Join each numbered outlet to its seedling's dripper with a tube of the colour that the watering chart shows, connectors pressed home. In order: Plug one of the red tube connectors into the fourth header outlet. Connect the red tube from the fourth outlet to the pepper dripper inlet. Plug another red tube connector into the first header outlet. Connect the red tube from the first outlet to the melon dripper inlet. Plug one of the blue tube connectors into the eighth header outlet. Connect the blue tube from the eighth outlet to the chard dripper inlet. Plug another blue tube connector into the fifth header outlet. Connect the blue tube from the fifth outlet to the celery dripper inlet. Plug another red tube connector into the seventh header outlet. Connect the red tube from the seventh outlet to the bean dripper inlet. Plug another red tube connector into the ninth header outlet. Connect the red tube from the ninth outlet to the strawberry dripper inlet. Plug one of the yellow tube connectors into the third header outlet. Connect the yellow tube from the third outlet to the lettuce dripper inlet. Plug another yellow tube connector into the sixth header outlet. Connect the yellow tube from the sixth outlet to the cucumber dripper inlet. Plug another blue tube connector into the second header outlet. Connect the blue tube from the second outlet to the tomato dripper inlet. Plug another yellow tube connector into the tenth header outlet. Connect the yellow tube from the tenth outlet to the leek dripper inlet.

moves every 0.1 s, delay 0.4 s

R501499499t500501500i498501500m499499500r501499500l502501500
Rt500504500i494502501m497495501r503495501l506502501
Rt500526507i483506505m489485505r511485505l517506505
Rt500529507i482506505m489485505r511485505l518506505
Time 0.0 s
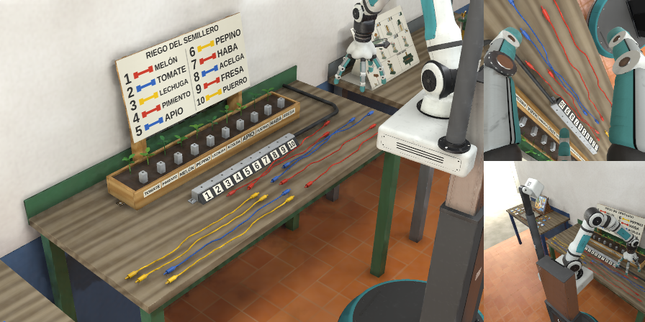C533 R605779827500600500440500420158t500410647i585472647m553573647r447573647l415472647e635649757

Rt500529505i482506504m489485504r511485504l518506504
Rt500517501i482506502m489485502r511485502l518506502
Rt500510499i482506501m489485501r511485501l518506501
Rt500507498i482506500m489485500r511485500l518506500
Rt500508498i482506499m489485499r511485499l518506499
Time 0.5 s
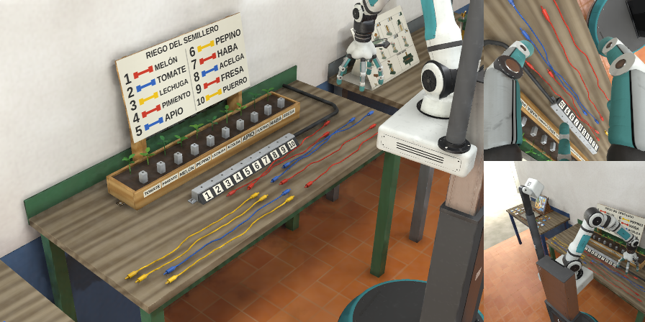C533 R605779827500600500440500420129t500432653i571477651m544561651r456561651l429477651e635649757

Rt500510496i483505498m489485498r511485498l517505498
Rt500511495i485505498m489485497r511485497l515505498
Rt500508496i486504498m491487496r509487496l514504498
Ri487504497m493491496r507491496l513504497
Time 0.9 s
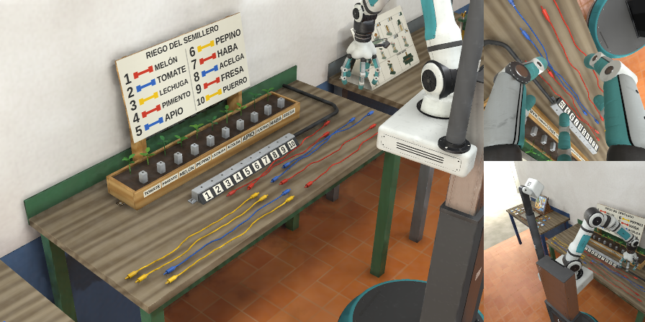C533 R605779827500600500440500420087t500451653i550484653m531543653r469543653l450484653e635649757

Ri487504497l513504497
Ri489504497l511504497
hold
R502499499
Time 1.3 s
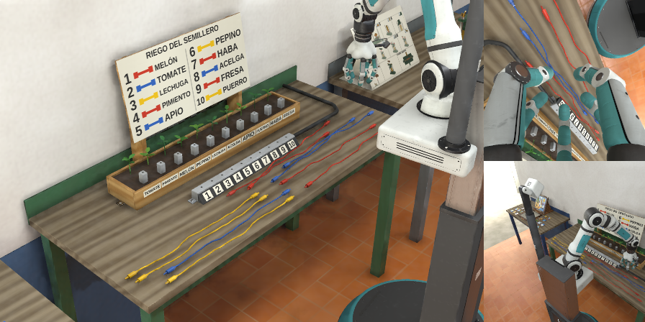C533 R605779827500600500440500420053t500463648i532489651m520527650r480527650l468489651e635649757

hold
hold
hold
B501504499
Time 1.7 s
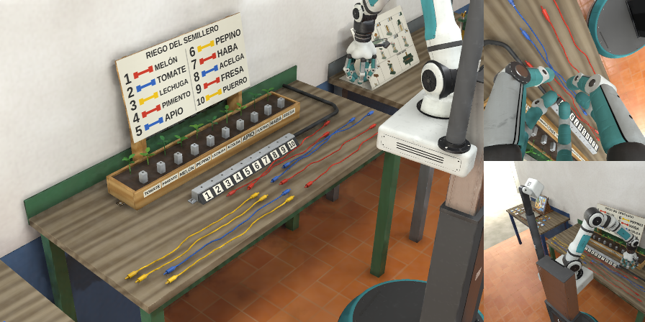C533 R605779827500600500440500420041t500465647i518494648m515520647r485520647l482494648e635649757

B504514496
B508528492
B512540488
B515550486
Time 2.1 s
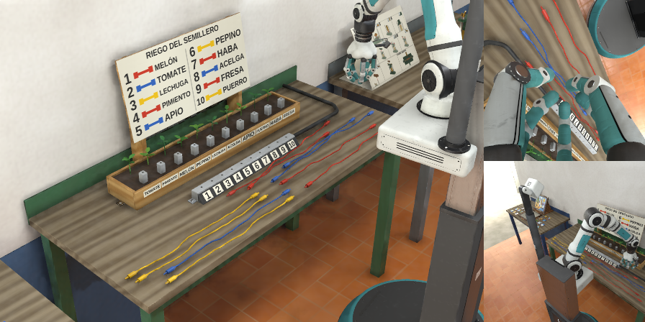C533 R606779827500600500440500420041t500465647i515495647m514520647r486520647l485495647e635649757

B517556484
B518558483
R501499500 B518556484
B516551485
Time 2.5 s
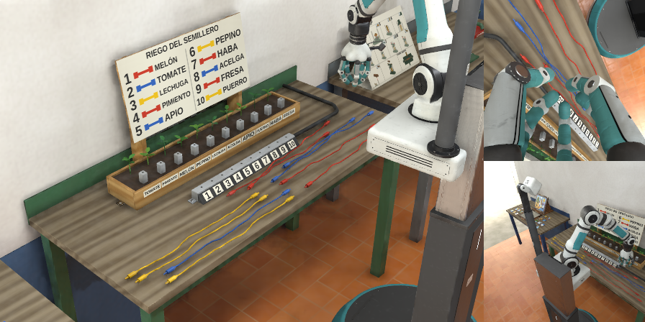C533 R598779820500600500438500422040t500465647i515495647m514520647r486520647l485495647e627648751

B513543487
B509532490
B506519495
hold
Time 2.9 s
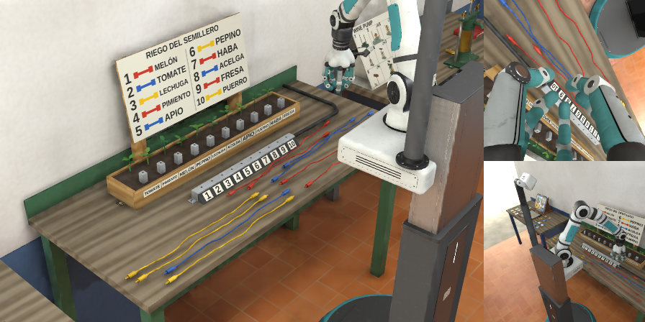C533 R584779809500600500434500424040t500465647i515495647m514520647r486520647l485495647e609649738

hold
hold
hold
hold
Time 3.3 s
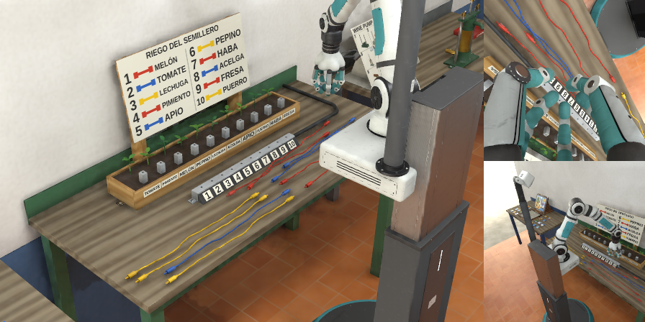C533 R574779802500600500432500426040t500465647i515495647m514520647r486520647l485495647e597648730

hold
hold
hold
R486499499500505500500
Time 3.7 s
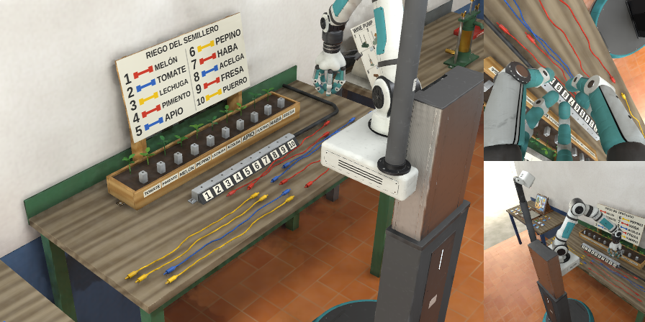C533 R575779803500600500432500426040t500465647i515495647m514520647r486520647l485495647e597648730

R470499499500511500500
R456500497500517500500
R449500495500521500500
R446500492500524500500
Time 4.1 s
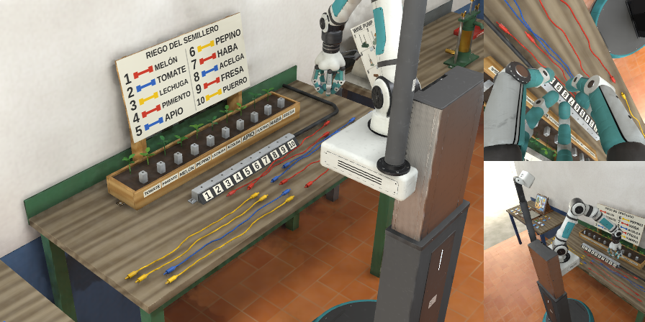C533 R574779803500600500432500427040t500465647i515495647m514520647r486520647l485495647e597649731

R447501490501526501500
R448502486501527501500
R449502482500528501500
R450503477500529501500
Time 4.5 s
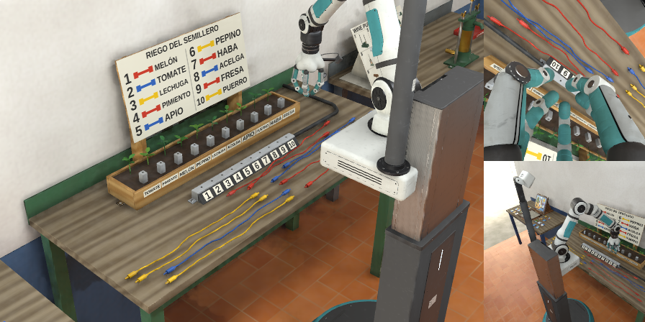C533 R554779802501600500415501448040t500465647i515495647m514520647r486520647l485495647e590651732

R452503473500529501500
R456504468500529501500
R459505465500529501500
R464506461500527501500
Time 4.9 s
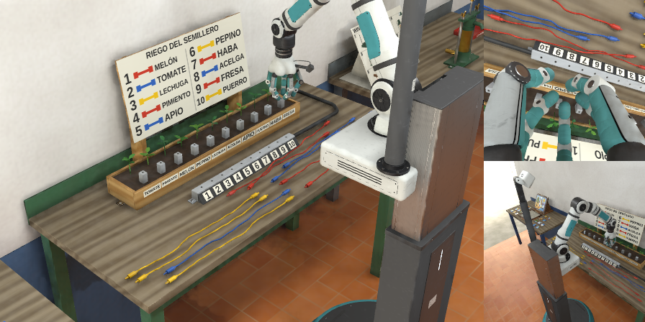C533 R531780795501600500401501487040t500465647i515495647m514520647r486520647l485495647e580654732

R468506459500526501500
R474506460500523501500
R479505463499519501500
R484504468499515501500
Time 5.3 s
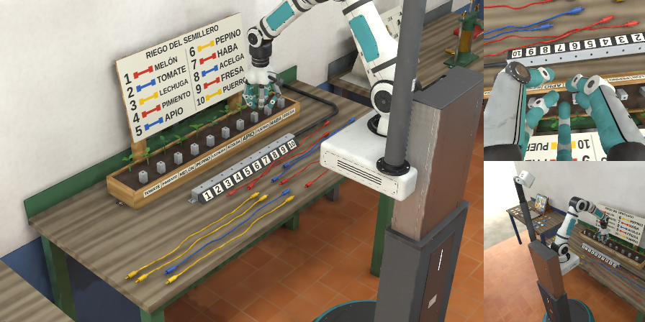C533 R511783781501600500404501529040t500465647i515495647m514520647r486520647l485495647e571656728

R487504473500512501500
R490503478500510501500
R494502483499507500500
R498500490
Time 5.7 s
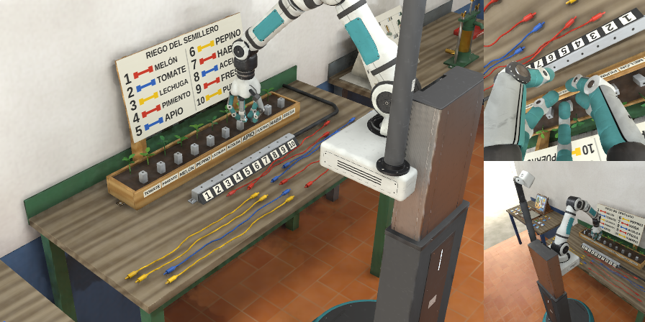C533 R500786764501600500418500558040t500465647i515495647m514520647r486520647l485495647e565656722

R500499497
hold
hold
hold
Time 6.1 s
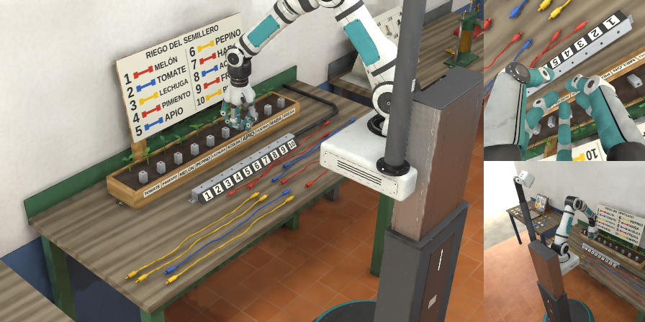C533 R496787756500600500426500568040t500465647i515495647m514520647r486520647l485495647e562657718

hold
hold
R502499501
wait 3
R506509497500514500500
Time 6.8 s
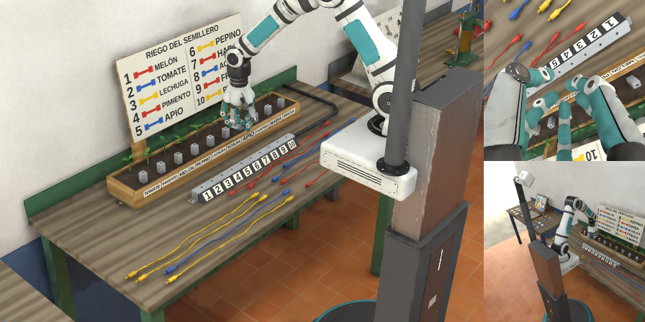C533 R495787755500600500427500568040t500465647i515495647m514520647r486520647l485495647e562657718

R509519494500528500500
R510523493500534501500
R510521493501536501500
R511520493500537500500
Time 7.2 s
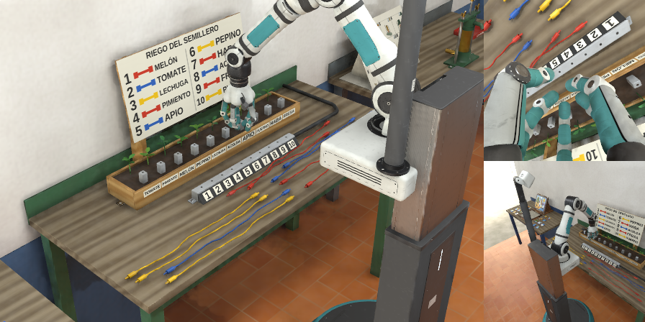C533 R496787755500600500427500568040t500465647i515495647m514520647r486520647l485495647e562657718

R510520493500537500500
R510520493500537500500
R509520493500537500500
R510521493500535501500
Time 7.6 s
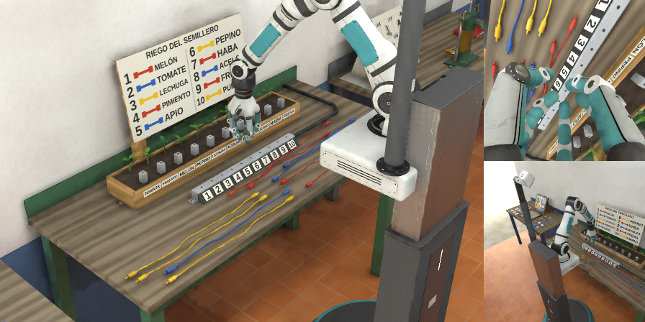C533 R500797752500600500472500596040t500465647i515495647m514520647r486520647l485495647e560659719

R510522493500531501500
R510519494500520500500
R508516495
R505508497
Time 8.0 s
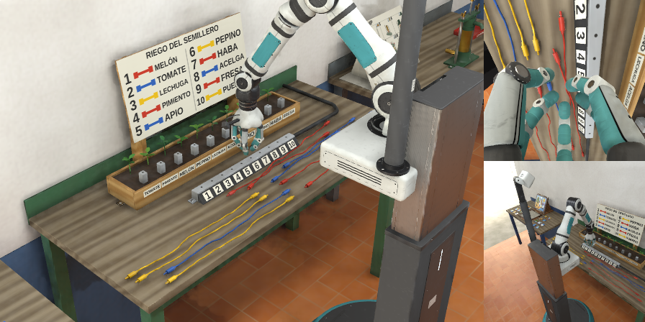C533 R503807749501600500527500596040t500465647i515495647m514520647r486520647l485495647e557661720

hold
hold
R501499500
Rm505506499
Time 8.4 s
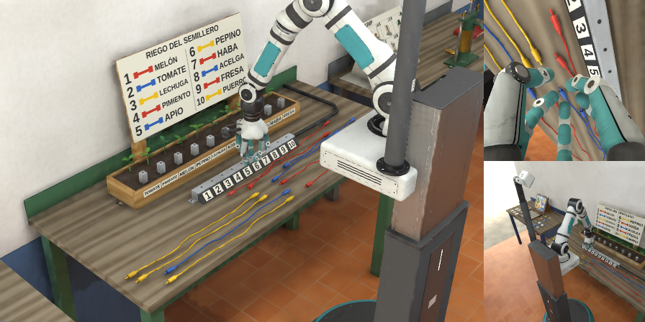C533 R506815747501600500549500587040t500465647i515495647m514520647r486520647l485495647e554665722

hold
Rm505507500
Rm504506501
hold
Rm502502500
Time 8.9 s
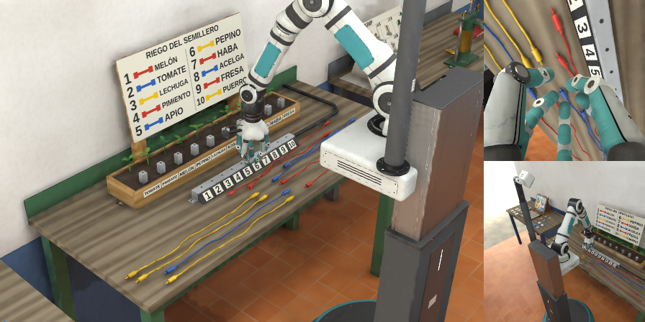C533 R507815747501600500549500587041t500465647i515495647m515521647r486520647l485495647e553665722

hold
hold
hold
hold
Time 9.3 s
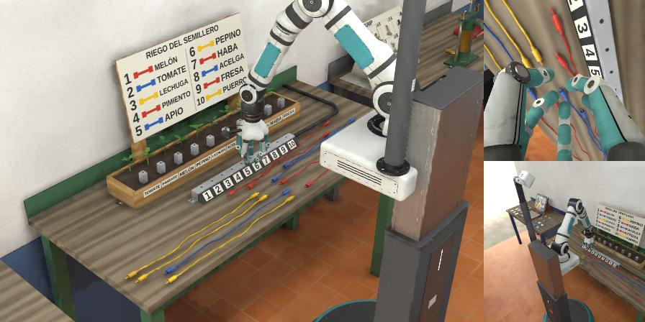C533 R507815747501600500549500587048t500465647i515495647m521529647r486520647l485495647e553665722

R501511499
R500524498
R499532497
R499533497500499501500
R501531497
R501526498
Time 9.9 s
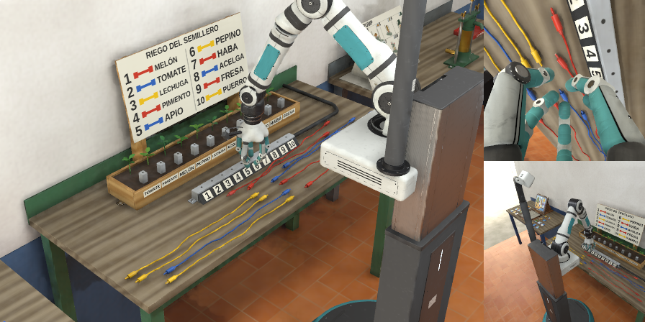C533 R507818746501600500549500587048t500465647i515495647m522529647r486520647l485495647e552666722

R501521499
R501516499500499500500
R501509500
hold
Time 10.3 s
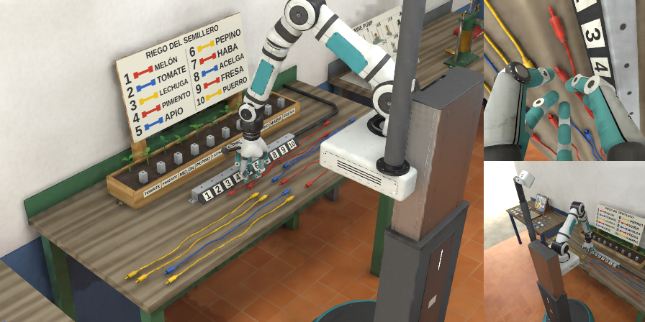C533 R506833745500600500548500588048t500465647i515495647m522529647r486520647l485495647e545676725

hold
hold
R501500500
R501501500
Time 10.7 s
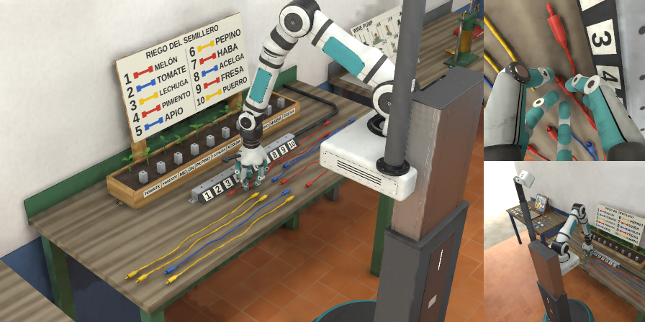C533 R506839745501600500547500588048t500465647i515495647m522529647r486520647l485495647e541682727

R501503500
R501503500
R501503500
R501503500
R501503500
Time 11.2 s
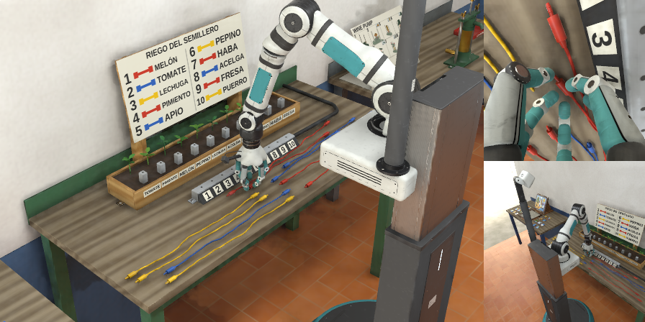C533 R506839745500600500547500588048t500465647i515495647m522529647r486520647l485495647e541682727

R501503500
R501503500
R501499500
Rt500501499
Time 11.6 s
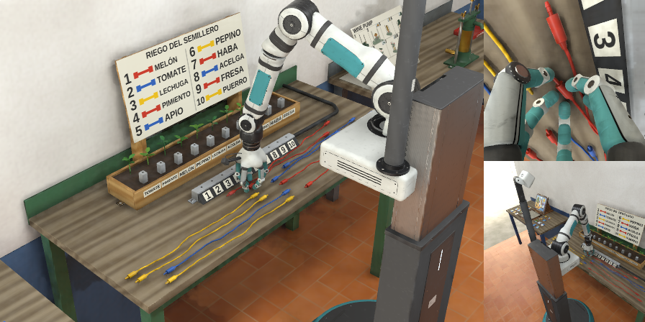C533 R506841745501600500547500588048t500465647i515495647m522529647r486520647l485495647e540684727

hold
R502499500
hold
Rt500499501
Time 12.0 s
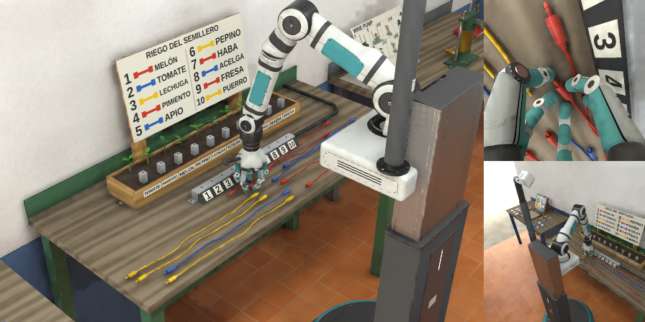C533 R505841745500600500547500588048t500465647i515495647m522529647r486520647l485495647e540685728

hold
R501500500
R501501500
hold
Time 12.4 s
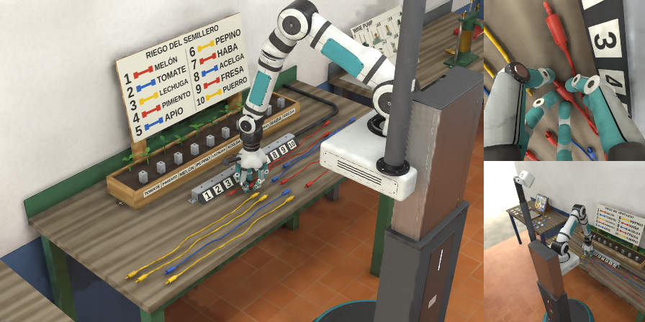C533 R506842745500600500547500588047t500466646i515495647m522529647r486520647l485495647e540684728

Rt500501499i501499500l500499500
Rr500499499
Rl500499499
Rm500501500
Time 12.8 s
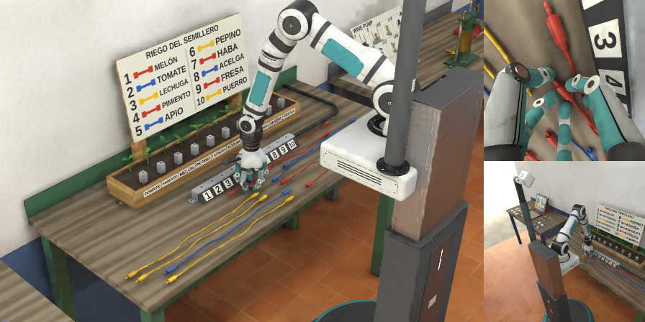C533 R506842745500600500547500588048t500465647i515495647m522529647r486520647l485495647e540685728

Rm500502501
hold
hold
R502493500500500501500t500499501i500500501m501501501r500501501l500501501
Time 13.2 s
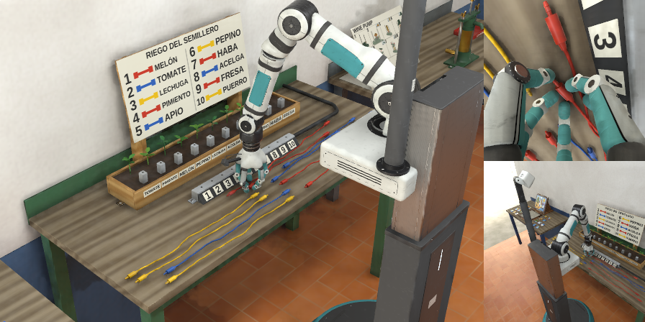C533 R505842745500600500547500588046t500466646i515495646m521529646r486519646l485495646e540685728

R502487500
R503486503
R505491506
R505497506
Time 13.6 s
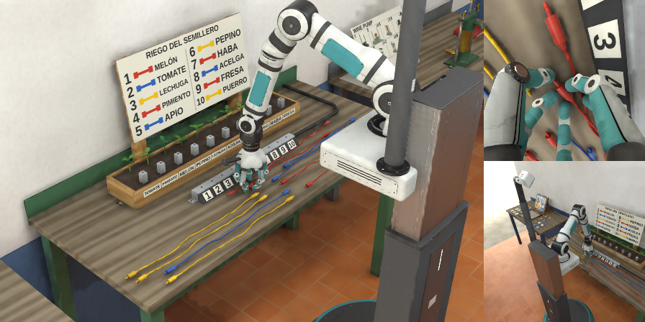C533 R505842745500600500547500588047t500466646i515495646m521530647r486519646l485494646e540685728

R503502504
R502506502
R501508501
R501507500
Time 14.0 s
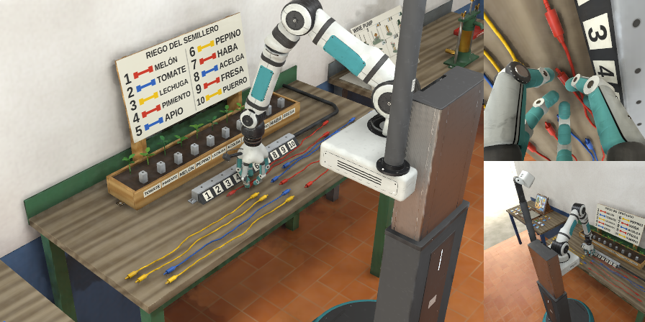C533 R506837746499600500547500588049t500465647i515495647m522530647r486520647l485495647e542681728

R501504500
R501502500i500500499
hold
hold
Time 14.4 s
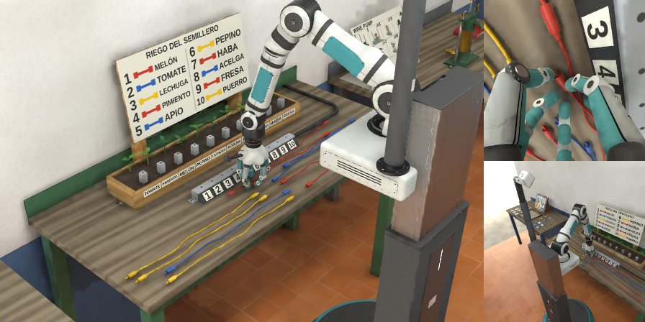C533 R507840747500600500547500588049t500465647i515495647m522530647r486520647l485495647e542683729

Rt500501499m500499499
Ri493502500l508502499
Rt500501499i485505491l515505491
Ri485505491l515505491
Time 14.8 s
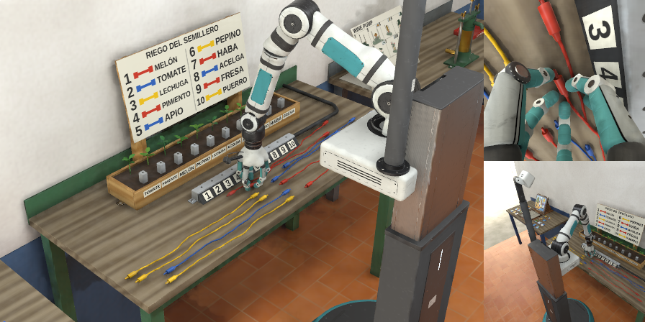C533 R507841747500600500547500588049t500465647i515495646m522530647r486520647l485495647e541684729

Rt500500501i486504491l515504490
Rt500499501l515503490
Rt500498502l515502490
Rl514502490
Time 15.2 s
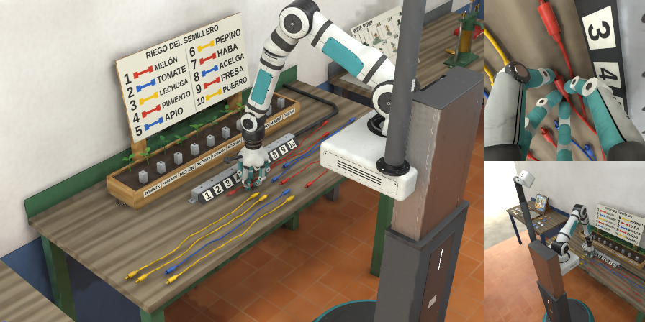C533 R507841747500600500547500588047t500466646i511498645m522529646r486520647l491498644e541684729

Rt500499500
Rt500500499i486501492
hold
hold
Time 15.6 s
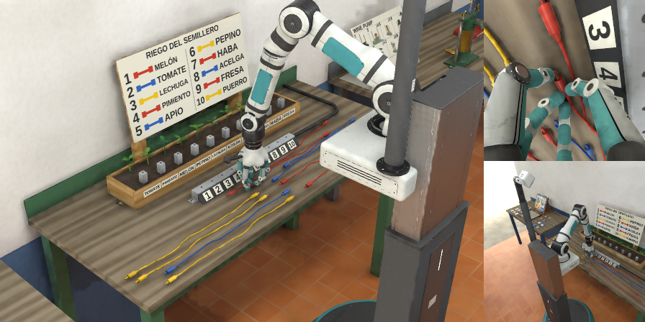C533 R507841747500600500547500588048t500465647i512500645m522529646r486520647l492499643e541684729

hold
R502492501
R503483502
R504475505
R506474508
R504482506
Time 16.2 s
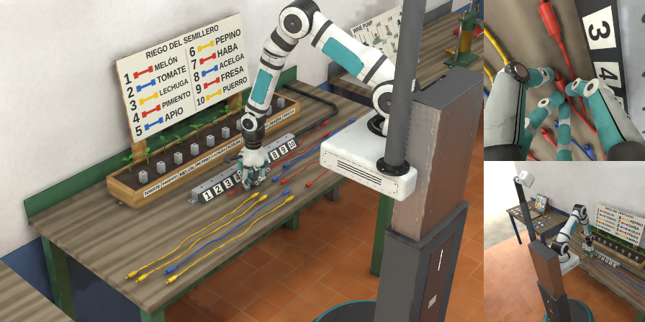C533 R507841747500600500547500588048t500465647i512500645m522529646r486520647l492499643e541684729

R503493502
R501499500
hold
hold
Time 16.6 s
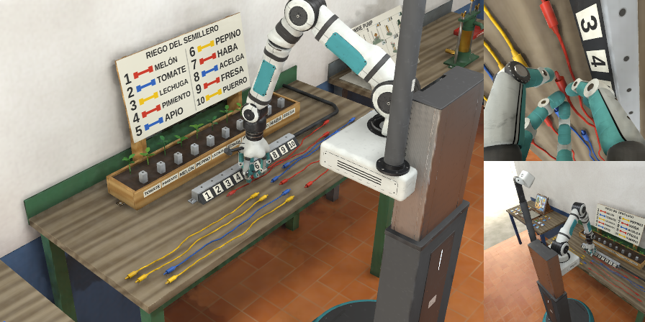C533 R508832749499600500547500588048t500465647i512500645m522529646r486520647l493499643e546677728

hold
Rt500509500m495494501r504494500
hold
Rm495494501r504494500
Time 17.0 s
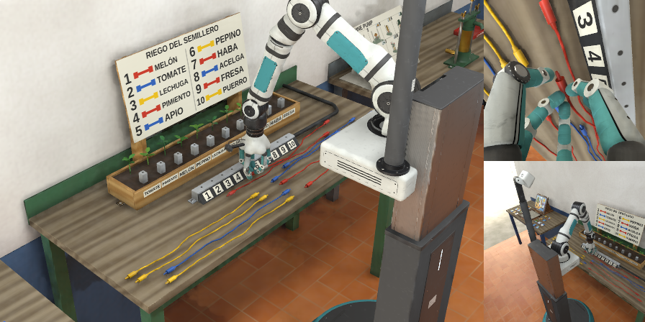C533 R508831750500600500547500588048t500465647i512500645m522529646r486520647l493499643e547676728

Rt500504499m495494501r505493499
Rt500505499m496494501r505493498
Rt500507498m496494500r506491497
Rt500508497m495494500r507491496
hold
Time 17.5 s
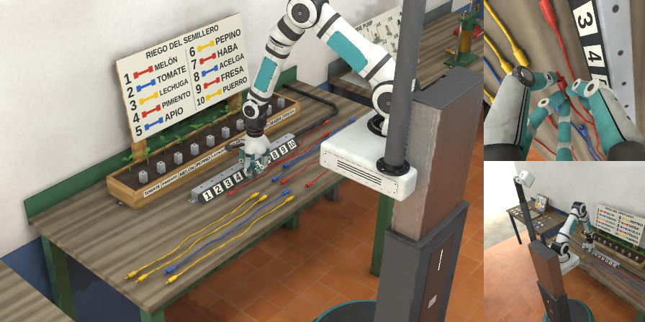C533 R508831750500600500547500588035t500472647i512501645m517524647r489515647l493499643e547676728

Rt500495501m494492498r507492495
Rt500491502m494490496r505493496
Rt500494502m493490496
Rt500500501m493490495r503495497
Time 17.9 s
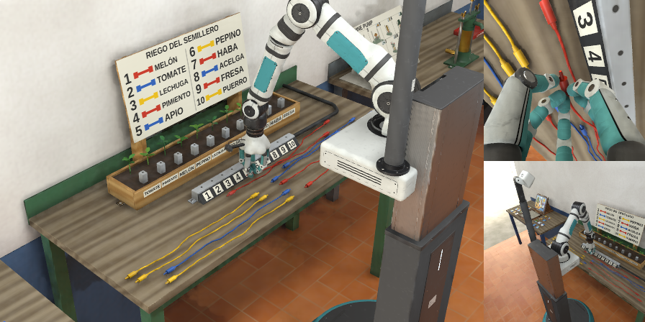C533 R508831750500600500547500588021t500477646i513502646m513517648r493509647l496497641e547676728

Rt500502500m493490495
Rt500512499m495492496
Rt500511500m495491495
Rt500508500
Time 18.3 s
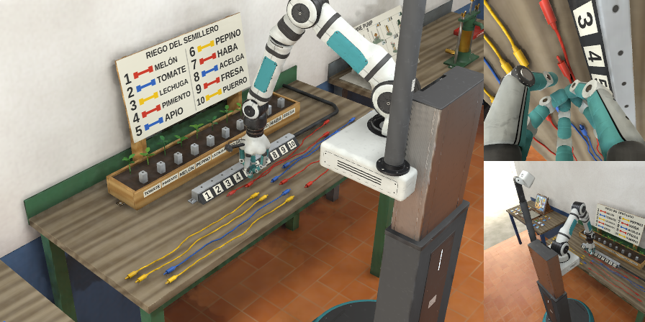C533 R508831750500600500547500588018t500471647i509500644m508512648r495507646l500496639e547676728

hold
hold
hold
hold
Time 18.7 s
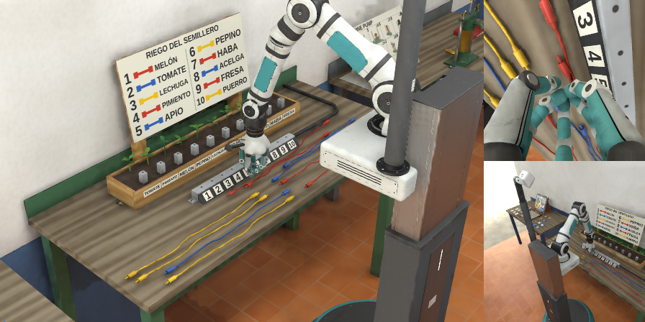C533 R508831750500600500547500588010t500481647i508499644m507511648r494506646l499495639e547676728

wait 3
Rt500513497i485503490m493489493r506493494l512508489
hold
Rl512508489
Ri485502490l512507489
Rl512506488
hold
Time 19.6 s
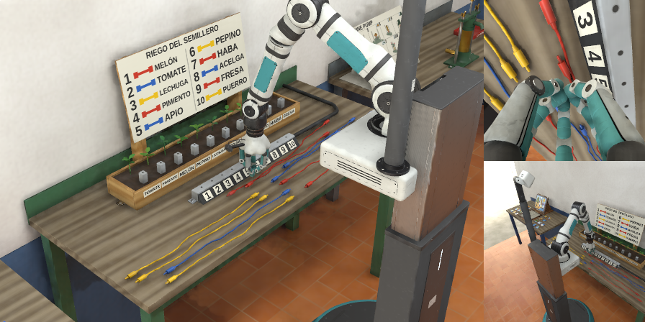C533 R508831750500600500547500588007t500486648i508500644m506511648r494507646l499497638e547676728

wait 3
Rt500490499i507494503m506505501r496507501l485497509
hold
Rt500489499m506505500r496507500
Rt500488499m505506500r496506500
Rt500487500m505506500r495506500
Rm505506499
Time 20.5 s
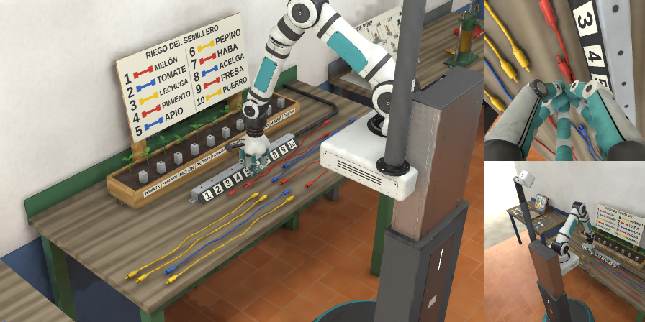C533 R508831750500600500547500588009t500486648i510500644m506512648r493508646l499498638e547676728

Rm505506499r498503500
Rm505506499
Rm505507499
hold
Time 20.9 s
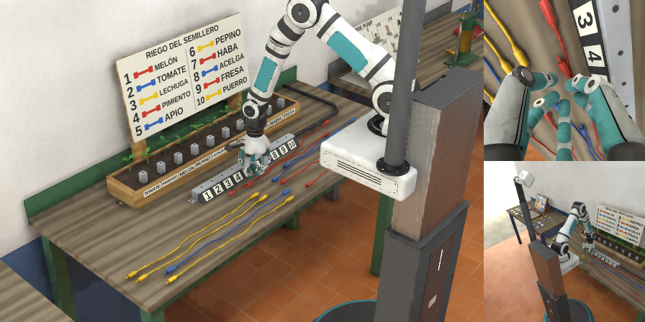C533 R508831750500600500547500588033t500470646i515495646m513519648r488517647l485495646e547676728

Rm503504500
hold
Rm495493501
Rm495493501
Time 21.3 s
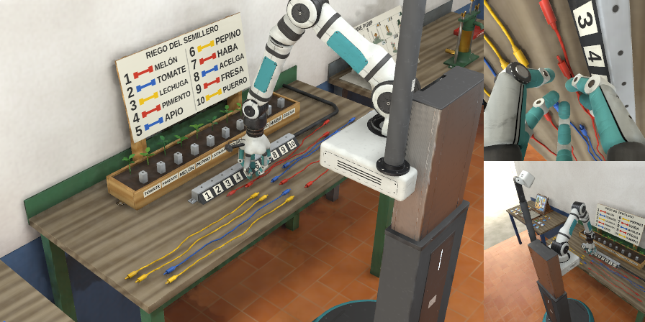C533 R508831750500600500547500588043t500466647i516495646m518525647r486519647l485495646e547676728

Rm494492500
Rm496495499
hold
hold
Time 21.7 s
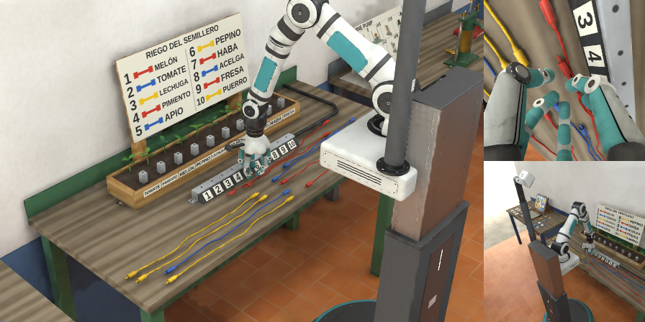C533 R508831750500600500547500588045t500466647i516495646m519526647r486519647l485495646e547676728

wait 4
R498506501500506500500
R495514502500512500500
R496517501500511500500
R498515501500508500500
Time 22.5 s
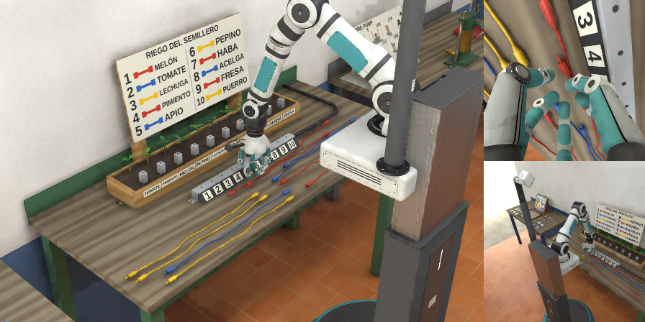C533 R508831750500600500547500588039t500466647i516495646m514520647r486519647l485495646e547676728

R500512500
R501509500
R501507500
R501504500
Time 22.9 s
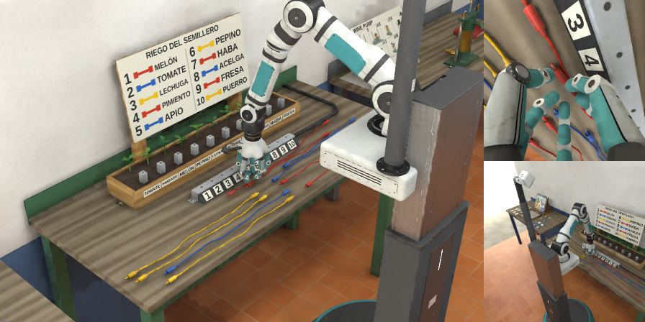C533 R506836750500600500558500582039t500466647i516495646m514520647r486519647l485495646e544680729

Rt500500499
R502500500
hold
Rt500501499
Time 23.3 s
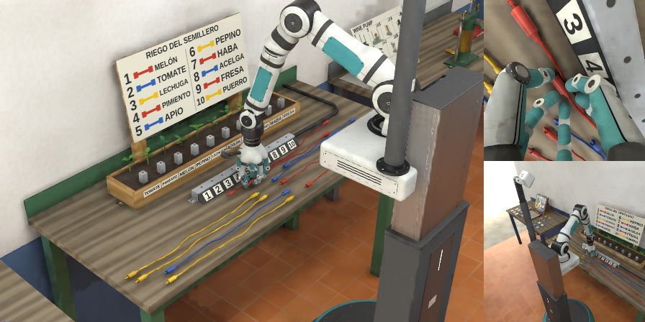C533 R506840750500600500561500580039t500465647i516495646m514520647r486519647l485495646e542684730

Rt500502499
Rt500502500
Rt500502501
Rt500501502
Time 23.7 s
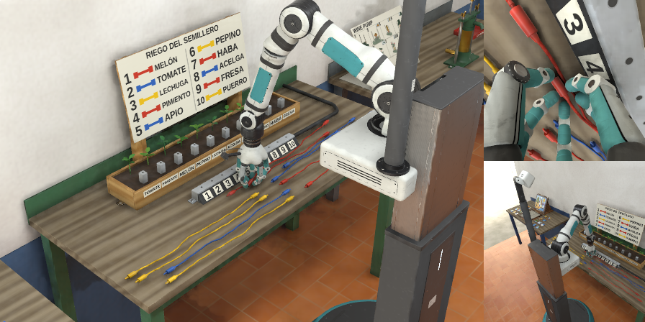C533 R506841750500600500561500580040t500465646i516495646m514520647r486519647l485495646e542685731

Rt500500502
Rt500498501
Rt500496500i496501500l503501500
Rt500494500i485505491l515505491
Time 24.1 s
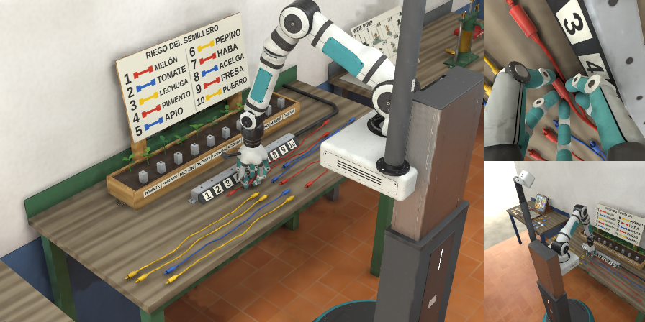C533 R506841750500600500561500580038t500467646i516495646m514520647r486519647l485495646e542685731

Rt500494499i485505491
Rt500498499i485504490l515504490
Rt500502500i484502490l516501490
Ri484501490
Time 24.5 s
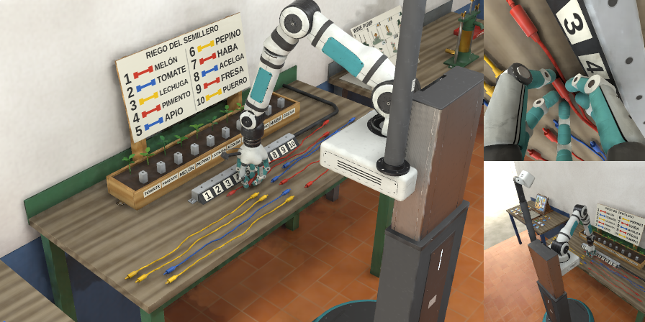C533 R506841750500600500561500580039t500467647i515495647m514520647r486519647l485496646e542684731

Rt500503500
hold
hold
hold
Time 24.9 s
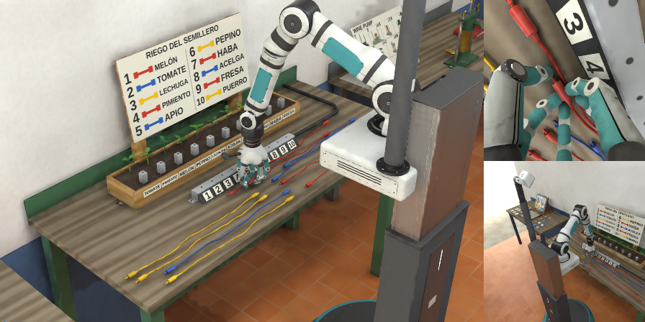C533 R506841750500600500561500580042t500462646i512499645m514520647r486519647l489499644e541685731

R502492501
R504483501
R508475502
R511474503
R508482503
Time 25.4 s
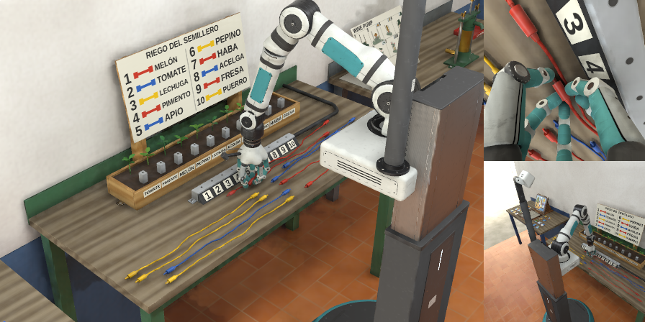C533 R506841750500600500561500580040t500465646i512499645m514520647r486519647l489499644e541685731

hold
hold
hold
hold
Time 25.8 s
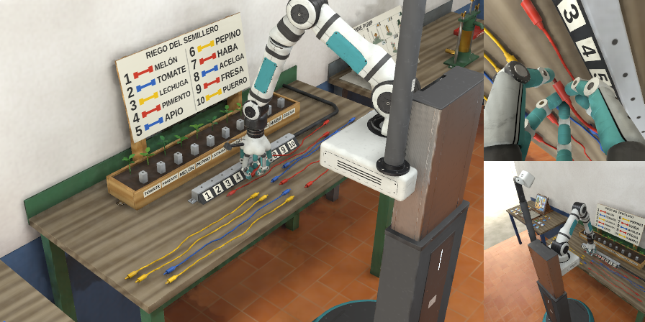C533 R509831751500600500561500580040t500465646i512499645m514520647r486519647l489499644e546677729

Rt500508500m496494500r505494500
hold
Rt500507500m496494500r504494500
Rt500507500m496494500r504493499
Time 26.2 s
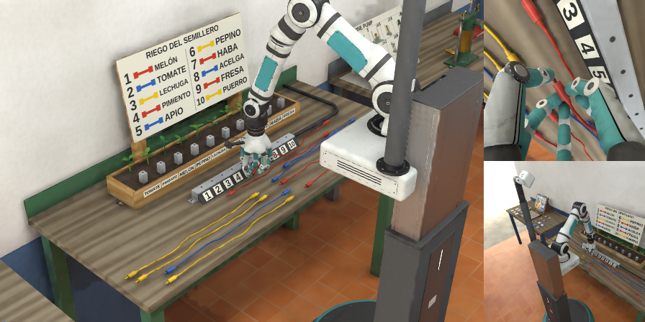C533 R509831752500600500561500580040t500465646i512499645m514520647r486519647l489499644e547676729

Rt500509499m495493499r505493498
Rt500510498m494492497r506492497
Rt500509496m493490495r506491496
hold
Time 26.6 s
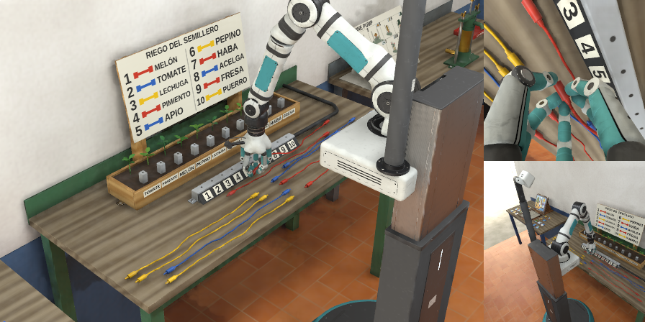C533 R509831752500600500561500580026t500472647i512499645m510514647r490514647l489499644e547676729

Rt500500497r507489494
Rt500500496
Rt500501495
Rt500505496i484503490m494494496r505492495l515503490
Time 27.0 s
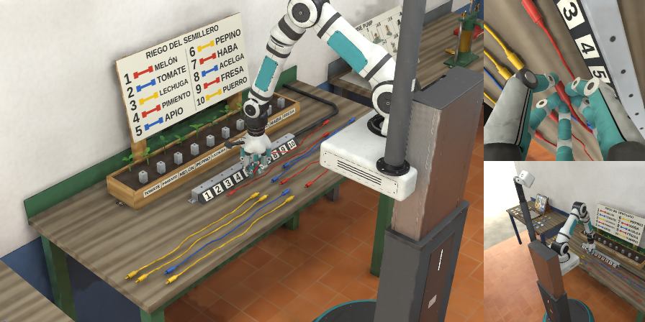C533 R509831752500600500561500580019t500474648i512499644m507511647r493511647l489499644e547676729

Rt500509497
Rt500512498
Rt500512501m495493495
Rt500509503
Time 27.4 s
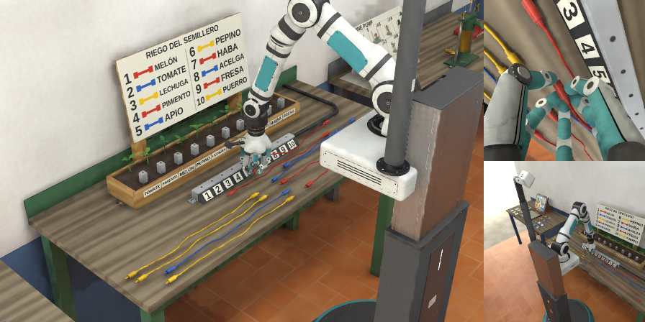C533 R509831752500600500561500580019t500470645i512497645m507509647r493509647l489497644e547676729

Rt500510502
Rt500510501r505492495l515503491
Rt500514498
Rt500517493m495494496
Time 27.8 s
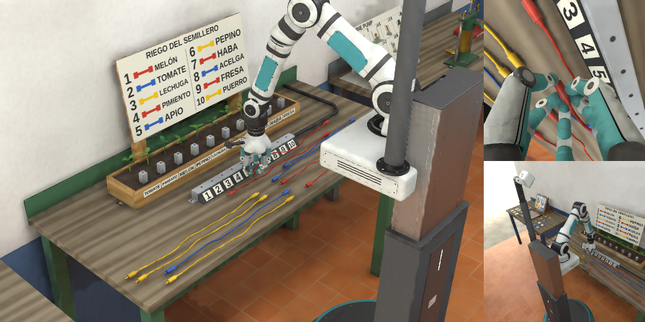C533 R509831752500600500561500580018t500473647i512498645m507510648r493510647l489498644e547676729

Rt500514491
hold
hold
Rt500497497
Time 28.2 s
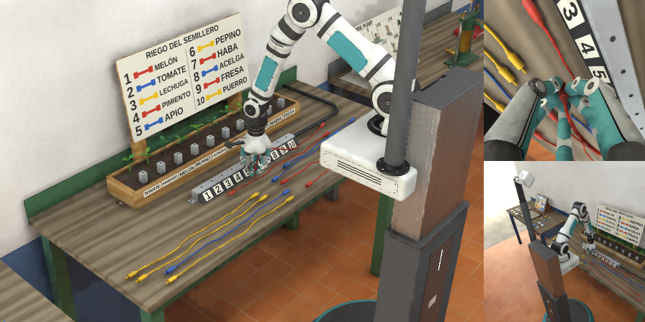C533 R509831752500600500561500580009t500483651i512498645m506509647r494508647l489498644e547676729

Rt500494497
Rt500494497
Rt500498498i484503490
Rt500502500l515505490
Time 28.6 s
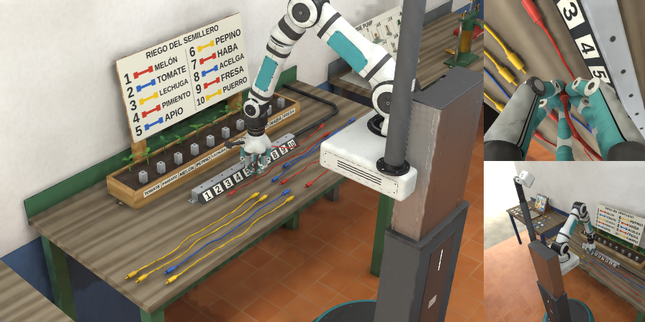C533 R509831752500600500561500580009t500485648i513499644m506510647r494509647l489499644e547676729

Rt500504502
hold
Rt500501501i486503493m497496498r503497498l513504493
Rt500506500i485503490m493491493r506491493l515504490
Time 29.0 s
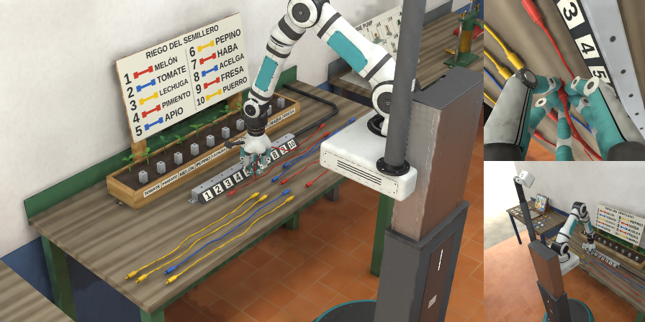C533 R509831752500600500561500580011t500479644i512497645m506508647r494508647l489497644e547676729

Rt500511500r506491493
Rt500511499
Rt500512498
Rt500516494
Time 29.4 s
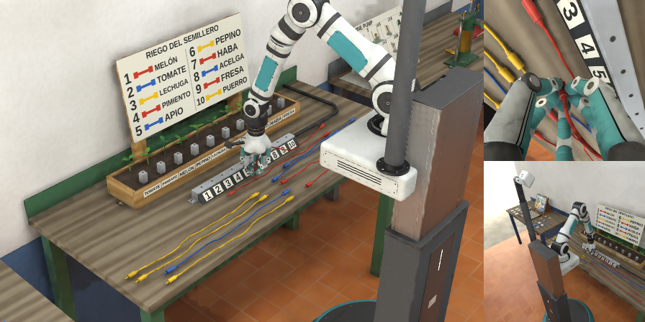C533 R509831752500600500561500580010t500482647i513498645m506509647r494508647l489497644e547676729

Rt500521490
Rt500527484m492488491
hold
Rt500509493r507489492
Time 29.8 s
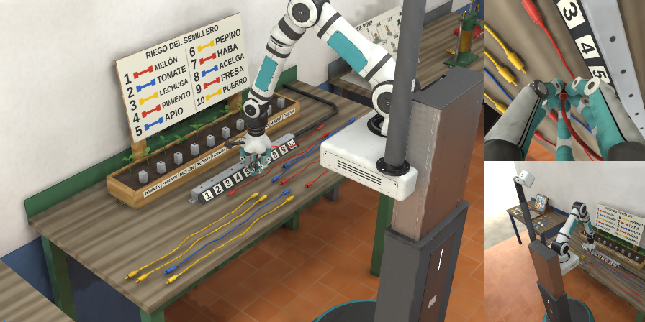C533 R509831752500600500561500580007t500486650i513498645m506509646r494508646l489498644e547676729

Rt500510492r508486491
Rt500513490i485501491
Rt500520484r508487491
Rt500526480
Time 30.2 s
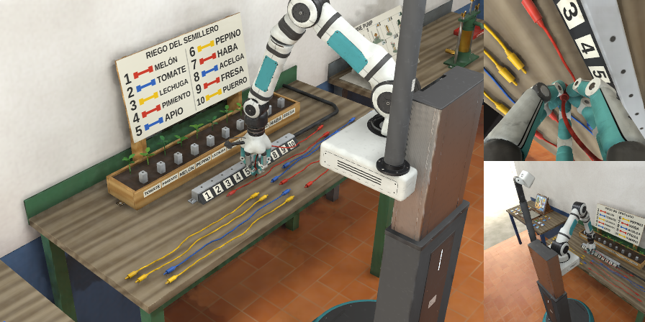C533 R509831752500600500561500580007t500489650i513501644m506510647r494510647l489499644e547676729

Rt500527480
hold
Rt500513496
Rt500514497
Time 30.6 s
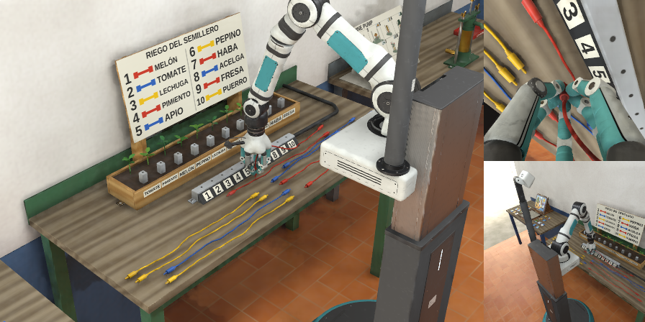C533 R509831752500600500561500580007t500487647i513500644m506510646r494509646l489499644e547676729

R504497499t500514496i485501491
R512491496t500521490
R520485494t500526483
R525481492t500526481
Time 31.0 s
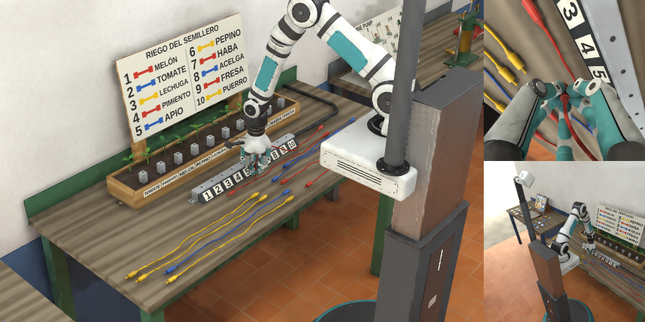C533 R509831752500600500561500580007t500488648i513501644m506510646r494509647l489499643e547676729

R528481490
R528482488
R527483485
R526486483
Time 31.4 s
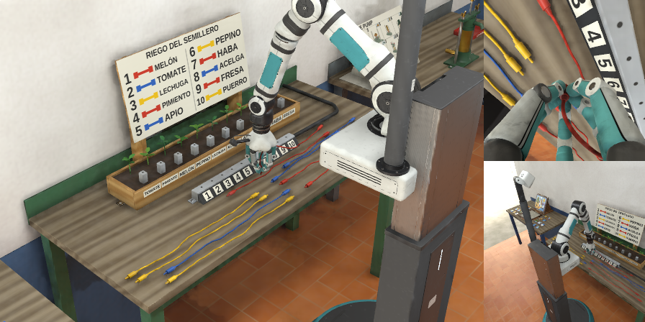C533 R515827750500600500561500580007t500489649i513501644m506511647r494510647l489499644e550672728

R525489482
R521492482
R517494483
R514495486
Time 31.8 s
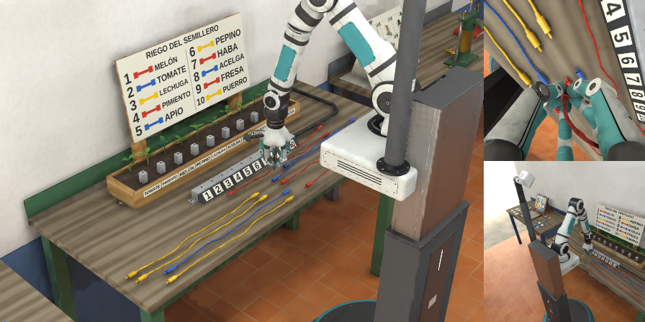C533 R526819744500600500561500580007t500490648i513502644m506511647r494510647l489500643e558663724

R511496490
R507498494
hold
hold
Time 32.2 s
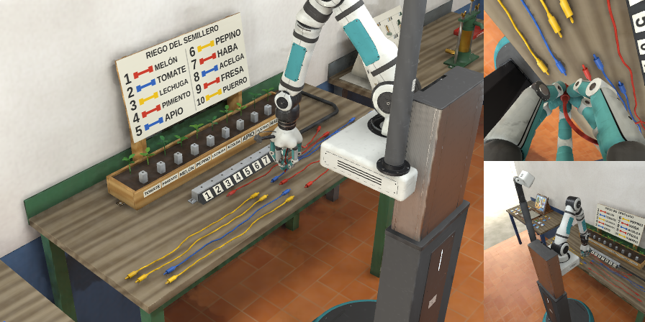C533 R535816736500600500561500580007t500490648i513502644m506511647r494510647l489500643e562657720

hold
hold
hold
hold
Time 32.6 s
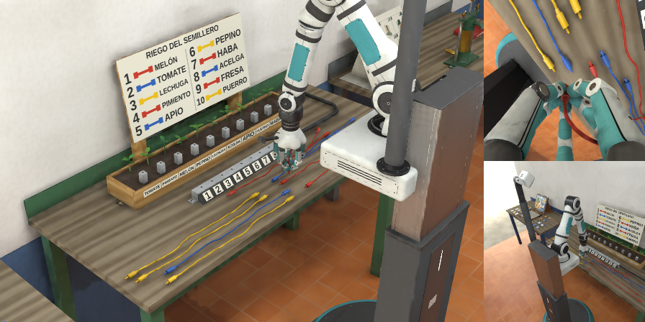C533 R537816734500600500561500580007t500490648i513502644m506511647r494510647l489500643e564656719

R493499492
R485499484
R482499480
R483499481
R485499484
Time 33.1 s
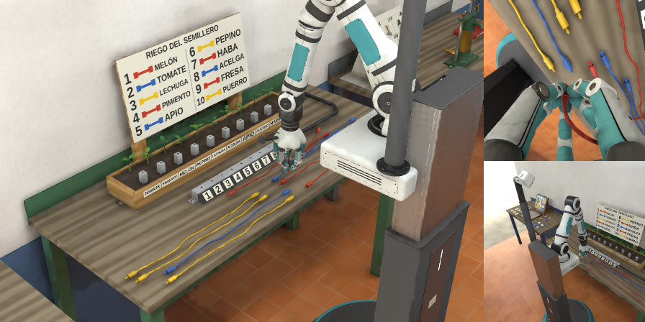C533 R536816734500600500561500580007t500490648i513502644m506511647r494510647l489500643e564656719

R489499488
R495499493
hold
hold
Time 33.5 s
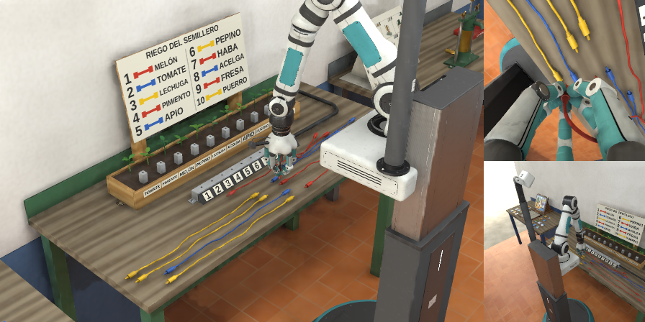C533 R528816726500600500561500580007t500490648i513502644m506511647r494510647l489500643e560657713

hold
hold
R492499510
R482499520
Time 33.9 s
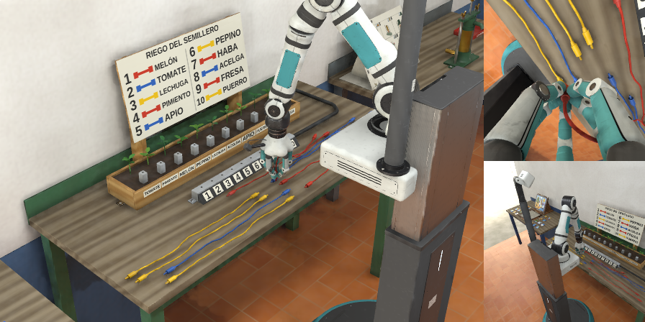C533 R526816723500600500561500580007t500490648i513502644m506511647r494510647l489500643e558657711

R473499528500501501500
R469499533
R467499536500500502500
R466499536
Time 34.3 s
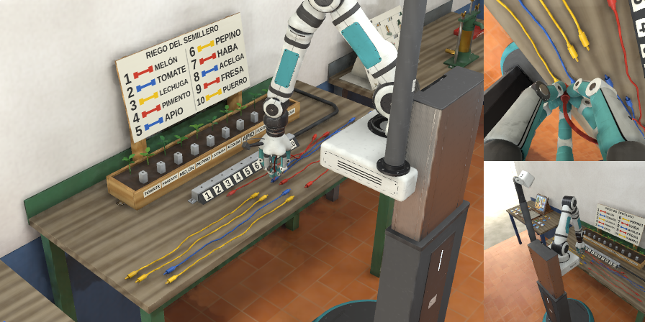C533 R523815726500600500560500580007t500490648i513502644m506511647r494511647l489500643e558658712

R466499535500500502500
R467500534499500502500
R471503532499500502500
R474506527500500502500
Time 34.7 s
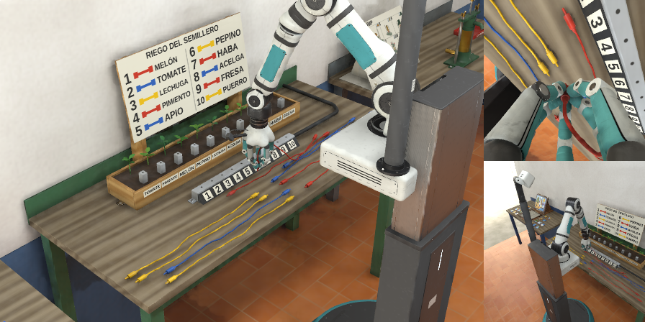C533 R509816740498600500561501579007t500490648i513502644m506511647r494510647l489500643e554663718

R480511521
R486514515
R493516509
R498514504500500501500
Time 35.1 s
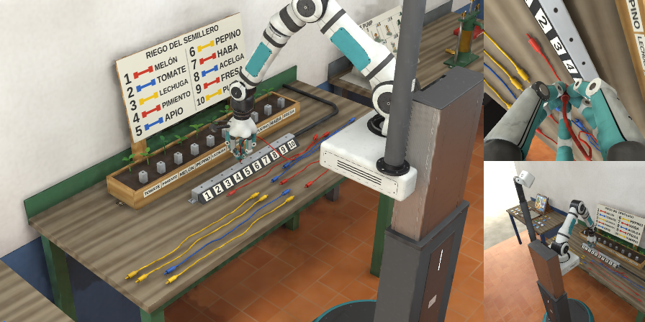C533 R495817755496600498561504579007t500490648i513502644m506511647r494510647l489500643e550670725

R501508501
R501502500
hold
hold
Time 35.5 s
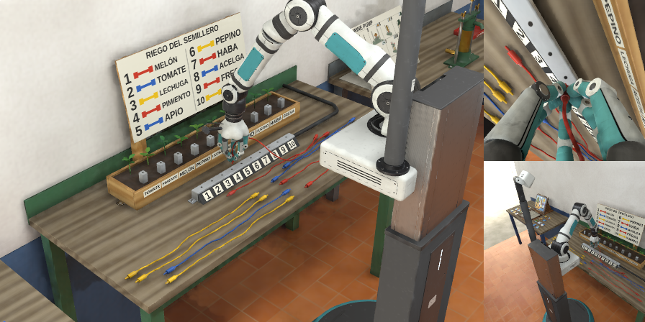C533 R489823760496600498561504579007t500490648i513502644m506511647r494510647l489500643e545679730

hold
hold
R502504500
R502508500499500501500
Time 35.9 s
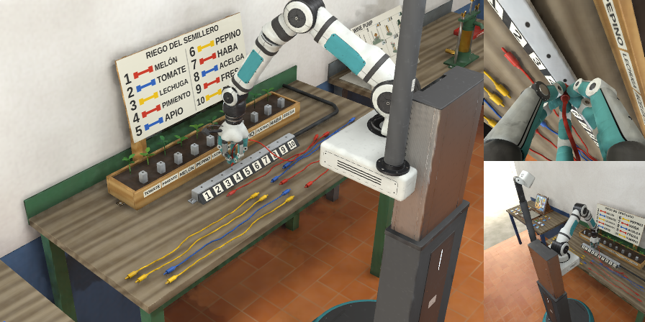C533 R489825760495600498561504579007t500490648i513502644m506511647r494510647l489500643e544680730

R501508500
R501505501
R502504500
R501504500
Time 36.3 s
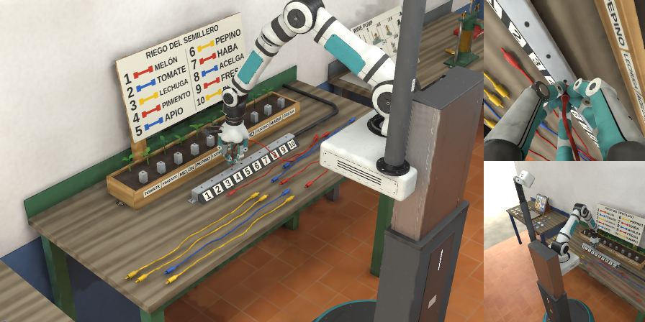C533 R489826760495600498561504579007t500490648i513502644m506511647r494510647l489500643e544681731

R501505500
R501505500
hold
hold
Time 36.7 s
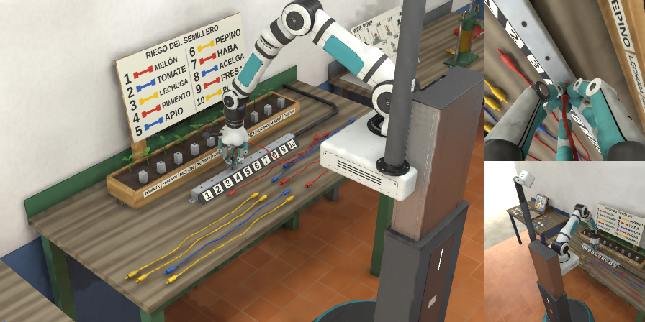C533 R489829760494600497561506579007t500490648i513502644m506511647r494510647l489500643e543683732

R502504500
R502506500
R502508500t500507495
R502510500t500512492
R502511500t500517487
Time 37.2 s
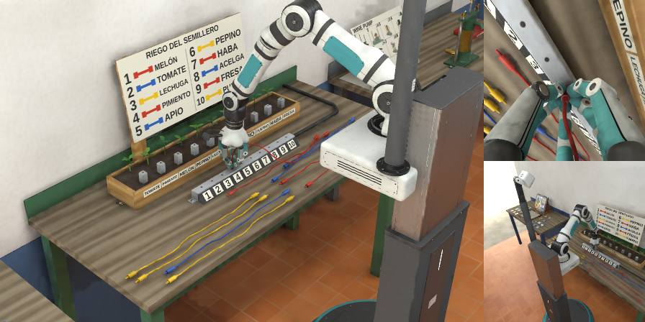C533 R489830760494600497561506579007t500490648i513502644m506512647r494511647l489500643e543684732

R502509499t500523483r508487491l515503491
Rt500527480l515502491
Rt500525483
R502504500
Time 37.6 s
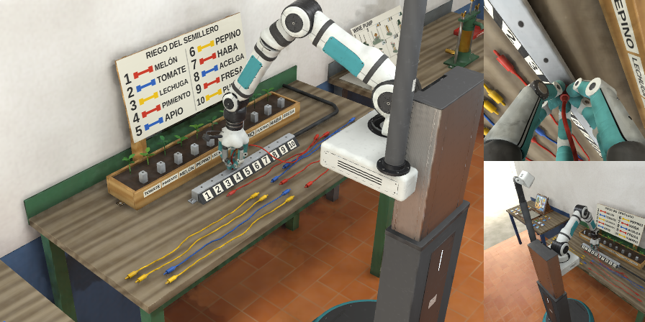C533 R489831760494600497561506579007t500488648i513501644m506510646r494509646l490499643e542685732

R502501500
R502501500
hold
hold
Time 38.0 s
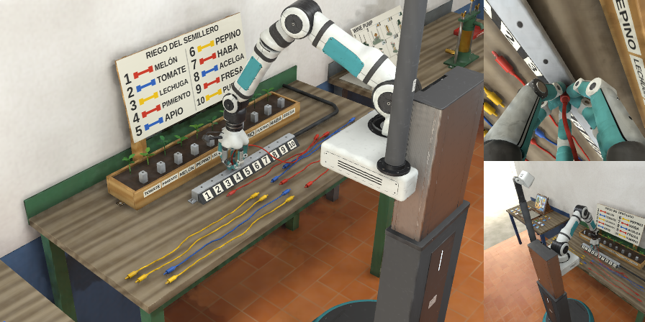C533 R489832760494600498561505579007t500489647i513502643m506511646r494510647l489499643e542685732

Rt500490499i507498500m504506500r496506500l493498500
R502501500
Rt500490499i507498500m504506500r496506500l493498500
Rt500489499i507496501m505506501r495506500l494497501
Rt500485500i500496502m505504500r495505500l499498502
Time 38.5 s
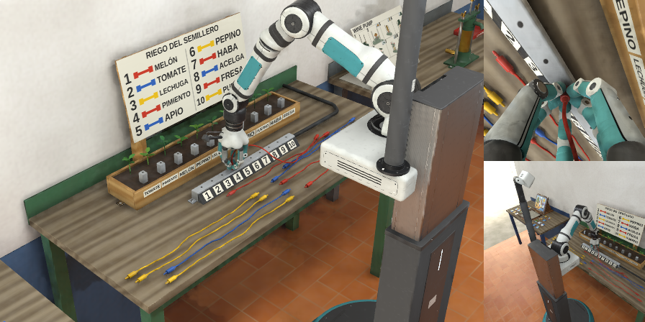C533 R489832760494600498561505579008t500489647i513502643m506511647r494510647l489499643e542685732

Rt500487501i496497502l503499502
Ri493499500m502501500
Rt500498501i496499501l502499501
Ri498499502l501499502
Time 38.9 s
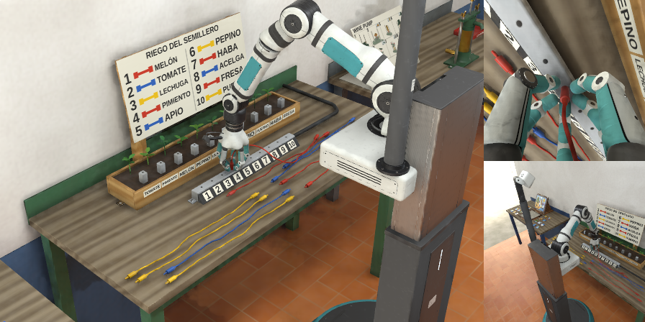C533 R489832760494600497561505579029t500475645i521498643m511518647r488517646l481496643e542685732

hold
hold
hold
R502483500
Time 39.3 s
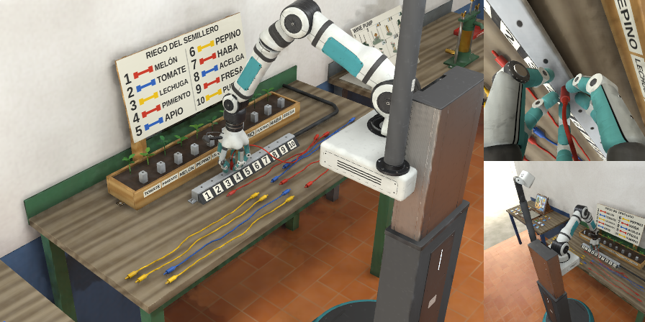C533 R489832760494600497561505579040t500465646i516495645m514520646r486520646l484495645e542685732

R501466499
R500453497500497500500
R500448494500493500500
R497445490500484500500
R497447485501475500500
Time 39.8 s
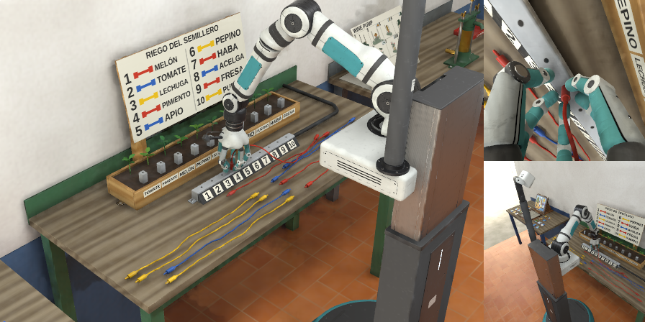C533 R489830760495600497561505579040t500465646i515495647m514520646r486520646l484495647e543683732

R507452481502469500500
R521459482502467500500
R538472491501465500500
R551484501501463500500
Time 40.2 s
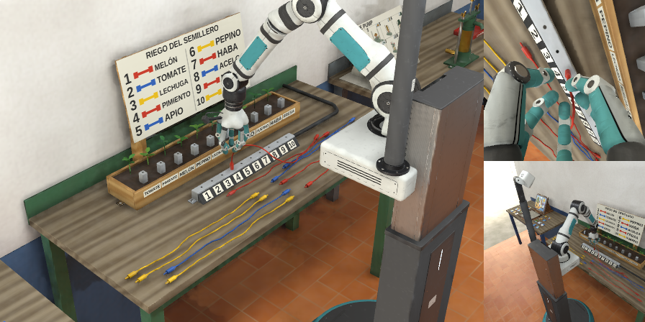C533 R488811758494600497554505584040t500465646i515495647m514520646r486520646l484495647e551669726

R556493510502462500500
R554498515502461500500
R551503520502461499500
R547506526502460499500
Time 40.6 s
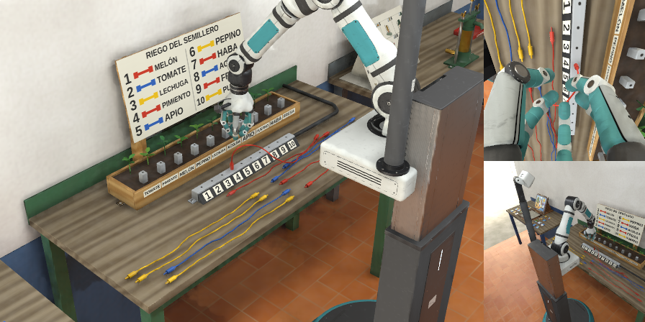C533 R496791751495600498504502600040t500465646i515495647m514520646r486520646l484495647e563656718

R542510532502460499500
R538513536502460500500
R534515539501460500500
R530516542502460499500
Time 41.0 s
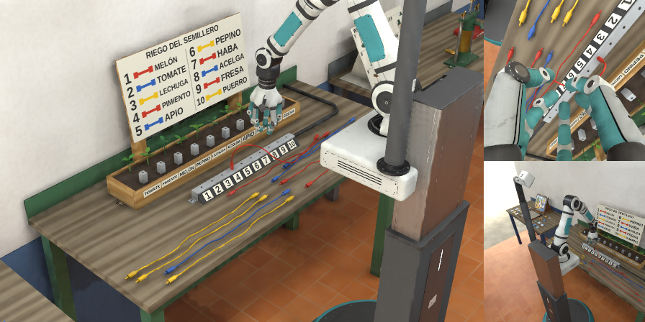C533 R519790757496600498449500586040t500465646i515495647m514520646r486520646l484495647e575650718

R528517543502460499500
R528517544502460500500
R528518544502460500500
R528518545502461499500
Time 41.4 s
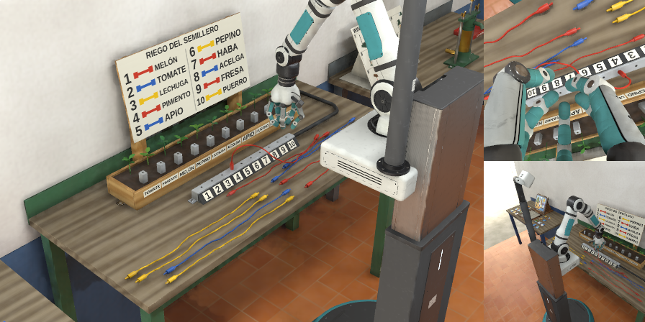C533 R535795772497600497409498542040t500465646i515495647m514520646r486520646l484495647e578652727

R529518545502461499500
R529518545502462500500
R528519544501465500500
R526521542501467499500
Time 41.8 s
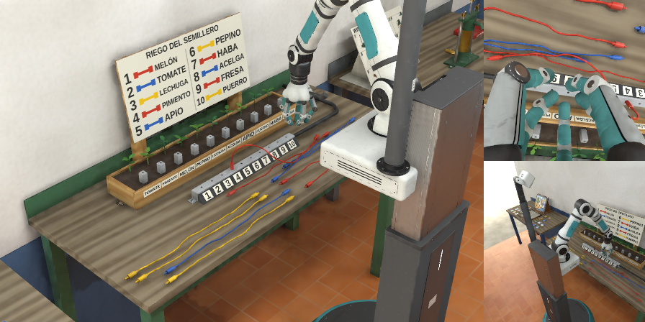C533 R547803791498600498402498483040t500465646i515495647m514520646r486520646l484495647e580659740

R523522537502471499500
R520523531502476500500
R515523522501481500500
R509523514501485500500
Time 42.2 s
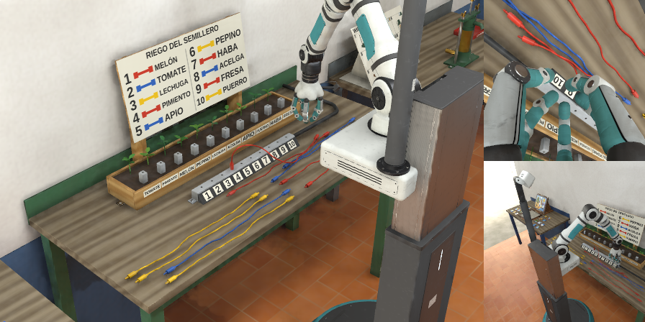C533 R559811810499600498426498433040t500465646i515495647m514520646r486520646l484495647e584668753

R505521507501492500500
R502517502501497500500
R500509499
hold
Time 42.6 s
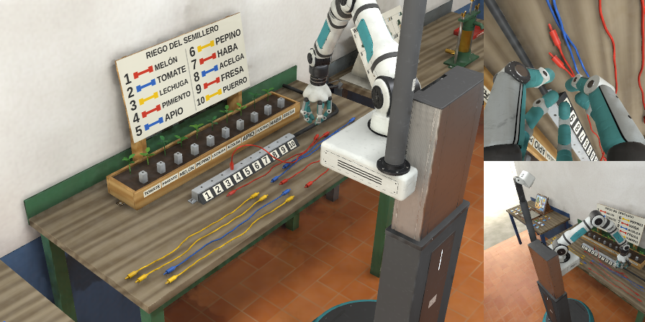C533 R567820823500600499452499412040t500465646i515495647m514520646r486520646l484495647e587679763

hold
hold
hold
hold
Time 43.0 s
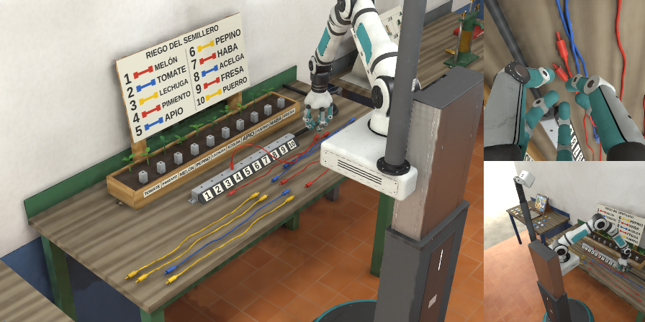C533 R569829826500600499463499407040t500465646i515495647m514520646r486520646l484495647e587685767

R500499499
R500499498
hold
R500499499
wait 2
R499509498499500497500
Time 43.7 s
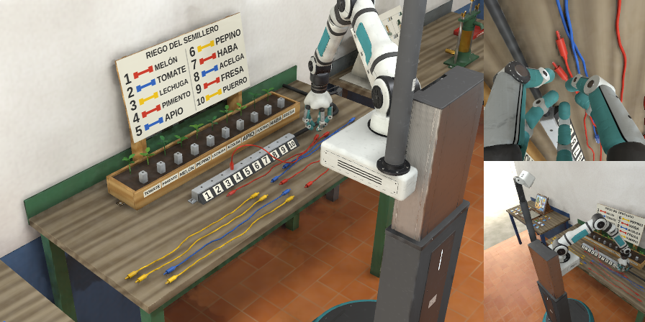C533 R569829825500600500462500407040t500465646i515495647m514520646r486520646l484495647e587685766

R498519496498500495500
R498522496498499495500
R500518498
R500514498500500499500
R500510499
R500506499
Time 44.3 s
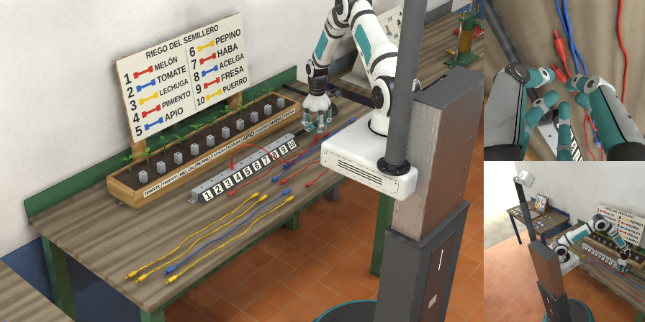C533 R568833825504600498462499407040t500465646i515495647m514520646r486520646l484495647e585689768

R501504499
Rt500501500
Rt500502500
R500500499t500502500
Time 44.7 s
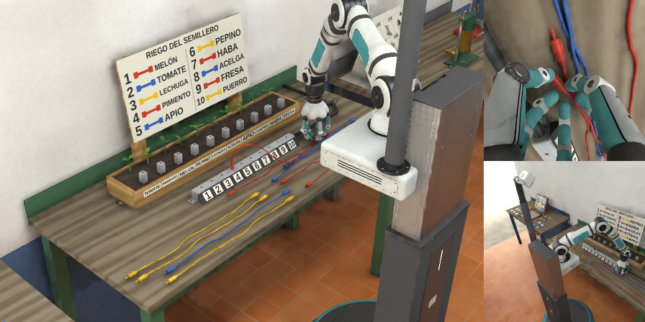C533 R568840824507600497463500407040t500465646i515495647m514520646r486520646l484495647e583694770

hold
hold
hold
Rt500499500
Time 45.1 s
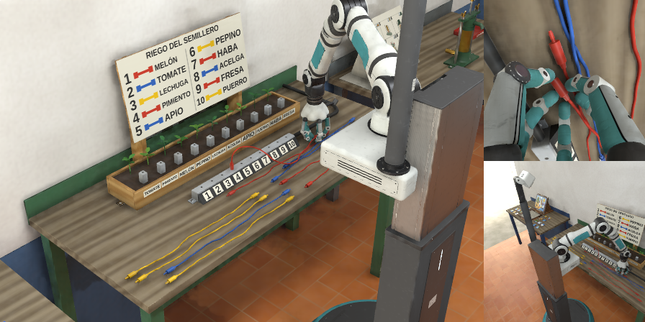C533 R568841824507600497463500407039t500466646i515495647m514520646r486520646l484495647e583695770

hold
Rt500498500
hold
Ri498501500
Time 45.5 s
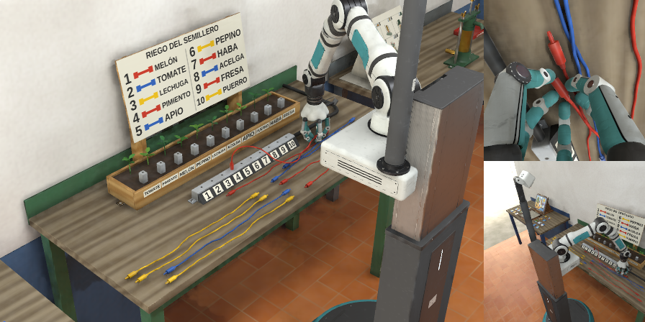C533 R568841825507600497463500407039t500467646i515495647m514520646r486520646l484495647e583695770

Ri485505491l515505492
Rt500501500l515505491
Ri485505490l515505490
Rt500502499i485503490l515503490
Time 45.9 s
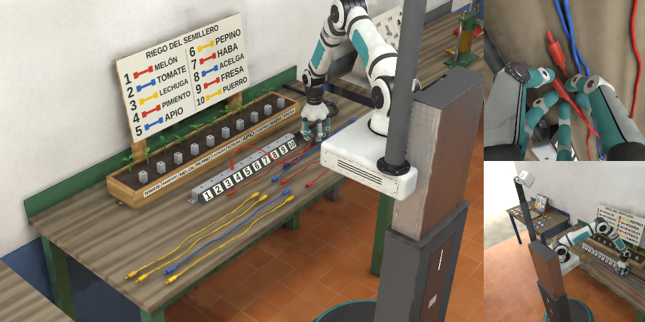C533 R568841824507600497463500407040t500466646i515495647m514520646r486520646l484495647e583695770

Rt500502500l515501491
Rt500501500l514500492
Rt500499501
Rt500498501
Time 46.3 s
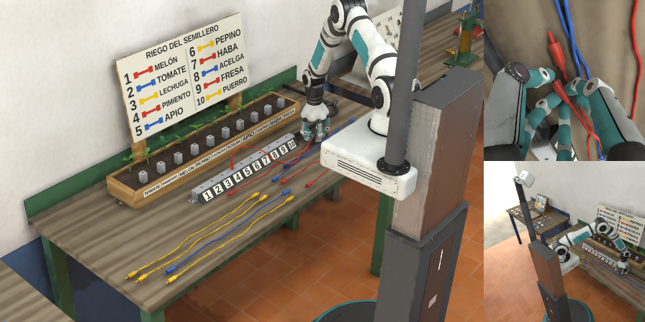C533 R568841824507600497463500407039t500466646i512498645m514520646r486520646l488499645e583695770

Rt500497501
hold
hold
hold
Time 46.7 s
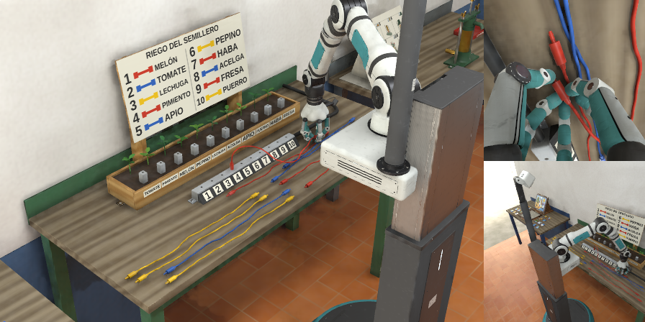C533 R568841824506600497463500407039t500467646i511499644m514520646r486520646l488499644e583695770

hold
R500491498
R500483497
R499476493502500503500
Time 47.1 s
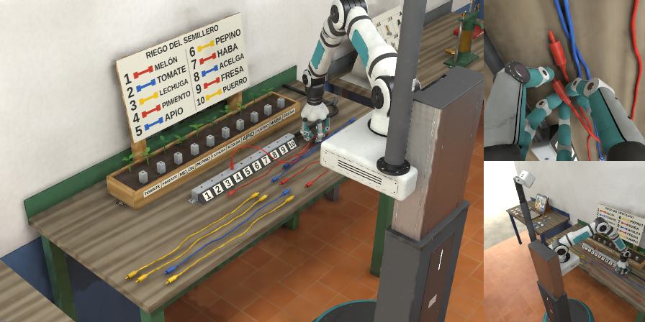C533 R568841824506600497463500407040t500464647i511499644m514520646r486520646l488499644e583695770

R498473490503500506500
R499481493502500505500
hold
hold
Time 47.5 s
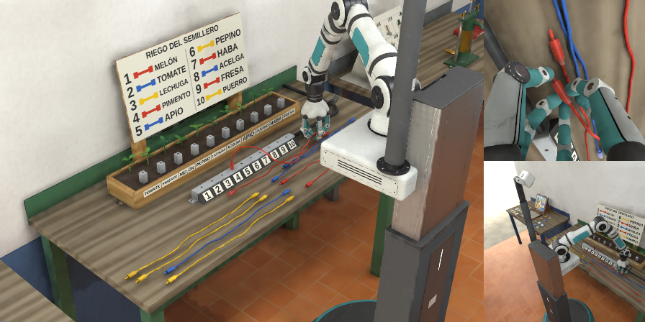C533 R568838824506600497463500407040t500464647i511499644m514520646r486520646l488499644e583692769

hold
hold
hold
hold
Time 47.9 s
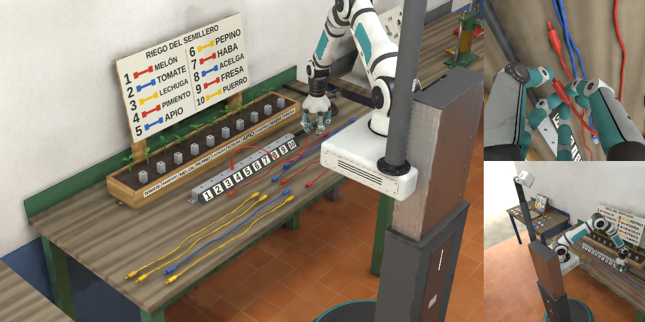C533 R567831822500600500463500407040t500464647i511499644m514520646r486520646l488499644e585684766

hold
hold
Rt500509499m496494500r504494500
hold
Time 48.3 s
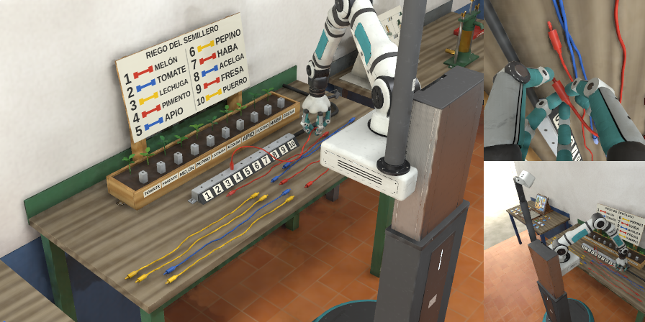C533 R567831822500600500463500407040t500464647i511499644m514520646r486520646l488499644e585685766

Rt500510499m496494500r504494500
Rt500510499m496494500r505494500
Rt500512498m495493499r505494499
Rt500512497i485500491m494492497r506492498
Rt500511495m494490495r506490496
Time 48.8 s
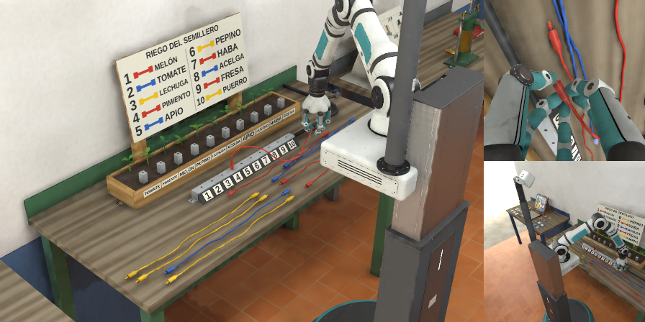C533 R567831822500600500463500407029t500471647i512499644m511515647r489516647l488499644e585685766

hold
hold
Rt500499498m495491495r508487492
Rt500499496
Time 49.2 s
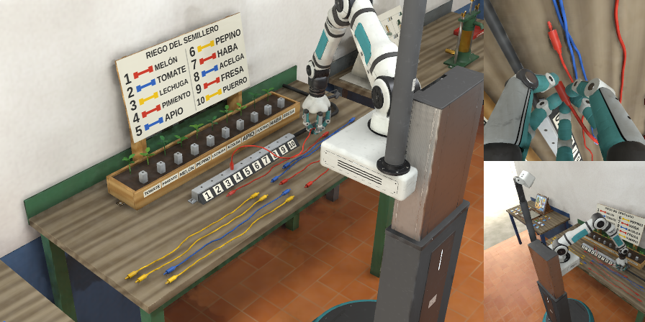C533 R567831822500600500463500407019t500474648i511500644m507512647r493512648l488500644e585685766

Rr507488492
Rt500514498i485503491l514503492
Rt500513501m495493496r507489492
hold
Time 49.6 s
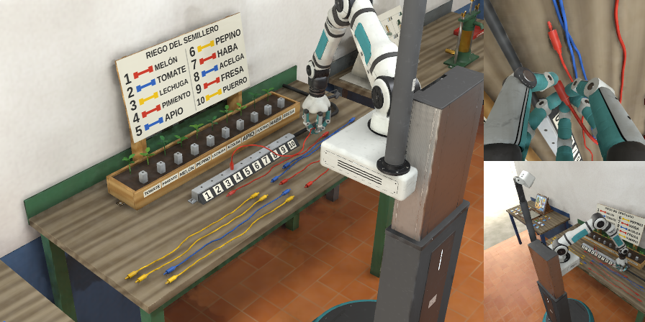C533 R567831822500600500463500407018t500471647i511499644m507510647r494509647l488498644e585685766

hold
Rt500504499i486504491l513504492
Rl513505491
hold
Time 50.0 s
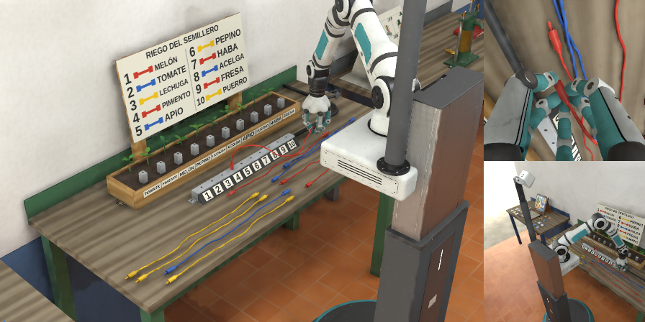C533 R567831822500600500463500407015t500474649i511498644m506509647r494508647l489498644e585685766

hold
hold
hold
hold
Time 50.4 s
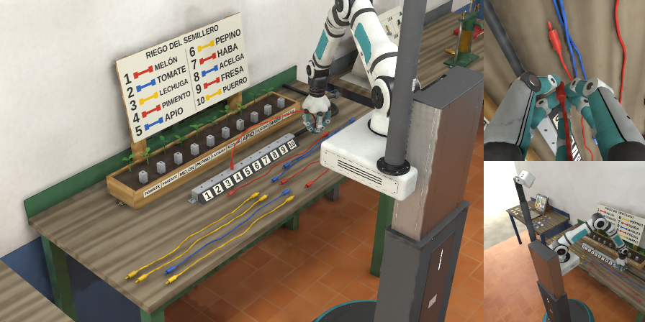C533 R567831822500600500463500407012t500477649i510498644m506509647r494508646l489498644e585685766

hold
hold
Rt500505498i491502497m498496499r502497499l509503497
Rt500516497i486504490m493491493r506491494l514504490
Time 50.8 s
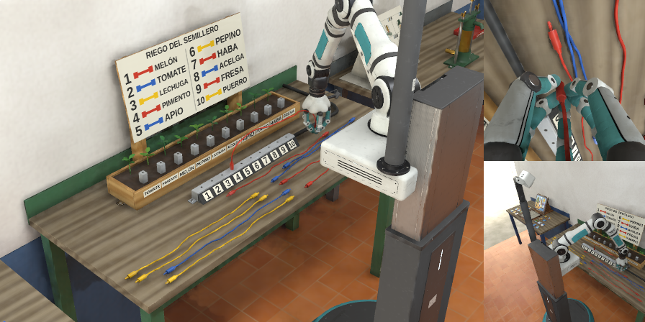C533 R567831822500600500463500407012t500477649i510498644m506509647r494508646l489498644e585685766

Rt500515498i487504489m492491493r505491493l514504490
Rt500513497i487504490r505491493
Ri488503491m492490493r505490493l515503490
Ri488503491m492490492
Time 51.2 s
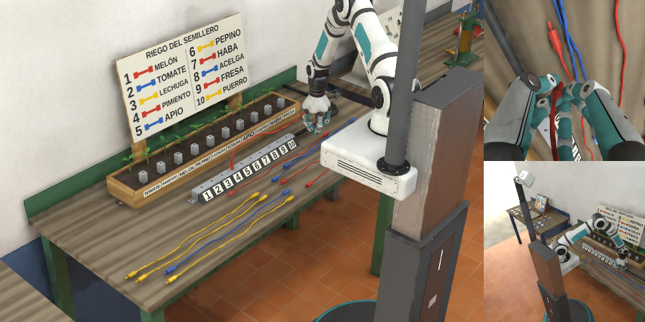C533 R567831822500600500463500407015t500476650i504499641m508510648r495509647l492498644e585685766

hold
hold
Rm492489492
hold
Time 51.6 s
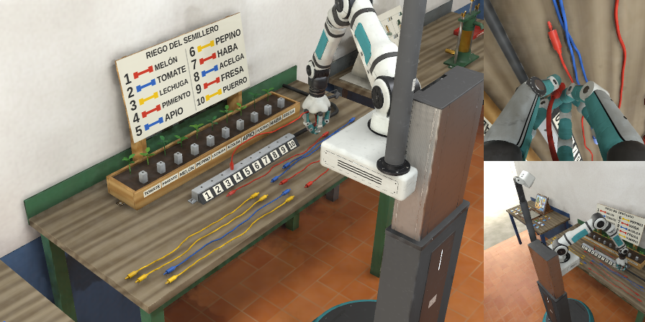C533 R567831822500600500463500407014t500479652i502500639m507510648r495510646l491499643e585685766

hold
Rt500522490i487503489
Rt500531481
Rt500532479
Rt500531479i486500488l515501490
Rt500530478i487498490l516498490
Rt500530478l518495490
Rt500528478i491495495
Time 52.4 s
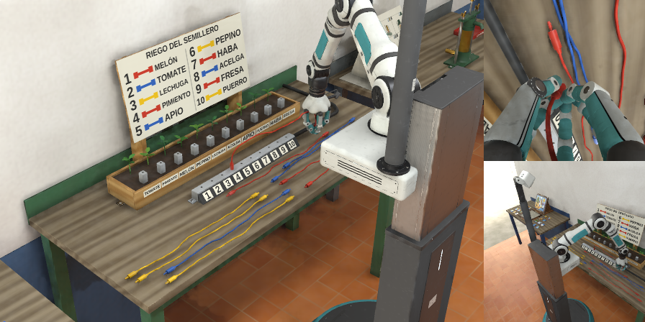C533 R567831822500600500463500407013t500481651i502502638m507511648r495511647l491501643e585685766

Rt500528479i493495497m490488490
Rt500527479i490497492
hold
hold
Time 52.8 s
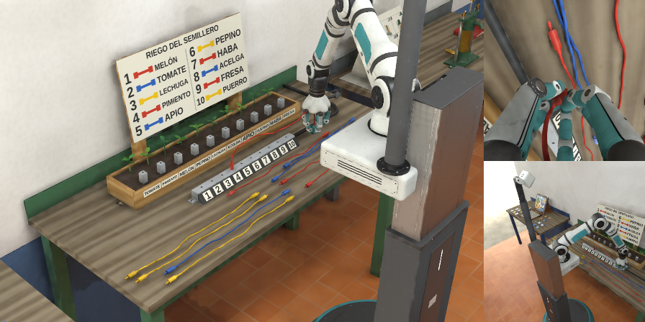C533 R567831822500600500463500407009t500487647i497508632m507508646r494513648l488504643e585685766

hold
R509499493500507500500i497498498
R517499488500515500500i498498498m489488490
R519499487500518500500
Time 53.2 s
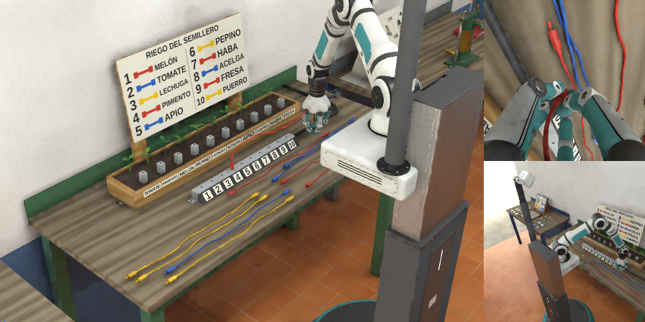C533 R567831822500600500463500407008t500488647i490508625m507508646r495512647l488504643e585685766

R517499488500519500500i500498501
R516501488500519500500i502498504l519494490
R517502488500519500500
R516506489500519500500
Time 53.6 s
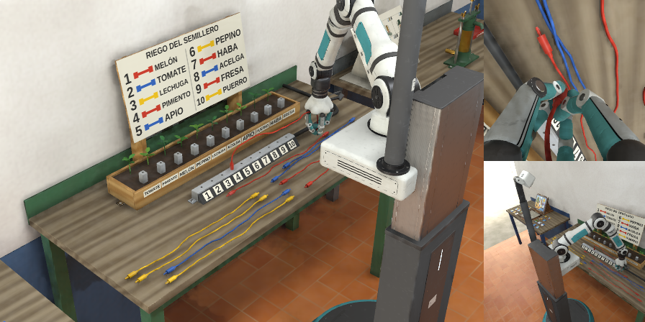C533 R571831819501600500453500412008t500488647i486508622m507508646r495512647l488504643e587683765

R514511490500517500500
R510515493500511500500
R505516496
R501510498500501500500
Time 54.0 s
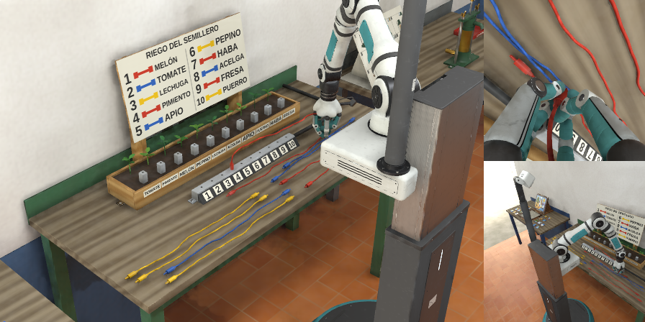C533 R578832814500600500430500429008t500488646i486508621m507508646r495512647l488504643e590681765

R500503499
hold
hold
hold
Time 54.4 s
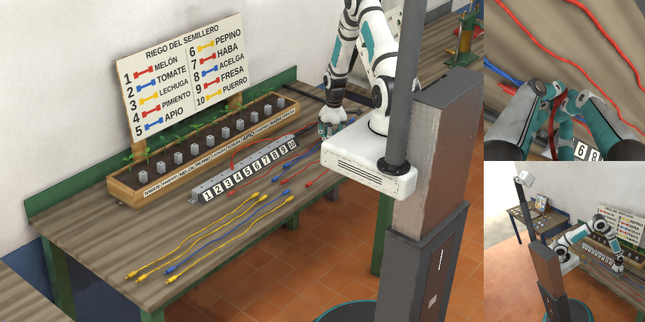C533 R582838812500600500419500442008t500488646i486508621m507508646r495512647l488504643e592684767

Rt500511491i505499508m501502499r494502500l500497499
Rt500490498i512497512m504506500r493504500l493498500
Ri512496512m505506500r493504500l493497500
Rt500489498i512494512m505506500r494505500l493497500
Rt500489498i512493511m505506500r495506500l493498500
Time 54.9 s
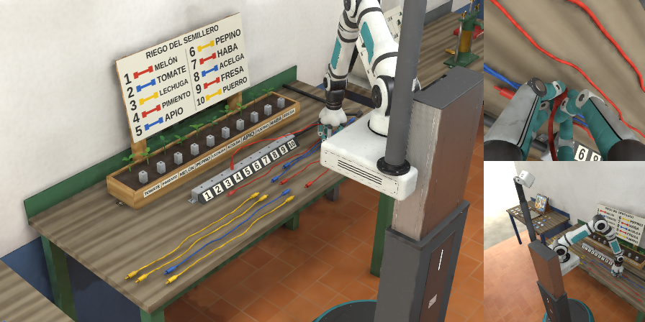C533 R582839812500600500419500442008t500488646i486509621m507508646r495513647l488504643e592685768

Rt500489497i513492510m504506499r495506499l493498499
Rt500485499i512495507m504506499r495506499l493498499
Rt500487503i510497504m505507500r495507500l493496499
Rt500492504i509497502m506509501r495507500l491492502
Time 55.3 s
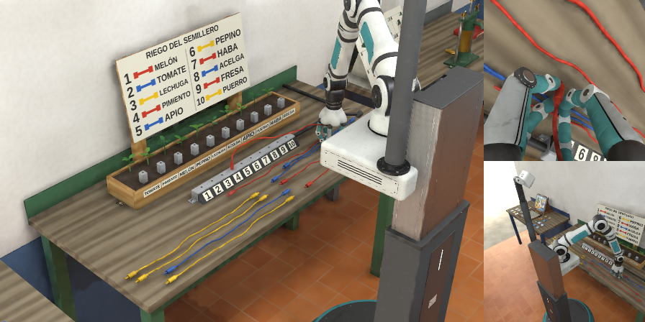C533 R582839812500600500419500442027t500476644i499505635m512515645r487518647l480501643e592685768

Rt500498503i508496501m505509502l493492504
Rt500501502i509495502l496494504
Ri510495502
Ri509496502
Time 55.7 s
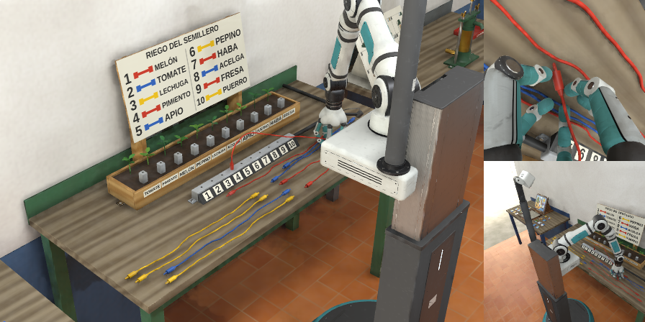C533 R582839812500600500419500442051t500459644i512498644m517522645r482526646l472498642e592685768

hold
Rl501499500
hold
hold
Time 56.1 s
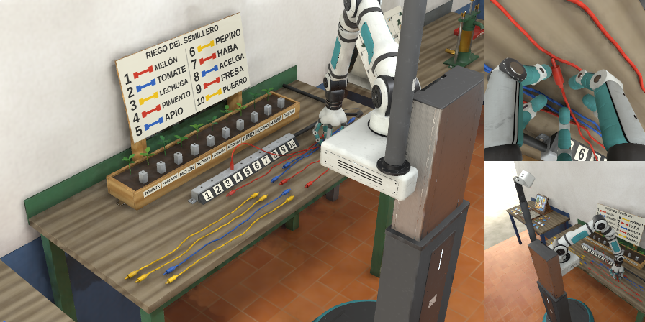C533 R582839812500600500419500442059t500459647i523493646m521529646r479529646l466490646e592685768

hold
R502490499500502500500
R504481499500505500500
R507481498500509500500
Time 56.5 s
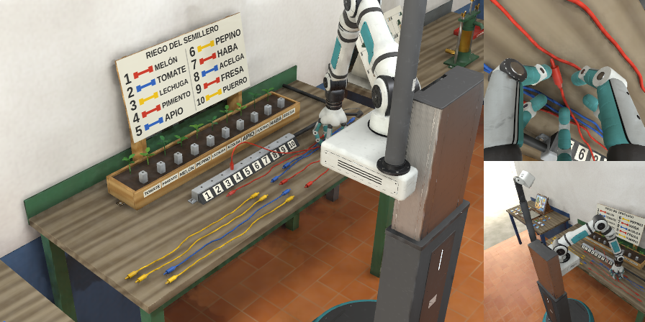C533 R582839811500600500419500442059t500459647i527491647m521530646r479529646l467489646e592685768

R509487498500513500500
R511491498500516500500
R511493499500516500500
R512493499500515500500
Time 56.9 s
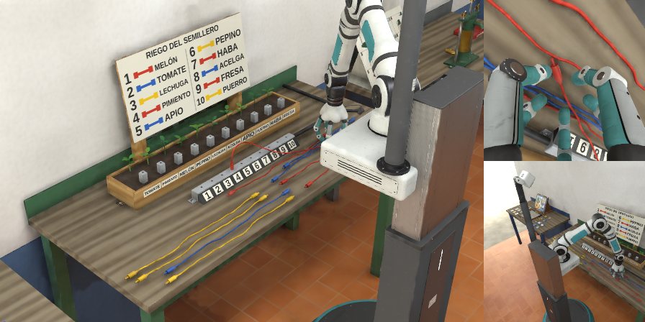C533 R583834811500600500416500446059t500459647i527491647m521530646r479529646l467489646e593681766

R512494498500513500500
R508496497500508500500
hold
hold
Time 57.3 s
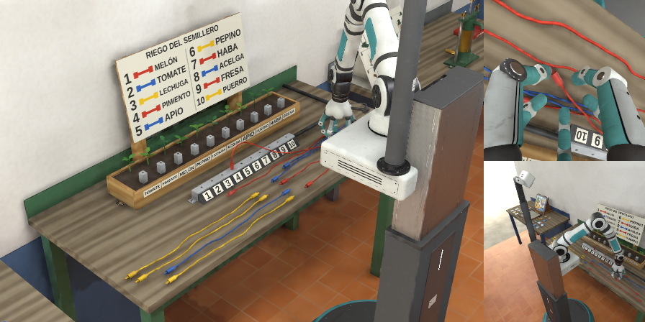C533 R587830811500600500406500466059t500459647i527491647m521530646r479529646l467489646e595678764

R500499500
hold
B506502500
B514504499
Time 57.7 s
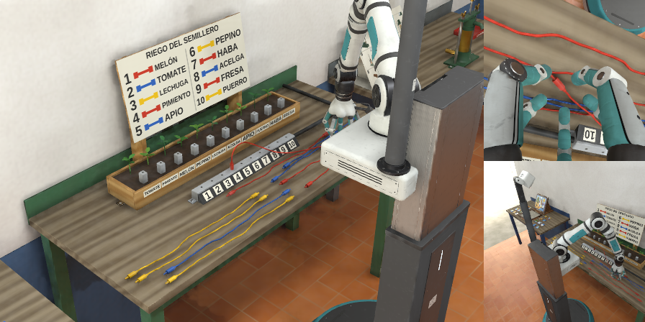C533 R590829810500600500403500476059t500459647i527491647m521530646r479529646l467489646e598676764

B518505499
B513503500
hold
hold
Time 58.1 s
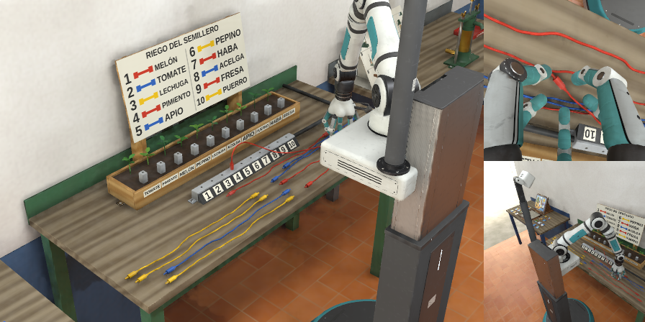C533 R589829811500600500403500476059t500459647i527491647m521530646r479529646l467489646e597676764

R503498498501500501500
hold
hold
hold
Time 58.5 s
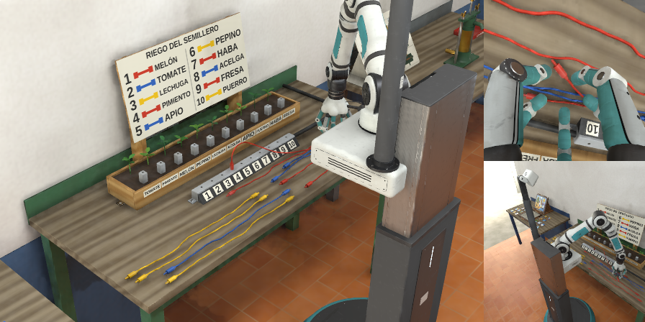C533 R584829814500600499403500476059t500459647i527491647m521530646r479529646l467489646e592676767

hold
hold
Rt500506500i493502501m495493501r505493501l507502501
hold
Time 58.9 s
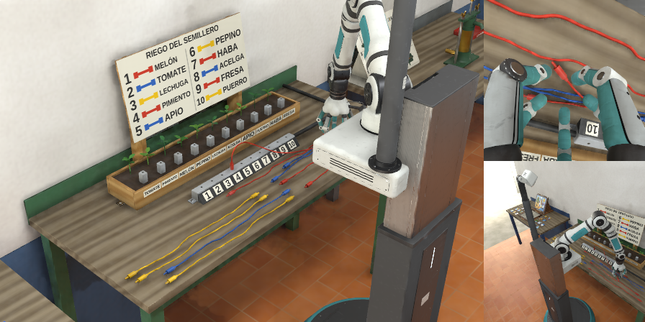C533 R585829814500600500403500476059t500459647i527491647m521530646r479529646l467489646e592676766

Ri493502501m495492500r505493500l507502501
Ri492503499m496494499r504495499l507502501
Ri494502499l507503501
Rl508503500
Rl508503498
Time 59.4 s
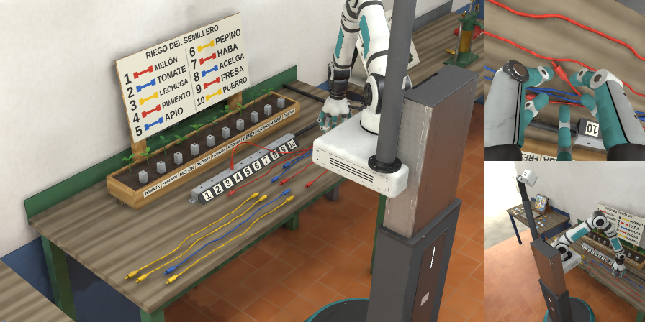C533 R585829813500600500403500476049t500464647i523492648m518525647r482525647l471491647e592676766

hold
Rl503501499
hold
hold
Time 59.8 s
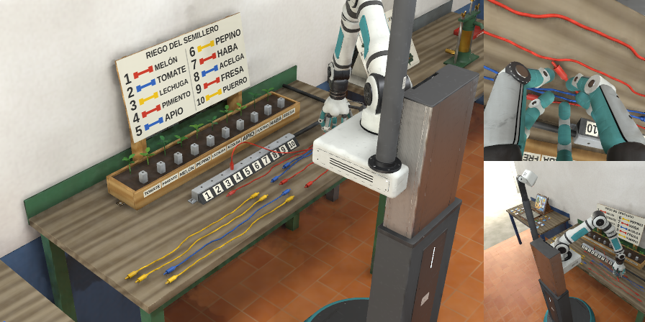C533 R585829813500600500403500476040t500465647i516495647m514520647r486520647l479493648e592676766

R499509499
R499518498
R499521498
R500517498500499500500
R500513499
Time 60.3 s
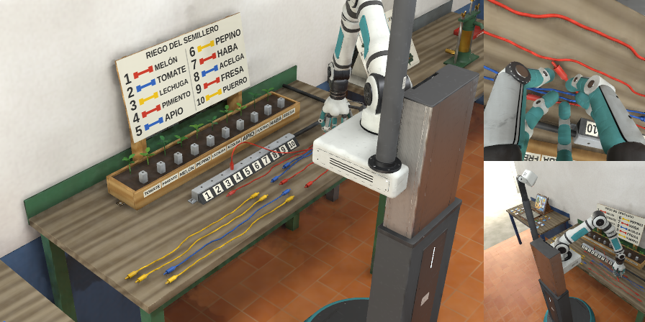C533 R585829813500600500403500476040t500465647i516495647m514520646r486520646l484495647e592676766

R500509499
R500506499
R501504499
R501503499t500500499
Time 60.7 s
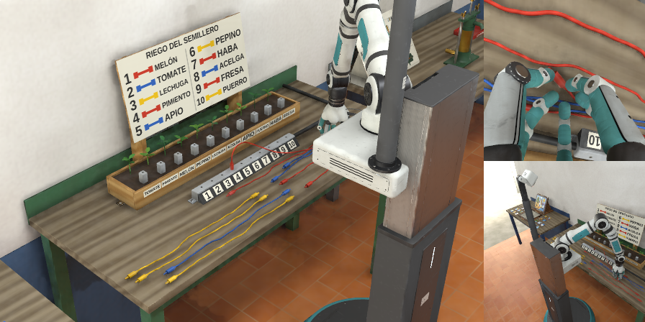C533 R584837813500600500403500475040t500465647i516495647m514520646r486520646l485495647e591682770

Rt500501499
Rt500501499
Rt500502500
R500499499
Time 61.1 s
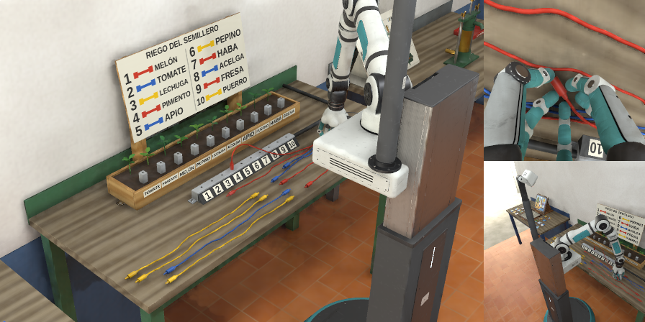C533 R584840813500600500403500475040t500465647i516495647m514520646r486520646l485495647e591685772

hold
hold
Rt500499501
Ri498501500l502501500
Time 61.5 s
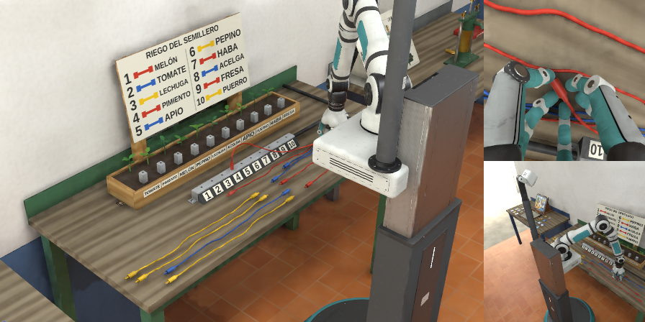C533 R584841813500600500403500475039t500466646i516495647m514520646r486520646l485495647e591685772

Rt500498501i485505491l515505491
Rt500497501
Rt500497500i485504490l515504490
Ri485502490l515502490
Rt500499500i485501491l515501491
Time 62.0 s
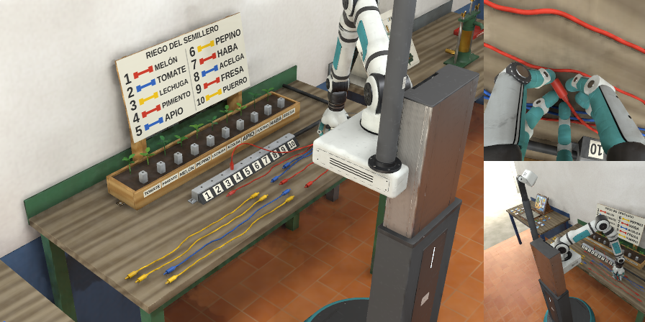C533 R584841813500600500403500475039t500467647i515495647m514520646r486520646l485495647e591685772

hold
Rt500501500
hold
hold
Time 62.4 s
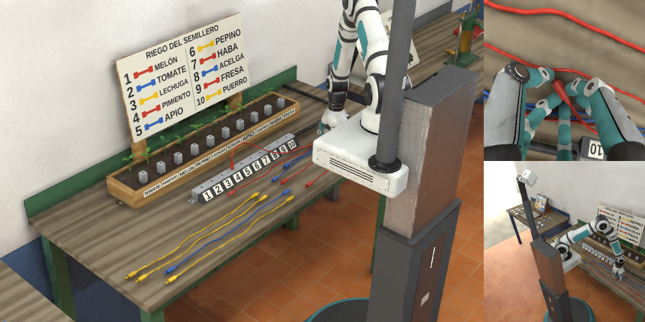C533 R584841813500600500403500475040t500464647i512499644m514520646r486520646l488499644e591685772

R499492499
R497483498
R494475497
R492473496
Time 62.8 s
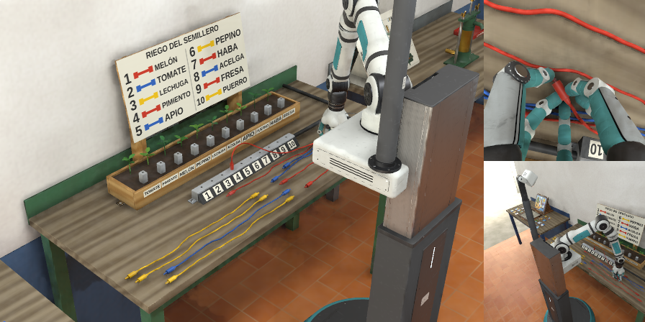C533 R584841813500600500403500475040t500465647i512499644m514520646r486520646l489499644e591685772

R494482498
hold
R500499499
hold
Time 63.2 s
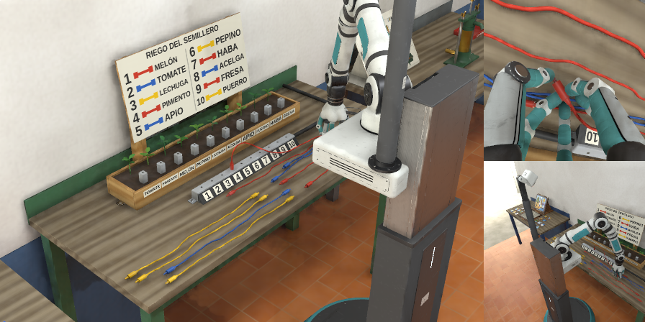C533 R582833813500600500403500475040t500465647i512499644m514520646r486520646l489499644e591680769

Rt500508500m495494500r504494500
hold
Rt500508500m495494500r504494500
Rt500509499m496494499r504494499
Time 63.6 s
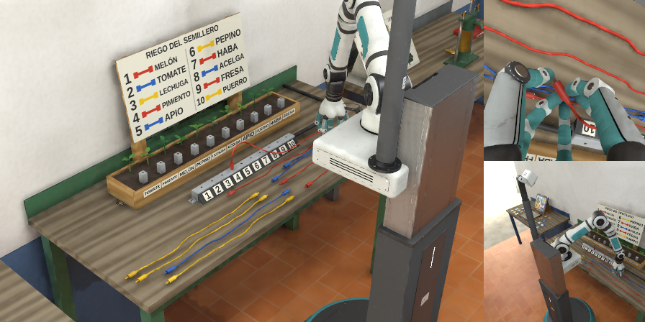C533 R581831812500600500403500475040t500465647i512499644m514520646r486520646l489499644e590677767

Rt500511498m495493498r505493499
Rt500512496m495492497r505493498
Rt500511495m494491497r506491497
hold
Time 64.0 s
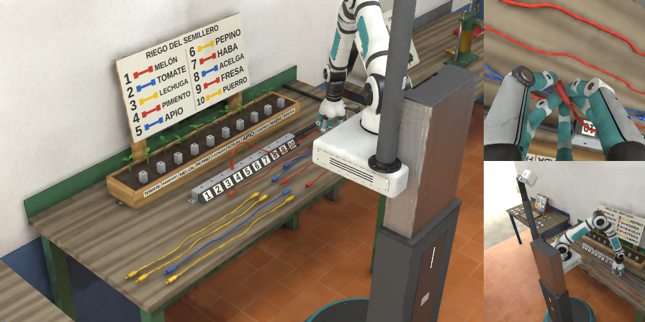C533 R581831812500600500403500475026t500472647i512500644m510514647r490514647l488499644e590677767

hold
hold
Rt500515498m495491495r505491495
Rt500512500
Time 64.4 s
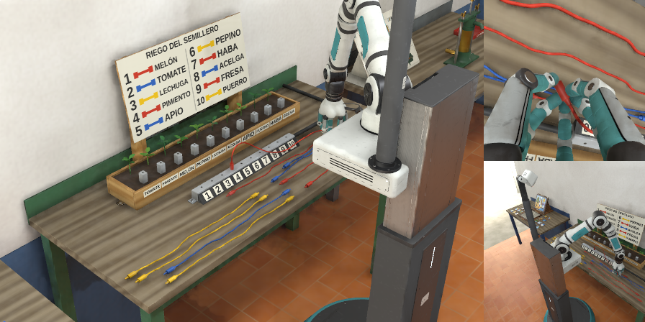C533 R581831812500600500403500475019t500474648i512500644m507511648r493511648l488500644e590677767

Rt500512500
Rt500519494
Rt500525488
Rt500521486r505493495l515502491
Rt500498497
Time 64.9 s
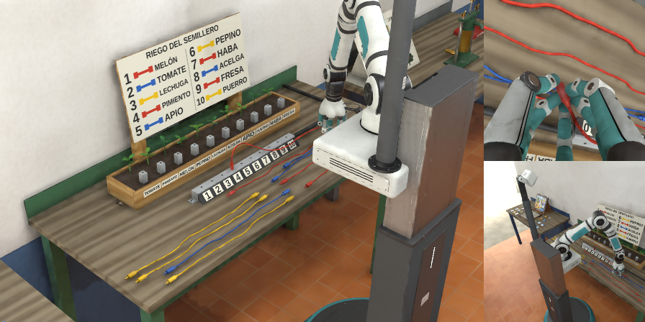C533 R581831812500600500403500475015t500477650i512499644m506510648r493510648l489499644e590677767

Rt500493497
Rt500493497
Rt500497497
Rt500502500i485503491l515504491
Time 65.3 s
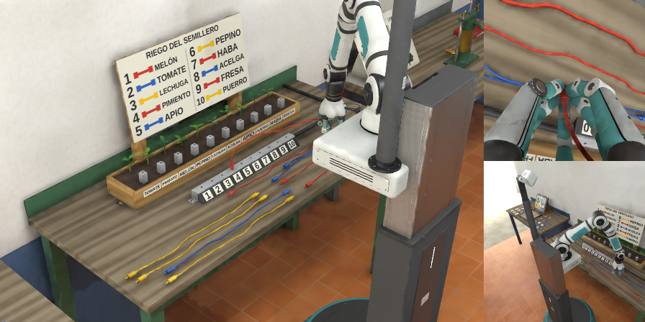C533 R581831812500600500403500475008t500486648i512500644m506510648r493510648l489499644e590677767

Rt500504502
hold
hold
Rt500503501
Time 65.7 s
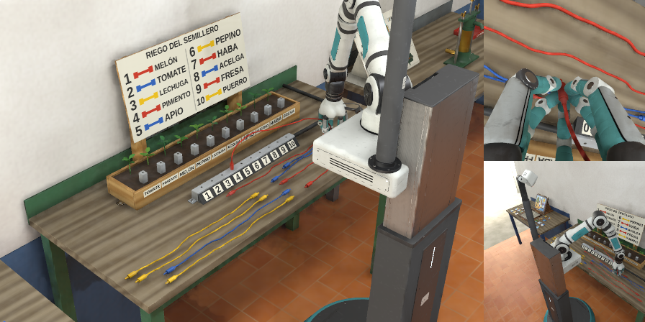C533 R581831812500600500403500475011t500479644i512498644m506508647r493508647l489497644e590677767

Rt500506501
Rt500505500i487503493m494492494r507491493l513504493
Rt500514497i485503490l515504490
Rt500514496
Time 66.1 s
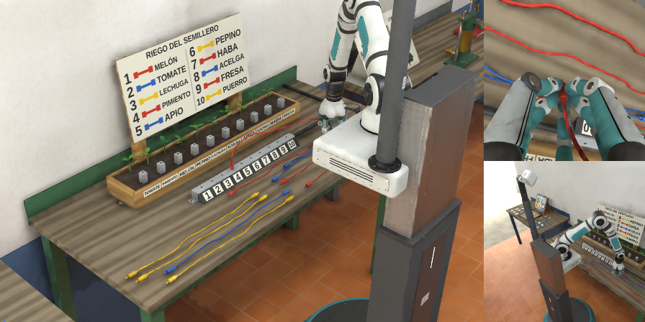C533 R581831812500600500403500475010t500482647i512498644m506508647r493508647l489497645e590677767

Rt500516495m494492493
Rt500522489m494491493
Rt500526484i485501491m494490493
Rt500530478i485500491m493488492l515502491
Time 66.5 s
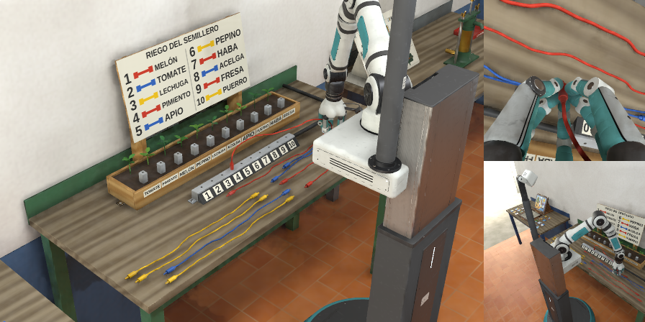C533 R581831812500600500403500475008t500484649i512498645m506508647r494508646l489497645e590677767

Rt500511492r508488491
Rt500512490r508486490
Rt500516487i485499491
Rt500523482l515502491
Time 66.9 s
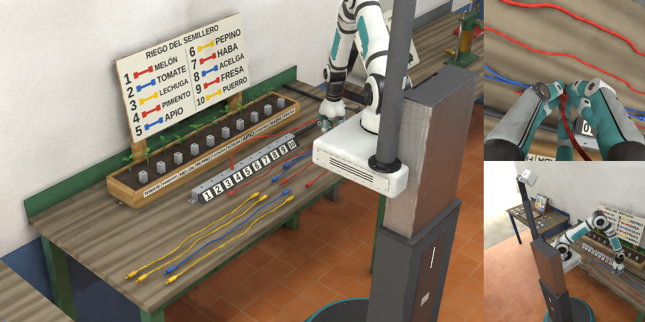C533 R581831812500600500403500475007t500489649i512501644m506511647r494510647l489499644e590677767

Rt500527480i485501491
Rt500525483
hold
hold
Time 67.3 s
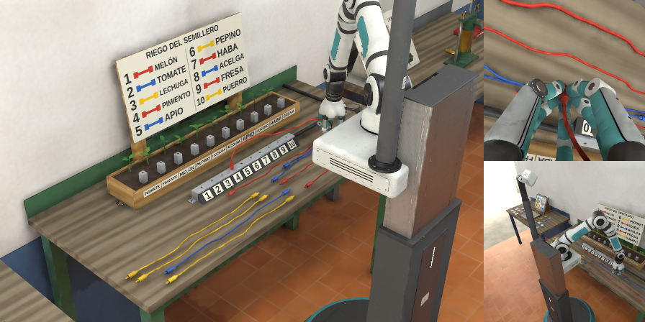C533 R581831812500600500403500475007t500488647i512501644m506510647r494509646l489499644e590677767

hold
R493486496
R485471493500499500500
R479460490500496500500
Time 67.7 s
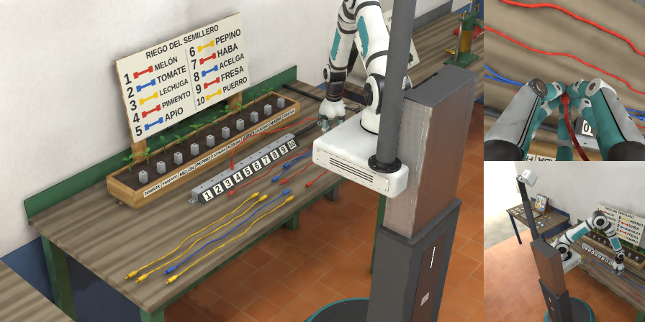C533 R581831812500600500403500475007t500489646i512501644m506511647r494510647l489500644e590677767

R477455489500494500500
R475453488500493500500
R474453488499492500500
R472455487499492501500
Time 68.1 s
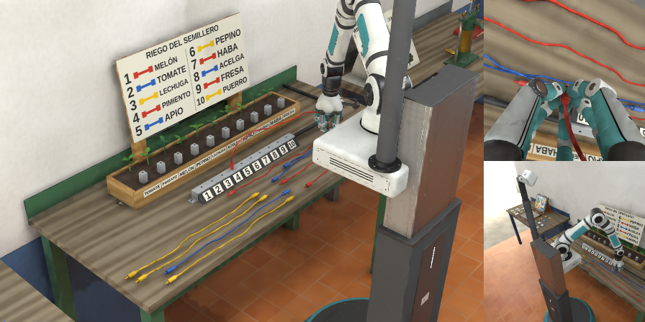C533 R577823811500600500403500474008t500489646i512502644m506511647r494510647l489500644e589673763

R469458486499492501500
R464462484499491500500
R460468483499491500500
R457475481499491501500
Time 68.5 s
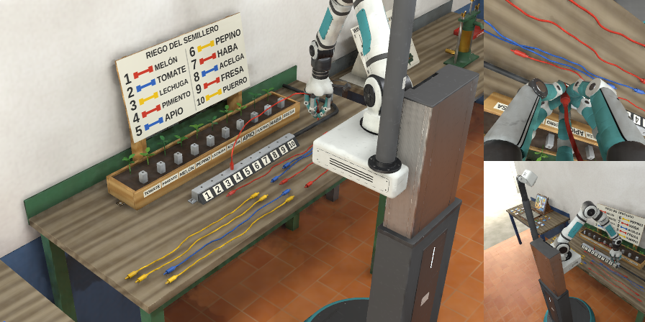C533 R566803806500600500407500463008t500489646i512502644m506511647r494510647l489500644e586660749

R455480479499491501500
R453484479499491501500
R452487479499490501500
R452488479499490501500
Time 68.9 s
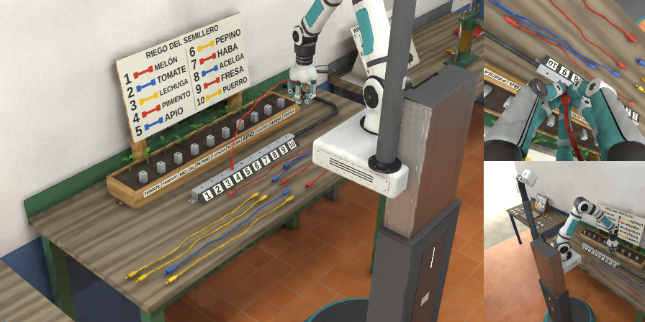C533 R549788799500600499413500452008t500489646i512502644m506511647r494510647l489500644e583652737

R452489478499490501500
R452489478499490501500
R452488479499490501500
R452487479499490501500
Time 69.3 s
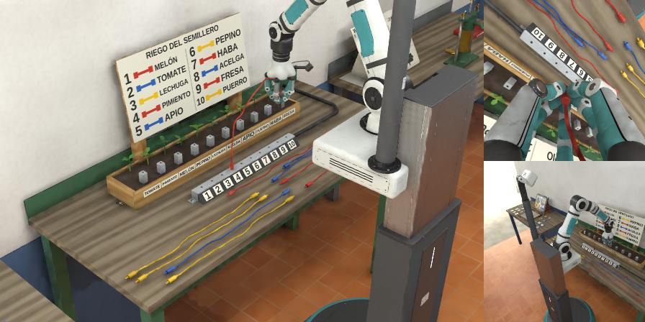C533 R528781790500600498420499439008t500489646i512502644m506511647r494510647l489500644e577651731

R452488479499490502500
R452490479499490502500
R453492479499490501500
R452494479499490501500
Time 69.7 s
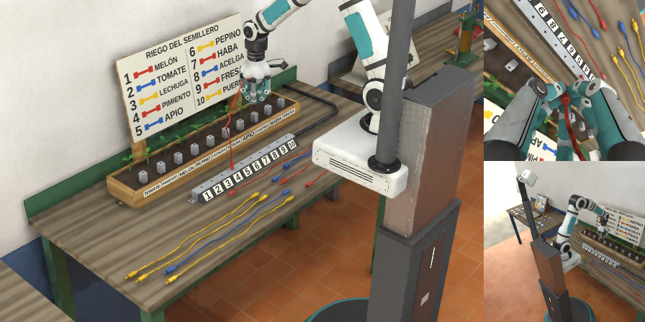C533 R507776781500600498430498428008t500489646i512502644m506511647r494510647l489500644e569653727

R451497478499490501500
R452500478499490502500
R452502479500491502500
R452504479500491501500
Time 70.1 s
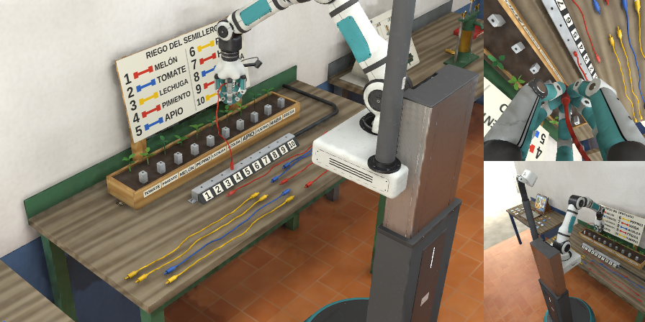C533 R485773771499600496442496418008t500489646i512502644m506511647r494510647l489500644e560656725

R452506479499491501500
R452507479499491502500
R452508479500491502500
R455514479500491502500
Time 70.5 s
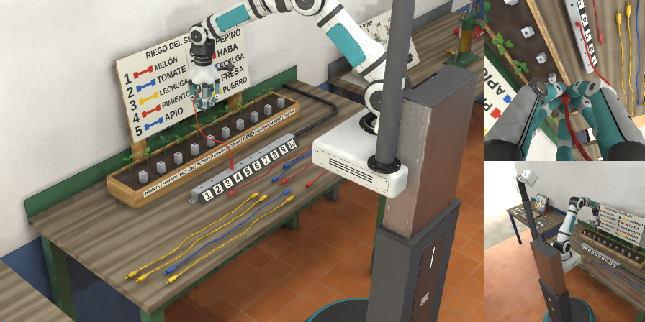C533 R463773762499600496455495411008t500489646i512502644m506511647r494510647l489500644e548664724

R459522481499492502500
R468532486499493501500
R478539490500493501500
R488541495500494502500
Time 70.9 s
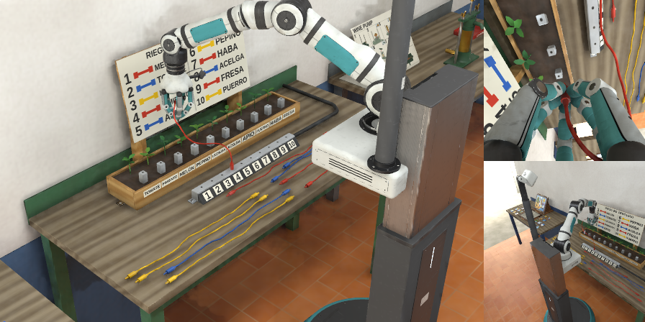C533 R442777753499600495467495406008t500489646i512502644m506511647r494510647l489500644e535678722

R496538498500495502500
R501533500500496501500
R501527500
R501521500500499501500
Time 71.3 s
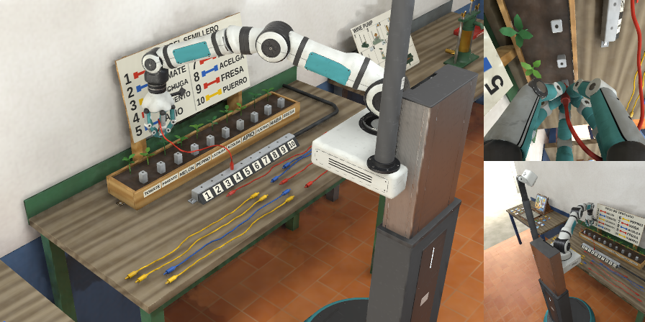C533 R429790747499600494477494403008t500489646i513502644m506511647r494510647l489500644e524698721

R502516500
R502508500
hold
hold
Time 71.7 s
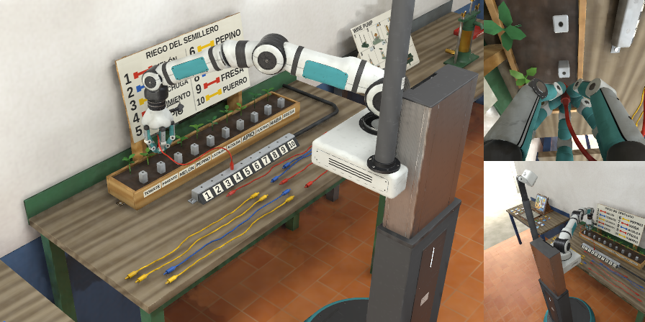C533 R427805747498600494483493402008t500489646i513502644m506511647r494510647l489500644e521708721

hold
hold
hold
R503498501
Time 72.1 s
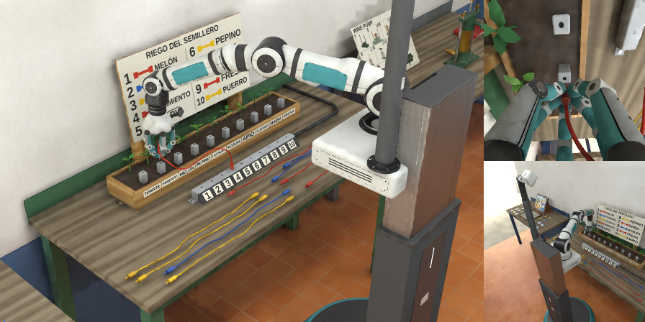C533 R427810746498600494483493402008t500489646i513502644m506511647r494510647l489500644e520711722

R504498501
hold
hold
hold
R501503500500500499500
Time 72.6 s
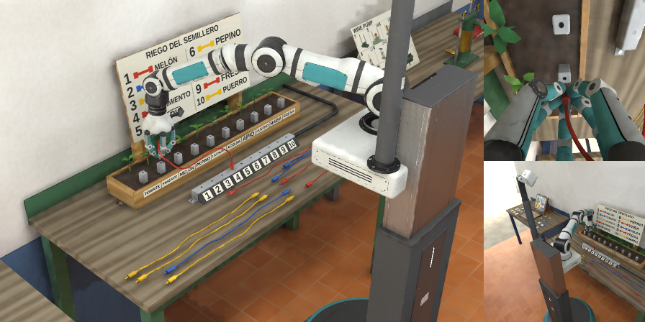C533 R428809747498600494483493402008t500489646i513502644m506511647r494510647l489500644e521711722

R500508500501500497500
R501509500
R501506499
R502503500
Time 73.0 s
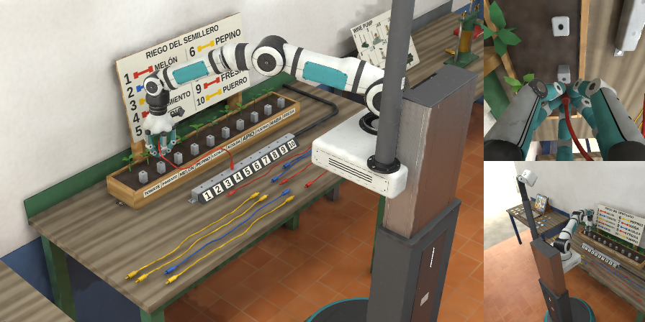C533 R428809747498600494483493402008t500489646i513502644m506511647r494510647l489500644e521710722

R502503500
R502504500
R502504500
hold
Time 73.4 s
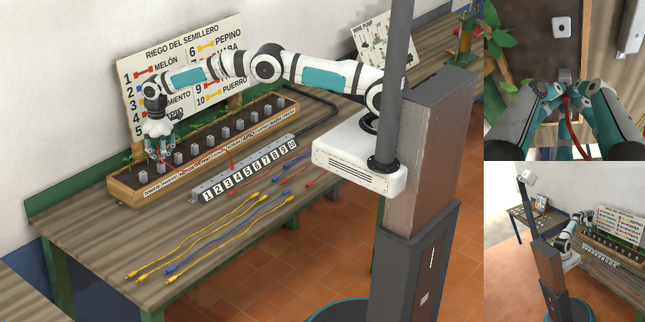C533 R428813747500600494483495402008t500489646i513502644m506511647r494510647l489500644e520716721

R503503500
hold
hold
R502501500
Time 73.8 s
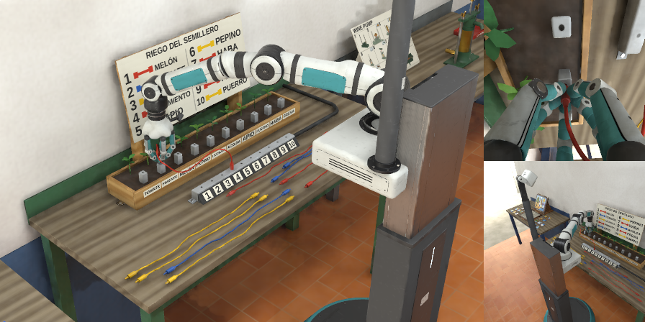C533 R427814747500600494483495402008t500490646i512502643m506512647r494510647l489500644e519717721

hold
R502503500
R502505500
R503507500
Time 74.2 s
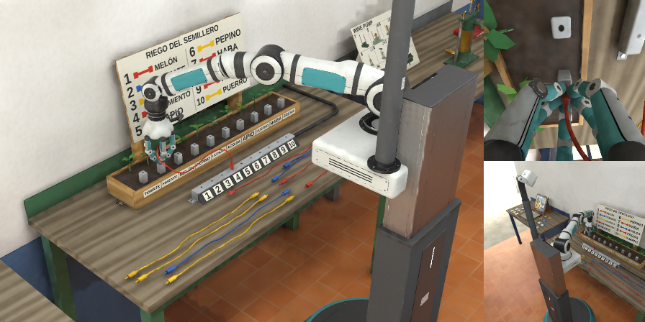C533 R428814747500600494483495402008t500490646i512502643m506512647r493510647l489500644e519717721

R503509500
R502511500
R502511500
R503511499
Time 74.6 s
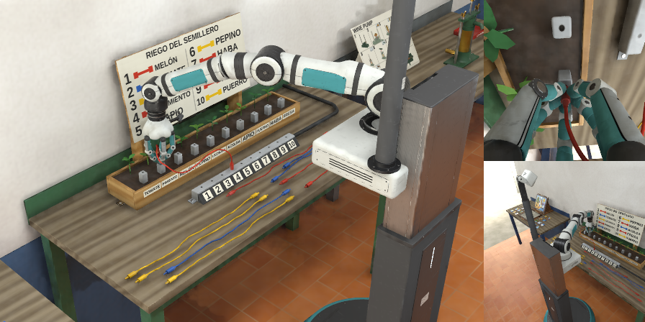C533 R427815747500600494483495402008t500490646i512502643m506512647r493510647l489500644e519718722

hold
R503507499
R502502499
R502500499
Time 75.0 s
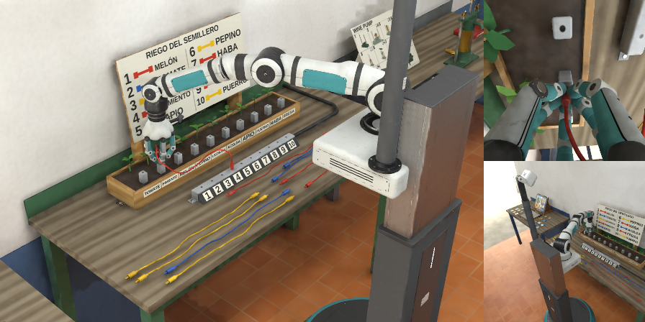C533 R427815747500600495483495402008t500491646i512503643m505512647r494511647l489501643e519719722

hold
hold
Rt500490499i507498500m505506500r496506500l493498500
hold
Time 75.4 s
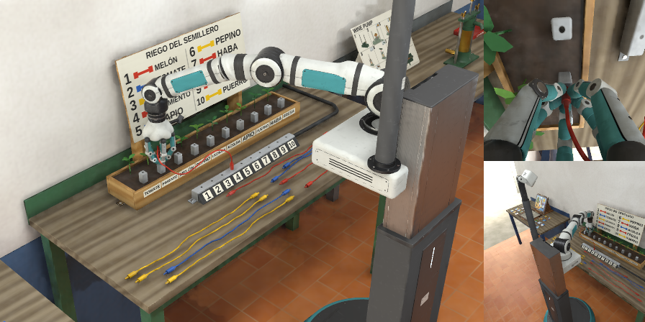C533 R428816747500600494483495402008t500491646i513503643m505513647r494511647l489500644e519719722

Rt500490499i507498500m505506500r496506500l493497500
Rt500489499i507496501m505506501r495506500l493497501
Rt500484501i500496502m504503500r495505500l499497502
Rt500487502i496496502m503501500r497503501l502498502
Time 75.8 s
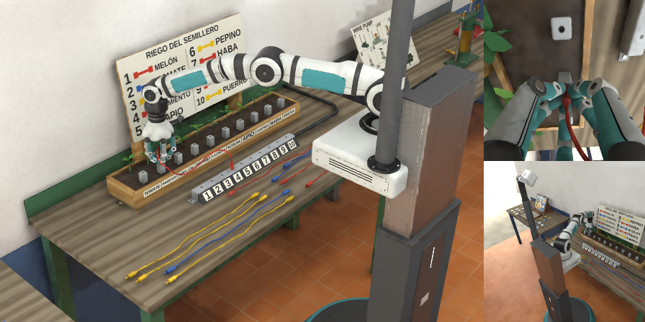C533 R428816747500600494483495402010t500489645i513503643m506513647r493511646l488500643e519719722

Ri494498501l504499501
Ri496498501l503500501
Ri498499501m501500499
Rl501500501
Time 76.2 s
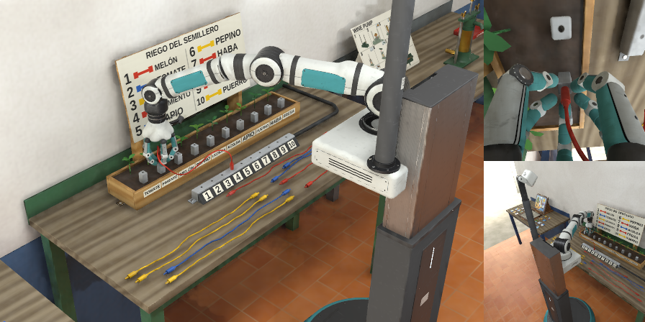C533 R428817747500600494483495402035t500470645i520498644m513520647r487519646l481496645e519719721

Ri500500501
hold
R502497500
R502488500
R502476500
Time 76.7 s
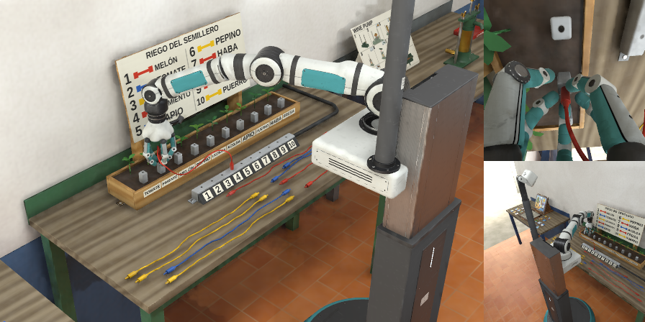C533 R428817747500600494483495402039t500466646i516495646m514520646r486520647l484495647e519719721

R504465501
R506460501
R508457503501500500500
R511458504502500500500
R514462505503500500500
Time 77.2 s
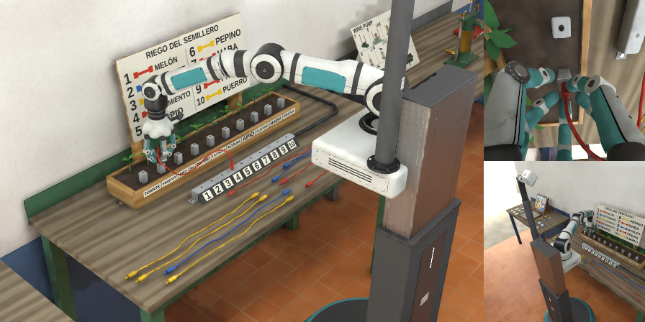C533 R428812747500600494483495402039t500466646i516495647m514520646r486520647l485495647e520715721

R516467505503500500500
R516472506502500500500
R515478506
R511487504501500499500
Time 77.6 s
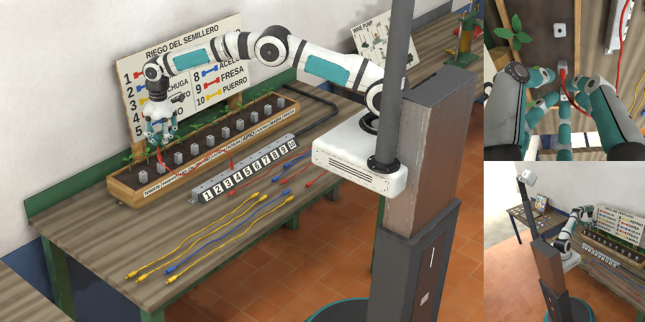C533 R430795748500600496483496402039t500466646i516495647m514520646r486520647l485495647e523700721

hold
hold
hold
R508486501
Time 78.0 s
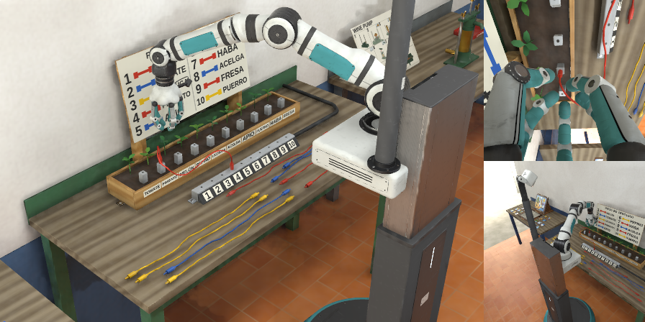C533 R436783750499600499483499401039t500466646i516495647m514520646r486520647l485495647e529687720

R516473500
R528468494500502501500
R537473486500506500500
R539481481500519500500
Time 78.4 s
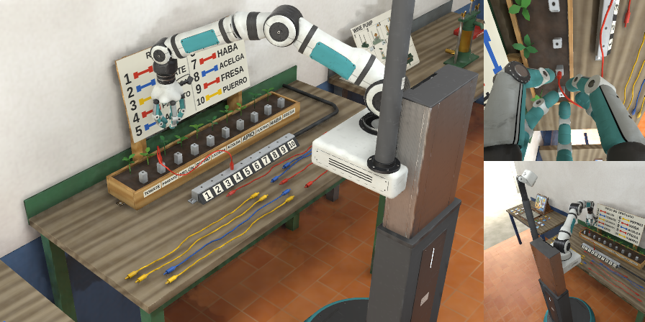C533 R437782751500600500483500401039t500466646i516495647m514520646r486520647l485495647e529686720

R536490479500532500500
R533497480499537499500
R530500481499538499500
R529502481500538500500
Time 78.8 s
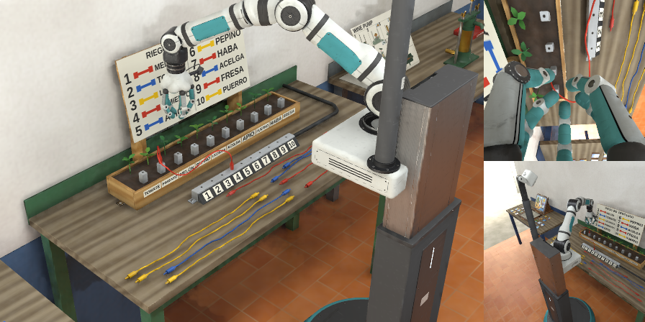C533 R448771748499600500479500402039t500466646i516495647m514520646r486520647l485495647e539671717

R528502482500538500500
R527504483499538499500
R526507485499539499500
R524512488500539500500
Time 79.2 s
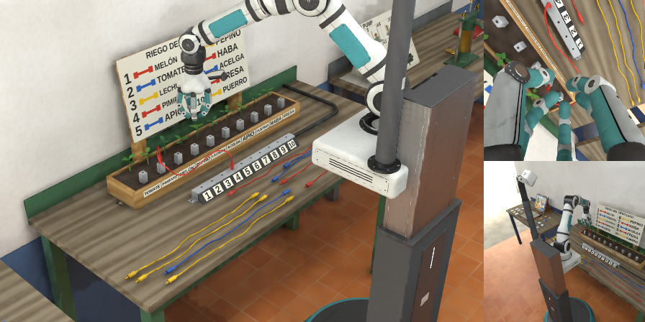C533 R460769740500600500439500421039t500466646i516495647m514520646r486520647l485495647e549660712

R523515490500538500500
R521517493500538500500
R519520495500538500500
R516523498500538500500
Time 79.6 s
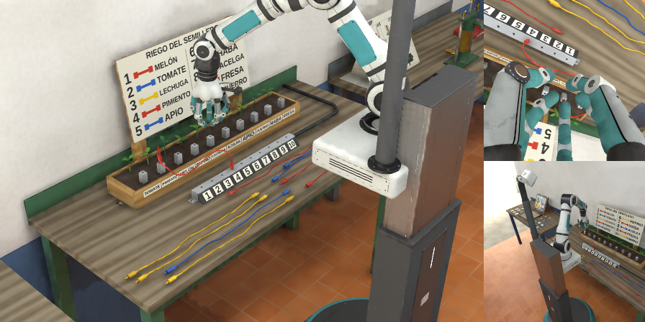C533 R473771732500600500403500474039t500466646i516495647m514520646r486520647l485495647e556654708

R513524501500538500500
R511525504500539500500
R509526505500539500500
R508526506500538501500
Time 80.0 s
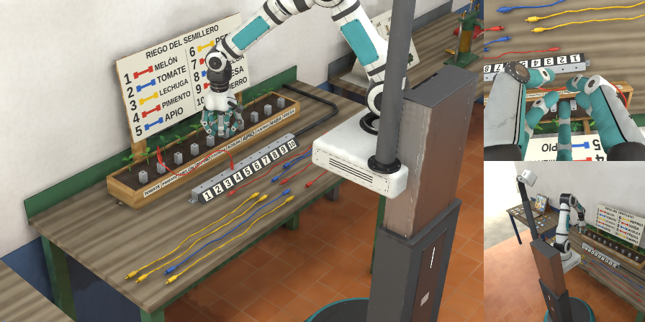C533 R481779729500600501405500531039t500466646i516495647m514520646r486520647l485495647e558652707

R507526507500538501500
R506527507500538500500
R506528507500538500500
R506529507500538501500
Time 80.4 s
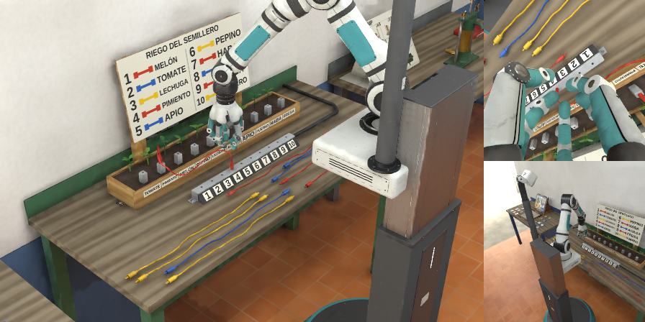C533 R486790730501600501437500578039t500466646i516495647m514520646r486520647l485495647e554655709

R506530507500538501500
R506532507500538500500
R506533506500537500500
R504532504500533501500
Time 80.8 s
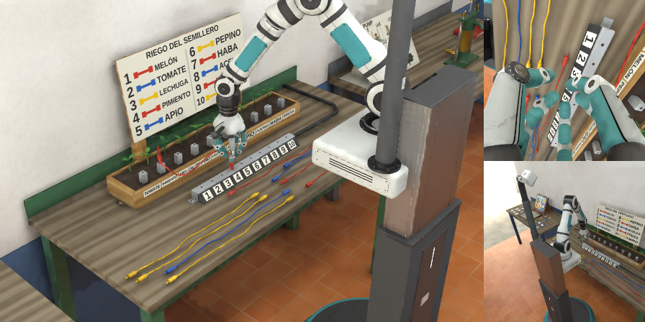C533 R488803733501600500490500599039t500466646i516495647m514520646r486520647l485495647e548660713

R503528503501527501500
R503522502501515500500
R502516501
R501509501500500501500
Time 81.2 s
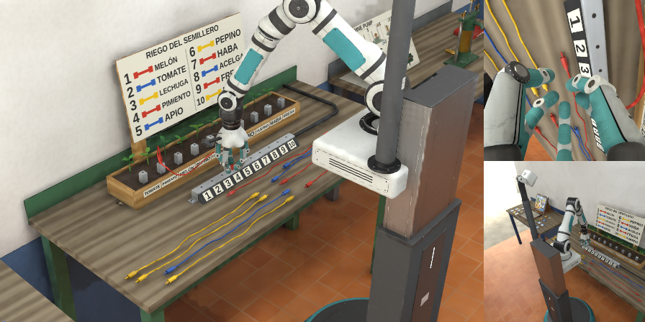C533 R490817736501600499545500589039t500466646i516495647m514520646r486520647l485495647e541668717

R501502500500500501500
R502499500
hold
R501501500
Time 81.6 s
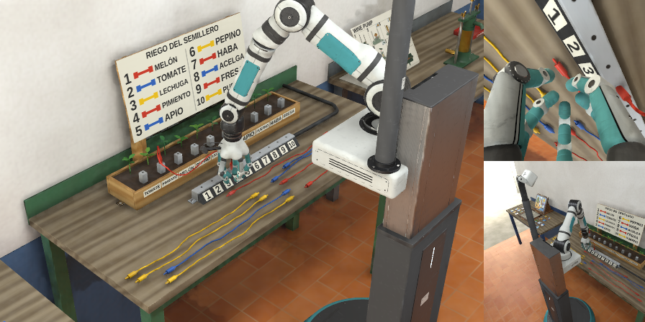C533 R490828737501600500566499575039t500466646i516495647m514520646r486520647l485495647e536675720

R501509500
R502518501
R502521501
R502519500
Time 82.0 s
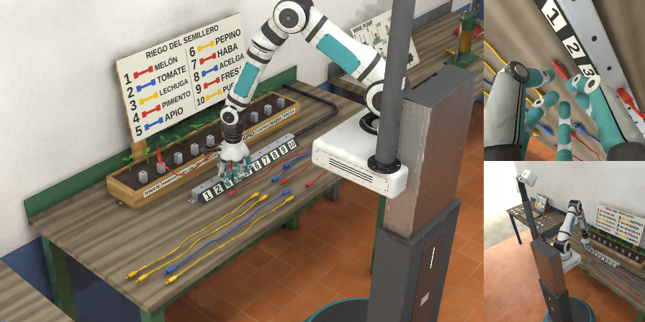C533 R491829737500600500566500575039t500466646i516495647m514520646r486520647l485495647e536676720

R501514500
R501509500
R501506500
R502504500t500500501
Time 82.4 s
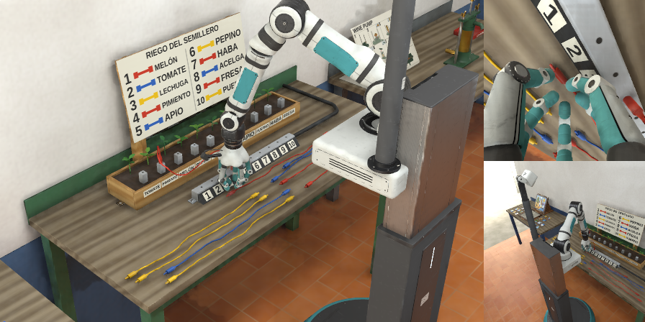C533 R491835737501600500566500575039t500466646i516495647m514520646r486520647l485495647e533681721

R502502500
hold
Rt500501500
Rt500501499
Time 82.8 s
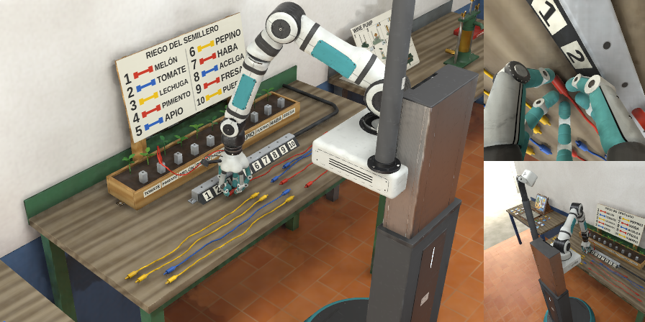C533 R490840737500600500566500575039t500466646i516495647m514520646r486520647l485495647e531685722

hold
Rt500501499
hold
Ri493502499l508502499
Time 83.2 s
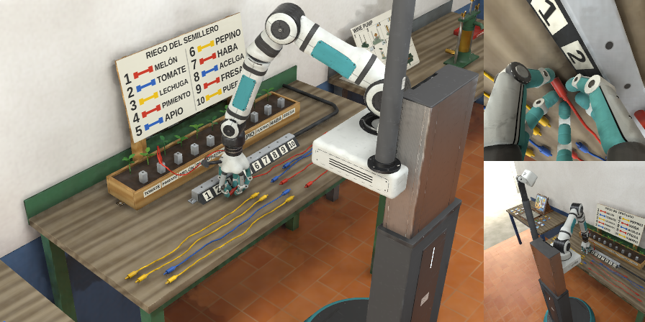C533 R491841737500600500566500575039t500466647i516495647m514520646r486520647l485495647e530685722

Rt500499500i485505491l515504491
Rt500498501i485505491l515505491
Ri485504490l515504490
Ri485502492l516501490
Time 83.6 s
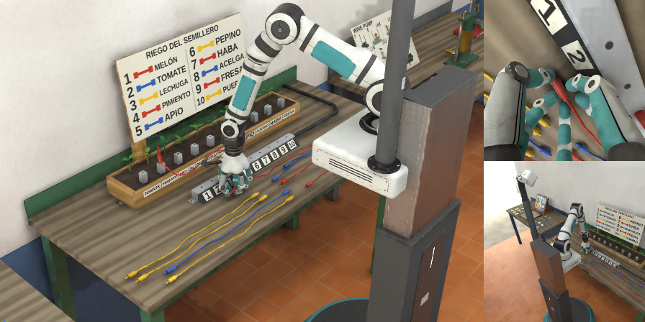C533 R491841737500600500566500575039t500467646i516495647m514520646r486520647l485495647e530685722

Rl516500490
hold
hold
Ri484501491
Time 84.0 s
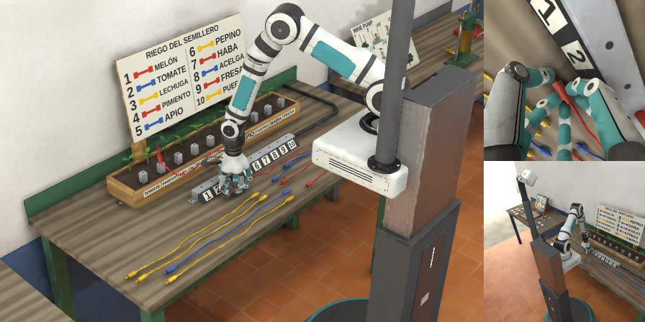C533 R491841737500600500566500575040t500465646i512499645m514520646r486520647l489499645e530685722

hold
hold
R501491501
R502483502
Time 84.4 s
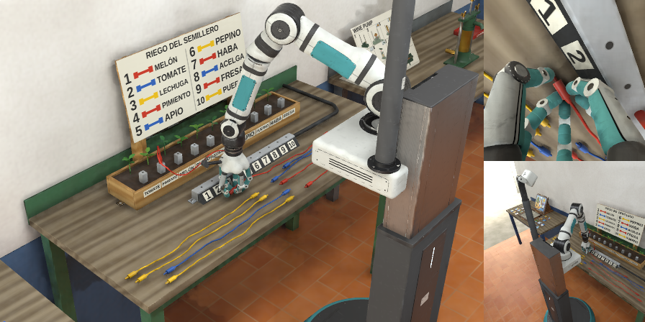C533 R491841737500600500566500575040t500465647i513499646m514520646r486520647l490498644e530685722

R506476505
R508474507
R505482505
hold
R501499500
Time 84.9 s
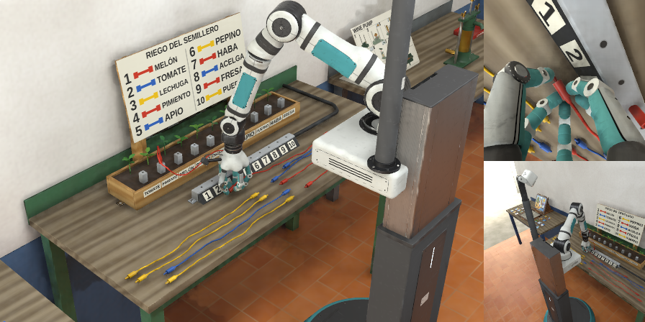C533 R491838737500600500566500575040t500465647i513499646m514520646r486520647l490498644e532683722

R501499500
Rt500509500m496494500r504494500
hold
Rt500509500m496494500r504494500
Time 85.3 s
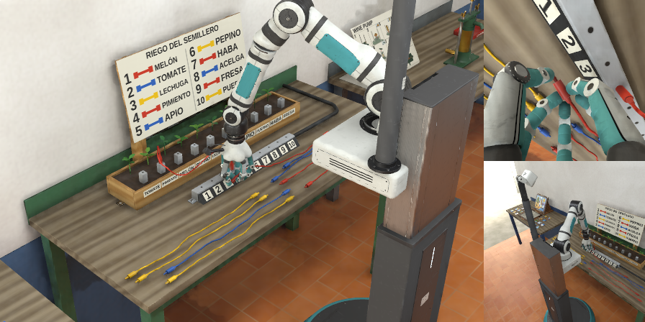C533 R493831739500600500566500575040t500465647i513499646m514520646r486520647l490498644e536677722

Rt500509499m496494500r505493499
Rt500510497m495493499r505492498
Rt500511496i484500491m494492498r506491497
Rt500510494m494490496r506490495
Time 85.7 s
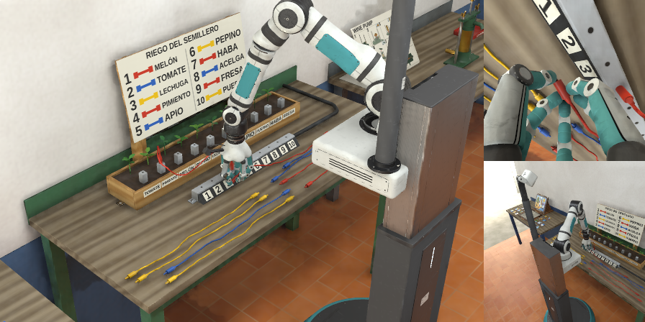C533 R492831739500600500566500575030t500471647i513499646m512516647r489516647l490498644e536677722

Rt500500498m493489494r506491495
Rt500500498m493488493
Rt500502497m494490494
Rt500506497i484502491l515503491
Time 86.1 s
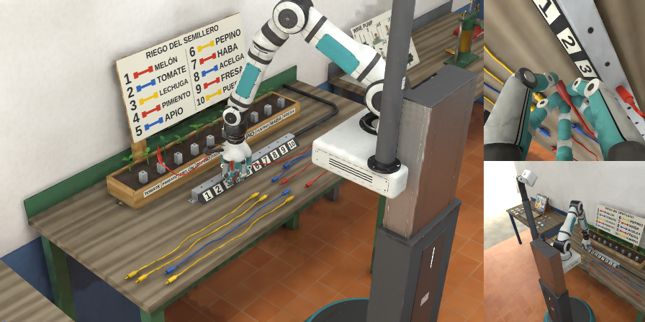C533 R492831739500600500566500575020t500473648i513500646m508512648r493511647l490499644e536677722

Rt500510497
Rt500514496
Rt500515498
Rt500510502r508488492
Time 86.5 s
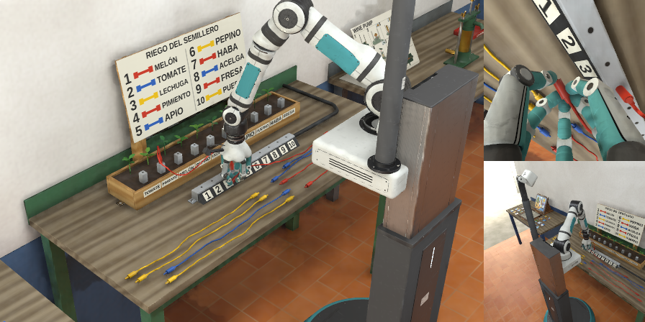C533 R492831739500600500566500575019t500470647i513498646m507510647r494509647l490497644e536677722

Rt500510502
Rt500511500m494490494
Rt500518495l513505491
Rt500521490l513506491
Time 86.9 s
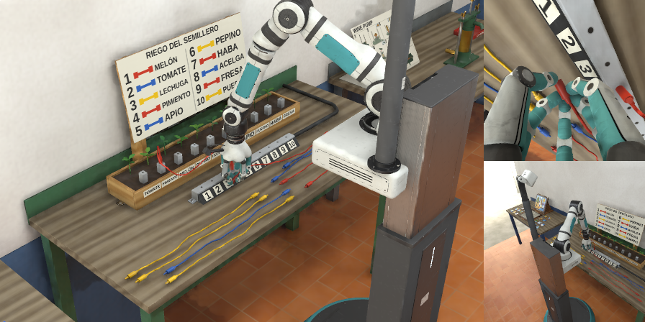C533 R492831739500600500566500575018t500472648i513499646m507510648r494509647l490498644e536677722

Rt500517490
Rt500498497
Rt500491498
Rt500491498
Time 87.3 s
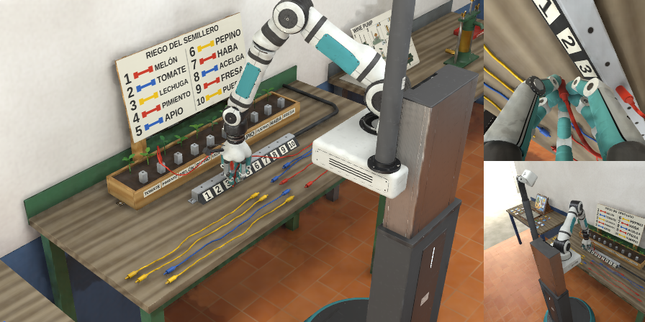C533 R492831739500600500566500575010t500481651i513499646m507508647r495507646l491496644e536677722

Rt500497496i483503490
Rt500504499
Rt500507501
hold
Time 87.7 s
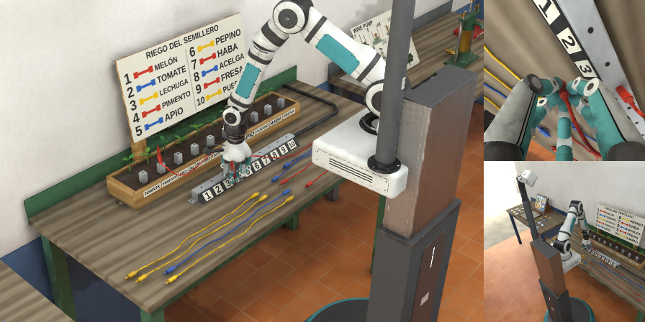C533 R492831739500600500566500575010t500480648i514498646m507508647r495507646l491496644e536677722

hold
Rt500504499
Rt500505499i492500497m497497499r503497498l508504497
Rt500513498i484503491m493492493r506493494l514506490
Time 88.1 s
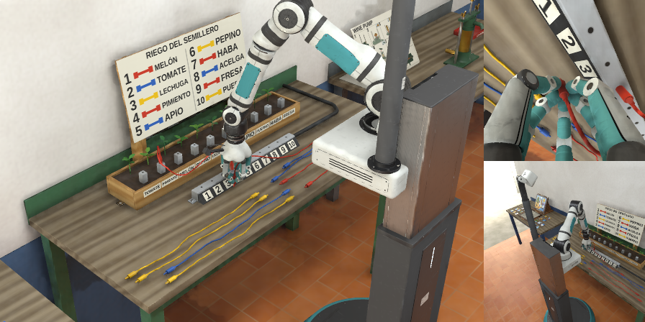C533 R492831739500600500566500575009t500480646i514498647m506507647r495506646l491496644e536677722

Rt500511499m493492493
Rt500512498
Rt500516495l513504490
Rt500521490l513504491
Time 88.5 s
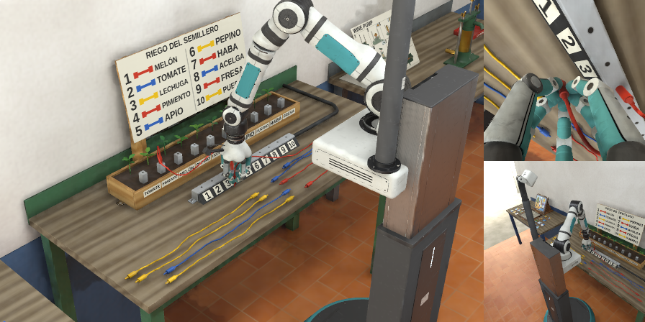C533 R492831739500600500566500575009t500482648i514498647m507508647r495507646l491496644e536677722

Rt500527483m492488491l513503491
hold
hold
Rt500509492r507485490
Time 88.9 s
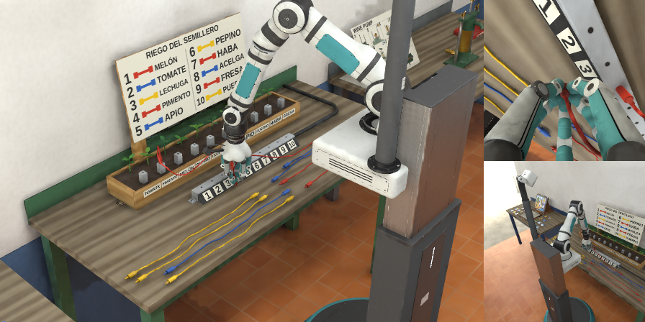C533 R492831739500600500566500575007t500486650i514499647m507509647r495508646l491497643e536677722

Rt500509491i483500491l513503491
Rt500512489r507486491l513504491
Rt500520484i484502491l513506491
Rt500526482l512506491
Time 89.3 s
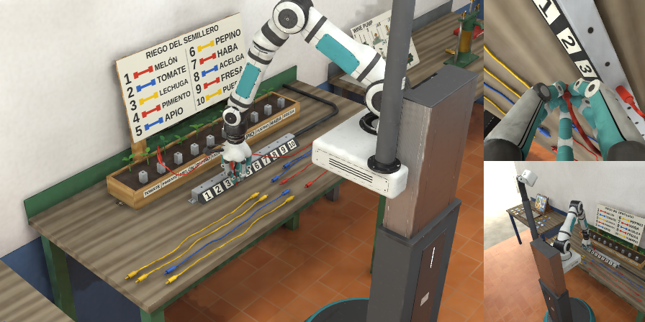C533 R492831739500600500566500575007t500490649i515502647m507512647r496510647l492499643e536677722

Rt500523487r507487491
hold
hold
R500487500
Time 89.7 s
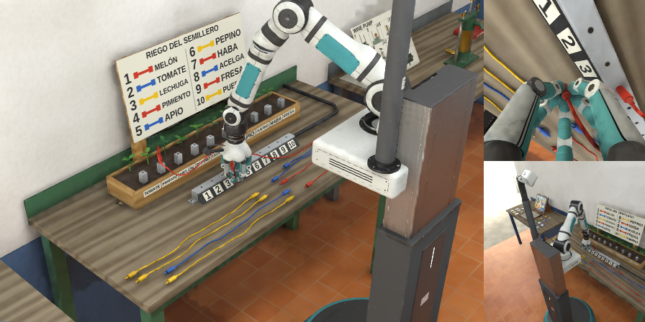C533 R492831739500600500566500575007t500488646i515501647m507510647r495508646l492497642e536677722

R496476499501499501500
R484471496503499502500
R474473492504500502500
R465481491505500502500
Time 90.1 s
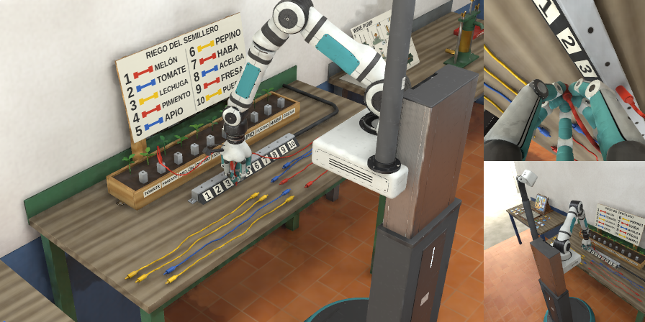C533 R492831739500600500566500575007t500490647i515503647m507512647r496509646l492499642e536677722

R461489491505500503500
R463497491505500503500
R468501492505500502500
R476508493503500502500
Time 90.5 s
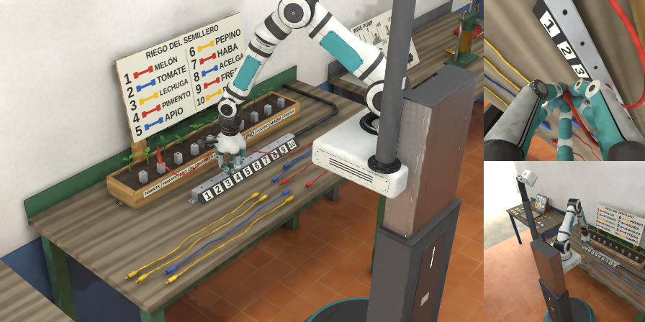C533 R486820737498600504565499576007t500490647i515503647m507512647r496510646l492499642e539671717

R482513495502500502500
R491515498
R497513499
R501507499
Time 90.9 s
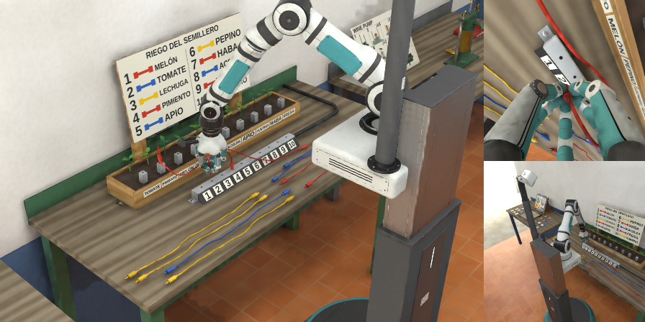C533 R469818734495599511566495575007t500490647i515503647m507512647r496510646l492499642e534675712

hold
R502499500
hold
R501500500
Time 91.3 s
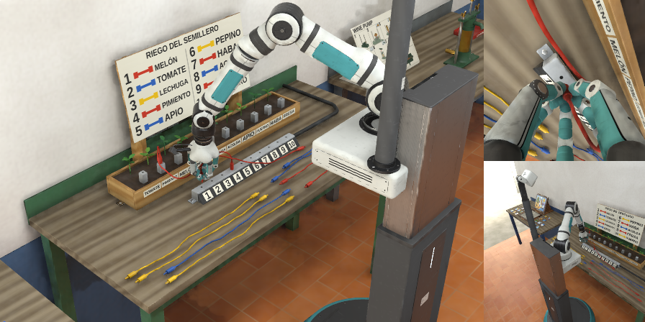C533 R464824733494599513566494575007t500490647i515503647m507512647r496510646l492499642e529682711

R501504500500500503500
R501507499501500505500
R502507499
R502506499
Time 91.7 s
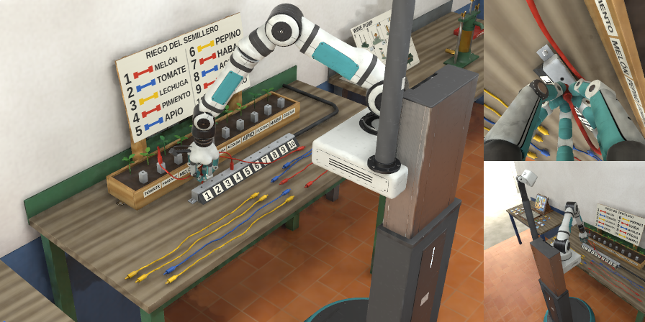C533 R464825733494599513566494575007t500490647i515503647m507512647r496510646l492499642e529682711

R501505500
R501503500
R502504500i484501491
R502505500
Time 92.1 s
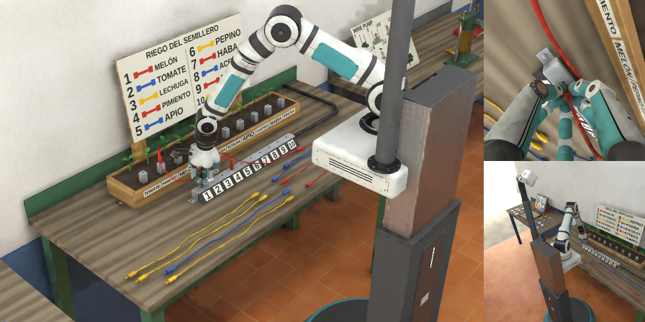C533 R464828732489598514566497575007t500490647i515503647m507512647r496510646l492499642e529683711

Rl512505491
Ri484501491
hold
hold
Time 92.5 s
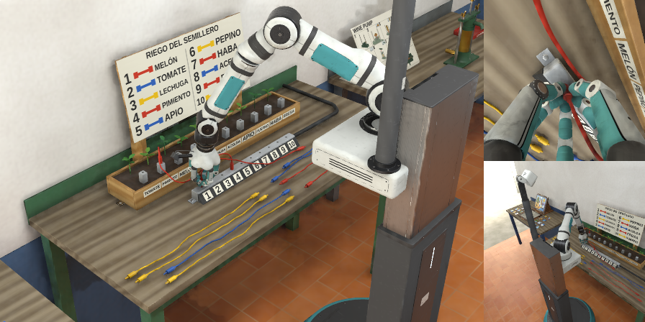C533 R464830732489598514566497575007t500490647i515503646m507512647r496510646l492499642e528684711

R502504501
R502506501
R502508500
R502509500
R503510501
R502509501
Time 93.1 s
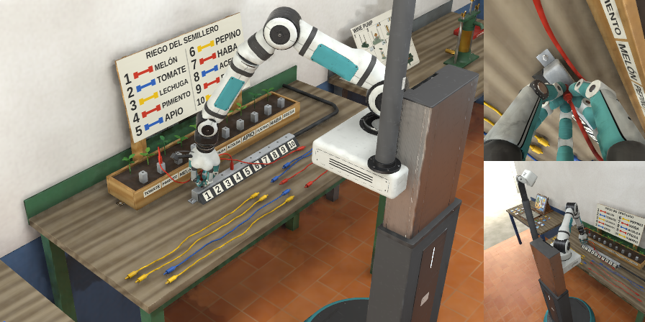C533 R464830732489598514566497575007t500490647i515503646m507512647r496510646l492499642e528685711

hold
hold
R503505501
R503502501
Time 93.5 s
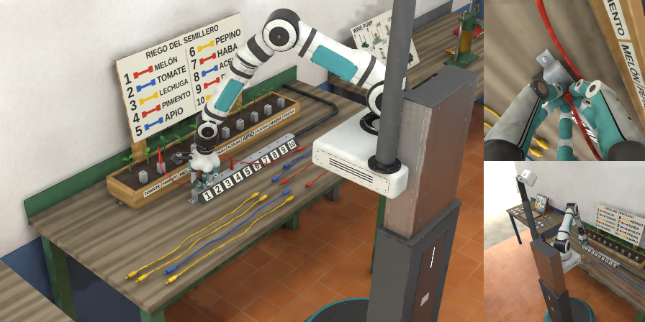C533 R464831732489598514566497575007t500490647i515504646m507512647r496510646l492500641e527686711

R503501501
hold
hold
Rt500492498i503499500m505506500r496506500l493498500
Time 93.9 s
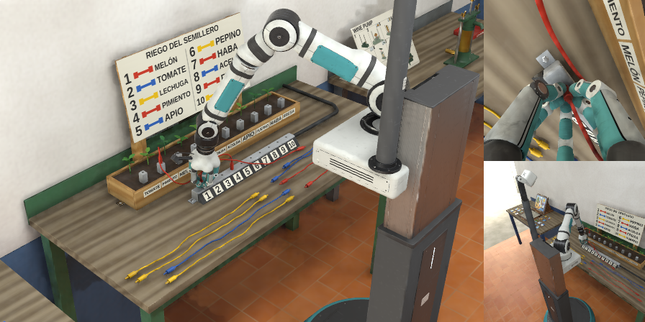C533 R464831732489598514566497575007t500491646i515504646m507513647r496510646l492500641e527686711

Rt500490499i505498500
Rt500490499i506498500m505506500r495506500l493498500
Rt500489498m504506501r495506500l490497502
Rt500485500i499497500m503503500r495506500l495498503
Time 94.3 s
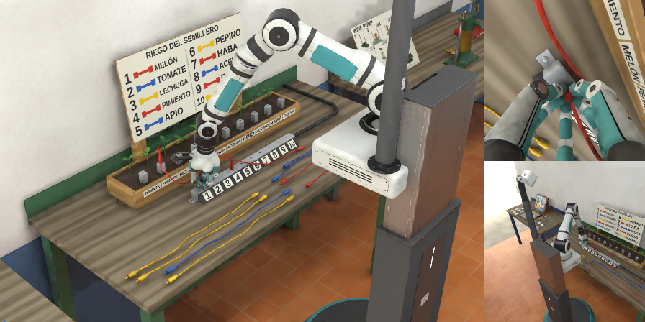C533 R464831732489598514566497575008t500490647i515504646m507513647r496510646l492500641e527685711

Rt500486502i496495501m502501500r496504501l501499503
R501499500i495495500r497502501l505500501
Ri497496500l504500501
Ri497498499l500499502
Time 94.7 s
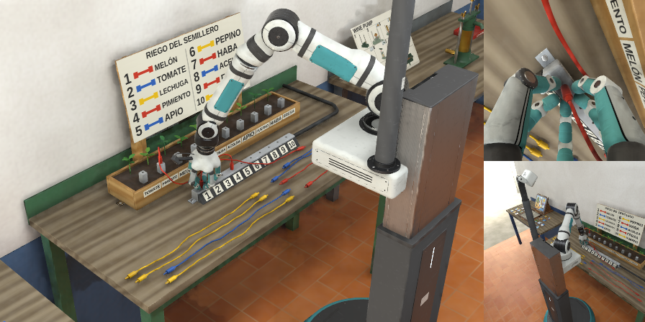C533 R464832732489598514566497575028t500477644i521502646m513520648r490517646l482497642e527686712

Ri496498499r499500500l499499502
Ri495498499
Ri494498499
Ri494500499
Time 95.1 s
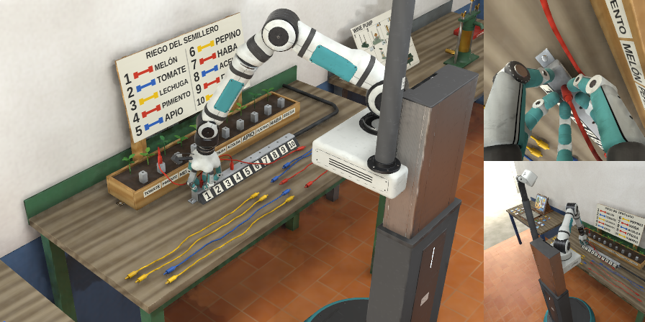C533 R464832732489598514566497575039t500465646i517496647m514520647r487520647l485496645e527686712

R501497500i495502498
R501484499i496504497
R502468499i497506496
R501455498500498500500i499507496
R499448495500496500500i502502499m500500499
R496446491501489498500i503497502
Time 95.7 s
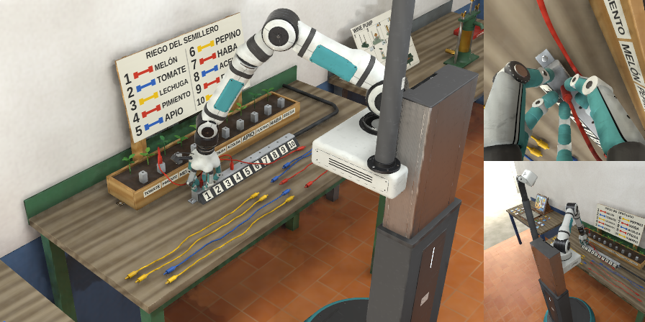C533 R464831732489598514566496575040t500465646i514494647m514520647r486520647l484495646e527686712

R497448486501481496500i502495503
R505452483501477496500
R516458484502475496500
R534471492502474496500
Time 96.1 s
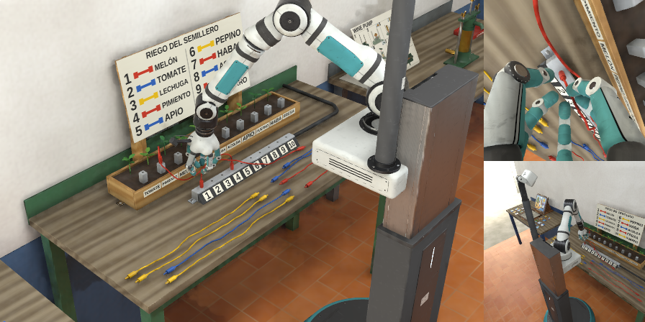C533 R463812730489598514562496578039t500465646i513500644m514520647r486520647l484495646e534674709

R548483501501473496500
R554491508501471496500
R554496512502470495500
R552501518502469495500
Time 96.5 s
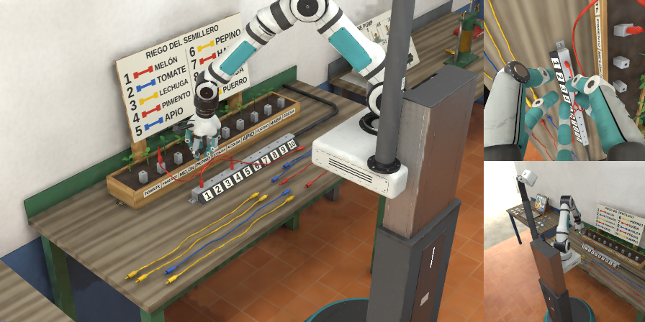C533 R467792724489599513530491595040t500465646i515495647m514520646r486520647l484495646e545661705

R549504523502469495500
R546507530502468496500
R542509535502468496500
R537512539502467496500
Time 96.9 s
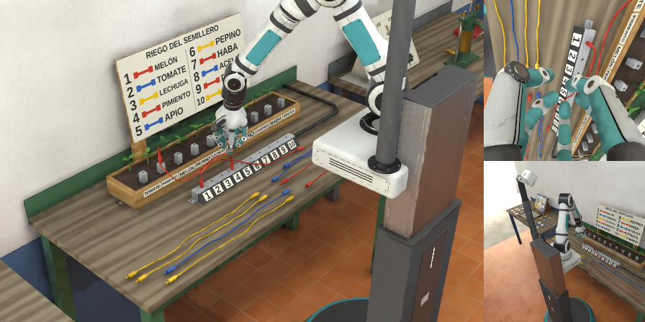C533 R487789727490599511493488599040t500465646i515495647m514520646r486520647l484495646e559651705

R533514541502467496500
R531515543502467496500
R529515544502467496500
R529516545502467496500
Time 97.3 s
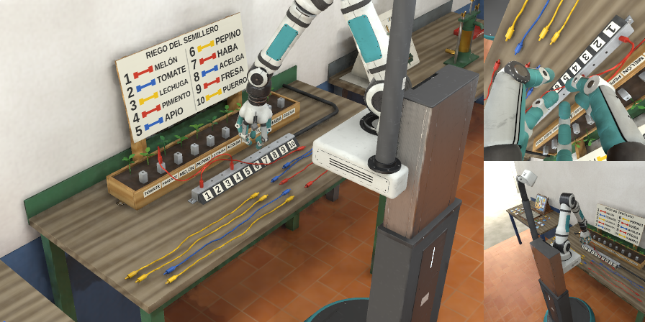C533 R508793741491599509442488581040t500465646i515495647m514520646r486520647l484495646e567648710

R529516545502468497500
R530516544502469497500
R530515544502469497500
R529516544502470497500
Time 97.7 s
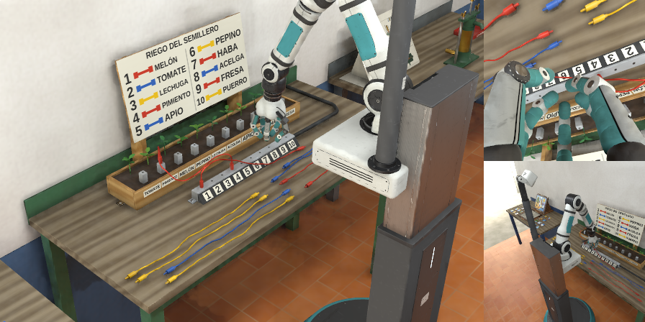C533 R521800760493600507410491544040t500465646i515495647m514520646r486520647l484495646e568650721

R528516544502471497500
R528517543502473498500
R527518541501475498500
R523520535501478498500
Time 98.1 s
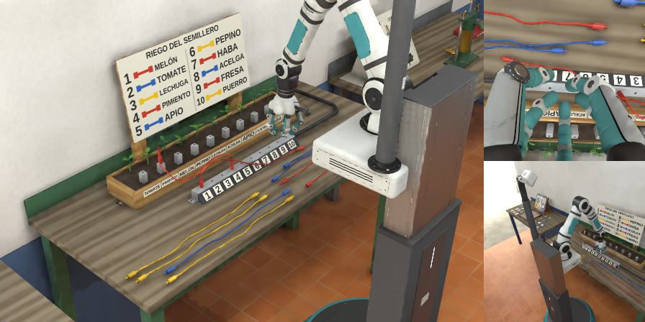C533 R534807779494600505400494498040t500465646i515495647m514520646r486520647l484495646e570656734

R519521529501482498500
R514522520501486499500
R509522513501489499500
R505520506
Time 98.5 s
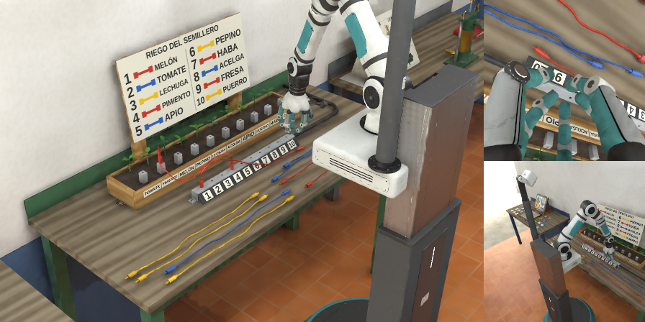C533 R545815797495600504408497460040t500465646i515495647m514520646r486520647l484495646e573663748

R502516502501498500500
R501508500
R501502499
hold
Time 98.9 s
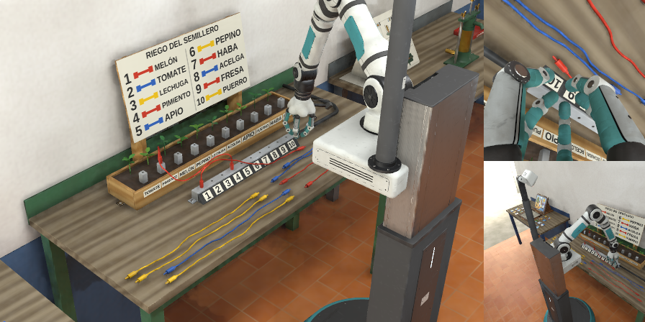C533 R550825805496600503418498443040t500465646i515495647m514520646r486520647l484495646e574672758

hold
hold
hold
R500499499
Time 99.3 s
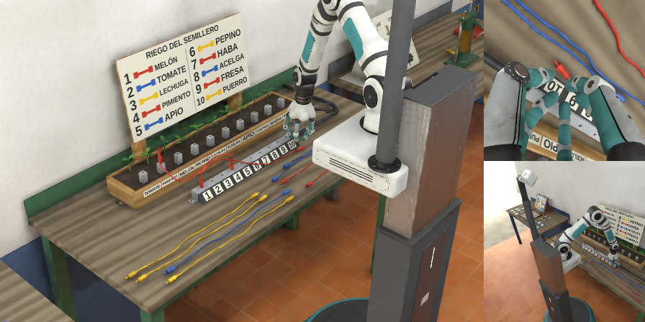C533 R551829805496600504418499443040t500465646i515495647m514520646r486520647l484495646e573675760

R499499499
hold
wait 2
R501510499500498500500
R500520498500497500500
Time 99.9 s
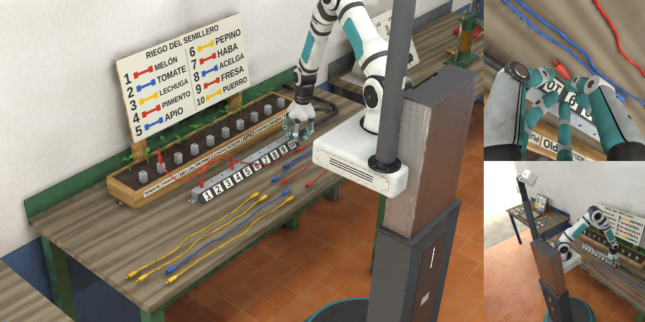C533 R550828805496600504418499443040t500465646i515495647m514520646r486520647l484495646e573675760

R500523498500498500500
R500519499500498500500
R501514499
R501509499
R501506499
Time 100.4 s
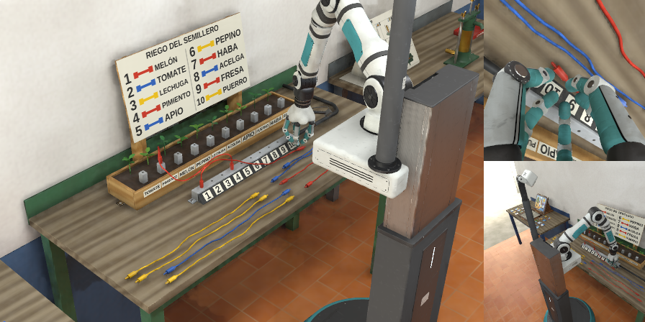C533 R550833805496600504419499441040t500465646i515495647m514520646r486520647l484495646e572679762

R500504499t500501500
Rt500502500
Rt500503500
Rt500503500
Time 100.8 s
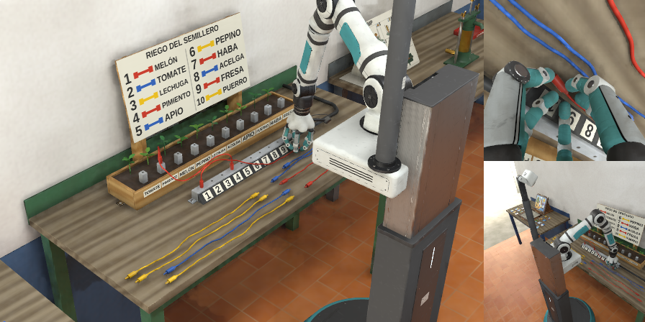C533 R550840805496600503421499439040t500465646i515495647m514520646r486520647l484495646e571684765

hold
hold
R501500500t500498500
Rt500497500
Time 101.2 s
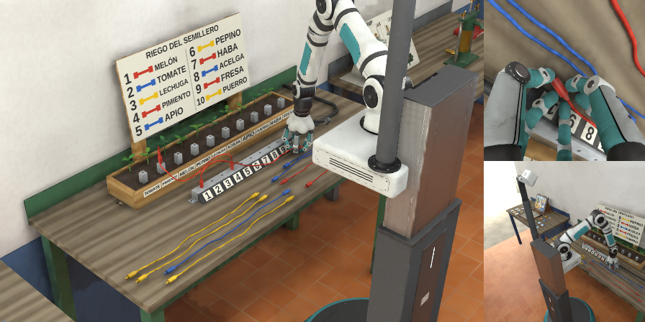C533 R550841805496600504420499439039t500466646i515495647m514520646r486520647l484495646e570685765

Rt500495500i498500500l503501500
Rt500495500i485505491l514504492
Rl515505491
Rt500500501i485505490l515504490
Rt500502500i485502490l515502490
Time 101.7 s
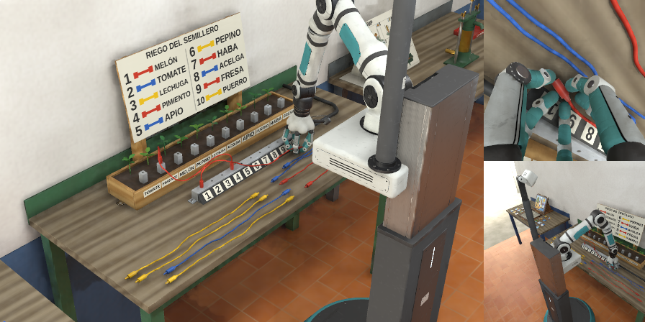C533 R550841805496600504420499439038t500467646i515495647m514520646r486520647l484495646e570685765

Rt500503500l515500491
hold
hold
hold
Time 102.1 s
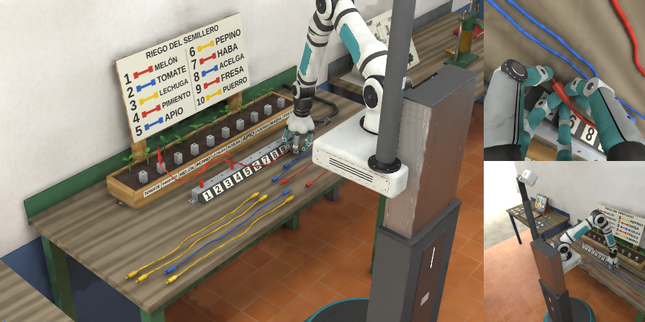C533 R550841805496600504420499439041t500462646i512499644m514520646r486520647l488499644e570685765

hold
R500492498
R499483497
R495475496
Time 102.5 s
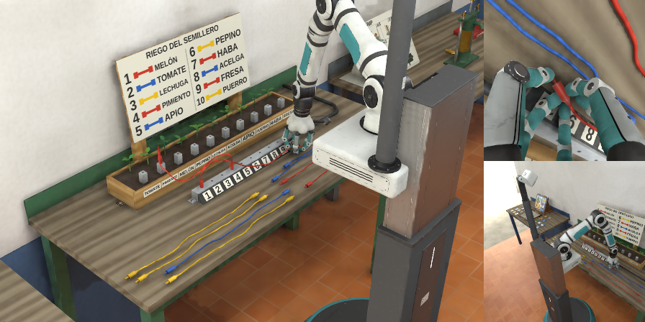C533 R550841805496600504420499439040t500465646i511499644m514520646r486520647l488499644e570685765

R493473494
R495482495
hold
hold
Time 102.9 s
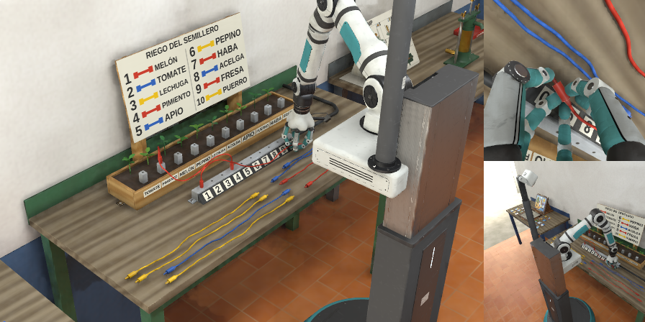C533 R550836804496600504420499439040t500465647i511499644m514520646r486520647l488499644e571682764

hold
Rt500510500m496494500r504494500
Rt500514500
Rt500513501m496494500r504494500
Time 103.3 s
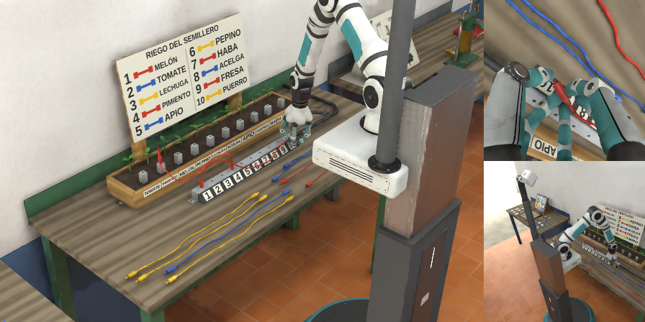C533 R548831803496600504420499439040t500465647i511499644m514520646r486520647l488499644e571677760

Rt500515499m496494500r504494500
Rt500513496m495493499r505493499
Rt500509494i486499492m495492498r506492498
Rt500499495i486498492m494490495r507490495
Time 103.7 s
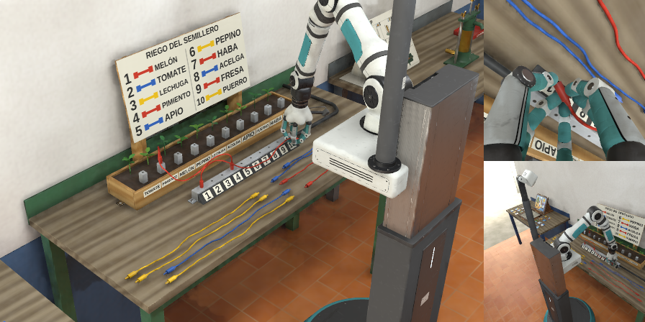C533 R548831803496600504420499439027t500473648i511500644m511515647r489516647l488499644e571677760

hold
Rt500498499m495491495
Rl514502491
Rt500499501i485502491
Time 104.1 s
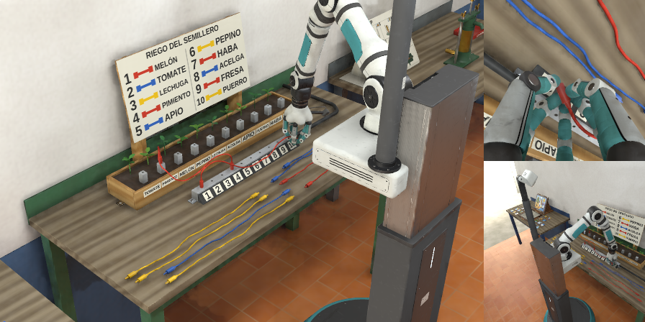C533 R548831803496600504420499439018t500477648i511501643m507512648r493511648l488500644e571677760

Rt500501501
Rt500511500
Rt500509502
Rt500509502
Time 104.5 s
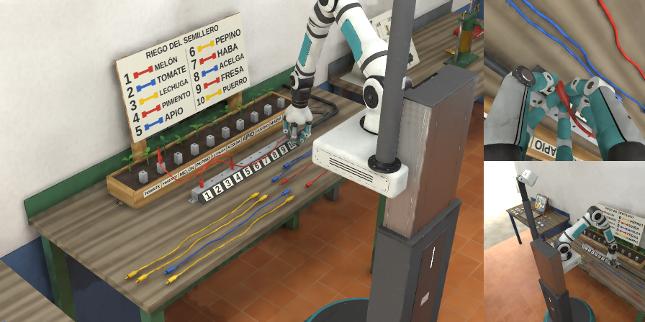C533 R548831803496600504420499439016t500473646i512498644m506509647r493508647l488497644e571677760

Rt500511500
Rt500517495
Rt500518491
Rt500509493l514502492
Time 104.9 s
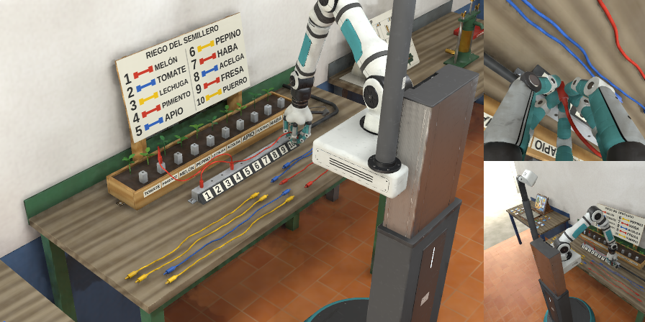C533 R548831803496600504420499439012t500478649i512498644m506509647r494508647l489497644e571677760

Rt500494498
Rt500491498
Rt500491497
Rt500499496l514504491
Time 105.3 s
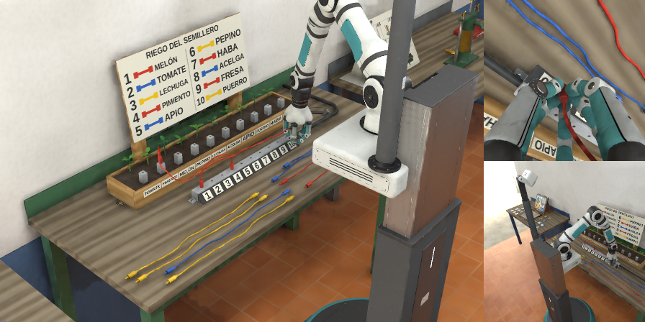C533 R548831803496600504420499439009t500485649i512499644m506509647r494509647l489498643e571677760

Rt500505499i485503491
Rt500507501
hold
hold
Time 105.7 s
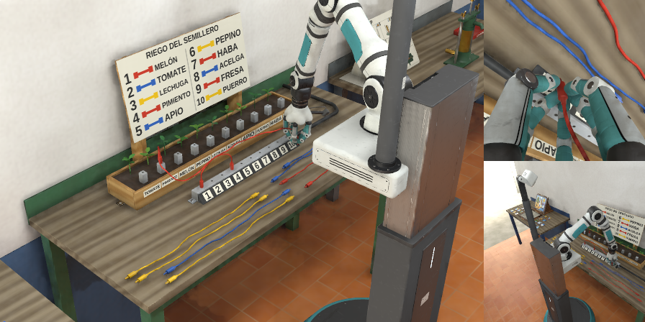C533 R548831803496600504420499439014t500476646i511497644m506508647r494508646l488496644e571677760

Rt500504500
Rt500502500i490502497m494492495r507492493l509502498
Rt500511500i485503490m493491493l514504490
Rl515504489
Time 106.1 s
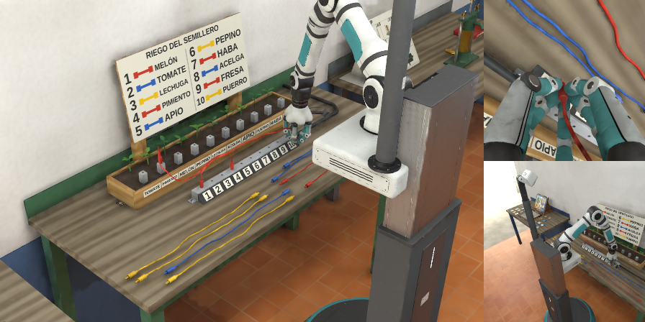C533 R548831803496600504420499439010t500481647i512498644m506508647r494508646l488497644e571677760

Rt500512498
Rt500517494i485503490l515504490
Rt500523489
Rt500528482
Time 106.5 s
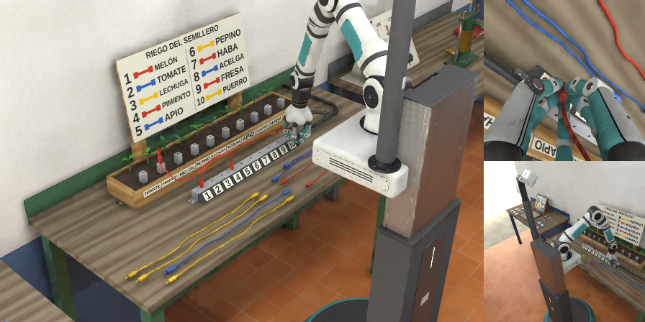C533 R548831803496600504420499439008t500483649i512498645m506508646r494507646l488497645e571677760

hold
Rt500510492m493488491r508488491
Rt500512490i485500491m493485490r508486491l515500491
Rt500516487m493486491
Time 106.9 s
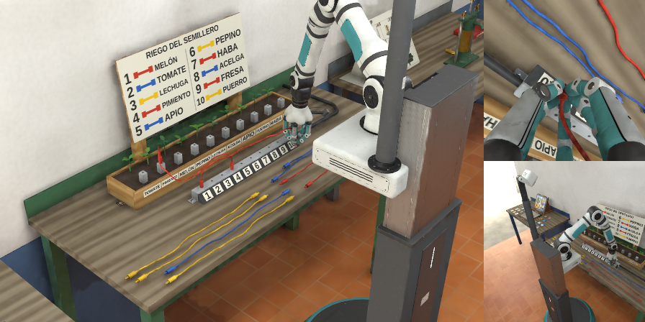C533 R548831803496600504420499439007t500487650i512499644m506509646r494509646l488498644e571677760

Rt500524482r508488492l515502491
Rt500528480
Rt500526483
hold
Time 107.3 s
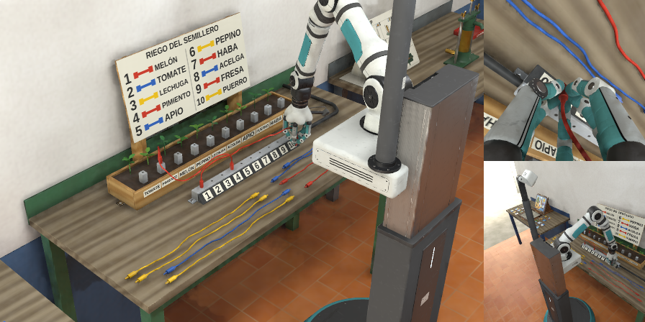C533 R548831803496600504420499439007t500486648i512499644m506509646r494509646l489498644e571677760

hold
R495485498
R490470496
R485458493
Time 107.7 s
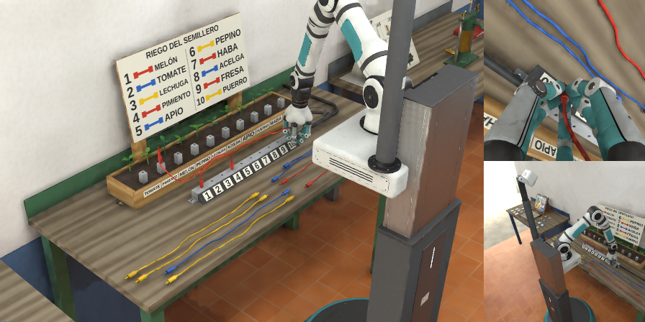C533 R548831803496600504420499439007t500488647i512500644m506510646r494509646l488499644e571677760

R483453492
R481449492
R480450492499500500500
R476452490
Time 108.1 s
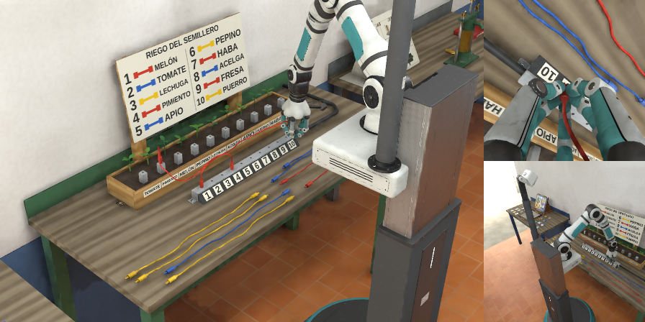C533 R545822802496600504420499439007t500488647i512500644m506510646r494509646l488499644e571672756

R472456488
R466461486499500500500
R461466485
R457473483499500500500
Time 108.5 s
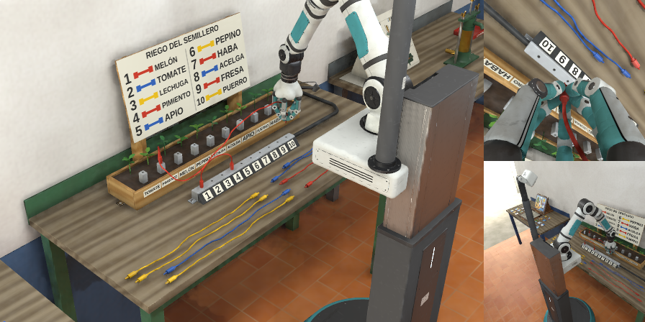C533 R536801798496600504420499440007t500488647i512500644m506510646r494509646l489499644e573660744

R455479482498500500500
R453482481
R453483481
R453484481
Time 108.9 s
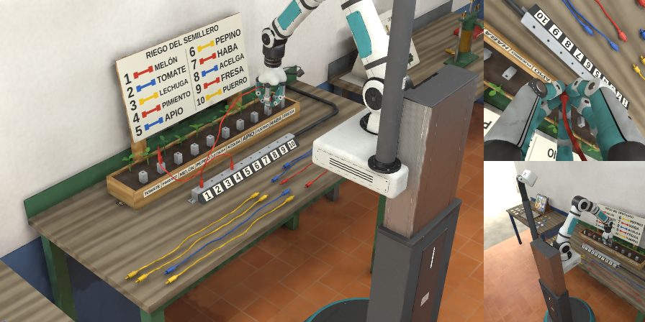C533 R520785792496600503420499440007t500488647i512500644m506510646r494509646l489499644e572654733

R452485481499500501500
R452488481
R452491481499500500500
R451496480499500500500
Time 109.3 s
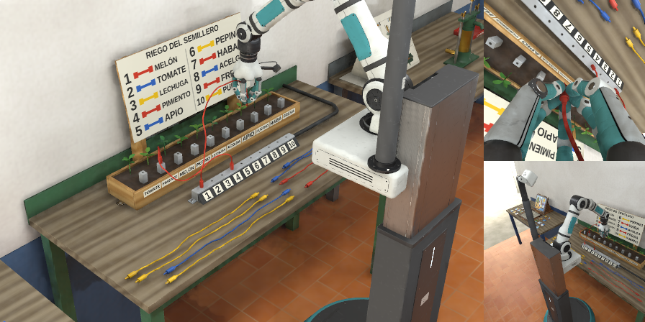C533 R499778784497600502420498440007t500488647i512500644m506510646r494509646l489499644e565655729

R451500480499500501500
R452504481499500501500
R453507481
R454515482499500501500
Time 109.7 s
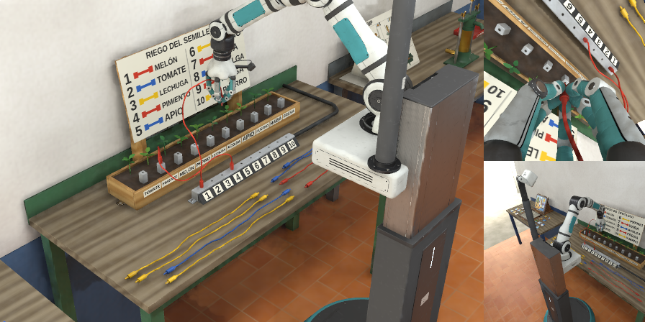C533 R477773775497600501420498440007t500488647i512500644m506510646r494509646l489499644e556660727

R458524484
R467534487
R477540490499500501500
R488541495
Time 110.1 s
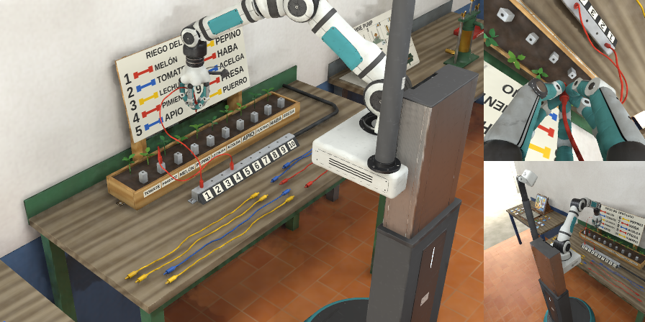C533 R456776767497600500420497440007t500488647i512500644m506510646r494509646l489499644e543670726

R495539498
R500533499
R501528500
R502522500
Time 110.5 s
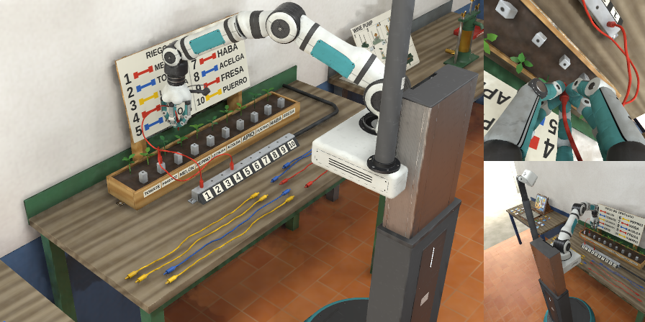C533 R442792762497600498420497440007t500488647i512500644m506510646r494509646l488499644e531686726

R502516500
R502508500
hold
hold
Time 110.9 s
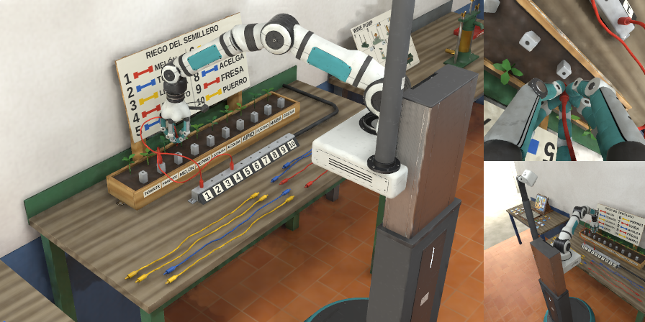C533 R441804761497600498420496440007t500488647i512500644m506510646r494509646l488499644e527695727

hold
hold
hold
R502498501
hold
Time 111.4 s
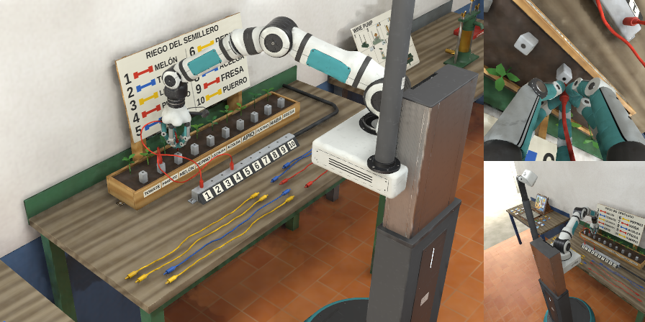C533 R441809761496600498420496440007t500488647i512500644m506510646r494509646l488499644e527698727

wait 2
R502504499501500499500
R501508499
R501509499501500500500
R501505500
R502504500
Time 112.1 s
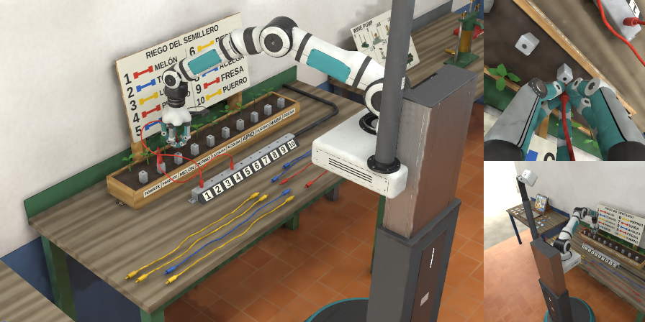C533 R441809762496600499420496440007t500488647i512500644m506510646r494509646l488499644e527698728

R502503500
R502504500
R502505500
hold
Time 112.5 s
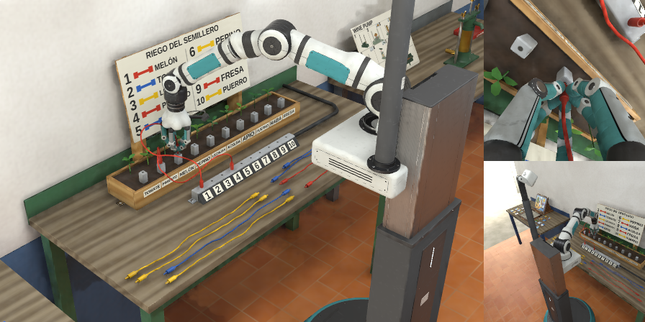C533 R441813761497600500420498440007t500488647i512501644m506510646r494509646l488499644e526700727

hold
hold
R502504500
R502506500
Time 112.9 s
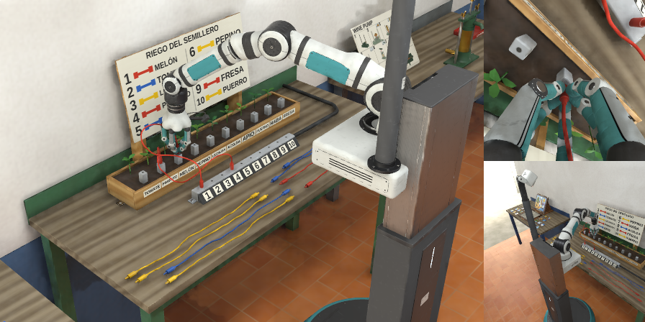C533 R441814761497600500420497440007t500488647i512500644m506510646r494510646l488499644e525701727

R502508500
R502509500
R502511500
R502512500
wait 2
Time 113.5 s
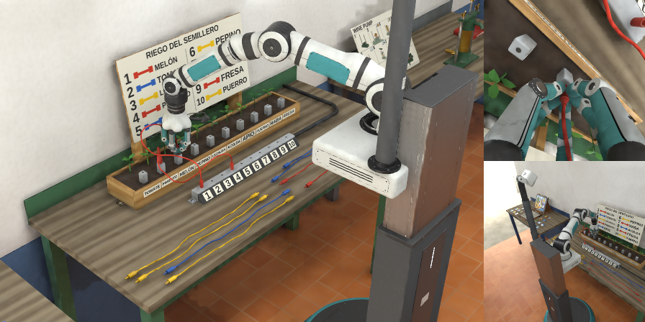C533 R441815761497600500420497440007t500489647i512501643m506510646r494510646l488499644e525701728

R502505500
R502502500
R502501499
hold
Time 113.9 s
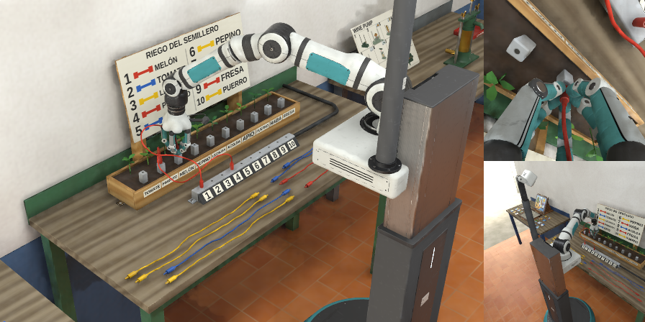C533 R441816761497600500420497440007t500489647i512501643m506510646r494510646l489499643e525703728

hold
R501501500t500490499i507497500m504506500r496506500l493498500
hold
Rt500490499i507497500m504507500r495506500l493498500
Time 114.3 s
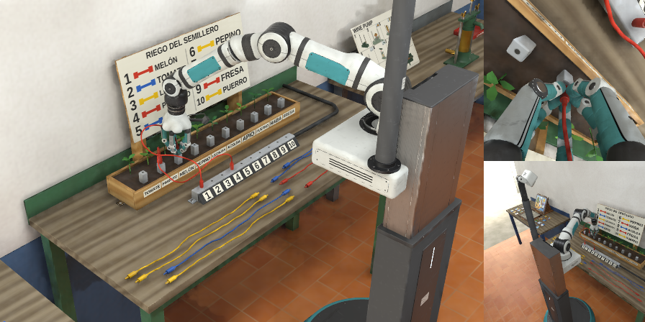C533 R441816761497600500420498440007t500489647i512501643m506511647r494510647l489500643e525702728

R502499500t500489498i507497501m504506500r495506500l494497501
Rt500485500i501497502m505505500r495506500l499498502
Rt500487502i496498502r497504501l503499502
Rt500493502i493499501m502501501l505500501
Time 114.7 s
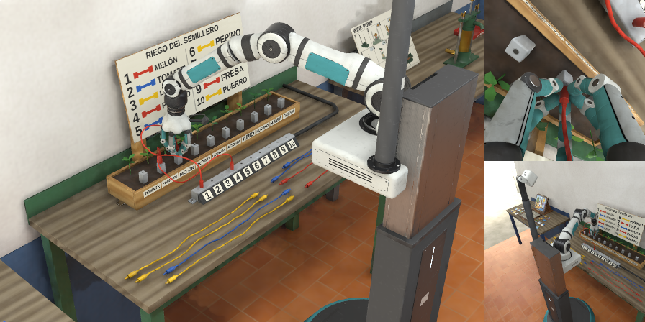C533 R441816761497600500420498440019t500481646i517499643m509515646r491514646l484498643e525702728

Ri496500501l503499501
Ri499500501
hold
Rl500500501
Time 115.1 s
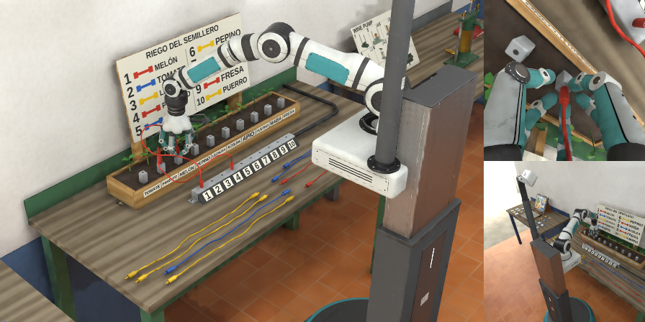C533 R441816761497600500420498440039t500466646i518496645m514520646r486520647l482496645e525702728

hold
R501497500
R502488500
R502476500
R503465501
R506460502i499500501
R509457504500500499500
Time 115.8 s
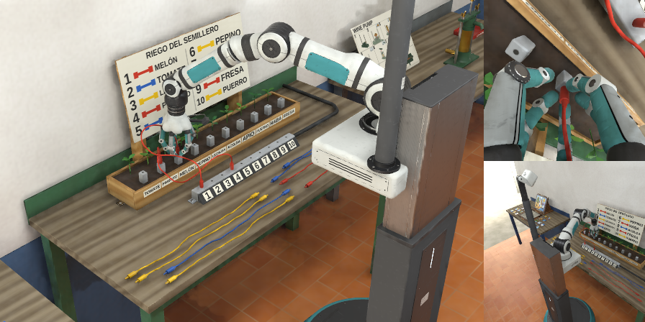C533 R441816761497600500420498440040t500465647i516495646m514520647r486520647l484495647e525702728

R512458505500500498500
R514463507
R516468508500500498500
R518473509
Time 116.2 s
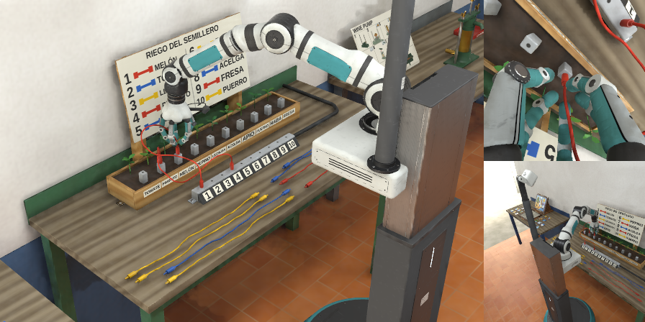C533 R442803762497600500420497440040t500465647i516495646m514520647r486520647l484495647e528693727

R517479508
R511488504
hold
R501499500
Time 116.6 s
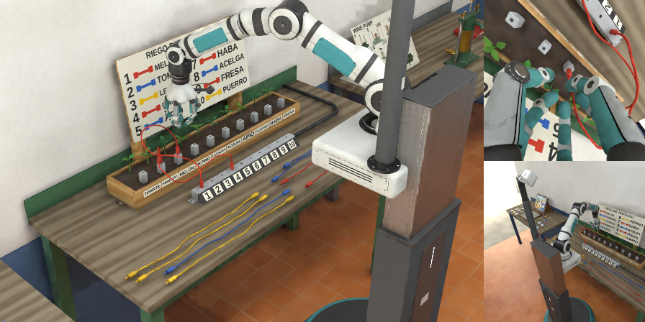C533 R448787765499600500420499440040t500465647i515495647m514520647r486520647l484495647e534683726

hold
R503497500
R510487501
R519476501
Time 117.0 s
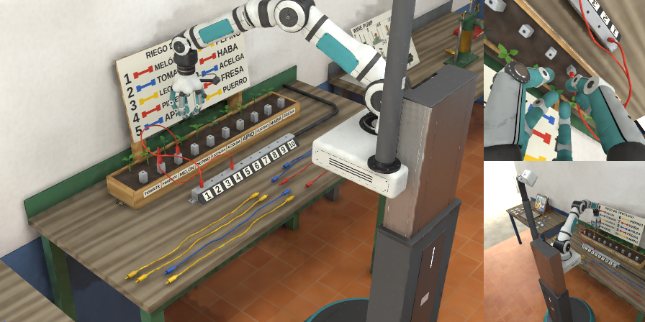C533 R452782767499600500420500440040t500465647i515495647m514520647r486520647l484495647e537678726

R531470497500501500500
R542472492500505499500
R548480488500516500500
R551490485500527500500
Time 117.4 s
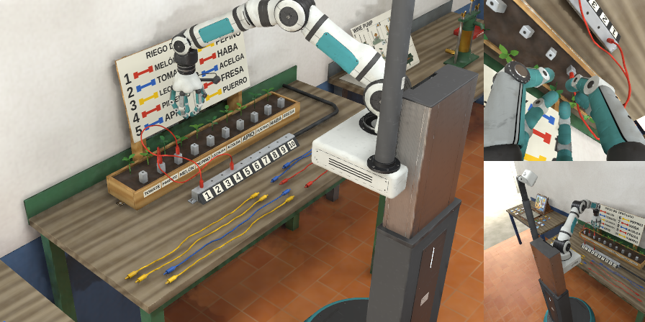C533 R453780767500600500420500440040t500465647i515495647m514520647r486520647l484495647e538676726

R552497484499534499500
R551501484499536499500
R549505486500537500500
R548509488500538500500
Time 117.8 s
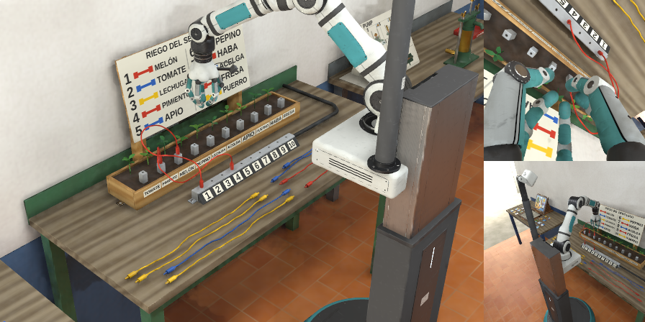C533 R469769764499600501414500449040t500465647i515495647m514520647r486520647l484495647e551661722

R546513493499538499500
R543517499499538499500
R539522505500538500500
R536526510500538500500
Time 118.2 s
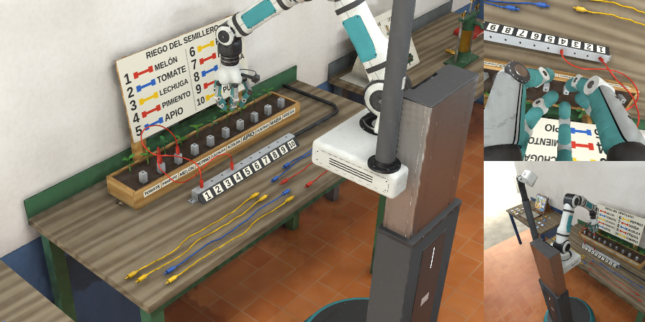C533 R491770757499600501400499500040t500465647i515495647m514520647r486520647l484495647e565650716

R531528515500538500500
R528530518500538500500
R526531520500538500500
R525532520500538500500
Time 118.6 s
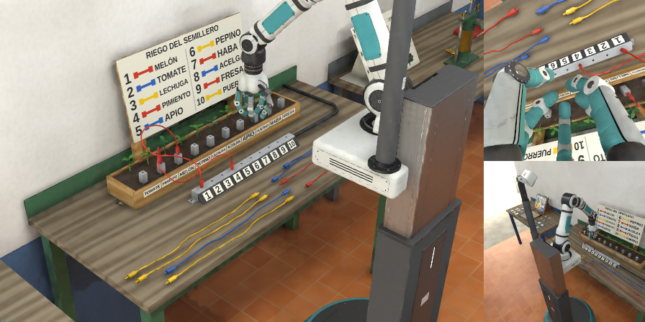C533 R507776756500600500412500548040t500465647i515495647m514520647r486520647l484495647e573647715

R525532521500538500500
R526533522500538500500
R526535522500537500500
R525537521501535500500
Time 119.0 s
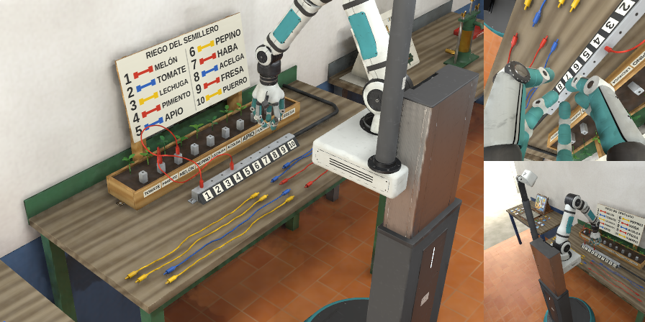C533 R520789762500600500453500588040t500465647i515495647m514520647r486520647l484495647e571650722

R522536518501531500500
R518533514501526500500
R513530509501521500500
R508526506500516500500
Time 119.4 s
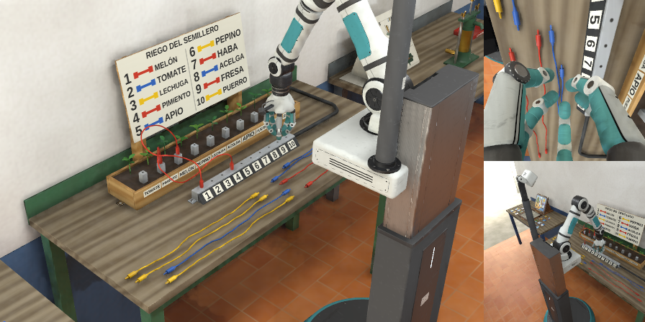C533 R531806773500600499515501599040t500465647i515495647m514520647r486520647l484495647e568656734

R505521503500509500500
R503516501
R501509500
hold
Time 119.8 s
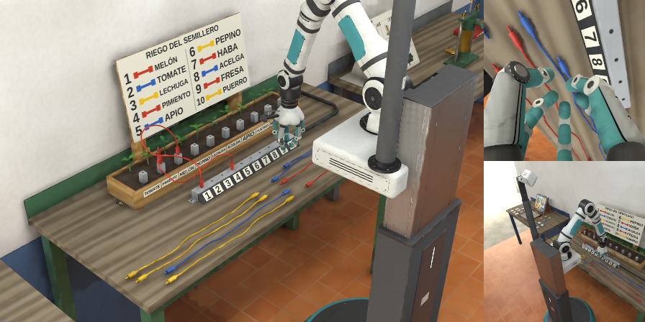C533 R539821779500600500553500585040t500465647i515495647m514520647r486520647l484495647e565666746

hold
R501499499
hold
hold
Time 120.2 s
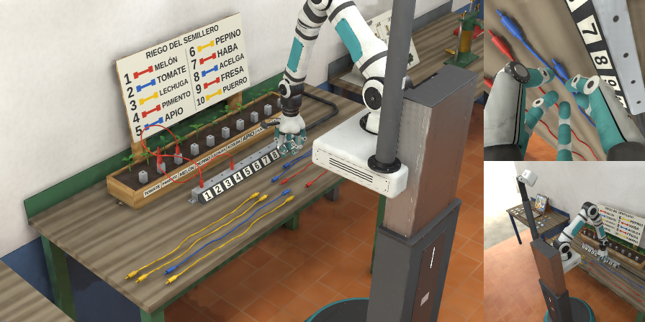C533 R540828780500600500560500580040t500465647i515495647m514520647r486520647l484495647e563671750

hold
R500500499
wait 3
R502509500500502500500
R502519500500503500500
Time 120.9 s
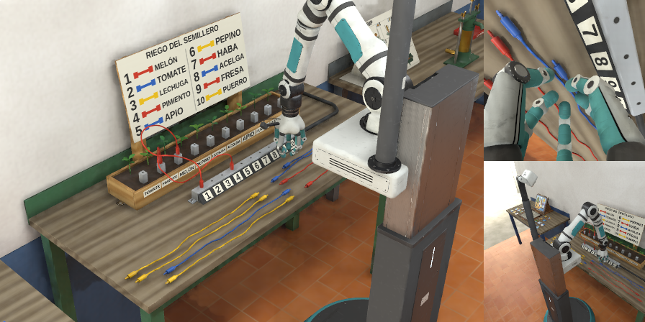C533 R540829780500600500560500580040t500465647i515495647m514520647r486520647l484495647e563671750

R501522500500503500500
R501519500
R502514499
R501509500
R500506500
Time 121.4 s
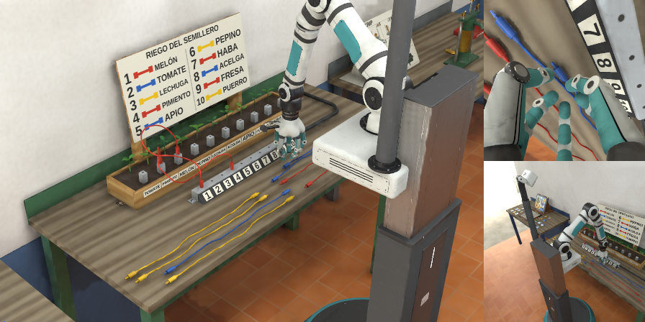C533 R540833780500600499561500579040t500465647i515495647m514520647r486520647l484495647e561675752

R501505499
Rt500501500
Rt500502500
Rt500503500
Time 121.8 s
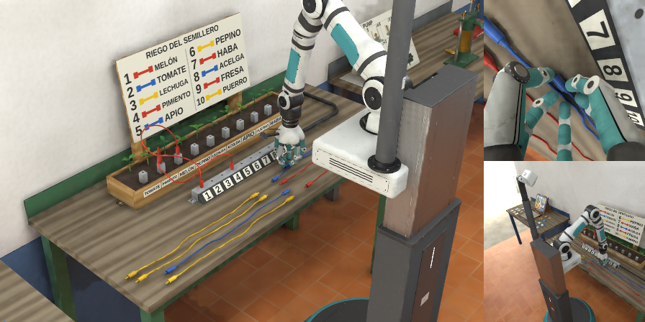C533 R540840780500600500563500578040t500465647i515495647m514520647r486520647l484495647e559680755

Rt500503500
hold
Rt500500499
Rt500498499
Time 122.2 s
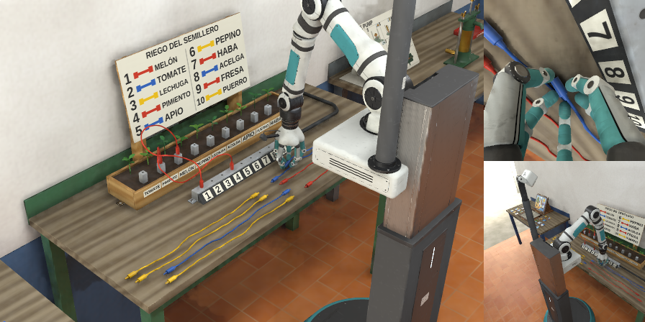C533 R540841780500600500563500578039t500465646i515495647m514520647r486520647l484495647e558681756

Rt500496499
Rt500495500
Rt500498501
Rt500500501
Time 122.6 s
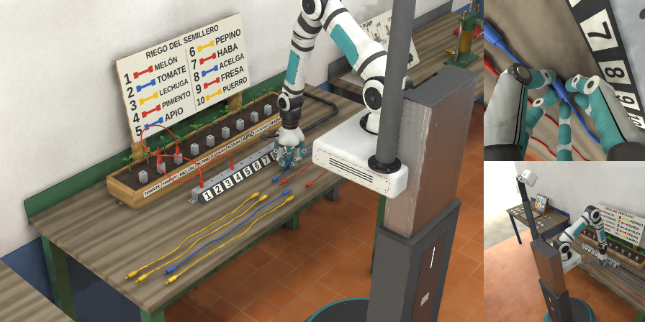C533 R540841780500600500563500578038t500468646i515495647m514520647r486520647l484495647e558681756

Rt500502501
Rt500503501
Rt500505500i487504494l512504495
Ri485505491l515505491
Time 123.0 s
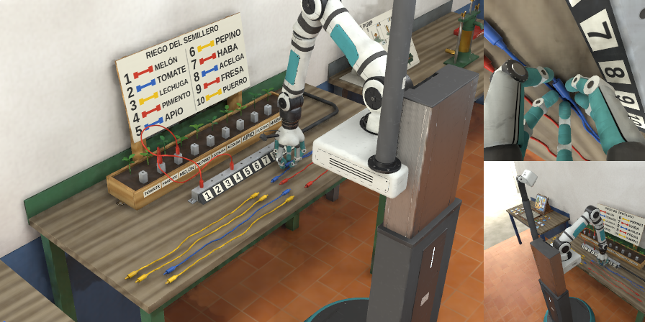C533 R540841780500600500563500578041t500464646i515495647m514520647r486520647l484495647e558681756

Rt500503499i485504491l515505491
Rt500500499i485503490l515504490
Rt500497499i485501490
Rt500494499l515502490
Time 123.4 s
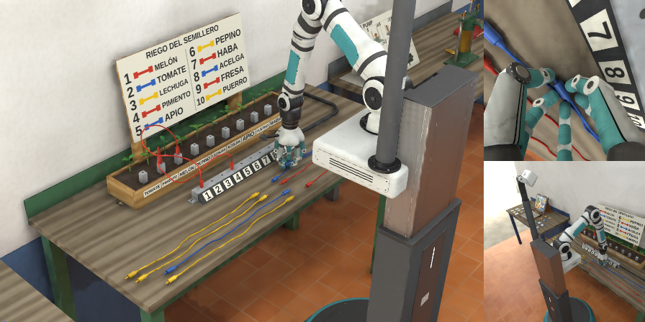C533 R540841780500600500563500578038t500467647i512496646m514520647r486520647l487495646e558681756

Rt500497500
Rt500499501
hold
hold
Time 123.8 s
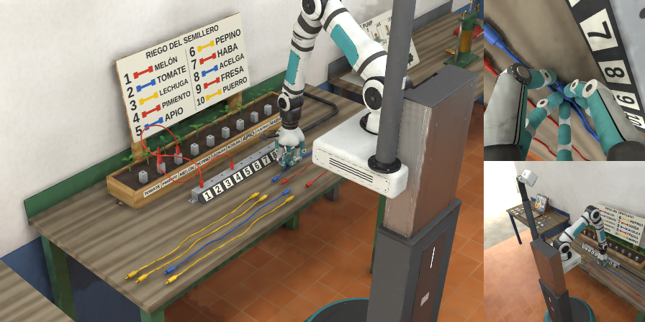C533 R540841780500600500563500578038t500468646i510500644m514520647r486520647l490499644e558681756

hold
hold
hold
hold
hold
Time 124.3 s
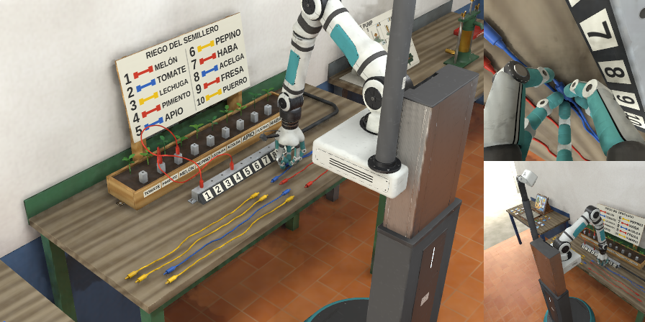C533 R540841780500600500563500578040t500465646i509500644m514520647r486520647l490499644e558681756

R501493501
R502484502
R505476504
R507474506
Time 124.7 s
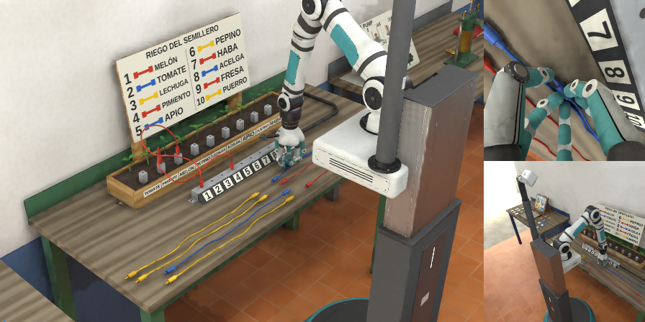C533 R540841780500600500563500578040t500465646i509500644m514520647r486520647l490499644e558681756

R505482505
hold
hold
hold
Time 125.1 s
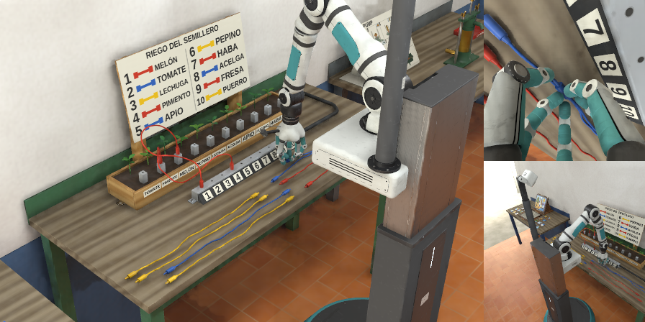C533 R541835781500600500562500578040t500465646i509500644m514520647r486520647l490499644e561676754

R501505499
R501510499
R501508500
hold
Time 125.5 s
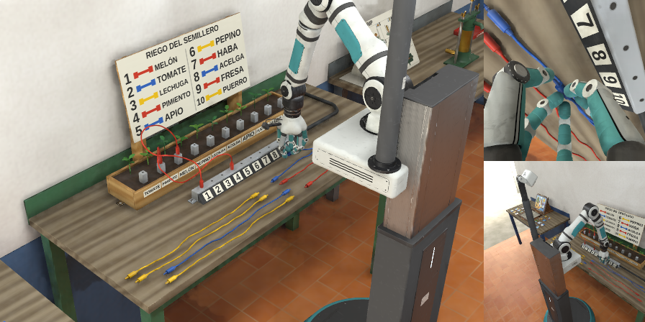C533 R542831783500600500563500578040t500465646i509500644m514520647r486520647l490499644e563673752

hold
hold
Rt500494500i507498500m505506499r495506499l493498500
hold
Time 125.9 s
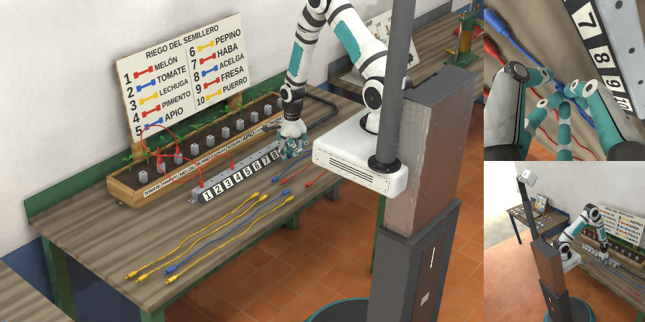C533 R542834783500600500563500578040t500465646i510500644m514520647r486520647l490499644e562676754

Ri507498500m505506499r495506499l493498500
Rt500499500i507497500m506508500r494508500l493497500
Ri507496500m507509501r493509501l493496500
Ri507495500m507510501r493510501l492496501
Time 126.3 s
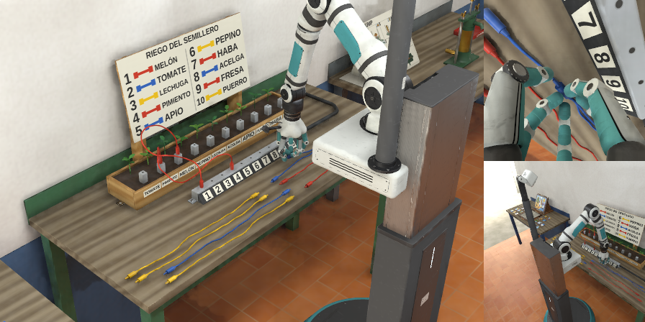C533 R542834783500600500563500578046t500462646i511499643m516522646r484523646l489498643e562676754

Ri509495501m507510500r493510500l490495502
Ri511495502m506508500r494508500l489496502
Ri512496503l488496502
Ri512496502l488496502
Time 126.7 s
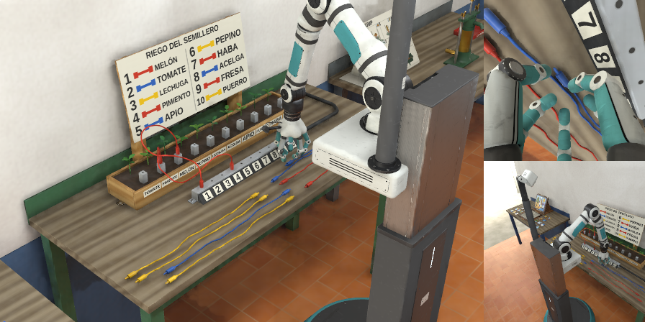C533 R542834783500600500563500578064t500459646i520495643m523532646r477532647l480495643e562676754

Ri512496501l488496501
Ri512496501l488496501
R501498499i509497500
R498491496
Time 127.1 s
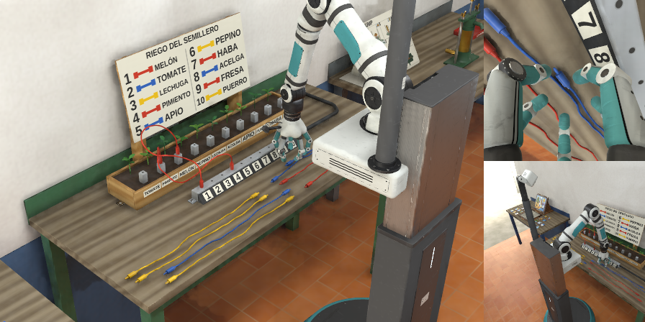C533 R542834783500600500563500578078t500459647i530490645m529540647r471541647l469490645e562676754

R496482494
R496474494
R497472494
R498474496
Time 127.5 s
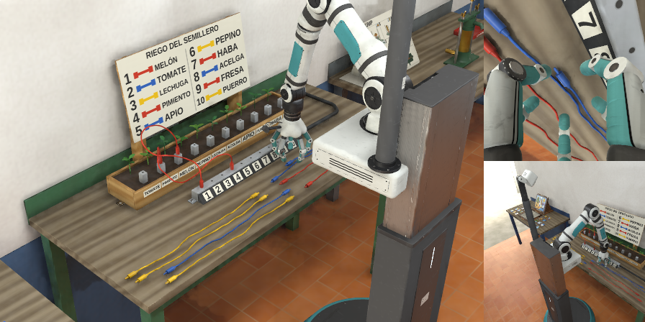C533 R542833782500600500563500578079t500459647i545485647m530541647r470541647l454485647e562675754

R500477498500501500500
R501481499
R501485500
R501491500
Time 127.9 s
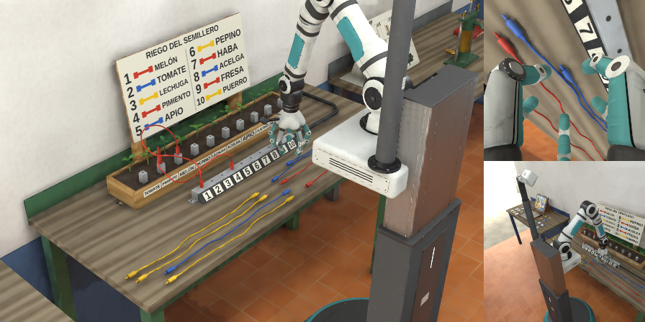C533 R540823780500600500563500578079t500459647i547485646m530541647r470541647l453485647e564668748

R501497500
hold
hold
R503509503500499501500
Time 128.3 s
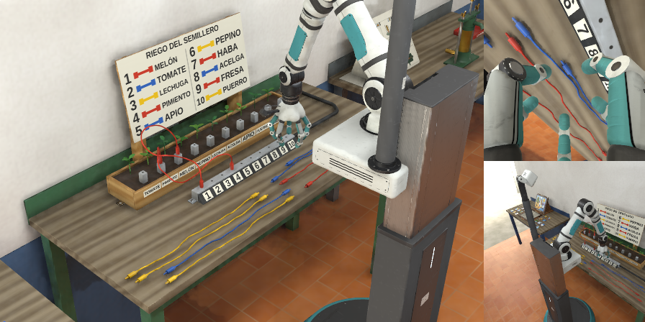C533 R539815780500600500563500578079t500459646i547485646m530541647r470541647l453485647e567662743

R506519506500497501500
R507524508500497500500
R507522508
R506519506501499500500
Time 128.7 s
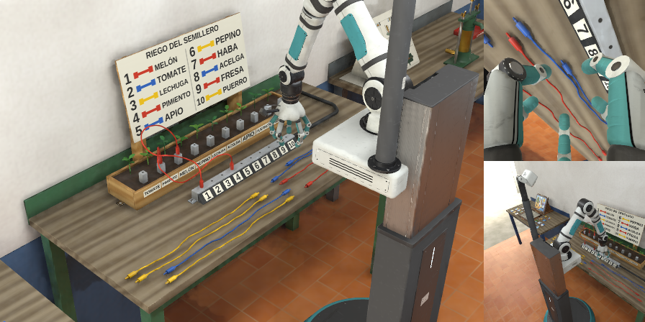C533 R539816780500600500563500578079t500459646i547485646m530541647r470541647l453485647e568662743

R505514505
R503507502
hold
hold
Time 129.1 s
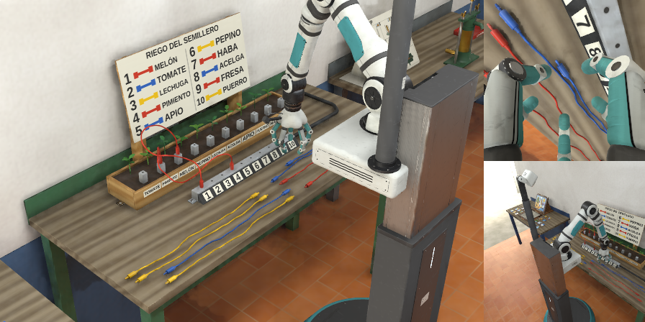C533 R542825783500600500561500580079t500459646i547485646m530541647r470541647l453485647e566669749

hold
Rt500506500i493502503m495493502r506492502l508502502
Rm495494502r505494502l507502502
Ri493502502m495493501r505493501l507502502
Ri493502502m494491500r506491500l507502502
Ri493502502m493491500r506491500l507502502
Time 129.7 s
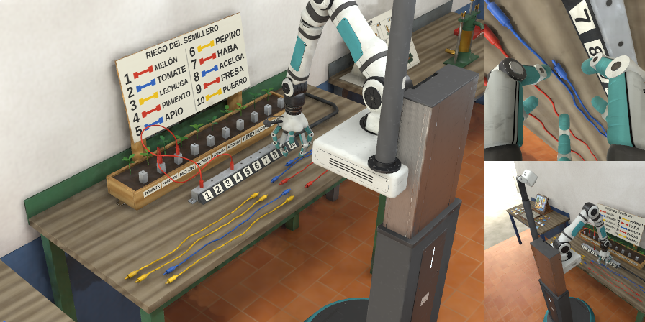C533 R543829784500600501560500580079t500459646i547485646m530541647r470541647l453485647e565672752

Ri491503500m493491499r507491499l509503500
Ri489504499m493490498r507490498l511504499
Ri488504498l511504498
Ri489504498l511504498
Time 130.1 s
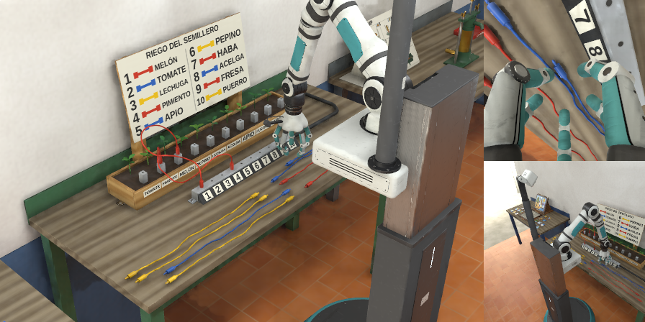C533 R543829784500600501560500580061t500465646i539487650m524533648r476533648l461487650e565672752

Ri488504497l511504497
Rr501499500l509503498
hold
R501502500
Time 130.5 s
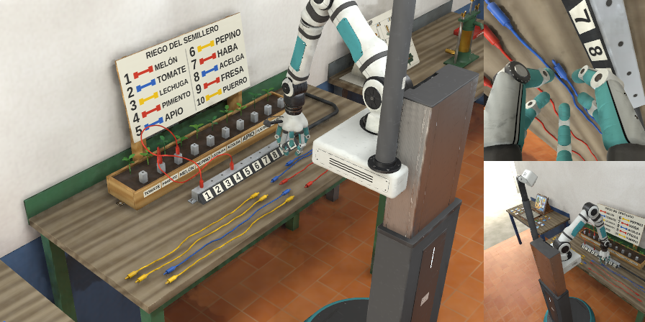C533 R543828784500600501560500580043t500465646i527491650m516522647r484522647l473491649e565672752

R501510500500502500500
R501519500500504500500
R501521500500504500500
R501519499500503500500
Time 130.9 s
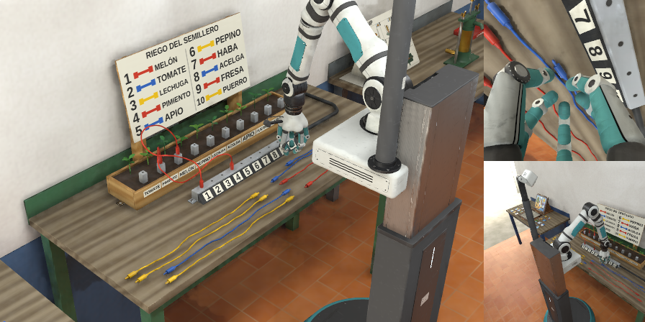C533 R543828784500600501560500580040t500465647i517495647m515520647r485520647l483495647e565672752

R501514499
R501510500
R501506500
R501504499
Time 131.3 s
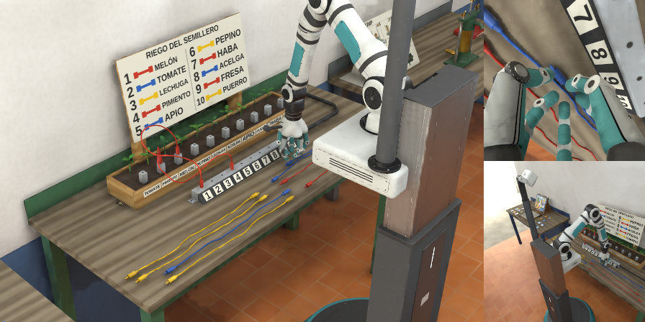C533 R543835784500600500564500577040t500465646i515495647m515520647r486520647l485495647e563677755

Rt500501500
R501501500t500502500
hold
Rt500502500l499499500
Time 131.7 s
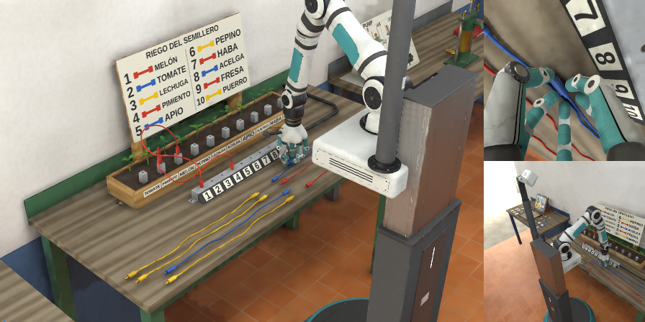C533 R543841784500600500565500576040t500465646i515495647m515520647r486520647l485495647e561681757

hold
hold
R501500500t500499499i492502499l507502499
Rt500498499i485505491l515504491
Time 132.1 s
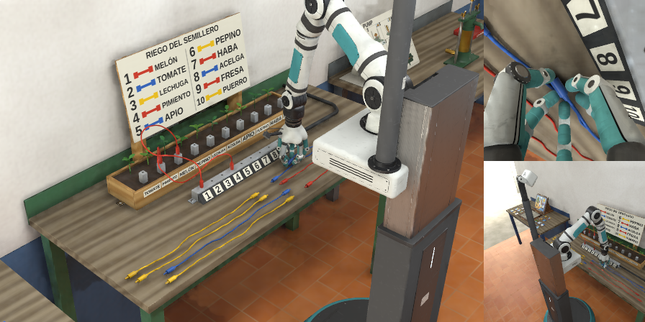C533 R543841784500600500564500576039t500466646i515495647m515520647r486520647l485496646e561681758

Ri485505491l515504491
Rt500498501i485504491l515504491
Ri484501490l516501490
Rt500500501l516500490
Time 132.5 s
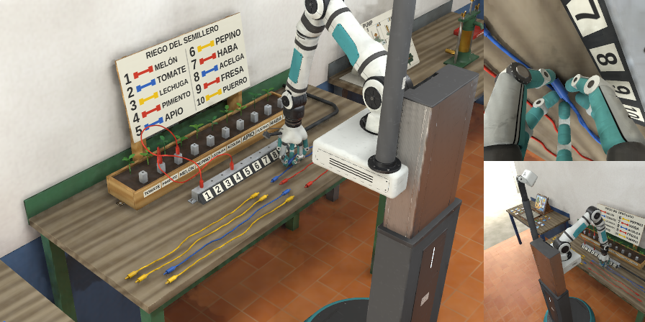C533 R543841784500600500564500576039t500467646i514495647m515520647r486520647l486496646e561681758

hold
hold
hold
R501492501
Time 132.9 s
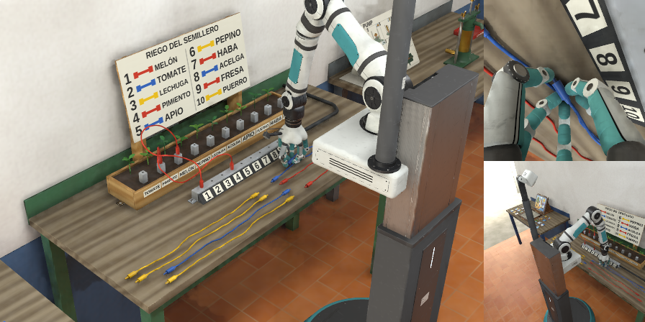C533 R543841784500600500565500576040t500464646i512499645m515520647r486520647l488499645e561682758

R502483502
R505475504
R507474506
R506483505
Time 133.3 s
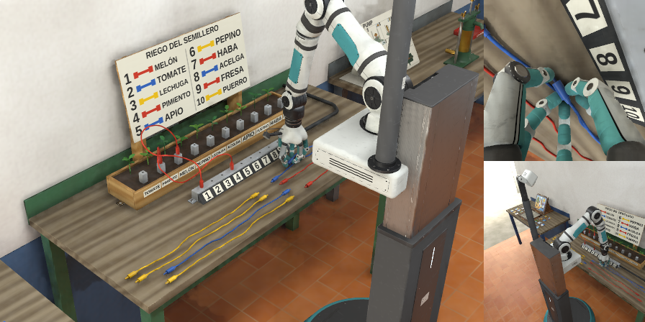C533 R543841784500600500564500576040t500465647i512499645m515520647r486520647l489499644e561682758

R503494502
hold
hold
Rt500509500m495494500r505494500
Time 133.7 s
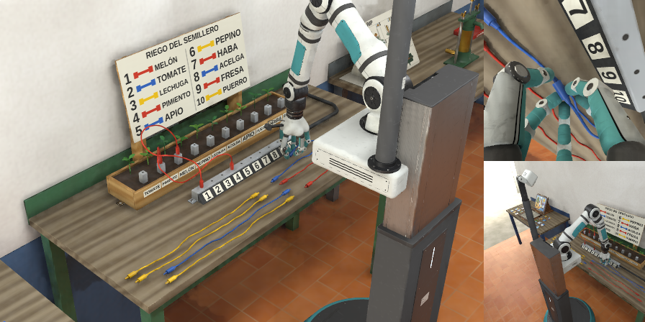C533 R544832786500600501564500576040t500465647i512499645m515520647r486520647l489499644e565674755

R501499499
Rt500509499m495494500r504494500
Rt500510498m496494499r505493499
Rt500511497m495493498r505492498
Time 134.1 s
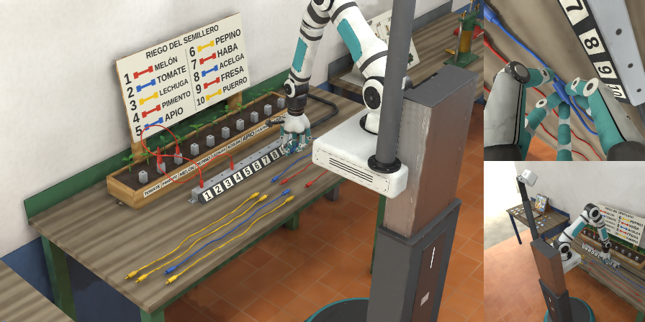C533 R545831787500600500564500576040t500465647i512499645m515520647r486520647l489499644e566674754

Rt500511497m494492498r506491497
Rt500511495m494491496r507490495
Rt500500498m494490495
Rt500500497m493488493r508488492
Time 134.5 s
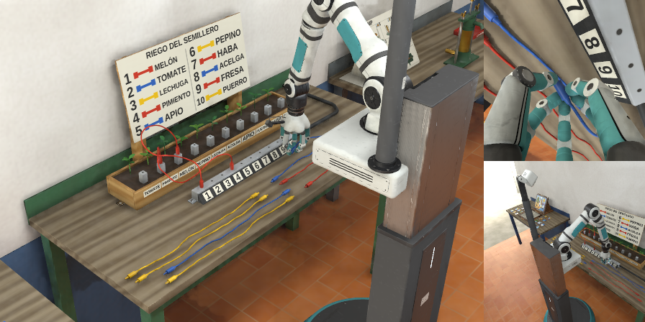C533 R545831786500600500564500576024t500473647i512499645m509513647r491513647l489499644e566673754

Rt500501496m494489494
Rt500506496i483503490m494491495r507490494l516502490
Rt500510496i483504489r506491494l516504490
Rt500515496
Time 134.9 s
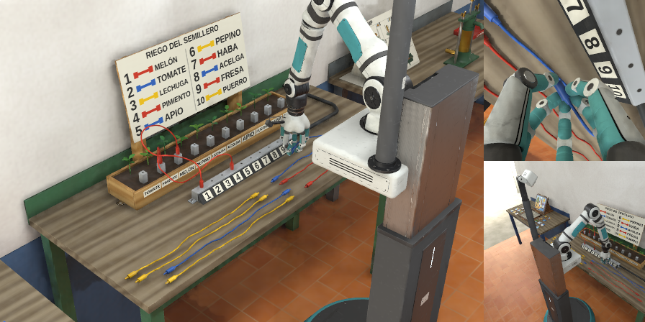C533 R545831786500600500564500576019t500472648i512499645m507511647r493510648l489499644e566674754

Rt500518496m495492495r505491494
hold
Rt500504499
Rt500514498
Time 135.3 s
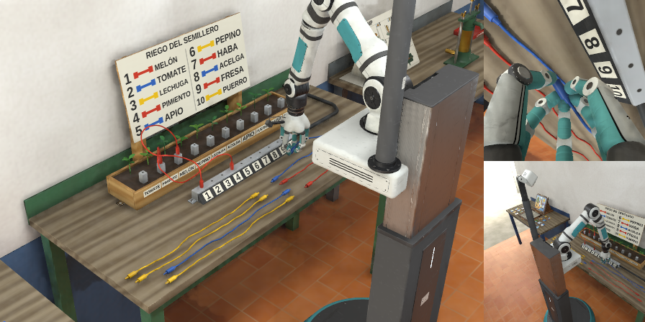C533 R545831786500600500564500576018t500470646i512497645m507509647r494508647l489497644e566674754

Rt500512500
Rt500511500
Rt500516496
Rt500520492
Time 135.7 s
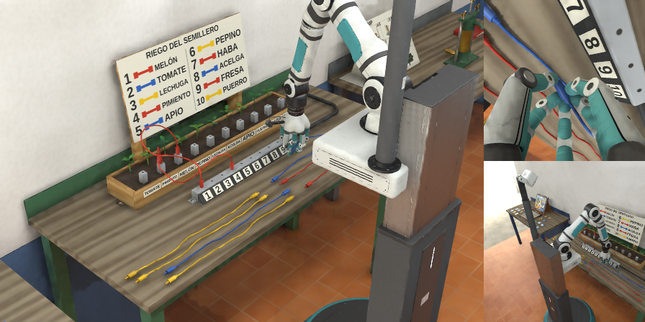C533 R545831786500600500564500576018t500472648i512498645m507510648r494510647l489498644e566674754

Rt500522488
hold
Rt500500496
Rt500495497
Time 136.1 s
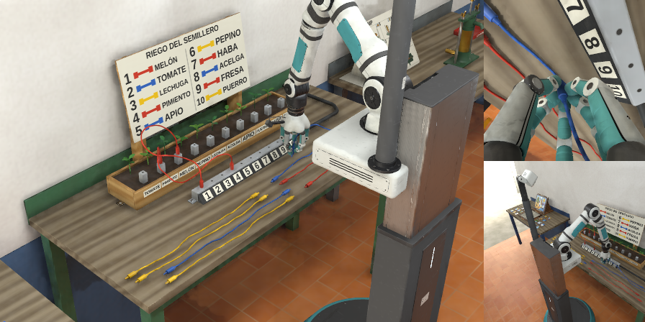C533 R545831786500600500564500576010t500480650i512498645m506508647r495508646l490497644e566674754

Rt500493497
Rt500498496l516505490
Rt500502498
Rt500504501l516507489
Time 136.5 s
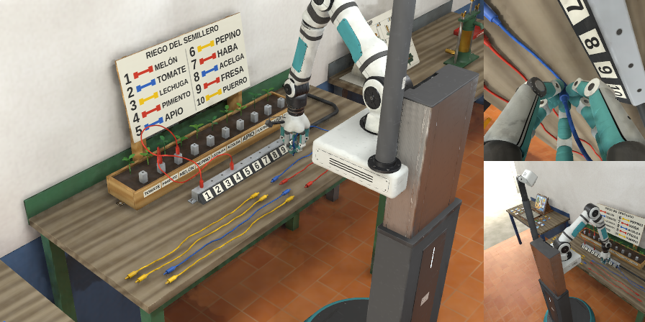C533 R545831786500600500564500576008t500486648i512500645m506510647r494509647l489499644e566674754

hold
hold
Rt500504502
Rt500503501i486503492m494492493r506492493l514504491
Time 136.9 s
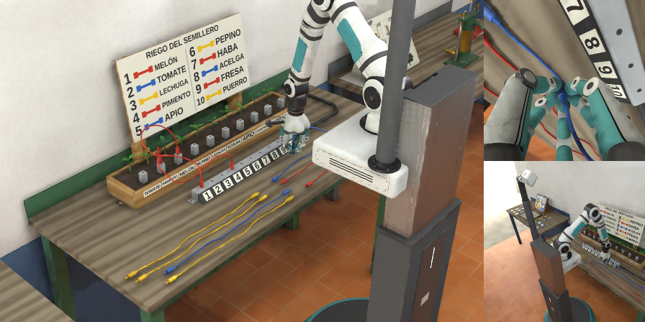C533 R545831786500600500564500576010t500480644i512498645m506508647r494507646l489496645e566674754

Rt500511500i485503490l515504490
Rt500511499
Rt500512498
Rt500518493
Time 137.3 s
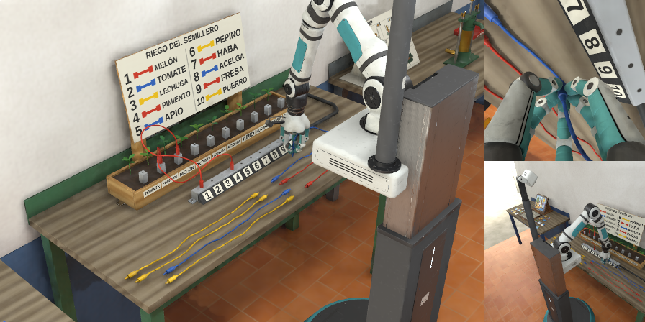C533 R545831786500600500564500576009t500482647i512498645m506508647r494507646l489497644e566674754

Rt500524488l514504491
Rt500530480
Rt500515489m493488492r507489493
Rt500508493m492486491r508487491
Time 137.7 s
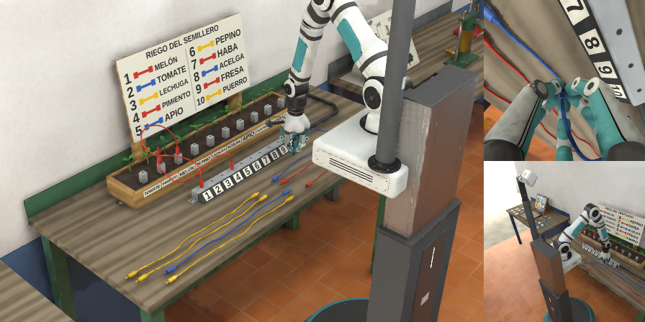C533 R545831786500600500564500576007t500485650i512499645m506509646r494508646l489497644e566674754

Rt500509491m492485490r510487491
Rt500515487i485500491l513504491
Rt500521484r509489492
Rt500525484
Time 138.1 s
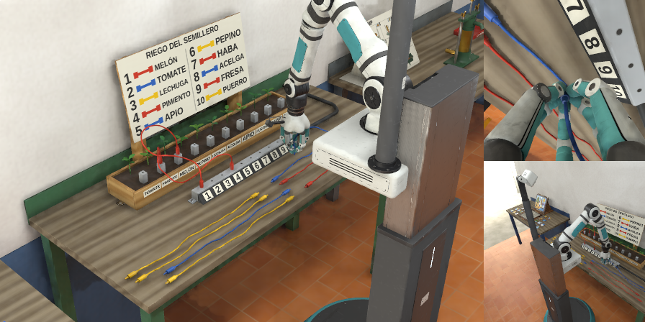C533 R545831786500600500564500576007t500490648i513502644m506512647r493510647l489499644e566674754

Rt500521488
hold
hold
hold
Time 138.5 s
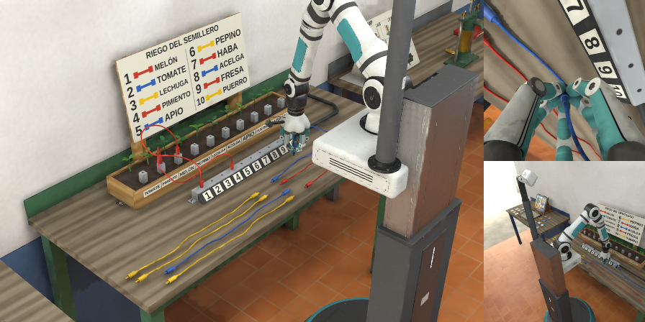C533 R545831786500600500564500576007t500489646i513501644m506510647r494509646l490498643e566674754

hold
hold
R498486501
R494473503
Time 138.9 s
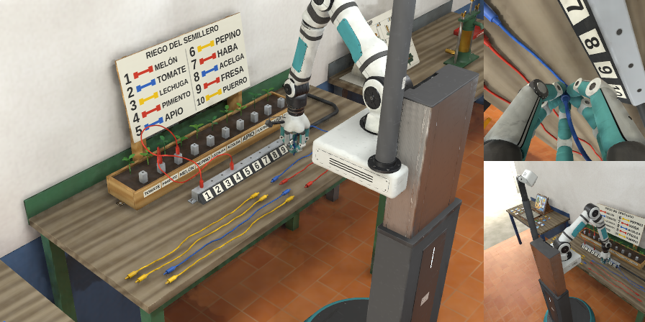C533 R545831786500600500564500576007t500490647i513501644m506511647r494510647l490499643e566674754

R482468508503500498500
R470473513504500496500
R463484517505500496500
R463495518505500496500
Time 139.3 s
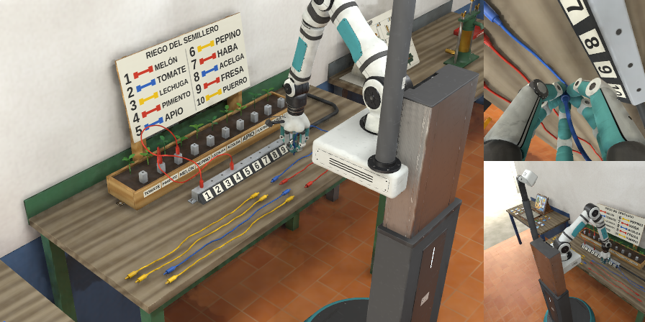C533 R545829787500600500564500576007t500490647i513501644m506511647r494510647l490499643e566672753

R470505514504500497500
R478512510
R488516506501500500500
R496515503501500500500
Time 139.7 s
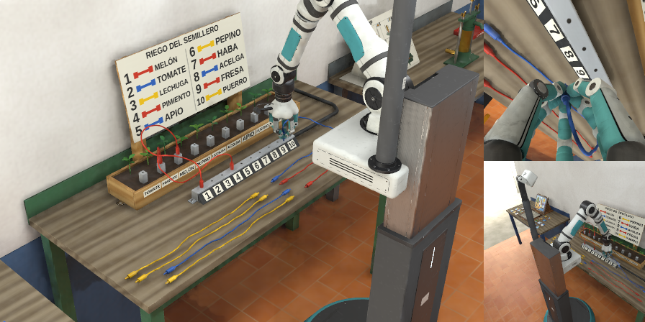C533 R533818792504600506564493576007t500490647i513501644m506511647r494510647l490499643e563668747

R500509500
hold
hold
hold
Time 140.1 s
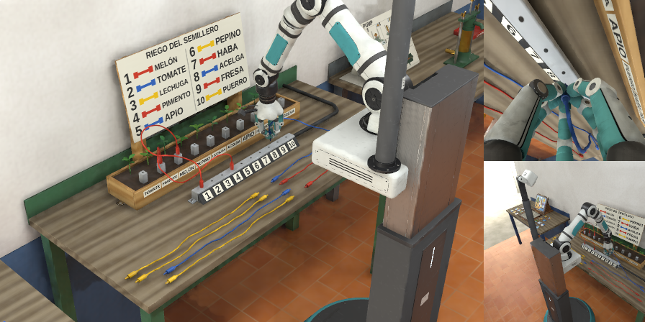C533 R523823797508599509564488576007t500490647i513501644m506511647r494510647l490499643e556676749

R501504500496500504500
R502509500493500507500
R503509501495500506500
R501505500
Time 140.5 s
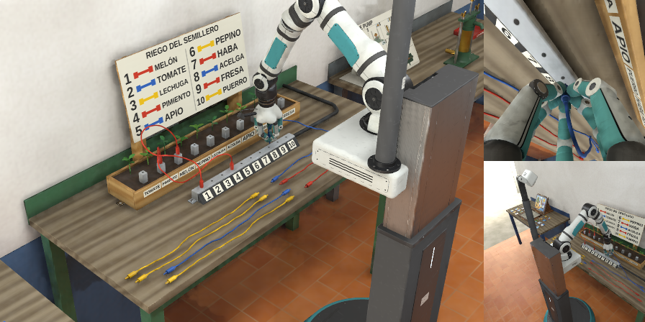C533 R522825797508599510564488576007t500490647i513501644m506511647r494510647l490499643e555677750

R500504499
R501504499
R502504500
R502505500
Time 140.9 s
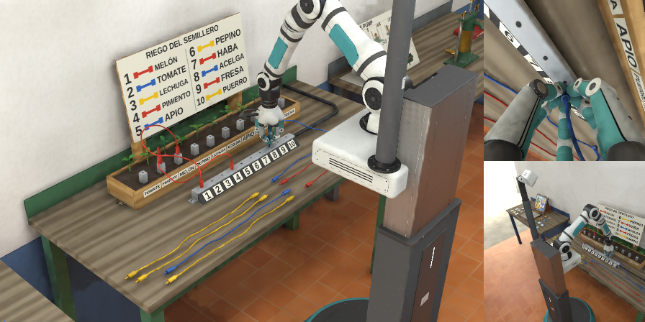C533 R523828797501600503565497576007t500490647i513501644m506511647r494510647l490499643e557679753

hold
hold
hold
hold
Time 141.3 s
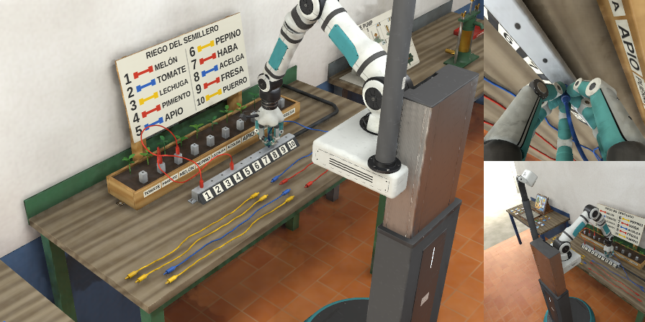C533 R522829797500600503565497576007t500490647i513501644m506512647r494510647l490499643e556680753

R501504500
R501506500
R502508500
R502509500
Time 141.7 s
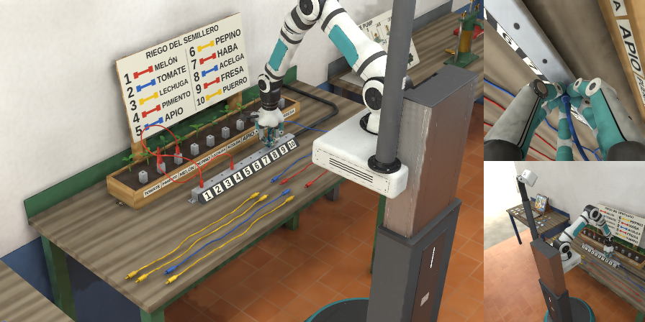C533 R522830797500600503565498576007t500490647i513501644m506512647r494510647l490499643e556681753

R502510500
R502509500
Rt500506497
Rt500511495
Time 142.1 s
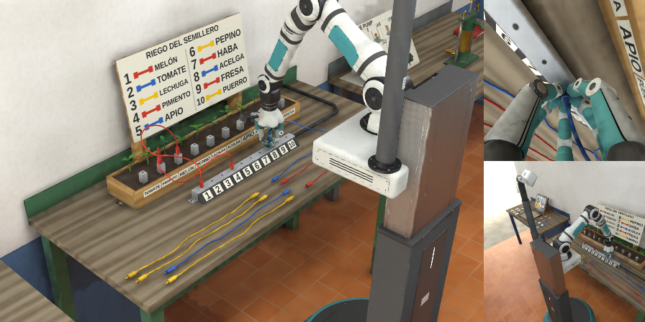C533 R522831797500600503565497576007t500490647i513501644m506512647r494510647l490499643e556681754

R502505500t500517492
R501502499t500519491
R501502499t500521489
Rt500524485
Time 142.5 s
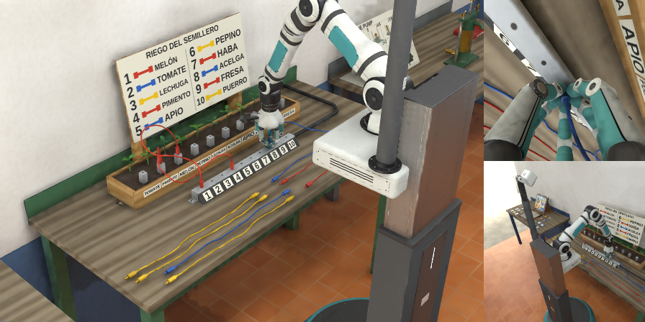C533 R522832797500600503565497576007t500490647i513501644m506512647r494510647l490499643e556682754

Rt500527481
hold
Rt500492500i503498499m502501499r498502499l496498499
Rt500490500i507497500m505506500r495506500l493497500
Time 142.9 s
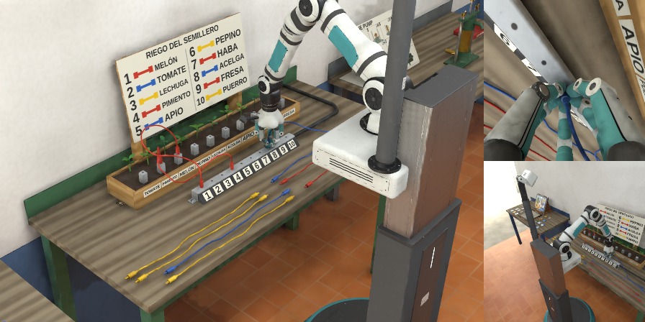C533 R522831797500600503565498576007t500490648i513502644m506512647r494510647l489499643e556682754

Rt500490499i507496500l493497500
Rt500489499i507496500m504506500r495506500l493497500
Rt500489498i501498501m504505500r496505500l497498501
Rt500487499i498498502m503503500l500499502
Rt500488500i494499501m503501500l505500501
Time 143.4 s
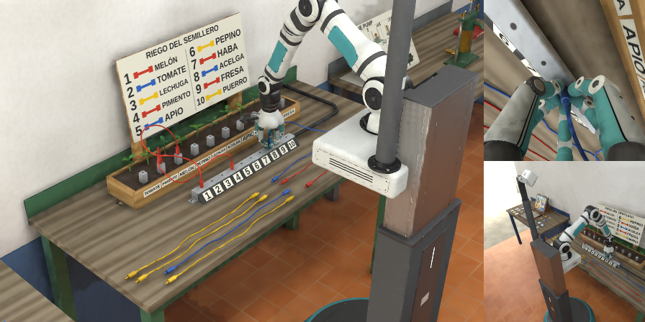C533 R522832797500600503565498576017t500484647i517500643m508515646r491514646l485498642e556682754

Rt500493501i495499501l505500501
R501499500i498499502r499500500l503500502
Rt500500501i499499502l500500503
hold
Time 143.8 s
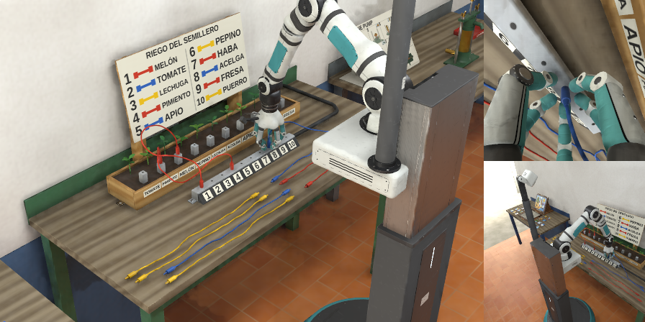C533 R522832797500600503565497576034t500472646i520497644m512520646r487519647l481496643e556682754

hold
hold
R501484500
R501467499
R500453497500498500500
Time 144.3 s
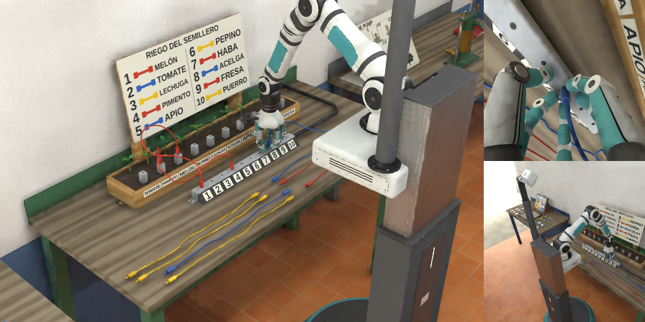C533 R522832797500600503565497576040t500465647i516495647m514520646r486520647l484495647e556682754

R499447494500494499500
R496445490499486499500
R497447485499478499500
R507453482499473499500
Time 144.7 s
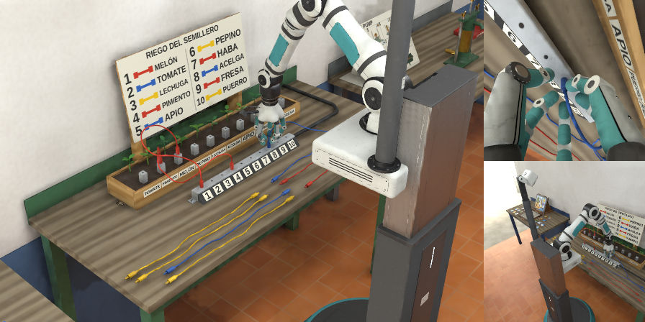C533 R522823797500600503564497577040t500465647i515495647m514520646r486520647l484495647e558677752

R520460483499470499500
R537472492499469499500
R550484502499468499500
R556493509499466499500
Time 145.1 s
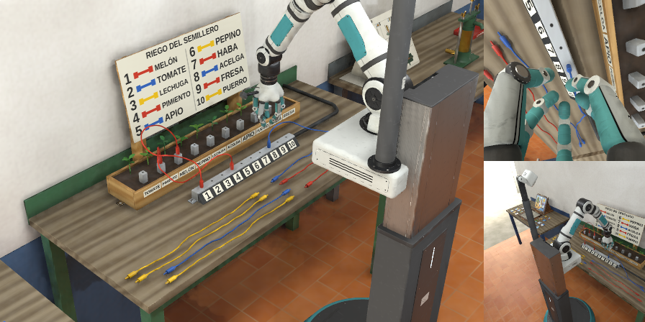C533 R521800792500600503543497590040t500465647i515495647m514520646r486520647l484495647e564662741

R556497514499465499500
R553500519499464498500
R551502525499463498500
R547504531500463499500
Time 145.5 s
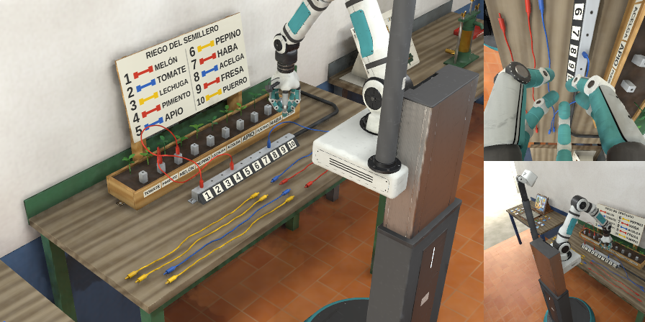C533 R538790789500600503497497600040t500465647i515495647m514520646r486520647l484495647e576652732

R544505536500463499500
R540507540500462499500
R537509542500462499500
R535510544500463499500
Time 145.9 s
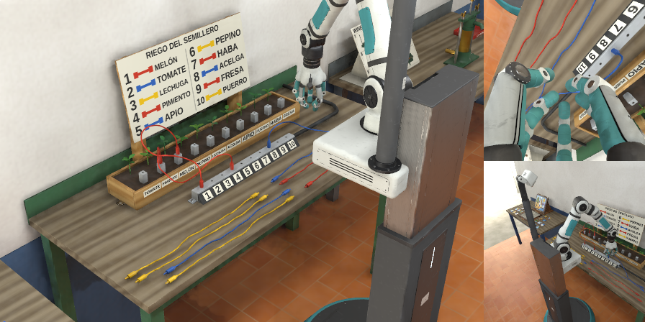C533 R560790798500600501446499584040t500465647i515495647m514520646r486520647l484495647e585650735

R534509544500463499500
R534509544501464499500
R534509544501465499500
R534509543500466499500
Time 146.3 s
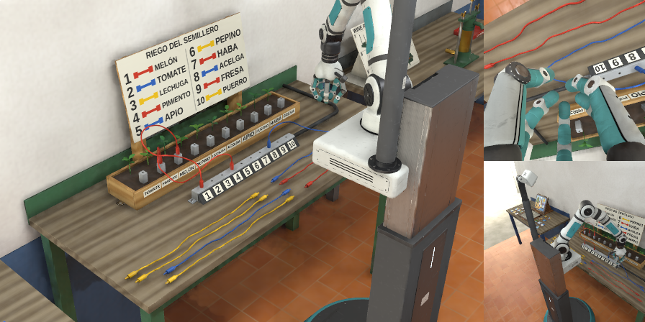C533 R577793816500600500409500542040t500465647i515495647m514520646r486520647l484495647e591656745

R534509543500466500500
R533510542501468500500
R531511540501471500500
R528513535501475500500
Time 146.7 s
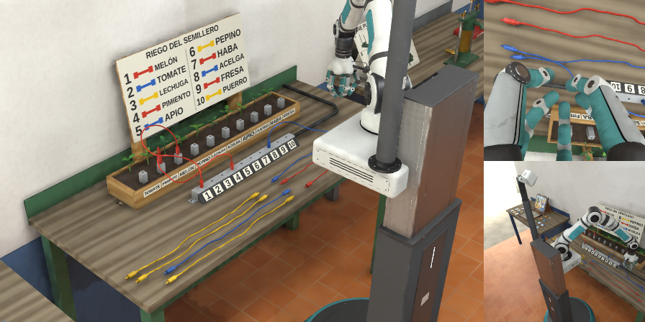C533 R592798835500600500401500490040t500465647i515495647m514520646r486520647l484495647e597665758

R523516530501479499500
R517519521501483499500
R511521514501487500500
R506519507501493500500
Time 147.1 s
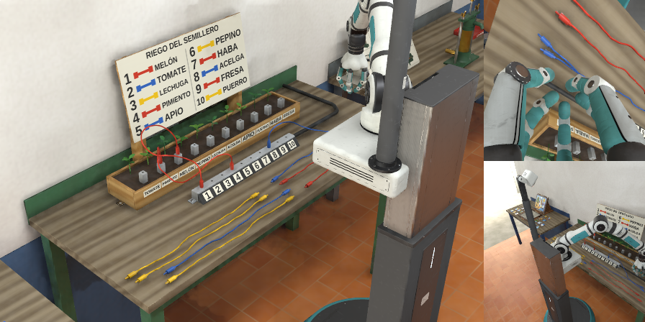C533 R606803854500600499415500447040t500465647i515495647m514520646r486520647l484495647e604679769

R502516502
R500508499
R500502498
hold
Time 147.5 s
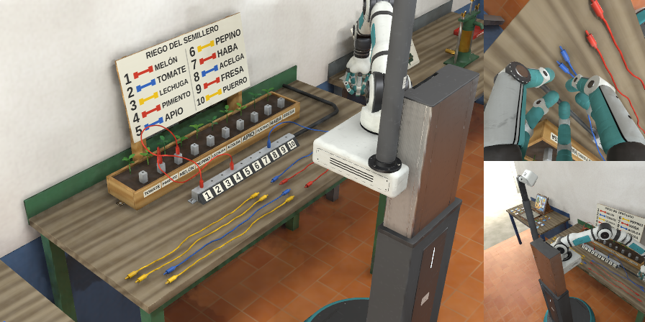C533 R612810862500600500429500430040t500465647i515495647m514520646r486520647l484495647e608693776

R500499499500500500500
hold
hold
hold
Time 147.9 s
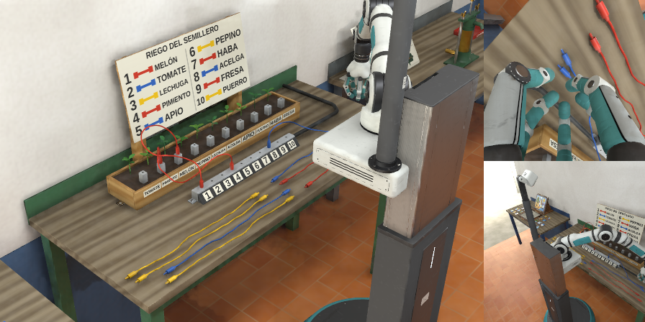C533 R613815863500600500430500428040t500465647i515495647m514520646r486520647l484495647e608696778

hold
R500498498
R499497498
hold
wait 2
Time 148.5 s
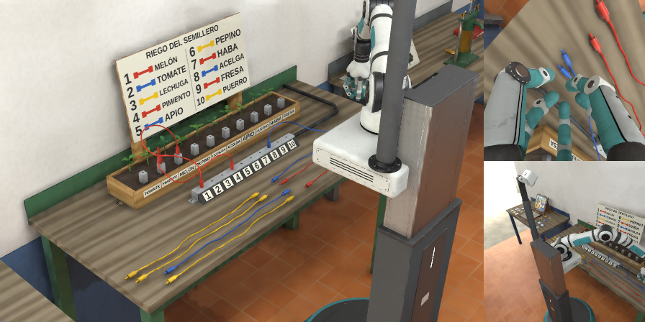C533 R613815863500600500430500428040t500465647i515495647m514520646r486520647l484495647e608696778

R501511497500502500500
R502523495500504500500
R503531494500506500500
R503532494500507500500
R502530494500506500500
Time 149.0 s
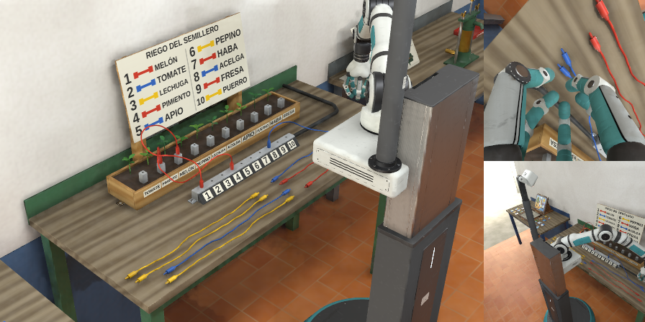C533 R612815863500600500430500428040t500465647i515495647m514520646r486520647l484495647e608696778

R502526495501505500500
R502521497501504500500
R501518497
R500513498
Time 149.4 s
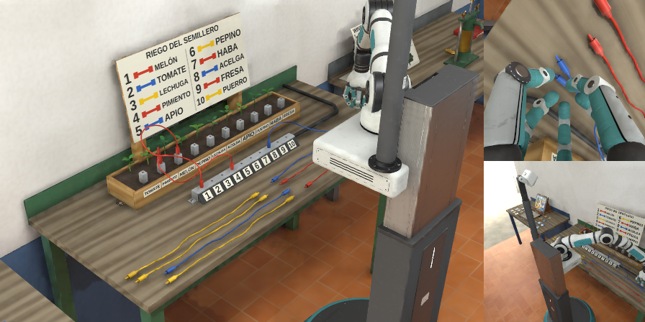C533 R613825861500600500426500433040t500465647i515495647m514520646r486520647l484495647e609703780

R500509498
R500506499
R500504499
Rt500501499r498501501
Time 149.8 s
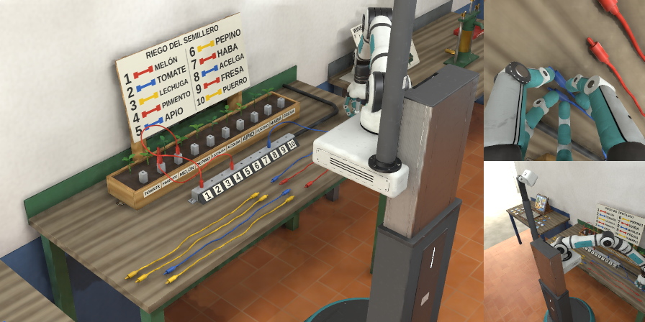C533 R614837860500600500421500438040t500465647i515495647m514520646r486520647l484495647e609710781

Rt500502499
Rt500502498r500501500
Rt500502498r500501500
R500500499t500502499
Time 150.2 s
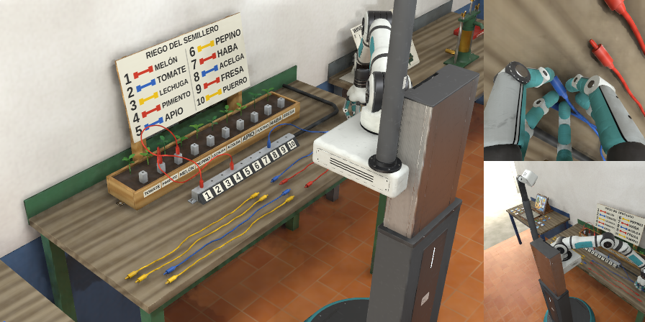C533 R614841860500600500421500438039t500465647i515495647m514520646r486519646l484495647e609712782

Rt500501501
Rt500499502r499500500
Rt500498503
Rt500497503r498500501
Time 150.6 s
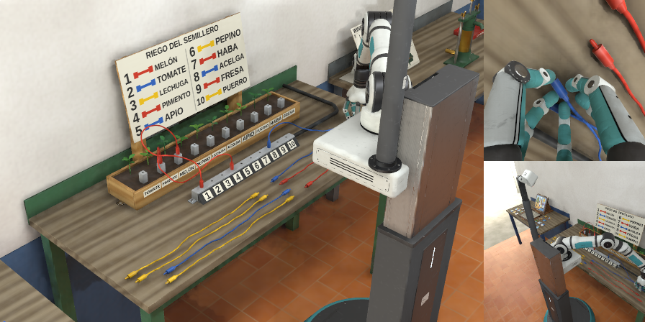C533 R614841860500600500421500438039t500467645i515495647m514520646r486520647l484495647e609712782

Rt500496503r499500501
Rt500495501
Rt500494499r501500499
Rt500495497r501500499
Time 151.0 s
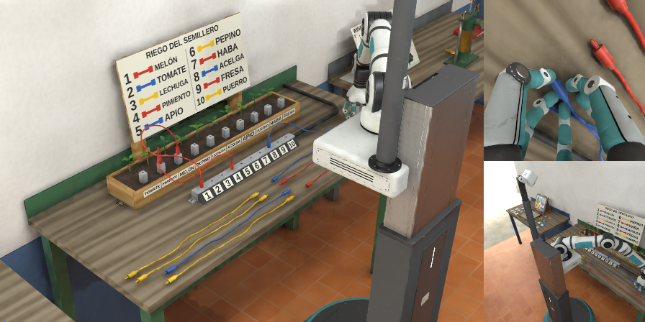C533 R614841860500600500421500438038t500467646i515495647m514520646r486520646l484495647e609713782

Rt500499496i491503497l509502498
Rt500504496i485504491l515504491
Rt500504500i485504491l515504491
Rt500502502i485503490l515504490
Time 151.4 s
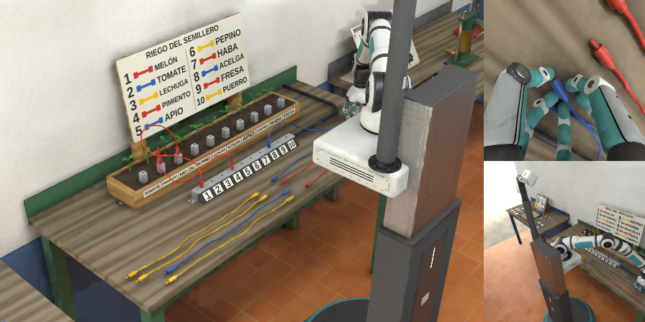C533 R614841860500600500421500438041t500463648i515495647m514520646r485520647l484495647e609712782

Ri484501490
Ri484500490
Rt500501501i485500491l515501492
hold
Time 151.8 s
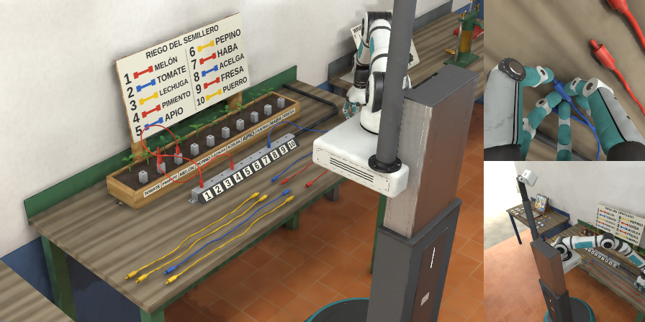C533 R614841860500600500421500438040t500464644i511498645m514520646r486520646l488498646e609713782

hold
hold
R500497498
R499491498
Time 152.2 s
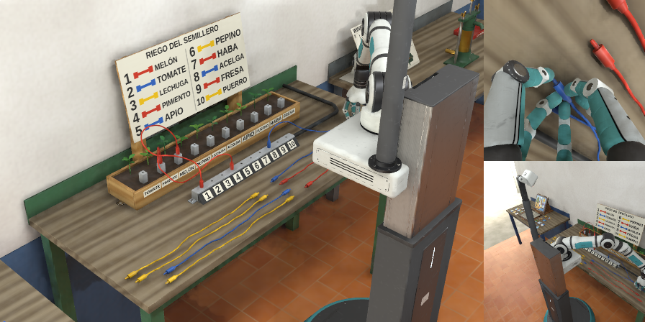C533 R614841860500600500421500438040t500465646i511499644m514520646r486520646l488499646e609713782

R498483498500501500500
R495475496
R493473493
R495481494
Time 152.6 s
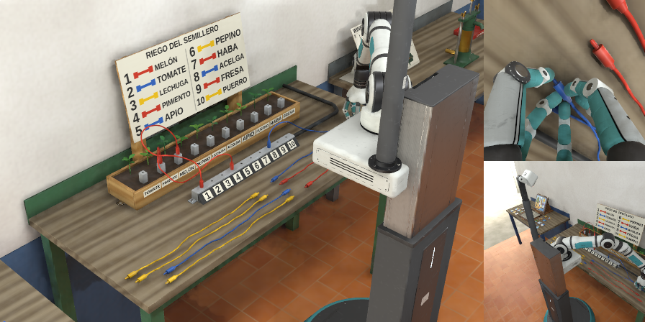C533 R614841860500600500421500438040t500465647i510499644m514520646r486520646l488499646e609712782

hold
hold
hold
Rt500498500m496494500r504494500
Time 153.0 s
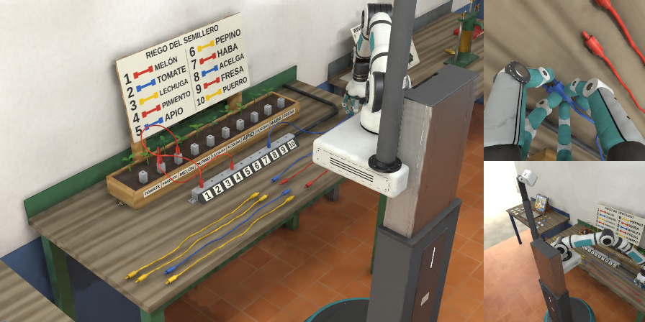C533 R613834859500600500421500439040t500465647i510499644m514520646r486520646l488499646e608704780

Rt500510499
Rt500515499m496494500r504494500
Rt500514500m496494500r504494500
Rt500508499m495494499r505494499
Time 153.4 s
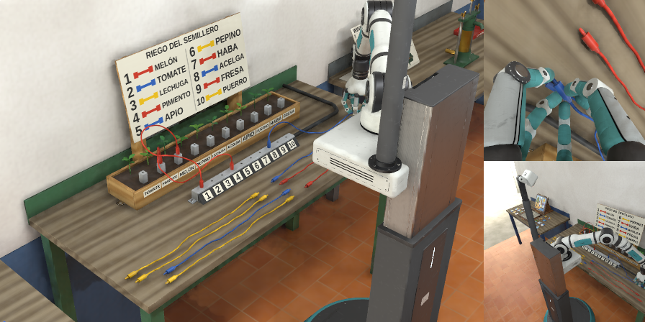C533 R612831858500600500421500439040t500465647i510499644m514520646r486520646l488499646e608703780

Rt500498500m495492498r506492498
Rt500495500m494491496r506491496
Rt500495501m494492496r506491496
hold
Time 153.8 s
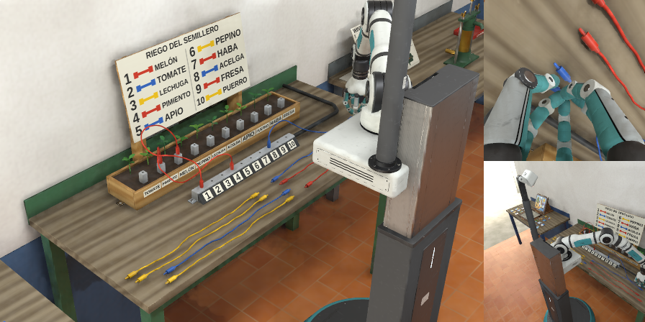C533 R612831858500600500421500439021t500478646i505498641m510513647r490513647l493499643e608703780

hold
Rt500509500
hold
hold
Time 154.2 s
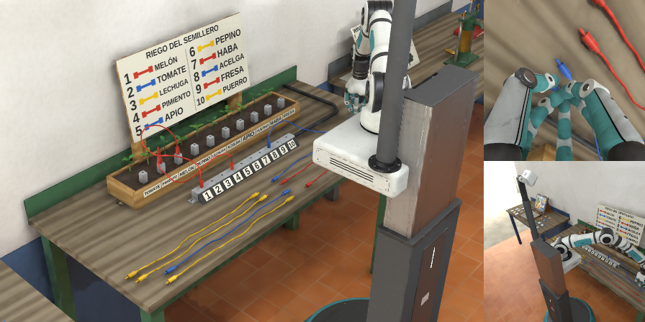C533 R612831858500600500421500439015t500475647i504496641m507508646r493509647l494497644e608703780

hold
hold
hold
hold
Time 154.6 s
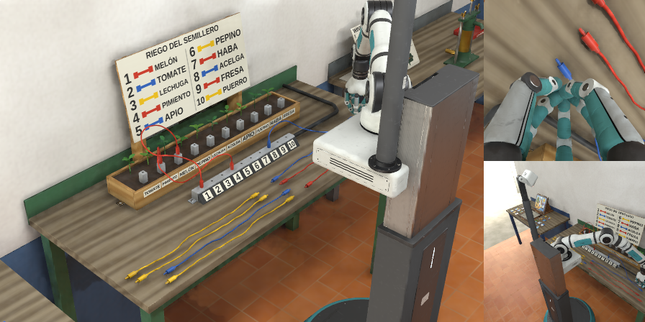C533 R612831858500600500421500439009t500482647i504496641m506508646r493508647l494496644e608703780

hold
hold
Rt500513497i487507489m493492493r507492493l514506489
hold
Rr507491493
Ri487505489
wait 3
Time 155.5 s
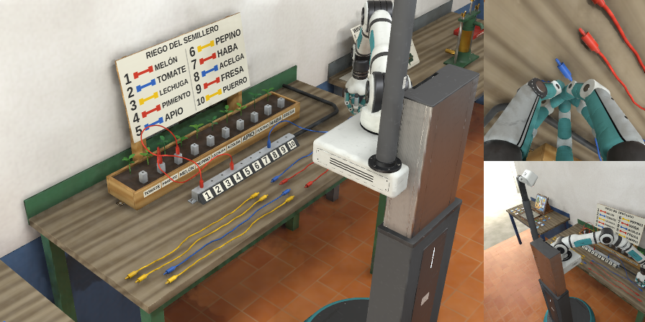C533 R612831858500600500421500439007t500488648i504498641m506509646r494509647l494498643e608703780

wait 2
Rt500490499i511496506m505506500r495506500l491496504
hold
Rt500489499m505506500r495506500
Rt500487500m505507501r495506500
Rt500487500i502500501r496505500
Rl499500500
hold
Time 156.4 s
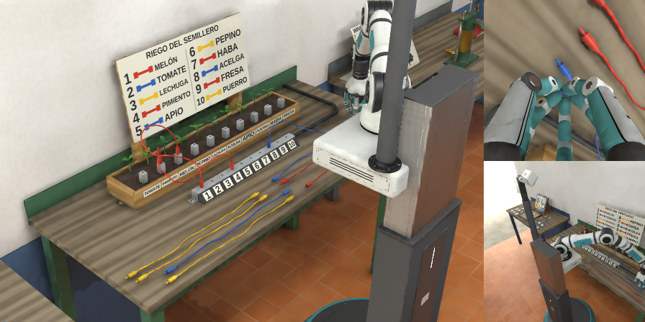C533 R612831858500600500421500439020t500480647i512495645m510513646r490514646l487496646e608703780

hold
hold
R499487498
R498475498
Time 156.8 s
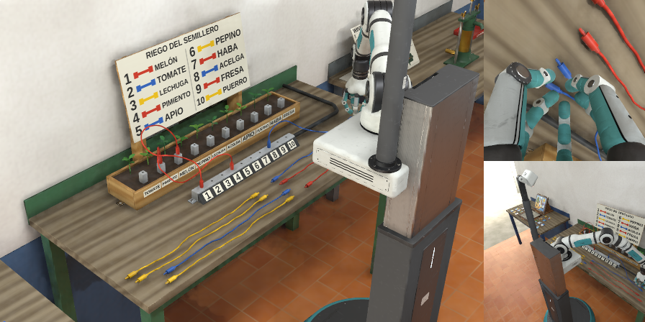C533 R612831858500600500421500439038t500466647i515495646m514519647r486519647l485495647e608703780

R498469498
R498472497
R499476497
R499481498
R500489499
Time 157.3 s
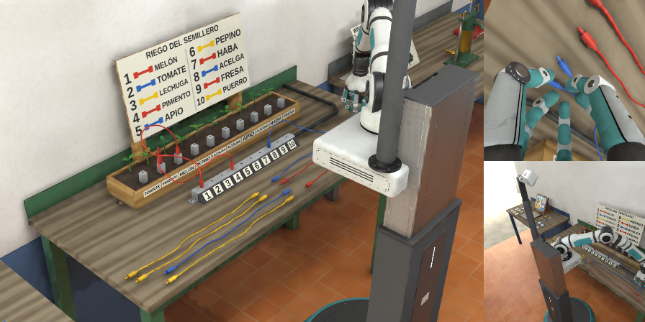C533 R611826858500600500421500439039t500465647i515495646m514519647r486519647l485495646e608699779

R500496499
hold
hold
R501510497
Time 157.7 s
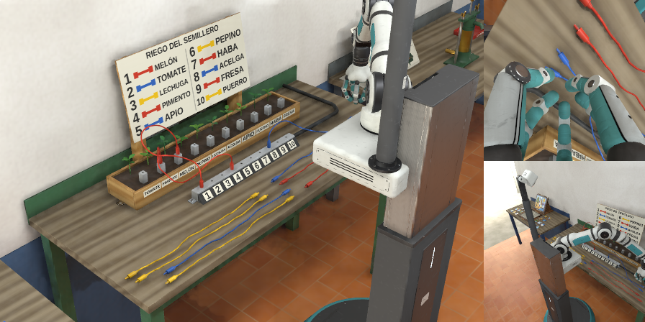C533 R611816857500600500421500439039t500465647i515495646m514519647r486519647l485495646e607692776

R503522496
R504531496
R503532497501501500500
R503530496
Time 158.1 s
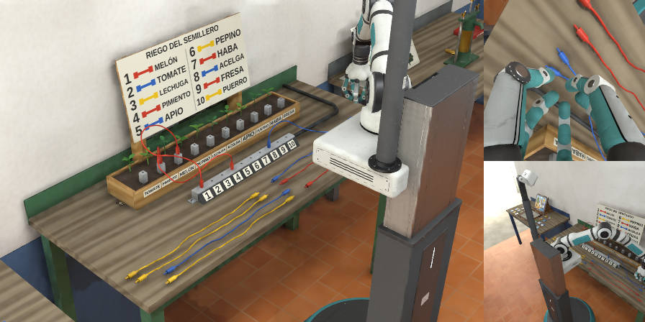C533 R611815857500600500421500439039t500465647i515495646m514519647r486519647l485495646e607691776

R503526496
R502521497
R500517498500501500500
R500513499
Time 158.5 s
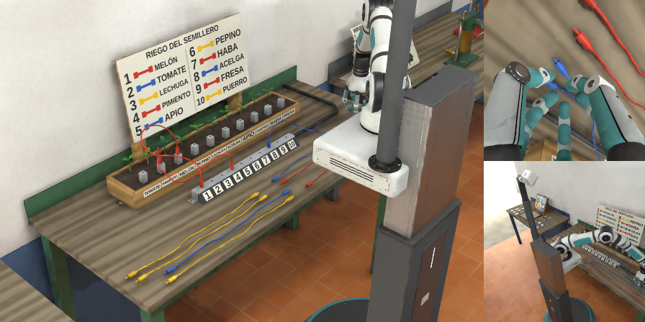C533 R612829856500600500420500440039t500465647i515495646m514519647r486519647l485495646e608699779

R500510499
R500505499
R500504498
Rt500501499
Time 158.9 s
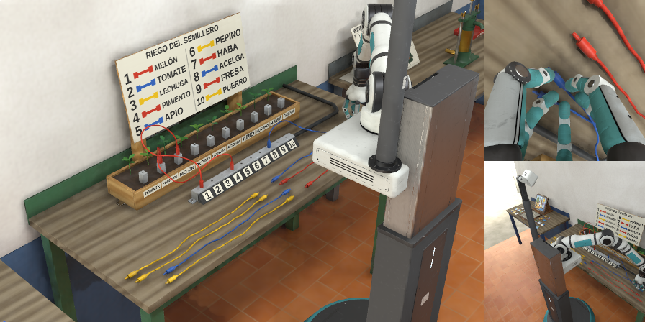C533 R613838856500600500420500440039t500465647i515495646m514519647r486519647l485495646e608706781

Rt500502499
Rt500503499
hold
Rt500502500i493502499l507503499
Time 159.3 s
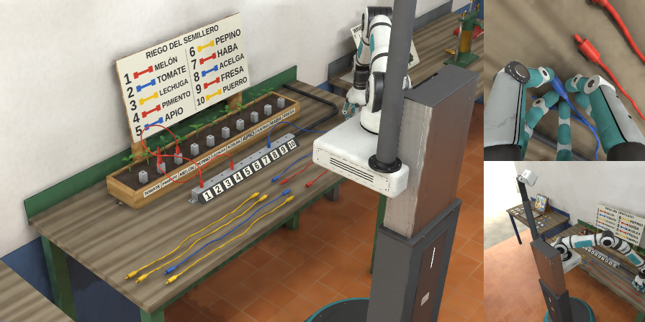C533 R613841856500600500420500441039t500465647i515495646m514519647r486519647l485495646e609708781

Rt500501501i485505491l515505491
Rt500499502i485505491l515505491
Rt500497502i485504491l515504491
Rt500495501i484502490l516501490
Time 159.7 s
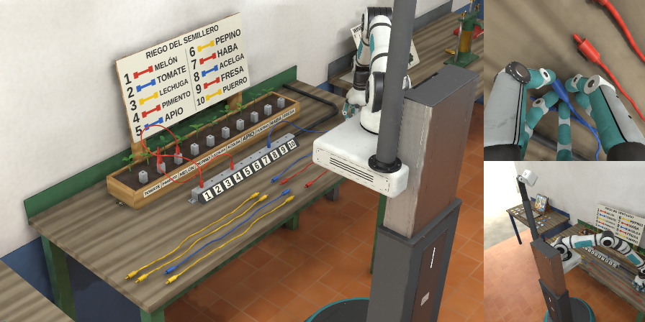C533 R613841856500600500420500440038t500467646i515495646m514519647r486519647l485495646e608708781

Rt500495499i484501490l516500490
Rt500498499
Rt500501499
Rt500502500
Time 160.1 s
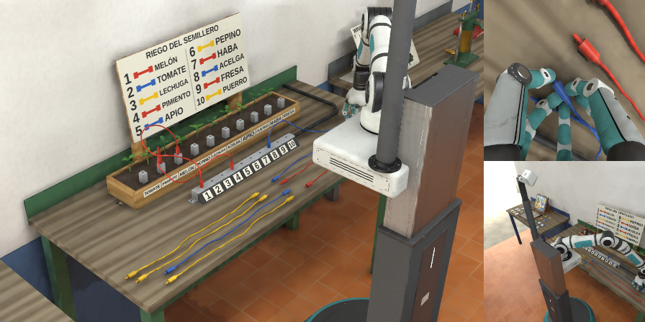C533 R613841856500600500420500440039t500466647i512499645m514519647r486519647l488499645e609708781

hold
hold
hold
R499491498
R498483497
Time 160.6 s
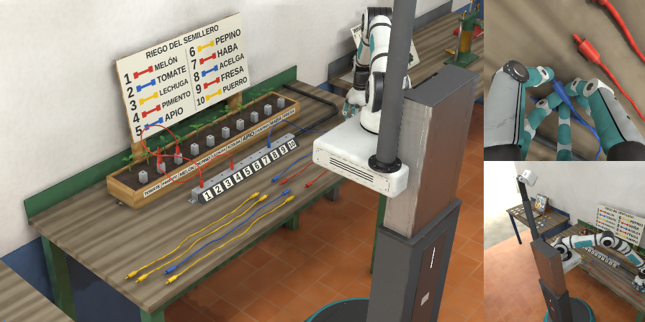C533 R613841856500600500420500440040t500464647i511499645m514519647r486519647l488499645e609709781

R495475496
R493473493
R494481495
R498493497500500501500
hold
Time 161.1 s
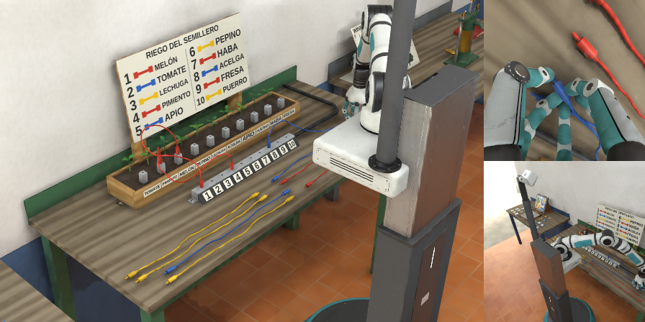C533 R612838855500600500420500440040t500465647i511499645m514519647r486519647l488499645e608705781

hold
R500498499
R500498499
hold
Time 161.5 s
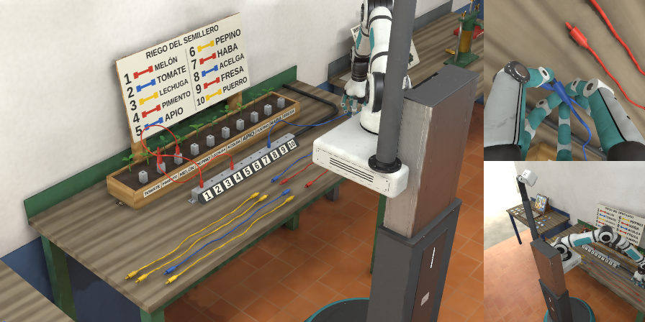C533 R610831854500600500420500440040t500465647i511499645m514519647r486519647l488499645e607699779

Rt500503500m499499500r501499500
Rt500509500m495494500r504494500
hold
Rt500509499m496494500r504494500
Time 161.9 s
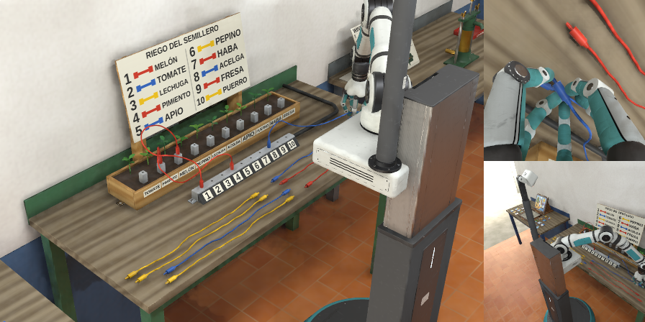C533 R610831854499600500420500440040t500465647i511499645m514519647r486519647l488499645e607699779

Rt500509498m495493498r505494499
Rt500510498m494492497r505493498
Rm494491496r506492497
hold
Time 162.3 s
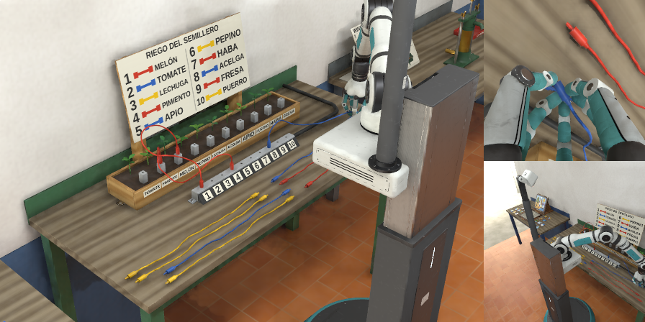C533 R610831854499600500420500440027t500472647i511499645m510515647r489515647l488499645e607699779

Rt500499498m494489495r506490495
Rt500499496r506489494
Rt500499495r506490495l516501490
Rt500504495i484503490m495492495r506492496l516503490
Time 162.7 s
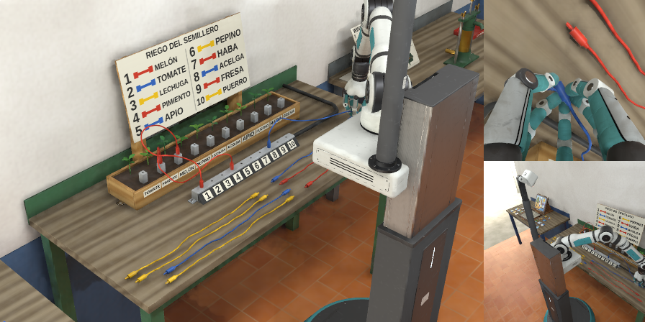C533 R610831854499600500420500440019t500474648i511499645m507511647r492511647l488499645e607699779

Rt500508496
Rt500513497i484504489
hold
Rt500502502
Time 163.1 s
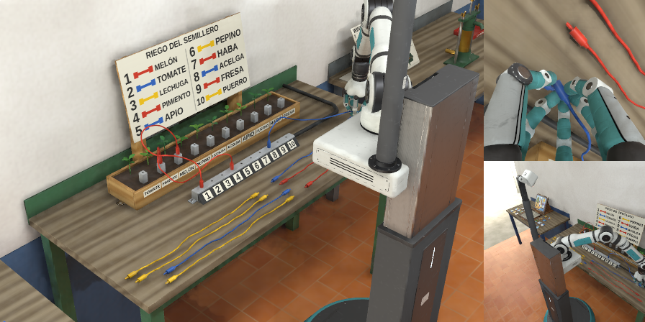C533 R610831854499600500420500440019t500470645i511497645m507509647r493508647l488497645e607699779

Rt500502503
Rt500510502
Rt500510502
Rt500510502
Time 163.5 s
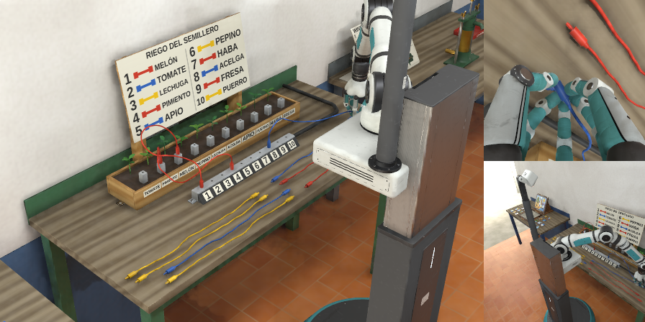C533 R610831854499600500420500440017t500473646i511498644m506510647r493509648l488498645e607699779

Rt500516496
Rt500525489
Rt500524487
Rt500520489
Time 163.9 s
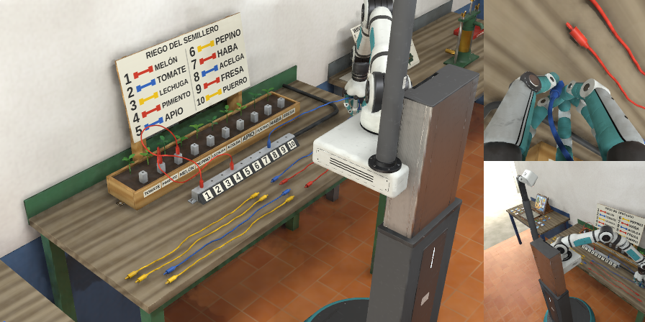C533 R610831854499600500420500440015t500475651i504497640m507508647r494508647l494497642e607699779

Rt500516490
Rt500514490
Rt500513490
Rt500516489
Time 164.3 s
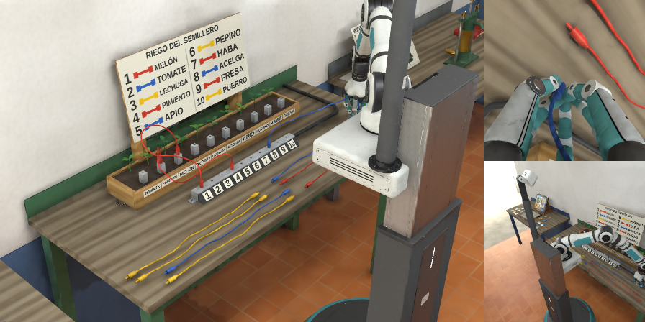C533 R610831854499600500420500440014t500479651i504501640m507511648r494511648l493500642e607699779

Rt500520486
Rt500525483
Rt500527482
Rt500525485
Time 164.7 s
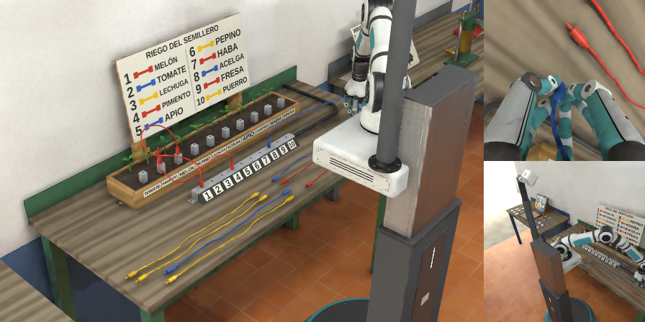C533 R610831854499600500420500440015t500478648i504500640m507511648r494510648l493499642e607699779

Rt500523488
Rt500518491i494498500m499496498r500496498l506499499
Rt500514497i486501489m492488492r505489493l508500498
Rt500513498l515501489
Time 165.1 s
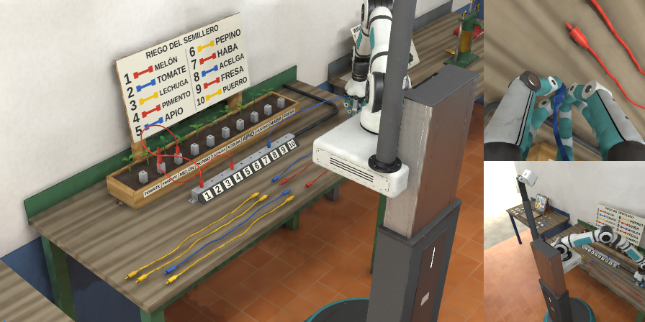C533 R610831854499600500420500440015t500480646i504502639m507512648r494511648l493500642e607699779

Rt500514497i487500489l516501488
Rt500514497i487500489r506488492
Rt500518494i487501488m493488492
Rt500523489r507488492
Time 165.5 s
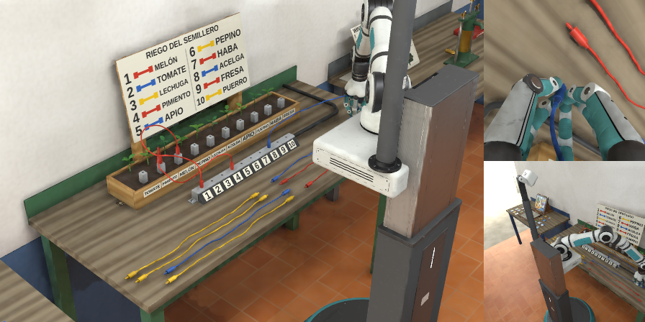C533 R610831854499600500420500440014t500481649i501504638m507512648r493512648l491501644e607699779

Rt500531481i487500488
Rt500532479i486499488
Rt500531478i486498488
Rt500530477i491497492m490487490
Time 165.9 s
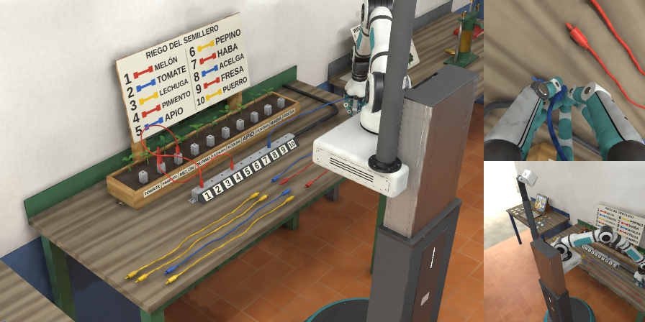C533 R610831854499600500420500440013t500483652i501504637m507511648r493512648l491501643e607699779

Rt500530477i491494492l517499490
Rt500530477i491494492m489487490
Rt500530477i493493495m489488491
Ri497492501l517497491
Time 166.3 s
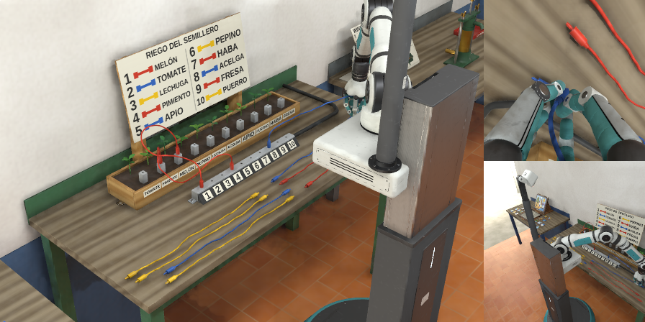C533 R610831854499600500420500440009t500488649i491508625m508510647r496513647l490503642e607699779

Ri503492508
hold
Rt500511493i509500509
Rt500517489i512502512
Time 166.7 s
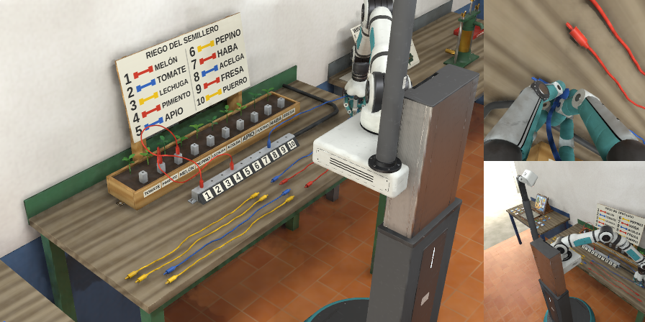C533 R610831854499600500420500440009t500488649i481505616m508510647r497513647l490504642e607699779

R500500499t500524483i513503512
R500506499t500530477i513500512m489491492l516500490
R500510499i508495509m488492492
Rt500529477i501490505l515499491
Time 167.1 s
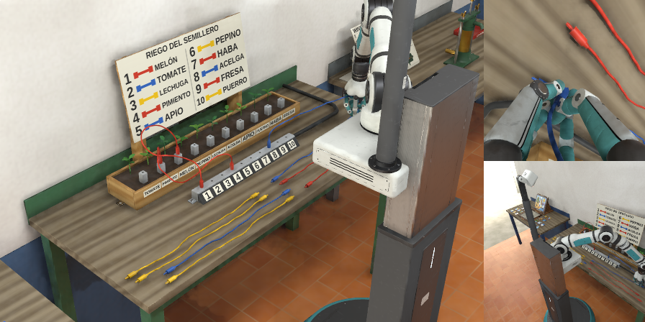C533 R610831854499600500420500440009t500486649i483505619m509508647r497512647l491503642e607699779

R500501498
hold
hold
hold
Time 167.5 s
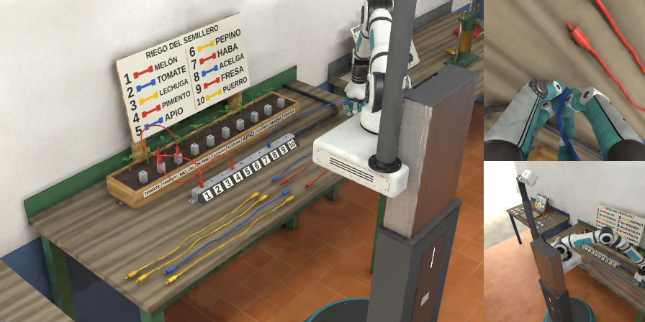C533 R610834854499600500420499440009t500488648i492509626m510508647r498512647l492504642e607701779

Rt500493499i507498508m504506501r491503501l493498501
Rt500490499i512497511
Rt500490498i509497505m504506500r492503500l493498500
Rt500489498i508497503m505506500r494505500l492499500
Rt500489498i508497502m505506500r495506500l493498500
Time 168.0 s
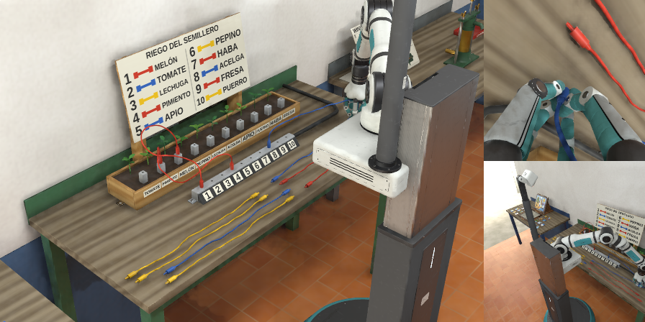C533 R610834854499600500420500440009t500488648i492508626m510508647r498512647l492503642e607701779

Rt500485500i510496505m504506500r495506500l493497500
Rt500485501i511495506m504507499r495506499l494496499
Rt500491502i511493507m503508499r495506499l492494501
Rt500497501i511492506m504509500r495507499l489492503
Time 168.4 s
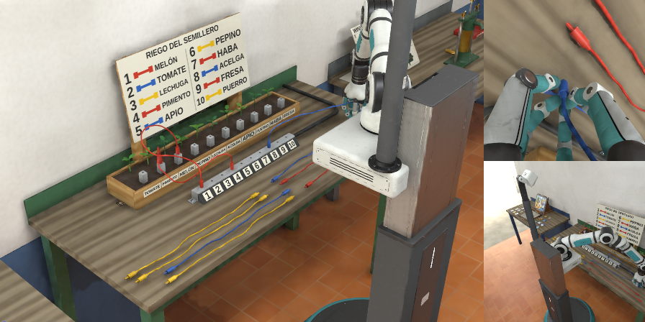C533 R610834854499600500420500440026t500475645i501506633m514514646r489516647l484501643e607701779

Ri511493505m505510501r494508501l488492504
Rt500501500i511494504m506510501r493509501l487494503
Ri511495503m507510501r493510501l488495502
Ri511496502m507510500r493509500l489496501
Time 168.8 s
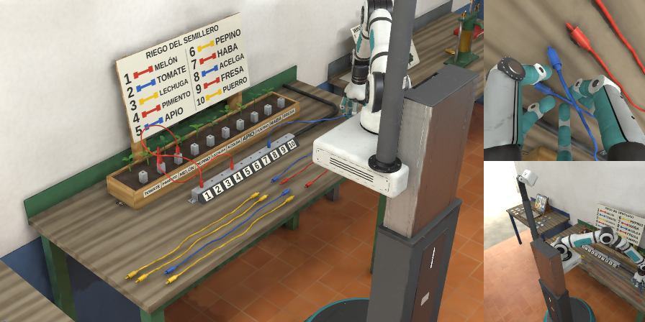C533 R610834854499600500420500440050t500458646i513500639m518522646r483523646l475496642e607701779

Ri511496502m505508500r494508500
Ri511496501
R500498499i511496501
R503492501i510496500
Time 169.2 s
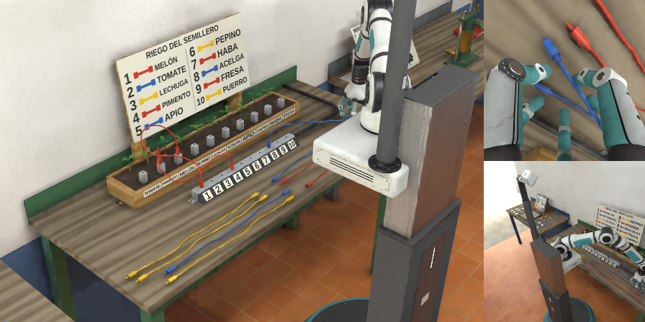C533 R610834854499600500420500440067t500459647i526492645m525533647r476533647l461488646e607701779

R506483503
R507476504i504499500
R505472503
R503472501500500499500i501500500
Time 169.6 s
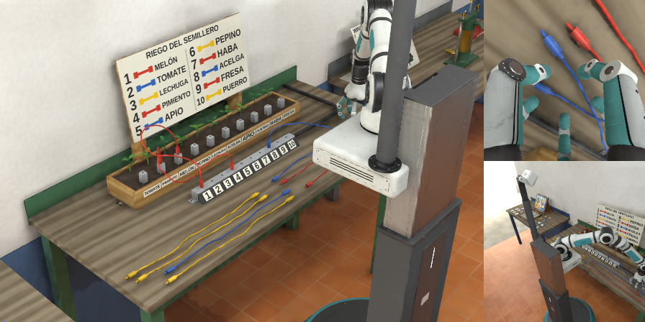C533 R610834854499600500420500440079t500459647i539487647m530541647r470541647l454485647e607701779

R502475500
R501479499
R501483499
R500489499
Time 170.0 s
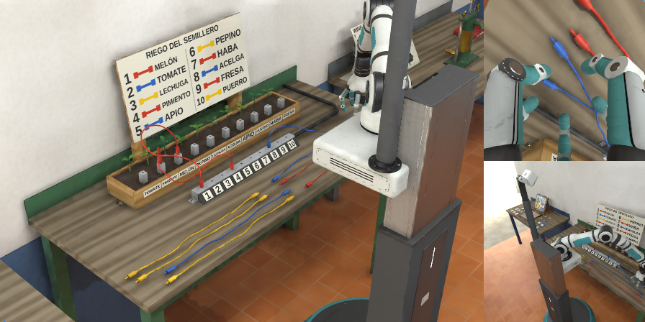C533 R613825856499600500420500440079t500459647i546485647m530541647r470541647l454485647e609696778

hold
hold
hold
hold
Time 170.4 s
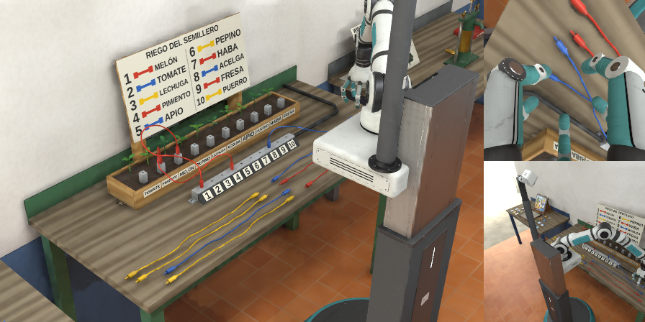C533 R613816856500600500420500440079t500459647i546485647m530541647r470541647l454485647e608691775

hold
hold
hold
hold
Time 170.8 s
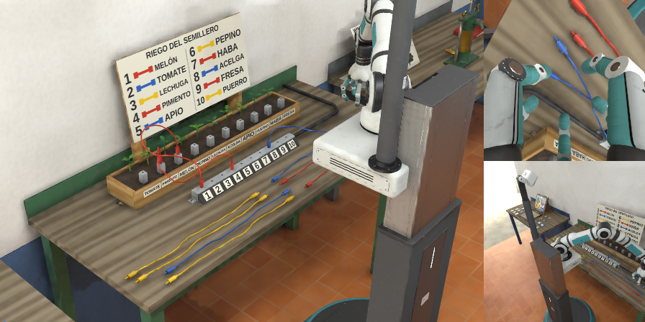C533 R613815856500600500420500440079t500459647i546485647m530541647r470541647l454485647e608690775

hold
hold
R496499495
R492498492
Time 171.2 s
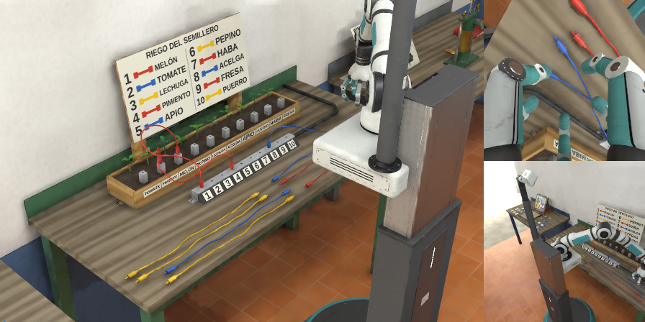C533 R613815856500600500420500440079t500459647i546485647m530541647r470541647l454485647e608690775

R490498492
R492498493
R496498495
hold
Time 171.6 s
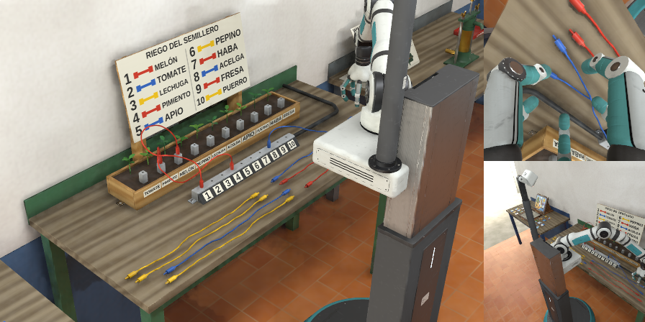C533 R612815855500600500420500441079t500459647i546485647m530541647r470541647l454485647e608690775

hold
R500499499
Rt500507500i489503500m493491500r507491500l511503500
Ri493502502m496494502r505494502l507502502
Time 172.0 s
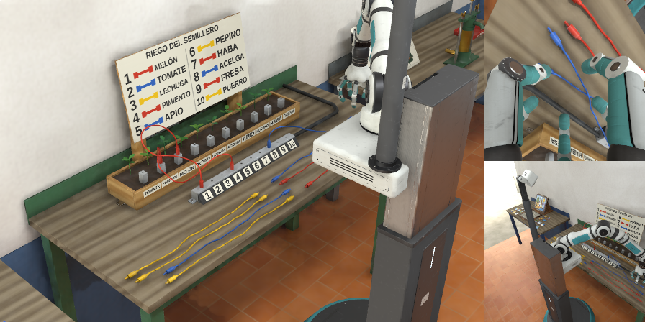C533 R609815853500600500420500440079t500459647i546485647m530541647r470541647l454485647e606687774

Rt500505500i493502502m496494502r505493502l507502502
Ri493502502m495493501r505492501l507502502
Ri493502502m494491500r507491500l507502502
Ri493503501m493491499r507490498l508502501
Ri491503500m493490498r507490498l510503500
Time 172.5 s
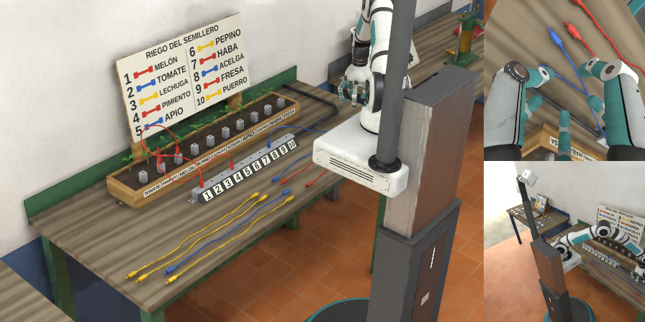C533 R609815853500600500420500440066t500465647i540487648m526536648r474536648l460487648e606688774

Ri489504498m494492498l511504498
Ri489504498l512504497
Ri489504497l511504497
Ri492503498
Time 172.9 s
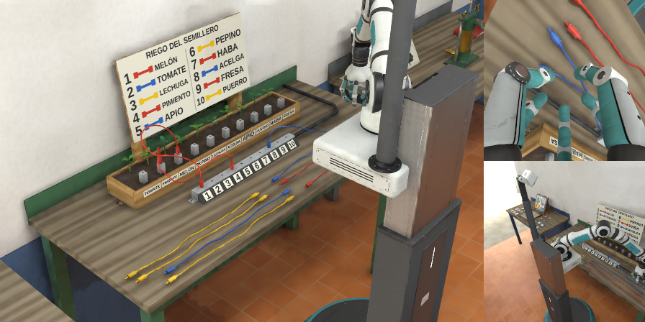C533 R609815853500600500420500440052t500466646i533489650m520527648r481527648l467489650e606688774

hold
hold
R507506500500499500500
R513514502500498500500i499500500
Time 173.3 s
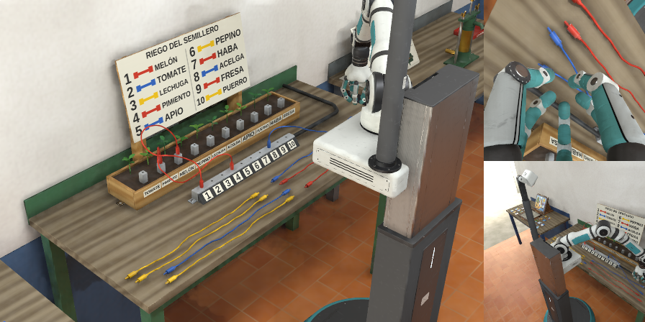C533 R609815853500600500420500440040t500466647i519494648m514520646r485520647l482494647e606688774

R517518503500497501500
R518518503
R517517503501498500500
R514515502501498499500
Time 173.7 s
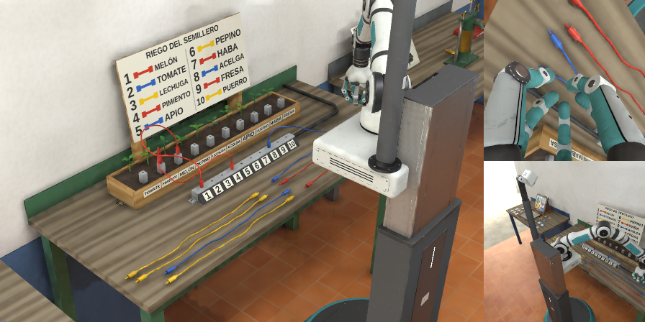C533 R611817853500600500420500440039t500466647i516495647m514520646r485520647l484495647e607688774

R511512501501498500500
R509509501
R506504500500499500500
hold
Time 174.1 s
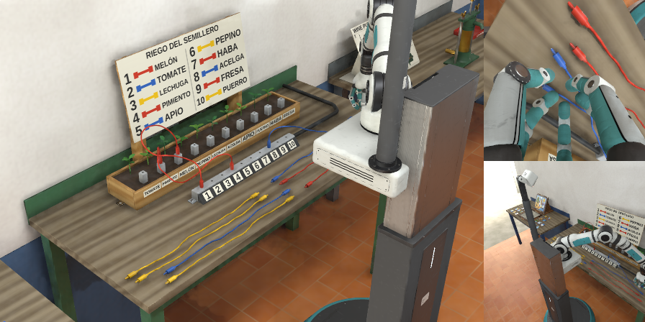C533 R619825855500600500422500437039t500466647i515495647m514520646r485520647l484495647e611696777

R500499499
hold
R500501498500501500500
R500509498500503500500
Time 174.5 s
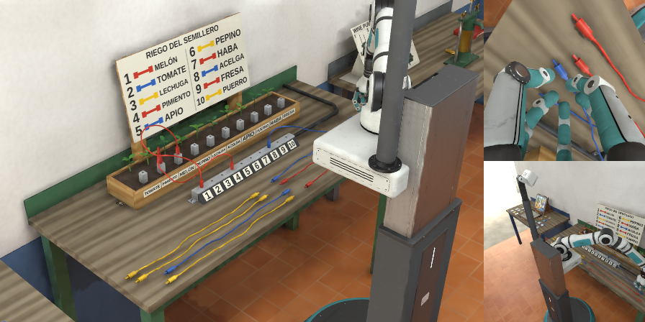C533 R622829856499600500424500435039t500466647i515495647m514520646r485520647l484495647e613700778

R499518498500505500500
R499521499501504500500
R499518499501503500500
R500513498
R500509498
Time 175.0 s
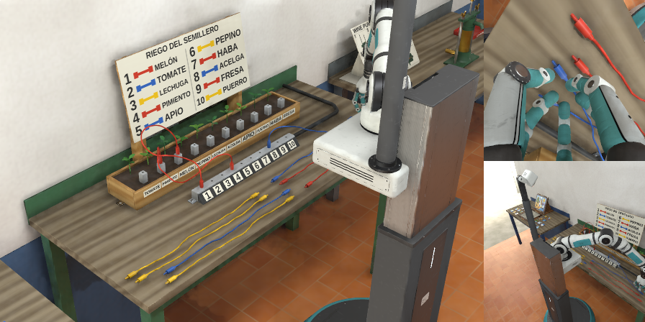C533 R622830856500600500422500437039t500466647i515495647m514520646r485520647l484495647e613701779

R500506499
R500504499
R500502498
hold
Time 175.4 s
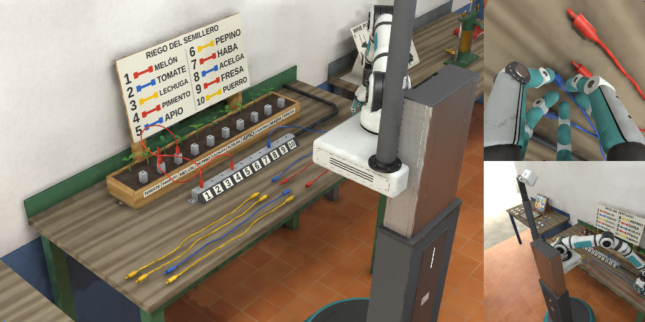C533 R621839856500600500419500441039t500466647i515495647m514520646r485520647l484495647e613707781

hold
Ri493502499l507502499
Ri491503498l509503498
Ri490503497l510503497
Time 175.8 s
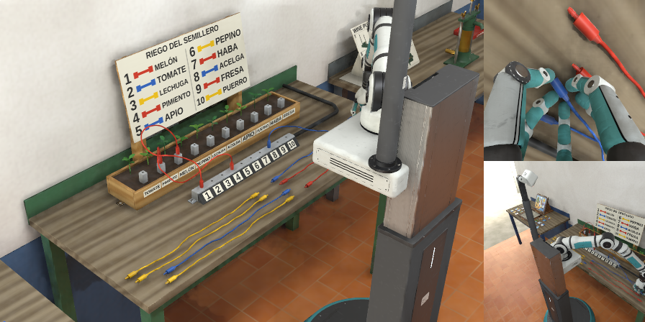C533 R621841856500600500419500441039t500466646i515495647m514520646r485520647l484495647e613709781

Ri488503495l511503495
Ri487503494l512503494
Ri488502494l512502494
hold
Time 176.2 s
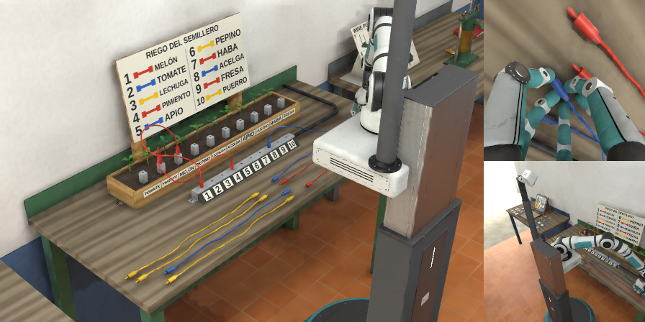C533 R622841856500600501420500441039t500466646i513496647m514520646r485520647l487496647e613709781

hold
Rt500501500
hold
hold
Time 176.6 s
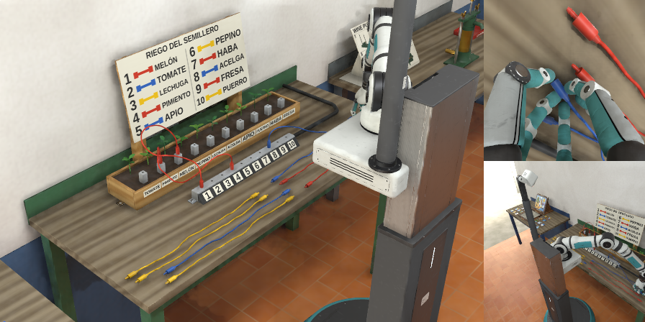C533 R621841856500600500419500441039t500466646i511498648m514520646r485520647l487498647e613709781

R499492498
R496484496500501500500
R489479493500503500500t500499500
R483478489500505500500
R478482486500506500500
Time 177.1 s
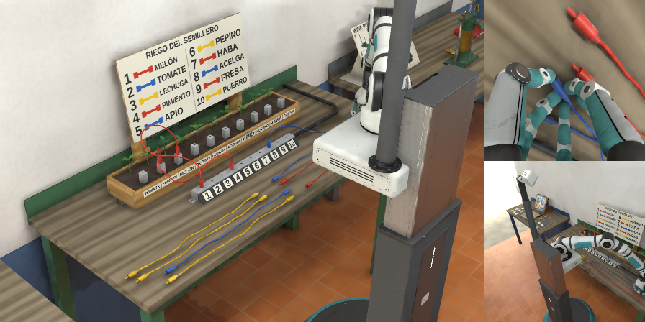C533 R621841856500600500419500441039t500467646i511498648m514520646r485520647l487498648e613709781

R477488486500506500500
R485494490499504500500
hold
hold
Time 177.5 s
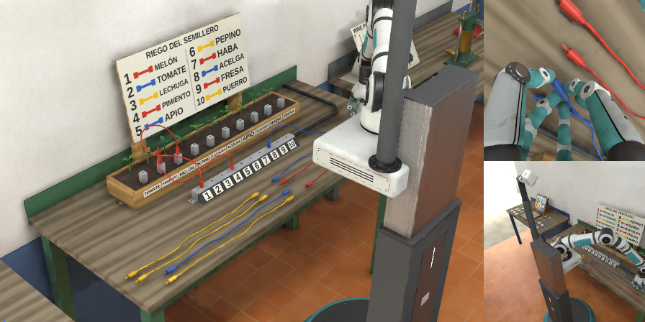C533 R616833852500600501416500445039t500466646i511498648m514520646r485520647l487498648e611701779

hold
Rt500508500m496494500r505494500
hold
Rm496494500r505494500
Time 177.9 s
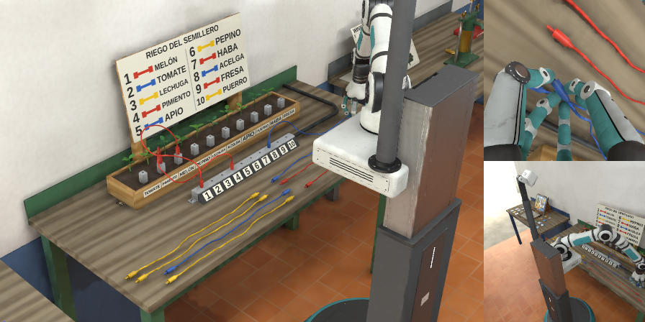C533 R611831849500600500414500449039t500466646i511498648m514520646r485520647l487498648e607696777

Rt500508499m495494500r505493499l512500494
Rt500510498m495493499r505493498
Rt500512497m494492497r506491497
Rt500513495m494490495r506490495
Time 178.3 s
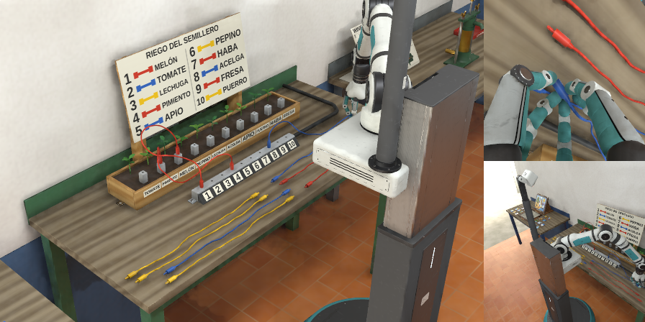C533 R611831849500600500414500449029t500470647i511499648m511515647r489515647l488499647e608696778

hold
Rt500501498r506490495
Rt500496499i488502494m496493496r507489494l512502494
Rt500491500i488503493r507489493
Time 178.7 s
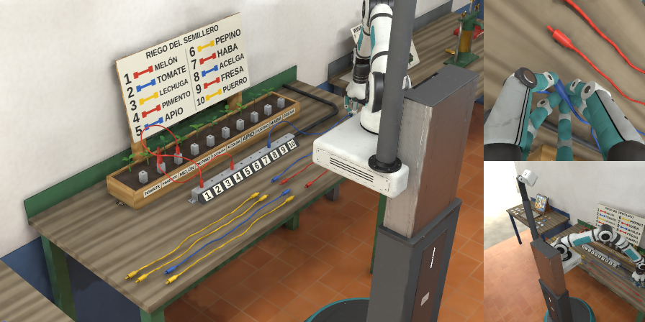C533 R611831849500600500414500449020t500472648i512499648m507511647r493511647l488499647e608696778

Rt500492500i488505493r505493495l511505493
Rt500496501r504495496
Rt500502501
Rt500504501r504496497l510506494
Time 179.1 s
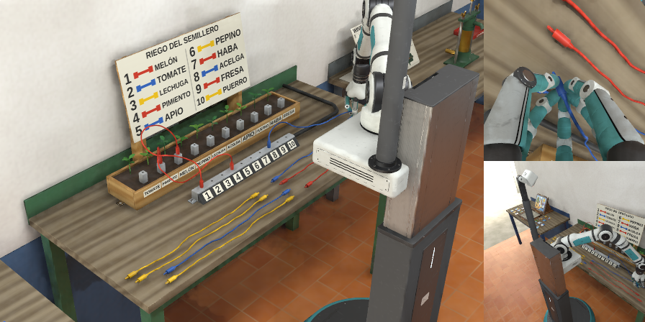C533 R611831849500600500414500449013t500474646i512496648m506507646r495507646l488495648e608696778

hold
hold
hold
hold
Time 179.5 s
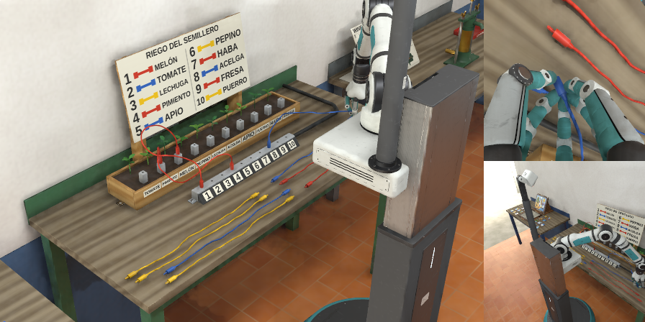C533 R611831849500600500414500449015t500470647i512496648m505507646r495507646l488496647e608696778

hold
Rt500513500m496495497
Rt500509502
Rt500509502
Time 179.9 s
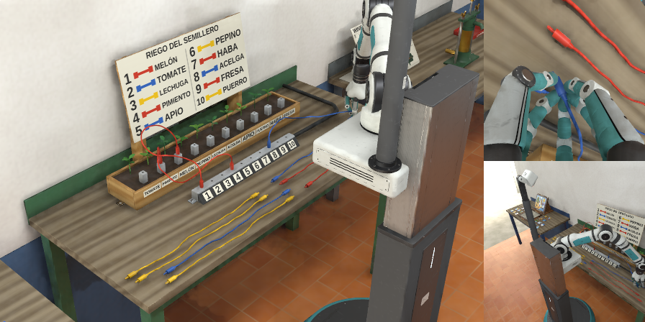C533 R611831849500600500414500449015t500472647i511496648m505507646r495507646l488496648e608696778

Rt500513499
Rt500518494
Rt500519489
Rt500508494r505494496l511503494
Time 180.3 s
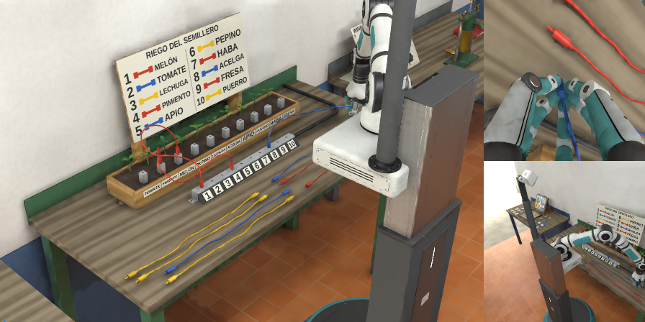C533 R611831849500600500414500449011t500478650i511497648m506507646r494507647l488497648e608696778

Rt500498497l512502494
Rt500493498l512501494
Rt500493497
Rt500503499
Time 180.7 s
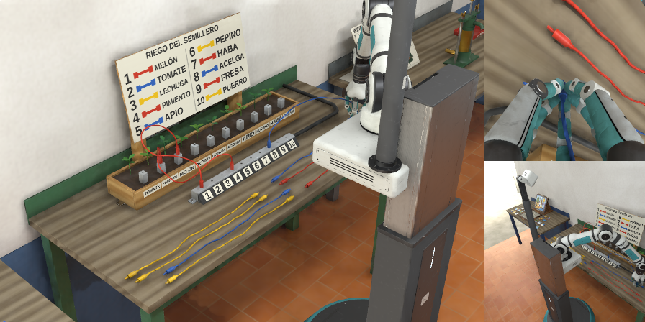C533 R611831849500600500414500449008t500486649i511498648m506509647r494509647l487499648e608696778

Rt500505500l511504494
hold
Rt500503500
Rt500501500i491503494m494492493r506492493l509502496
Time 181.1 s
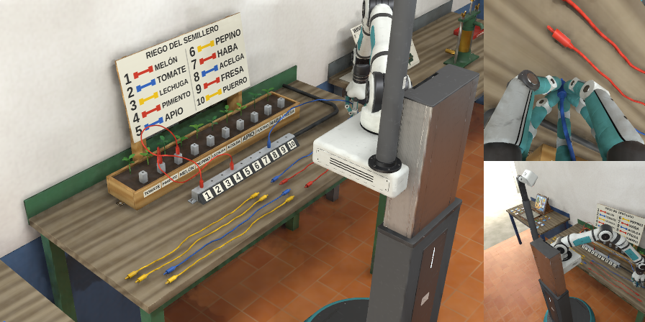C533 R611831849500600500414500449011t500479646i511497648m506508646r494508647l487497648e608696778

Rt500511500i485504491l516504491
Rr507492493
Rt500512498
Rt500519493
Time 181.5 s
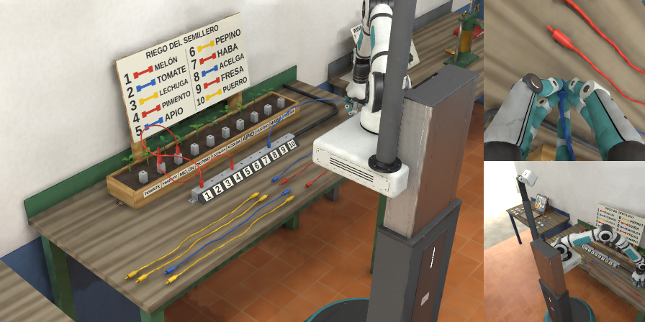C533 R611831849500600500414500449008t500483647i511497648m506508646r494508647l487497648e608696778

Rt500525487l516503491
Rt500531479l516502491
hold
Rt500508493m492487492r507488492
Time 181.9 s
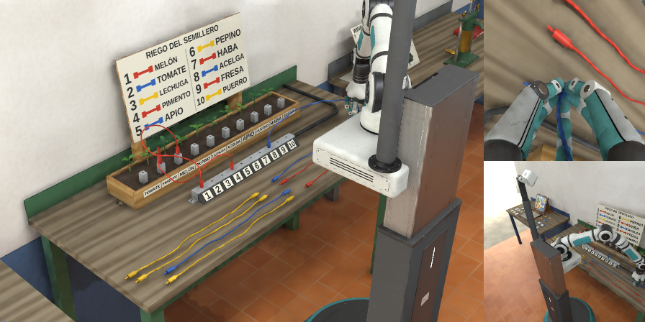C533 R611831849500600500414500449007t500485651i511497648m506508645r494508646l487498648e608696778

Rt500508492i486499493m492486491l515498492
Rt500511490l516498492
Rt500520485i486502492m493489492l516501491
Rt500527481i486503492m493489492r508490493
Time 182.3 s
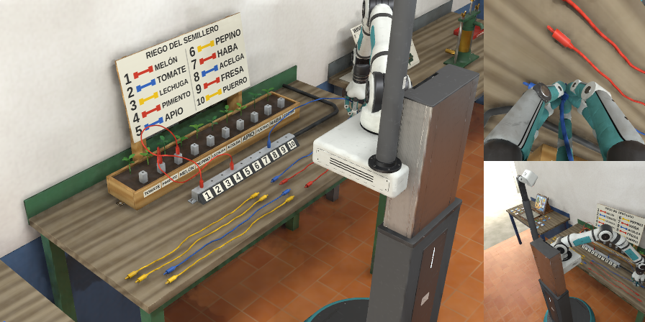C533 R611831849500600500414500449007t500490649i511500647m506511646r494511647l487502647e608696778

Rt500525484r507490493
hold
hold
R499496498
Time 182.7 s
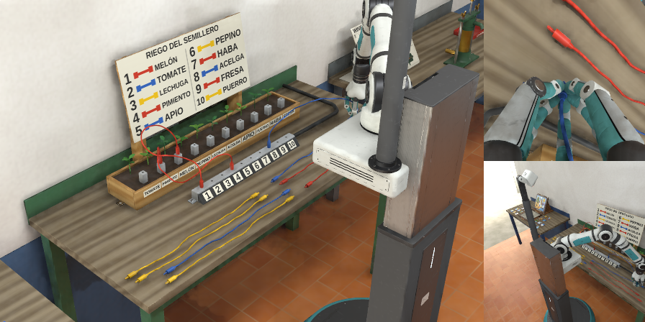C533 R611831849500600500414500449007t500487647i511498647m505509646r494509646l487499648e608696778

R494485497
R488472495
R483461493501499500500
R480454492500497500500
R478451491500497500500
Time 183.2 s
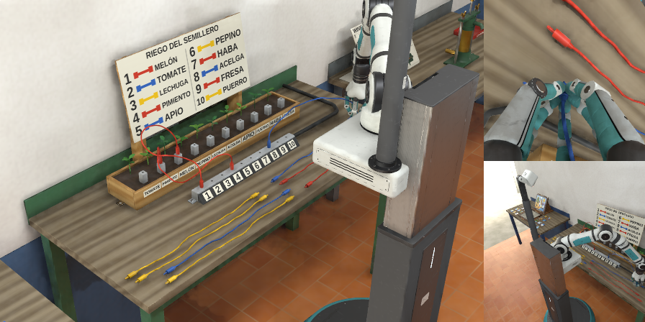C533 R611830849500600500414500449007t500488647i511499647m506510646r493510647l487500647e607695777

R477452491500497500500
R474454490499496500500
R471456489499496501500
R466461487500497501500
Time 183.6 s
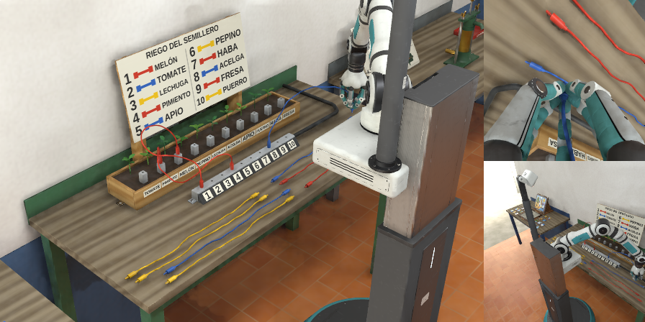C533 R604815847500600500415500447007t500489647i511499647m506510646r493510647l487500647e604683772

R462466486500497500500
R457473484499496500500
R454478483499496501500
R453483482500496501500
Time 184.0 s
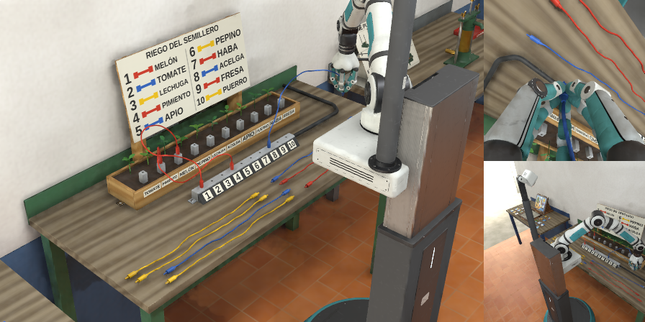C533 R593796843500600500418500443007t500489647i511499647m506510646r493510647l487500647e599670762

R452485482500496501500
R452486482500496500500
R452486482500496500500
R452486483500495501500
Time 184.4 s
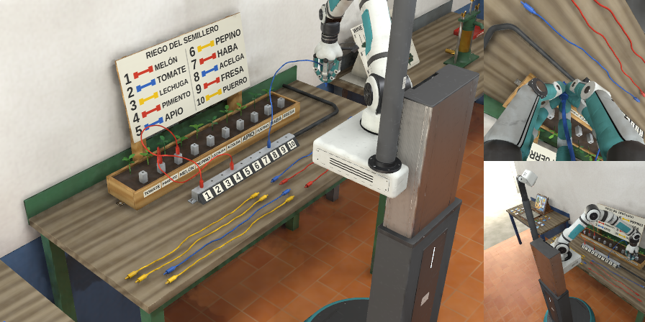C533 R574784837500600500421500439007t500489647i511499647m506510646r494510647l487500647e591663754

R452486483499495501500
R452489482499496501500
R451492482500496501500
R451495482500496501500
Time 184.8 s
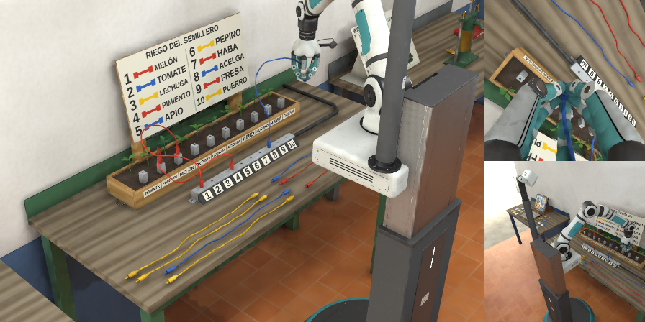C533 R553778829500600501425500434007t500489647i511499647m506510646r493510647l487501647e583660749

R451497482500496501500
R451500483500496501500
R451503482500496501500
R452506482500496501500
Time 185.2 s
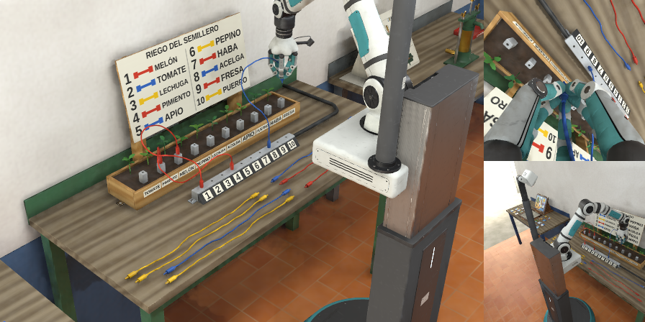C533 R532773822499600500429499429007t500489647i511499647m506510646r493510647l487500647e576660745

R452509483500496501500
R454515484500497501500
R458523485500497501500
R467531488500497501500
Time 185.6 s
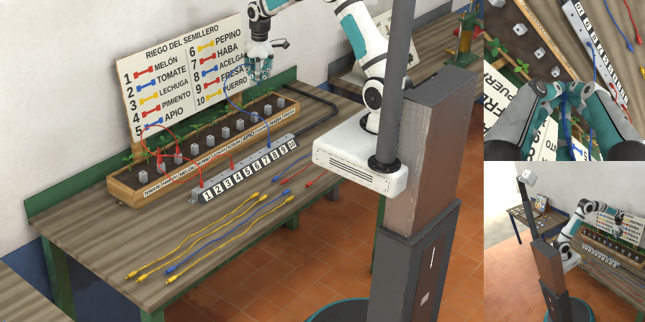C533 R510773815499600500434499425007t500489647i511499647m506510646r493510647l487500647e566663743

R477537491500497501500
R487539495500497501500
R495537497
R500532499501498501500
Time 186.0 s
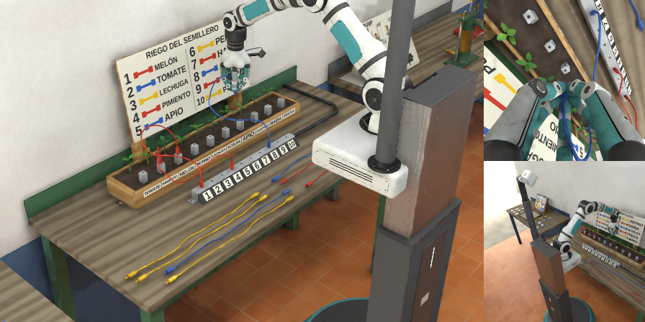C533 R489780808498600500438499422007t500489647i511499647m505510646r493510647l487500647e555671743

R502527500
R502521500
R501515500
R501508500
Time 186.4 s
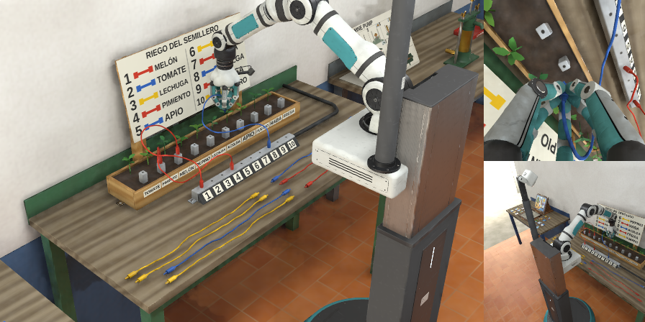C533 R482797805498600500441499419007t500489647i511499647m506510646r493510647l487500647e548681746

hold
hold
hold
hold
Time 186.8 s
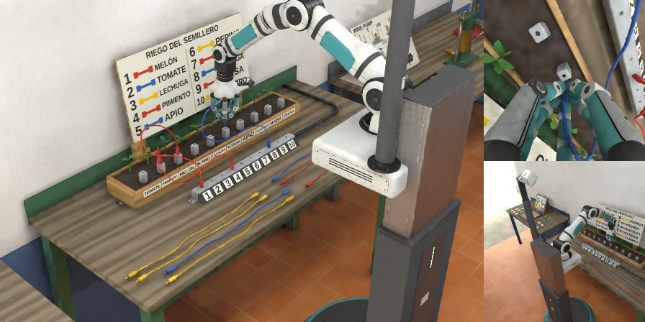C533 R482807805498600500442499419007t500489647i511499647m506510646r493510647l487501647e546686748

R502499500
R503499501
hold
hold
hold
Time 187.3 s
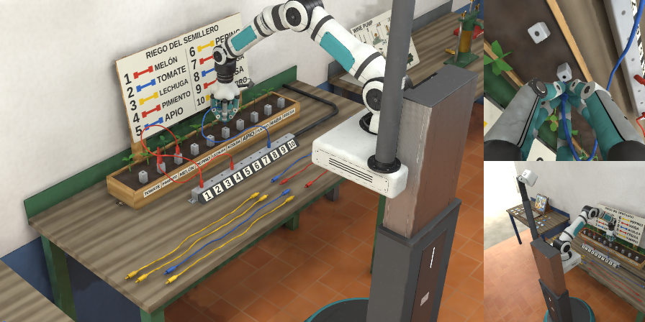C533 R482808805498600501442499419007t500489647i511499647m506510646r493510647l487500647e545687748

R502504500499500501500
R502509500498500501500
R502509500
R501506500
R501503500
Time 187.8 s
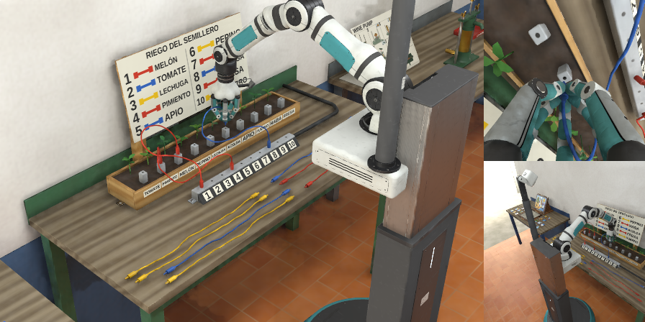C533 R482808805498600501442499419007t500489647i511499647m506510646r493510647l487501647e546687748

R501504500
R502505500
R502505500
hold
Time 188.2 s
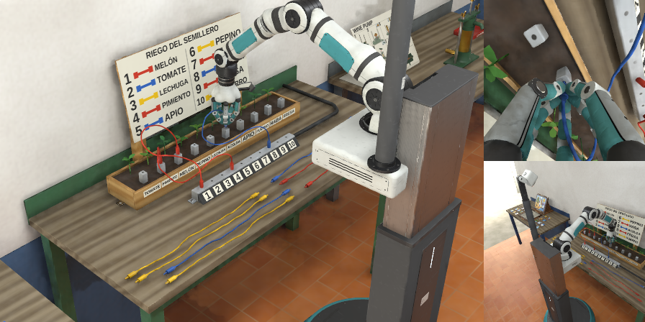C533 R482811805497600499442497419007t500489647i511500647m506510646r493510647l487501647e545689749

hold
R502504500
R502507500
R502508499
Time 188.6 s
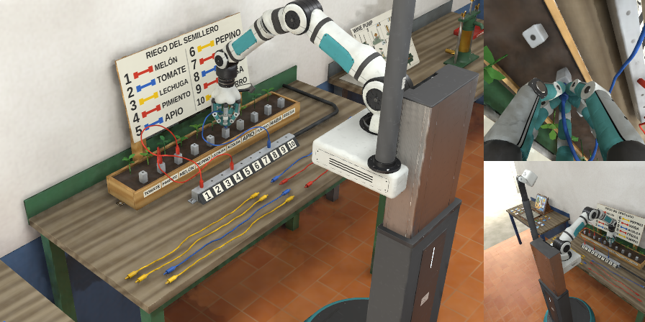C533 R482813805497600499442497419007t500489647i511500647m506510646r493511647l487501647e545690750

R502510499t500510497
R502511499t500515494
R502511499t500517493
Rt500521489
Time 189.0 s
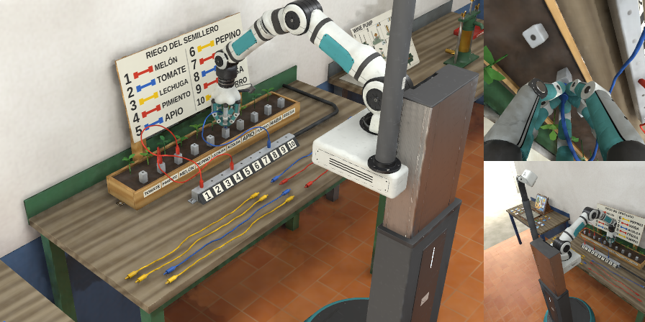C533 R482813805497600499442497419007t500489647i511500647m506510646r493511647l487501647e545690750

Rt500524485
R501506499t500528481
R501503499
R501502499
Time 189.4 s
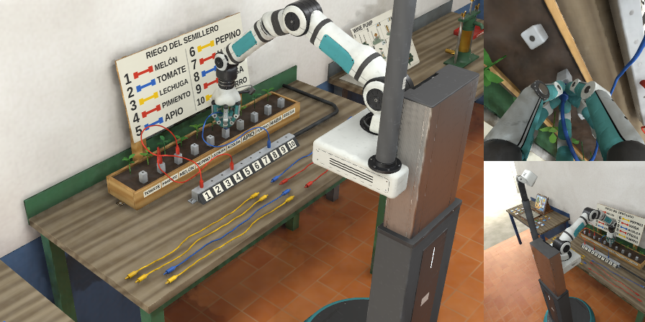C533 R482814805496600499442497419007t500489649i511499647m506510646r493510647l488501647e544691750

hold
hold
Rt500490499i507498500m504506500r496506500l493498500
hold
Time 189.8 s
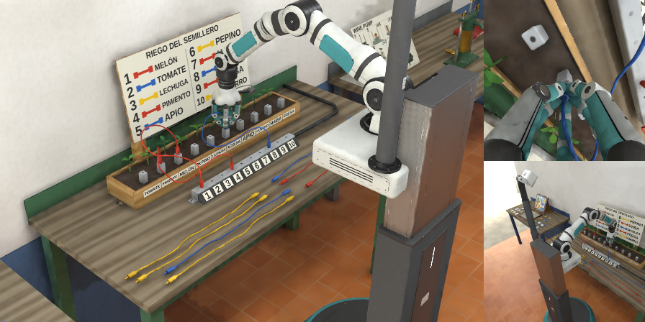C533 R482814806497600499442497419007t500490648i511500647m506511646r493511647l487502647e544691750

Rt500490499i507498500m505506500r496506500l493497500
Rt500489499i504498501m505506500r495506500l496497501
Rt500488499i500498500m505505500l501497500
Rt500486500i498497500l503497500
Rm502501501r498501500l504498500
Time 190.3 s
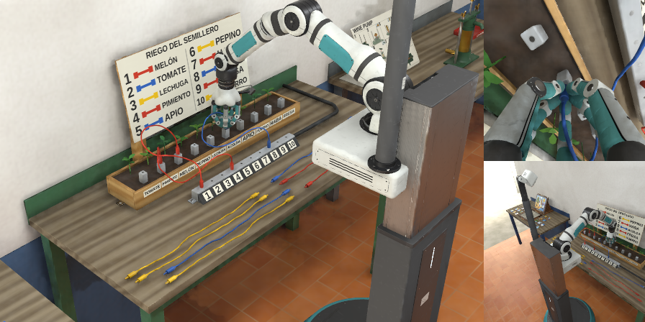C533 R482815805497600499442497419016t500485647i515499646m508514646r491514647l484501646e544691750

Rt500496501
Rt500499500
Rl501499500
hold
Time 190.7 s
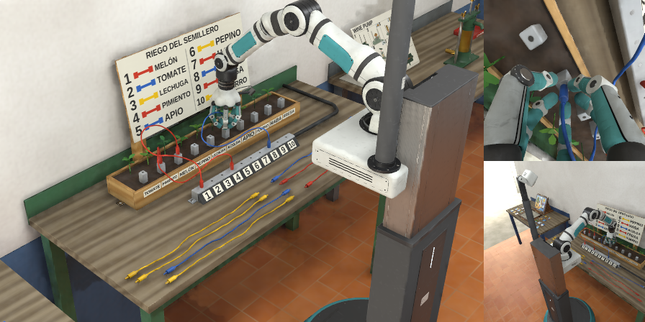C533 R482815805497600499442497419036t500470646i517497647m514520646r487520646l482497647e544691750

hold
R502485500
R503469500
R505455502
R509450504500500499500
R513451507
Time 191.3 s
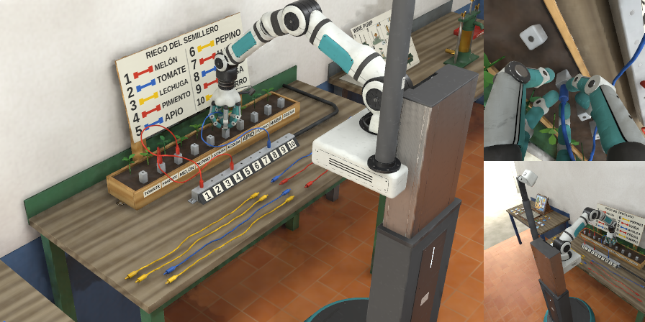C533 R482815805497600499442497419040t500465647i516495647m514520647r486520647l485495647e544691750

R517457509500500498500
R520466510500500498500
R519474510501500498500
R513486507
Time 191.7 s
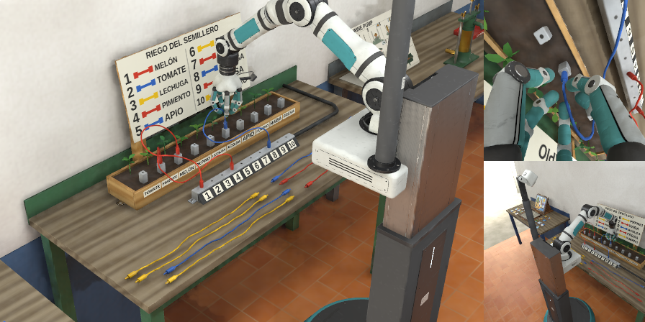C533 R484801806497600499442497419040t500465647i516495647m514520647r485520647l485495647e549681747

R506495502
hold
hold
R501499500
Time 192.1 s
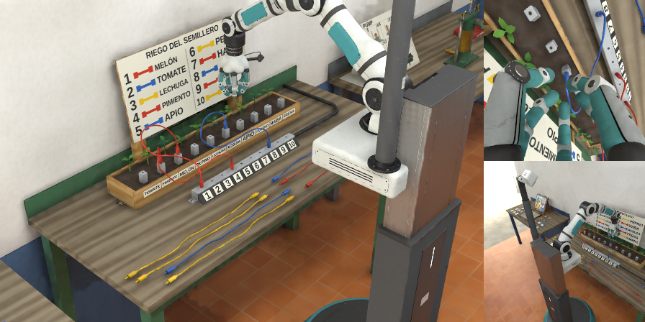C533 R492783810499600500442500419040t500465647i516495647m514520647r485520647l485495647e555673745

R501499500
hold
hold
hold
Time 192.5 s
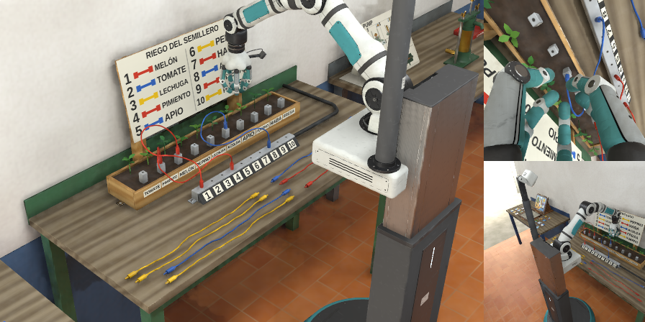C533 R493782811500600500442500419040t500465647i516495647m514520647r485520647l485495647e556672745

hold
R508486500
R517473499
R528468490500503500500
R536472479499508500500
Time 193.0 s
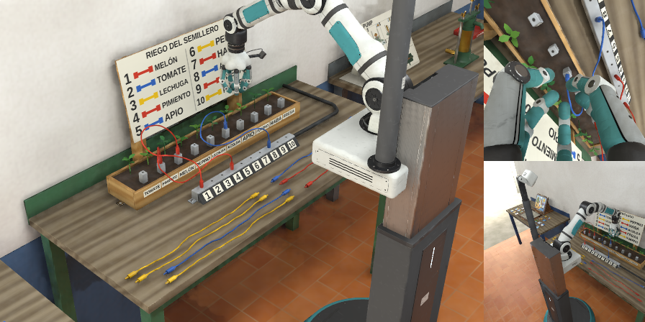C533 R493782811500600500442500419040t500465647i516495647m514520647r485520647l485495647e556672745

R537481471499520500500
R535492467500533500500
R531499467500539499500
R528502468499539499500
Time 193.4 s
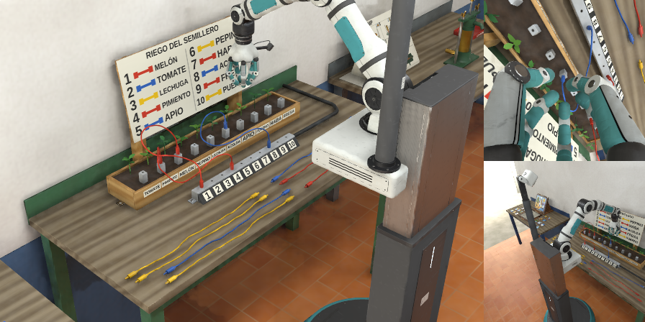C533 R501772808500600500439500421040t500465647i516495647m514520647r485520647l485495647e561665741

R526505469499539500500
R524508470499539500500
R521511471500539500500
R518515473500540500500
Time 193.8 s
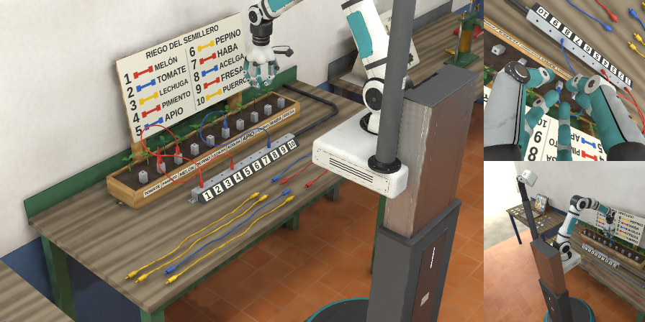C533 R515769794500600501409500458040t500465647i516495647m514520647r485520647l485495647e572653731

R515519475499540500500
R513523477499539500500
R510526479500539500500
R507528481500539500500
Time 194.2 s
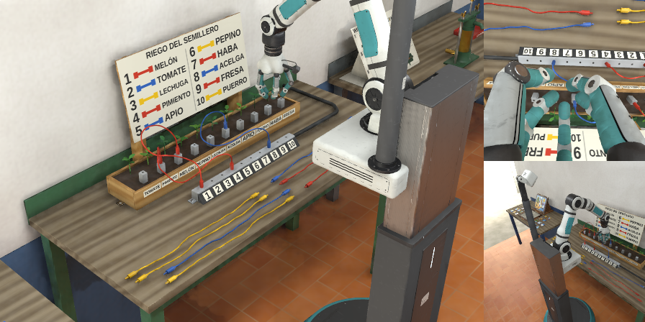C533 R524773781500600501401500515040t500465647i516495647m514520647r485520647l485495647e578647723

R504530483500540500500
R502531485500540501500
R500532486500539501500
R500533486499539500500
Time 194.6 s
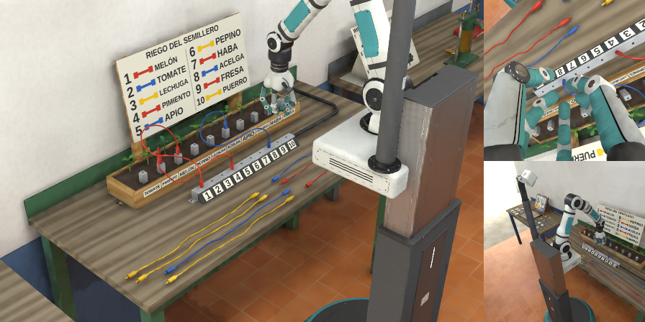C533 R529784772500600500427500568040t500465647i516495647m514520647r485520647l485495647e578647721

R500535486500540500500
R500536487500539501500
R501537488500538501500
R501538489500536501500
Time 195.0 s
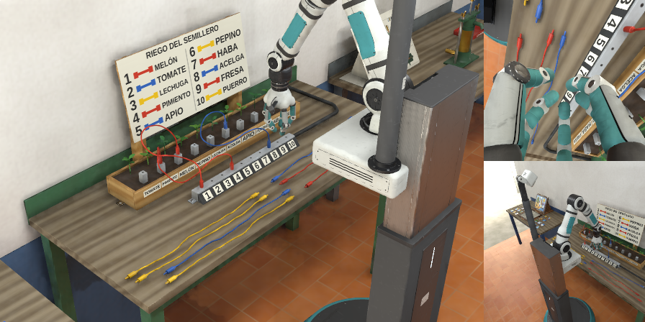C533 R529798765500600500477500597040t500465647i516495647m514520647r485520647l485495647e572650725

R500535491500530501500
R500529494500523500500
R501523497500514500500
R502518499
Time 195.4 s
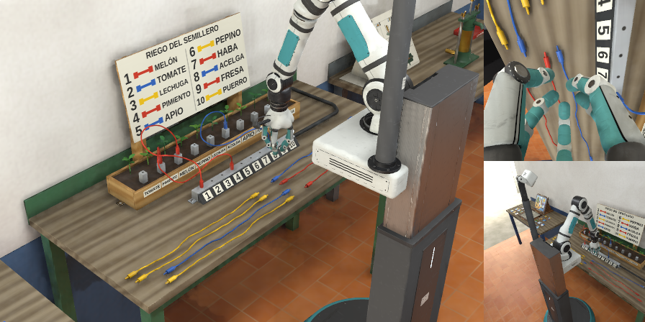C533 R529815760500600500535500594040t500465647i516495647m514520647r485520647l485495647e562658731

R502509500
R501502500
hold
hold
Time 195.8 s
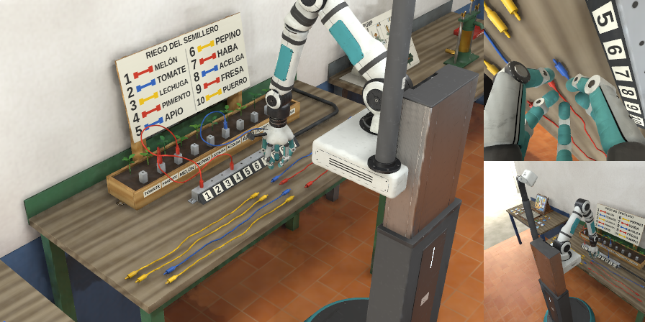C533 R528827758501600500560500580040t500465647i516495647m514520647r485520647l485495647e554667737

R502510501
R502520502500499500500
R501522501
R501518500
R501513500
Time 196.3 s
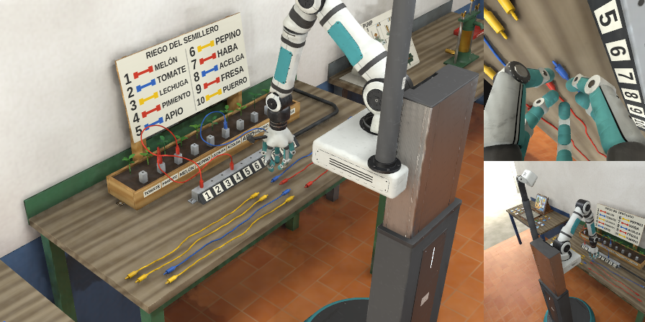C533 R528829758500600500560500580040t500465647i516495647m514520647r485520647l485495647e552669738

R502510500
R501506500
R501504500
Rt500501500
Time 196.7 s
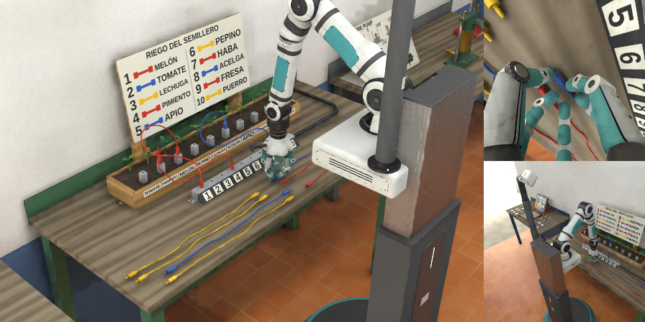C533 R529838758501600500559500581040t500465647i516495647m514520647r485520647l485495647e548676742

Rt500502500
Rt500503500
hold
hold
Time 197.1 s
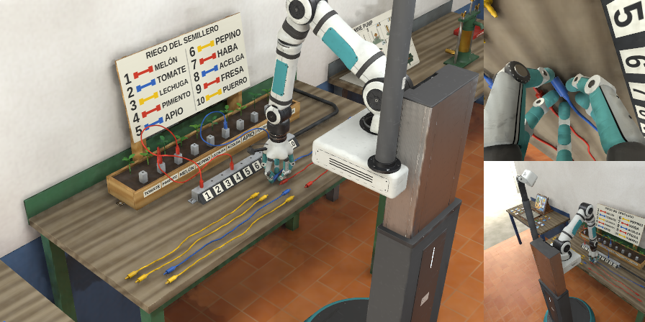C533 R528841758500600500559500581040t500465646i516495647m514520647r485520647l485495647e547679743

R501500500t500499500
Rt500498499i493502499l507503499
Rt500497499i491502498l510503497
Rt500496500i490503497l511504496
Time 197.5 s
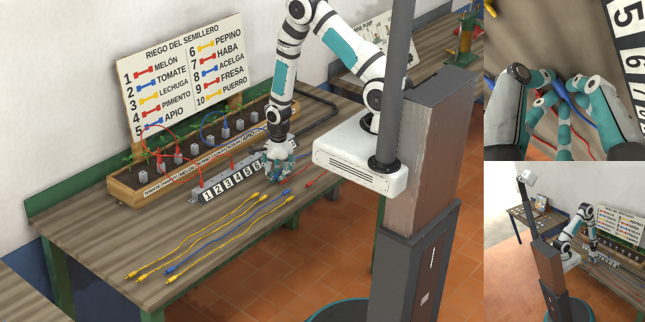C533 R529841758500600500559500581038t500467646i516495647m514520647r485520647l485495647e547679743

Ri489503495l513504493
Rt500499501i488502494
Rt500501501l512501494
hold
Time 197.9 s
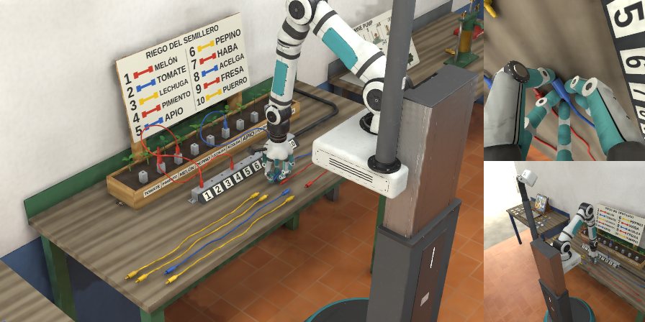C533 R528841758500600500559500581040t500465646i513496647m514520647r485520647l488497647e547679743

hold
Rt500501500
hold
hold
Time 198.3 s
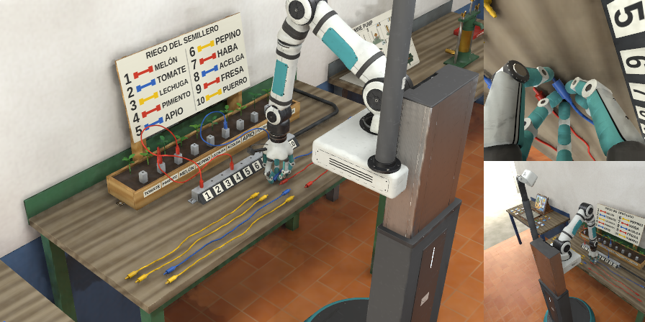C533 R528841758500600500559500581041t500464647i513498648m514520647r485520647l489498647e547679743

R502492501
R503483502501499501500
R505476505
R507474507500500500500
R505482506
hold
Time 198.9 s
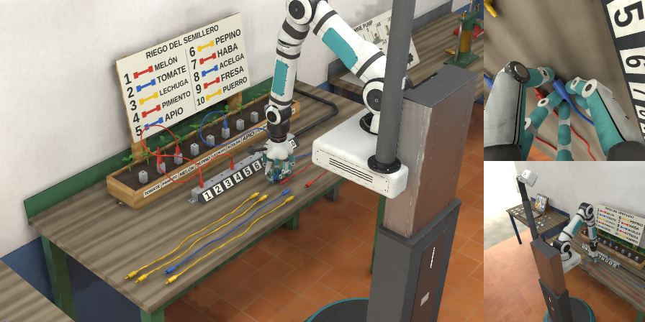C533 R529840758500600500559500581040t500465647i513498648m514520647r485520647l489498647e547678743

hold
hold
Rt500509500m496494500r504494500
hold
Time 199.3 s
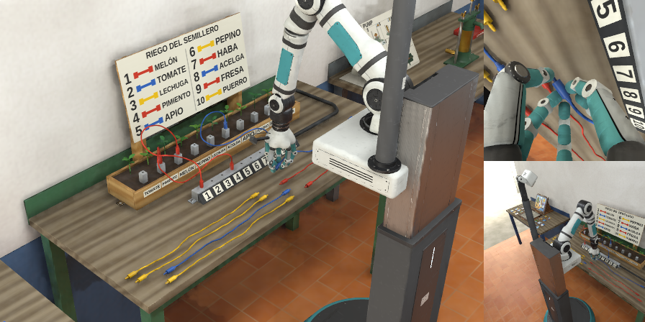C533 R530831760499600501559500581040t500465647i513498648m514520647r485520647l489498647e553671740

Rt500509499m495494500r504494500
Rt500510498m495494499r505494500
Rt500511497m495493498r505493499
Rt500511496i488499494m494492497r506492497
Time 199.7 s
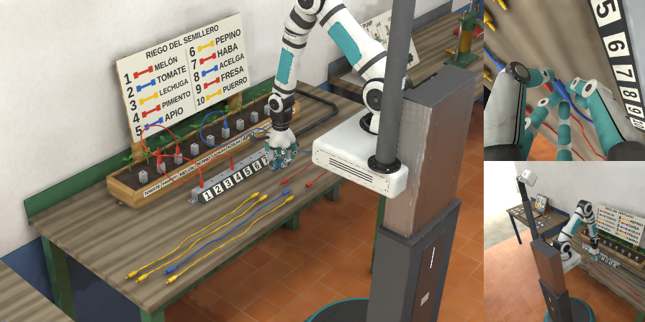C533 R530831761500600500559500581037t500467647i513498648m514519647r486519647l489498647e553671740

Rm495492497r506490495l512499494
hold
Rt500500499r506490495
Rt500500498r506489494
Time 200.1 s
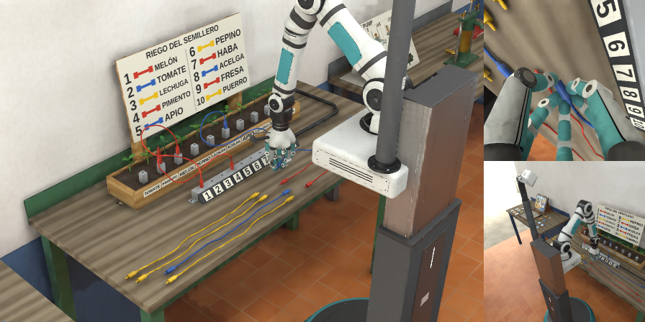C533 R530831761500600500559500581022t500474648i513499647m509513647r491513648l489499647e553671740

Rt500502497l512501494
Rt500506495i488502493r505492495l512503493
Rt500510494m495494496
Rt500513494m494493496
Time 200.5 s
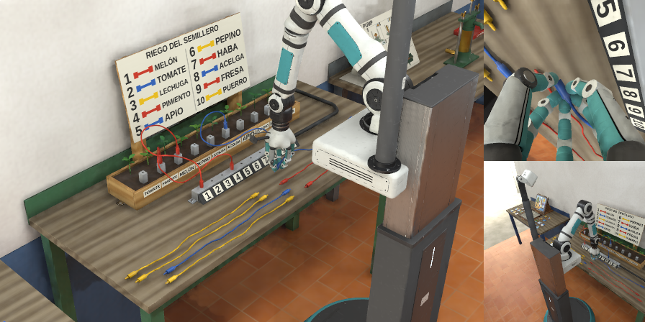C533 R530831761500600500559500581020t500472648i513498647m508511648r493511647l489498647e553671740

Rt500515498i487502493
Rt500508503m496492496r505492495l511504493
Rl511505493
Ri487503493
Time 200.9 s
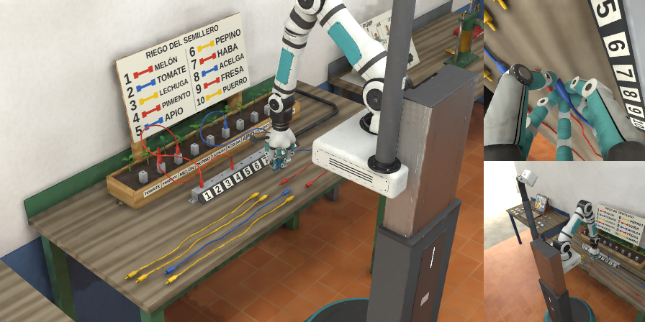C533 R530831761500600500559500581019t500471646i513497647m508510647r494509647l490497647e553671740

Rt500503500
Rt500503499l511506494
Ri488504494l510507494
hold
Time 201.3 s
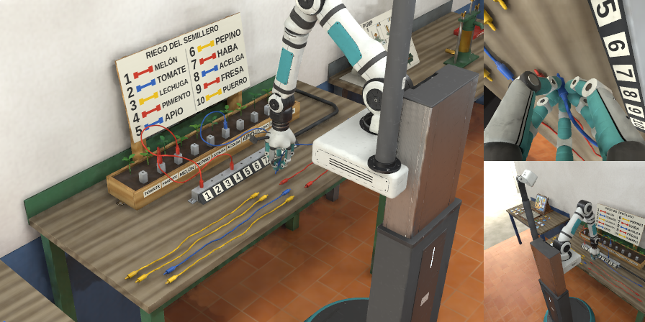C533 R530831761500600500559500581010t500480647i513497647m506508647r495507646l490496647e553671740

hold
hold
hold
hold
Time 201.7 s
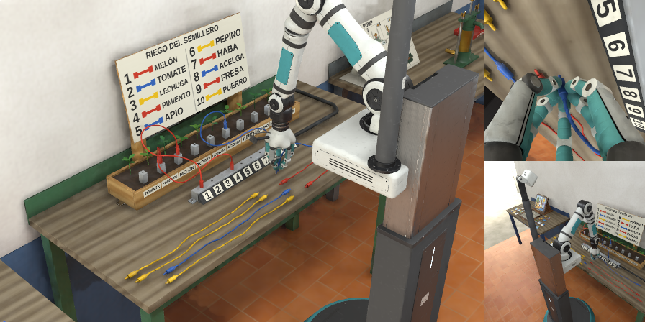C533 R530831761500600500559500581010t500480648i513497647m507508647r495507646l490497647e553671740

hold
hold
hold
Ri488502493m493492493r506492493l510503493
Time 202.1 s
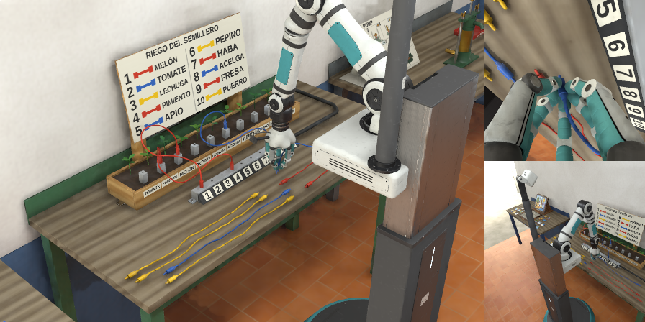C533 R530831761500600500559500581010t500481648i513498648m507508647r495508646l490497647e553671740

Rt500513498i484503490l514504491
Rt500512499i484503491
Rm493492493r506492494
hold
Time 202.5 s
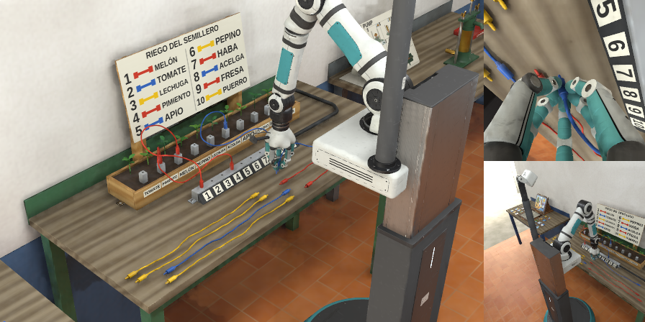C533 R530831761500600500559500581010t500481648i513498648m507508647r495508646l489497648e553671740

hold
hold
hold
hold
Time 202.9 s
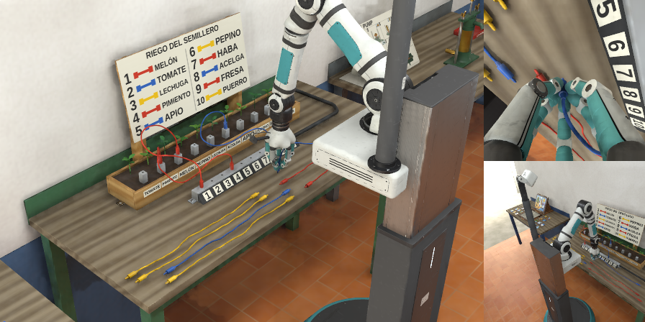C533 R530831761500600500559500581008t500484650i513498647m506508646r494508645l489497647e553671740

Rt500518490i484503491l515504491
Rt500528481
Rt500531478
Rt500530478i484500491
Rt500529477i484498491m493486491r508487491l515501491
Rt500529476r507486490
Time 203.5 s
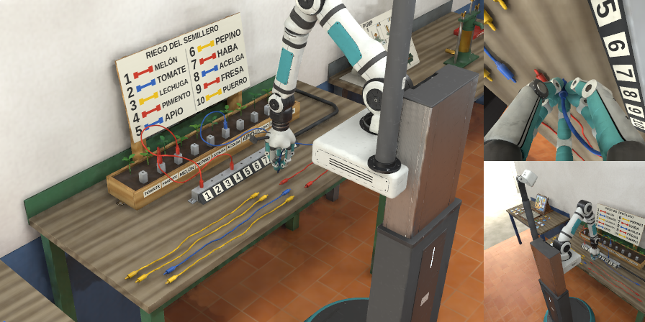C533 R530831761500600500559500581008t500484650i513498647m506508646r494508645l489497647e553671740

Ri484496492
hold
hold
R499487500500499500500
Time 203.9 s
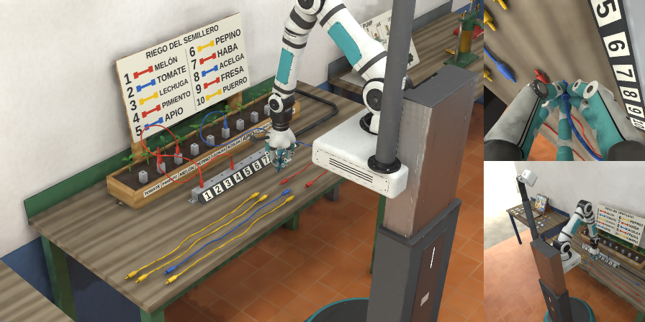C533 R530831761500600500559500581008t500489647i513502647m505512647r494510646l489500647e553671740

R496475501500497500500
R487471504502493500500
R477474506504488499500
R470481508504485499500
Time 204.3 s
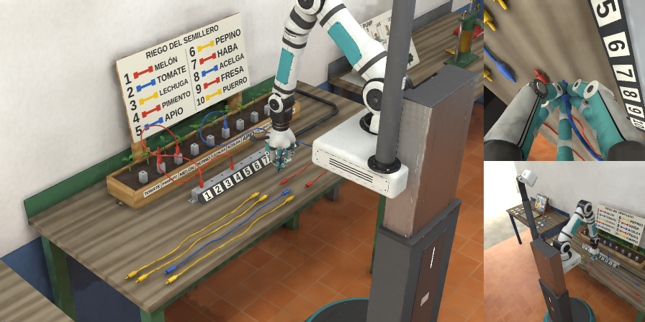C533 R530831761500600500559500581008t500490646i513502647m506512647r494511646l490500646e553671740

R468488508504484499500
R468493508504484498500
R468496508504484498500
R468500509504485499500
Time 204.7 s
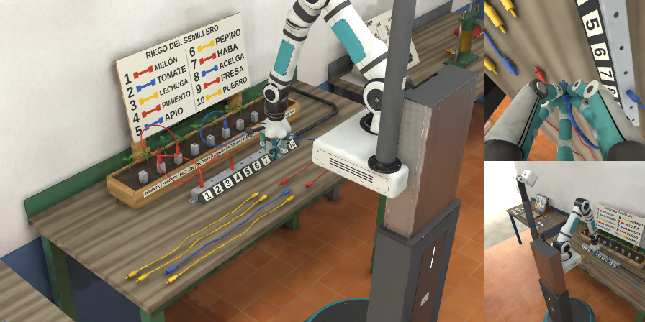C533 R524820762500600503550497587008t500491646i513502647m506512647r494511646l490500646e556664734

R469503508504486499500
R475508506503489499500
R481512505502493499500
R490514503501496500500
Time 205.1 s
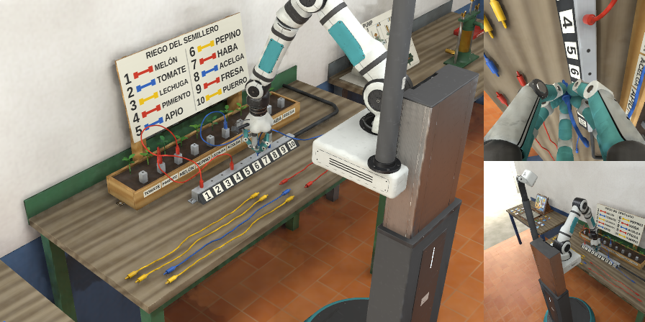C533 R510817766502600509528491596008t500491646i513502647m506513647r494511646l490500646e551666731

R497514501
R501508501
hold
hold
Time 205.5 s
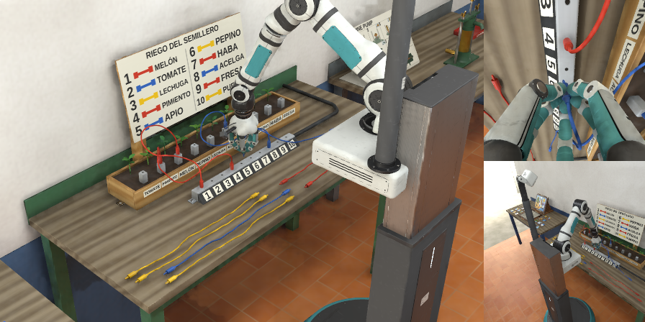C533 R498820769502599514511486598008t500491646i513502647m506513647r494511646l490500646e544672731

hold
R502504498504500500500
R502509497507500500500
R501509498505500500500
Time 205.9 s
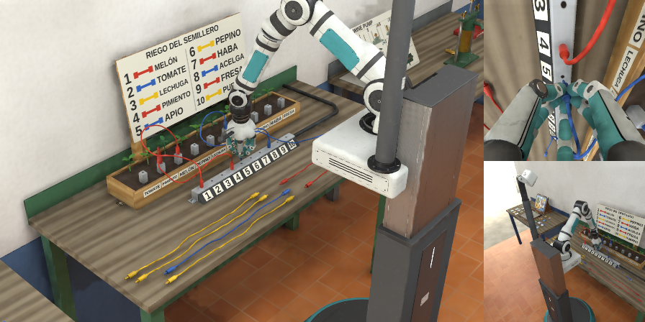C533 R497824769501599514510486598008t500491646i513502647m506513647r494511646l490500646e542675733

R501505500
R501504500
R502504500
R502504500
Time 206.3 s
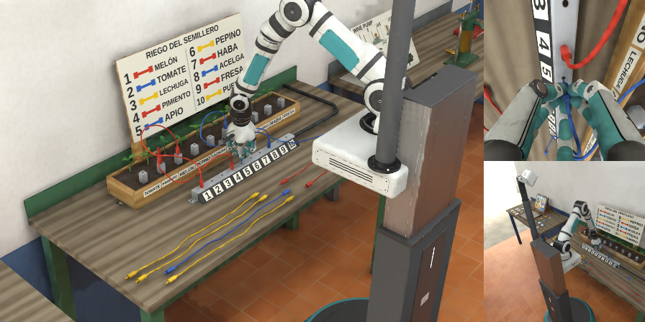C533 R498826769501598519510481598008t500491646i513502647m506513647r494511646l490500646e541676731

R502505500
hold
hold
hold
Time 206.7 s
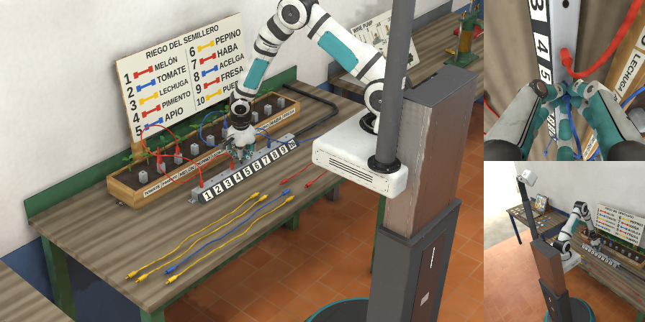C533 R497828769501598521510479597008t500491646i513502647m506513647r494511646l490500646e540678731

R501504500
R501506500
R502508499500500500500
R502509499
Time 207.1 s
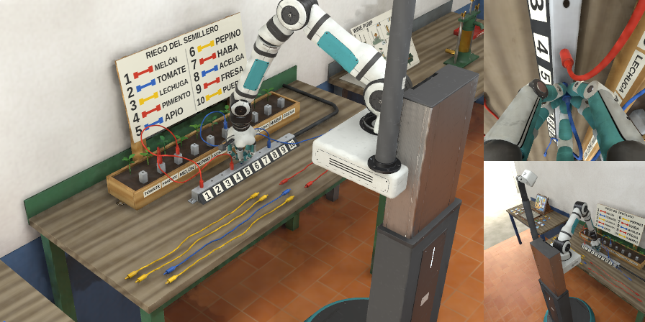C533 R497829769501598521510479597008t500491645i513502647m506513647r494512646l490501646e539679732

R502510500
R502510501
hold
hold
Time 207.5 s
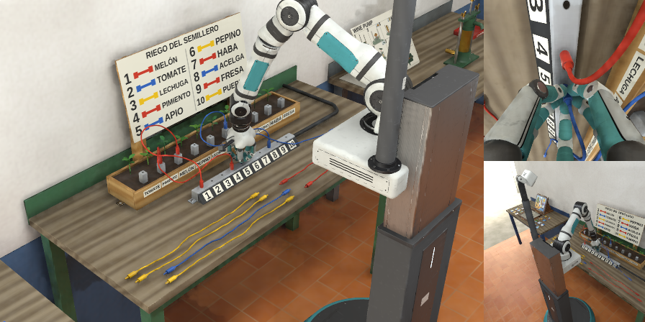C533 R497830769501598521510479597008t500494643i513502647m506515648r494513647l490501646e539679732

R502503502i486501492
R502500502i485501491
Ri485502491
hold
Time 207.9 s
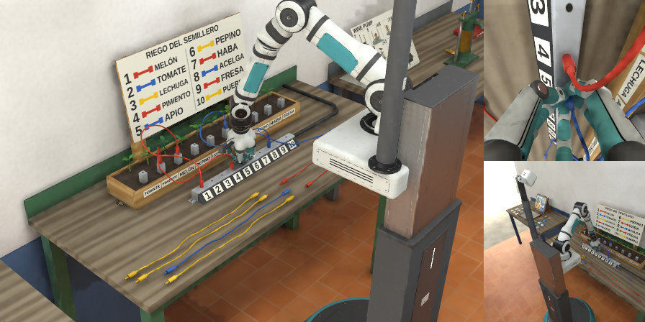C533 R497831768501598522510478597008t500497641i511498646m507516649r491511647l491501645e538680732

hold
Rt500496500i507498500m506497498r499502499l494494501
Rt500494500m510497498r497505499
Rt500494500i507498500m512496498r497506499l495495501
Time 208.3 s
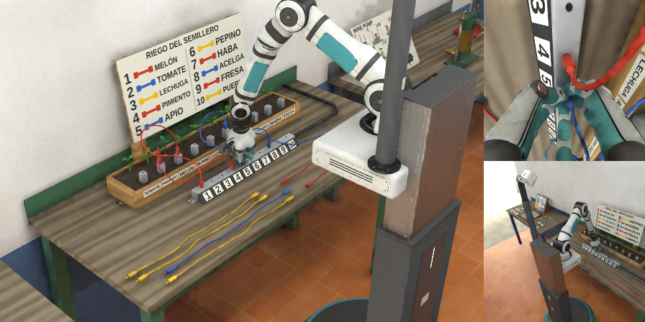C533 R497831768501598521510479597008t500497641i511498646m507516649r491512647l491500645e538680732

Rt500498500i502500500m505496498r499502500
Rt500504499i499500500m496499499r501499500
Rt500509497i497501500m492501500r502497500
Rt500513496
Rt500514495m496501500
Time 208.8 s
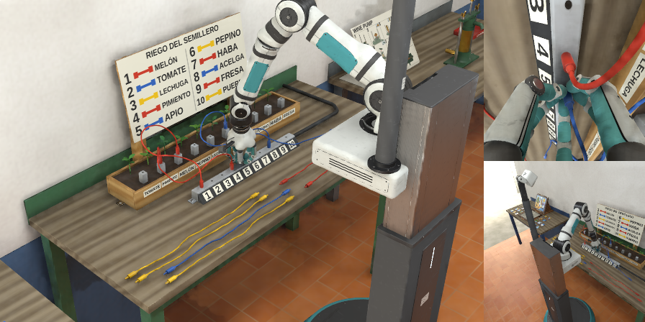C533 R497832769501598521510479597016t500491641i517496646m516513647r489515646l486496646e538680732

Rt500515493m494500499
Rt500512492m491498498r501498500
Rt500509491m489495497r502497500
Rt500503493m489494496r503495500
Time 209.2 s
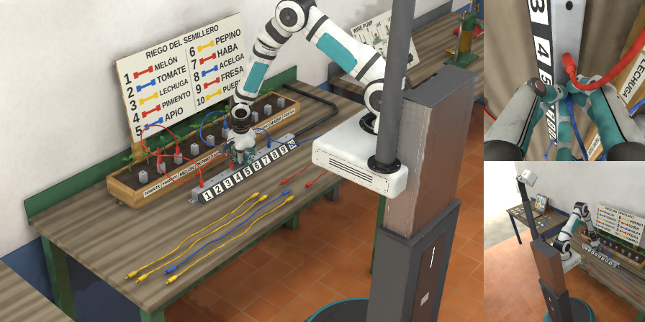C533 R497832769501598521510479597012t500494641i516497646m513513647r490514646l485495646e538680732

R502499503t500498496m489491494r504495499
R502497503496501500500t500498496m489489492r504495498
R502495503492501500500
R501495503491500501500t500505501m502499498r500505499
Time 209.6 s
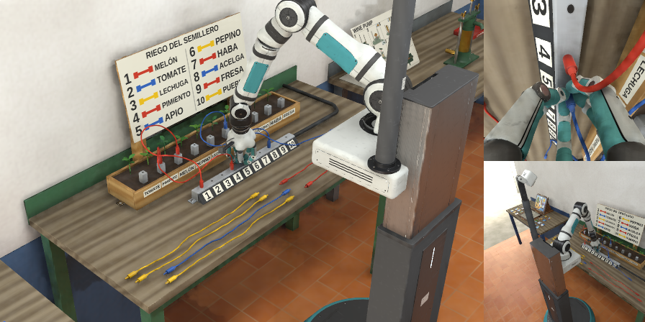C533 R497831768501598521510479597010t500498642i515497646m511516648r489514647l485495646e538680732

R501494502491500501500t500509501m504501499r500509500
R501494502490500501500t500510500m506502499r500510500
R501495503491500501500t500513496m504500499r500504500
R501497502494500501500t500514493m501500500r500497500
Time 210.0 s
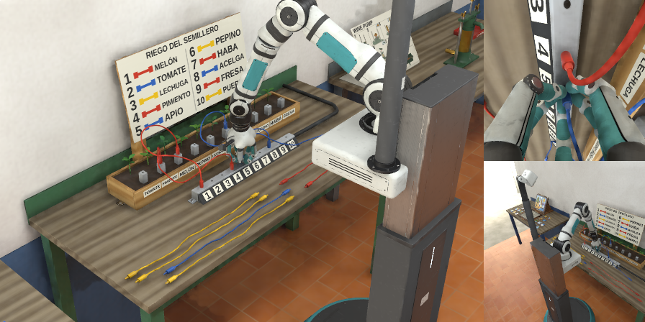C533 R497831769502599515511484598009t500491640i515497646m508512647r490510647l485495646e539680734

R500498502t500513488m497499501r500495500
Rt500503494r500495500
Rt500494498m495499500r501493498
Rt500492499m493497499r503491497
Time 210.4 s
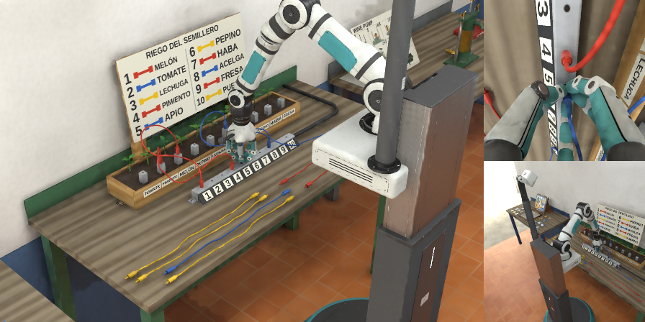C533 R497829769500600502510498599014t500494645i515497646m513514646r491519647l485495647e542680737

Rt500494497m491497498r504490495
Rt500500497m492497498r505493496
Rt500508497m495497498r506497497
Rt500512498m500497497r506502498
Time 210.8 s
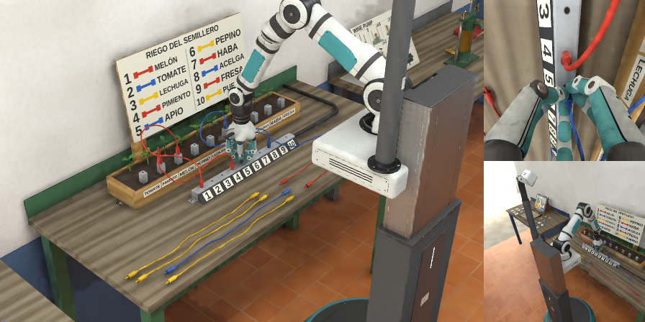C533 R497829769500600500510500599011t500495641i515497646m512514647r489515648l485495647e542680738

hold
Rt500505501m505497499r500503501
Rt500504500m507493498r499502501
R501499501t500504499m506490496r498500500
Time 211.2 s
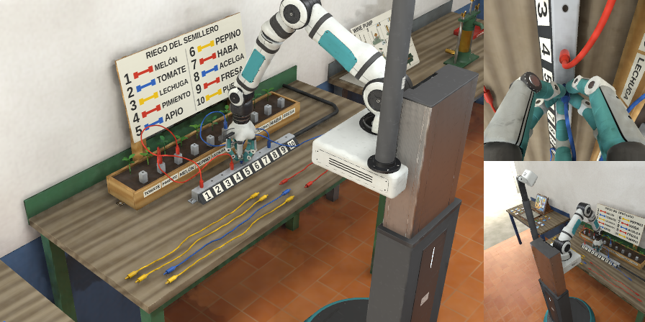C533 R497829770500600500511500599010t500489640i515497646m505513647r490509646l485495647e542680738

Rt500504497m502491496r499498499
Rt500503496m497497498r500495498
Rt500502495m495502501r502494498
Rt500499503i489503496m490496498r506493498l510504497
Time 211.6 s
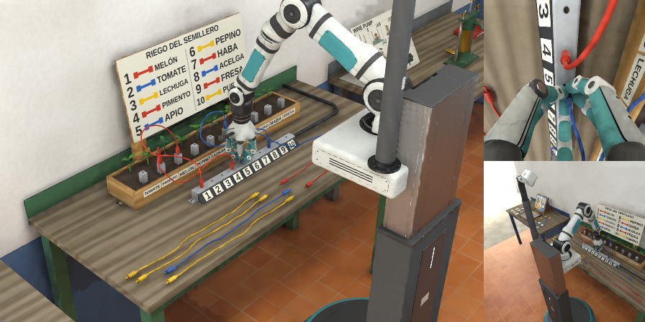C533 R497829769500600500510500599011t500495642i515497646m512514647r490515647l485495647e542680738

Rt500503503i485504491m485492491r509490494l515505491
Rt500509500i485504491l515505491
Rt500509499i485505490l515505490
Rt500504501
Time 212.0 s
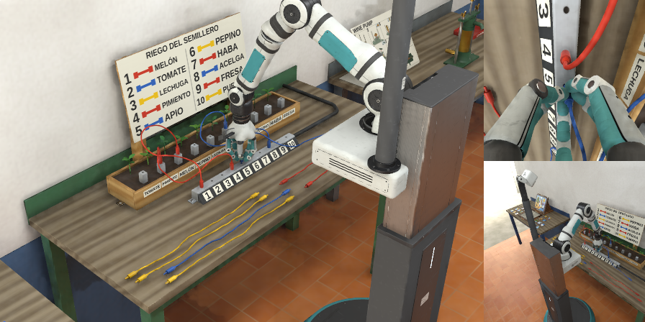C533 R497829769500600500510500599009t500496640i515496646m514510646r488513647l485495647e542680738

Rt500496504m487490491r510490492l515503490
Rt500489506
hold
Rt500495500
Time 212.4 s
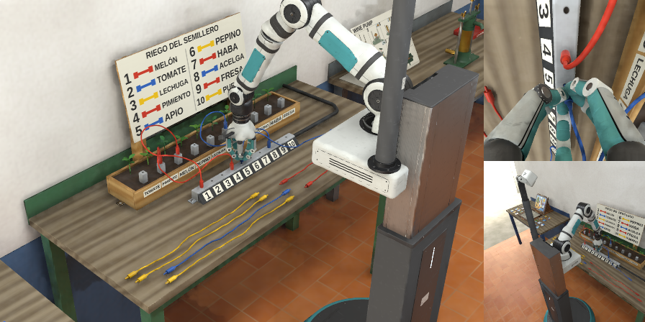C533 R497829769500600500510500599007t500499643i511498645m511512646r488512648l489498645e542680738

Rl515504490
Rr511493493
Rm488493493
hold
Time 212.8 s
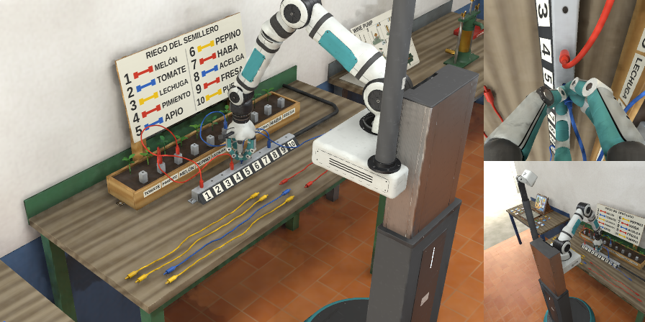C533 R497829770500600500510500599007t500498646i511498645m511511645r487511647l489498645e542680738

hold
R502503499
R502506499
R502508499
R502509499
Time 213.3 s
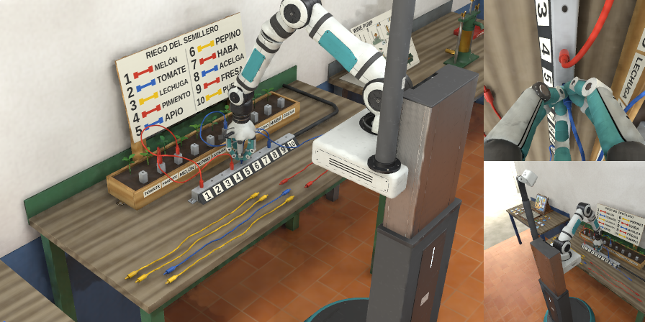C533 R497829770500600500510500599007t500496644i511497645m510510645r487510646l489497645e542680738

R501508499
R502507499
hold
R502500500
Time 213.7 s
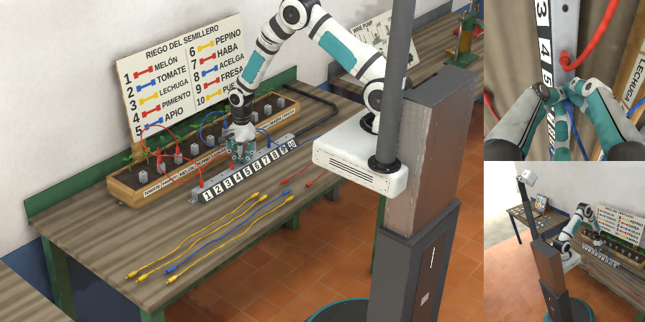C533 R497831770500600500510500599006t500497643i511497645m510509644r486509646l489497645e542681738

R502497499
R502494499
hold
hold
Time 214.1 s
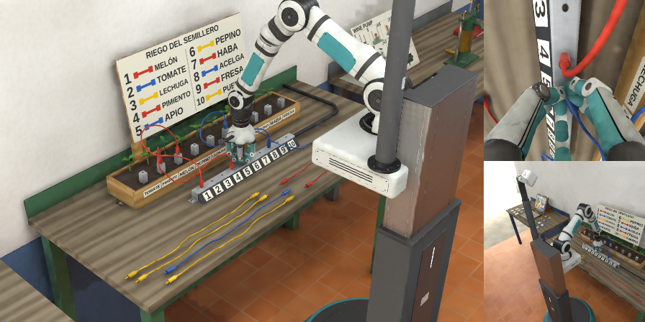C533 R497832770500600500510500599005t500497643i511497645m509509644r487508645l489496645e541683739

hold
hold
R501497501
R501495500
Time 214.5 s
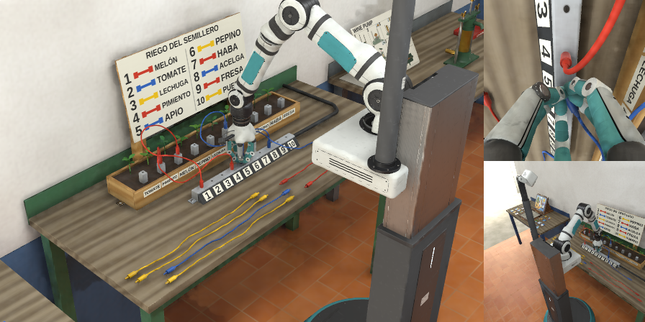C533 R497831769500600500510500599005t500497643i511497645m509509644r487509645l489496645e541682739

R501492500
R501490500
R501487500
R502484500
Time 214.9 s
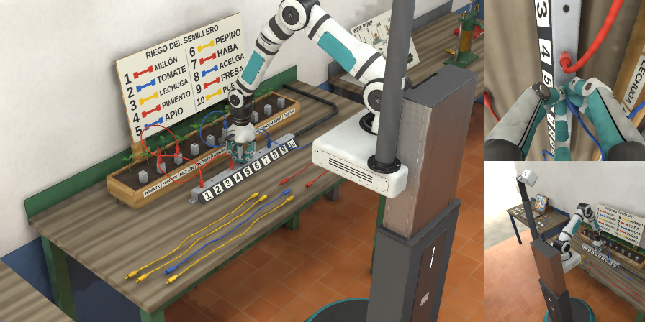C533 R497831770500600500510500599005t500497643i511497645m509509644r487509645l489496645e541682739

R501480500
R501480500
R502487500
R502495500
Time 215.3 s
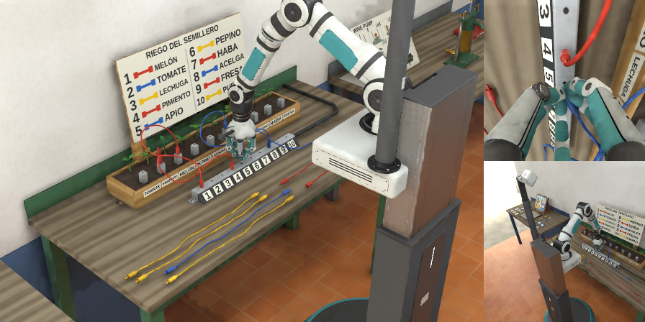C533 R497826769500600500510500599005t500497643i511497645m509509644r487509645l489496645e543679738

hold
hold
hold
hold
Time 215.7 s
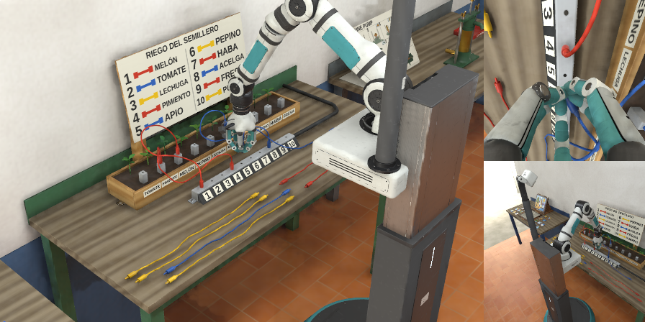C533 R497820769500600500510500599005t500497643i511497645m509509644r487509645l489496645e546674736

R504486499
R508474497
R521471490
R535477484
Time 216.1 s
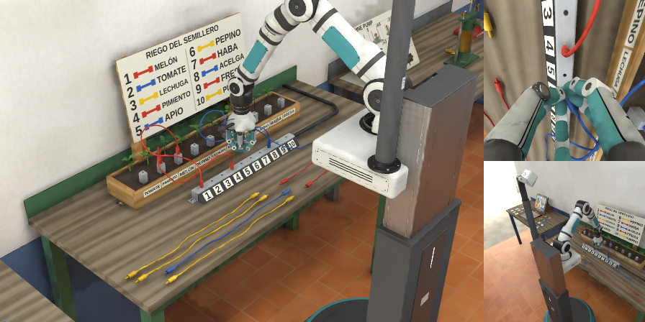C533 R497820769500600500510500599005t500497643i511497645m509509644r487509645l489496645e546674736

R543487480
R545499478
R542514480
R535525484
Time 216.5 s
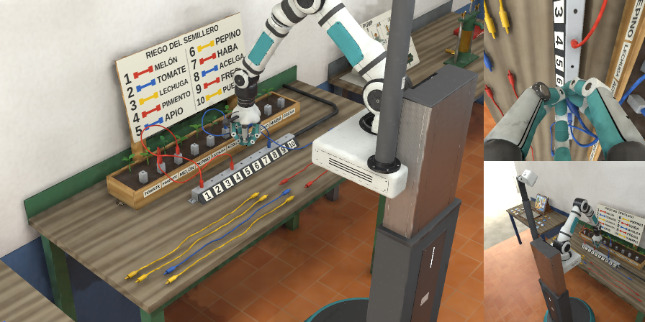C533 R503811766500600500510500599005t500497643i511497645m509509644r487509645l489496645e551667732

R524533489
R514535493
R508533496
R504528499
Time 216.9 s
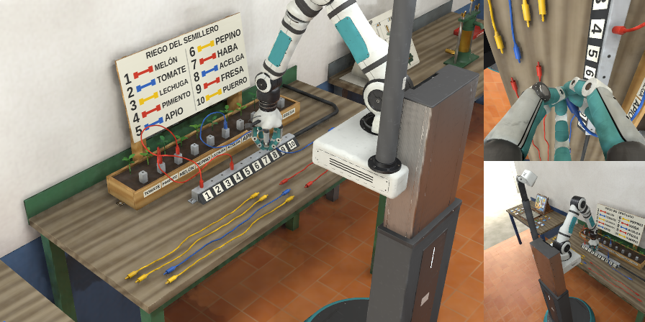C533 R519811759499600500510500599005t500497643i511497645m509509644r487509645l489496645e558659729

R503522500
R502517500
R501509500
hold
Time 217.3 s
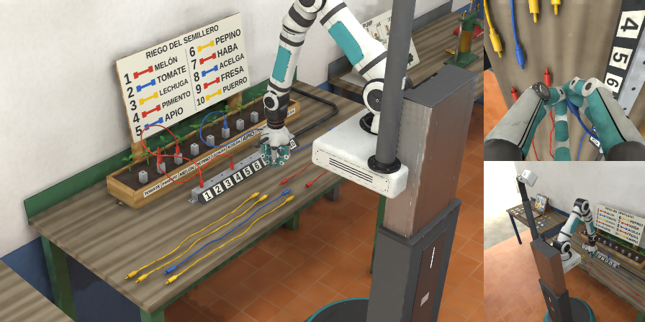C533 R526826755500600500510500599005t500497643i511497645m509509644r487509645l489496645e552667735

R501499500
hold
hold
Rt500488503i504499500m503505500r496506500l496499500
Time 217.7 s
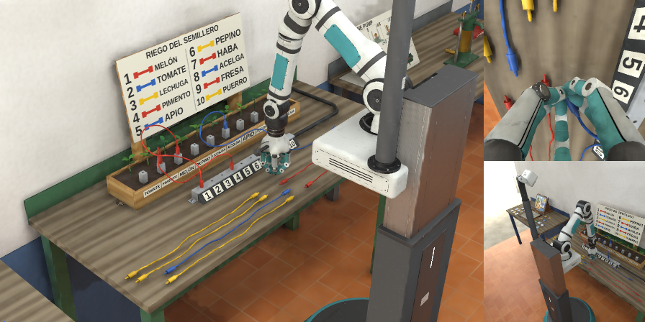C533 R526834755500600500510500599005t500497643i511497645m509509644r487509645l489496645e548673738

Rt500489500i507498500m504506500l493498500
Rt500489500i507498500m505506500r496506500l493498500
Rt500488500i507498500m504506500r497507500l493498500
Rt500485502i507498500m504507500r498508500l493498500
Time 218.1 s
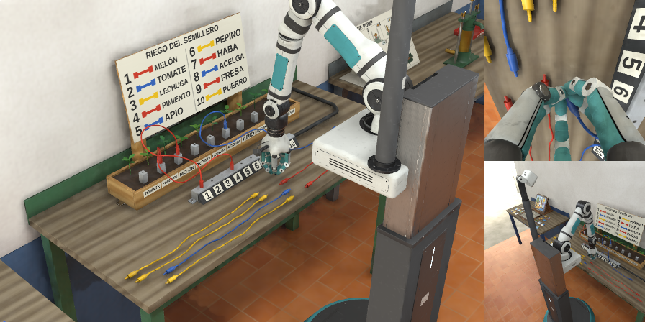C533 R526834755500600500510500599005t500497643i511496645m509509644r487509645l489496645e548673738

Rt500482502i507498499m505509501r497510500l492498499
Rt500481502i508497500m506510502r496510501l491497500
Ri510497501m507511502r494511502l490497501
Ri511496502m507511502r493511502l488496502
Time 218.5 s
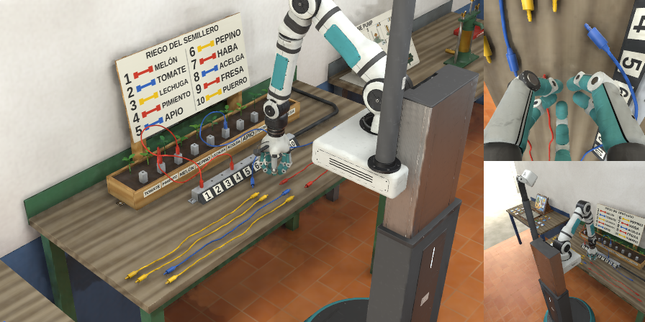C533 R526834755500600500510500599026t500481644i519494645m513516644r484517645l481494645e548673738

Ri511496501m507511501r493510501l488496501
Ri511496501m507510501r493510500l488496501
Ri511496500m506508500l489496500
Ri509497500r497505500
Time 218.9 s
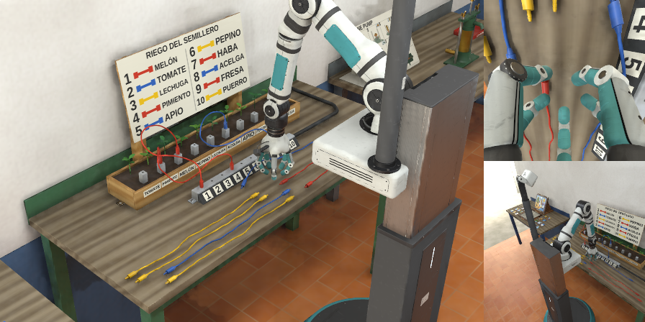C533 R526834755500600500510500599058t500460646i529491645m521528646r479529646l470490645e548673738

Rm502503500
hold
hold
R501494497
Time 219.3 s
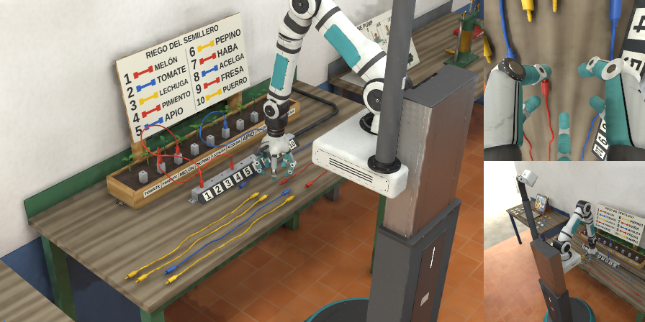C533 R526834755500600500510500599076t500459646i542486646m528539647r471540647l456486646e548673738

R501485493
R501477492
R500473493
R500473495
R501475497
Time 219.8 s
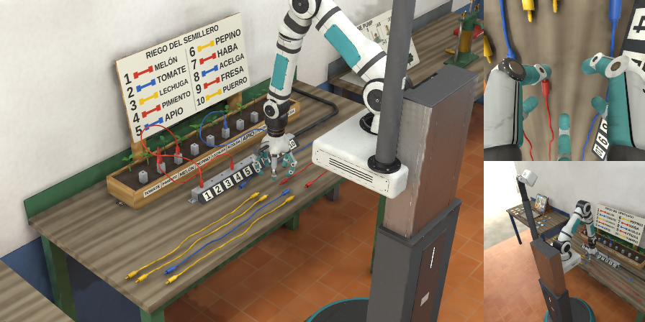C533 R526834755500600500511500599079t500459646i546485646m530541647r470541647l454485646e549672737

R502479499
R501483500
R501489500
R501495500
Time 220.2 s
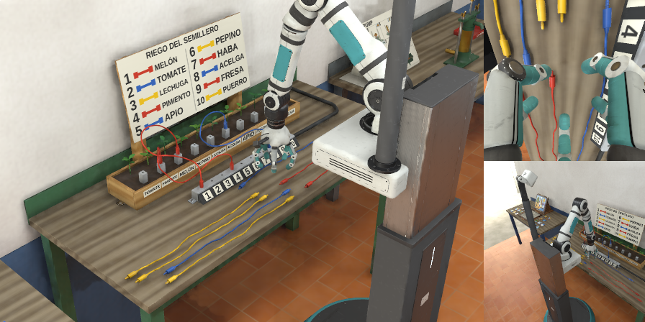C533 R526822752500600500510500599079t500459646i546485646m530541647r470541647l454485646e554664731

hold
hold
R500500500500501500500
R492504499500504500500
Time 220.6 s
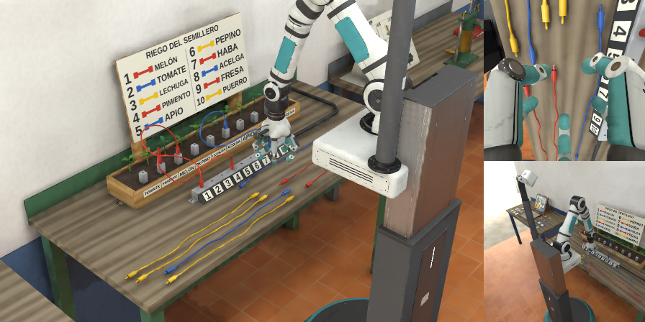C533 R526815751500600500510500599079t500459646i546485646m530541647r470541647l454485646e558659728

R482509498501509501500
R473514497501514501500
R468516496501517501500
R469515496501517502500
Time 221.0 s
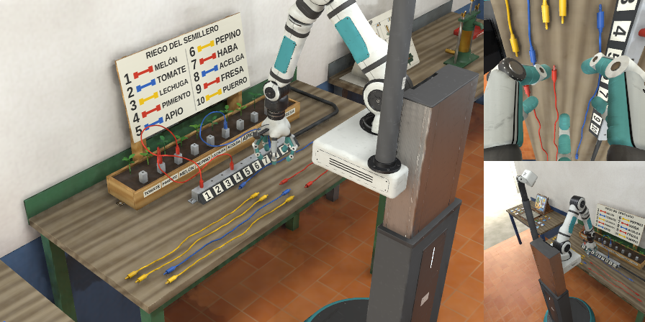C533 R526815751500600500511500599079t500459646i546485646m530541647r470541647l454485646e558659728

R472513496500516502500
R476512497500513502500
R479510498500509501500
R483508499500505501500
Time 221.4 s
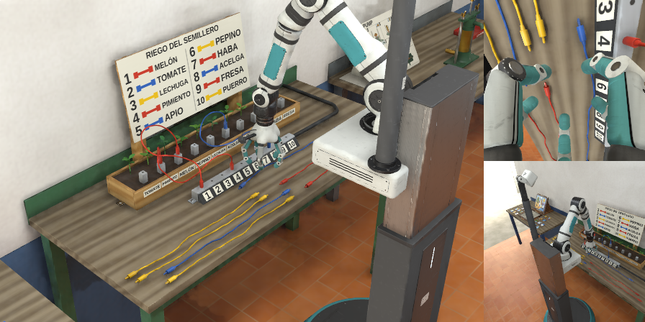C533 R514821750500600501530499595079t500459646i546485646m530541647r470541647l454485646e550665728

R487506499
R494503499
hold
R501499500
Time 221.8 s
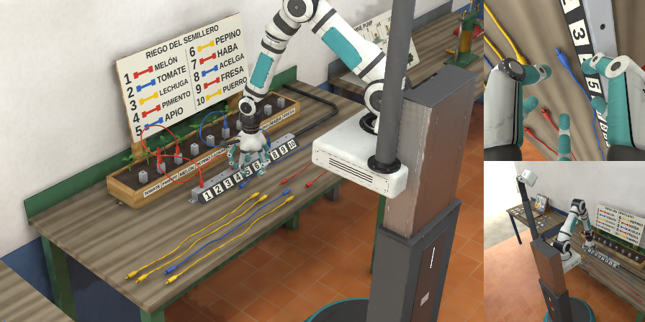C533 R503827749498600502548499588079t500459646i546485646m530541647r470541647l454485646e543672727

hold
hold
hold
Rt500506501i493502503m495493502r505493502l507502503
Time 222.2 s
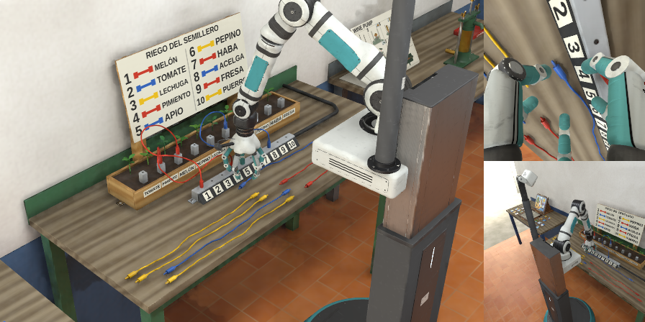C533 R499829748498600502549499587079t500459646i546485646m530541647r470541647l454485646e540674727

Rt500506500m496494502r504494502
Rt500505500i493502502m495493502r505493502l507503502
Ri493503502m494491500r506491500l507503502
Ri492503501m493490499r507490499l507503501
Ri491503501m493490499r507490499l509503501
Ri489504499m493490498r507490498l510503499
Ri488504498l511503498
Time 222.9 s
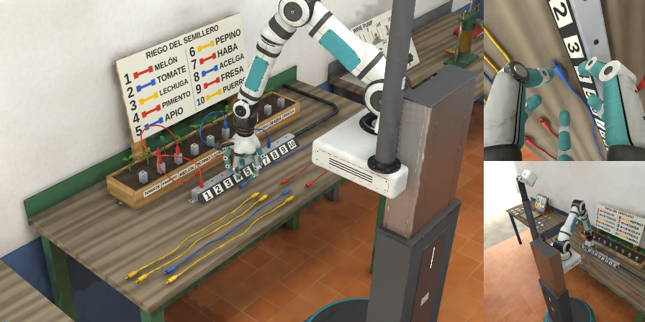C533 R499829748498600502549499587066t500465647i540486649m526535649r474536649l460487649e540674727

Ri488504497l512504498
Ri489504497l511504498
Rl509503498
hold
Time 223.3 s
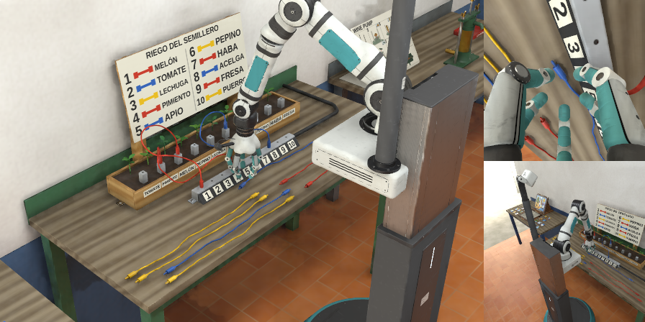C533 R499829748498600502549499587046t500465647i531490650m517524648r483524648l469490650e540674727

hold
hold
hold
hold
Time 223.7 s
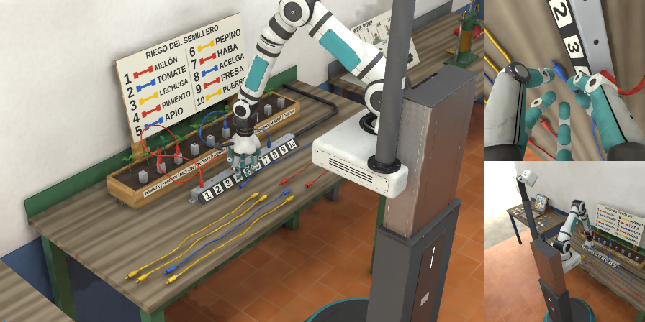C533 R499829748498600502549499587040t500465647i517495647m515520647r485520647l482494648e540674727

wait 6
R502509500500502500500
R502519501500504500500
R502522501500503499500
R501519500500502500500
R501514499
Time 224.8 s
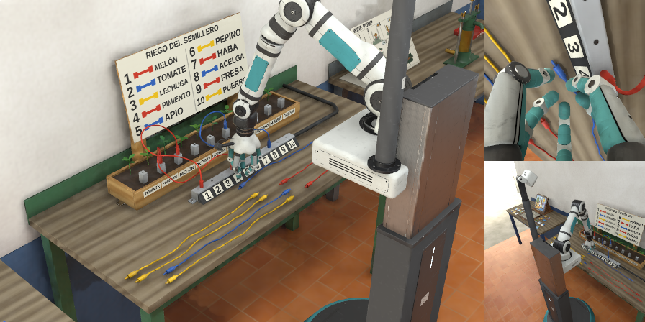C533 R499829748498600502549499587040t500466647i516495647m515520647r485520647l485495647e540674727

R502509500
R502506500
R501504500
R501502500
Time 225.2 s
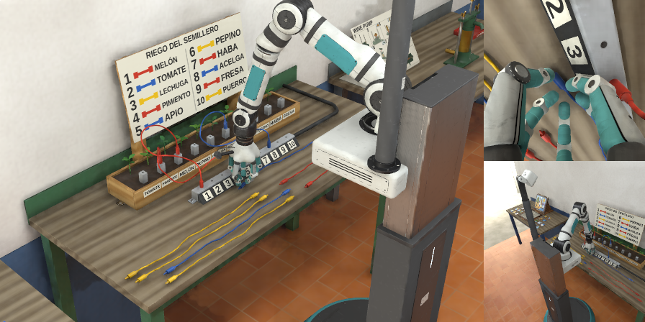C533 R499838749498600502553499585040t500466647i516495647m515520647r485520647l485495647e536681729

hold
hold
hold
Ri491503498l510503497
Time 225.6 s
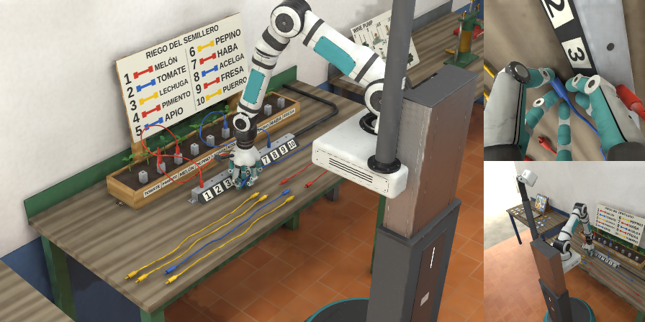C533 R499841749498600502553499585040t500466646i516495647m515520647r485520647l485495647e535684730

hold
Rt500501500i490503497l510503497
Ri489502496l511503496
Ri488502494l512503494
Rl512502494
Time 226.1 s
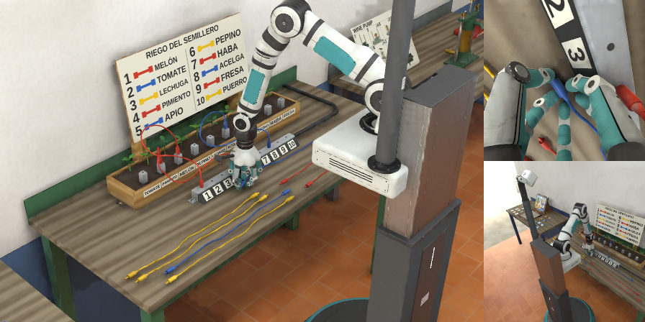C533 R499841748498600502553499585040t500466646i514496647m515520647r485520647l487496647e535684730

Rt500499500
Ri488501494
hold
hold
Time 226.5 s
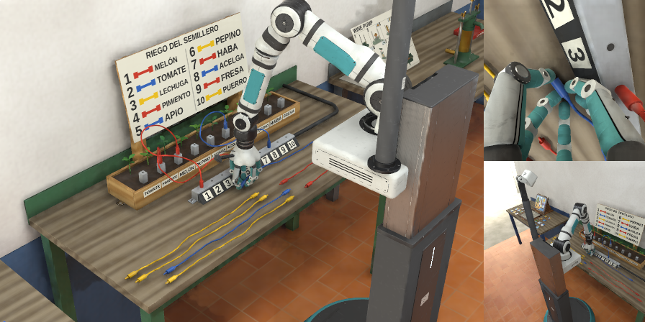C533 R499841748498600502553500585039t500466646i513497648m515520647r485520647l489498648e535684730

R502492501
R503484502
R504476506
R506473508499500499500
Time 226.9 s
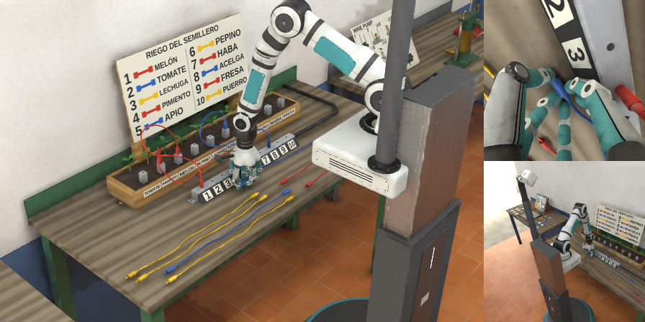C533 R499841749498600502553500585040t500466646i512497648m515520647r485520647l489498648e535684730

R505481506
hold
hold
hold
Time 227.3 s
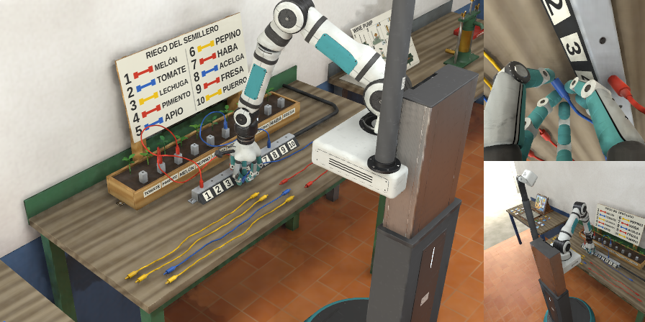C533 R500835750498600502553499585040t500466646i512497648m515520647r485520647l489498648e538679730

Rt500508500m495494500r505494500
hold
Rt500507500m495494500r505494500
Rt500509499m495494499r504494499l512500494
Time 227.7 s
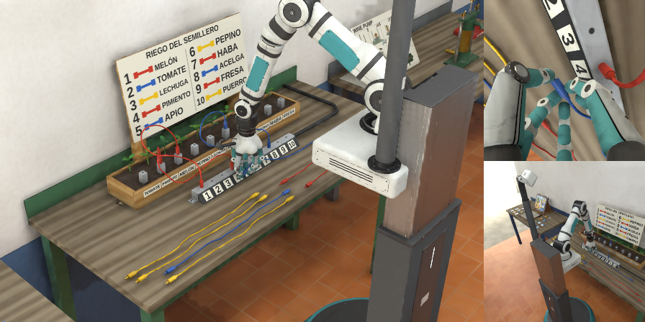C533 R501831751499600501553500585040t500466646i512497648m515520647r485520647l489498648e540676730

Rt500512498i488499494m495493498r505493498
Rt500514496m494492497r505492497
Rt500513494m494491496r506491496l512499494
Rt500494500m494491496r506491496
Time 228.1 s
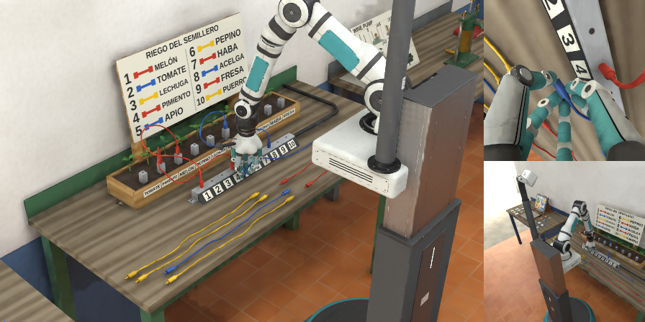C533 R501831751499600501553500585028t500470647i512499648m510515647r490515647l489499647e540676730

Rt500486502m494490495r506491496
Rt500481503i488503494r506490495l512503493
Rt500486501i489504494m495493495
Rt500496500i492504495r504495497l509504495
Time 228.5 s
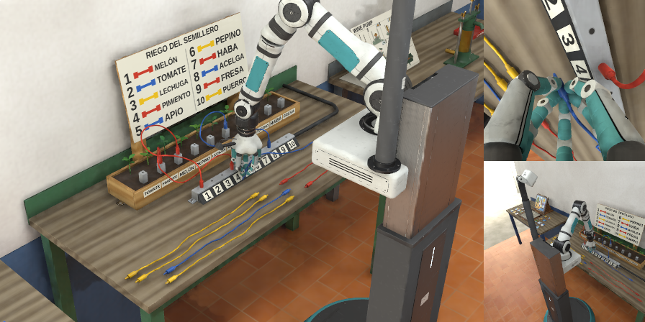C533 R501831751499600501553500585014t500480646i512497648m507510647r493510646l488498648e540676730

Rt500507500r504496497
Rt500511500r504496497
Rt500509499
Rt500505499
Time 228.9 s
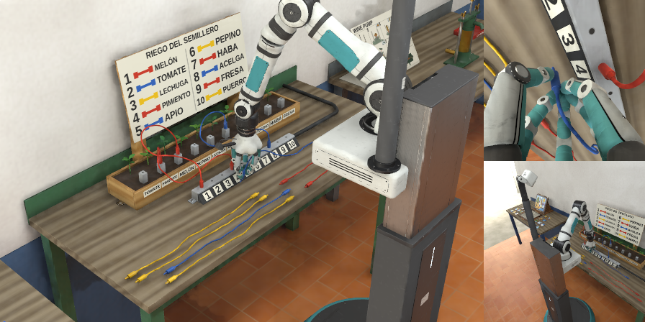C533 R501831751499600501553500585019t500462648i507493646m505505645r495505646l493494646e540676730

hold
hold
hold
hold
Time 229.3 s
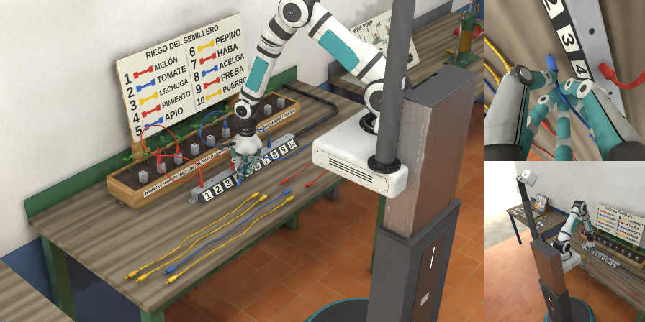C533 R501831751499600501553500585015t500470648i506493646m506505646r494506646l495494646e540676730

Rt500512500
hold
hold
hold
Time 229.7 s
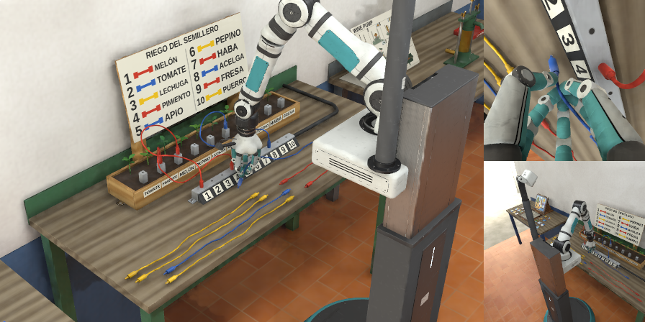C533 R501831751499600501553500585013t500472647i506493646m506505646r494506646l495494646e540676730

hold
hold
hold
hold
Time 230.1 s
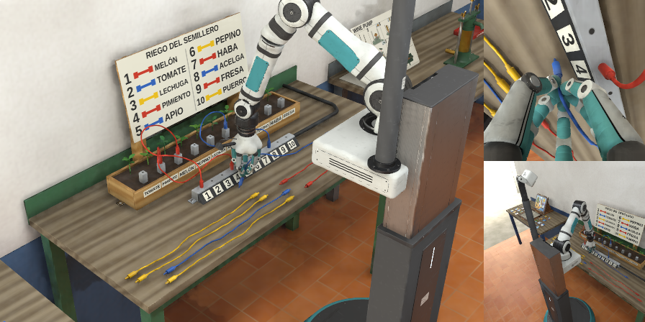C533 R501831751499600501553500585010t500479649i507494646m506506646r494507647l494495646e540676730

hold
Rt500517496i490506493m492490492r506493494l507506494
Rm493492493
Rm494493494l508505494
Rt500511495i491505493r507492493l508504493
Rr507491493
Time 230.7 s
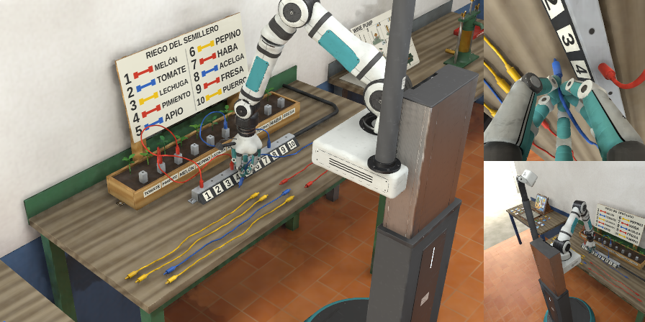C533 R501831751499600501553500585010t500479649i507494646m506506646r494507647l494495646e540676730

hold
Ri490503492l509503492
hold
Rl510503492
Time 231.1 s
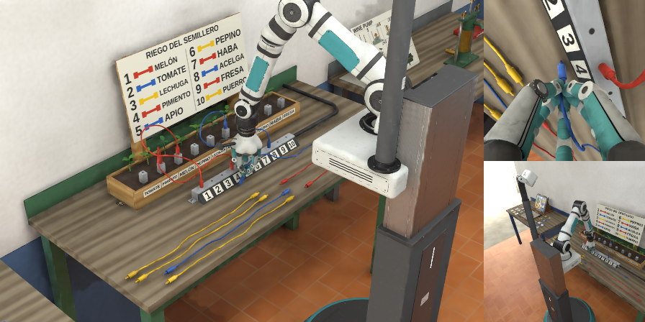C533 R501831751499600501553500585007t500486649i506497645m505509646r494509647l495497645e540676730

Ri489503492
Rl511503492
hold
Rt500512494i490503493m495491495r506491495l509503493
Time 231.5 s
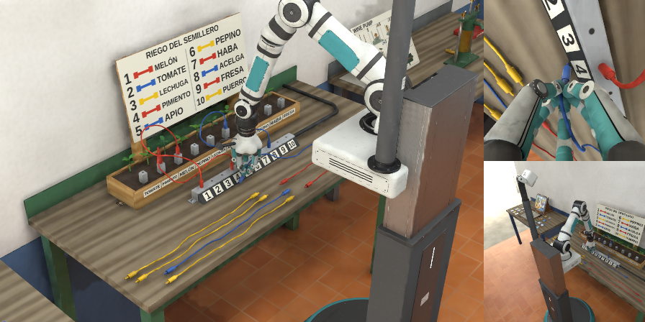C533 R501831751499600501553500585007t500487649i506498644m505509646r494509647l494498644e540676730

Ri488503491m494490493r507490493l512504491
hold
hold
hold
Ri487502491
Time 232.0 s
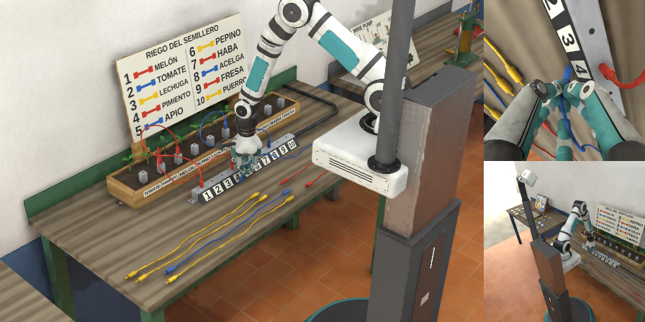C533 R501831751499600501553500585007t500488648i507499644m505509646r494509647l494498643e540676730

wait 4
R501487500
R502473499
R502462497
R503457493
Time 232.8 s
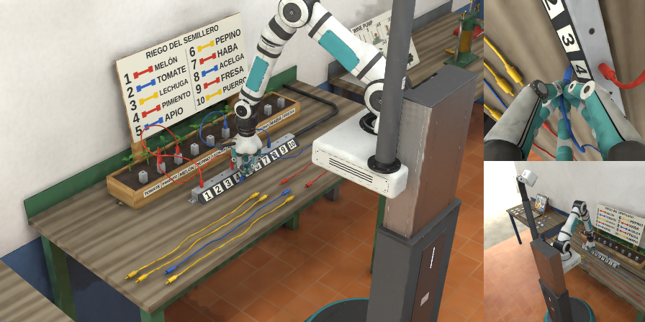C533 R501831751499600501553500585007t500488648i506500644m505510647r493510647l495499643e540676730

R506461484
R510474475
R510501474499500499500
R508526480
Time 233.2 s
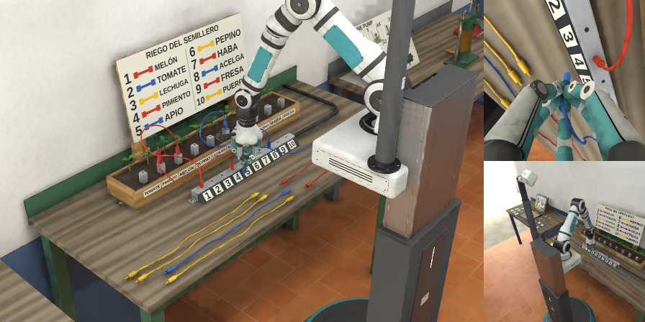C533 R501819750499600501553500585007t500489648i506500644m505510647r493510647l495499643e545669727

R505537489
R503535495
R502530498
R502525499
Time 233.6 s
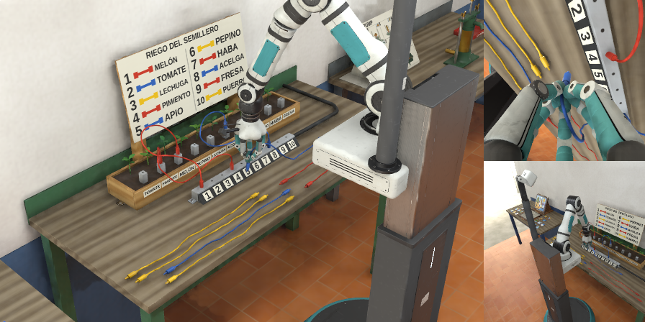C533 R504811741499600501553500585007t500489648i506500644m505510647r493510647l495499643e551660720

R501520499
R502516500
R501510500i487502491
hold
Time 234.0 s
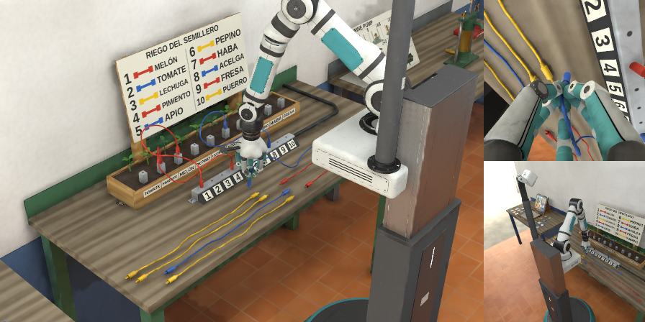C533 R505828738500600500553500585007t500489648i506500644m505510647r493510647l495499643e542670722

R501499500
hold
Rt500497498i506496502m505503500r496504500l492496503
Rt500490499i507496500m506505500r495506500l493496500
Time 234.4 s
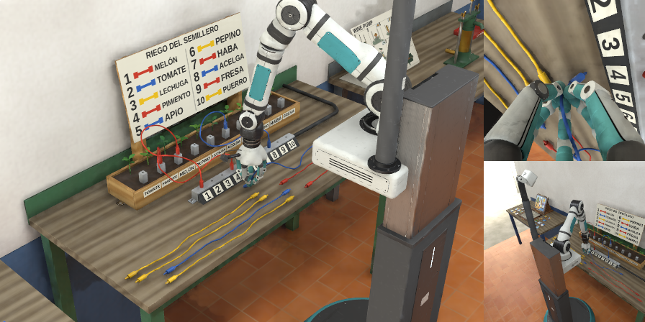C533 R505834738500600500553500585007t500489648i507500643m505511647r493510647l495500643e538675724

Rt500490499m506505500r495506500l493497501
Rt500489498i507497500m505506500r495506500l493497500
Rt500487499i507497500m505506500r495506500l493498500
Rt500485500i508497500m504506499r495506499l493498499
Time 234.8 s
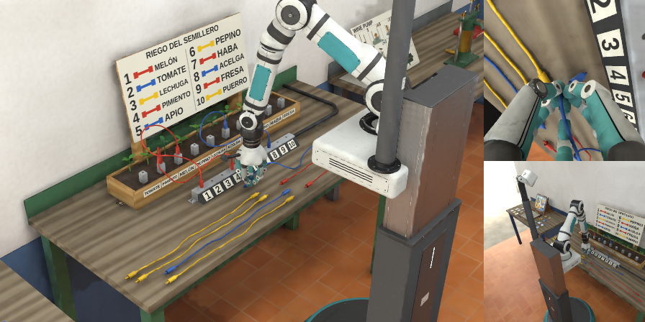C533 R505834738500600500553500585013t500486648i508498643m507512647r492512647l492498643e538675724

Rt500486501i509497502m504506499r496506499l491497501
Ri511496503m505507500r495507500l490496502
Ri511496503m506508501r494508501l489496503
Ri511496502m507509501r494509501l488496502
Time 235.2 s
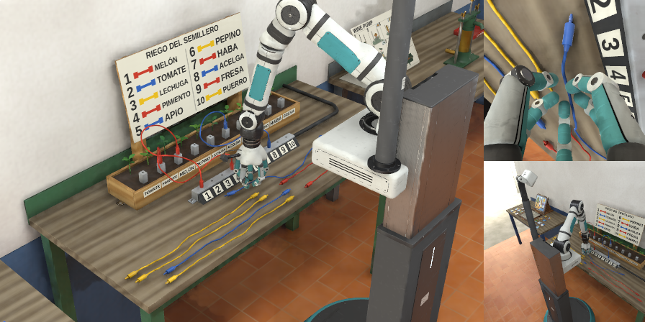C533 R505834738500600500553500585035t500470646i516495643m514519646r486519647l484495643e538675724

Ri511497501m507509501r494509501l488496502
Ri511497501m507509501r494509500l489497501
Ri511497500m507510500r493509500l488496501
R501498500i510497500l490497500
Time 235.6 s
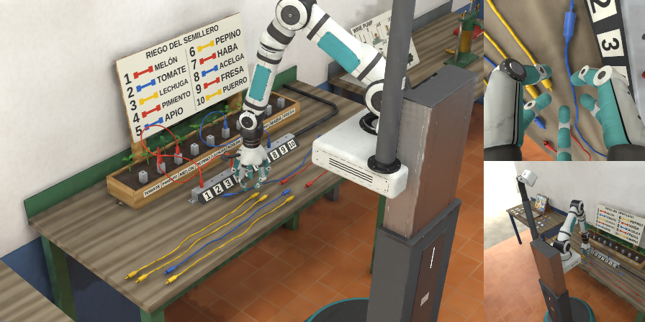C533 R505834738500600500553500585056t500459647i529491646m520527646r480528647l472491645e538675724

R499490497r497504500
R497481493
R497475493
R498472494
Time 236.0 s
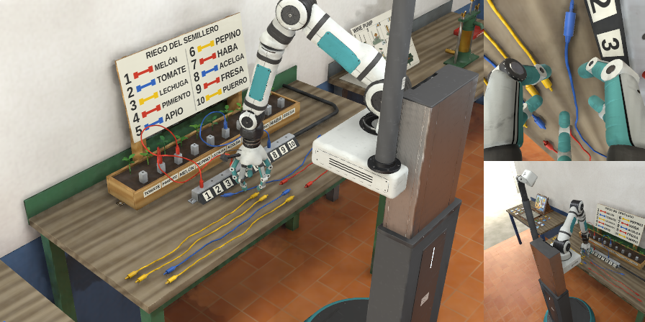C533 R505834738500600500553500585074t500459647i542487647m528538647r472538647l458486647e538675724

R500474497
R500477499499501499500
R501481500
R501484500500500500500
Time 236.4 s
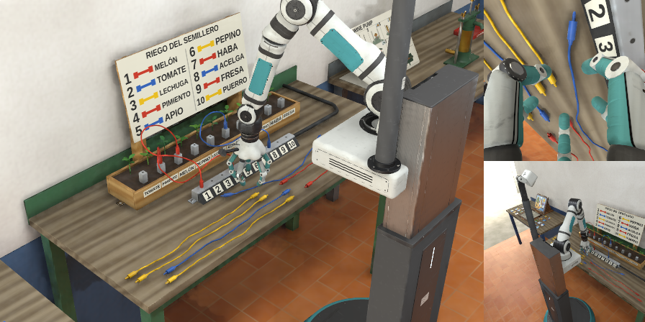C533 R504826736500600501553500585078t500459647i546485647m530541647r470541647l454485647e541670721

R502491500
hold
hold
hold
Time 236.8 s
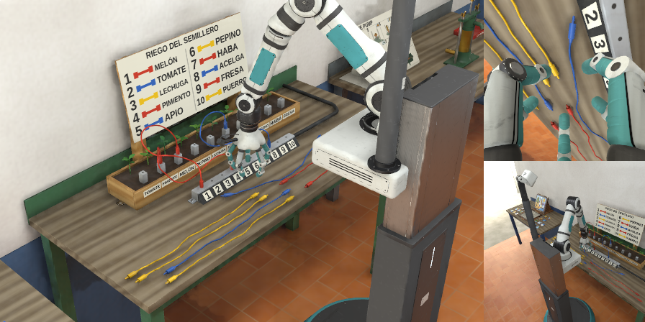C533 R503817735500600500554500584079t500459647i547485647m530541647r470541647l454485647e546664718

R501499500
R497503499500507500500
R489510498500519500500
R484515497500529500500
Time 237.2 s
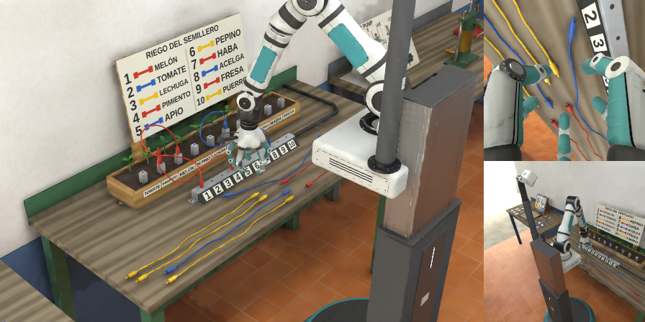C533 R504815735500600500553500585079t500459647i547485647m530541647r470541647l454485647e548662717

R482515497500534501500
R483515497500534501500
R483516497500533500500
R485515497500525500500
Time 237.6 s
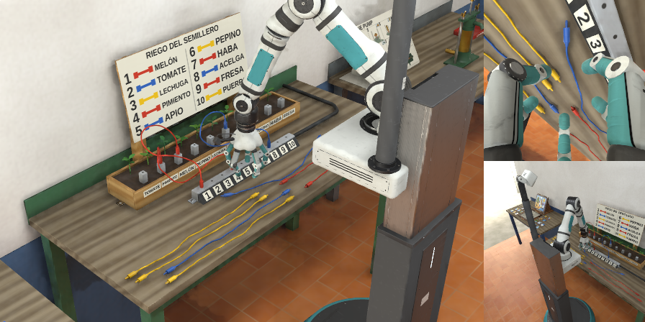C533 R500818735500600500568500573079t500459647i547485647m530541647r470541647l454485647e545664718

R487512497
R491508498500503501500
hold
hold
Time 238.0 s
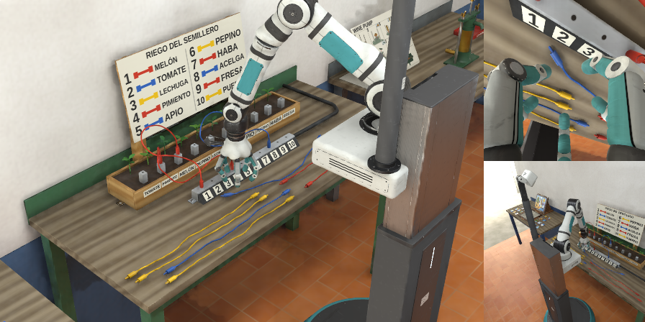C533 R492826733501600500595499532079t500459647i547485647m530541647r470541647l454485647e538672718

hold
R501499500
Rt500506500i489503500m493491500r507491500l511503500
Ri493502502m496494502r505493502l507502502
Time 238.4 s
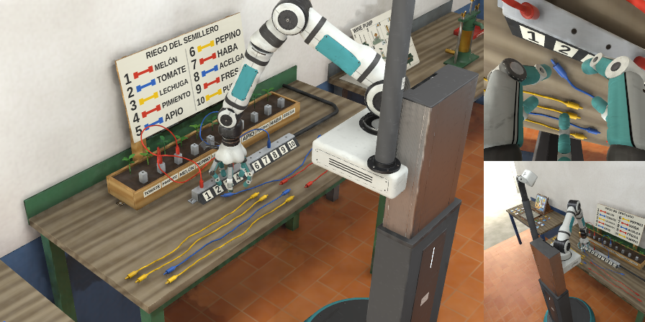C533 R489829732500600500597500526079t500459647i547485647m530541647r470541647l454485647e535676718

Ri493502502m496494502r505493502l507502502
Ri493502502m495493501r506492501l507502502
Ri493502502m494491500r507491499l507503502
Ri493502501m493491499r507490498l507503501
Ri491503500m493490498r506491498l509503500
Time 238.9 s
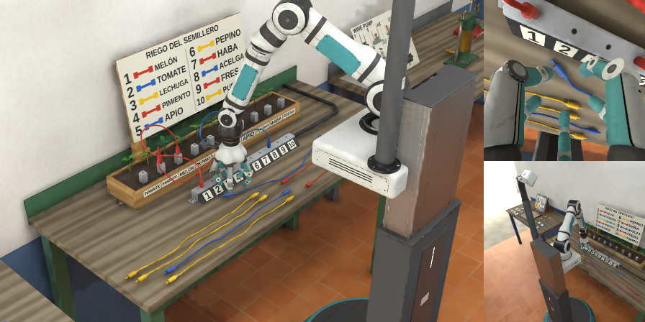C533 R489829732500600500596500526067t500464647i540487647m526536647r474535648l460487647e535676718

Ri490503499l510503499
Ri489504498m496495499l511503498
Ri489504498l511504498
Ri491503498m499499500l509503498
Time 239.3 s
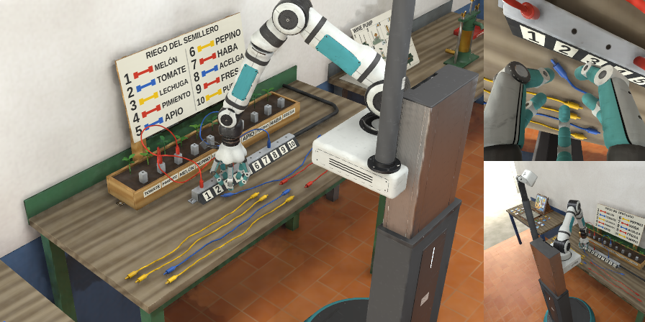C533 R489829732500600500596500526051t500465647i534489650m520527648r481526648l467489650e535676718

hold
hold
R501510500
R500520500
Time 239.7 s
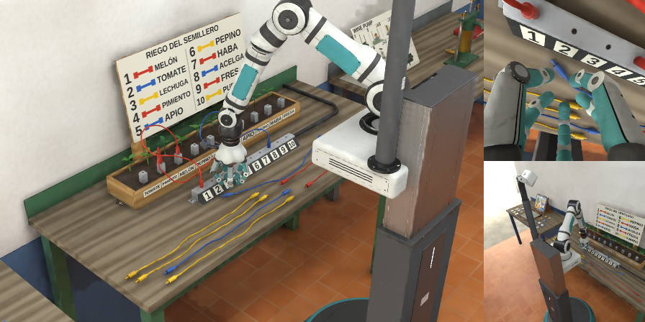C533 R489829732500600500596500526040t500465647i521493648m515520647r485520647l479493648e535676718

R500522500
R501518500
R502513500
R502510500
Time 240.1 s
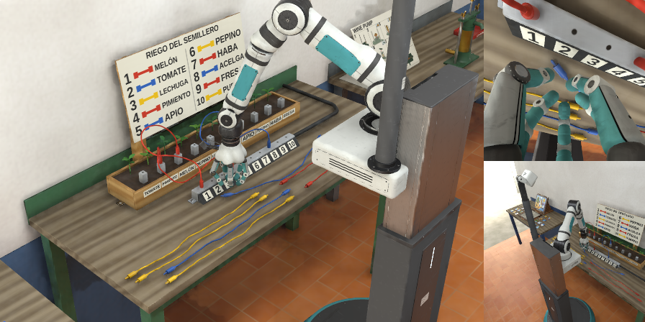C533 R489830732500600500596500526040t500465647i516495647m514520647r485520647l485495647e534677718

R501506500
R501504500
R501502500t500501500
R502500500500499500500t500502499
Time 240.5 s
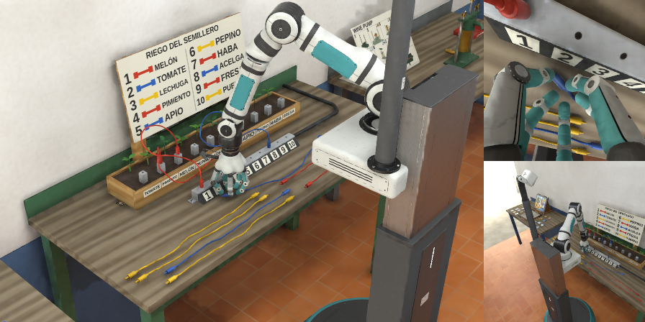C533 R488839732500600500596500526040t500465647i516495647m514520647r485520647l485495647e530684719

hold
Rt500502499
hold
Rt500500501
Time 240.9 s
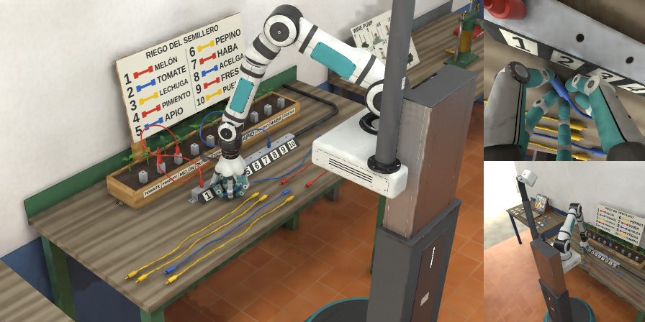C533 R488841732500600500596500526040t500465647i516495647m514520647r485520647l485495647e529686719

Rt500499501i490503497l509503497
Rt500498501
Rt500497501i490503497l510503497
Ri489503496l510502497
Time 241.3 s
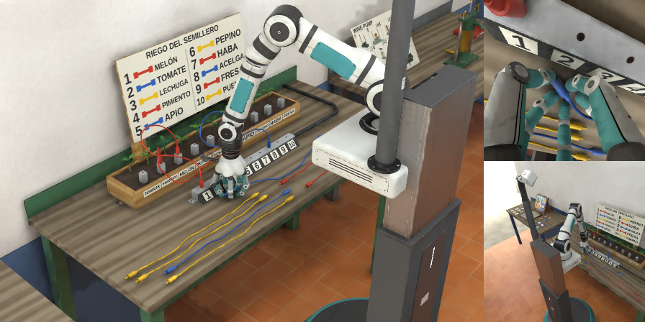C533 R488841732500600500596500527039t500467646i516495647m514520647r485520647l485495647e529686719

R501500500i488503495l511502496
Rt500498500i488502494l512502494
Rt500499500
Rt500501499i489501494
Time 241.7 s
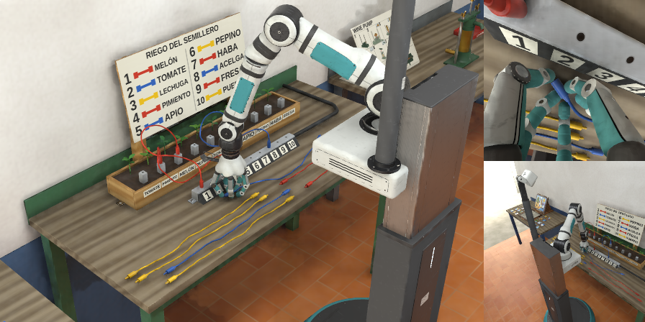C533 R488841732500600500596500527040t500466647i512497648m514520647r485520647l488497647e529686719

Rt500503499
hold
hold
R502492500
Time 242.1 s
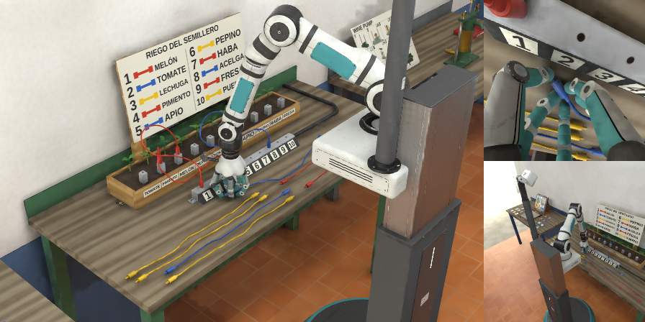C533 R488841732500600500596500527041t500464647i512498648m514520647r485520647l488498648e529686719

R504483501
R507475502t500499501
R510473503
R507482502
R503493501
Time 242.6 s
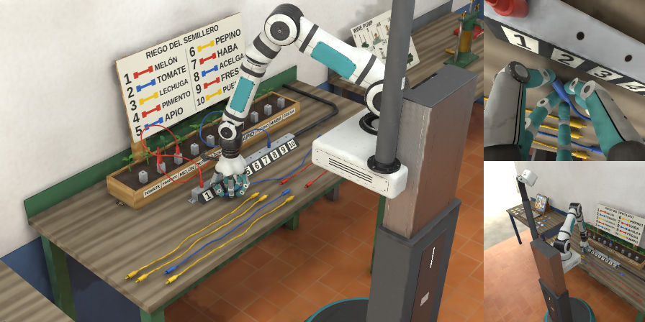C533 R488839732500600500596500527039t500467646i512498648m514520647r485520647l488498648e530685719

hold
R501499500
hold
Rt500508500m496494500r505494500
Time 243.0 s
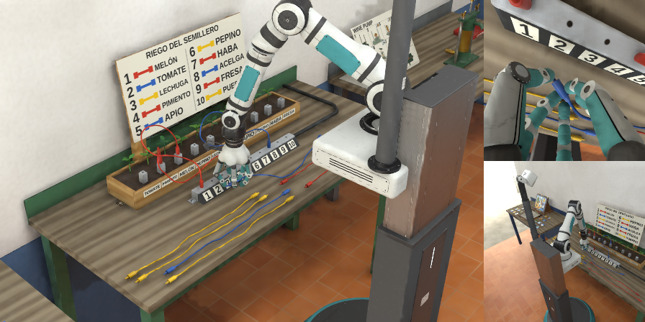C533 R491831733500600500596500527040t500465647i512498648m514520647r485520647l488498648e535677719

hold
Rm496494500r505494500
Rt500506499m495494500r504494500
Rt500508498m495493499r505493499
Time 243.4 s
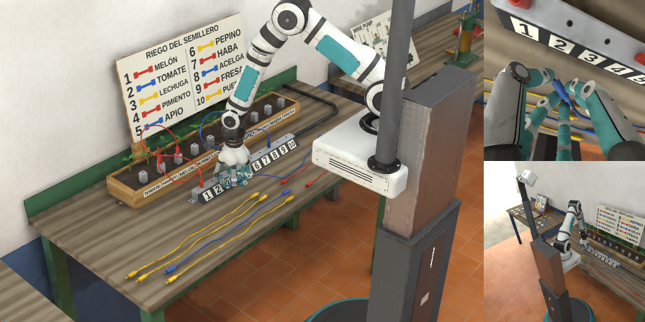C533 R491831733500600500596500527039t500466647i512498648m514520647r485520647l488498648e535677719

Rt500510497m494491497r506492497l512500494
Rt500510495m493490495r507490495
hold
Rt500502498m492488492
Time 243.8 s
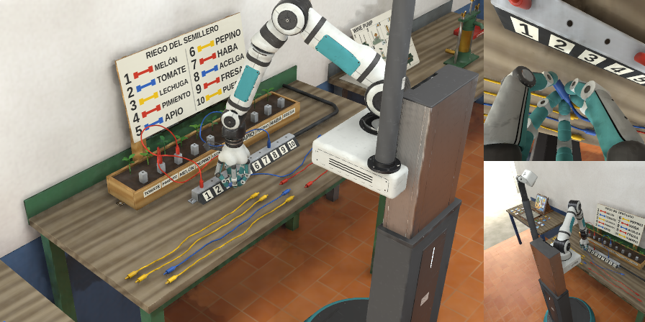C533 R491831733500600500596500527024t500472648i512499648m509513648r491513648l488499648e535677719

Rt500503498
Rt500505497m492489493
Rt500509496i488503494r506494496l512503494
Rt500513495m493491494
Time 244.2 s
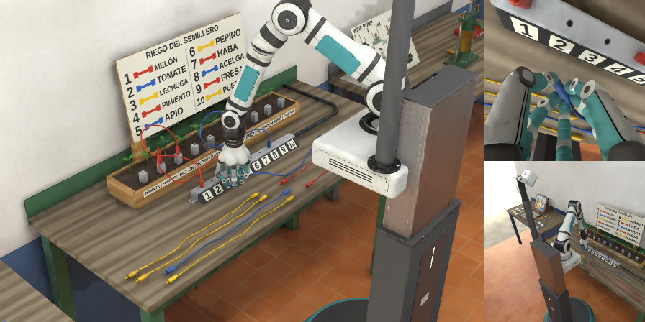C533 R491831733500600500596500527020t500472647i512498648m507511648r492511648l488498648e535677719

Rt500516497l512503493
Rt500507503i490504494m495492494r504494496
Rt500502503i490505493
Rl513502493
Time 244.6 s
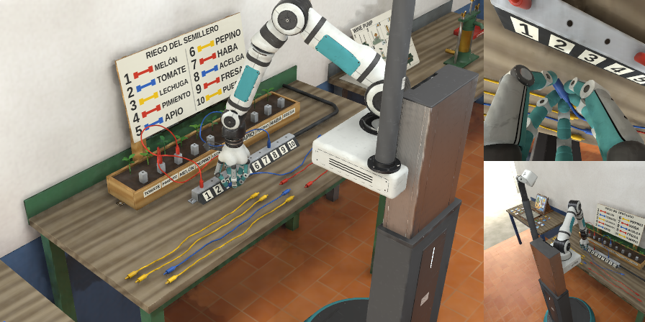C533 R491831733500600500596500527017t500473646i511496648m506508647r493509647l488497648e535677719

Rt500502500i490506493l512503493
Ri489503494l513504493
hold
hold
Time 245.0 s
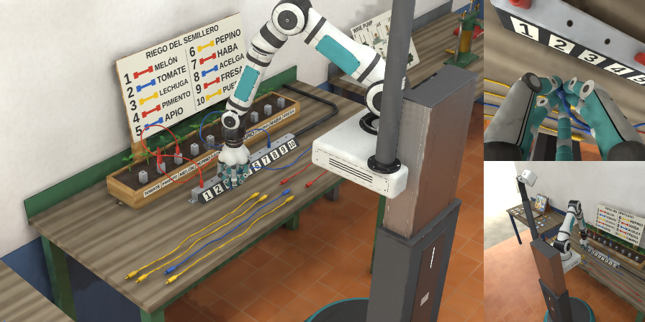C533 R491831733500600500596500527010t500479649i511496648m505506646r494508646l488498648e535677719

hold
hold
Rt500516496i485506491r506492493l515503491
hold
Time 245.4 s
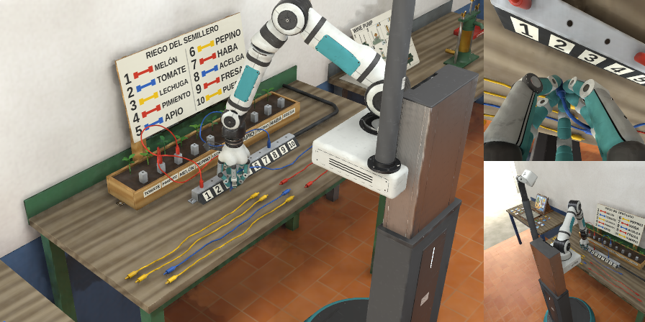C533 R491831733500600500596500527010t500479649i511495648m506506645r494508646l488498648e535677719

Rl516503491
Rt500511496i485505491l516501491
hold
hold
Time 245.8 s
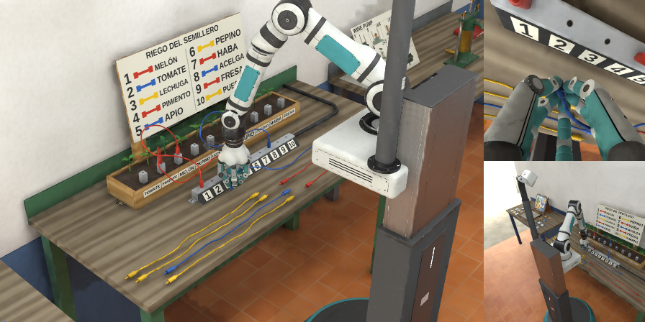C533 R491831733500600500596500527008t500482650i511496648m506506645r494508646l488498648e535677719

hold
hold
hold
Rt500519490i487504492l514501492
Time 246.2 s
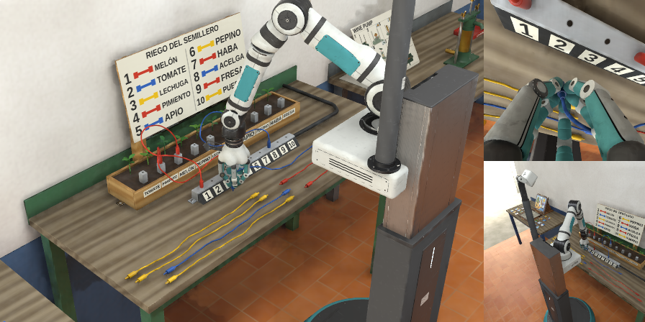C533 R491831733500600500596500527008t500483651i511497648m505507646r494509646l488499648e535677719

Rt500530480i485504491l516502491
Rt500531478l516501491
Rt500530477m491488490r507489493
Rt500529477i486501492m492487490r506486491l517499491
Rt500529476l517498491
Rr507484490
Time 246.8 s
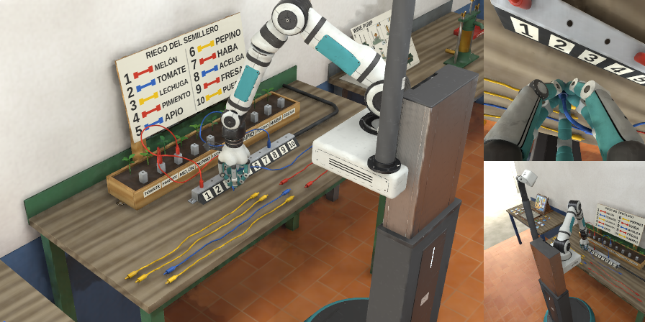C533 R491831733500600500596500527007t500487648i511499647m506509646r495510646l487501648e535677719

hold
hold
R502486503
R502473508500501499500
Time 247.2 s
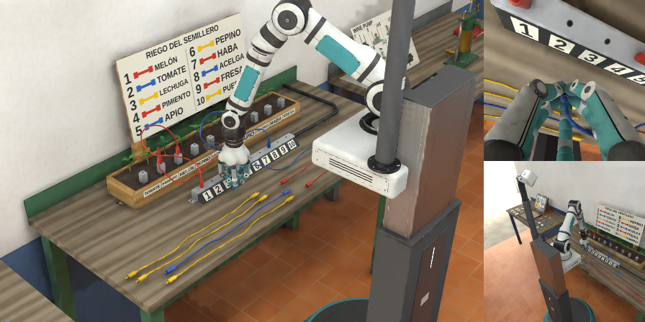C533 R491831733500600500596500527007t500490647i510500647m506511646r494512647l487502647e535677719

R504468522501502498500
R506472536502502496500
R507481546502502494500
R508490549502502494500
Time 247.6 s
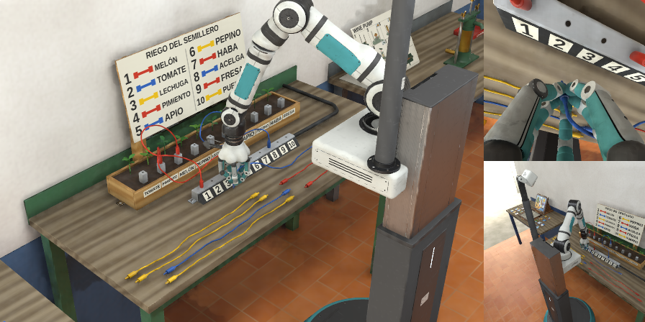C533 R491827734500600500596500527008t500490646i510500647m506511646r494512647l487502647e536675719

R507497546502502495500
R507501541502501495500
R506506534502501496500
R505512526502501498500
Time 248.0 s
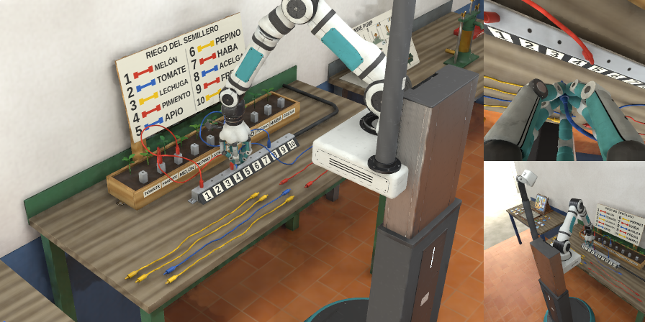C533 R493817747506600502597494524008t500490646i510500647m505511646r494512647l487502647e542670723

R504515515
R503515506
R501509501
hold
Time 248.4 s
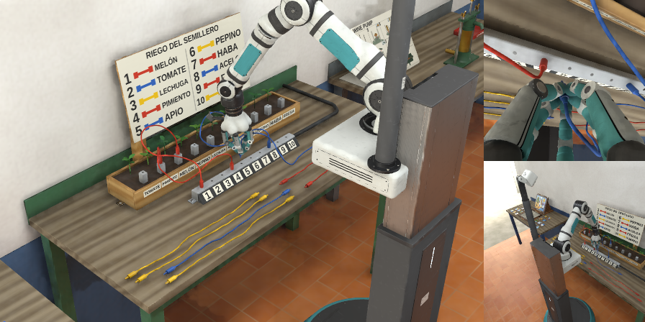C533 R496819767513599504597486522008t500490646i510500647m505511646r494512647l487502647e542675732

hold
R502499500
hold
R501500500
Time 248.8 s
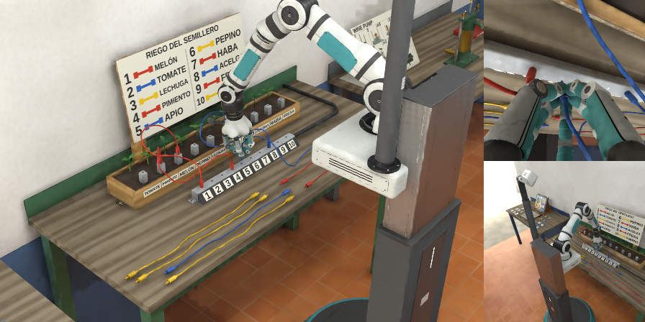C533 R496824770513599505597486521008t500490646i510500647m506511646r494512647l487502647e540680735

R500504500501500498500
R500508500502500496500
R500508500
R501506500
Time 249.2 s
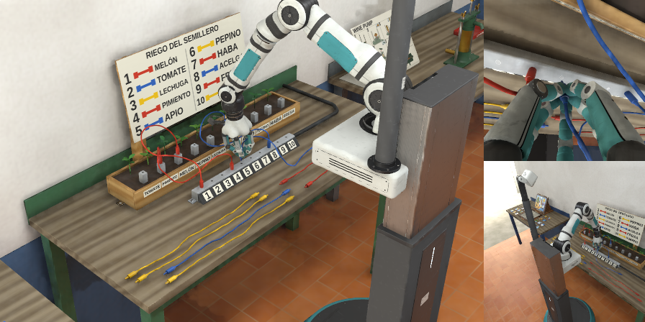C533 R497824770513599505597486521008t500490646i510500647m505511646r494512647l487502647e540680735

R502504500
R502504500
R501504500
R501505500
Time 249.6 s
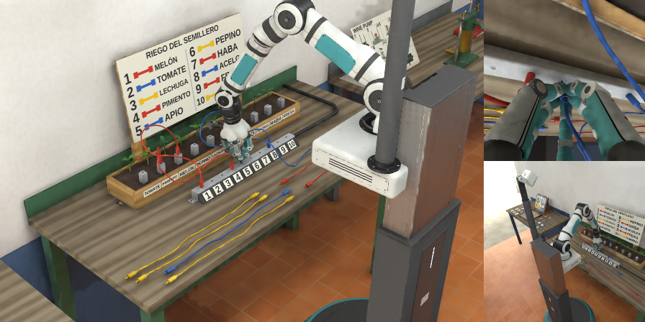C533 R496827770517598506596482521008t500490646i510500647m506511646r494512647l487502647e538683735

hold
hold
hold
hold
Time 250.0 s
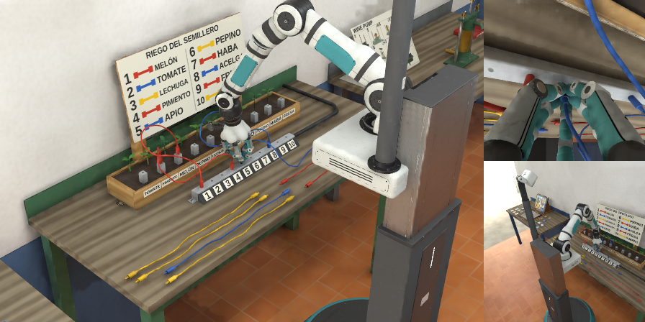C533 R496829770517598507596482521008t500491645i510500646m505511646r495513647l487503647e537684735

hold
hold
R502504500
R502506500
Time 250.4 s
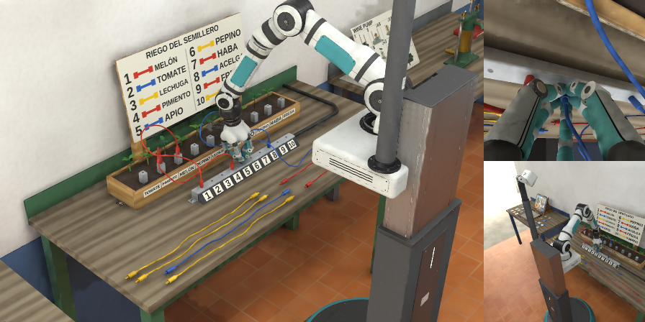C533 R496829770517598507596482521008t500491645i510500646m505512646r494513647l487503647e537685735

R502508500
R502509500
R502510500
R502508500
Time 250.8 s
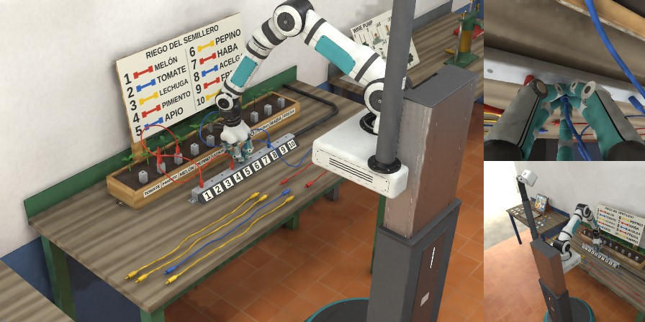C533 R496829770517598507596482521008t500491645i510500646m505512646r495513647l487503647e537685735

R503508500
R503507500
R503504500
R503501500
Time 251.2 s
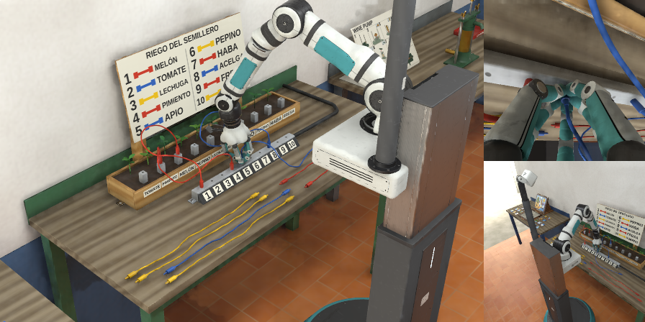C533 R496831770517598507596482521008t500492644i510500646m506512647r495514647l487503647e536686735

R503500500
hold
hold
Rt500497497i507498500m504506500r496506500l493498500
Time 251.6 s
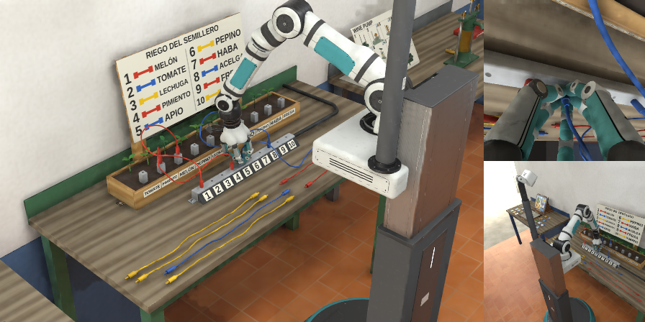C533 R496831770517598507596482521008t500493644i510500646m506512647r495514647l487504647e536686735

Rt500490499i507498501
Rt500490498i507498500m504506500r495506500l493498500
Rt500489499i505498501m505506500r495507501l496499501
Rt500483502i501498500m504504500r496502500l501497500
Rt500485504i499498500m503502500r497500500l504495500
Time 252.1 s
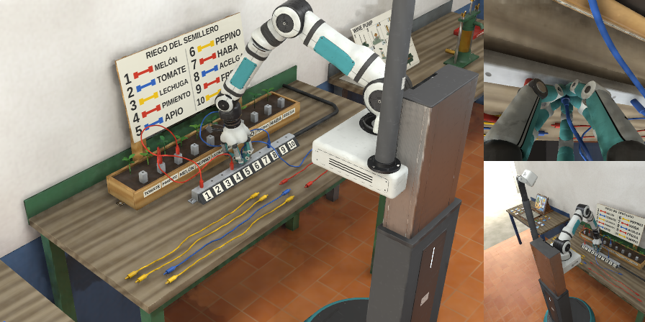C533 R496831770517598507596482521010t500491644i511500646m506513647r494515647l486503647e536686735

Rt500490504i498498500r498498500l504495500
Rt500496502m501499500r498499500
Rt500498501
Rl501499500
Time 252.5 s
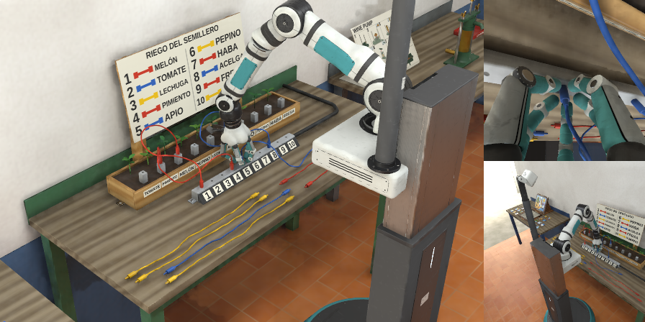C533 R496831770517598507596482521029t500479642i518497647m511519646r489522647l480501647e536686735

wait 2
R501485500
R501469500
R501456498500499500500
R500450496499495500500
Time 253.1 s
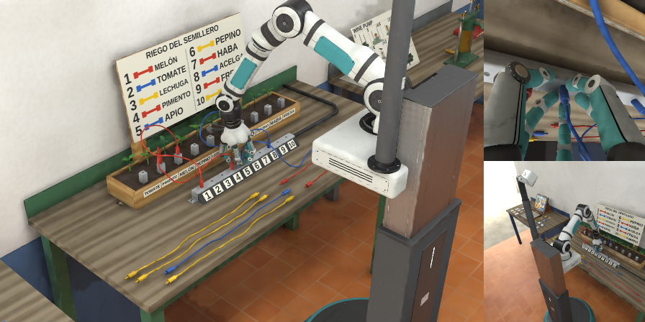C533 R496831770517598507596482521039t500466646i516495647m514520646r486520647l484495647e536686735

R497447494497485499500
R497448491496475499500
R504452487495469499500
R514457486494467499500
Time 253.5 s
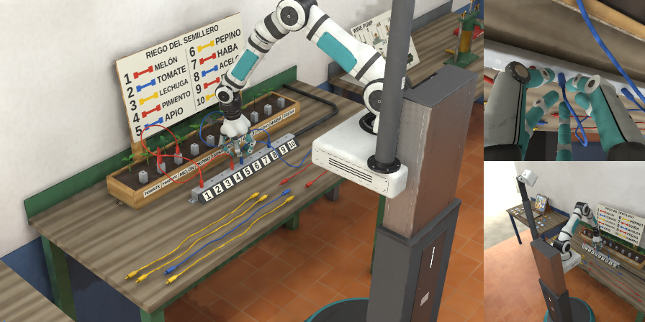C533 R496820770516598507596482522039t500466646i516495647m514520646r486520647l485495647e540678733

R531469491493465499500
R545482499494464499500
R551491504494463499500
R550495507494463499500
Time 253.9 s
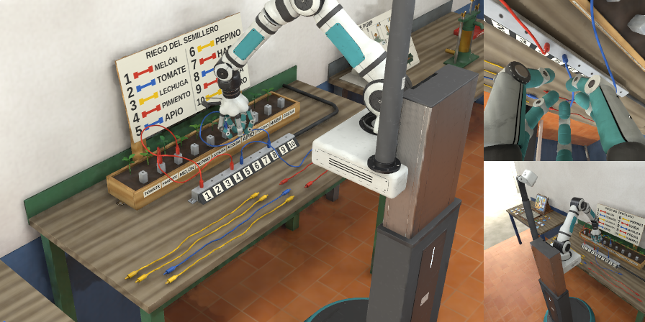C533 R495801766515599507587483547039t500466646i516495647m514520646r486520647l485495647e549664726

R547498511495463499500
R545500515495462499500
R542501520495462499500
R540503525496463499500
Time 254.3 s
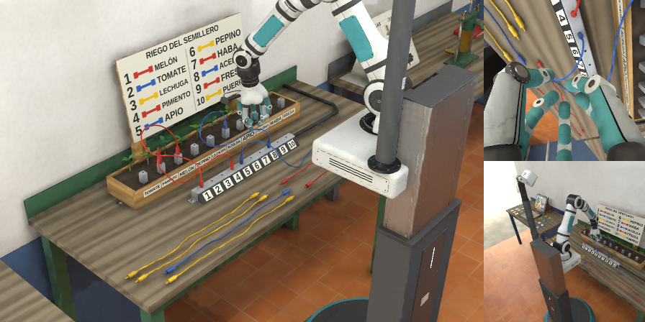C533 R512789764512599506544490589039t500466647i516495647m514520646r486520647l485495647e563653722

R536504529496463500500
R532505531496462500500
R529506534497462500500
R527507536497462500500
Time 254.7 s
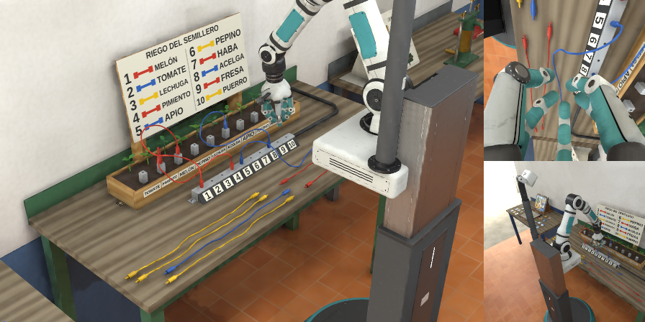C533 R531789770510599504489497599039t500466647i516495647m514520646r486520647l485495647e573649723

R526507537497462500500
R526507537497462500500
R526507538498462500500
R526507538498462500500
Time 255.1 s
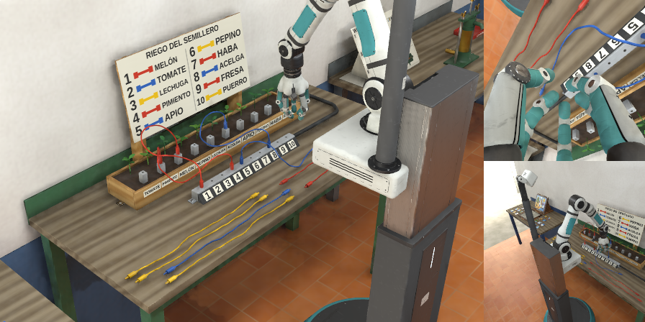C533 R545791784507600503438502579039t500466647i516495647m514520646r486520647l485495647e578650730

R526508538498462501500
R527508539499462501500
R528508541499462501500
R528508542499463501500
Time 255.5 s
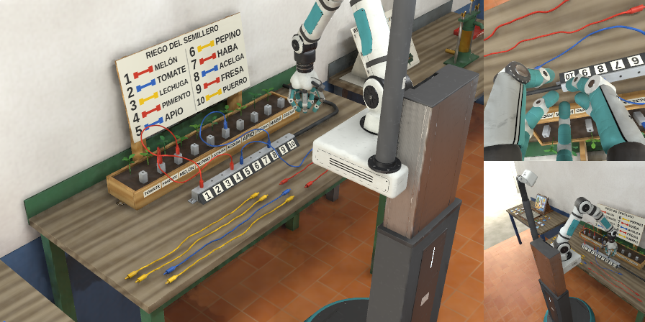C533 R554794798506600501408505540039t500466647i516495647m514520646r486520647l485495647e581654740

R528510541499465501500
R527512539500467501500
R524514534500471501500
R520516528500476501500
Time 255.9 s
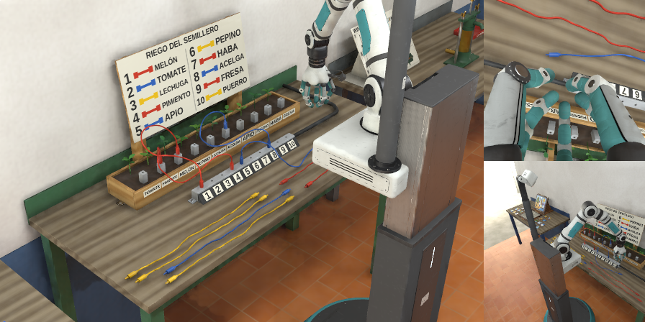C533 R567799818503600501403503477039t500466647i516495647m514520646r486520647l485495647e586661751

R514518520501481500500
R509520513501486500500
R504518506501492500500
R501515501
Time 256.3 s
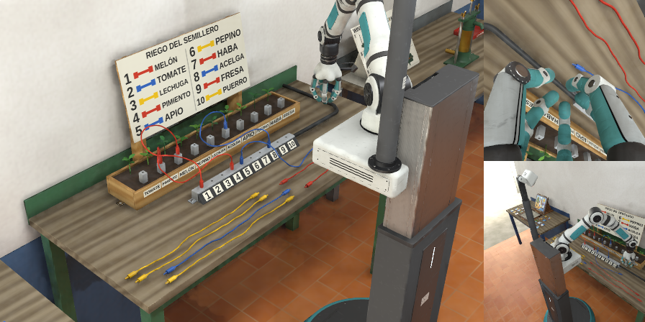C533 R578804835501600500425500434039t500466647i516495647m514520646r486520647l485495647e591671762

R500508499
hold
hold
hold
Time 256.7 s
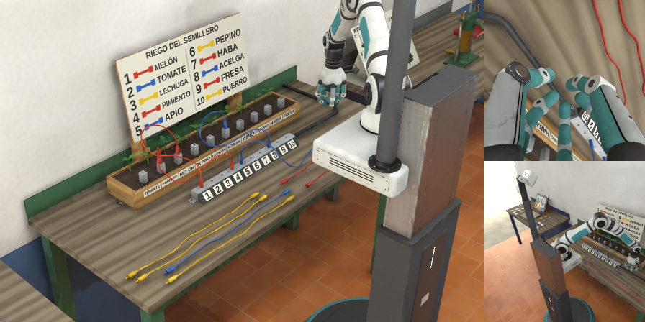C533 R583813842500600500441500419039t500466647i516495647m514520646r486520647l485495647e593679769

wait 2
R499499498
hold
R500498498
hold
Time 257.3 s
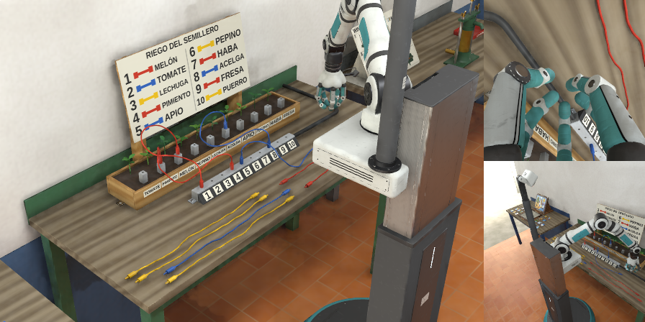C533 R583815842500600500441500419039t500466647i516495647m514520646r486520647l485495647e593681769

hold
R496503489500499500500
R491507479
R487510472500499500500
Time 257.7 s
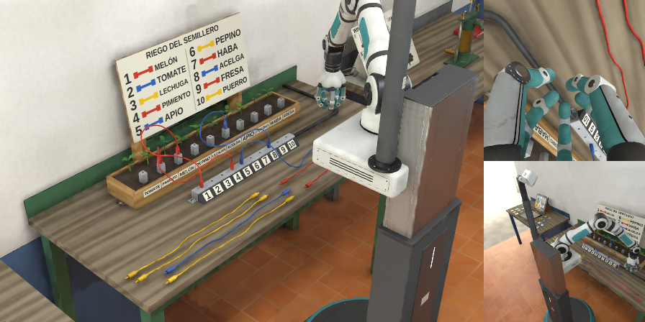C533 R582815841500600500441500419039t500466647i516495647m514520646r486520647l485495647e593681769

R485511469
R485511469500499501500
R486510471500499501500
R488509475500499500500
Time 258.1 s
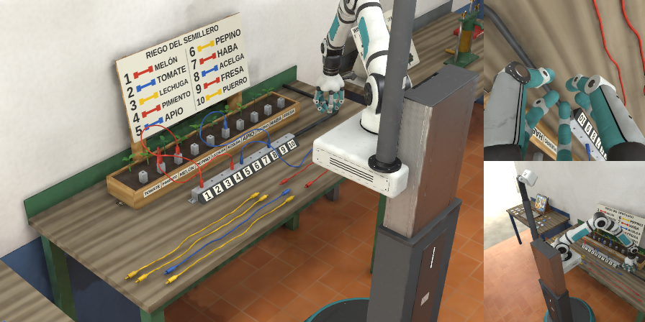C533 R580817836500600500442500419039t500466647i516495647m514520646r486520647l485495647e592679768

R490507478500499500500
R492506482
R494504486
R497502492
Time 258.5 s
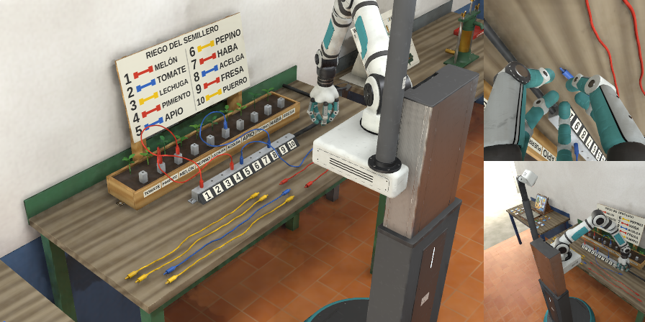C533 R573822823500600500443500418039t500466647i516495647m514520646r486520647l485495647e588677766

hold
hold
hold
hold
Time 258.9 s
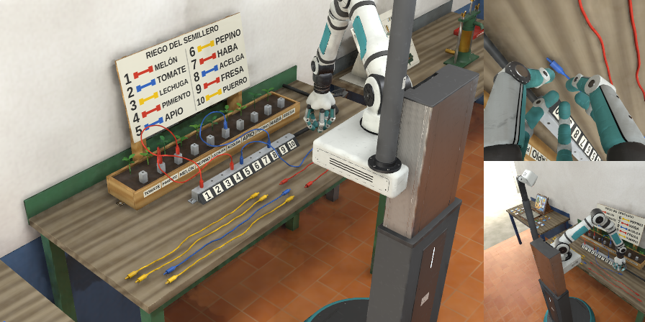C533 R570825816500600500444500417039t500466647i516495647m514520646r486520647l485495647e585676764

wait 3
R501509502500496500500
R501519504500493500500
R501523504500492500500
R501521503500492500500
R501518501500494500500
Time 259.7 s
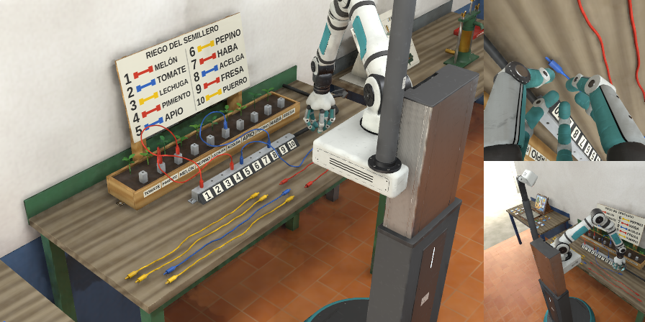C533 R570825817500600500444500417039t500466647i516495647m514520646r486520647l485495647e585676764

R501515500501496500500
R500512500
R500509500
R500506499
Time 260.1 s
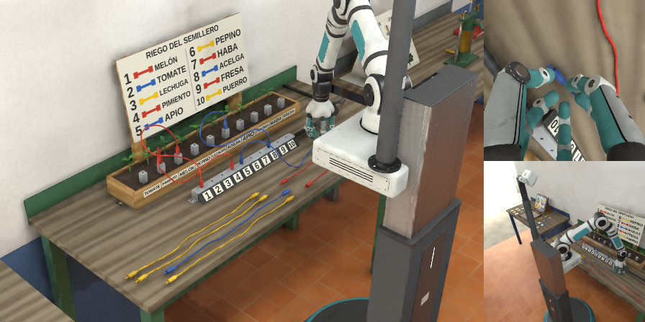C533 R570834818500600499453500411039t500466647i516495647m514520646r486520647l485495647e584683769

R501504498
R501502499
Rt500501500
R500500499
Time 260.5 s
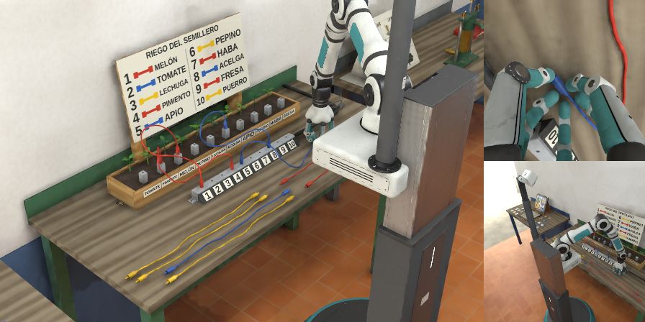C533 R570840819500600500457500410039t500465647i516495647m514520646r486520647l485495647e583688771

Rt500501500
hold
hold
hold
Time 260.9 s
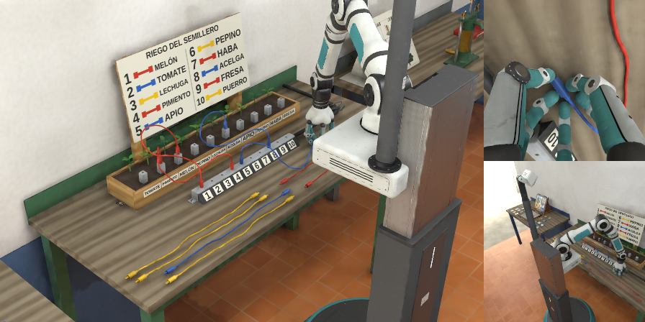C533 R570841819500600500457500410039t500466646i516495647m514520646r486520647l485495647e583689772

hold
Ri489503496l512504495
hold
Ri489503496l511504495
Rt500499500i487503494l513503493
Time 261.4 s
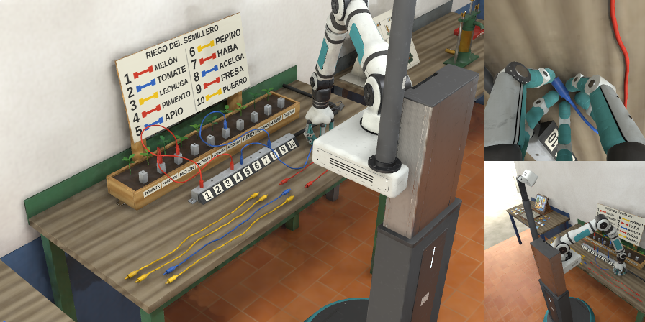C533 R570841819500600501457501410039t500466646i516495647m514520646r486520647l485495647e583689772

Rt500498500
Rt500497500l513502493
Ri488501493l513501493
hold
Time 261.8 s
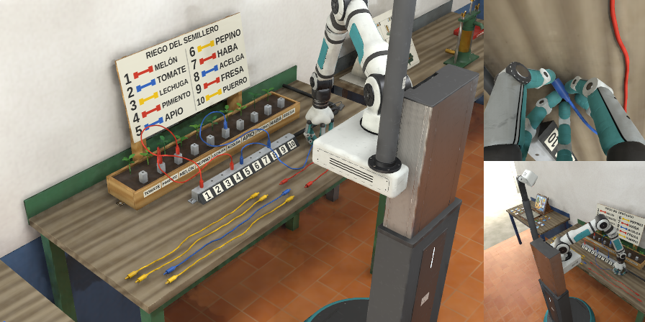C533 R570841819500600501457501410038t500467646i513497647m514520646r486520647l489497646e583689772

Rt500500501
hold
hold
hold
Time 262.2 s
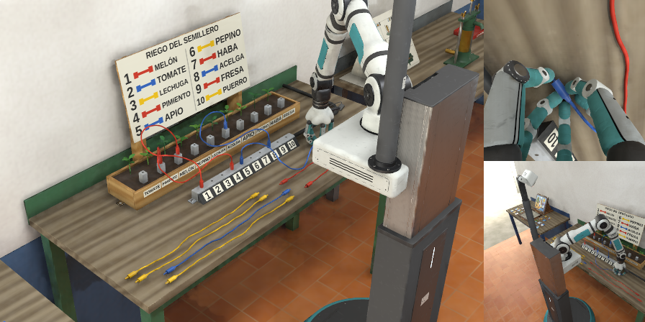C533 R570841819500600500457500410040t500465646i512498647m514520646r486520647l489499646e583689772

R500492499
R499484498499501500500
R497479497499508500500
R496479496500515500500
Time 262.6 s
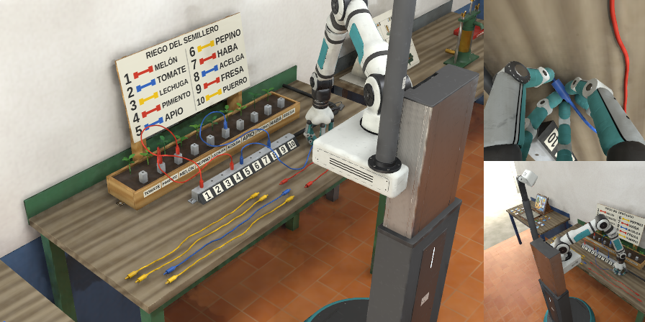C533 R570841819500600500457500410040t500465647i512498646m514520646r486520647l489499646e583689772

R496483496500518500500
R496489496500517500500
R497494497500511500500
hold
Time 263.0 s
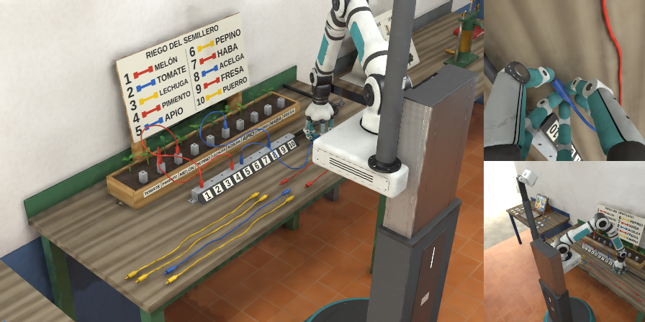C533 R570836818500600500452500412040t500465647i512498646m514520646r486520647l489499646e583685770

hold
hold
hold
Rt500509500m496494500r504494500
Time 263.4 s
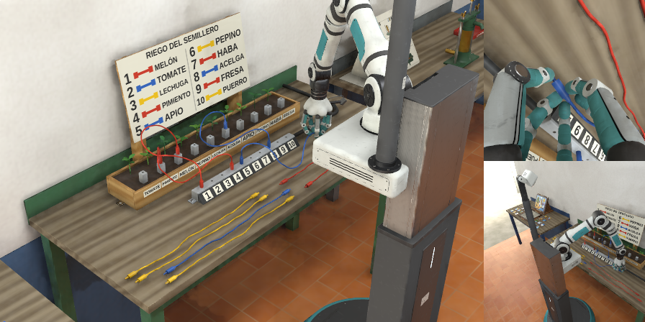C533 R568831817500600500434500425040t500465647i512498646m514520646r486520647l489499646e582680767

hold
Rt500510499m496494500r504494500
Rt500510498m496494500r505493499
Rt500512496l513499493
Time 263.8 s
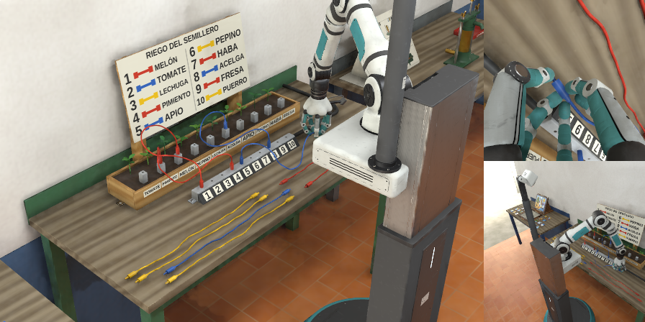C533 R568831817500600500433500425039t500465647i512498646m514519646r486520647l489499646e582680767

Rt500512495
hold
hold
hold
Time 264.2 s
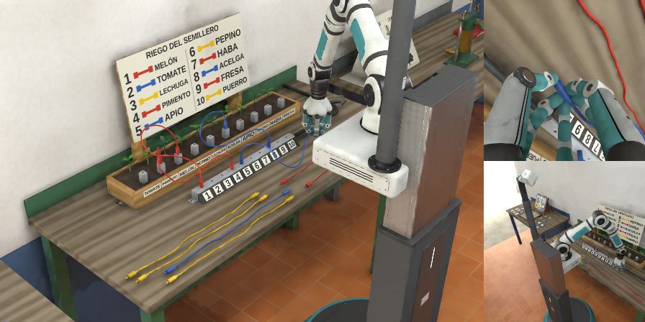C533 R568831817500600500433500425023t500473648i513499646m509513647r491513648l489500646e582680767

Rt500510499m493490495r506489495
Rt500512500
Rt500511501m493489494
Rt500516498m494489494r505490495l513500493
Rt500524491i488501493r505491495l513501492
Rt500524485l512504492
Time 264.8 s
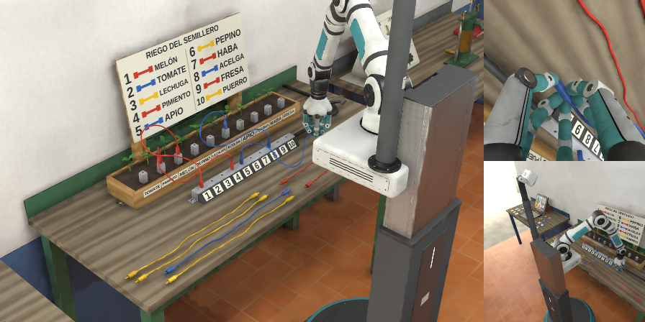C533 R568831817500600500433500425021t500473648i513500646m508512648r493512648l489500646e582680767

Rt500515490r505494496l512504493
Rt500498498
Rt500496497
Rt500496496
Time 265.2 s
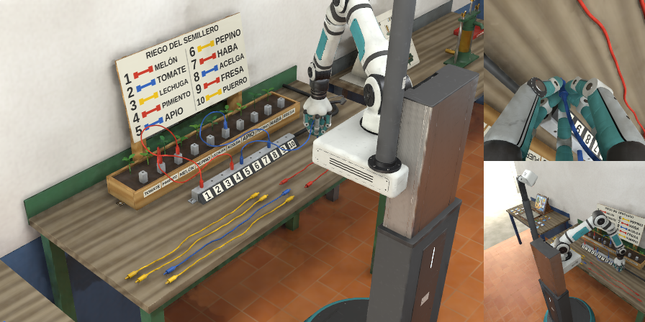C533 R568831817500600500433500425009t500483650i513498647m506508647r494508647l490497646e582680767

Rt500500496
Rt500503498i488503493l512505493
Rt500503502i488504493
Rt500506503
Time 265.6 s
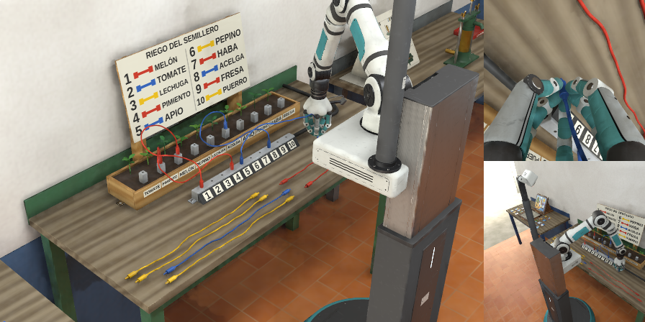C533 R568831817500600500433500425010t500482647i513498646m506508647r494508647l490497646e582680767

hold
Rt500502500
hold
Rt500502497
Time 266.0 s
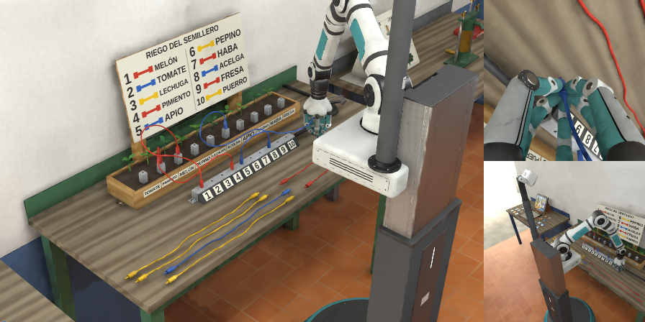C533 R568831817500600500433500425009t500482645i513497647m506507647r494508647l489497646e582680767

Rt500504496
Rt500505496
Rt500506496
Rt500506499i485503490m493492493r506492493l515504490
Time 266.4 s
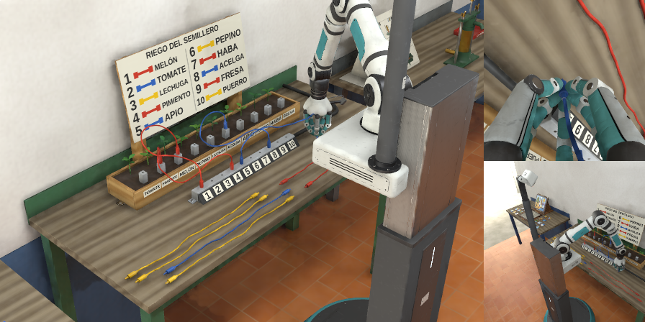C533 R568831817500600500433500425009t500483648i513497647m506508647r494508647l489497646e582680767

Rt500510500
Ri485503491
Rt500510498r506491493
hold
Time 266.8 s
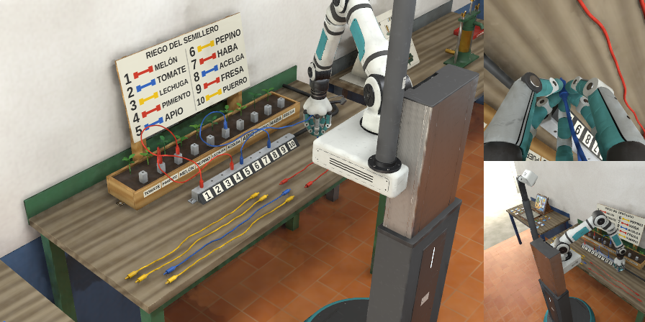C533 R568831817500600500433500425008t500483646i513498646m506508647r494508647l490497646e582680767

hold
Ri485502492l514504491
hold
hold
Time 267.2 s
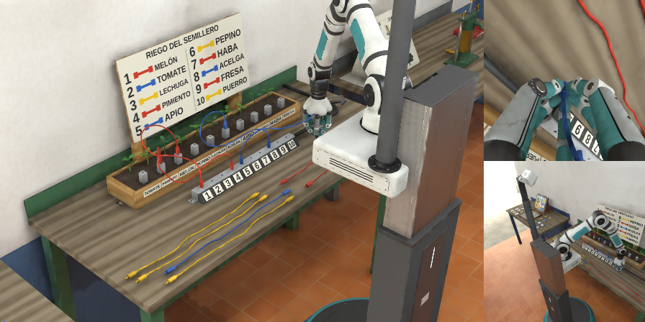C533 R568831817500600500433500425007t500485649i513498646m506508646r494508646l490497646e582680767

hold
Rt500515492i484502490l515504490
Rt500526483
Rt500529479i484502491
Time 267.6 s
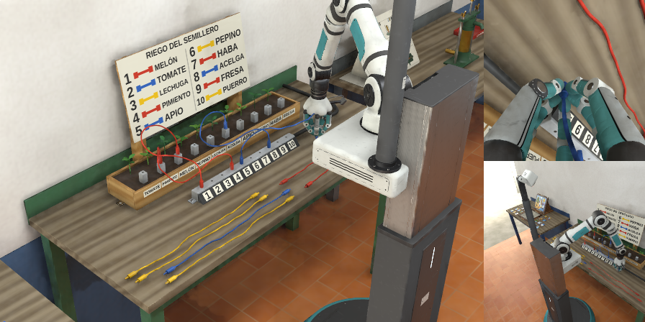C533 R568831817500600500433500425007t500485649i513498646m506509646r494508646l490498646e582680767

Rt500530477m492487490l515502490
Rt500529477i484499492m491485490l515501491
Rt500528477i485497492r507486491
Rm492483489r507485490
hold
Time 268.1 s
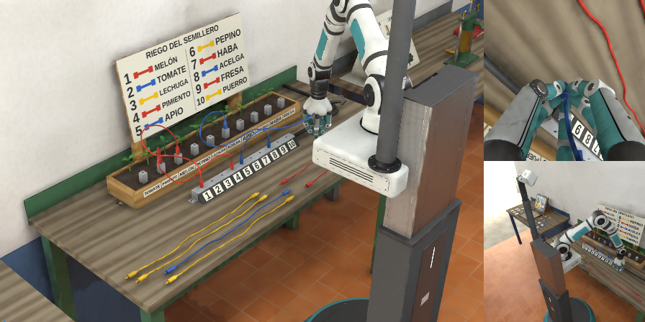C533 R568831817500600500433500425007t500489647i513501646m506511647r494510647l490500645e582680767

hold
hold
hold
hold
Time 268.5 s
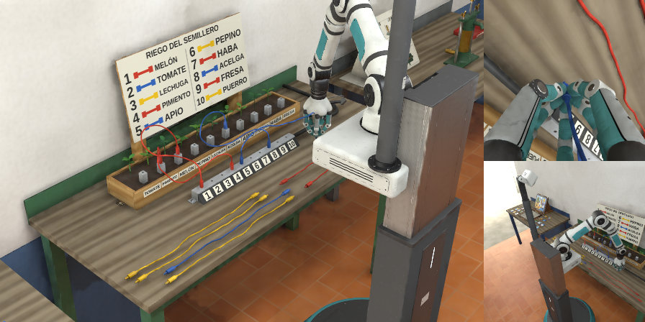C533 R568831817500600500433500425007t500491646i513502646m506512647r494511647l490501645e582680767

hold
R497485499
R493469499
R489457500499500500500
R488451500
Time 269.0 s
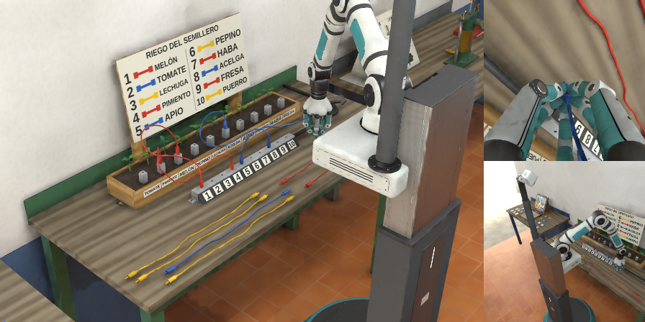C533 R568831817500600500433500425007t500491646i513502645m506512647r494511647l490501645e582680767

R486447500499500501500
R484447500498500501500
R480450501
R474453502498500500500
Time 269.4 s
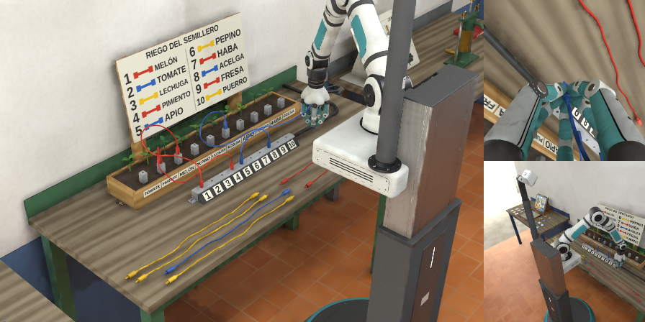C533 R564817817500600499433500425007t500491646i513502645m506512647r494511647l490501645e582673762

R467457501
R462462502498500501500
R457468502498500501500
R454473502498500501500
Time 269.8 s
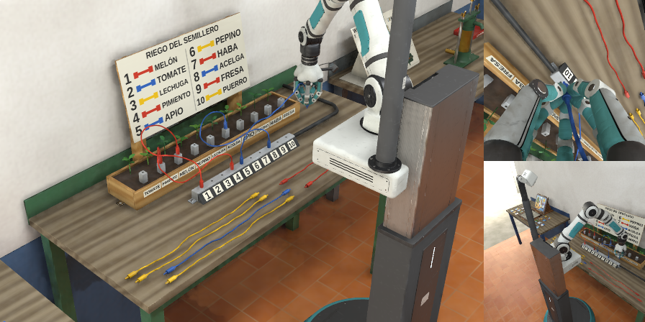C533 R556795817499600498433498426007t500491646i513502645m506513647r494511647l490501645e583662751

R451479502498500501500
R449483503498500501500
R448490503498500501500
R448498503498500501500
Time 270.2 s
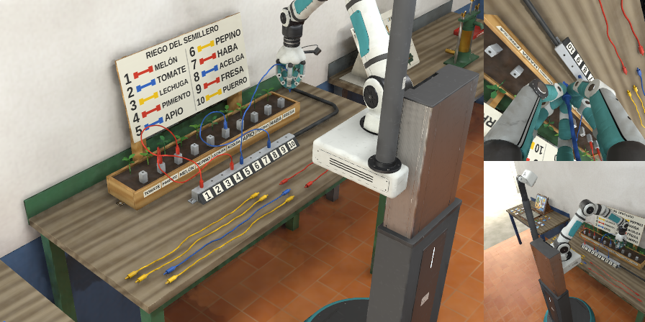C533 R539780818499600495433496426007t500491645i513502645m506513647r494511647l490501645e579660746

R450510502
R455521502499500501500
R466533501499500501500
R477542501499500501500
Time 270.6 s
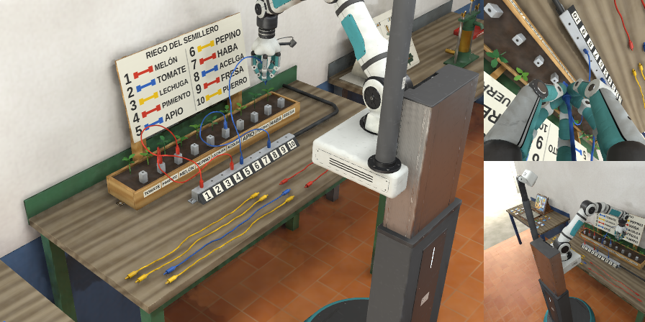C533 R516774820498600492433493426007t500491645i513502645m506513647r494511647l490501645e569665748

R488544501
R495540500499500502500
R500534500
R502529500
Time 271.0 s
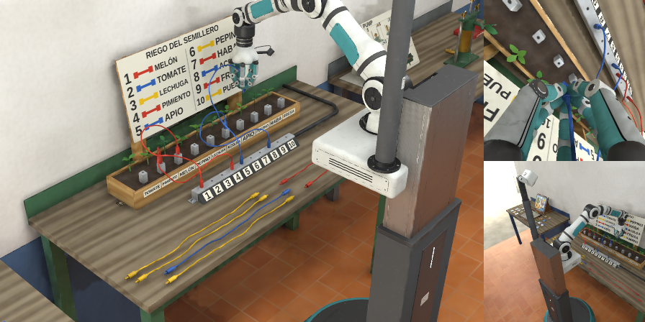C533 R498785821498599490433491426007t500491645i513502645m506513647r494511647l490501645e558678753

R502523500
R501517500
R501509499
hold
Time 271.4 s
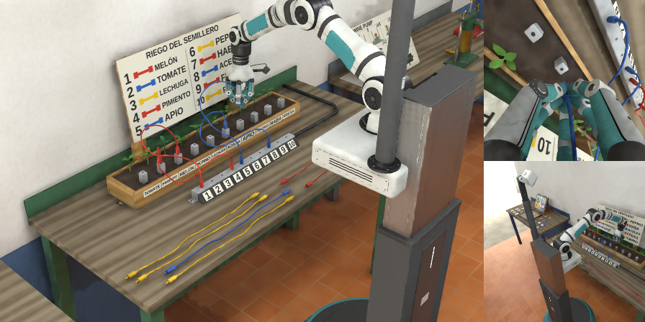C533 R495802821497599488434489426007t500491645i513502645m506513647r494511647l490501645e554690758

hold
hold
R502504500499500501500
R502509500498500502500
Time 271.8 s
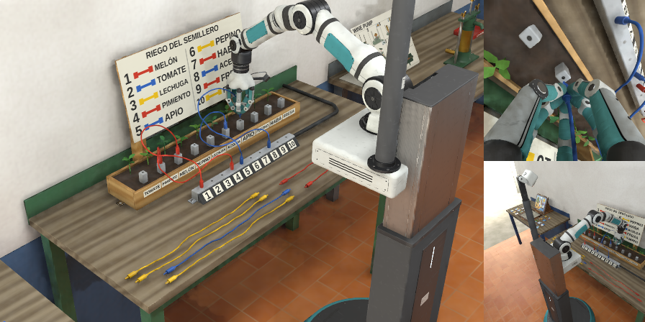C533 R495808821497599488434489426007t500491645i513502645m506513647r494511647l490501645e552694759

R502509500
R501506500
R501504500
R501504499
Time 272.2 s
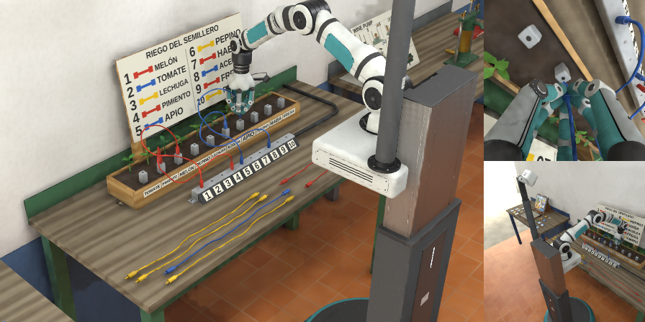C533 R496810821496599488434488426007t500491645i513502645m506513647r494511647l490501645e553694759

R501505499
R501505499
hold
R501503499
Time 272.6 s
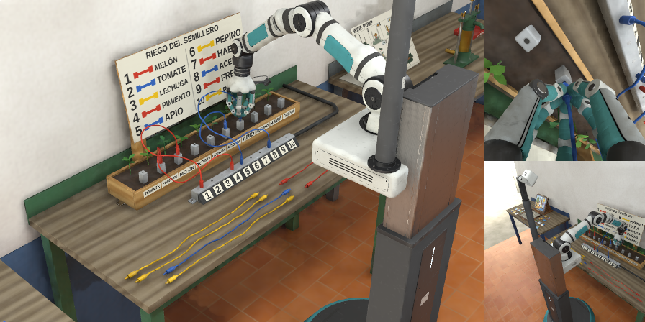C533 R496812821495599487434487426007t500491645i513502645m506513647r494511647l490501645e552697761

hold
hold
R502505499
R502507499
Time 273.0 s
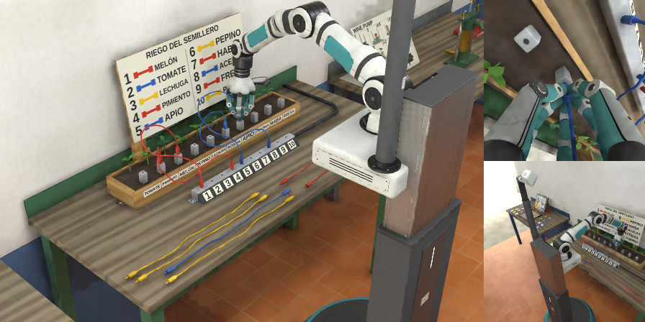C533 R495813821495599487434487426008t500492645i513502645m506513647r494512647l490501645e552697761

R501509499
R501510499
R502511499
R502513498
R501512498
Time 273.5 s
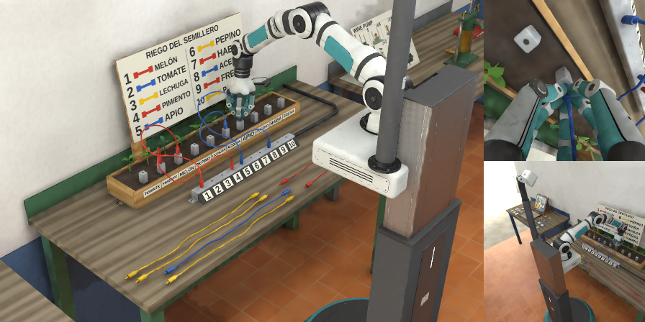C533 R495814821495599487434487426008t500492645i513502645m506513647r494512647l490501645e552698761

hold
R501507497
R501504497
R501504498
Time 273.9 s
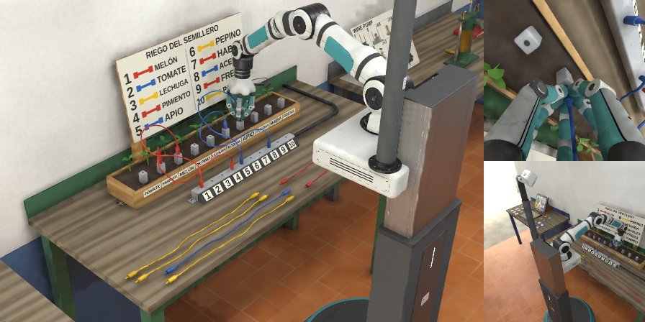C533 R496815821495599487434487426008t500494643i513502645m507515648r493512647l491501644e552699761

hold
hold
R502504498
R502505498
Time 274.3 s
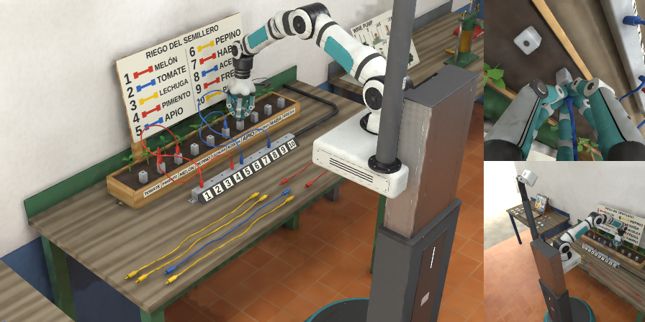C533 R496814821495599487434487426008t500494643i512499645m507515648r493512647l491501644e552699761

R502508499
R502510499
R502512498
R502513498
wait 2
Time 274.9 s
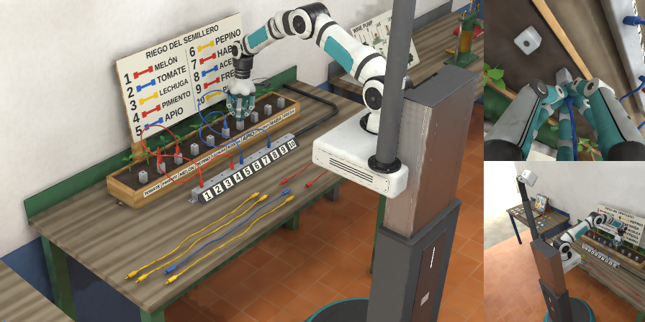C533 R496815821495599487434487426008t500495643i512499645m507515648r493512647l491501644e552699761

hold
R502508497
R502505497
hold
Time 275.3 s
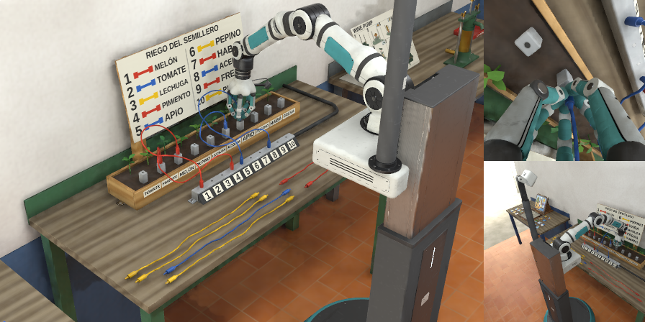C533 R496815822494599487434486426008t500497641i511499645m507516648r492512647l491501644e552700762

hold
hold
Rt500493500i507498500m509501499r498503500l494494502
Rt500489500m513500500r497505500l494494503
Rt500489499i507498500m514499499r496505500
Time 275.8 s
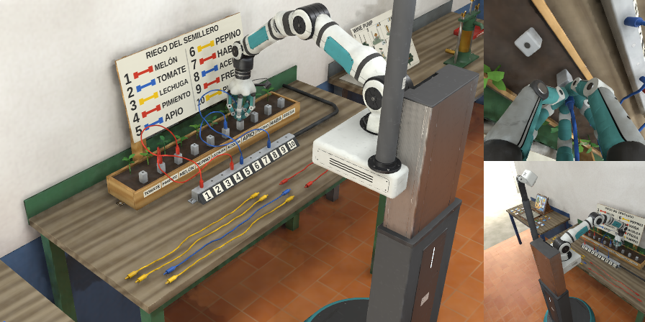C533 R496815822495599487434487426008t500496641i511499645m507517648r492512647l491501644e552699761

Rt500496501i505498500m503499499r498502500
Rt500498504i500499502m494499499r500499500
Rt500498505i498499502m492500500
Ri497500502m494500500
Rt500498502
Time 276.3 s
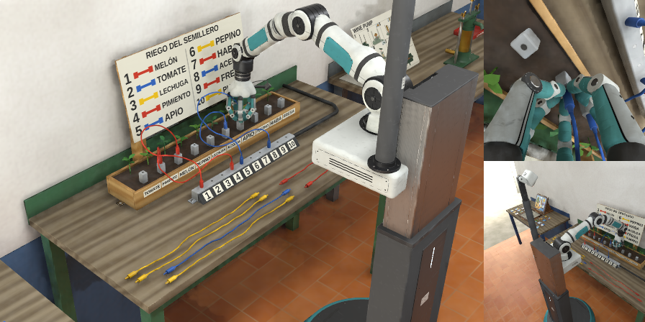C533 R496817821495599487434487426021t500487641i517497644m519515648r490516647l486496646e552700761

Ri498500500r500499499
hold
Rt500499500
hold
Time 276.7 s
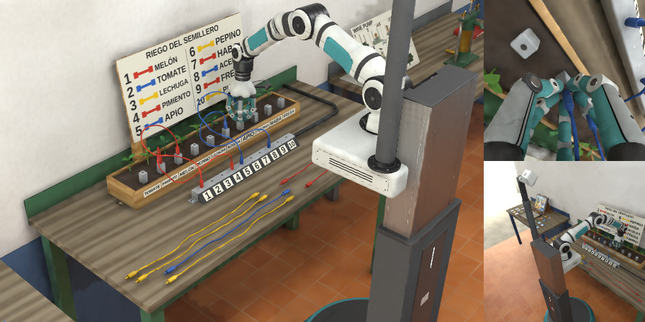C533 R496817821495599487434487426020t500484646i517495647m512515647r490515647l485496647e552699761

R501498499
R500492498504500499500
R499486497508500497500
R499484496509500497500
R500487496508501497500
R500492497
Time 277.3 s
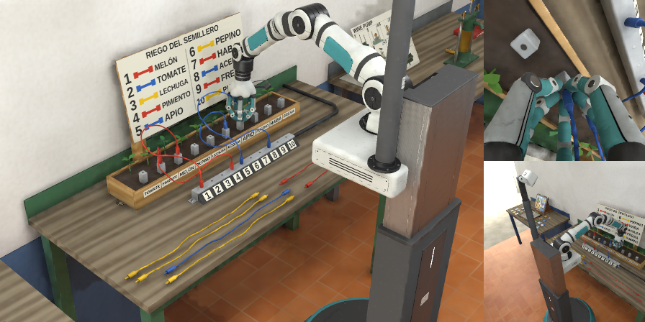C533 R496816821495599487434487426020t500482647i516495647m511515647r490514646l485496647e552699761

hold
R502499500
hold
hold
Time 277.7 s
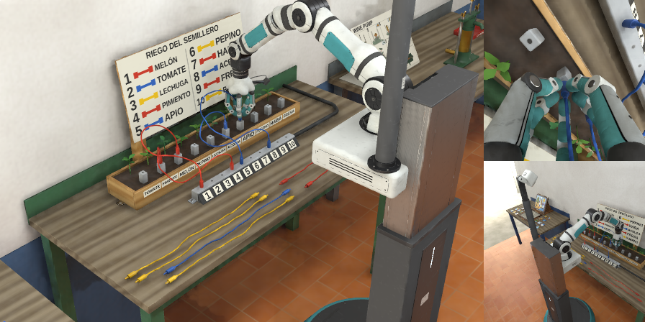C533 R496811820499600499433498426020t500482647i516495647m511515647r490514646l485496647e551691757

hold
hold
hold
Rt500512499i487504494m493491496r507490495l515504491
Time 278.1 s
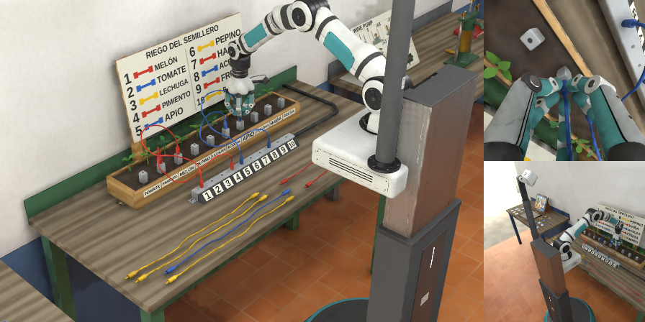C533 R496810820500600500433499426020t500482647i516495647m511515647r490514646l485496647e551690756

Ri485504491m491487491r509487491
Ri485504490m491487491r509488491l515504490
Ri486504490m491488490r509488490l514504490
Rt500509496i485503490m491488490
Rt500513494
Rt500516491
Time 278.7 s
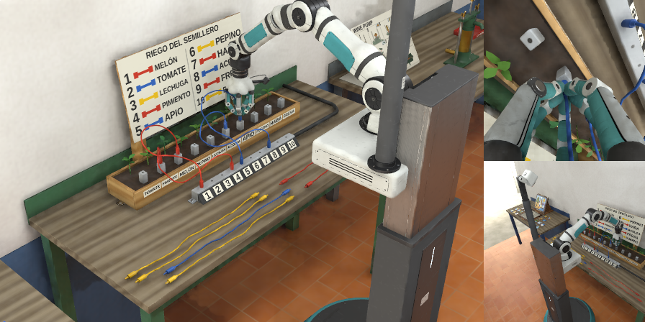C533 R496810820500600499433499426006t500489647i510498644m507509644r494509643l492498643e551690756

Rt500519489i486503490
Rt500521487r509488490
hold
hold
R500503499
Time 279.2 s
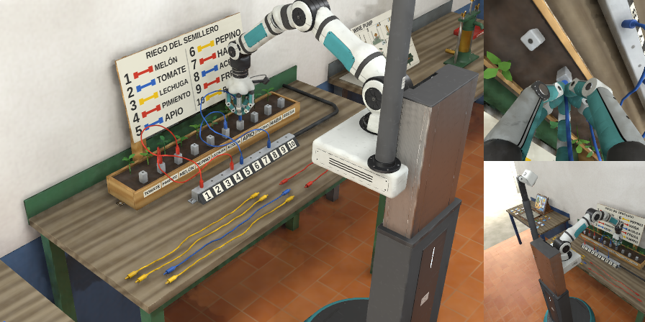C533 R496810820500600500433500426004t500490648i509498643m506508643r494508643l492498643e551690756

R500506499
R501509498
R501513498t500503497
R501515498t500505496
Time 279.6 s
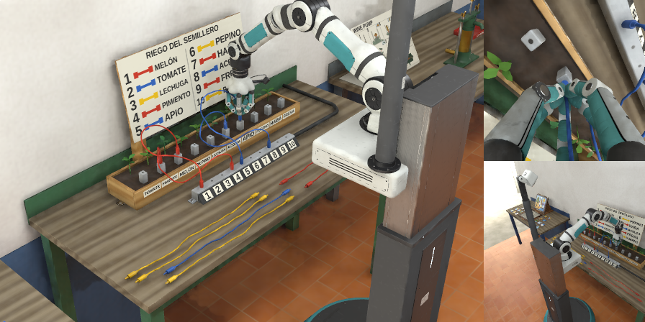C533 R496810820500600500433500426004t500492647i509498643m506509644r494509643l492499643e551690756

R501514499t500507494
Rt500511492
Rt500515491
R501513498t500518491
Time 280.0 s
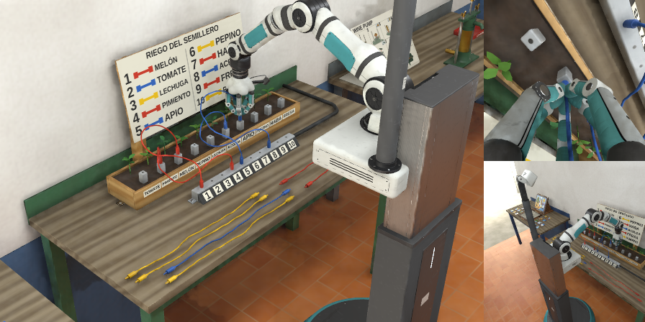C533 R496812820500600500433500426004t500491647i509498643m506509643r494509643l492499643e551692756

hold
Rt500505499
Rt500508497
Rt500511494
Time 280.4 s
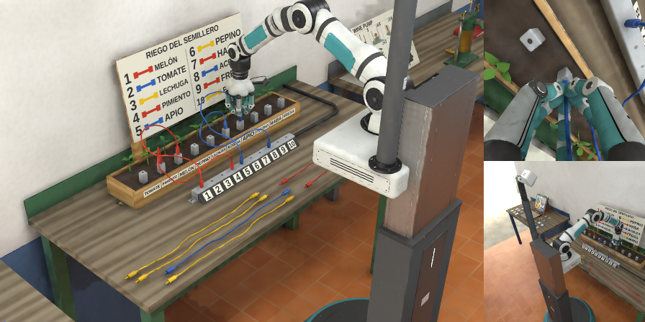C533 R496812820499600500433500426004t500490646i509497642m507508643r494508642l492498642e551692757

R501508498t500515491
R501504498t500518488
R501503498t500520486
hold
hold
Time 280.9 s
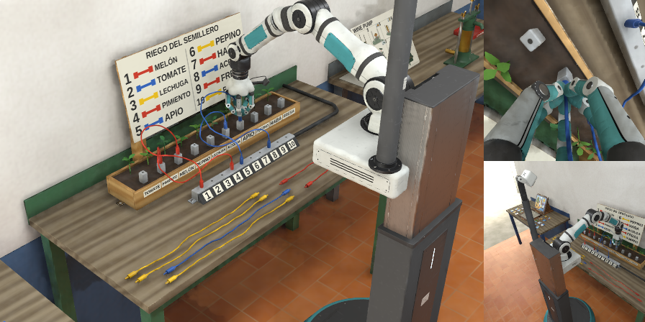C533 R496812820499600500433500426004t500490648i509497642m507508643r494508643l492498642e551692757

Rt500490499i507498500m504506500r496506500l493498500
R501503498
Rt500489499i507498500m505506500r496506500l493498500
Rt500489499i507498500m505506500r496506500l493498500
Rt500486500i503499501m504506499r495506499l494498502
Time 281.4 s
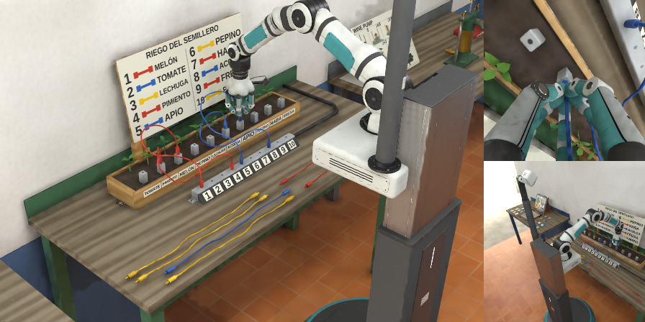C533 R496812820500600500433500426004t500491647i509498643m507508643r495508643l492498642e551692757

Rt500486501i500500502m504506502r495506502l498499503
Rt500491502i496501501m502504504r496504504l503500502
Rt500497501i496501501m500501503r499501503l504501501
Ri498500502m499500503r500500503l502500502
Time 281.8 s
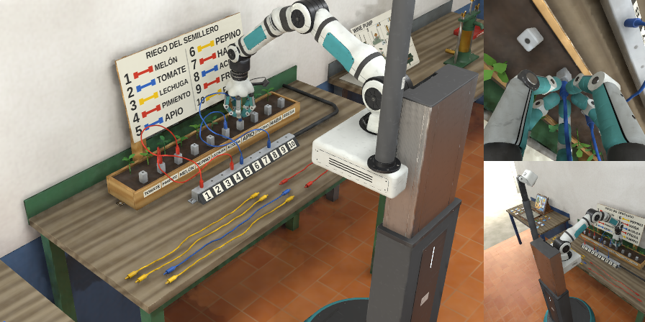C533 R495813820500600499433499426022t500478645i516495642m512514642r490514642l485496642e551692756

hold
Ri501500502m500500501
hold
R501497500i500500501
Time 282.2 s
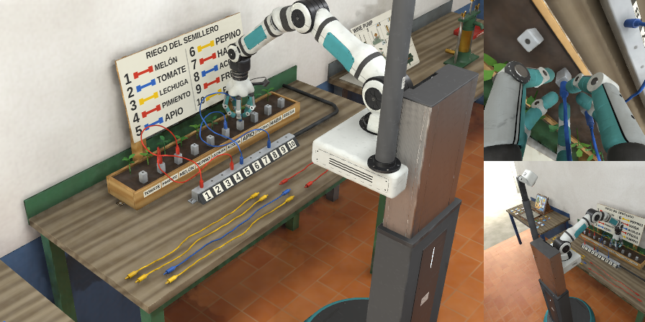C533 R496813820500600499433499426041t500465647i515496644m515520645r485520645l484495644e551692757

R501485500
R502471500
R505458501
R508453503
R513454507
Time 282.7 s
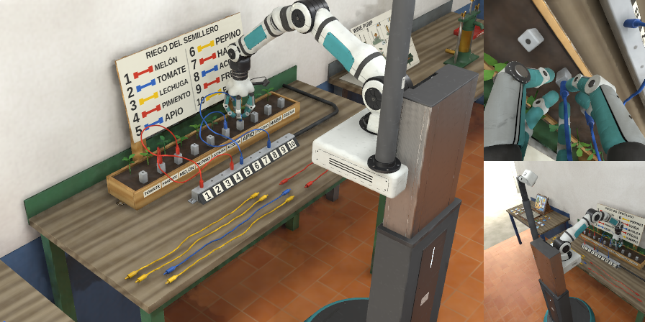C533 R496812820500600499433499426040t500465647i516495647m514520647r486520647l485495646e551692756

R517460509
R520468511
R521476511
R514487506
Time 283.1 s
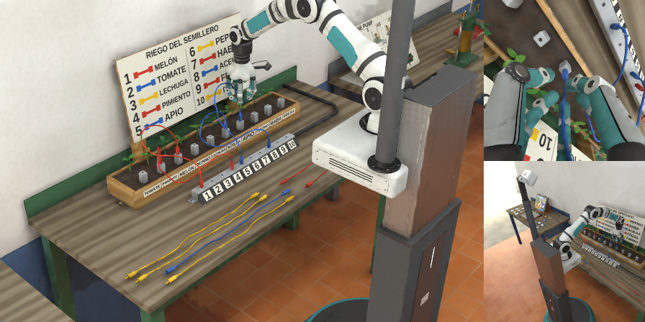C533 R498794821499600500433500426040t500465647i515495647m514520647r486520647l485495646e555682753

hold
hold
hold
hold
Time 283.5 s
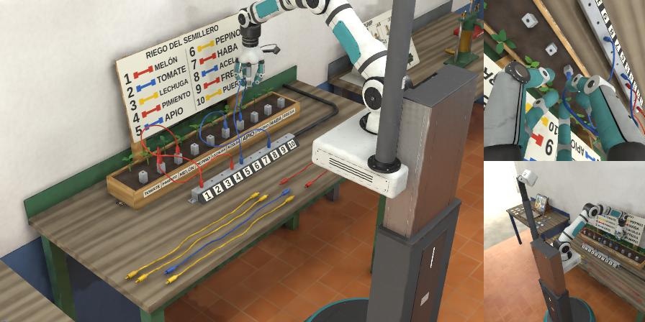C533 R506782826499600500433499426040t500465647i515495647m514520647r486520647l485495646e561675752

hold
R508487500
R516475499
R525469490501501500500
R532472478500504500500
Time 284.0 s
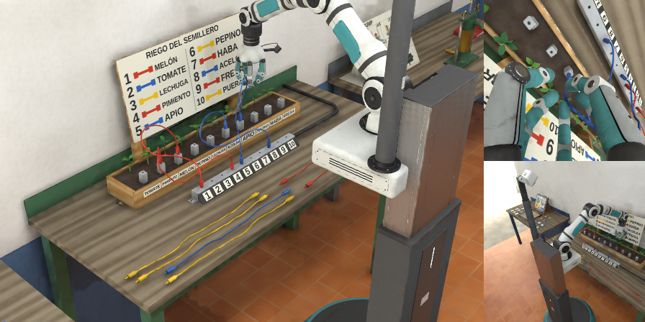C533 R506782826500600499433499426040t500465647i515495647m514520647r486520647l485495646e561675752

R534480469500517500500
R532490463500530500500
R528498462499536500500
R526502463499537500500
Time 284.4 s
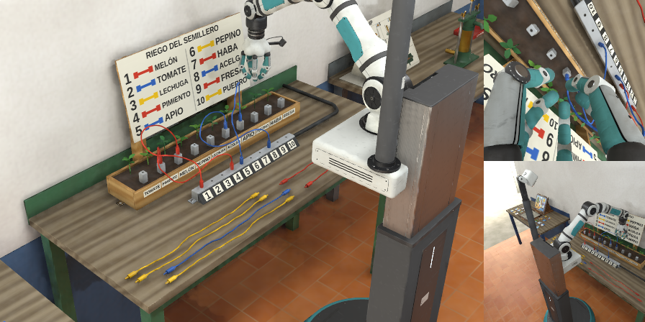C533 R512774824500600500432500426040t500465647i515495647m514520647r486520647l485495646e566668748

R524505465499537499500
R521507465499537499500
R518510466499537500500
R516513468500537500500
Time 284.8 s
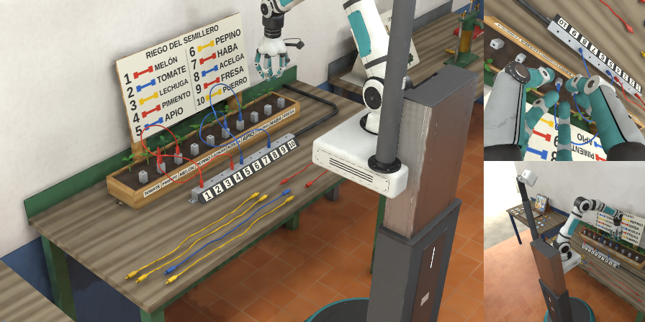C533 R524768811499600501413500450040t500465647i515495647m514520647r486520647l485495646e575654736

R513516470500537500500
R510519471499537500500
R507521472499538500500
R505523474500538500500
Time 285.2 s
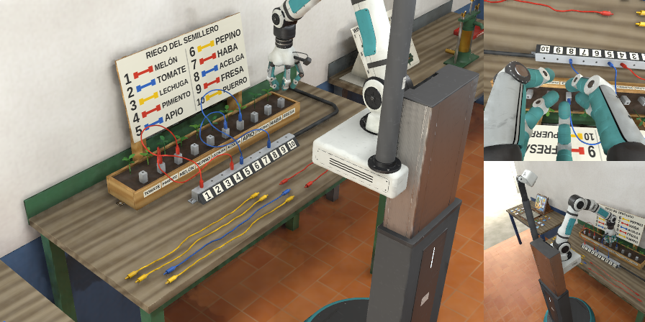C533 R534772794500600500401500511040t500465647i515495647m514520647r486520647l485495646e581648727

R503526476500537500500
R501528477500537500500
R500528478500537500500
R500529478500537501500
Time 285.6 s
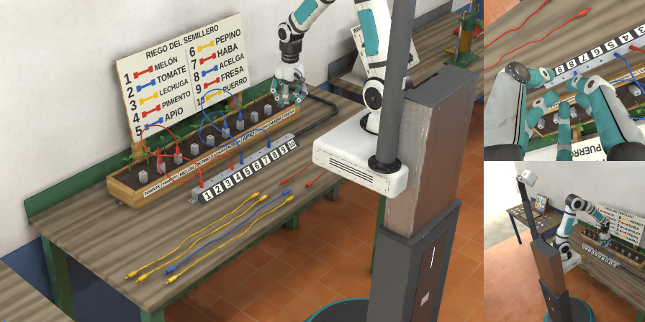C533 R538779783500600500417500556040t500465647i515495647m514520647r486520647l485495646e582646723

R499530478500537501500
R499531477500538501500
R499533477500538500500
R499534478500537500500
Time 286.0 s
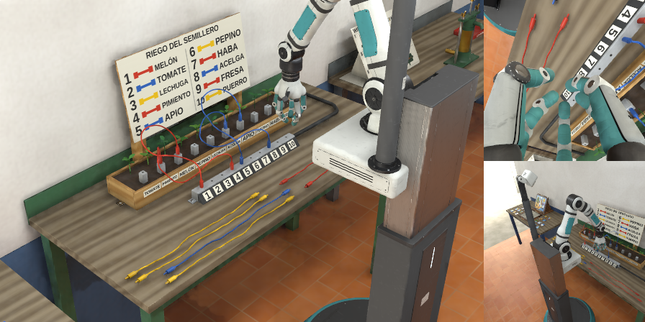C533 R538792772501600500467500594040t500465647i515495647m514520647r486520647l485495646e578648725

R499534480500534501500
R499533483500530501500
R500530488500525501500
R501527492500519501500
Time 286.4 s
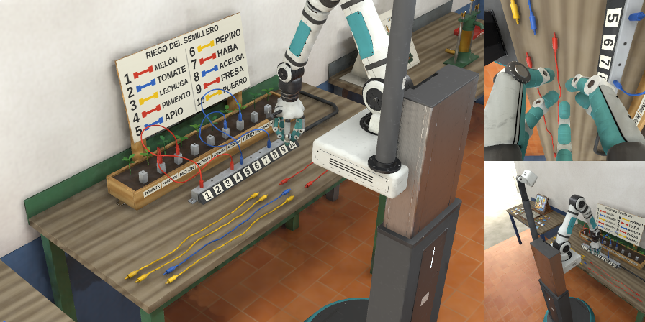C533 R537806762501600500522500597040t500465647i515495647m514520647r486520647l485495646e570653729

R501521496500510501500
R501516498500503500500
R501509500500501500500
hold
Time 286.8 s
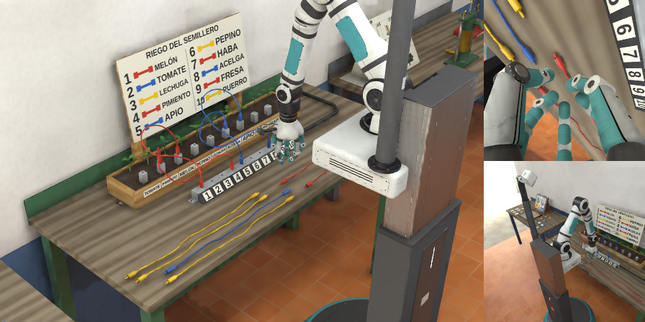C533 R537821755501600500563500578040t500465647i515495647m514520647r486520647l485495646e559661734

hold
hold
hold
hold
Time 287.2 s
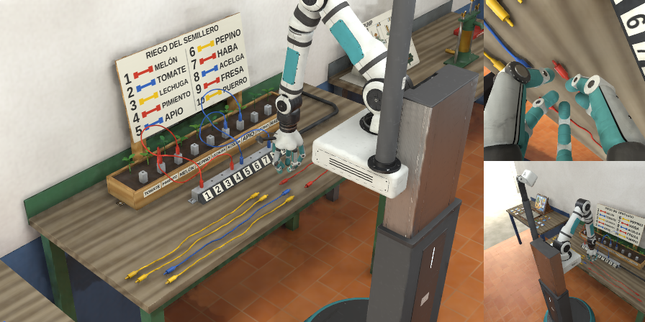C533 R536829754501600500570500571040t500465647i515495647m514520647r486520647l485495646e555667738

R502499500
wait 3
R501510501500499500500
R501520501
R501522501500499500500
R501518501500499501500
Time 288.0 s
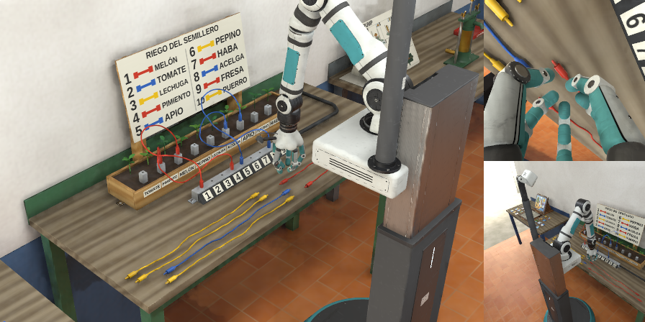C533 R537829754500600500570500571040t500465647i515495647m514520647r486520647l485495646e555667738

R501514500
R502510500
R501506500
R501504500
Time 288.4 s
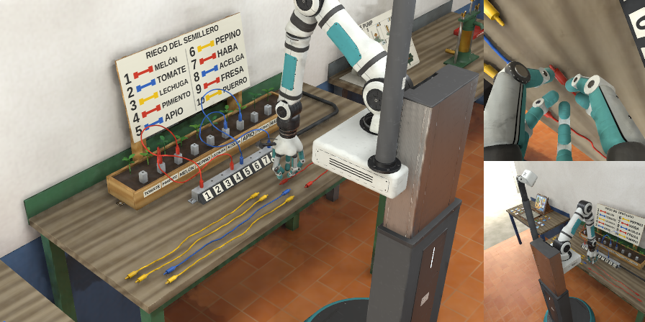C533 R537835754501600500569500572040t500465647i515495647m514520647r486520647l485495646e551673741

Rt500501500
hold
R501500500t500502499
hold
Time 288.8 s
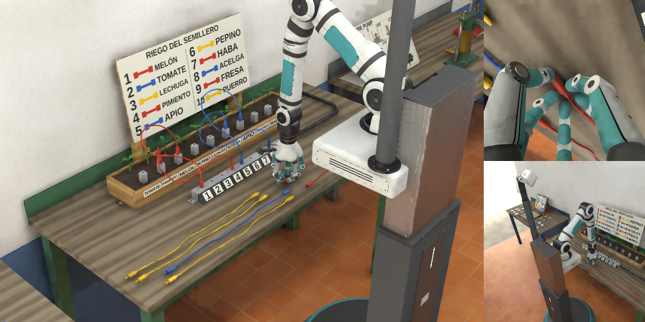C533 R537840754500600500569500573040t500465647i515495647m514520647r486520647l485495646e549677744

Ri492502499l507502499
Ri489503495l510504496
Rt500499501i488504494l511504495
Rt500497501i485504491l513504493
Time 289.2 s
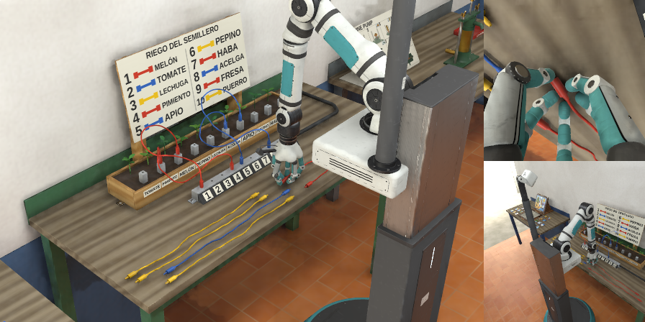C533 R536841754500600500569500573039t500466646i515495647m514520647r486520647l485495646e549678744

Rt500497502i486503492l513502493
hold
Ri487501493l513500493
Rt500501499
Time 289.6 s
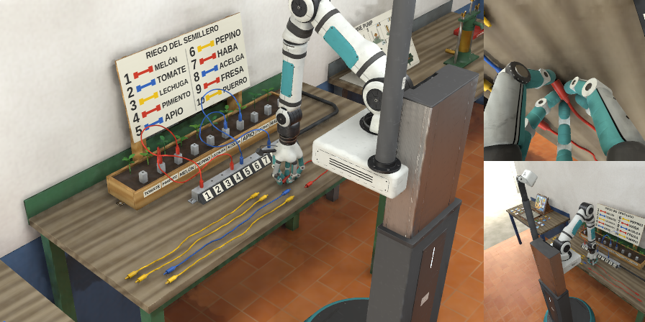C533 R536841754500600500569500573038t500467646i512497646m514520647r486520647l487497646e549678744

hold
hold
hold
R502491501
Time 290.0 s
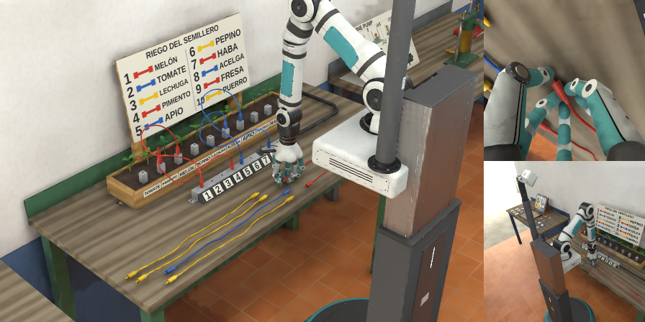C533 R537841754500600500569500573040t500464648i511499646m514520647r486520647l487498646e549678744

R503483502
R506476504
R508474506
R505482505
hold
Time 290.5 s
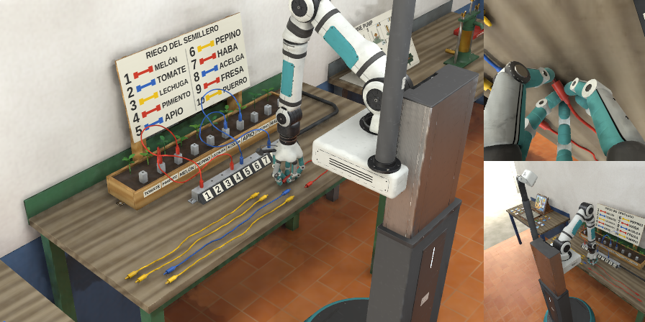C533 R537840754500600500569500573040t500465647i511499646m514520647r486520647l487498646e549677743

R501499500500500499500
R501500500
hold
Rt500508500m496494500r504494500
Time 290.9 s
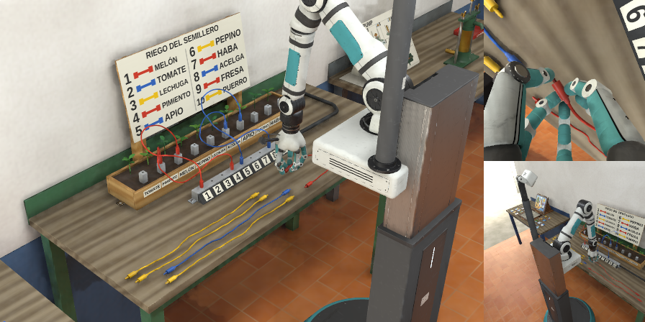C533 R539831756499600500569500573040t500465647i511499646m514520647r486520647l487498646e555669741

hold
Rt500508500m495494500r505494500
Rt500508499m495494499r505494499
Rt500510498
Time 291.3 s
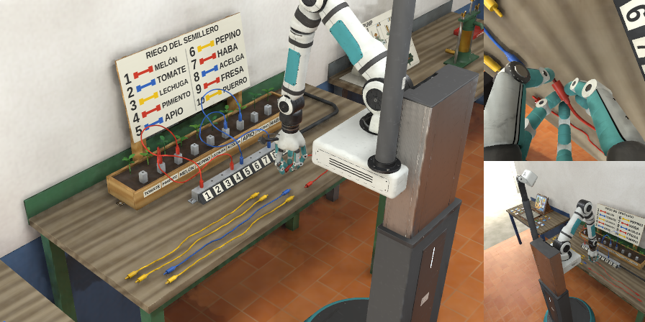C533 R539831756500600500569500573040t500465647i511499646m514520647r486520647l487498646e555669741

Rt500511497
Rt500510496r502496499l513499493
hold
hold
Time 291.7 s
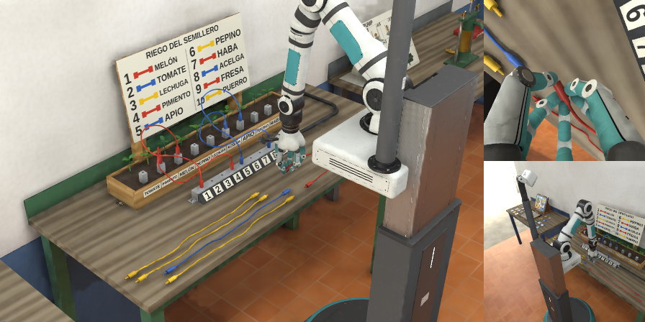C533 R539831756500600500569500573024t500472647i511499646m509514647r491513647l487499646e555669741

hold
Rt500515498m494490496r507488494
Rt500512500
Rt500512500m494490495r506489494
Rt500519494l512500493
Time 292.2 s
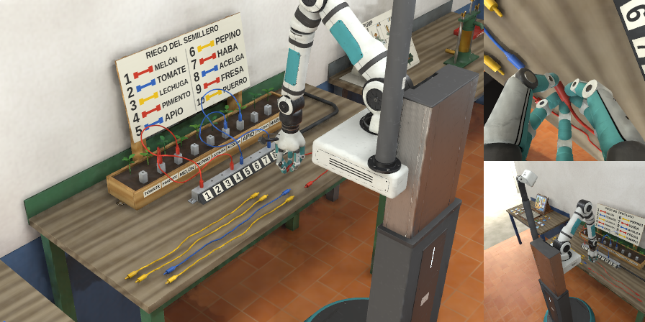C533 R539831756500600500569500573021t500474648i511500646m508513647r492513648l487500646e555669741

Rt500520490i487503493l513502493
Rt500517489
hold
Rt500496498
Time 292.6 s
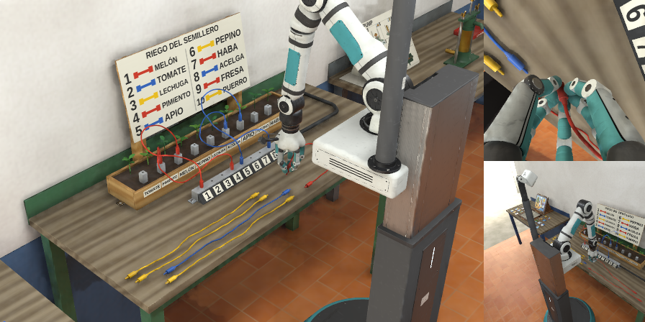C533 R539831756500600500569500573011t500481650i511498646m506509647r494508647l487497646e555669741

Rt500494497
Rt500493497
Rt500497498i487505492
Rt500501501l513503493
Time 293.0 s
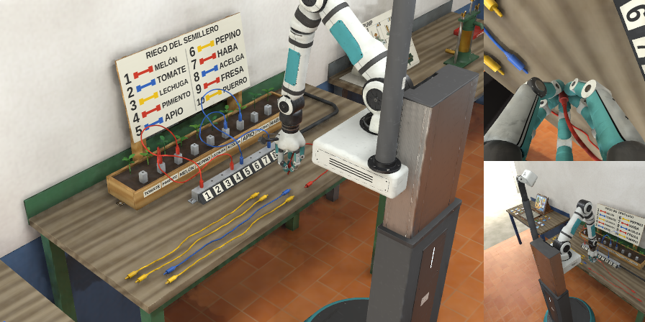C533 R539831756500600500569500573009t500486647i511499646m506510647r493510647l487499646e555669741

Rt500505502i490503494m494491493r506493494l511503496
Rt500510501i485505490r507492493l515504490
Rt500511501
Rt500511499r507492494l515504490
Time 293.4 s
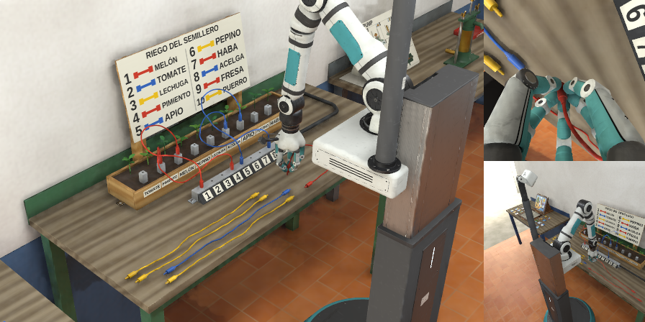C533 R539831756500600500569500573011t500479644i511496647m506508646r493508647l487497647e555669741

Rt500512498
Rt500516494r507491493l515503491
Rt500521490r510488490
hold
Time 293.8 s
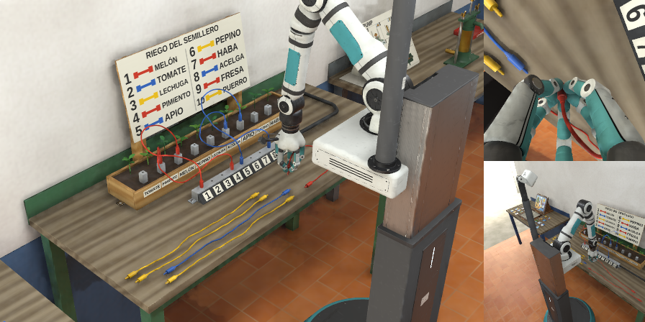C533 R539831756500600500569500573007t500484648i511496647m506507646r494508646l487497646e555669741

Rt500512491
Rt500513490
Rt500516488
Rt500523482
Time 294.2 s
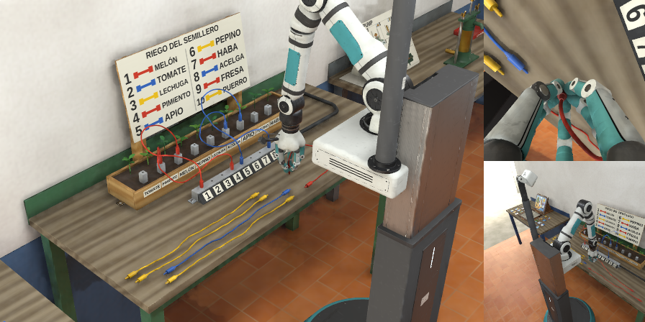C533 R539831756500600500569500573006t500487650i511498646m505508646r494509646l487498646e555669741

Rt500529478
Rt500527481l515501492
hold
hold
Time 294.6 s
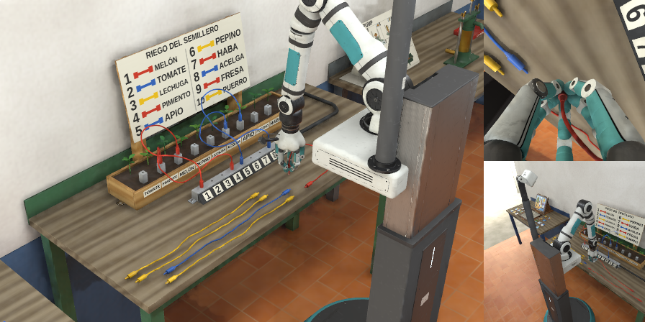C533 R539831756500600500569500573007t500486648i511497646m506508646r494509646l487498646e555669741

hold
hold
R501497501
R499485503
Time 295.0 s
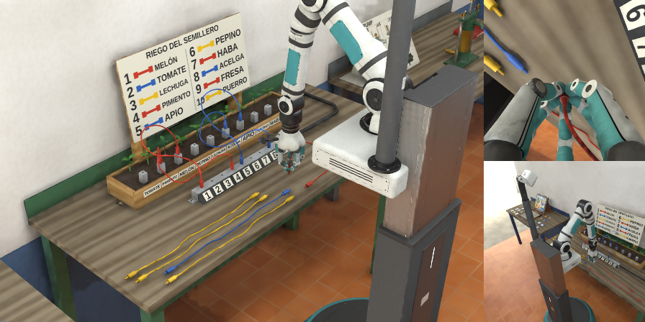C533 R539831756500600500569500573007t500489646i511500646m506510646r495511646l487500646e555669741

R495474508
R485471520501500499500
R475475532502500497500
R469483539503500497500
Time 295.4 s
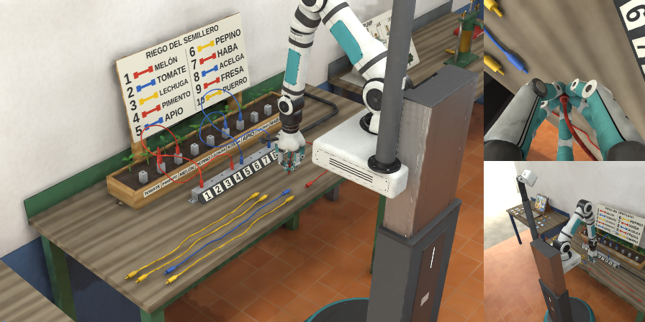C533 R539830756500600500569500573007t500489646i511500646m506510646r495511646l487501646e555669740

R468491541503500497500
R471497539503500497500
R474501535503500497500
R478507529
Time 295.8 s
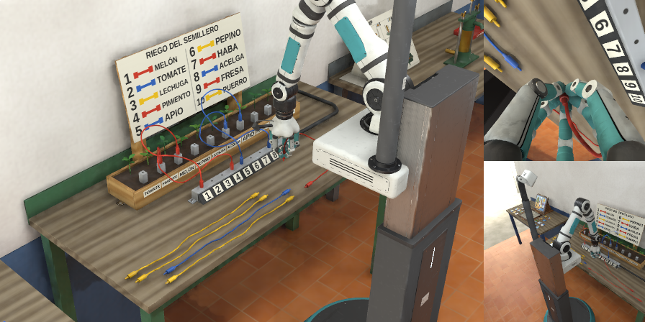C533 R532820765502600502569497573007t500489646i511500646m506510646r495511646l487501646e559663737

R483511522502500499500
R491515513
R497515505
R500510501
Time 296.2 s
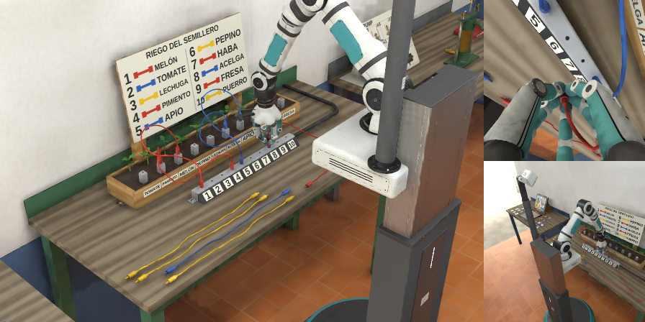C533 R519818781507600505569491572007t500489646i511500646m506510646r495511646l487501646e555669741

hold
hold
hold
hold
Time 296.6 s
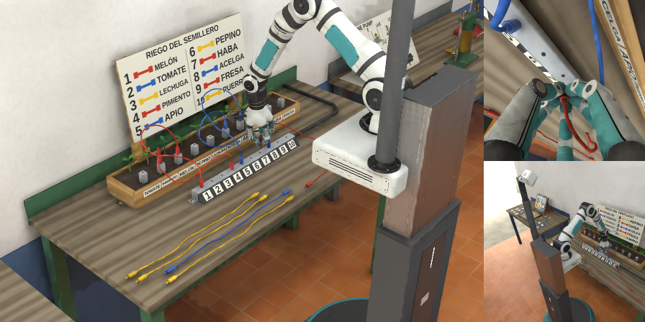C533 R514824788508599507568489572007t500489646i511500646m506510646r495511646l487501646e550677745

R501504500500499501500
R501509500
R501509500500500501500
R501506500
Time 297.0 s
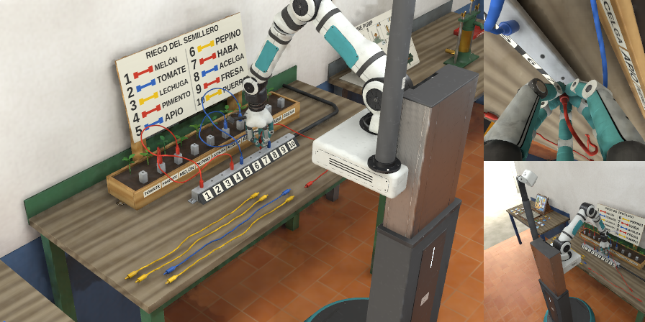C533 R514825788508599507568489572007t500489646i511500646m506510646r495511646l487501646e550678745

R501504500
R502504500
R502505500
R502505500
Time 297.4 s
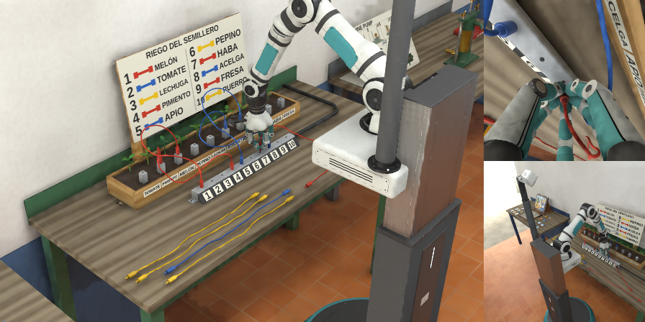C533 R514828788507599507568490573007t500489646i511500646m506510646r495511646l487501646e549680746

hold
hold
R502505500
R502508500
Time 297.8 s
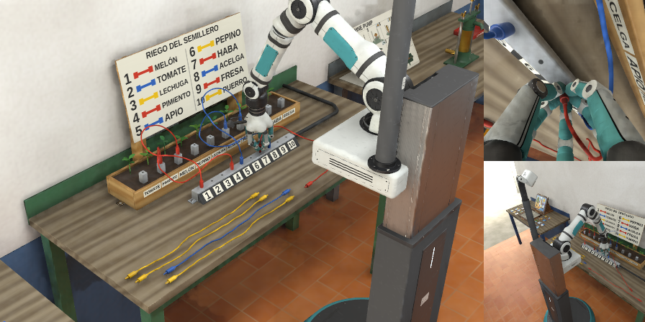C533 R514830788507600507568490573007t500490646i511500646m506510646r495511646l487501645e549681747

R502509500
R502511499
R502511500
R502512500
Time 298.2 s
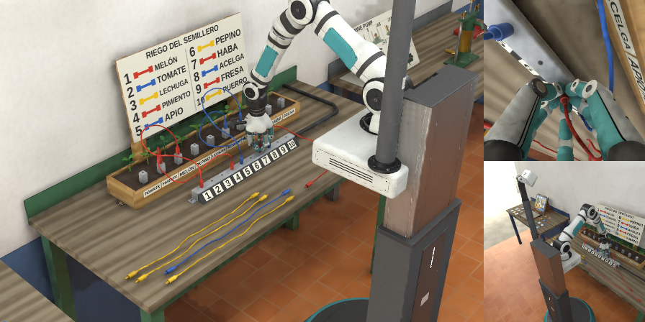C533 R513830788507600508568490573007t500490646i511500646m506510646r495512646l487501645e549681747

hold
R503510500
R503505500t500508499
R503501500t500513497
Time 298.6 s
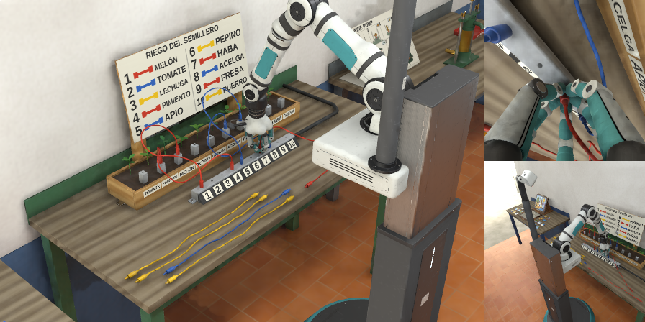C533 R513832788507599508568490572007t500490646i511500645m506511646r495512647l487502645e548683747

R503501500
Rt500519491
Rt500523486i485502491m493489493l516500492
Rt500523483
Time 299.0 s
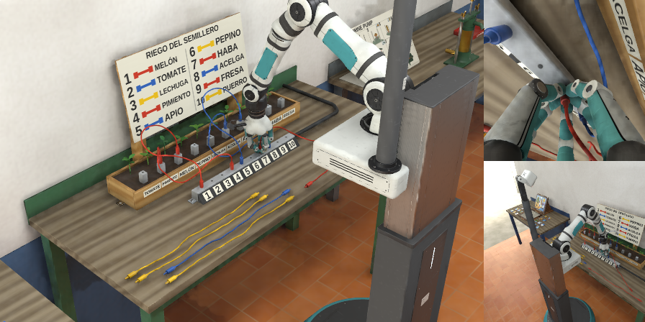C533 R513832788507599508568490573008t500491646i510501645m506511647r495513647l487502645e548683747

Rt500493500i503498499m503504500r499500498l498499499
Rt500490500i507497500m505506500r495506500l493497500
Rt500490499i507497500
Rt500490499i507497500m505506500r495506500l493497500
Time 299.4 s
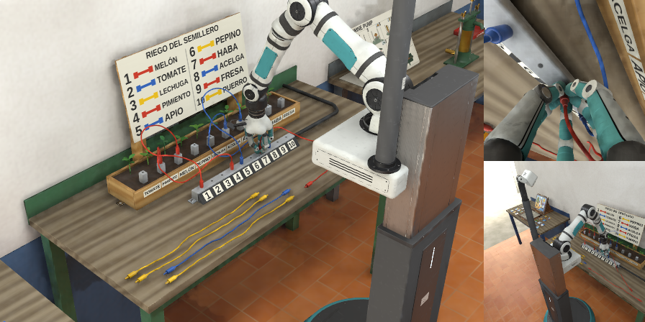C533 R513832788506600507568490573008t500490649i510500645m506511647r495513647l487501646e548682747

R501500500t500489498i502499500m503505500r496506500l499500500
Rt500489498m502503500r498503500l502501500
Rt500485500i498501500m501501501r499501501
Rt500487503i498500501l503499501
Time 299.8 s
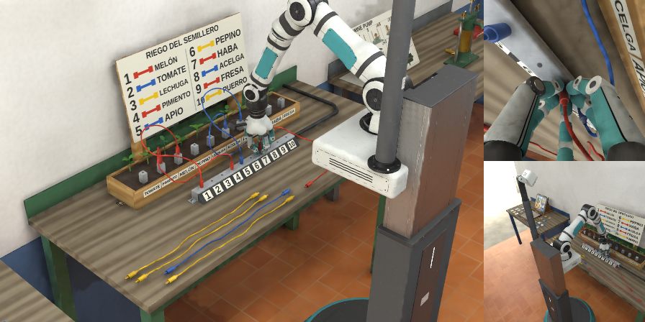C533 R514832788507600507568490572019t500484647i516498645m510515647r492517646l482499645e548682747

Rt500490504m501500500r499499500
Rt500491505
Rt500492505
Rt500492505
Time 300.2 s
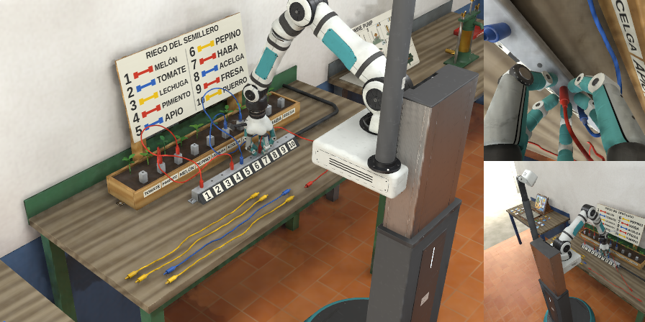C533 R514832788507599507568490572035t500470645i518497645m512519647r488521647l482499646e548682747

hold
Rt500491503
R501501499t500490501
R501488499t500490499
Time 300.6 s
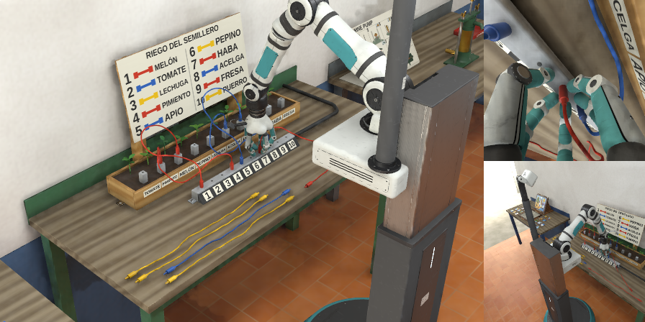C533 R514831788506600507568490573038t500466648i516497646m513519646r488520647l483498647e548682747

R501472499t500492497
R500455498500498499500t500502497i499499500r499500500l501499500
R500448495500495499500t500506498i499499501m501501500l501498500
R497446490499486499500t500507499i499499501r499500500l501498500
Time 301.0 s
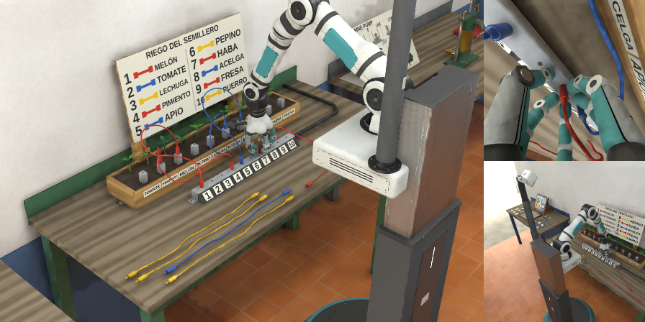C533 R514831788506600507568491573039t500464650i516497646m513519646r487520647l483498647e549682747

R497447486498478499500r499500500
R505452483497473499500i500499500m501500500l500499500
R517459483497470498500t500501500
R534471491497468498500t500501500
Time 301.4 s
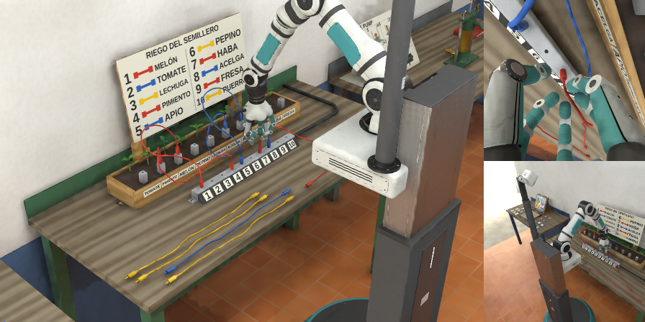C533 R513815787507599508565490575042t500460647i516496646m513519647r487520647l484497647e554670741

R549483500497467498500
R556492507496466498500
R555497511497465499500
R553500515497464499500
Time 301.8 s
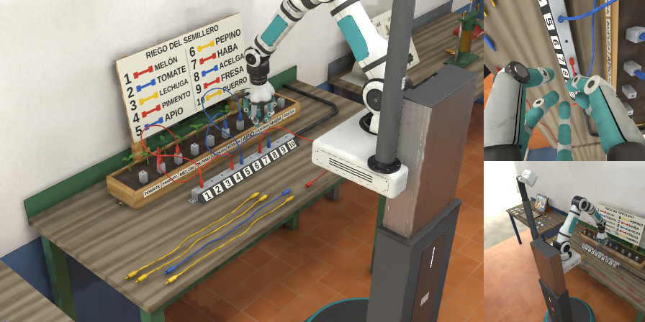C533 R515794780506600507532492594040t500465647i515495647m514520647r486520647l484495647e564657730

R551501518498464498500
R548502523498464498500
R546504526498463499500
R544506530498463499500
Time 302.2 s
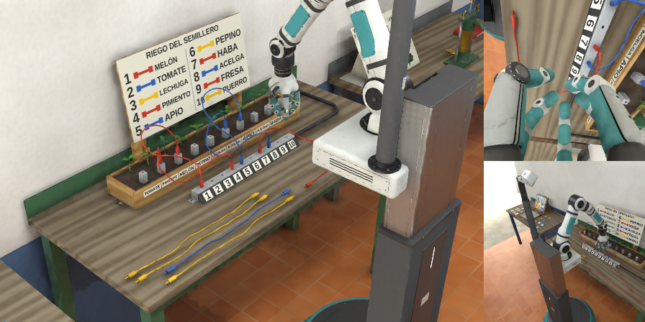C533 R537789782504600505482496598040t500465647i516495647m514520647r486520647l484495647e577650728

R542508532499463499500
R541509534499463499500
R541509536499463499500
R541509537499463499500
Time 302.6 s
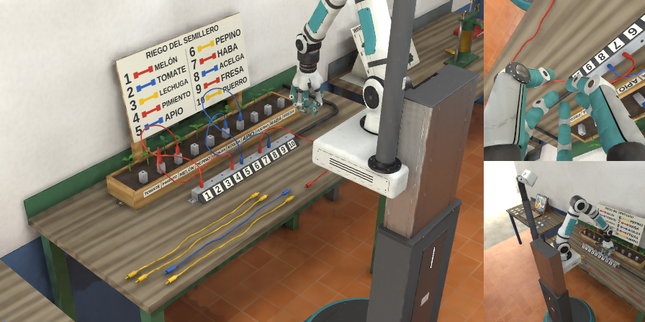C533 R555790790503600504439499579040t500465647i516495647m514520647r486520647l484495647e585649732

R541509536499463499500
R541509536499464499500
R541509536500465500500
R540510535500467500500
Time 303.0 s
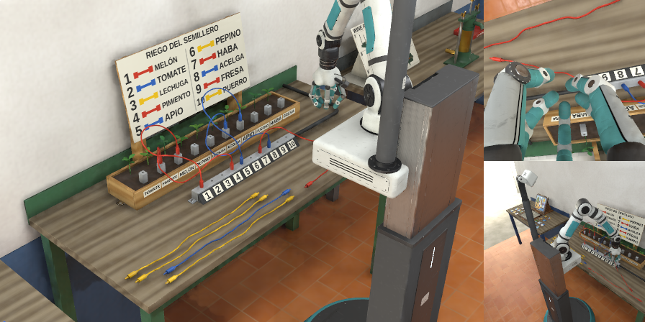C533 R575795806502600502404501529040t500465647i516495647m514520647r486520647l484495647e591653742

R539511534500469500500
R535513530500473500500
R531516526500478500500
R523518519500482499500
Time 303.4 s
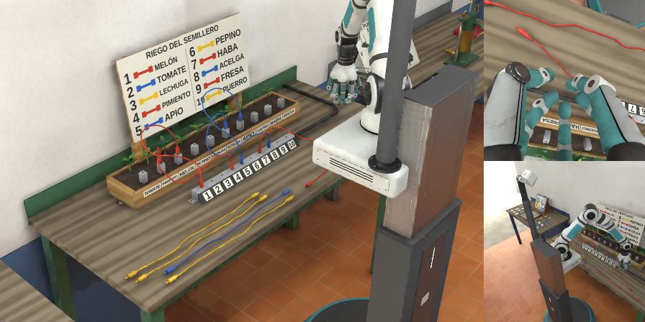C533 R593799822501600501403501475040t500465647i516495647m514520647r486520647l484495647e599661753

R515520513501486500500
R508520506501491500500
R504517502
R501510500
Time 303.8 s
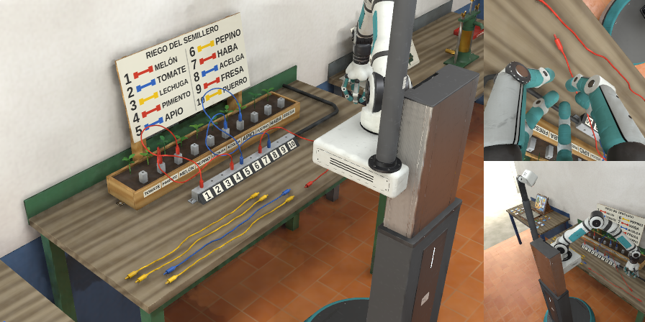C533 R608805836500600500421499439040t500465647i516495647m514520647r486520647l484495647e606671763

R500503498
hold
hold
R500499499
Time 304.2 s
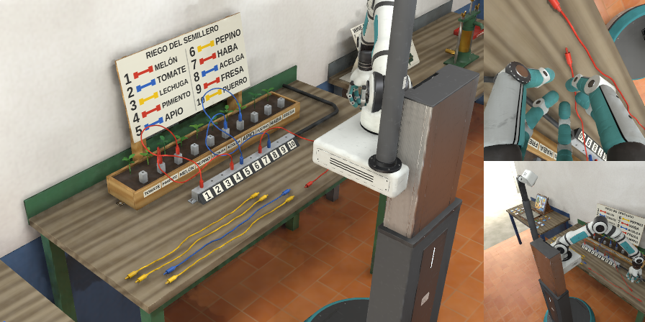C533 R613814840500600500430500428040t500465647i516495647m514520647r486520647l484495647e608679769

hold
R500499498
R499499497
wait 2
R500498499500499500500
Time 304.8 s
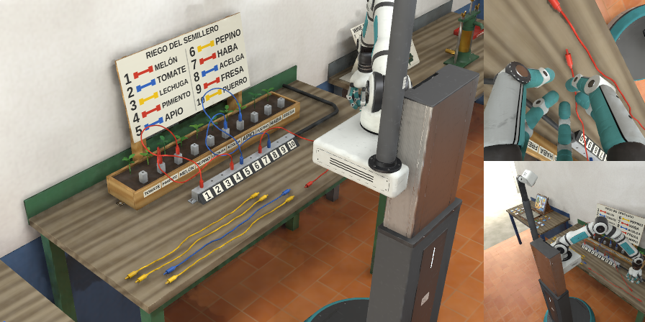C533 R613815840500600500430500428040t500465647i516495647m514520647r486520647l484495647e608679769

hold
R501502498500502500500
R501513496500507500500
R502524495500512500500
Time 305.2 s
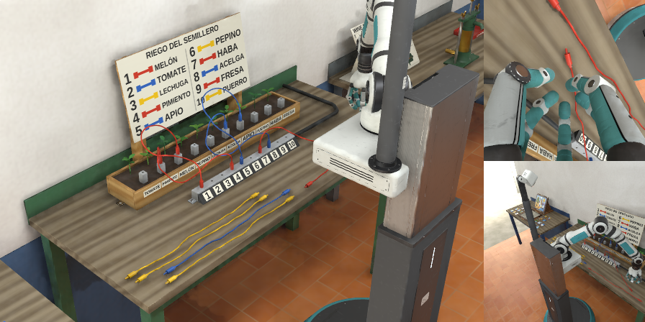C533 R613815840500600500430500428040t500465647i516495647m514520647r486520647l484495647e608679769

R502529494500515500500
R502529494501516500500
R502528494501516500500
R502526494500514500500
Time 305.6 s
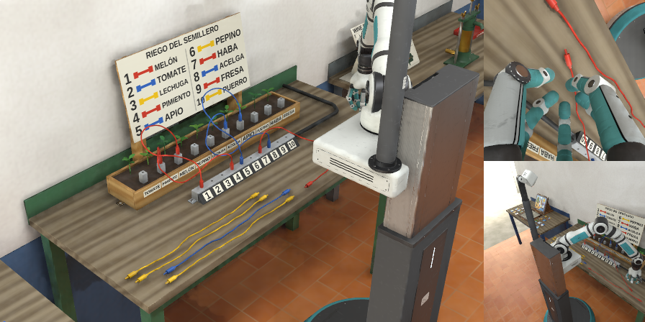C533 R613817839500600500427500431040t500465647i516495647m514520647r486520647l484495647e608680770

R502522496500510500500
R501518498501506500500
R500513498
R500509498
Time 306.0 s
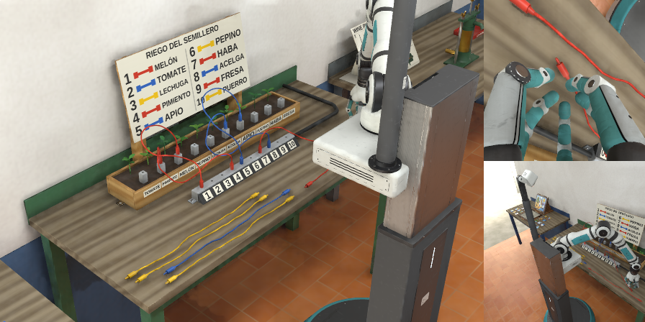C533 R614830837500600500414500450040t500465647i516495647m514520647r486520647l484495647e609688774

R500505499
R500503499
Rt500501499
R500500498
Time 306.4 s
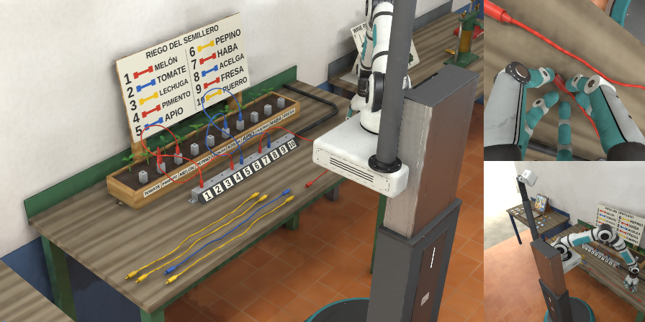C533 R614839837500600500409500459040t500465647i516495647m514520647r486520647l484495647e610694777

Rt500502499
hold
hold
hold
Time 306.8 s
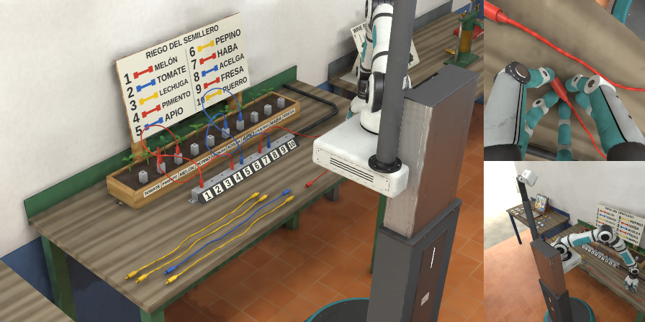C533 R614841837500600500409500459040t500465647i516495647m514520647r486520647l484495647e610695777

Rt500500501
Ri490503497l510503497
Rt500499501i489503496l511503496
Ri489504495l511503495
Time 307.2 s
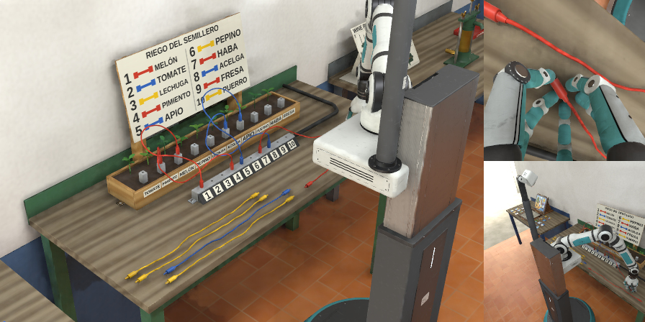C533 R614841837500600500409500459039t500467646i516495647m514520647r486520647l484495647e610695777

Rt500498501i487504493l513503493
Rt500497501i487503493
Rt500498500i488501493
Rt500499499i488500494
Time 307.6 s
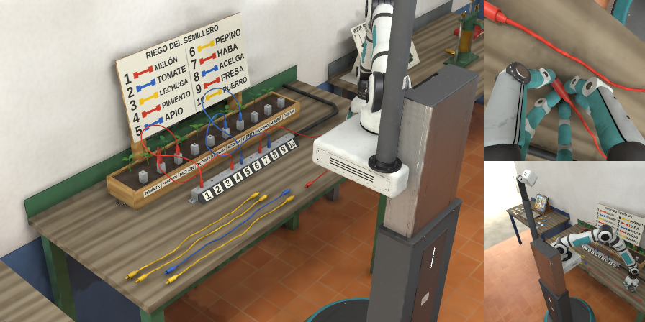C533 R614841837500600500409500459039t500467646i513496646m514520647r486520647l487496646e610695777

R500499499t500501498
hold
hold
hold
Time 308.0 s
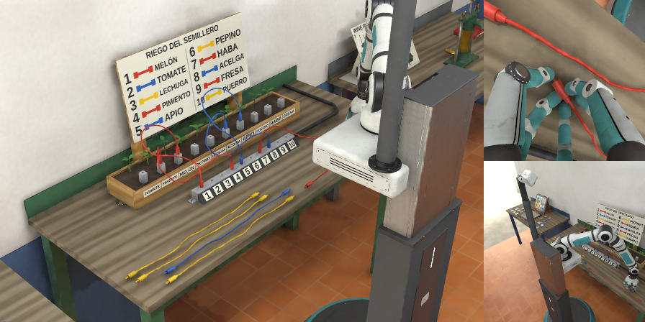C533 R614841836500600500409500459040t500464647i512499646m514520647r486520647l488498646e610695777

R499491498
R496483497
R491479495500499500500
R487479492499498500500
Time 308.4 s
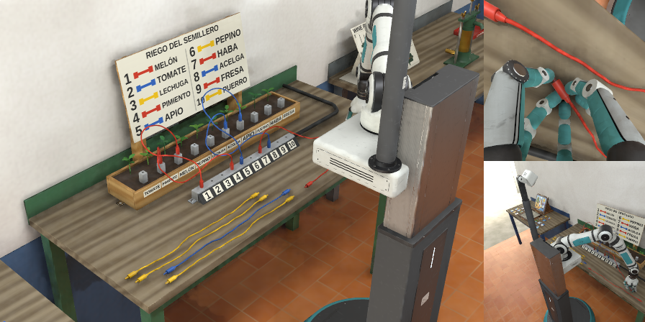C533 R614841837500600500409500459040t500465645i512498646m514520647r486520647l488498646e610695777

R484483491499498500500
R484488491500498500500
R490494493
R497497497
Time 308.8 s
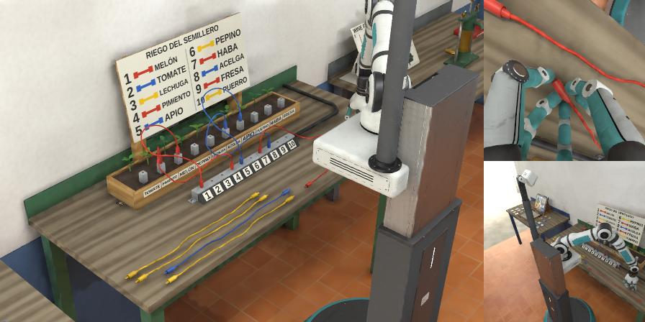C533 R612836836500600500409500458040t500465645i512498646m514520647r486520647l488498646e609691775

hold
hold
hold
hold
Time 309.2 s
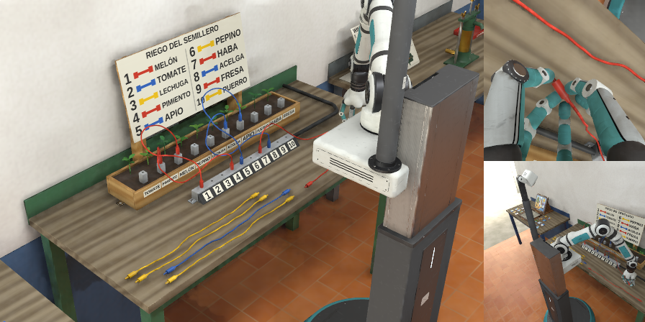C533 R606831833500600500410500456040t500465645i512498646m514520647r486520647l488498646e605685773

hold
Rt500508501m495494500r504494500
hold
Rm496494500r504494500
Rt500506501m496494500r504494500
Rt500509500
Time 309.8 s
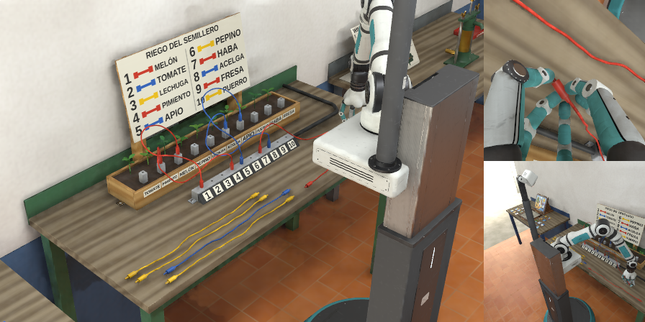C533 R606831833500600500410500456040t500465645i512498646m514520647r486520647l488498646e605685773

Rt500511498
Rt500511495
hold
hold
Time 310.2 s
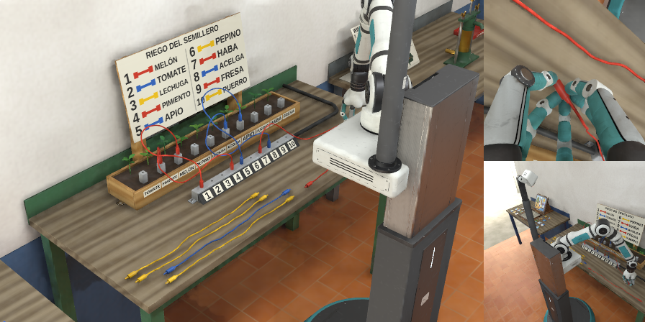C533 R606831833500600500410500456025t500471647i512499646m510513647r490514647l488499646e605685773

hold
Rt500501499m495492497r505492497
Rt500514498m493489495r507489495
Rt500512500
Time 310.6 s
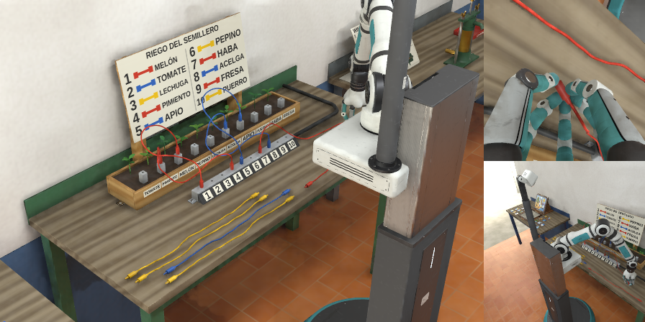C533 R606831833500600500410500456021t500474648i512500646m508513648r492513648l488500646e605685773

Rt500512500m492486491r508487491l512501493
Rt500519495i488501493m492487491r508487491l512502493
Rt500520491i488504493
Rt500521487l512504493
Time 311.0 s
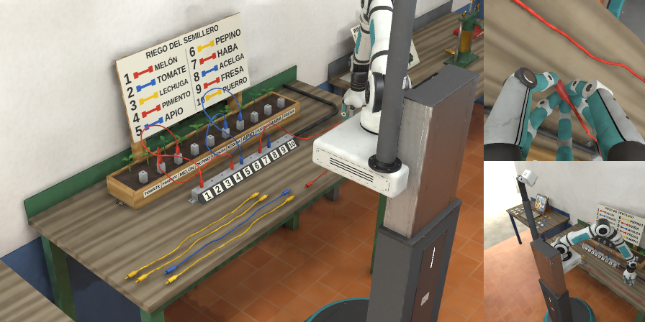C533 R606831833500600500410500456019t500473649i512499646m507511648r493511648l488499646e605685773

hold
hold
Rt500497498
Rt500495497
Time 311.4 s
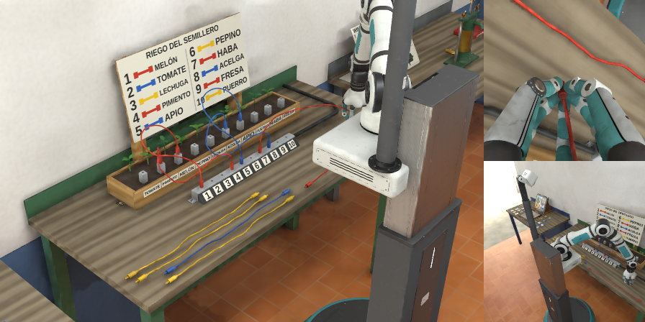C533 R606831833500600500410500456008t500483650i512497647m506507646r494507646l488498646e605685773

Rt500496496
Rt500499497i488505493l512505493
Rt500503500
Rt500503502i488506493
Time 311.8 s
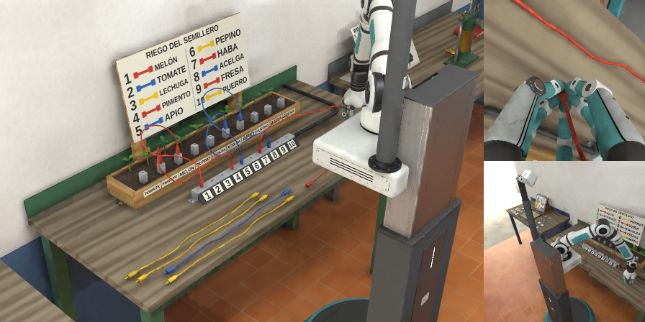C533 R606831833500600500410500456008t500484647i512497646m506508647r494508647l488499646e605685773

hold
Rt500503502
Rt500505501
Rt500508500
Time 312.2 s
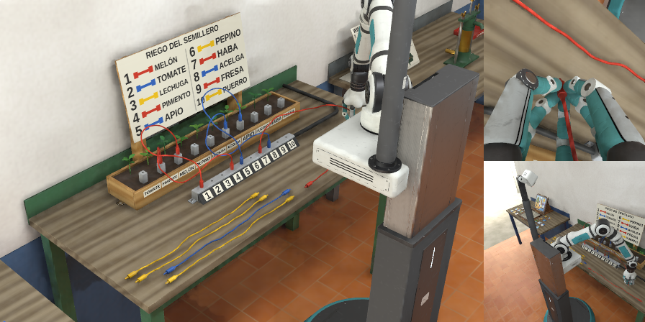C533 R606831833500600500410500456008t500481644i512496647m506506646r494507646l488497646e605685773

Rt500509498
Rt500509495
Rt500517493i485505491m494493494r506492494l515504491
Rt500521491
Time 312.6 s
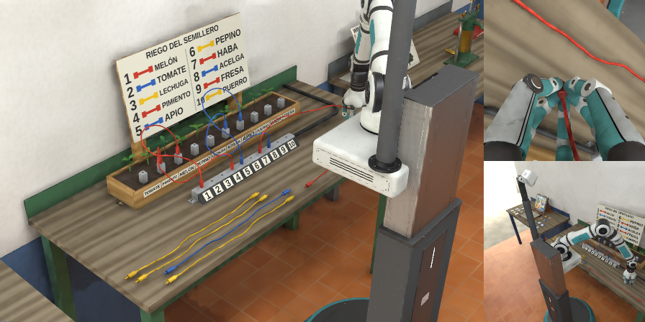C533 R606831833500600500410500456008t500482648i512496647m506506646r494507646l488497646e605685773

Rt500521491l515503491
Rt500525485i485502491r507490492l516501491
Rt500528480r508486490l515500491
Rt500530477m492487490
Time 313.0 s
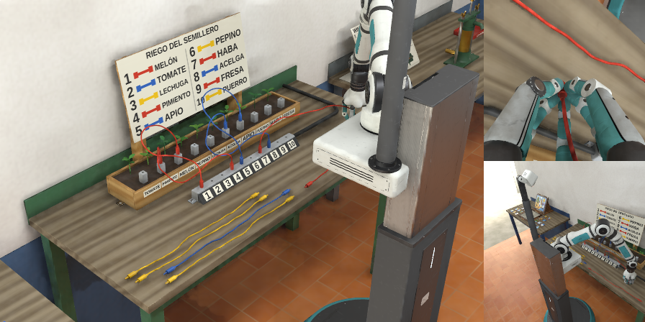C533 R606831833500600500410500456007t500485649i512497647m506507646r494508646l488498646e605685773

Rt500530477l515498492
hold
hold
hold
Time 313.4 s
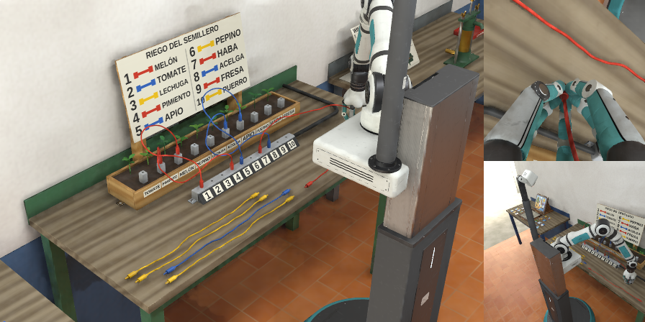C533 R606831833500600500410500456007t500489649i512499646m506510647r494510647l488501646e605685773

R496485500
R491469501
R487457501
R486452501
R485449502499500501500
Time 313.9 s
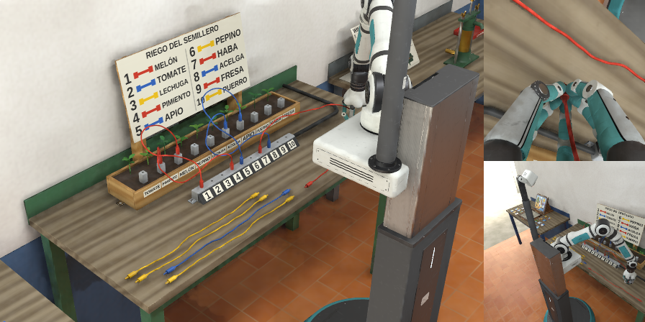C533 R606831833500600500410500456007t500490648i512500646m506511647r494511647l488502646e605685773

R483448503
R478450504
R473453504499500500500
R467459506499500501500
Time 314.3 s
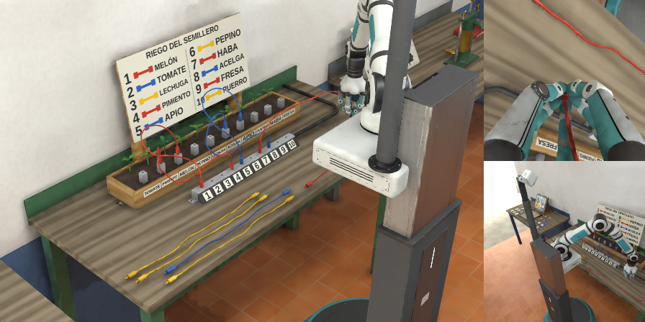C533 R601814834500600500410500456007t500490648i512500646m506511647r494511647l488502646e602675766

R462464507499500501500
R457470508
R454474508499500501500
R452478508
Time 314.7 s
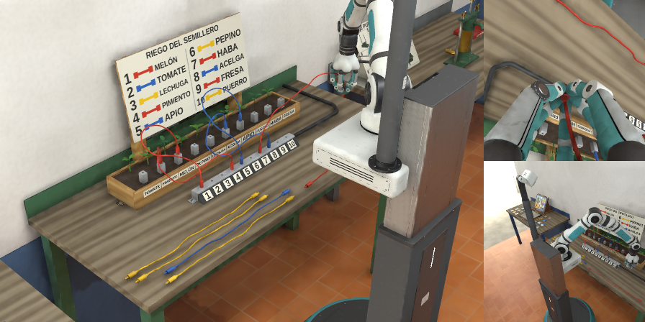C533 R592793836500600499410499456007t500490648i512500646m506511647r494511647l488502646e598665758

R451481509499500501500
R450485509499500501500
R449490509499500501500
R448497510
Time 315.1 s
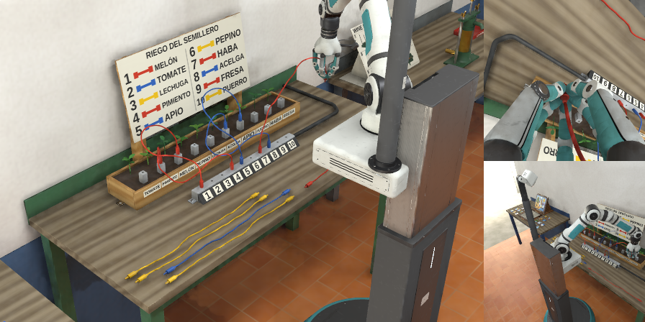C533 R573780839499600498410498456007t500490648i512500646m506511647r494511647l488502646e591664755

R449503510499500501500
R452513509
R456523508
R466534506500500501500
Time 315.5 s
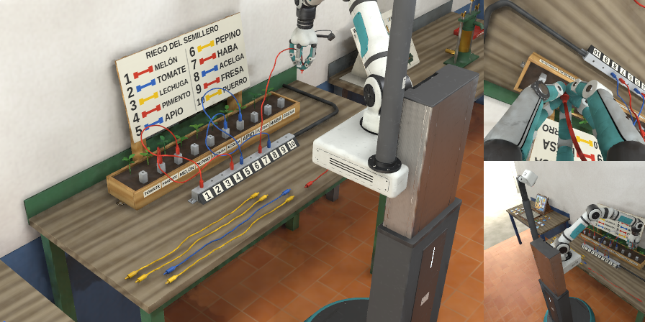C533 R552773844498600496410497456007t500490648i512500646m506511647r494511647l488502646e582669758

R477540504
R488542502
R495539500500500501500
R499533500
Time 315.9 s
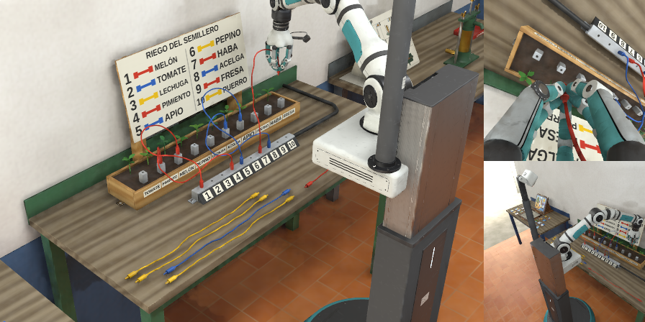C533 R530779848498600495410496456007t500490648i512500646m506511647r494511647l488502646e572682764

R501528499
R501522499
R501517499
R500508500
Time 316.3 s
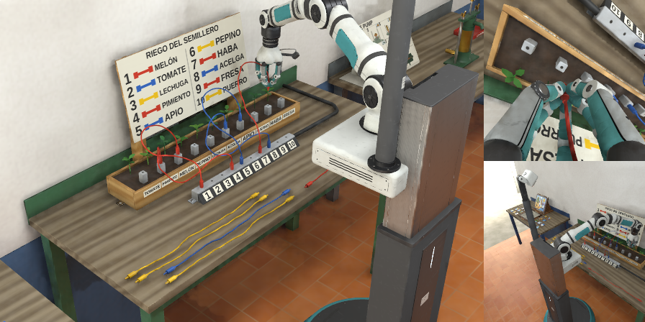C533 R523797849497600494410495456007t500490648i512500646m506511647r494511647l488502646e567695769

R501502499
hold
hold
hold
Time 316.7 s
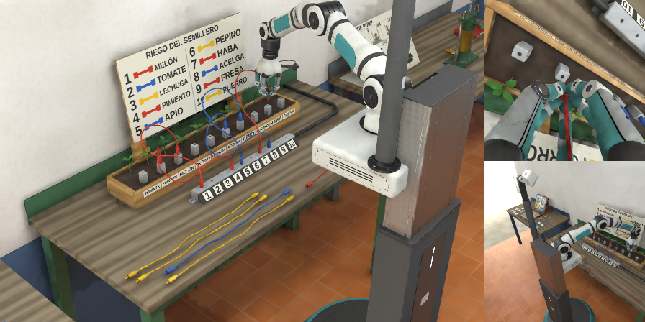C533 R523807849497600494410495456007t500490648i512500646m506511647r494511647l488502646e566700770

hold
hold
hold
hold
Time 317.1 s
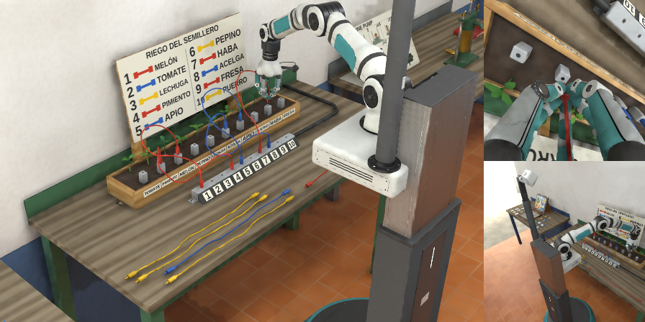C533 R523808849497600494410495456007t500490648i512500646m506511647r494511647l488502646e566701771

R500503499502500498500
R500507499503500496500
R500508499
R501506499
R501504499
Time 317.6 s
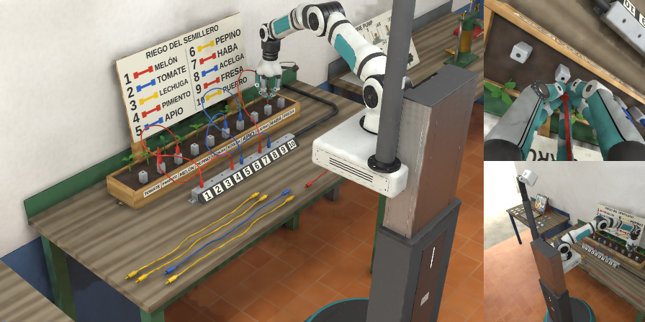C533 R523808849497600495410495456007t500490648i512500646m506511647r494511647l488502646e566701771

R501504499
R500504499
R501504499
R501504498
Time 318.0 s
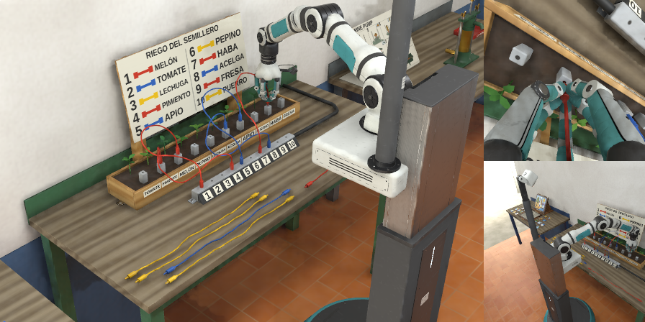C533 R523811850500600497410499456007t500490648i512500646m506511647r494511647l488502646e565702770

hold
hold
R501504499
R501507499
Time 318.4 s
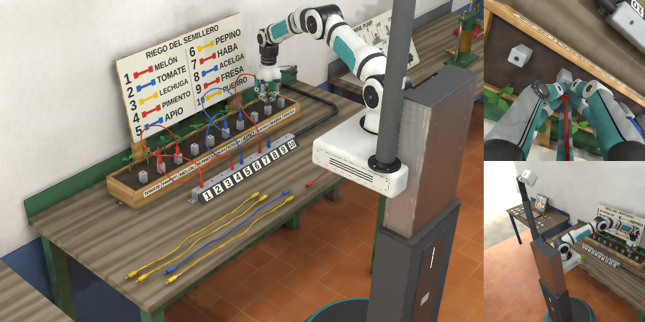C533 R523812850500600497410499456007t500490648i511500646m506511647r494511647l488502646e564703771

R501509498
R501511498
R501513498
R501513498
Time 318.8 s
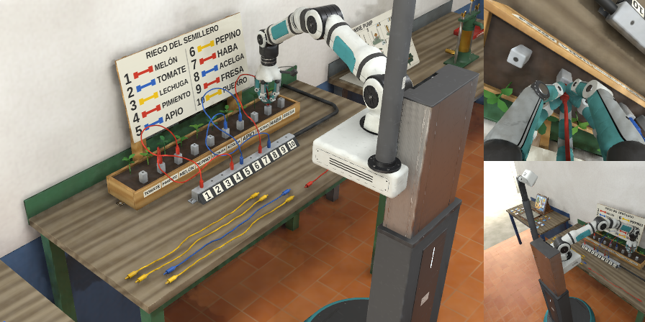C533 R523813850500600497410499456007t500490647i511500646m506511647r494511647l488502646e564704771

R500511498
R500510498t500509495
R500506498t500513492
R501501498t500517489
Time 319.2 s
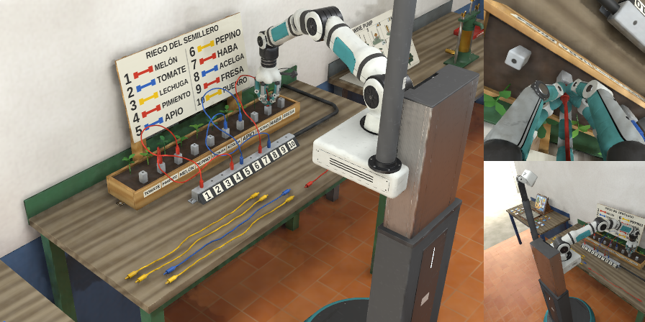C533 R523815850500600497410499456007t500491647i511501646m506511646r494511647l488502645e564705771

R501501499t500522485
R501501499t500526483
Rt500526482
hold
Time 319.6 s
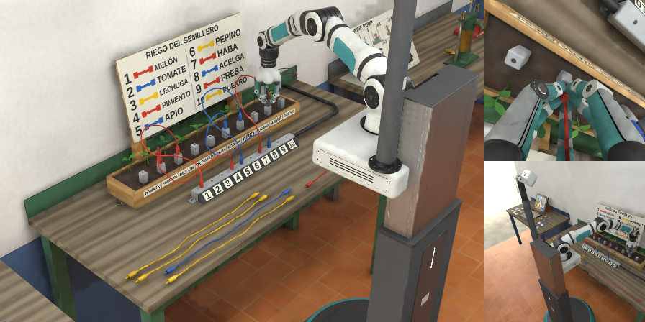C533 R523815850500600497410499456007t500489648i511500646m506510646r494510647l488501645e564705771

Rt500495500i504499500m502502499r499501499l496498500
Rt500490499i507497500m505506500r495506500l493498500
Rt500490499i507497500l493497500
Rt500489499i506498501m505506500r495506500l493498500
Rt500488499i500499501m505507501r495506501l499497501
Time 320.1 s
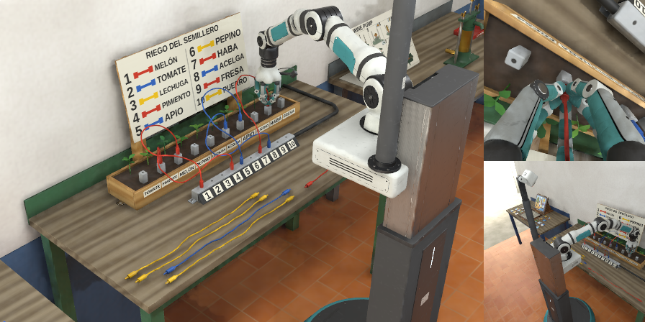C533 R523815850501600497410499456007t500489647i512500646m507510646r494511647l488501646e564705771

Rt500486500i498499500m503504500r496504500l502497501
Ri497499500m502502501l504498501
Rt500495501i498499500r499500500
hold
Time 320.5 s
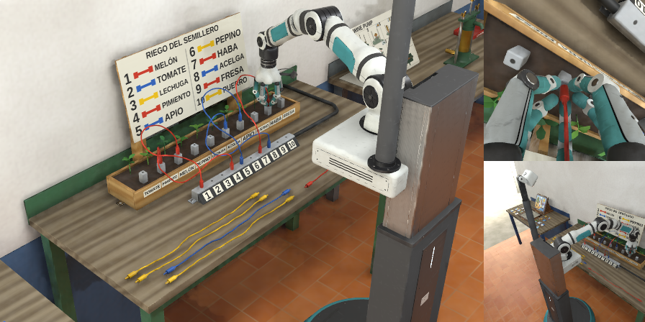C533 R523815850501600497410499456027t500477646i519497646m512517646r489517646l480498645e564705771

hold
R501484499l501499500
R502469500
R505455501
R508451502
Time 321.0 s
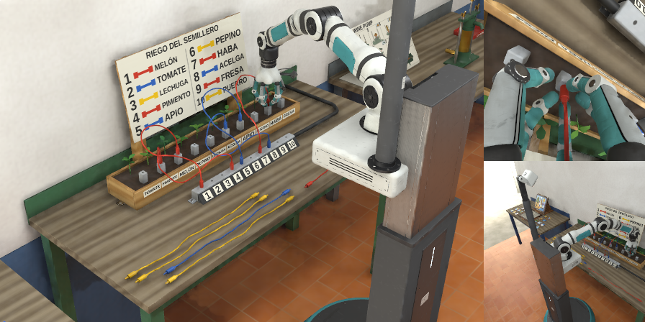C533 R523815850500600497410499456040t500465647i516496646m515520647r486520647l484496647e564705771

R512451505501500500500
R517457507502500500500
R520465508
R519473508501500501500
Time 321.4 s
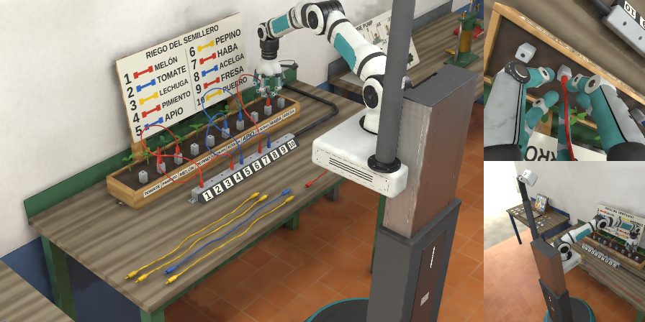C533 R524804850500600497410499456040t500465647i516495646m515520647r486520647l485495647e566697769

R512485505
R505494501
hold
hold
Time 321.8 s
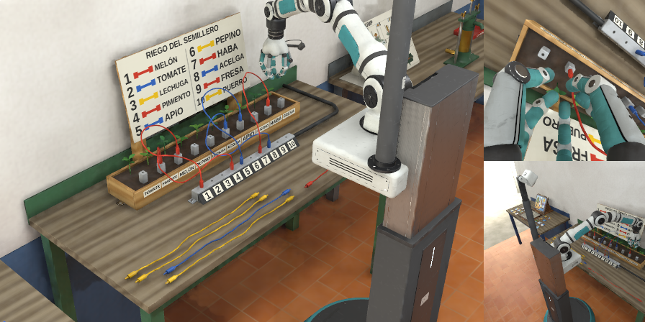C533 R530785853500600499410500456040t500465647i516495646m515520647r486520647l485495647e570687766

hold
hold
hold
hold
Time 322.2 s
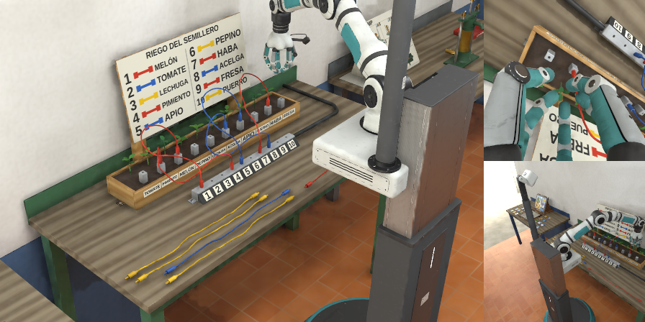C533 R533782854499600500410499456040t500465647i516495646m515520647r486520647l485495647e572685766

hold
R509487497
R517474494
R525468483500502500500
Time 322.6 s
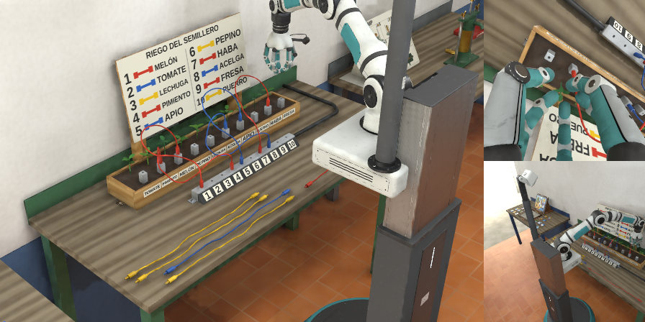C533 R533782854499600500410499456040t500465647i516495646m515520647r486520647l485495647e572685766

R530472471500505500500
R530481460500514500500
R527491453500524499500
R524499450499530499500
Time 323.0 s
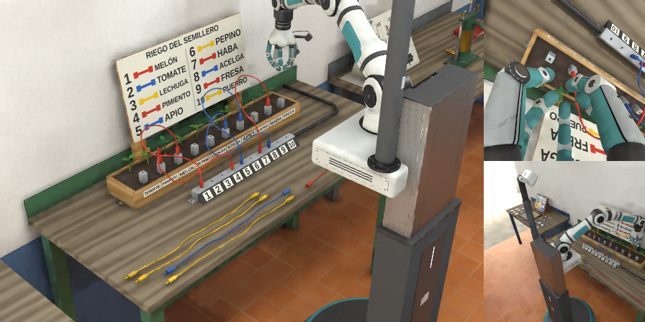C533 R536777854499600500410499456040t500465647i516495646m515520647r486520647l485495647e574680764

R522503449499532500500
R520507449499534500500
R517511449499536500500
R513515449499538500500
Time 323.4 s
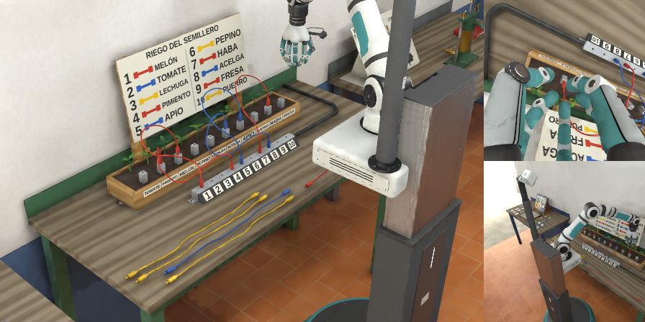C533 R549769838499600501403500476040t500465647i516495646m515520647r486520647l485495647e582662751

R510519450499539500500
R507523453499539500500
R504527455499539500500
R501529456500539500500
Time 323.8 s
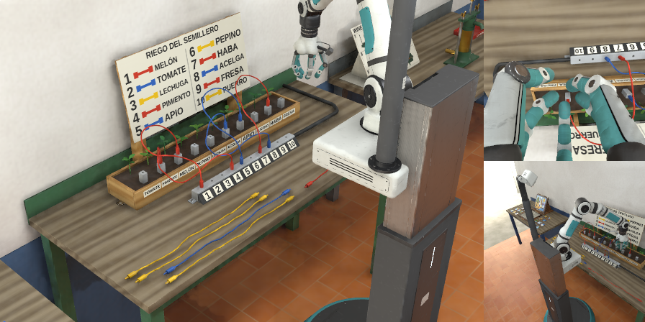C533 R557772816499600500404499526040t500465647i516495646m515520647r486520647l485495647e587651737

R500530456500538500500
R499531457499538500500
R499532457499539500500
R499533457500539500500
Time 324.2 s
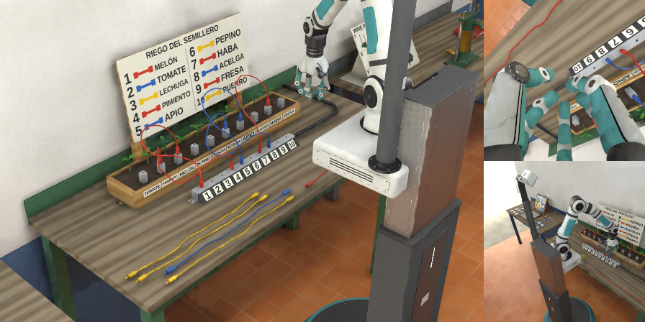C533 R560782795500600500434500575040t500465647i516495646m515520647r486520647l485495647e589647729

R499533457500537500500
R499533458500535501500
R499533460500532501500
R499532466500528501500
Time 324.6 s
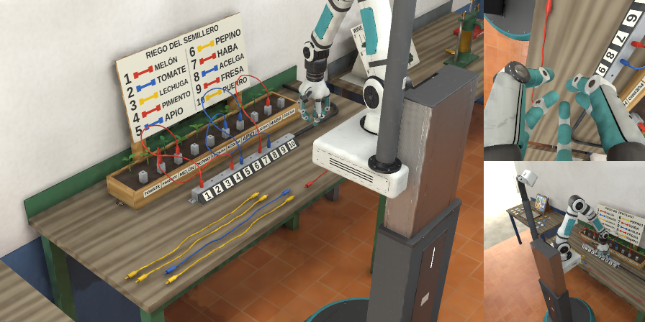C533 R559796777500600500486500599040t500465647i516495646m515520647r486520647l485495647e585647729

R500531473500524501500
R500529480500519500500
R500526487500514500500
R501522494500508501500
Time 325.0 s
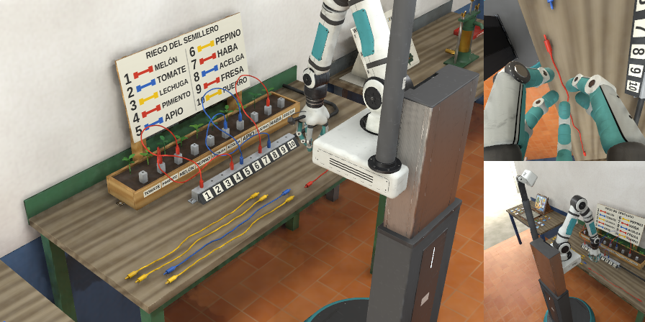C533 R558811759500600500538500593040t500465647i516495646m515520647r486520647l485495647e577652732

R501517498
R501509499
R502502499500500500500
hold
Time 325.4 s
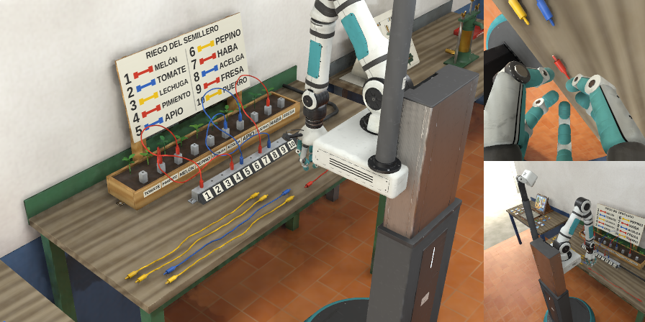C533 R558824749500600500563500578040t500465647i516495646m515520647r486520647l485495647e566660739

R501499500
hold
R501501500
R501510500
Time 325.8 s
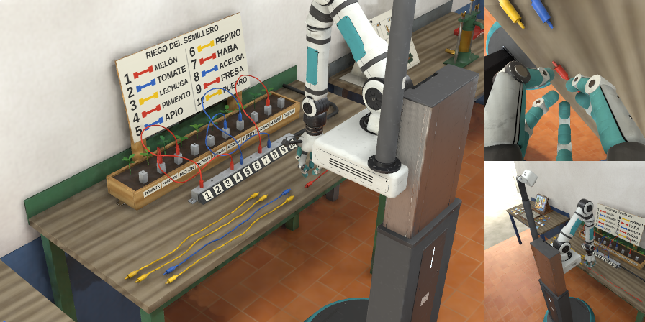C533 R558829749500600500565500576040t500465647i516495646m515520647r486520647l485495647e563664743

R501519501500499500500
R501521501
R501519501500499500500
R501514500
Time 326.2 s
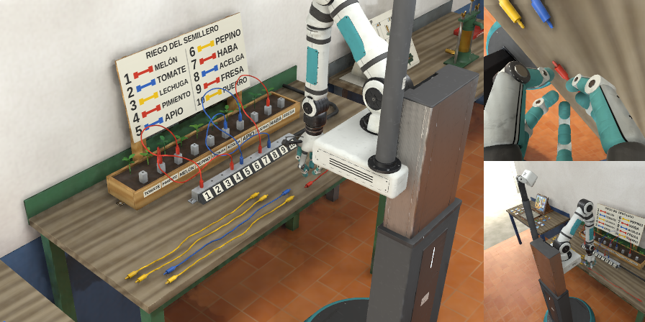C533 R558829749500600500565500576040t500465647i516495646m515520647r486520647l485495647e563665743

R501510500
R501506500
R501504500t500501500
R501502500
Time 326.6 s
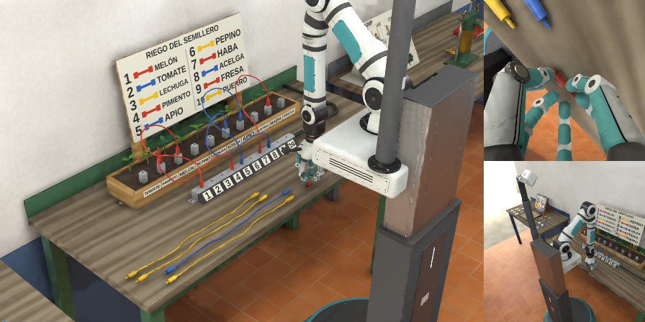C533 R558837749500600500564500577040t500465647i516495646m515520647r486520647l485495647e559673749

Rt500502499
Rt500502499
hold
hold
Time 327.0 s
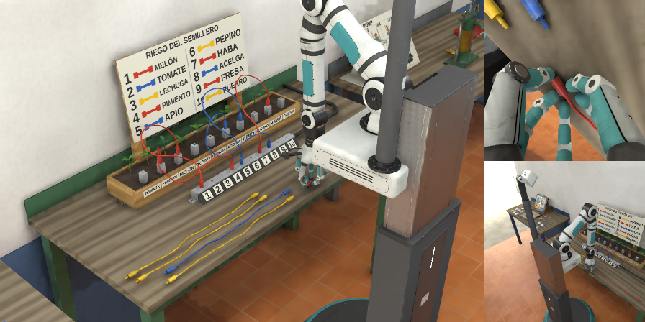C533 R558841749500600500564500577040t500465647i516495646m515520647r486520647l485495647e557676750

Rt500500501
Rt500499501
R502500501t500498501
Rt500498500
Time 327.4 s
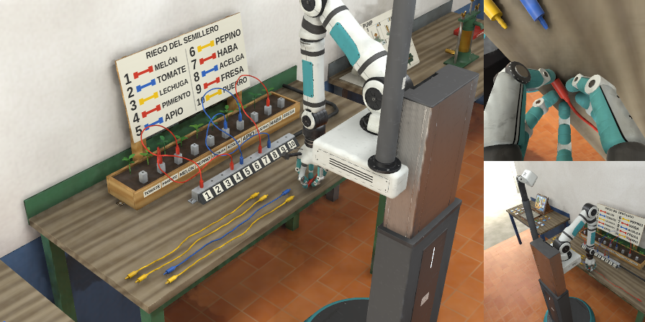C533 R558841749500600500564500577039t500467646i516495646m515520647r486520647l485495647e557677751

R501500500t500498500
hold
hold
Rt500500499
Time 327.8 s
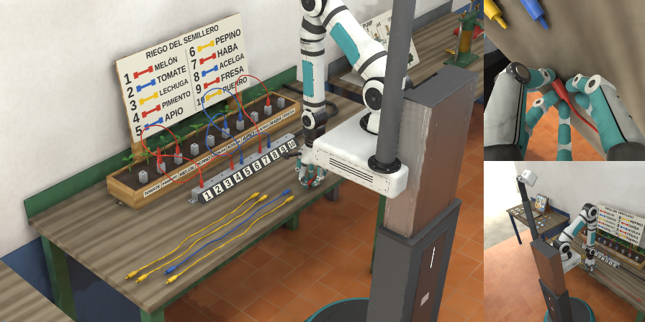C533 R558841750500600500564500577039t500466647i516495646m515520647r486520647l485495647e557677751

Rt500501499
Rt500502500i489503497l511504496
Rt500503501
Rt500503501i489503496l511504496
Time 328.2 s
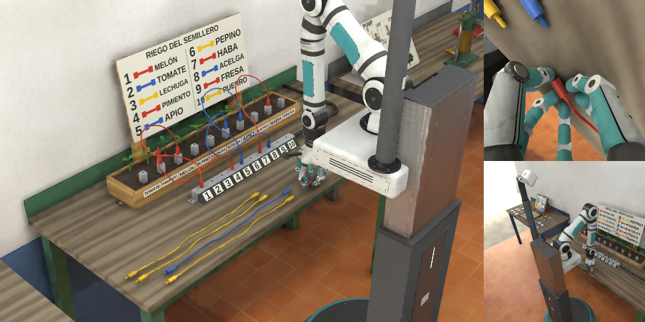C533 R558841750500600500564500577040t500465646i516495646m515520647r486520647l485495647e557677751

Ri486503493l513503494
Rt500500501
Rt500497500i487501493
Rt500495500
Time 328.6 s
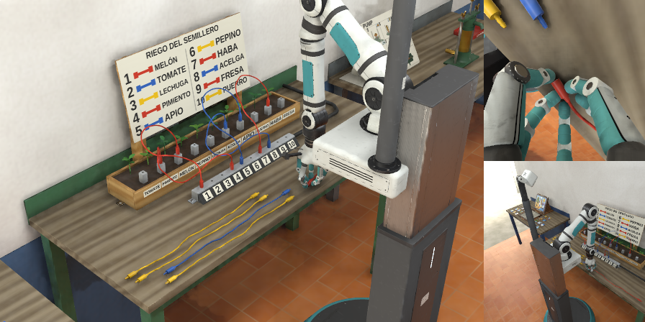C533 R558841750500600500564500577039t500467646i513497647m515520647r486520647l488497646e557677751

Rt500494499
Rt500495499
hold
hold
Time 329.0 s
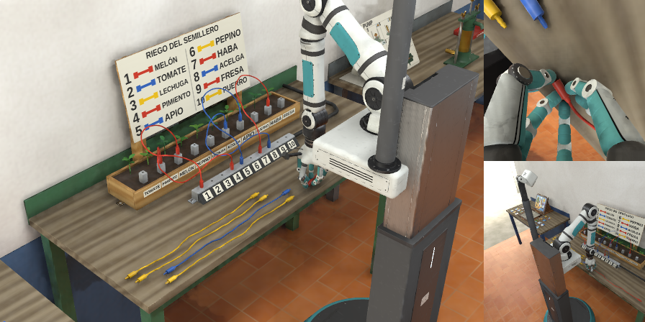C533 R558841750500600500564500577038t500468647i512498647m515520647r486520647l488498647e557677751

hold
R500492502
R498484505
R494479510
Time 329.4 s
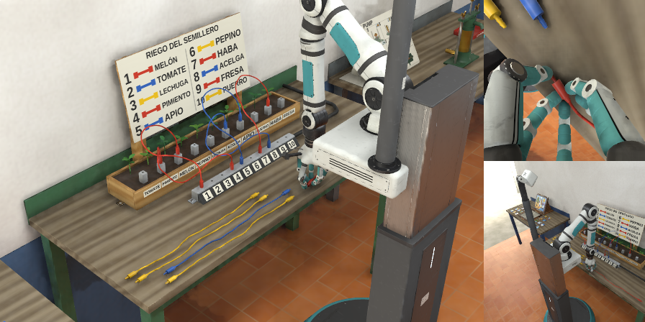C533 R558841750500600500564500577042t500462646i512498647m515520647r486520647l488498647e557677751

R490480515
R488484520
R488489521
R493494513
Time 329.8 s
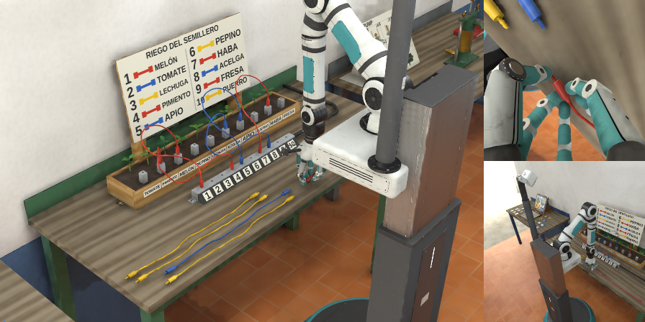C533 R557837751500600500564500577043t500461646i512498647m515520647r486520647l488498647e559673749

R498497504
hold
hold
hold
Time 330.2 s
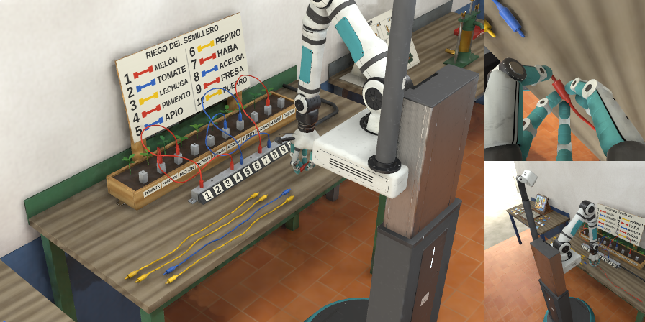C533 R552831759500600500564500577043t500461646i512498647m515520647r486520647l488498647e562668746

hold
Rt500509501m495494500r504494500
Rt500513501
Rm495494500r504494500
Rt500506500m496494499r504494499
Rt500507499
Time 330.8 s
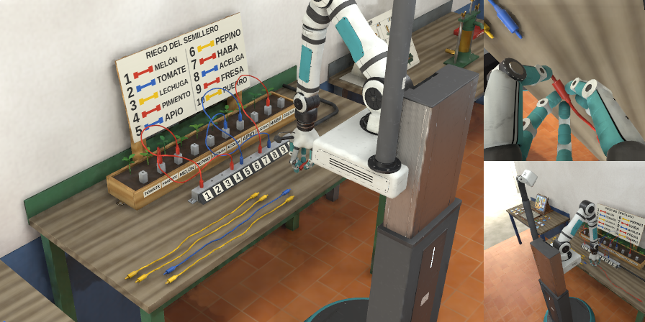C533 R551831759500600500564500577043t500461646i512498647m515520647r486520647l488498647e563668746

Rt500508498
Rt500509497
hold
hold
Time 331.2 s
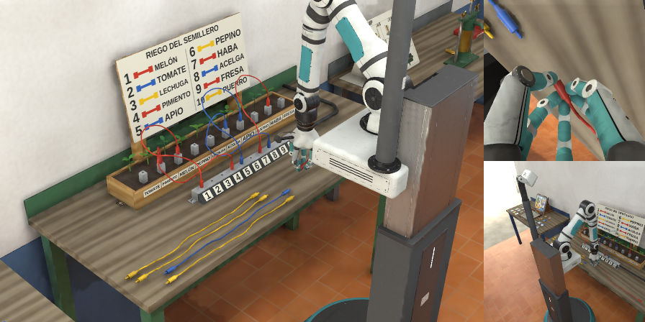C533 R551831759500600500564500577025t500472647i512499647m509513647r490513647l488499647e563668746

Rt500510499m494491496r506491496
Rt500513500
Rt500511500m494490495r506490495
Rt500517496m494489494r507489494
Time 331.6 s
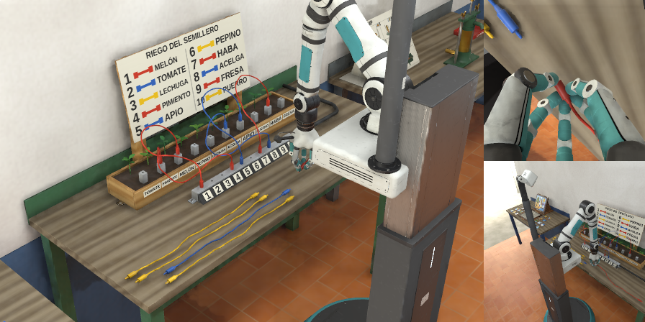C533 R551831759500600500564500577022t500473648i512500647m508513647r492513647l488499647e563668746

Rt500525490l513502493
Rt500530484i487501493
Rt500519487i487503493l513504493
Rt500497497
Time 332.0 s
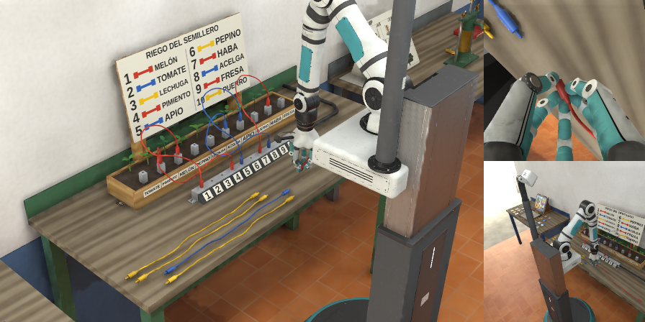C533 R551831759500600500564500577019t500474652i512499647m507511647r493511647l488498647e563668746

Rt500493497i487501493l513501493
Rt500492497
Rt500495499m495493495
Rt500501502i487505492m495493495l513504493
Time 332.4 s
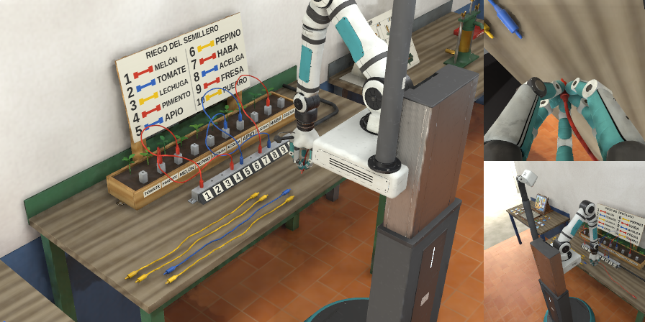C533 R551831759500600500564500577008t500487647i512499647m506510647r494510647l489500647e563668746

Rt500506502i490503495m493492493r506492493l509503495
Rt500510501i485505490l515505490
Rt500511501i485505491
Rt500511499
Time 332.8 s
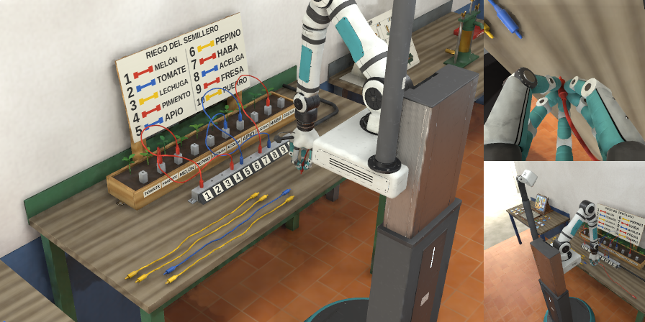C533 R551831759500600500564500577011t500478644i512496647m507507646r494507646l489496647e563668746

Rt500512498
Rt500516495l516503491
Rt500521491i485503491
hold
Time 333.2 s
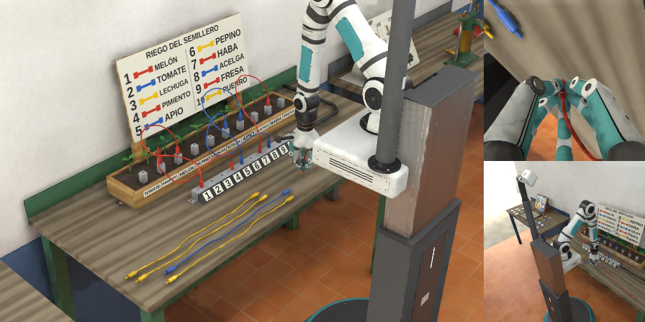C533 R551831759500600500564500577007t500484649i512497647m506508646r494508646l488497647e563668746

Rt500510492m491488491r509487490
Rt500507493
Rt500508492i485502491l515502491
Rt500517487i485504491m491489492r509488491
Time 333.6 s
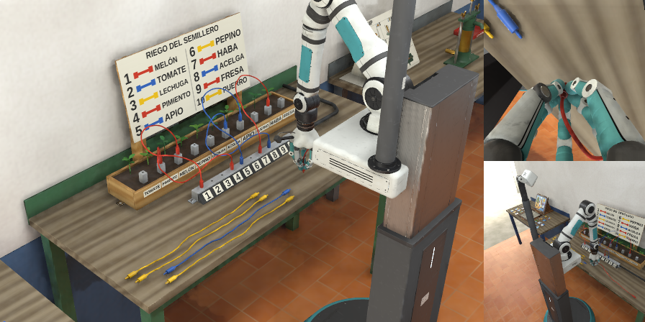C533 R551831759500600500564500577007t500488651i512499647m506509646r494509646l488499647e563668746

Rt500525482l515504491
Rt500527482
hold
Rt500512496
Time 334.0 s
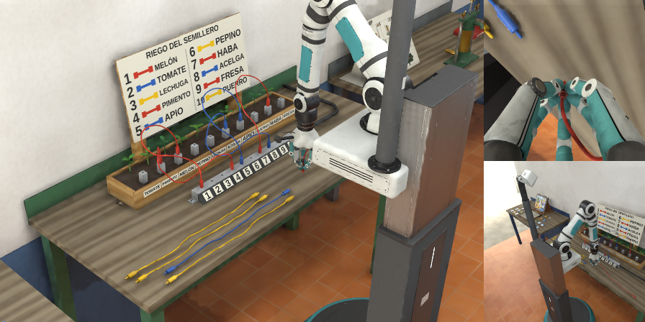C533 R551831759500600500564500577007t500485648i512497647m506508645r494508645l489497647e563668746

Rt500515496m491487491r509486490
hold
Rt500520490
Rt500527483
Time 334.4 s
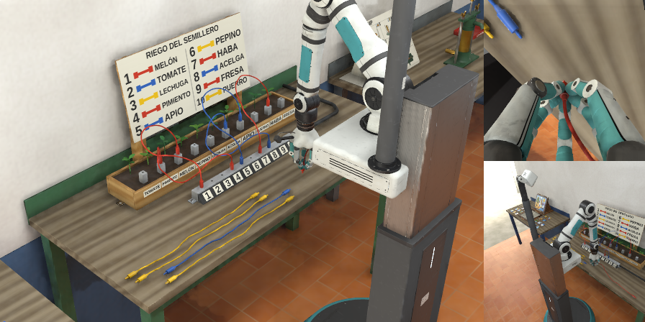C533 R551831759500600500564500577007t500488647i512500646m506510646r494509646l489500647e563668746

Rt500529479
R500491502500499500500
R499477505500498500500
R494470516501494500500t500508494
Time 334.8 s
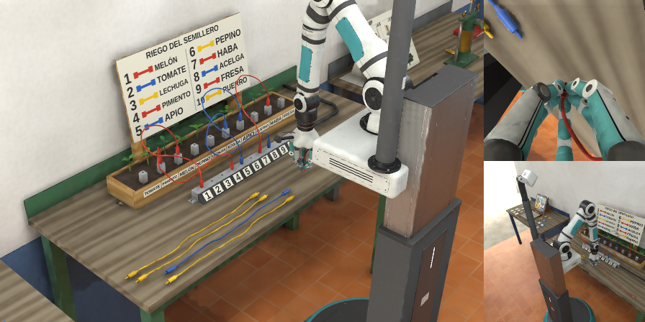C533 R551831759500600500564500577007t500488650i512499647m506509646r494509646l488499647e563668746

R488471531501489500500t500513489i485502491l515502491
R483479543501484500500t500517487i485503491l515503491
R480488548501482500500t500524481
R479494549501482500500t500527480
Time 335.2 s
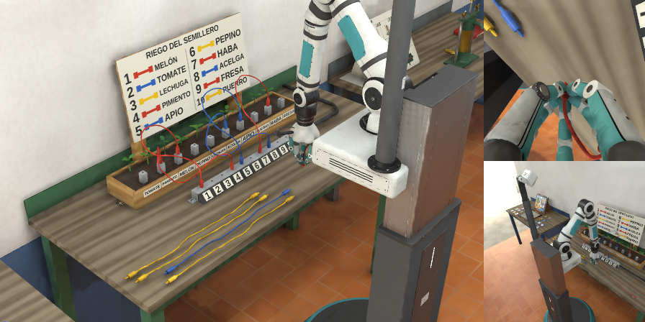C533 R551824761500600500562500578007t500490648i512501646m506511647r494510647l488500647e565664743

R480497549502481500500t500525483
R481499546502483500500
R483501542502485500500
R485505536502488500500
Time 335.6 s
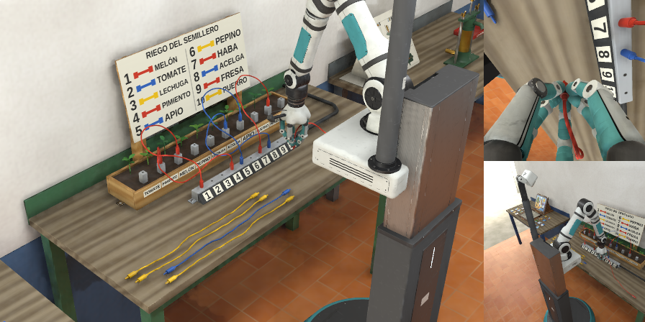C533 R543817780500600502542499591007t500489646i512501646m506510647r494510646l489500647e569661743

R488509529501491500500
R492513519501495500500
R497516509
R500513503
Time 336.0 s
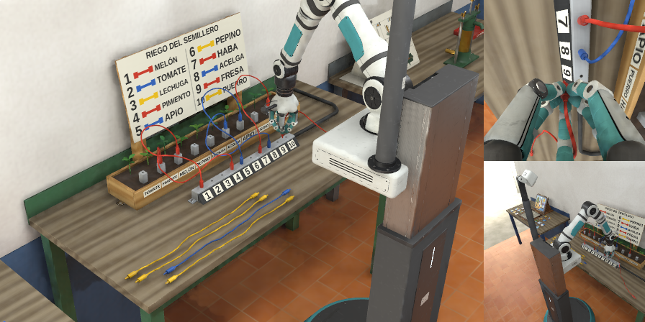C533 R534817800499600504518496598007t500489646i512501646m506511647r494510647l489500647e566668750

hold
hold
hold
hold
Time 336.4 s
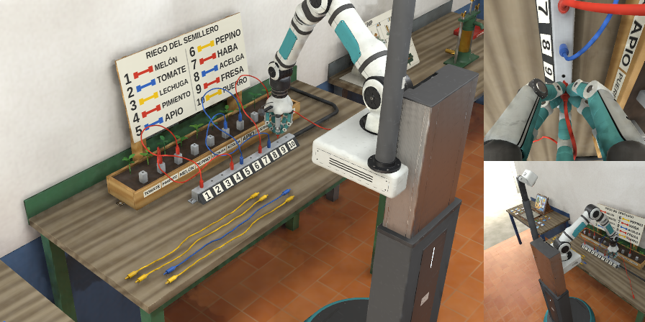C533 R531824807500600504512496599007t500490646i512501646m506511647r494511647l489501647e564676755

R500503498503500498500
R499506496505500497500
R499507496
R500505498
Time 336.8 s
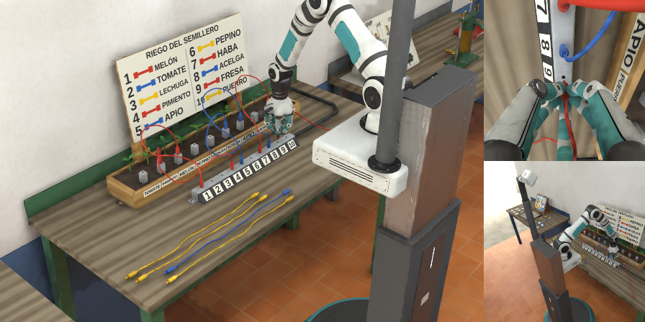C533 R531824807499600505512496599007t500490646i512502646m506511647r494511647l489501647e563677756

R501504500
R501504500
R501504499
R501504499
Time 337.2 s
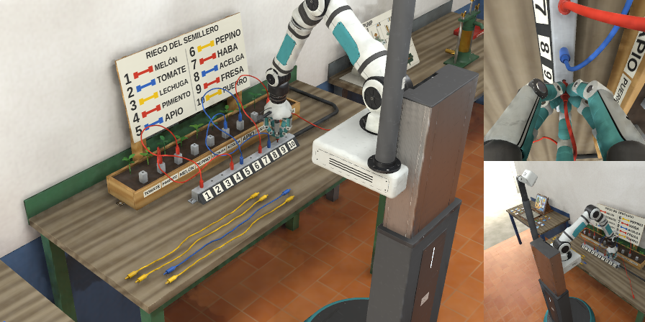C533 R531826806502600509512491599007t500490646i512502646m506511647r494511647l489500647e561678755

hold
hold
R501502499
hold
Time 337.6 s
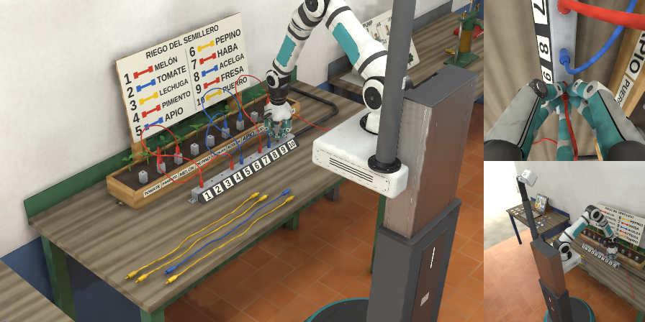C533 R531828806502600509512491599007t500490646i512502646m506511647r494511647l489501647e561679756

hold
R501504499
R501507499
R502509499
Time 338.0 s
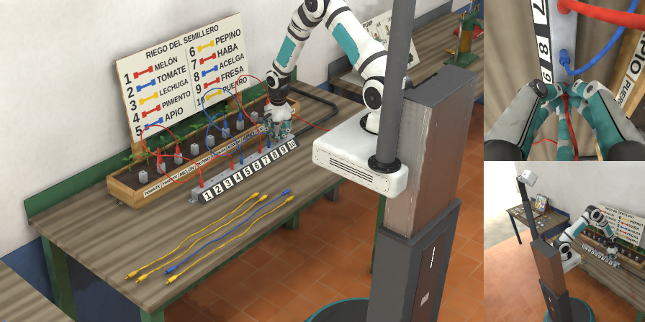C533 R531829806502600509512491599007t500490646i512502646m506511647r494511647l489501647e561680756

R502510499
R501512499
R501510500
R501510500
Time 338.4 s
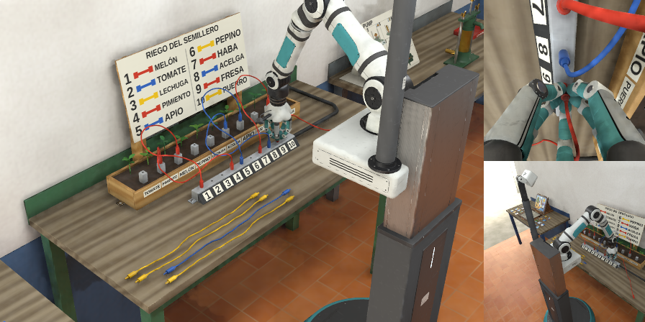C533 R531829806502600509512491599008t500490646i512502646m506512647r494511647l489501646e560680756

Rt500509497
R501505500t500513496
R501501500
R501500500t500518492
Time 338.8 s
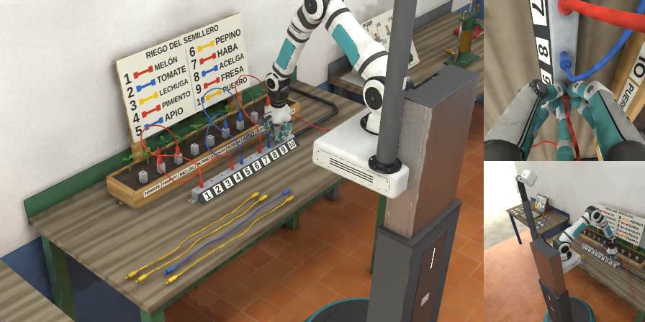C533 R531831806502600509512490599008t500491646i512503646m506512647r494512647l489501646e560682757

Rt500522487
Rt500525483
hold
Rt500490500i503498499m501501499r500500498l496498500
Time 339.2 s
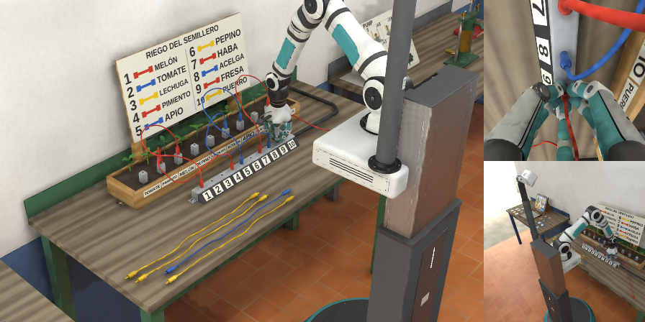C533 R531830806502600509512491599008t500490649i512502646m506512647r494511647l488501647e560681757

Ri507497500m505506500r495506500l493497500
Rt500490499l493497500
Rt500490499i508497501m505506500r495506500l494498501
Rt500489498i501496501m504504500r495505500l500497501
Rt500486500i498496501r497503500l503497500
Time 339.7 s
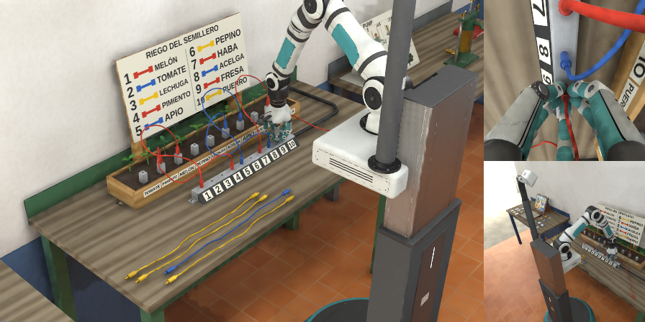C533 R531830806502600509512491599011t500488648i514502645m507513647r493512647l487501646e560681757

Rt500489500i496497501m502501500
Rt500494500
Ri498499500l501499500
hold
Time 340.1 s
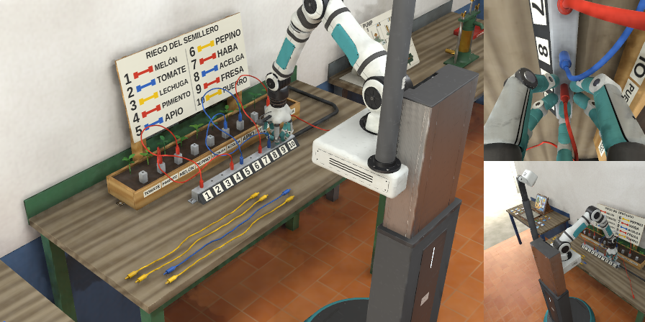C533 R531831806502600509512491599030t500476647i520499646m512519647r488518647l481498647e560681757

hold
R501485499i499500500
R501469499500499500500
R502456497
R502450493500497500500
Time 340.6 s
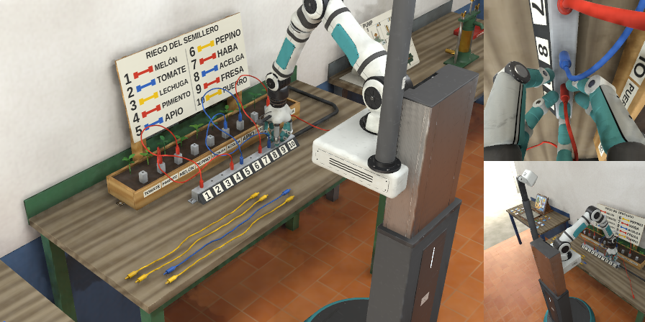C533 R531831806502600509512491599039t500465646i516495647m514520647r486520647l484495647e560681757

R502448488499489499500
R503449484499482498500
R510454480498478498500
R519459478498476498500
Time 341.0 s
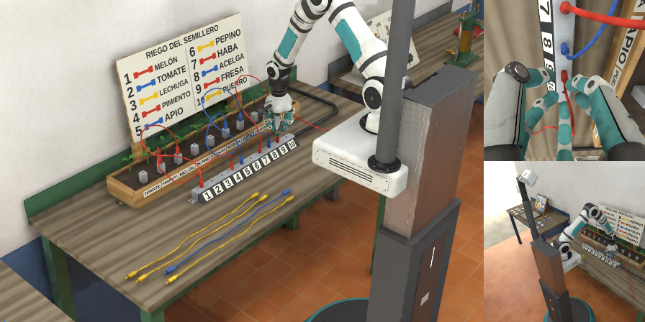C533 R531817805502600509510491599039t500465646i515495647m514520647r486520647l484495647e563673752

R533470486498474498500
R545480497498473498500
R552489507498472498500
R553495512498471497500
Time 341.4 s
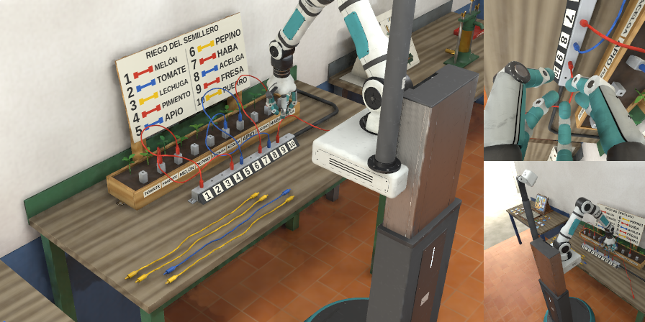C533 R533798799502600509487492599039t500465646i515495647m514520647r486520647l484495647e571658740

R552500516498470497500
R552503518498469498500
R551504521499468498500
R549506522499468498500
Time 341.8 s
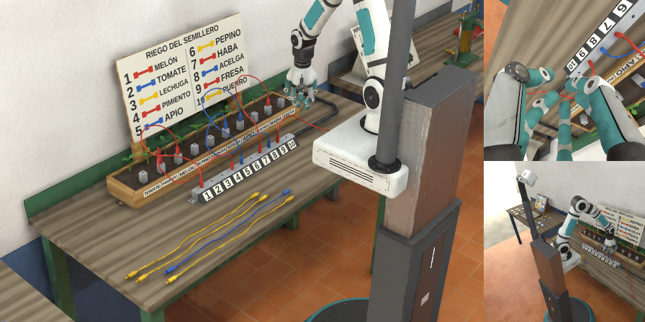C533 R553788797501600507445495583039t500465646i515495647m514520647r486520647l484495647e583650733

R548508523499469498500
R547509525499469498500
R547510526499468498500
R547510526499468499500
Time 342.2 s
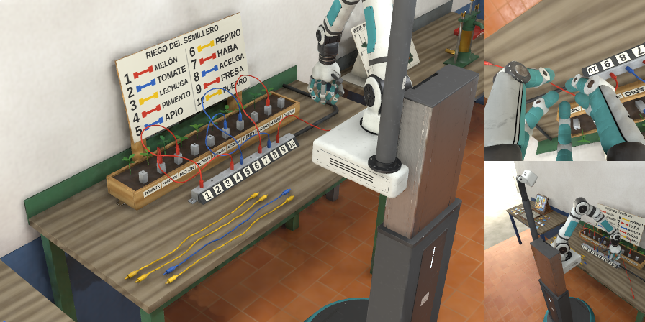C533 R575789806501600505413498549039t500465646i515495647m514520647r486520647l484495647e591650737

R546510525499469499500
R546510525500470499500
R546510526500471499500
R546510525500473499500
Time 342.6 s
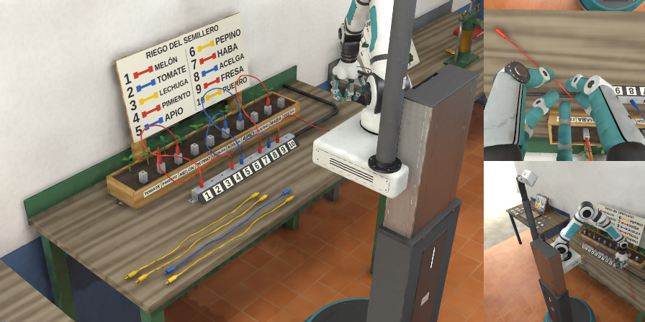C533 R595794817500600502400500504039t500465646i515495647m514520647r486520647l484495647e599655745

R544511524500474499500
R541513523500476499500
R536515520500479499500
R531517516500483500500
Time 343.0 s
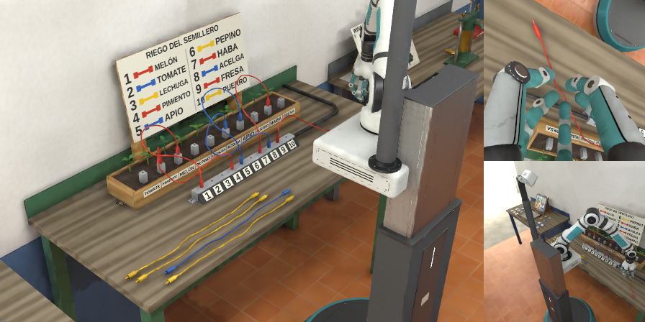C533 R615798828500600501408500461039t500465646i515495647m514520647r486520647l484495647e608662755

R522519511500487500500
R514520507500490499500
R507518503500494499500
R503515500
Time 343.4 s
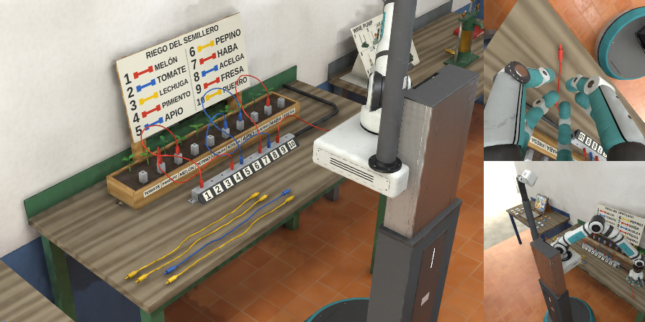C533 R632805838500600500426500432039t500465646i515495647m514520647r486520647l484495647e616672763

R500509499501500500500
R500502499
hold
hold
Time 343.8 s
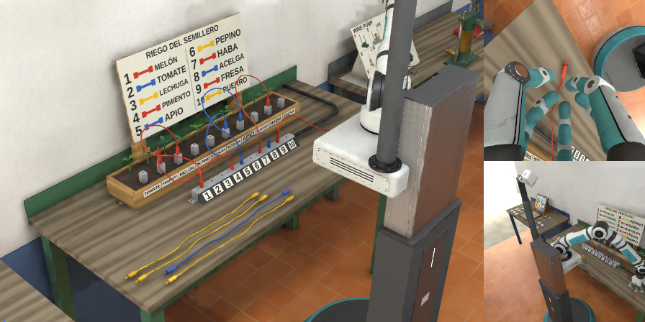C533 R637813841500600499435499424039t500465646i515495647m514520647r486520647l484495647e620681768

hold
hold
R499498498
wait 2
R500499498
hold
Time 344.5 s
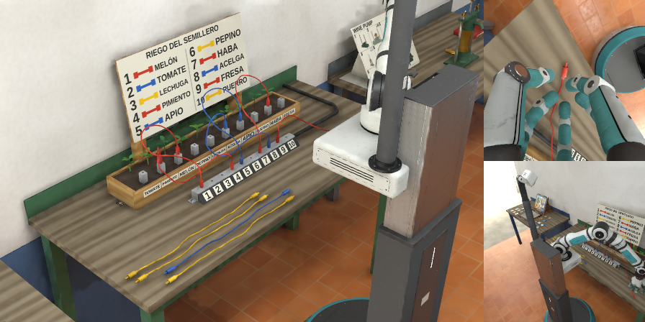C533 R638815841500600500435500424039t500465646i515495647m514520647r486520647l484495647e621682769

hold
R496506498500512500500
R492514498500524500500
R491517498500529500500
R492515498500531500500
R492514497500531500500
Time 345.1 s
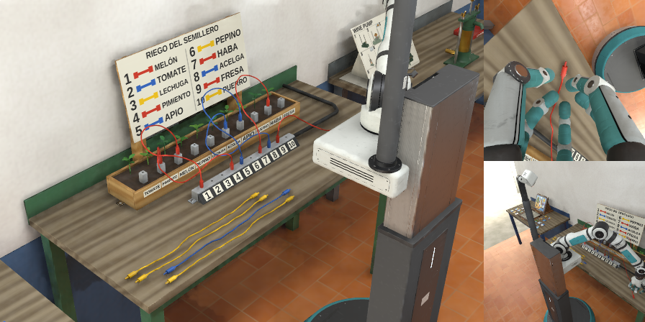C533 R637815841500600500435500424039t500465646i515495647m514520647r486520647l484495647e621682769

R492515497501530500500
R493514498501526500500
R494512497500521500500
R496506498500512500500
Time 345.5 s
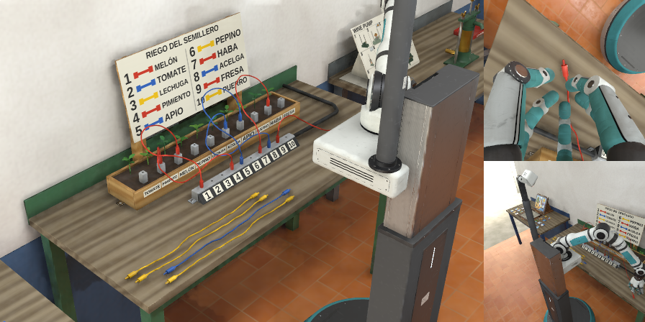C533 R634822840500600499410500456039t500465646i515495647m514520647r486520647l484495647e620685771

hold
hold
hold
R500509499
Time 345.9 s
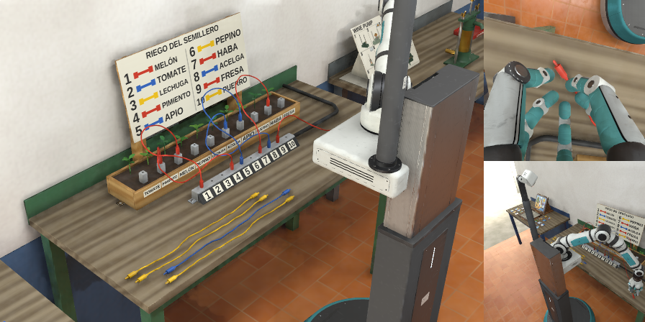C533 R631828840500600500400500493039t500465646i515495647m514520647r486520647l484495647e618689773

R500520499
R500523499
R500518499
R500513499
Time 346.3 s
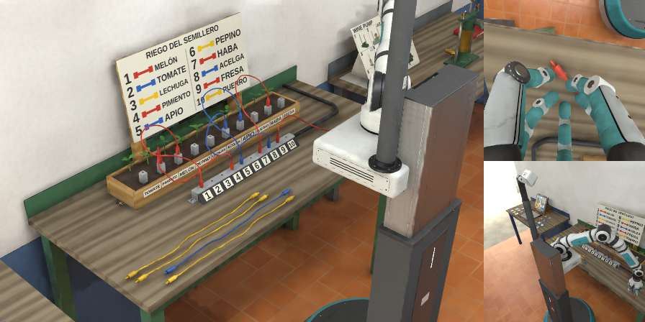C533 R630829839500600500400500497039t500465646i515495647m514520647r486520647l484495647e618689773

R499509498
R500506499
R500504499
Rt500501500
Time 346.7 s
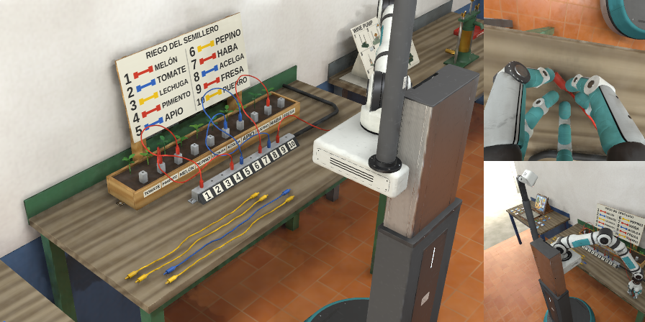C533 R630838840500600499400500497039t500465646i515495647m514520647r486520647l484495647e619696776

Rt500502500
Rt500503500
hold
hold
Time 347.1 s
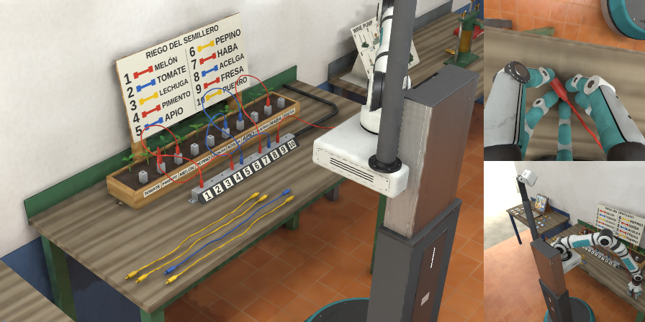C533 R630841840500600499400500497040t500465646i515495647m514520647r486520647l484495647e619698777

Rt500499500
Rt500497500
Rt500495500
Rt500495500
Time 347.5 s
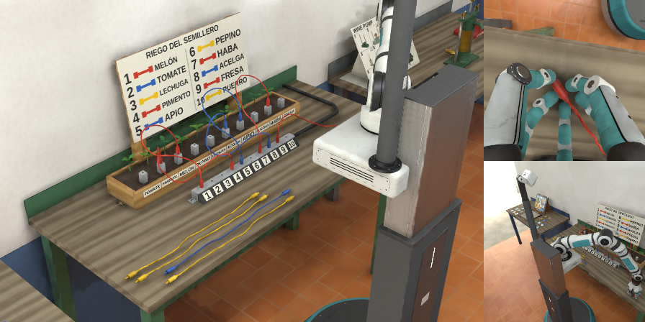C533 R630841840500600500400500497038t500468646i515495647m514520647r486520647l484495647e619698777

hold
Rt500500499
Rt500503500
R500499499
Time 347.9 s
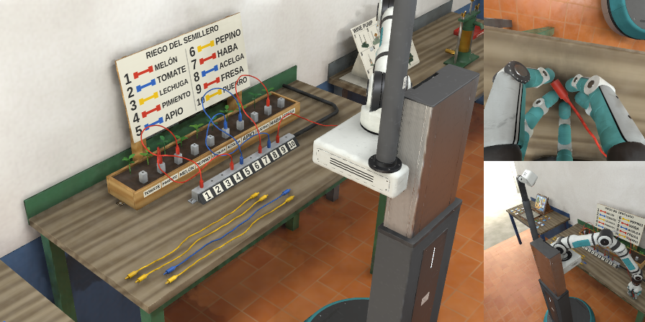C533 R630841840500600500400500497039t500465646i515495647m514520647r486520647l484495647e619699777

Ri488504495l511504496
hold
Ri489503495l511504495
Ri487502494l513503493
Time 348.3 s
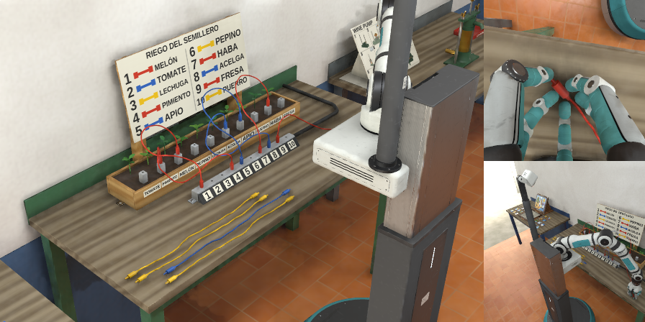C533 R630841840500600500400500497040t500464646i515495647m514520647r486520647l484495647e619699777

Ri488501494l513502493
hold
Rl511501494
hold
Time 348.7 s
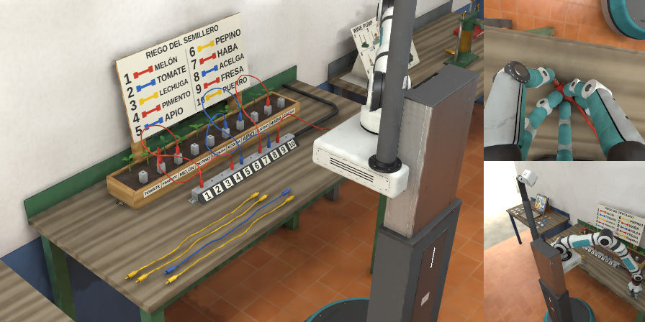C533 R630841840500600500400500497039t500465646i509499645m514520647r486520647l489498646e619699777

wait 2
R499492499
R498485498500498500500
R497480498501492500500
R496479497500485500500
R494482497500482500500
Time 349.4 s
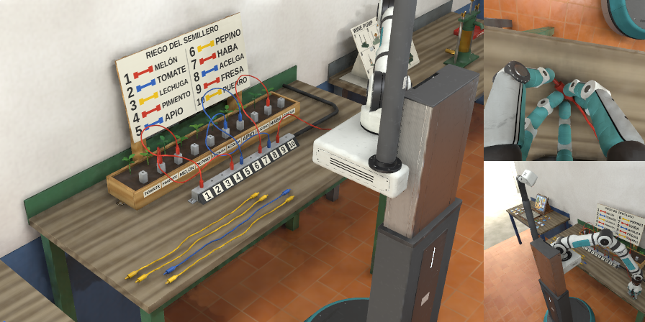C533 R630841840500600500400500497039t500465646i509499645m514520647r486520647l490499645e619698777

R494488496500483500500
R497494497500489500500
hold
R500499499
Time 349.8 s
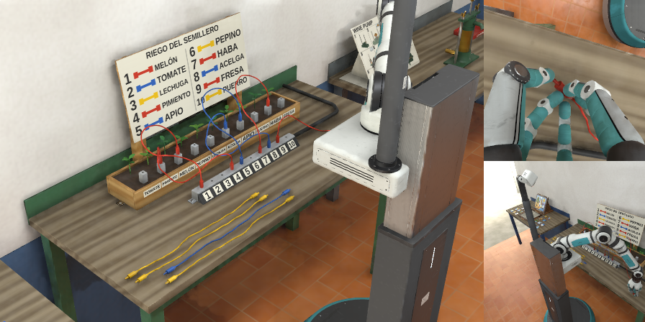C533 R629833839500600500402500481039t500465646i509499645m514520647r486520647l490499646e618692775

hold
R500500499
R500505498
R500510498
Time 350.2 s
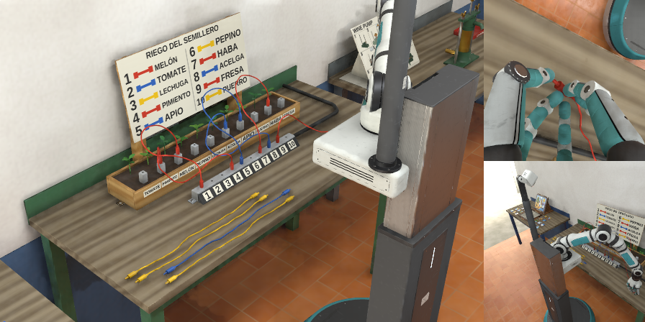C533 R628831839500600500405500468039t500465646i509499645m514520647r486520647l490498646e617690774

R500507499
hold
hold
hold
Rt500494501i507498501m505506499r495506499l493498501
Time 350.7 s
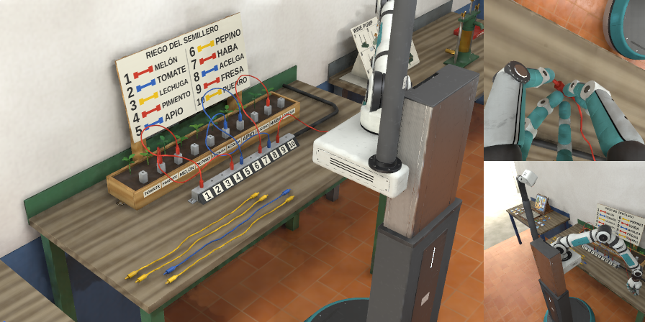C533 R628832839500600500405500469039t500465646i509499645m514520647r486520647l490498646e617692775

hold
Rt500495500i507498500m505506499r495507499l493498500
Ri507497500m506508500r493509500l493497500
Ri507496500m507509501r493509501l493497500
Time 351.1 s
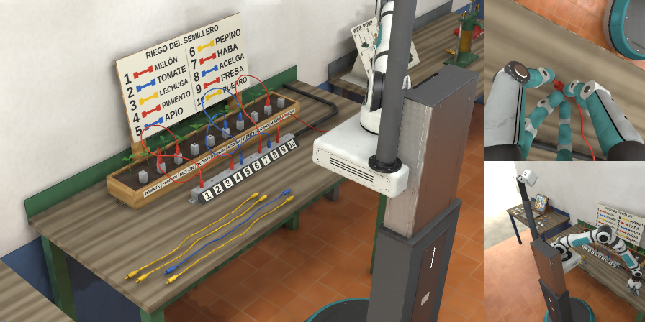C533 R627834839500600500405500469039t500465646i509499645m514520647r486520647l490498646e617692775

Ri507496500m507510501r492510501l493496500
Ri507497499m507510500r492510500l493497499
Ri508497500m506508500l492497500
Ri510497501r497504500l490497501
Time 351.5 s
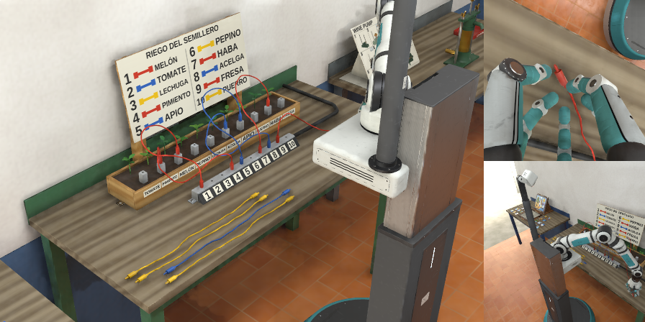C533 R628834839500600500405500469059t500459647i517496645m521529646r479530646l482496645e617692775

Ri511496502l489496501
Ri511496501l489496501
Ri511496501l489496501
R501498499i511496500l489496500
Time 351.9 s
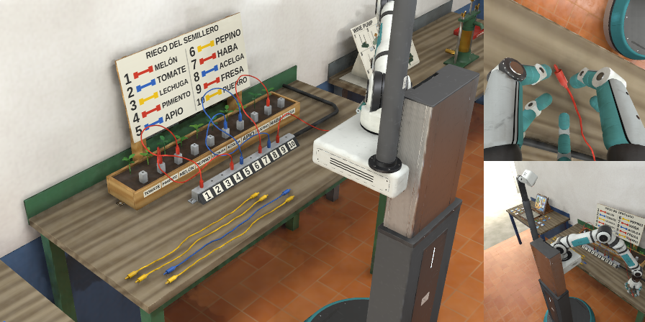C533 R628834839500600500405500469077t500459647i525492645m529539647r470540646l473492645e617692775

R504490500i510497500l492497500
R507481501i506498500
R508474501
R507472501
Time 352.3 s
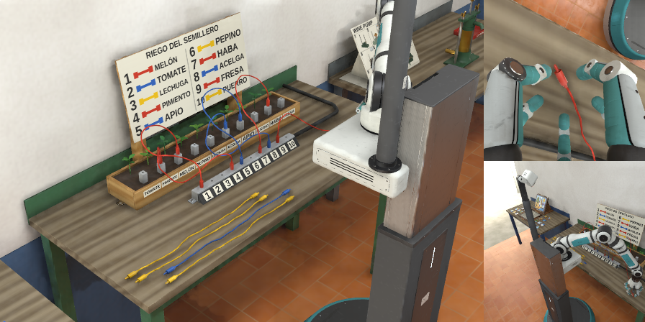C533 R628834839500600500405500469079t500459647i539487646m530541647r470541647l460487647e617692775

R504473500
R501476499
R500480499
R500484499
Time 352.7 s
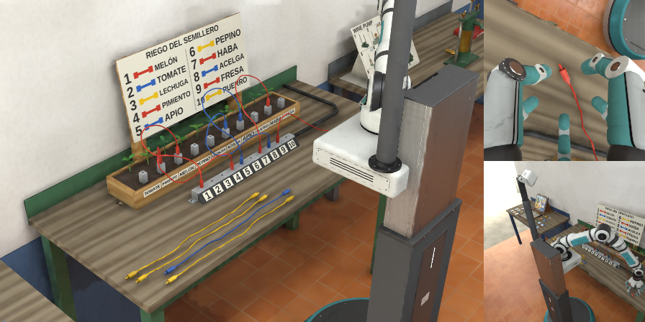C533 R630826840500600500405500469079t500459647i546485646m530541647r470541647l454485646e618688773

R500491499
hold
hold
hold
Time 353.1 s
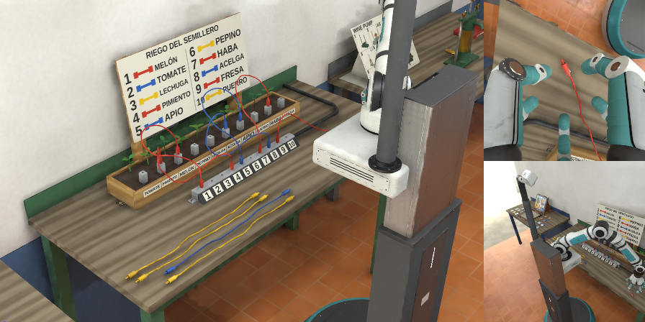C533 R631816840500600500405500469079t500459647i546485646m530541647r470541647l454485646e618682769

R496499498500512500500
R491499497500523500500
R488498497500520500500
R489498498500512500500
R494499498
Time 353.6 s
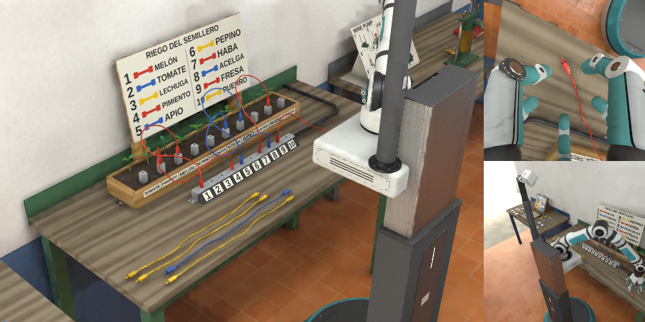C533 R631815840500600500405500469079t500459647i546485646m530541647r470541647l454485646e618680769

R498499498
hold
hold
R500499499t500506500i490503500m493491500r507491500l510504500
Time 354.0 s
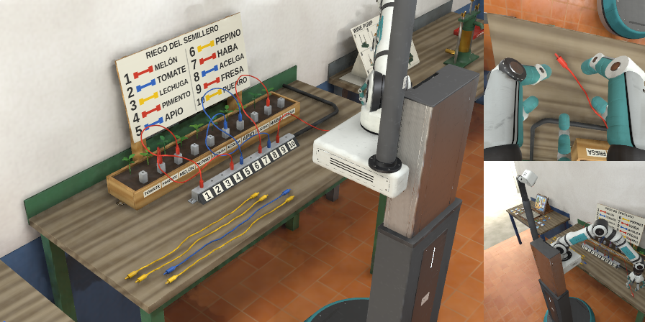C533 R627815839500600500400500495079t500459647i546485646m530541647r470541647l454485646e615680769

Ri493502502m495494502r505494502l507502502
Rt500505500i493502502m495494502r505494502l507502502
Ri493502502m495493501r505493501l507502502
Ri493502502m494491500r506491500l507502502
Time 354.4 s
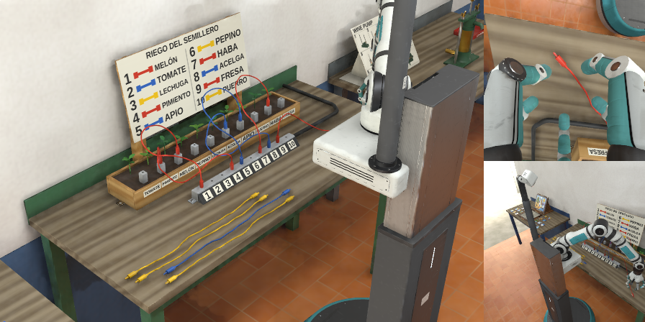C533 R626815839500600500400500496079t500459647i546485646m530541647r470541647l454485646e615680769

Ri493502501m493490499r507491499l507502501
Ri492503500m493490498r507491498l509503500
Ri490504499r505493498l510503499
Ri490504499r503495499l510504499
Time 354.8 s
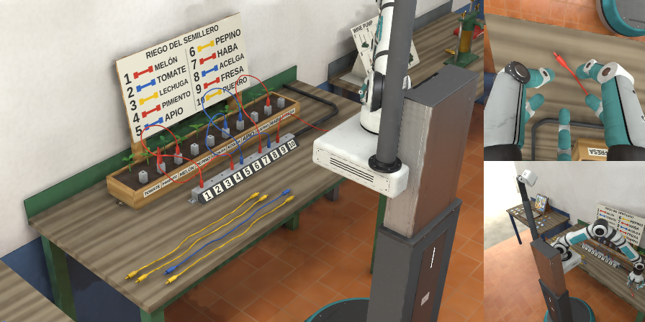C533 R626815839500600500400500496059t500465647i536488649m523531649r477531648l464488649e615680769

Ri489504498l511504498
Ri491503498r501499500l509503498
Rl506502498
hold
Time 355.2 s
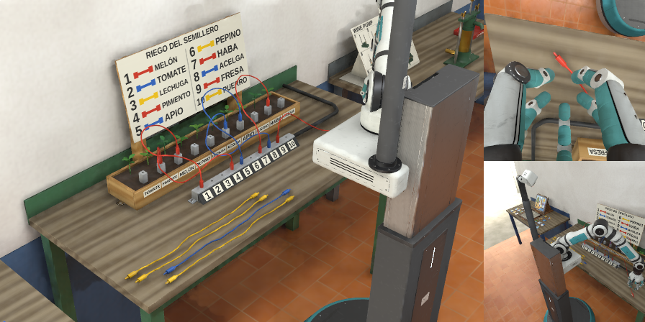C533 R626815839500600500400500496042t500465647i526492649m515521647r484521647l474491649e615680769

hold
hold
hold
hold
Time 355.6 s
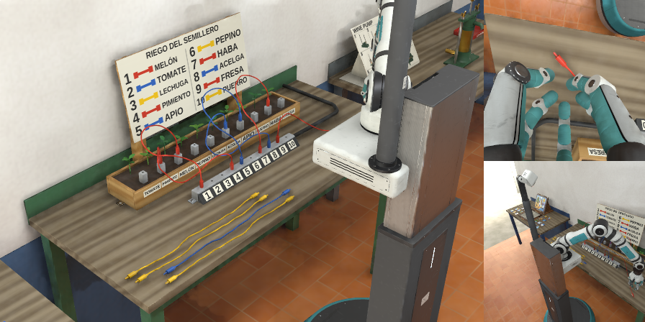C533 R626815839500600500400500496040t500465647i516495647m515520647r486520646l484495647e615680769

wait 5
R500510498
R500523498501499500500
R500531498501497500500
R500532499500496500500
R501530498500497500500
R500526498501498500500
R500521498501498500500
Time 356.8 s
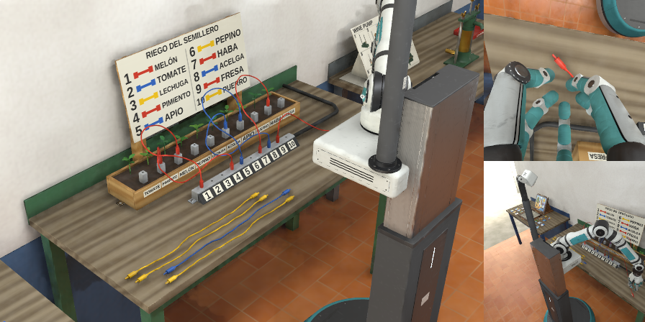C533 R626820839500600500400500495040t500465647i516495647m515520647r486520646l484495647e615683770

R500517498
R500512499
R500509499
R500506499
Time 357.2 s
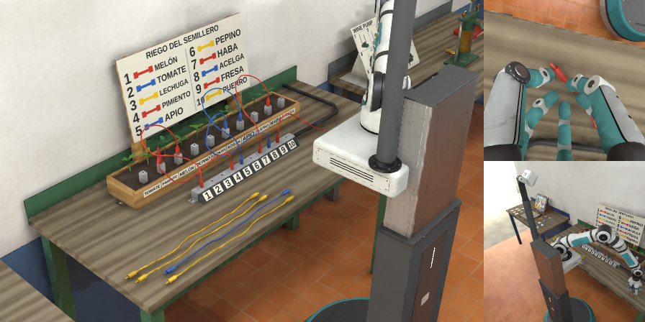C533 R626833839500600500400500490040t500465647i516495647m515520647r486520646l484495647e616692775

R500504499
hold
Rt500501500
hold
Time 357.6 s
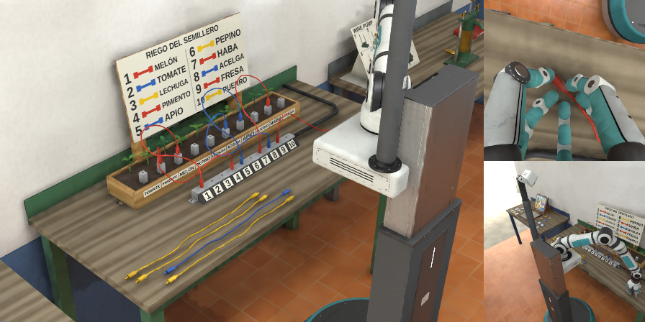C533 R626840839500600500401500489040t500465647i516495647m515520647r486520646l484495647e617697777

Rt500501500
hold
Rt500502499
hold
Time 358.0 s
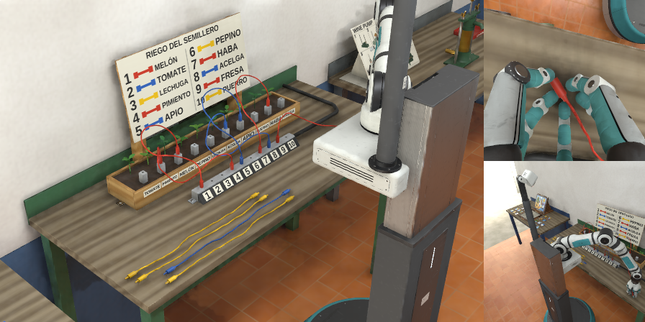C533 R626841839500600500401500489040t500465646i516495647m515520647r486520646l484495647e617697777

hold
hold
Rt500499501
Rt500498501i488503495l511504496
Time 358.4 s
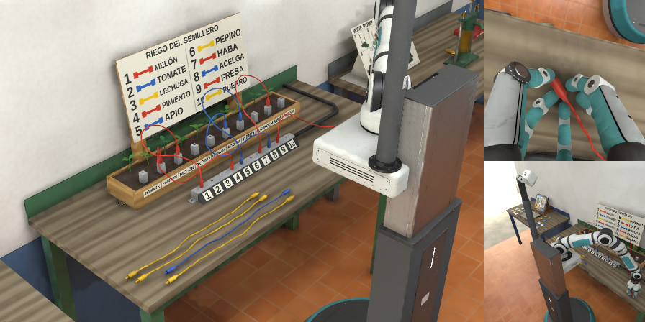C533 R626841839500600500401500489040t500466646i516495647m515520647r486520646l484495647e617697777

Rt500497501
Rt500497501i489504495l511503495
Ri487503494l513502493
hold
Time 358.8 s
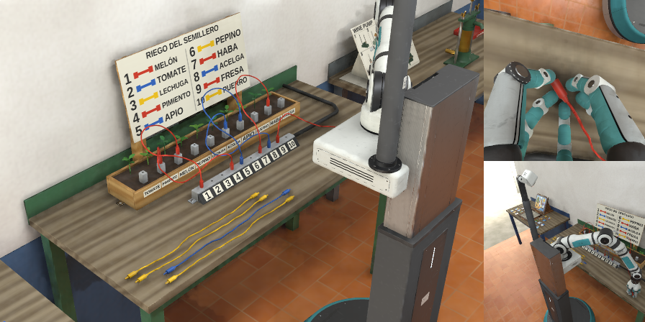C533 R626841839500600500401500489039t500467646i515495647m515520647r486520646l485495647e617697777

Rt500501500
Ri488501493l513502493
hold
Rt500502499
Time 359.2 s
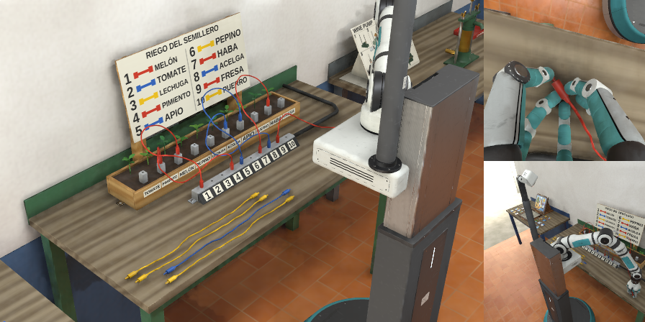C533 R626841839500600500401500489041t500464647i511498646m515520647r486520646l487498646e617698777

hold
hold
R500492498
R499484498500499500500
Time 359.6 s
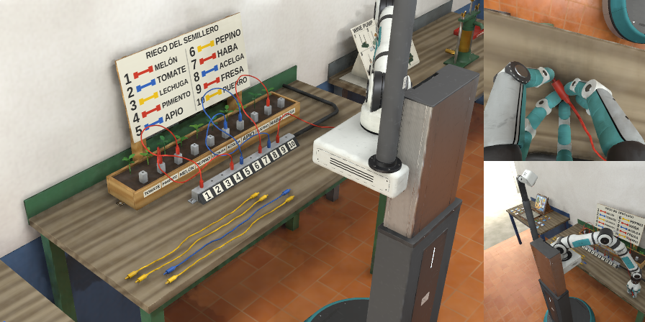C533 R626841839500600500401500489041t500465647i511499646m515520647r486520646l487498646e617698777

R497479498500494500500
R495479497500488500500
R494483497500486500500
R494488497500486500500
R497493498500491500500
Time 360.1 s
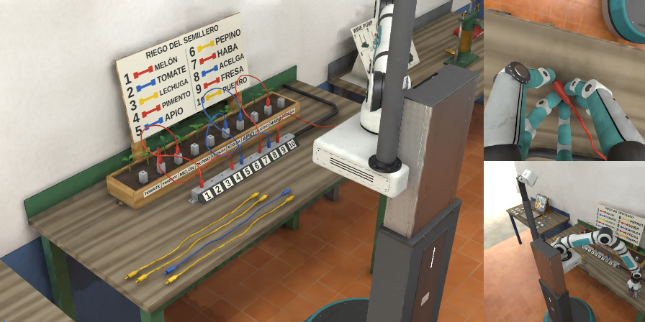C533 R626838839500600500401500489040t500466646i511499646m515520647r486520646l487498646e616695776

R499497498
hold
hold
hold
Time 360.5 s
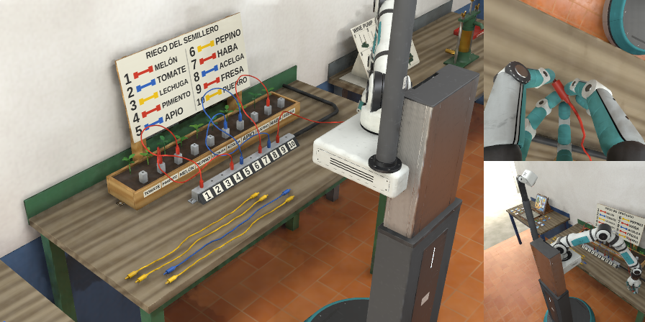C533 R624831838500600500405500470040t500466646i511499646m515520647r486520646l487498646e615689774

hold
Rt500507500m495494500r504494500
hold
Rm496494500r504494500
Rt500506500m496494500r505494500
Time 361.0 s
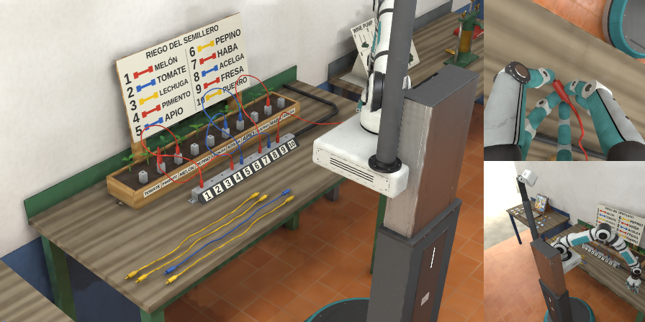C533 R624831838500600500405500468040t500466646i511499646m515520647r486520646l487498646e615689774

Rt500508500m497495500
Rt500509498
hold
hold
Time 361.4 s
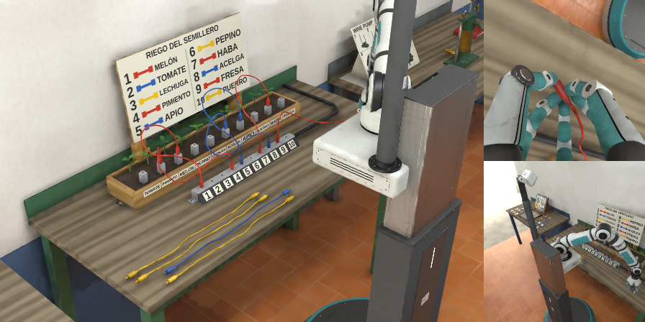C533 R624831838500600500405500468027t500471647i511499646m510514647r490514647l487499646e615689774

Rt500500497r502494497
Rt500500496r503491496
Rt500501495r503490495
Rt500504496r502496498
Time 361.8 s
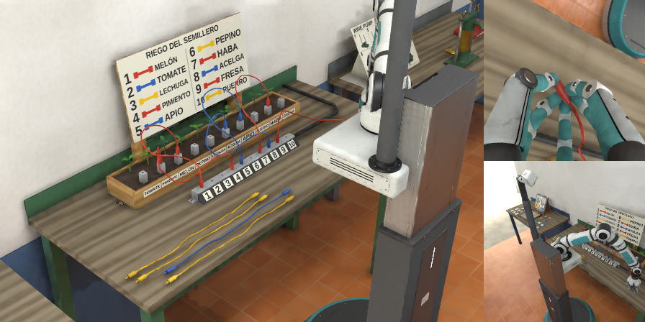C533 R624831838500600500405500468022t500474648i511500646m508513648r492513648l487500646e615689774

Rt500507498r501498499l512502493
Rt500508501i487502493m499498499r501499499l512503493
hold
hold
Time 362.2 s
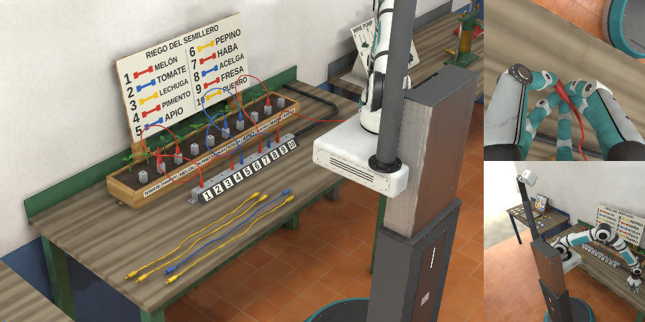C533 R624831838500600500405500468021t500472644i511498646m508512648r492511647l488498646e615689774

hold
Rt500492502
Rt500487503
Rt500485503
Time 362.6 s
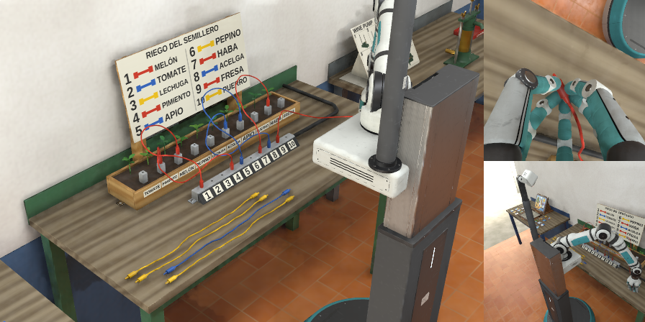C533 R624831838500600500405500468017t500479645i512498646m508512648r492512647l488499646e615689774

Rt500492501
Rt500503500
Rt500508499
Rt500507499
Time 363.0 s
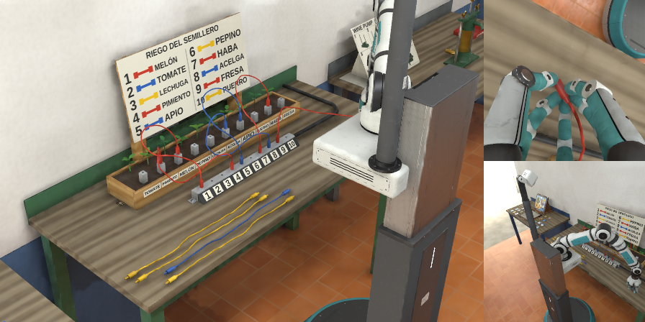C533 R624831838500600500405500468023t500470647i511498646m508512648r492512647l488499646e615689774

Rt500504499
hold
Rt500503499
hold
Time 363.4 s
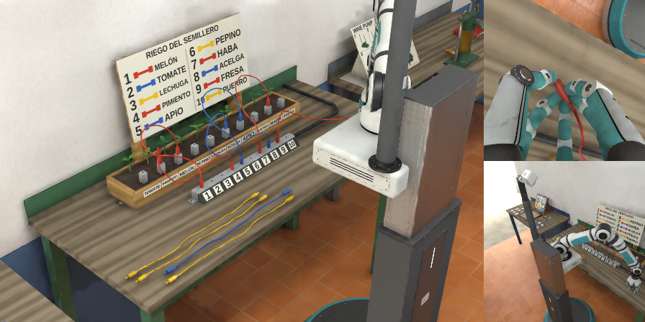C533 R624831838500600500405500468022t500471647i511498646m508512648r492512647l488499646e615689774

hold
hold
hold
Rt500506500m494490495r506490495
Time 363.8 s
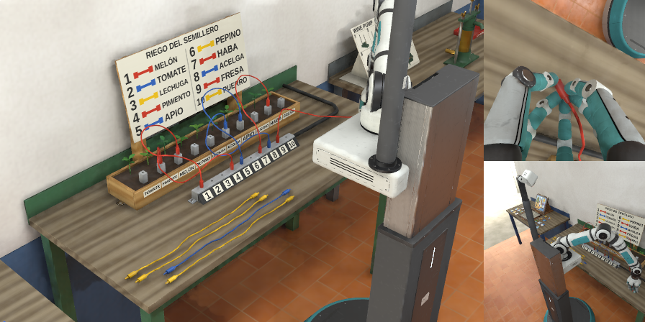C533 R624831838500600500405500468021t500473647i511498646m508512648r492512647l488499646e615689774

Rt500510502
Rr506489495
Rt500504501i487504492m493489493r507488493l512504493
Ri487505492m495493495r506491494
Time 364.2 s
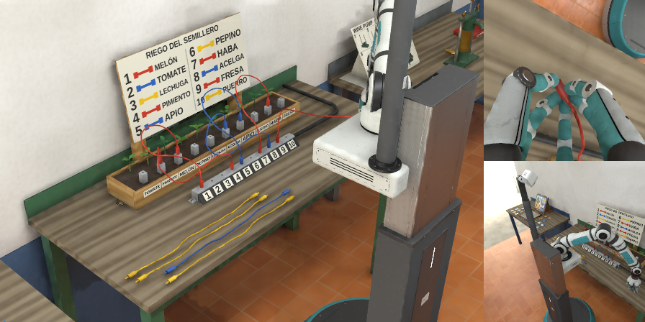C533 R624831838500600500405500468020t500474646i511498646m508512648r493512647l488499646e615689774

Ri487506492m495494496r505493495l512505492
Ri488506492r504494496l512506493
hold
hold
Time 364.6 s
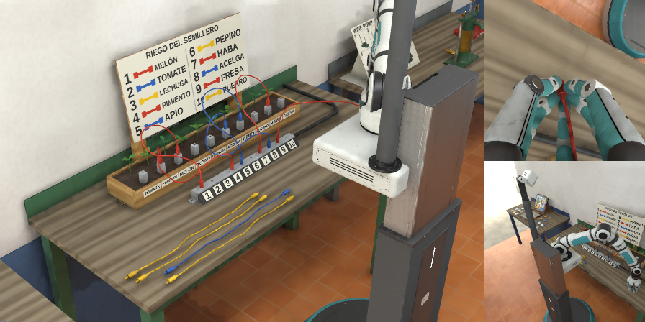C533 R624831838500600500405500468010t500480650i511496647m506507646r494507646l488498646e615689774

hold
hold
hold
hold
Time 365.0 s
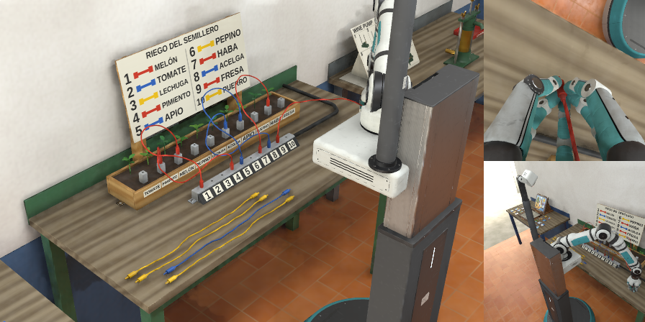C533 R624831838500600500405500468010t500480650i511497646m506508647r494508647l487498647e615689774

hold
hold
hold
hold
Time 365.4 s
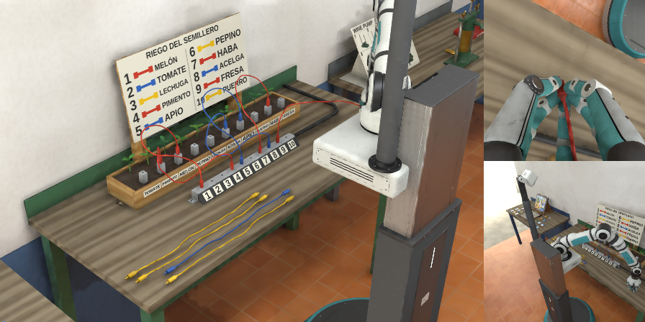C533 R624831838500600500405500468010t500480650i511497646m506508647r494508647l487498647e615689774

Rt500506497i491502496r504494496l508500497
Rt500519493i485504490m493491493r506491493l516503490
Rt500518494
Rt500515495
Rm494491493
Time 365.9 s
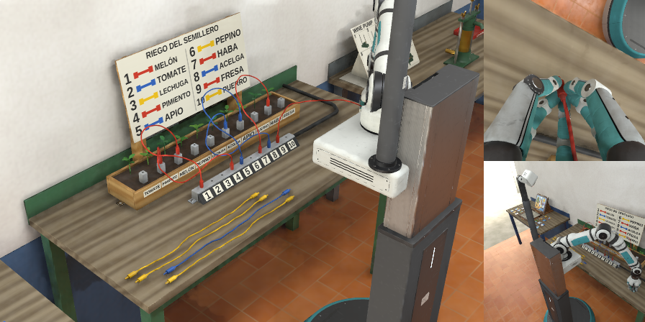C533 R624831838500600500405500468010t500480650i511497646m506508647r494508647l487498647e615689774

hold
hold
hold
hold
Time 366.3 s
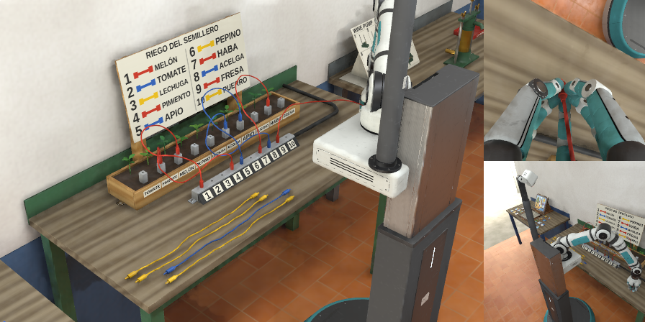C533 R624831838500600500405500468008t500485650i511498646m506508646r494509646l488499646e615689774

hold
Rt500517490
Rt500527481
Rt500530478
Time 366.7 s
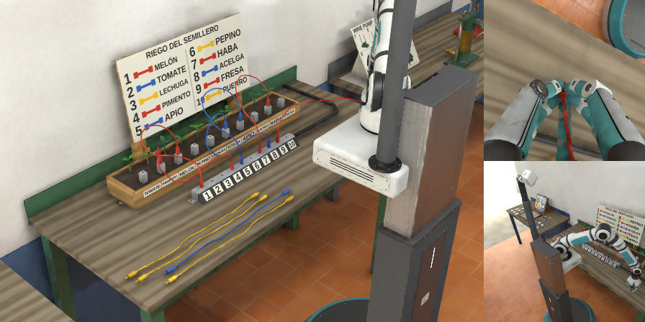C533 R624831838500600500405500468008t500485650i511498646m506508646r494509646l488499646e615689774

Rt500530477l516500491
Rt500529477r507485491
Rt500528476m492486490r508485490l516497491
Rt500528477m493485491l516497492
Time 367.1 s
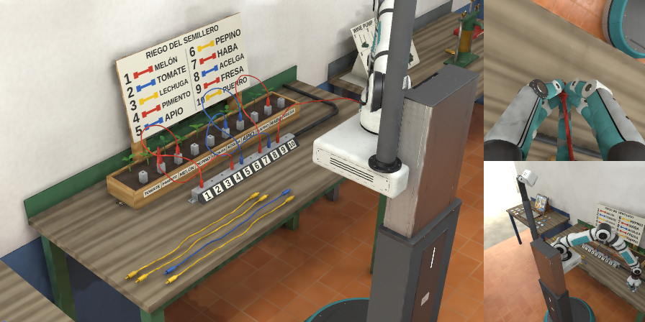C533 R624831838500600500405500468008t500487649i511499646m506509646r494510647l488500646e615689774

hold
hold
hold
R496484500
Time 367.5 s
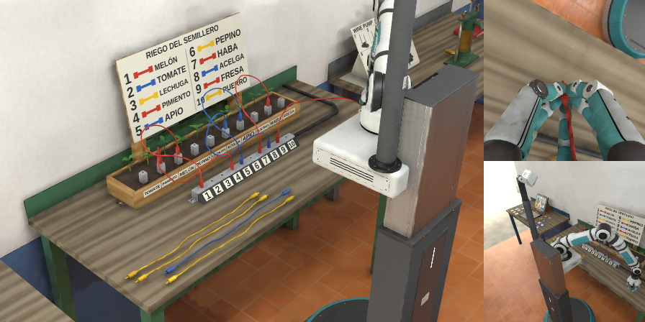C533 R624831838500600500405500468008t500490646i511501645m506511647r494512647l487503645e615689774

R491468502500500501500
R487455503
R485450503500500501500
R483447504499500502500
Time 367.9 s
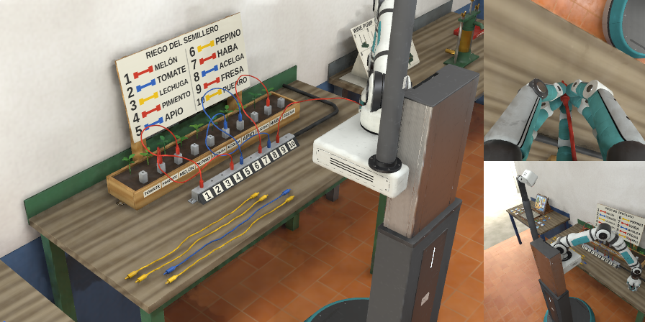C533 R623830838500600500405500468008t500491646i511501645m507511647r494512647l487503645e615689774

R481448505499500502500
R477450507499500502500
R471453507499500502500
R465459509499500503500
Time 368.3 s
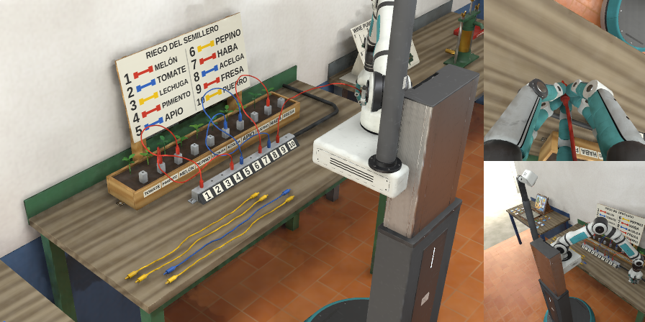C533 R618814839499600500405499468008t500491646i511501645m507511647r494512647l487503645e611678768

R459465511
R455471513499500502500
R453475514499500503500
R451479514
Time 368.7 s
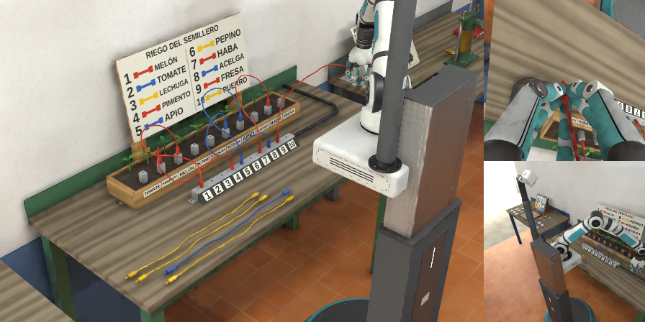C533 R606790843496600499405496468008t500491646i511501645m507511647r494512647l487503645e607669761

R451481514500500503500
R449486514500500503500
R449491514500500503500
R448497514
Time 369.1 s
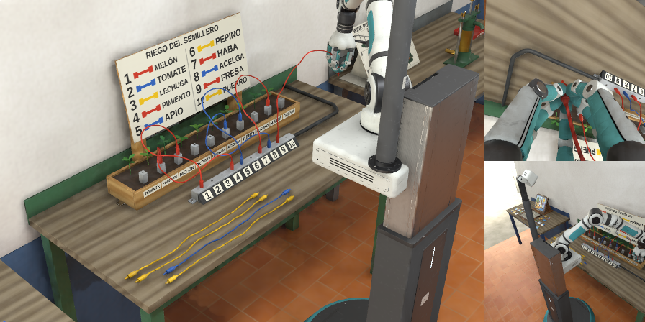C533 R589780848493600498406493468008t500491646i511501645m507511647r494512647l487503645e599668760

R448502514499500503500
R450511514
R454521513500500503500
R463532510
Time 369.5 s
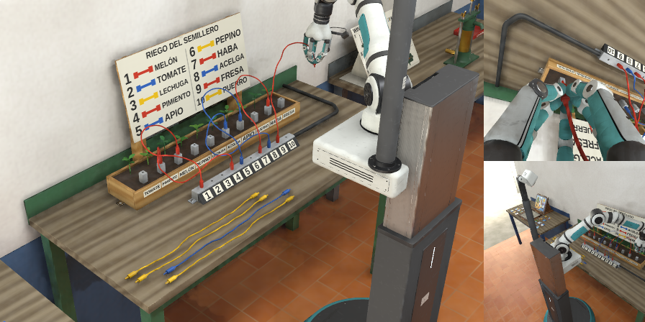C533 R564773856489599497406489468008t500491646i511501645m507511647r494513647l487503645e591673764

R474540507500500502500
R486543504500500502500
R494541501
R498535500501500502500
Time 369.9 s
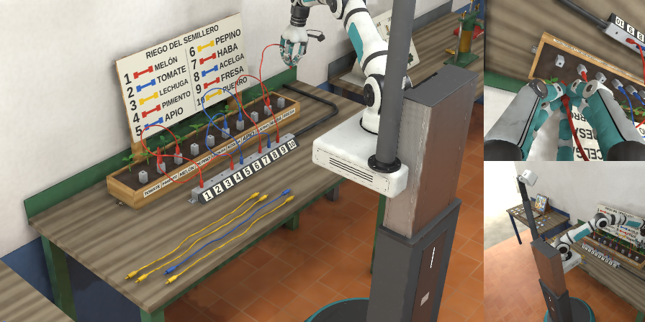C533 R545779862487599496406486468008t500491645i511501645m507511647r494513647l487503645e581687770

R500530499
R501523499
R501517499
R501509499
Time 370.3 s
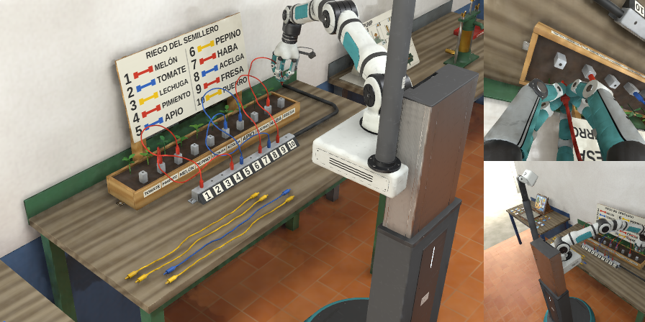C533 R537799864485599495407484468008t500491645i511500645m507511647r494513647l487503645e577701775

hold
hold
hold
R500499498
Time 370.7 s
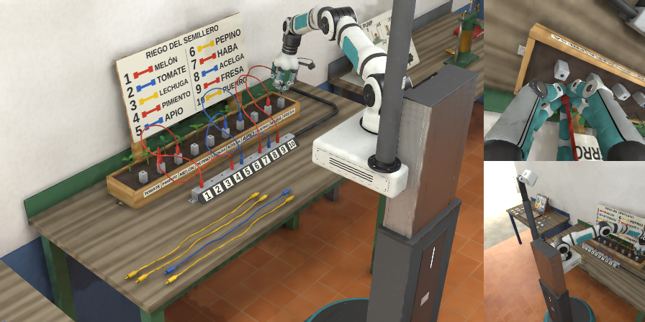C533 R537808864484599496407483468008t500491645i511500645m507511647r494513647l487503645e577707777

hold
hold
hold
R501503499499500504500
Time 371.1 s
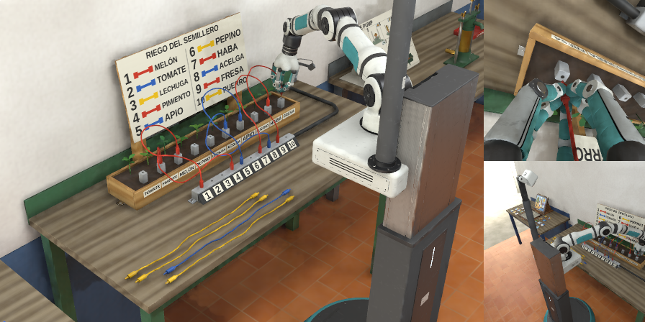C533 R537808864484599496407483468008t500491645i511500645m507511647r494513647l487503645e577708777

R502508500499500507500
R503508500500500505500
R502505499500500502500
R501504498
R500504498
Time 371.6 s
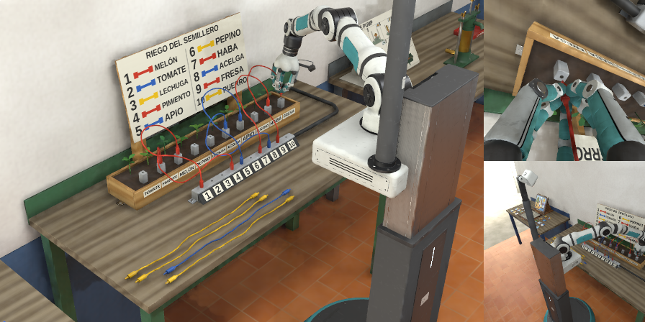C533 R537809864482598495407481468008t500491645i511500645m507511647r494513647l487503645e577708777

R500504499
R500504499
hold
hold
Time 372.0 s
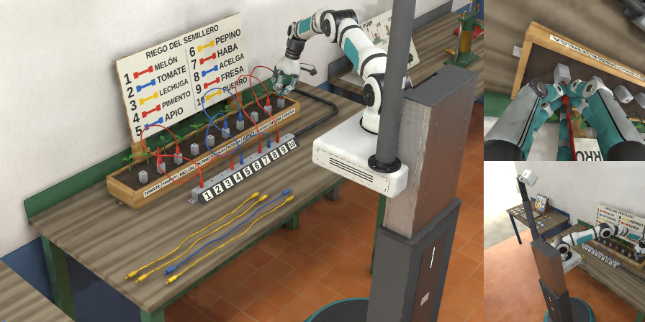C533 R537812864477597495408477468008t500491645i511500645m507511647r494513647l487503645e579710778

hold
hold
hold
hold
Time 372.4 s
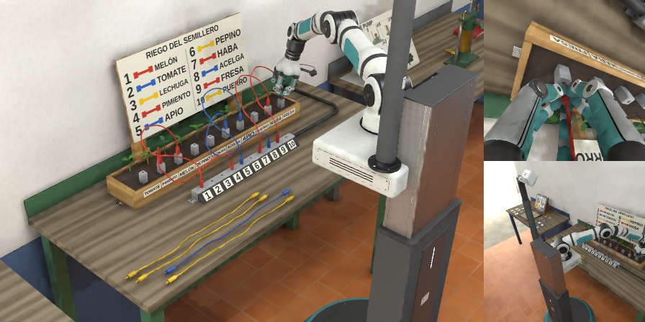C533 R537813864477597495408477468008t500491645i510501645m507511647r494513647l487503645e579711778

R500504498
R500507498
R501509498
R501511498
R500513499
R500513498
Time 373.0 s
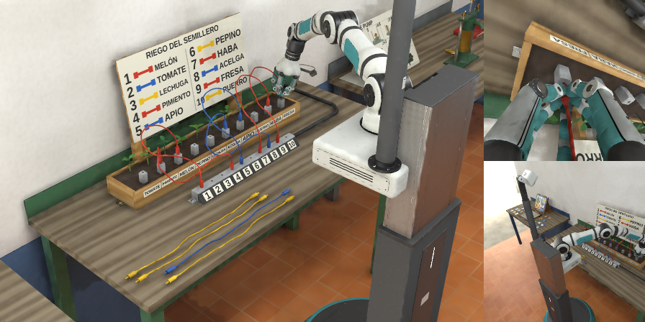C533 R537813864477597495408477468008t500491645i510501645m507511647r494513647l487504645e579711778

hold
R499510498
R498504498
R498500497l514501492
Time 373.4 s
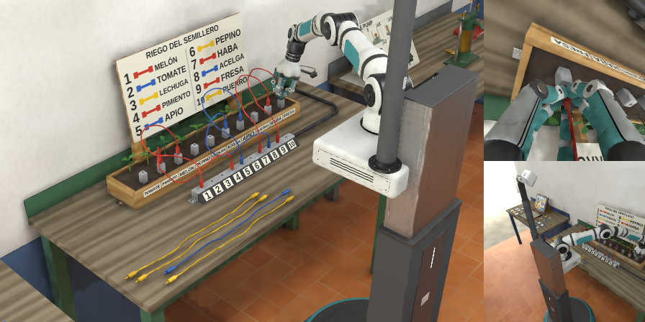C533 R537815865477597495408476468008t500495642i510501644m508512648r494515648l488503645e579713779

R498499497l515501491
Rl515501491
hold
hold
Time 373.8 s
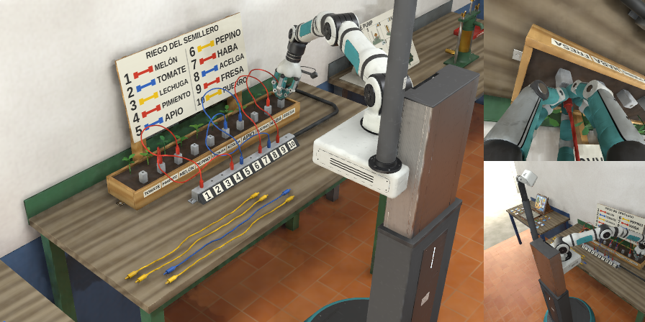C533 R538815865477597495408476468008t500497641i510501644m510512648r493517649l490499645e579713779

Rt500493500i506494502m504506500r498503500l495496501
Rt500489500r497505500
Rt500489499m504506500r496506500
R499499499t500492500m502502501r498503501
Rt500498503m500501500r499499500
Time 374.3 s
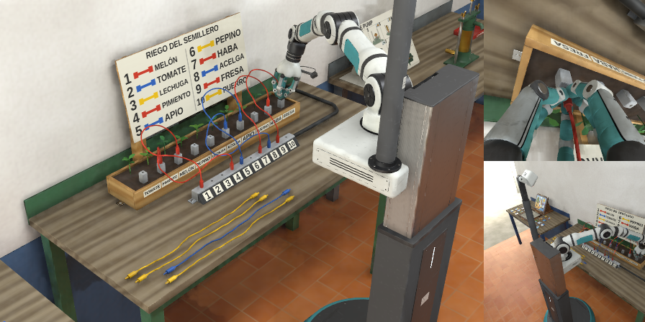C533 R538815864477597495408476468008t500497641i510501644m510512648r493517649l490499645e579712779

Rt500499505m499500499r499497499
Rt500499504r498497498
hold
Rt500498501m501501499
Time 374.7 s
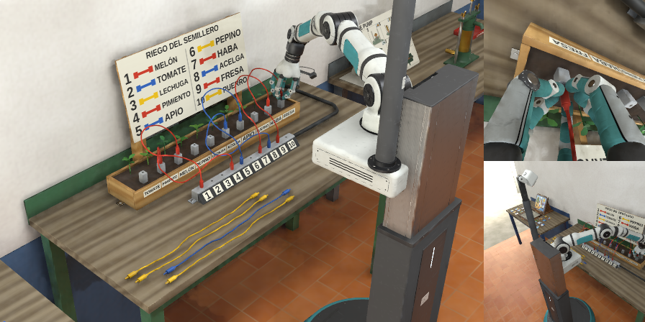C533 R537816864477597495408477468024t500485640i515495646m513518648r490522649l485495646e578712778

Rt500498501r499500499
hold
Rr499500500
R500498499
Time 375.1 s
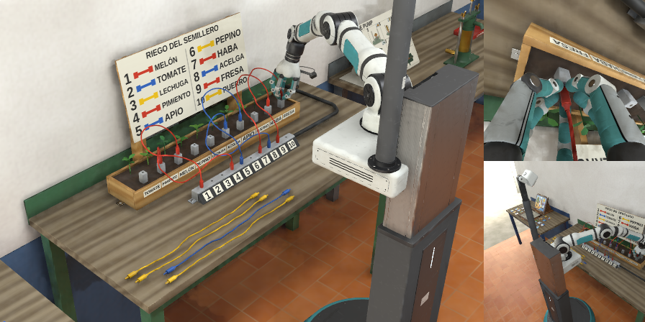C533 R537816864477597495408477468024t500483646i516495646m513518647r488518647l485495646e578712778

R499495499501500496500
R499492498502500492500
R498491498503500490500
R498492498503500489500
R498492498502500489500
R498492498502500490500
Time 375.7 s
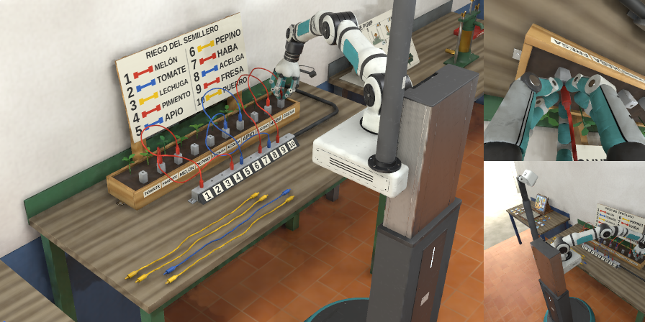C533 R537814864481598496407480468026t500482646i516495646m513518647r487518647l485495646e578712778

R499495498
R500498499501500498500
hold
hold
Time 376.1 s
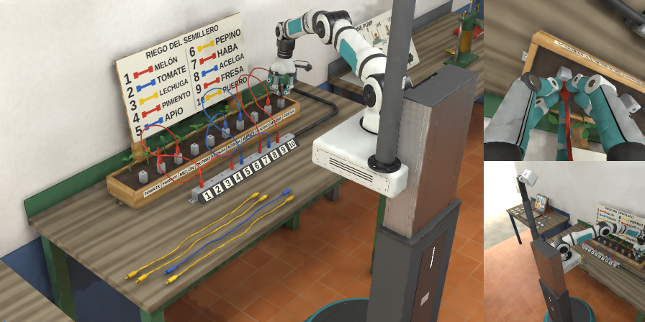C533 R537811864496600499405496468026t500482646i516495646m513518647r487518647l485495646e573710776

Rt500509500i493502499m495494500r504494500l507502499
Rt500511500i485505491m492489494r508488494l515505491
Rt500510499i485505491m491488493r509488493l515505491
Ri485504490m491488492r509488491l515504490
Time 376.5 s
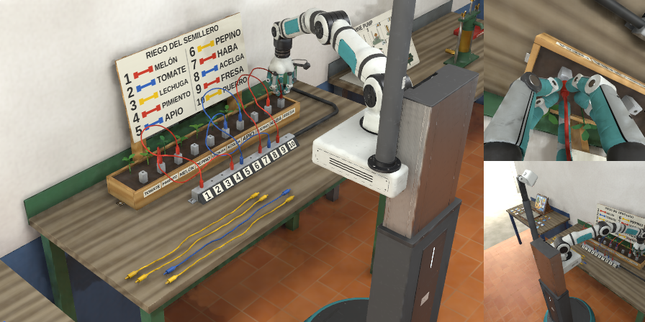C533 R536811864500600500405500467026t500482646i516495646m513518647r487518647l485495646e572710776

R500499498i485503490m492489493r509489492l515503490
Rm492488491r509488490
Rt500507497m492489491r509489491
Rt500511495r509490491
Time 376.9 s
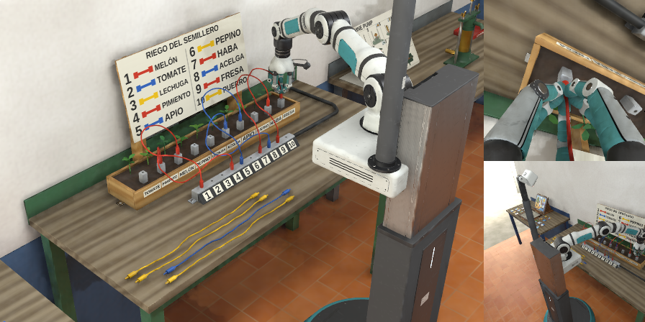C533 R536811864500600500405500467007t500490647i509499643m507510643r493510643l491499643e572710776

Rt500515492m492490492
Rt500517489
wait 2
R500503498
R500506498
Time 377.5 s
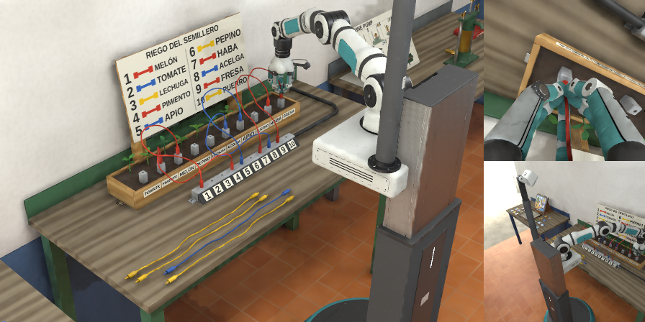C533 R536811864500600500405500467004t500491648i508498643m507509643r493508643l492498643e572710776

R500510498
R500513498t500503499
R500516498t500505498
R500516498t500507496
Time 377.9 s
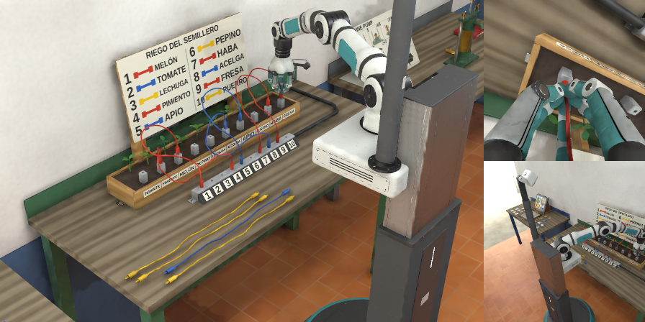C533 R536811864500600501405500467004t500492647i508498643m507509643r493509643l492499643e572710776

R500514498t500511493
Rt500513492
R500509498t500514491
R500504498
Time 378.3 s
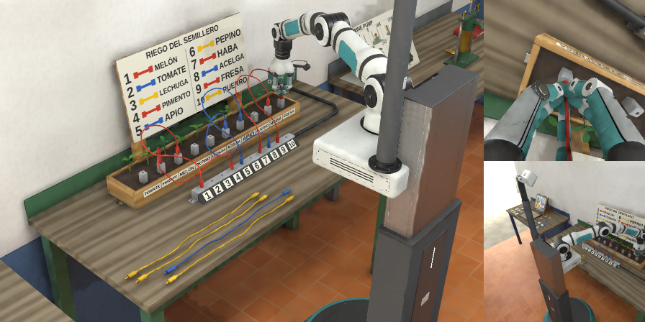C533 R536812864500600501405500467004t500490647i509498643m507508643r493508643l492498643e571712776

R500503498
hold
hold
Rt500490499i507498500m504506500r496506500l493498500
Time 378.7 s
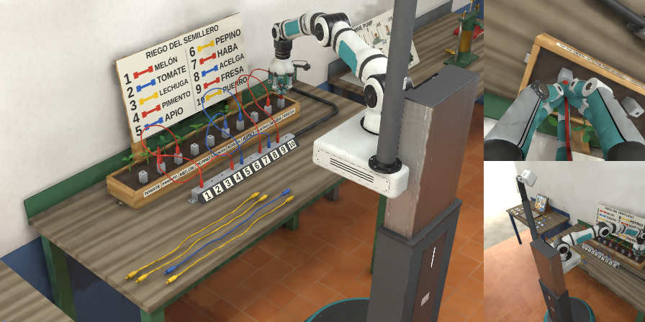C533 R537812864500600501405500467004t500491647i509498643m507509643r493508643l492498643e571712776

hold
R500502498t500489499i507498500m504506500r496506500l493498500
Rt500488500i507498500m505506500r496506500l492498501
Rt500484501i506498501m505506499r495506499l491497501
Ri502499503m505506502r495507502l497499503
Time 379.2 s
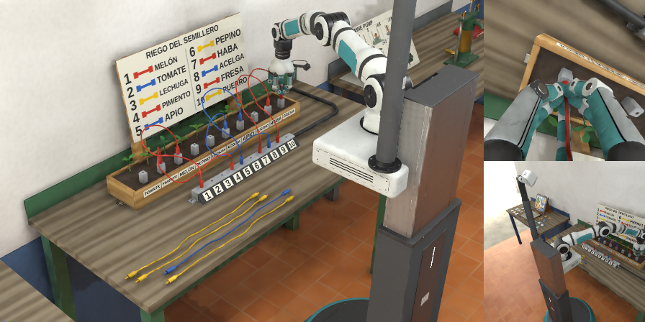C533 R537812864500600501405500467006t500489646i509498642m507509642r493509642l491498642e571711776

Rt500493501i497501502m502504503r497504503l503500502
Ri495501501m500501503r500501503l506501501
Ri498500501m499500502r501500502l503500501
Ri500500502m499499502r501499502
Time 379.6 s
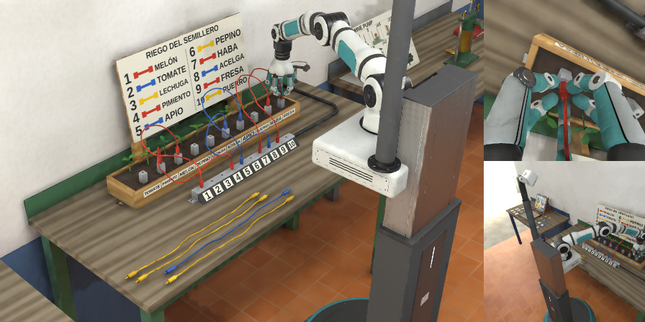C533 R536813864500600500405500467030t500472646i518495642m513517642r488516642l482495643e571711776

Ri500500502l500500501
hold
R500497499
R501485499
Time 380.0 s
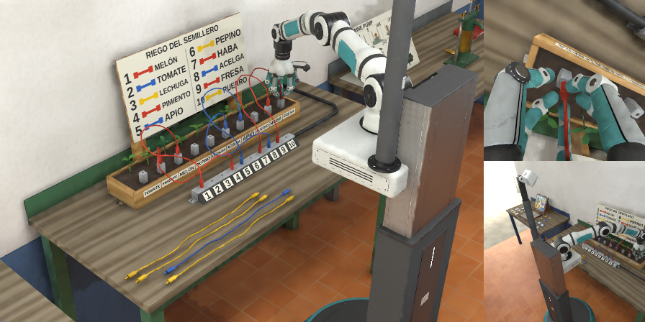C533 R536813864500600500405500467040t500465647i516495645m515520646r485520645l484495646e571711776

R501471499
R504459500
R508453501
R513453503
R517459504
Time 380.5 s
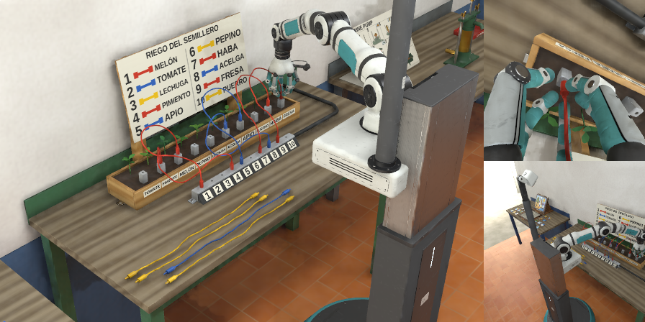C533 R536811864500600500405500467039t500465647i515495647m514520647r486520647l484495646e572710776

R521468505
R521476506
R514487504
hold
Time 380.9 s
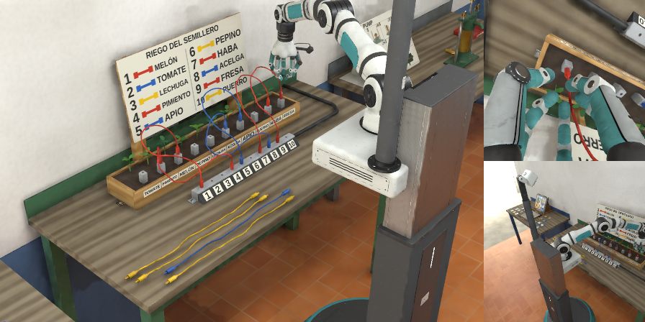C533 R539792865500600501405500467039t500465647i515495647m514520647r486520647l484495646e574699773

hold
hold
hold
hold
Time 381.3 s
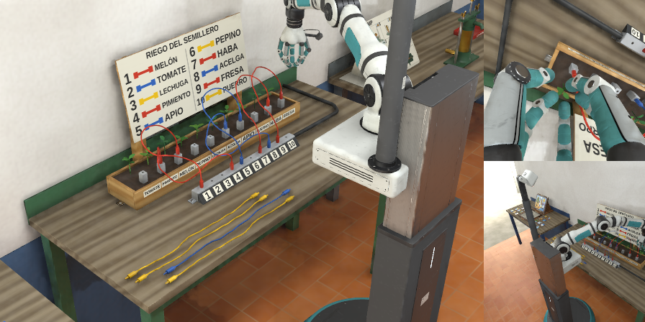C533 R547782868500600501405500467039t500465647i515495647m514520647r486520647l484495646e578694773

hold
R508486496
R516474492
R521468481
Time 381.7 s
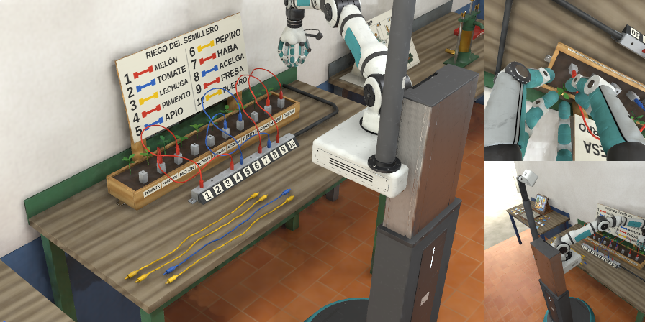C533 R547782868500600500405500467039t500465647i515495647m514520647r486520647l484495646e578695773

R523472469
R520480458500498500500
R517490451499496500500
R513497448499494499500
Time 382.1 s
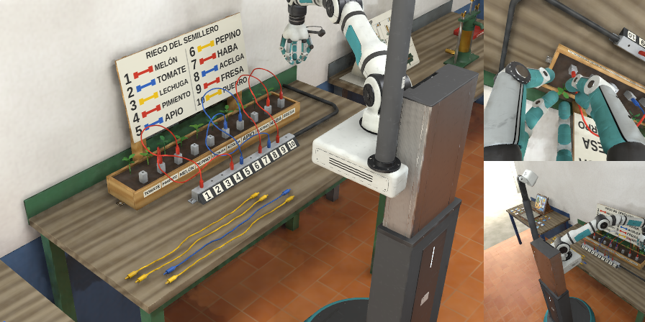C533 R550777867500600501405500467039t500465647i515495647m514520647r486520647l484495646e580689771

R511500447499494499500
R508503447499494500500
R506504447500493500500
R501506447500493500500
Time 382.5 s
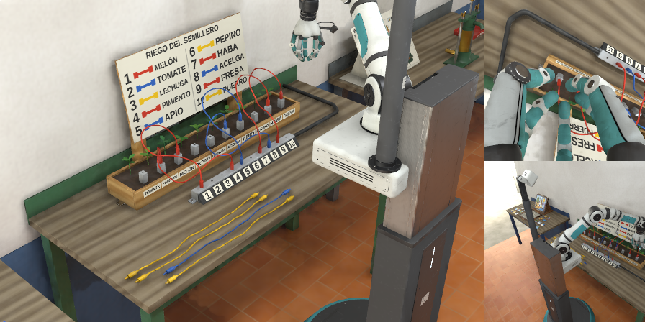C533 R559769850499600501406500465039t500465647i515495647m514520647r486520647l484495646e585668758

R496508447499493500500
R491510448499493500500
R485511450499493500500
R480512453499493500500
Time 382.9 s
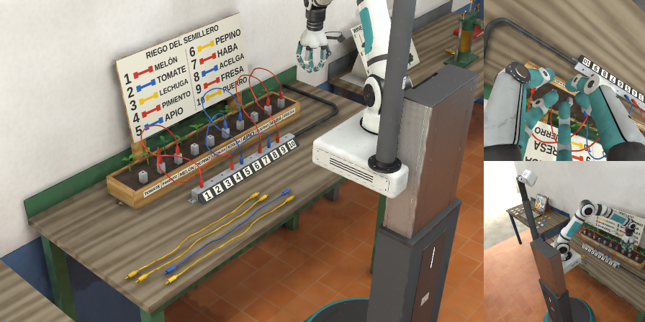C533 R562770828500600501410500456039t500465647i515495647m514520647r486520647l484495646e589655743

R477513455500493500500
R475514456500493500500
R474515456499493500500
R473515457499493500500
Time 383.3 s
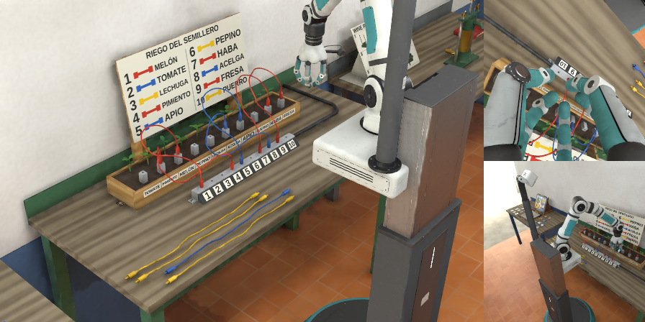C533 R558774805500600500415500447039t500465647i515495647m514520647r486520647l484495646e589648731

R473514457499493501500
R474514458500493501500
R476513460500494501500
R478512464499495500500
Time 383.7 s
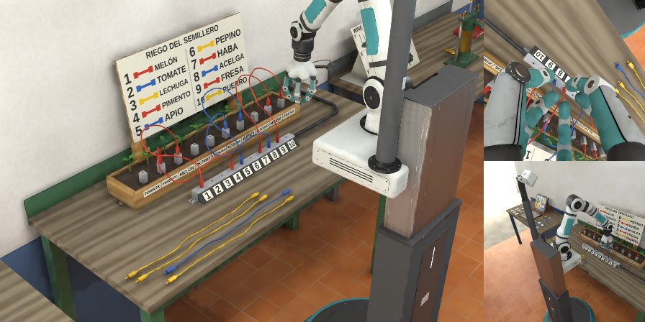C533 R547781786500600500422501438039t500465647i515495647m514520647r486520647l484495646e585646725

R481511468499496500500
R484509472500497501500
R487507476500497501500
R490505482
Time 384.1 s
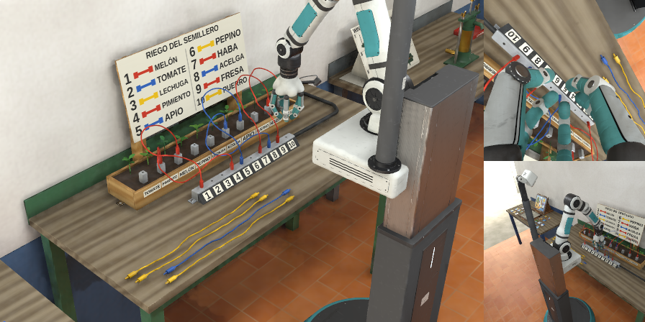C533 R537786770500600501428501431039t500465647i515495647m514520647r486520647l484495646e580646720

R492504487499499501500
R496502493499499501500
hold
hold
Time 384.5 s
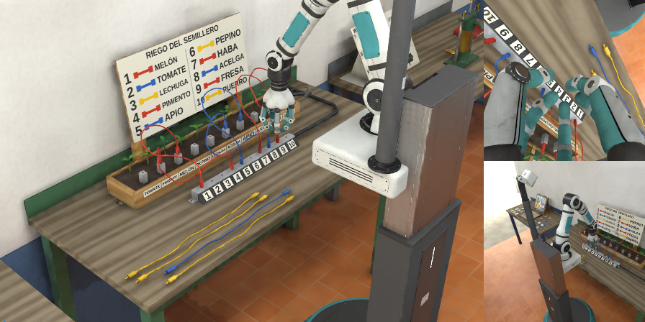C533 R528791757501600501432501427039t500465647i515495647m514520647r486520647l484495646e575647718

R502499500
hold
hold
R502500501
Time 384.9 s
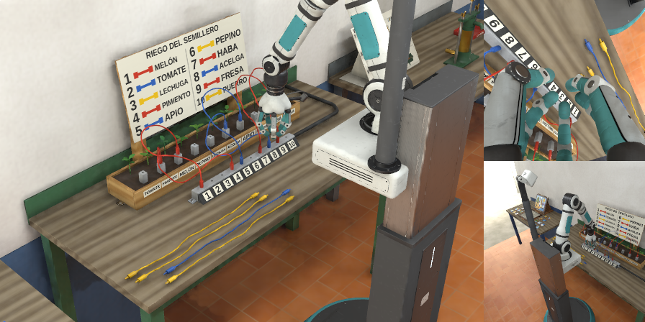C533 R525793752500600500433500426039t500465647i515495647m514520647r486520647l484495646e573647717

R503500501
hold
hold
hold
B500503500
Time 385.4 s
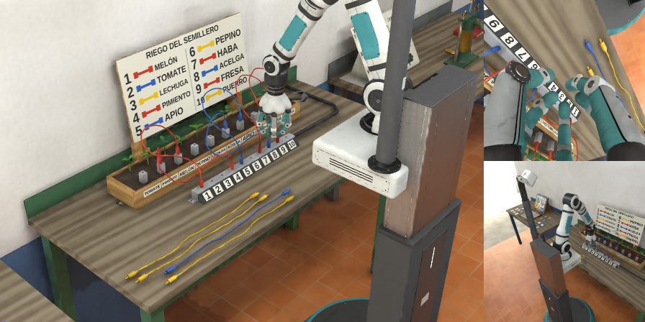C533 R525793752500600500433500426039t500465647i515495647m514520647r486520647l484495646e573647717

B498513500
B496527500
B495538500
B494545500
B494547500
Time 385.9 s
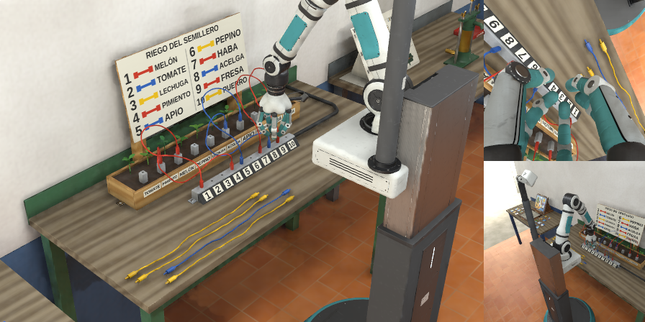C533 R525793752500600500433500426039t500465647i515495647m514520647r486520647l484495646e573647717

B495544500
B496536500
B497524500
hold
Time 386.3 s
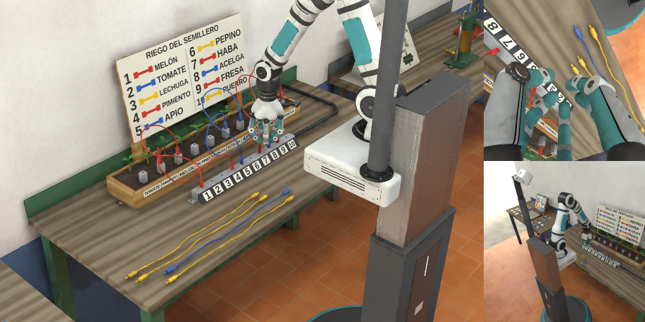C533 R517793740500600500433500426039t500465647i515495647m514520647r486520647l484495646e564647705

hold
hold
hold
hold
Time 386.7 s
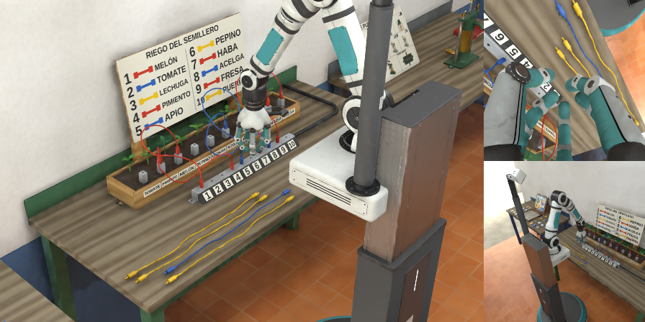C533 R507793727500600500433500426039t500465647i515495647m514520647r486520647l484495646e555647692

hold
hold
R502499501
hold
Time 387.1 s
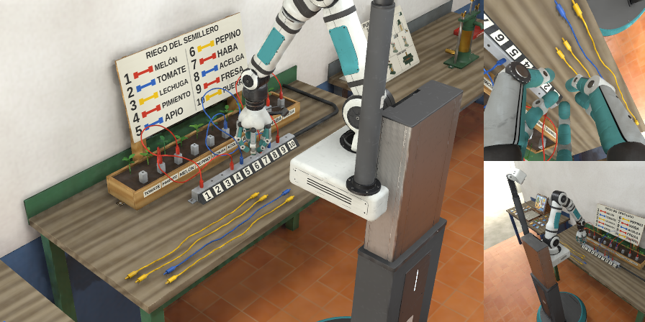C533 R508793727500600500433500426039t500465647i515495647m514520647r486520647l484495646e555647692

hold
R501512500
R500526501
R500538502
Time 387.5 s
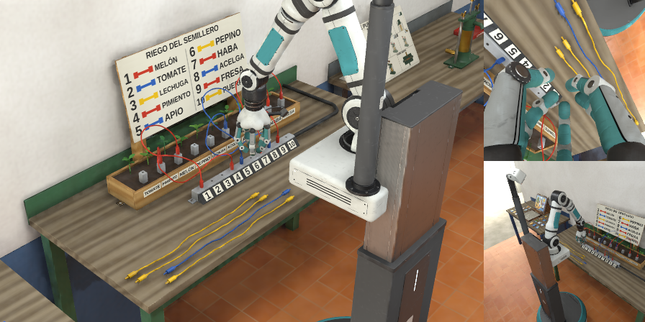C533 R507793727500600500433500426039t500465647i515495647m514520647r486520647l484495646e555647692

R500543502
R500543501
R500539501
R500533501
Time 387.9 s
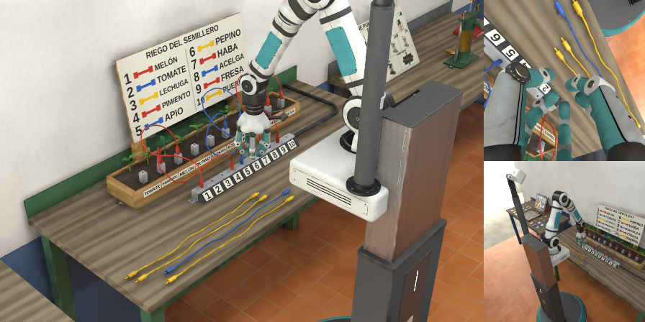C533 R507799727500600500433500426039t500465647i515495647m514520647r486520647l484495646e551650695

R501528500
R501523501
R501518501
R501509500
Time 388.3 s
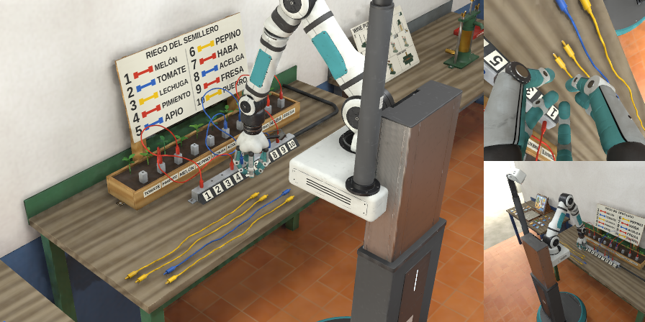C533 R506817728500600500433500426039t500465647i515495647m514520647r486520647l484495646e538661704

hold
hold
hold
R500510500
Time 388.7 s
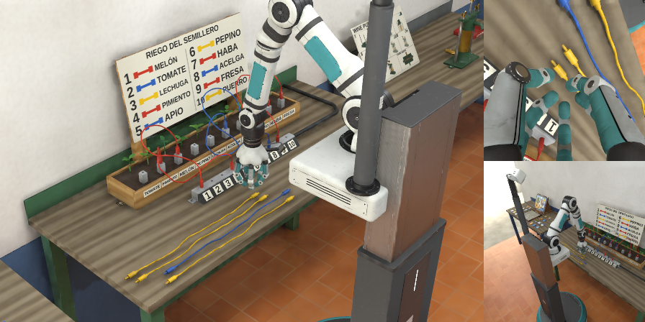C533 R506827728500600500433500426039t500465647i515495647m514520647r486520647l484495646e532669709

R500520500
R500522500
R500518500
R502514500
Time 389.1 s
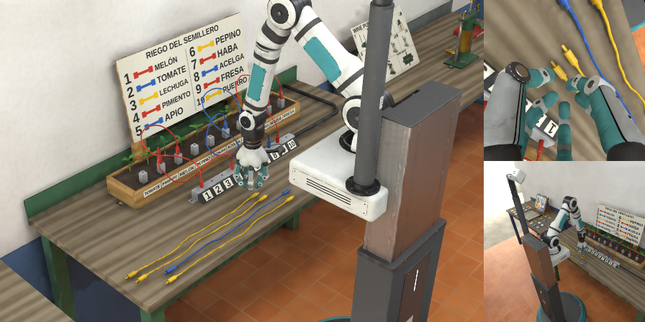C533 R506829728500600500433500426039t500465647i515495647m514520647r486520647l484495646e532669709

R502510500
R501506500
R501504500
R501502500
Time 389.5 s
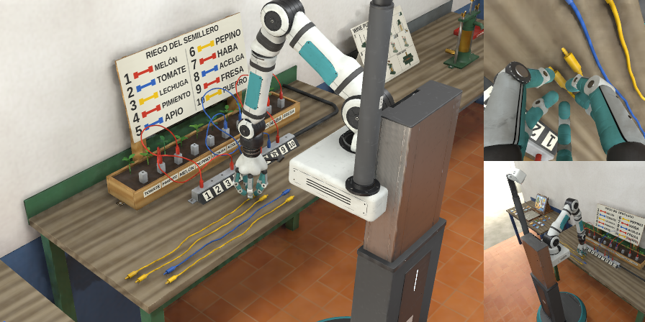C533 R505837728500600500433500426039t500465647i515495647m514520647r486520647l484495646e527676712

Rt500501499
hold
hold
Rt500501500
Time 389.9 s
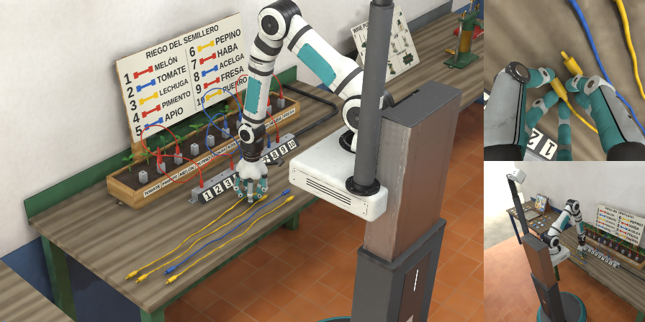C533 R506841728500600500433500426039t500465647i515495647m514520647r486520647l484495646e525679714

hold
Rt500500501i493502499l507502499
Ri489503495l510503497
Rt500500501i488504494l511503496
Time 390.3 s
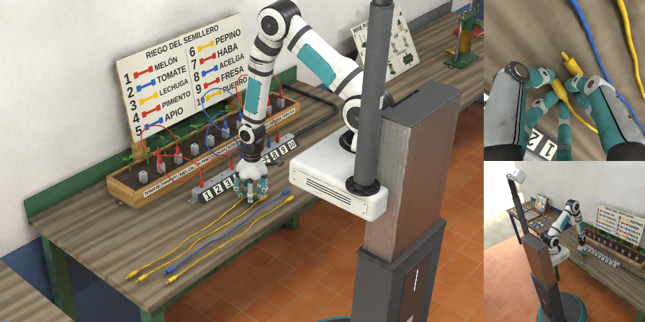C533 R506841728500600500433500426039t500466646i515495647m514520647r486520647l484495646e525679714

Ri486504492l513504493
Rt500498501i485503490
Rt500497501
Rt500496500i486501491l513501493
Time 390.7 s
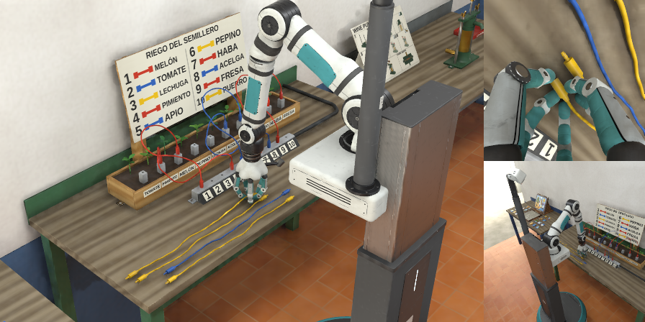C533 R506841728500600500433500426038t500466646i512496647m514520647r486520647l487496647e525679714

Ri487501493
Rt500500499
hold
hold
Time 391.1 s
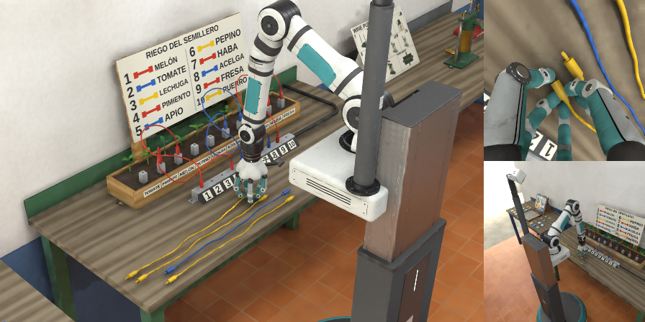C533 R506841728500600500433500426039t500466647i511499645m514520647r486520647l487499646e525679714

R501491499500501500500
R500483498
R497476495
R495474493
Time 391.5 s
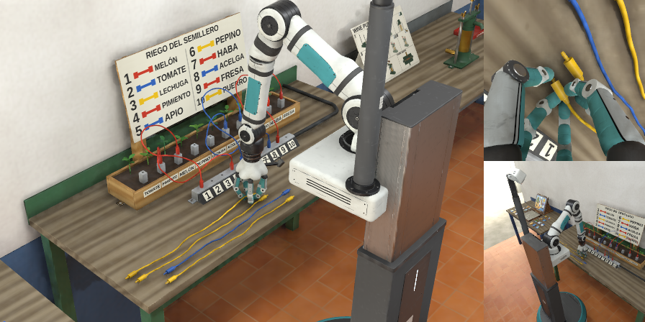C533 R506841728500600500433500426040t500464646i510499645m514520647r486520647l487499646e525680714

R496482495
hold
R501499500
hold
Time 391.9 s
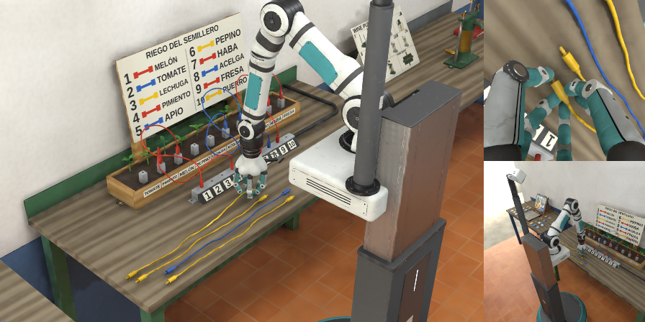C533 R505835727500600500432500426040t500464646i510499645m514520647r486520647l487499646e528674711

Rt500509500m496494500r504494500
hold
Rt500508500m496494500r505494500
Rt500509500m495494500r505494500
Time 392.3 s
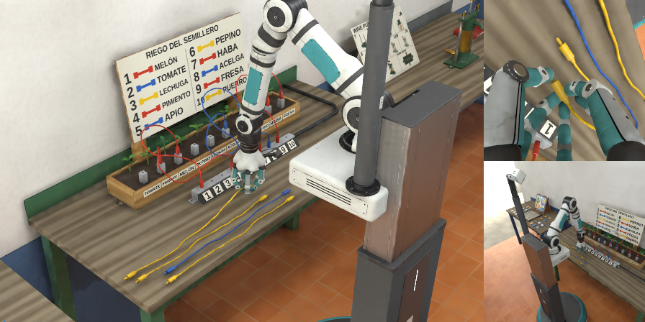C533 R504831725500600500432500426040t500464646i510499645m514520647r486520647l487499646e529671708

Rt500511499
Rt500513497
Rt500512495r501497499l514499493
hold
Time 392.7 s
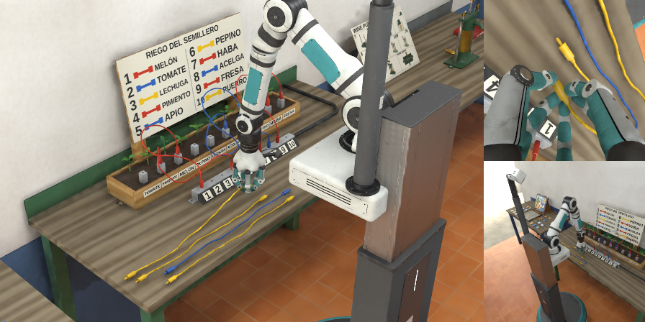C533 R504831725500600500432500426027t500471647i510499645m511514647r489514647l487499646e529671708

hold
Rt500498497r502494497
Rt500497495r502491495
Rt500496495r502492496
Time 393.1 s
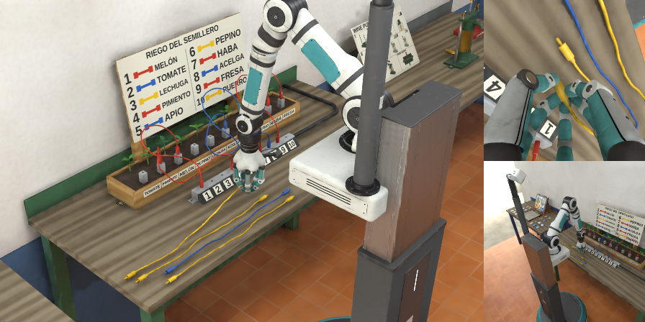C533 R504831725500600500432500426021t500474649i510500645m508513648r492513648l487500646e529671708

Rt500501496r501497499l514501493
Rt500506499i487502493r501499500
Rt500508502l514503492
Rt500509504
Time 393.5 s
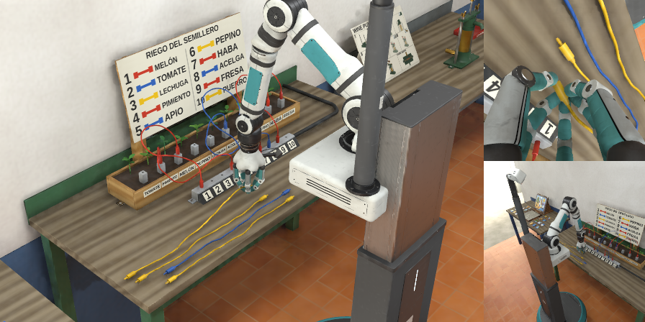C533 R504831725500600500432500426022t500471646i510499645m507512648r492511647l487499647e529671708

Rt500509503
Rt500509502r501497498
Rt500504500l514501492
Rt500499498i488500493r500498499
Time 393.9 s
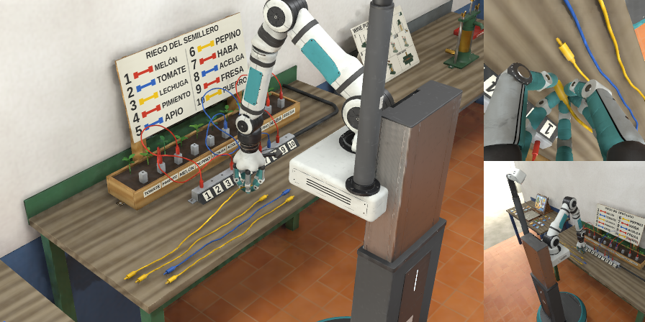C533 R504831725500600500432500426021t500473645i510499645m507512648r492511648l487499647e529671708

hold
hold
Rt500495497
Rt500494496
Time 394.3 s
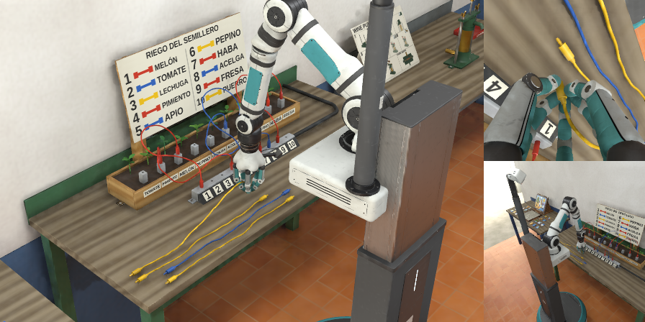C533 R504831725500600500432500426017t500478650i509500645m507512648r493511647l487499647e529671708

Rt500493497
Rt500499501
Rt500503502
Rt500504502
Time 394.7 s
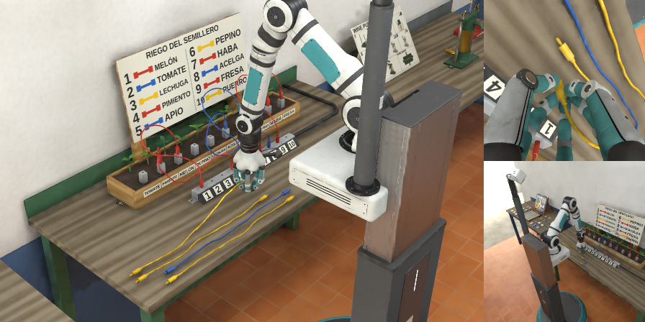C533 R504831725500600500432500426019t500475647i509499645m507512648r492511647l487499647e529671708

Rt500507501m495492496r506491495
Rt500511500m494490494
Rt500512500m495491495
Rt500513500
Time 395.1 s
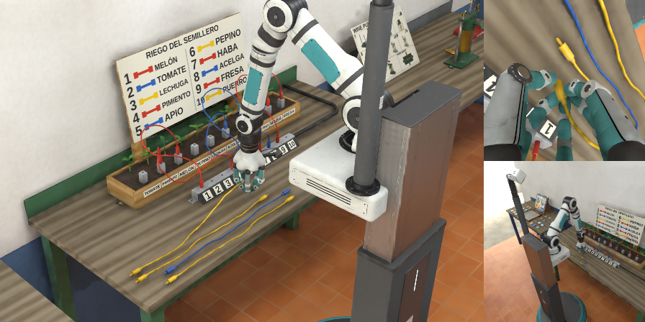C533 R504831725500600500432500426022t500471646i509498645m507512648r492511647l487498647e529671708

Rt500515497
Rt500520492
Rt500520488
hold
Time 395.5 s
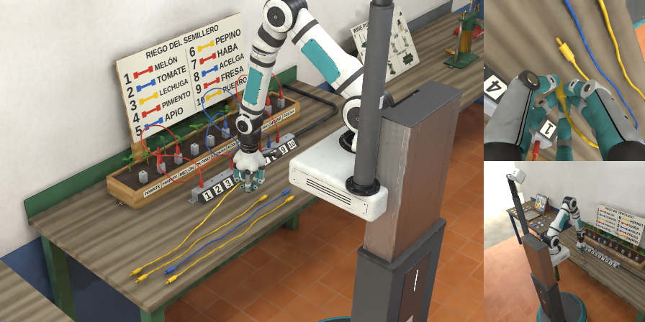C533 R504831725500600500432500426013t500478649i509498645m507509647r494508646l487498647e529671708

hold
Rt500498497
Rt500495496
Rt500495496
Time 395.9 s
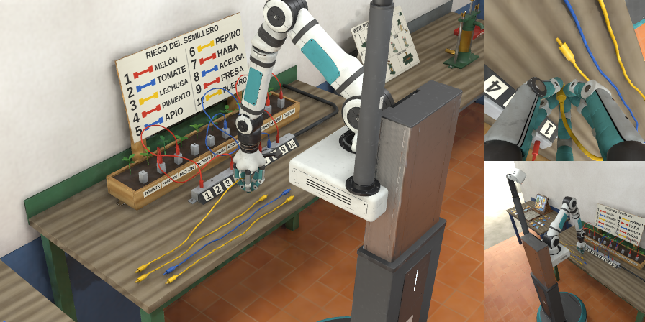C533 R504831725500600500432500426009t500484649i509499645m507510647r495509646l486500647e529671708

Rt500501496i489503493
Rt500506499i489504493l515503492
Rt500510502i489505493
hold
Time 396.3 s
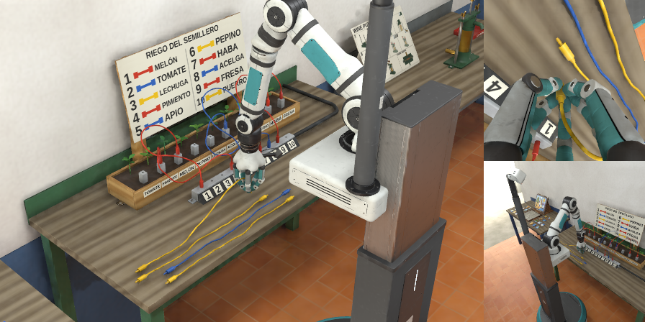C533 R504831725500600500432500426011t500481646i509497645m507509647r495508646l486499647e529671708

Rt500504502
Rt500504500l515501492
Rt500505498
Rt500506495
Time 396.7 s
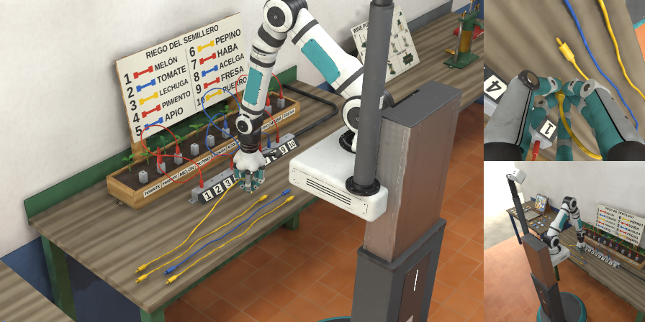C533 R504831725500600500432500426009t500482646i509497645m507508647r495507646l486499647e529671708

Rt500504494
Rt500502495
Rt500506497i485505490m492490492r507490492l516502491
Rt500511500
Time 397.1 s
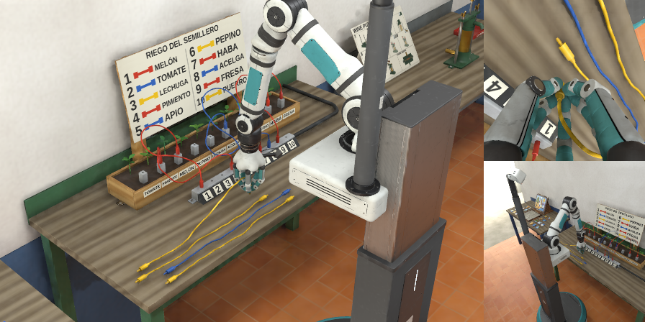C533 R504831725500600500432500426009t500483649i509497645m507509647r495508646l486499647e529671708

Ri486505490
hold
Rl517501491
Ri487505491
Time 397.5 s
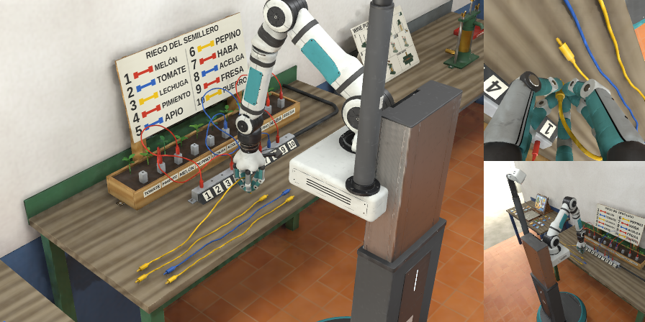C533 R504831725500600500432500426009t500482646i508497645m507508647r495507646l486499647e529671708

hold
hold
hold
hold
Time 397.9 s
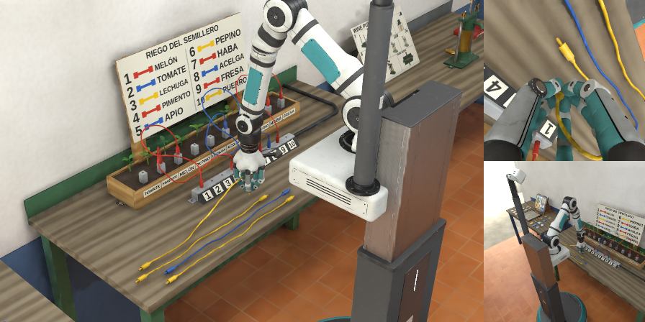C533 R504831725500600500432500426007t500484650i508497645m506508646r495507645l486500647e529671708

R499486502500501500500
R497474505500503500500
R491470512501509500500
R484475518501515500500
R479482522502518500500
R479489523502518500500
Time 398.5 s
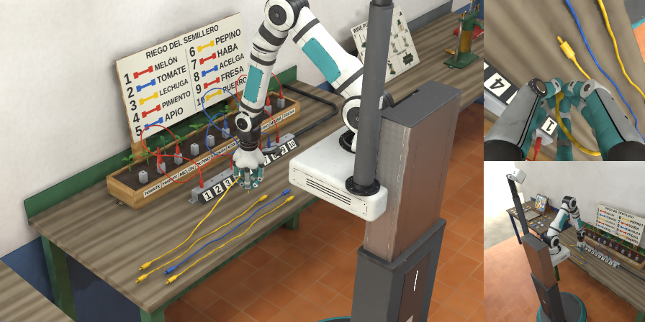C533 R503827726500600500432500427007t500484650i508497645m506508646r495507645l486500647e530669707

R479494523501518500500
R479496523501518500500
R478499523502517500500
R478502523502516500500
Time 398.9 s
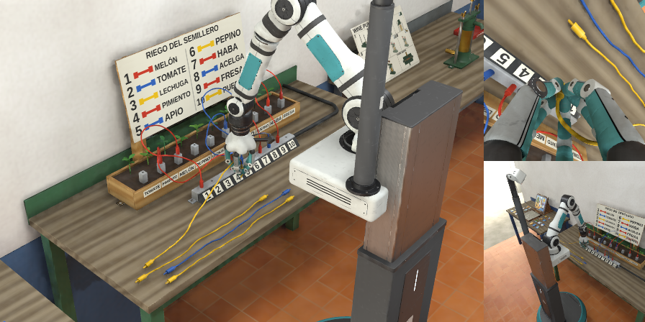C533 R495818734500600502417502444007t500484650i508497645m506508646r495507645l486500647e534665705

R480507521502514501500
R484512518502510501500
R491515511501505501500
R497514504
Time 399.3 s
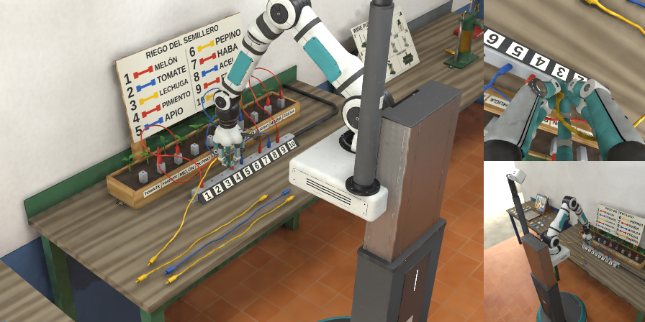C533 R486817744502600504405503467007t500484650i508497645m506508646r495507645l486500647e531669708

R501508501
R502502500
hold
hold
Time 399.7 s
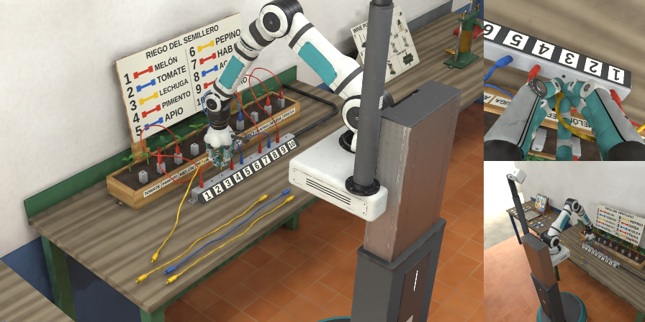C533 R479823750502600505402503480007t500484650i508497645m506508646r495507645l486500647e527676712

hold
hold
hold
hold
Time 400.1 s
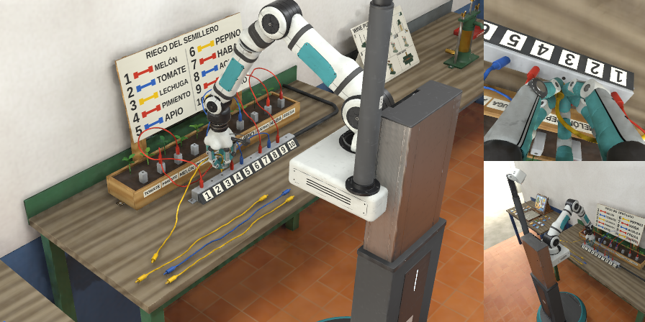C533 R479824751501600506402503480007t500484650i508497645m506508646r495507645l486500647e526678713

hold
Rt500508496i490504494m495493495r504494496l513500494
Rt500513495i486505490m492490492r507490492l516501491
Rt500521490
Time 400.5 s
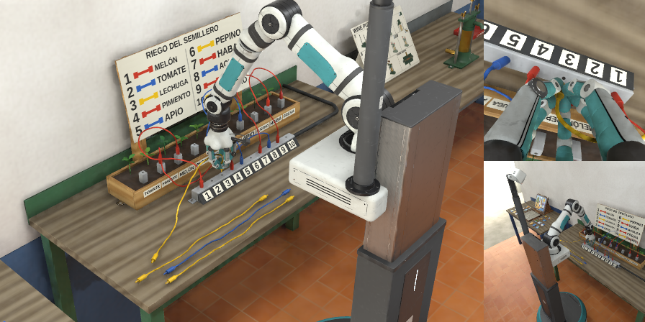C533 R479824751501600506402503479007t500484650i508497645m506508646r495507645l486500647e526678713

Rt500526485
Rt500530480r509487490l517500491
Rt500530478i486503491
Rt500530477m492488491l517498491
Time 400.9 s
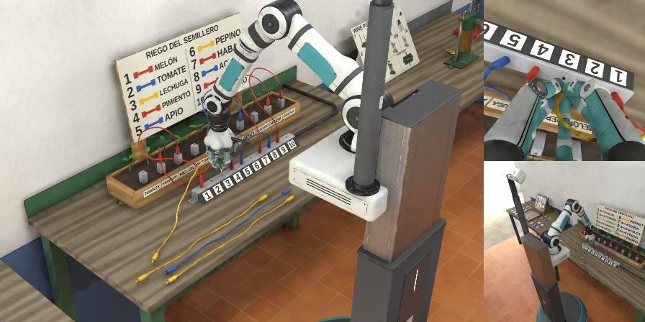C533 R479824751501600506402503479007t500485650i508497645m506509646r495508645l486500647e526678713

Rt500530477r509484489l517497492
hold
hold
hold
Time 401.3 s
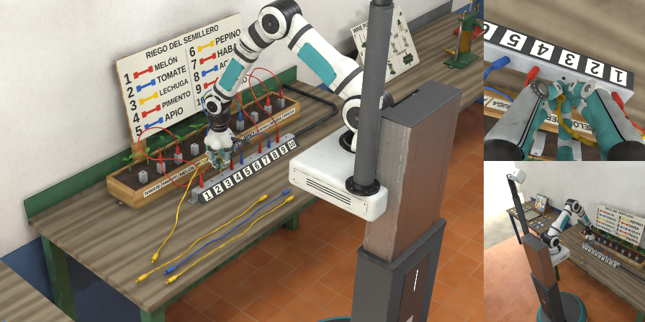C533 R479824751501600506402503480007t500489648i508498644m506510647r494511646l485503647e526678713

R501501500
R501502500
hold
hold
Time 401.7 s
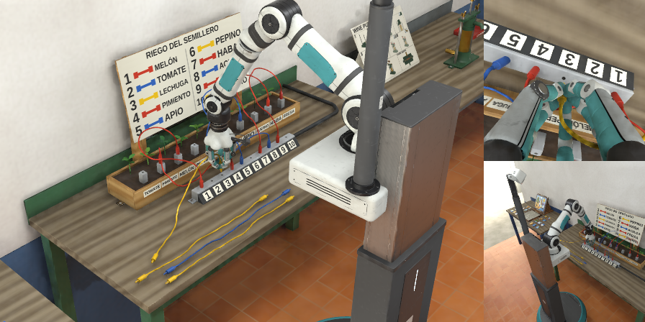C533 R479824751501600506402503480007t500490647i508498644m506509646r494512647l485504647e526678713

R501499500
hold
R502500500
R504503500502501503500
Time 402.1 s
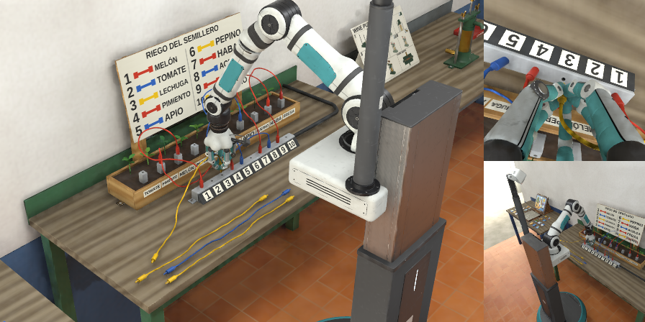C533 R479825750501600506402503480007t500490647i508498644m506509646r494512647l485504647e526679713

R506506499503501507500
R505506499502500506500
R503505500
R502505500
R501504500
R502504500
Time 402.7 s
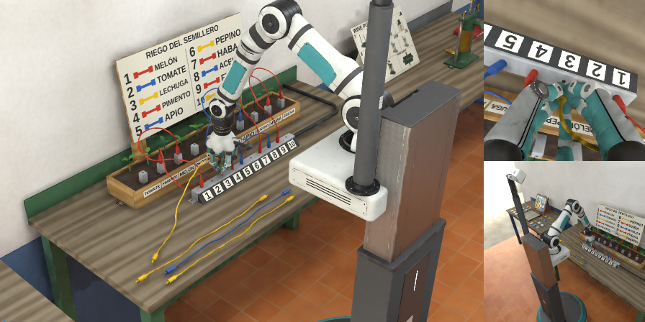C533 R480827750496600508402497480007t500490647i508498644m506509646r494512647l485504647e526678713

R502504500
R501504500
hold
hold
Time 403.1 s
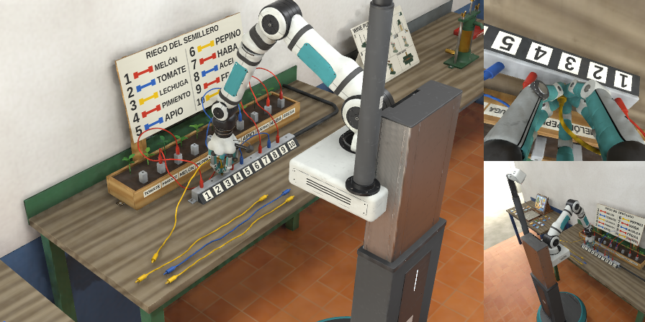C533 R480829750495599509402496480007t500491647i508498644m506509646r494512647l485504647e526679714

hold
hold
R502504500
R502507500
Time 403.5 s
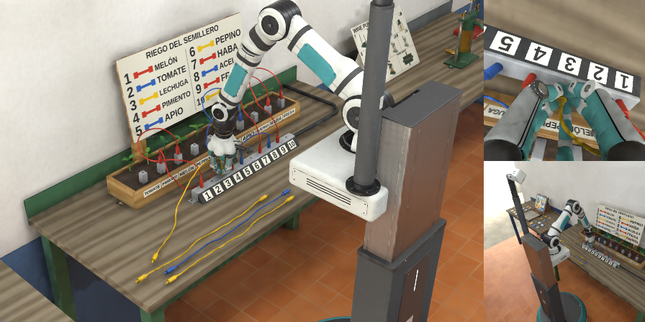C533 R480829750495599509402496480007t500491647i508499644m505510646r494512647l485504647e526679714

R502509499
R502511499t500505498
R502512500t500507497
R502511500t500510496
Rt500516492m492488491
Rt500520489
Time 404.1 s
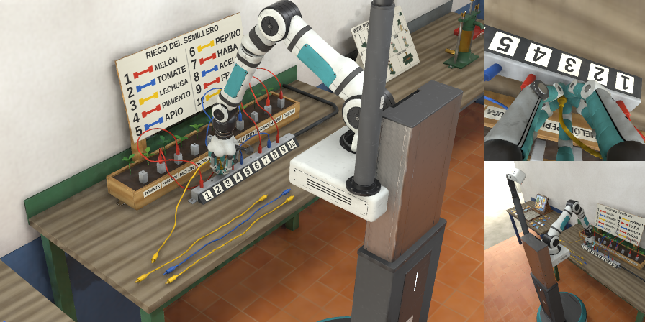C533 R480830750494599509402496480007t500491647i507499643m505510646r494513647l485504647e525680714

R502503500t500523486
R502499500
R502499500
R502499500
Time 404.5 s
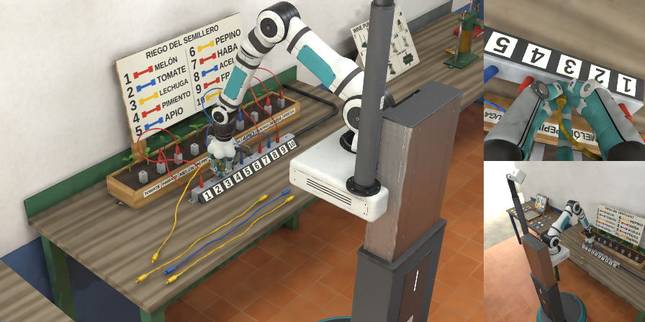C533 R480832750494599509402496480007t500488649i508497644m506508646r494511646l485503647e524681715

hold
R502499500
Rt500493499i503499499m503504500r500499498l497499500
Rt500490499i507498500m505506500r496506500l496498500
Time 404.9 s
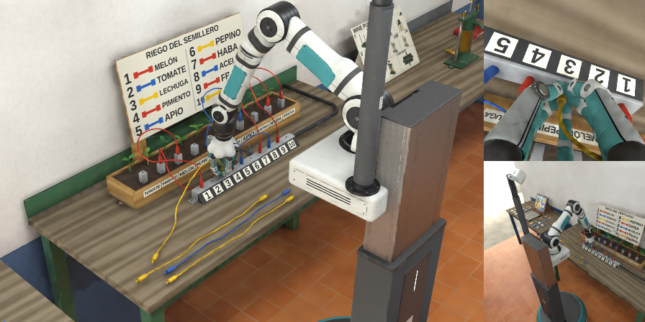C533 R480832750495599509402497480007t500489648i508497644m506508646r494511647l485503647e525681714

Rt500490499i507498500m505506500r495506500l495498500
Rt500489498i507498500m505507500r495506500l496498500
Rt500487499i503499500m505507501r495506500l499499500
Rt500486500i501500501r497503500l503496500
Rt500491501i500500502r498501501l504495500
Ri499500502l503495500
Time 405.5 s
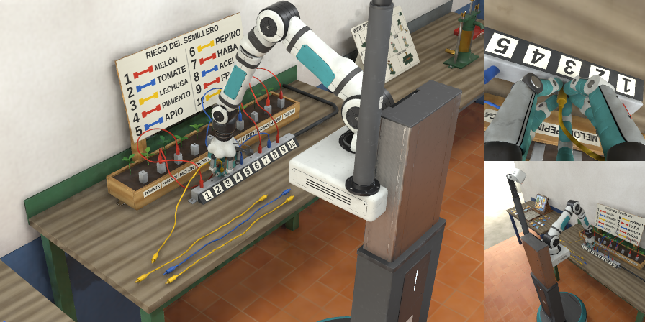C533 R480832750495599509402497480020t500481647i513496643m510513646r491515646l482502647e525681715

Ri499500502r499500500l502497500
Rl504496500
Rl505495500
Rl505496499
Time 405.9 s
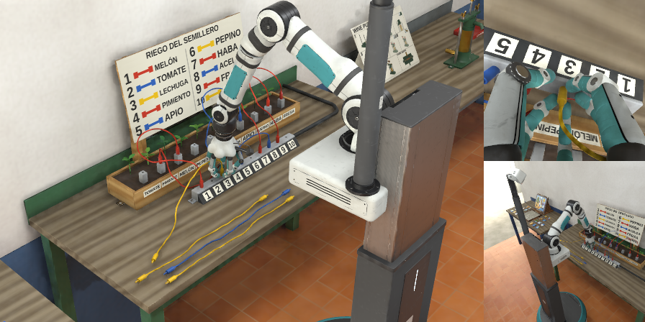C533 R480832750495599509402497480039t500465647i516495645m514520646r487520646l482499647e525681715

Rl505498498
R502496500l503502497
R502484500l501505497
R502468500l499508497
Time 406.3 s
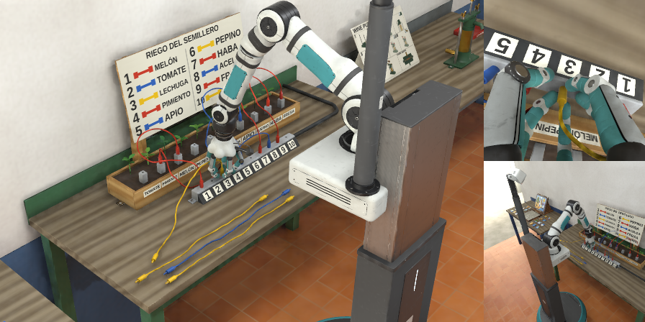C533 R480832750495599509402497480040t500465647i515495647m515520647r486520646l484494647e525681714

R504455499500501500500l498509498
R507448500500503500500t500501500l498501501
R513447500499509500500l499496502
R519449499498515501500l500495502
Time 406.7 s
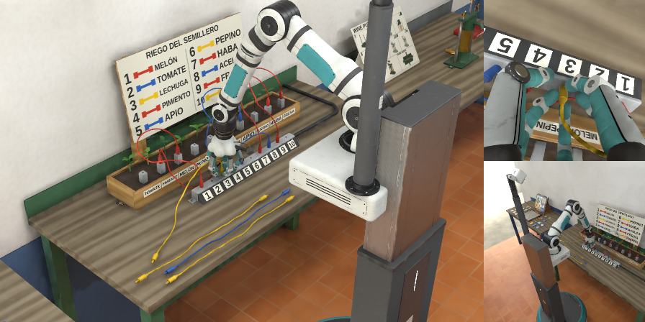C533 R481829750495599509402497480040t500465647i515495647m515520647r486520646l486494646e526679714

R523453491498518501500l500496501
R524459480498519501500l500498501
R515471465498520501500
R504483453497522500500
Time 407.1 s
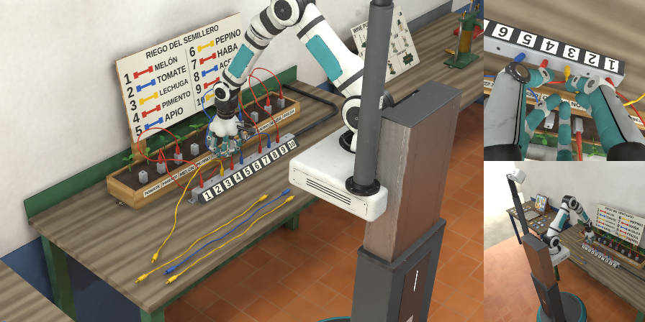C533 R483808750495599509401496486040t500465647i515495647m515520647r486520646l485499645e536664707

R495492447497522500500
R489498447498523501500
R483503448498524501500
R479506450497524501500
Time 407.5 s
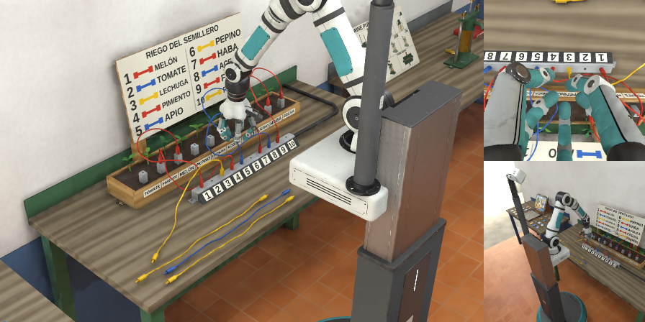C533 R492791742495600508401494515040t500465647i515495647m515520647r486520646l484495647e548652697

R475510453497524501500
R471513456497524501500
R468516458497525501500
R466518460498525501500
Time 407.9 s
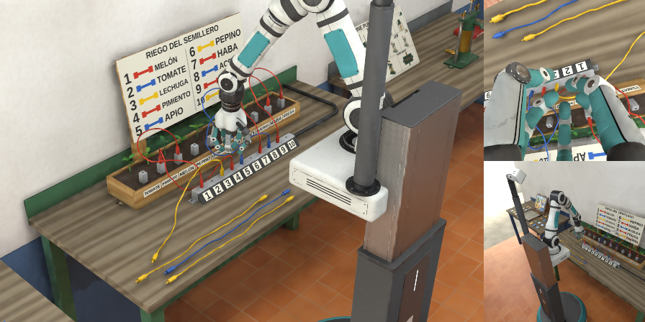C533 R487790719497600507412494548040t500465647i515495647m515520647r486520646l484495647e548649687

R466518461498524501500
R466518461498524501500
R466518461498524501500
R466518461498523501500
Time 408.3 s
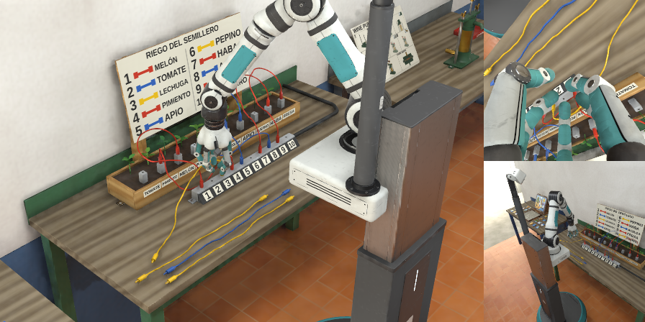C533 R476794702498600505432495573040t500465647i515495647m515520647r486520646l485495647e538653681

R466518461498522501500
R466518462498522501500
R467519463498521501500
R469520465499519501500
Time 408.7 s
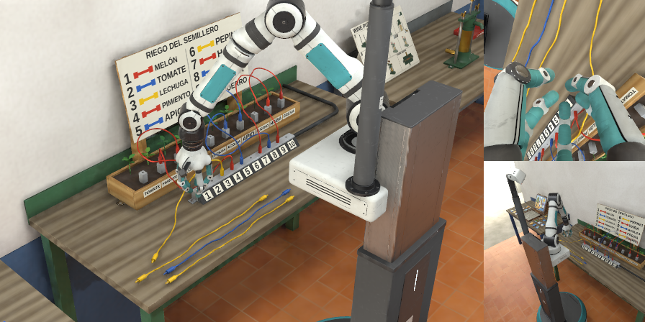C533 R459803682499600503467497594040t500465647i515495647m515520647r486520646l485495647e525662675

R474521469499516500500
R478522474499513501500
R484523482499511501500
R490522489499508501500
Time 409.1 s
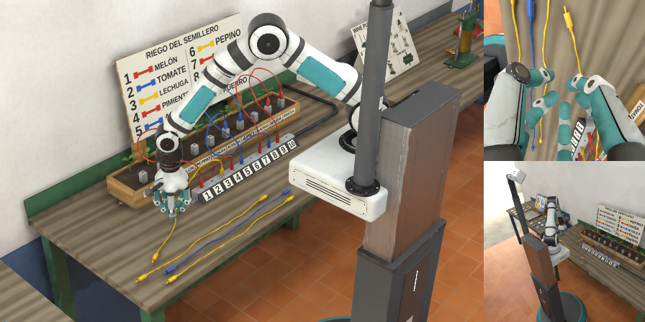C533 R444812666500600501500499600040t500465647i515495647m515520647r486520646l485495647e514674667

R496520494499505501500
R499516498
R501508500
hold
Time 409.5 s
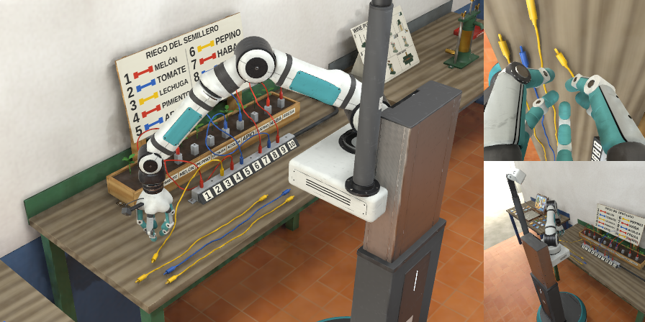C533 R434822654500600500521499598040t500465647i515495647m515520647r486520646l485495647e507687662

hold
hold
R501499500
hold
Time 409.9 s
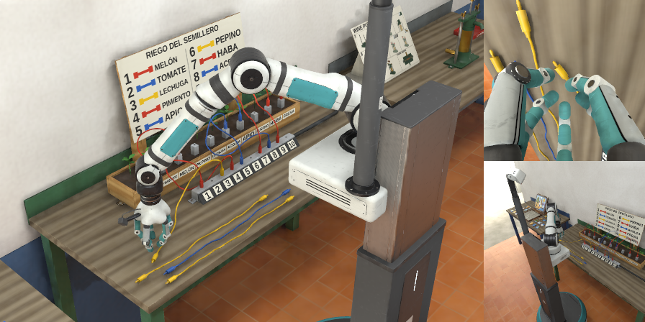C533 R432829653500600500525500597040t500465647i515495647m515520647r486520646l485495647e504693661

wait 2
R501509501
R500519502
R501522502
R501518501
R502513500
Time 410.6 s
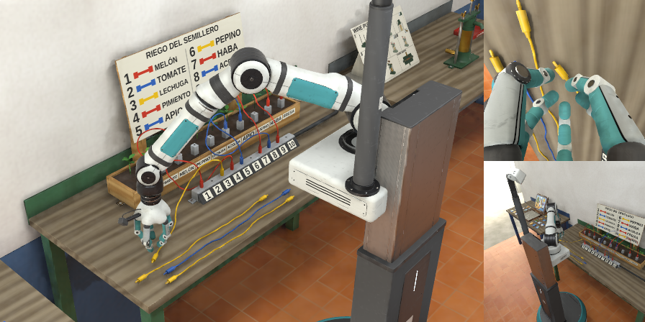C533 R432829653500600500525500597040t500465647i515495647m515520647r486520646l485495647e504693661

R502509500
R501506500
R501504500
Rt500500499
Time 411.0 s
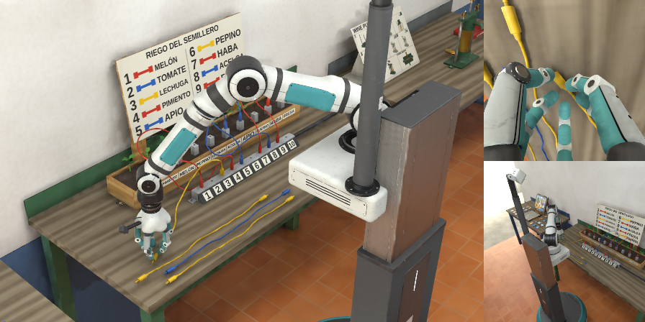C533 R432838653500600500525500597040t500465647i515495647m515520647r486520646l485495647e501700661

hold
Rt500501499
hold
Ri493503499l507502499
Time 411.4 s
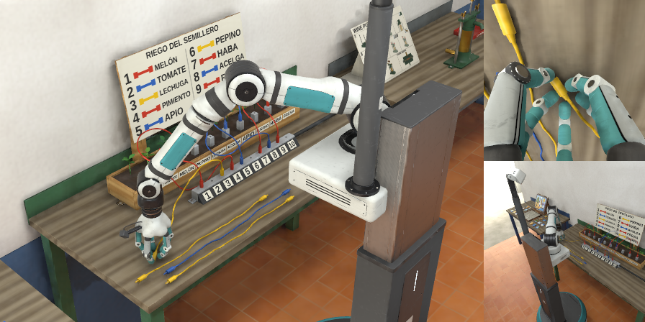C533 R432841653500600500525501597040t500465647i515495647m515520647r486520646l485495647e501702661

Rt500502500i489504496l511504495
Ri488504494l512504494
Rt500501501i486504492l514504492
Rt500499502i486502492l514502492
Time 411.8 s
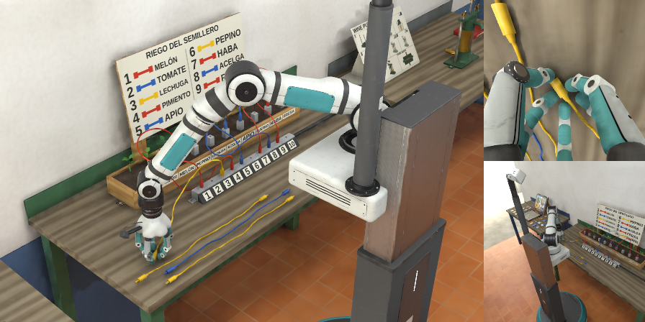C533 R432841653500600499525501597040t500466646i515495647m515520647r486520646l485495647e501702661

R501499500t500497502l513501493
Rt500496502i487501493
Rt500495501
Rt500495500
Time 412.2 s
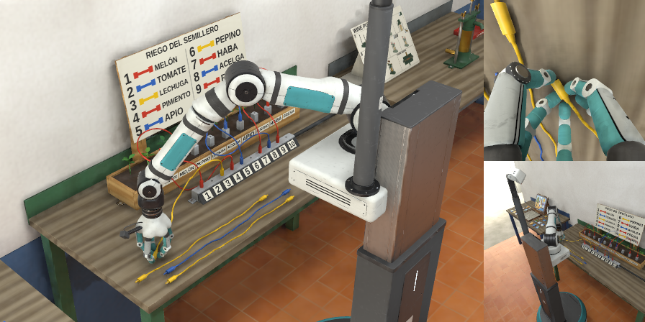C533 R432841653500600499525501597038t500468646i512498646m515520647r486520646l488498646e501702661

hold
Rt500504498
Rt500504499
hold
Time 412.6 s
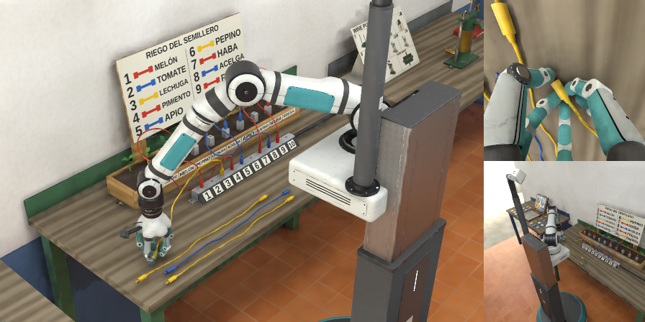C533 R432841653500600499525501597040t500465648i511498646m515520647r486520646l488498646e501702661

R501498500t500502500
R502491501501500500500t500503500
R503484503501501500500t500503499
R504479506500506500500
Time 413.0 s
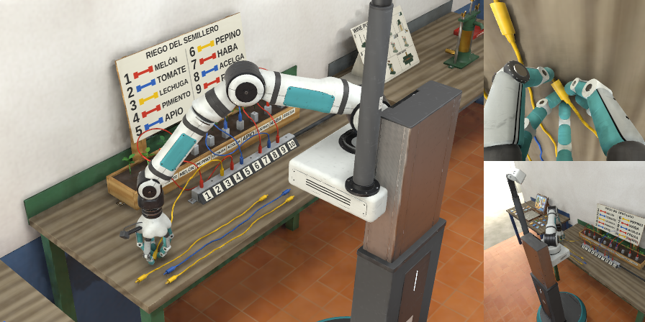C533 R432841653500600500525500597040t500465646i511498646m515520647r486520646l488498646e501703661

R506479510500511500500
R507483512500513500500
R507488512500512500500
R505493507500508499500
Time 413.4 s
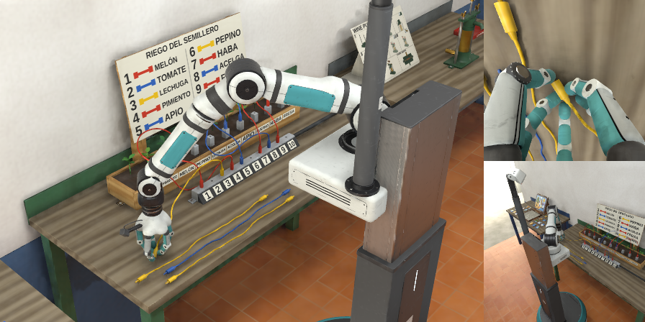C533 R432838654500600500526500597039t500467646i511498646m515520647r486520646l488498646e501700661

R502497502
hold
R501499500
Rt500495501m495494500r504494500
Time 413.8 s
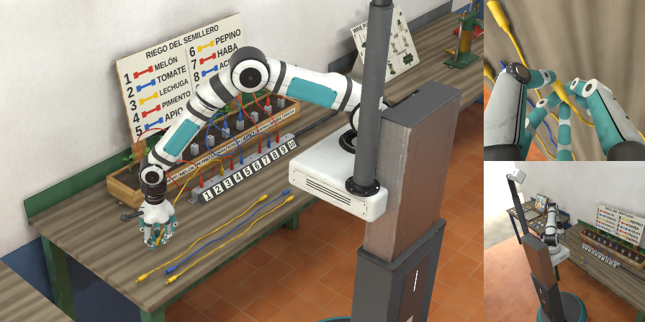C533 R435831659500600500542500591038t500468646i511498646m515520647r486520646l488498646e504693664

Rt500509501
Rt500511502m496494500r504494500
Rt500511502m496494500r504494500
Rt500515498r503495500
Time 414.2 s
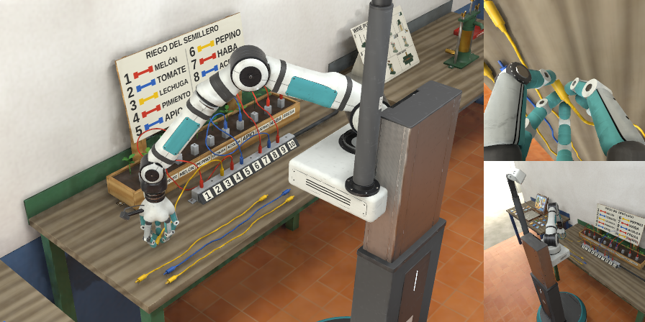C533 R435831659501600500544499590038t500468646i511498646m515520647r486520646l488498646e504693664

Rt500514495
Rt500511492m498497499l513499493
hold
R502499500500500501500t500496498
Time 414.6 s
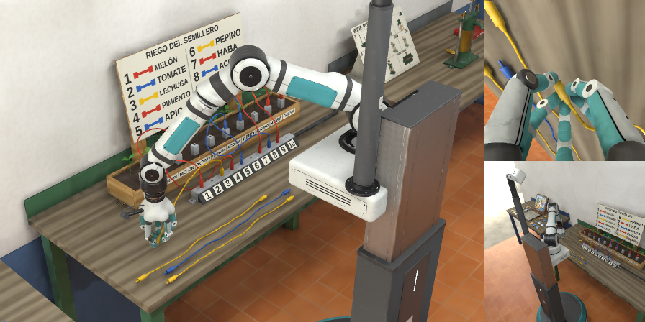C533 R435831659501600500544499590024t500473650i511500646m509513648r491513647l488500646e504693664

Rt500486502l513500493
R501498500t500482503
Rt500492502i488502493l513502493
Rt500503500
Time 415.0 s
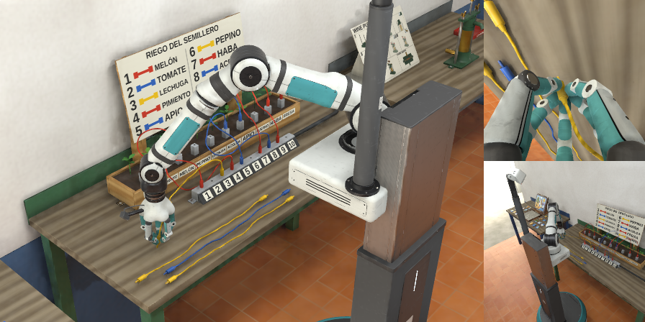C533 R435831659501600500544499590016t500481645i511500646m508513648r492512648l488499646e504693664

Rt500508499
Rt500507499
hold
hold
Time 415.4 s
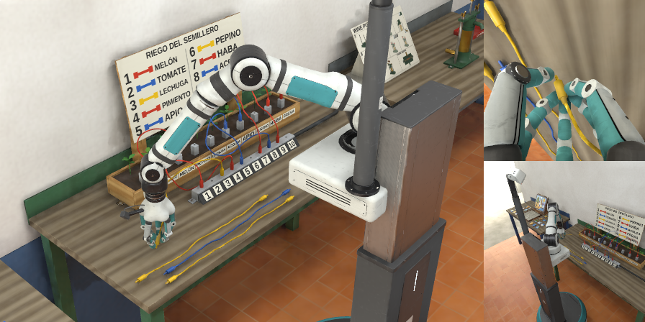C533 R435831659500600500544500590026t500465648i510498646m508512648r492512647l489498646e504693664

hold
hold
hold
hold
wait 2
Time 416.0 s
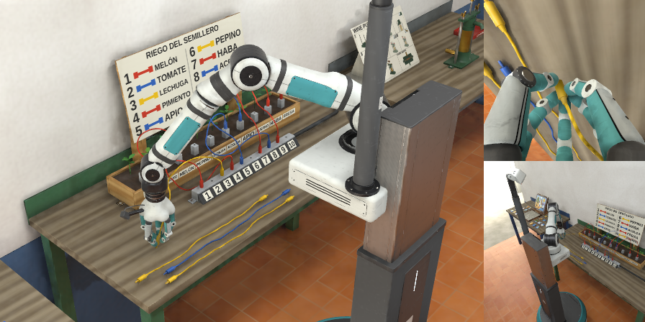C533 R435831659500600500544500590020t500473647i510498646m508512648r492512647l489498646e504693664

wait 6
Rt500510500m494490495r506491495
hold
Rt500509500
Rt500512498
Rt500516495
Rt500519491
hold
hold
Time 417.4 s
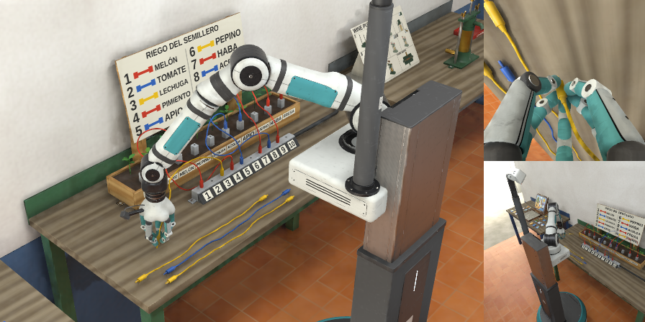C533 R435831659500600500544500590013t500479649i510498646m506509647r494509646l488498646e504693664

Rt500501497
Rt500501495
Rt500501495
Rt500506493
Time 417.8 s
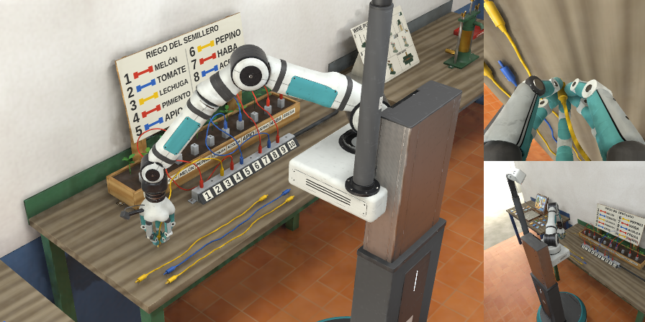C533 R435831659500600500544500590011t500483649i511499646m506510647r494509647l488499646e504693664

Rt500509495i488503493l513503492
Rt500501499i489502494m494491494r506492495l511502495
Rt500510501i485503490m493490492r507489492l515503490
Rt500510501
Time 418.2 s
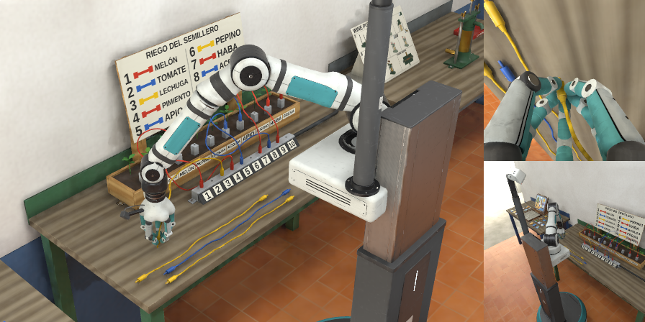C533 R435831659500600500544500590011t500480646i511498646m506509647r494509646l488498646e504693664

Rt500510500m493490492l516504490
Rt500512499
Rt500512498
Rt500515496
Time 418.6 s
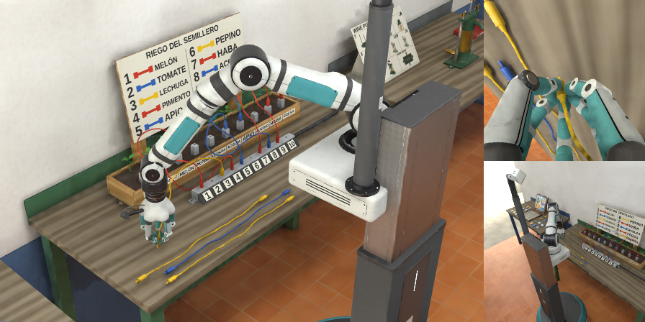C533 R435831659500600500544500590010t500481646i511498646m506508647r494508646l488498647e504693664

Rt500524488i486503491
hold
Rt500508494m493489492r508489491
Rt500506494r509487490
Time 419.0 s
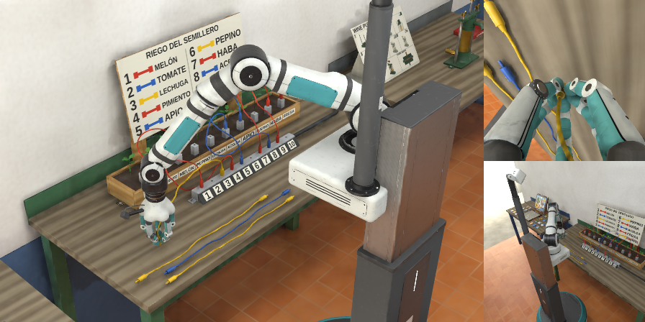C533 R435831659500600500544500590007t500484651i510498645m506508646r494507646l487498646e504693664

hold
Rt500514489
Rt500522483i486504491
Rt500528480
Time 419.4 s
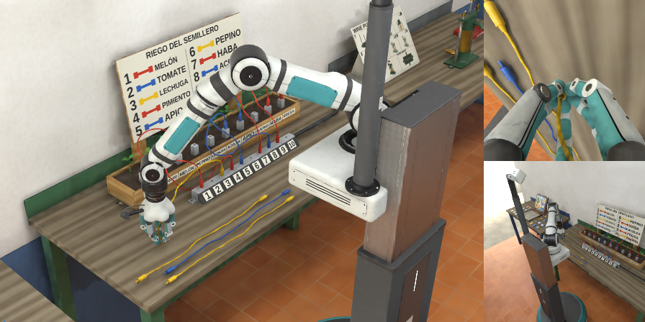C533 R435831659500600500544500590007t500487650i510498645m506509646r494509646l487500646e504693664

Rt500524485
hold
hold
hold
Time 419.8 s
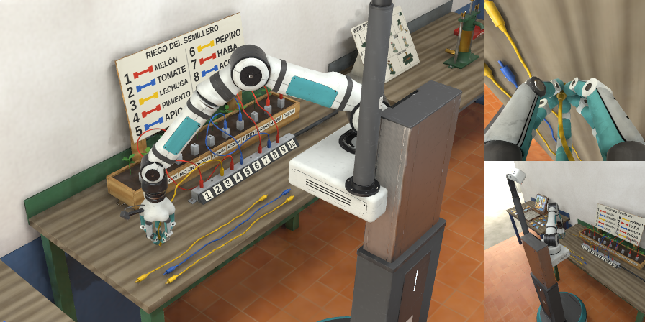C533 R435831659500600500544500590007t500486647i510498645m506508646r494508646l487499646e504693664

R502497501
R503486506
R504472513
R506460518500501500500
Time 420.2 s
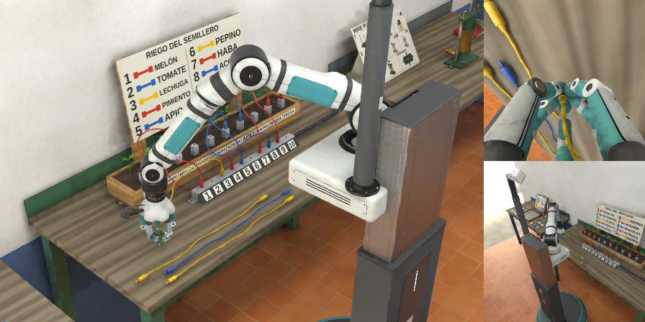C533 R435831659500600500544500590007t500488647i510499645m506510646r494510646l487501646e504693664

R507454521500502499500
R507451522500503499500
R507451524500503499500
R508453527500503499500
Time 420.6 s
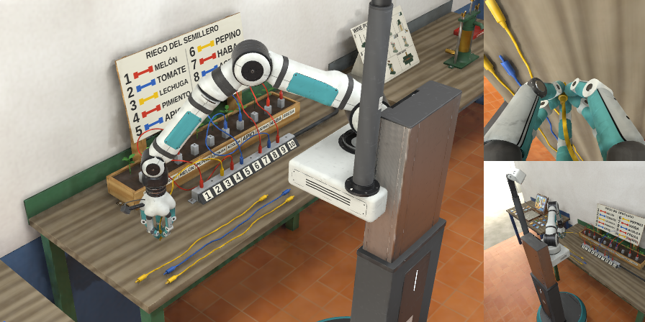C533 R435825662500600500544500590007t500488647i511499645m506510646r494510646l487501646e506688665

R509456531500503499500
R510461535500503499500
R511466540500503499500
R512473544500504500500
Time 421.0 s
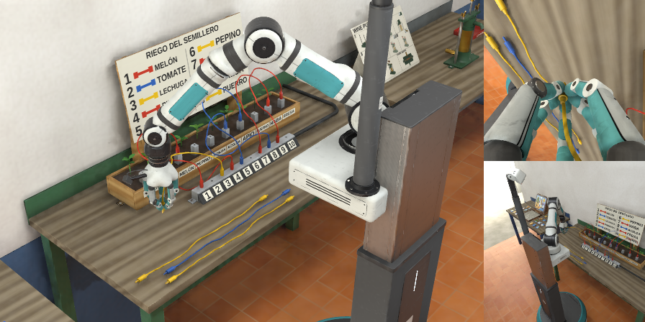C533 R438805671500600500548500588007t500488647i511499645m506510646r494510646l487501646e514674670

R513478547500504500500
R514483549500503499500
R515485550500503499500
R514486551500504499500
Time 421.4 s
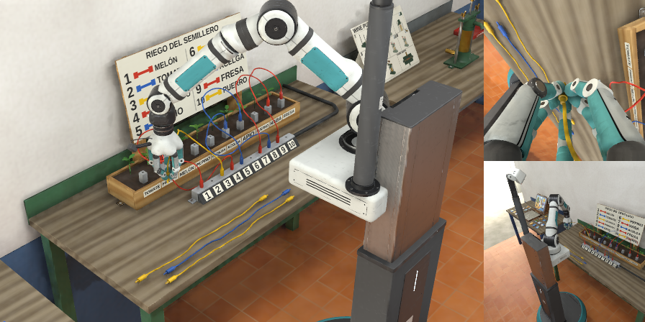C533 R442788686501600499551500586007t500488647i511499645m506510646r494510646l487501646e523665677

R514486550500504499500
R514486550500503499500
R514486550501503500500
R514489551501504500500
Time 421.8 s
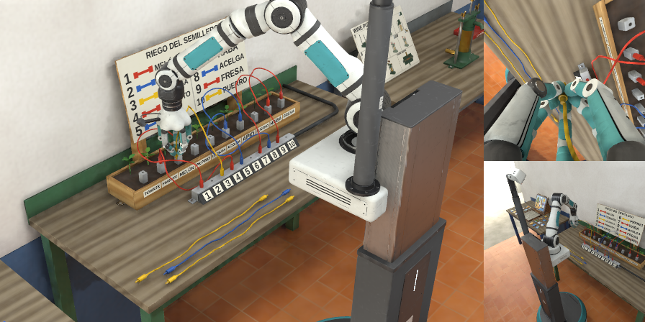C533 R447781705502600499555500583007t500488647i511499645m506510646r494510646l487501646e529661685

R515491551500504499500
R515495552500504499500
R514498552500504500500
R515501551500503500500
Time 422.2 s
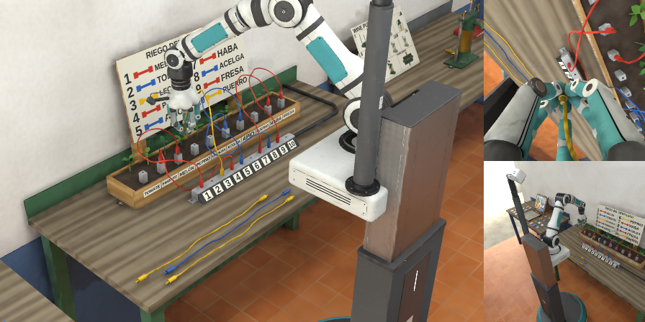C533 R453775729502600498560500580007t500488647i511499645m506510646r494510646l487501646e532661694

R515503551501503499500
R515506551501503499500
R514509550500503500500
R514516548500503500500
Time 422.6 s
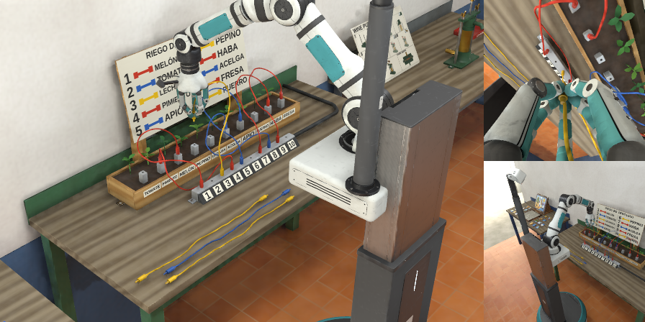C533 R459773752503600497565500576007t500488647i511499645m506510646r494510646l487501646e533664704

R513524544501503500500
R510533535501503500500
R507538524501503500500
R505540513500502500500
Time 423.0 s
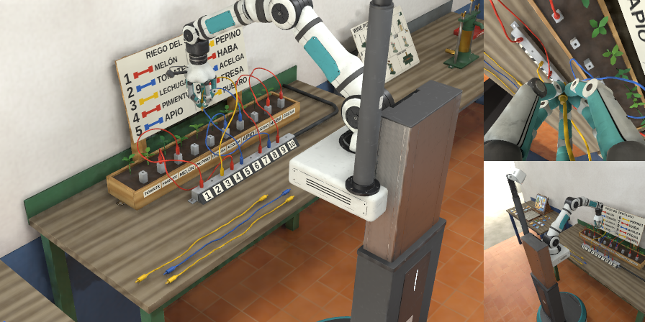C533 R464776774504600497568500573007t500488647i511499645m506510646r494510646l487501646e533672715

R503537506500502500500
R502532502
R501527500501501500500
R501521499
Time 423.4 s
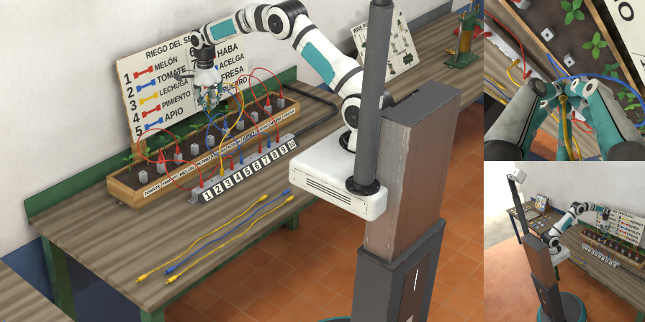C533 R468789789504600497572499570007t500488647i511499645m506510646r494510646l487501646e531685725

R501516499
R501508500
hold
hold
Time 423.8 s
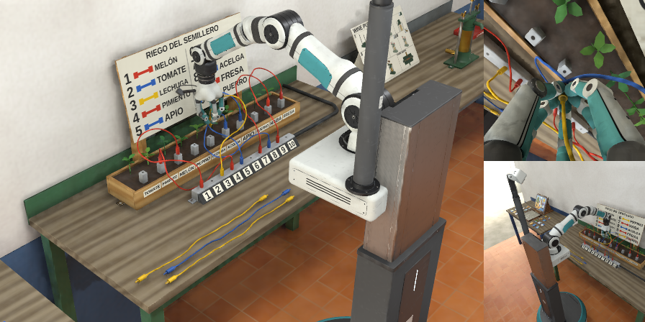C533 R469804791505600497573499568007t500488647i511499645m506510646r494510646l487501646e529693728

hold
hold
R501504499499500504500
R502508499498500508500
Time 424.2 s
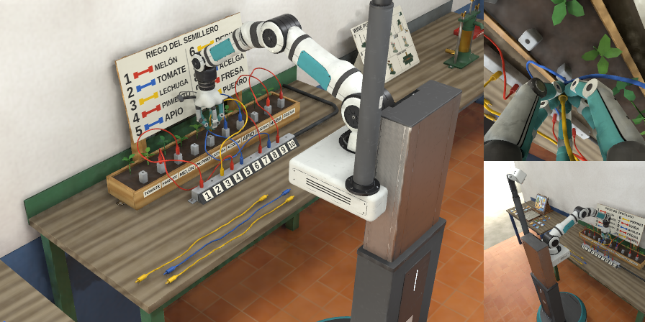C533 R469809791505600497573499568007t500488647i511499645m506510646r494510646l487501646e528696729

R502508499
R502506500
R501505499
R501504500
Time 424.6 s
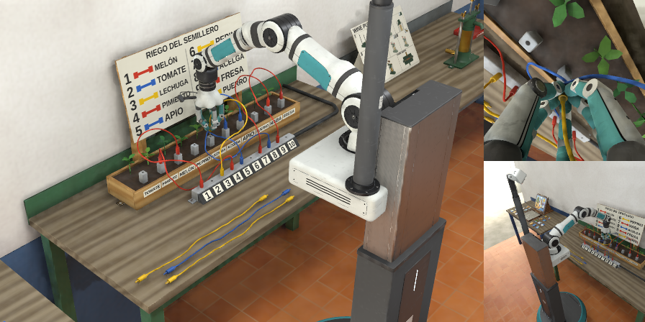C533 R468810791501600496573502568007t500488647i511499645m506510646r494510646l487501646e528695729

R501504500
R501504499
R500504499
hold
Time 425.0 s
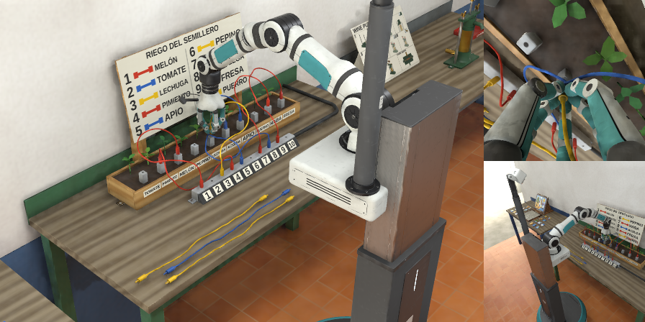C533 R469813791498600495573505568007t500488647i511499645m506510646r494510646l487501646e529696730

hold
hold
R501505499
R501507499
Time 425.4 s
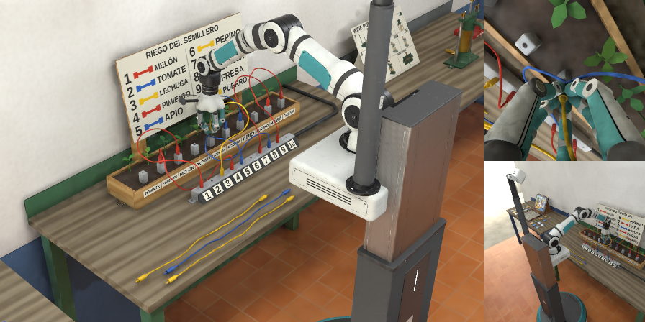C533 R469813791498600495573505568007t500488647i511499645m506510646r494510646l487501646e529697730

R501509499
R501511499
R501513499
R501512499
R502511499
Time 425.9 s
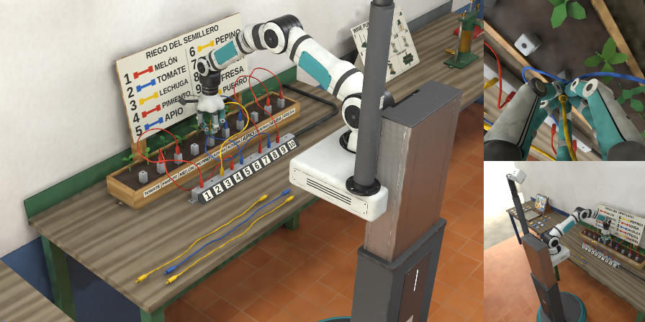C533 R469814791498600496573505568007t500488647i511499645m506510646r494510646l487501646e529697731

hold
R502506499
R502501499
hold
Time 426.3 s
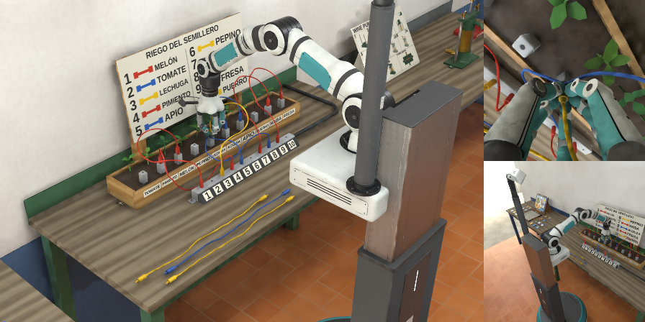C533 R468815791498600496573505568007t500489646i510499644m506510646r494510646l487502646e528699731

R502501499
hold
hold
Rt500492498i507498500m505506500r496506500l493498500
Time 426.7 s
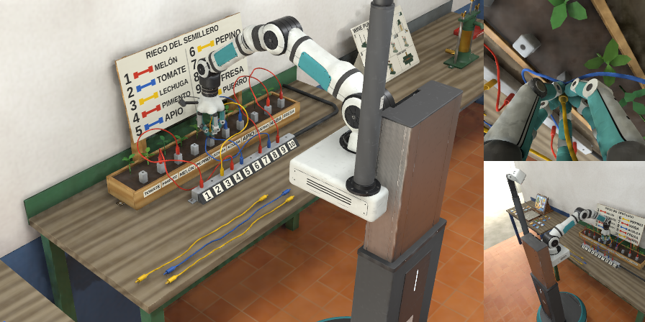C533 R468815791498600495573505568007t500489646i511499645m506510646r494511646l487501646e529698731

Rt500490498
Rt500489498i507498500m505506500r495506500l493498500
Rt500488499i507497501m506507501r495506500l497497501
Rt500484502i502498502r495505501l501497501
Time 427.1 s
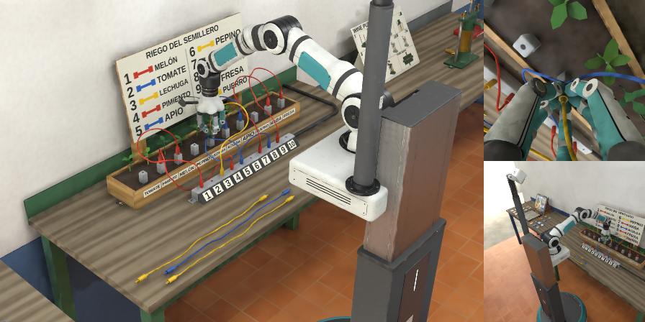C533 R468815791498600495573505568008t500489646i511499645m506510646r494511646l487502646e529698731

Rt500488503i499498502r496503501l503497501
Rt500494503i497499502l503498501
Rt500499501l503498500
hold
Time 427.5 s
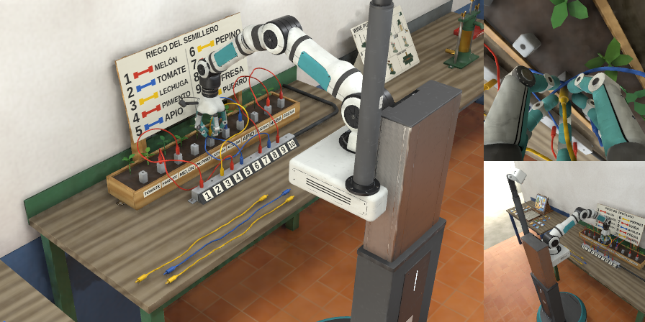C533 R469816791498600495573505568029t500474644i518496644m512516646r489518646l481499646e529698731

hold
R501489500
R501477500
R500465498
R500460495
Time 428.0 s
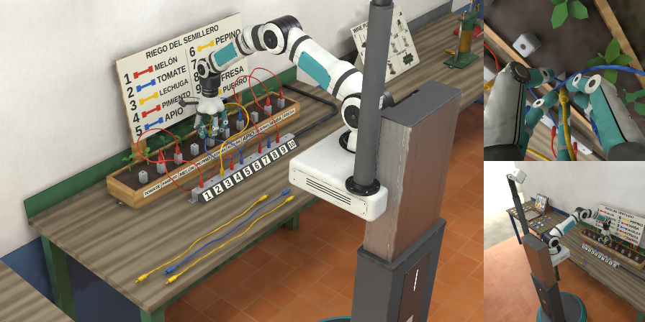C533 R469816791498600495573505568038t500465647i516495647m513517646r486520646l483496647e529698731

R498457492501500500500
R497459489502500499500
R495463486502500499500
R494469483502500498500
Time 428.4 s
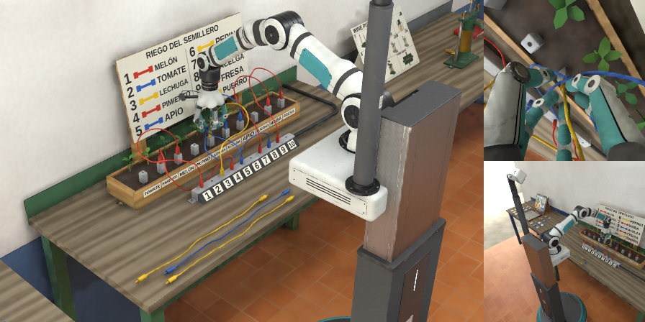C533 R468807791498600495573505568039t500465647i516495647m514519646r486520647l484495647e530692729

R494475482
R494480483501500499500
R497488490
hold
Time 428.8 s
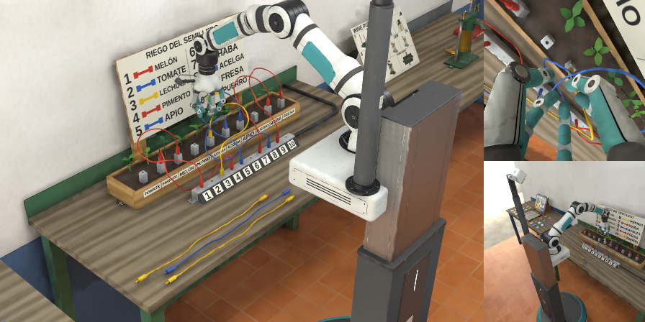C533 R467790786498600498573503568039t500465647i516495647m514519646r486520647l484495647e532681723

R502500500500500500500
hold
hold
R501485493
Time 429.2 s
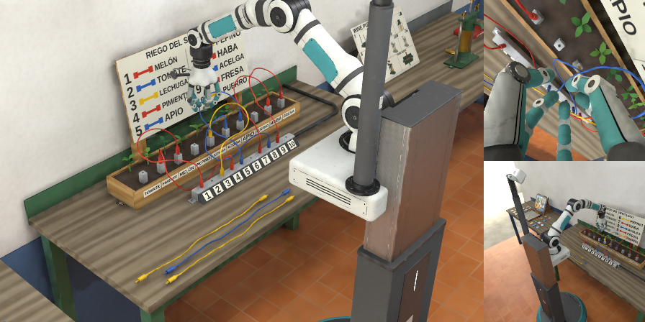C533 R464782780500600500573500568039t500465647i516495647m514519646r486520647l484495647e532675718

R503473484500499500500
R512468472500497500500
R522472464500492500500
R529481462500479500500
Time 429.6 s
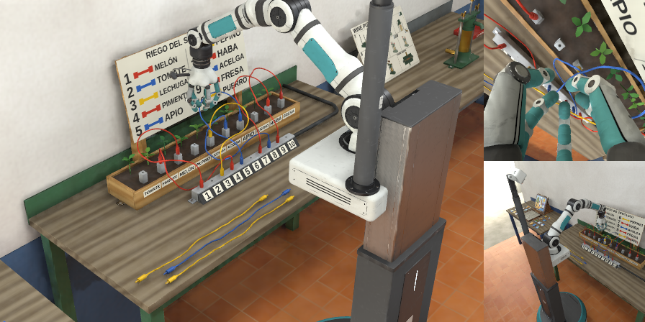C533 R464782780500600500573500568039t500465647i516495647m514519646r486520647l484495647e532675718

R534492464499467500500
R535499467499461499500
R533502470500460499500
R531505472500460500500
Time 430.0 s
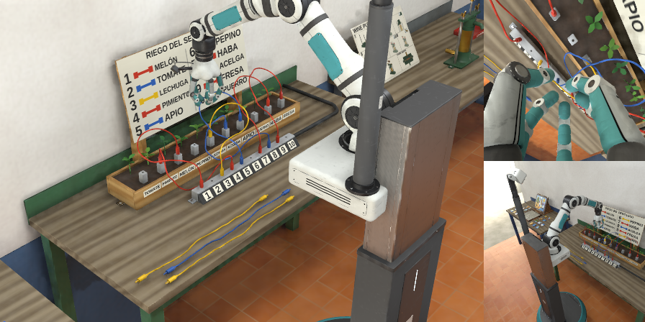C533 R468770769500600501569500572039t500465647i516495647m514520646r486520647l484495647e539663709

R529508474499460500500
R527512476499461499500
R526516477500461499500
R524519479500460500500
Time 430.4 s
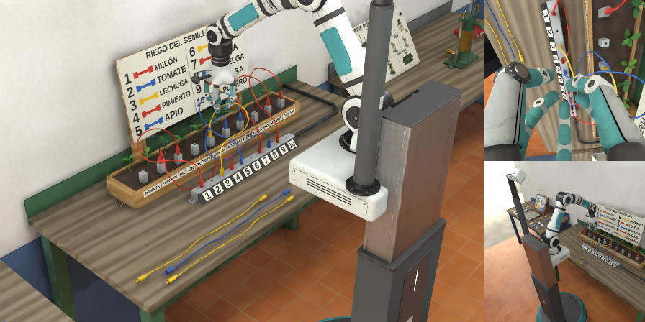C533 R482769754500600501522499598039t500465647i516495647m514520646r486520647l484495647e549652699

R522522480500460500500
R519525483499460499500
R517527485499460499500
R516530486500461500500
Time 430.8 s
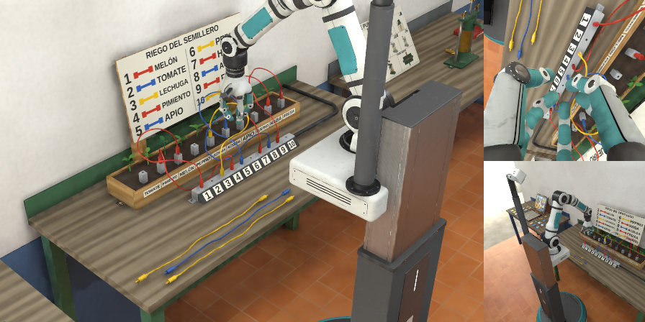C533 R494774744500600500464500593039t500465647i516495647m514520646r486520647l484495647e556647694

R515531487500461501500
R513532488500460500500
R513534488500460500500
R513535488500460500500
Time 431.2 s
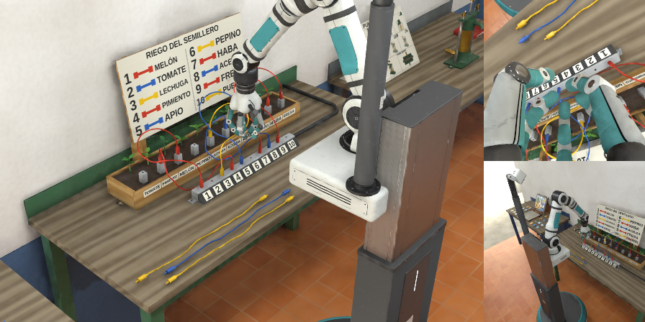C533 R502785736500600500417500556039t500465647i516495647m514520646r486520647l484495647e555647693

R513536489500461500500
R513538489500462500500
R511538490500464501500
R508534493500470501500
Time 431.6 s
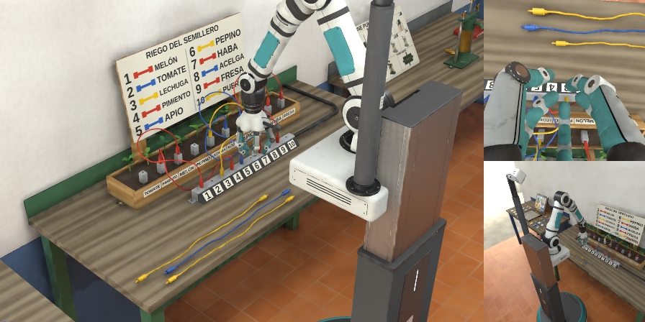C533 R506798731500600500400500507039t500465647i516495647m514520646r486520647l484495647e550651697

R507529495500477500500
R504524497501487500500
R502518499501495500500
R501509500
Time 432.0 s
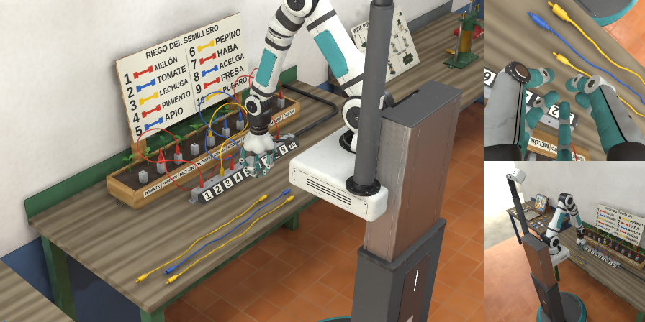C533 R512817726500600500416500446039t500465647i516495647m514520646r486520647l484495647e541659704

hold
R502499500
hold
R501501500
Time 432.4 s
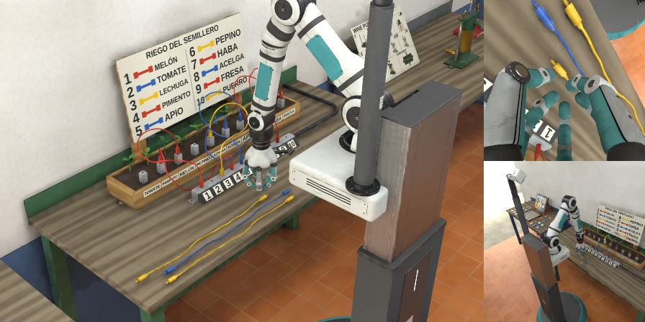C533 R513828724501600500430501428039t500465647i516495647m514520646r486520647l484495647e534667708

R501510500499499501500
R501519499499497501500
R502521500
R501519500501498500500
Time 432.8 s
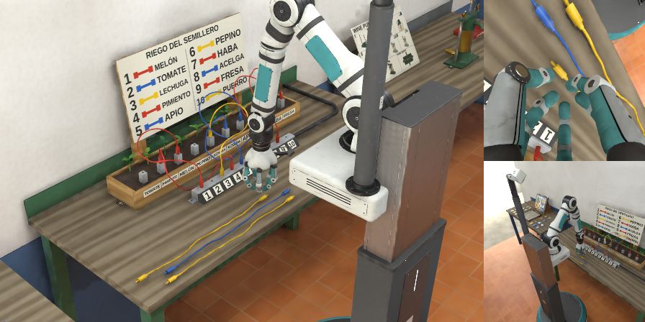C533 R513829724501600500430501428039t500465647i516495647m514520646r486520647l484495647e534667709

R501514500
R501510500
R501506500
R501504500
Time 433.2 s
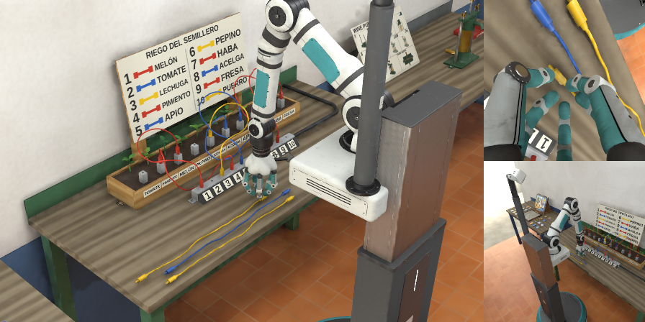C533 R513835724500600499432500427039t500465647i516495647m514520646r486520647l484495647e530673712

hold
Rt500501499
hold
Rt500502499
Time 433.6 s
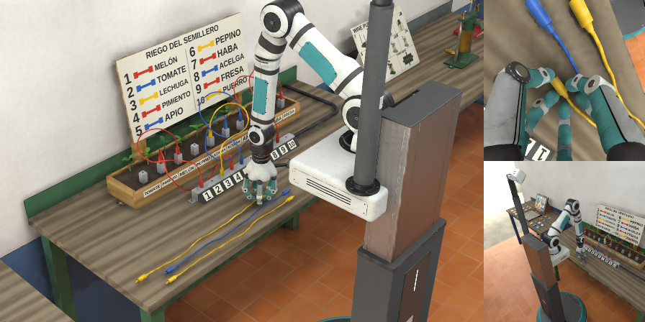C533 R513840724500600500433500426039t500465647i516495647m514520646r486520647l484495647e527677714

hold
Rt500501501
hold
Rt500499502
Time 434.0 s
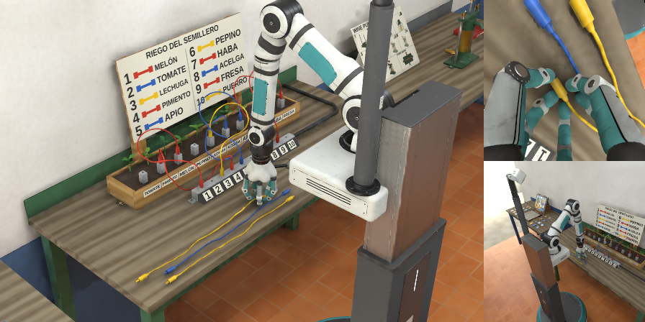C533 R513841724500600500433500426039t500466646i516495647m514520646r486520647l484495647e527678714

Rt500498501
Rt500497501
Rt500496500i498500500l502500500
Rt500496499i489503496l511503496
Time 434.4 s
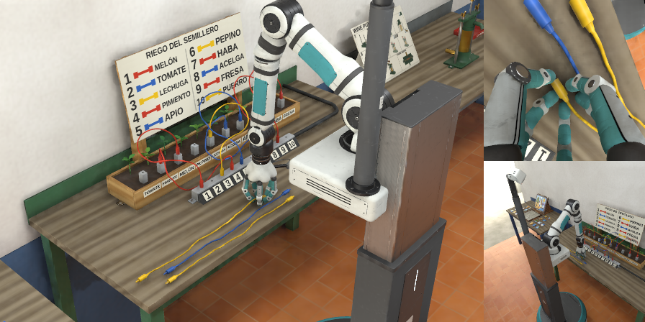C533 R513841724500600500433500426038t500467646i516495647m514520646r486520647l484495647e527678714

Rt500498498l511504495
Rt500501498i488504494l512504494
Rt500502500i487503493l513503493
hold
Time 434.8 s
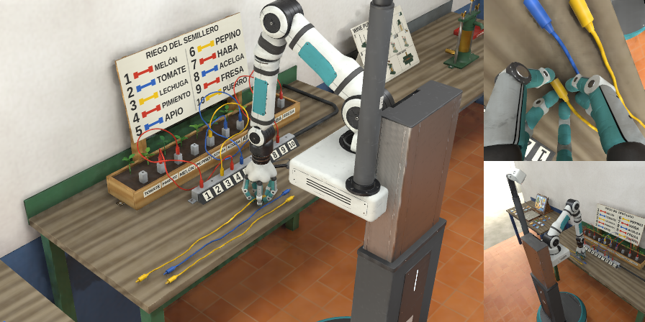C533 R513841724500600500433500426040t500465647i515495647m514520646r486520647l485495647e527678714

Rt500501501l513501493
hold
hold
hold
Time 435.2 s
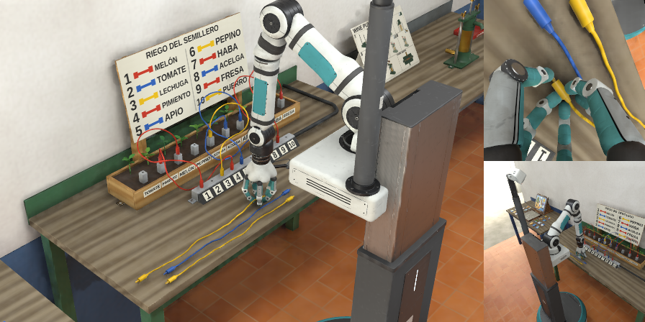C533 R513841724500600500433500426040t500464646i512498646m514520646r486520647l488499646e527678714

R501492499
R500484498
R497476496
R495473494
R497482495
R499494498499500500500
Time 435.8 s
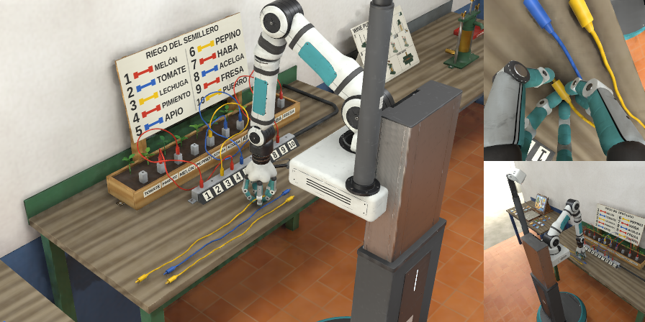C533 R513840724500600500433500426040t500465646i512498646m514520646r486520647l488499646e527677713

hold
hold
hold
Rt500508500m495494500r504494500
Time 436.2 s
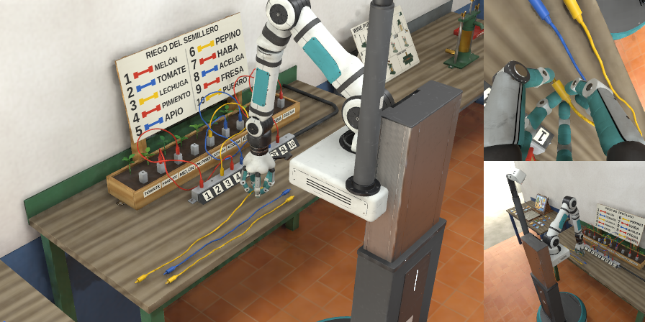C533 R511831722500600501433500426040t500465646i512498646m514520646r486520647l488499646e531669708

hold
Rm495494500r504494500
Rt500507500m496494500r504494500
Rt500509499r504495500
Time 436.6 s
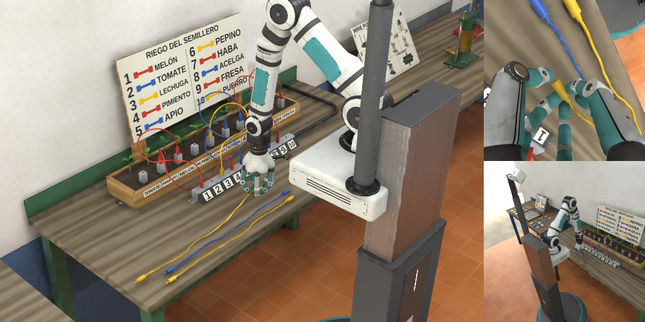C533 R511831722500600500433500426040t500465646i512498646m514520646r486520647l488499646e531669708

Rt500510498
Rt500510497
hold
hold
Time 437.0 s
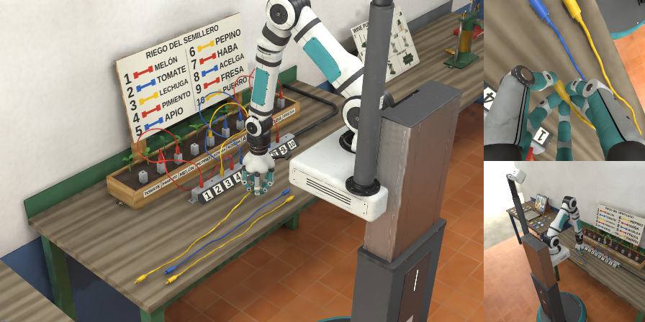C533 R511831722500600500433500426025t500472647i512499646m509513647r490514647l488499646e531669708

Rt500509498m493489494r506489494
Rt500516497
Rt500515498m493489494r507488493
Rt500518495m493487492r507487492
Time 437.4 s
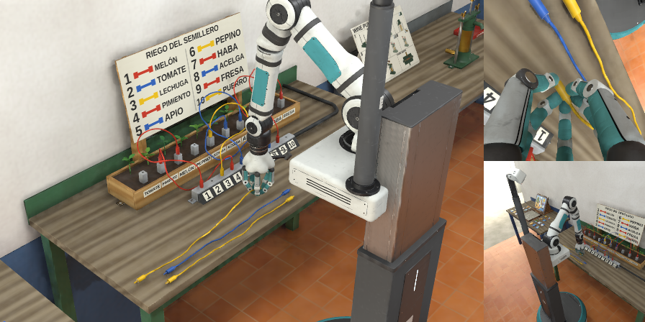C533 R511831722500600500433500426021t500474648i512500646m508513648r492513648l488500646e531669708

Rt500520491i488502493m494489493r507489493l513502493
Rt500520488r506492495
Rt500517488r505493496
Rt500498498
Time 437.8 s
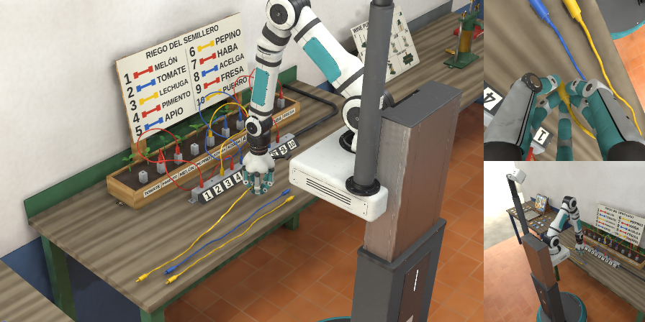C533 R511831722500600500433500426011t500481649i512498646m506509647r494509647l488498646e531669708

Rt500496498
Rt500495498
Rt500498498i488504493
Rt500502500l513505493
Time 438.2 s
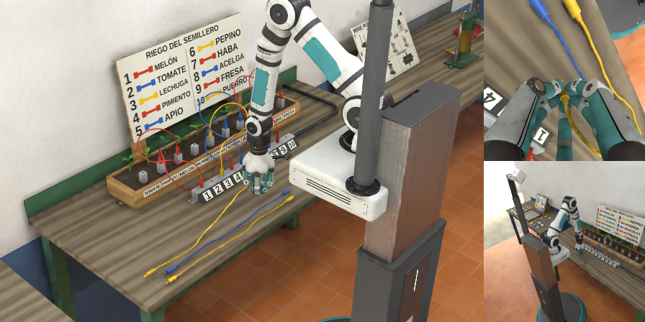C533 R511831722500600500433500426008t500486647i512499646m506509647r494510647l488499646e531669708

Rt500507501i490503496m493492493r506492493l511503495
Rt500510501i485504491m492491492r507491493l515505490
Rt500510500
Rt500511499r507491492
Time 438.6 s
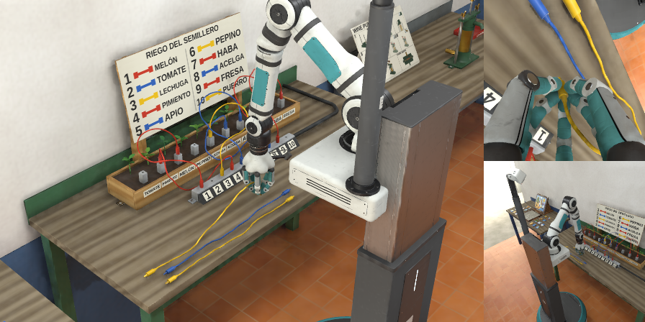C533 R511831722500600500433500426010t500480645i512496646m506507646r494507646l489496646e531669708

Rt500512498
Rt500516495
Rt500523489l515504491
hold
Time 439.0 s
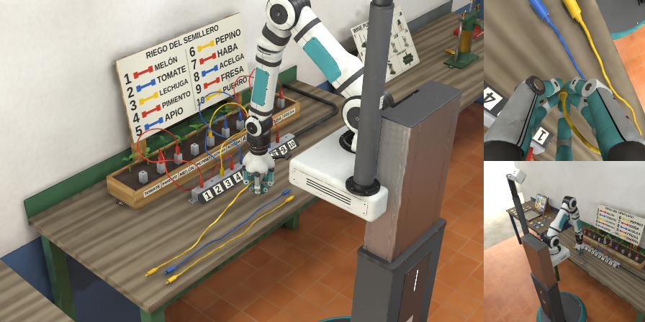C533 R511831722500600500433500426007t500483649i512497647m506507646r494507646l489497647e531669708

Rt500506494m491487490
Rt500503495r508487490
Rt500504494
Rt500514489i485503491
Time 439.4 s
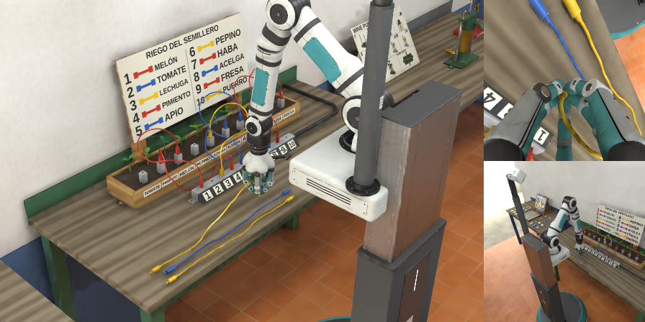C533 R511831722500600500433500426006t500486651i512498647m506508646r494508645l488498646e531669708

Rt500523484i485505491l515505491
Rt500525484
hold
hold
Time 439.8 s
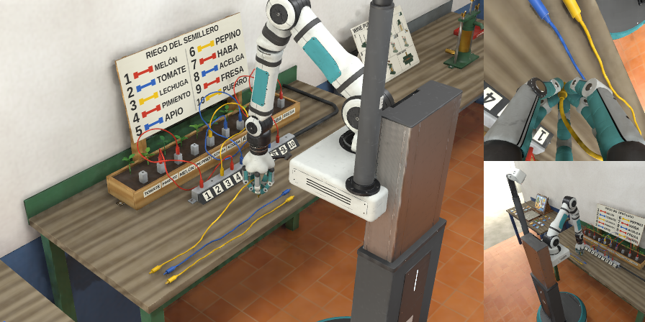C533 R511831722500600500433500426007t500484649i512497646m506507645r494507645l489496646e531669708

hold
Ri485502492
hold
hold
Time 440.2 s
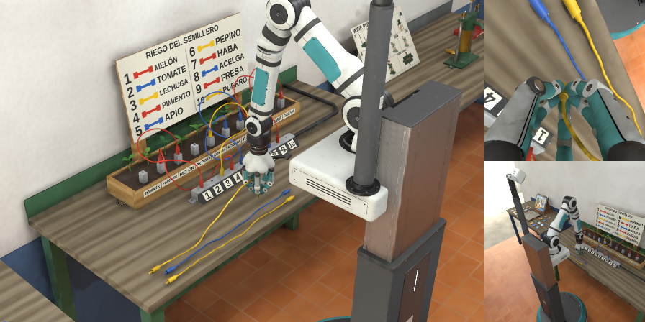C533 R511831722500600500433500426006t500487647i512500646m506509645r494508645l488498646e531669708

R501497500
R501486503500501500500i485501492
R501475508500502500500
R499471522500507501500
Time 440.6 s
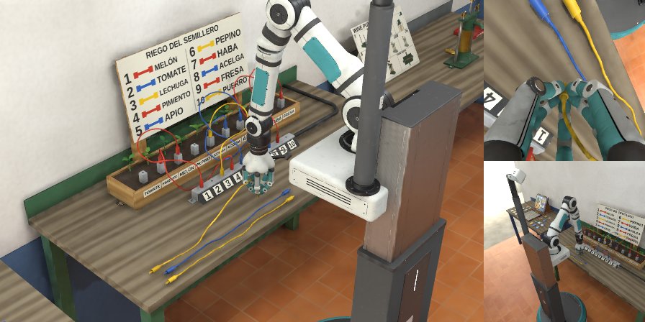C533 R511831722500600500433500426007t500487647i512500646m506509645r494509645l488498646e531669708

R498474536500512501500
R496483546500515500500
R495491550500516500500
R495495551500517500500
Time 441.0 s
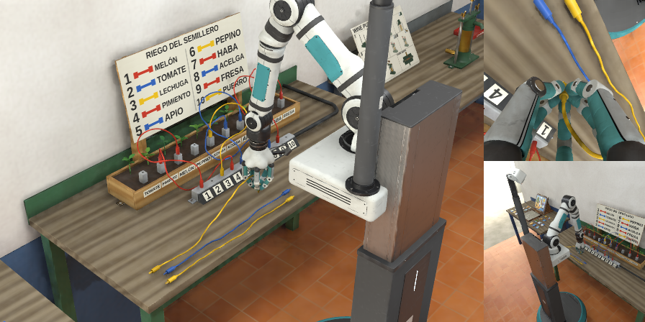C533 R511825724500600500432500427007t500487647i512500646m506509646r494509645l488498646e535665707

R496496550500518500500
R497497549500517500500
R497498548500516500500
R496501544500514501500
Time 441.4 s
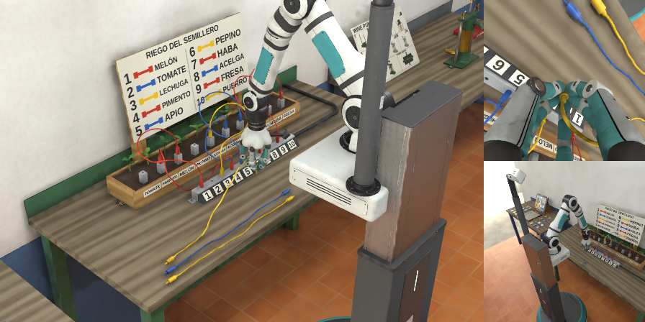C533 R509818742499600500418499443007t500487647i512500646m506509646r494509645l488498646e541663712

R496504539500512501500
R498508531501509500500
R499512524501506500500
R499514514
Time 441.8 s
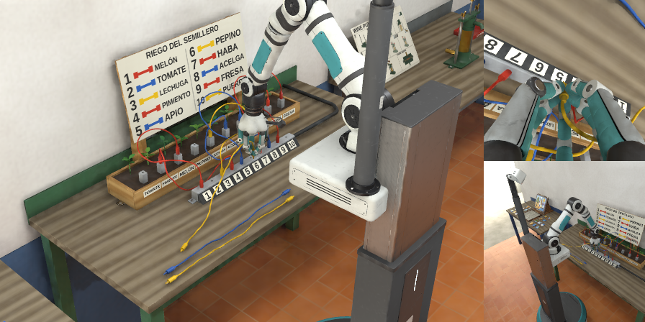C533 R507817763499600499406499465007t500487647i512500646m506509646r494509645l488498646e543669721

R500514505
R501508500
R501502500
hold
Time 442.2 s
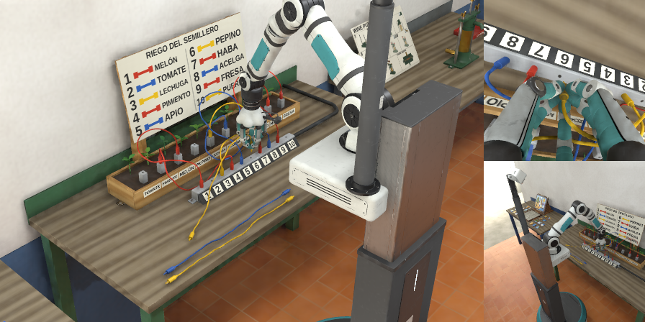C533 R505820778499600499402499479007t500487647i512500646m506509646r494509645l488498646e543677728

hold
hold
R501504499
R501507498
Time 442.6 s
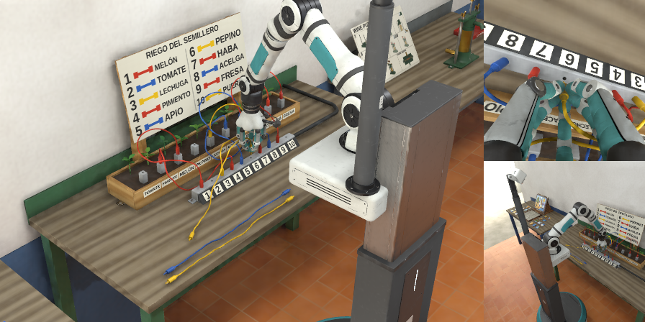C533 R505825779499600499402498479007t500487647i512500646m506509646r494509645l488498646e542680730

R501508499
R501505500500500501500
R501504500
R501504499
R501504499
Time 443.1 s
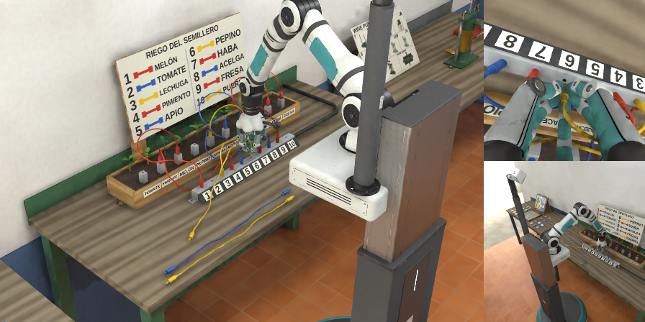C533 R505826779499600499402499479007t500487647i512500646m506509646r494509645l488498646e541681731

R501505500
hold
hold
hold
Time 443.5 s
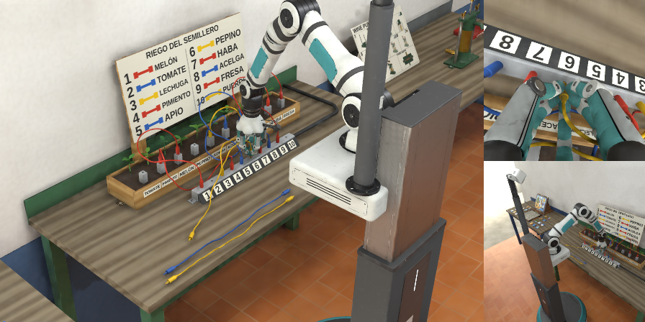C533 R505828779498600499402498479007t500487647i512500646m505509646r494509645l488498646e541682732

hold
hold
R501504499
R501507499
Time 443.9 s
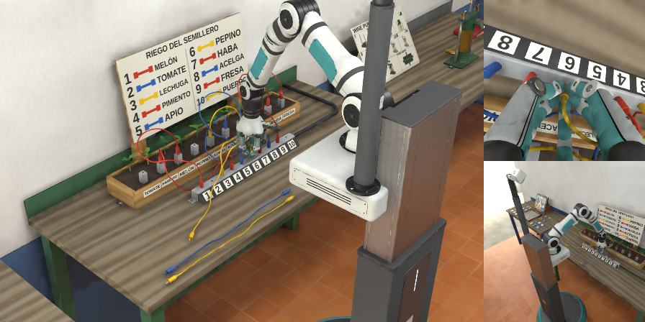C533 R505829779498600499402498479007t500487647i512500646m505509646r494509645l488498646e541683732

R501509500
R502510500
R502511499
R502511499
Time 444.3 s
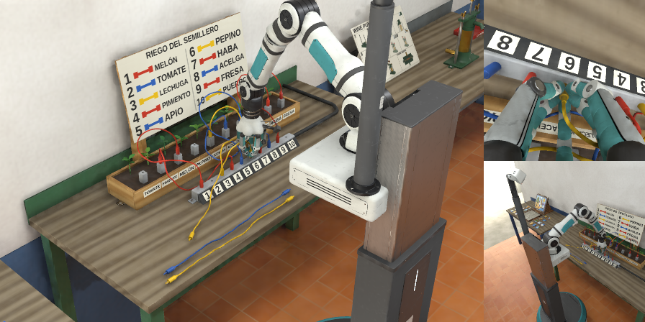C533 R505830779498600499402498479007t500487646i512500646m505509646r494509645l488498646e541683732

R501511499
R501510499
R501505499
R501501499
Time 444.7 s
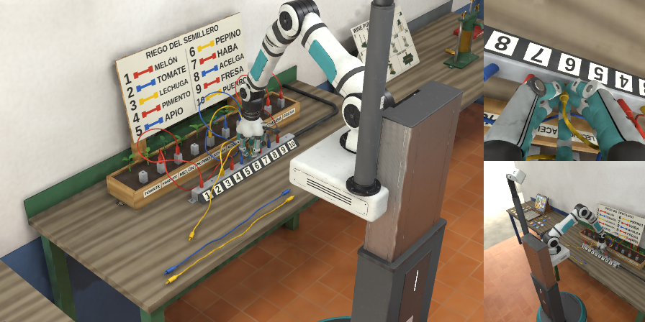C533 R505831779498600500402498479006t500488646i512500646m506509646r494509645l489499646e540685733

R501500499
hold
hold
Rt500493498i507498500m504506500r496506500l493498500
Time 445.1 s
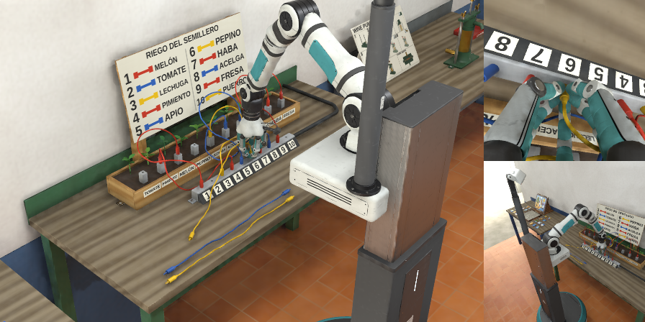C533 R505831779498600500402498479007t500488646i512500646m506510646r494509645l489498646e540685733

Rt500490498
Rt500490498i507498500m505506500r495506500l493498500
Rt500488499i504498501m505506500r495506500l497499501
Rt500485502i499498501m506507501r495507501l501499501
Rt500489503i497497501m505505502r497505502
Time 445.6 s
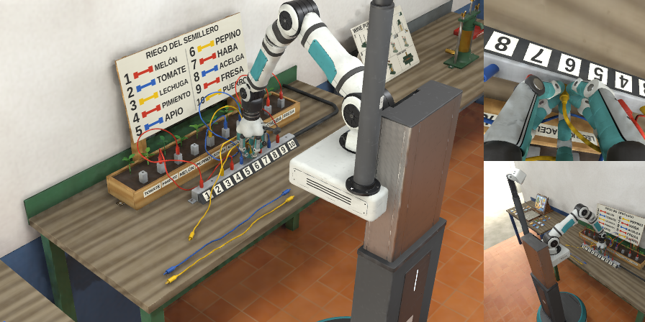C533 R505831779498600499402498479012t500485645i514500646m507511645r492511645l486498646e540684732

Rr498502501l503499500
Rm505506503
Rm507508503
Rm508509503
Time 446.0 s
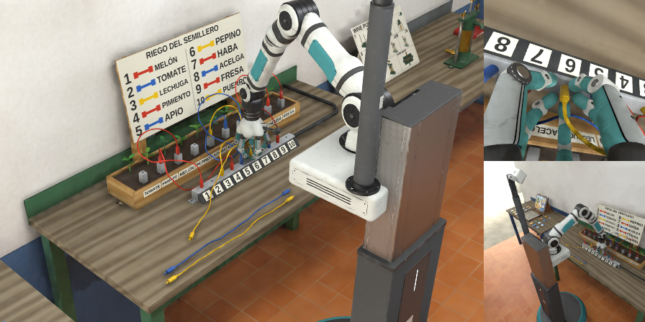C533 R505831779498600499402498479034t500469645i518497647m511517645r486519645l482496647e540685733

Rm509510503
Rm508510503
hold
hold
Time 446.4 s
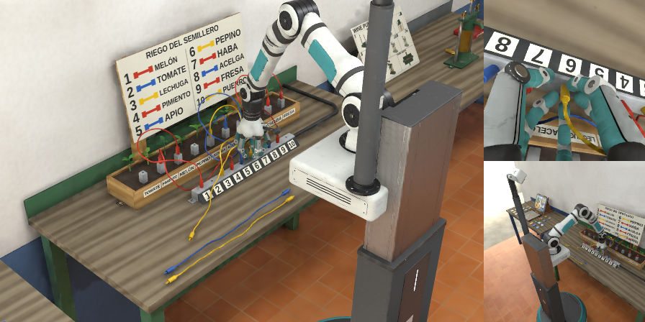C533 R505831779498600499402498479039t500465646i516495647m513519646r485520646l485495647e540684733

R500484498m505507502
R501467498m504506502
R503453498500502500500m501502501
R507448499499504500500m497496499
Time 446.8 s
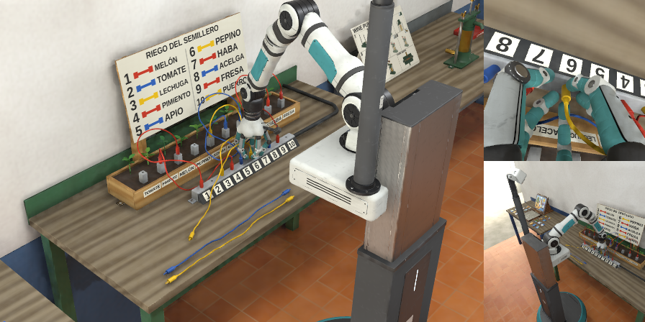C533 R505831779498600499402498479040t500465646i516495647m515521647r485520646l485495647e540684733

R513447500499509499500m496494498
R519448499500514499500
R522453490500518500500m498497499
R523459479499520500500
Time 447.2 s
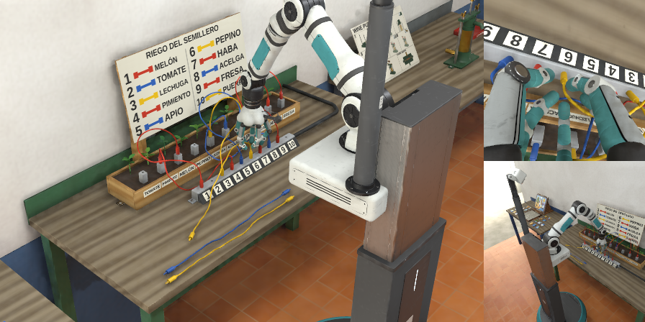C533 R506817779498600499402498481044t500465646i516495647m519526649r485520646l485495647e544676728

R515471464499520499500
R504483452499521499500
R494492446499522499500r500500501
R488497446499523500500
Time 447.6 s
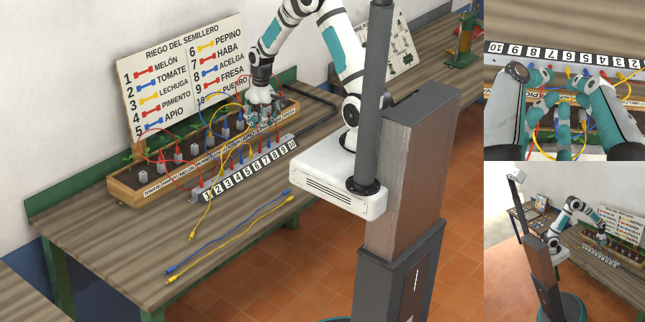C533 R514796776498600500400498504040t500465646i516495647m515520647r485520646l485495647e553661718

R483503448499524500500
R479507449499524500500
R475510452499524500500
R472513455499525500500
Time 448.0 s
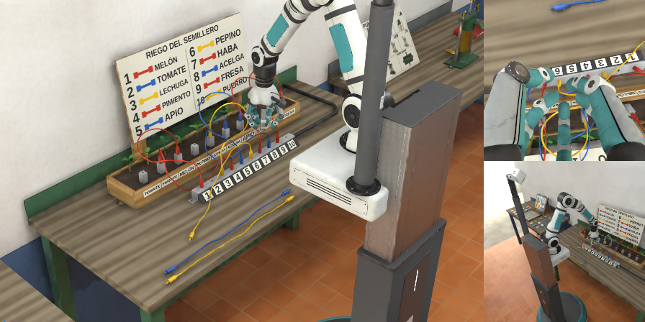C533 R514789756499600500406499535040t500465646i516495647m515520647r485520647l485495647e558651705

R470516457499525500500
R468517459500525500500
R467518460499525500500
R467518460499524501500
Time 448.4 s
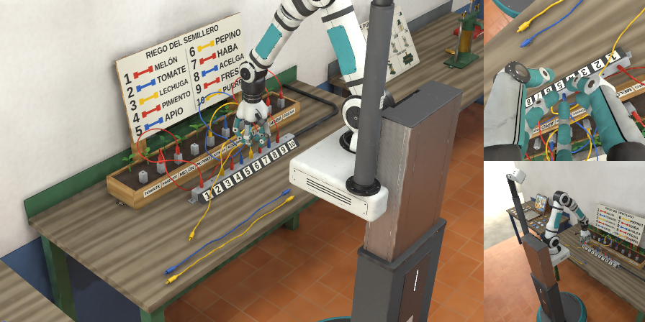C533 R504792734499600500425499566040t500465646i516495647m514520647r485520647l485495647e554649696

R467518460500524501500
R467518460500523501500
R466518460499523501500
R467518461499522501500
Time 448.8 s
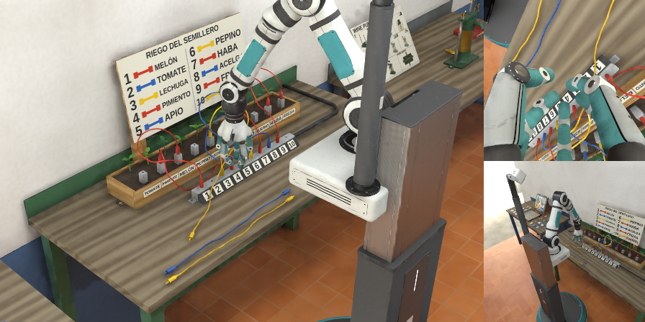C533 R490800716500600500455500589040t500465646i516495647m514520647r485520647l485495647e543653691

R468519462499521501500
R470520463500519501500
R474521468500516500500
R478522474499514501500
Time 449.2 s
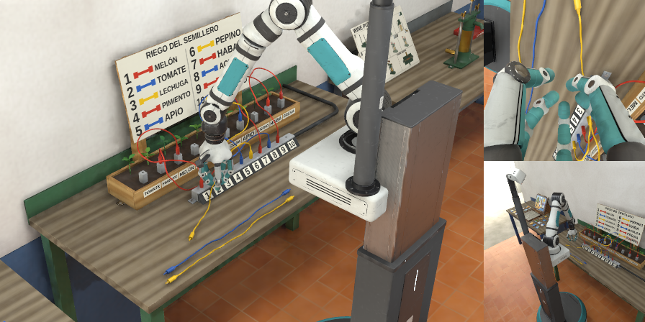C533 R475808699500600500488500599040t500465646i516495647m514520647r485520647l485495647e531659685

R485523481499511501500
R491523487500508501500
R495520494500505501500
R499516498
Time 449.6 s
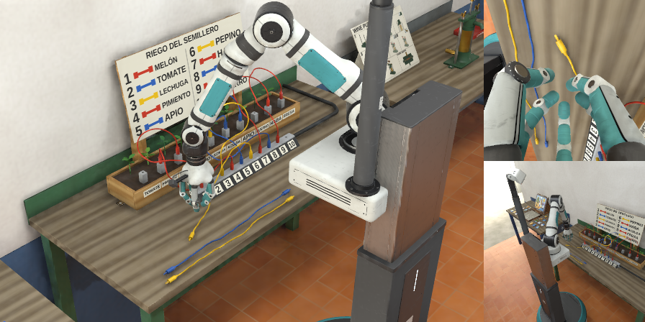C533 R463818684501600501515499599040t500465646i516495647m514520647r485520647l485495647e520669678

R501509500
hold
hold
hold
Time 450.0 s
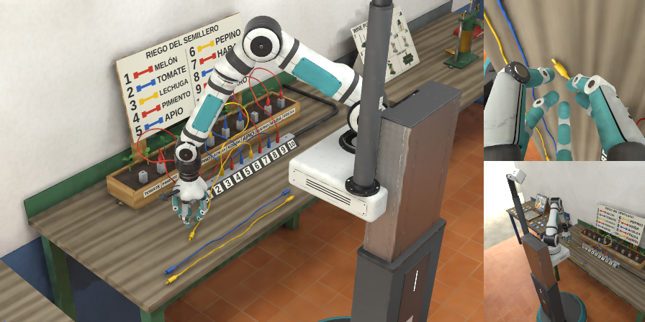C533 R458827679500600500525499597040t500465646i516495647m514520647r485520647l485495647e513677675

R501509500500499500500
R501519501500498500500
R502522501500498500500
R502518501
R501513500
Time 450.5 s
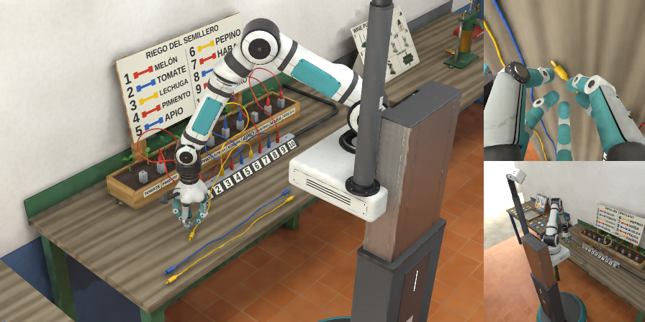C533 R458829679500600500525500597040t500465646i516495647m514520647r485520647l485495647e511679675

R502509500
R501506500
R501504500
R501502500
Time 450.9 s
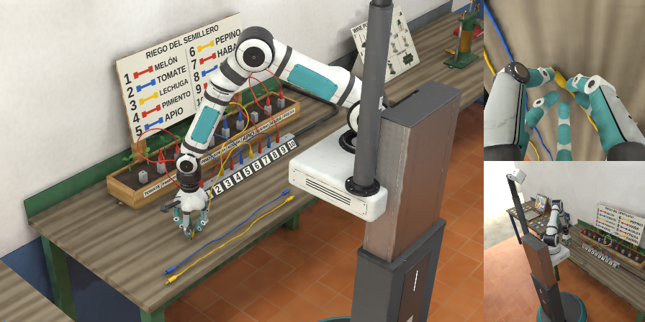C533 R458837679500600500523500597040t500465646i516495647m514520647r485520647l485495647e508685676

Rt500501500
Rt500501500
hold
Rt500502500i493502499l508502499
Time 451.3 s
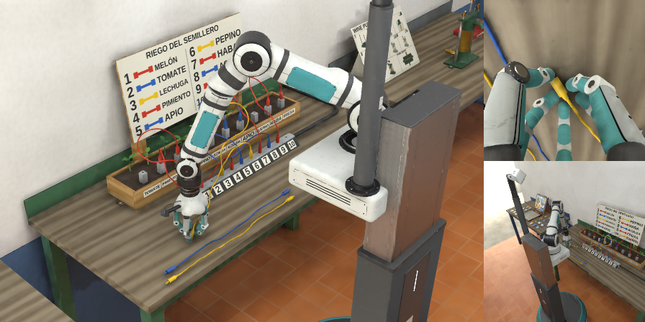C533 R458841679500600500523500597040t500465646i516495647m514520647r485520647l485495647e506688676

Ri488503495l511503496
Ri487504494l512504494
Ri485504491l515504491
Rt500498501i486502492
Rt500496501l514501492
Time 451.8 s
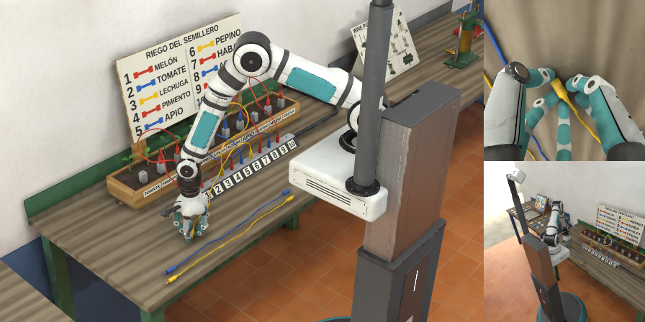C533 R458841679500600500523500597039t500466646i515496647m514520647r485520647l486496647e506688676

Rt500494501
hold
Rt500497500
hold
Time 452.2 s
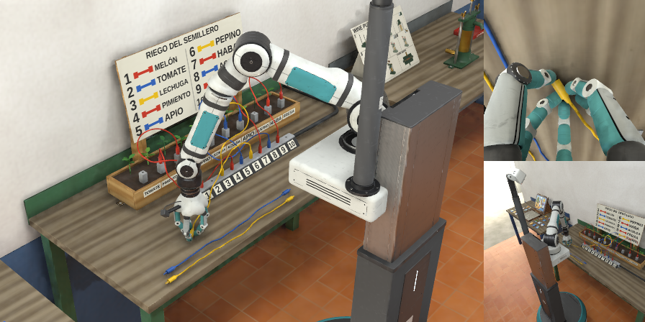C533 R458841679500600500523500597038t500468646i512498646m514520647r485520647l489499646e506688676

hold
hold
R502491502500499500500
R503483504500500500500
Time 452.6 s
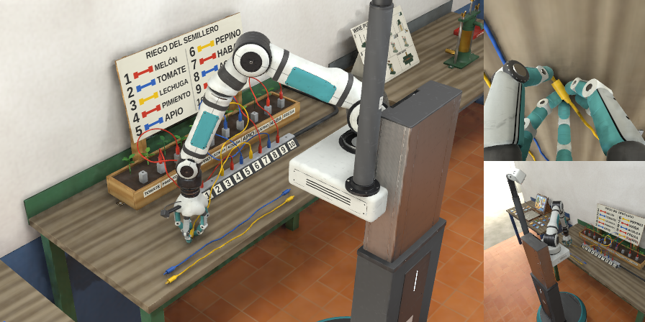C533 R458841679500600500523500597042t500462647i512498646m514520647r485520647l489499646e506688676

R505479507500506500500
R507480510500512500500
R508484514500514500500
R508489515500513500500
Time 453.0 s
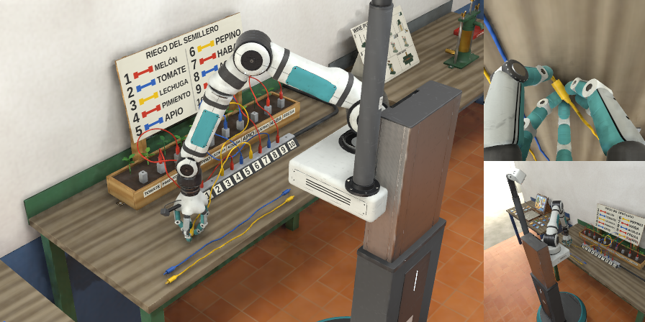C533 R458839680500600500522500598042t500462647i512498646m514520647r485520647l489499646e507687676

R505493509500508500500
R503497503500503500500
hold
hold
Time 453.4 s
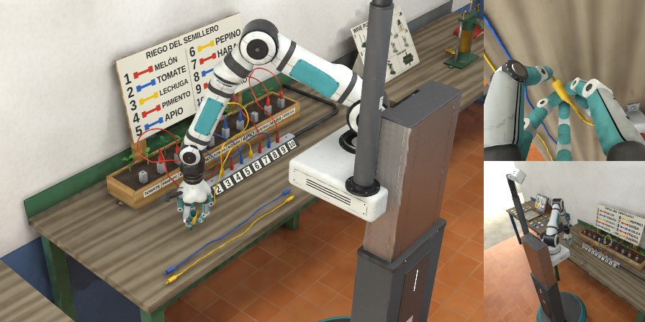C533 R461832685500600500538500592042t500462647i512498646m514520647r485520647l489499646e511681678

hold
hold
Rt500512500m495494500r505494500
hold
Rt500511499m496494500r505494500
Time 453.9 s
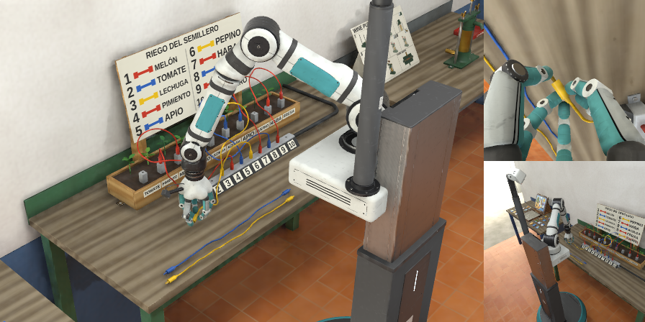C533 R462831686500600500543500590042t500462647i512498646m514520647r485520647l489499646e512679680

Rt500511498m496494499r505494499
Rt500512497
Rt500513495
Rt500513494i486499493l514499493
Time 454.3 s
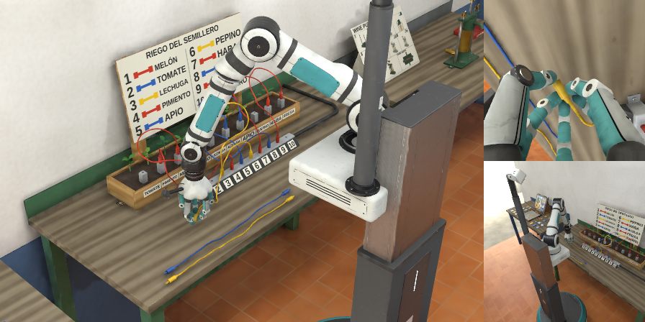C533 R462831686500600500543500590030t500470647i512499646m511516647r488516647l489499646e512679680

hold
hold
Rt500510499m494490496r506489495
Rt500513500
Rt500511501m494490495
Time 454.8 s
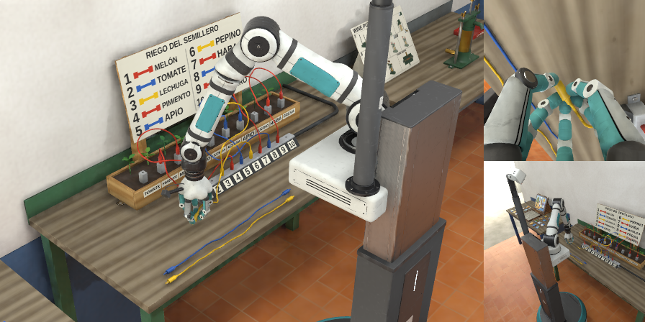C533 R462831686500600500543500591022t500474647i512500646m508513647r492513648l489501646e512679680

Rt500517496m494489494
Rt500522490i486502492m495492495l513503492
Rt500522487m495493496
Rt500517489l513502493
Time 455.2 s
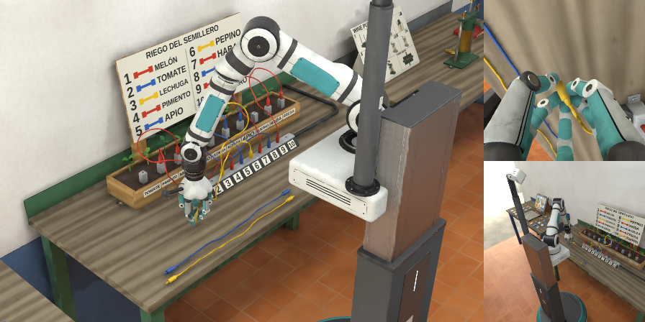C533 R462831686500600500543500591017t500475650i512499646m507511647r494511647l489499646e512679680

hold
hold
hold
hold
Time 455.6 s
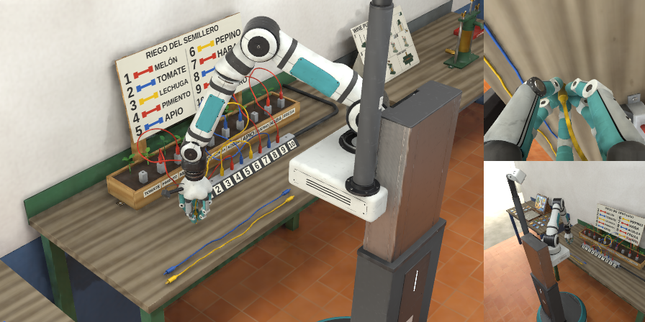C533 R462831686500600500543500591010t500485648i512500646m506510647r494510647l490500645e512679680

hold
hold
hold
hold
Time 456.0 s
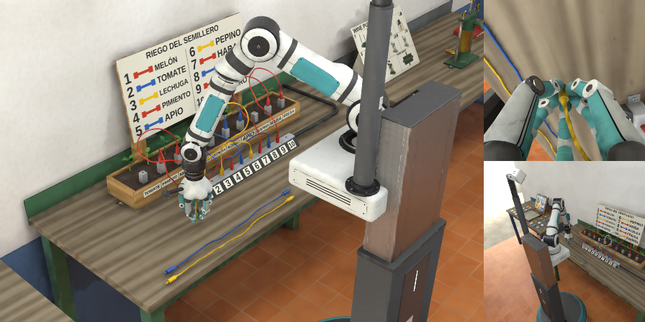C533 R462831686500600500543500591010t500484648i512500646m506510648r494510647l489500646e512679680

hold
Rt500501499i484502490m493489492r506489492l514501491
Rt500514496l516502490
hold
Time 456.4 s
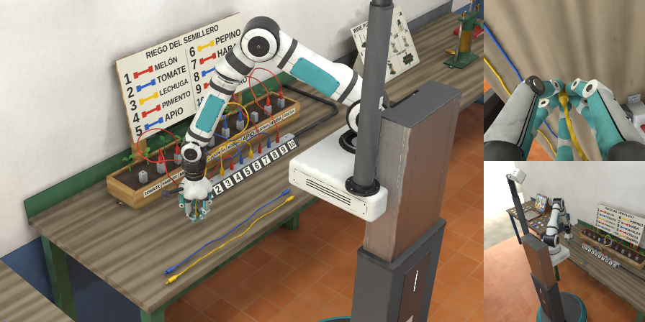C533 R462831686500600500543500591010t500484648i512500646m506510648r494510647l489500646e512679680

Rt500516495m493490492r507489492
hold
Rm493489492
Ri485501491l515502491
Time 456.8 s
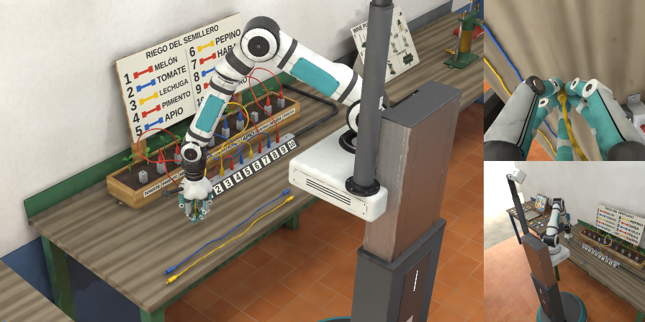C533 R462831686500600500543500591009t500484649i512499646m506509647r494509646l490499646e512679680

hold
hold
R501484504
R501468509
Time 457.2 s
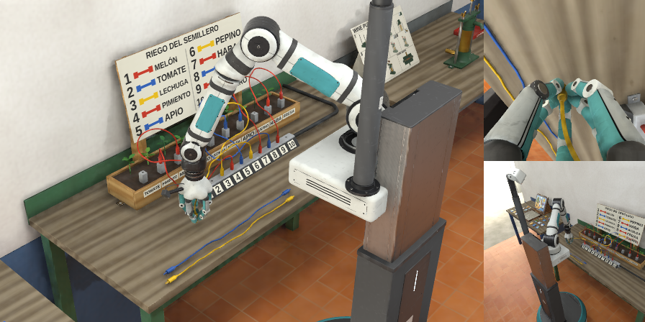C533 R462831686500600500543500591009t500485650i512500646m506509646r494510647l489500646e512679680

R500455514
R501450516
R500447518
R500448520
R499450525
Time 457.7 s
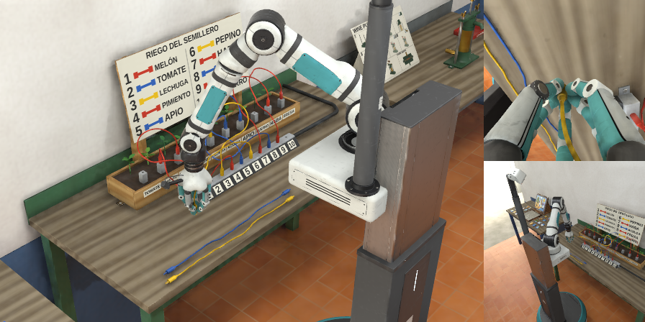C533 R462822689500600500543500590009t500485650i512500646m506509646r494510647l489500646e515675680

R499453530501500499500
R498459537
R498465543
R498472548
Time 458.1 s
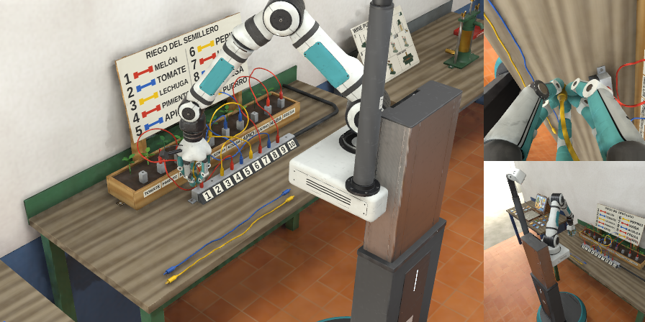C533 R461800697500600500543500591009t500485650i512500646m506509646r494510647l489500646e527662682

R498476550
R498479551501500499500
R498482552
R497486554
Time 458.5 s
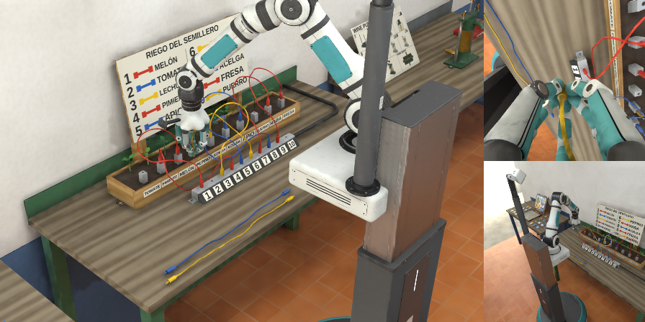C533 R460783714500600501543499591009t500485650i512500646m506509646r494510647l489500646e534657686

R497490555
R498497555
R498503554501500500500
R498512552
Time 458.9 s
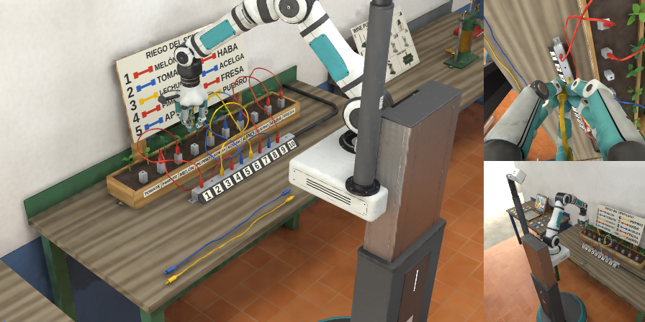C533 R458775736501600501543499591008t500485650i512500646m506509646r494510647l489500646e535659694

R498521548501500500500
R499534538
R500542527501500500500
R500544515
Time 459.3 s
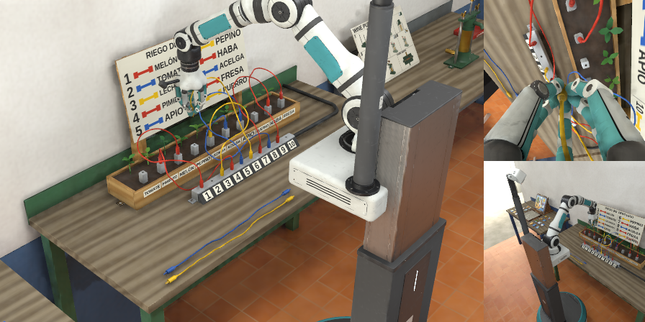C533 R456775760501600501543498591008t500485650i512500646m506509646r494510647l489500646e532667706

R501541507
R501536502
R501530500
R501523499501500500500
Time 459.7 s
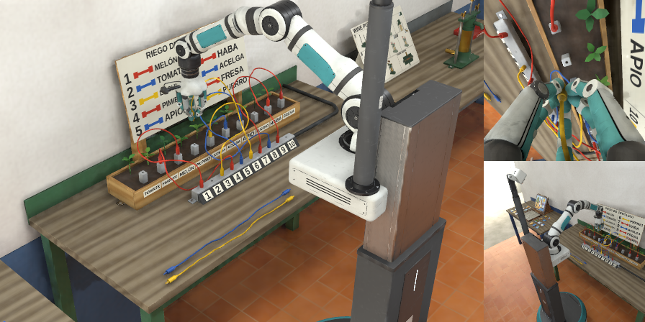C533 R455790775502600501542498591008t500485650i512500646m506509646r494510647l489500646e526681716

R501517499
R502509500
hold
hold
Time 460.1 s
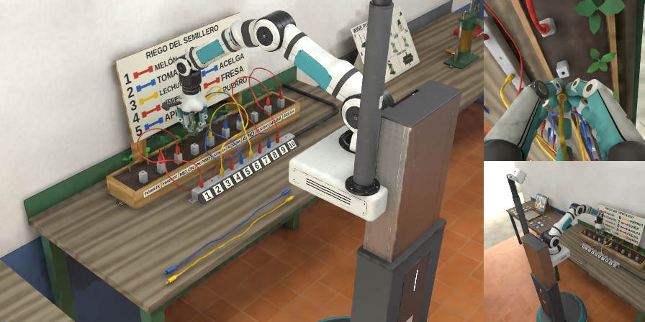C533 R455806777502600502543497590008t500485650i512500646m506509646r494510647l489500646e523690720

hold
hold
hold
hold
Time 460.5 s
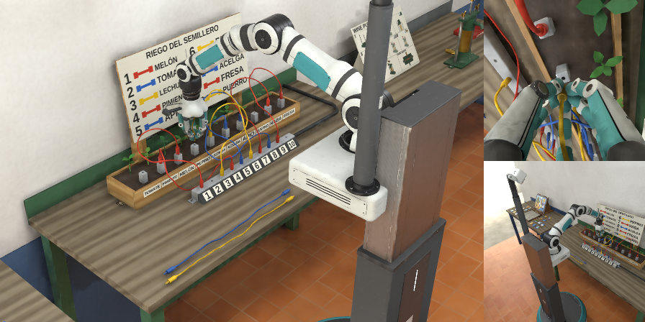C533 R455809777503600502542497590008t500485650i512500646m506509646r494510647l489500646e522693721

R501501500497500502500
R502503501493500504500
R503504502492500505500
R502503502492500505500
R502503500491500504500
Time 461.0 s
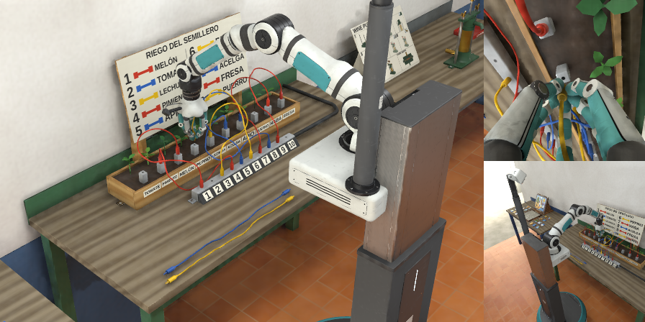C533 R455809777503600502542497590008t500485650i512500646m506509646r494510647l489500646e522693721

R502504500492500504500
R502504501495500503500
R502504501
R501504500
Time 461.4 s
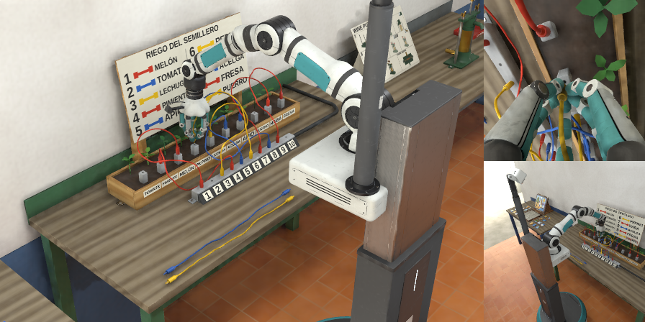C533 R455811777496599490542511590008t500485650i512500646m506509646r494510646l489500646e523695724

R501504499
R501504499
R502504499
hold
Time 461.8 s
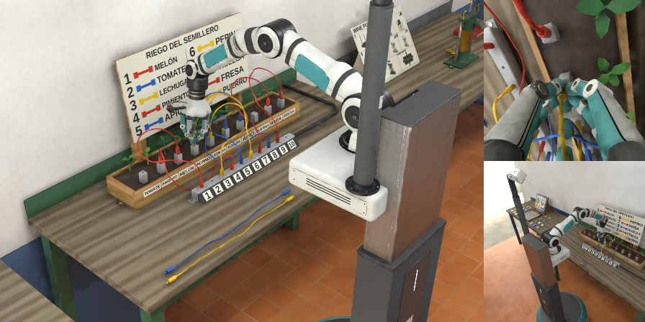C533 R456813777493598484542518589008t500485650i512500646m506509646r494510646l489500646e524699727

hold
R501505500
R501508500
R502509499
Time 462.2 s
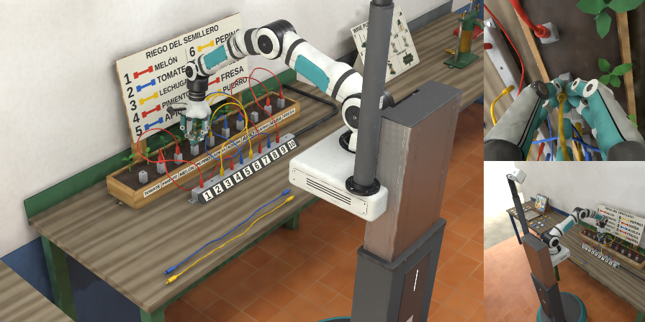C533 R456814777492598484542518589008t500486650i512500646m506509646r494510646l489500645e524700727

R502510499
R502512499
R502512499
R502511499m493489492
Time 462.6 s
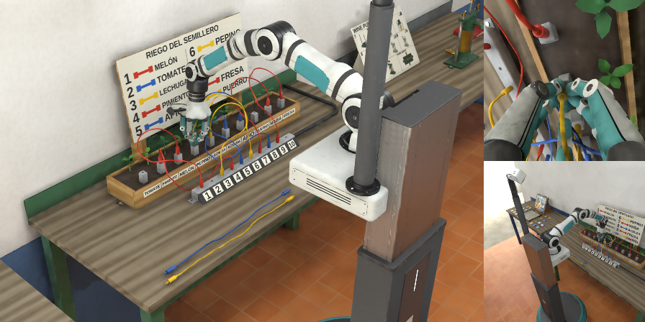C533 R455815777492598484542518589008t500486650i512500646m506509646r494510646l490500645e524701727

R501510499
R501505498
R501501498
R501500499
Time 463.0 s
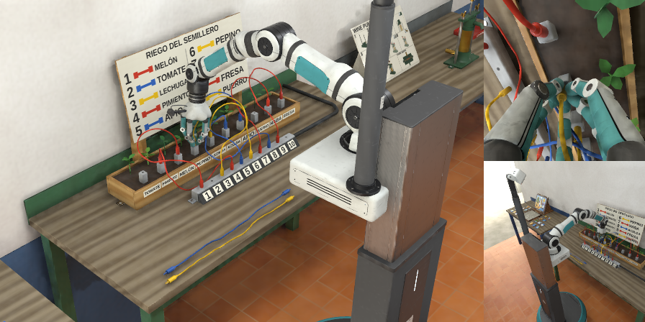C533 R456817777492598484542518589007t500485650i512499645m506508646r494509646l489499645e524702728

hold
hold
Rt500490499i507498500m505506500r495506500l493498500
hold
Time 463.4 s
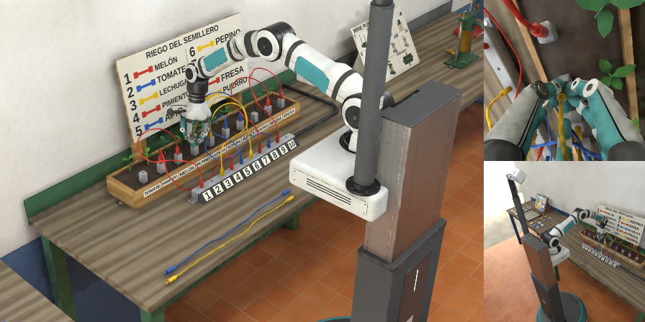C533 R456816777493598484542518589008t500485650i512499645m506509646r494509646l489499645e524701728

Rt500490499i507497500m505506500r495506500l493497500
Rt500489498m506506500r494507501
Rt500486499i501500500m506506500l499500500
Rt500486500i499500500m507508501l501500500
Rt500494500i497500501m504505502l502500501
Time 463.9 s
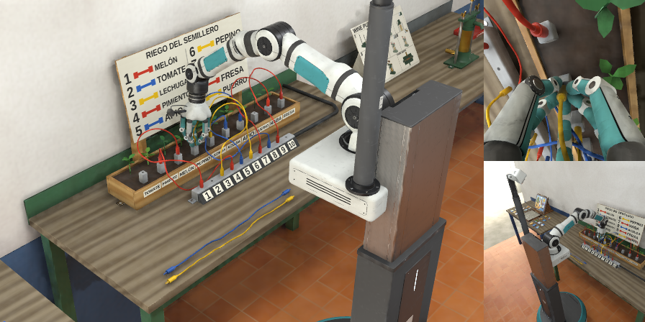C533 R456817777493598484542518589017t500479649i516498645m508511645r492513646l485498645e524701727

Rt500500499i497499501m501502502l502499501
Rt500503499
Rt500503499l501499501
Ri499499500m499499500
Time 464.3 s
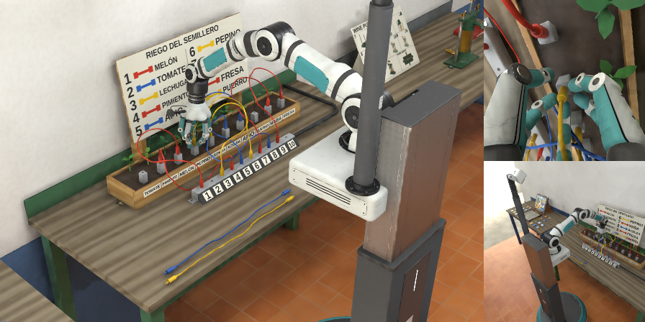C533 R455817777493598484542518589037t500465648i519497645m513517644r486519646l482497645e524701727

hold
R502497499
R502488499
R501477499
R501466498
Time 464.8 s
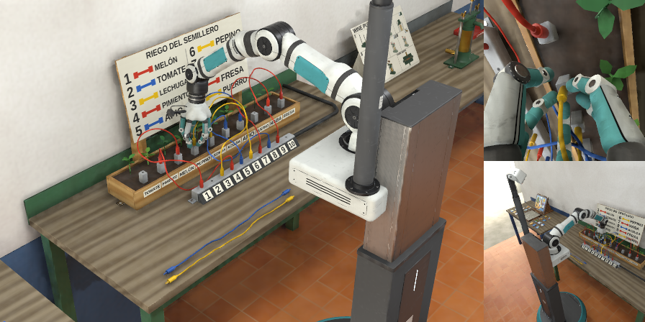C533 R455817777493598484542518589040t500465647i516496646m515520646r486519647l484495647e524701727

R500459496501500500500
R498457492503500498500
R496458488506500497500
R495462485508500496500
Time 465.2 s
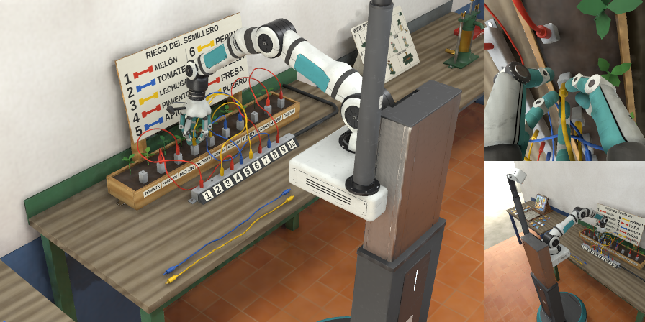C533 R456812777493598484542518589040t500465647i515495646m515520646r486520647l484495647e524698727

R495467484508500496500
R495473483506500497500
R495479484505500498500
R498488491
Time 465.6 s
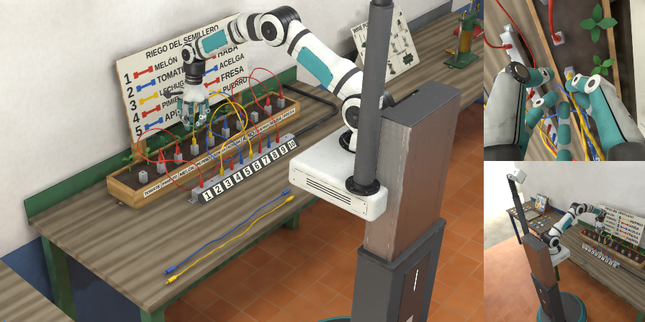C533 R454795774495599489542512590040t500465647i515495646m515520646r486520647l484495647e526685721

R500495497501500499500
hold
hold
R503487492
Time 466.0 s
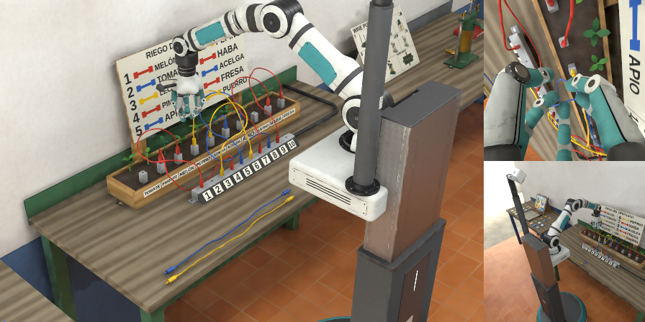C533 R452783767499600499542501591040t500465647i515495646m515520646r486520647l484495647e527676712

R507475484
R516470476500499500500
R527473471499496500500
R536480470499485500500
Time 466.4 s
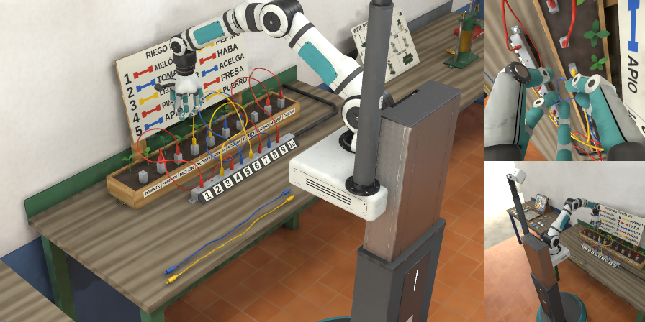C533 R451782766500600500542500591040t500465647i515495646m515520646r486520647l484495647e527676712

R542489471500473500500
R545498473500466499500
R546503475500463499500
R545507478499462499500
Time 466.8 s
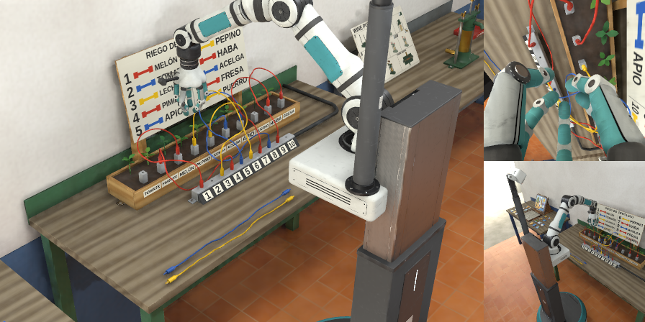C533 R457771756500600500540500592040t500465647i515495646m515520646r486520647l484495647e534664704

R543510481499462499500
R541514484500463500500
R539518487500463500500
R537521489500462499500
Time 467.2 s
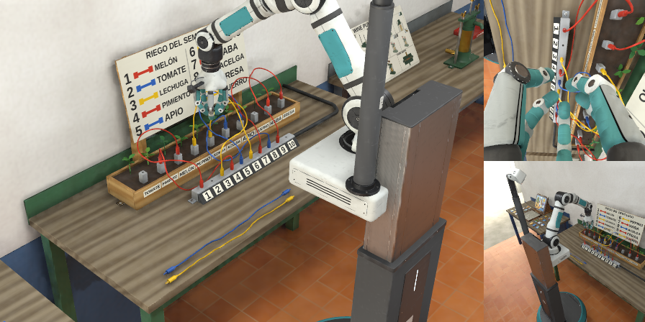C533 R476769745500600501494499600040t500465647i515495646m515520646r486520647l484495647e547652696

R535524492500462499500
R533527494500462499500
R531529496500462500500
R530530498500463500500
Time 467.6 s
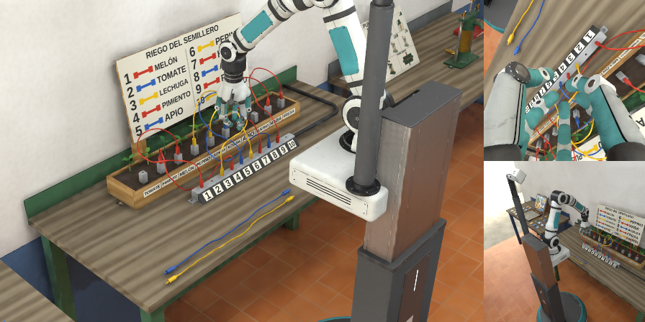C533 R493776737499600500442499581040t500465647i515495646m515520646r486520647l484495647e556647691

R530531498500463500500
R531533498500462499500
R531534499500462500500
R531536498500463500500
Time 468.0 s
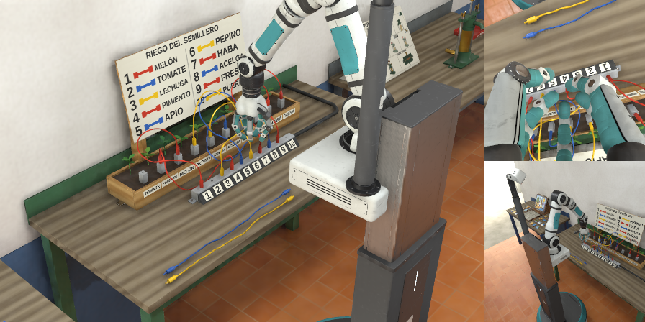C533 R507788734500600500407500536040t500465647i515495646m515520646r486520647l484495647e557647693

R530537498501464500500
R526535498501468500500
R522533499500473500500
R516530499500478500500
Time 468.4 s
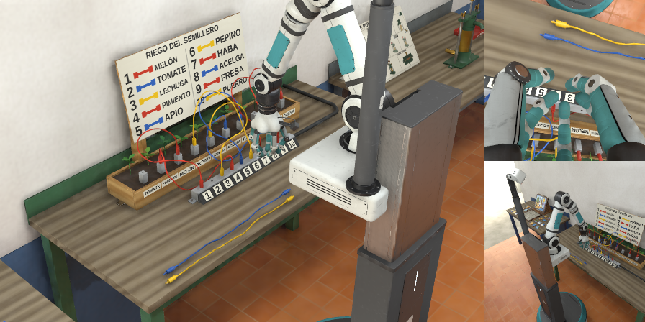C533 R518800734500600500401500488040t500465647i515495646m515520646r486520647l484495647e554650700

R510526499501484500500
R505521499501491500500
R503516499
R502509500
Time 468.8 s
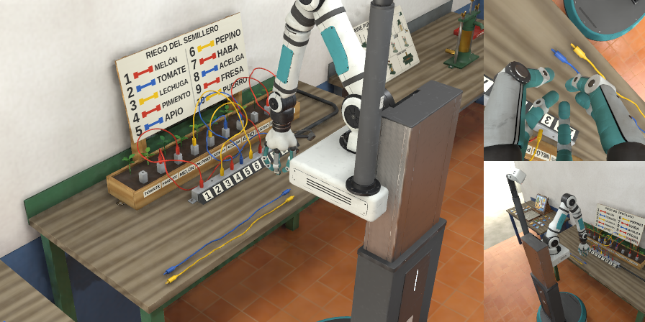C533 R531818733500600500422500438040t500465647i515495646m515520646r486520647l484495647e550658711

R501502500500500500500
R501499500
hold
R501501500
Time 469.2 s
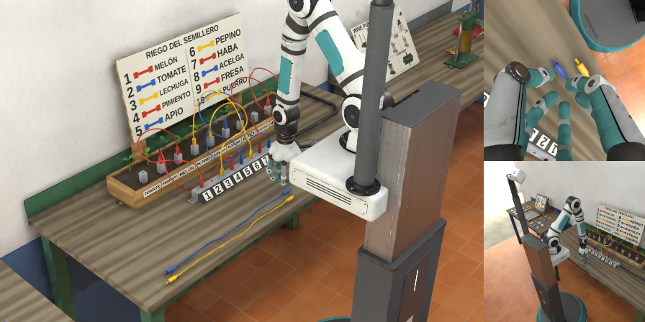C533 R533828733500600500432500426040t500465647i515495646m515520646r486520647l484495647e545665718

R500510500
R500519499
R500521499
R501518500
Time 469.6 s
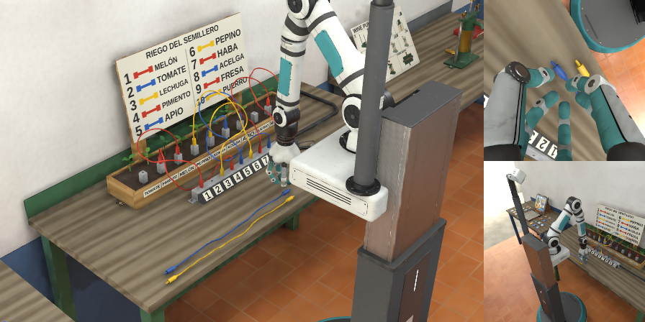C533 R533829733500600500432500426040t500465647i515495646m515520646r486520647l484495647e545666719

R502514500
R501510500
R500506500
R501504499
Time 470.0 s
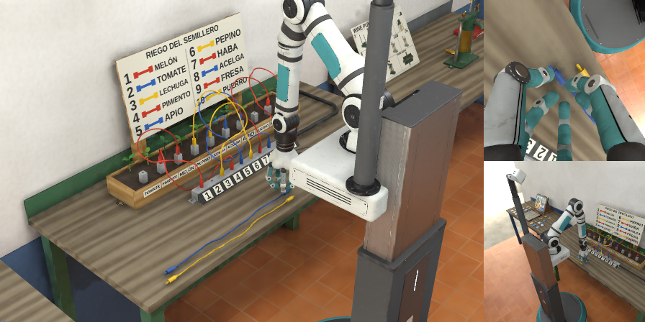C533 R533835733500600500432500426040t500465647i515495646m515520646r486520647l484495647e541672723

Rt500501499
R501501500t500502499
Rt500503498
hold
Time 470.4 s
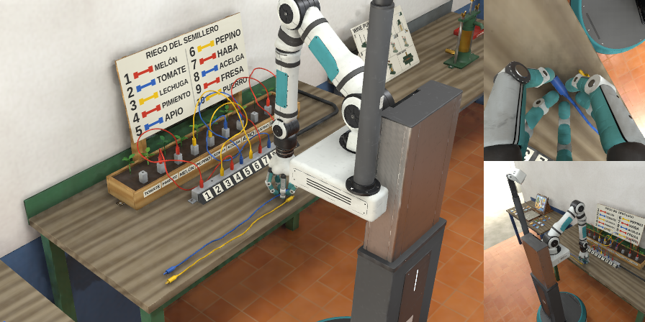C533 R533840733500600500432500426040t500465647i515495646m515520646r486520647l484495647e539676725

Rt500502500
Rt500500501
Rt500498502
Rt500497502i496501500l503500500
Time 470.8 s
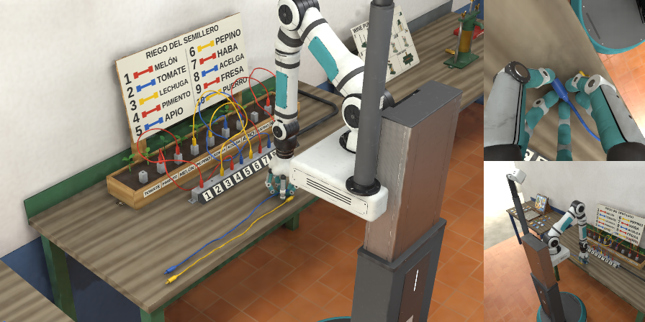C533 R533841733500600500432500426039t500467646i515495646m515520646r486520647l484495647e539677726

Rt500496502i490503496l511503495
Rt500495502i489504496l512504495
Rt500496501i488504495l513504494
Rt500499499i487503494l514503493
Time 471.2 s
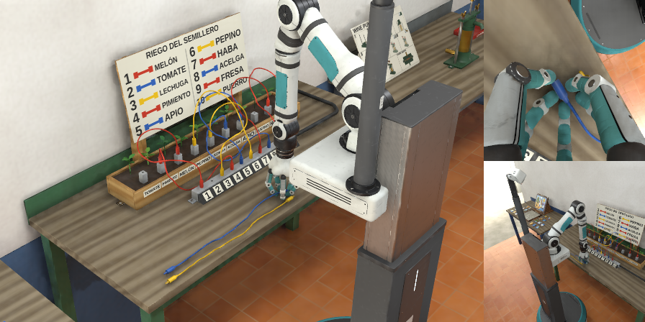C533 R533841733500600500432500426038t500467646i515495646m515520646r486520647l484495647e539677726

Rt500502498
Ri487501493l513501492
Rt500502500
Rl513501493
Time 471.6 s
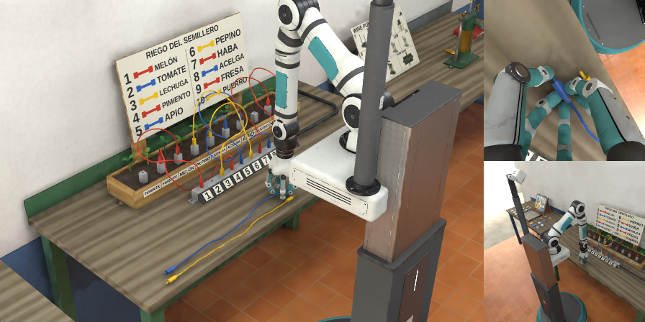C533 R533841733500600500432500426041t500463648i512498646m515520646r486520647l488498646e539677726

hold
hold
R500492500
R497484501
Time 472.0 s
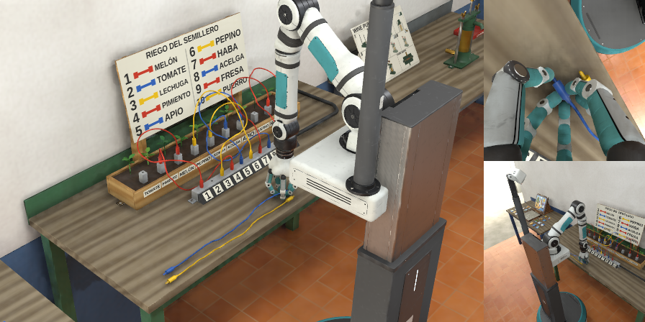C533 R533841733500600500432500426040t500465646i512498647m515520646r486520647l488498646e539677726

R492480503
R487480505
R484483507
R484488508
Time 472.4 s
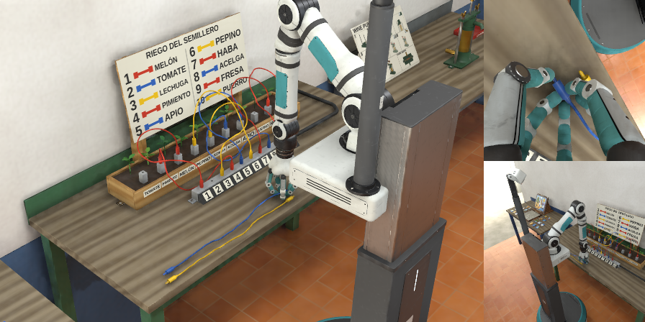C533 R533840733500600500432500426040t500465647i512498647m515520646r486520647l488498646e539676725

R489494505
hold
hold
hold
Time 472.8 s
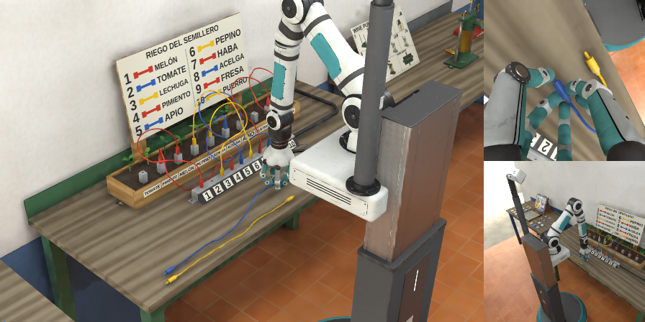C533 R527832735500600500432501426040t500465647i512498647m515520646r486520647l488498646e541670720

hold
Rt500508500m495494500r505494500
hold
Rt500507499m495494500r505494500
Rt500507499m496494500r504494500
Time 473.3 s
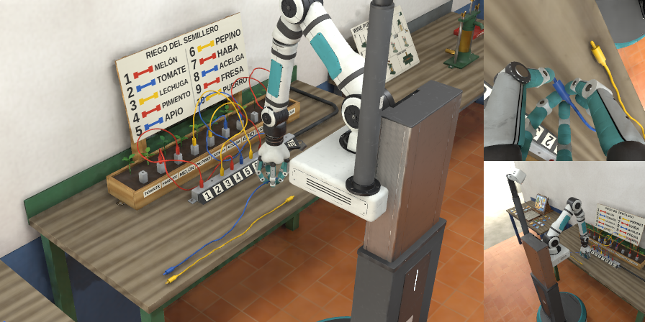C533 R524831736500600500432500426040t500465647i512498647m515520646r486520647l488498646e540669719

Rt500509498
Rt500510497
Rm498497499
hold
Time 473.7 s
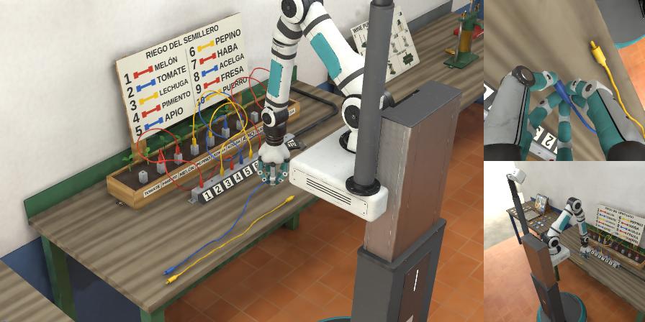C533 R524831736500600500432500426026t500472647i512499647m510514647r490514647l488499646e540669719

Rt500499499m498496498
Rt500499498m497493496
Rt500499497m496491495
Rt500502497m498496498l513501493
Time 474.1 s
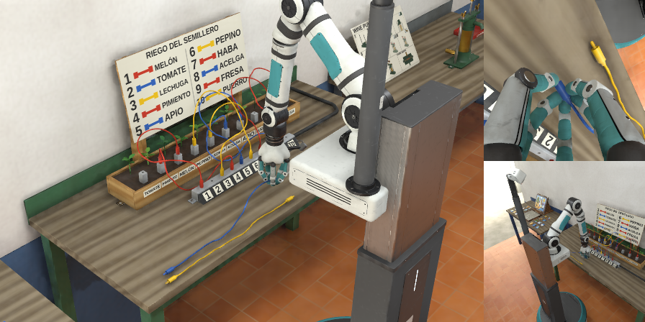C533 R524831736500600500432500426022t500474647i512499647m509513648r492513648l488499646e540669719

Rt500505497i487502493
Rt500509498m497496498
Rt500502500m494491496r505492496
Rt500509503i487501493m493489495r507490495
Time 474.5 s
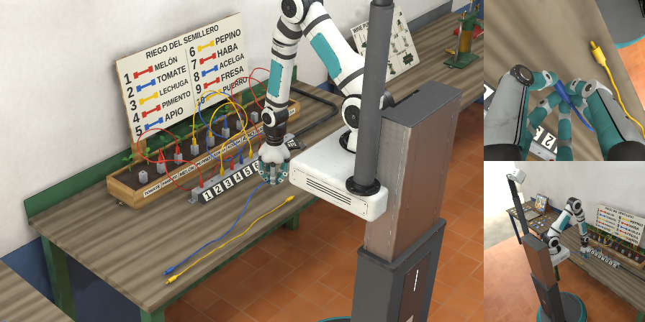C533 R524831736500600500432500426022t500471646i512498647m508511647r492512648l488498646e540669719

Rr508488493
Rt500510502i487503492m494491494r507489493l514503492
Rt500512500m495492495r506490494
Rt500516496m495493495r506492494l513504492
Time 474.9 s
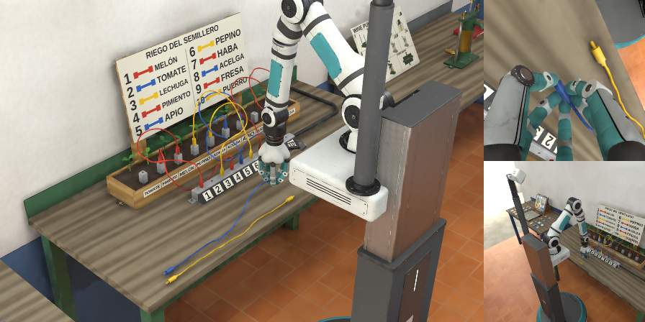C533 R524831736500600500432500426020t500472646i512498647m507511648r493511648l488498646e540669719

Rt500520491
hold
Rt500498496
Rt500491499
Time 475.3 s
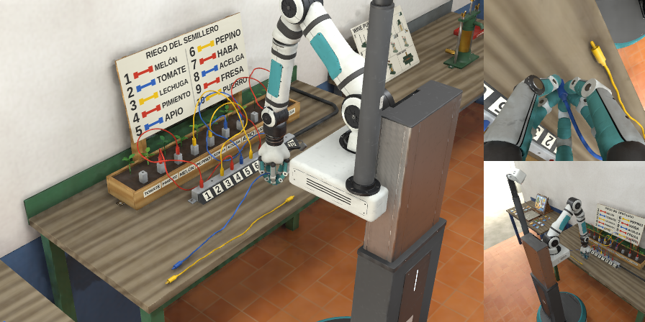C533 R524831736500600500432500426011t500480651i512497647m506508647r494508647l489497647e540669719

Rt500491498
Rt500496496
Rt500504498i487505492l513505492
Rt500507500
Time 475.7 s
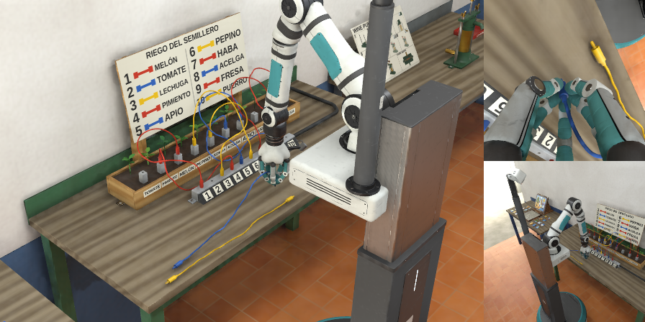C533 R524831736500600500432500426010t500482648i512498647m507508647r495508646l489498646e540669719

Ri490503496m493492493r506492494l511503495
Rt500510501i485505491r506491493l515505491
Rt500510501m492491493l515505490
Rt500511500m492491492
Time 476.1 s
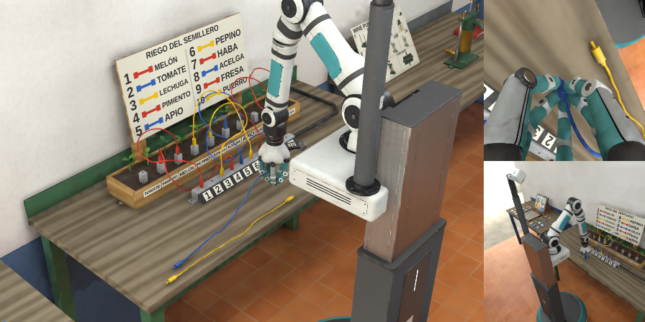C533 R524831736500600500432500426011t500479645i512496647m507507647r495507646l489497646e540669719

Rt500512498i485504490r507491492
Rt500518493
Rt500526486
hold
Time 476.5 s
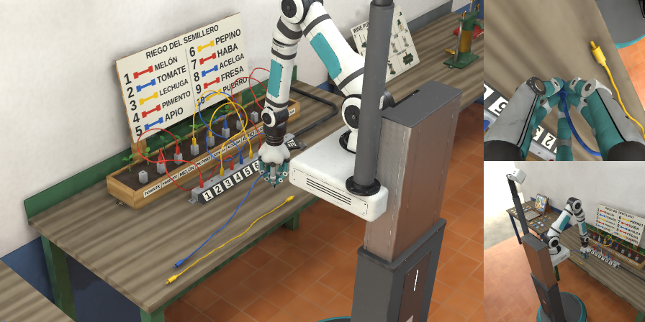C533 R524831736500600500432500426007t500484650i512497647m506507646r495507646l489497647e540669719

hold
Rt500507494m491487491
Rt500505494m491487490
Rt500507493
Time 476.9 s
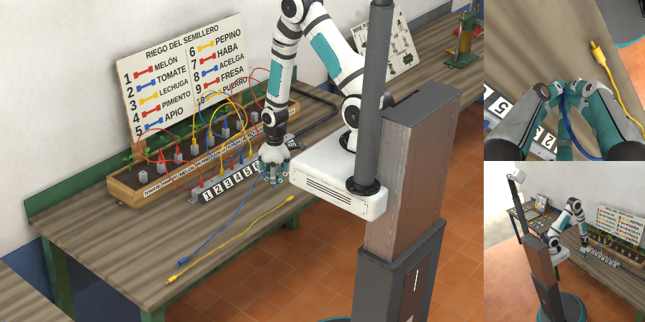C533 R524831736500600500432500426006t500487651i512499647m506509646r495509646l488499646e540669719

Rt500516488r507490493
Rt500523484
Rt500526484
hold
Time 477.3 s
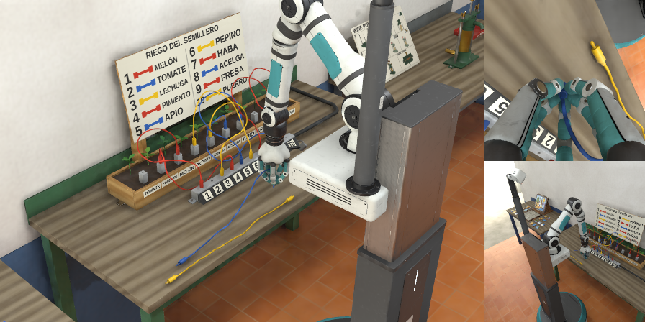C533 R524831736500600500432500426007t500485649i512498646m506508645r494508645l488498646e540669719

Rt500510498
Rt500514496r508487491
Rt500516495
Rt500522489r508488492
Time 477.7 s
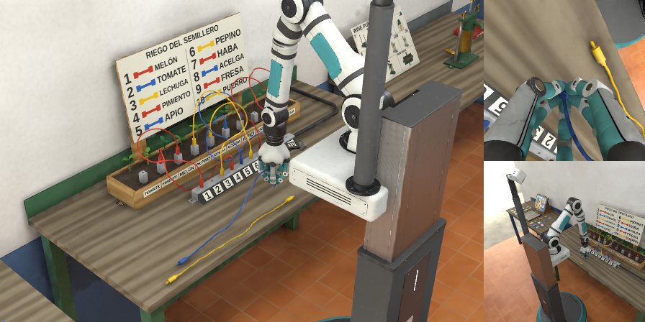C533 R524831736500600500432500426007t500487647i512499646m506509646r494509646l488499646e540669719

Rt500527483r507489493
Rt500527482r508488492
R500492500
R497479501
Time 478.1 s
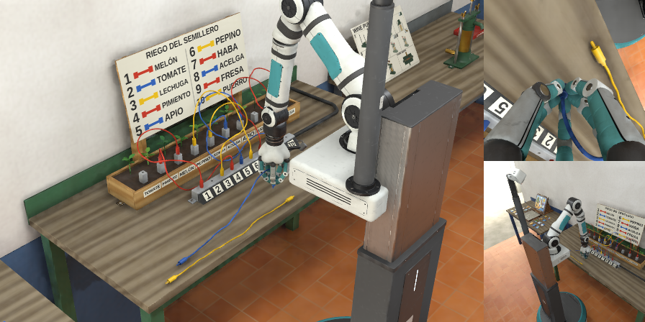C533 R524831736500600500432500426006t500487651i512498646m506509645r495509645l488498646e540669719

R487472502500505500500
R473472503500510501500
R461478504499514501500
R455486505499516500500
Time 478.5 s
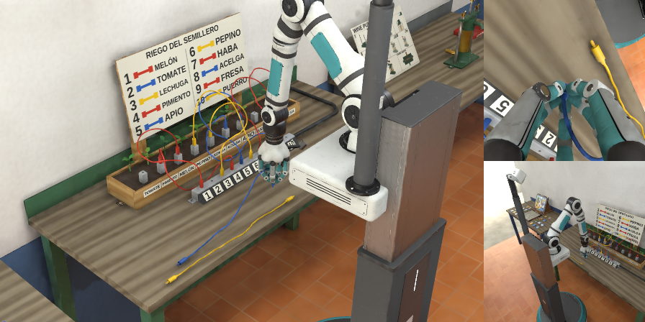C533 R524828737500600500432500426006t500489649i512500646m506510646r494510646l489500646e541668718

R453493505499517500500
R454496504499517501500
R456497504499517501500
R456498505499517501500
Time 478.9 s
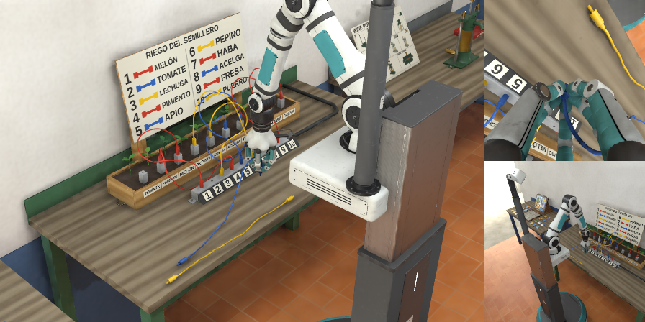C533 R511818738500600500421500438007t500489649i513500646m506510646r495510646l489500646e542662711

R458500505499515501500
R462502504500513501500
R469506503500510501500
R476511503500507501500
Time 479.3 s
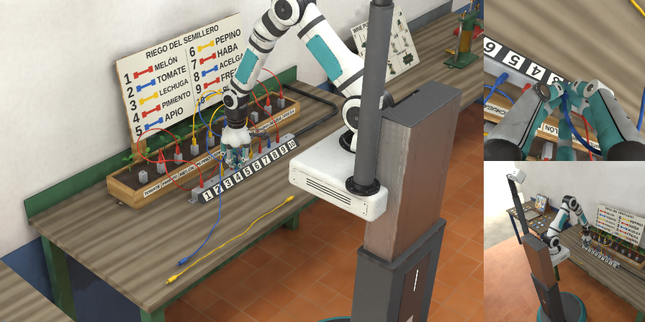C533 R490817740500600499408499460007t500489649i513500646m506510646r494510646l489500646e534666709

R484514502500504501500
R493514501
R499510501
hold
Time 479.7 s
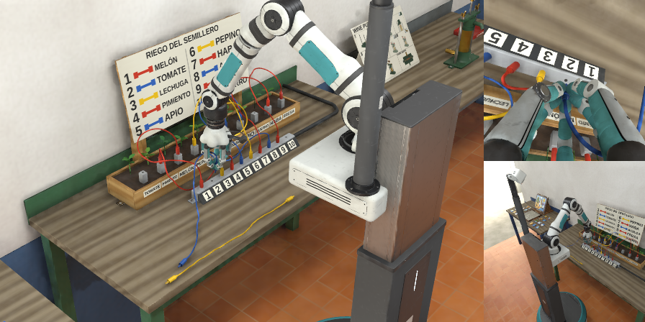C533 R475819742499600499403499477007t500490649i513500646m507511646r494510647l489500645e527673709

R501500500
hold
hold
R502499500500500499500
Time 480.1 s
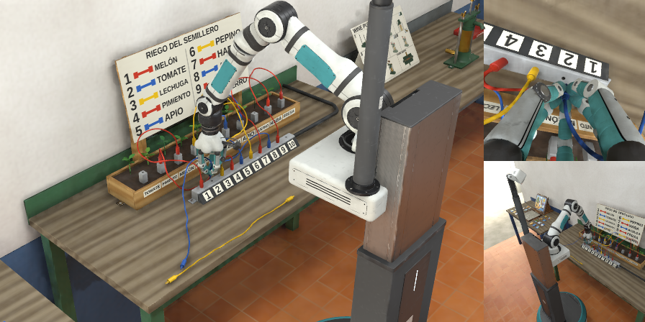C533 R471824742499600499402499480007t500490649i513500646m507511646r494511647l489500645e523679710

R502501500501500496500
R501502500502500492500
R501503501502500489500
R500503501502500490500
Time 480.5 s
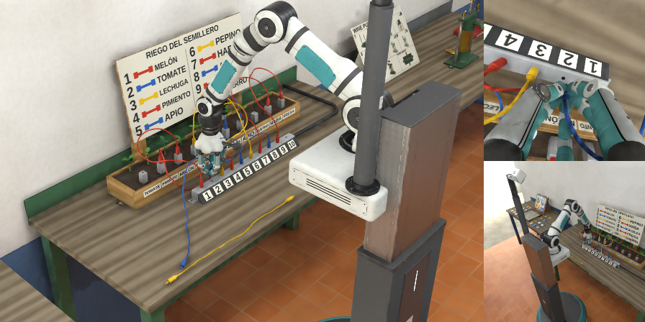C533 R471824742499600499402498480007t500490649i513500646m507511646r494510647l489500645e523679710

R501505501502500494500
R502505500501500498500
R502504499
R501503500
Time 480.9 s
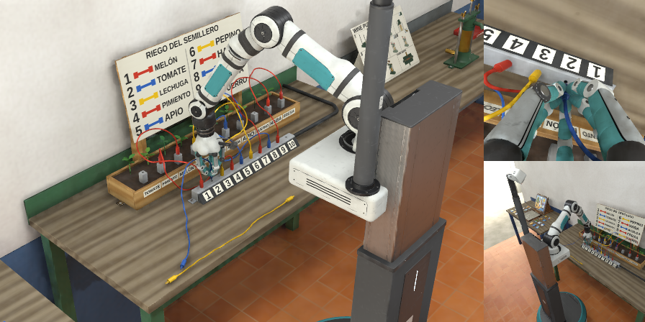C533 R471825742509600501402509480007t500490649i513500646m507511646r494510647l489500645e520683709

R502505500
R502505500
hold
hold
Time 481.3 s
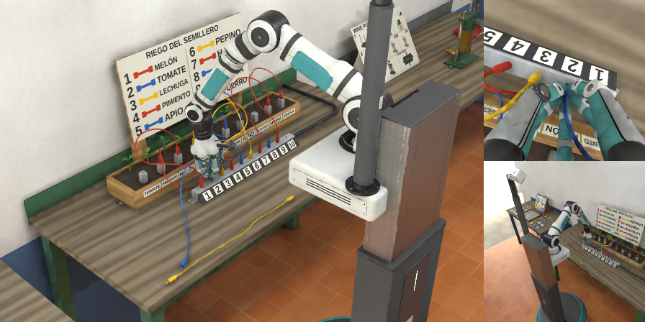C533 R471828742514599502403515480007t500490649i513500646m507511646r494511647l489500645e518686709

hold
hold
R502505500
R502507500
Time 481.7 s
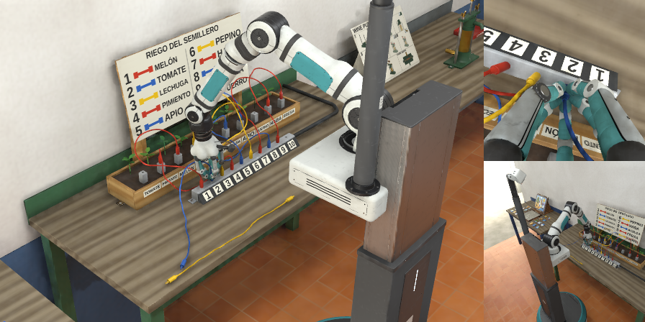C533 R471829742514599502403514480007t500490649i512500646m507511646r494510647l489500645e517687709

R503509500
R503511500
R503513499
R502512500t500507494
Rt500508492
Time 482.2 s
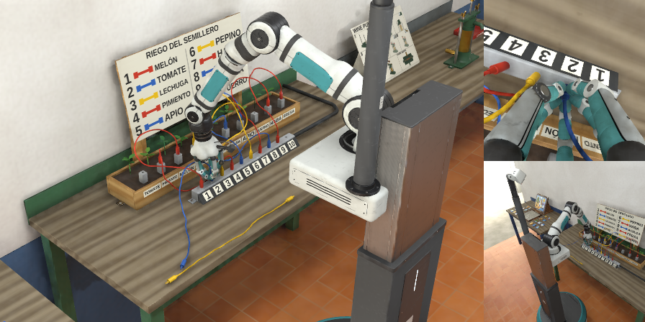C533 R471829743514599502403514480007t500490649i512500646m507511646r494510647l489500645e517687709

R503510500t500510490
R504505500t500518486r508488491
R505501500t500523485r508488491
R504500500t500521489
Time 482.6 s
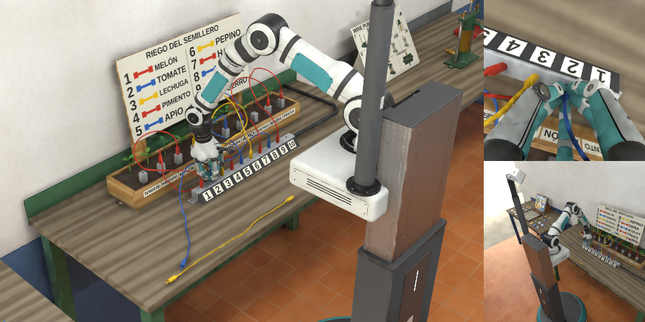C533 R471831742514599502403514480007t500490649i512500646m507511646r494510646l489500645e517689710

R504500500
hold
hold
Rt500505495i503499499m501502499r498502499l497499499
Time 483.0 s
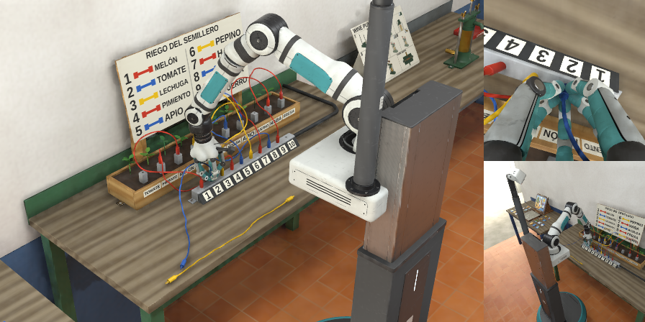C533 R471831742514599502403514480007t500487646i513499646m507509645r494509646l489498645e517688710

Rt500490499i507498500m504506500r495506500l493498500
Ri507497500m505506500r495506500l493498500
Rt500489499i506497501m505506500r495506500l493497500
Rt500488498i500499500m505506499r495506499l498499500
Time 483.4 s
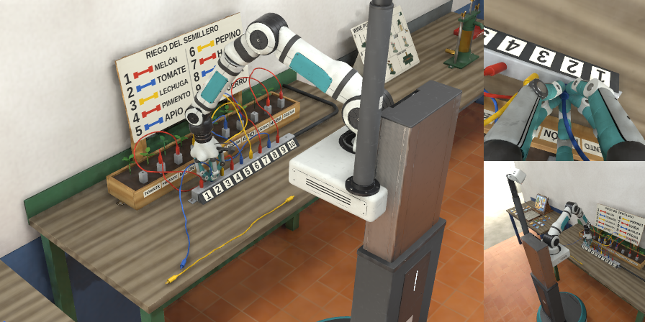C533 R471831742514599502403514480007t500488648i513499646m507509646r494509646l489499645e517688710

Rt500485500i497499500m505506501r496505500l501499501
Rm507509503
Rt500495502i497500501m510512505r499502501l502500501
Rt500499501m511513505
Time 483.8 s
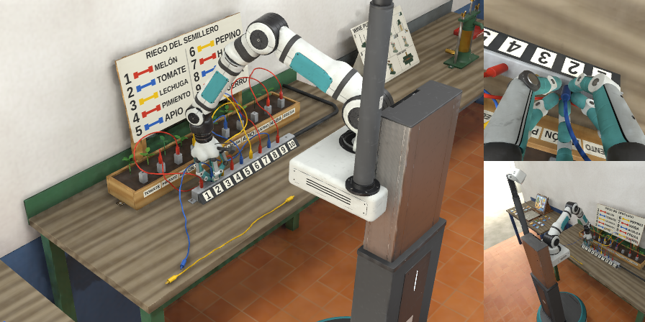C533 R472831743514599502403514480023t500478646i519497646m510515645r489515646l482497645e517688710

Rm510512505l501500500
Rm509510504
Rm507508503
R500498498m505505502
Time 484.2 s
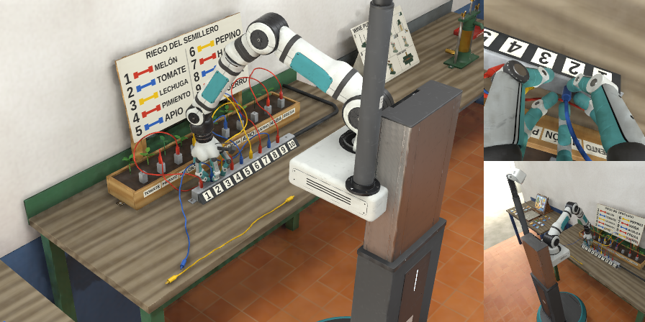C533 R472831743514599502403514480039t500464646i517496646m513519645r486520645l483496646e517688710

R500485497m504503501
R500470498m502500500
R503456499501501500500m499498499
R507449500500503500500t500501500i500499500m497497499
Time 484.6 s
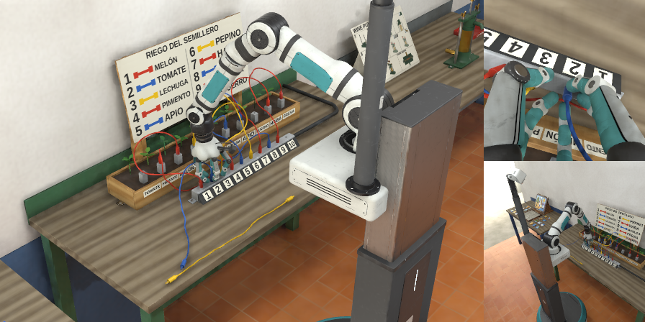C533 R472831743514599502403514480042t500464647i516496647m516522647r486520646l483496646e517688710

R513446500501509501500m497497499r500500501l501499501
R518448499502516501500
R524453493502520501500
R526459484502521501500m499500500r500499500l501500500
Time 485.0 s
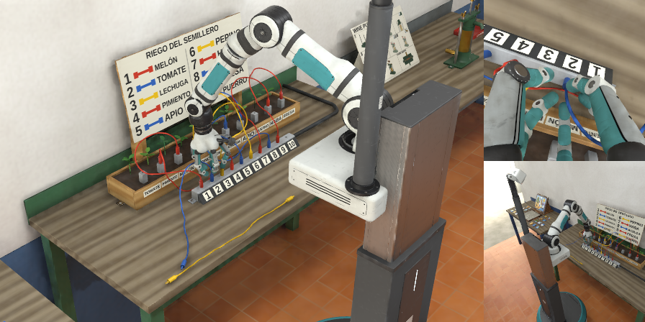C533 R472820742514599503403515481043t500464647i516496647m518522648r486520646l483496646e521680707

R519470468502522502500
R509481455502524502500
R501491448502525502500
R495498447502525502500
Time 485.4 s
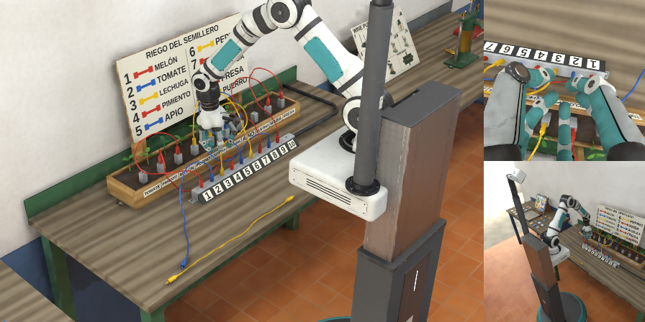C533 R477800742513599502401513497040t500465647i516496647m515520647r485521647l484495647e533664702

R491504447501526502500
R489508449501527502500
R487513450501527502500
R484516451501527503500
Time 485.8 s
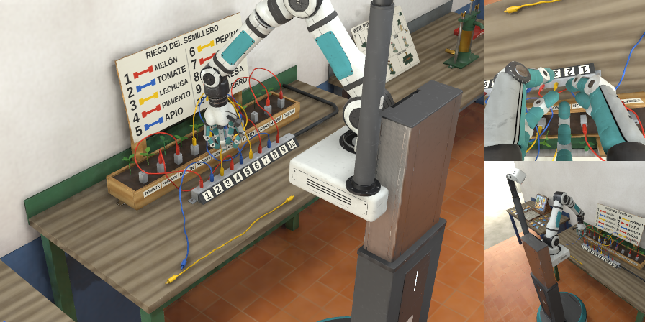C533 R483789724510599502407509536040t500465647i516495647m514520647r485520647l485495647e541654691

R482519453501527503500
R482520454501527503500
R482521454500526503500
R482521454500526503500
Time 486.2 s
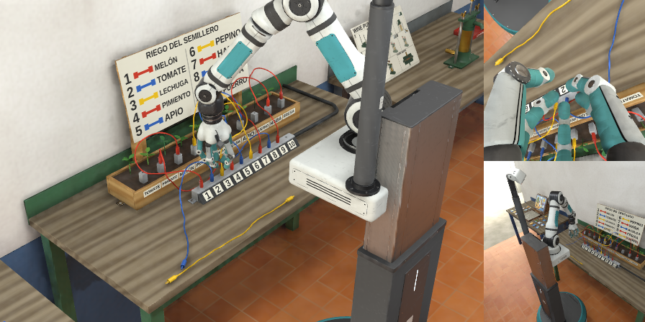C533 R478792701508600501428505570040t500465647i516495647m514520647r485520647l485495647e538653682

R481521455500525503500
R481521455500524503500
R482522456500523502500
R483523459500521502500
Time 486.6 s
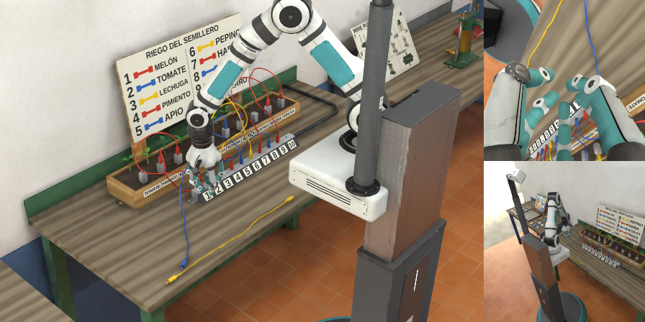C533 R470801681505600501461501592040t500465647i516495647m514520647r485520647l485495647e530658674

R486523464499518502500
R489524471499515502500
R493524479499512502500
R495523486500509502500
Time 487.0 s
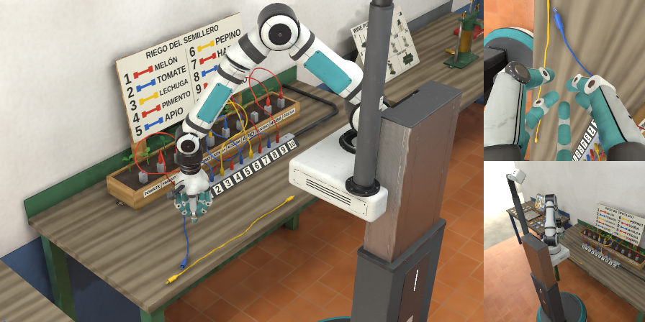C533 R462809663503600501492499600040t500465647i516495647m514520647r485520647l485495647e521667665

R498519493500505501500
R500516498
R501508500
hold
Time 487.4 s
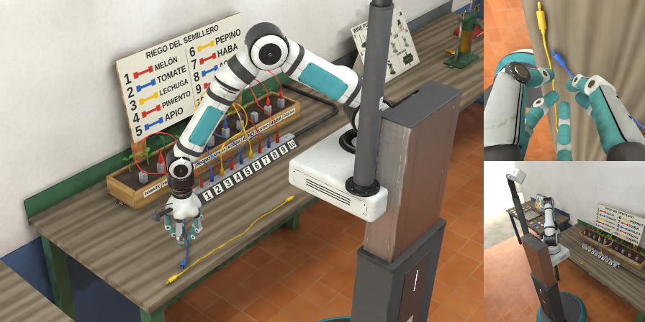C533 R455822648501600500520500598040t500465647i516495647m514520647r485520647l485495647e514676658

hold
hold
R501510501500497500500
R501520501500495500500
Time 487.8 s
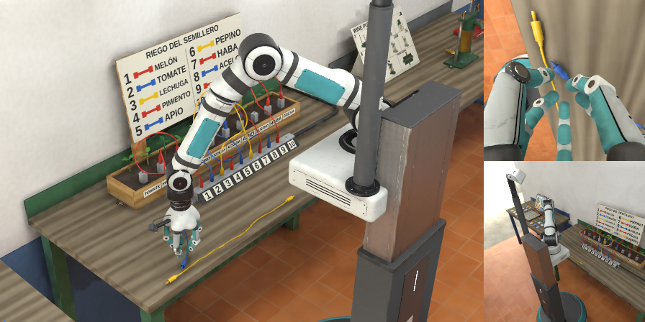C533 R454829646500600500524500597040t500465647i516495647m514520647r485520647l485495647e511681656

R501522501500495500500
R500518500499496501500
R501514500
R502509500
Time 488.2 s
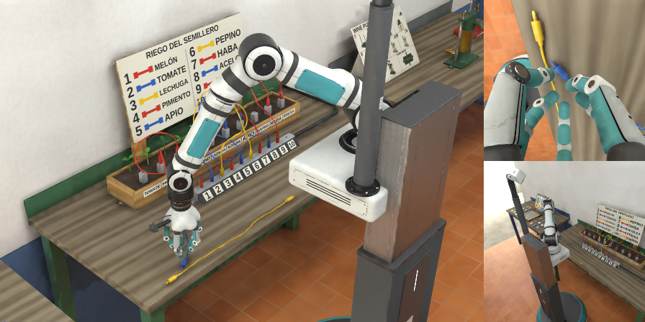C533 R455830646500600500523500597040t500465647i516495647m514520647r485520647l485495647e510682656

R501505500
R501504500
Rt500501500
Rt500502499
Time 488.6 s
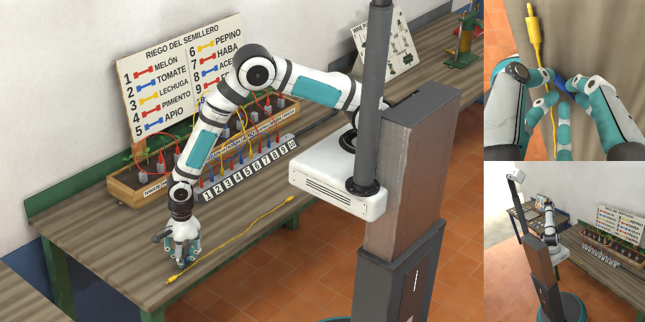C533 R454839646500600500517500599040t500465647i516495647m514520647r485520647l485495647e507689656

R502500501
hold
hold
Ri493502499l507502499
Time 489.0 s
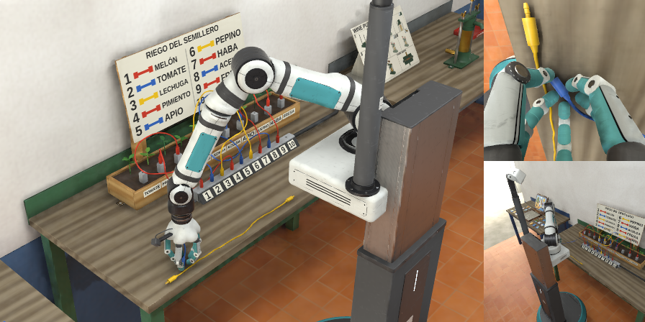C533 R454841646500600499517501599040t500465647i516495647m514520647r485520647l485495647e506690656

Rt500500501i489503496l512504495
Rt500499501i488503495l512504494
Rt500498501i485503491l515504491
Rt500497501
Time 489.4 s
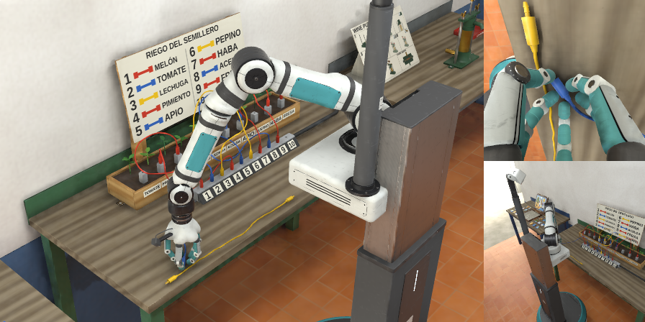C533 R454841646500600499517501598039t500467646i516495647m514520647r485520647l485495647e506691656

Rt500497501i486502492l514502492
Rt500498500l514501492
Rt500500499
Rt500502499
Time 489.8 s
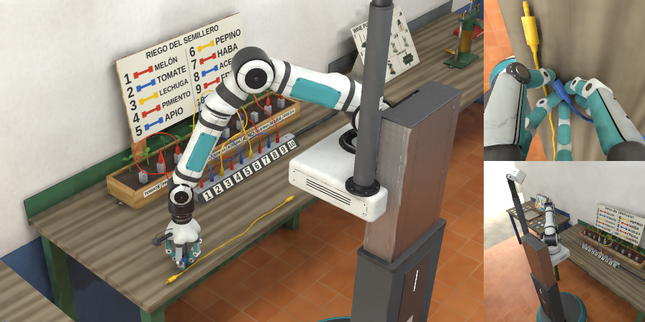C533 R454841646500600499517501598039t500467646i512498646m514520647r485520647l489498646e506691656

hold
hold
R501491500
R502483501501500500500
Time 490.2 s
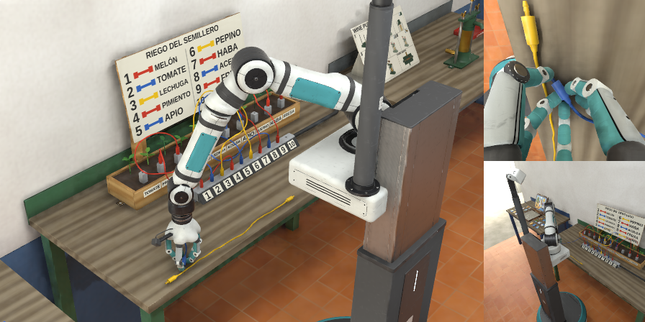C533 R454841646500600499517501599041t500464647i512498646m514520647r485520647l489499646e506691656

R502479504
R502480505
R502484506
R502488506
R502493504500501500500
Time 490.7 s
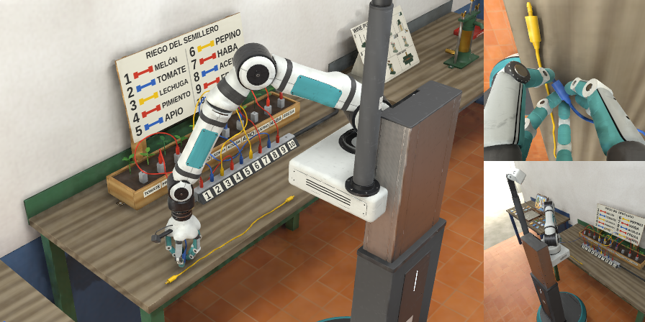C533 R455837647500600500517500599040t500466646i512498646m514520647r485520647l489499646e507688656

hold
hold
Rt500508500m496494500r505494500
hold
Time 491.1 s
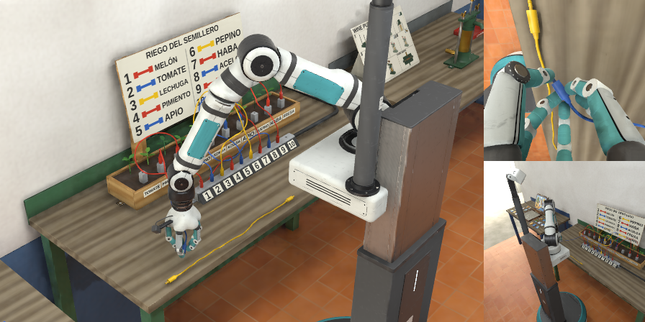C533 R455831649500600500517500598040t500466646i512498646m514520647r485520647l489499646e510683658

Rt500509500m495494500r505494500
Rt500510499m495494499r504494499
Rt500512498
Rt500512497
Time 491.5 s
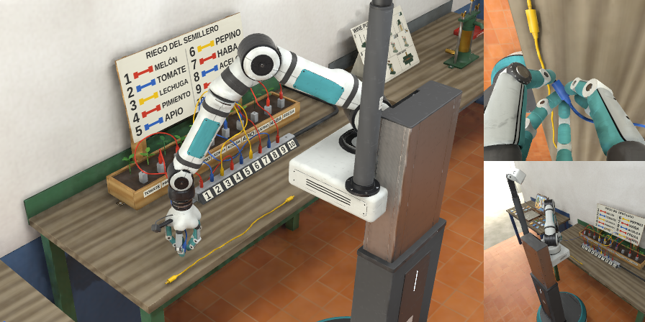C533 R455831649500600500518500598033t500469646i512498646m513517647r487517647l489499646e510682658

Rt500512495l514499492
hold
hold
hold
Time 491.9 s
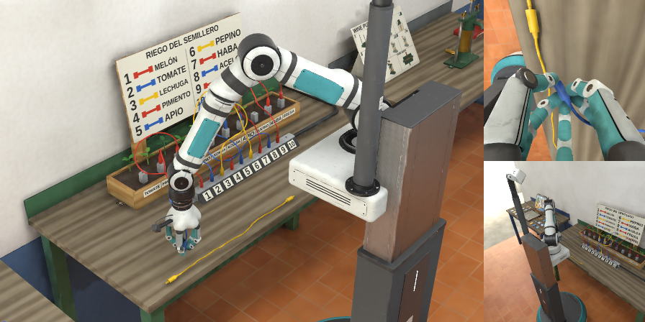C533 R455831649500600500518500598022t500474648i512500646m508513647r491513647l489500646e510682658

Rt500510498m494490495r505490496
Rt500516497
Rt500515498m494490496r506490496
Rt500518494i486501492l513500492
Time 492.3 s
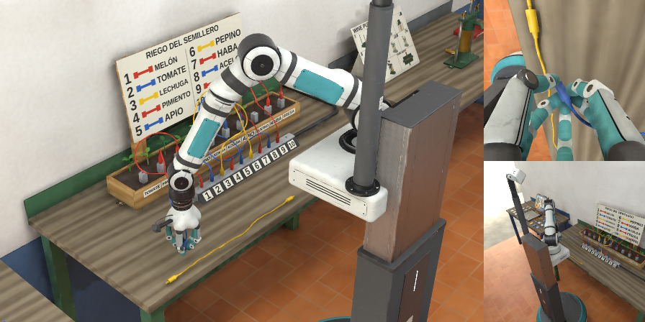C533 R455831649500600500518500598021t500475648i512501646m508513647r492513647l489501645e510682658

Rt500520490m496492496l513501492
Rt500520487r505492495
hold
hold
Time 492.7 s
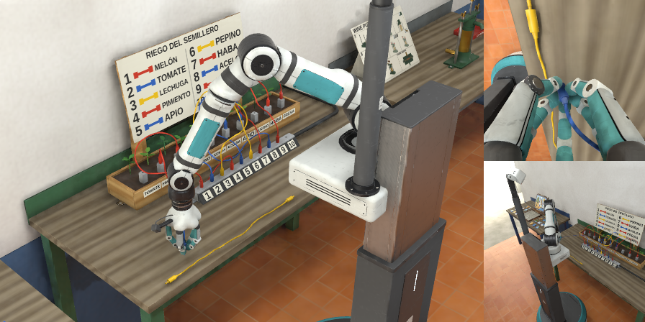C533 R455831649500600500518500598012t500482649i512499646m506510647r493510647l490499645e510682658

hold
Rt500500499i489499496l513500494
Rt500511498i484501490m494489492r507488492l516501490
Rt500515497
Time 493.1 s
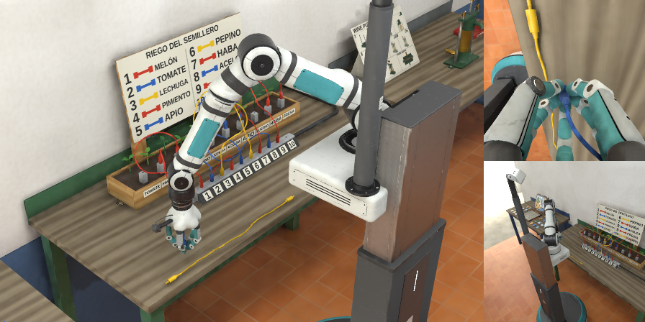C533 R455831649500600500518500598010t500486647i512500646m506510647r494511648l489500645e510682658

Rm493490492l515503490
Rt500514495m493489492r507489492
hold
Ri484502491
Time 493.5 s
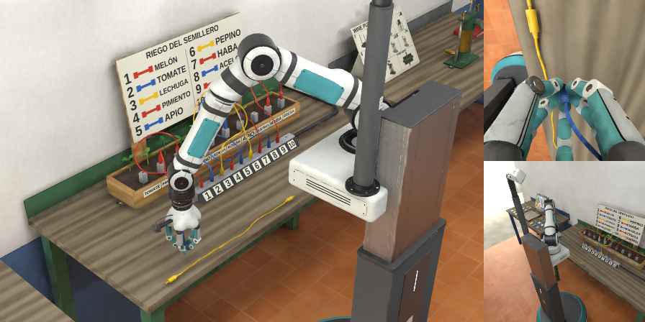C533 R455831649500600500518500598009t500484649i512499646m506509647r494510647l490499645e510682658

hold
hold
R500485504
R497470509
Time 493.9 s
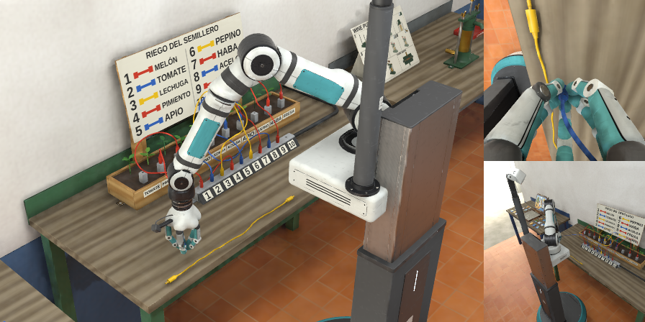C533 R455831649500600500518500598008t500486651i513500646m506509646r494510647l490500645e510682658

R495458512
R495454514499500500500
R494450515
R494450516
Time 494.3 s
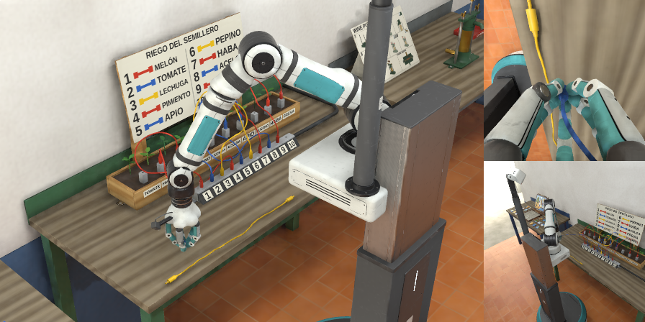C533 R454827650500600500518500598008t500486651i513500646m506509646r494510647l490500645e511681658

R492452519500500500500
R489455524500500501500
R487459530
R485463534499500500500
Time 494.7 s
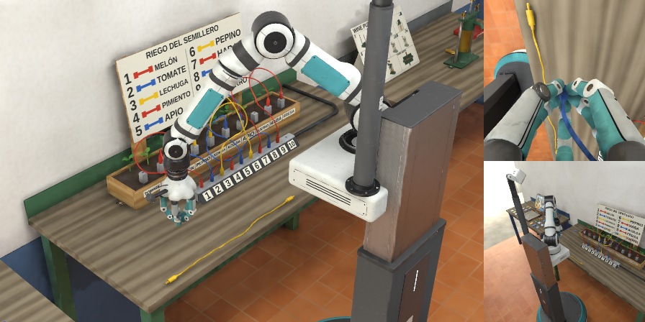C533 R451807657499600499518501598008t500486651i513500646m506509646r494510647l490500645e519669663

R482469538
R481475542
R481479544500500501500
R480481544
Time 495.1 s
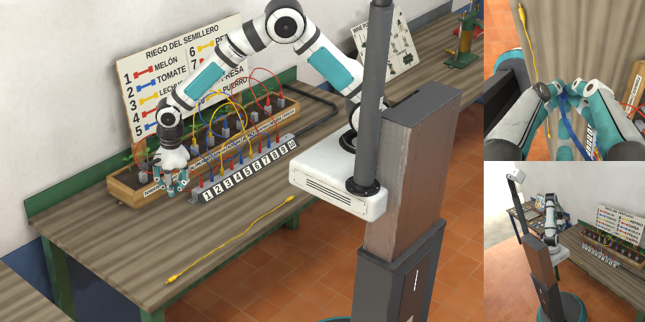C533 R446789668498600499518502598008t500486651i513500646m506509646r494510647l490500645e526662668

R480483545499500501500
R480486546
R479491547500500501500
R479496546500500501500
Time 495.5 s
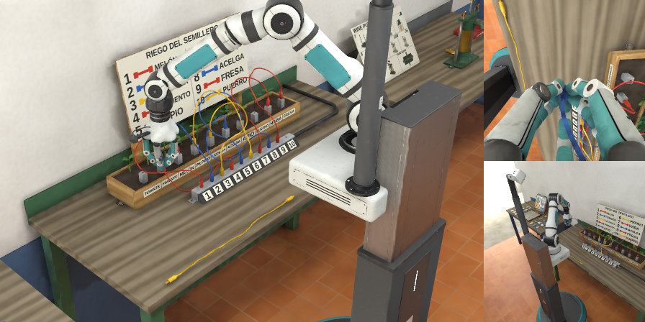C533 R437778686498600497518503598008t500486651i513500646m506509646r494510647l490500645e526662676

R479502546500500501500
R479508546500500501500
R481517543500500501500
R484526537500500502500
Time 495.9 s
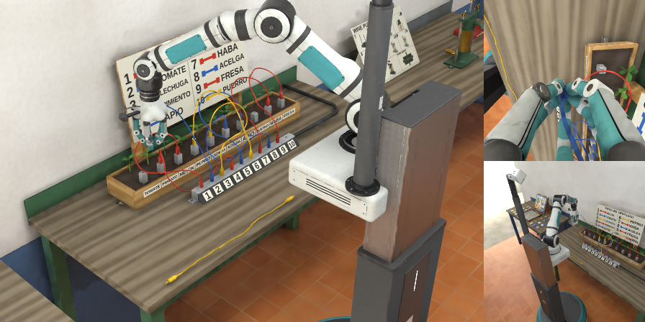C533 R428773706497600496518504598008t500486651i513500646m506509646r494510647l490500645e521668685

R488536528
R493541518500500501500
R497541509499500501500
R499537504
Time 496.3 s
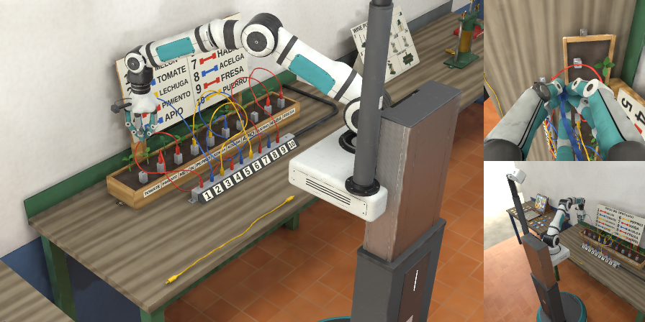C533 R418779725497600495518505598008t500486651i513500646m506509646r494510647l490500645e513682694

R501532501
R502527500
R502521500
R502515500
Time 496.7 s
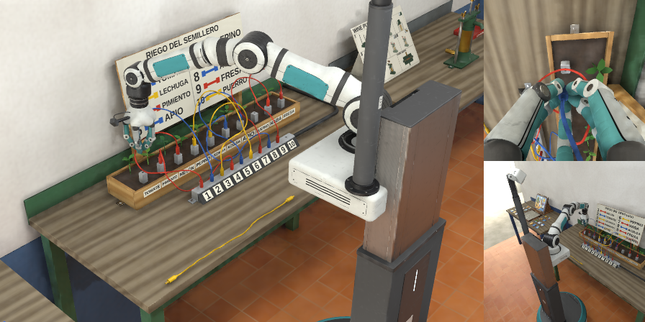C533 R415797732496600494518507598008t500486651i513500646m506509646r494510647l490500645e508698700

R502507500
hold
R501499500
hold
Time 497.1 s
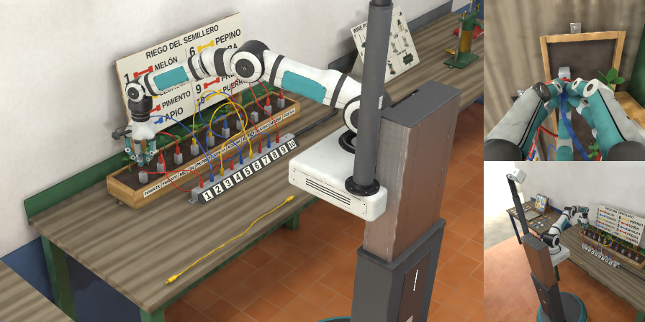C533 R415808732496600494518507598008t500486651i513500646m506509646r494510647l490500645e506705701

hold
hold
R502498500t500506496i488500495m495491495r505491494l512501494
Rt500510493i484501490m492488491r507488491l515502490
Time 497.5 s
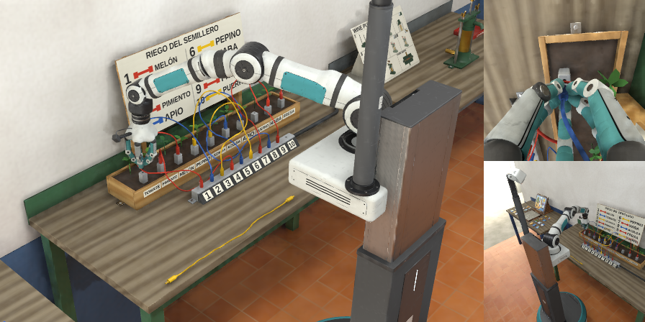C533 R415810732495600494518507598008t500486651i513500646m506509646r494510647l490500645e505706701

Rt500511492
Rt500516488i484502490
Rt500523483r508488491
Rt500529479
Rt500526483
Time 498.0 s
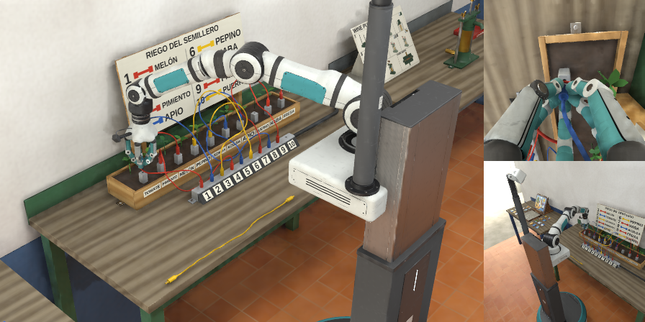C533 R415809732495600494518507598008t500485650i513499646m506509646r494509646l490499644e505706701

hold
Rt500511497m492486490
Rt500513497
hold
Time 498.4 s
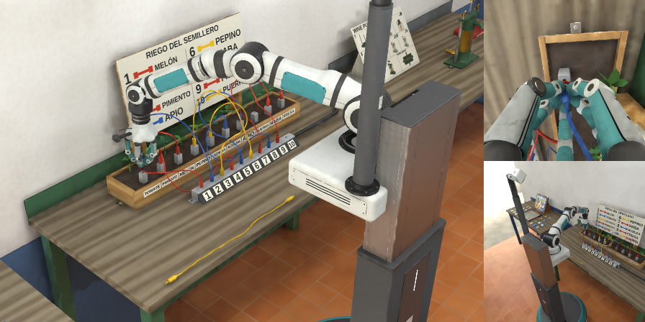C533 R415809732495600494518507598008t500488647i513501646m506510646r495510646l490500644e505706701

Rt500521490m492487491
Rt500526484
Rt500526482
hold
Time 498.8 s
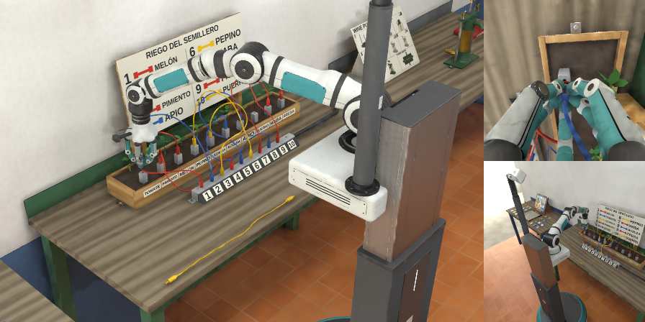C533 R415809732495600494518507598008t500487650i513500646m506509646r495510646l490500644e505706701

hold
R502499500t500509493
R502501500t500510491
R501501500t500513489
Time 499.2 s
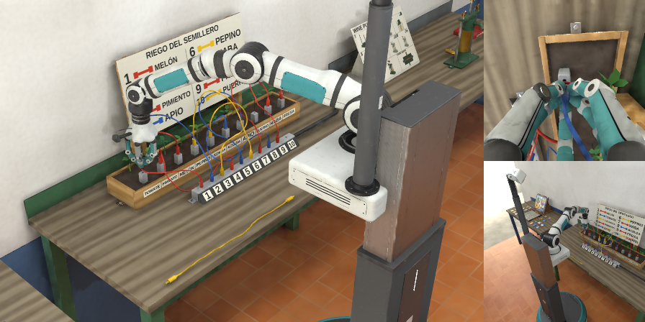C533 R415809732495600494518507598007t500489649i513501646m506511646r495511646l490500644e505706701

Rt500521485
Rt500526483
Rt500523486
hold
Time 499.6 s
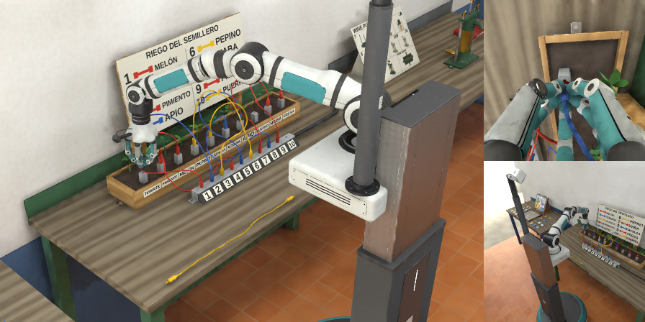C533 R415810732495600494518507598008t500486648i513500646m506509646r495510646l490499644e505707701

R502499500
R502499500501500501500
R502501499503500502500
R502503498505500503500
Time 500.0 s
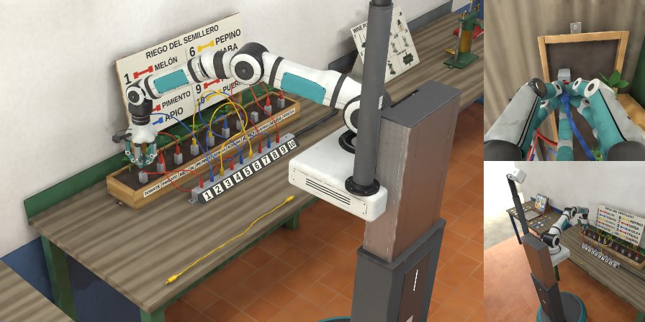C533 R415810732495600494518507598007t500488647i513501646m506510646r495510646l490500644e505707701

R502504498505500504500
R503503498505500504500
R503504499
R502504500501500501500
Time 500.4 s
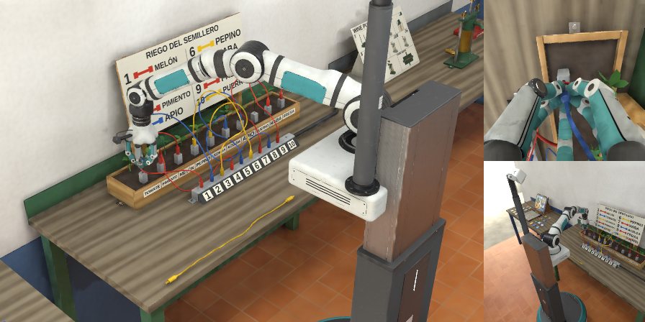C533 R415811732494600497517504598007t500488647i513501646m506510646r495510646l490500644e505705701

R501504501
R501503500
R502504500t500509497
R502504500t500514495
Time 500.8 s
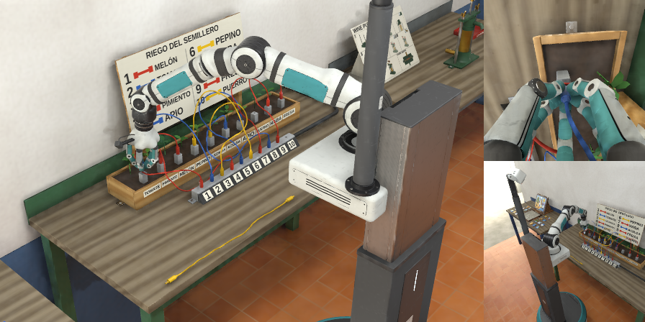C533 R415813732489599503517499598007t500488647i513501646m506510646r495510646l490500644e506701699

Rt500517493
Rt500521490
Rt500526485
R502502501t500529480
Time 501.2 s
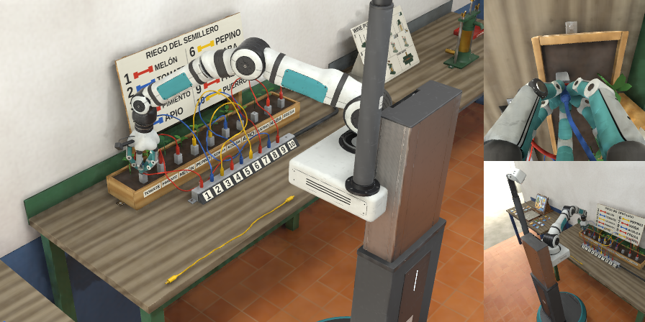C533 R415814732489599503517499598008t500487649i513500646m506509646r495510646l490499644e506702699

hold
R502505501
R502507502
R502509502
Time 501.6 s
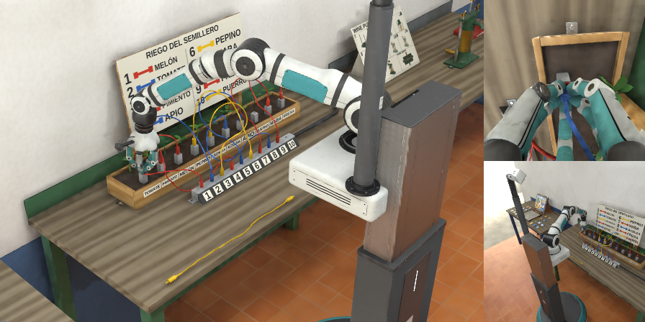C533 R415815731489599502517499599007t500488650i514501646m506510646r495510646l490500644e506703699

R503511501t500506495
R503513501t500509492
R503515501t500513489
Rt500519487r507487491
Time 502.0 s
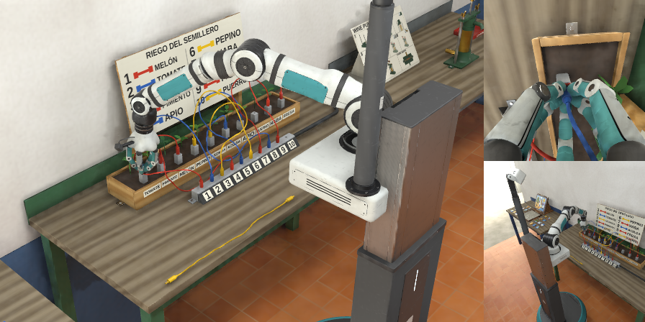C533 R415815731489599502517499599007t500490649i514502646m507511647r495511646l490501643e505703699

R502511500t500523485
R502506500t500520490
R503502500
R503502501
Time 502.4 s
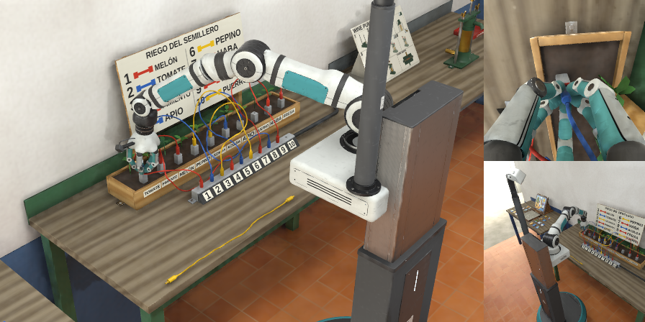C533 R415816732488599503517499598008t500488647i513500646m507510646r495510646l490500643e505704699

R503502501
hold
hold
R502500500
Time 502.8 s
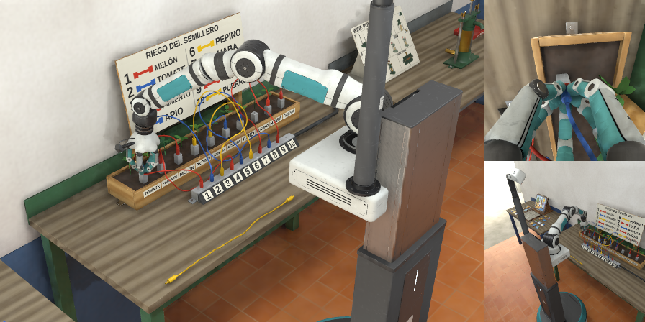C533 R415816732489599502517500598008t500489648i514501646m506511646r495511646l490500643e505704699

R502498500
R502494501
R502489501
R502482500
R502475500
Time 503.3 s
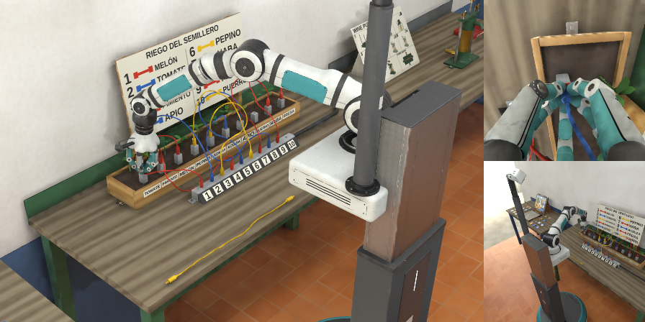C533 R415816732489599502517500598008t500489648i514501646m506511647r495511646l490500643e505704699

R502473500
R501475500
R501483500
hold
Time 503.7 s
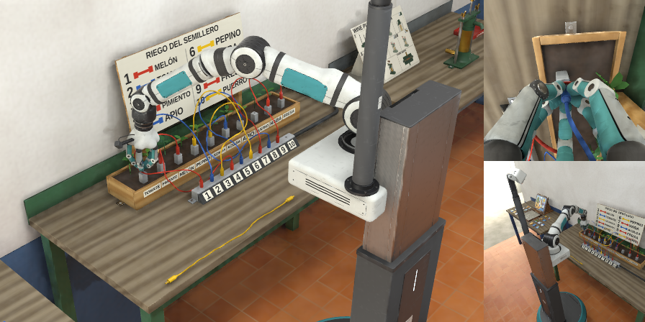C533 R415811732489599503517499598008t500489648i514501646m507511647r495510646l490500644e506701699

hold
hold
hold
hold
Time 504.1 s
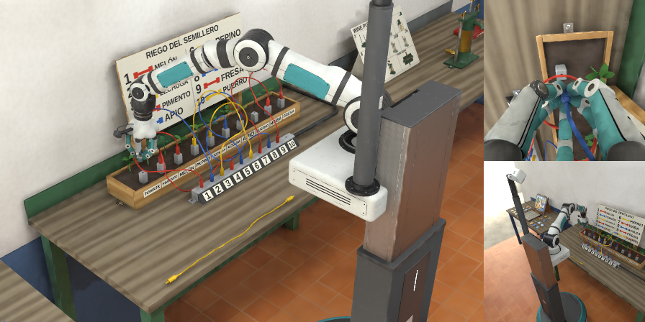C533 R415803732489599503517499598008t500489648i514501646m507511647r495510646l490500644e508695698

hold
hold
hold
R502499501
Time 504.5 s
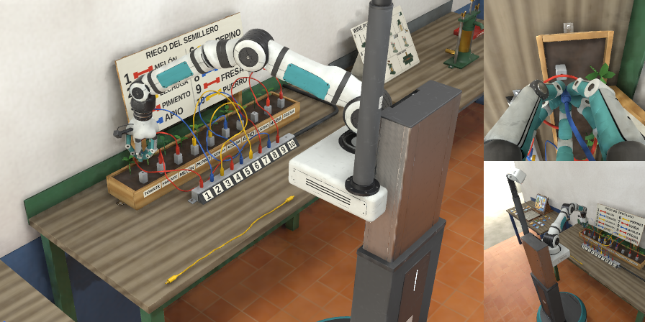C533 R415803732489599503517499598008t500489648i514501646m507511647r495510646l490500644e508695698

R505503503498500500500
R508508506496500501500
R507512506
R505513504499500500500
R503512501
R502511500
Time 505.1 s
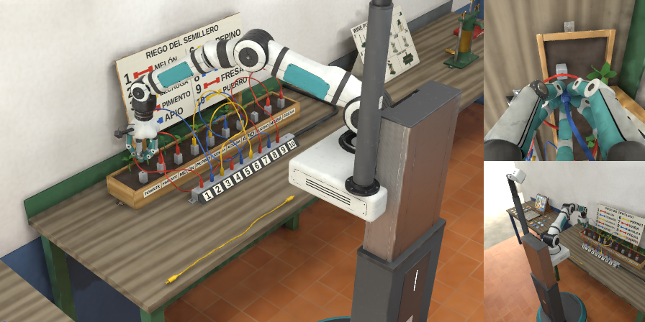C533 R416805733489599501517501598008t500489648i514501646m507511647r495510646l490500644e508696699

R501507499
R501504499
R499501497
R497499495
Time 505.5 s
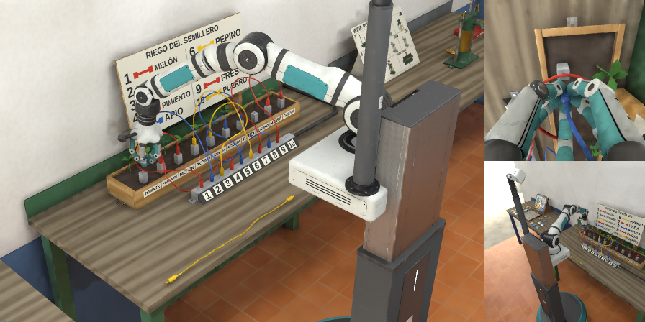C533 R417811734489599499517503598008t500489648i514501646m507511647r495510646l490500644e508699701

R497498495
R497499495
hold
hold
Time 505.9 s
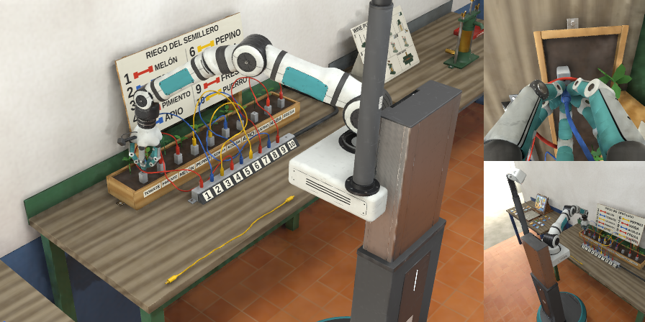C533 R416813733489599499517503598008t500489648i514501646m507511647r495510646l490500644e507701701

hold
hold
R501500500
R501503500
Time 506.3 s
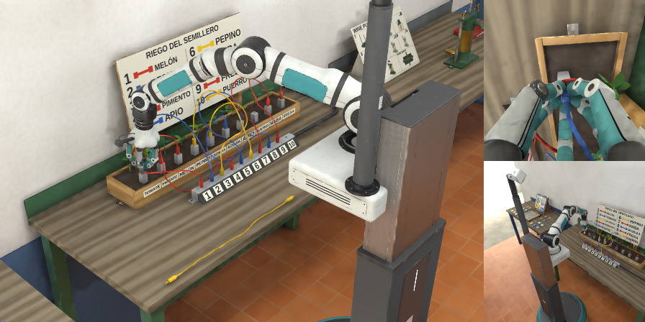C533 R415813732489599499517503598008t500489648i514501646m507511647r495510646l490500644e506702700

R502504500
R502504500
R502503500
R502503499
R502503499
hold
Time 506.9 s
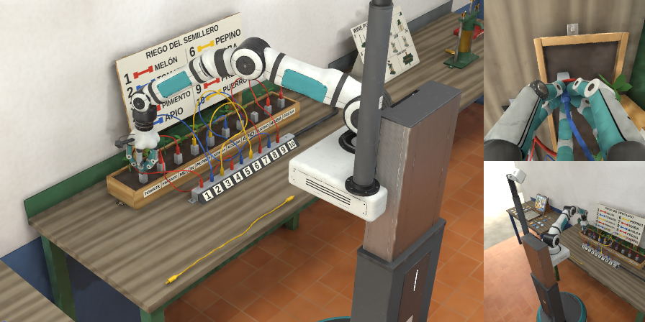C533 R415814732489599499517503598008t500489648i514501646m507511647r495510646l490500644e506703700

hold
R502505500
R502507500
R502508500
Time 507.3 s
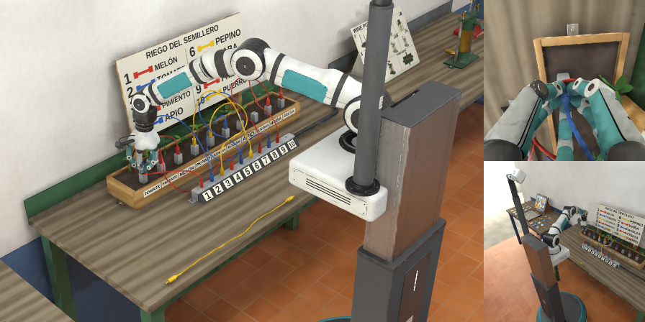C533 R415815732489599499517503598008t500489648i514501646m507511646r495510646l490500643e506703700

R502510499
R503512499
R503514499
hold
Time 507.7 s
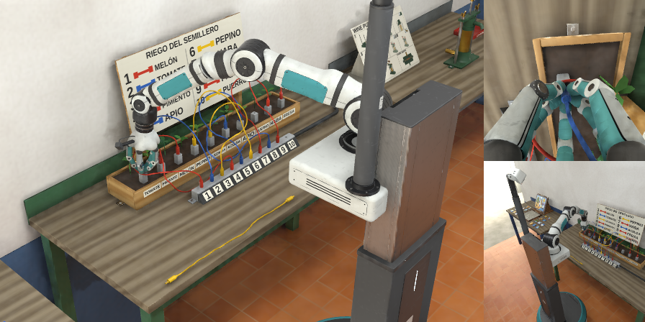C533 R415815732489599499517503598007t500489648i514501646m507510646r495510646l490500643e506704700

hold
R503509500
R503505500
R503504500
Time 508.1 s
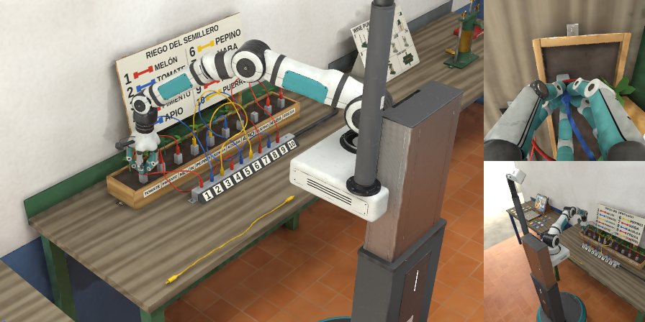C533 R415816732488599499517503598007t500489648i514501646m507511646r495511646l490500643e505705700

hold
R503504499500500500500
hold
hold
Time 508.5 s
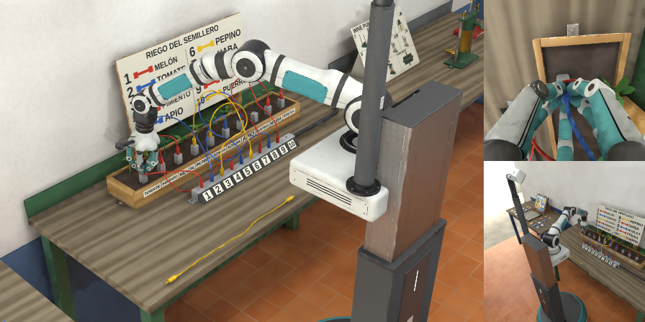C533 R415816732488599499517503598007t500489648i514501646m507511646r495511646l490500643e505704700

Rt500494499i503499500m502502499r496502499l497499499
Rt500490499i504499500m504506500r494505500l493498500
Rt500490499i505498500m504506500r494505500l493498500
Rt500489499m504506500r495505501l493498500
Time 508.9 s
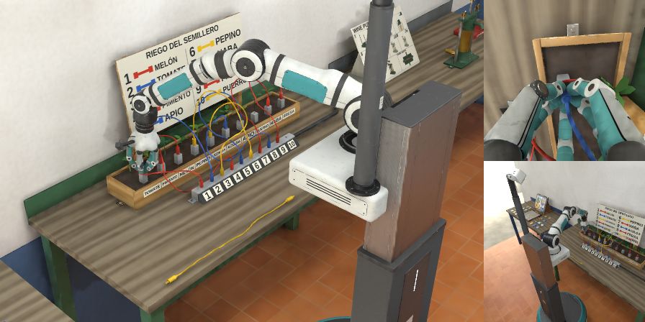C533 R415816732488599499517503598007t500489648i514501646m507511646r495511646l490500643e506704700

Rt500492502i500498501m504504501l497498501
R501499500t500500502i498497501m502502501l500498503
Rt500504502l503498502
Rt500504500i498498500l503499502
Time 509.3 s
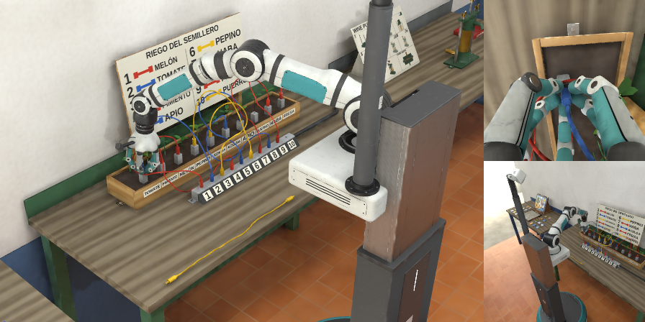C533 R415817732489599499517503598021t500481645i517499646m510516646r490515646l484498643e506704700

Rt500503499
hold
Rt500501500i500499500
Rl500499500
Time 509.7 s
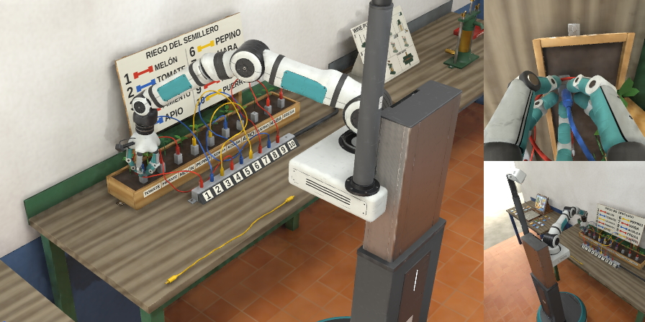C533 R415817731489599499517503598027t500480647i516497647m513518647r487518647l484496645e505704700

R502497500500500499500
R501492500500500496500
R500486500501500494500
R499485501501500493500
R500487501500500494500
R501492500500500496500
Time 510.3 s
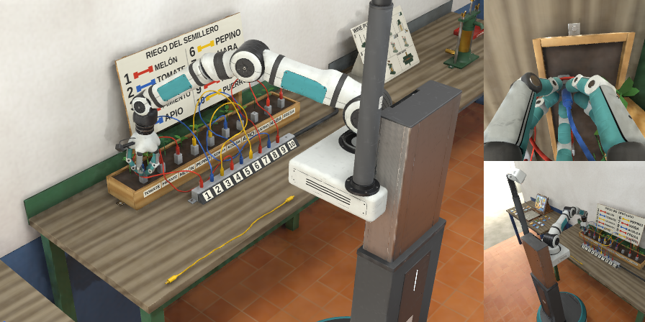C533 R415817732489599499517503598025t500482647i516496646m513518647r487518647l485495646e505704700

hold
hold
hold
hold
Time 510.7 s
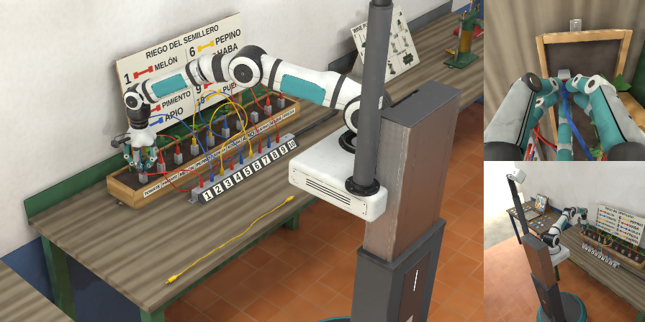C533 R414811732499600499518501598025t500482647i516495646m513518647r487518647l485495646e504709700

hold
Rt500510499i493502499m496493500r504494500l507503499
Rt500512499i485504491m492488493r508488494l515505491
Ri485504491m491487492r509488493l515505491
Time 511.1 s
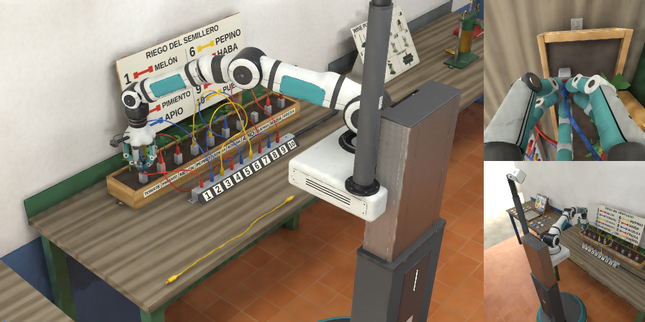C533 R415811732500600500518500598025t500482647i516495646m513518647r487518647l485495646e504710699

Ri485504490m491487491r509488491l515504490
Ri485503490m491488490r509488490l515503490
hold
Rt500507496
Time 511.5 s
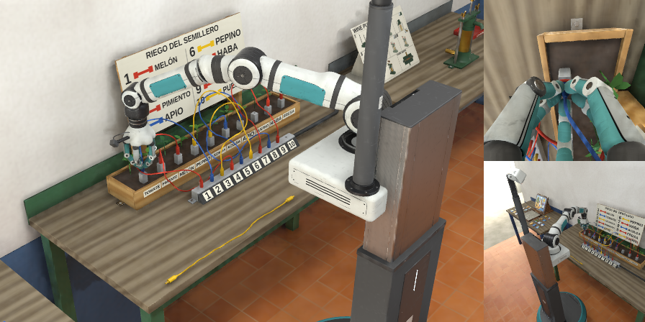C533 R415811732500600500518500598012t500489647i511497645m509513646r491513646l490497645e504710699

Rt500511494
Rt500514492
hold
hold
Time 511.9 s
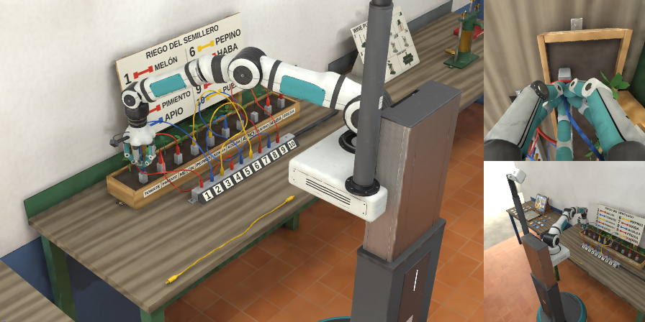C533 R414811732500600500518500598005t500490648i509498643m507508643r493508643l492498643e504710699

hold
hold
R502503501
R502506501
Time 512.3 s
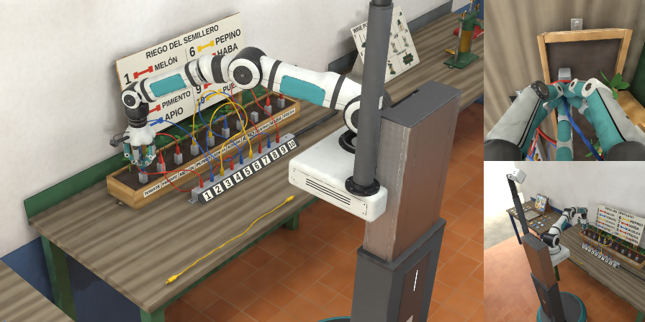C533 R414811732500600500518500598005t500491647i508498643m507509643r493508643l492498643e504710699

R502510500
R502513500t500505497
R502515500t500508496
R503513500t500511494
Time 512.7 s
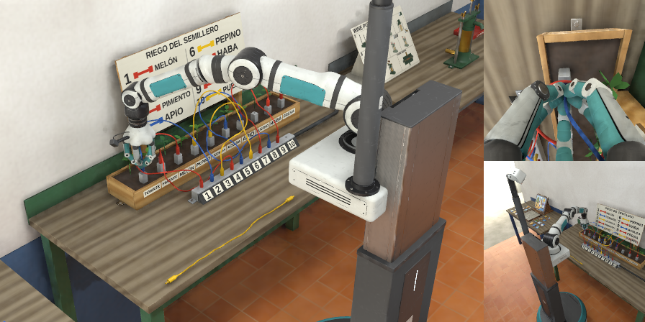C533 R414811732500600500518500598005t500491647i508498643m507509643r493509643l492498643e504710699

R503514500t500514491
R503513500t500517490
R503508501t500518489
R503503501
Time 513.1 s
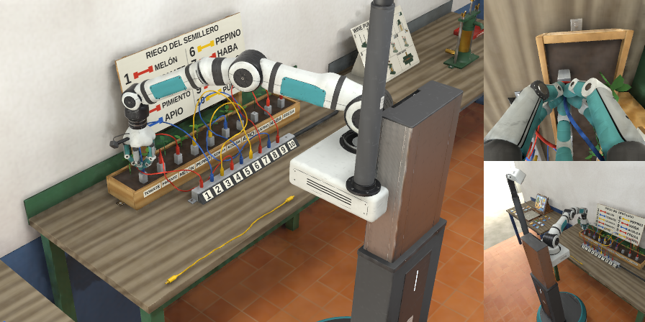C533 R414812732500600500518500598005t500490647i508498643m507508642r493508642l491498643e503712700

R503502501
hold
hold
Rt500490499i507498500m504506500r496506500l493498500
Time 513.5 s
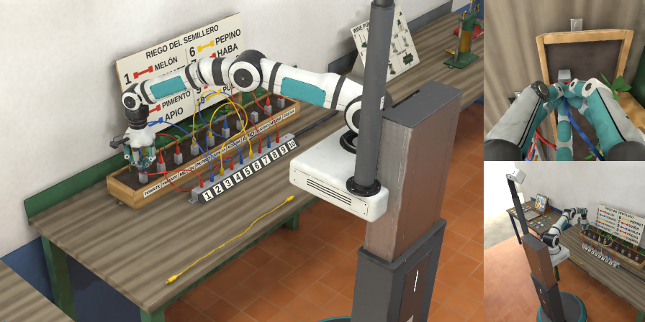C533 R414812731500600500517500598005t500491647i508498643m507509642r493509643l491499643e503712699

Rl493497500
Rt500489499i507497500m504506500r496506500l493497500
Rt500489499i507498500m504506500r496506500l492497501
Rt500486500i509497501m504506499r496506499l495499501
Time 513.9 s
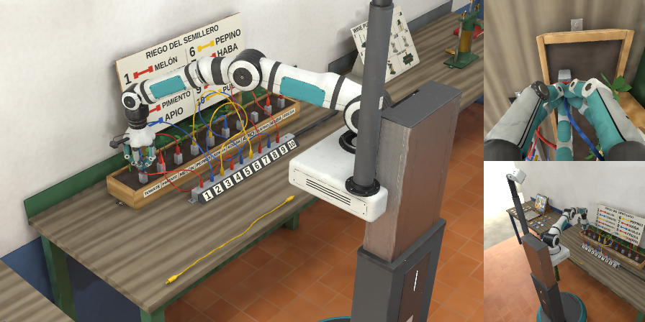C533 R414812731500600500517500598005t500491647i508498643m507509642r493509643l491499643e503711699

Rt500486501i503499503m505506502r496506502l499499503
Ri496501502m503504504r497504504l503500502
Rt500496501m500500503r500500503
Ri497501501m500499502r500500502l502500501
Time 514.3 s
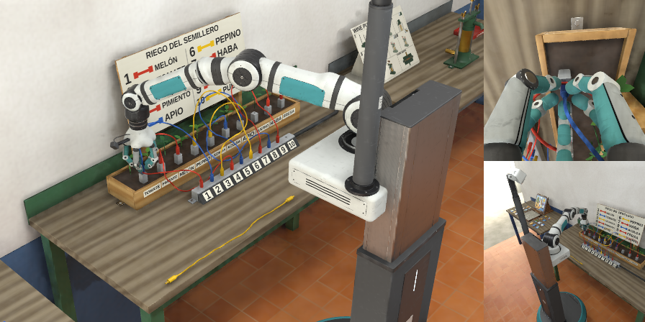C533 R415813732500600500518500598026t500477645i516495642m511516642r488516642l483495643e504711700

Ri499500502m499499502l501500502
Rr500500501
Rm500500501
hold
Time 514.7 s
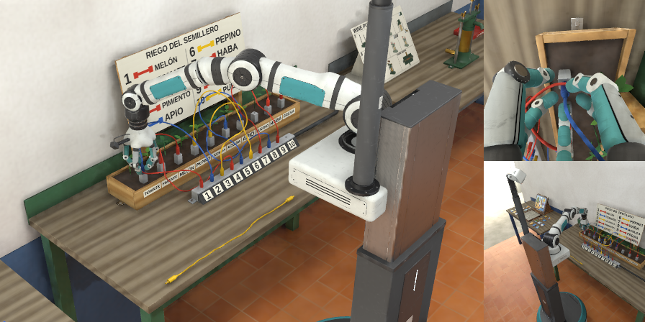C533 R415813732500600500518500598041t500465646i516495645m515521645r485521645l484495645e504711700

R502497500
R501485500
R501471499
R501458496
R501452492
R500453487
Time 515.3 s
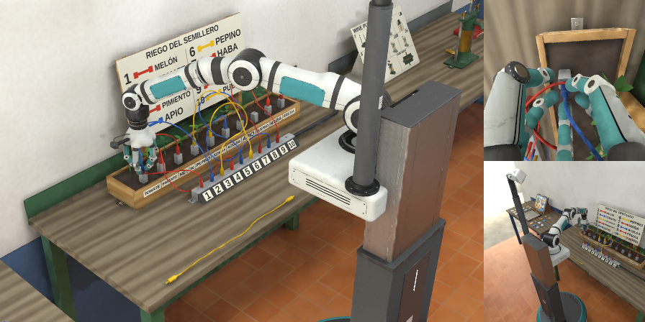C533 R415812732500600500518500598040t500465647i515495647m514520647r485520646l485495647e504711699

R499459483
R498468479
R497476479
R499487486
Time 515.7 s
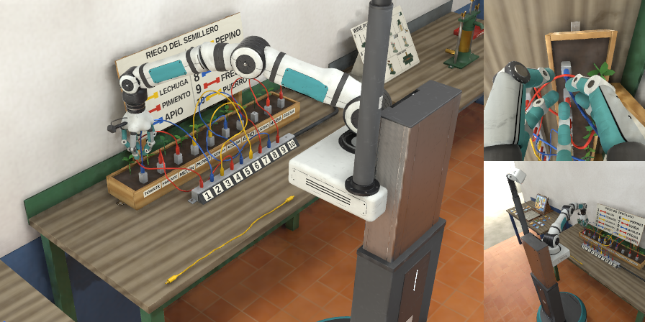C533 R414794729500600500517500598040t500465647i515495647m514520647r485520646l485495647e506701698

hold
hold
R502499501
hold
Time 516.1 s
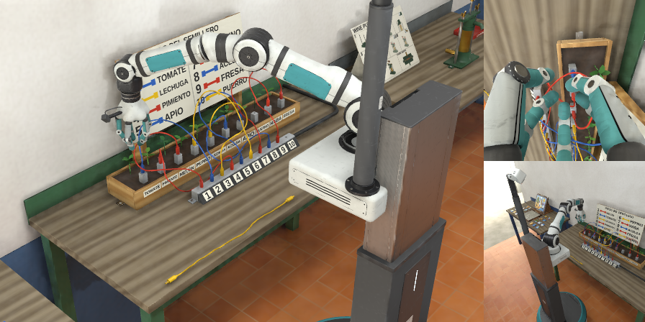C533 R413783722500600500518500598040t500465647i515495647m514520647r485520646l485495647e507693693

hold
hold
R503498500
hold
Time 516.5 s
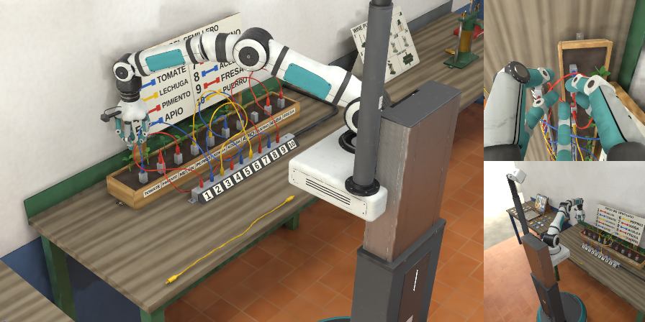C533 R412782721500600500518500598040t500465647i515495647m514520647r485520646l485495647e507692693

hold
hold
R505487492
R510474484
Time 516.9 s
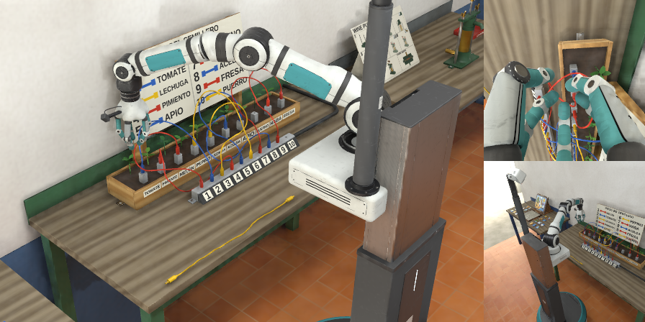C533 R413782721500600500518500598040t500465647i515495647m514520647r485520646l485495647e507692693

R522468478500498501500
R536472477500495500500
R547480481500488500500
R552490486500480499500
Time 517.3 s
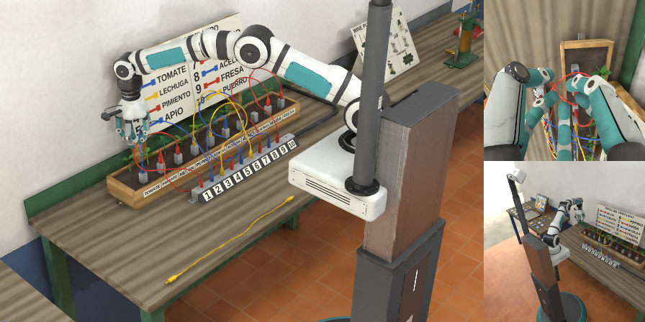C533 R413780720500600500518500598040t500465647i515495647m514520647r485520646l485495647e508690692

R554498489500475499500
R555503491500473499500
R556506493500471499500
R555509496499469499500
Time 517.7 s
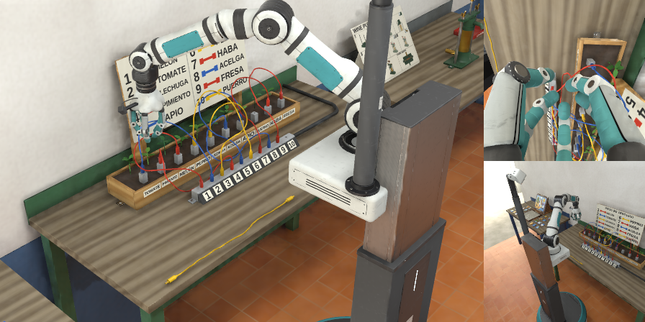C533 R430769710499600500504500600040t500465647i515495647m514520647r485520646l485495647e520670686

R554512499499468499500
R553516501500468500500
R551520504500467500500
R550523507500466499500
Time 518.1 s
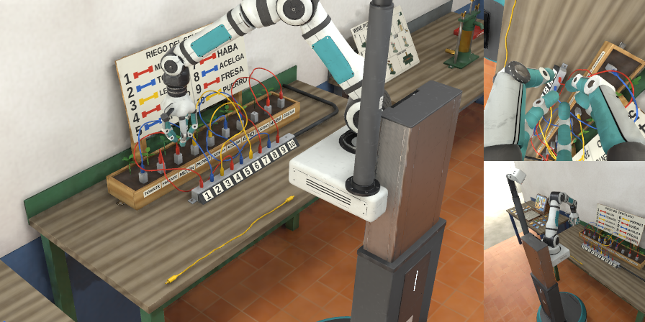C533 R453771706500600500463500593040t500465647i515495647m514520647r485520646l485495647e535655683

R548525510500465499500
R547527511500465500500
R547528512500465500500
R547528512501466500500
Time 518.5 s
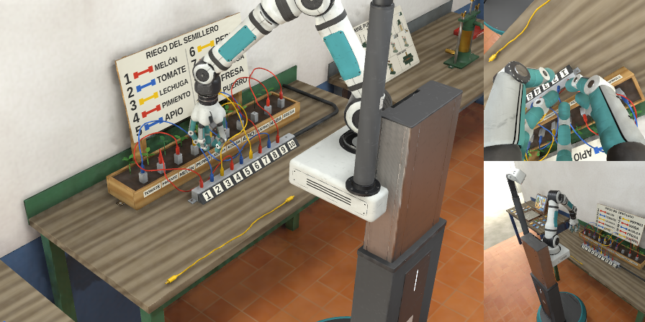C533 R475779707500600500423500564040t500465647i515495647m514520647r485520646l485495647e547649682

R546528512501466500500
R546528512500467499500
R546528512500468499500
R546528512501468500500
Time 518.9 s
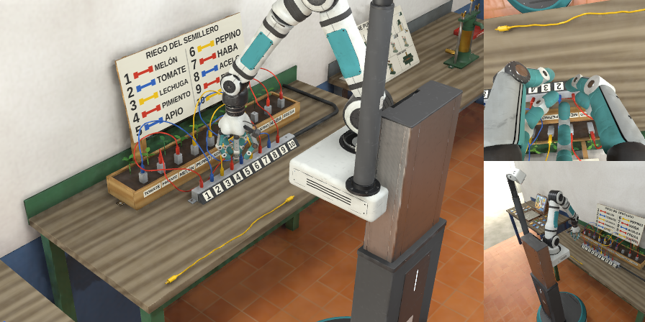C533 R495791712500600499402500517040t500465647i515495647m514520647r485520646l485495647e551647685

R545529511501470500500
R542529511501473500500
R536529509500477500500
R529528508500480500500
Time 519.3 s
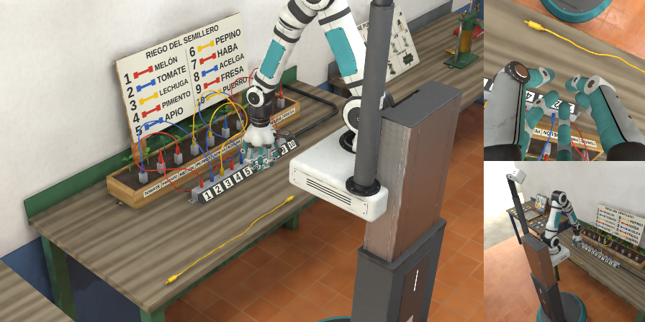C533 R515804717500600499405500469040t500465647i515495647m514520647r485520646l485495647e551649692

R522527505501484500500
R515525503501488500500
R508521501500493500500
R503516501
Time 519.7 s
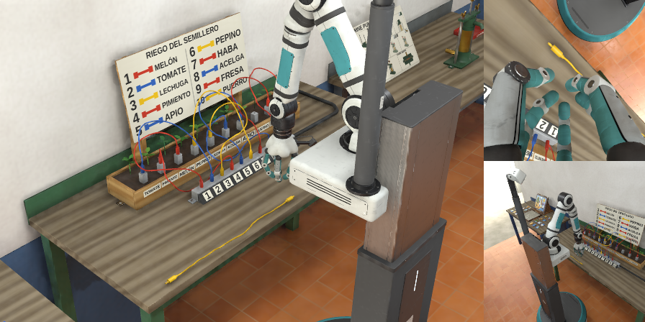C533 R531817721500600499423499436040t500465647i515495647m514520647r485520646l485495647e549654703

R501509500
hold
R501499500
hold
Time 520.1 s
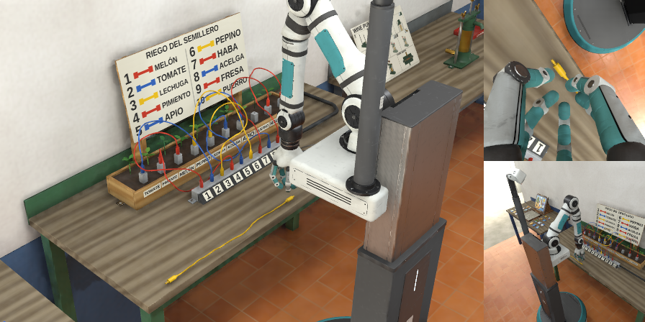C533 R536827723500600500434500425040t500465647i515495647m514520647r485520646l485495647e544662714

R501501500
R500510500
R500519500500501500500
R500521499
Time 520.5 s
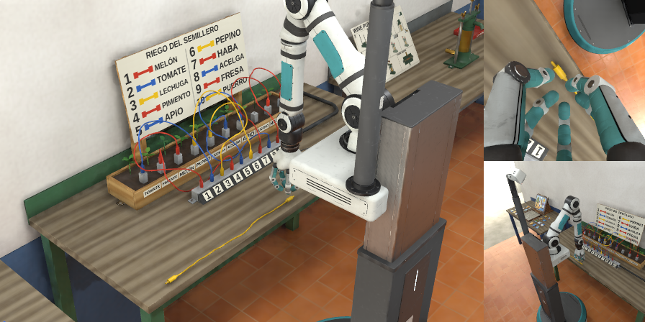C533 R536829723500600500434500425040t500465647i515495647m514520647r485520646l485495647e543665715

R500519500
R501514499
R501510500
R501506500
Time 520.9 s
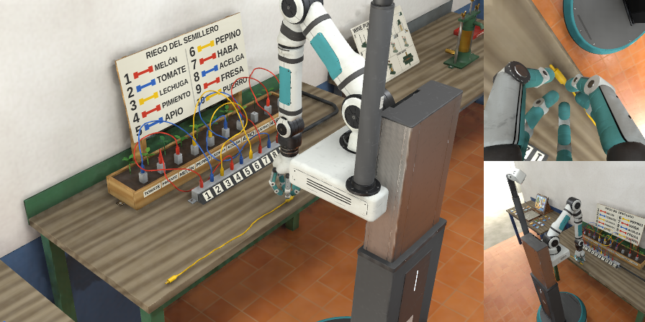C533 R536834723500600500433500426040t500465647i515495647m514520647r485520646l485495647e540669718

R502504500
R501502500t500501500
Rt500502500
hold
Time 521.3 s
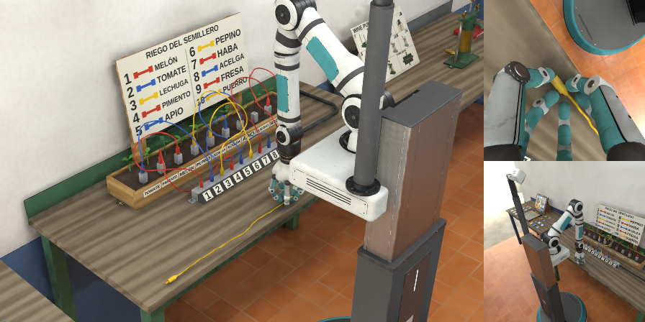C533 R536840723500600500433500426040t500465647i515495647m514520647r485520646l485495647e536675722

Rt500502500
hold
Rt500500499i492502499l507502499
Rt500499499i489504495l512504495
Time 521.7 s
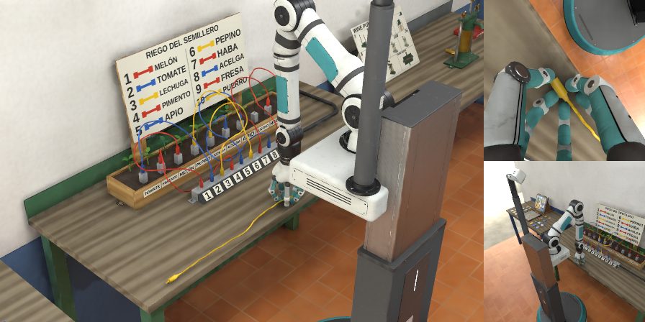C533 R536841723500600500433500426039t500466646i515495647m514520647r485520646l485495647e536677723

Rt500498499i488504494l512504494
Rt500497500i485504491l515504491
Rt500499501i486502492l514502492
hold
hold
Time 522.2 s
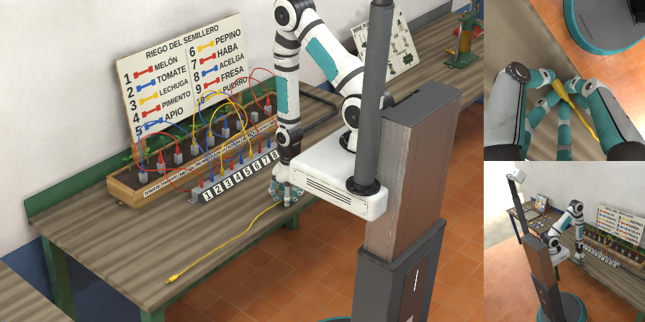C533 R536841723500600500433500426039t500467646i512497647m514520647r485520646l487496647e536677723

hold
hold
hold
hold
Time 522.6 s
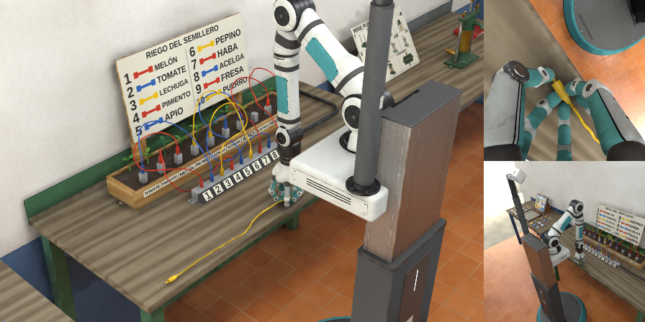C533 R536841723500600500433500426040t500465646i511499646m514520647r485520646l488498646e536677723

hold
R501500500
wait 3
R498492500
R495484502500501501500
R490480505
R485480508500500500500
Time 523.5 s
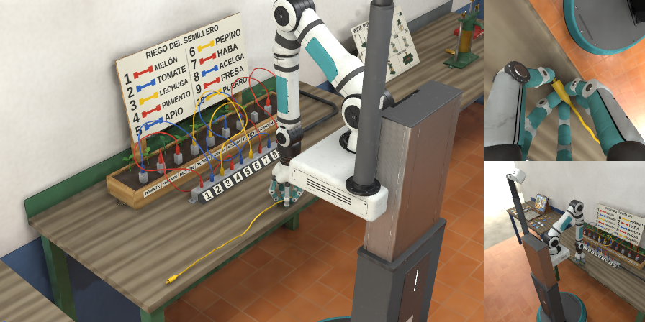C533 R536841723500600500433500426040t500465646i511499646m514520647r485520646l488498646e536677723

R480484511
R480489511
R487494507
hold
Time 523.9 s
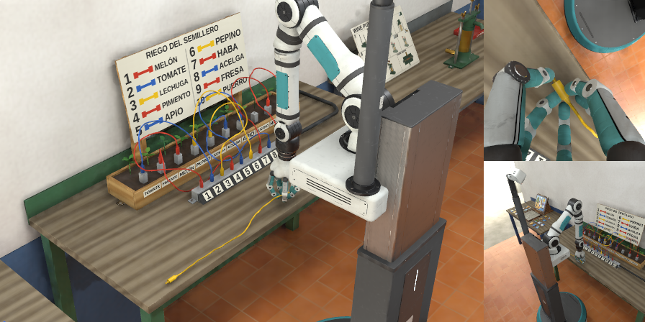C533 R533836724500600500433500426040t500465646i511499646m514520647r485520646l488498646e538672719

hold
hold
hold
Rt500509500m495494500r505494500
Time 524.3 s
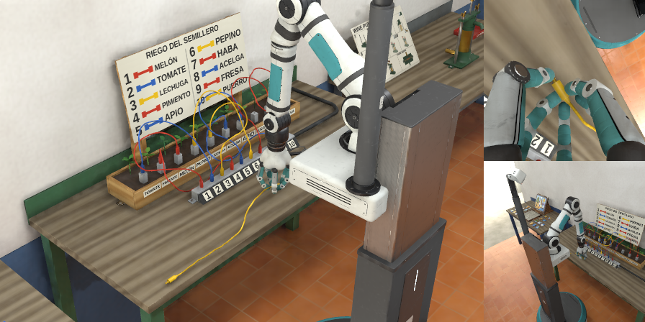C533 R525831728500600500433500426040t500465646i511499646m514520647r485520646l488498646e538668715

hold
Rt500508500m496494500r505494500
R501499500t500508499m496494499r504494499
Rt500509498r503495500
Rt500510497
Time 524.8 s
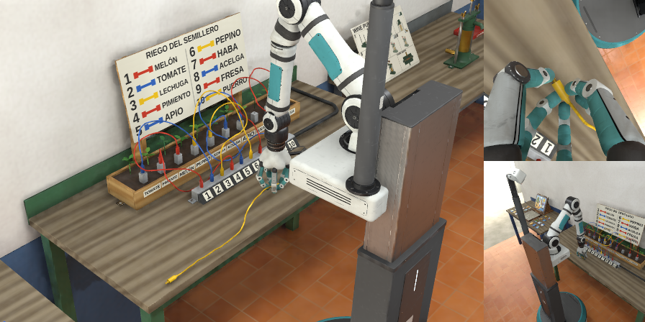C533 R525831728500600500433500426037t500467647i511499646m514519647r486519646l488498646e538668715

Rt500509496l514499493
hold
hold
Rt500510499m494490496r507490495
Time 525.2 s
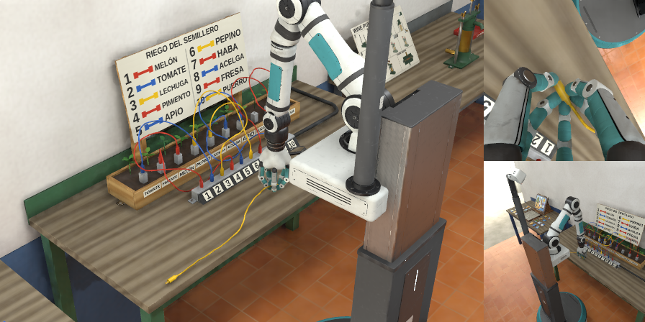C533 R525831728500600500433500426023t500473648i511500646m509513647r491513647l488499646e538668715

Rt500512500
Rt500511501m494490495r507489494
Rt500516497m493488493r506489494
Rt500520492i487503492m494492495l514502492
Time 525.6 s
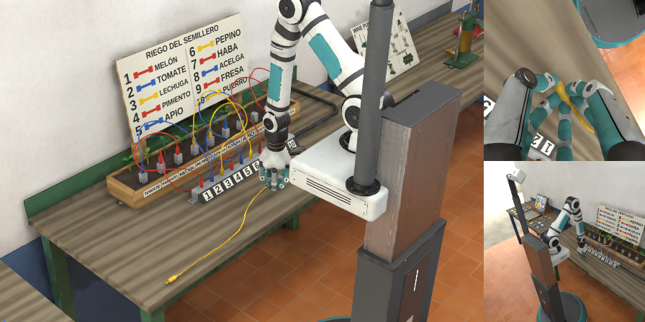C533 R525831728500600500433500426022t500474647i511500646m508513647r491513648l488500646e538668715

Rt500521487m495493496
Rt500514490
Rt500499497
Rt500495498
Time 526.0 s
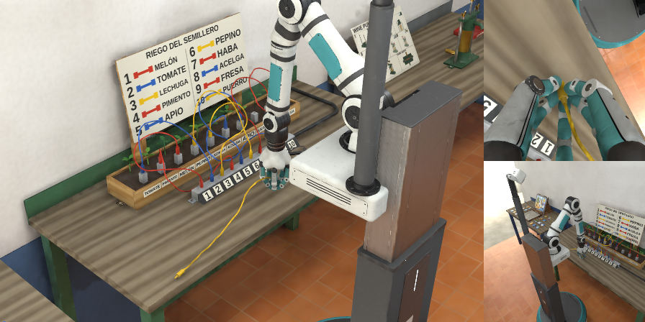C533 R525831728500600500433500426012t500480650i511498646m506509647r494509647l488497647e538668715

Rt500495498
Ri487504492l514503492
Rt500501500
Rt500503501l514505492
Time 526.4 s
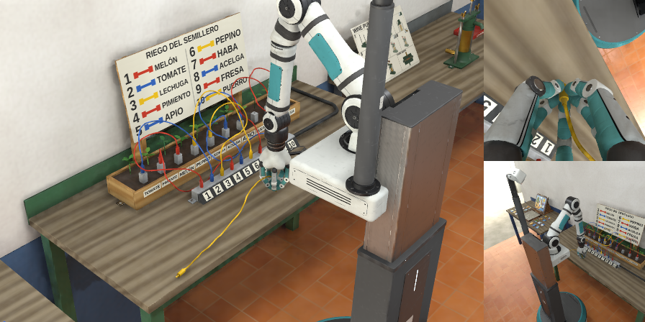C533 R525831728500600500433500426009t500485647i511499646m506509647r493509647l488499647e538668715

Rt500506501i489503495m495493494r507492493l510503495
Rt500510501i485504491m494491493l515505491
Rt500510500i485504490m493491493r507491493
Rt500511499m493491492r508491492
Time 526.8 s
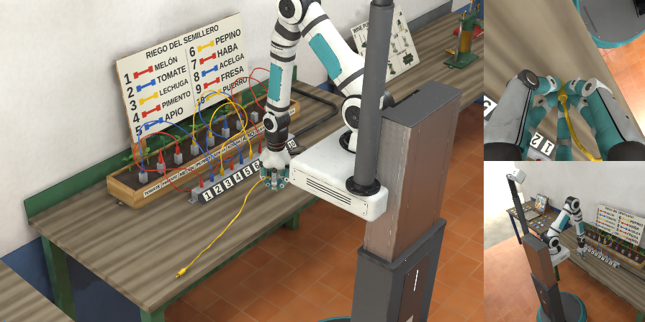C533 R525831728500600500433500426010t500481645i511497646m506508647r494507647l488496647e538668715

Rt500513497l516503490
Rt500518493
Rt500525486r509489491
hold
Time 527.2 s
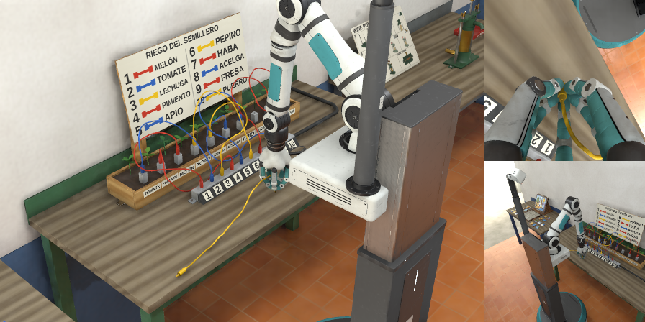C533 R525831728500600500433500426007t500484649i511497646m506508646r494508646l487497647e538668715

hold
Rt500506494m492487490
Rt500505494l515502491
Rt500507493
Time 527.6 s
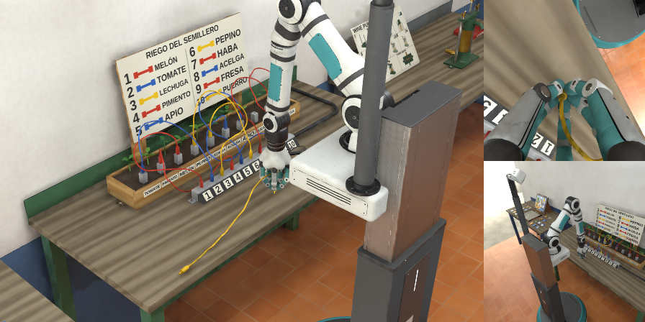C533 R525831728500600500433500426006t500487651i511498646m506509646r494508646l488499647e538668715

Rt500517487m492488491l515504491
Rt500524484
Rt500525485i485504491
hold
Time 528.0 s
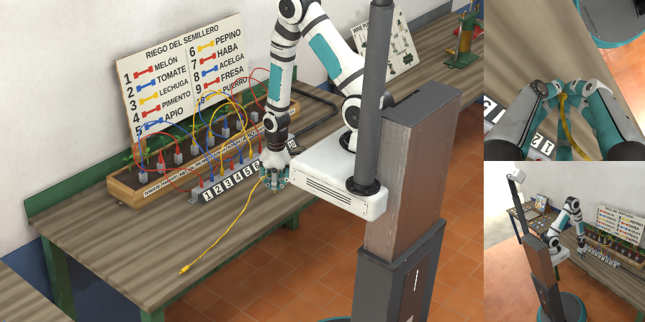C533 R525831728500600500433500426007t500485649i511497646m506508645r494508645l488498646e538668715

Rt500513497
Rt500513497
R502492502t500516494
R502479506t500523488
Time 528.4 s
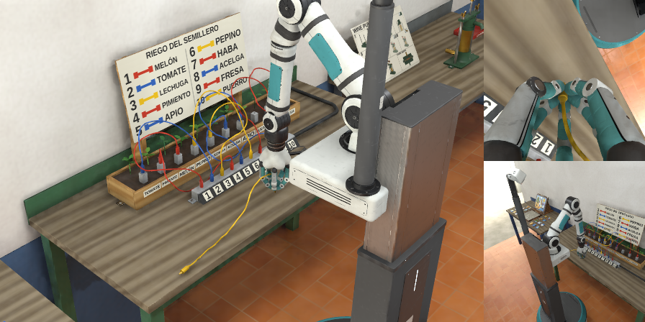C533 R525831728500600500433500426007t500487647i511498645m506509645r494509646l488500646e538668715

R504471518t500527482
R507472535500500501500t500525482
R509480547499500501500
R510489553
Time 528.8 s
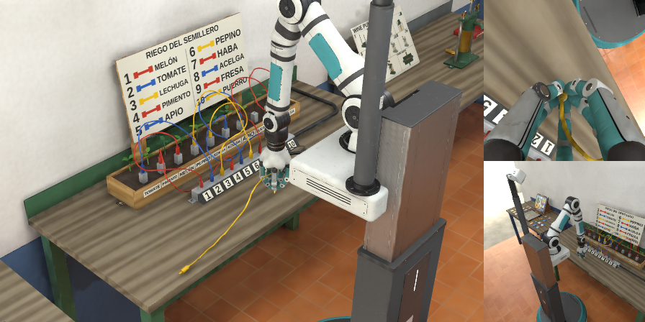C533 R525830728500600500433500426007t500487650i512498646m506509645r494509646l488499646e539667715

R510495555499500501500
R510498555
R510498555500500501500
R510498555500500501500
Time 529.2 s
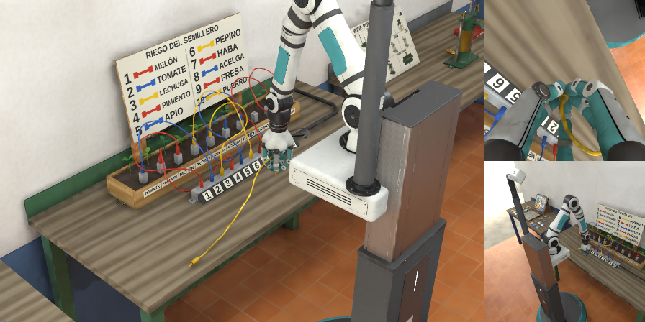C533 R527819741499600500433499426007t500489649i511499645m506510646r494510646l488501646e549660715

R510497555500500501500
R509497555500500501500
R509498554500500501500
R509498553499500501500
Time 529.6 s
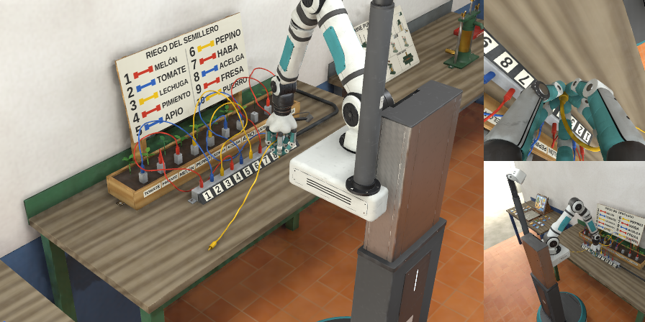C533 R531818765497600498433497426007t500489648i512499645m506510646r494510646l488501646e556665725

R509499550
R508502545500500501500
R507506538
R505510530
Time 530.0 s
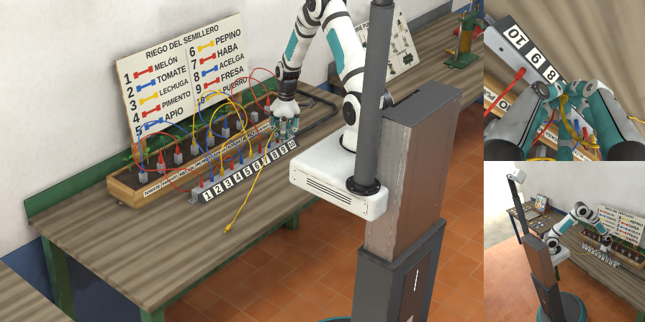C533 R534817787496600497433495426007t500489648i512499645m506510646r494510646l488501646e560673734

R504514520
R502516510
R501512503
R500505500
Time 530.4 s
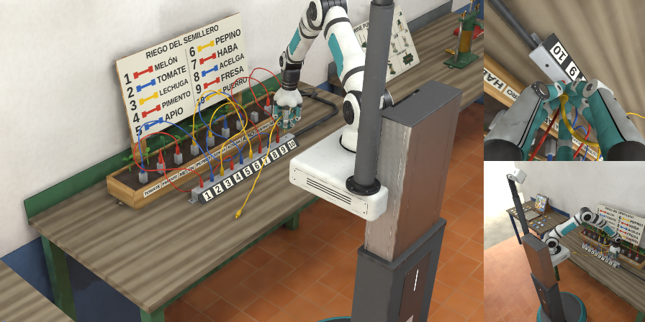C533 R538818810494600495433493426007t500489648i512499645m506510646r494510646l488501646e563684743

hold
R500499498
hold
R500500499501500499500
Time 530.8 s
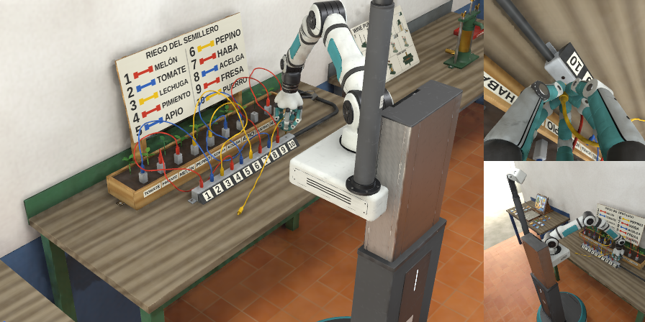C533 R539825816495600495433493426007t500489648i512499645m506510646r494510646l488501646e563692747

R500503499503500497500
R500504498505500494500
R500504498505500493500
R499504499504500495500
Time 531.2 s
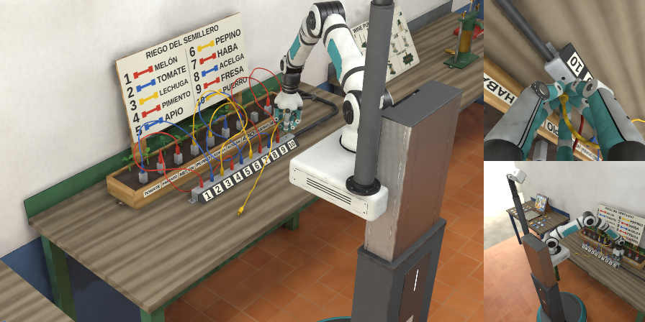C533 R539825816495600496433493426007t500489648i512499645m506510646r494510646l488501646e563692747

R500505499
R501505499
R501504499
R500504498
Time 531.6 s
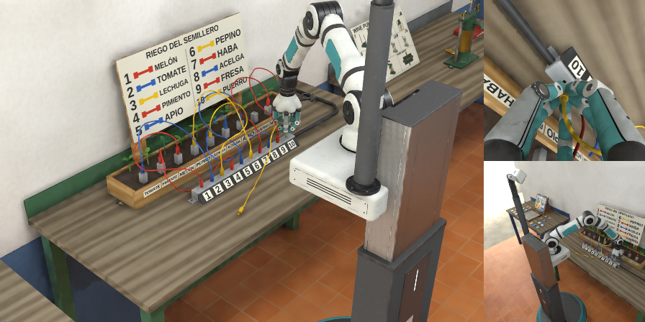C533 R539827816502600501433502426007t500489648i512499645m506510646r494510646l488501646e560691746

R500505498
hold
R501503499
hold
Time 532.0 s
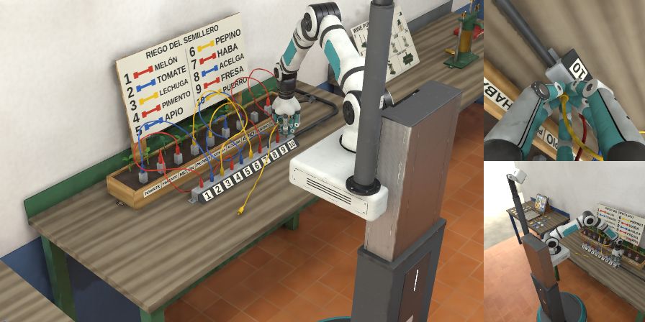C533 R539829816504600503433505426007t500489648i512499645m506510646r494510646l488501646e560693747

hold
hold
R501505498
R501507498
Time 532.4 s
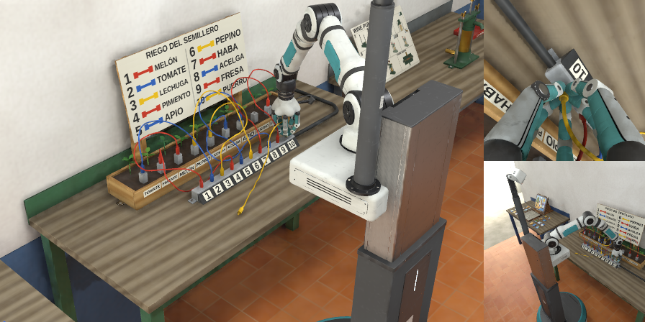C533 R539830816504600503433505426007t500489648i511499645m506510646r494510646l488501646e559693747

R501509498
R501511498
R501512499
R501511498
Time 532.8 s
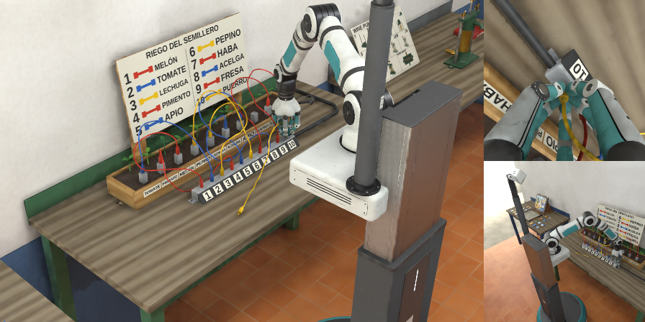C533 R539830816504600503433505426007t500489648i511499645m506510646r494510646l488501646e559694747

R500512498
R500511498t500506496
R501506498t500509494
R501502498t500514491
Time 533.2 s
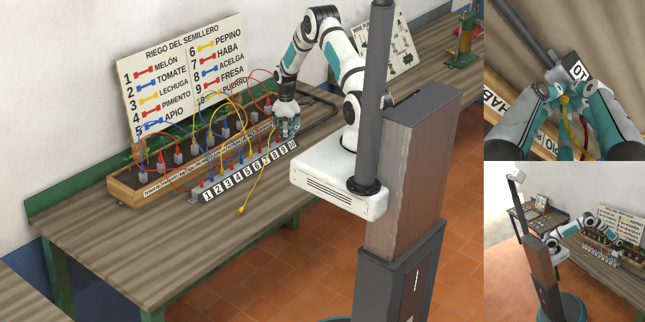C533 R539831816504600503433505426007t500490648i512500645m506510646r495511646l488502646e559695748

R501501499t500519488
Rt500523485
Rt500524485
hold
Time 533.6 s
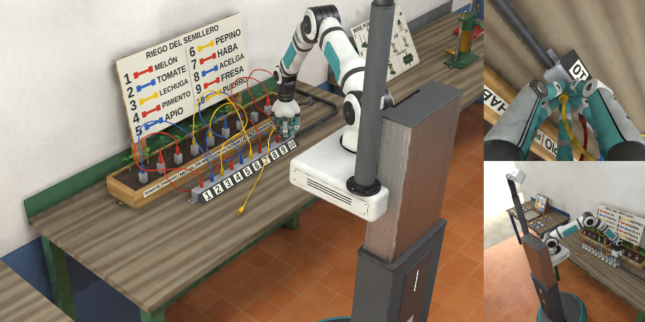C533 R539831816504600503433505426007t500488648i511499645m506509645r494510646l488501646e559695748

Rt500495500i502499499m502502499r499502499l496498500
Rt500490499i507497500m505505500r495506500l493497500
Rt500490499i507497500m506505500l493496500
Rt500489499i507497500m505506500r495506500l494497501
Rt500488499i501499501m505507501r494507501l500498501
Rt500486500i498499501m503505501r496504501l503498501
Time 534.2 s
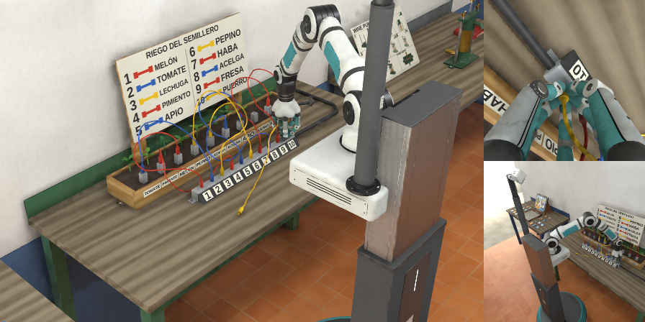C533 R539831816504600503433505426008t500488648i512499645m506511645r494511646l487501646e559694747

Rt500491500i497500501
Rt500496501i497500501
Rm500500501l501499500
Rl501499500
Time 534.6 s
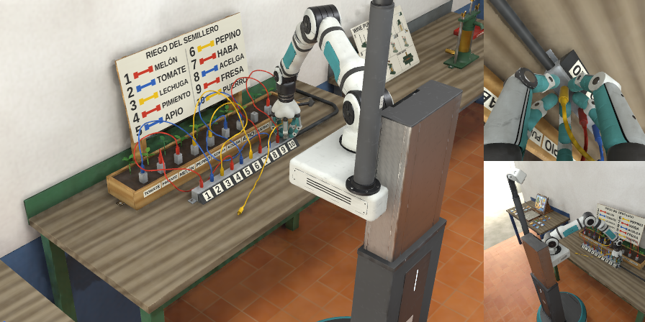C533 R539832816504600503433505426030t500474646i519496645m512517645r488518646l481497646e559695748

hold
hold
hold
hold
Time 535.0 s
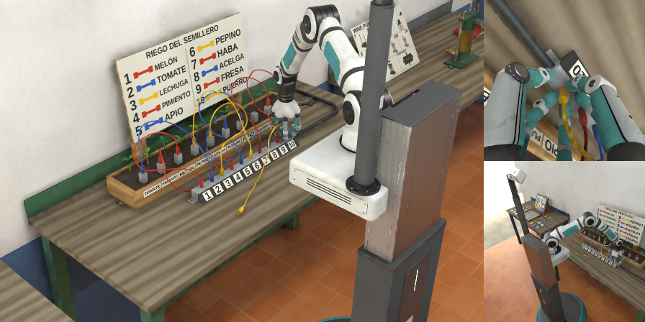C533 R539832816504600503433505426040t500465647i516495647m514520646r486520647l484495647e559695748

R500499499
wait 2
R500484499
R501469499
R503456500500501500500
R505451501500504500500
R508447504500511500500
R512449505500518501500
R517452500500522501500
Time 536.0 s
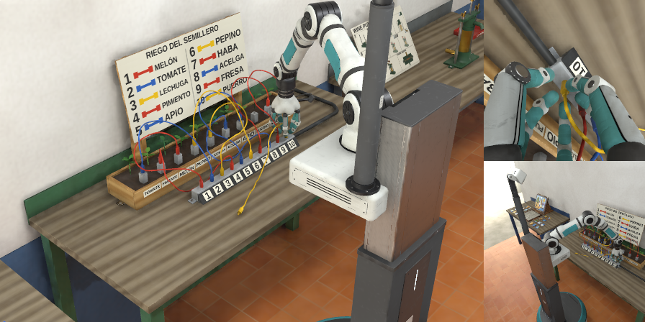C533 R539828816504600503433505426039t500465647i515495647m514520647r486520647l484495647e560690746

R520457491500524501500
R514468473501526501500
R507481456500527501500
R500490448500528501500
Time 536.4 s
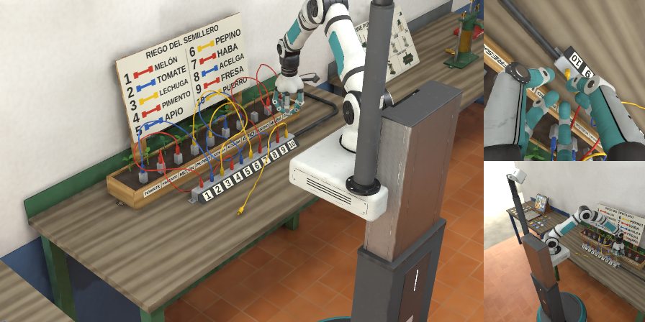C533 R542807817504600503425505434039t500465647i515495647m514520647r486520647l485495647e564677739

R497495447500529501500
R493500447500530501500
R489503448500531501500
R484506449500531501500
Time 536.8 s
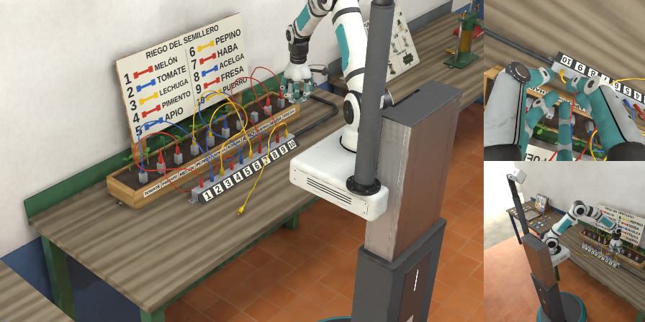C533 R548790807503600503404503471039t500465647i515495647m514520647r486520647l485495647e568664728

R481508451499531501500
R478511453499532501500
R475514456500532501500
R473516458500532502500
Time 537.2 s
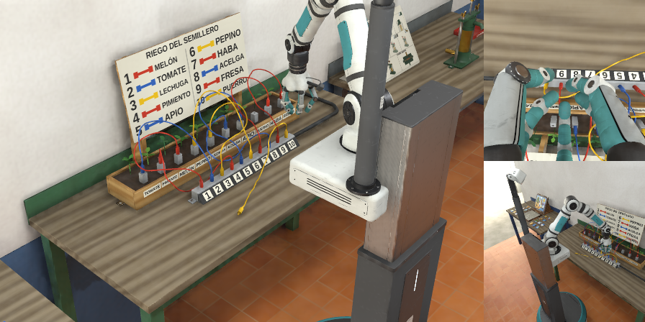C533 R545790784502600503401502516039t500465647i515495647m514520647r486520647l485495647e568654716

R472516458500532502500
R472516459500532501500
R472517459499531501500
R472517459499531502500
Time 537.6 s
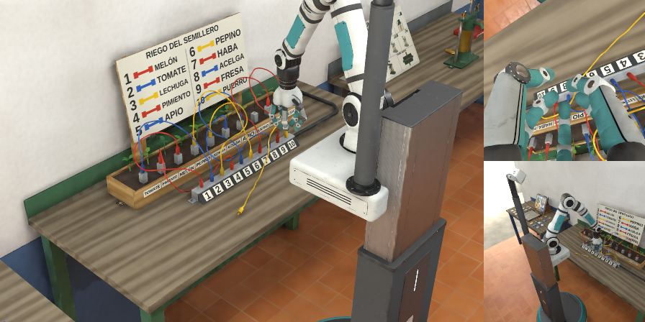C533 R535795764503600502419501559039t500465647i515495647m514520647r486520647l485495647e563651709

R471517459500530502500
R472517459500529502500
R472517459499528501500
R473518461499526501500
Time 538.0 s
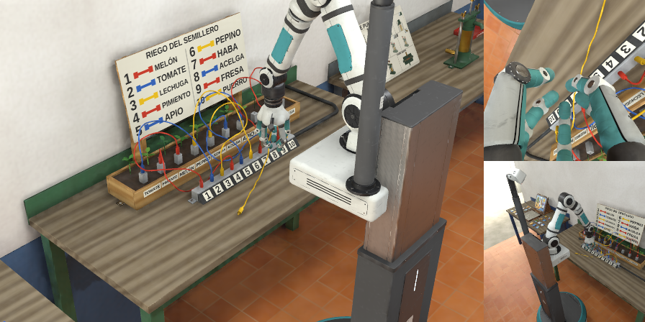C533 R523803746503600501455500589039t500465647i515495647m514520647r486520647l485495647e555652705

R474519465500523502500
R478520469500520502500
R482521475499517501500
R488522482499514501500
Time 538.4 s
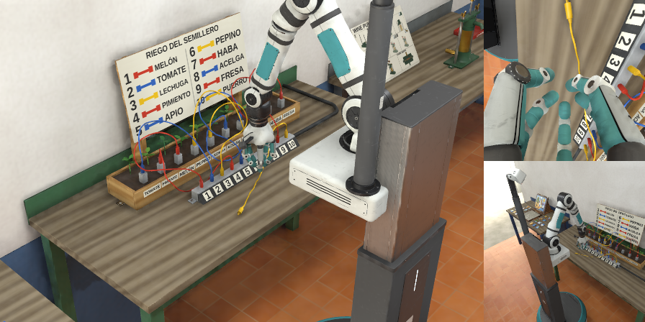C533 R510810728502600501497499600039t500465647i515495647m514520647r486520647l485495647e544656701

R493522489499510501500
R497519494500506501500
R500515498
R501508499
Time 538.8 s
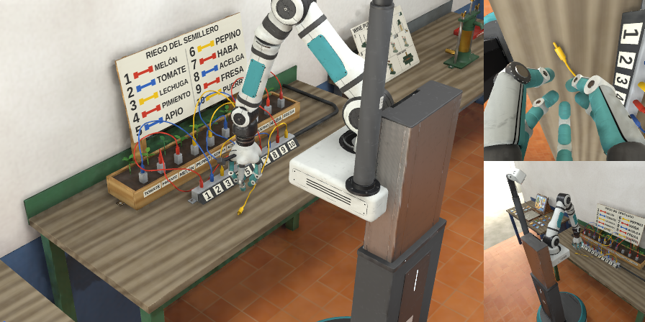C533 R500819714501600501528499596039t500465647i515495647m514520647r486520647l485495647e532662697

R501502500
hold
hold
hold
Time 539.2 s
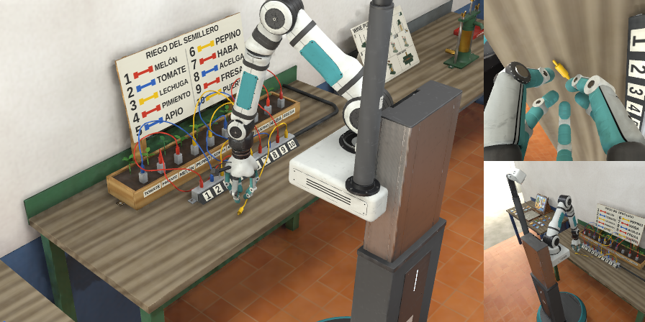C533 R497828711501600500538499593039t500465647i515495647m514520647r486520647l485495647e526668698

hold
R502499501
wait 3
R501510501499498500500
R500520502499497500500
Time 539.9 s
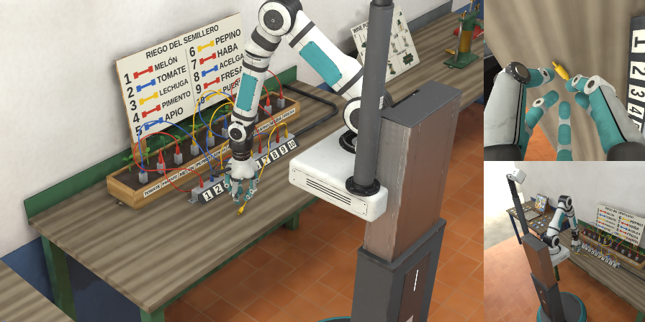C533 R497829711500600500538500593039t500465647i515495647m514520647r486520647l485495647e525669698

R500522502500497500500
R501518501
R501513500500499501500
R502509500
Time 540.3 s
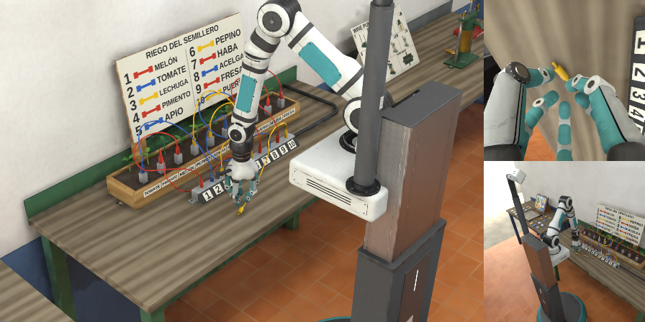C533 R498830711501600500536500593039t500465647i515495647m514520647r486520647l485495647e524670699

R502506500
R501505500
Rt500501499
hold
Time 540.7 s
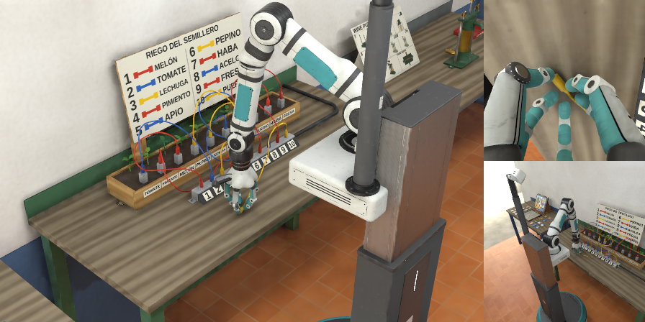C533 R497839712500600500533500594039t500465647i515495647m514520647r486520647l485495647e520677701

Rt500502499
Rt500502499
hold
hold
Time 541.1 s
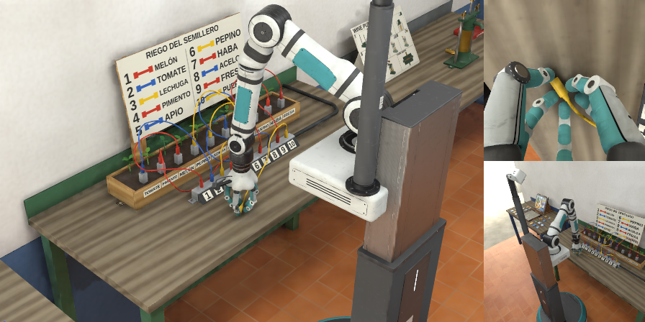C533 R497841712500600499534501594039t500465646i515495647m514520647r486520647l485495647e518679702

Rt500499501
Rt500498502i493502499l507502499
Rt500498502i488503495l511504496
Rt500498502i488504494l512504495
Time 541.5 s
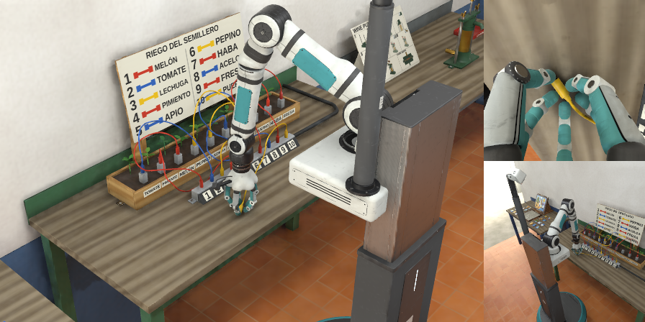C533 R497841712500600499534500594038t500467645i515495647m514520647r486520647l485495647e518679702

Rt500497501i485504491l514504492
Ri486502492
Rt500500498l513501492
Rt500501499
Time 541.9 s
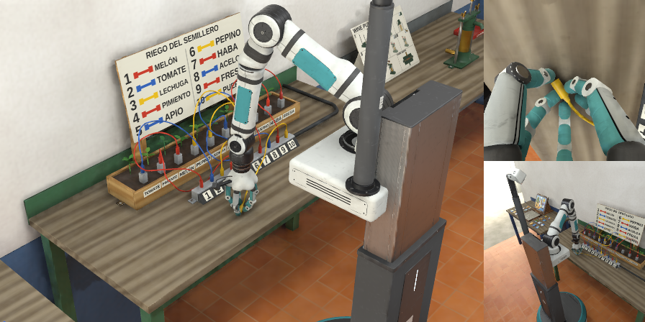C533 R497841712500600499534500594039t500466647i512497647m514520647r486520647l488497647e518679702

hold
Rt500501500l513501493
hold
hold
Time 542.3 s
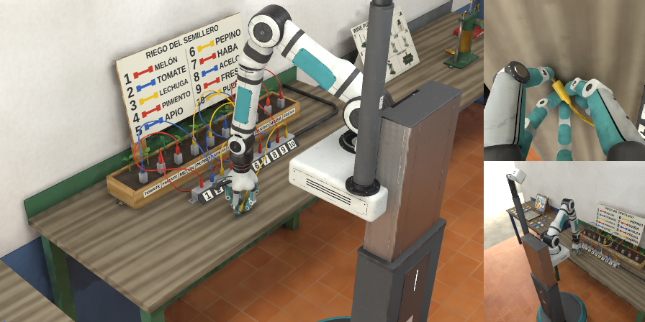C533 R497841712500600500533500594040t500464647i512499646m514520647r486520647l489498646e518679702

R502491502
R503484504
R505480509501501500500
R508480514500502500500
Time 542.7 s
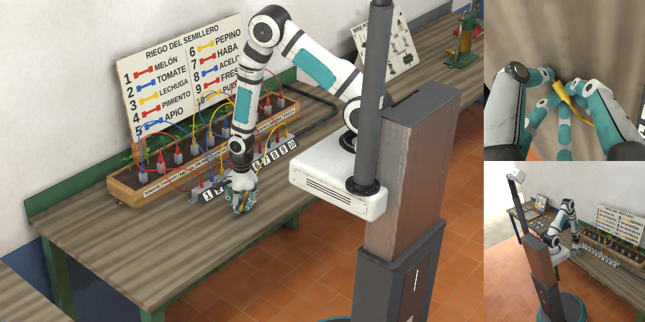C533 R497841712500600500533500594040t500465647i512499646m514520647r486520647l488498646e518679702

R508483518500503500500
R508488518500503500500
R506494511500502500500
hold
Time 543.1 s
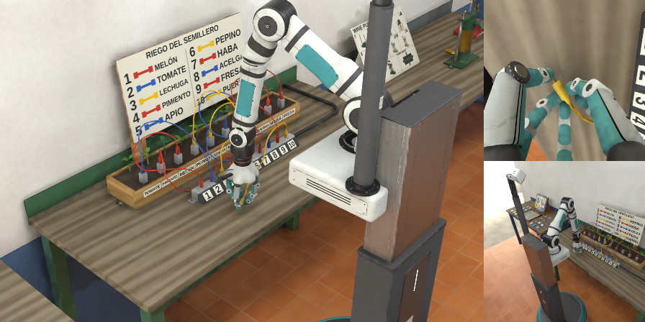C533 R498835715500600500534500594039t500465647i512499646m514520647r486520647l488498646e522675702

hold
R501499500
Rt500509500m496494500r504494500
hold
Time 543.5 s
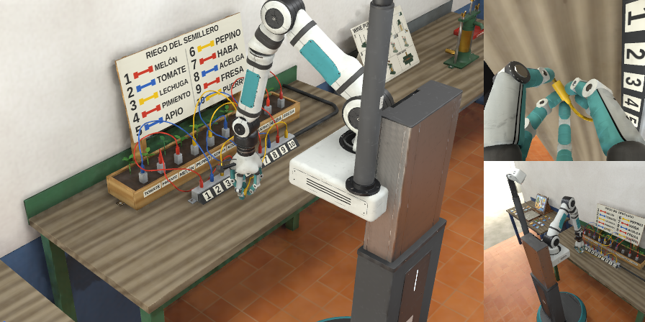C533 R501831721500600500538500593039t500465647i512499646m514520647r486520647l488498646e527671705

Rt500508500m496494500r504494500
Rt500508499m496494500r504494500
Rt500510498r503495500
Rt500510496l513500493
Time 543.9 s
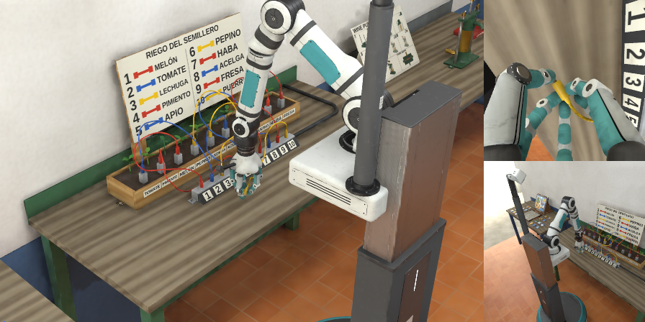C533 R501831721500600500538500593033t500470647i512499646m512517647r488518647l488498646e527671705

Rt500509495
hold
hold
hold
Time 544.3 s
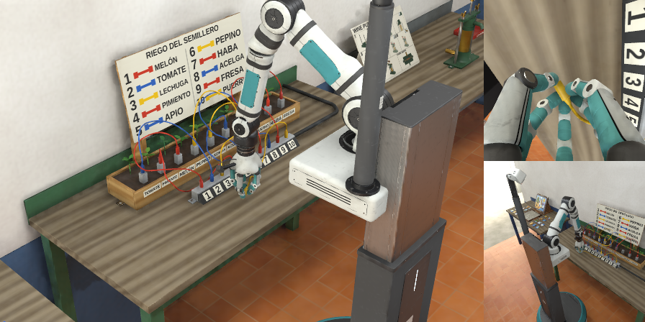C533 R501831721500600500538500593022t500474648i512500646m509513648r491513648l488500646e527671705

Rt500501500m495492497r505492497
Rt500513500m493489494r507489495
Rt500510502
Rt500510501r508488492
Rt500517496r506491494l513501493
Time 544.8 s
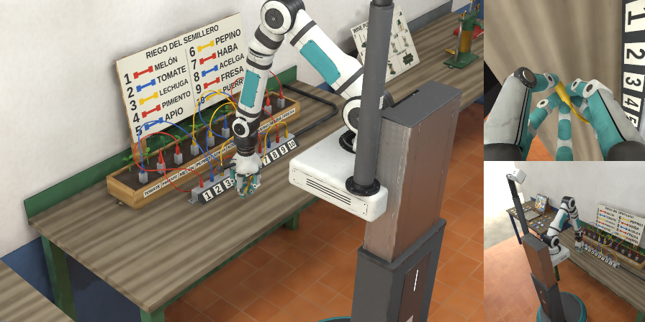C533 R501831721500600500538500593021t500474647i512500646m508513648r492513648l488500646e527671705

Rt500525489i487502492r505492495
Rt500523486r504493495
hold
Rt500493498r505492495
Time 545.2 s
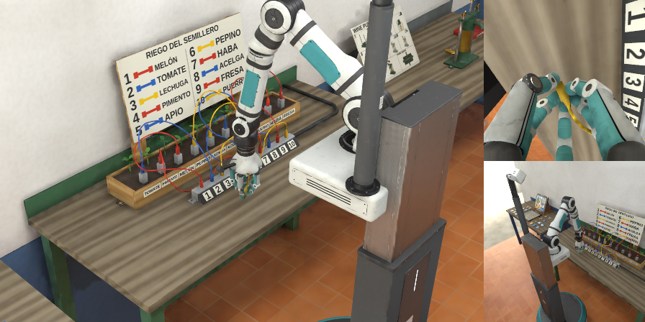C533 R501831721500600500538500593015t500476652i511498646m507510647r494509647l488498646e527671705

Rt500491498m493488493r509487491l514499493
Rt500491497m494491494
Rt500496499i487505492m495494495l514502492
Rt500502502m495495496l513505492
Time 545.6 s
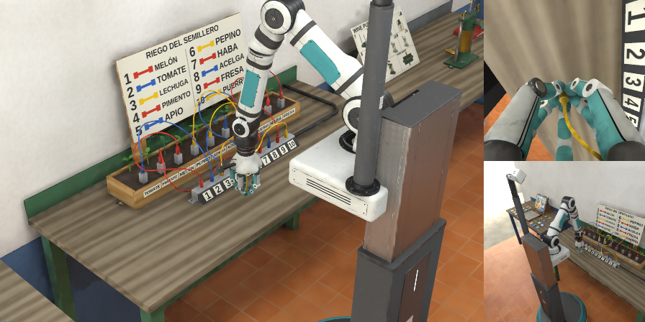C533 R501831721500600500538500593008t500488647i511499646m506510647r493510648l487500646e527671705

Rt500505502
hold
hold
hold
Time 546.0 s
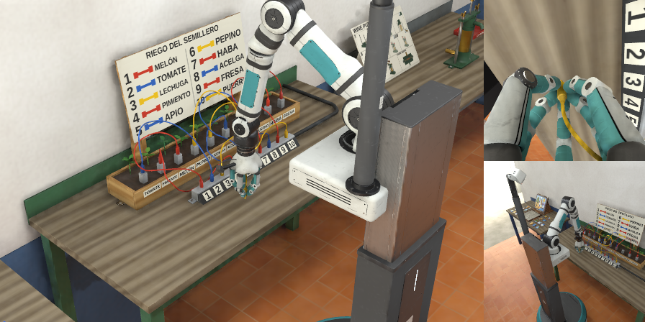C533 R501831721500600500538500593010t500478644i512495646m506507646r494506646l488495647e527671705

Rt500505500
Rt500507500
Rt500509499
Rt500509496
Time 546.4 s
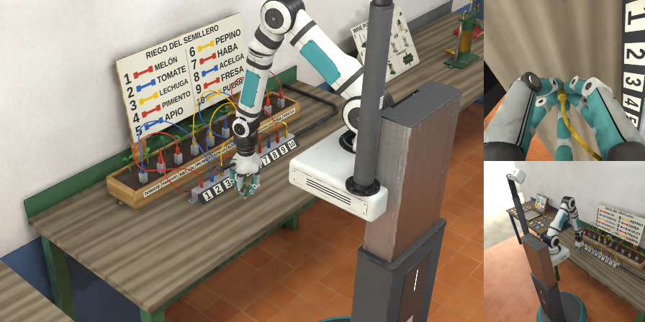C533 R501831721500600500538500593008t500481647i512496646m506507646r494506646l488496647e527671705

Rt500511497i485505490m493491492r506492493l515504490
Rt500516495m493491493r507490492
Rr509488491l515504491
Rt500520491i485503491m492490492r509487491l515503491
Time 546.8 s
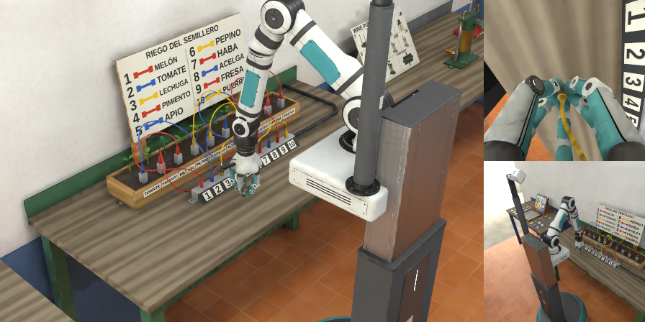C533 R501831721500600500538500593007t500484649i512496646m506507646r495507646l488497647e527671705

Rt500526485m491488490l515501491
Rt500530479l515501492
Rr510486490
hold
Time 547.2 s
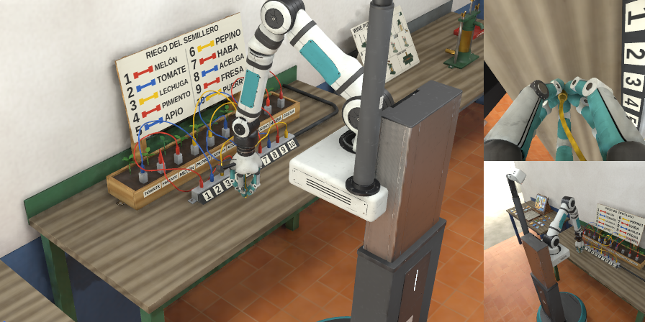C533 R501831721500600500538500593007t500486650i512497646m506508646r494508646l488498646e527671705

hold
hold
R502485506
R502470512
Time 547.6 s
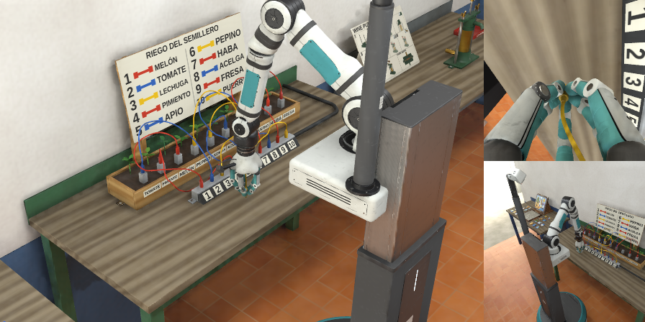C533 R501831721500600500538500593007t500489649i512499646m507510646r495510647l488500646e527671705

R503458516
R503453518
R502450521
R502450523
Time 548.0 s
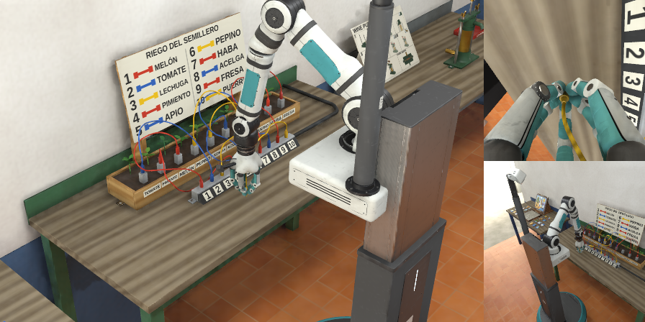C533 R501829722500600500538500593007t500489649i512500646m507510647r495510647l488500646e529669705

R503452527
R504455531
R504461537499500499500
R504466543
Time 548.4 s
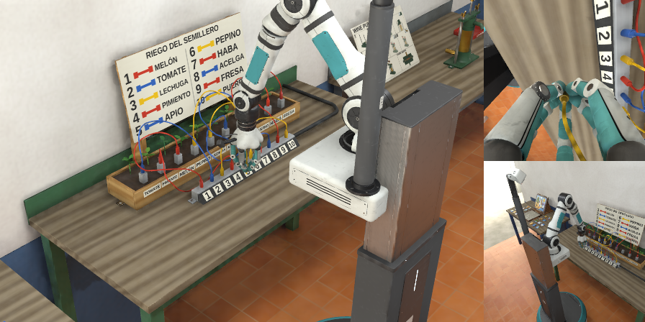C533 R501809729500600500538500593007t500489649i512500646m507510647r495510647l488500646e542657701

R504473547
R505478550500500500500
R505482551
R505483552
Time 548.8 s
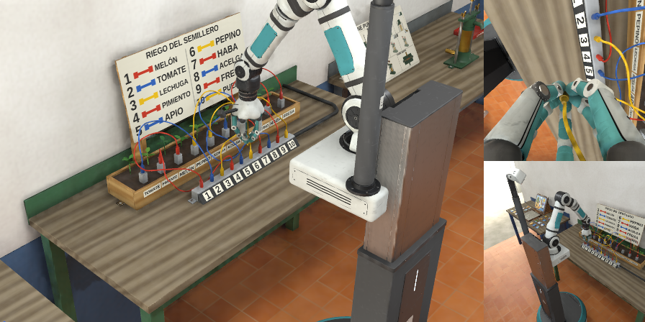C533 R502792740500600500538500593007t500489649i512500646m507510647r495510647l488500646e553650699

R505484552500500500500
R506485552
R506488553
R505492553
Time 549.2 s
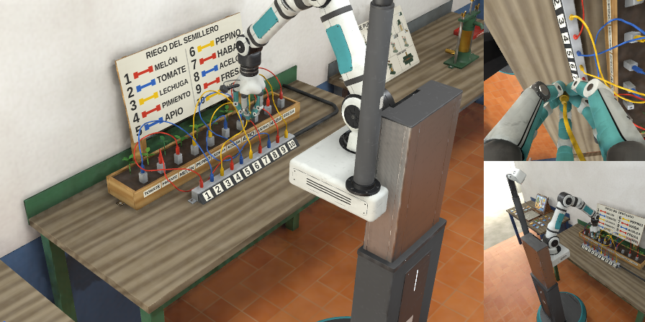C533 R504780764500600498537502593007t500489649i512500646m507510647r495510647l488500646e555652705

R505496553500500500500
R505499554
R505504554
R505508552
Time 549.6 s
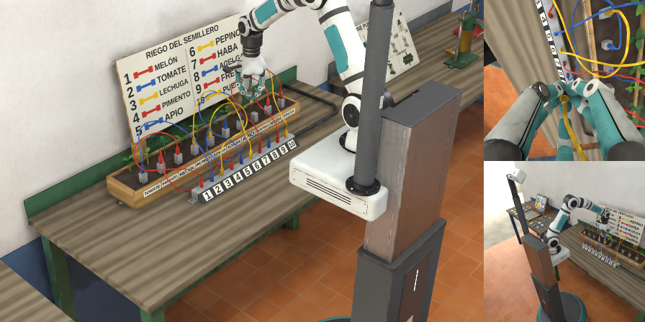C533 R506774787500600498537502593007t500489649i512500646m507510647r495510647l488500646e555658716

R505515549
R504523546
R503533537500500500500
R503540527
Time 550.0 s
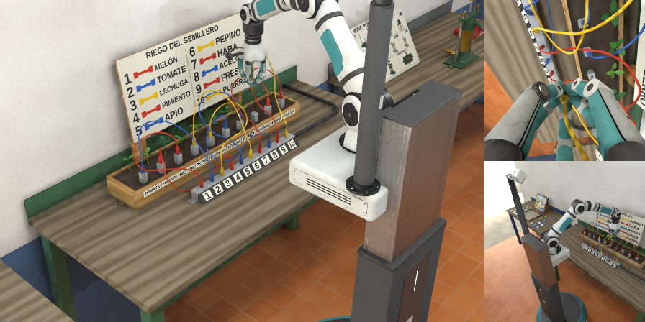C533 R507774811500600497537503593007t500489649i512500646m507510647r495510647l488500646e553671730

R502541515
R501539507
R500533501
R500528499
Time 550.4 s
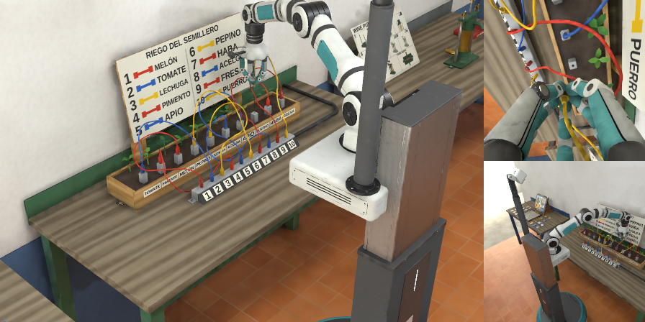C533 R509784830500600496537503593007t500489649i512500646m507510647r495510647l488500646e551693744

R500522499
R500517499
R501509499
hold
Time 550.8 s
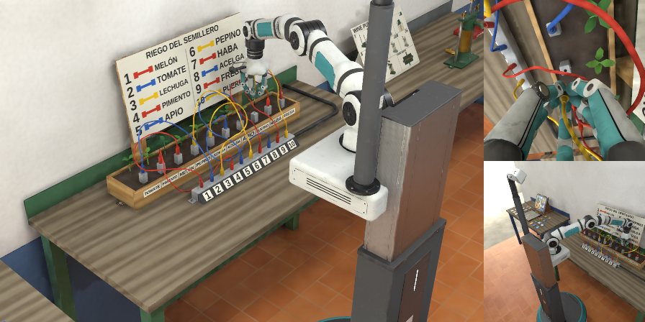C533 R510801835500600496537503593007t500489649i512500646m507510647r495510647l488500646e550708748

hold
hold
hold
hold
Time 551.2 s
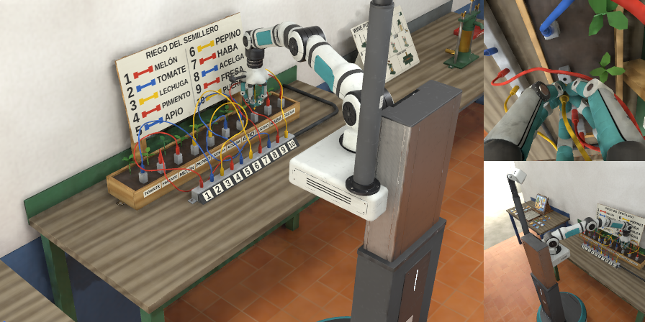C533 R509809835500600497537503593007t500489649i512500646m507510647r495510647l488500646e549713749

R500498498
hold
R500498498
hold
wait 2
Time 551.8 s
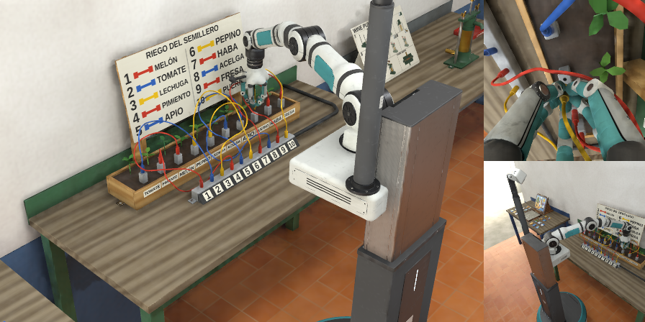C533 R509809835500600497537503593007t500489649i512500646m507510647r495510647l488500646e549712749

R501504499497501502500
R501509499495500503500
R501510499496500503500
R500506498
R500504498
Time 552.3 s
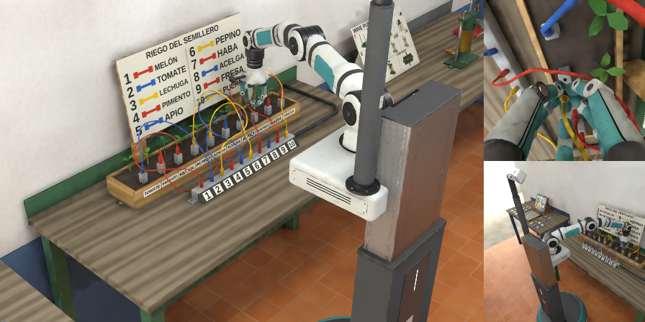C533 R509809835500600496537503593007t500489649i512500646m507510647r495510647l488500646e549712749

R501504498
R501504498
R500504498
hold
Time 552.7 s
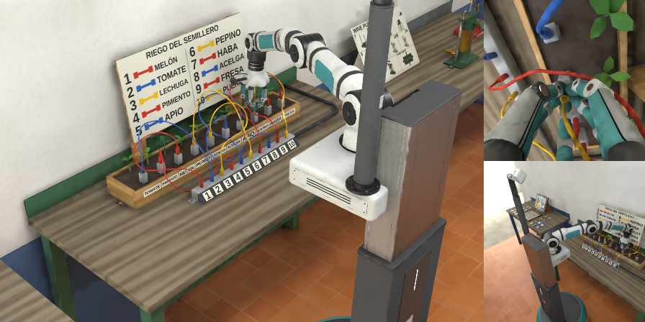C533 R509813835496600492538509592007t500489649i512500646m507510647r495510647l488500646e550719750

R500503498
hold
hold
R500504498
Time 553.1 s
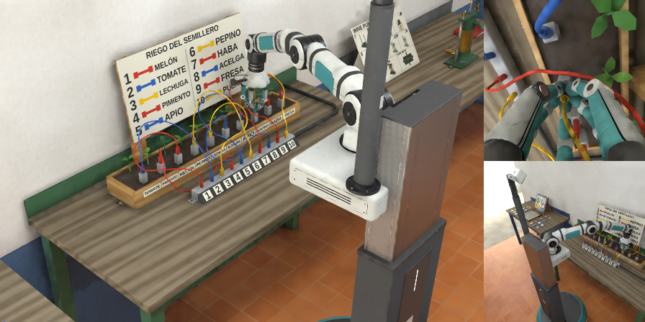C533 R509814835496600492538509592007t500490649i512500646m507510647r495510647l488501646e550720751

R500506498
R500509498
R500511498
R500512497t500506496
R500513498t500509493
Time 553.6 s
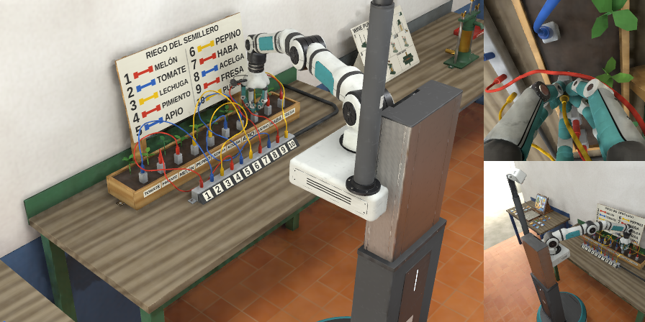C533 R509814835496600492538509592007t500490648i512500646m507510647r495510647l488501646e550721751

Rt500514489
R500509496t500520485
R500505496t500526483
R500500496t500524486
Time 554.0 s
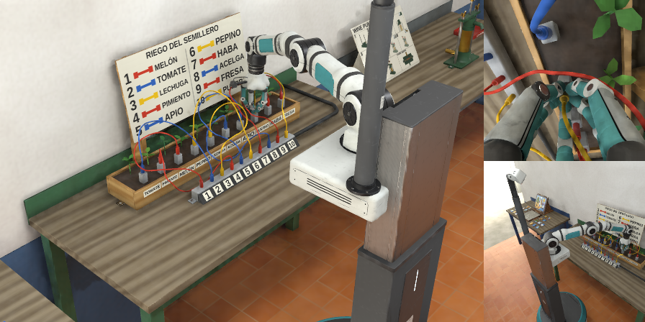C533 R509815835496600492538509592007t500489648i512500645m507510646r495510647l488501646e550723751

R500499497
R500500497
hold
hold
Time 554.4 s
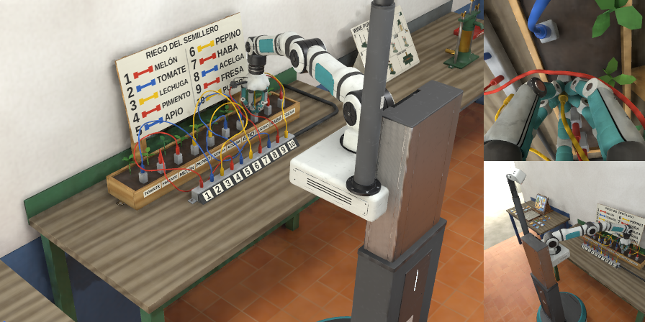C533 R509816835496600492538508592006t500487647i512498645m506509646r494509646l488499646e550723751

Rt500490499i507497500m504506500r496506500l493498500
hold
Rt500490499i507497500m504506500r495506500l493497500
Rt500489498i504499501m504506500r495506500
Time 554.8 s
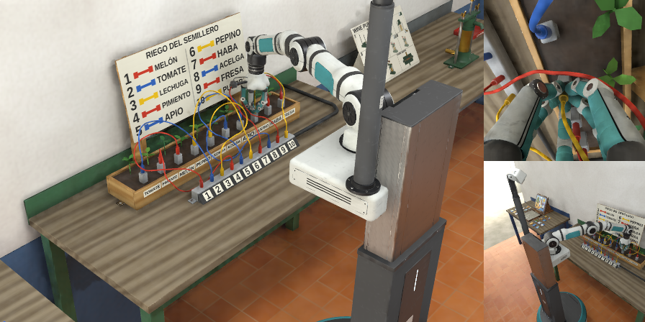C533 R509816835497600492538509592007t500488648i512499645m506509646r494509647l488500646e550722751

Rt500486500i499499501m505506501r495506500l501498501
Rt500488501i497499501l503499501
Rt500494501m502502501l503499501
Rl502499500
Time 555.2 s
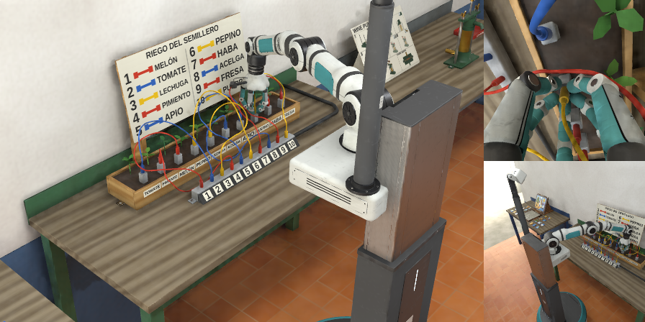C533 R509816835496600492538509592021t500479647i518496645m510514645r491514646l483498646e550722751

hold
hold
R501488498
R500476498
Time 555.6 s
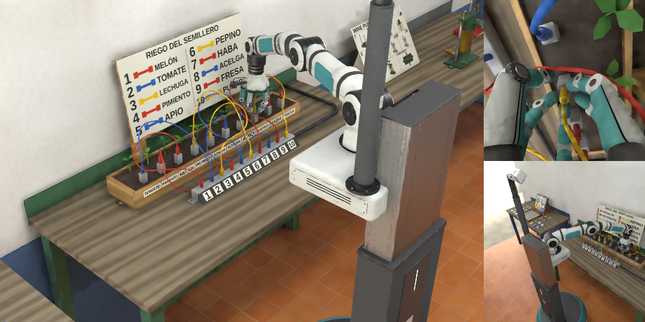C533 R509816835496600492538509592039t500465647i516495646m514520646r486520646l484496647e550722751

R500465497
R499460495
R498457492502500499500
R496459488503500498500
R495462485504500498500
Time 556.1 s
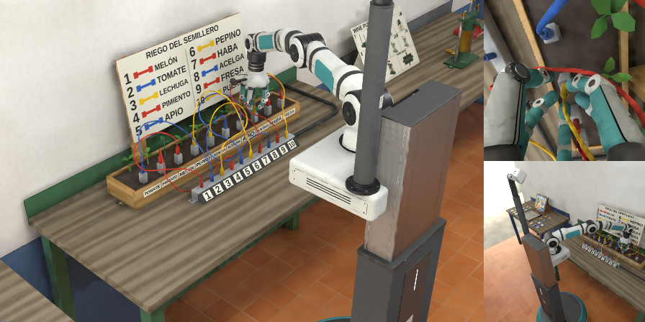C533 R509811835496600492538509592039t500465647i516495646m514520647r486520647l484495647e550718750

R494468483504500498500
R495477485503500499500
hold
hold
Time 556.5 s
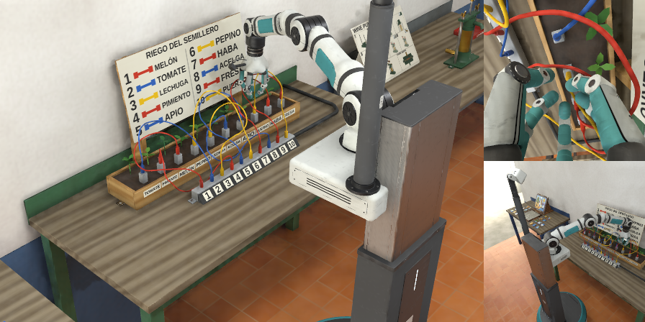C533 R508794832498600494538506592039t500465647i516495646m514520647r486520647l484495647e550701746

hold
hold
R499493494501500500500
R498488489501500499500
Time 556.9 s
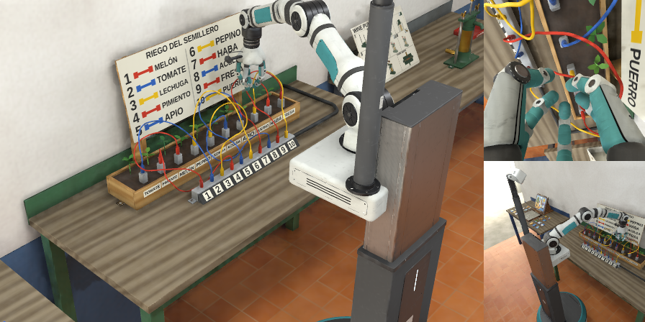C533 R506785826499600499538501593039t500465647i516495646m514520647r486520647l484495647e550689741

R498489491
hold
hold
hold
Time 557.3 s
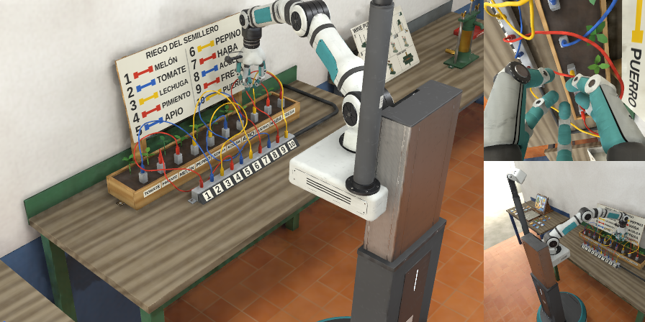C533 R506784826499600499538501593039t500465647i516495646m514520647r486520647l484495647e550688740

hold
hold
R503486497t500504500i514495500m504505500r496505500l486495500
R507474494t500501500i517494500m506508500r494508500l483494500
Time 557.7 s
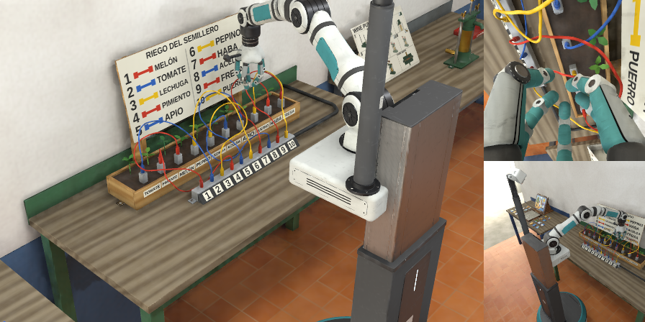C533 R505782824500600500538500593039t500465647i516495646m514520647r486520647l484495647e550685739

R515467486t500496500i518494500m507510500r492510500l482494500
R523468478t500491500i514495500m507510500r492510500l486495500
R530475472t500489500i512496500m507510500r493509500l488496500
R535484469t500489500i512496500m507510500r493509500l488496500
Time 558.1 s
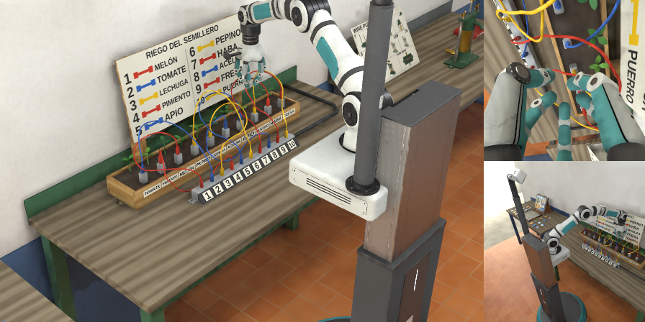C533 R506778824500600500538500593042t500467647i522493646m516522646r484522646l478493647e550684738

R537492466t500489500i511497500m507510500r493509500l488496500
R537496465t500489500i511497500m507509500r493510500l489497500
R538498465t500489500i511497500m507509500r493510500l489497500
R537499466t500489500i511496500m507509500r493510500l489497500
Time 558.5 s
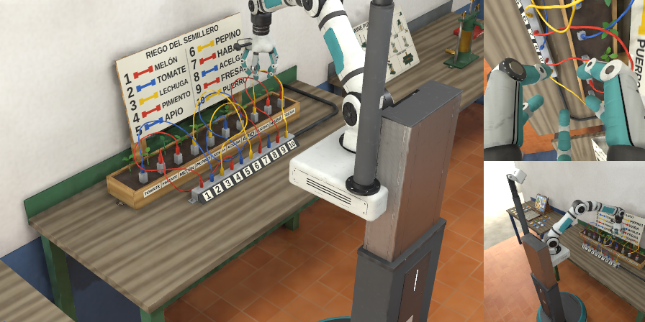C533 R516767814500600500538500593068t500457647i540487646m525534647r475534646l460487647e556669729

R537499467t500489500i511496500m507510500r493509500l489496500
R535499468t500489500i511496500m507510500r493509500l489496500
R532499471500500500500t500493500
R528499474
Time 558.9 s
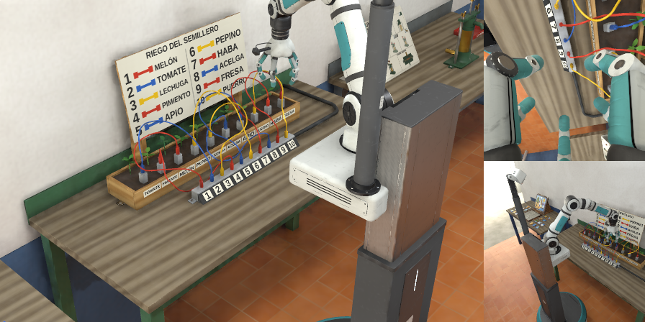C533 R530765801500600500538500593093t500445647i551483646m532544647r468544647l448483647e565656717

R524499478
R520499481
R517499485
R513499488
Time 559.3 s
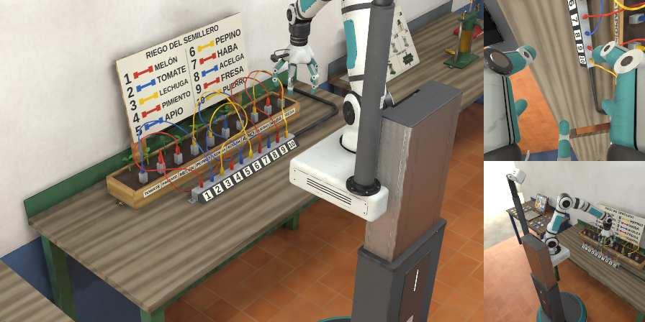C533 R546765786499600501538500593121t500431647i565479646m540556647r459555647l435479647e573648706

R508499493
hold
hold
hold
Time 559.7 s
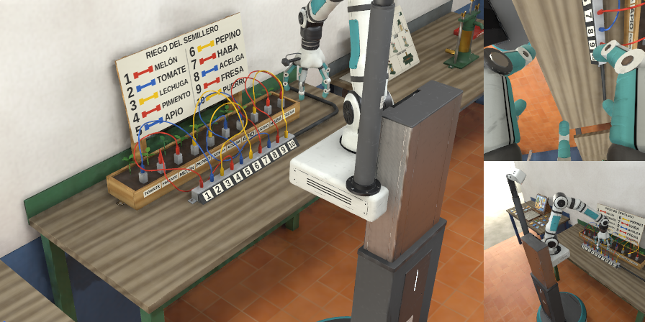C533 R554765779499600500538500593122t500431647i565479646m541556647r459556647l434479647e577644699

hold
hold
R501500500
hold
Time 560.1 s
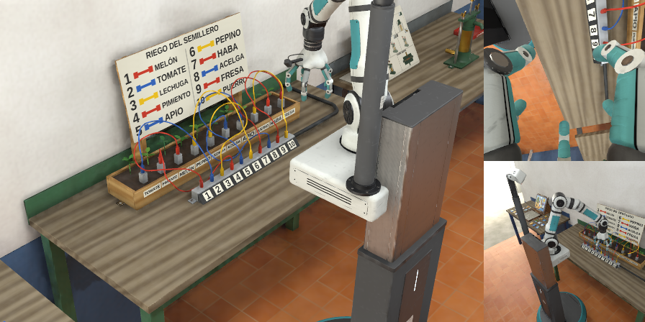C533 R556765778500600500538500593123t500431647i565479646m541556647r459556647l434479647e578644697

hold
hold
hold
hold
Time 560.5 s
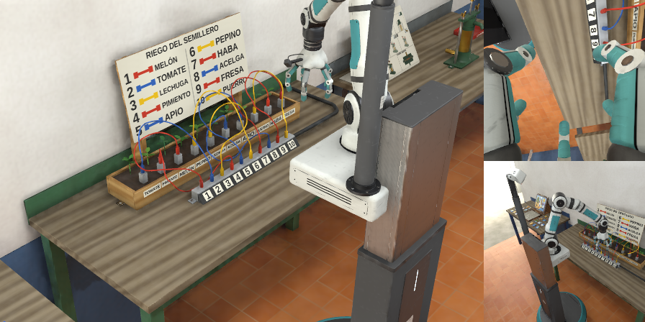C533 R556765778500600500538500593123t500431647i565479646m541556647r459556647l434479647e578644698

hold
hold
hold
hold
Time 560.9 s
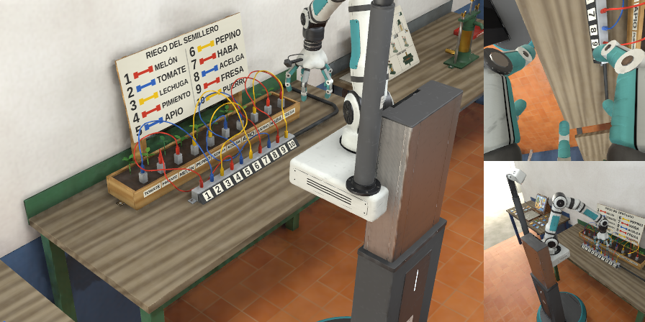C533 R556766778500600500538500593123t500431647i565479646m541556647r459556647l434479647e578644698

done
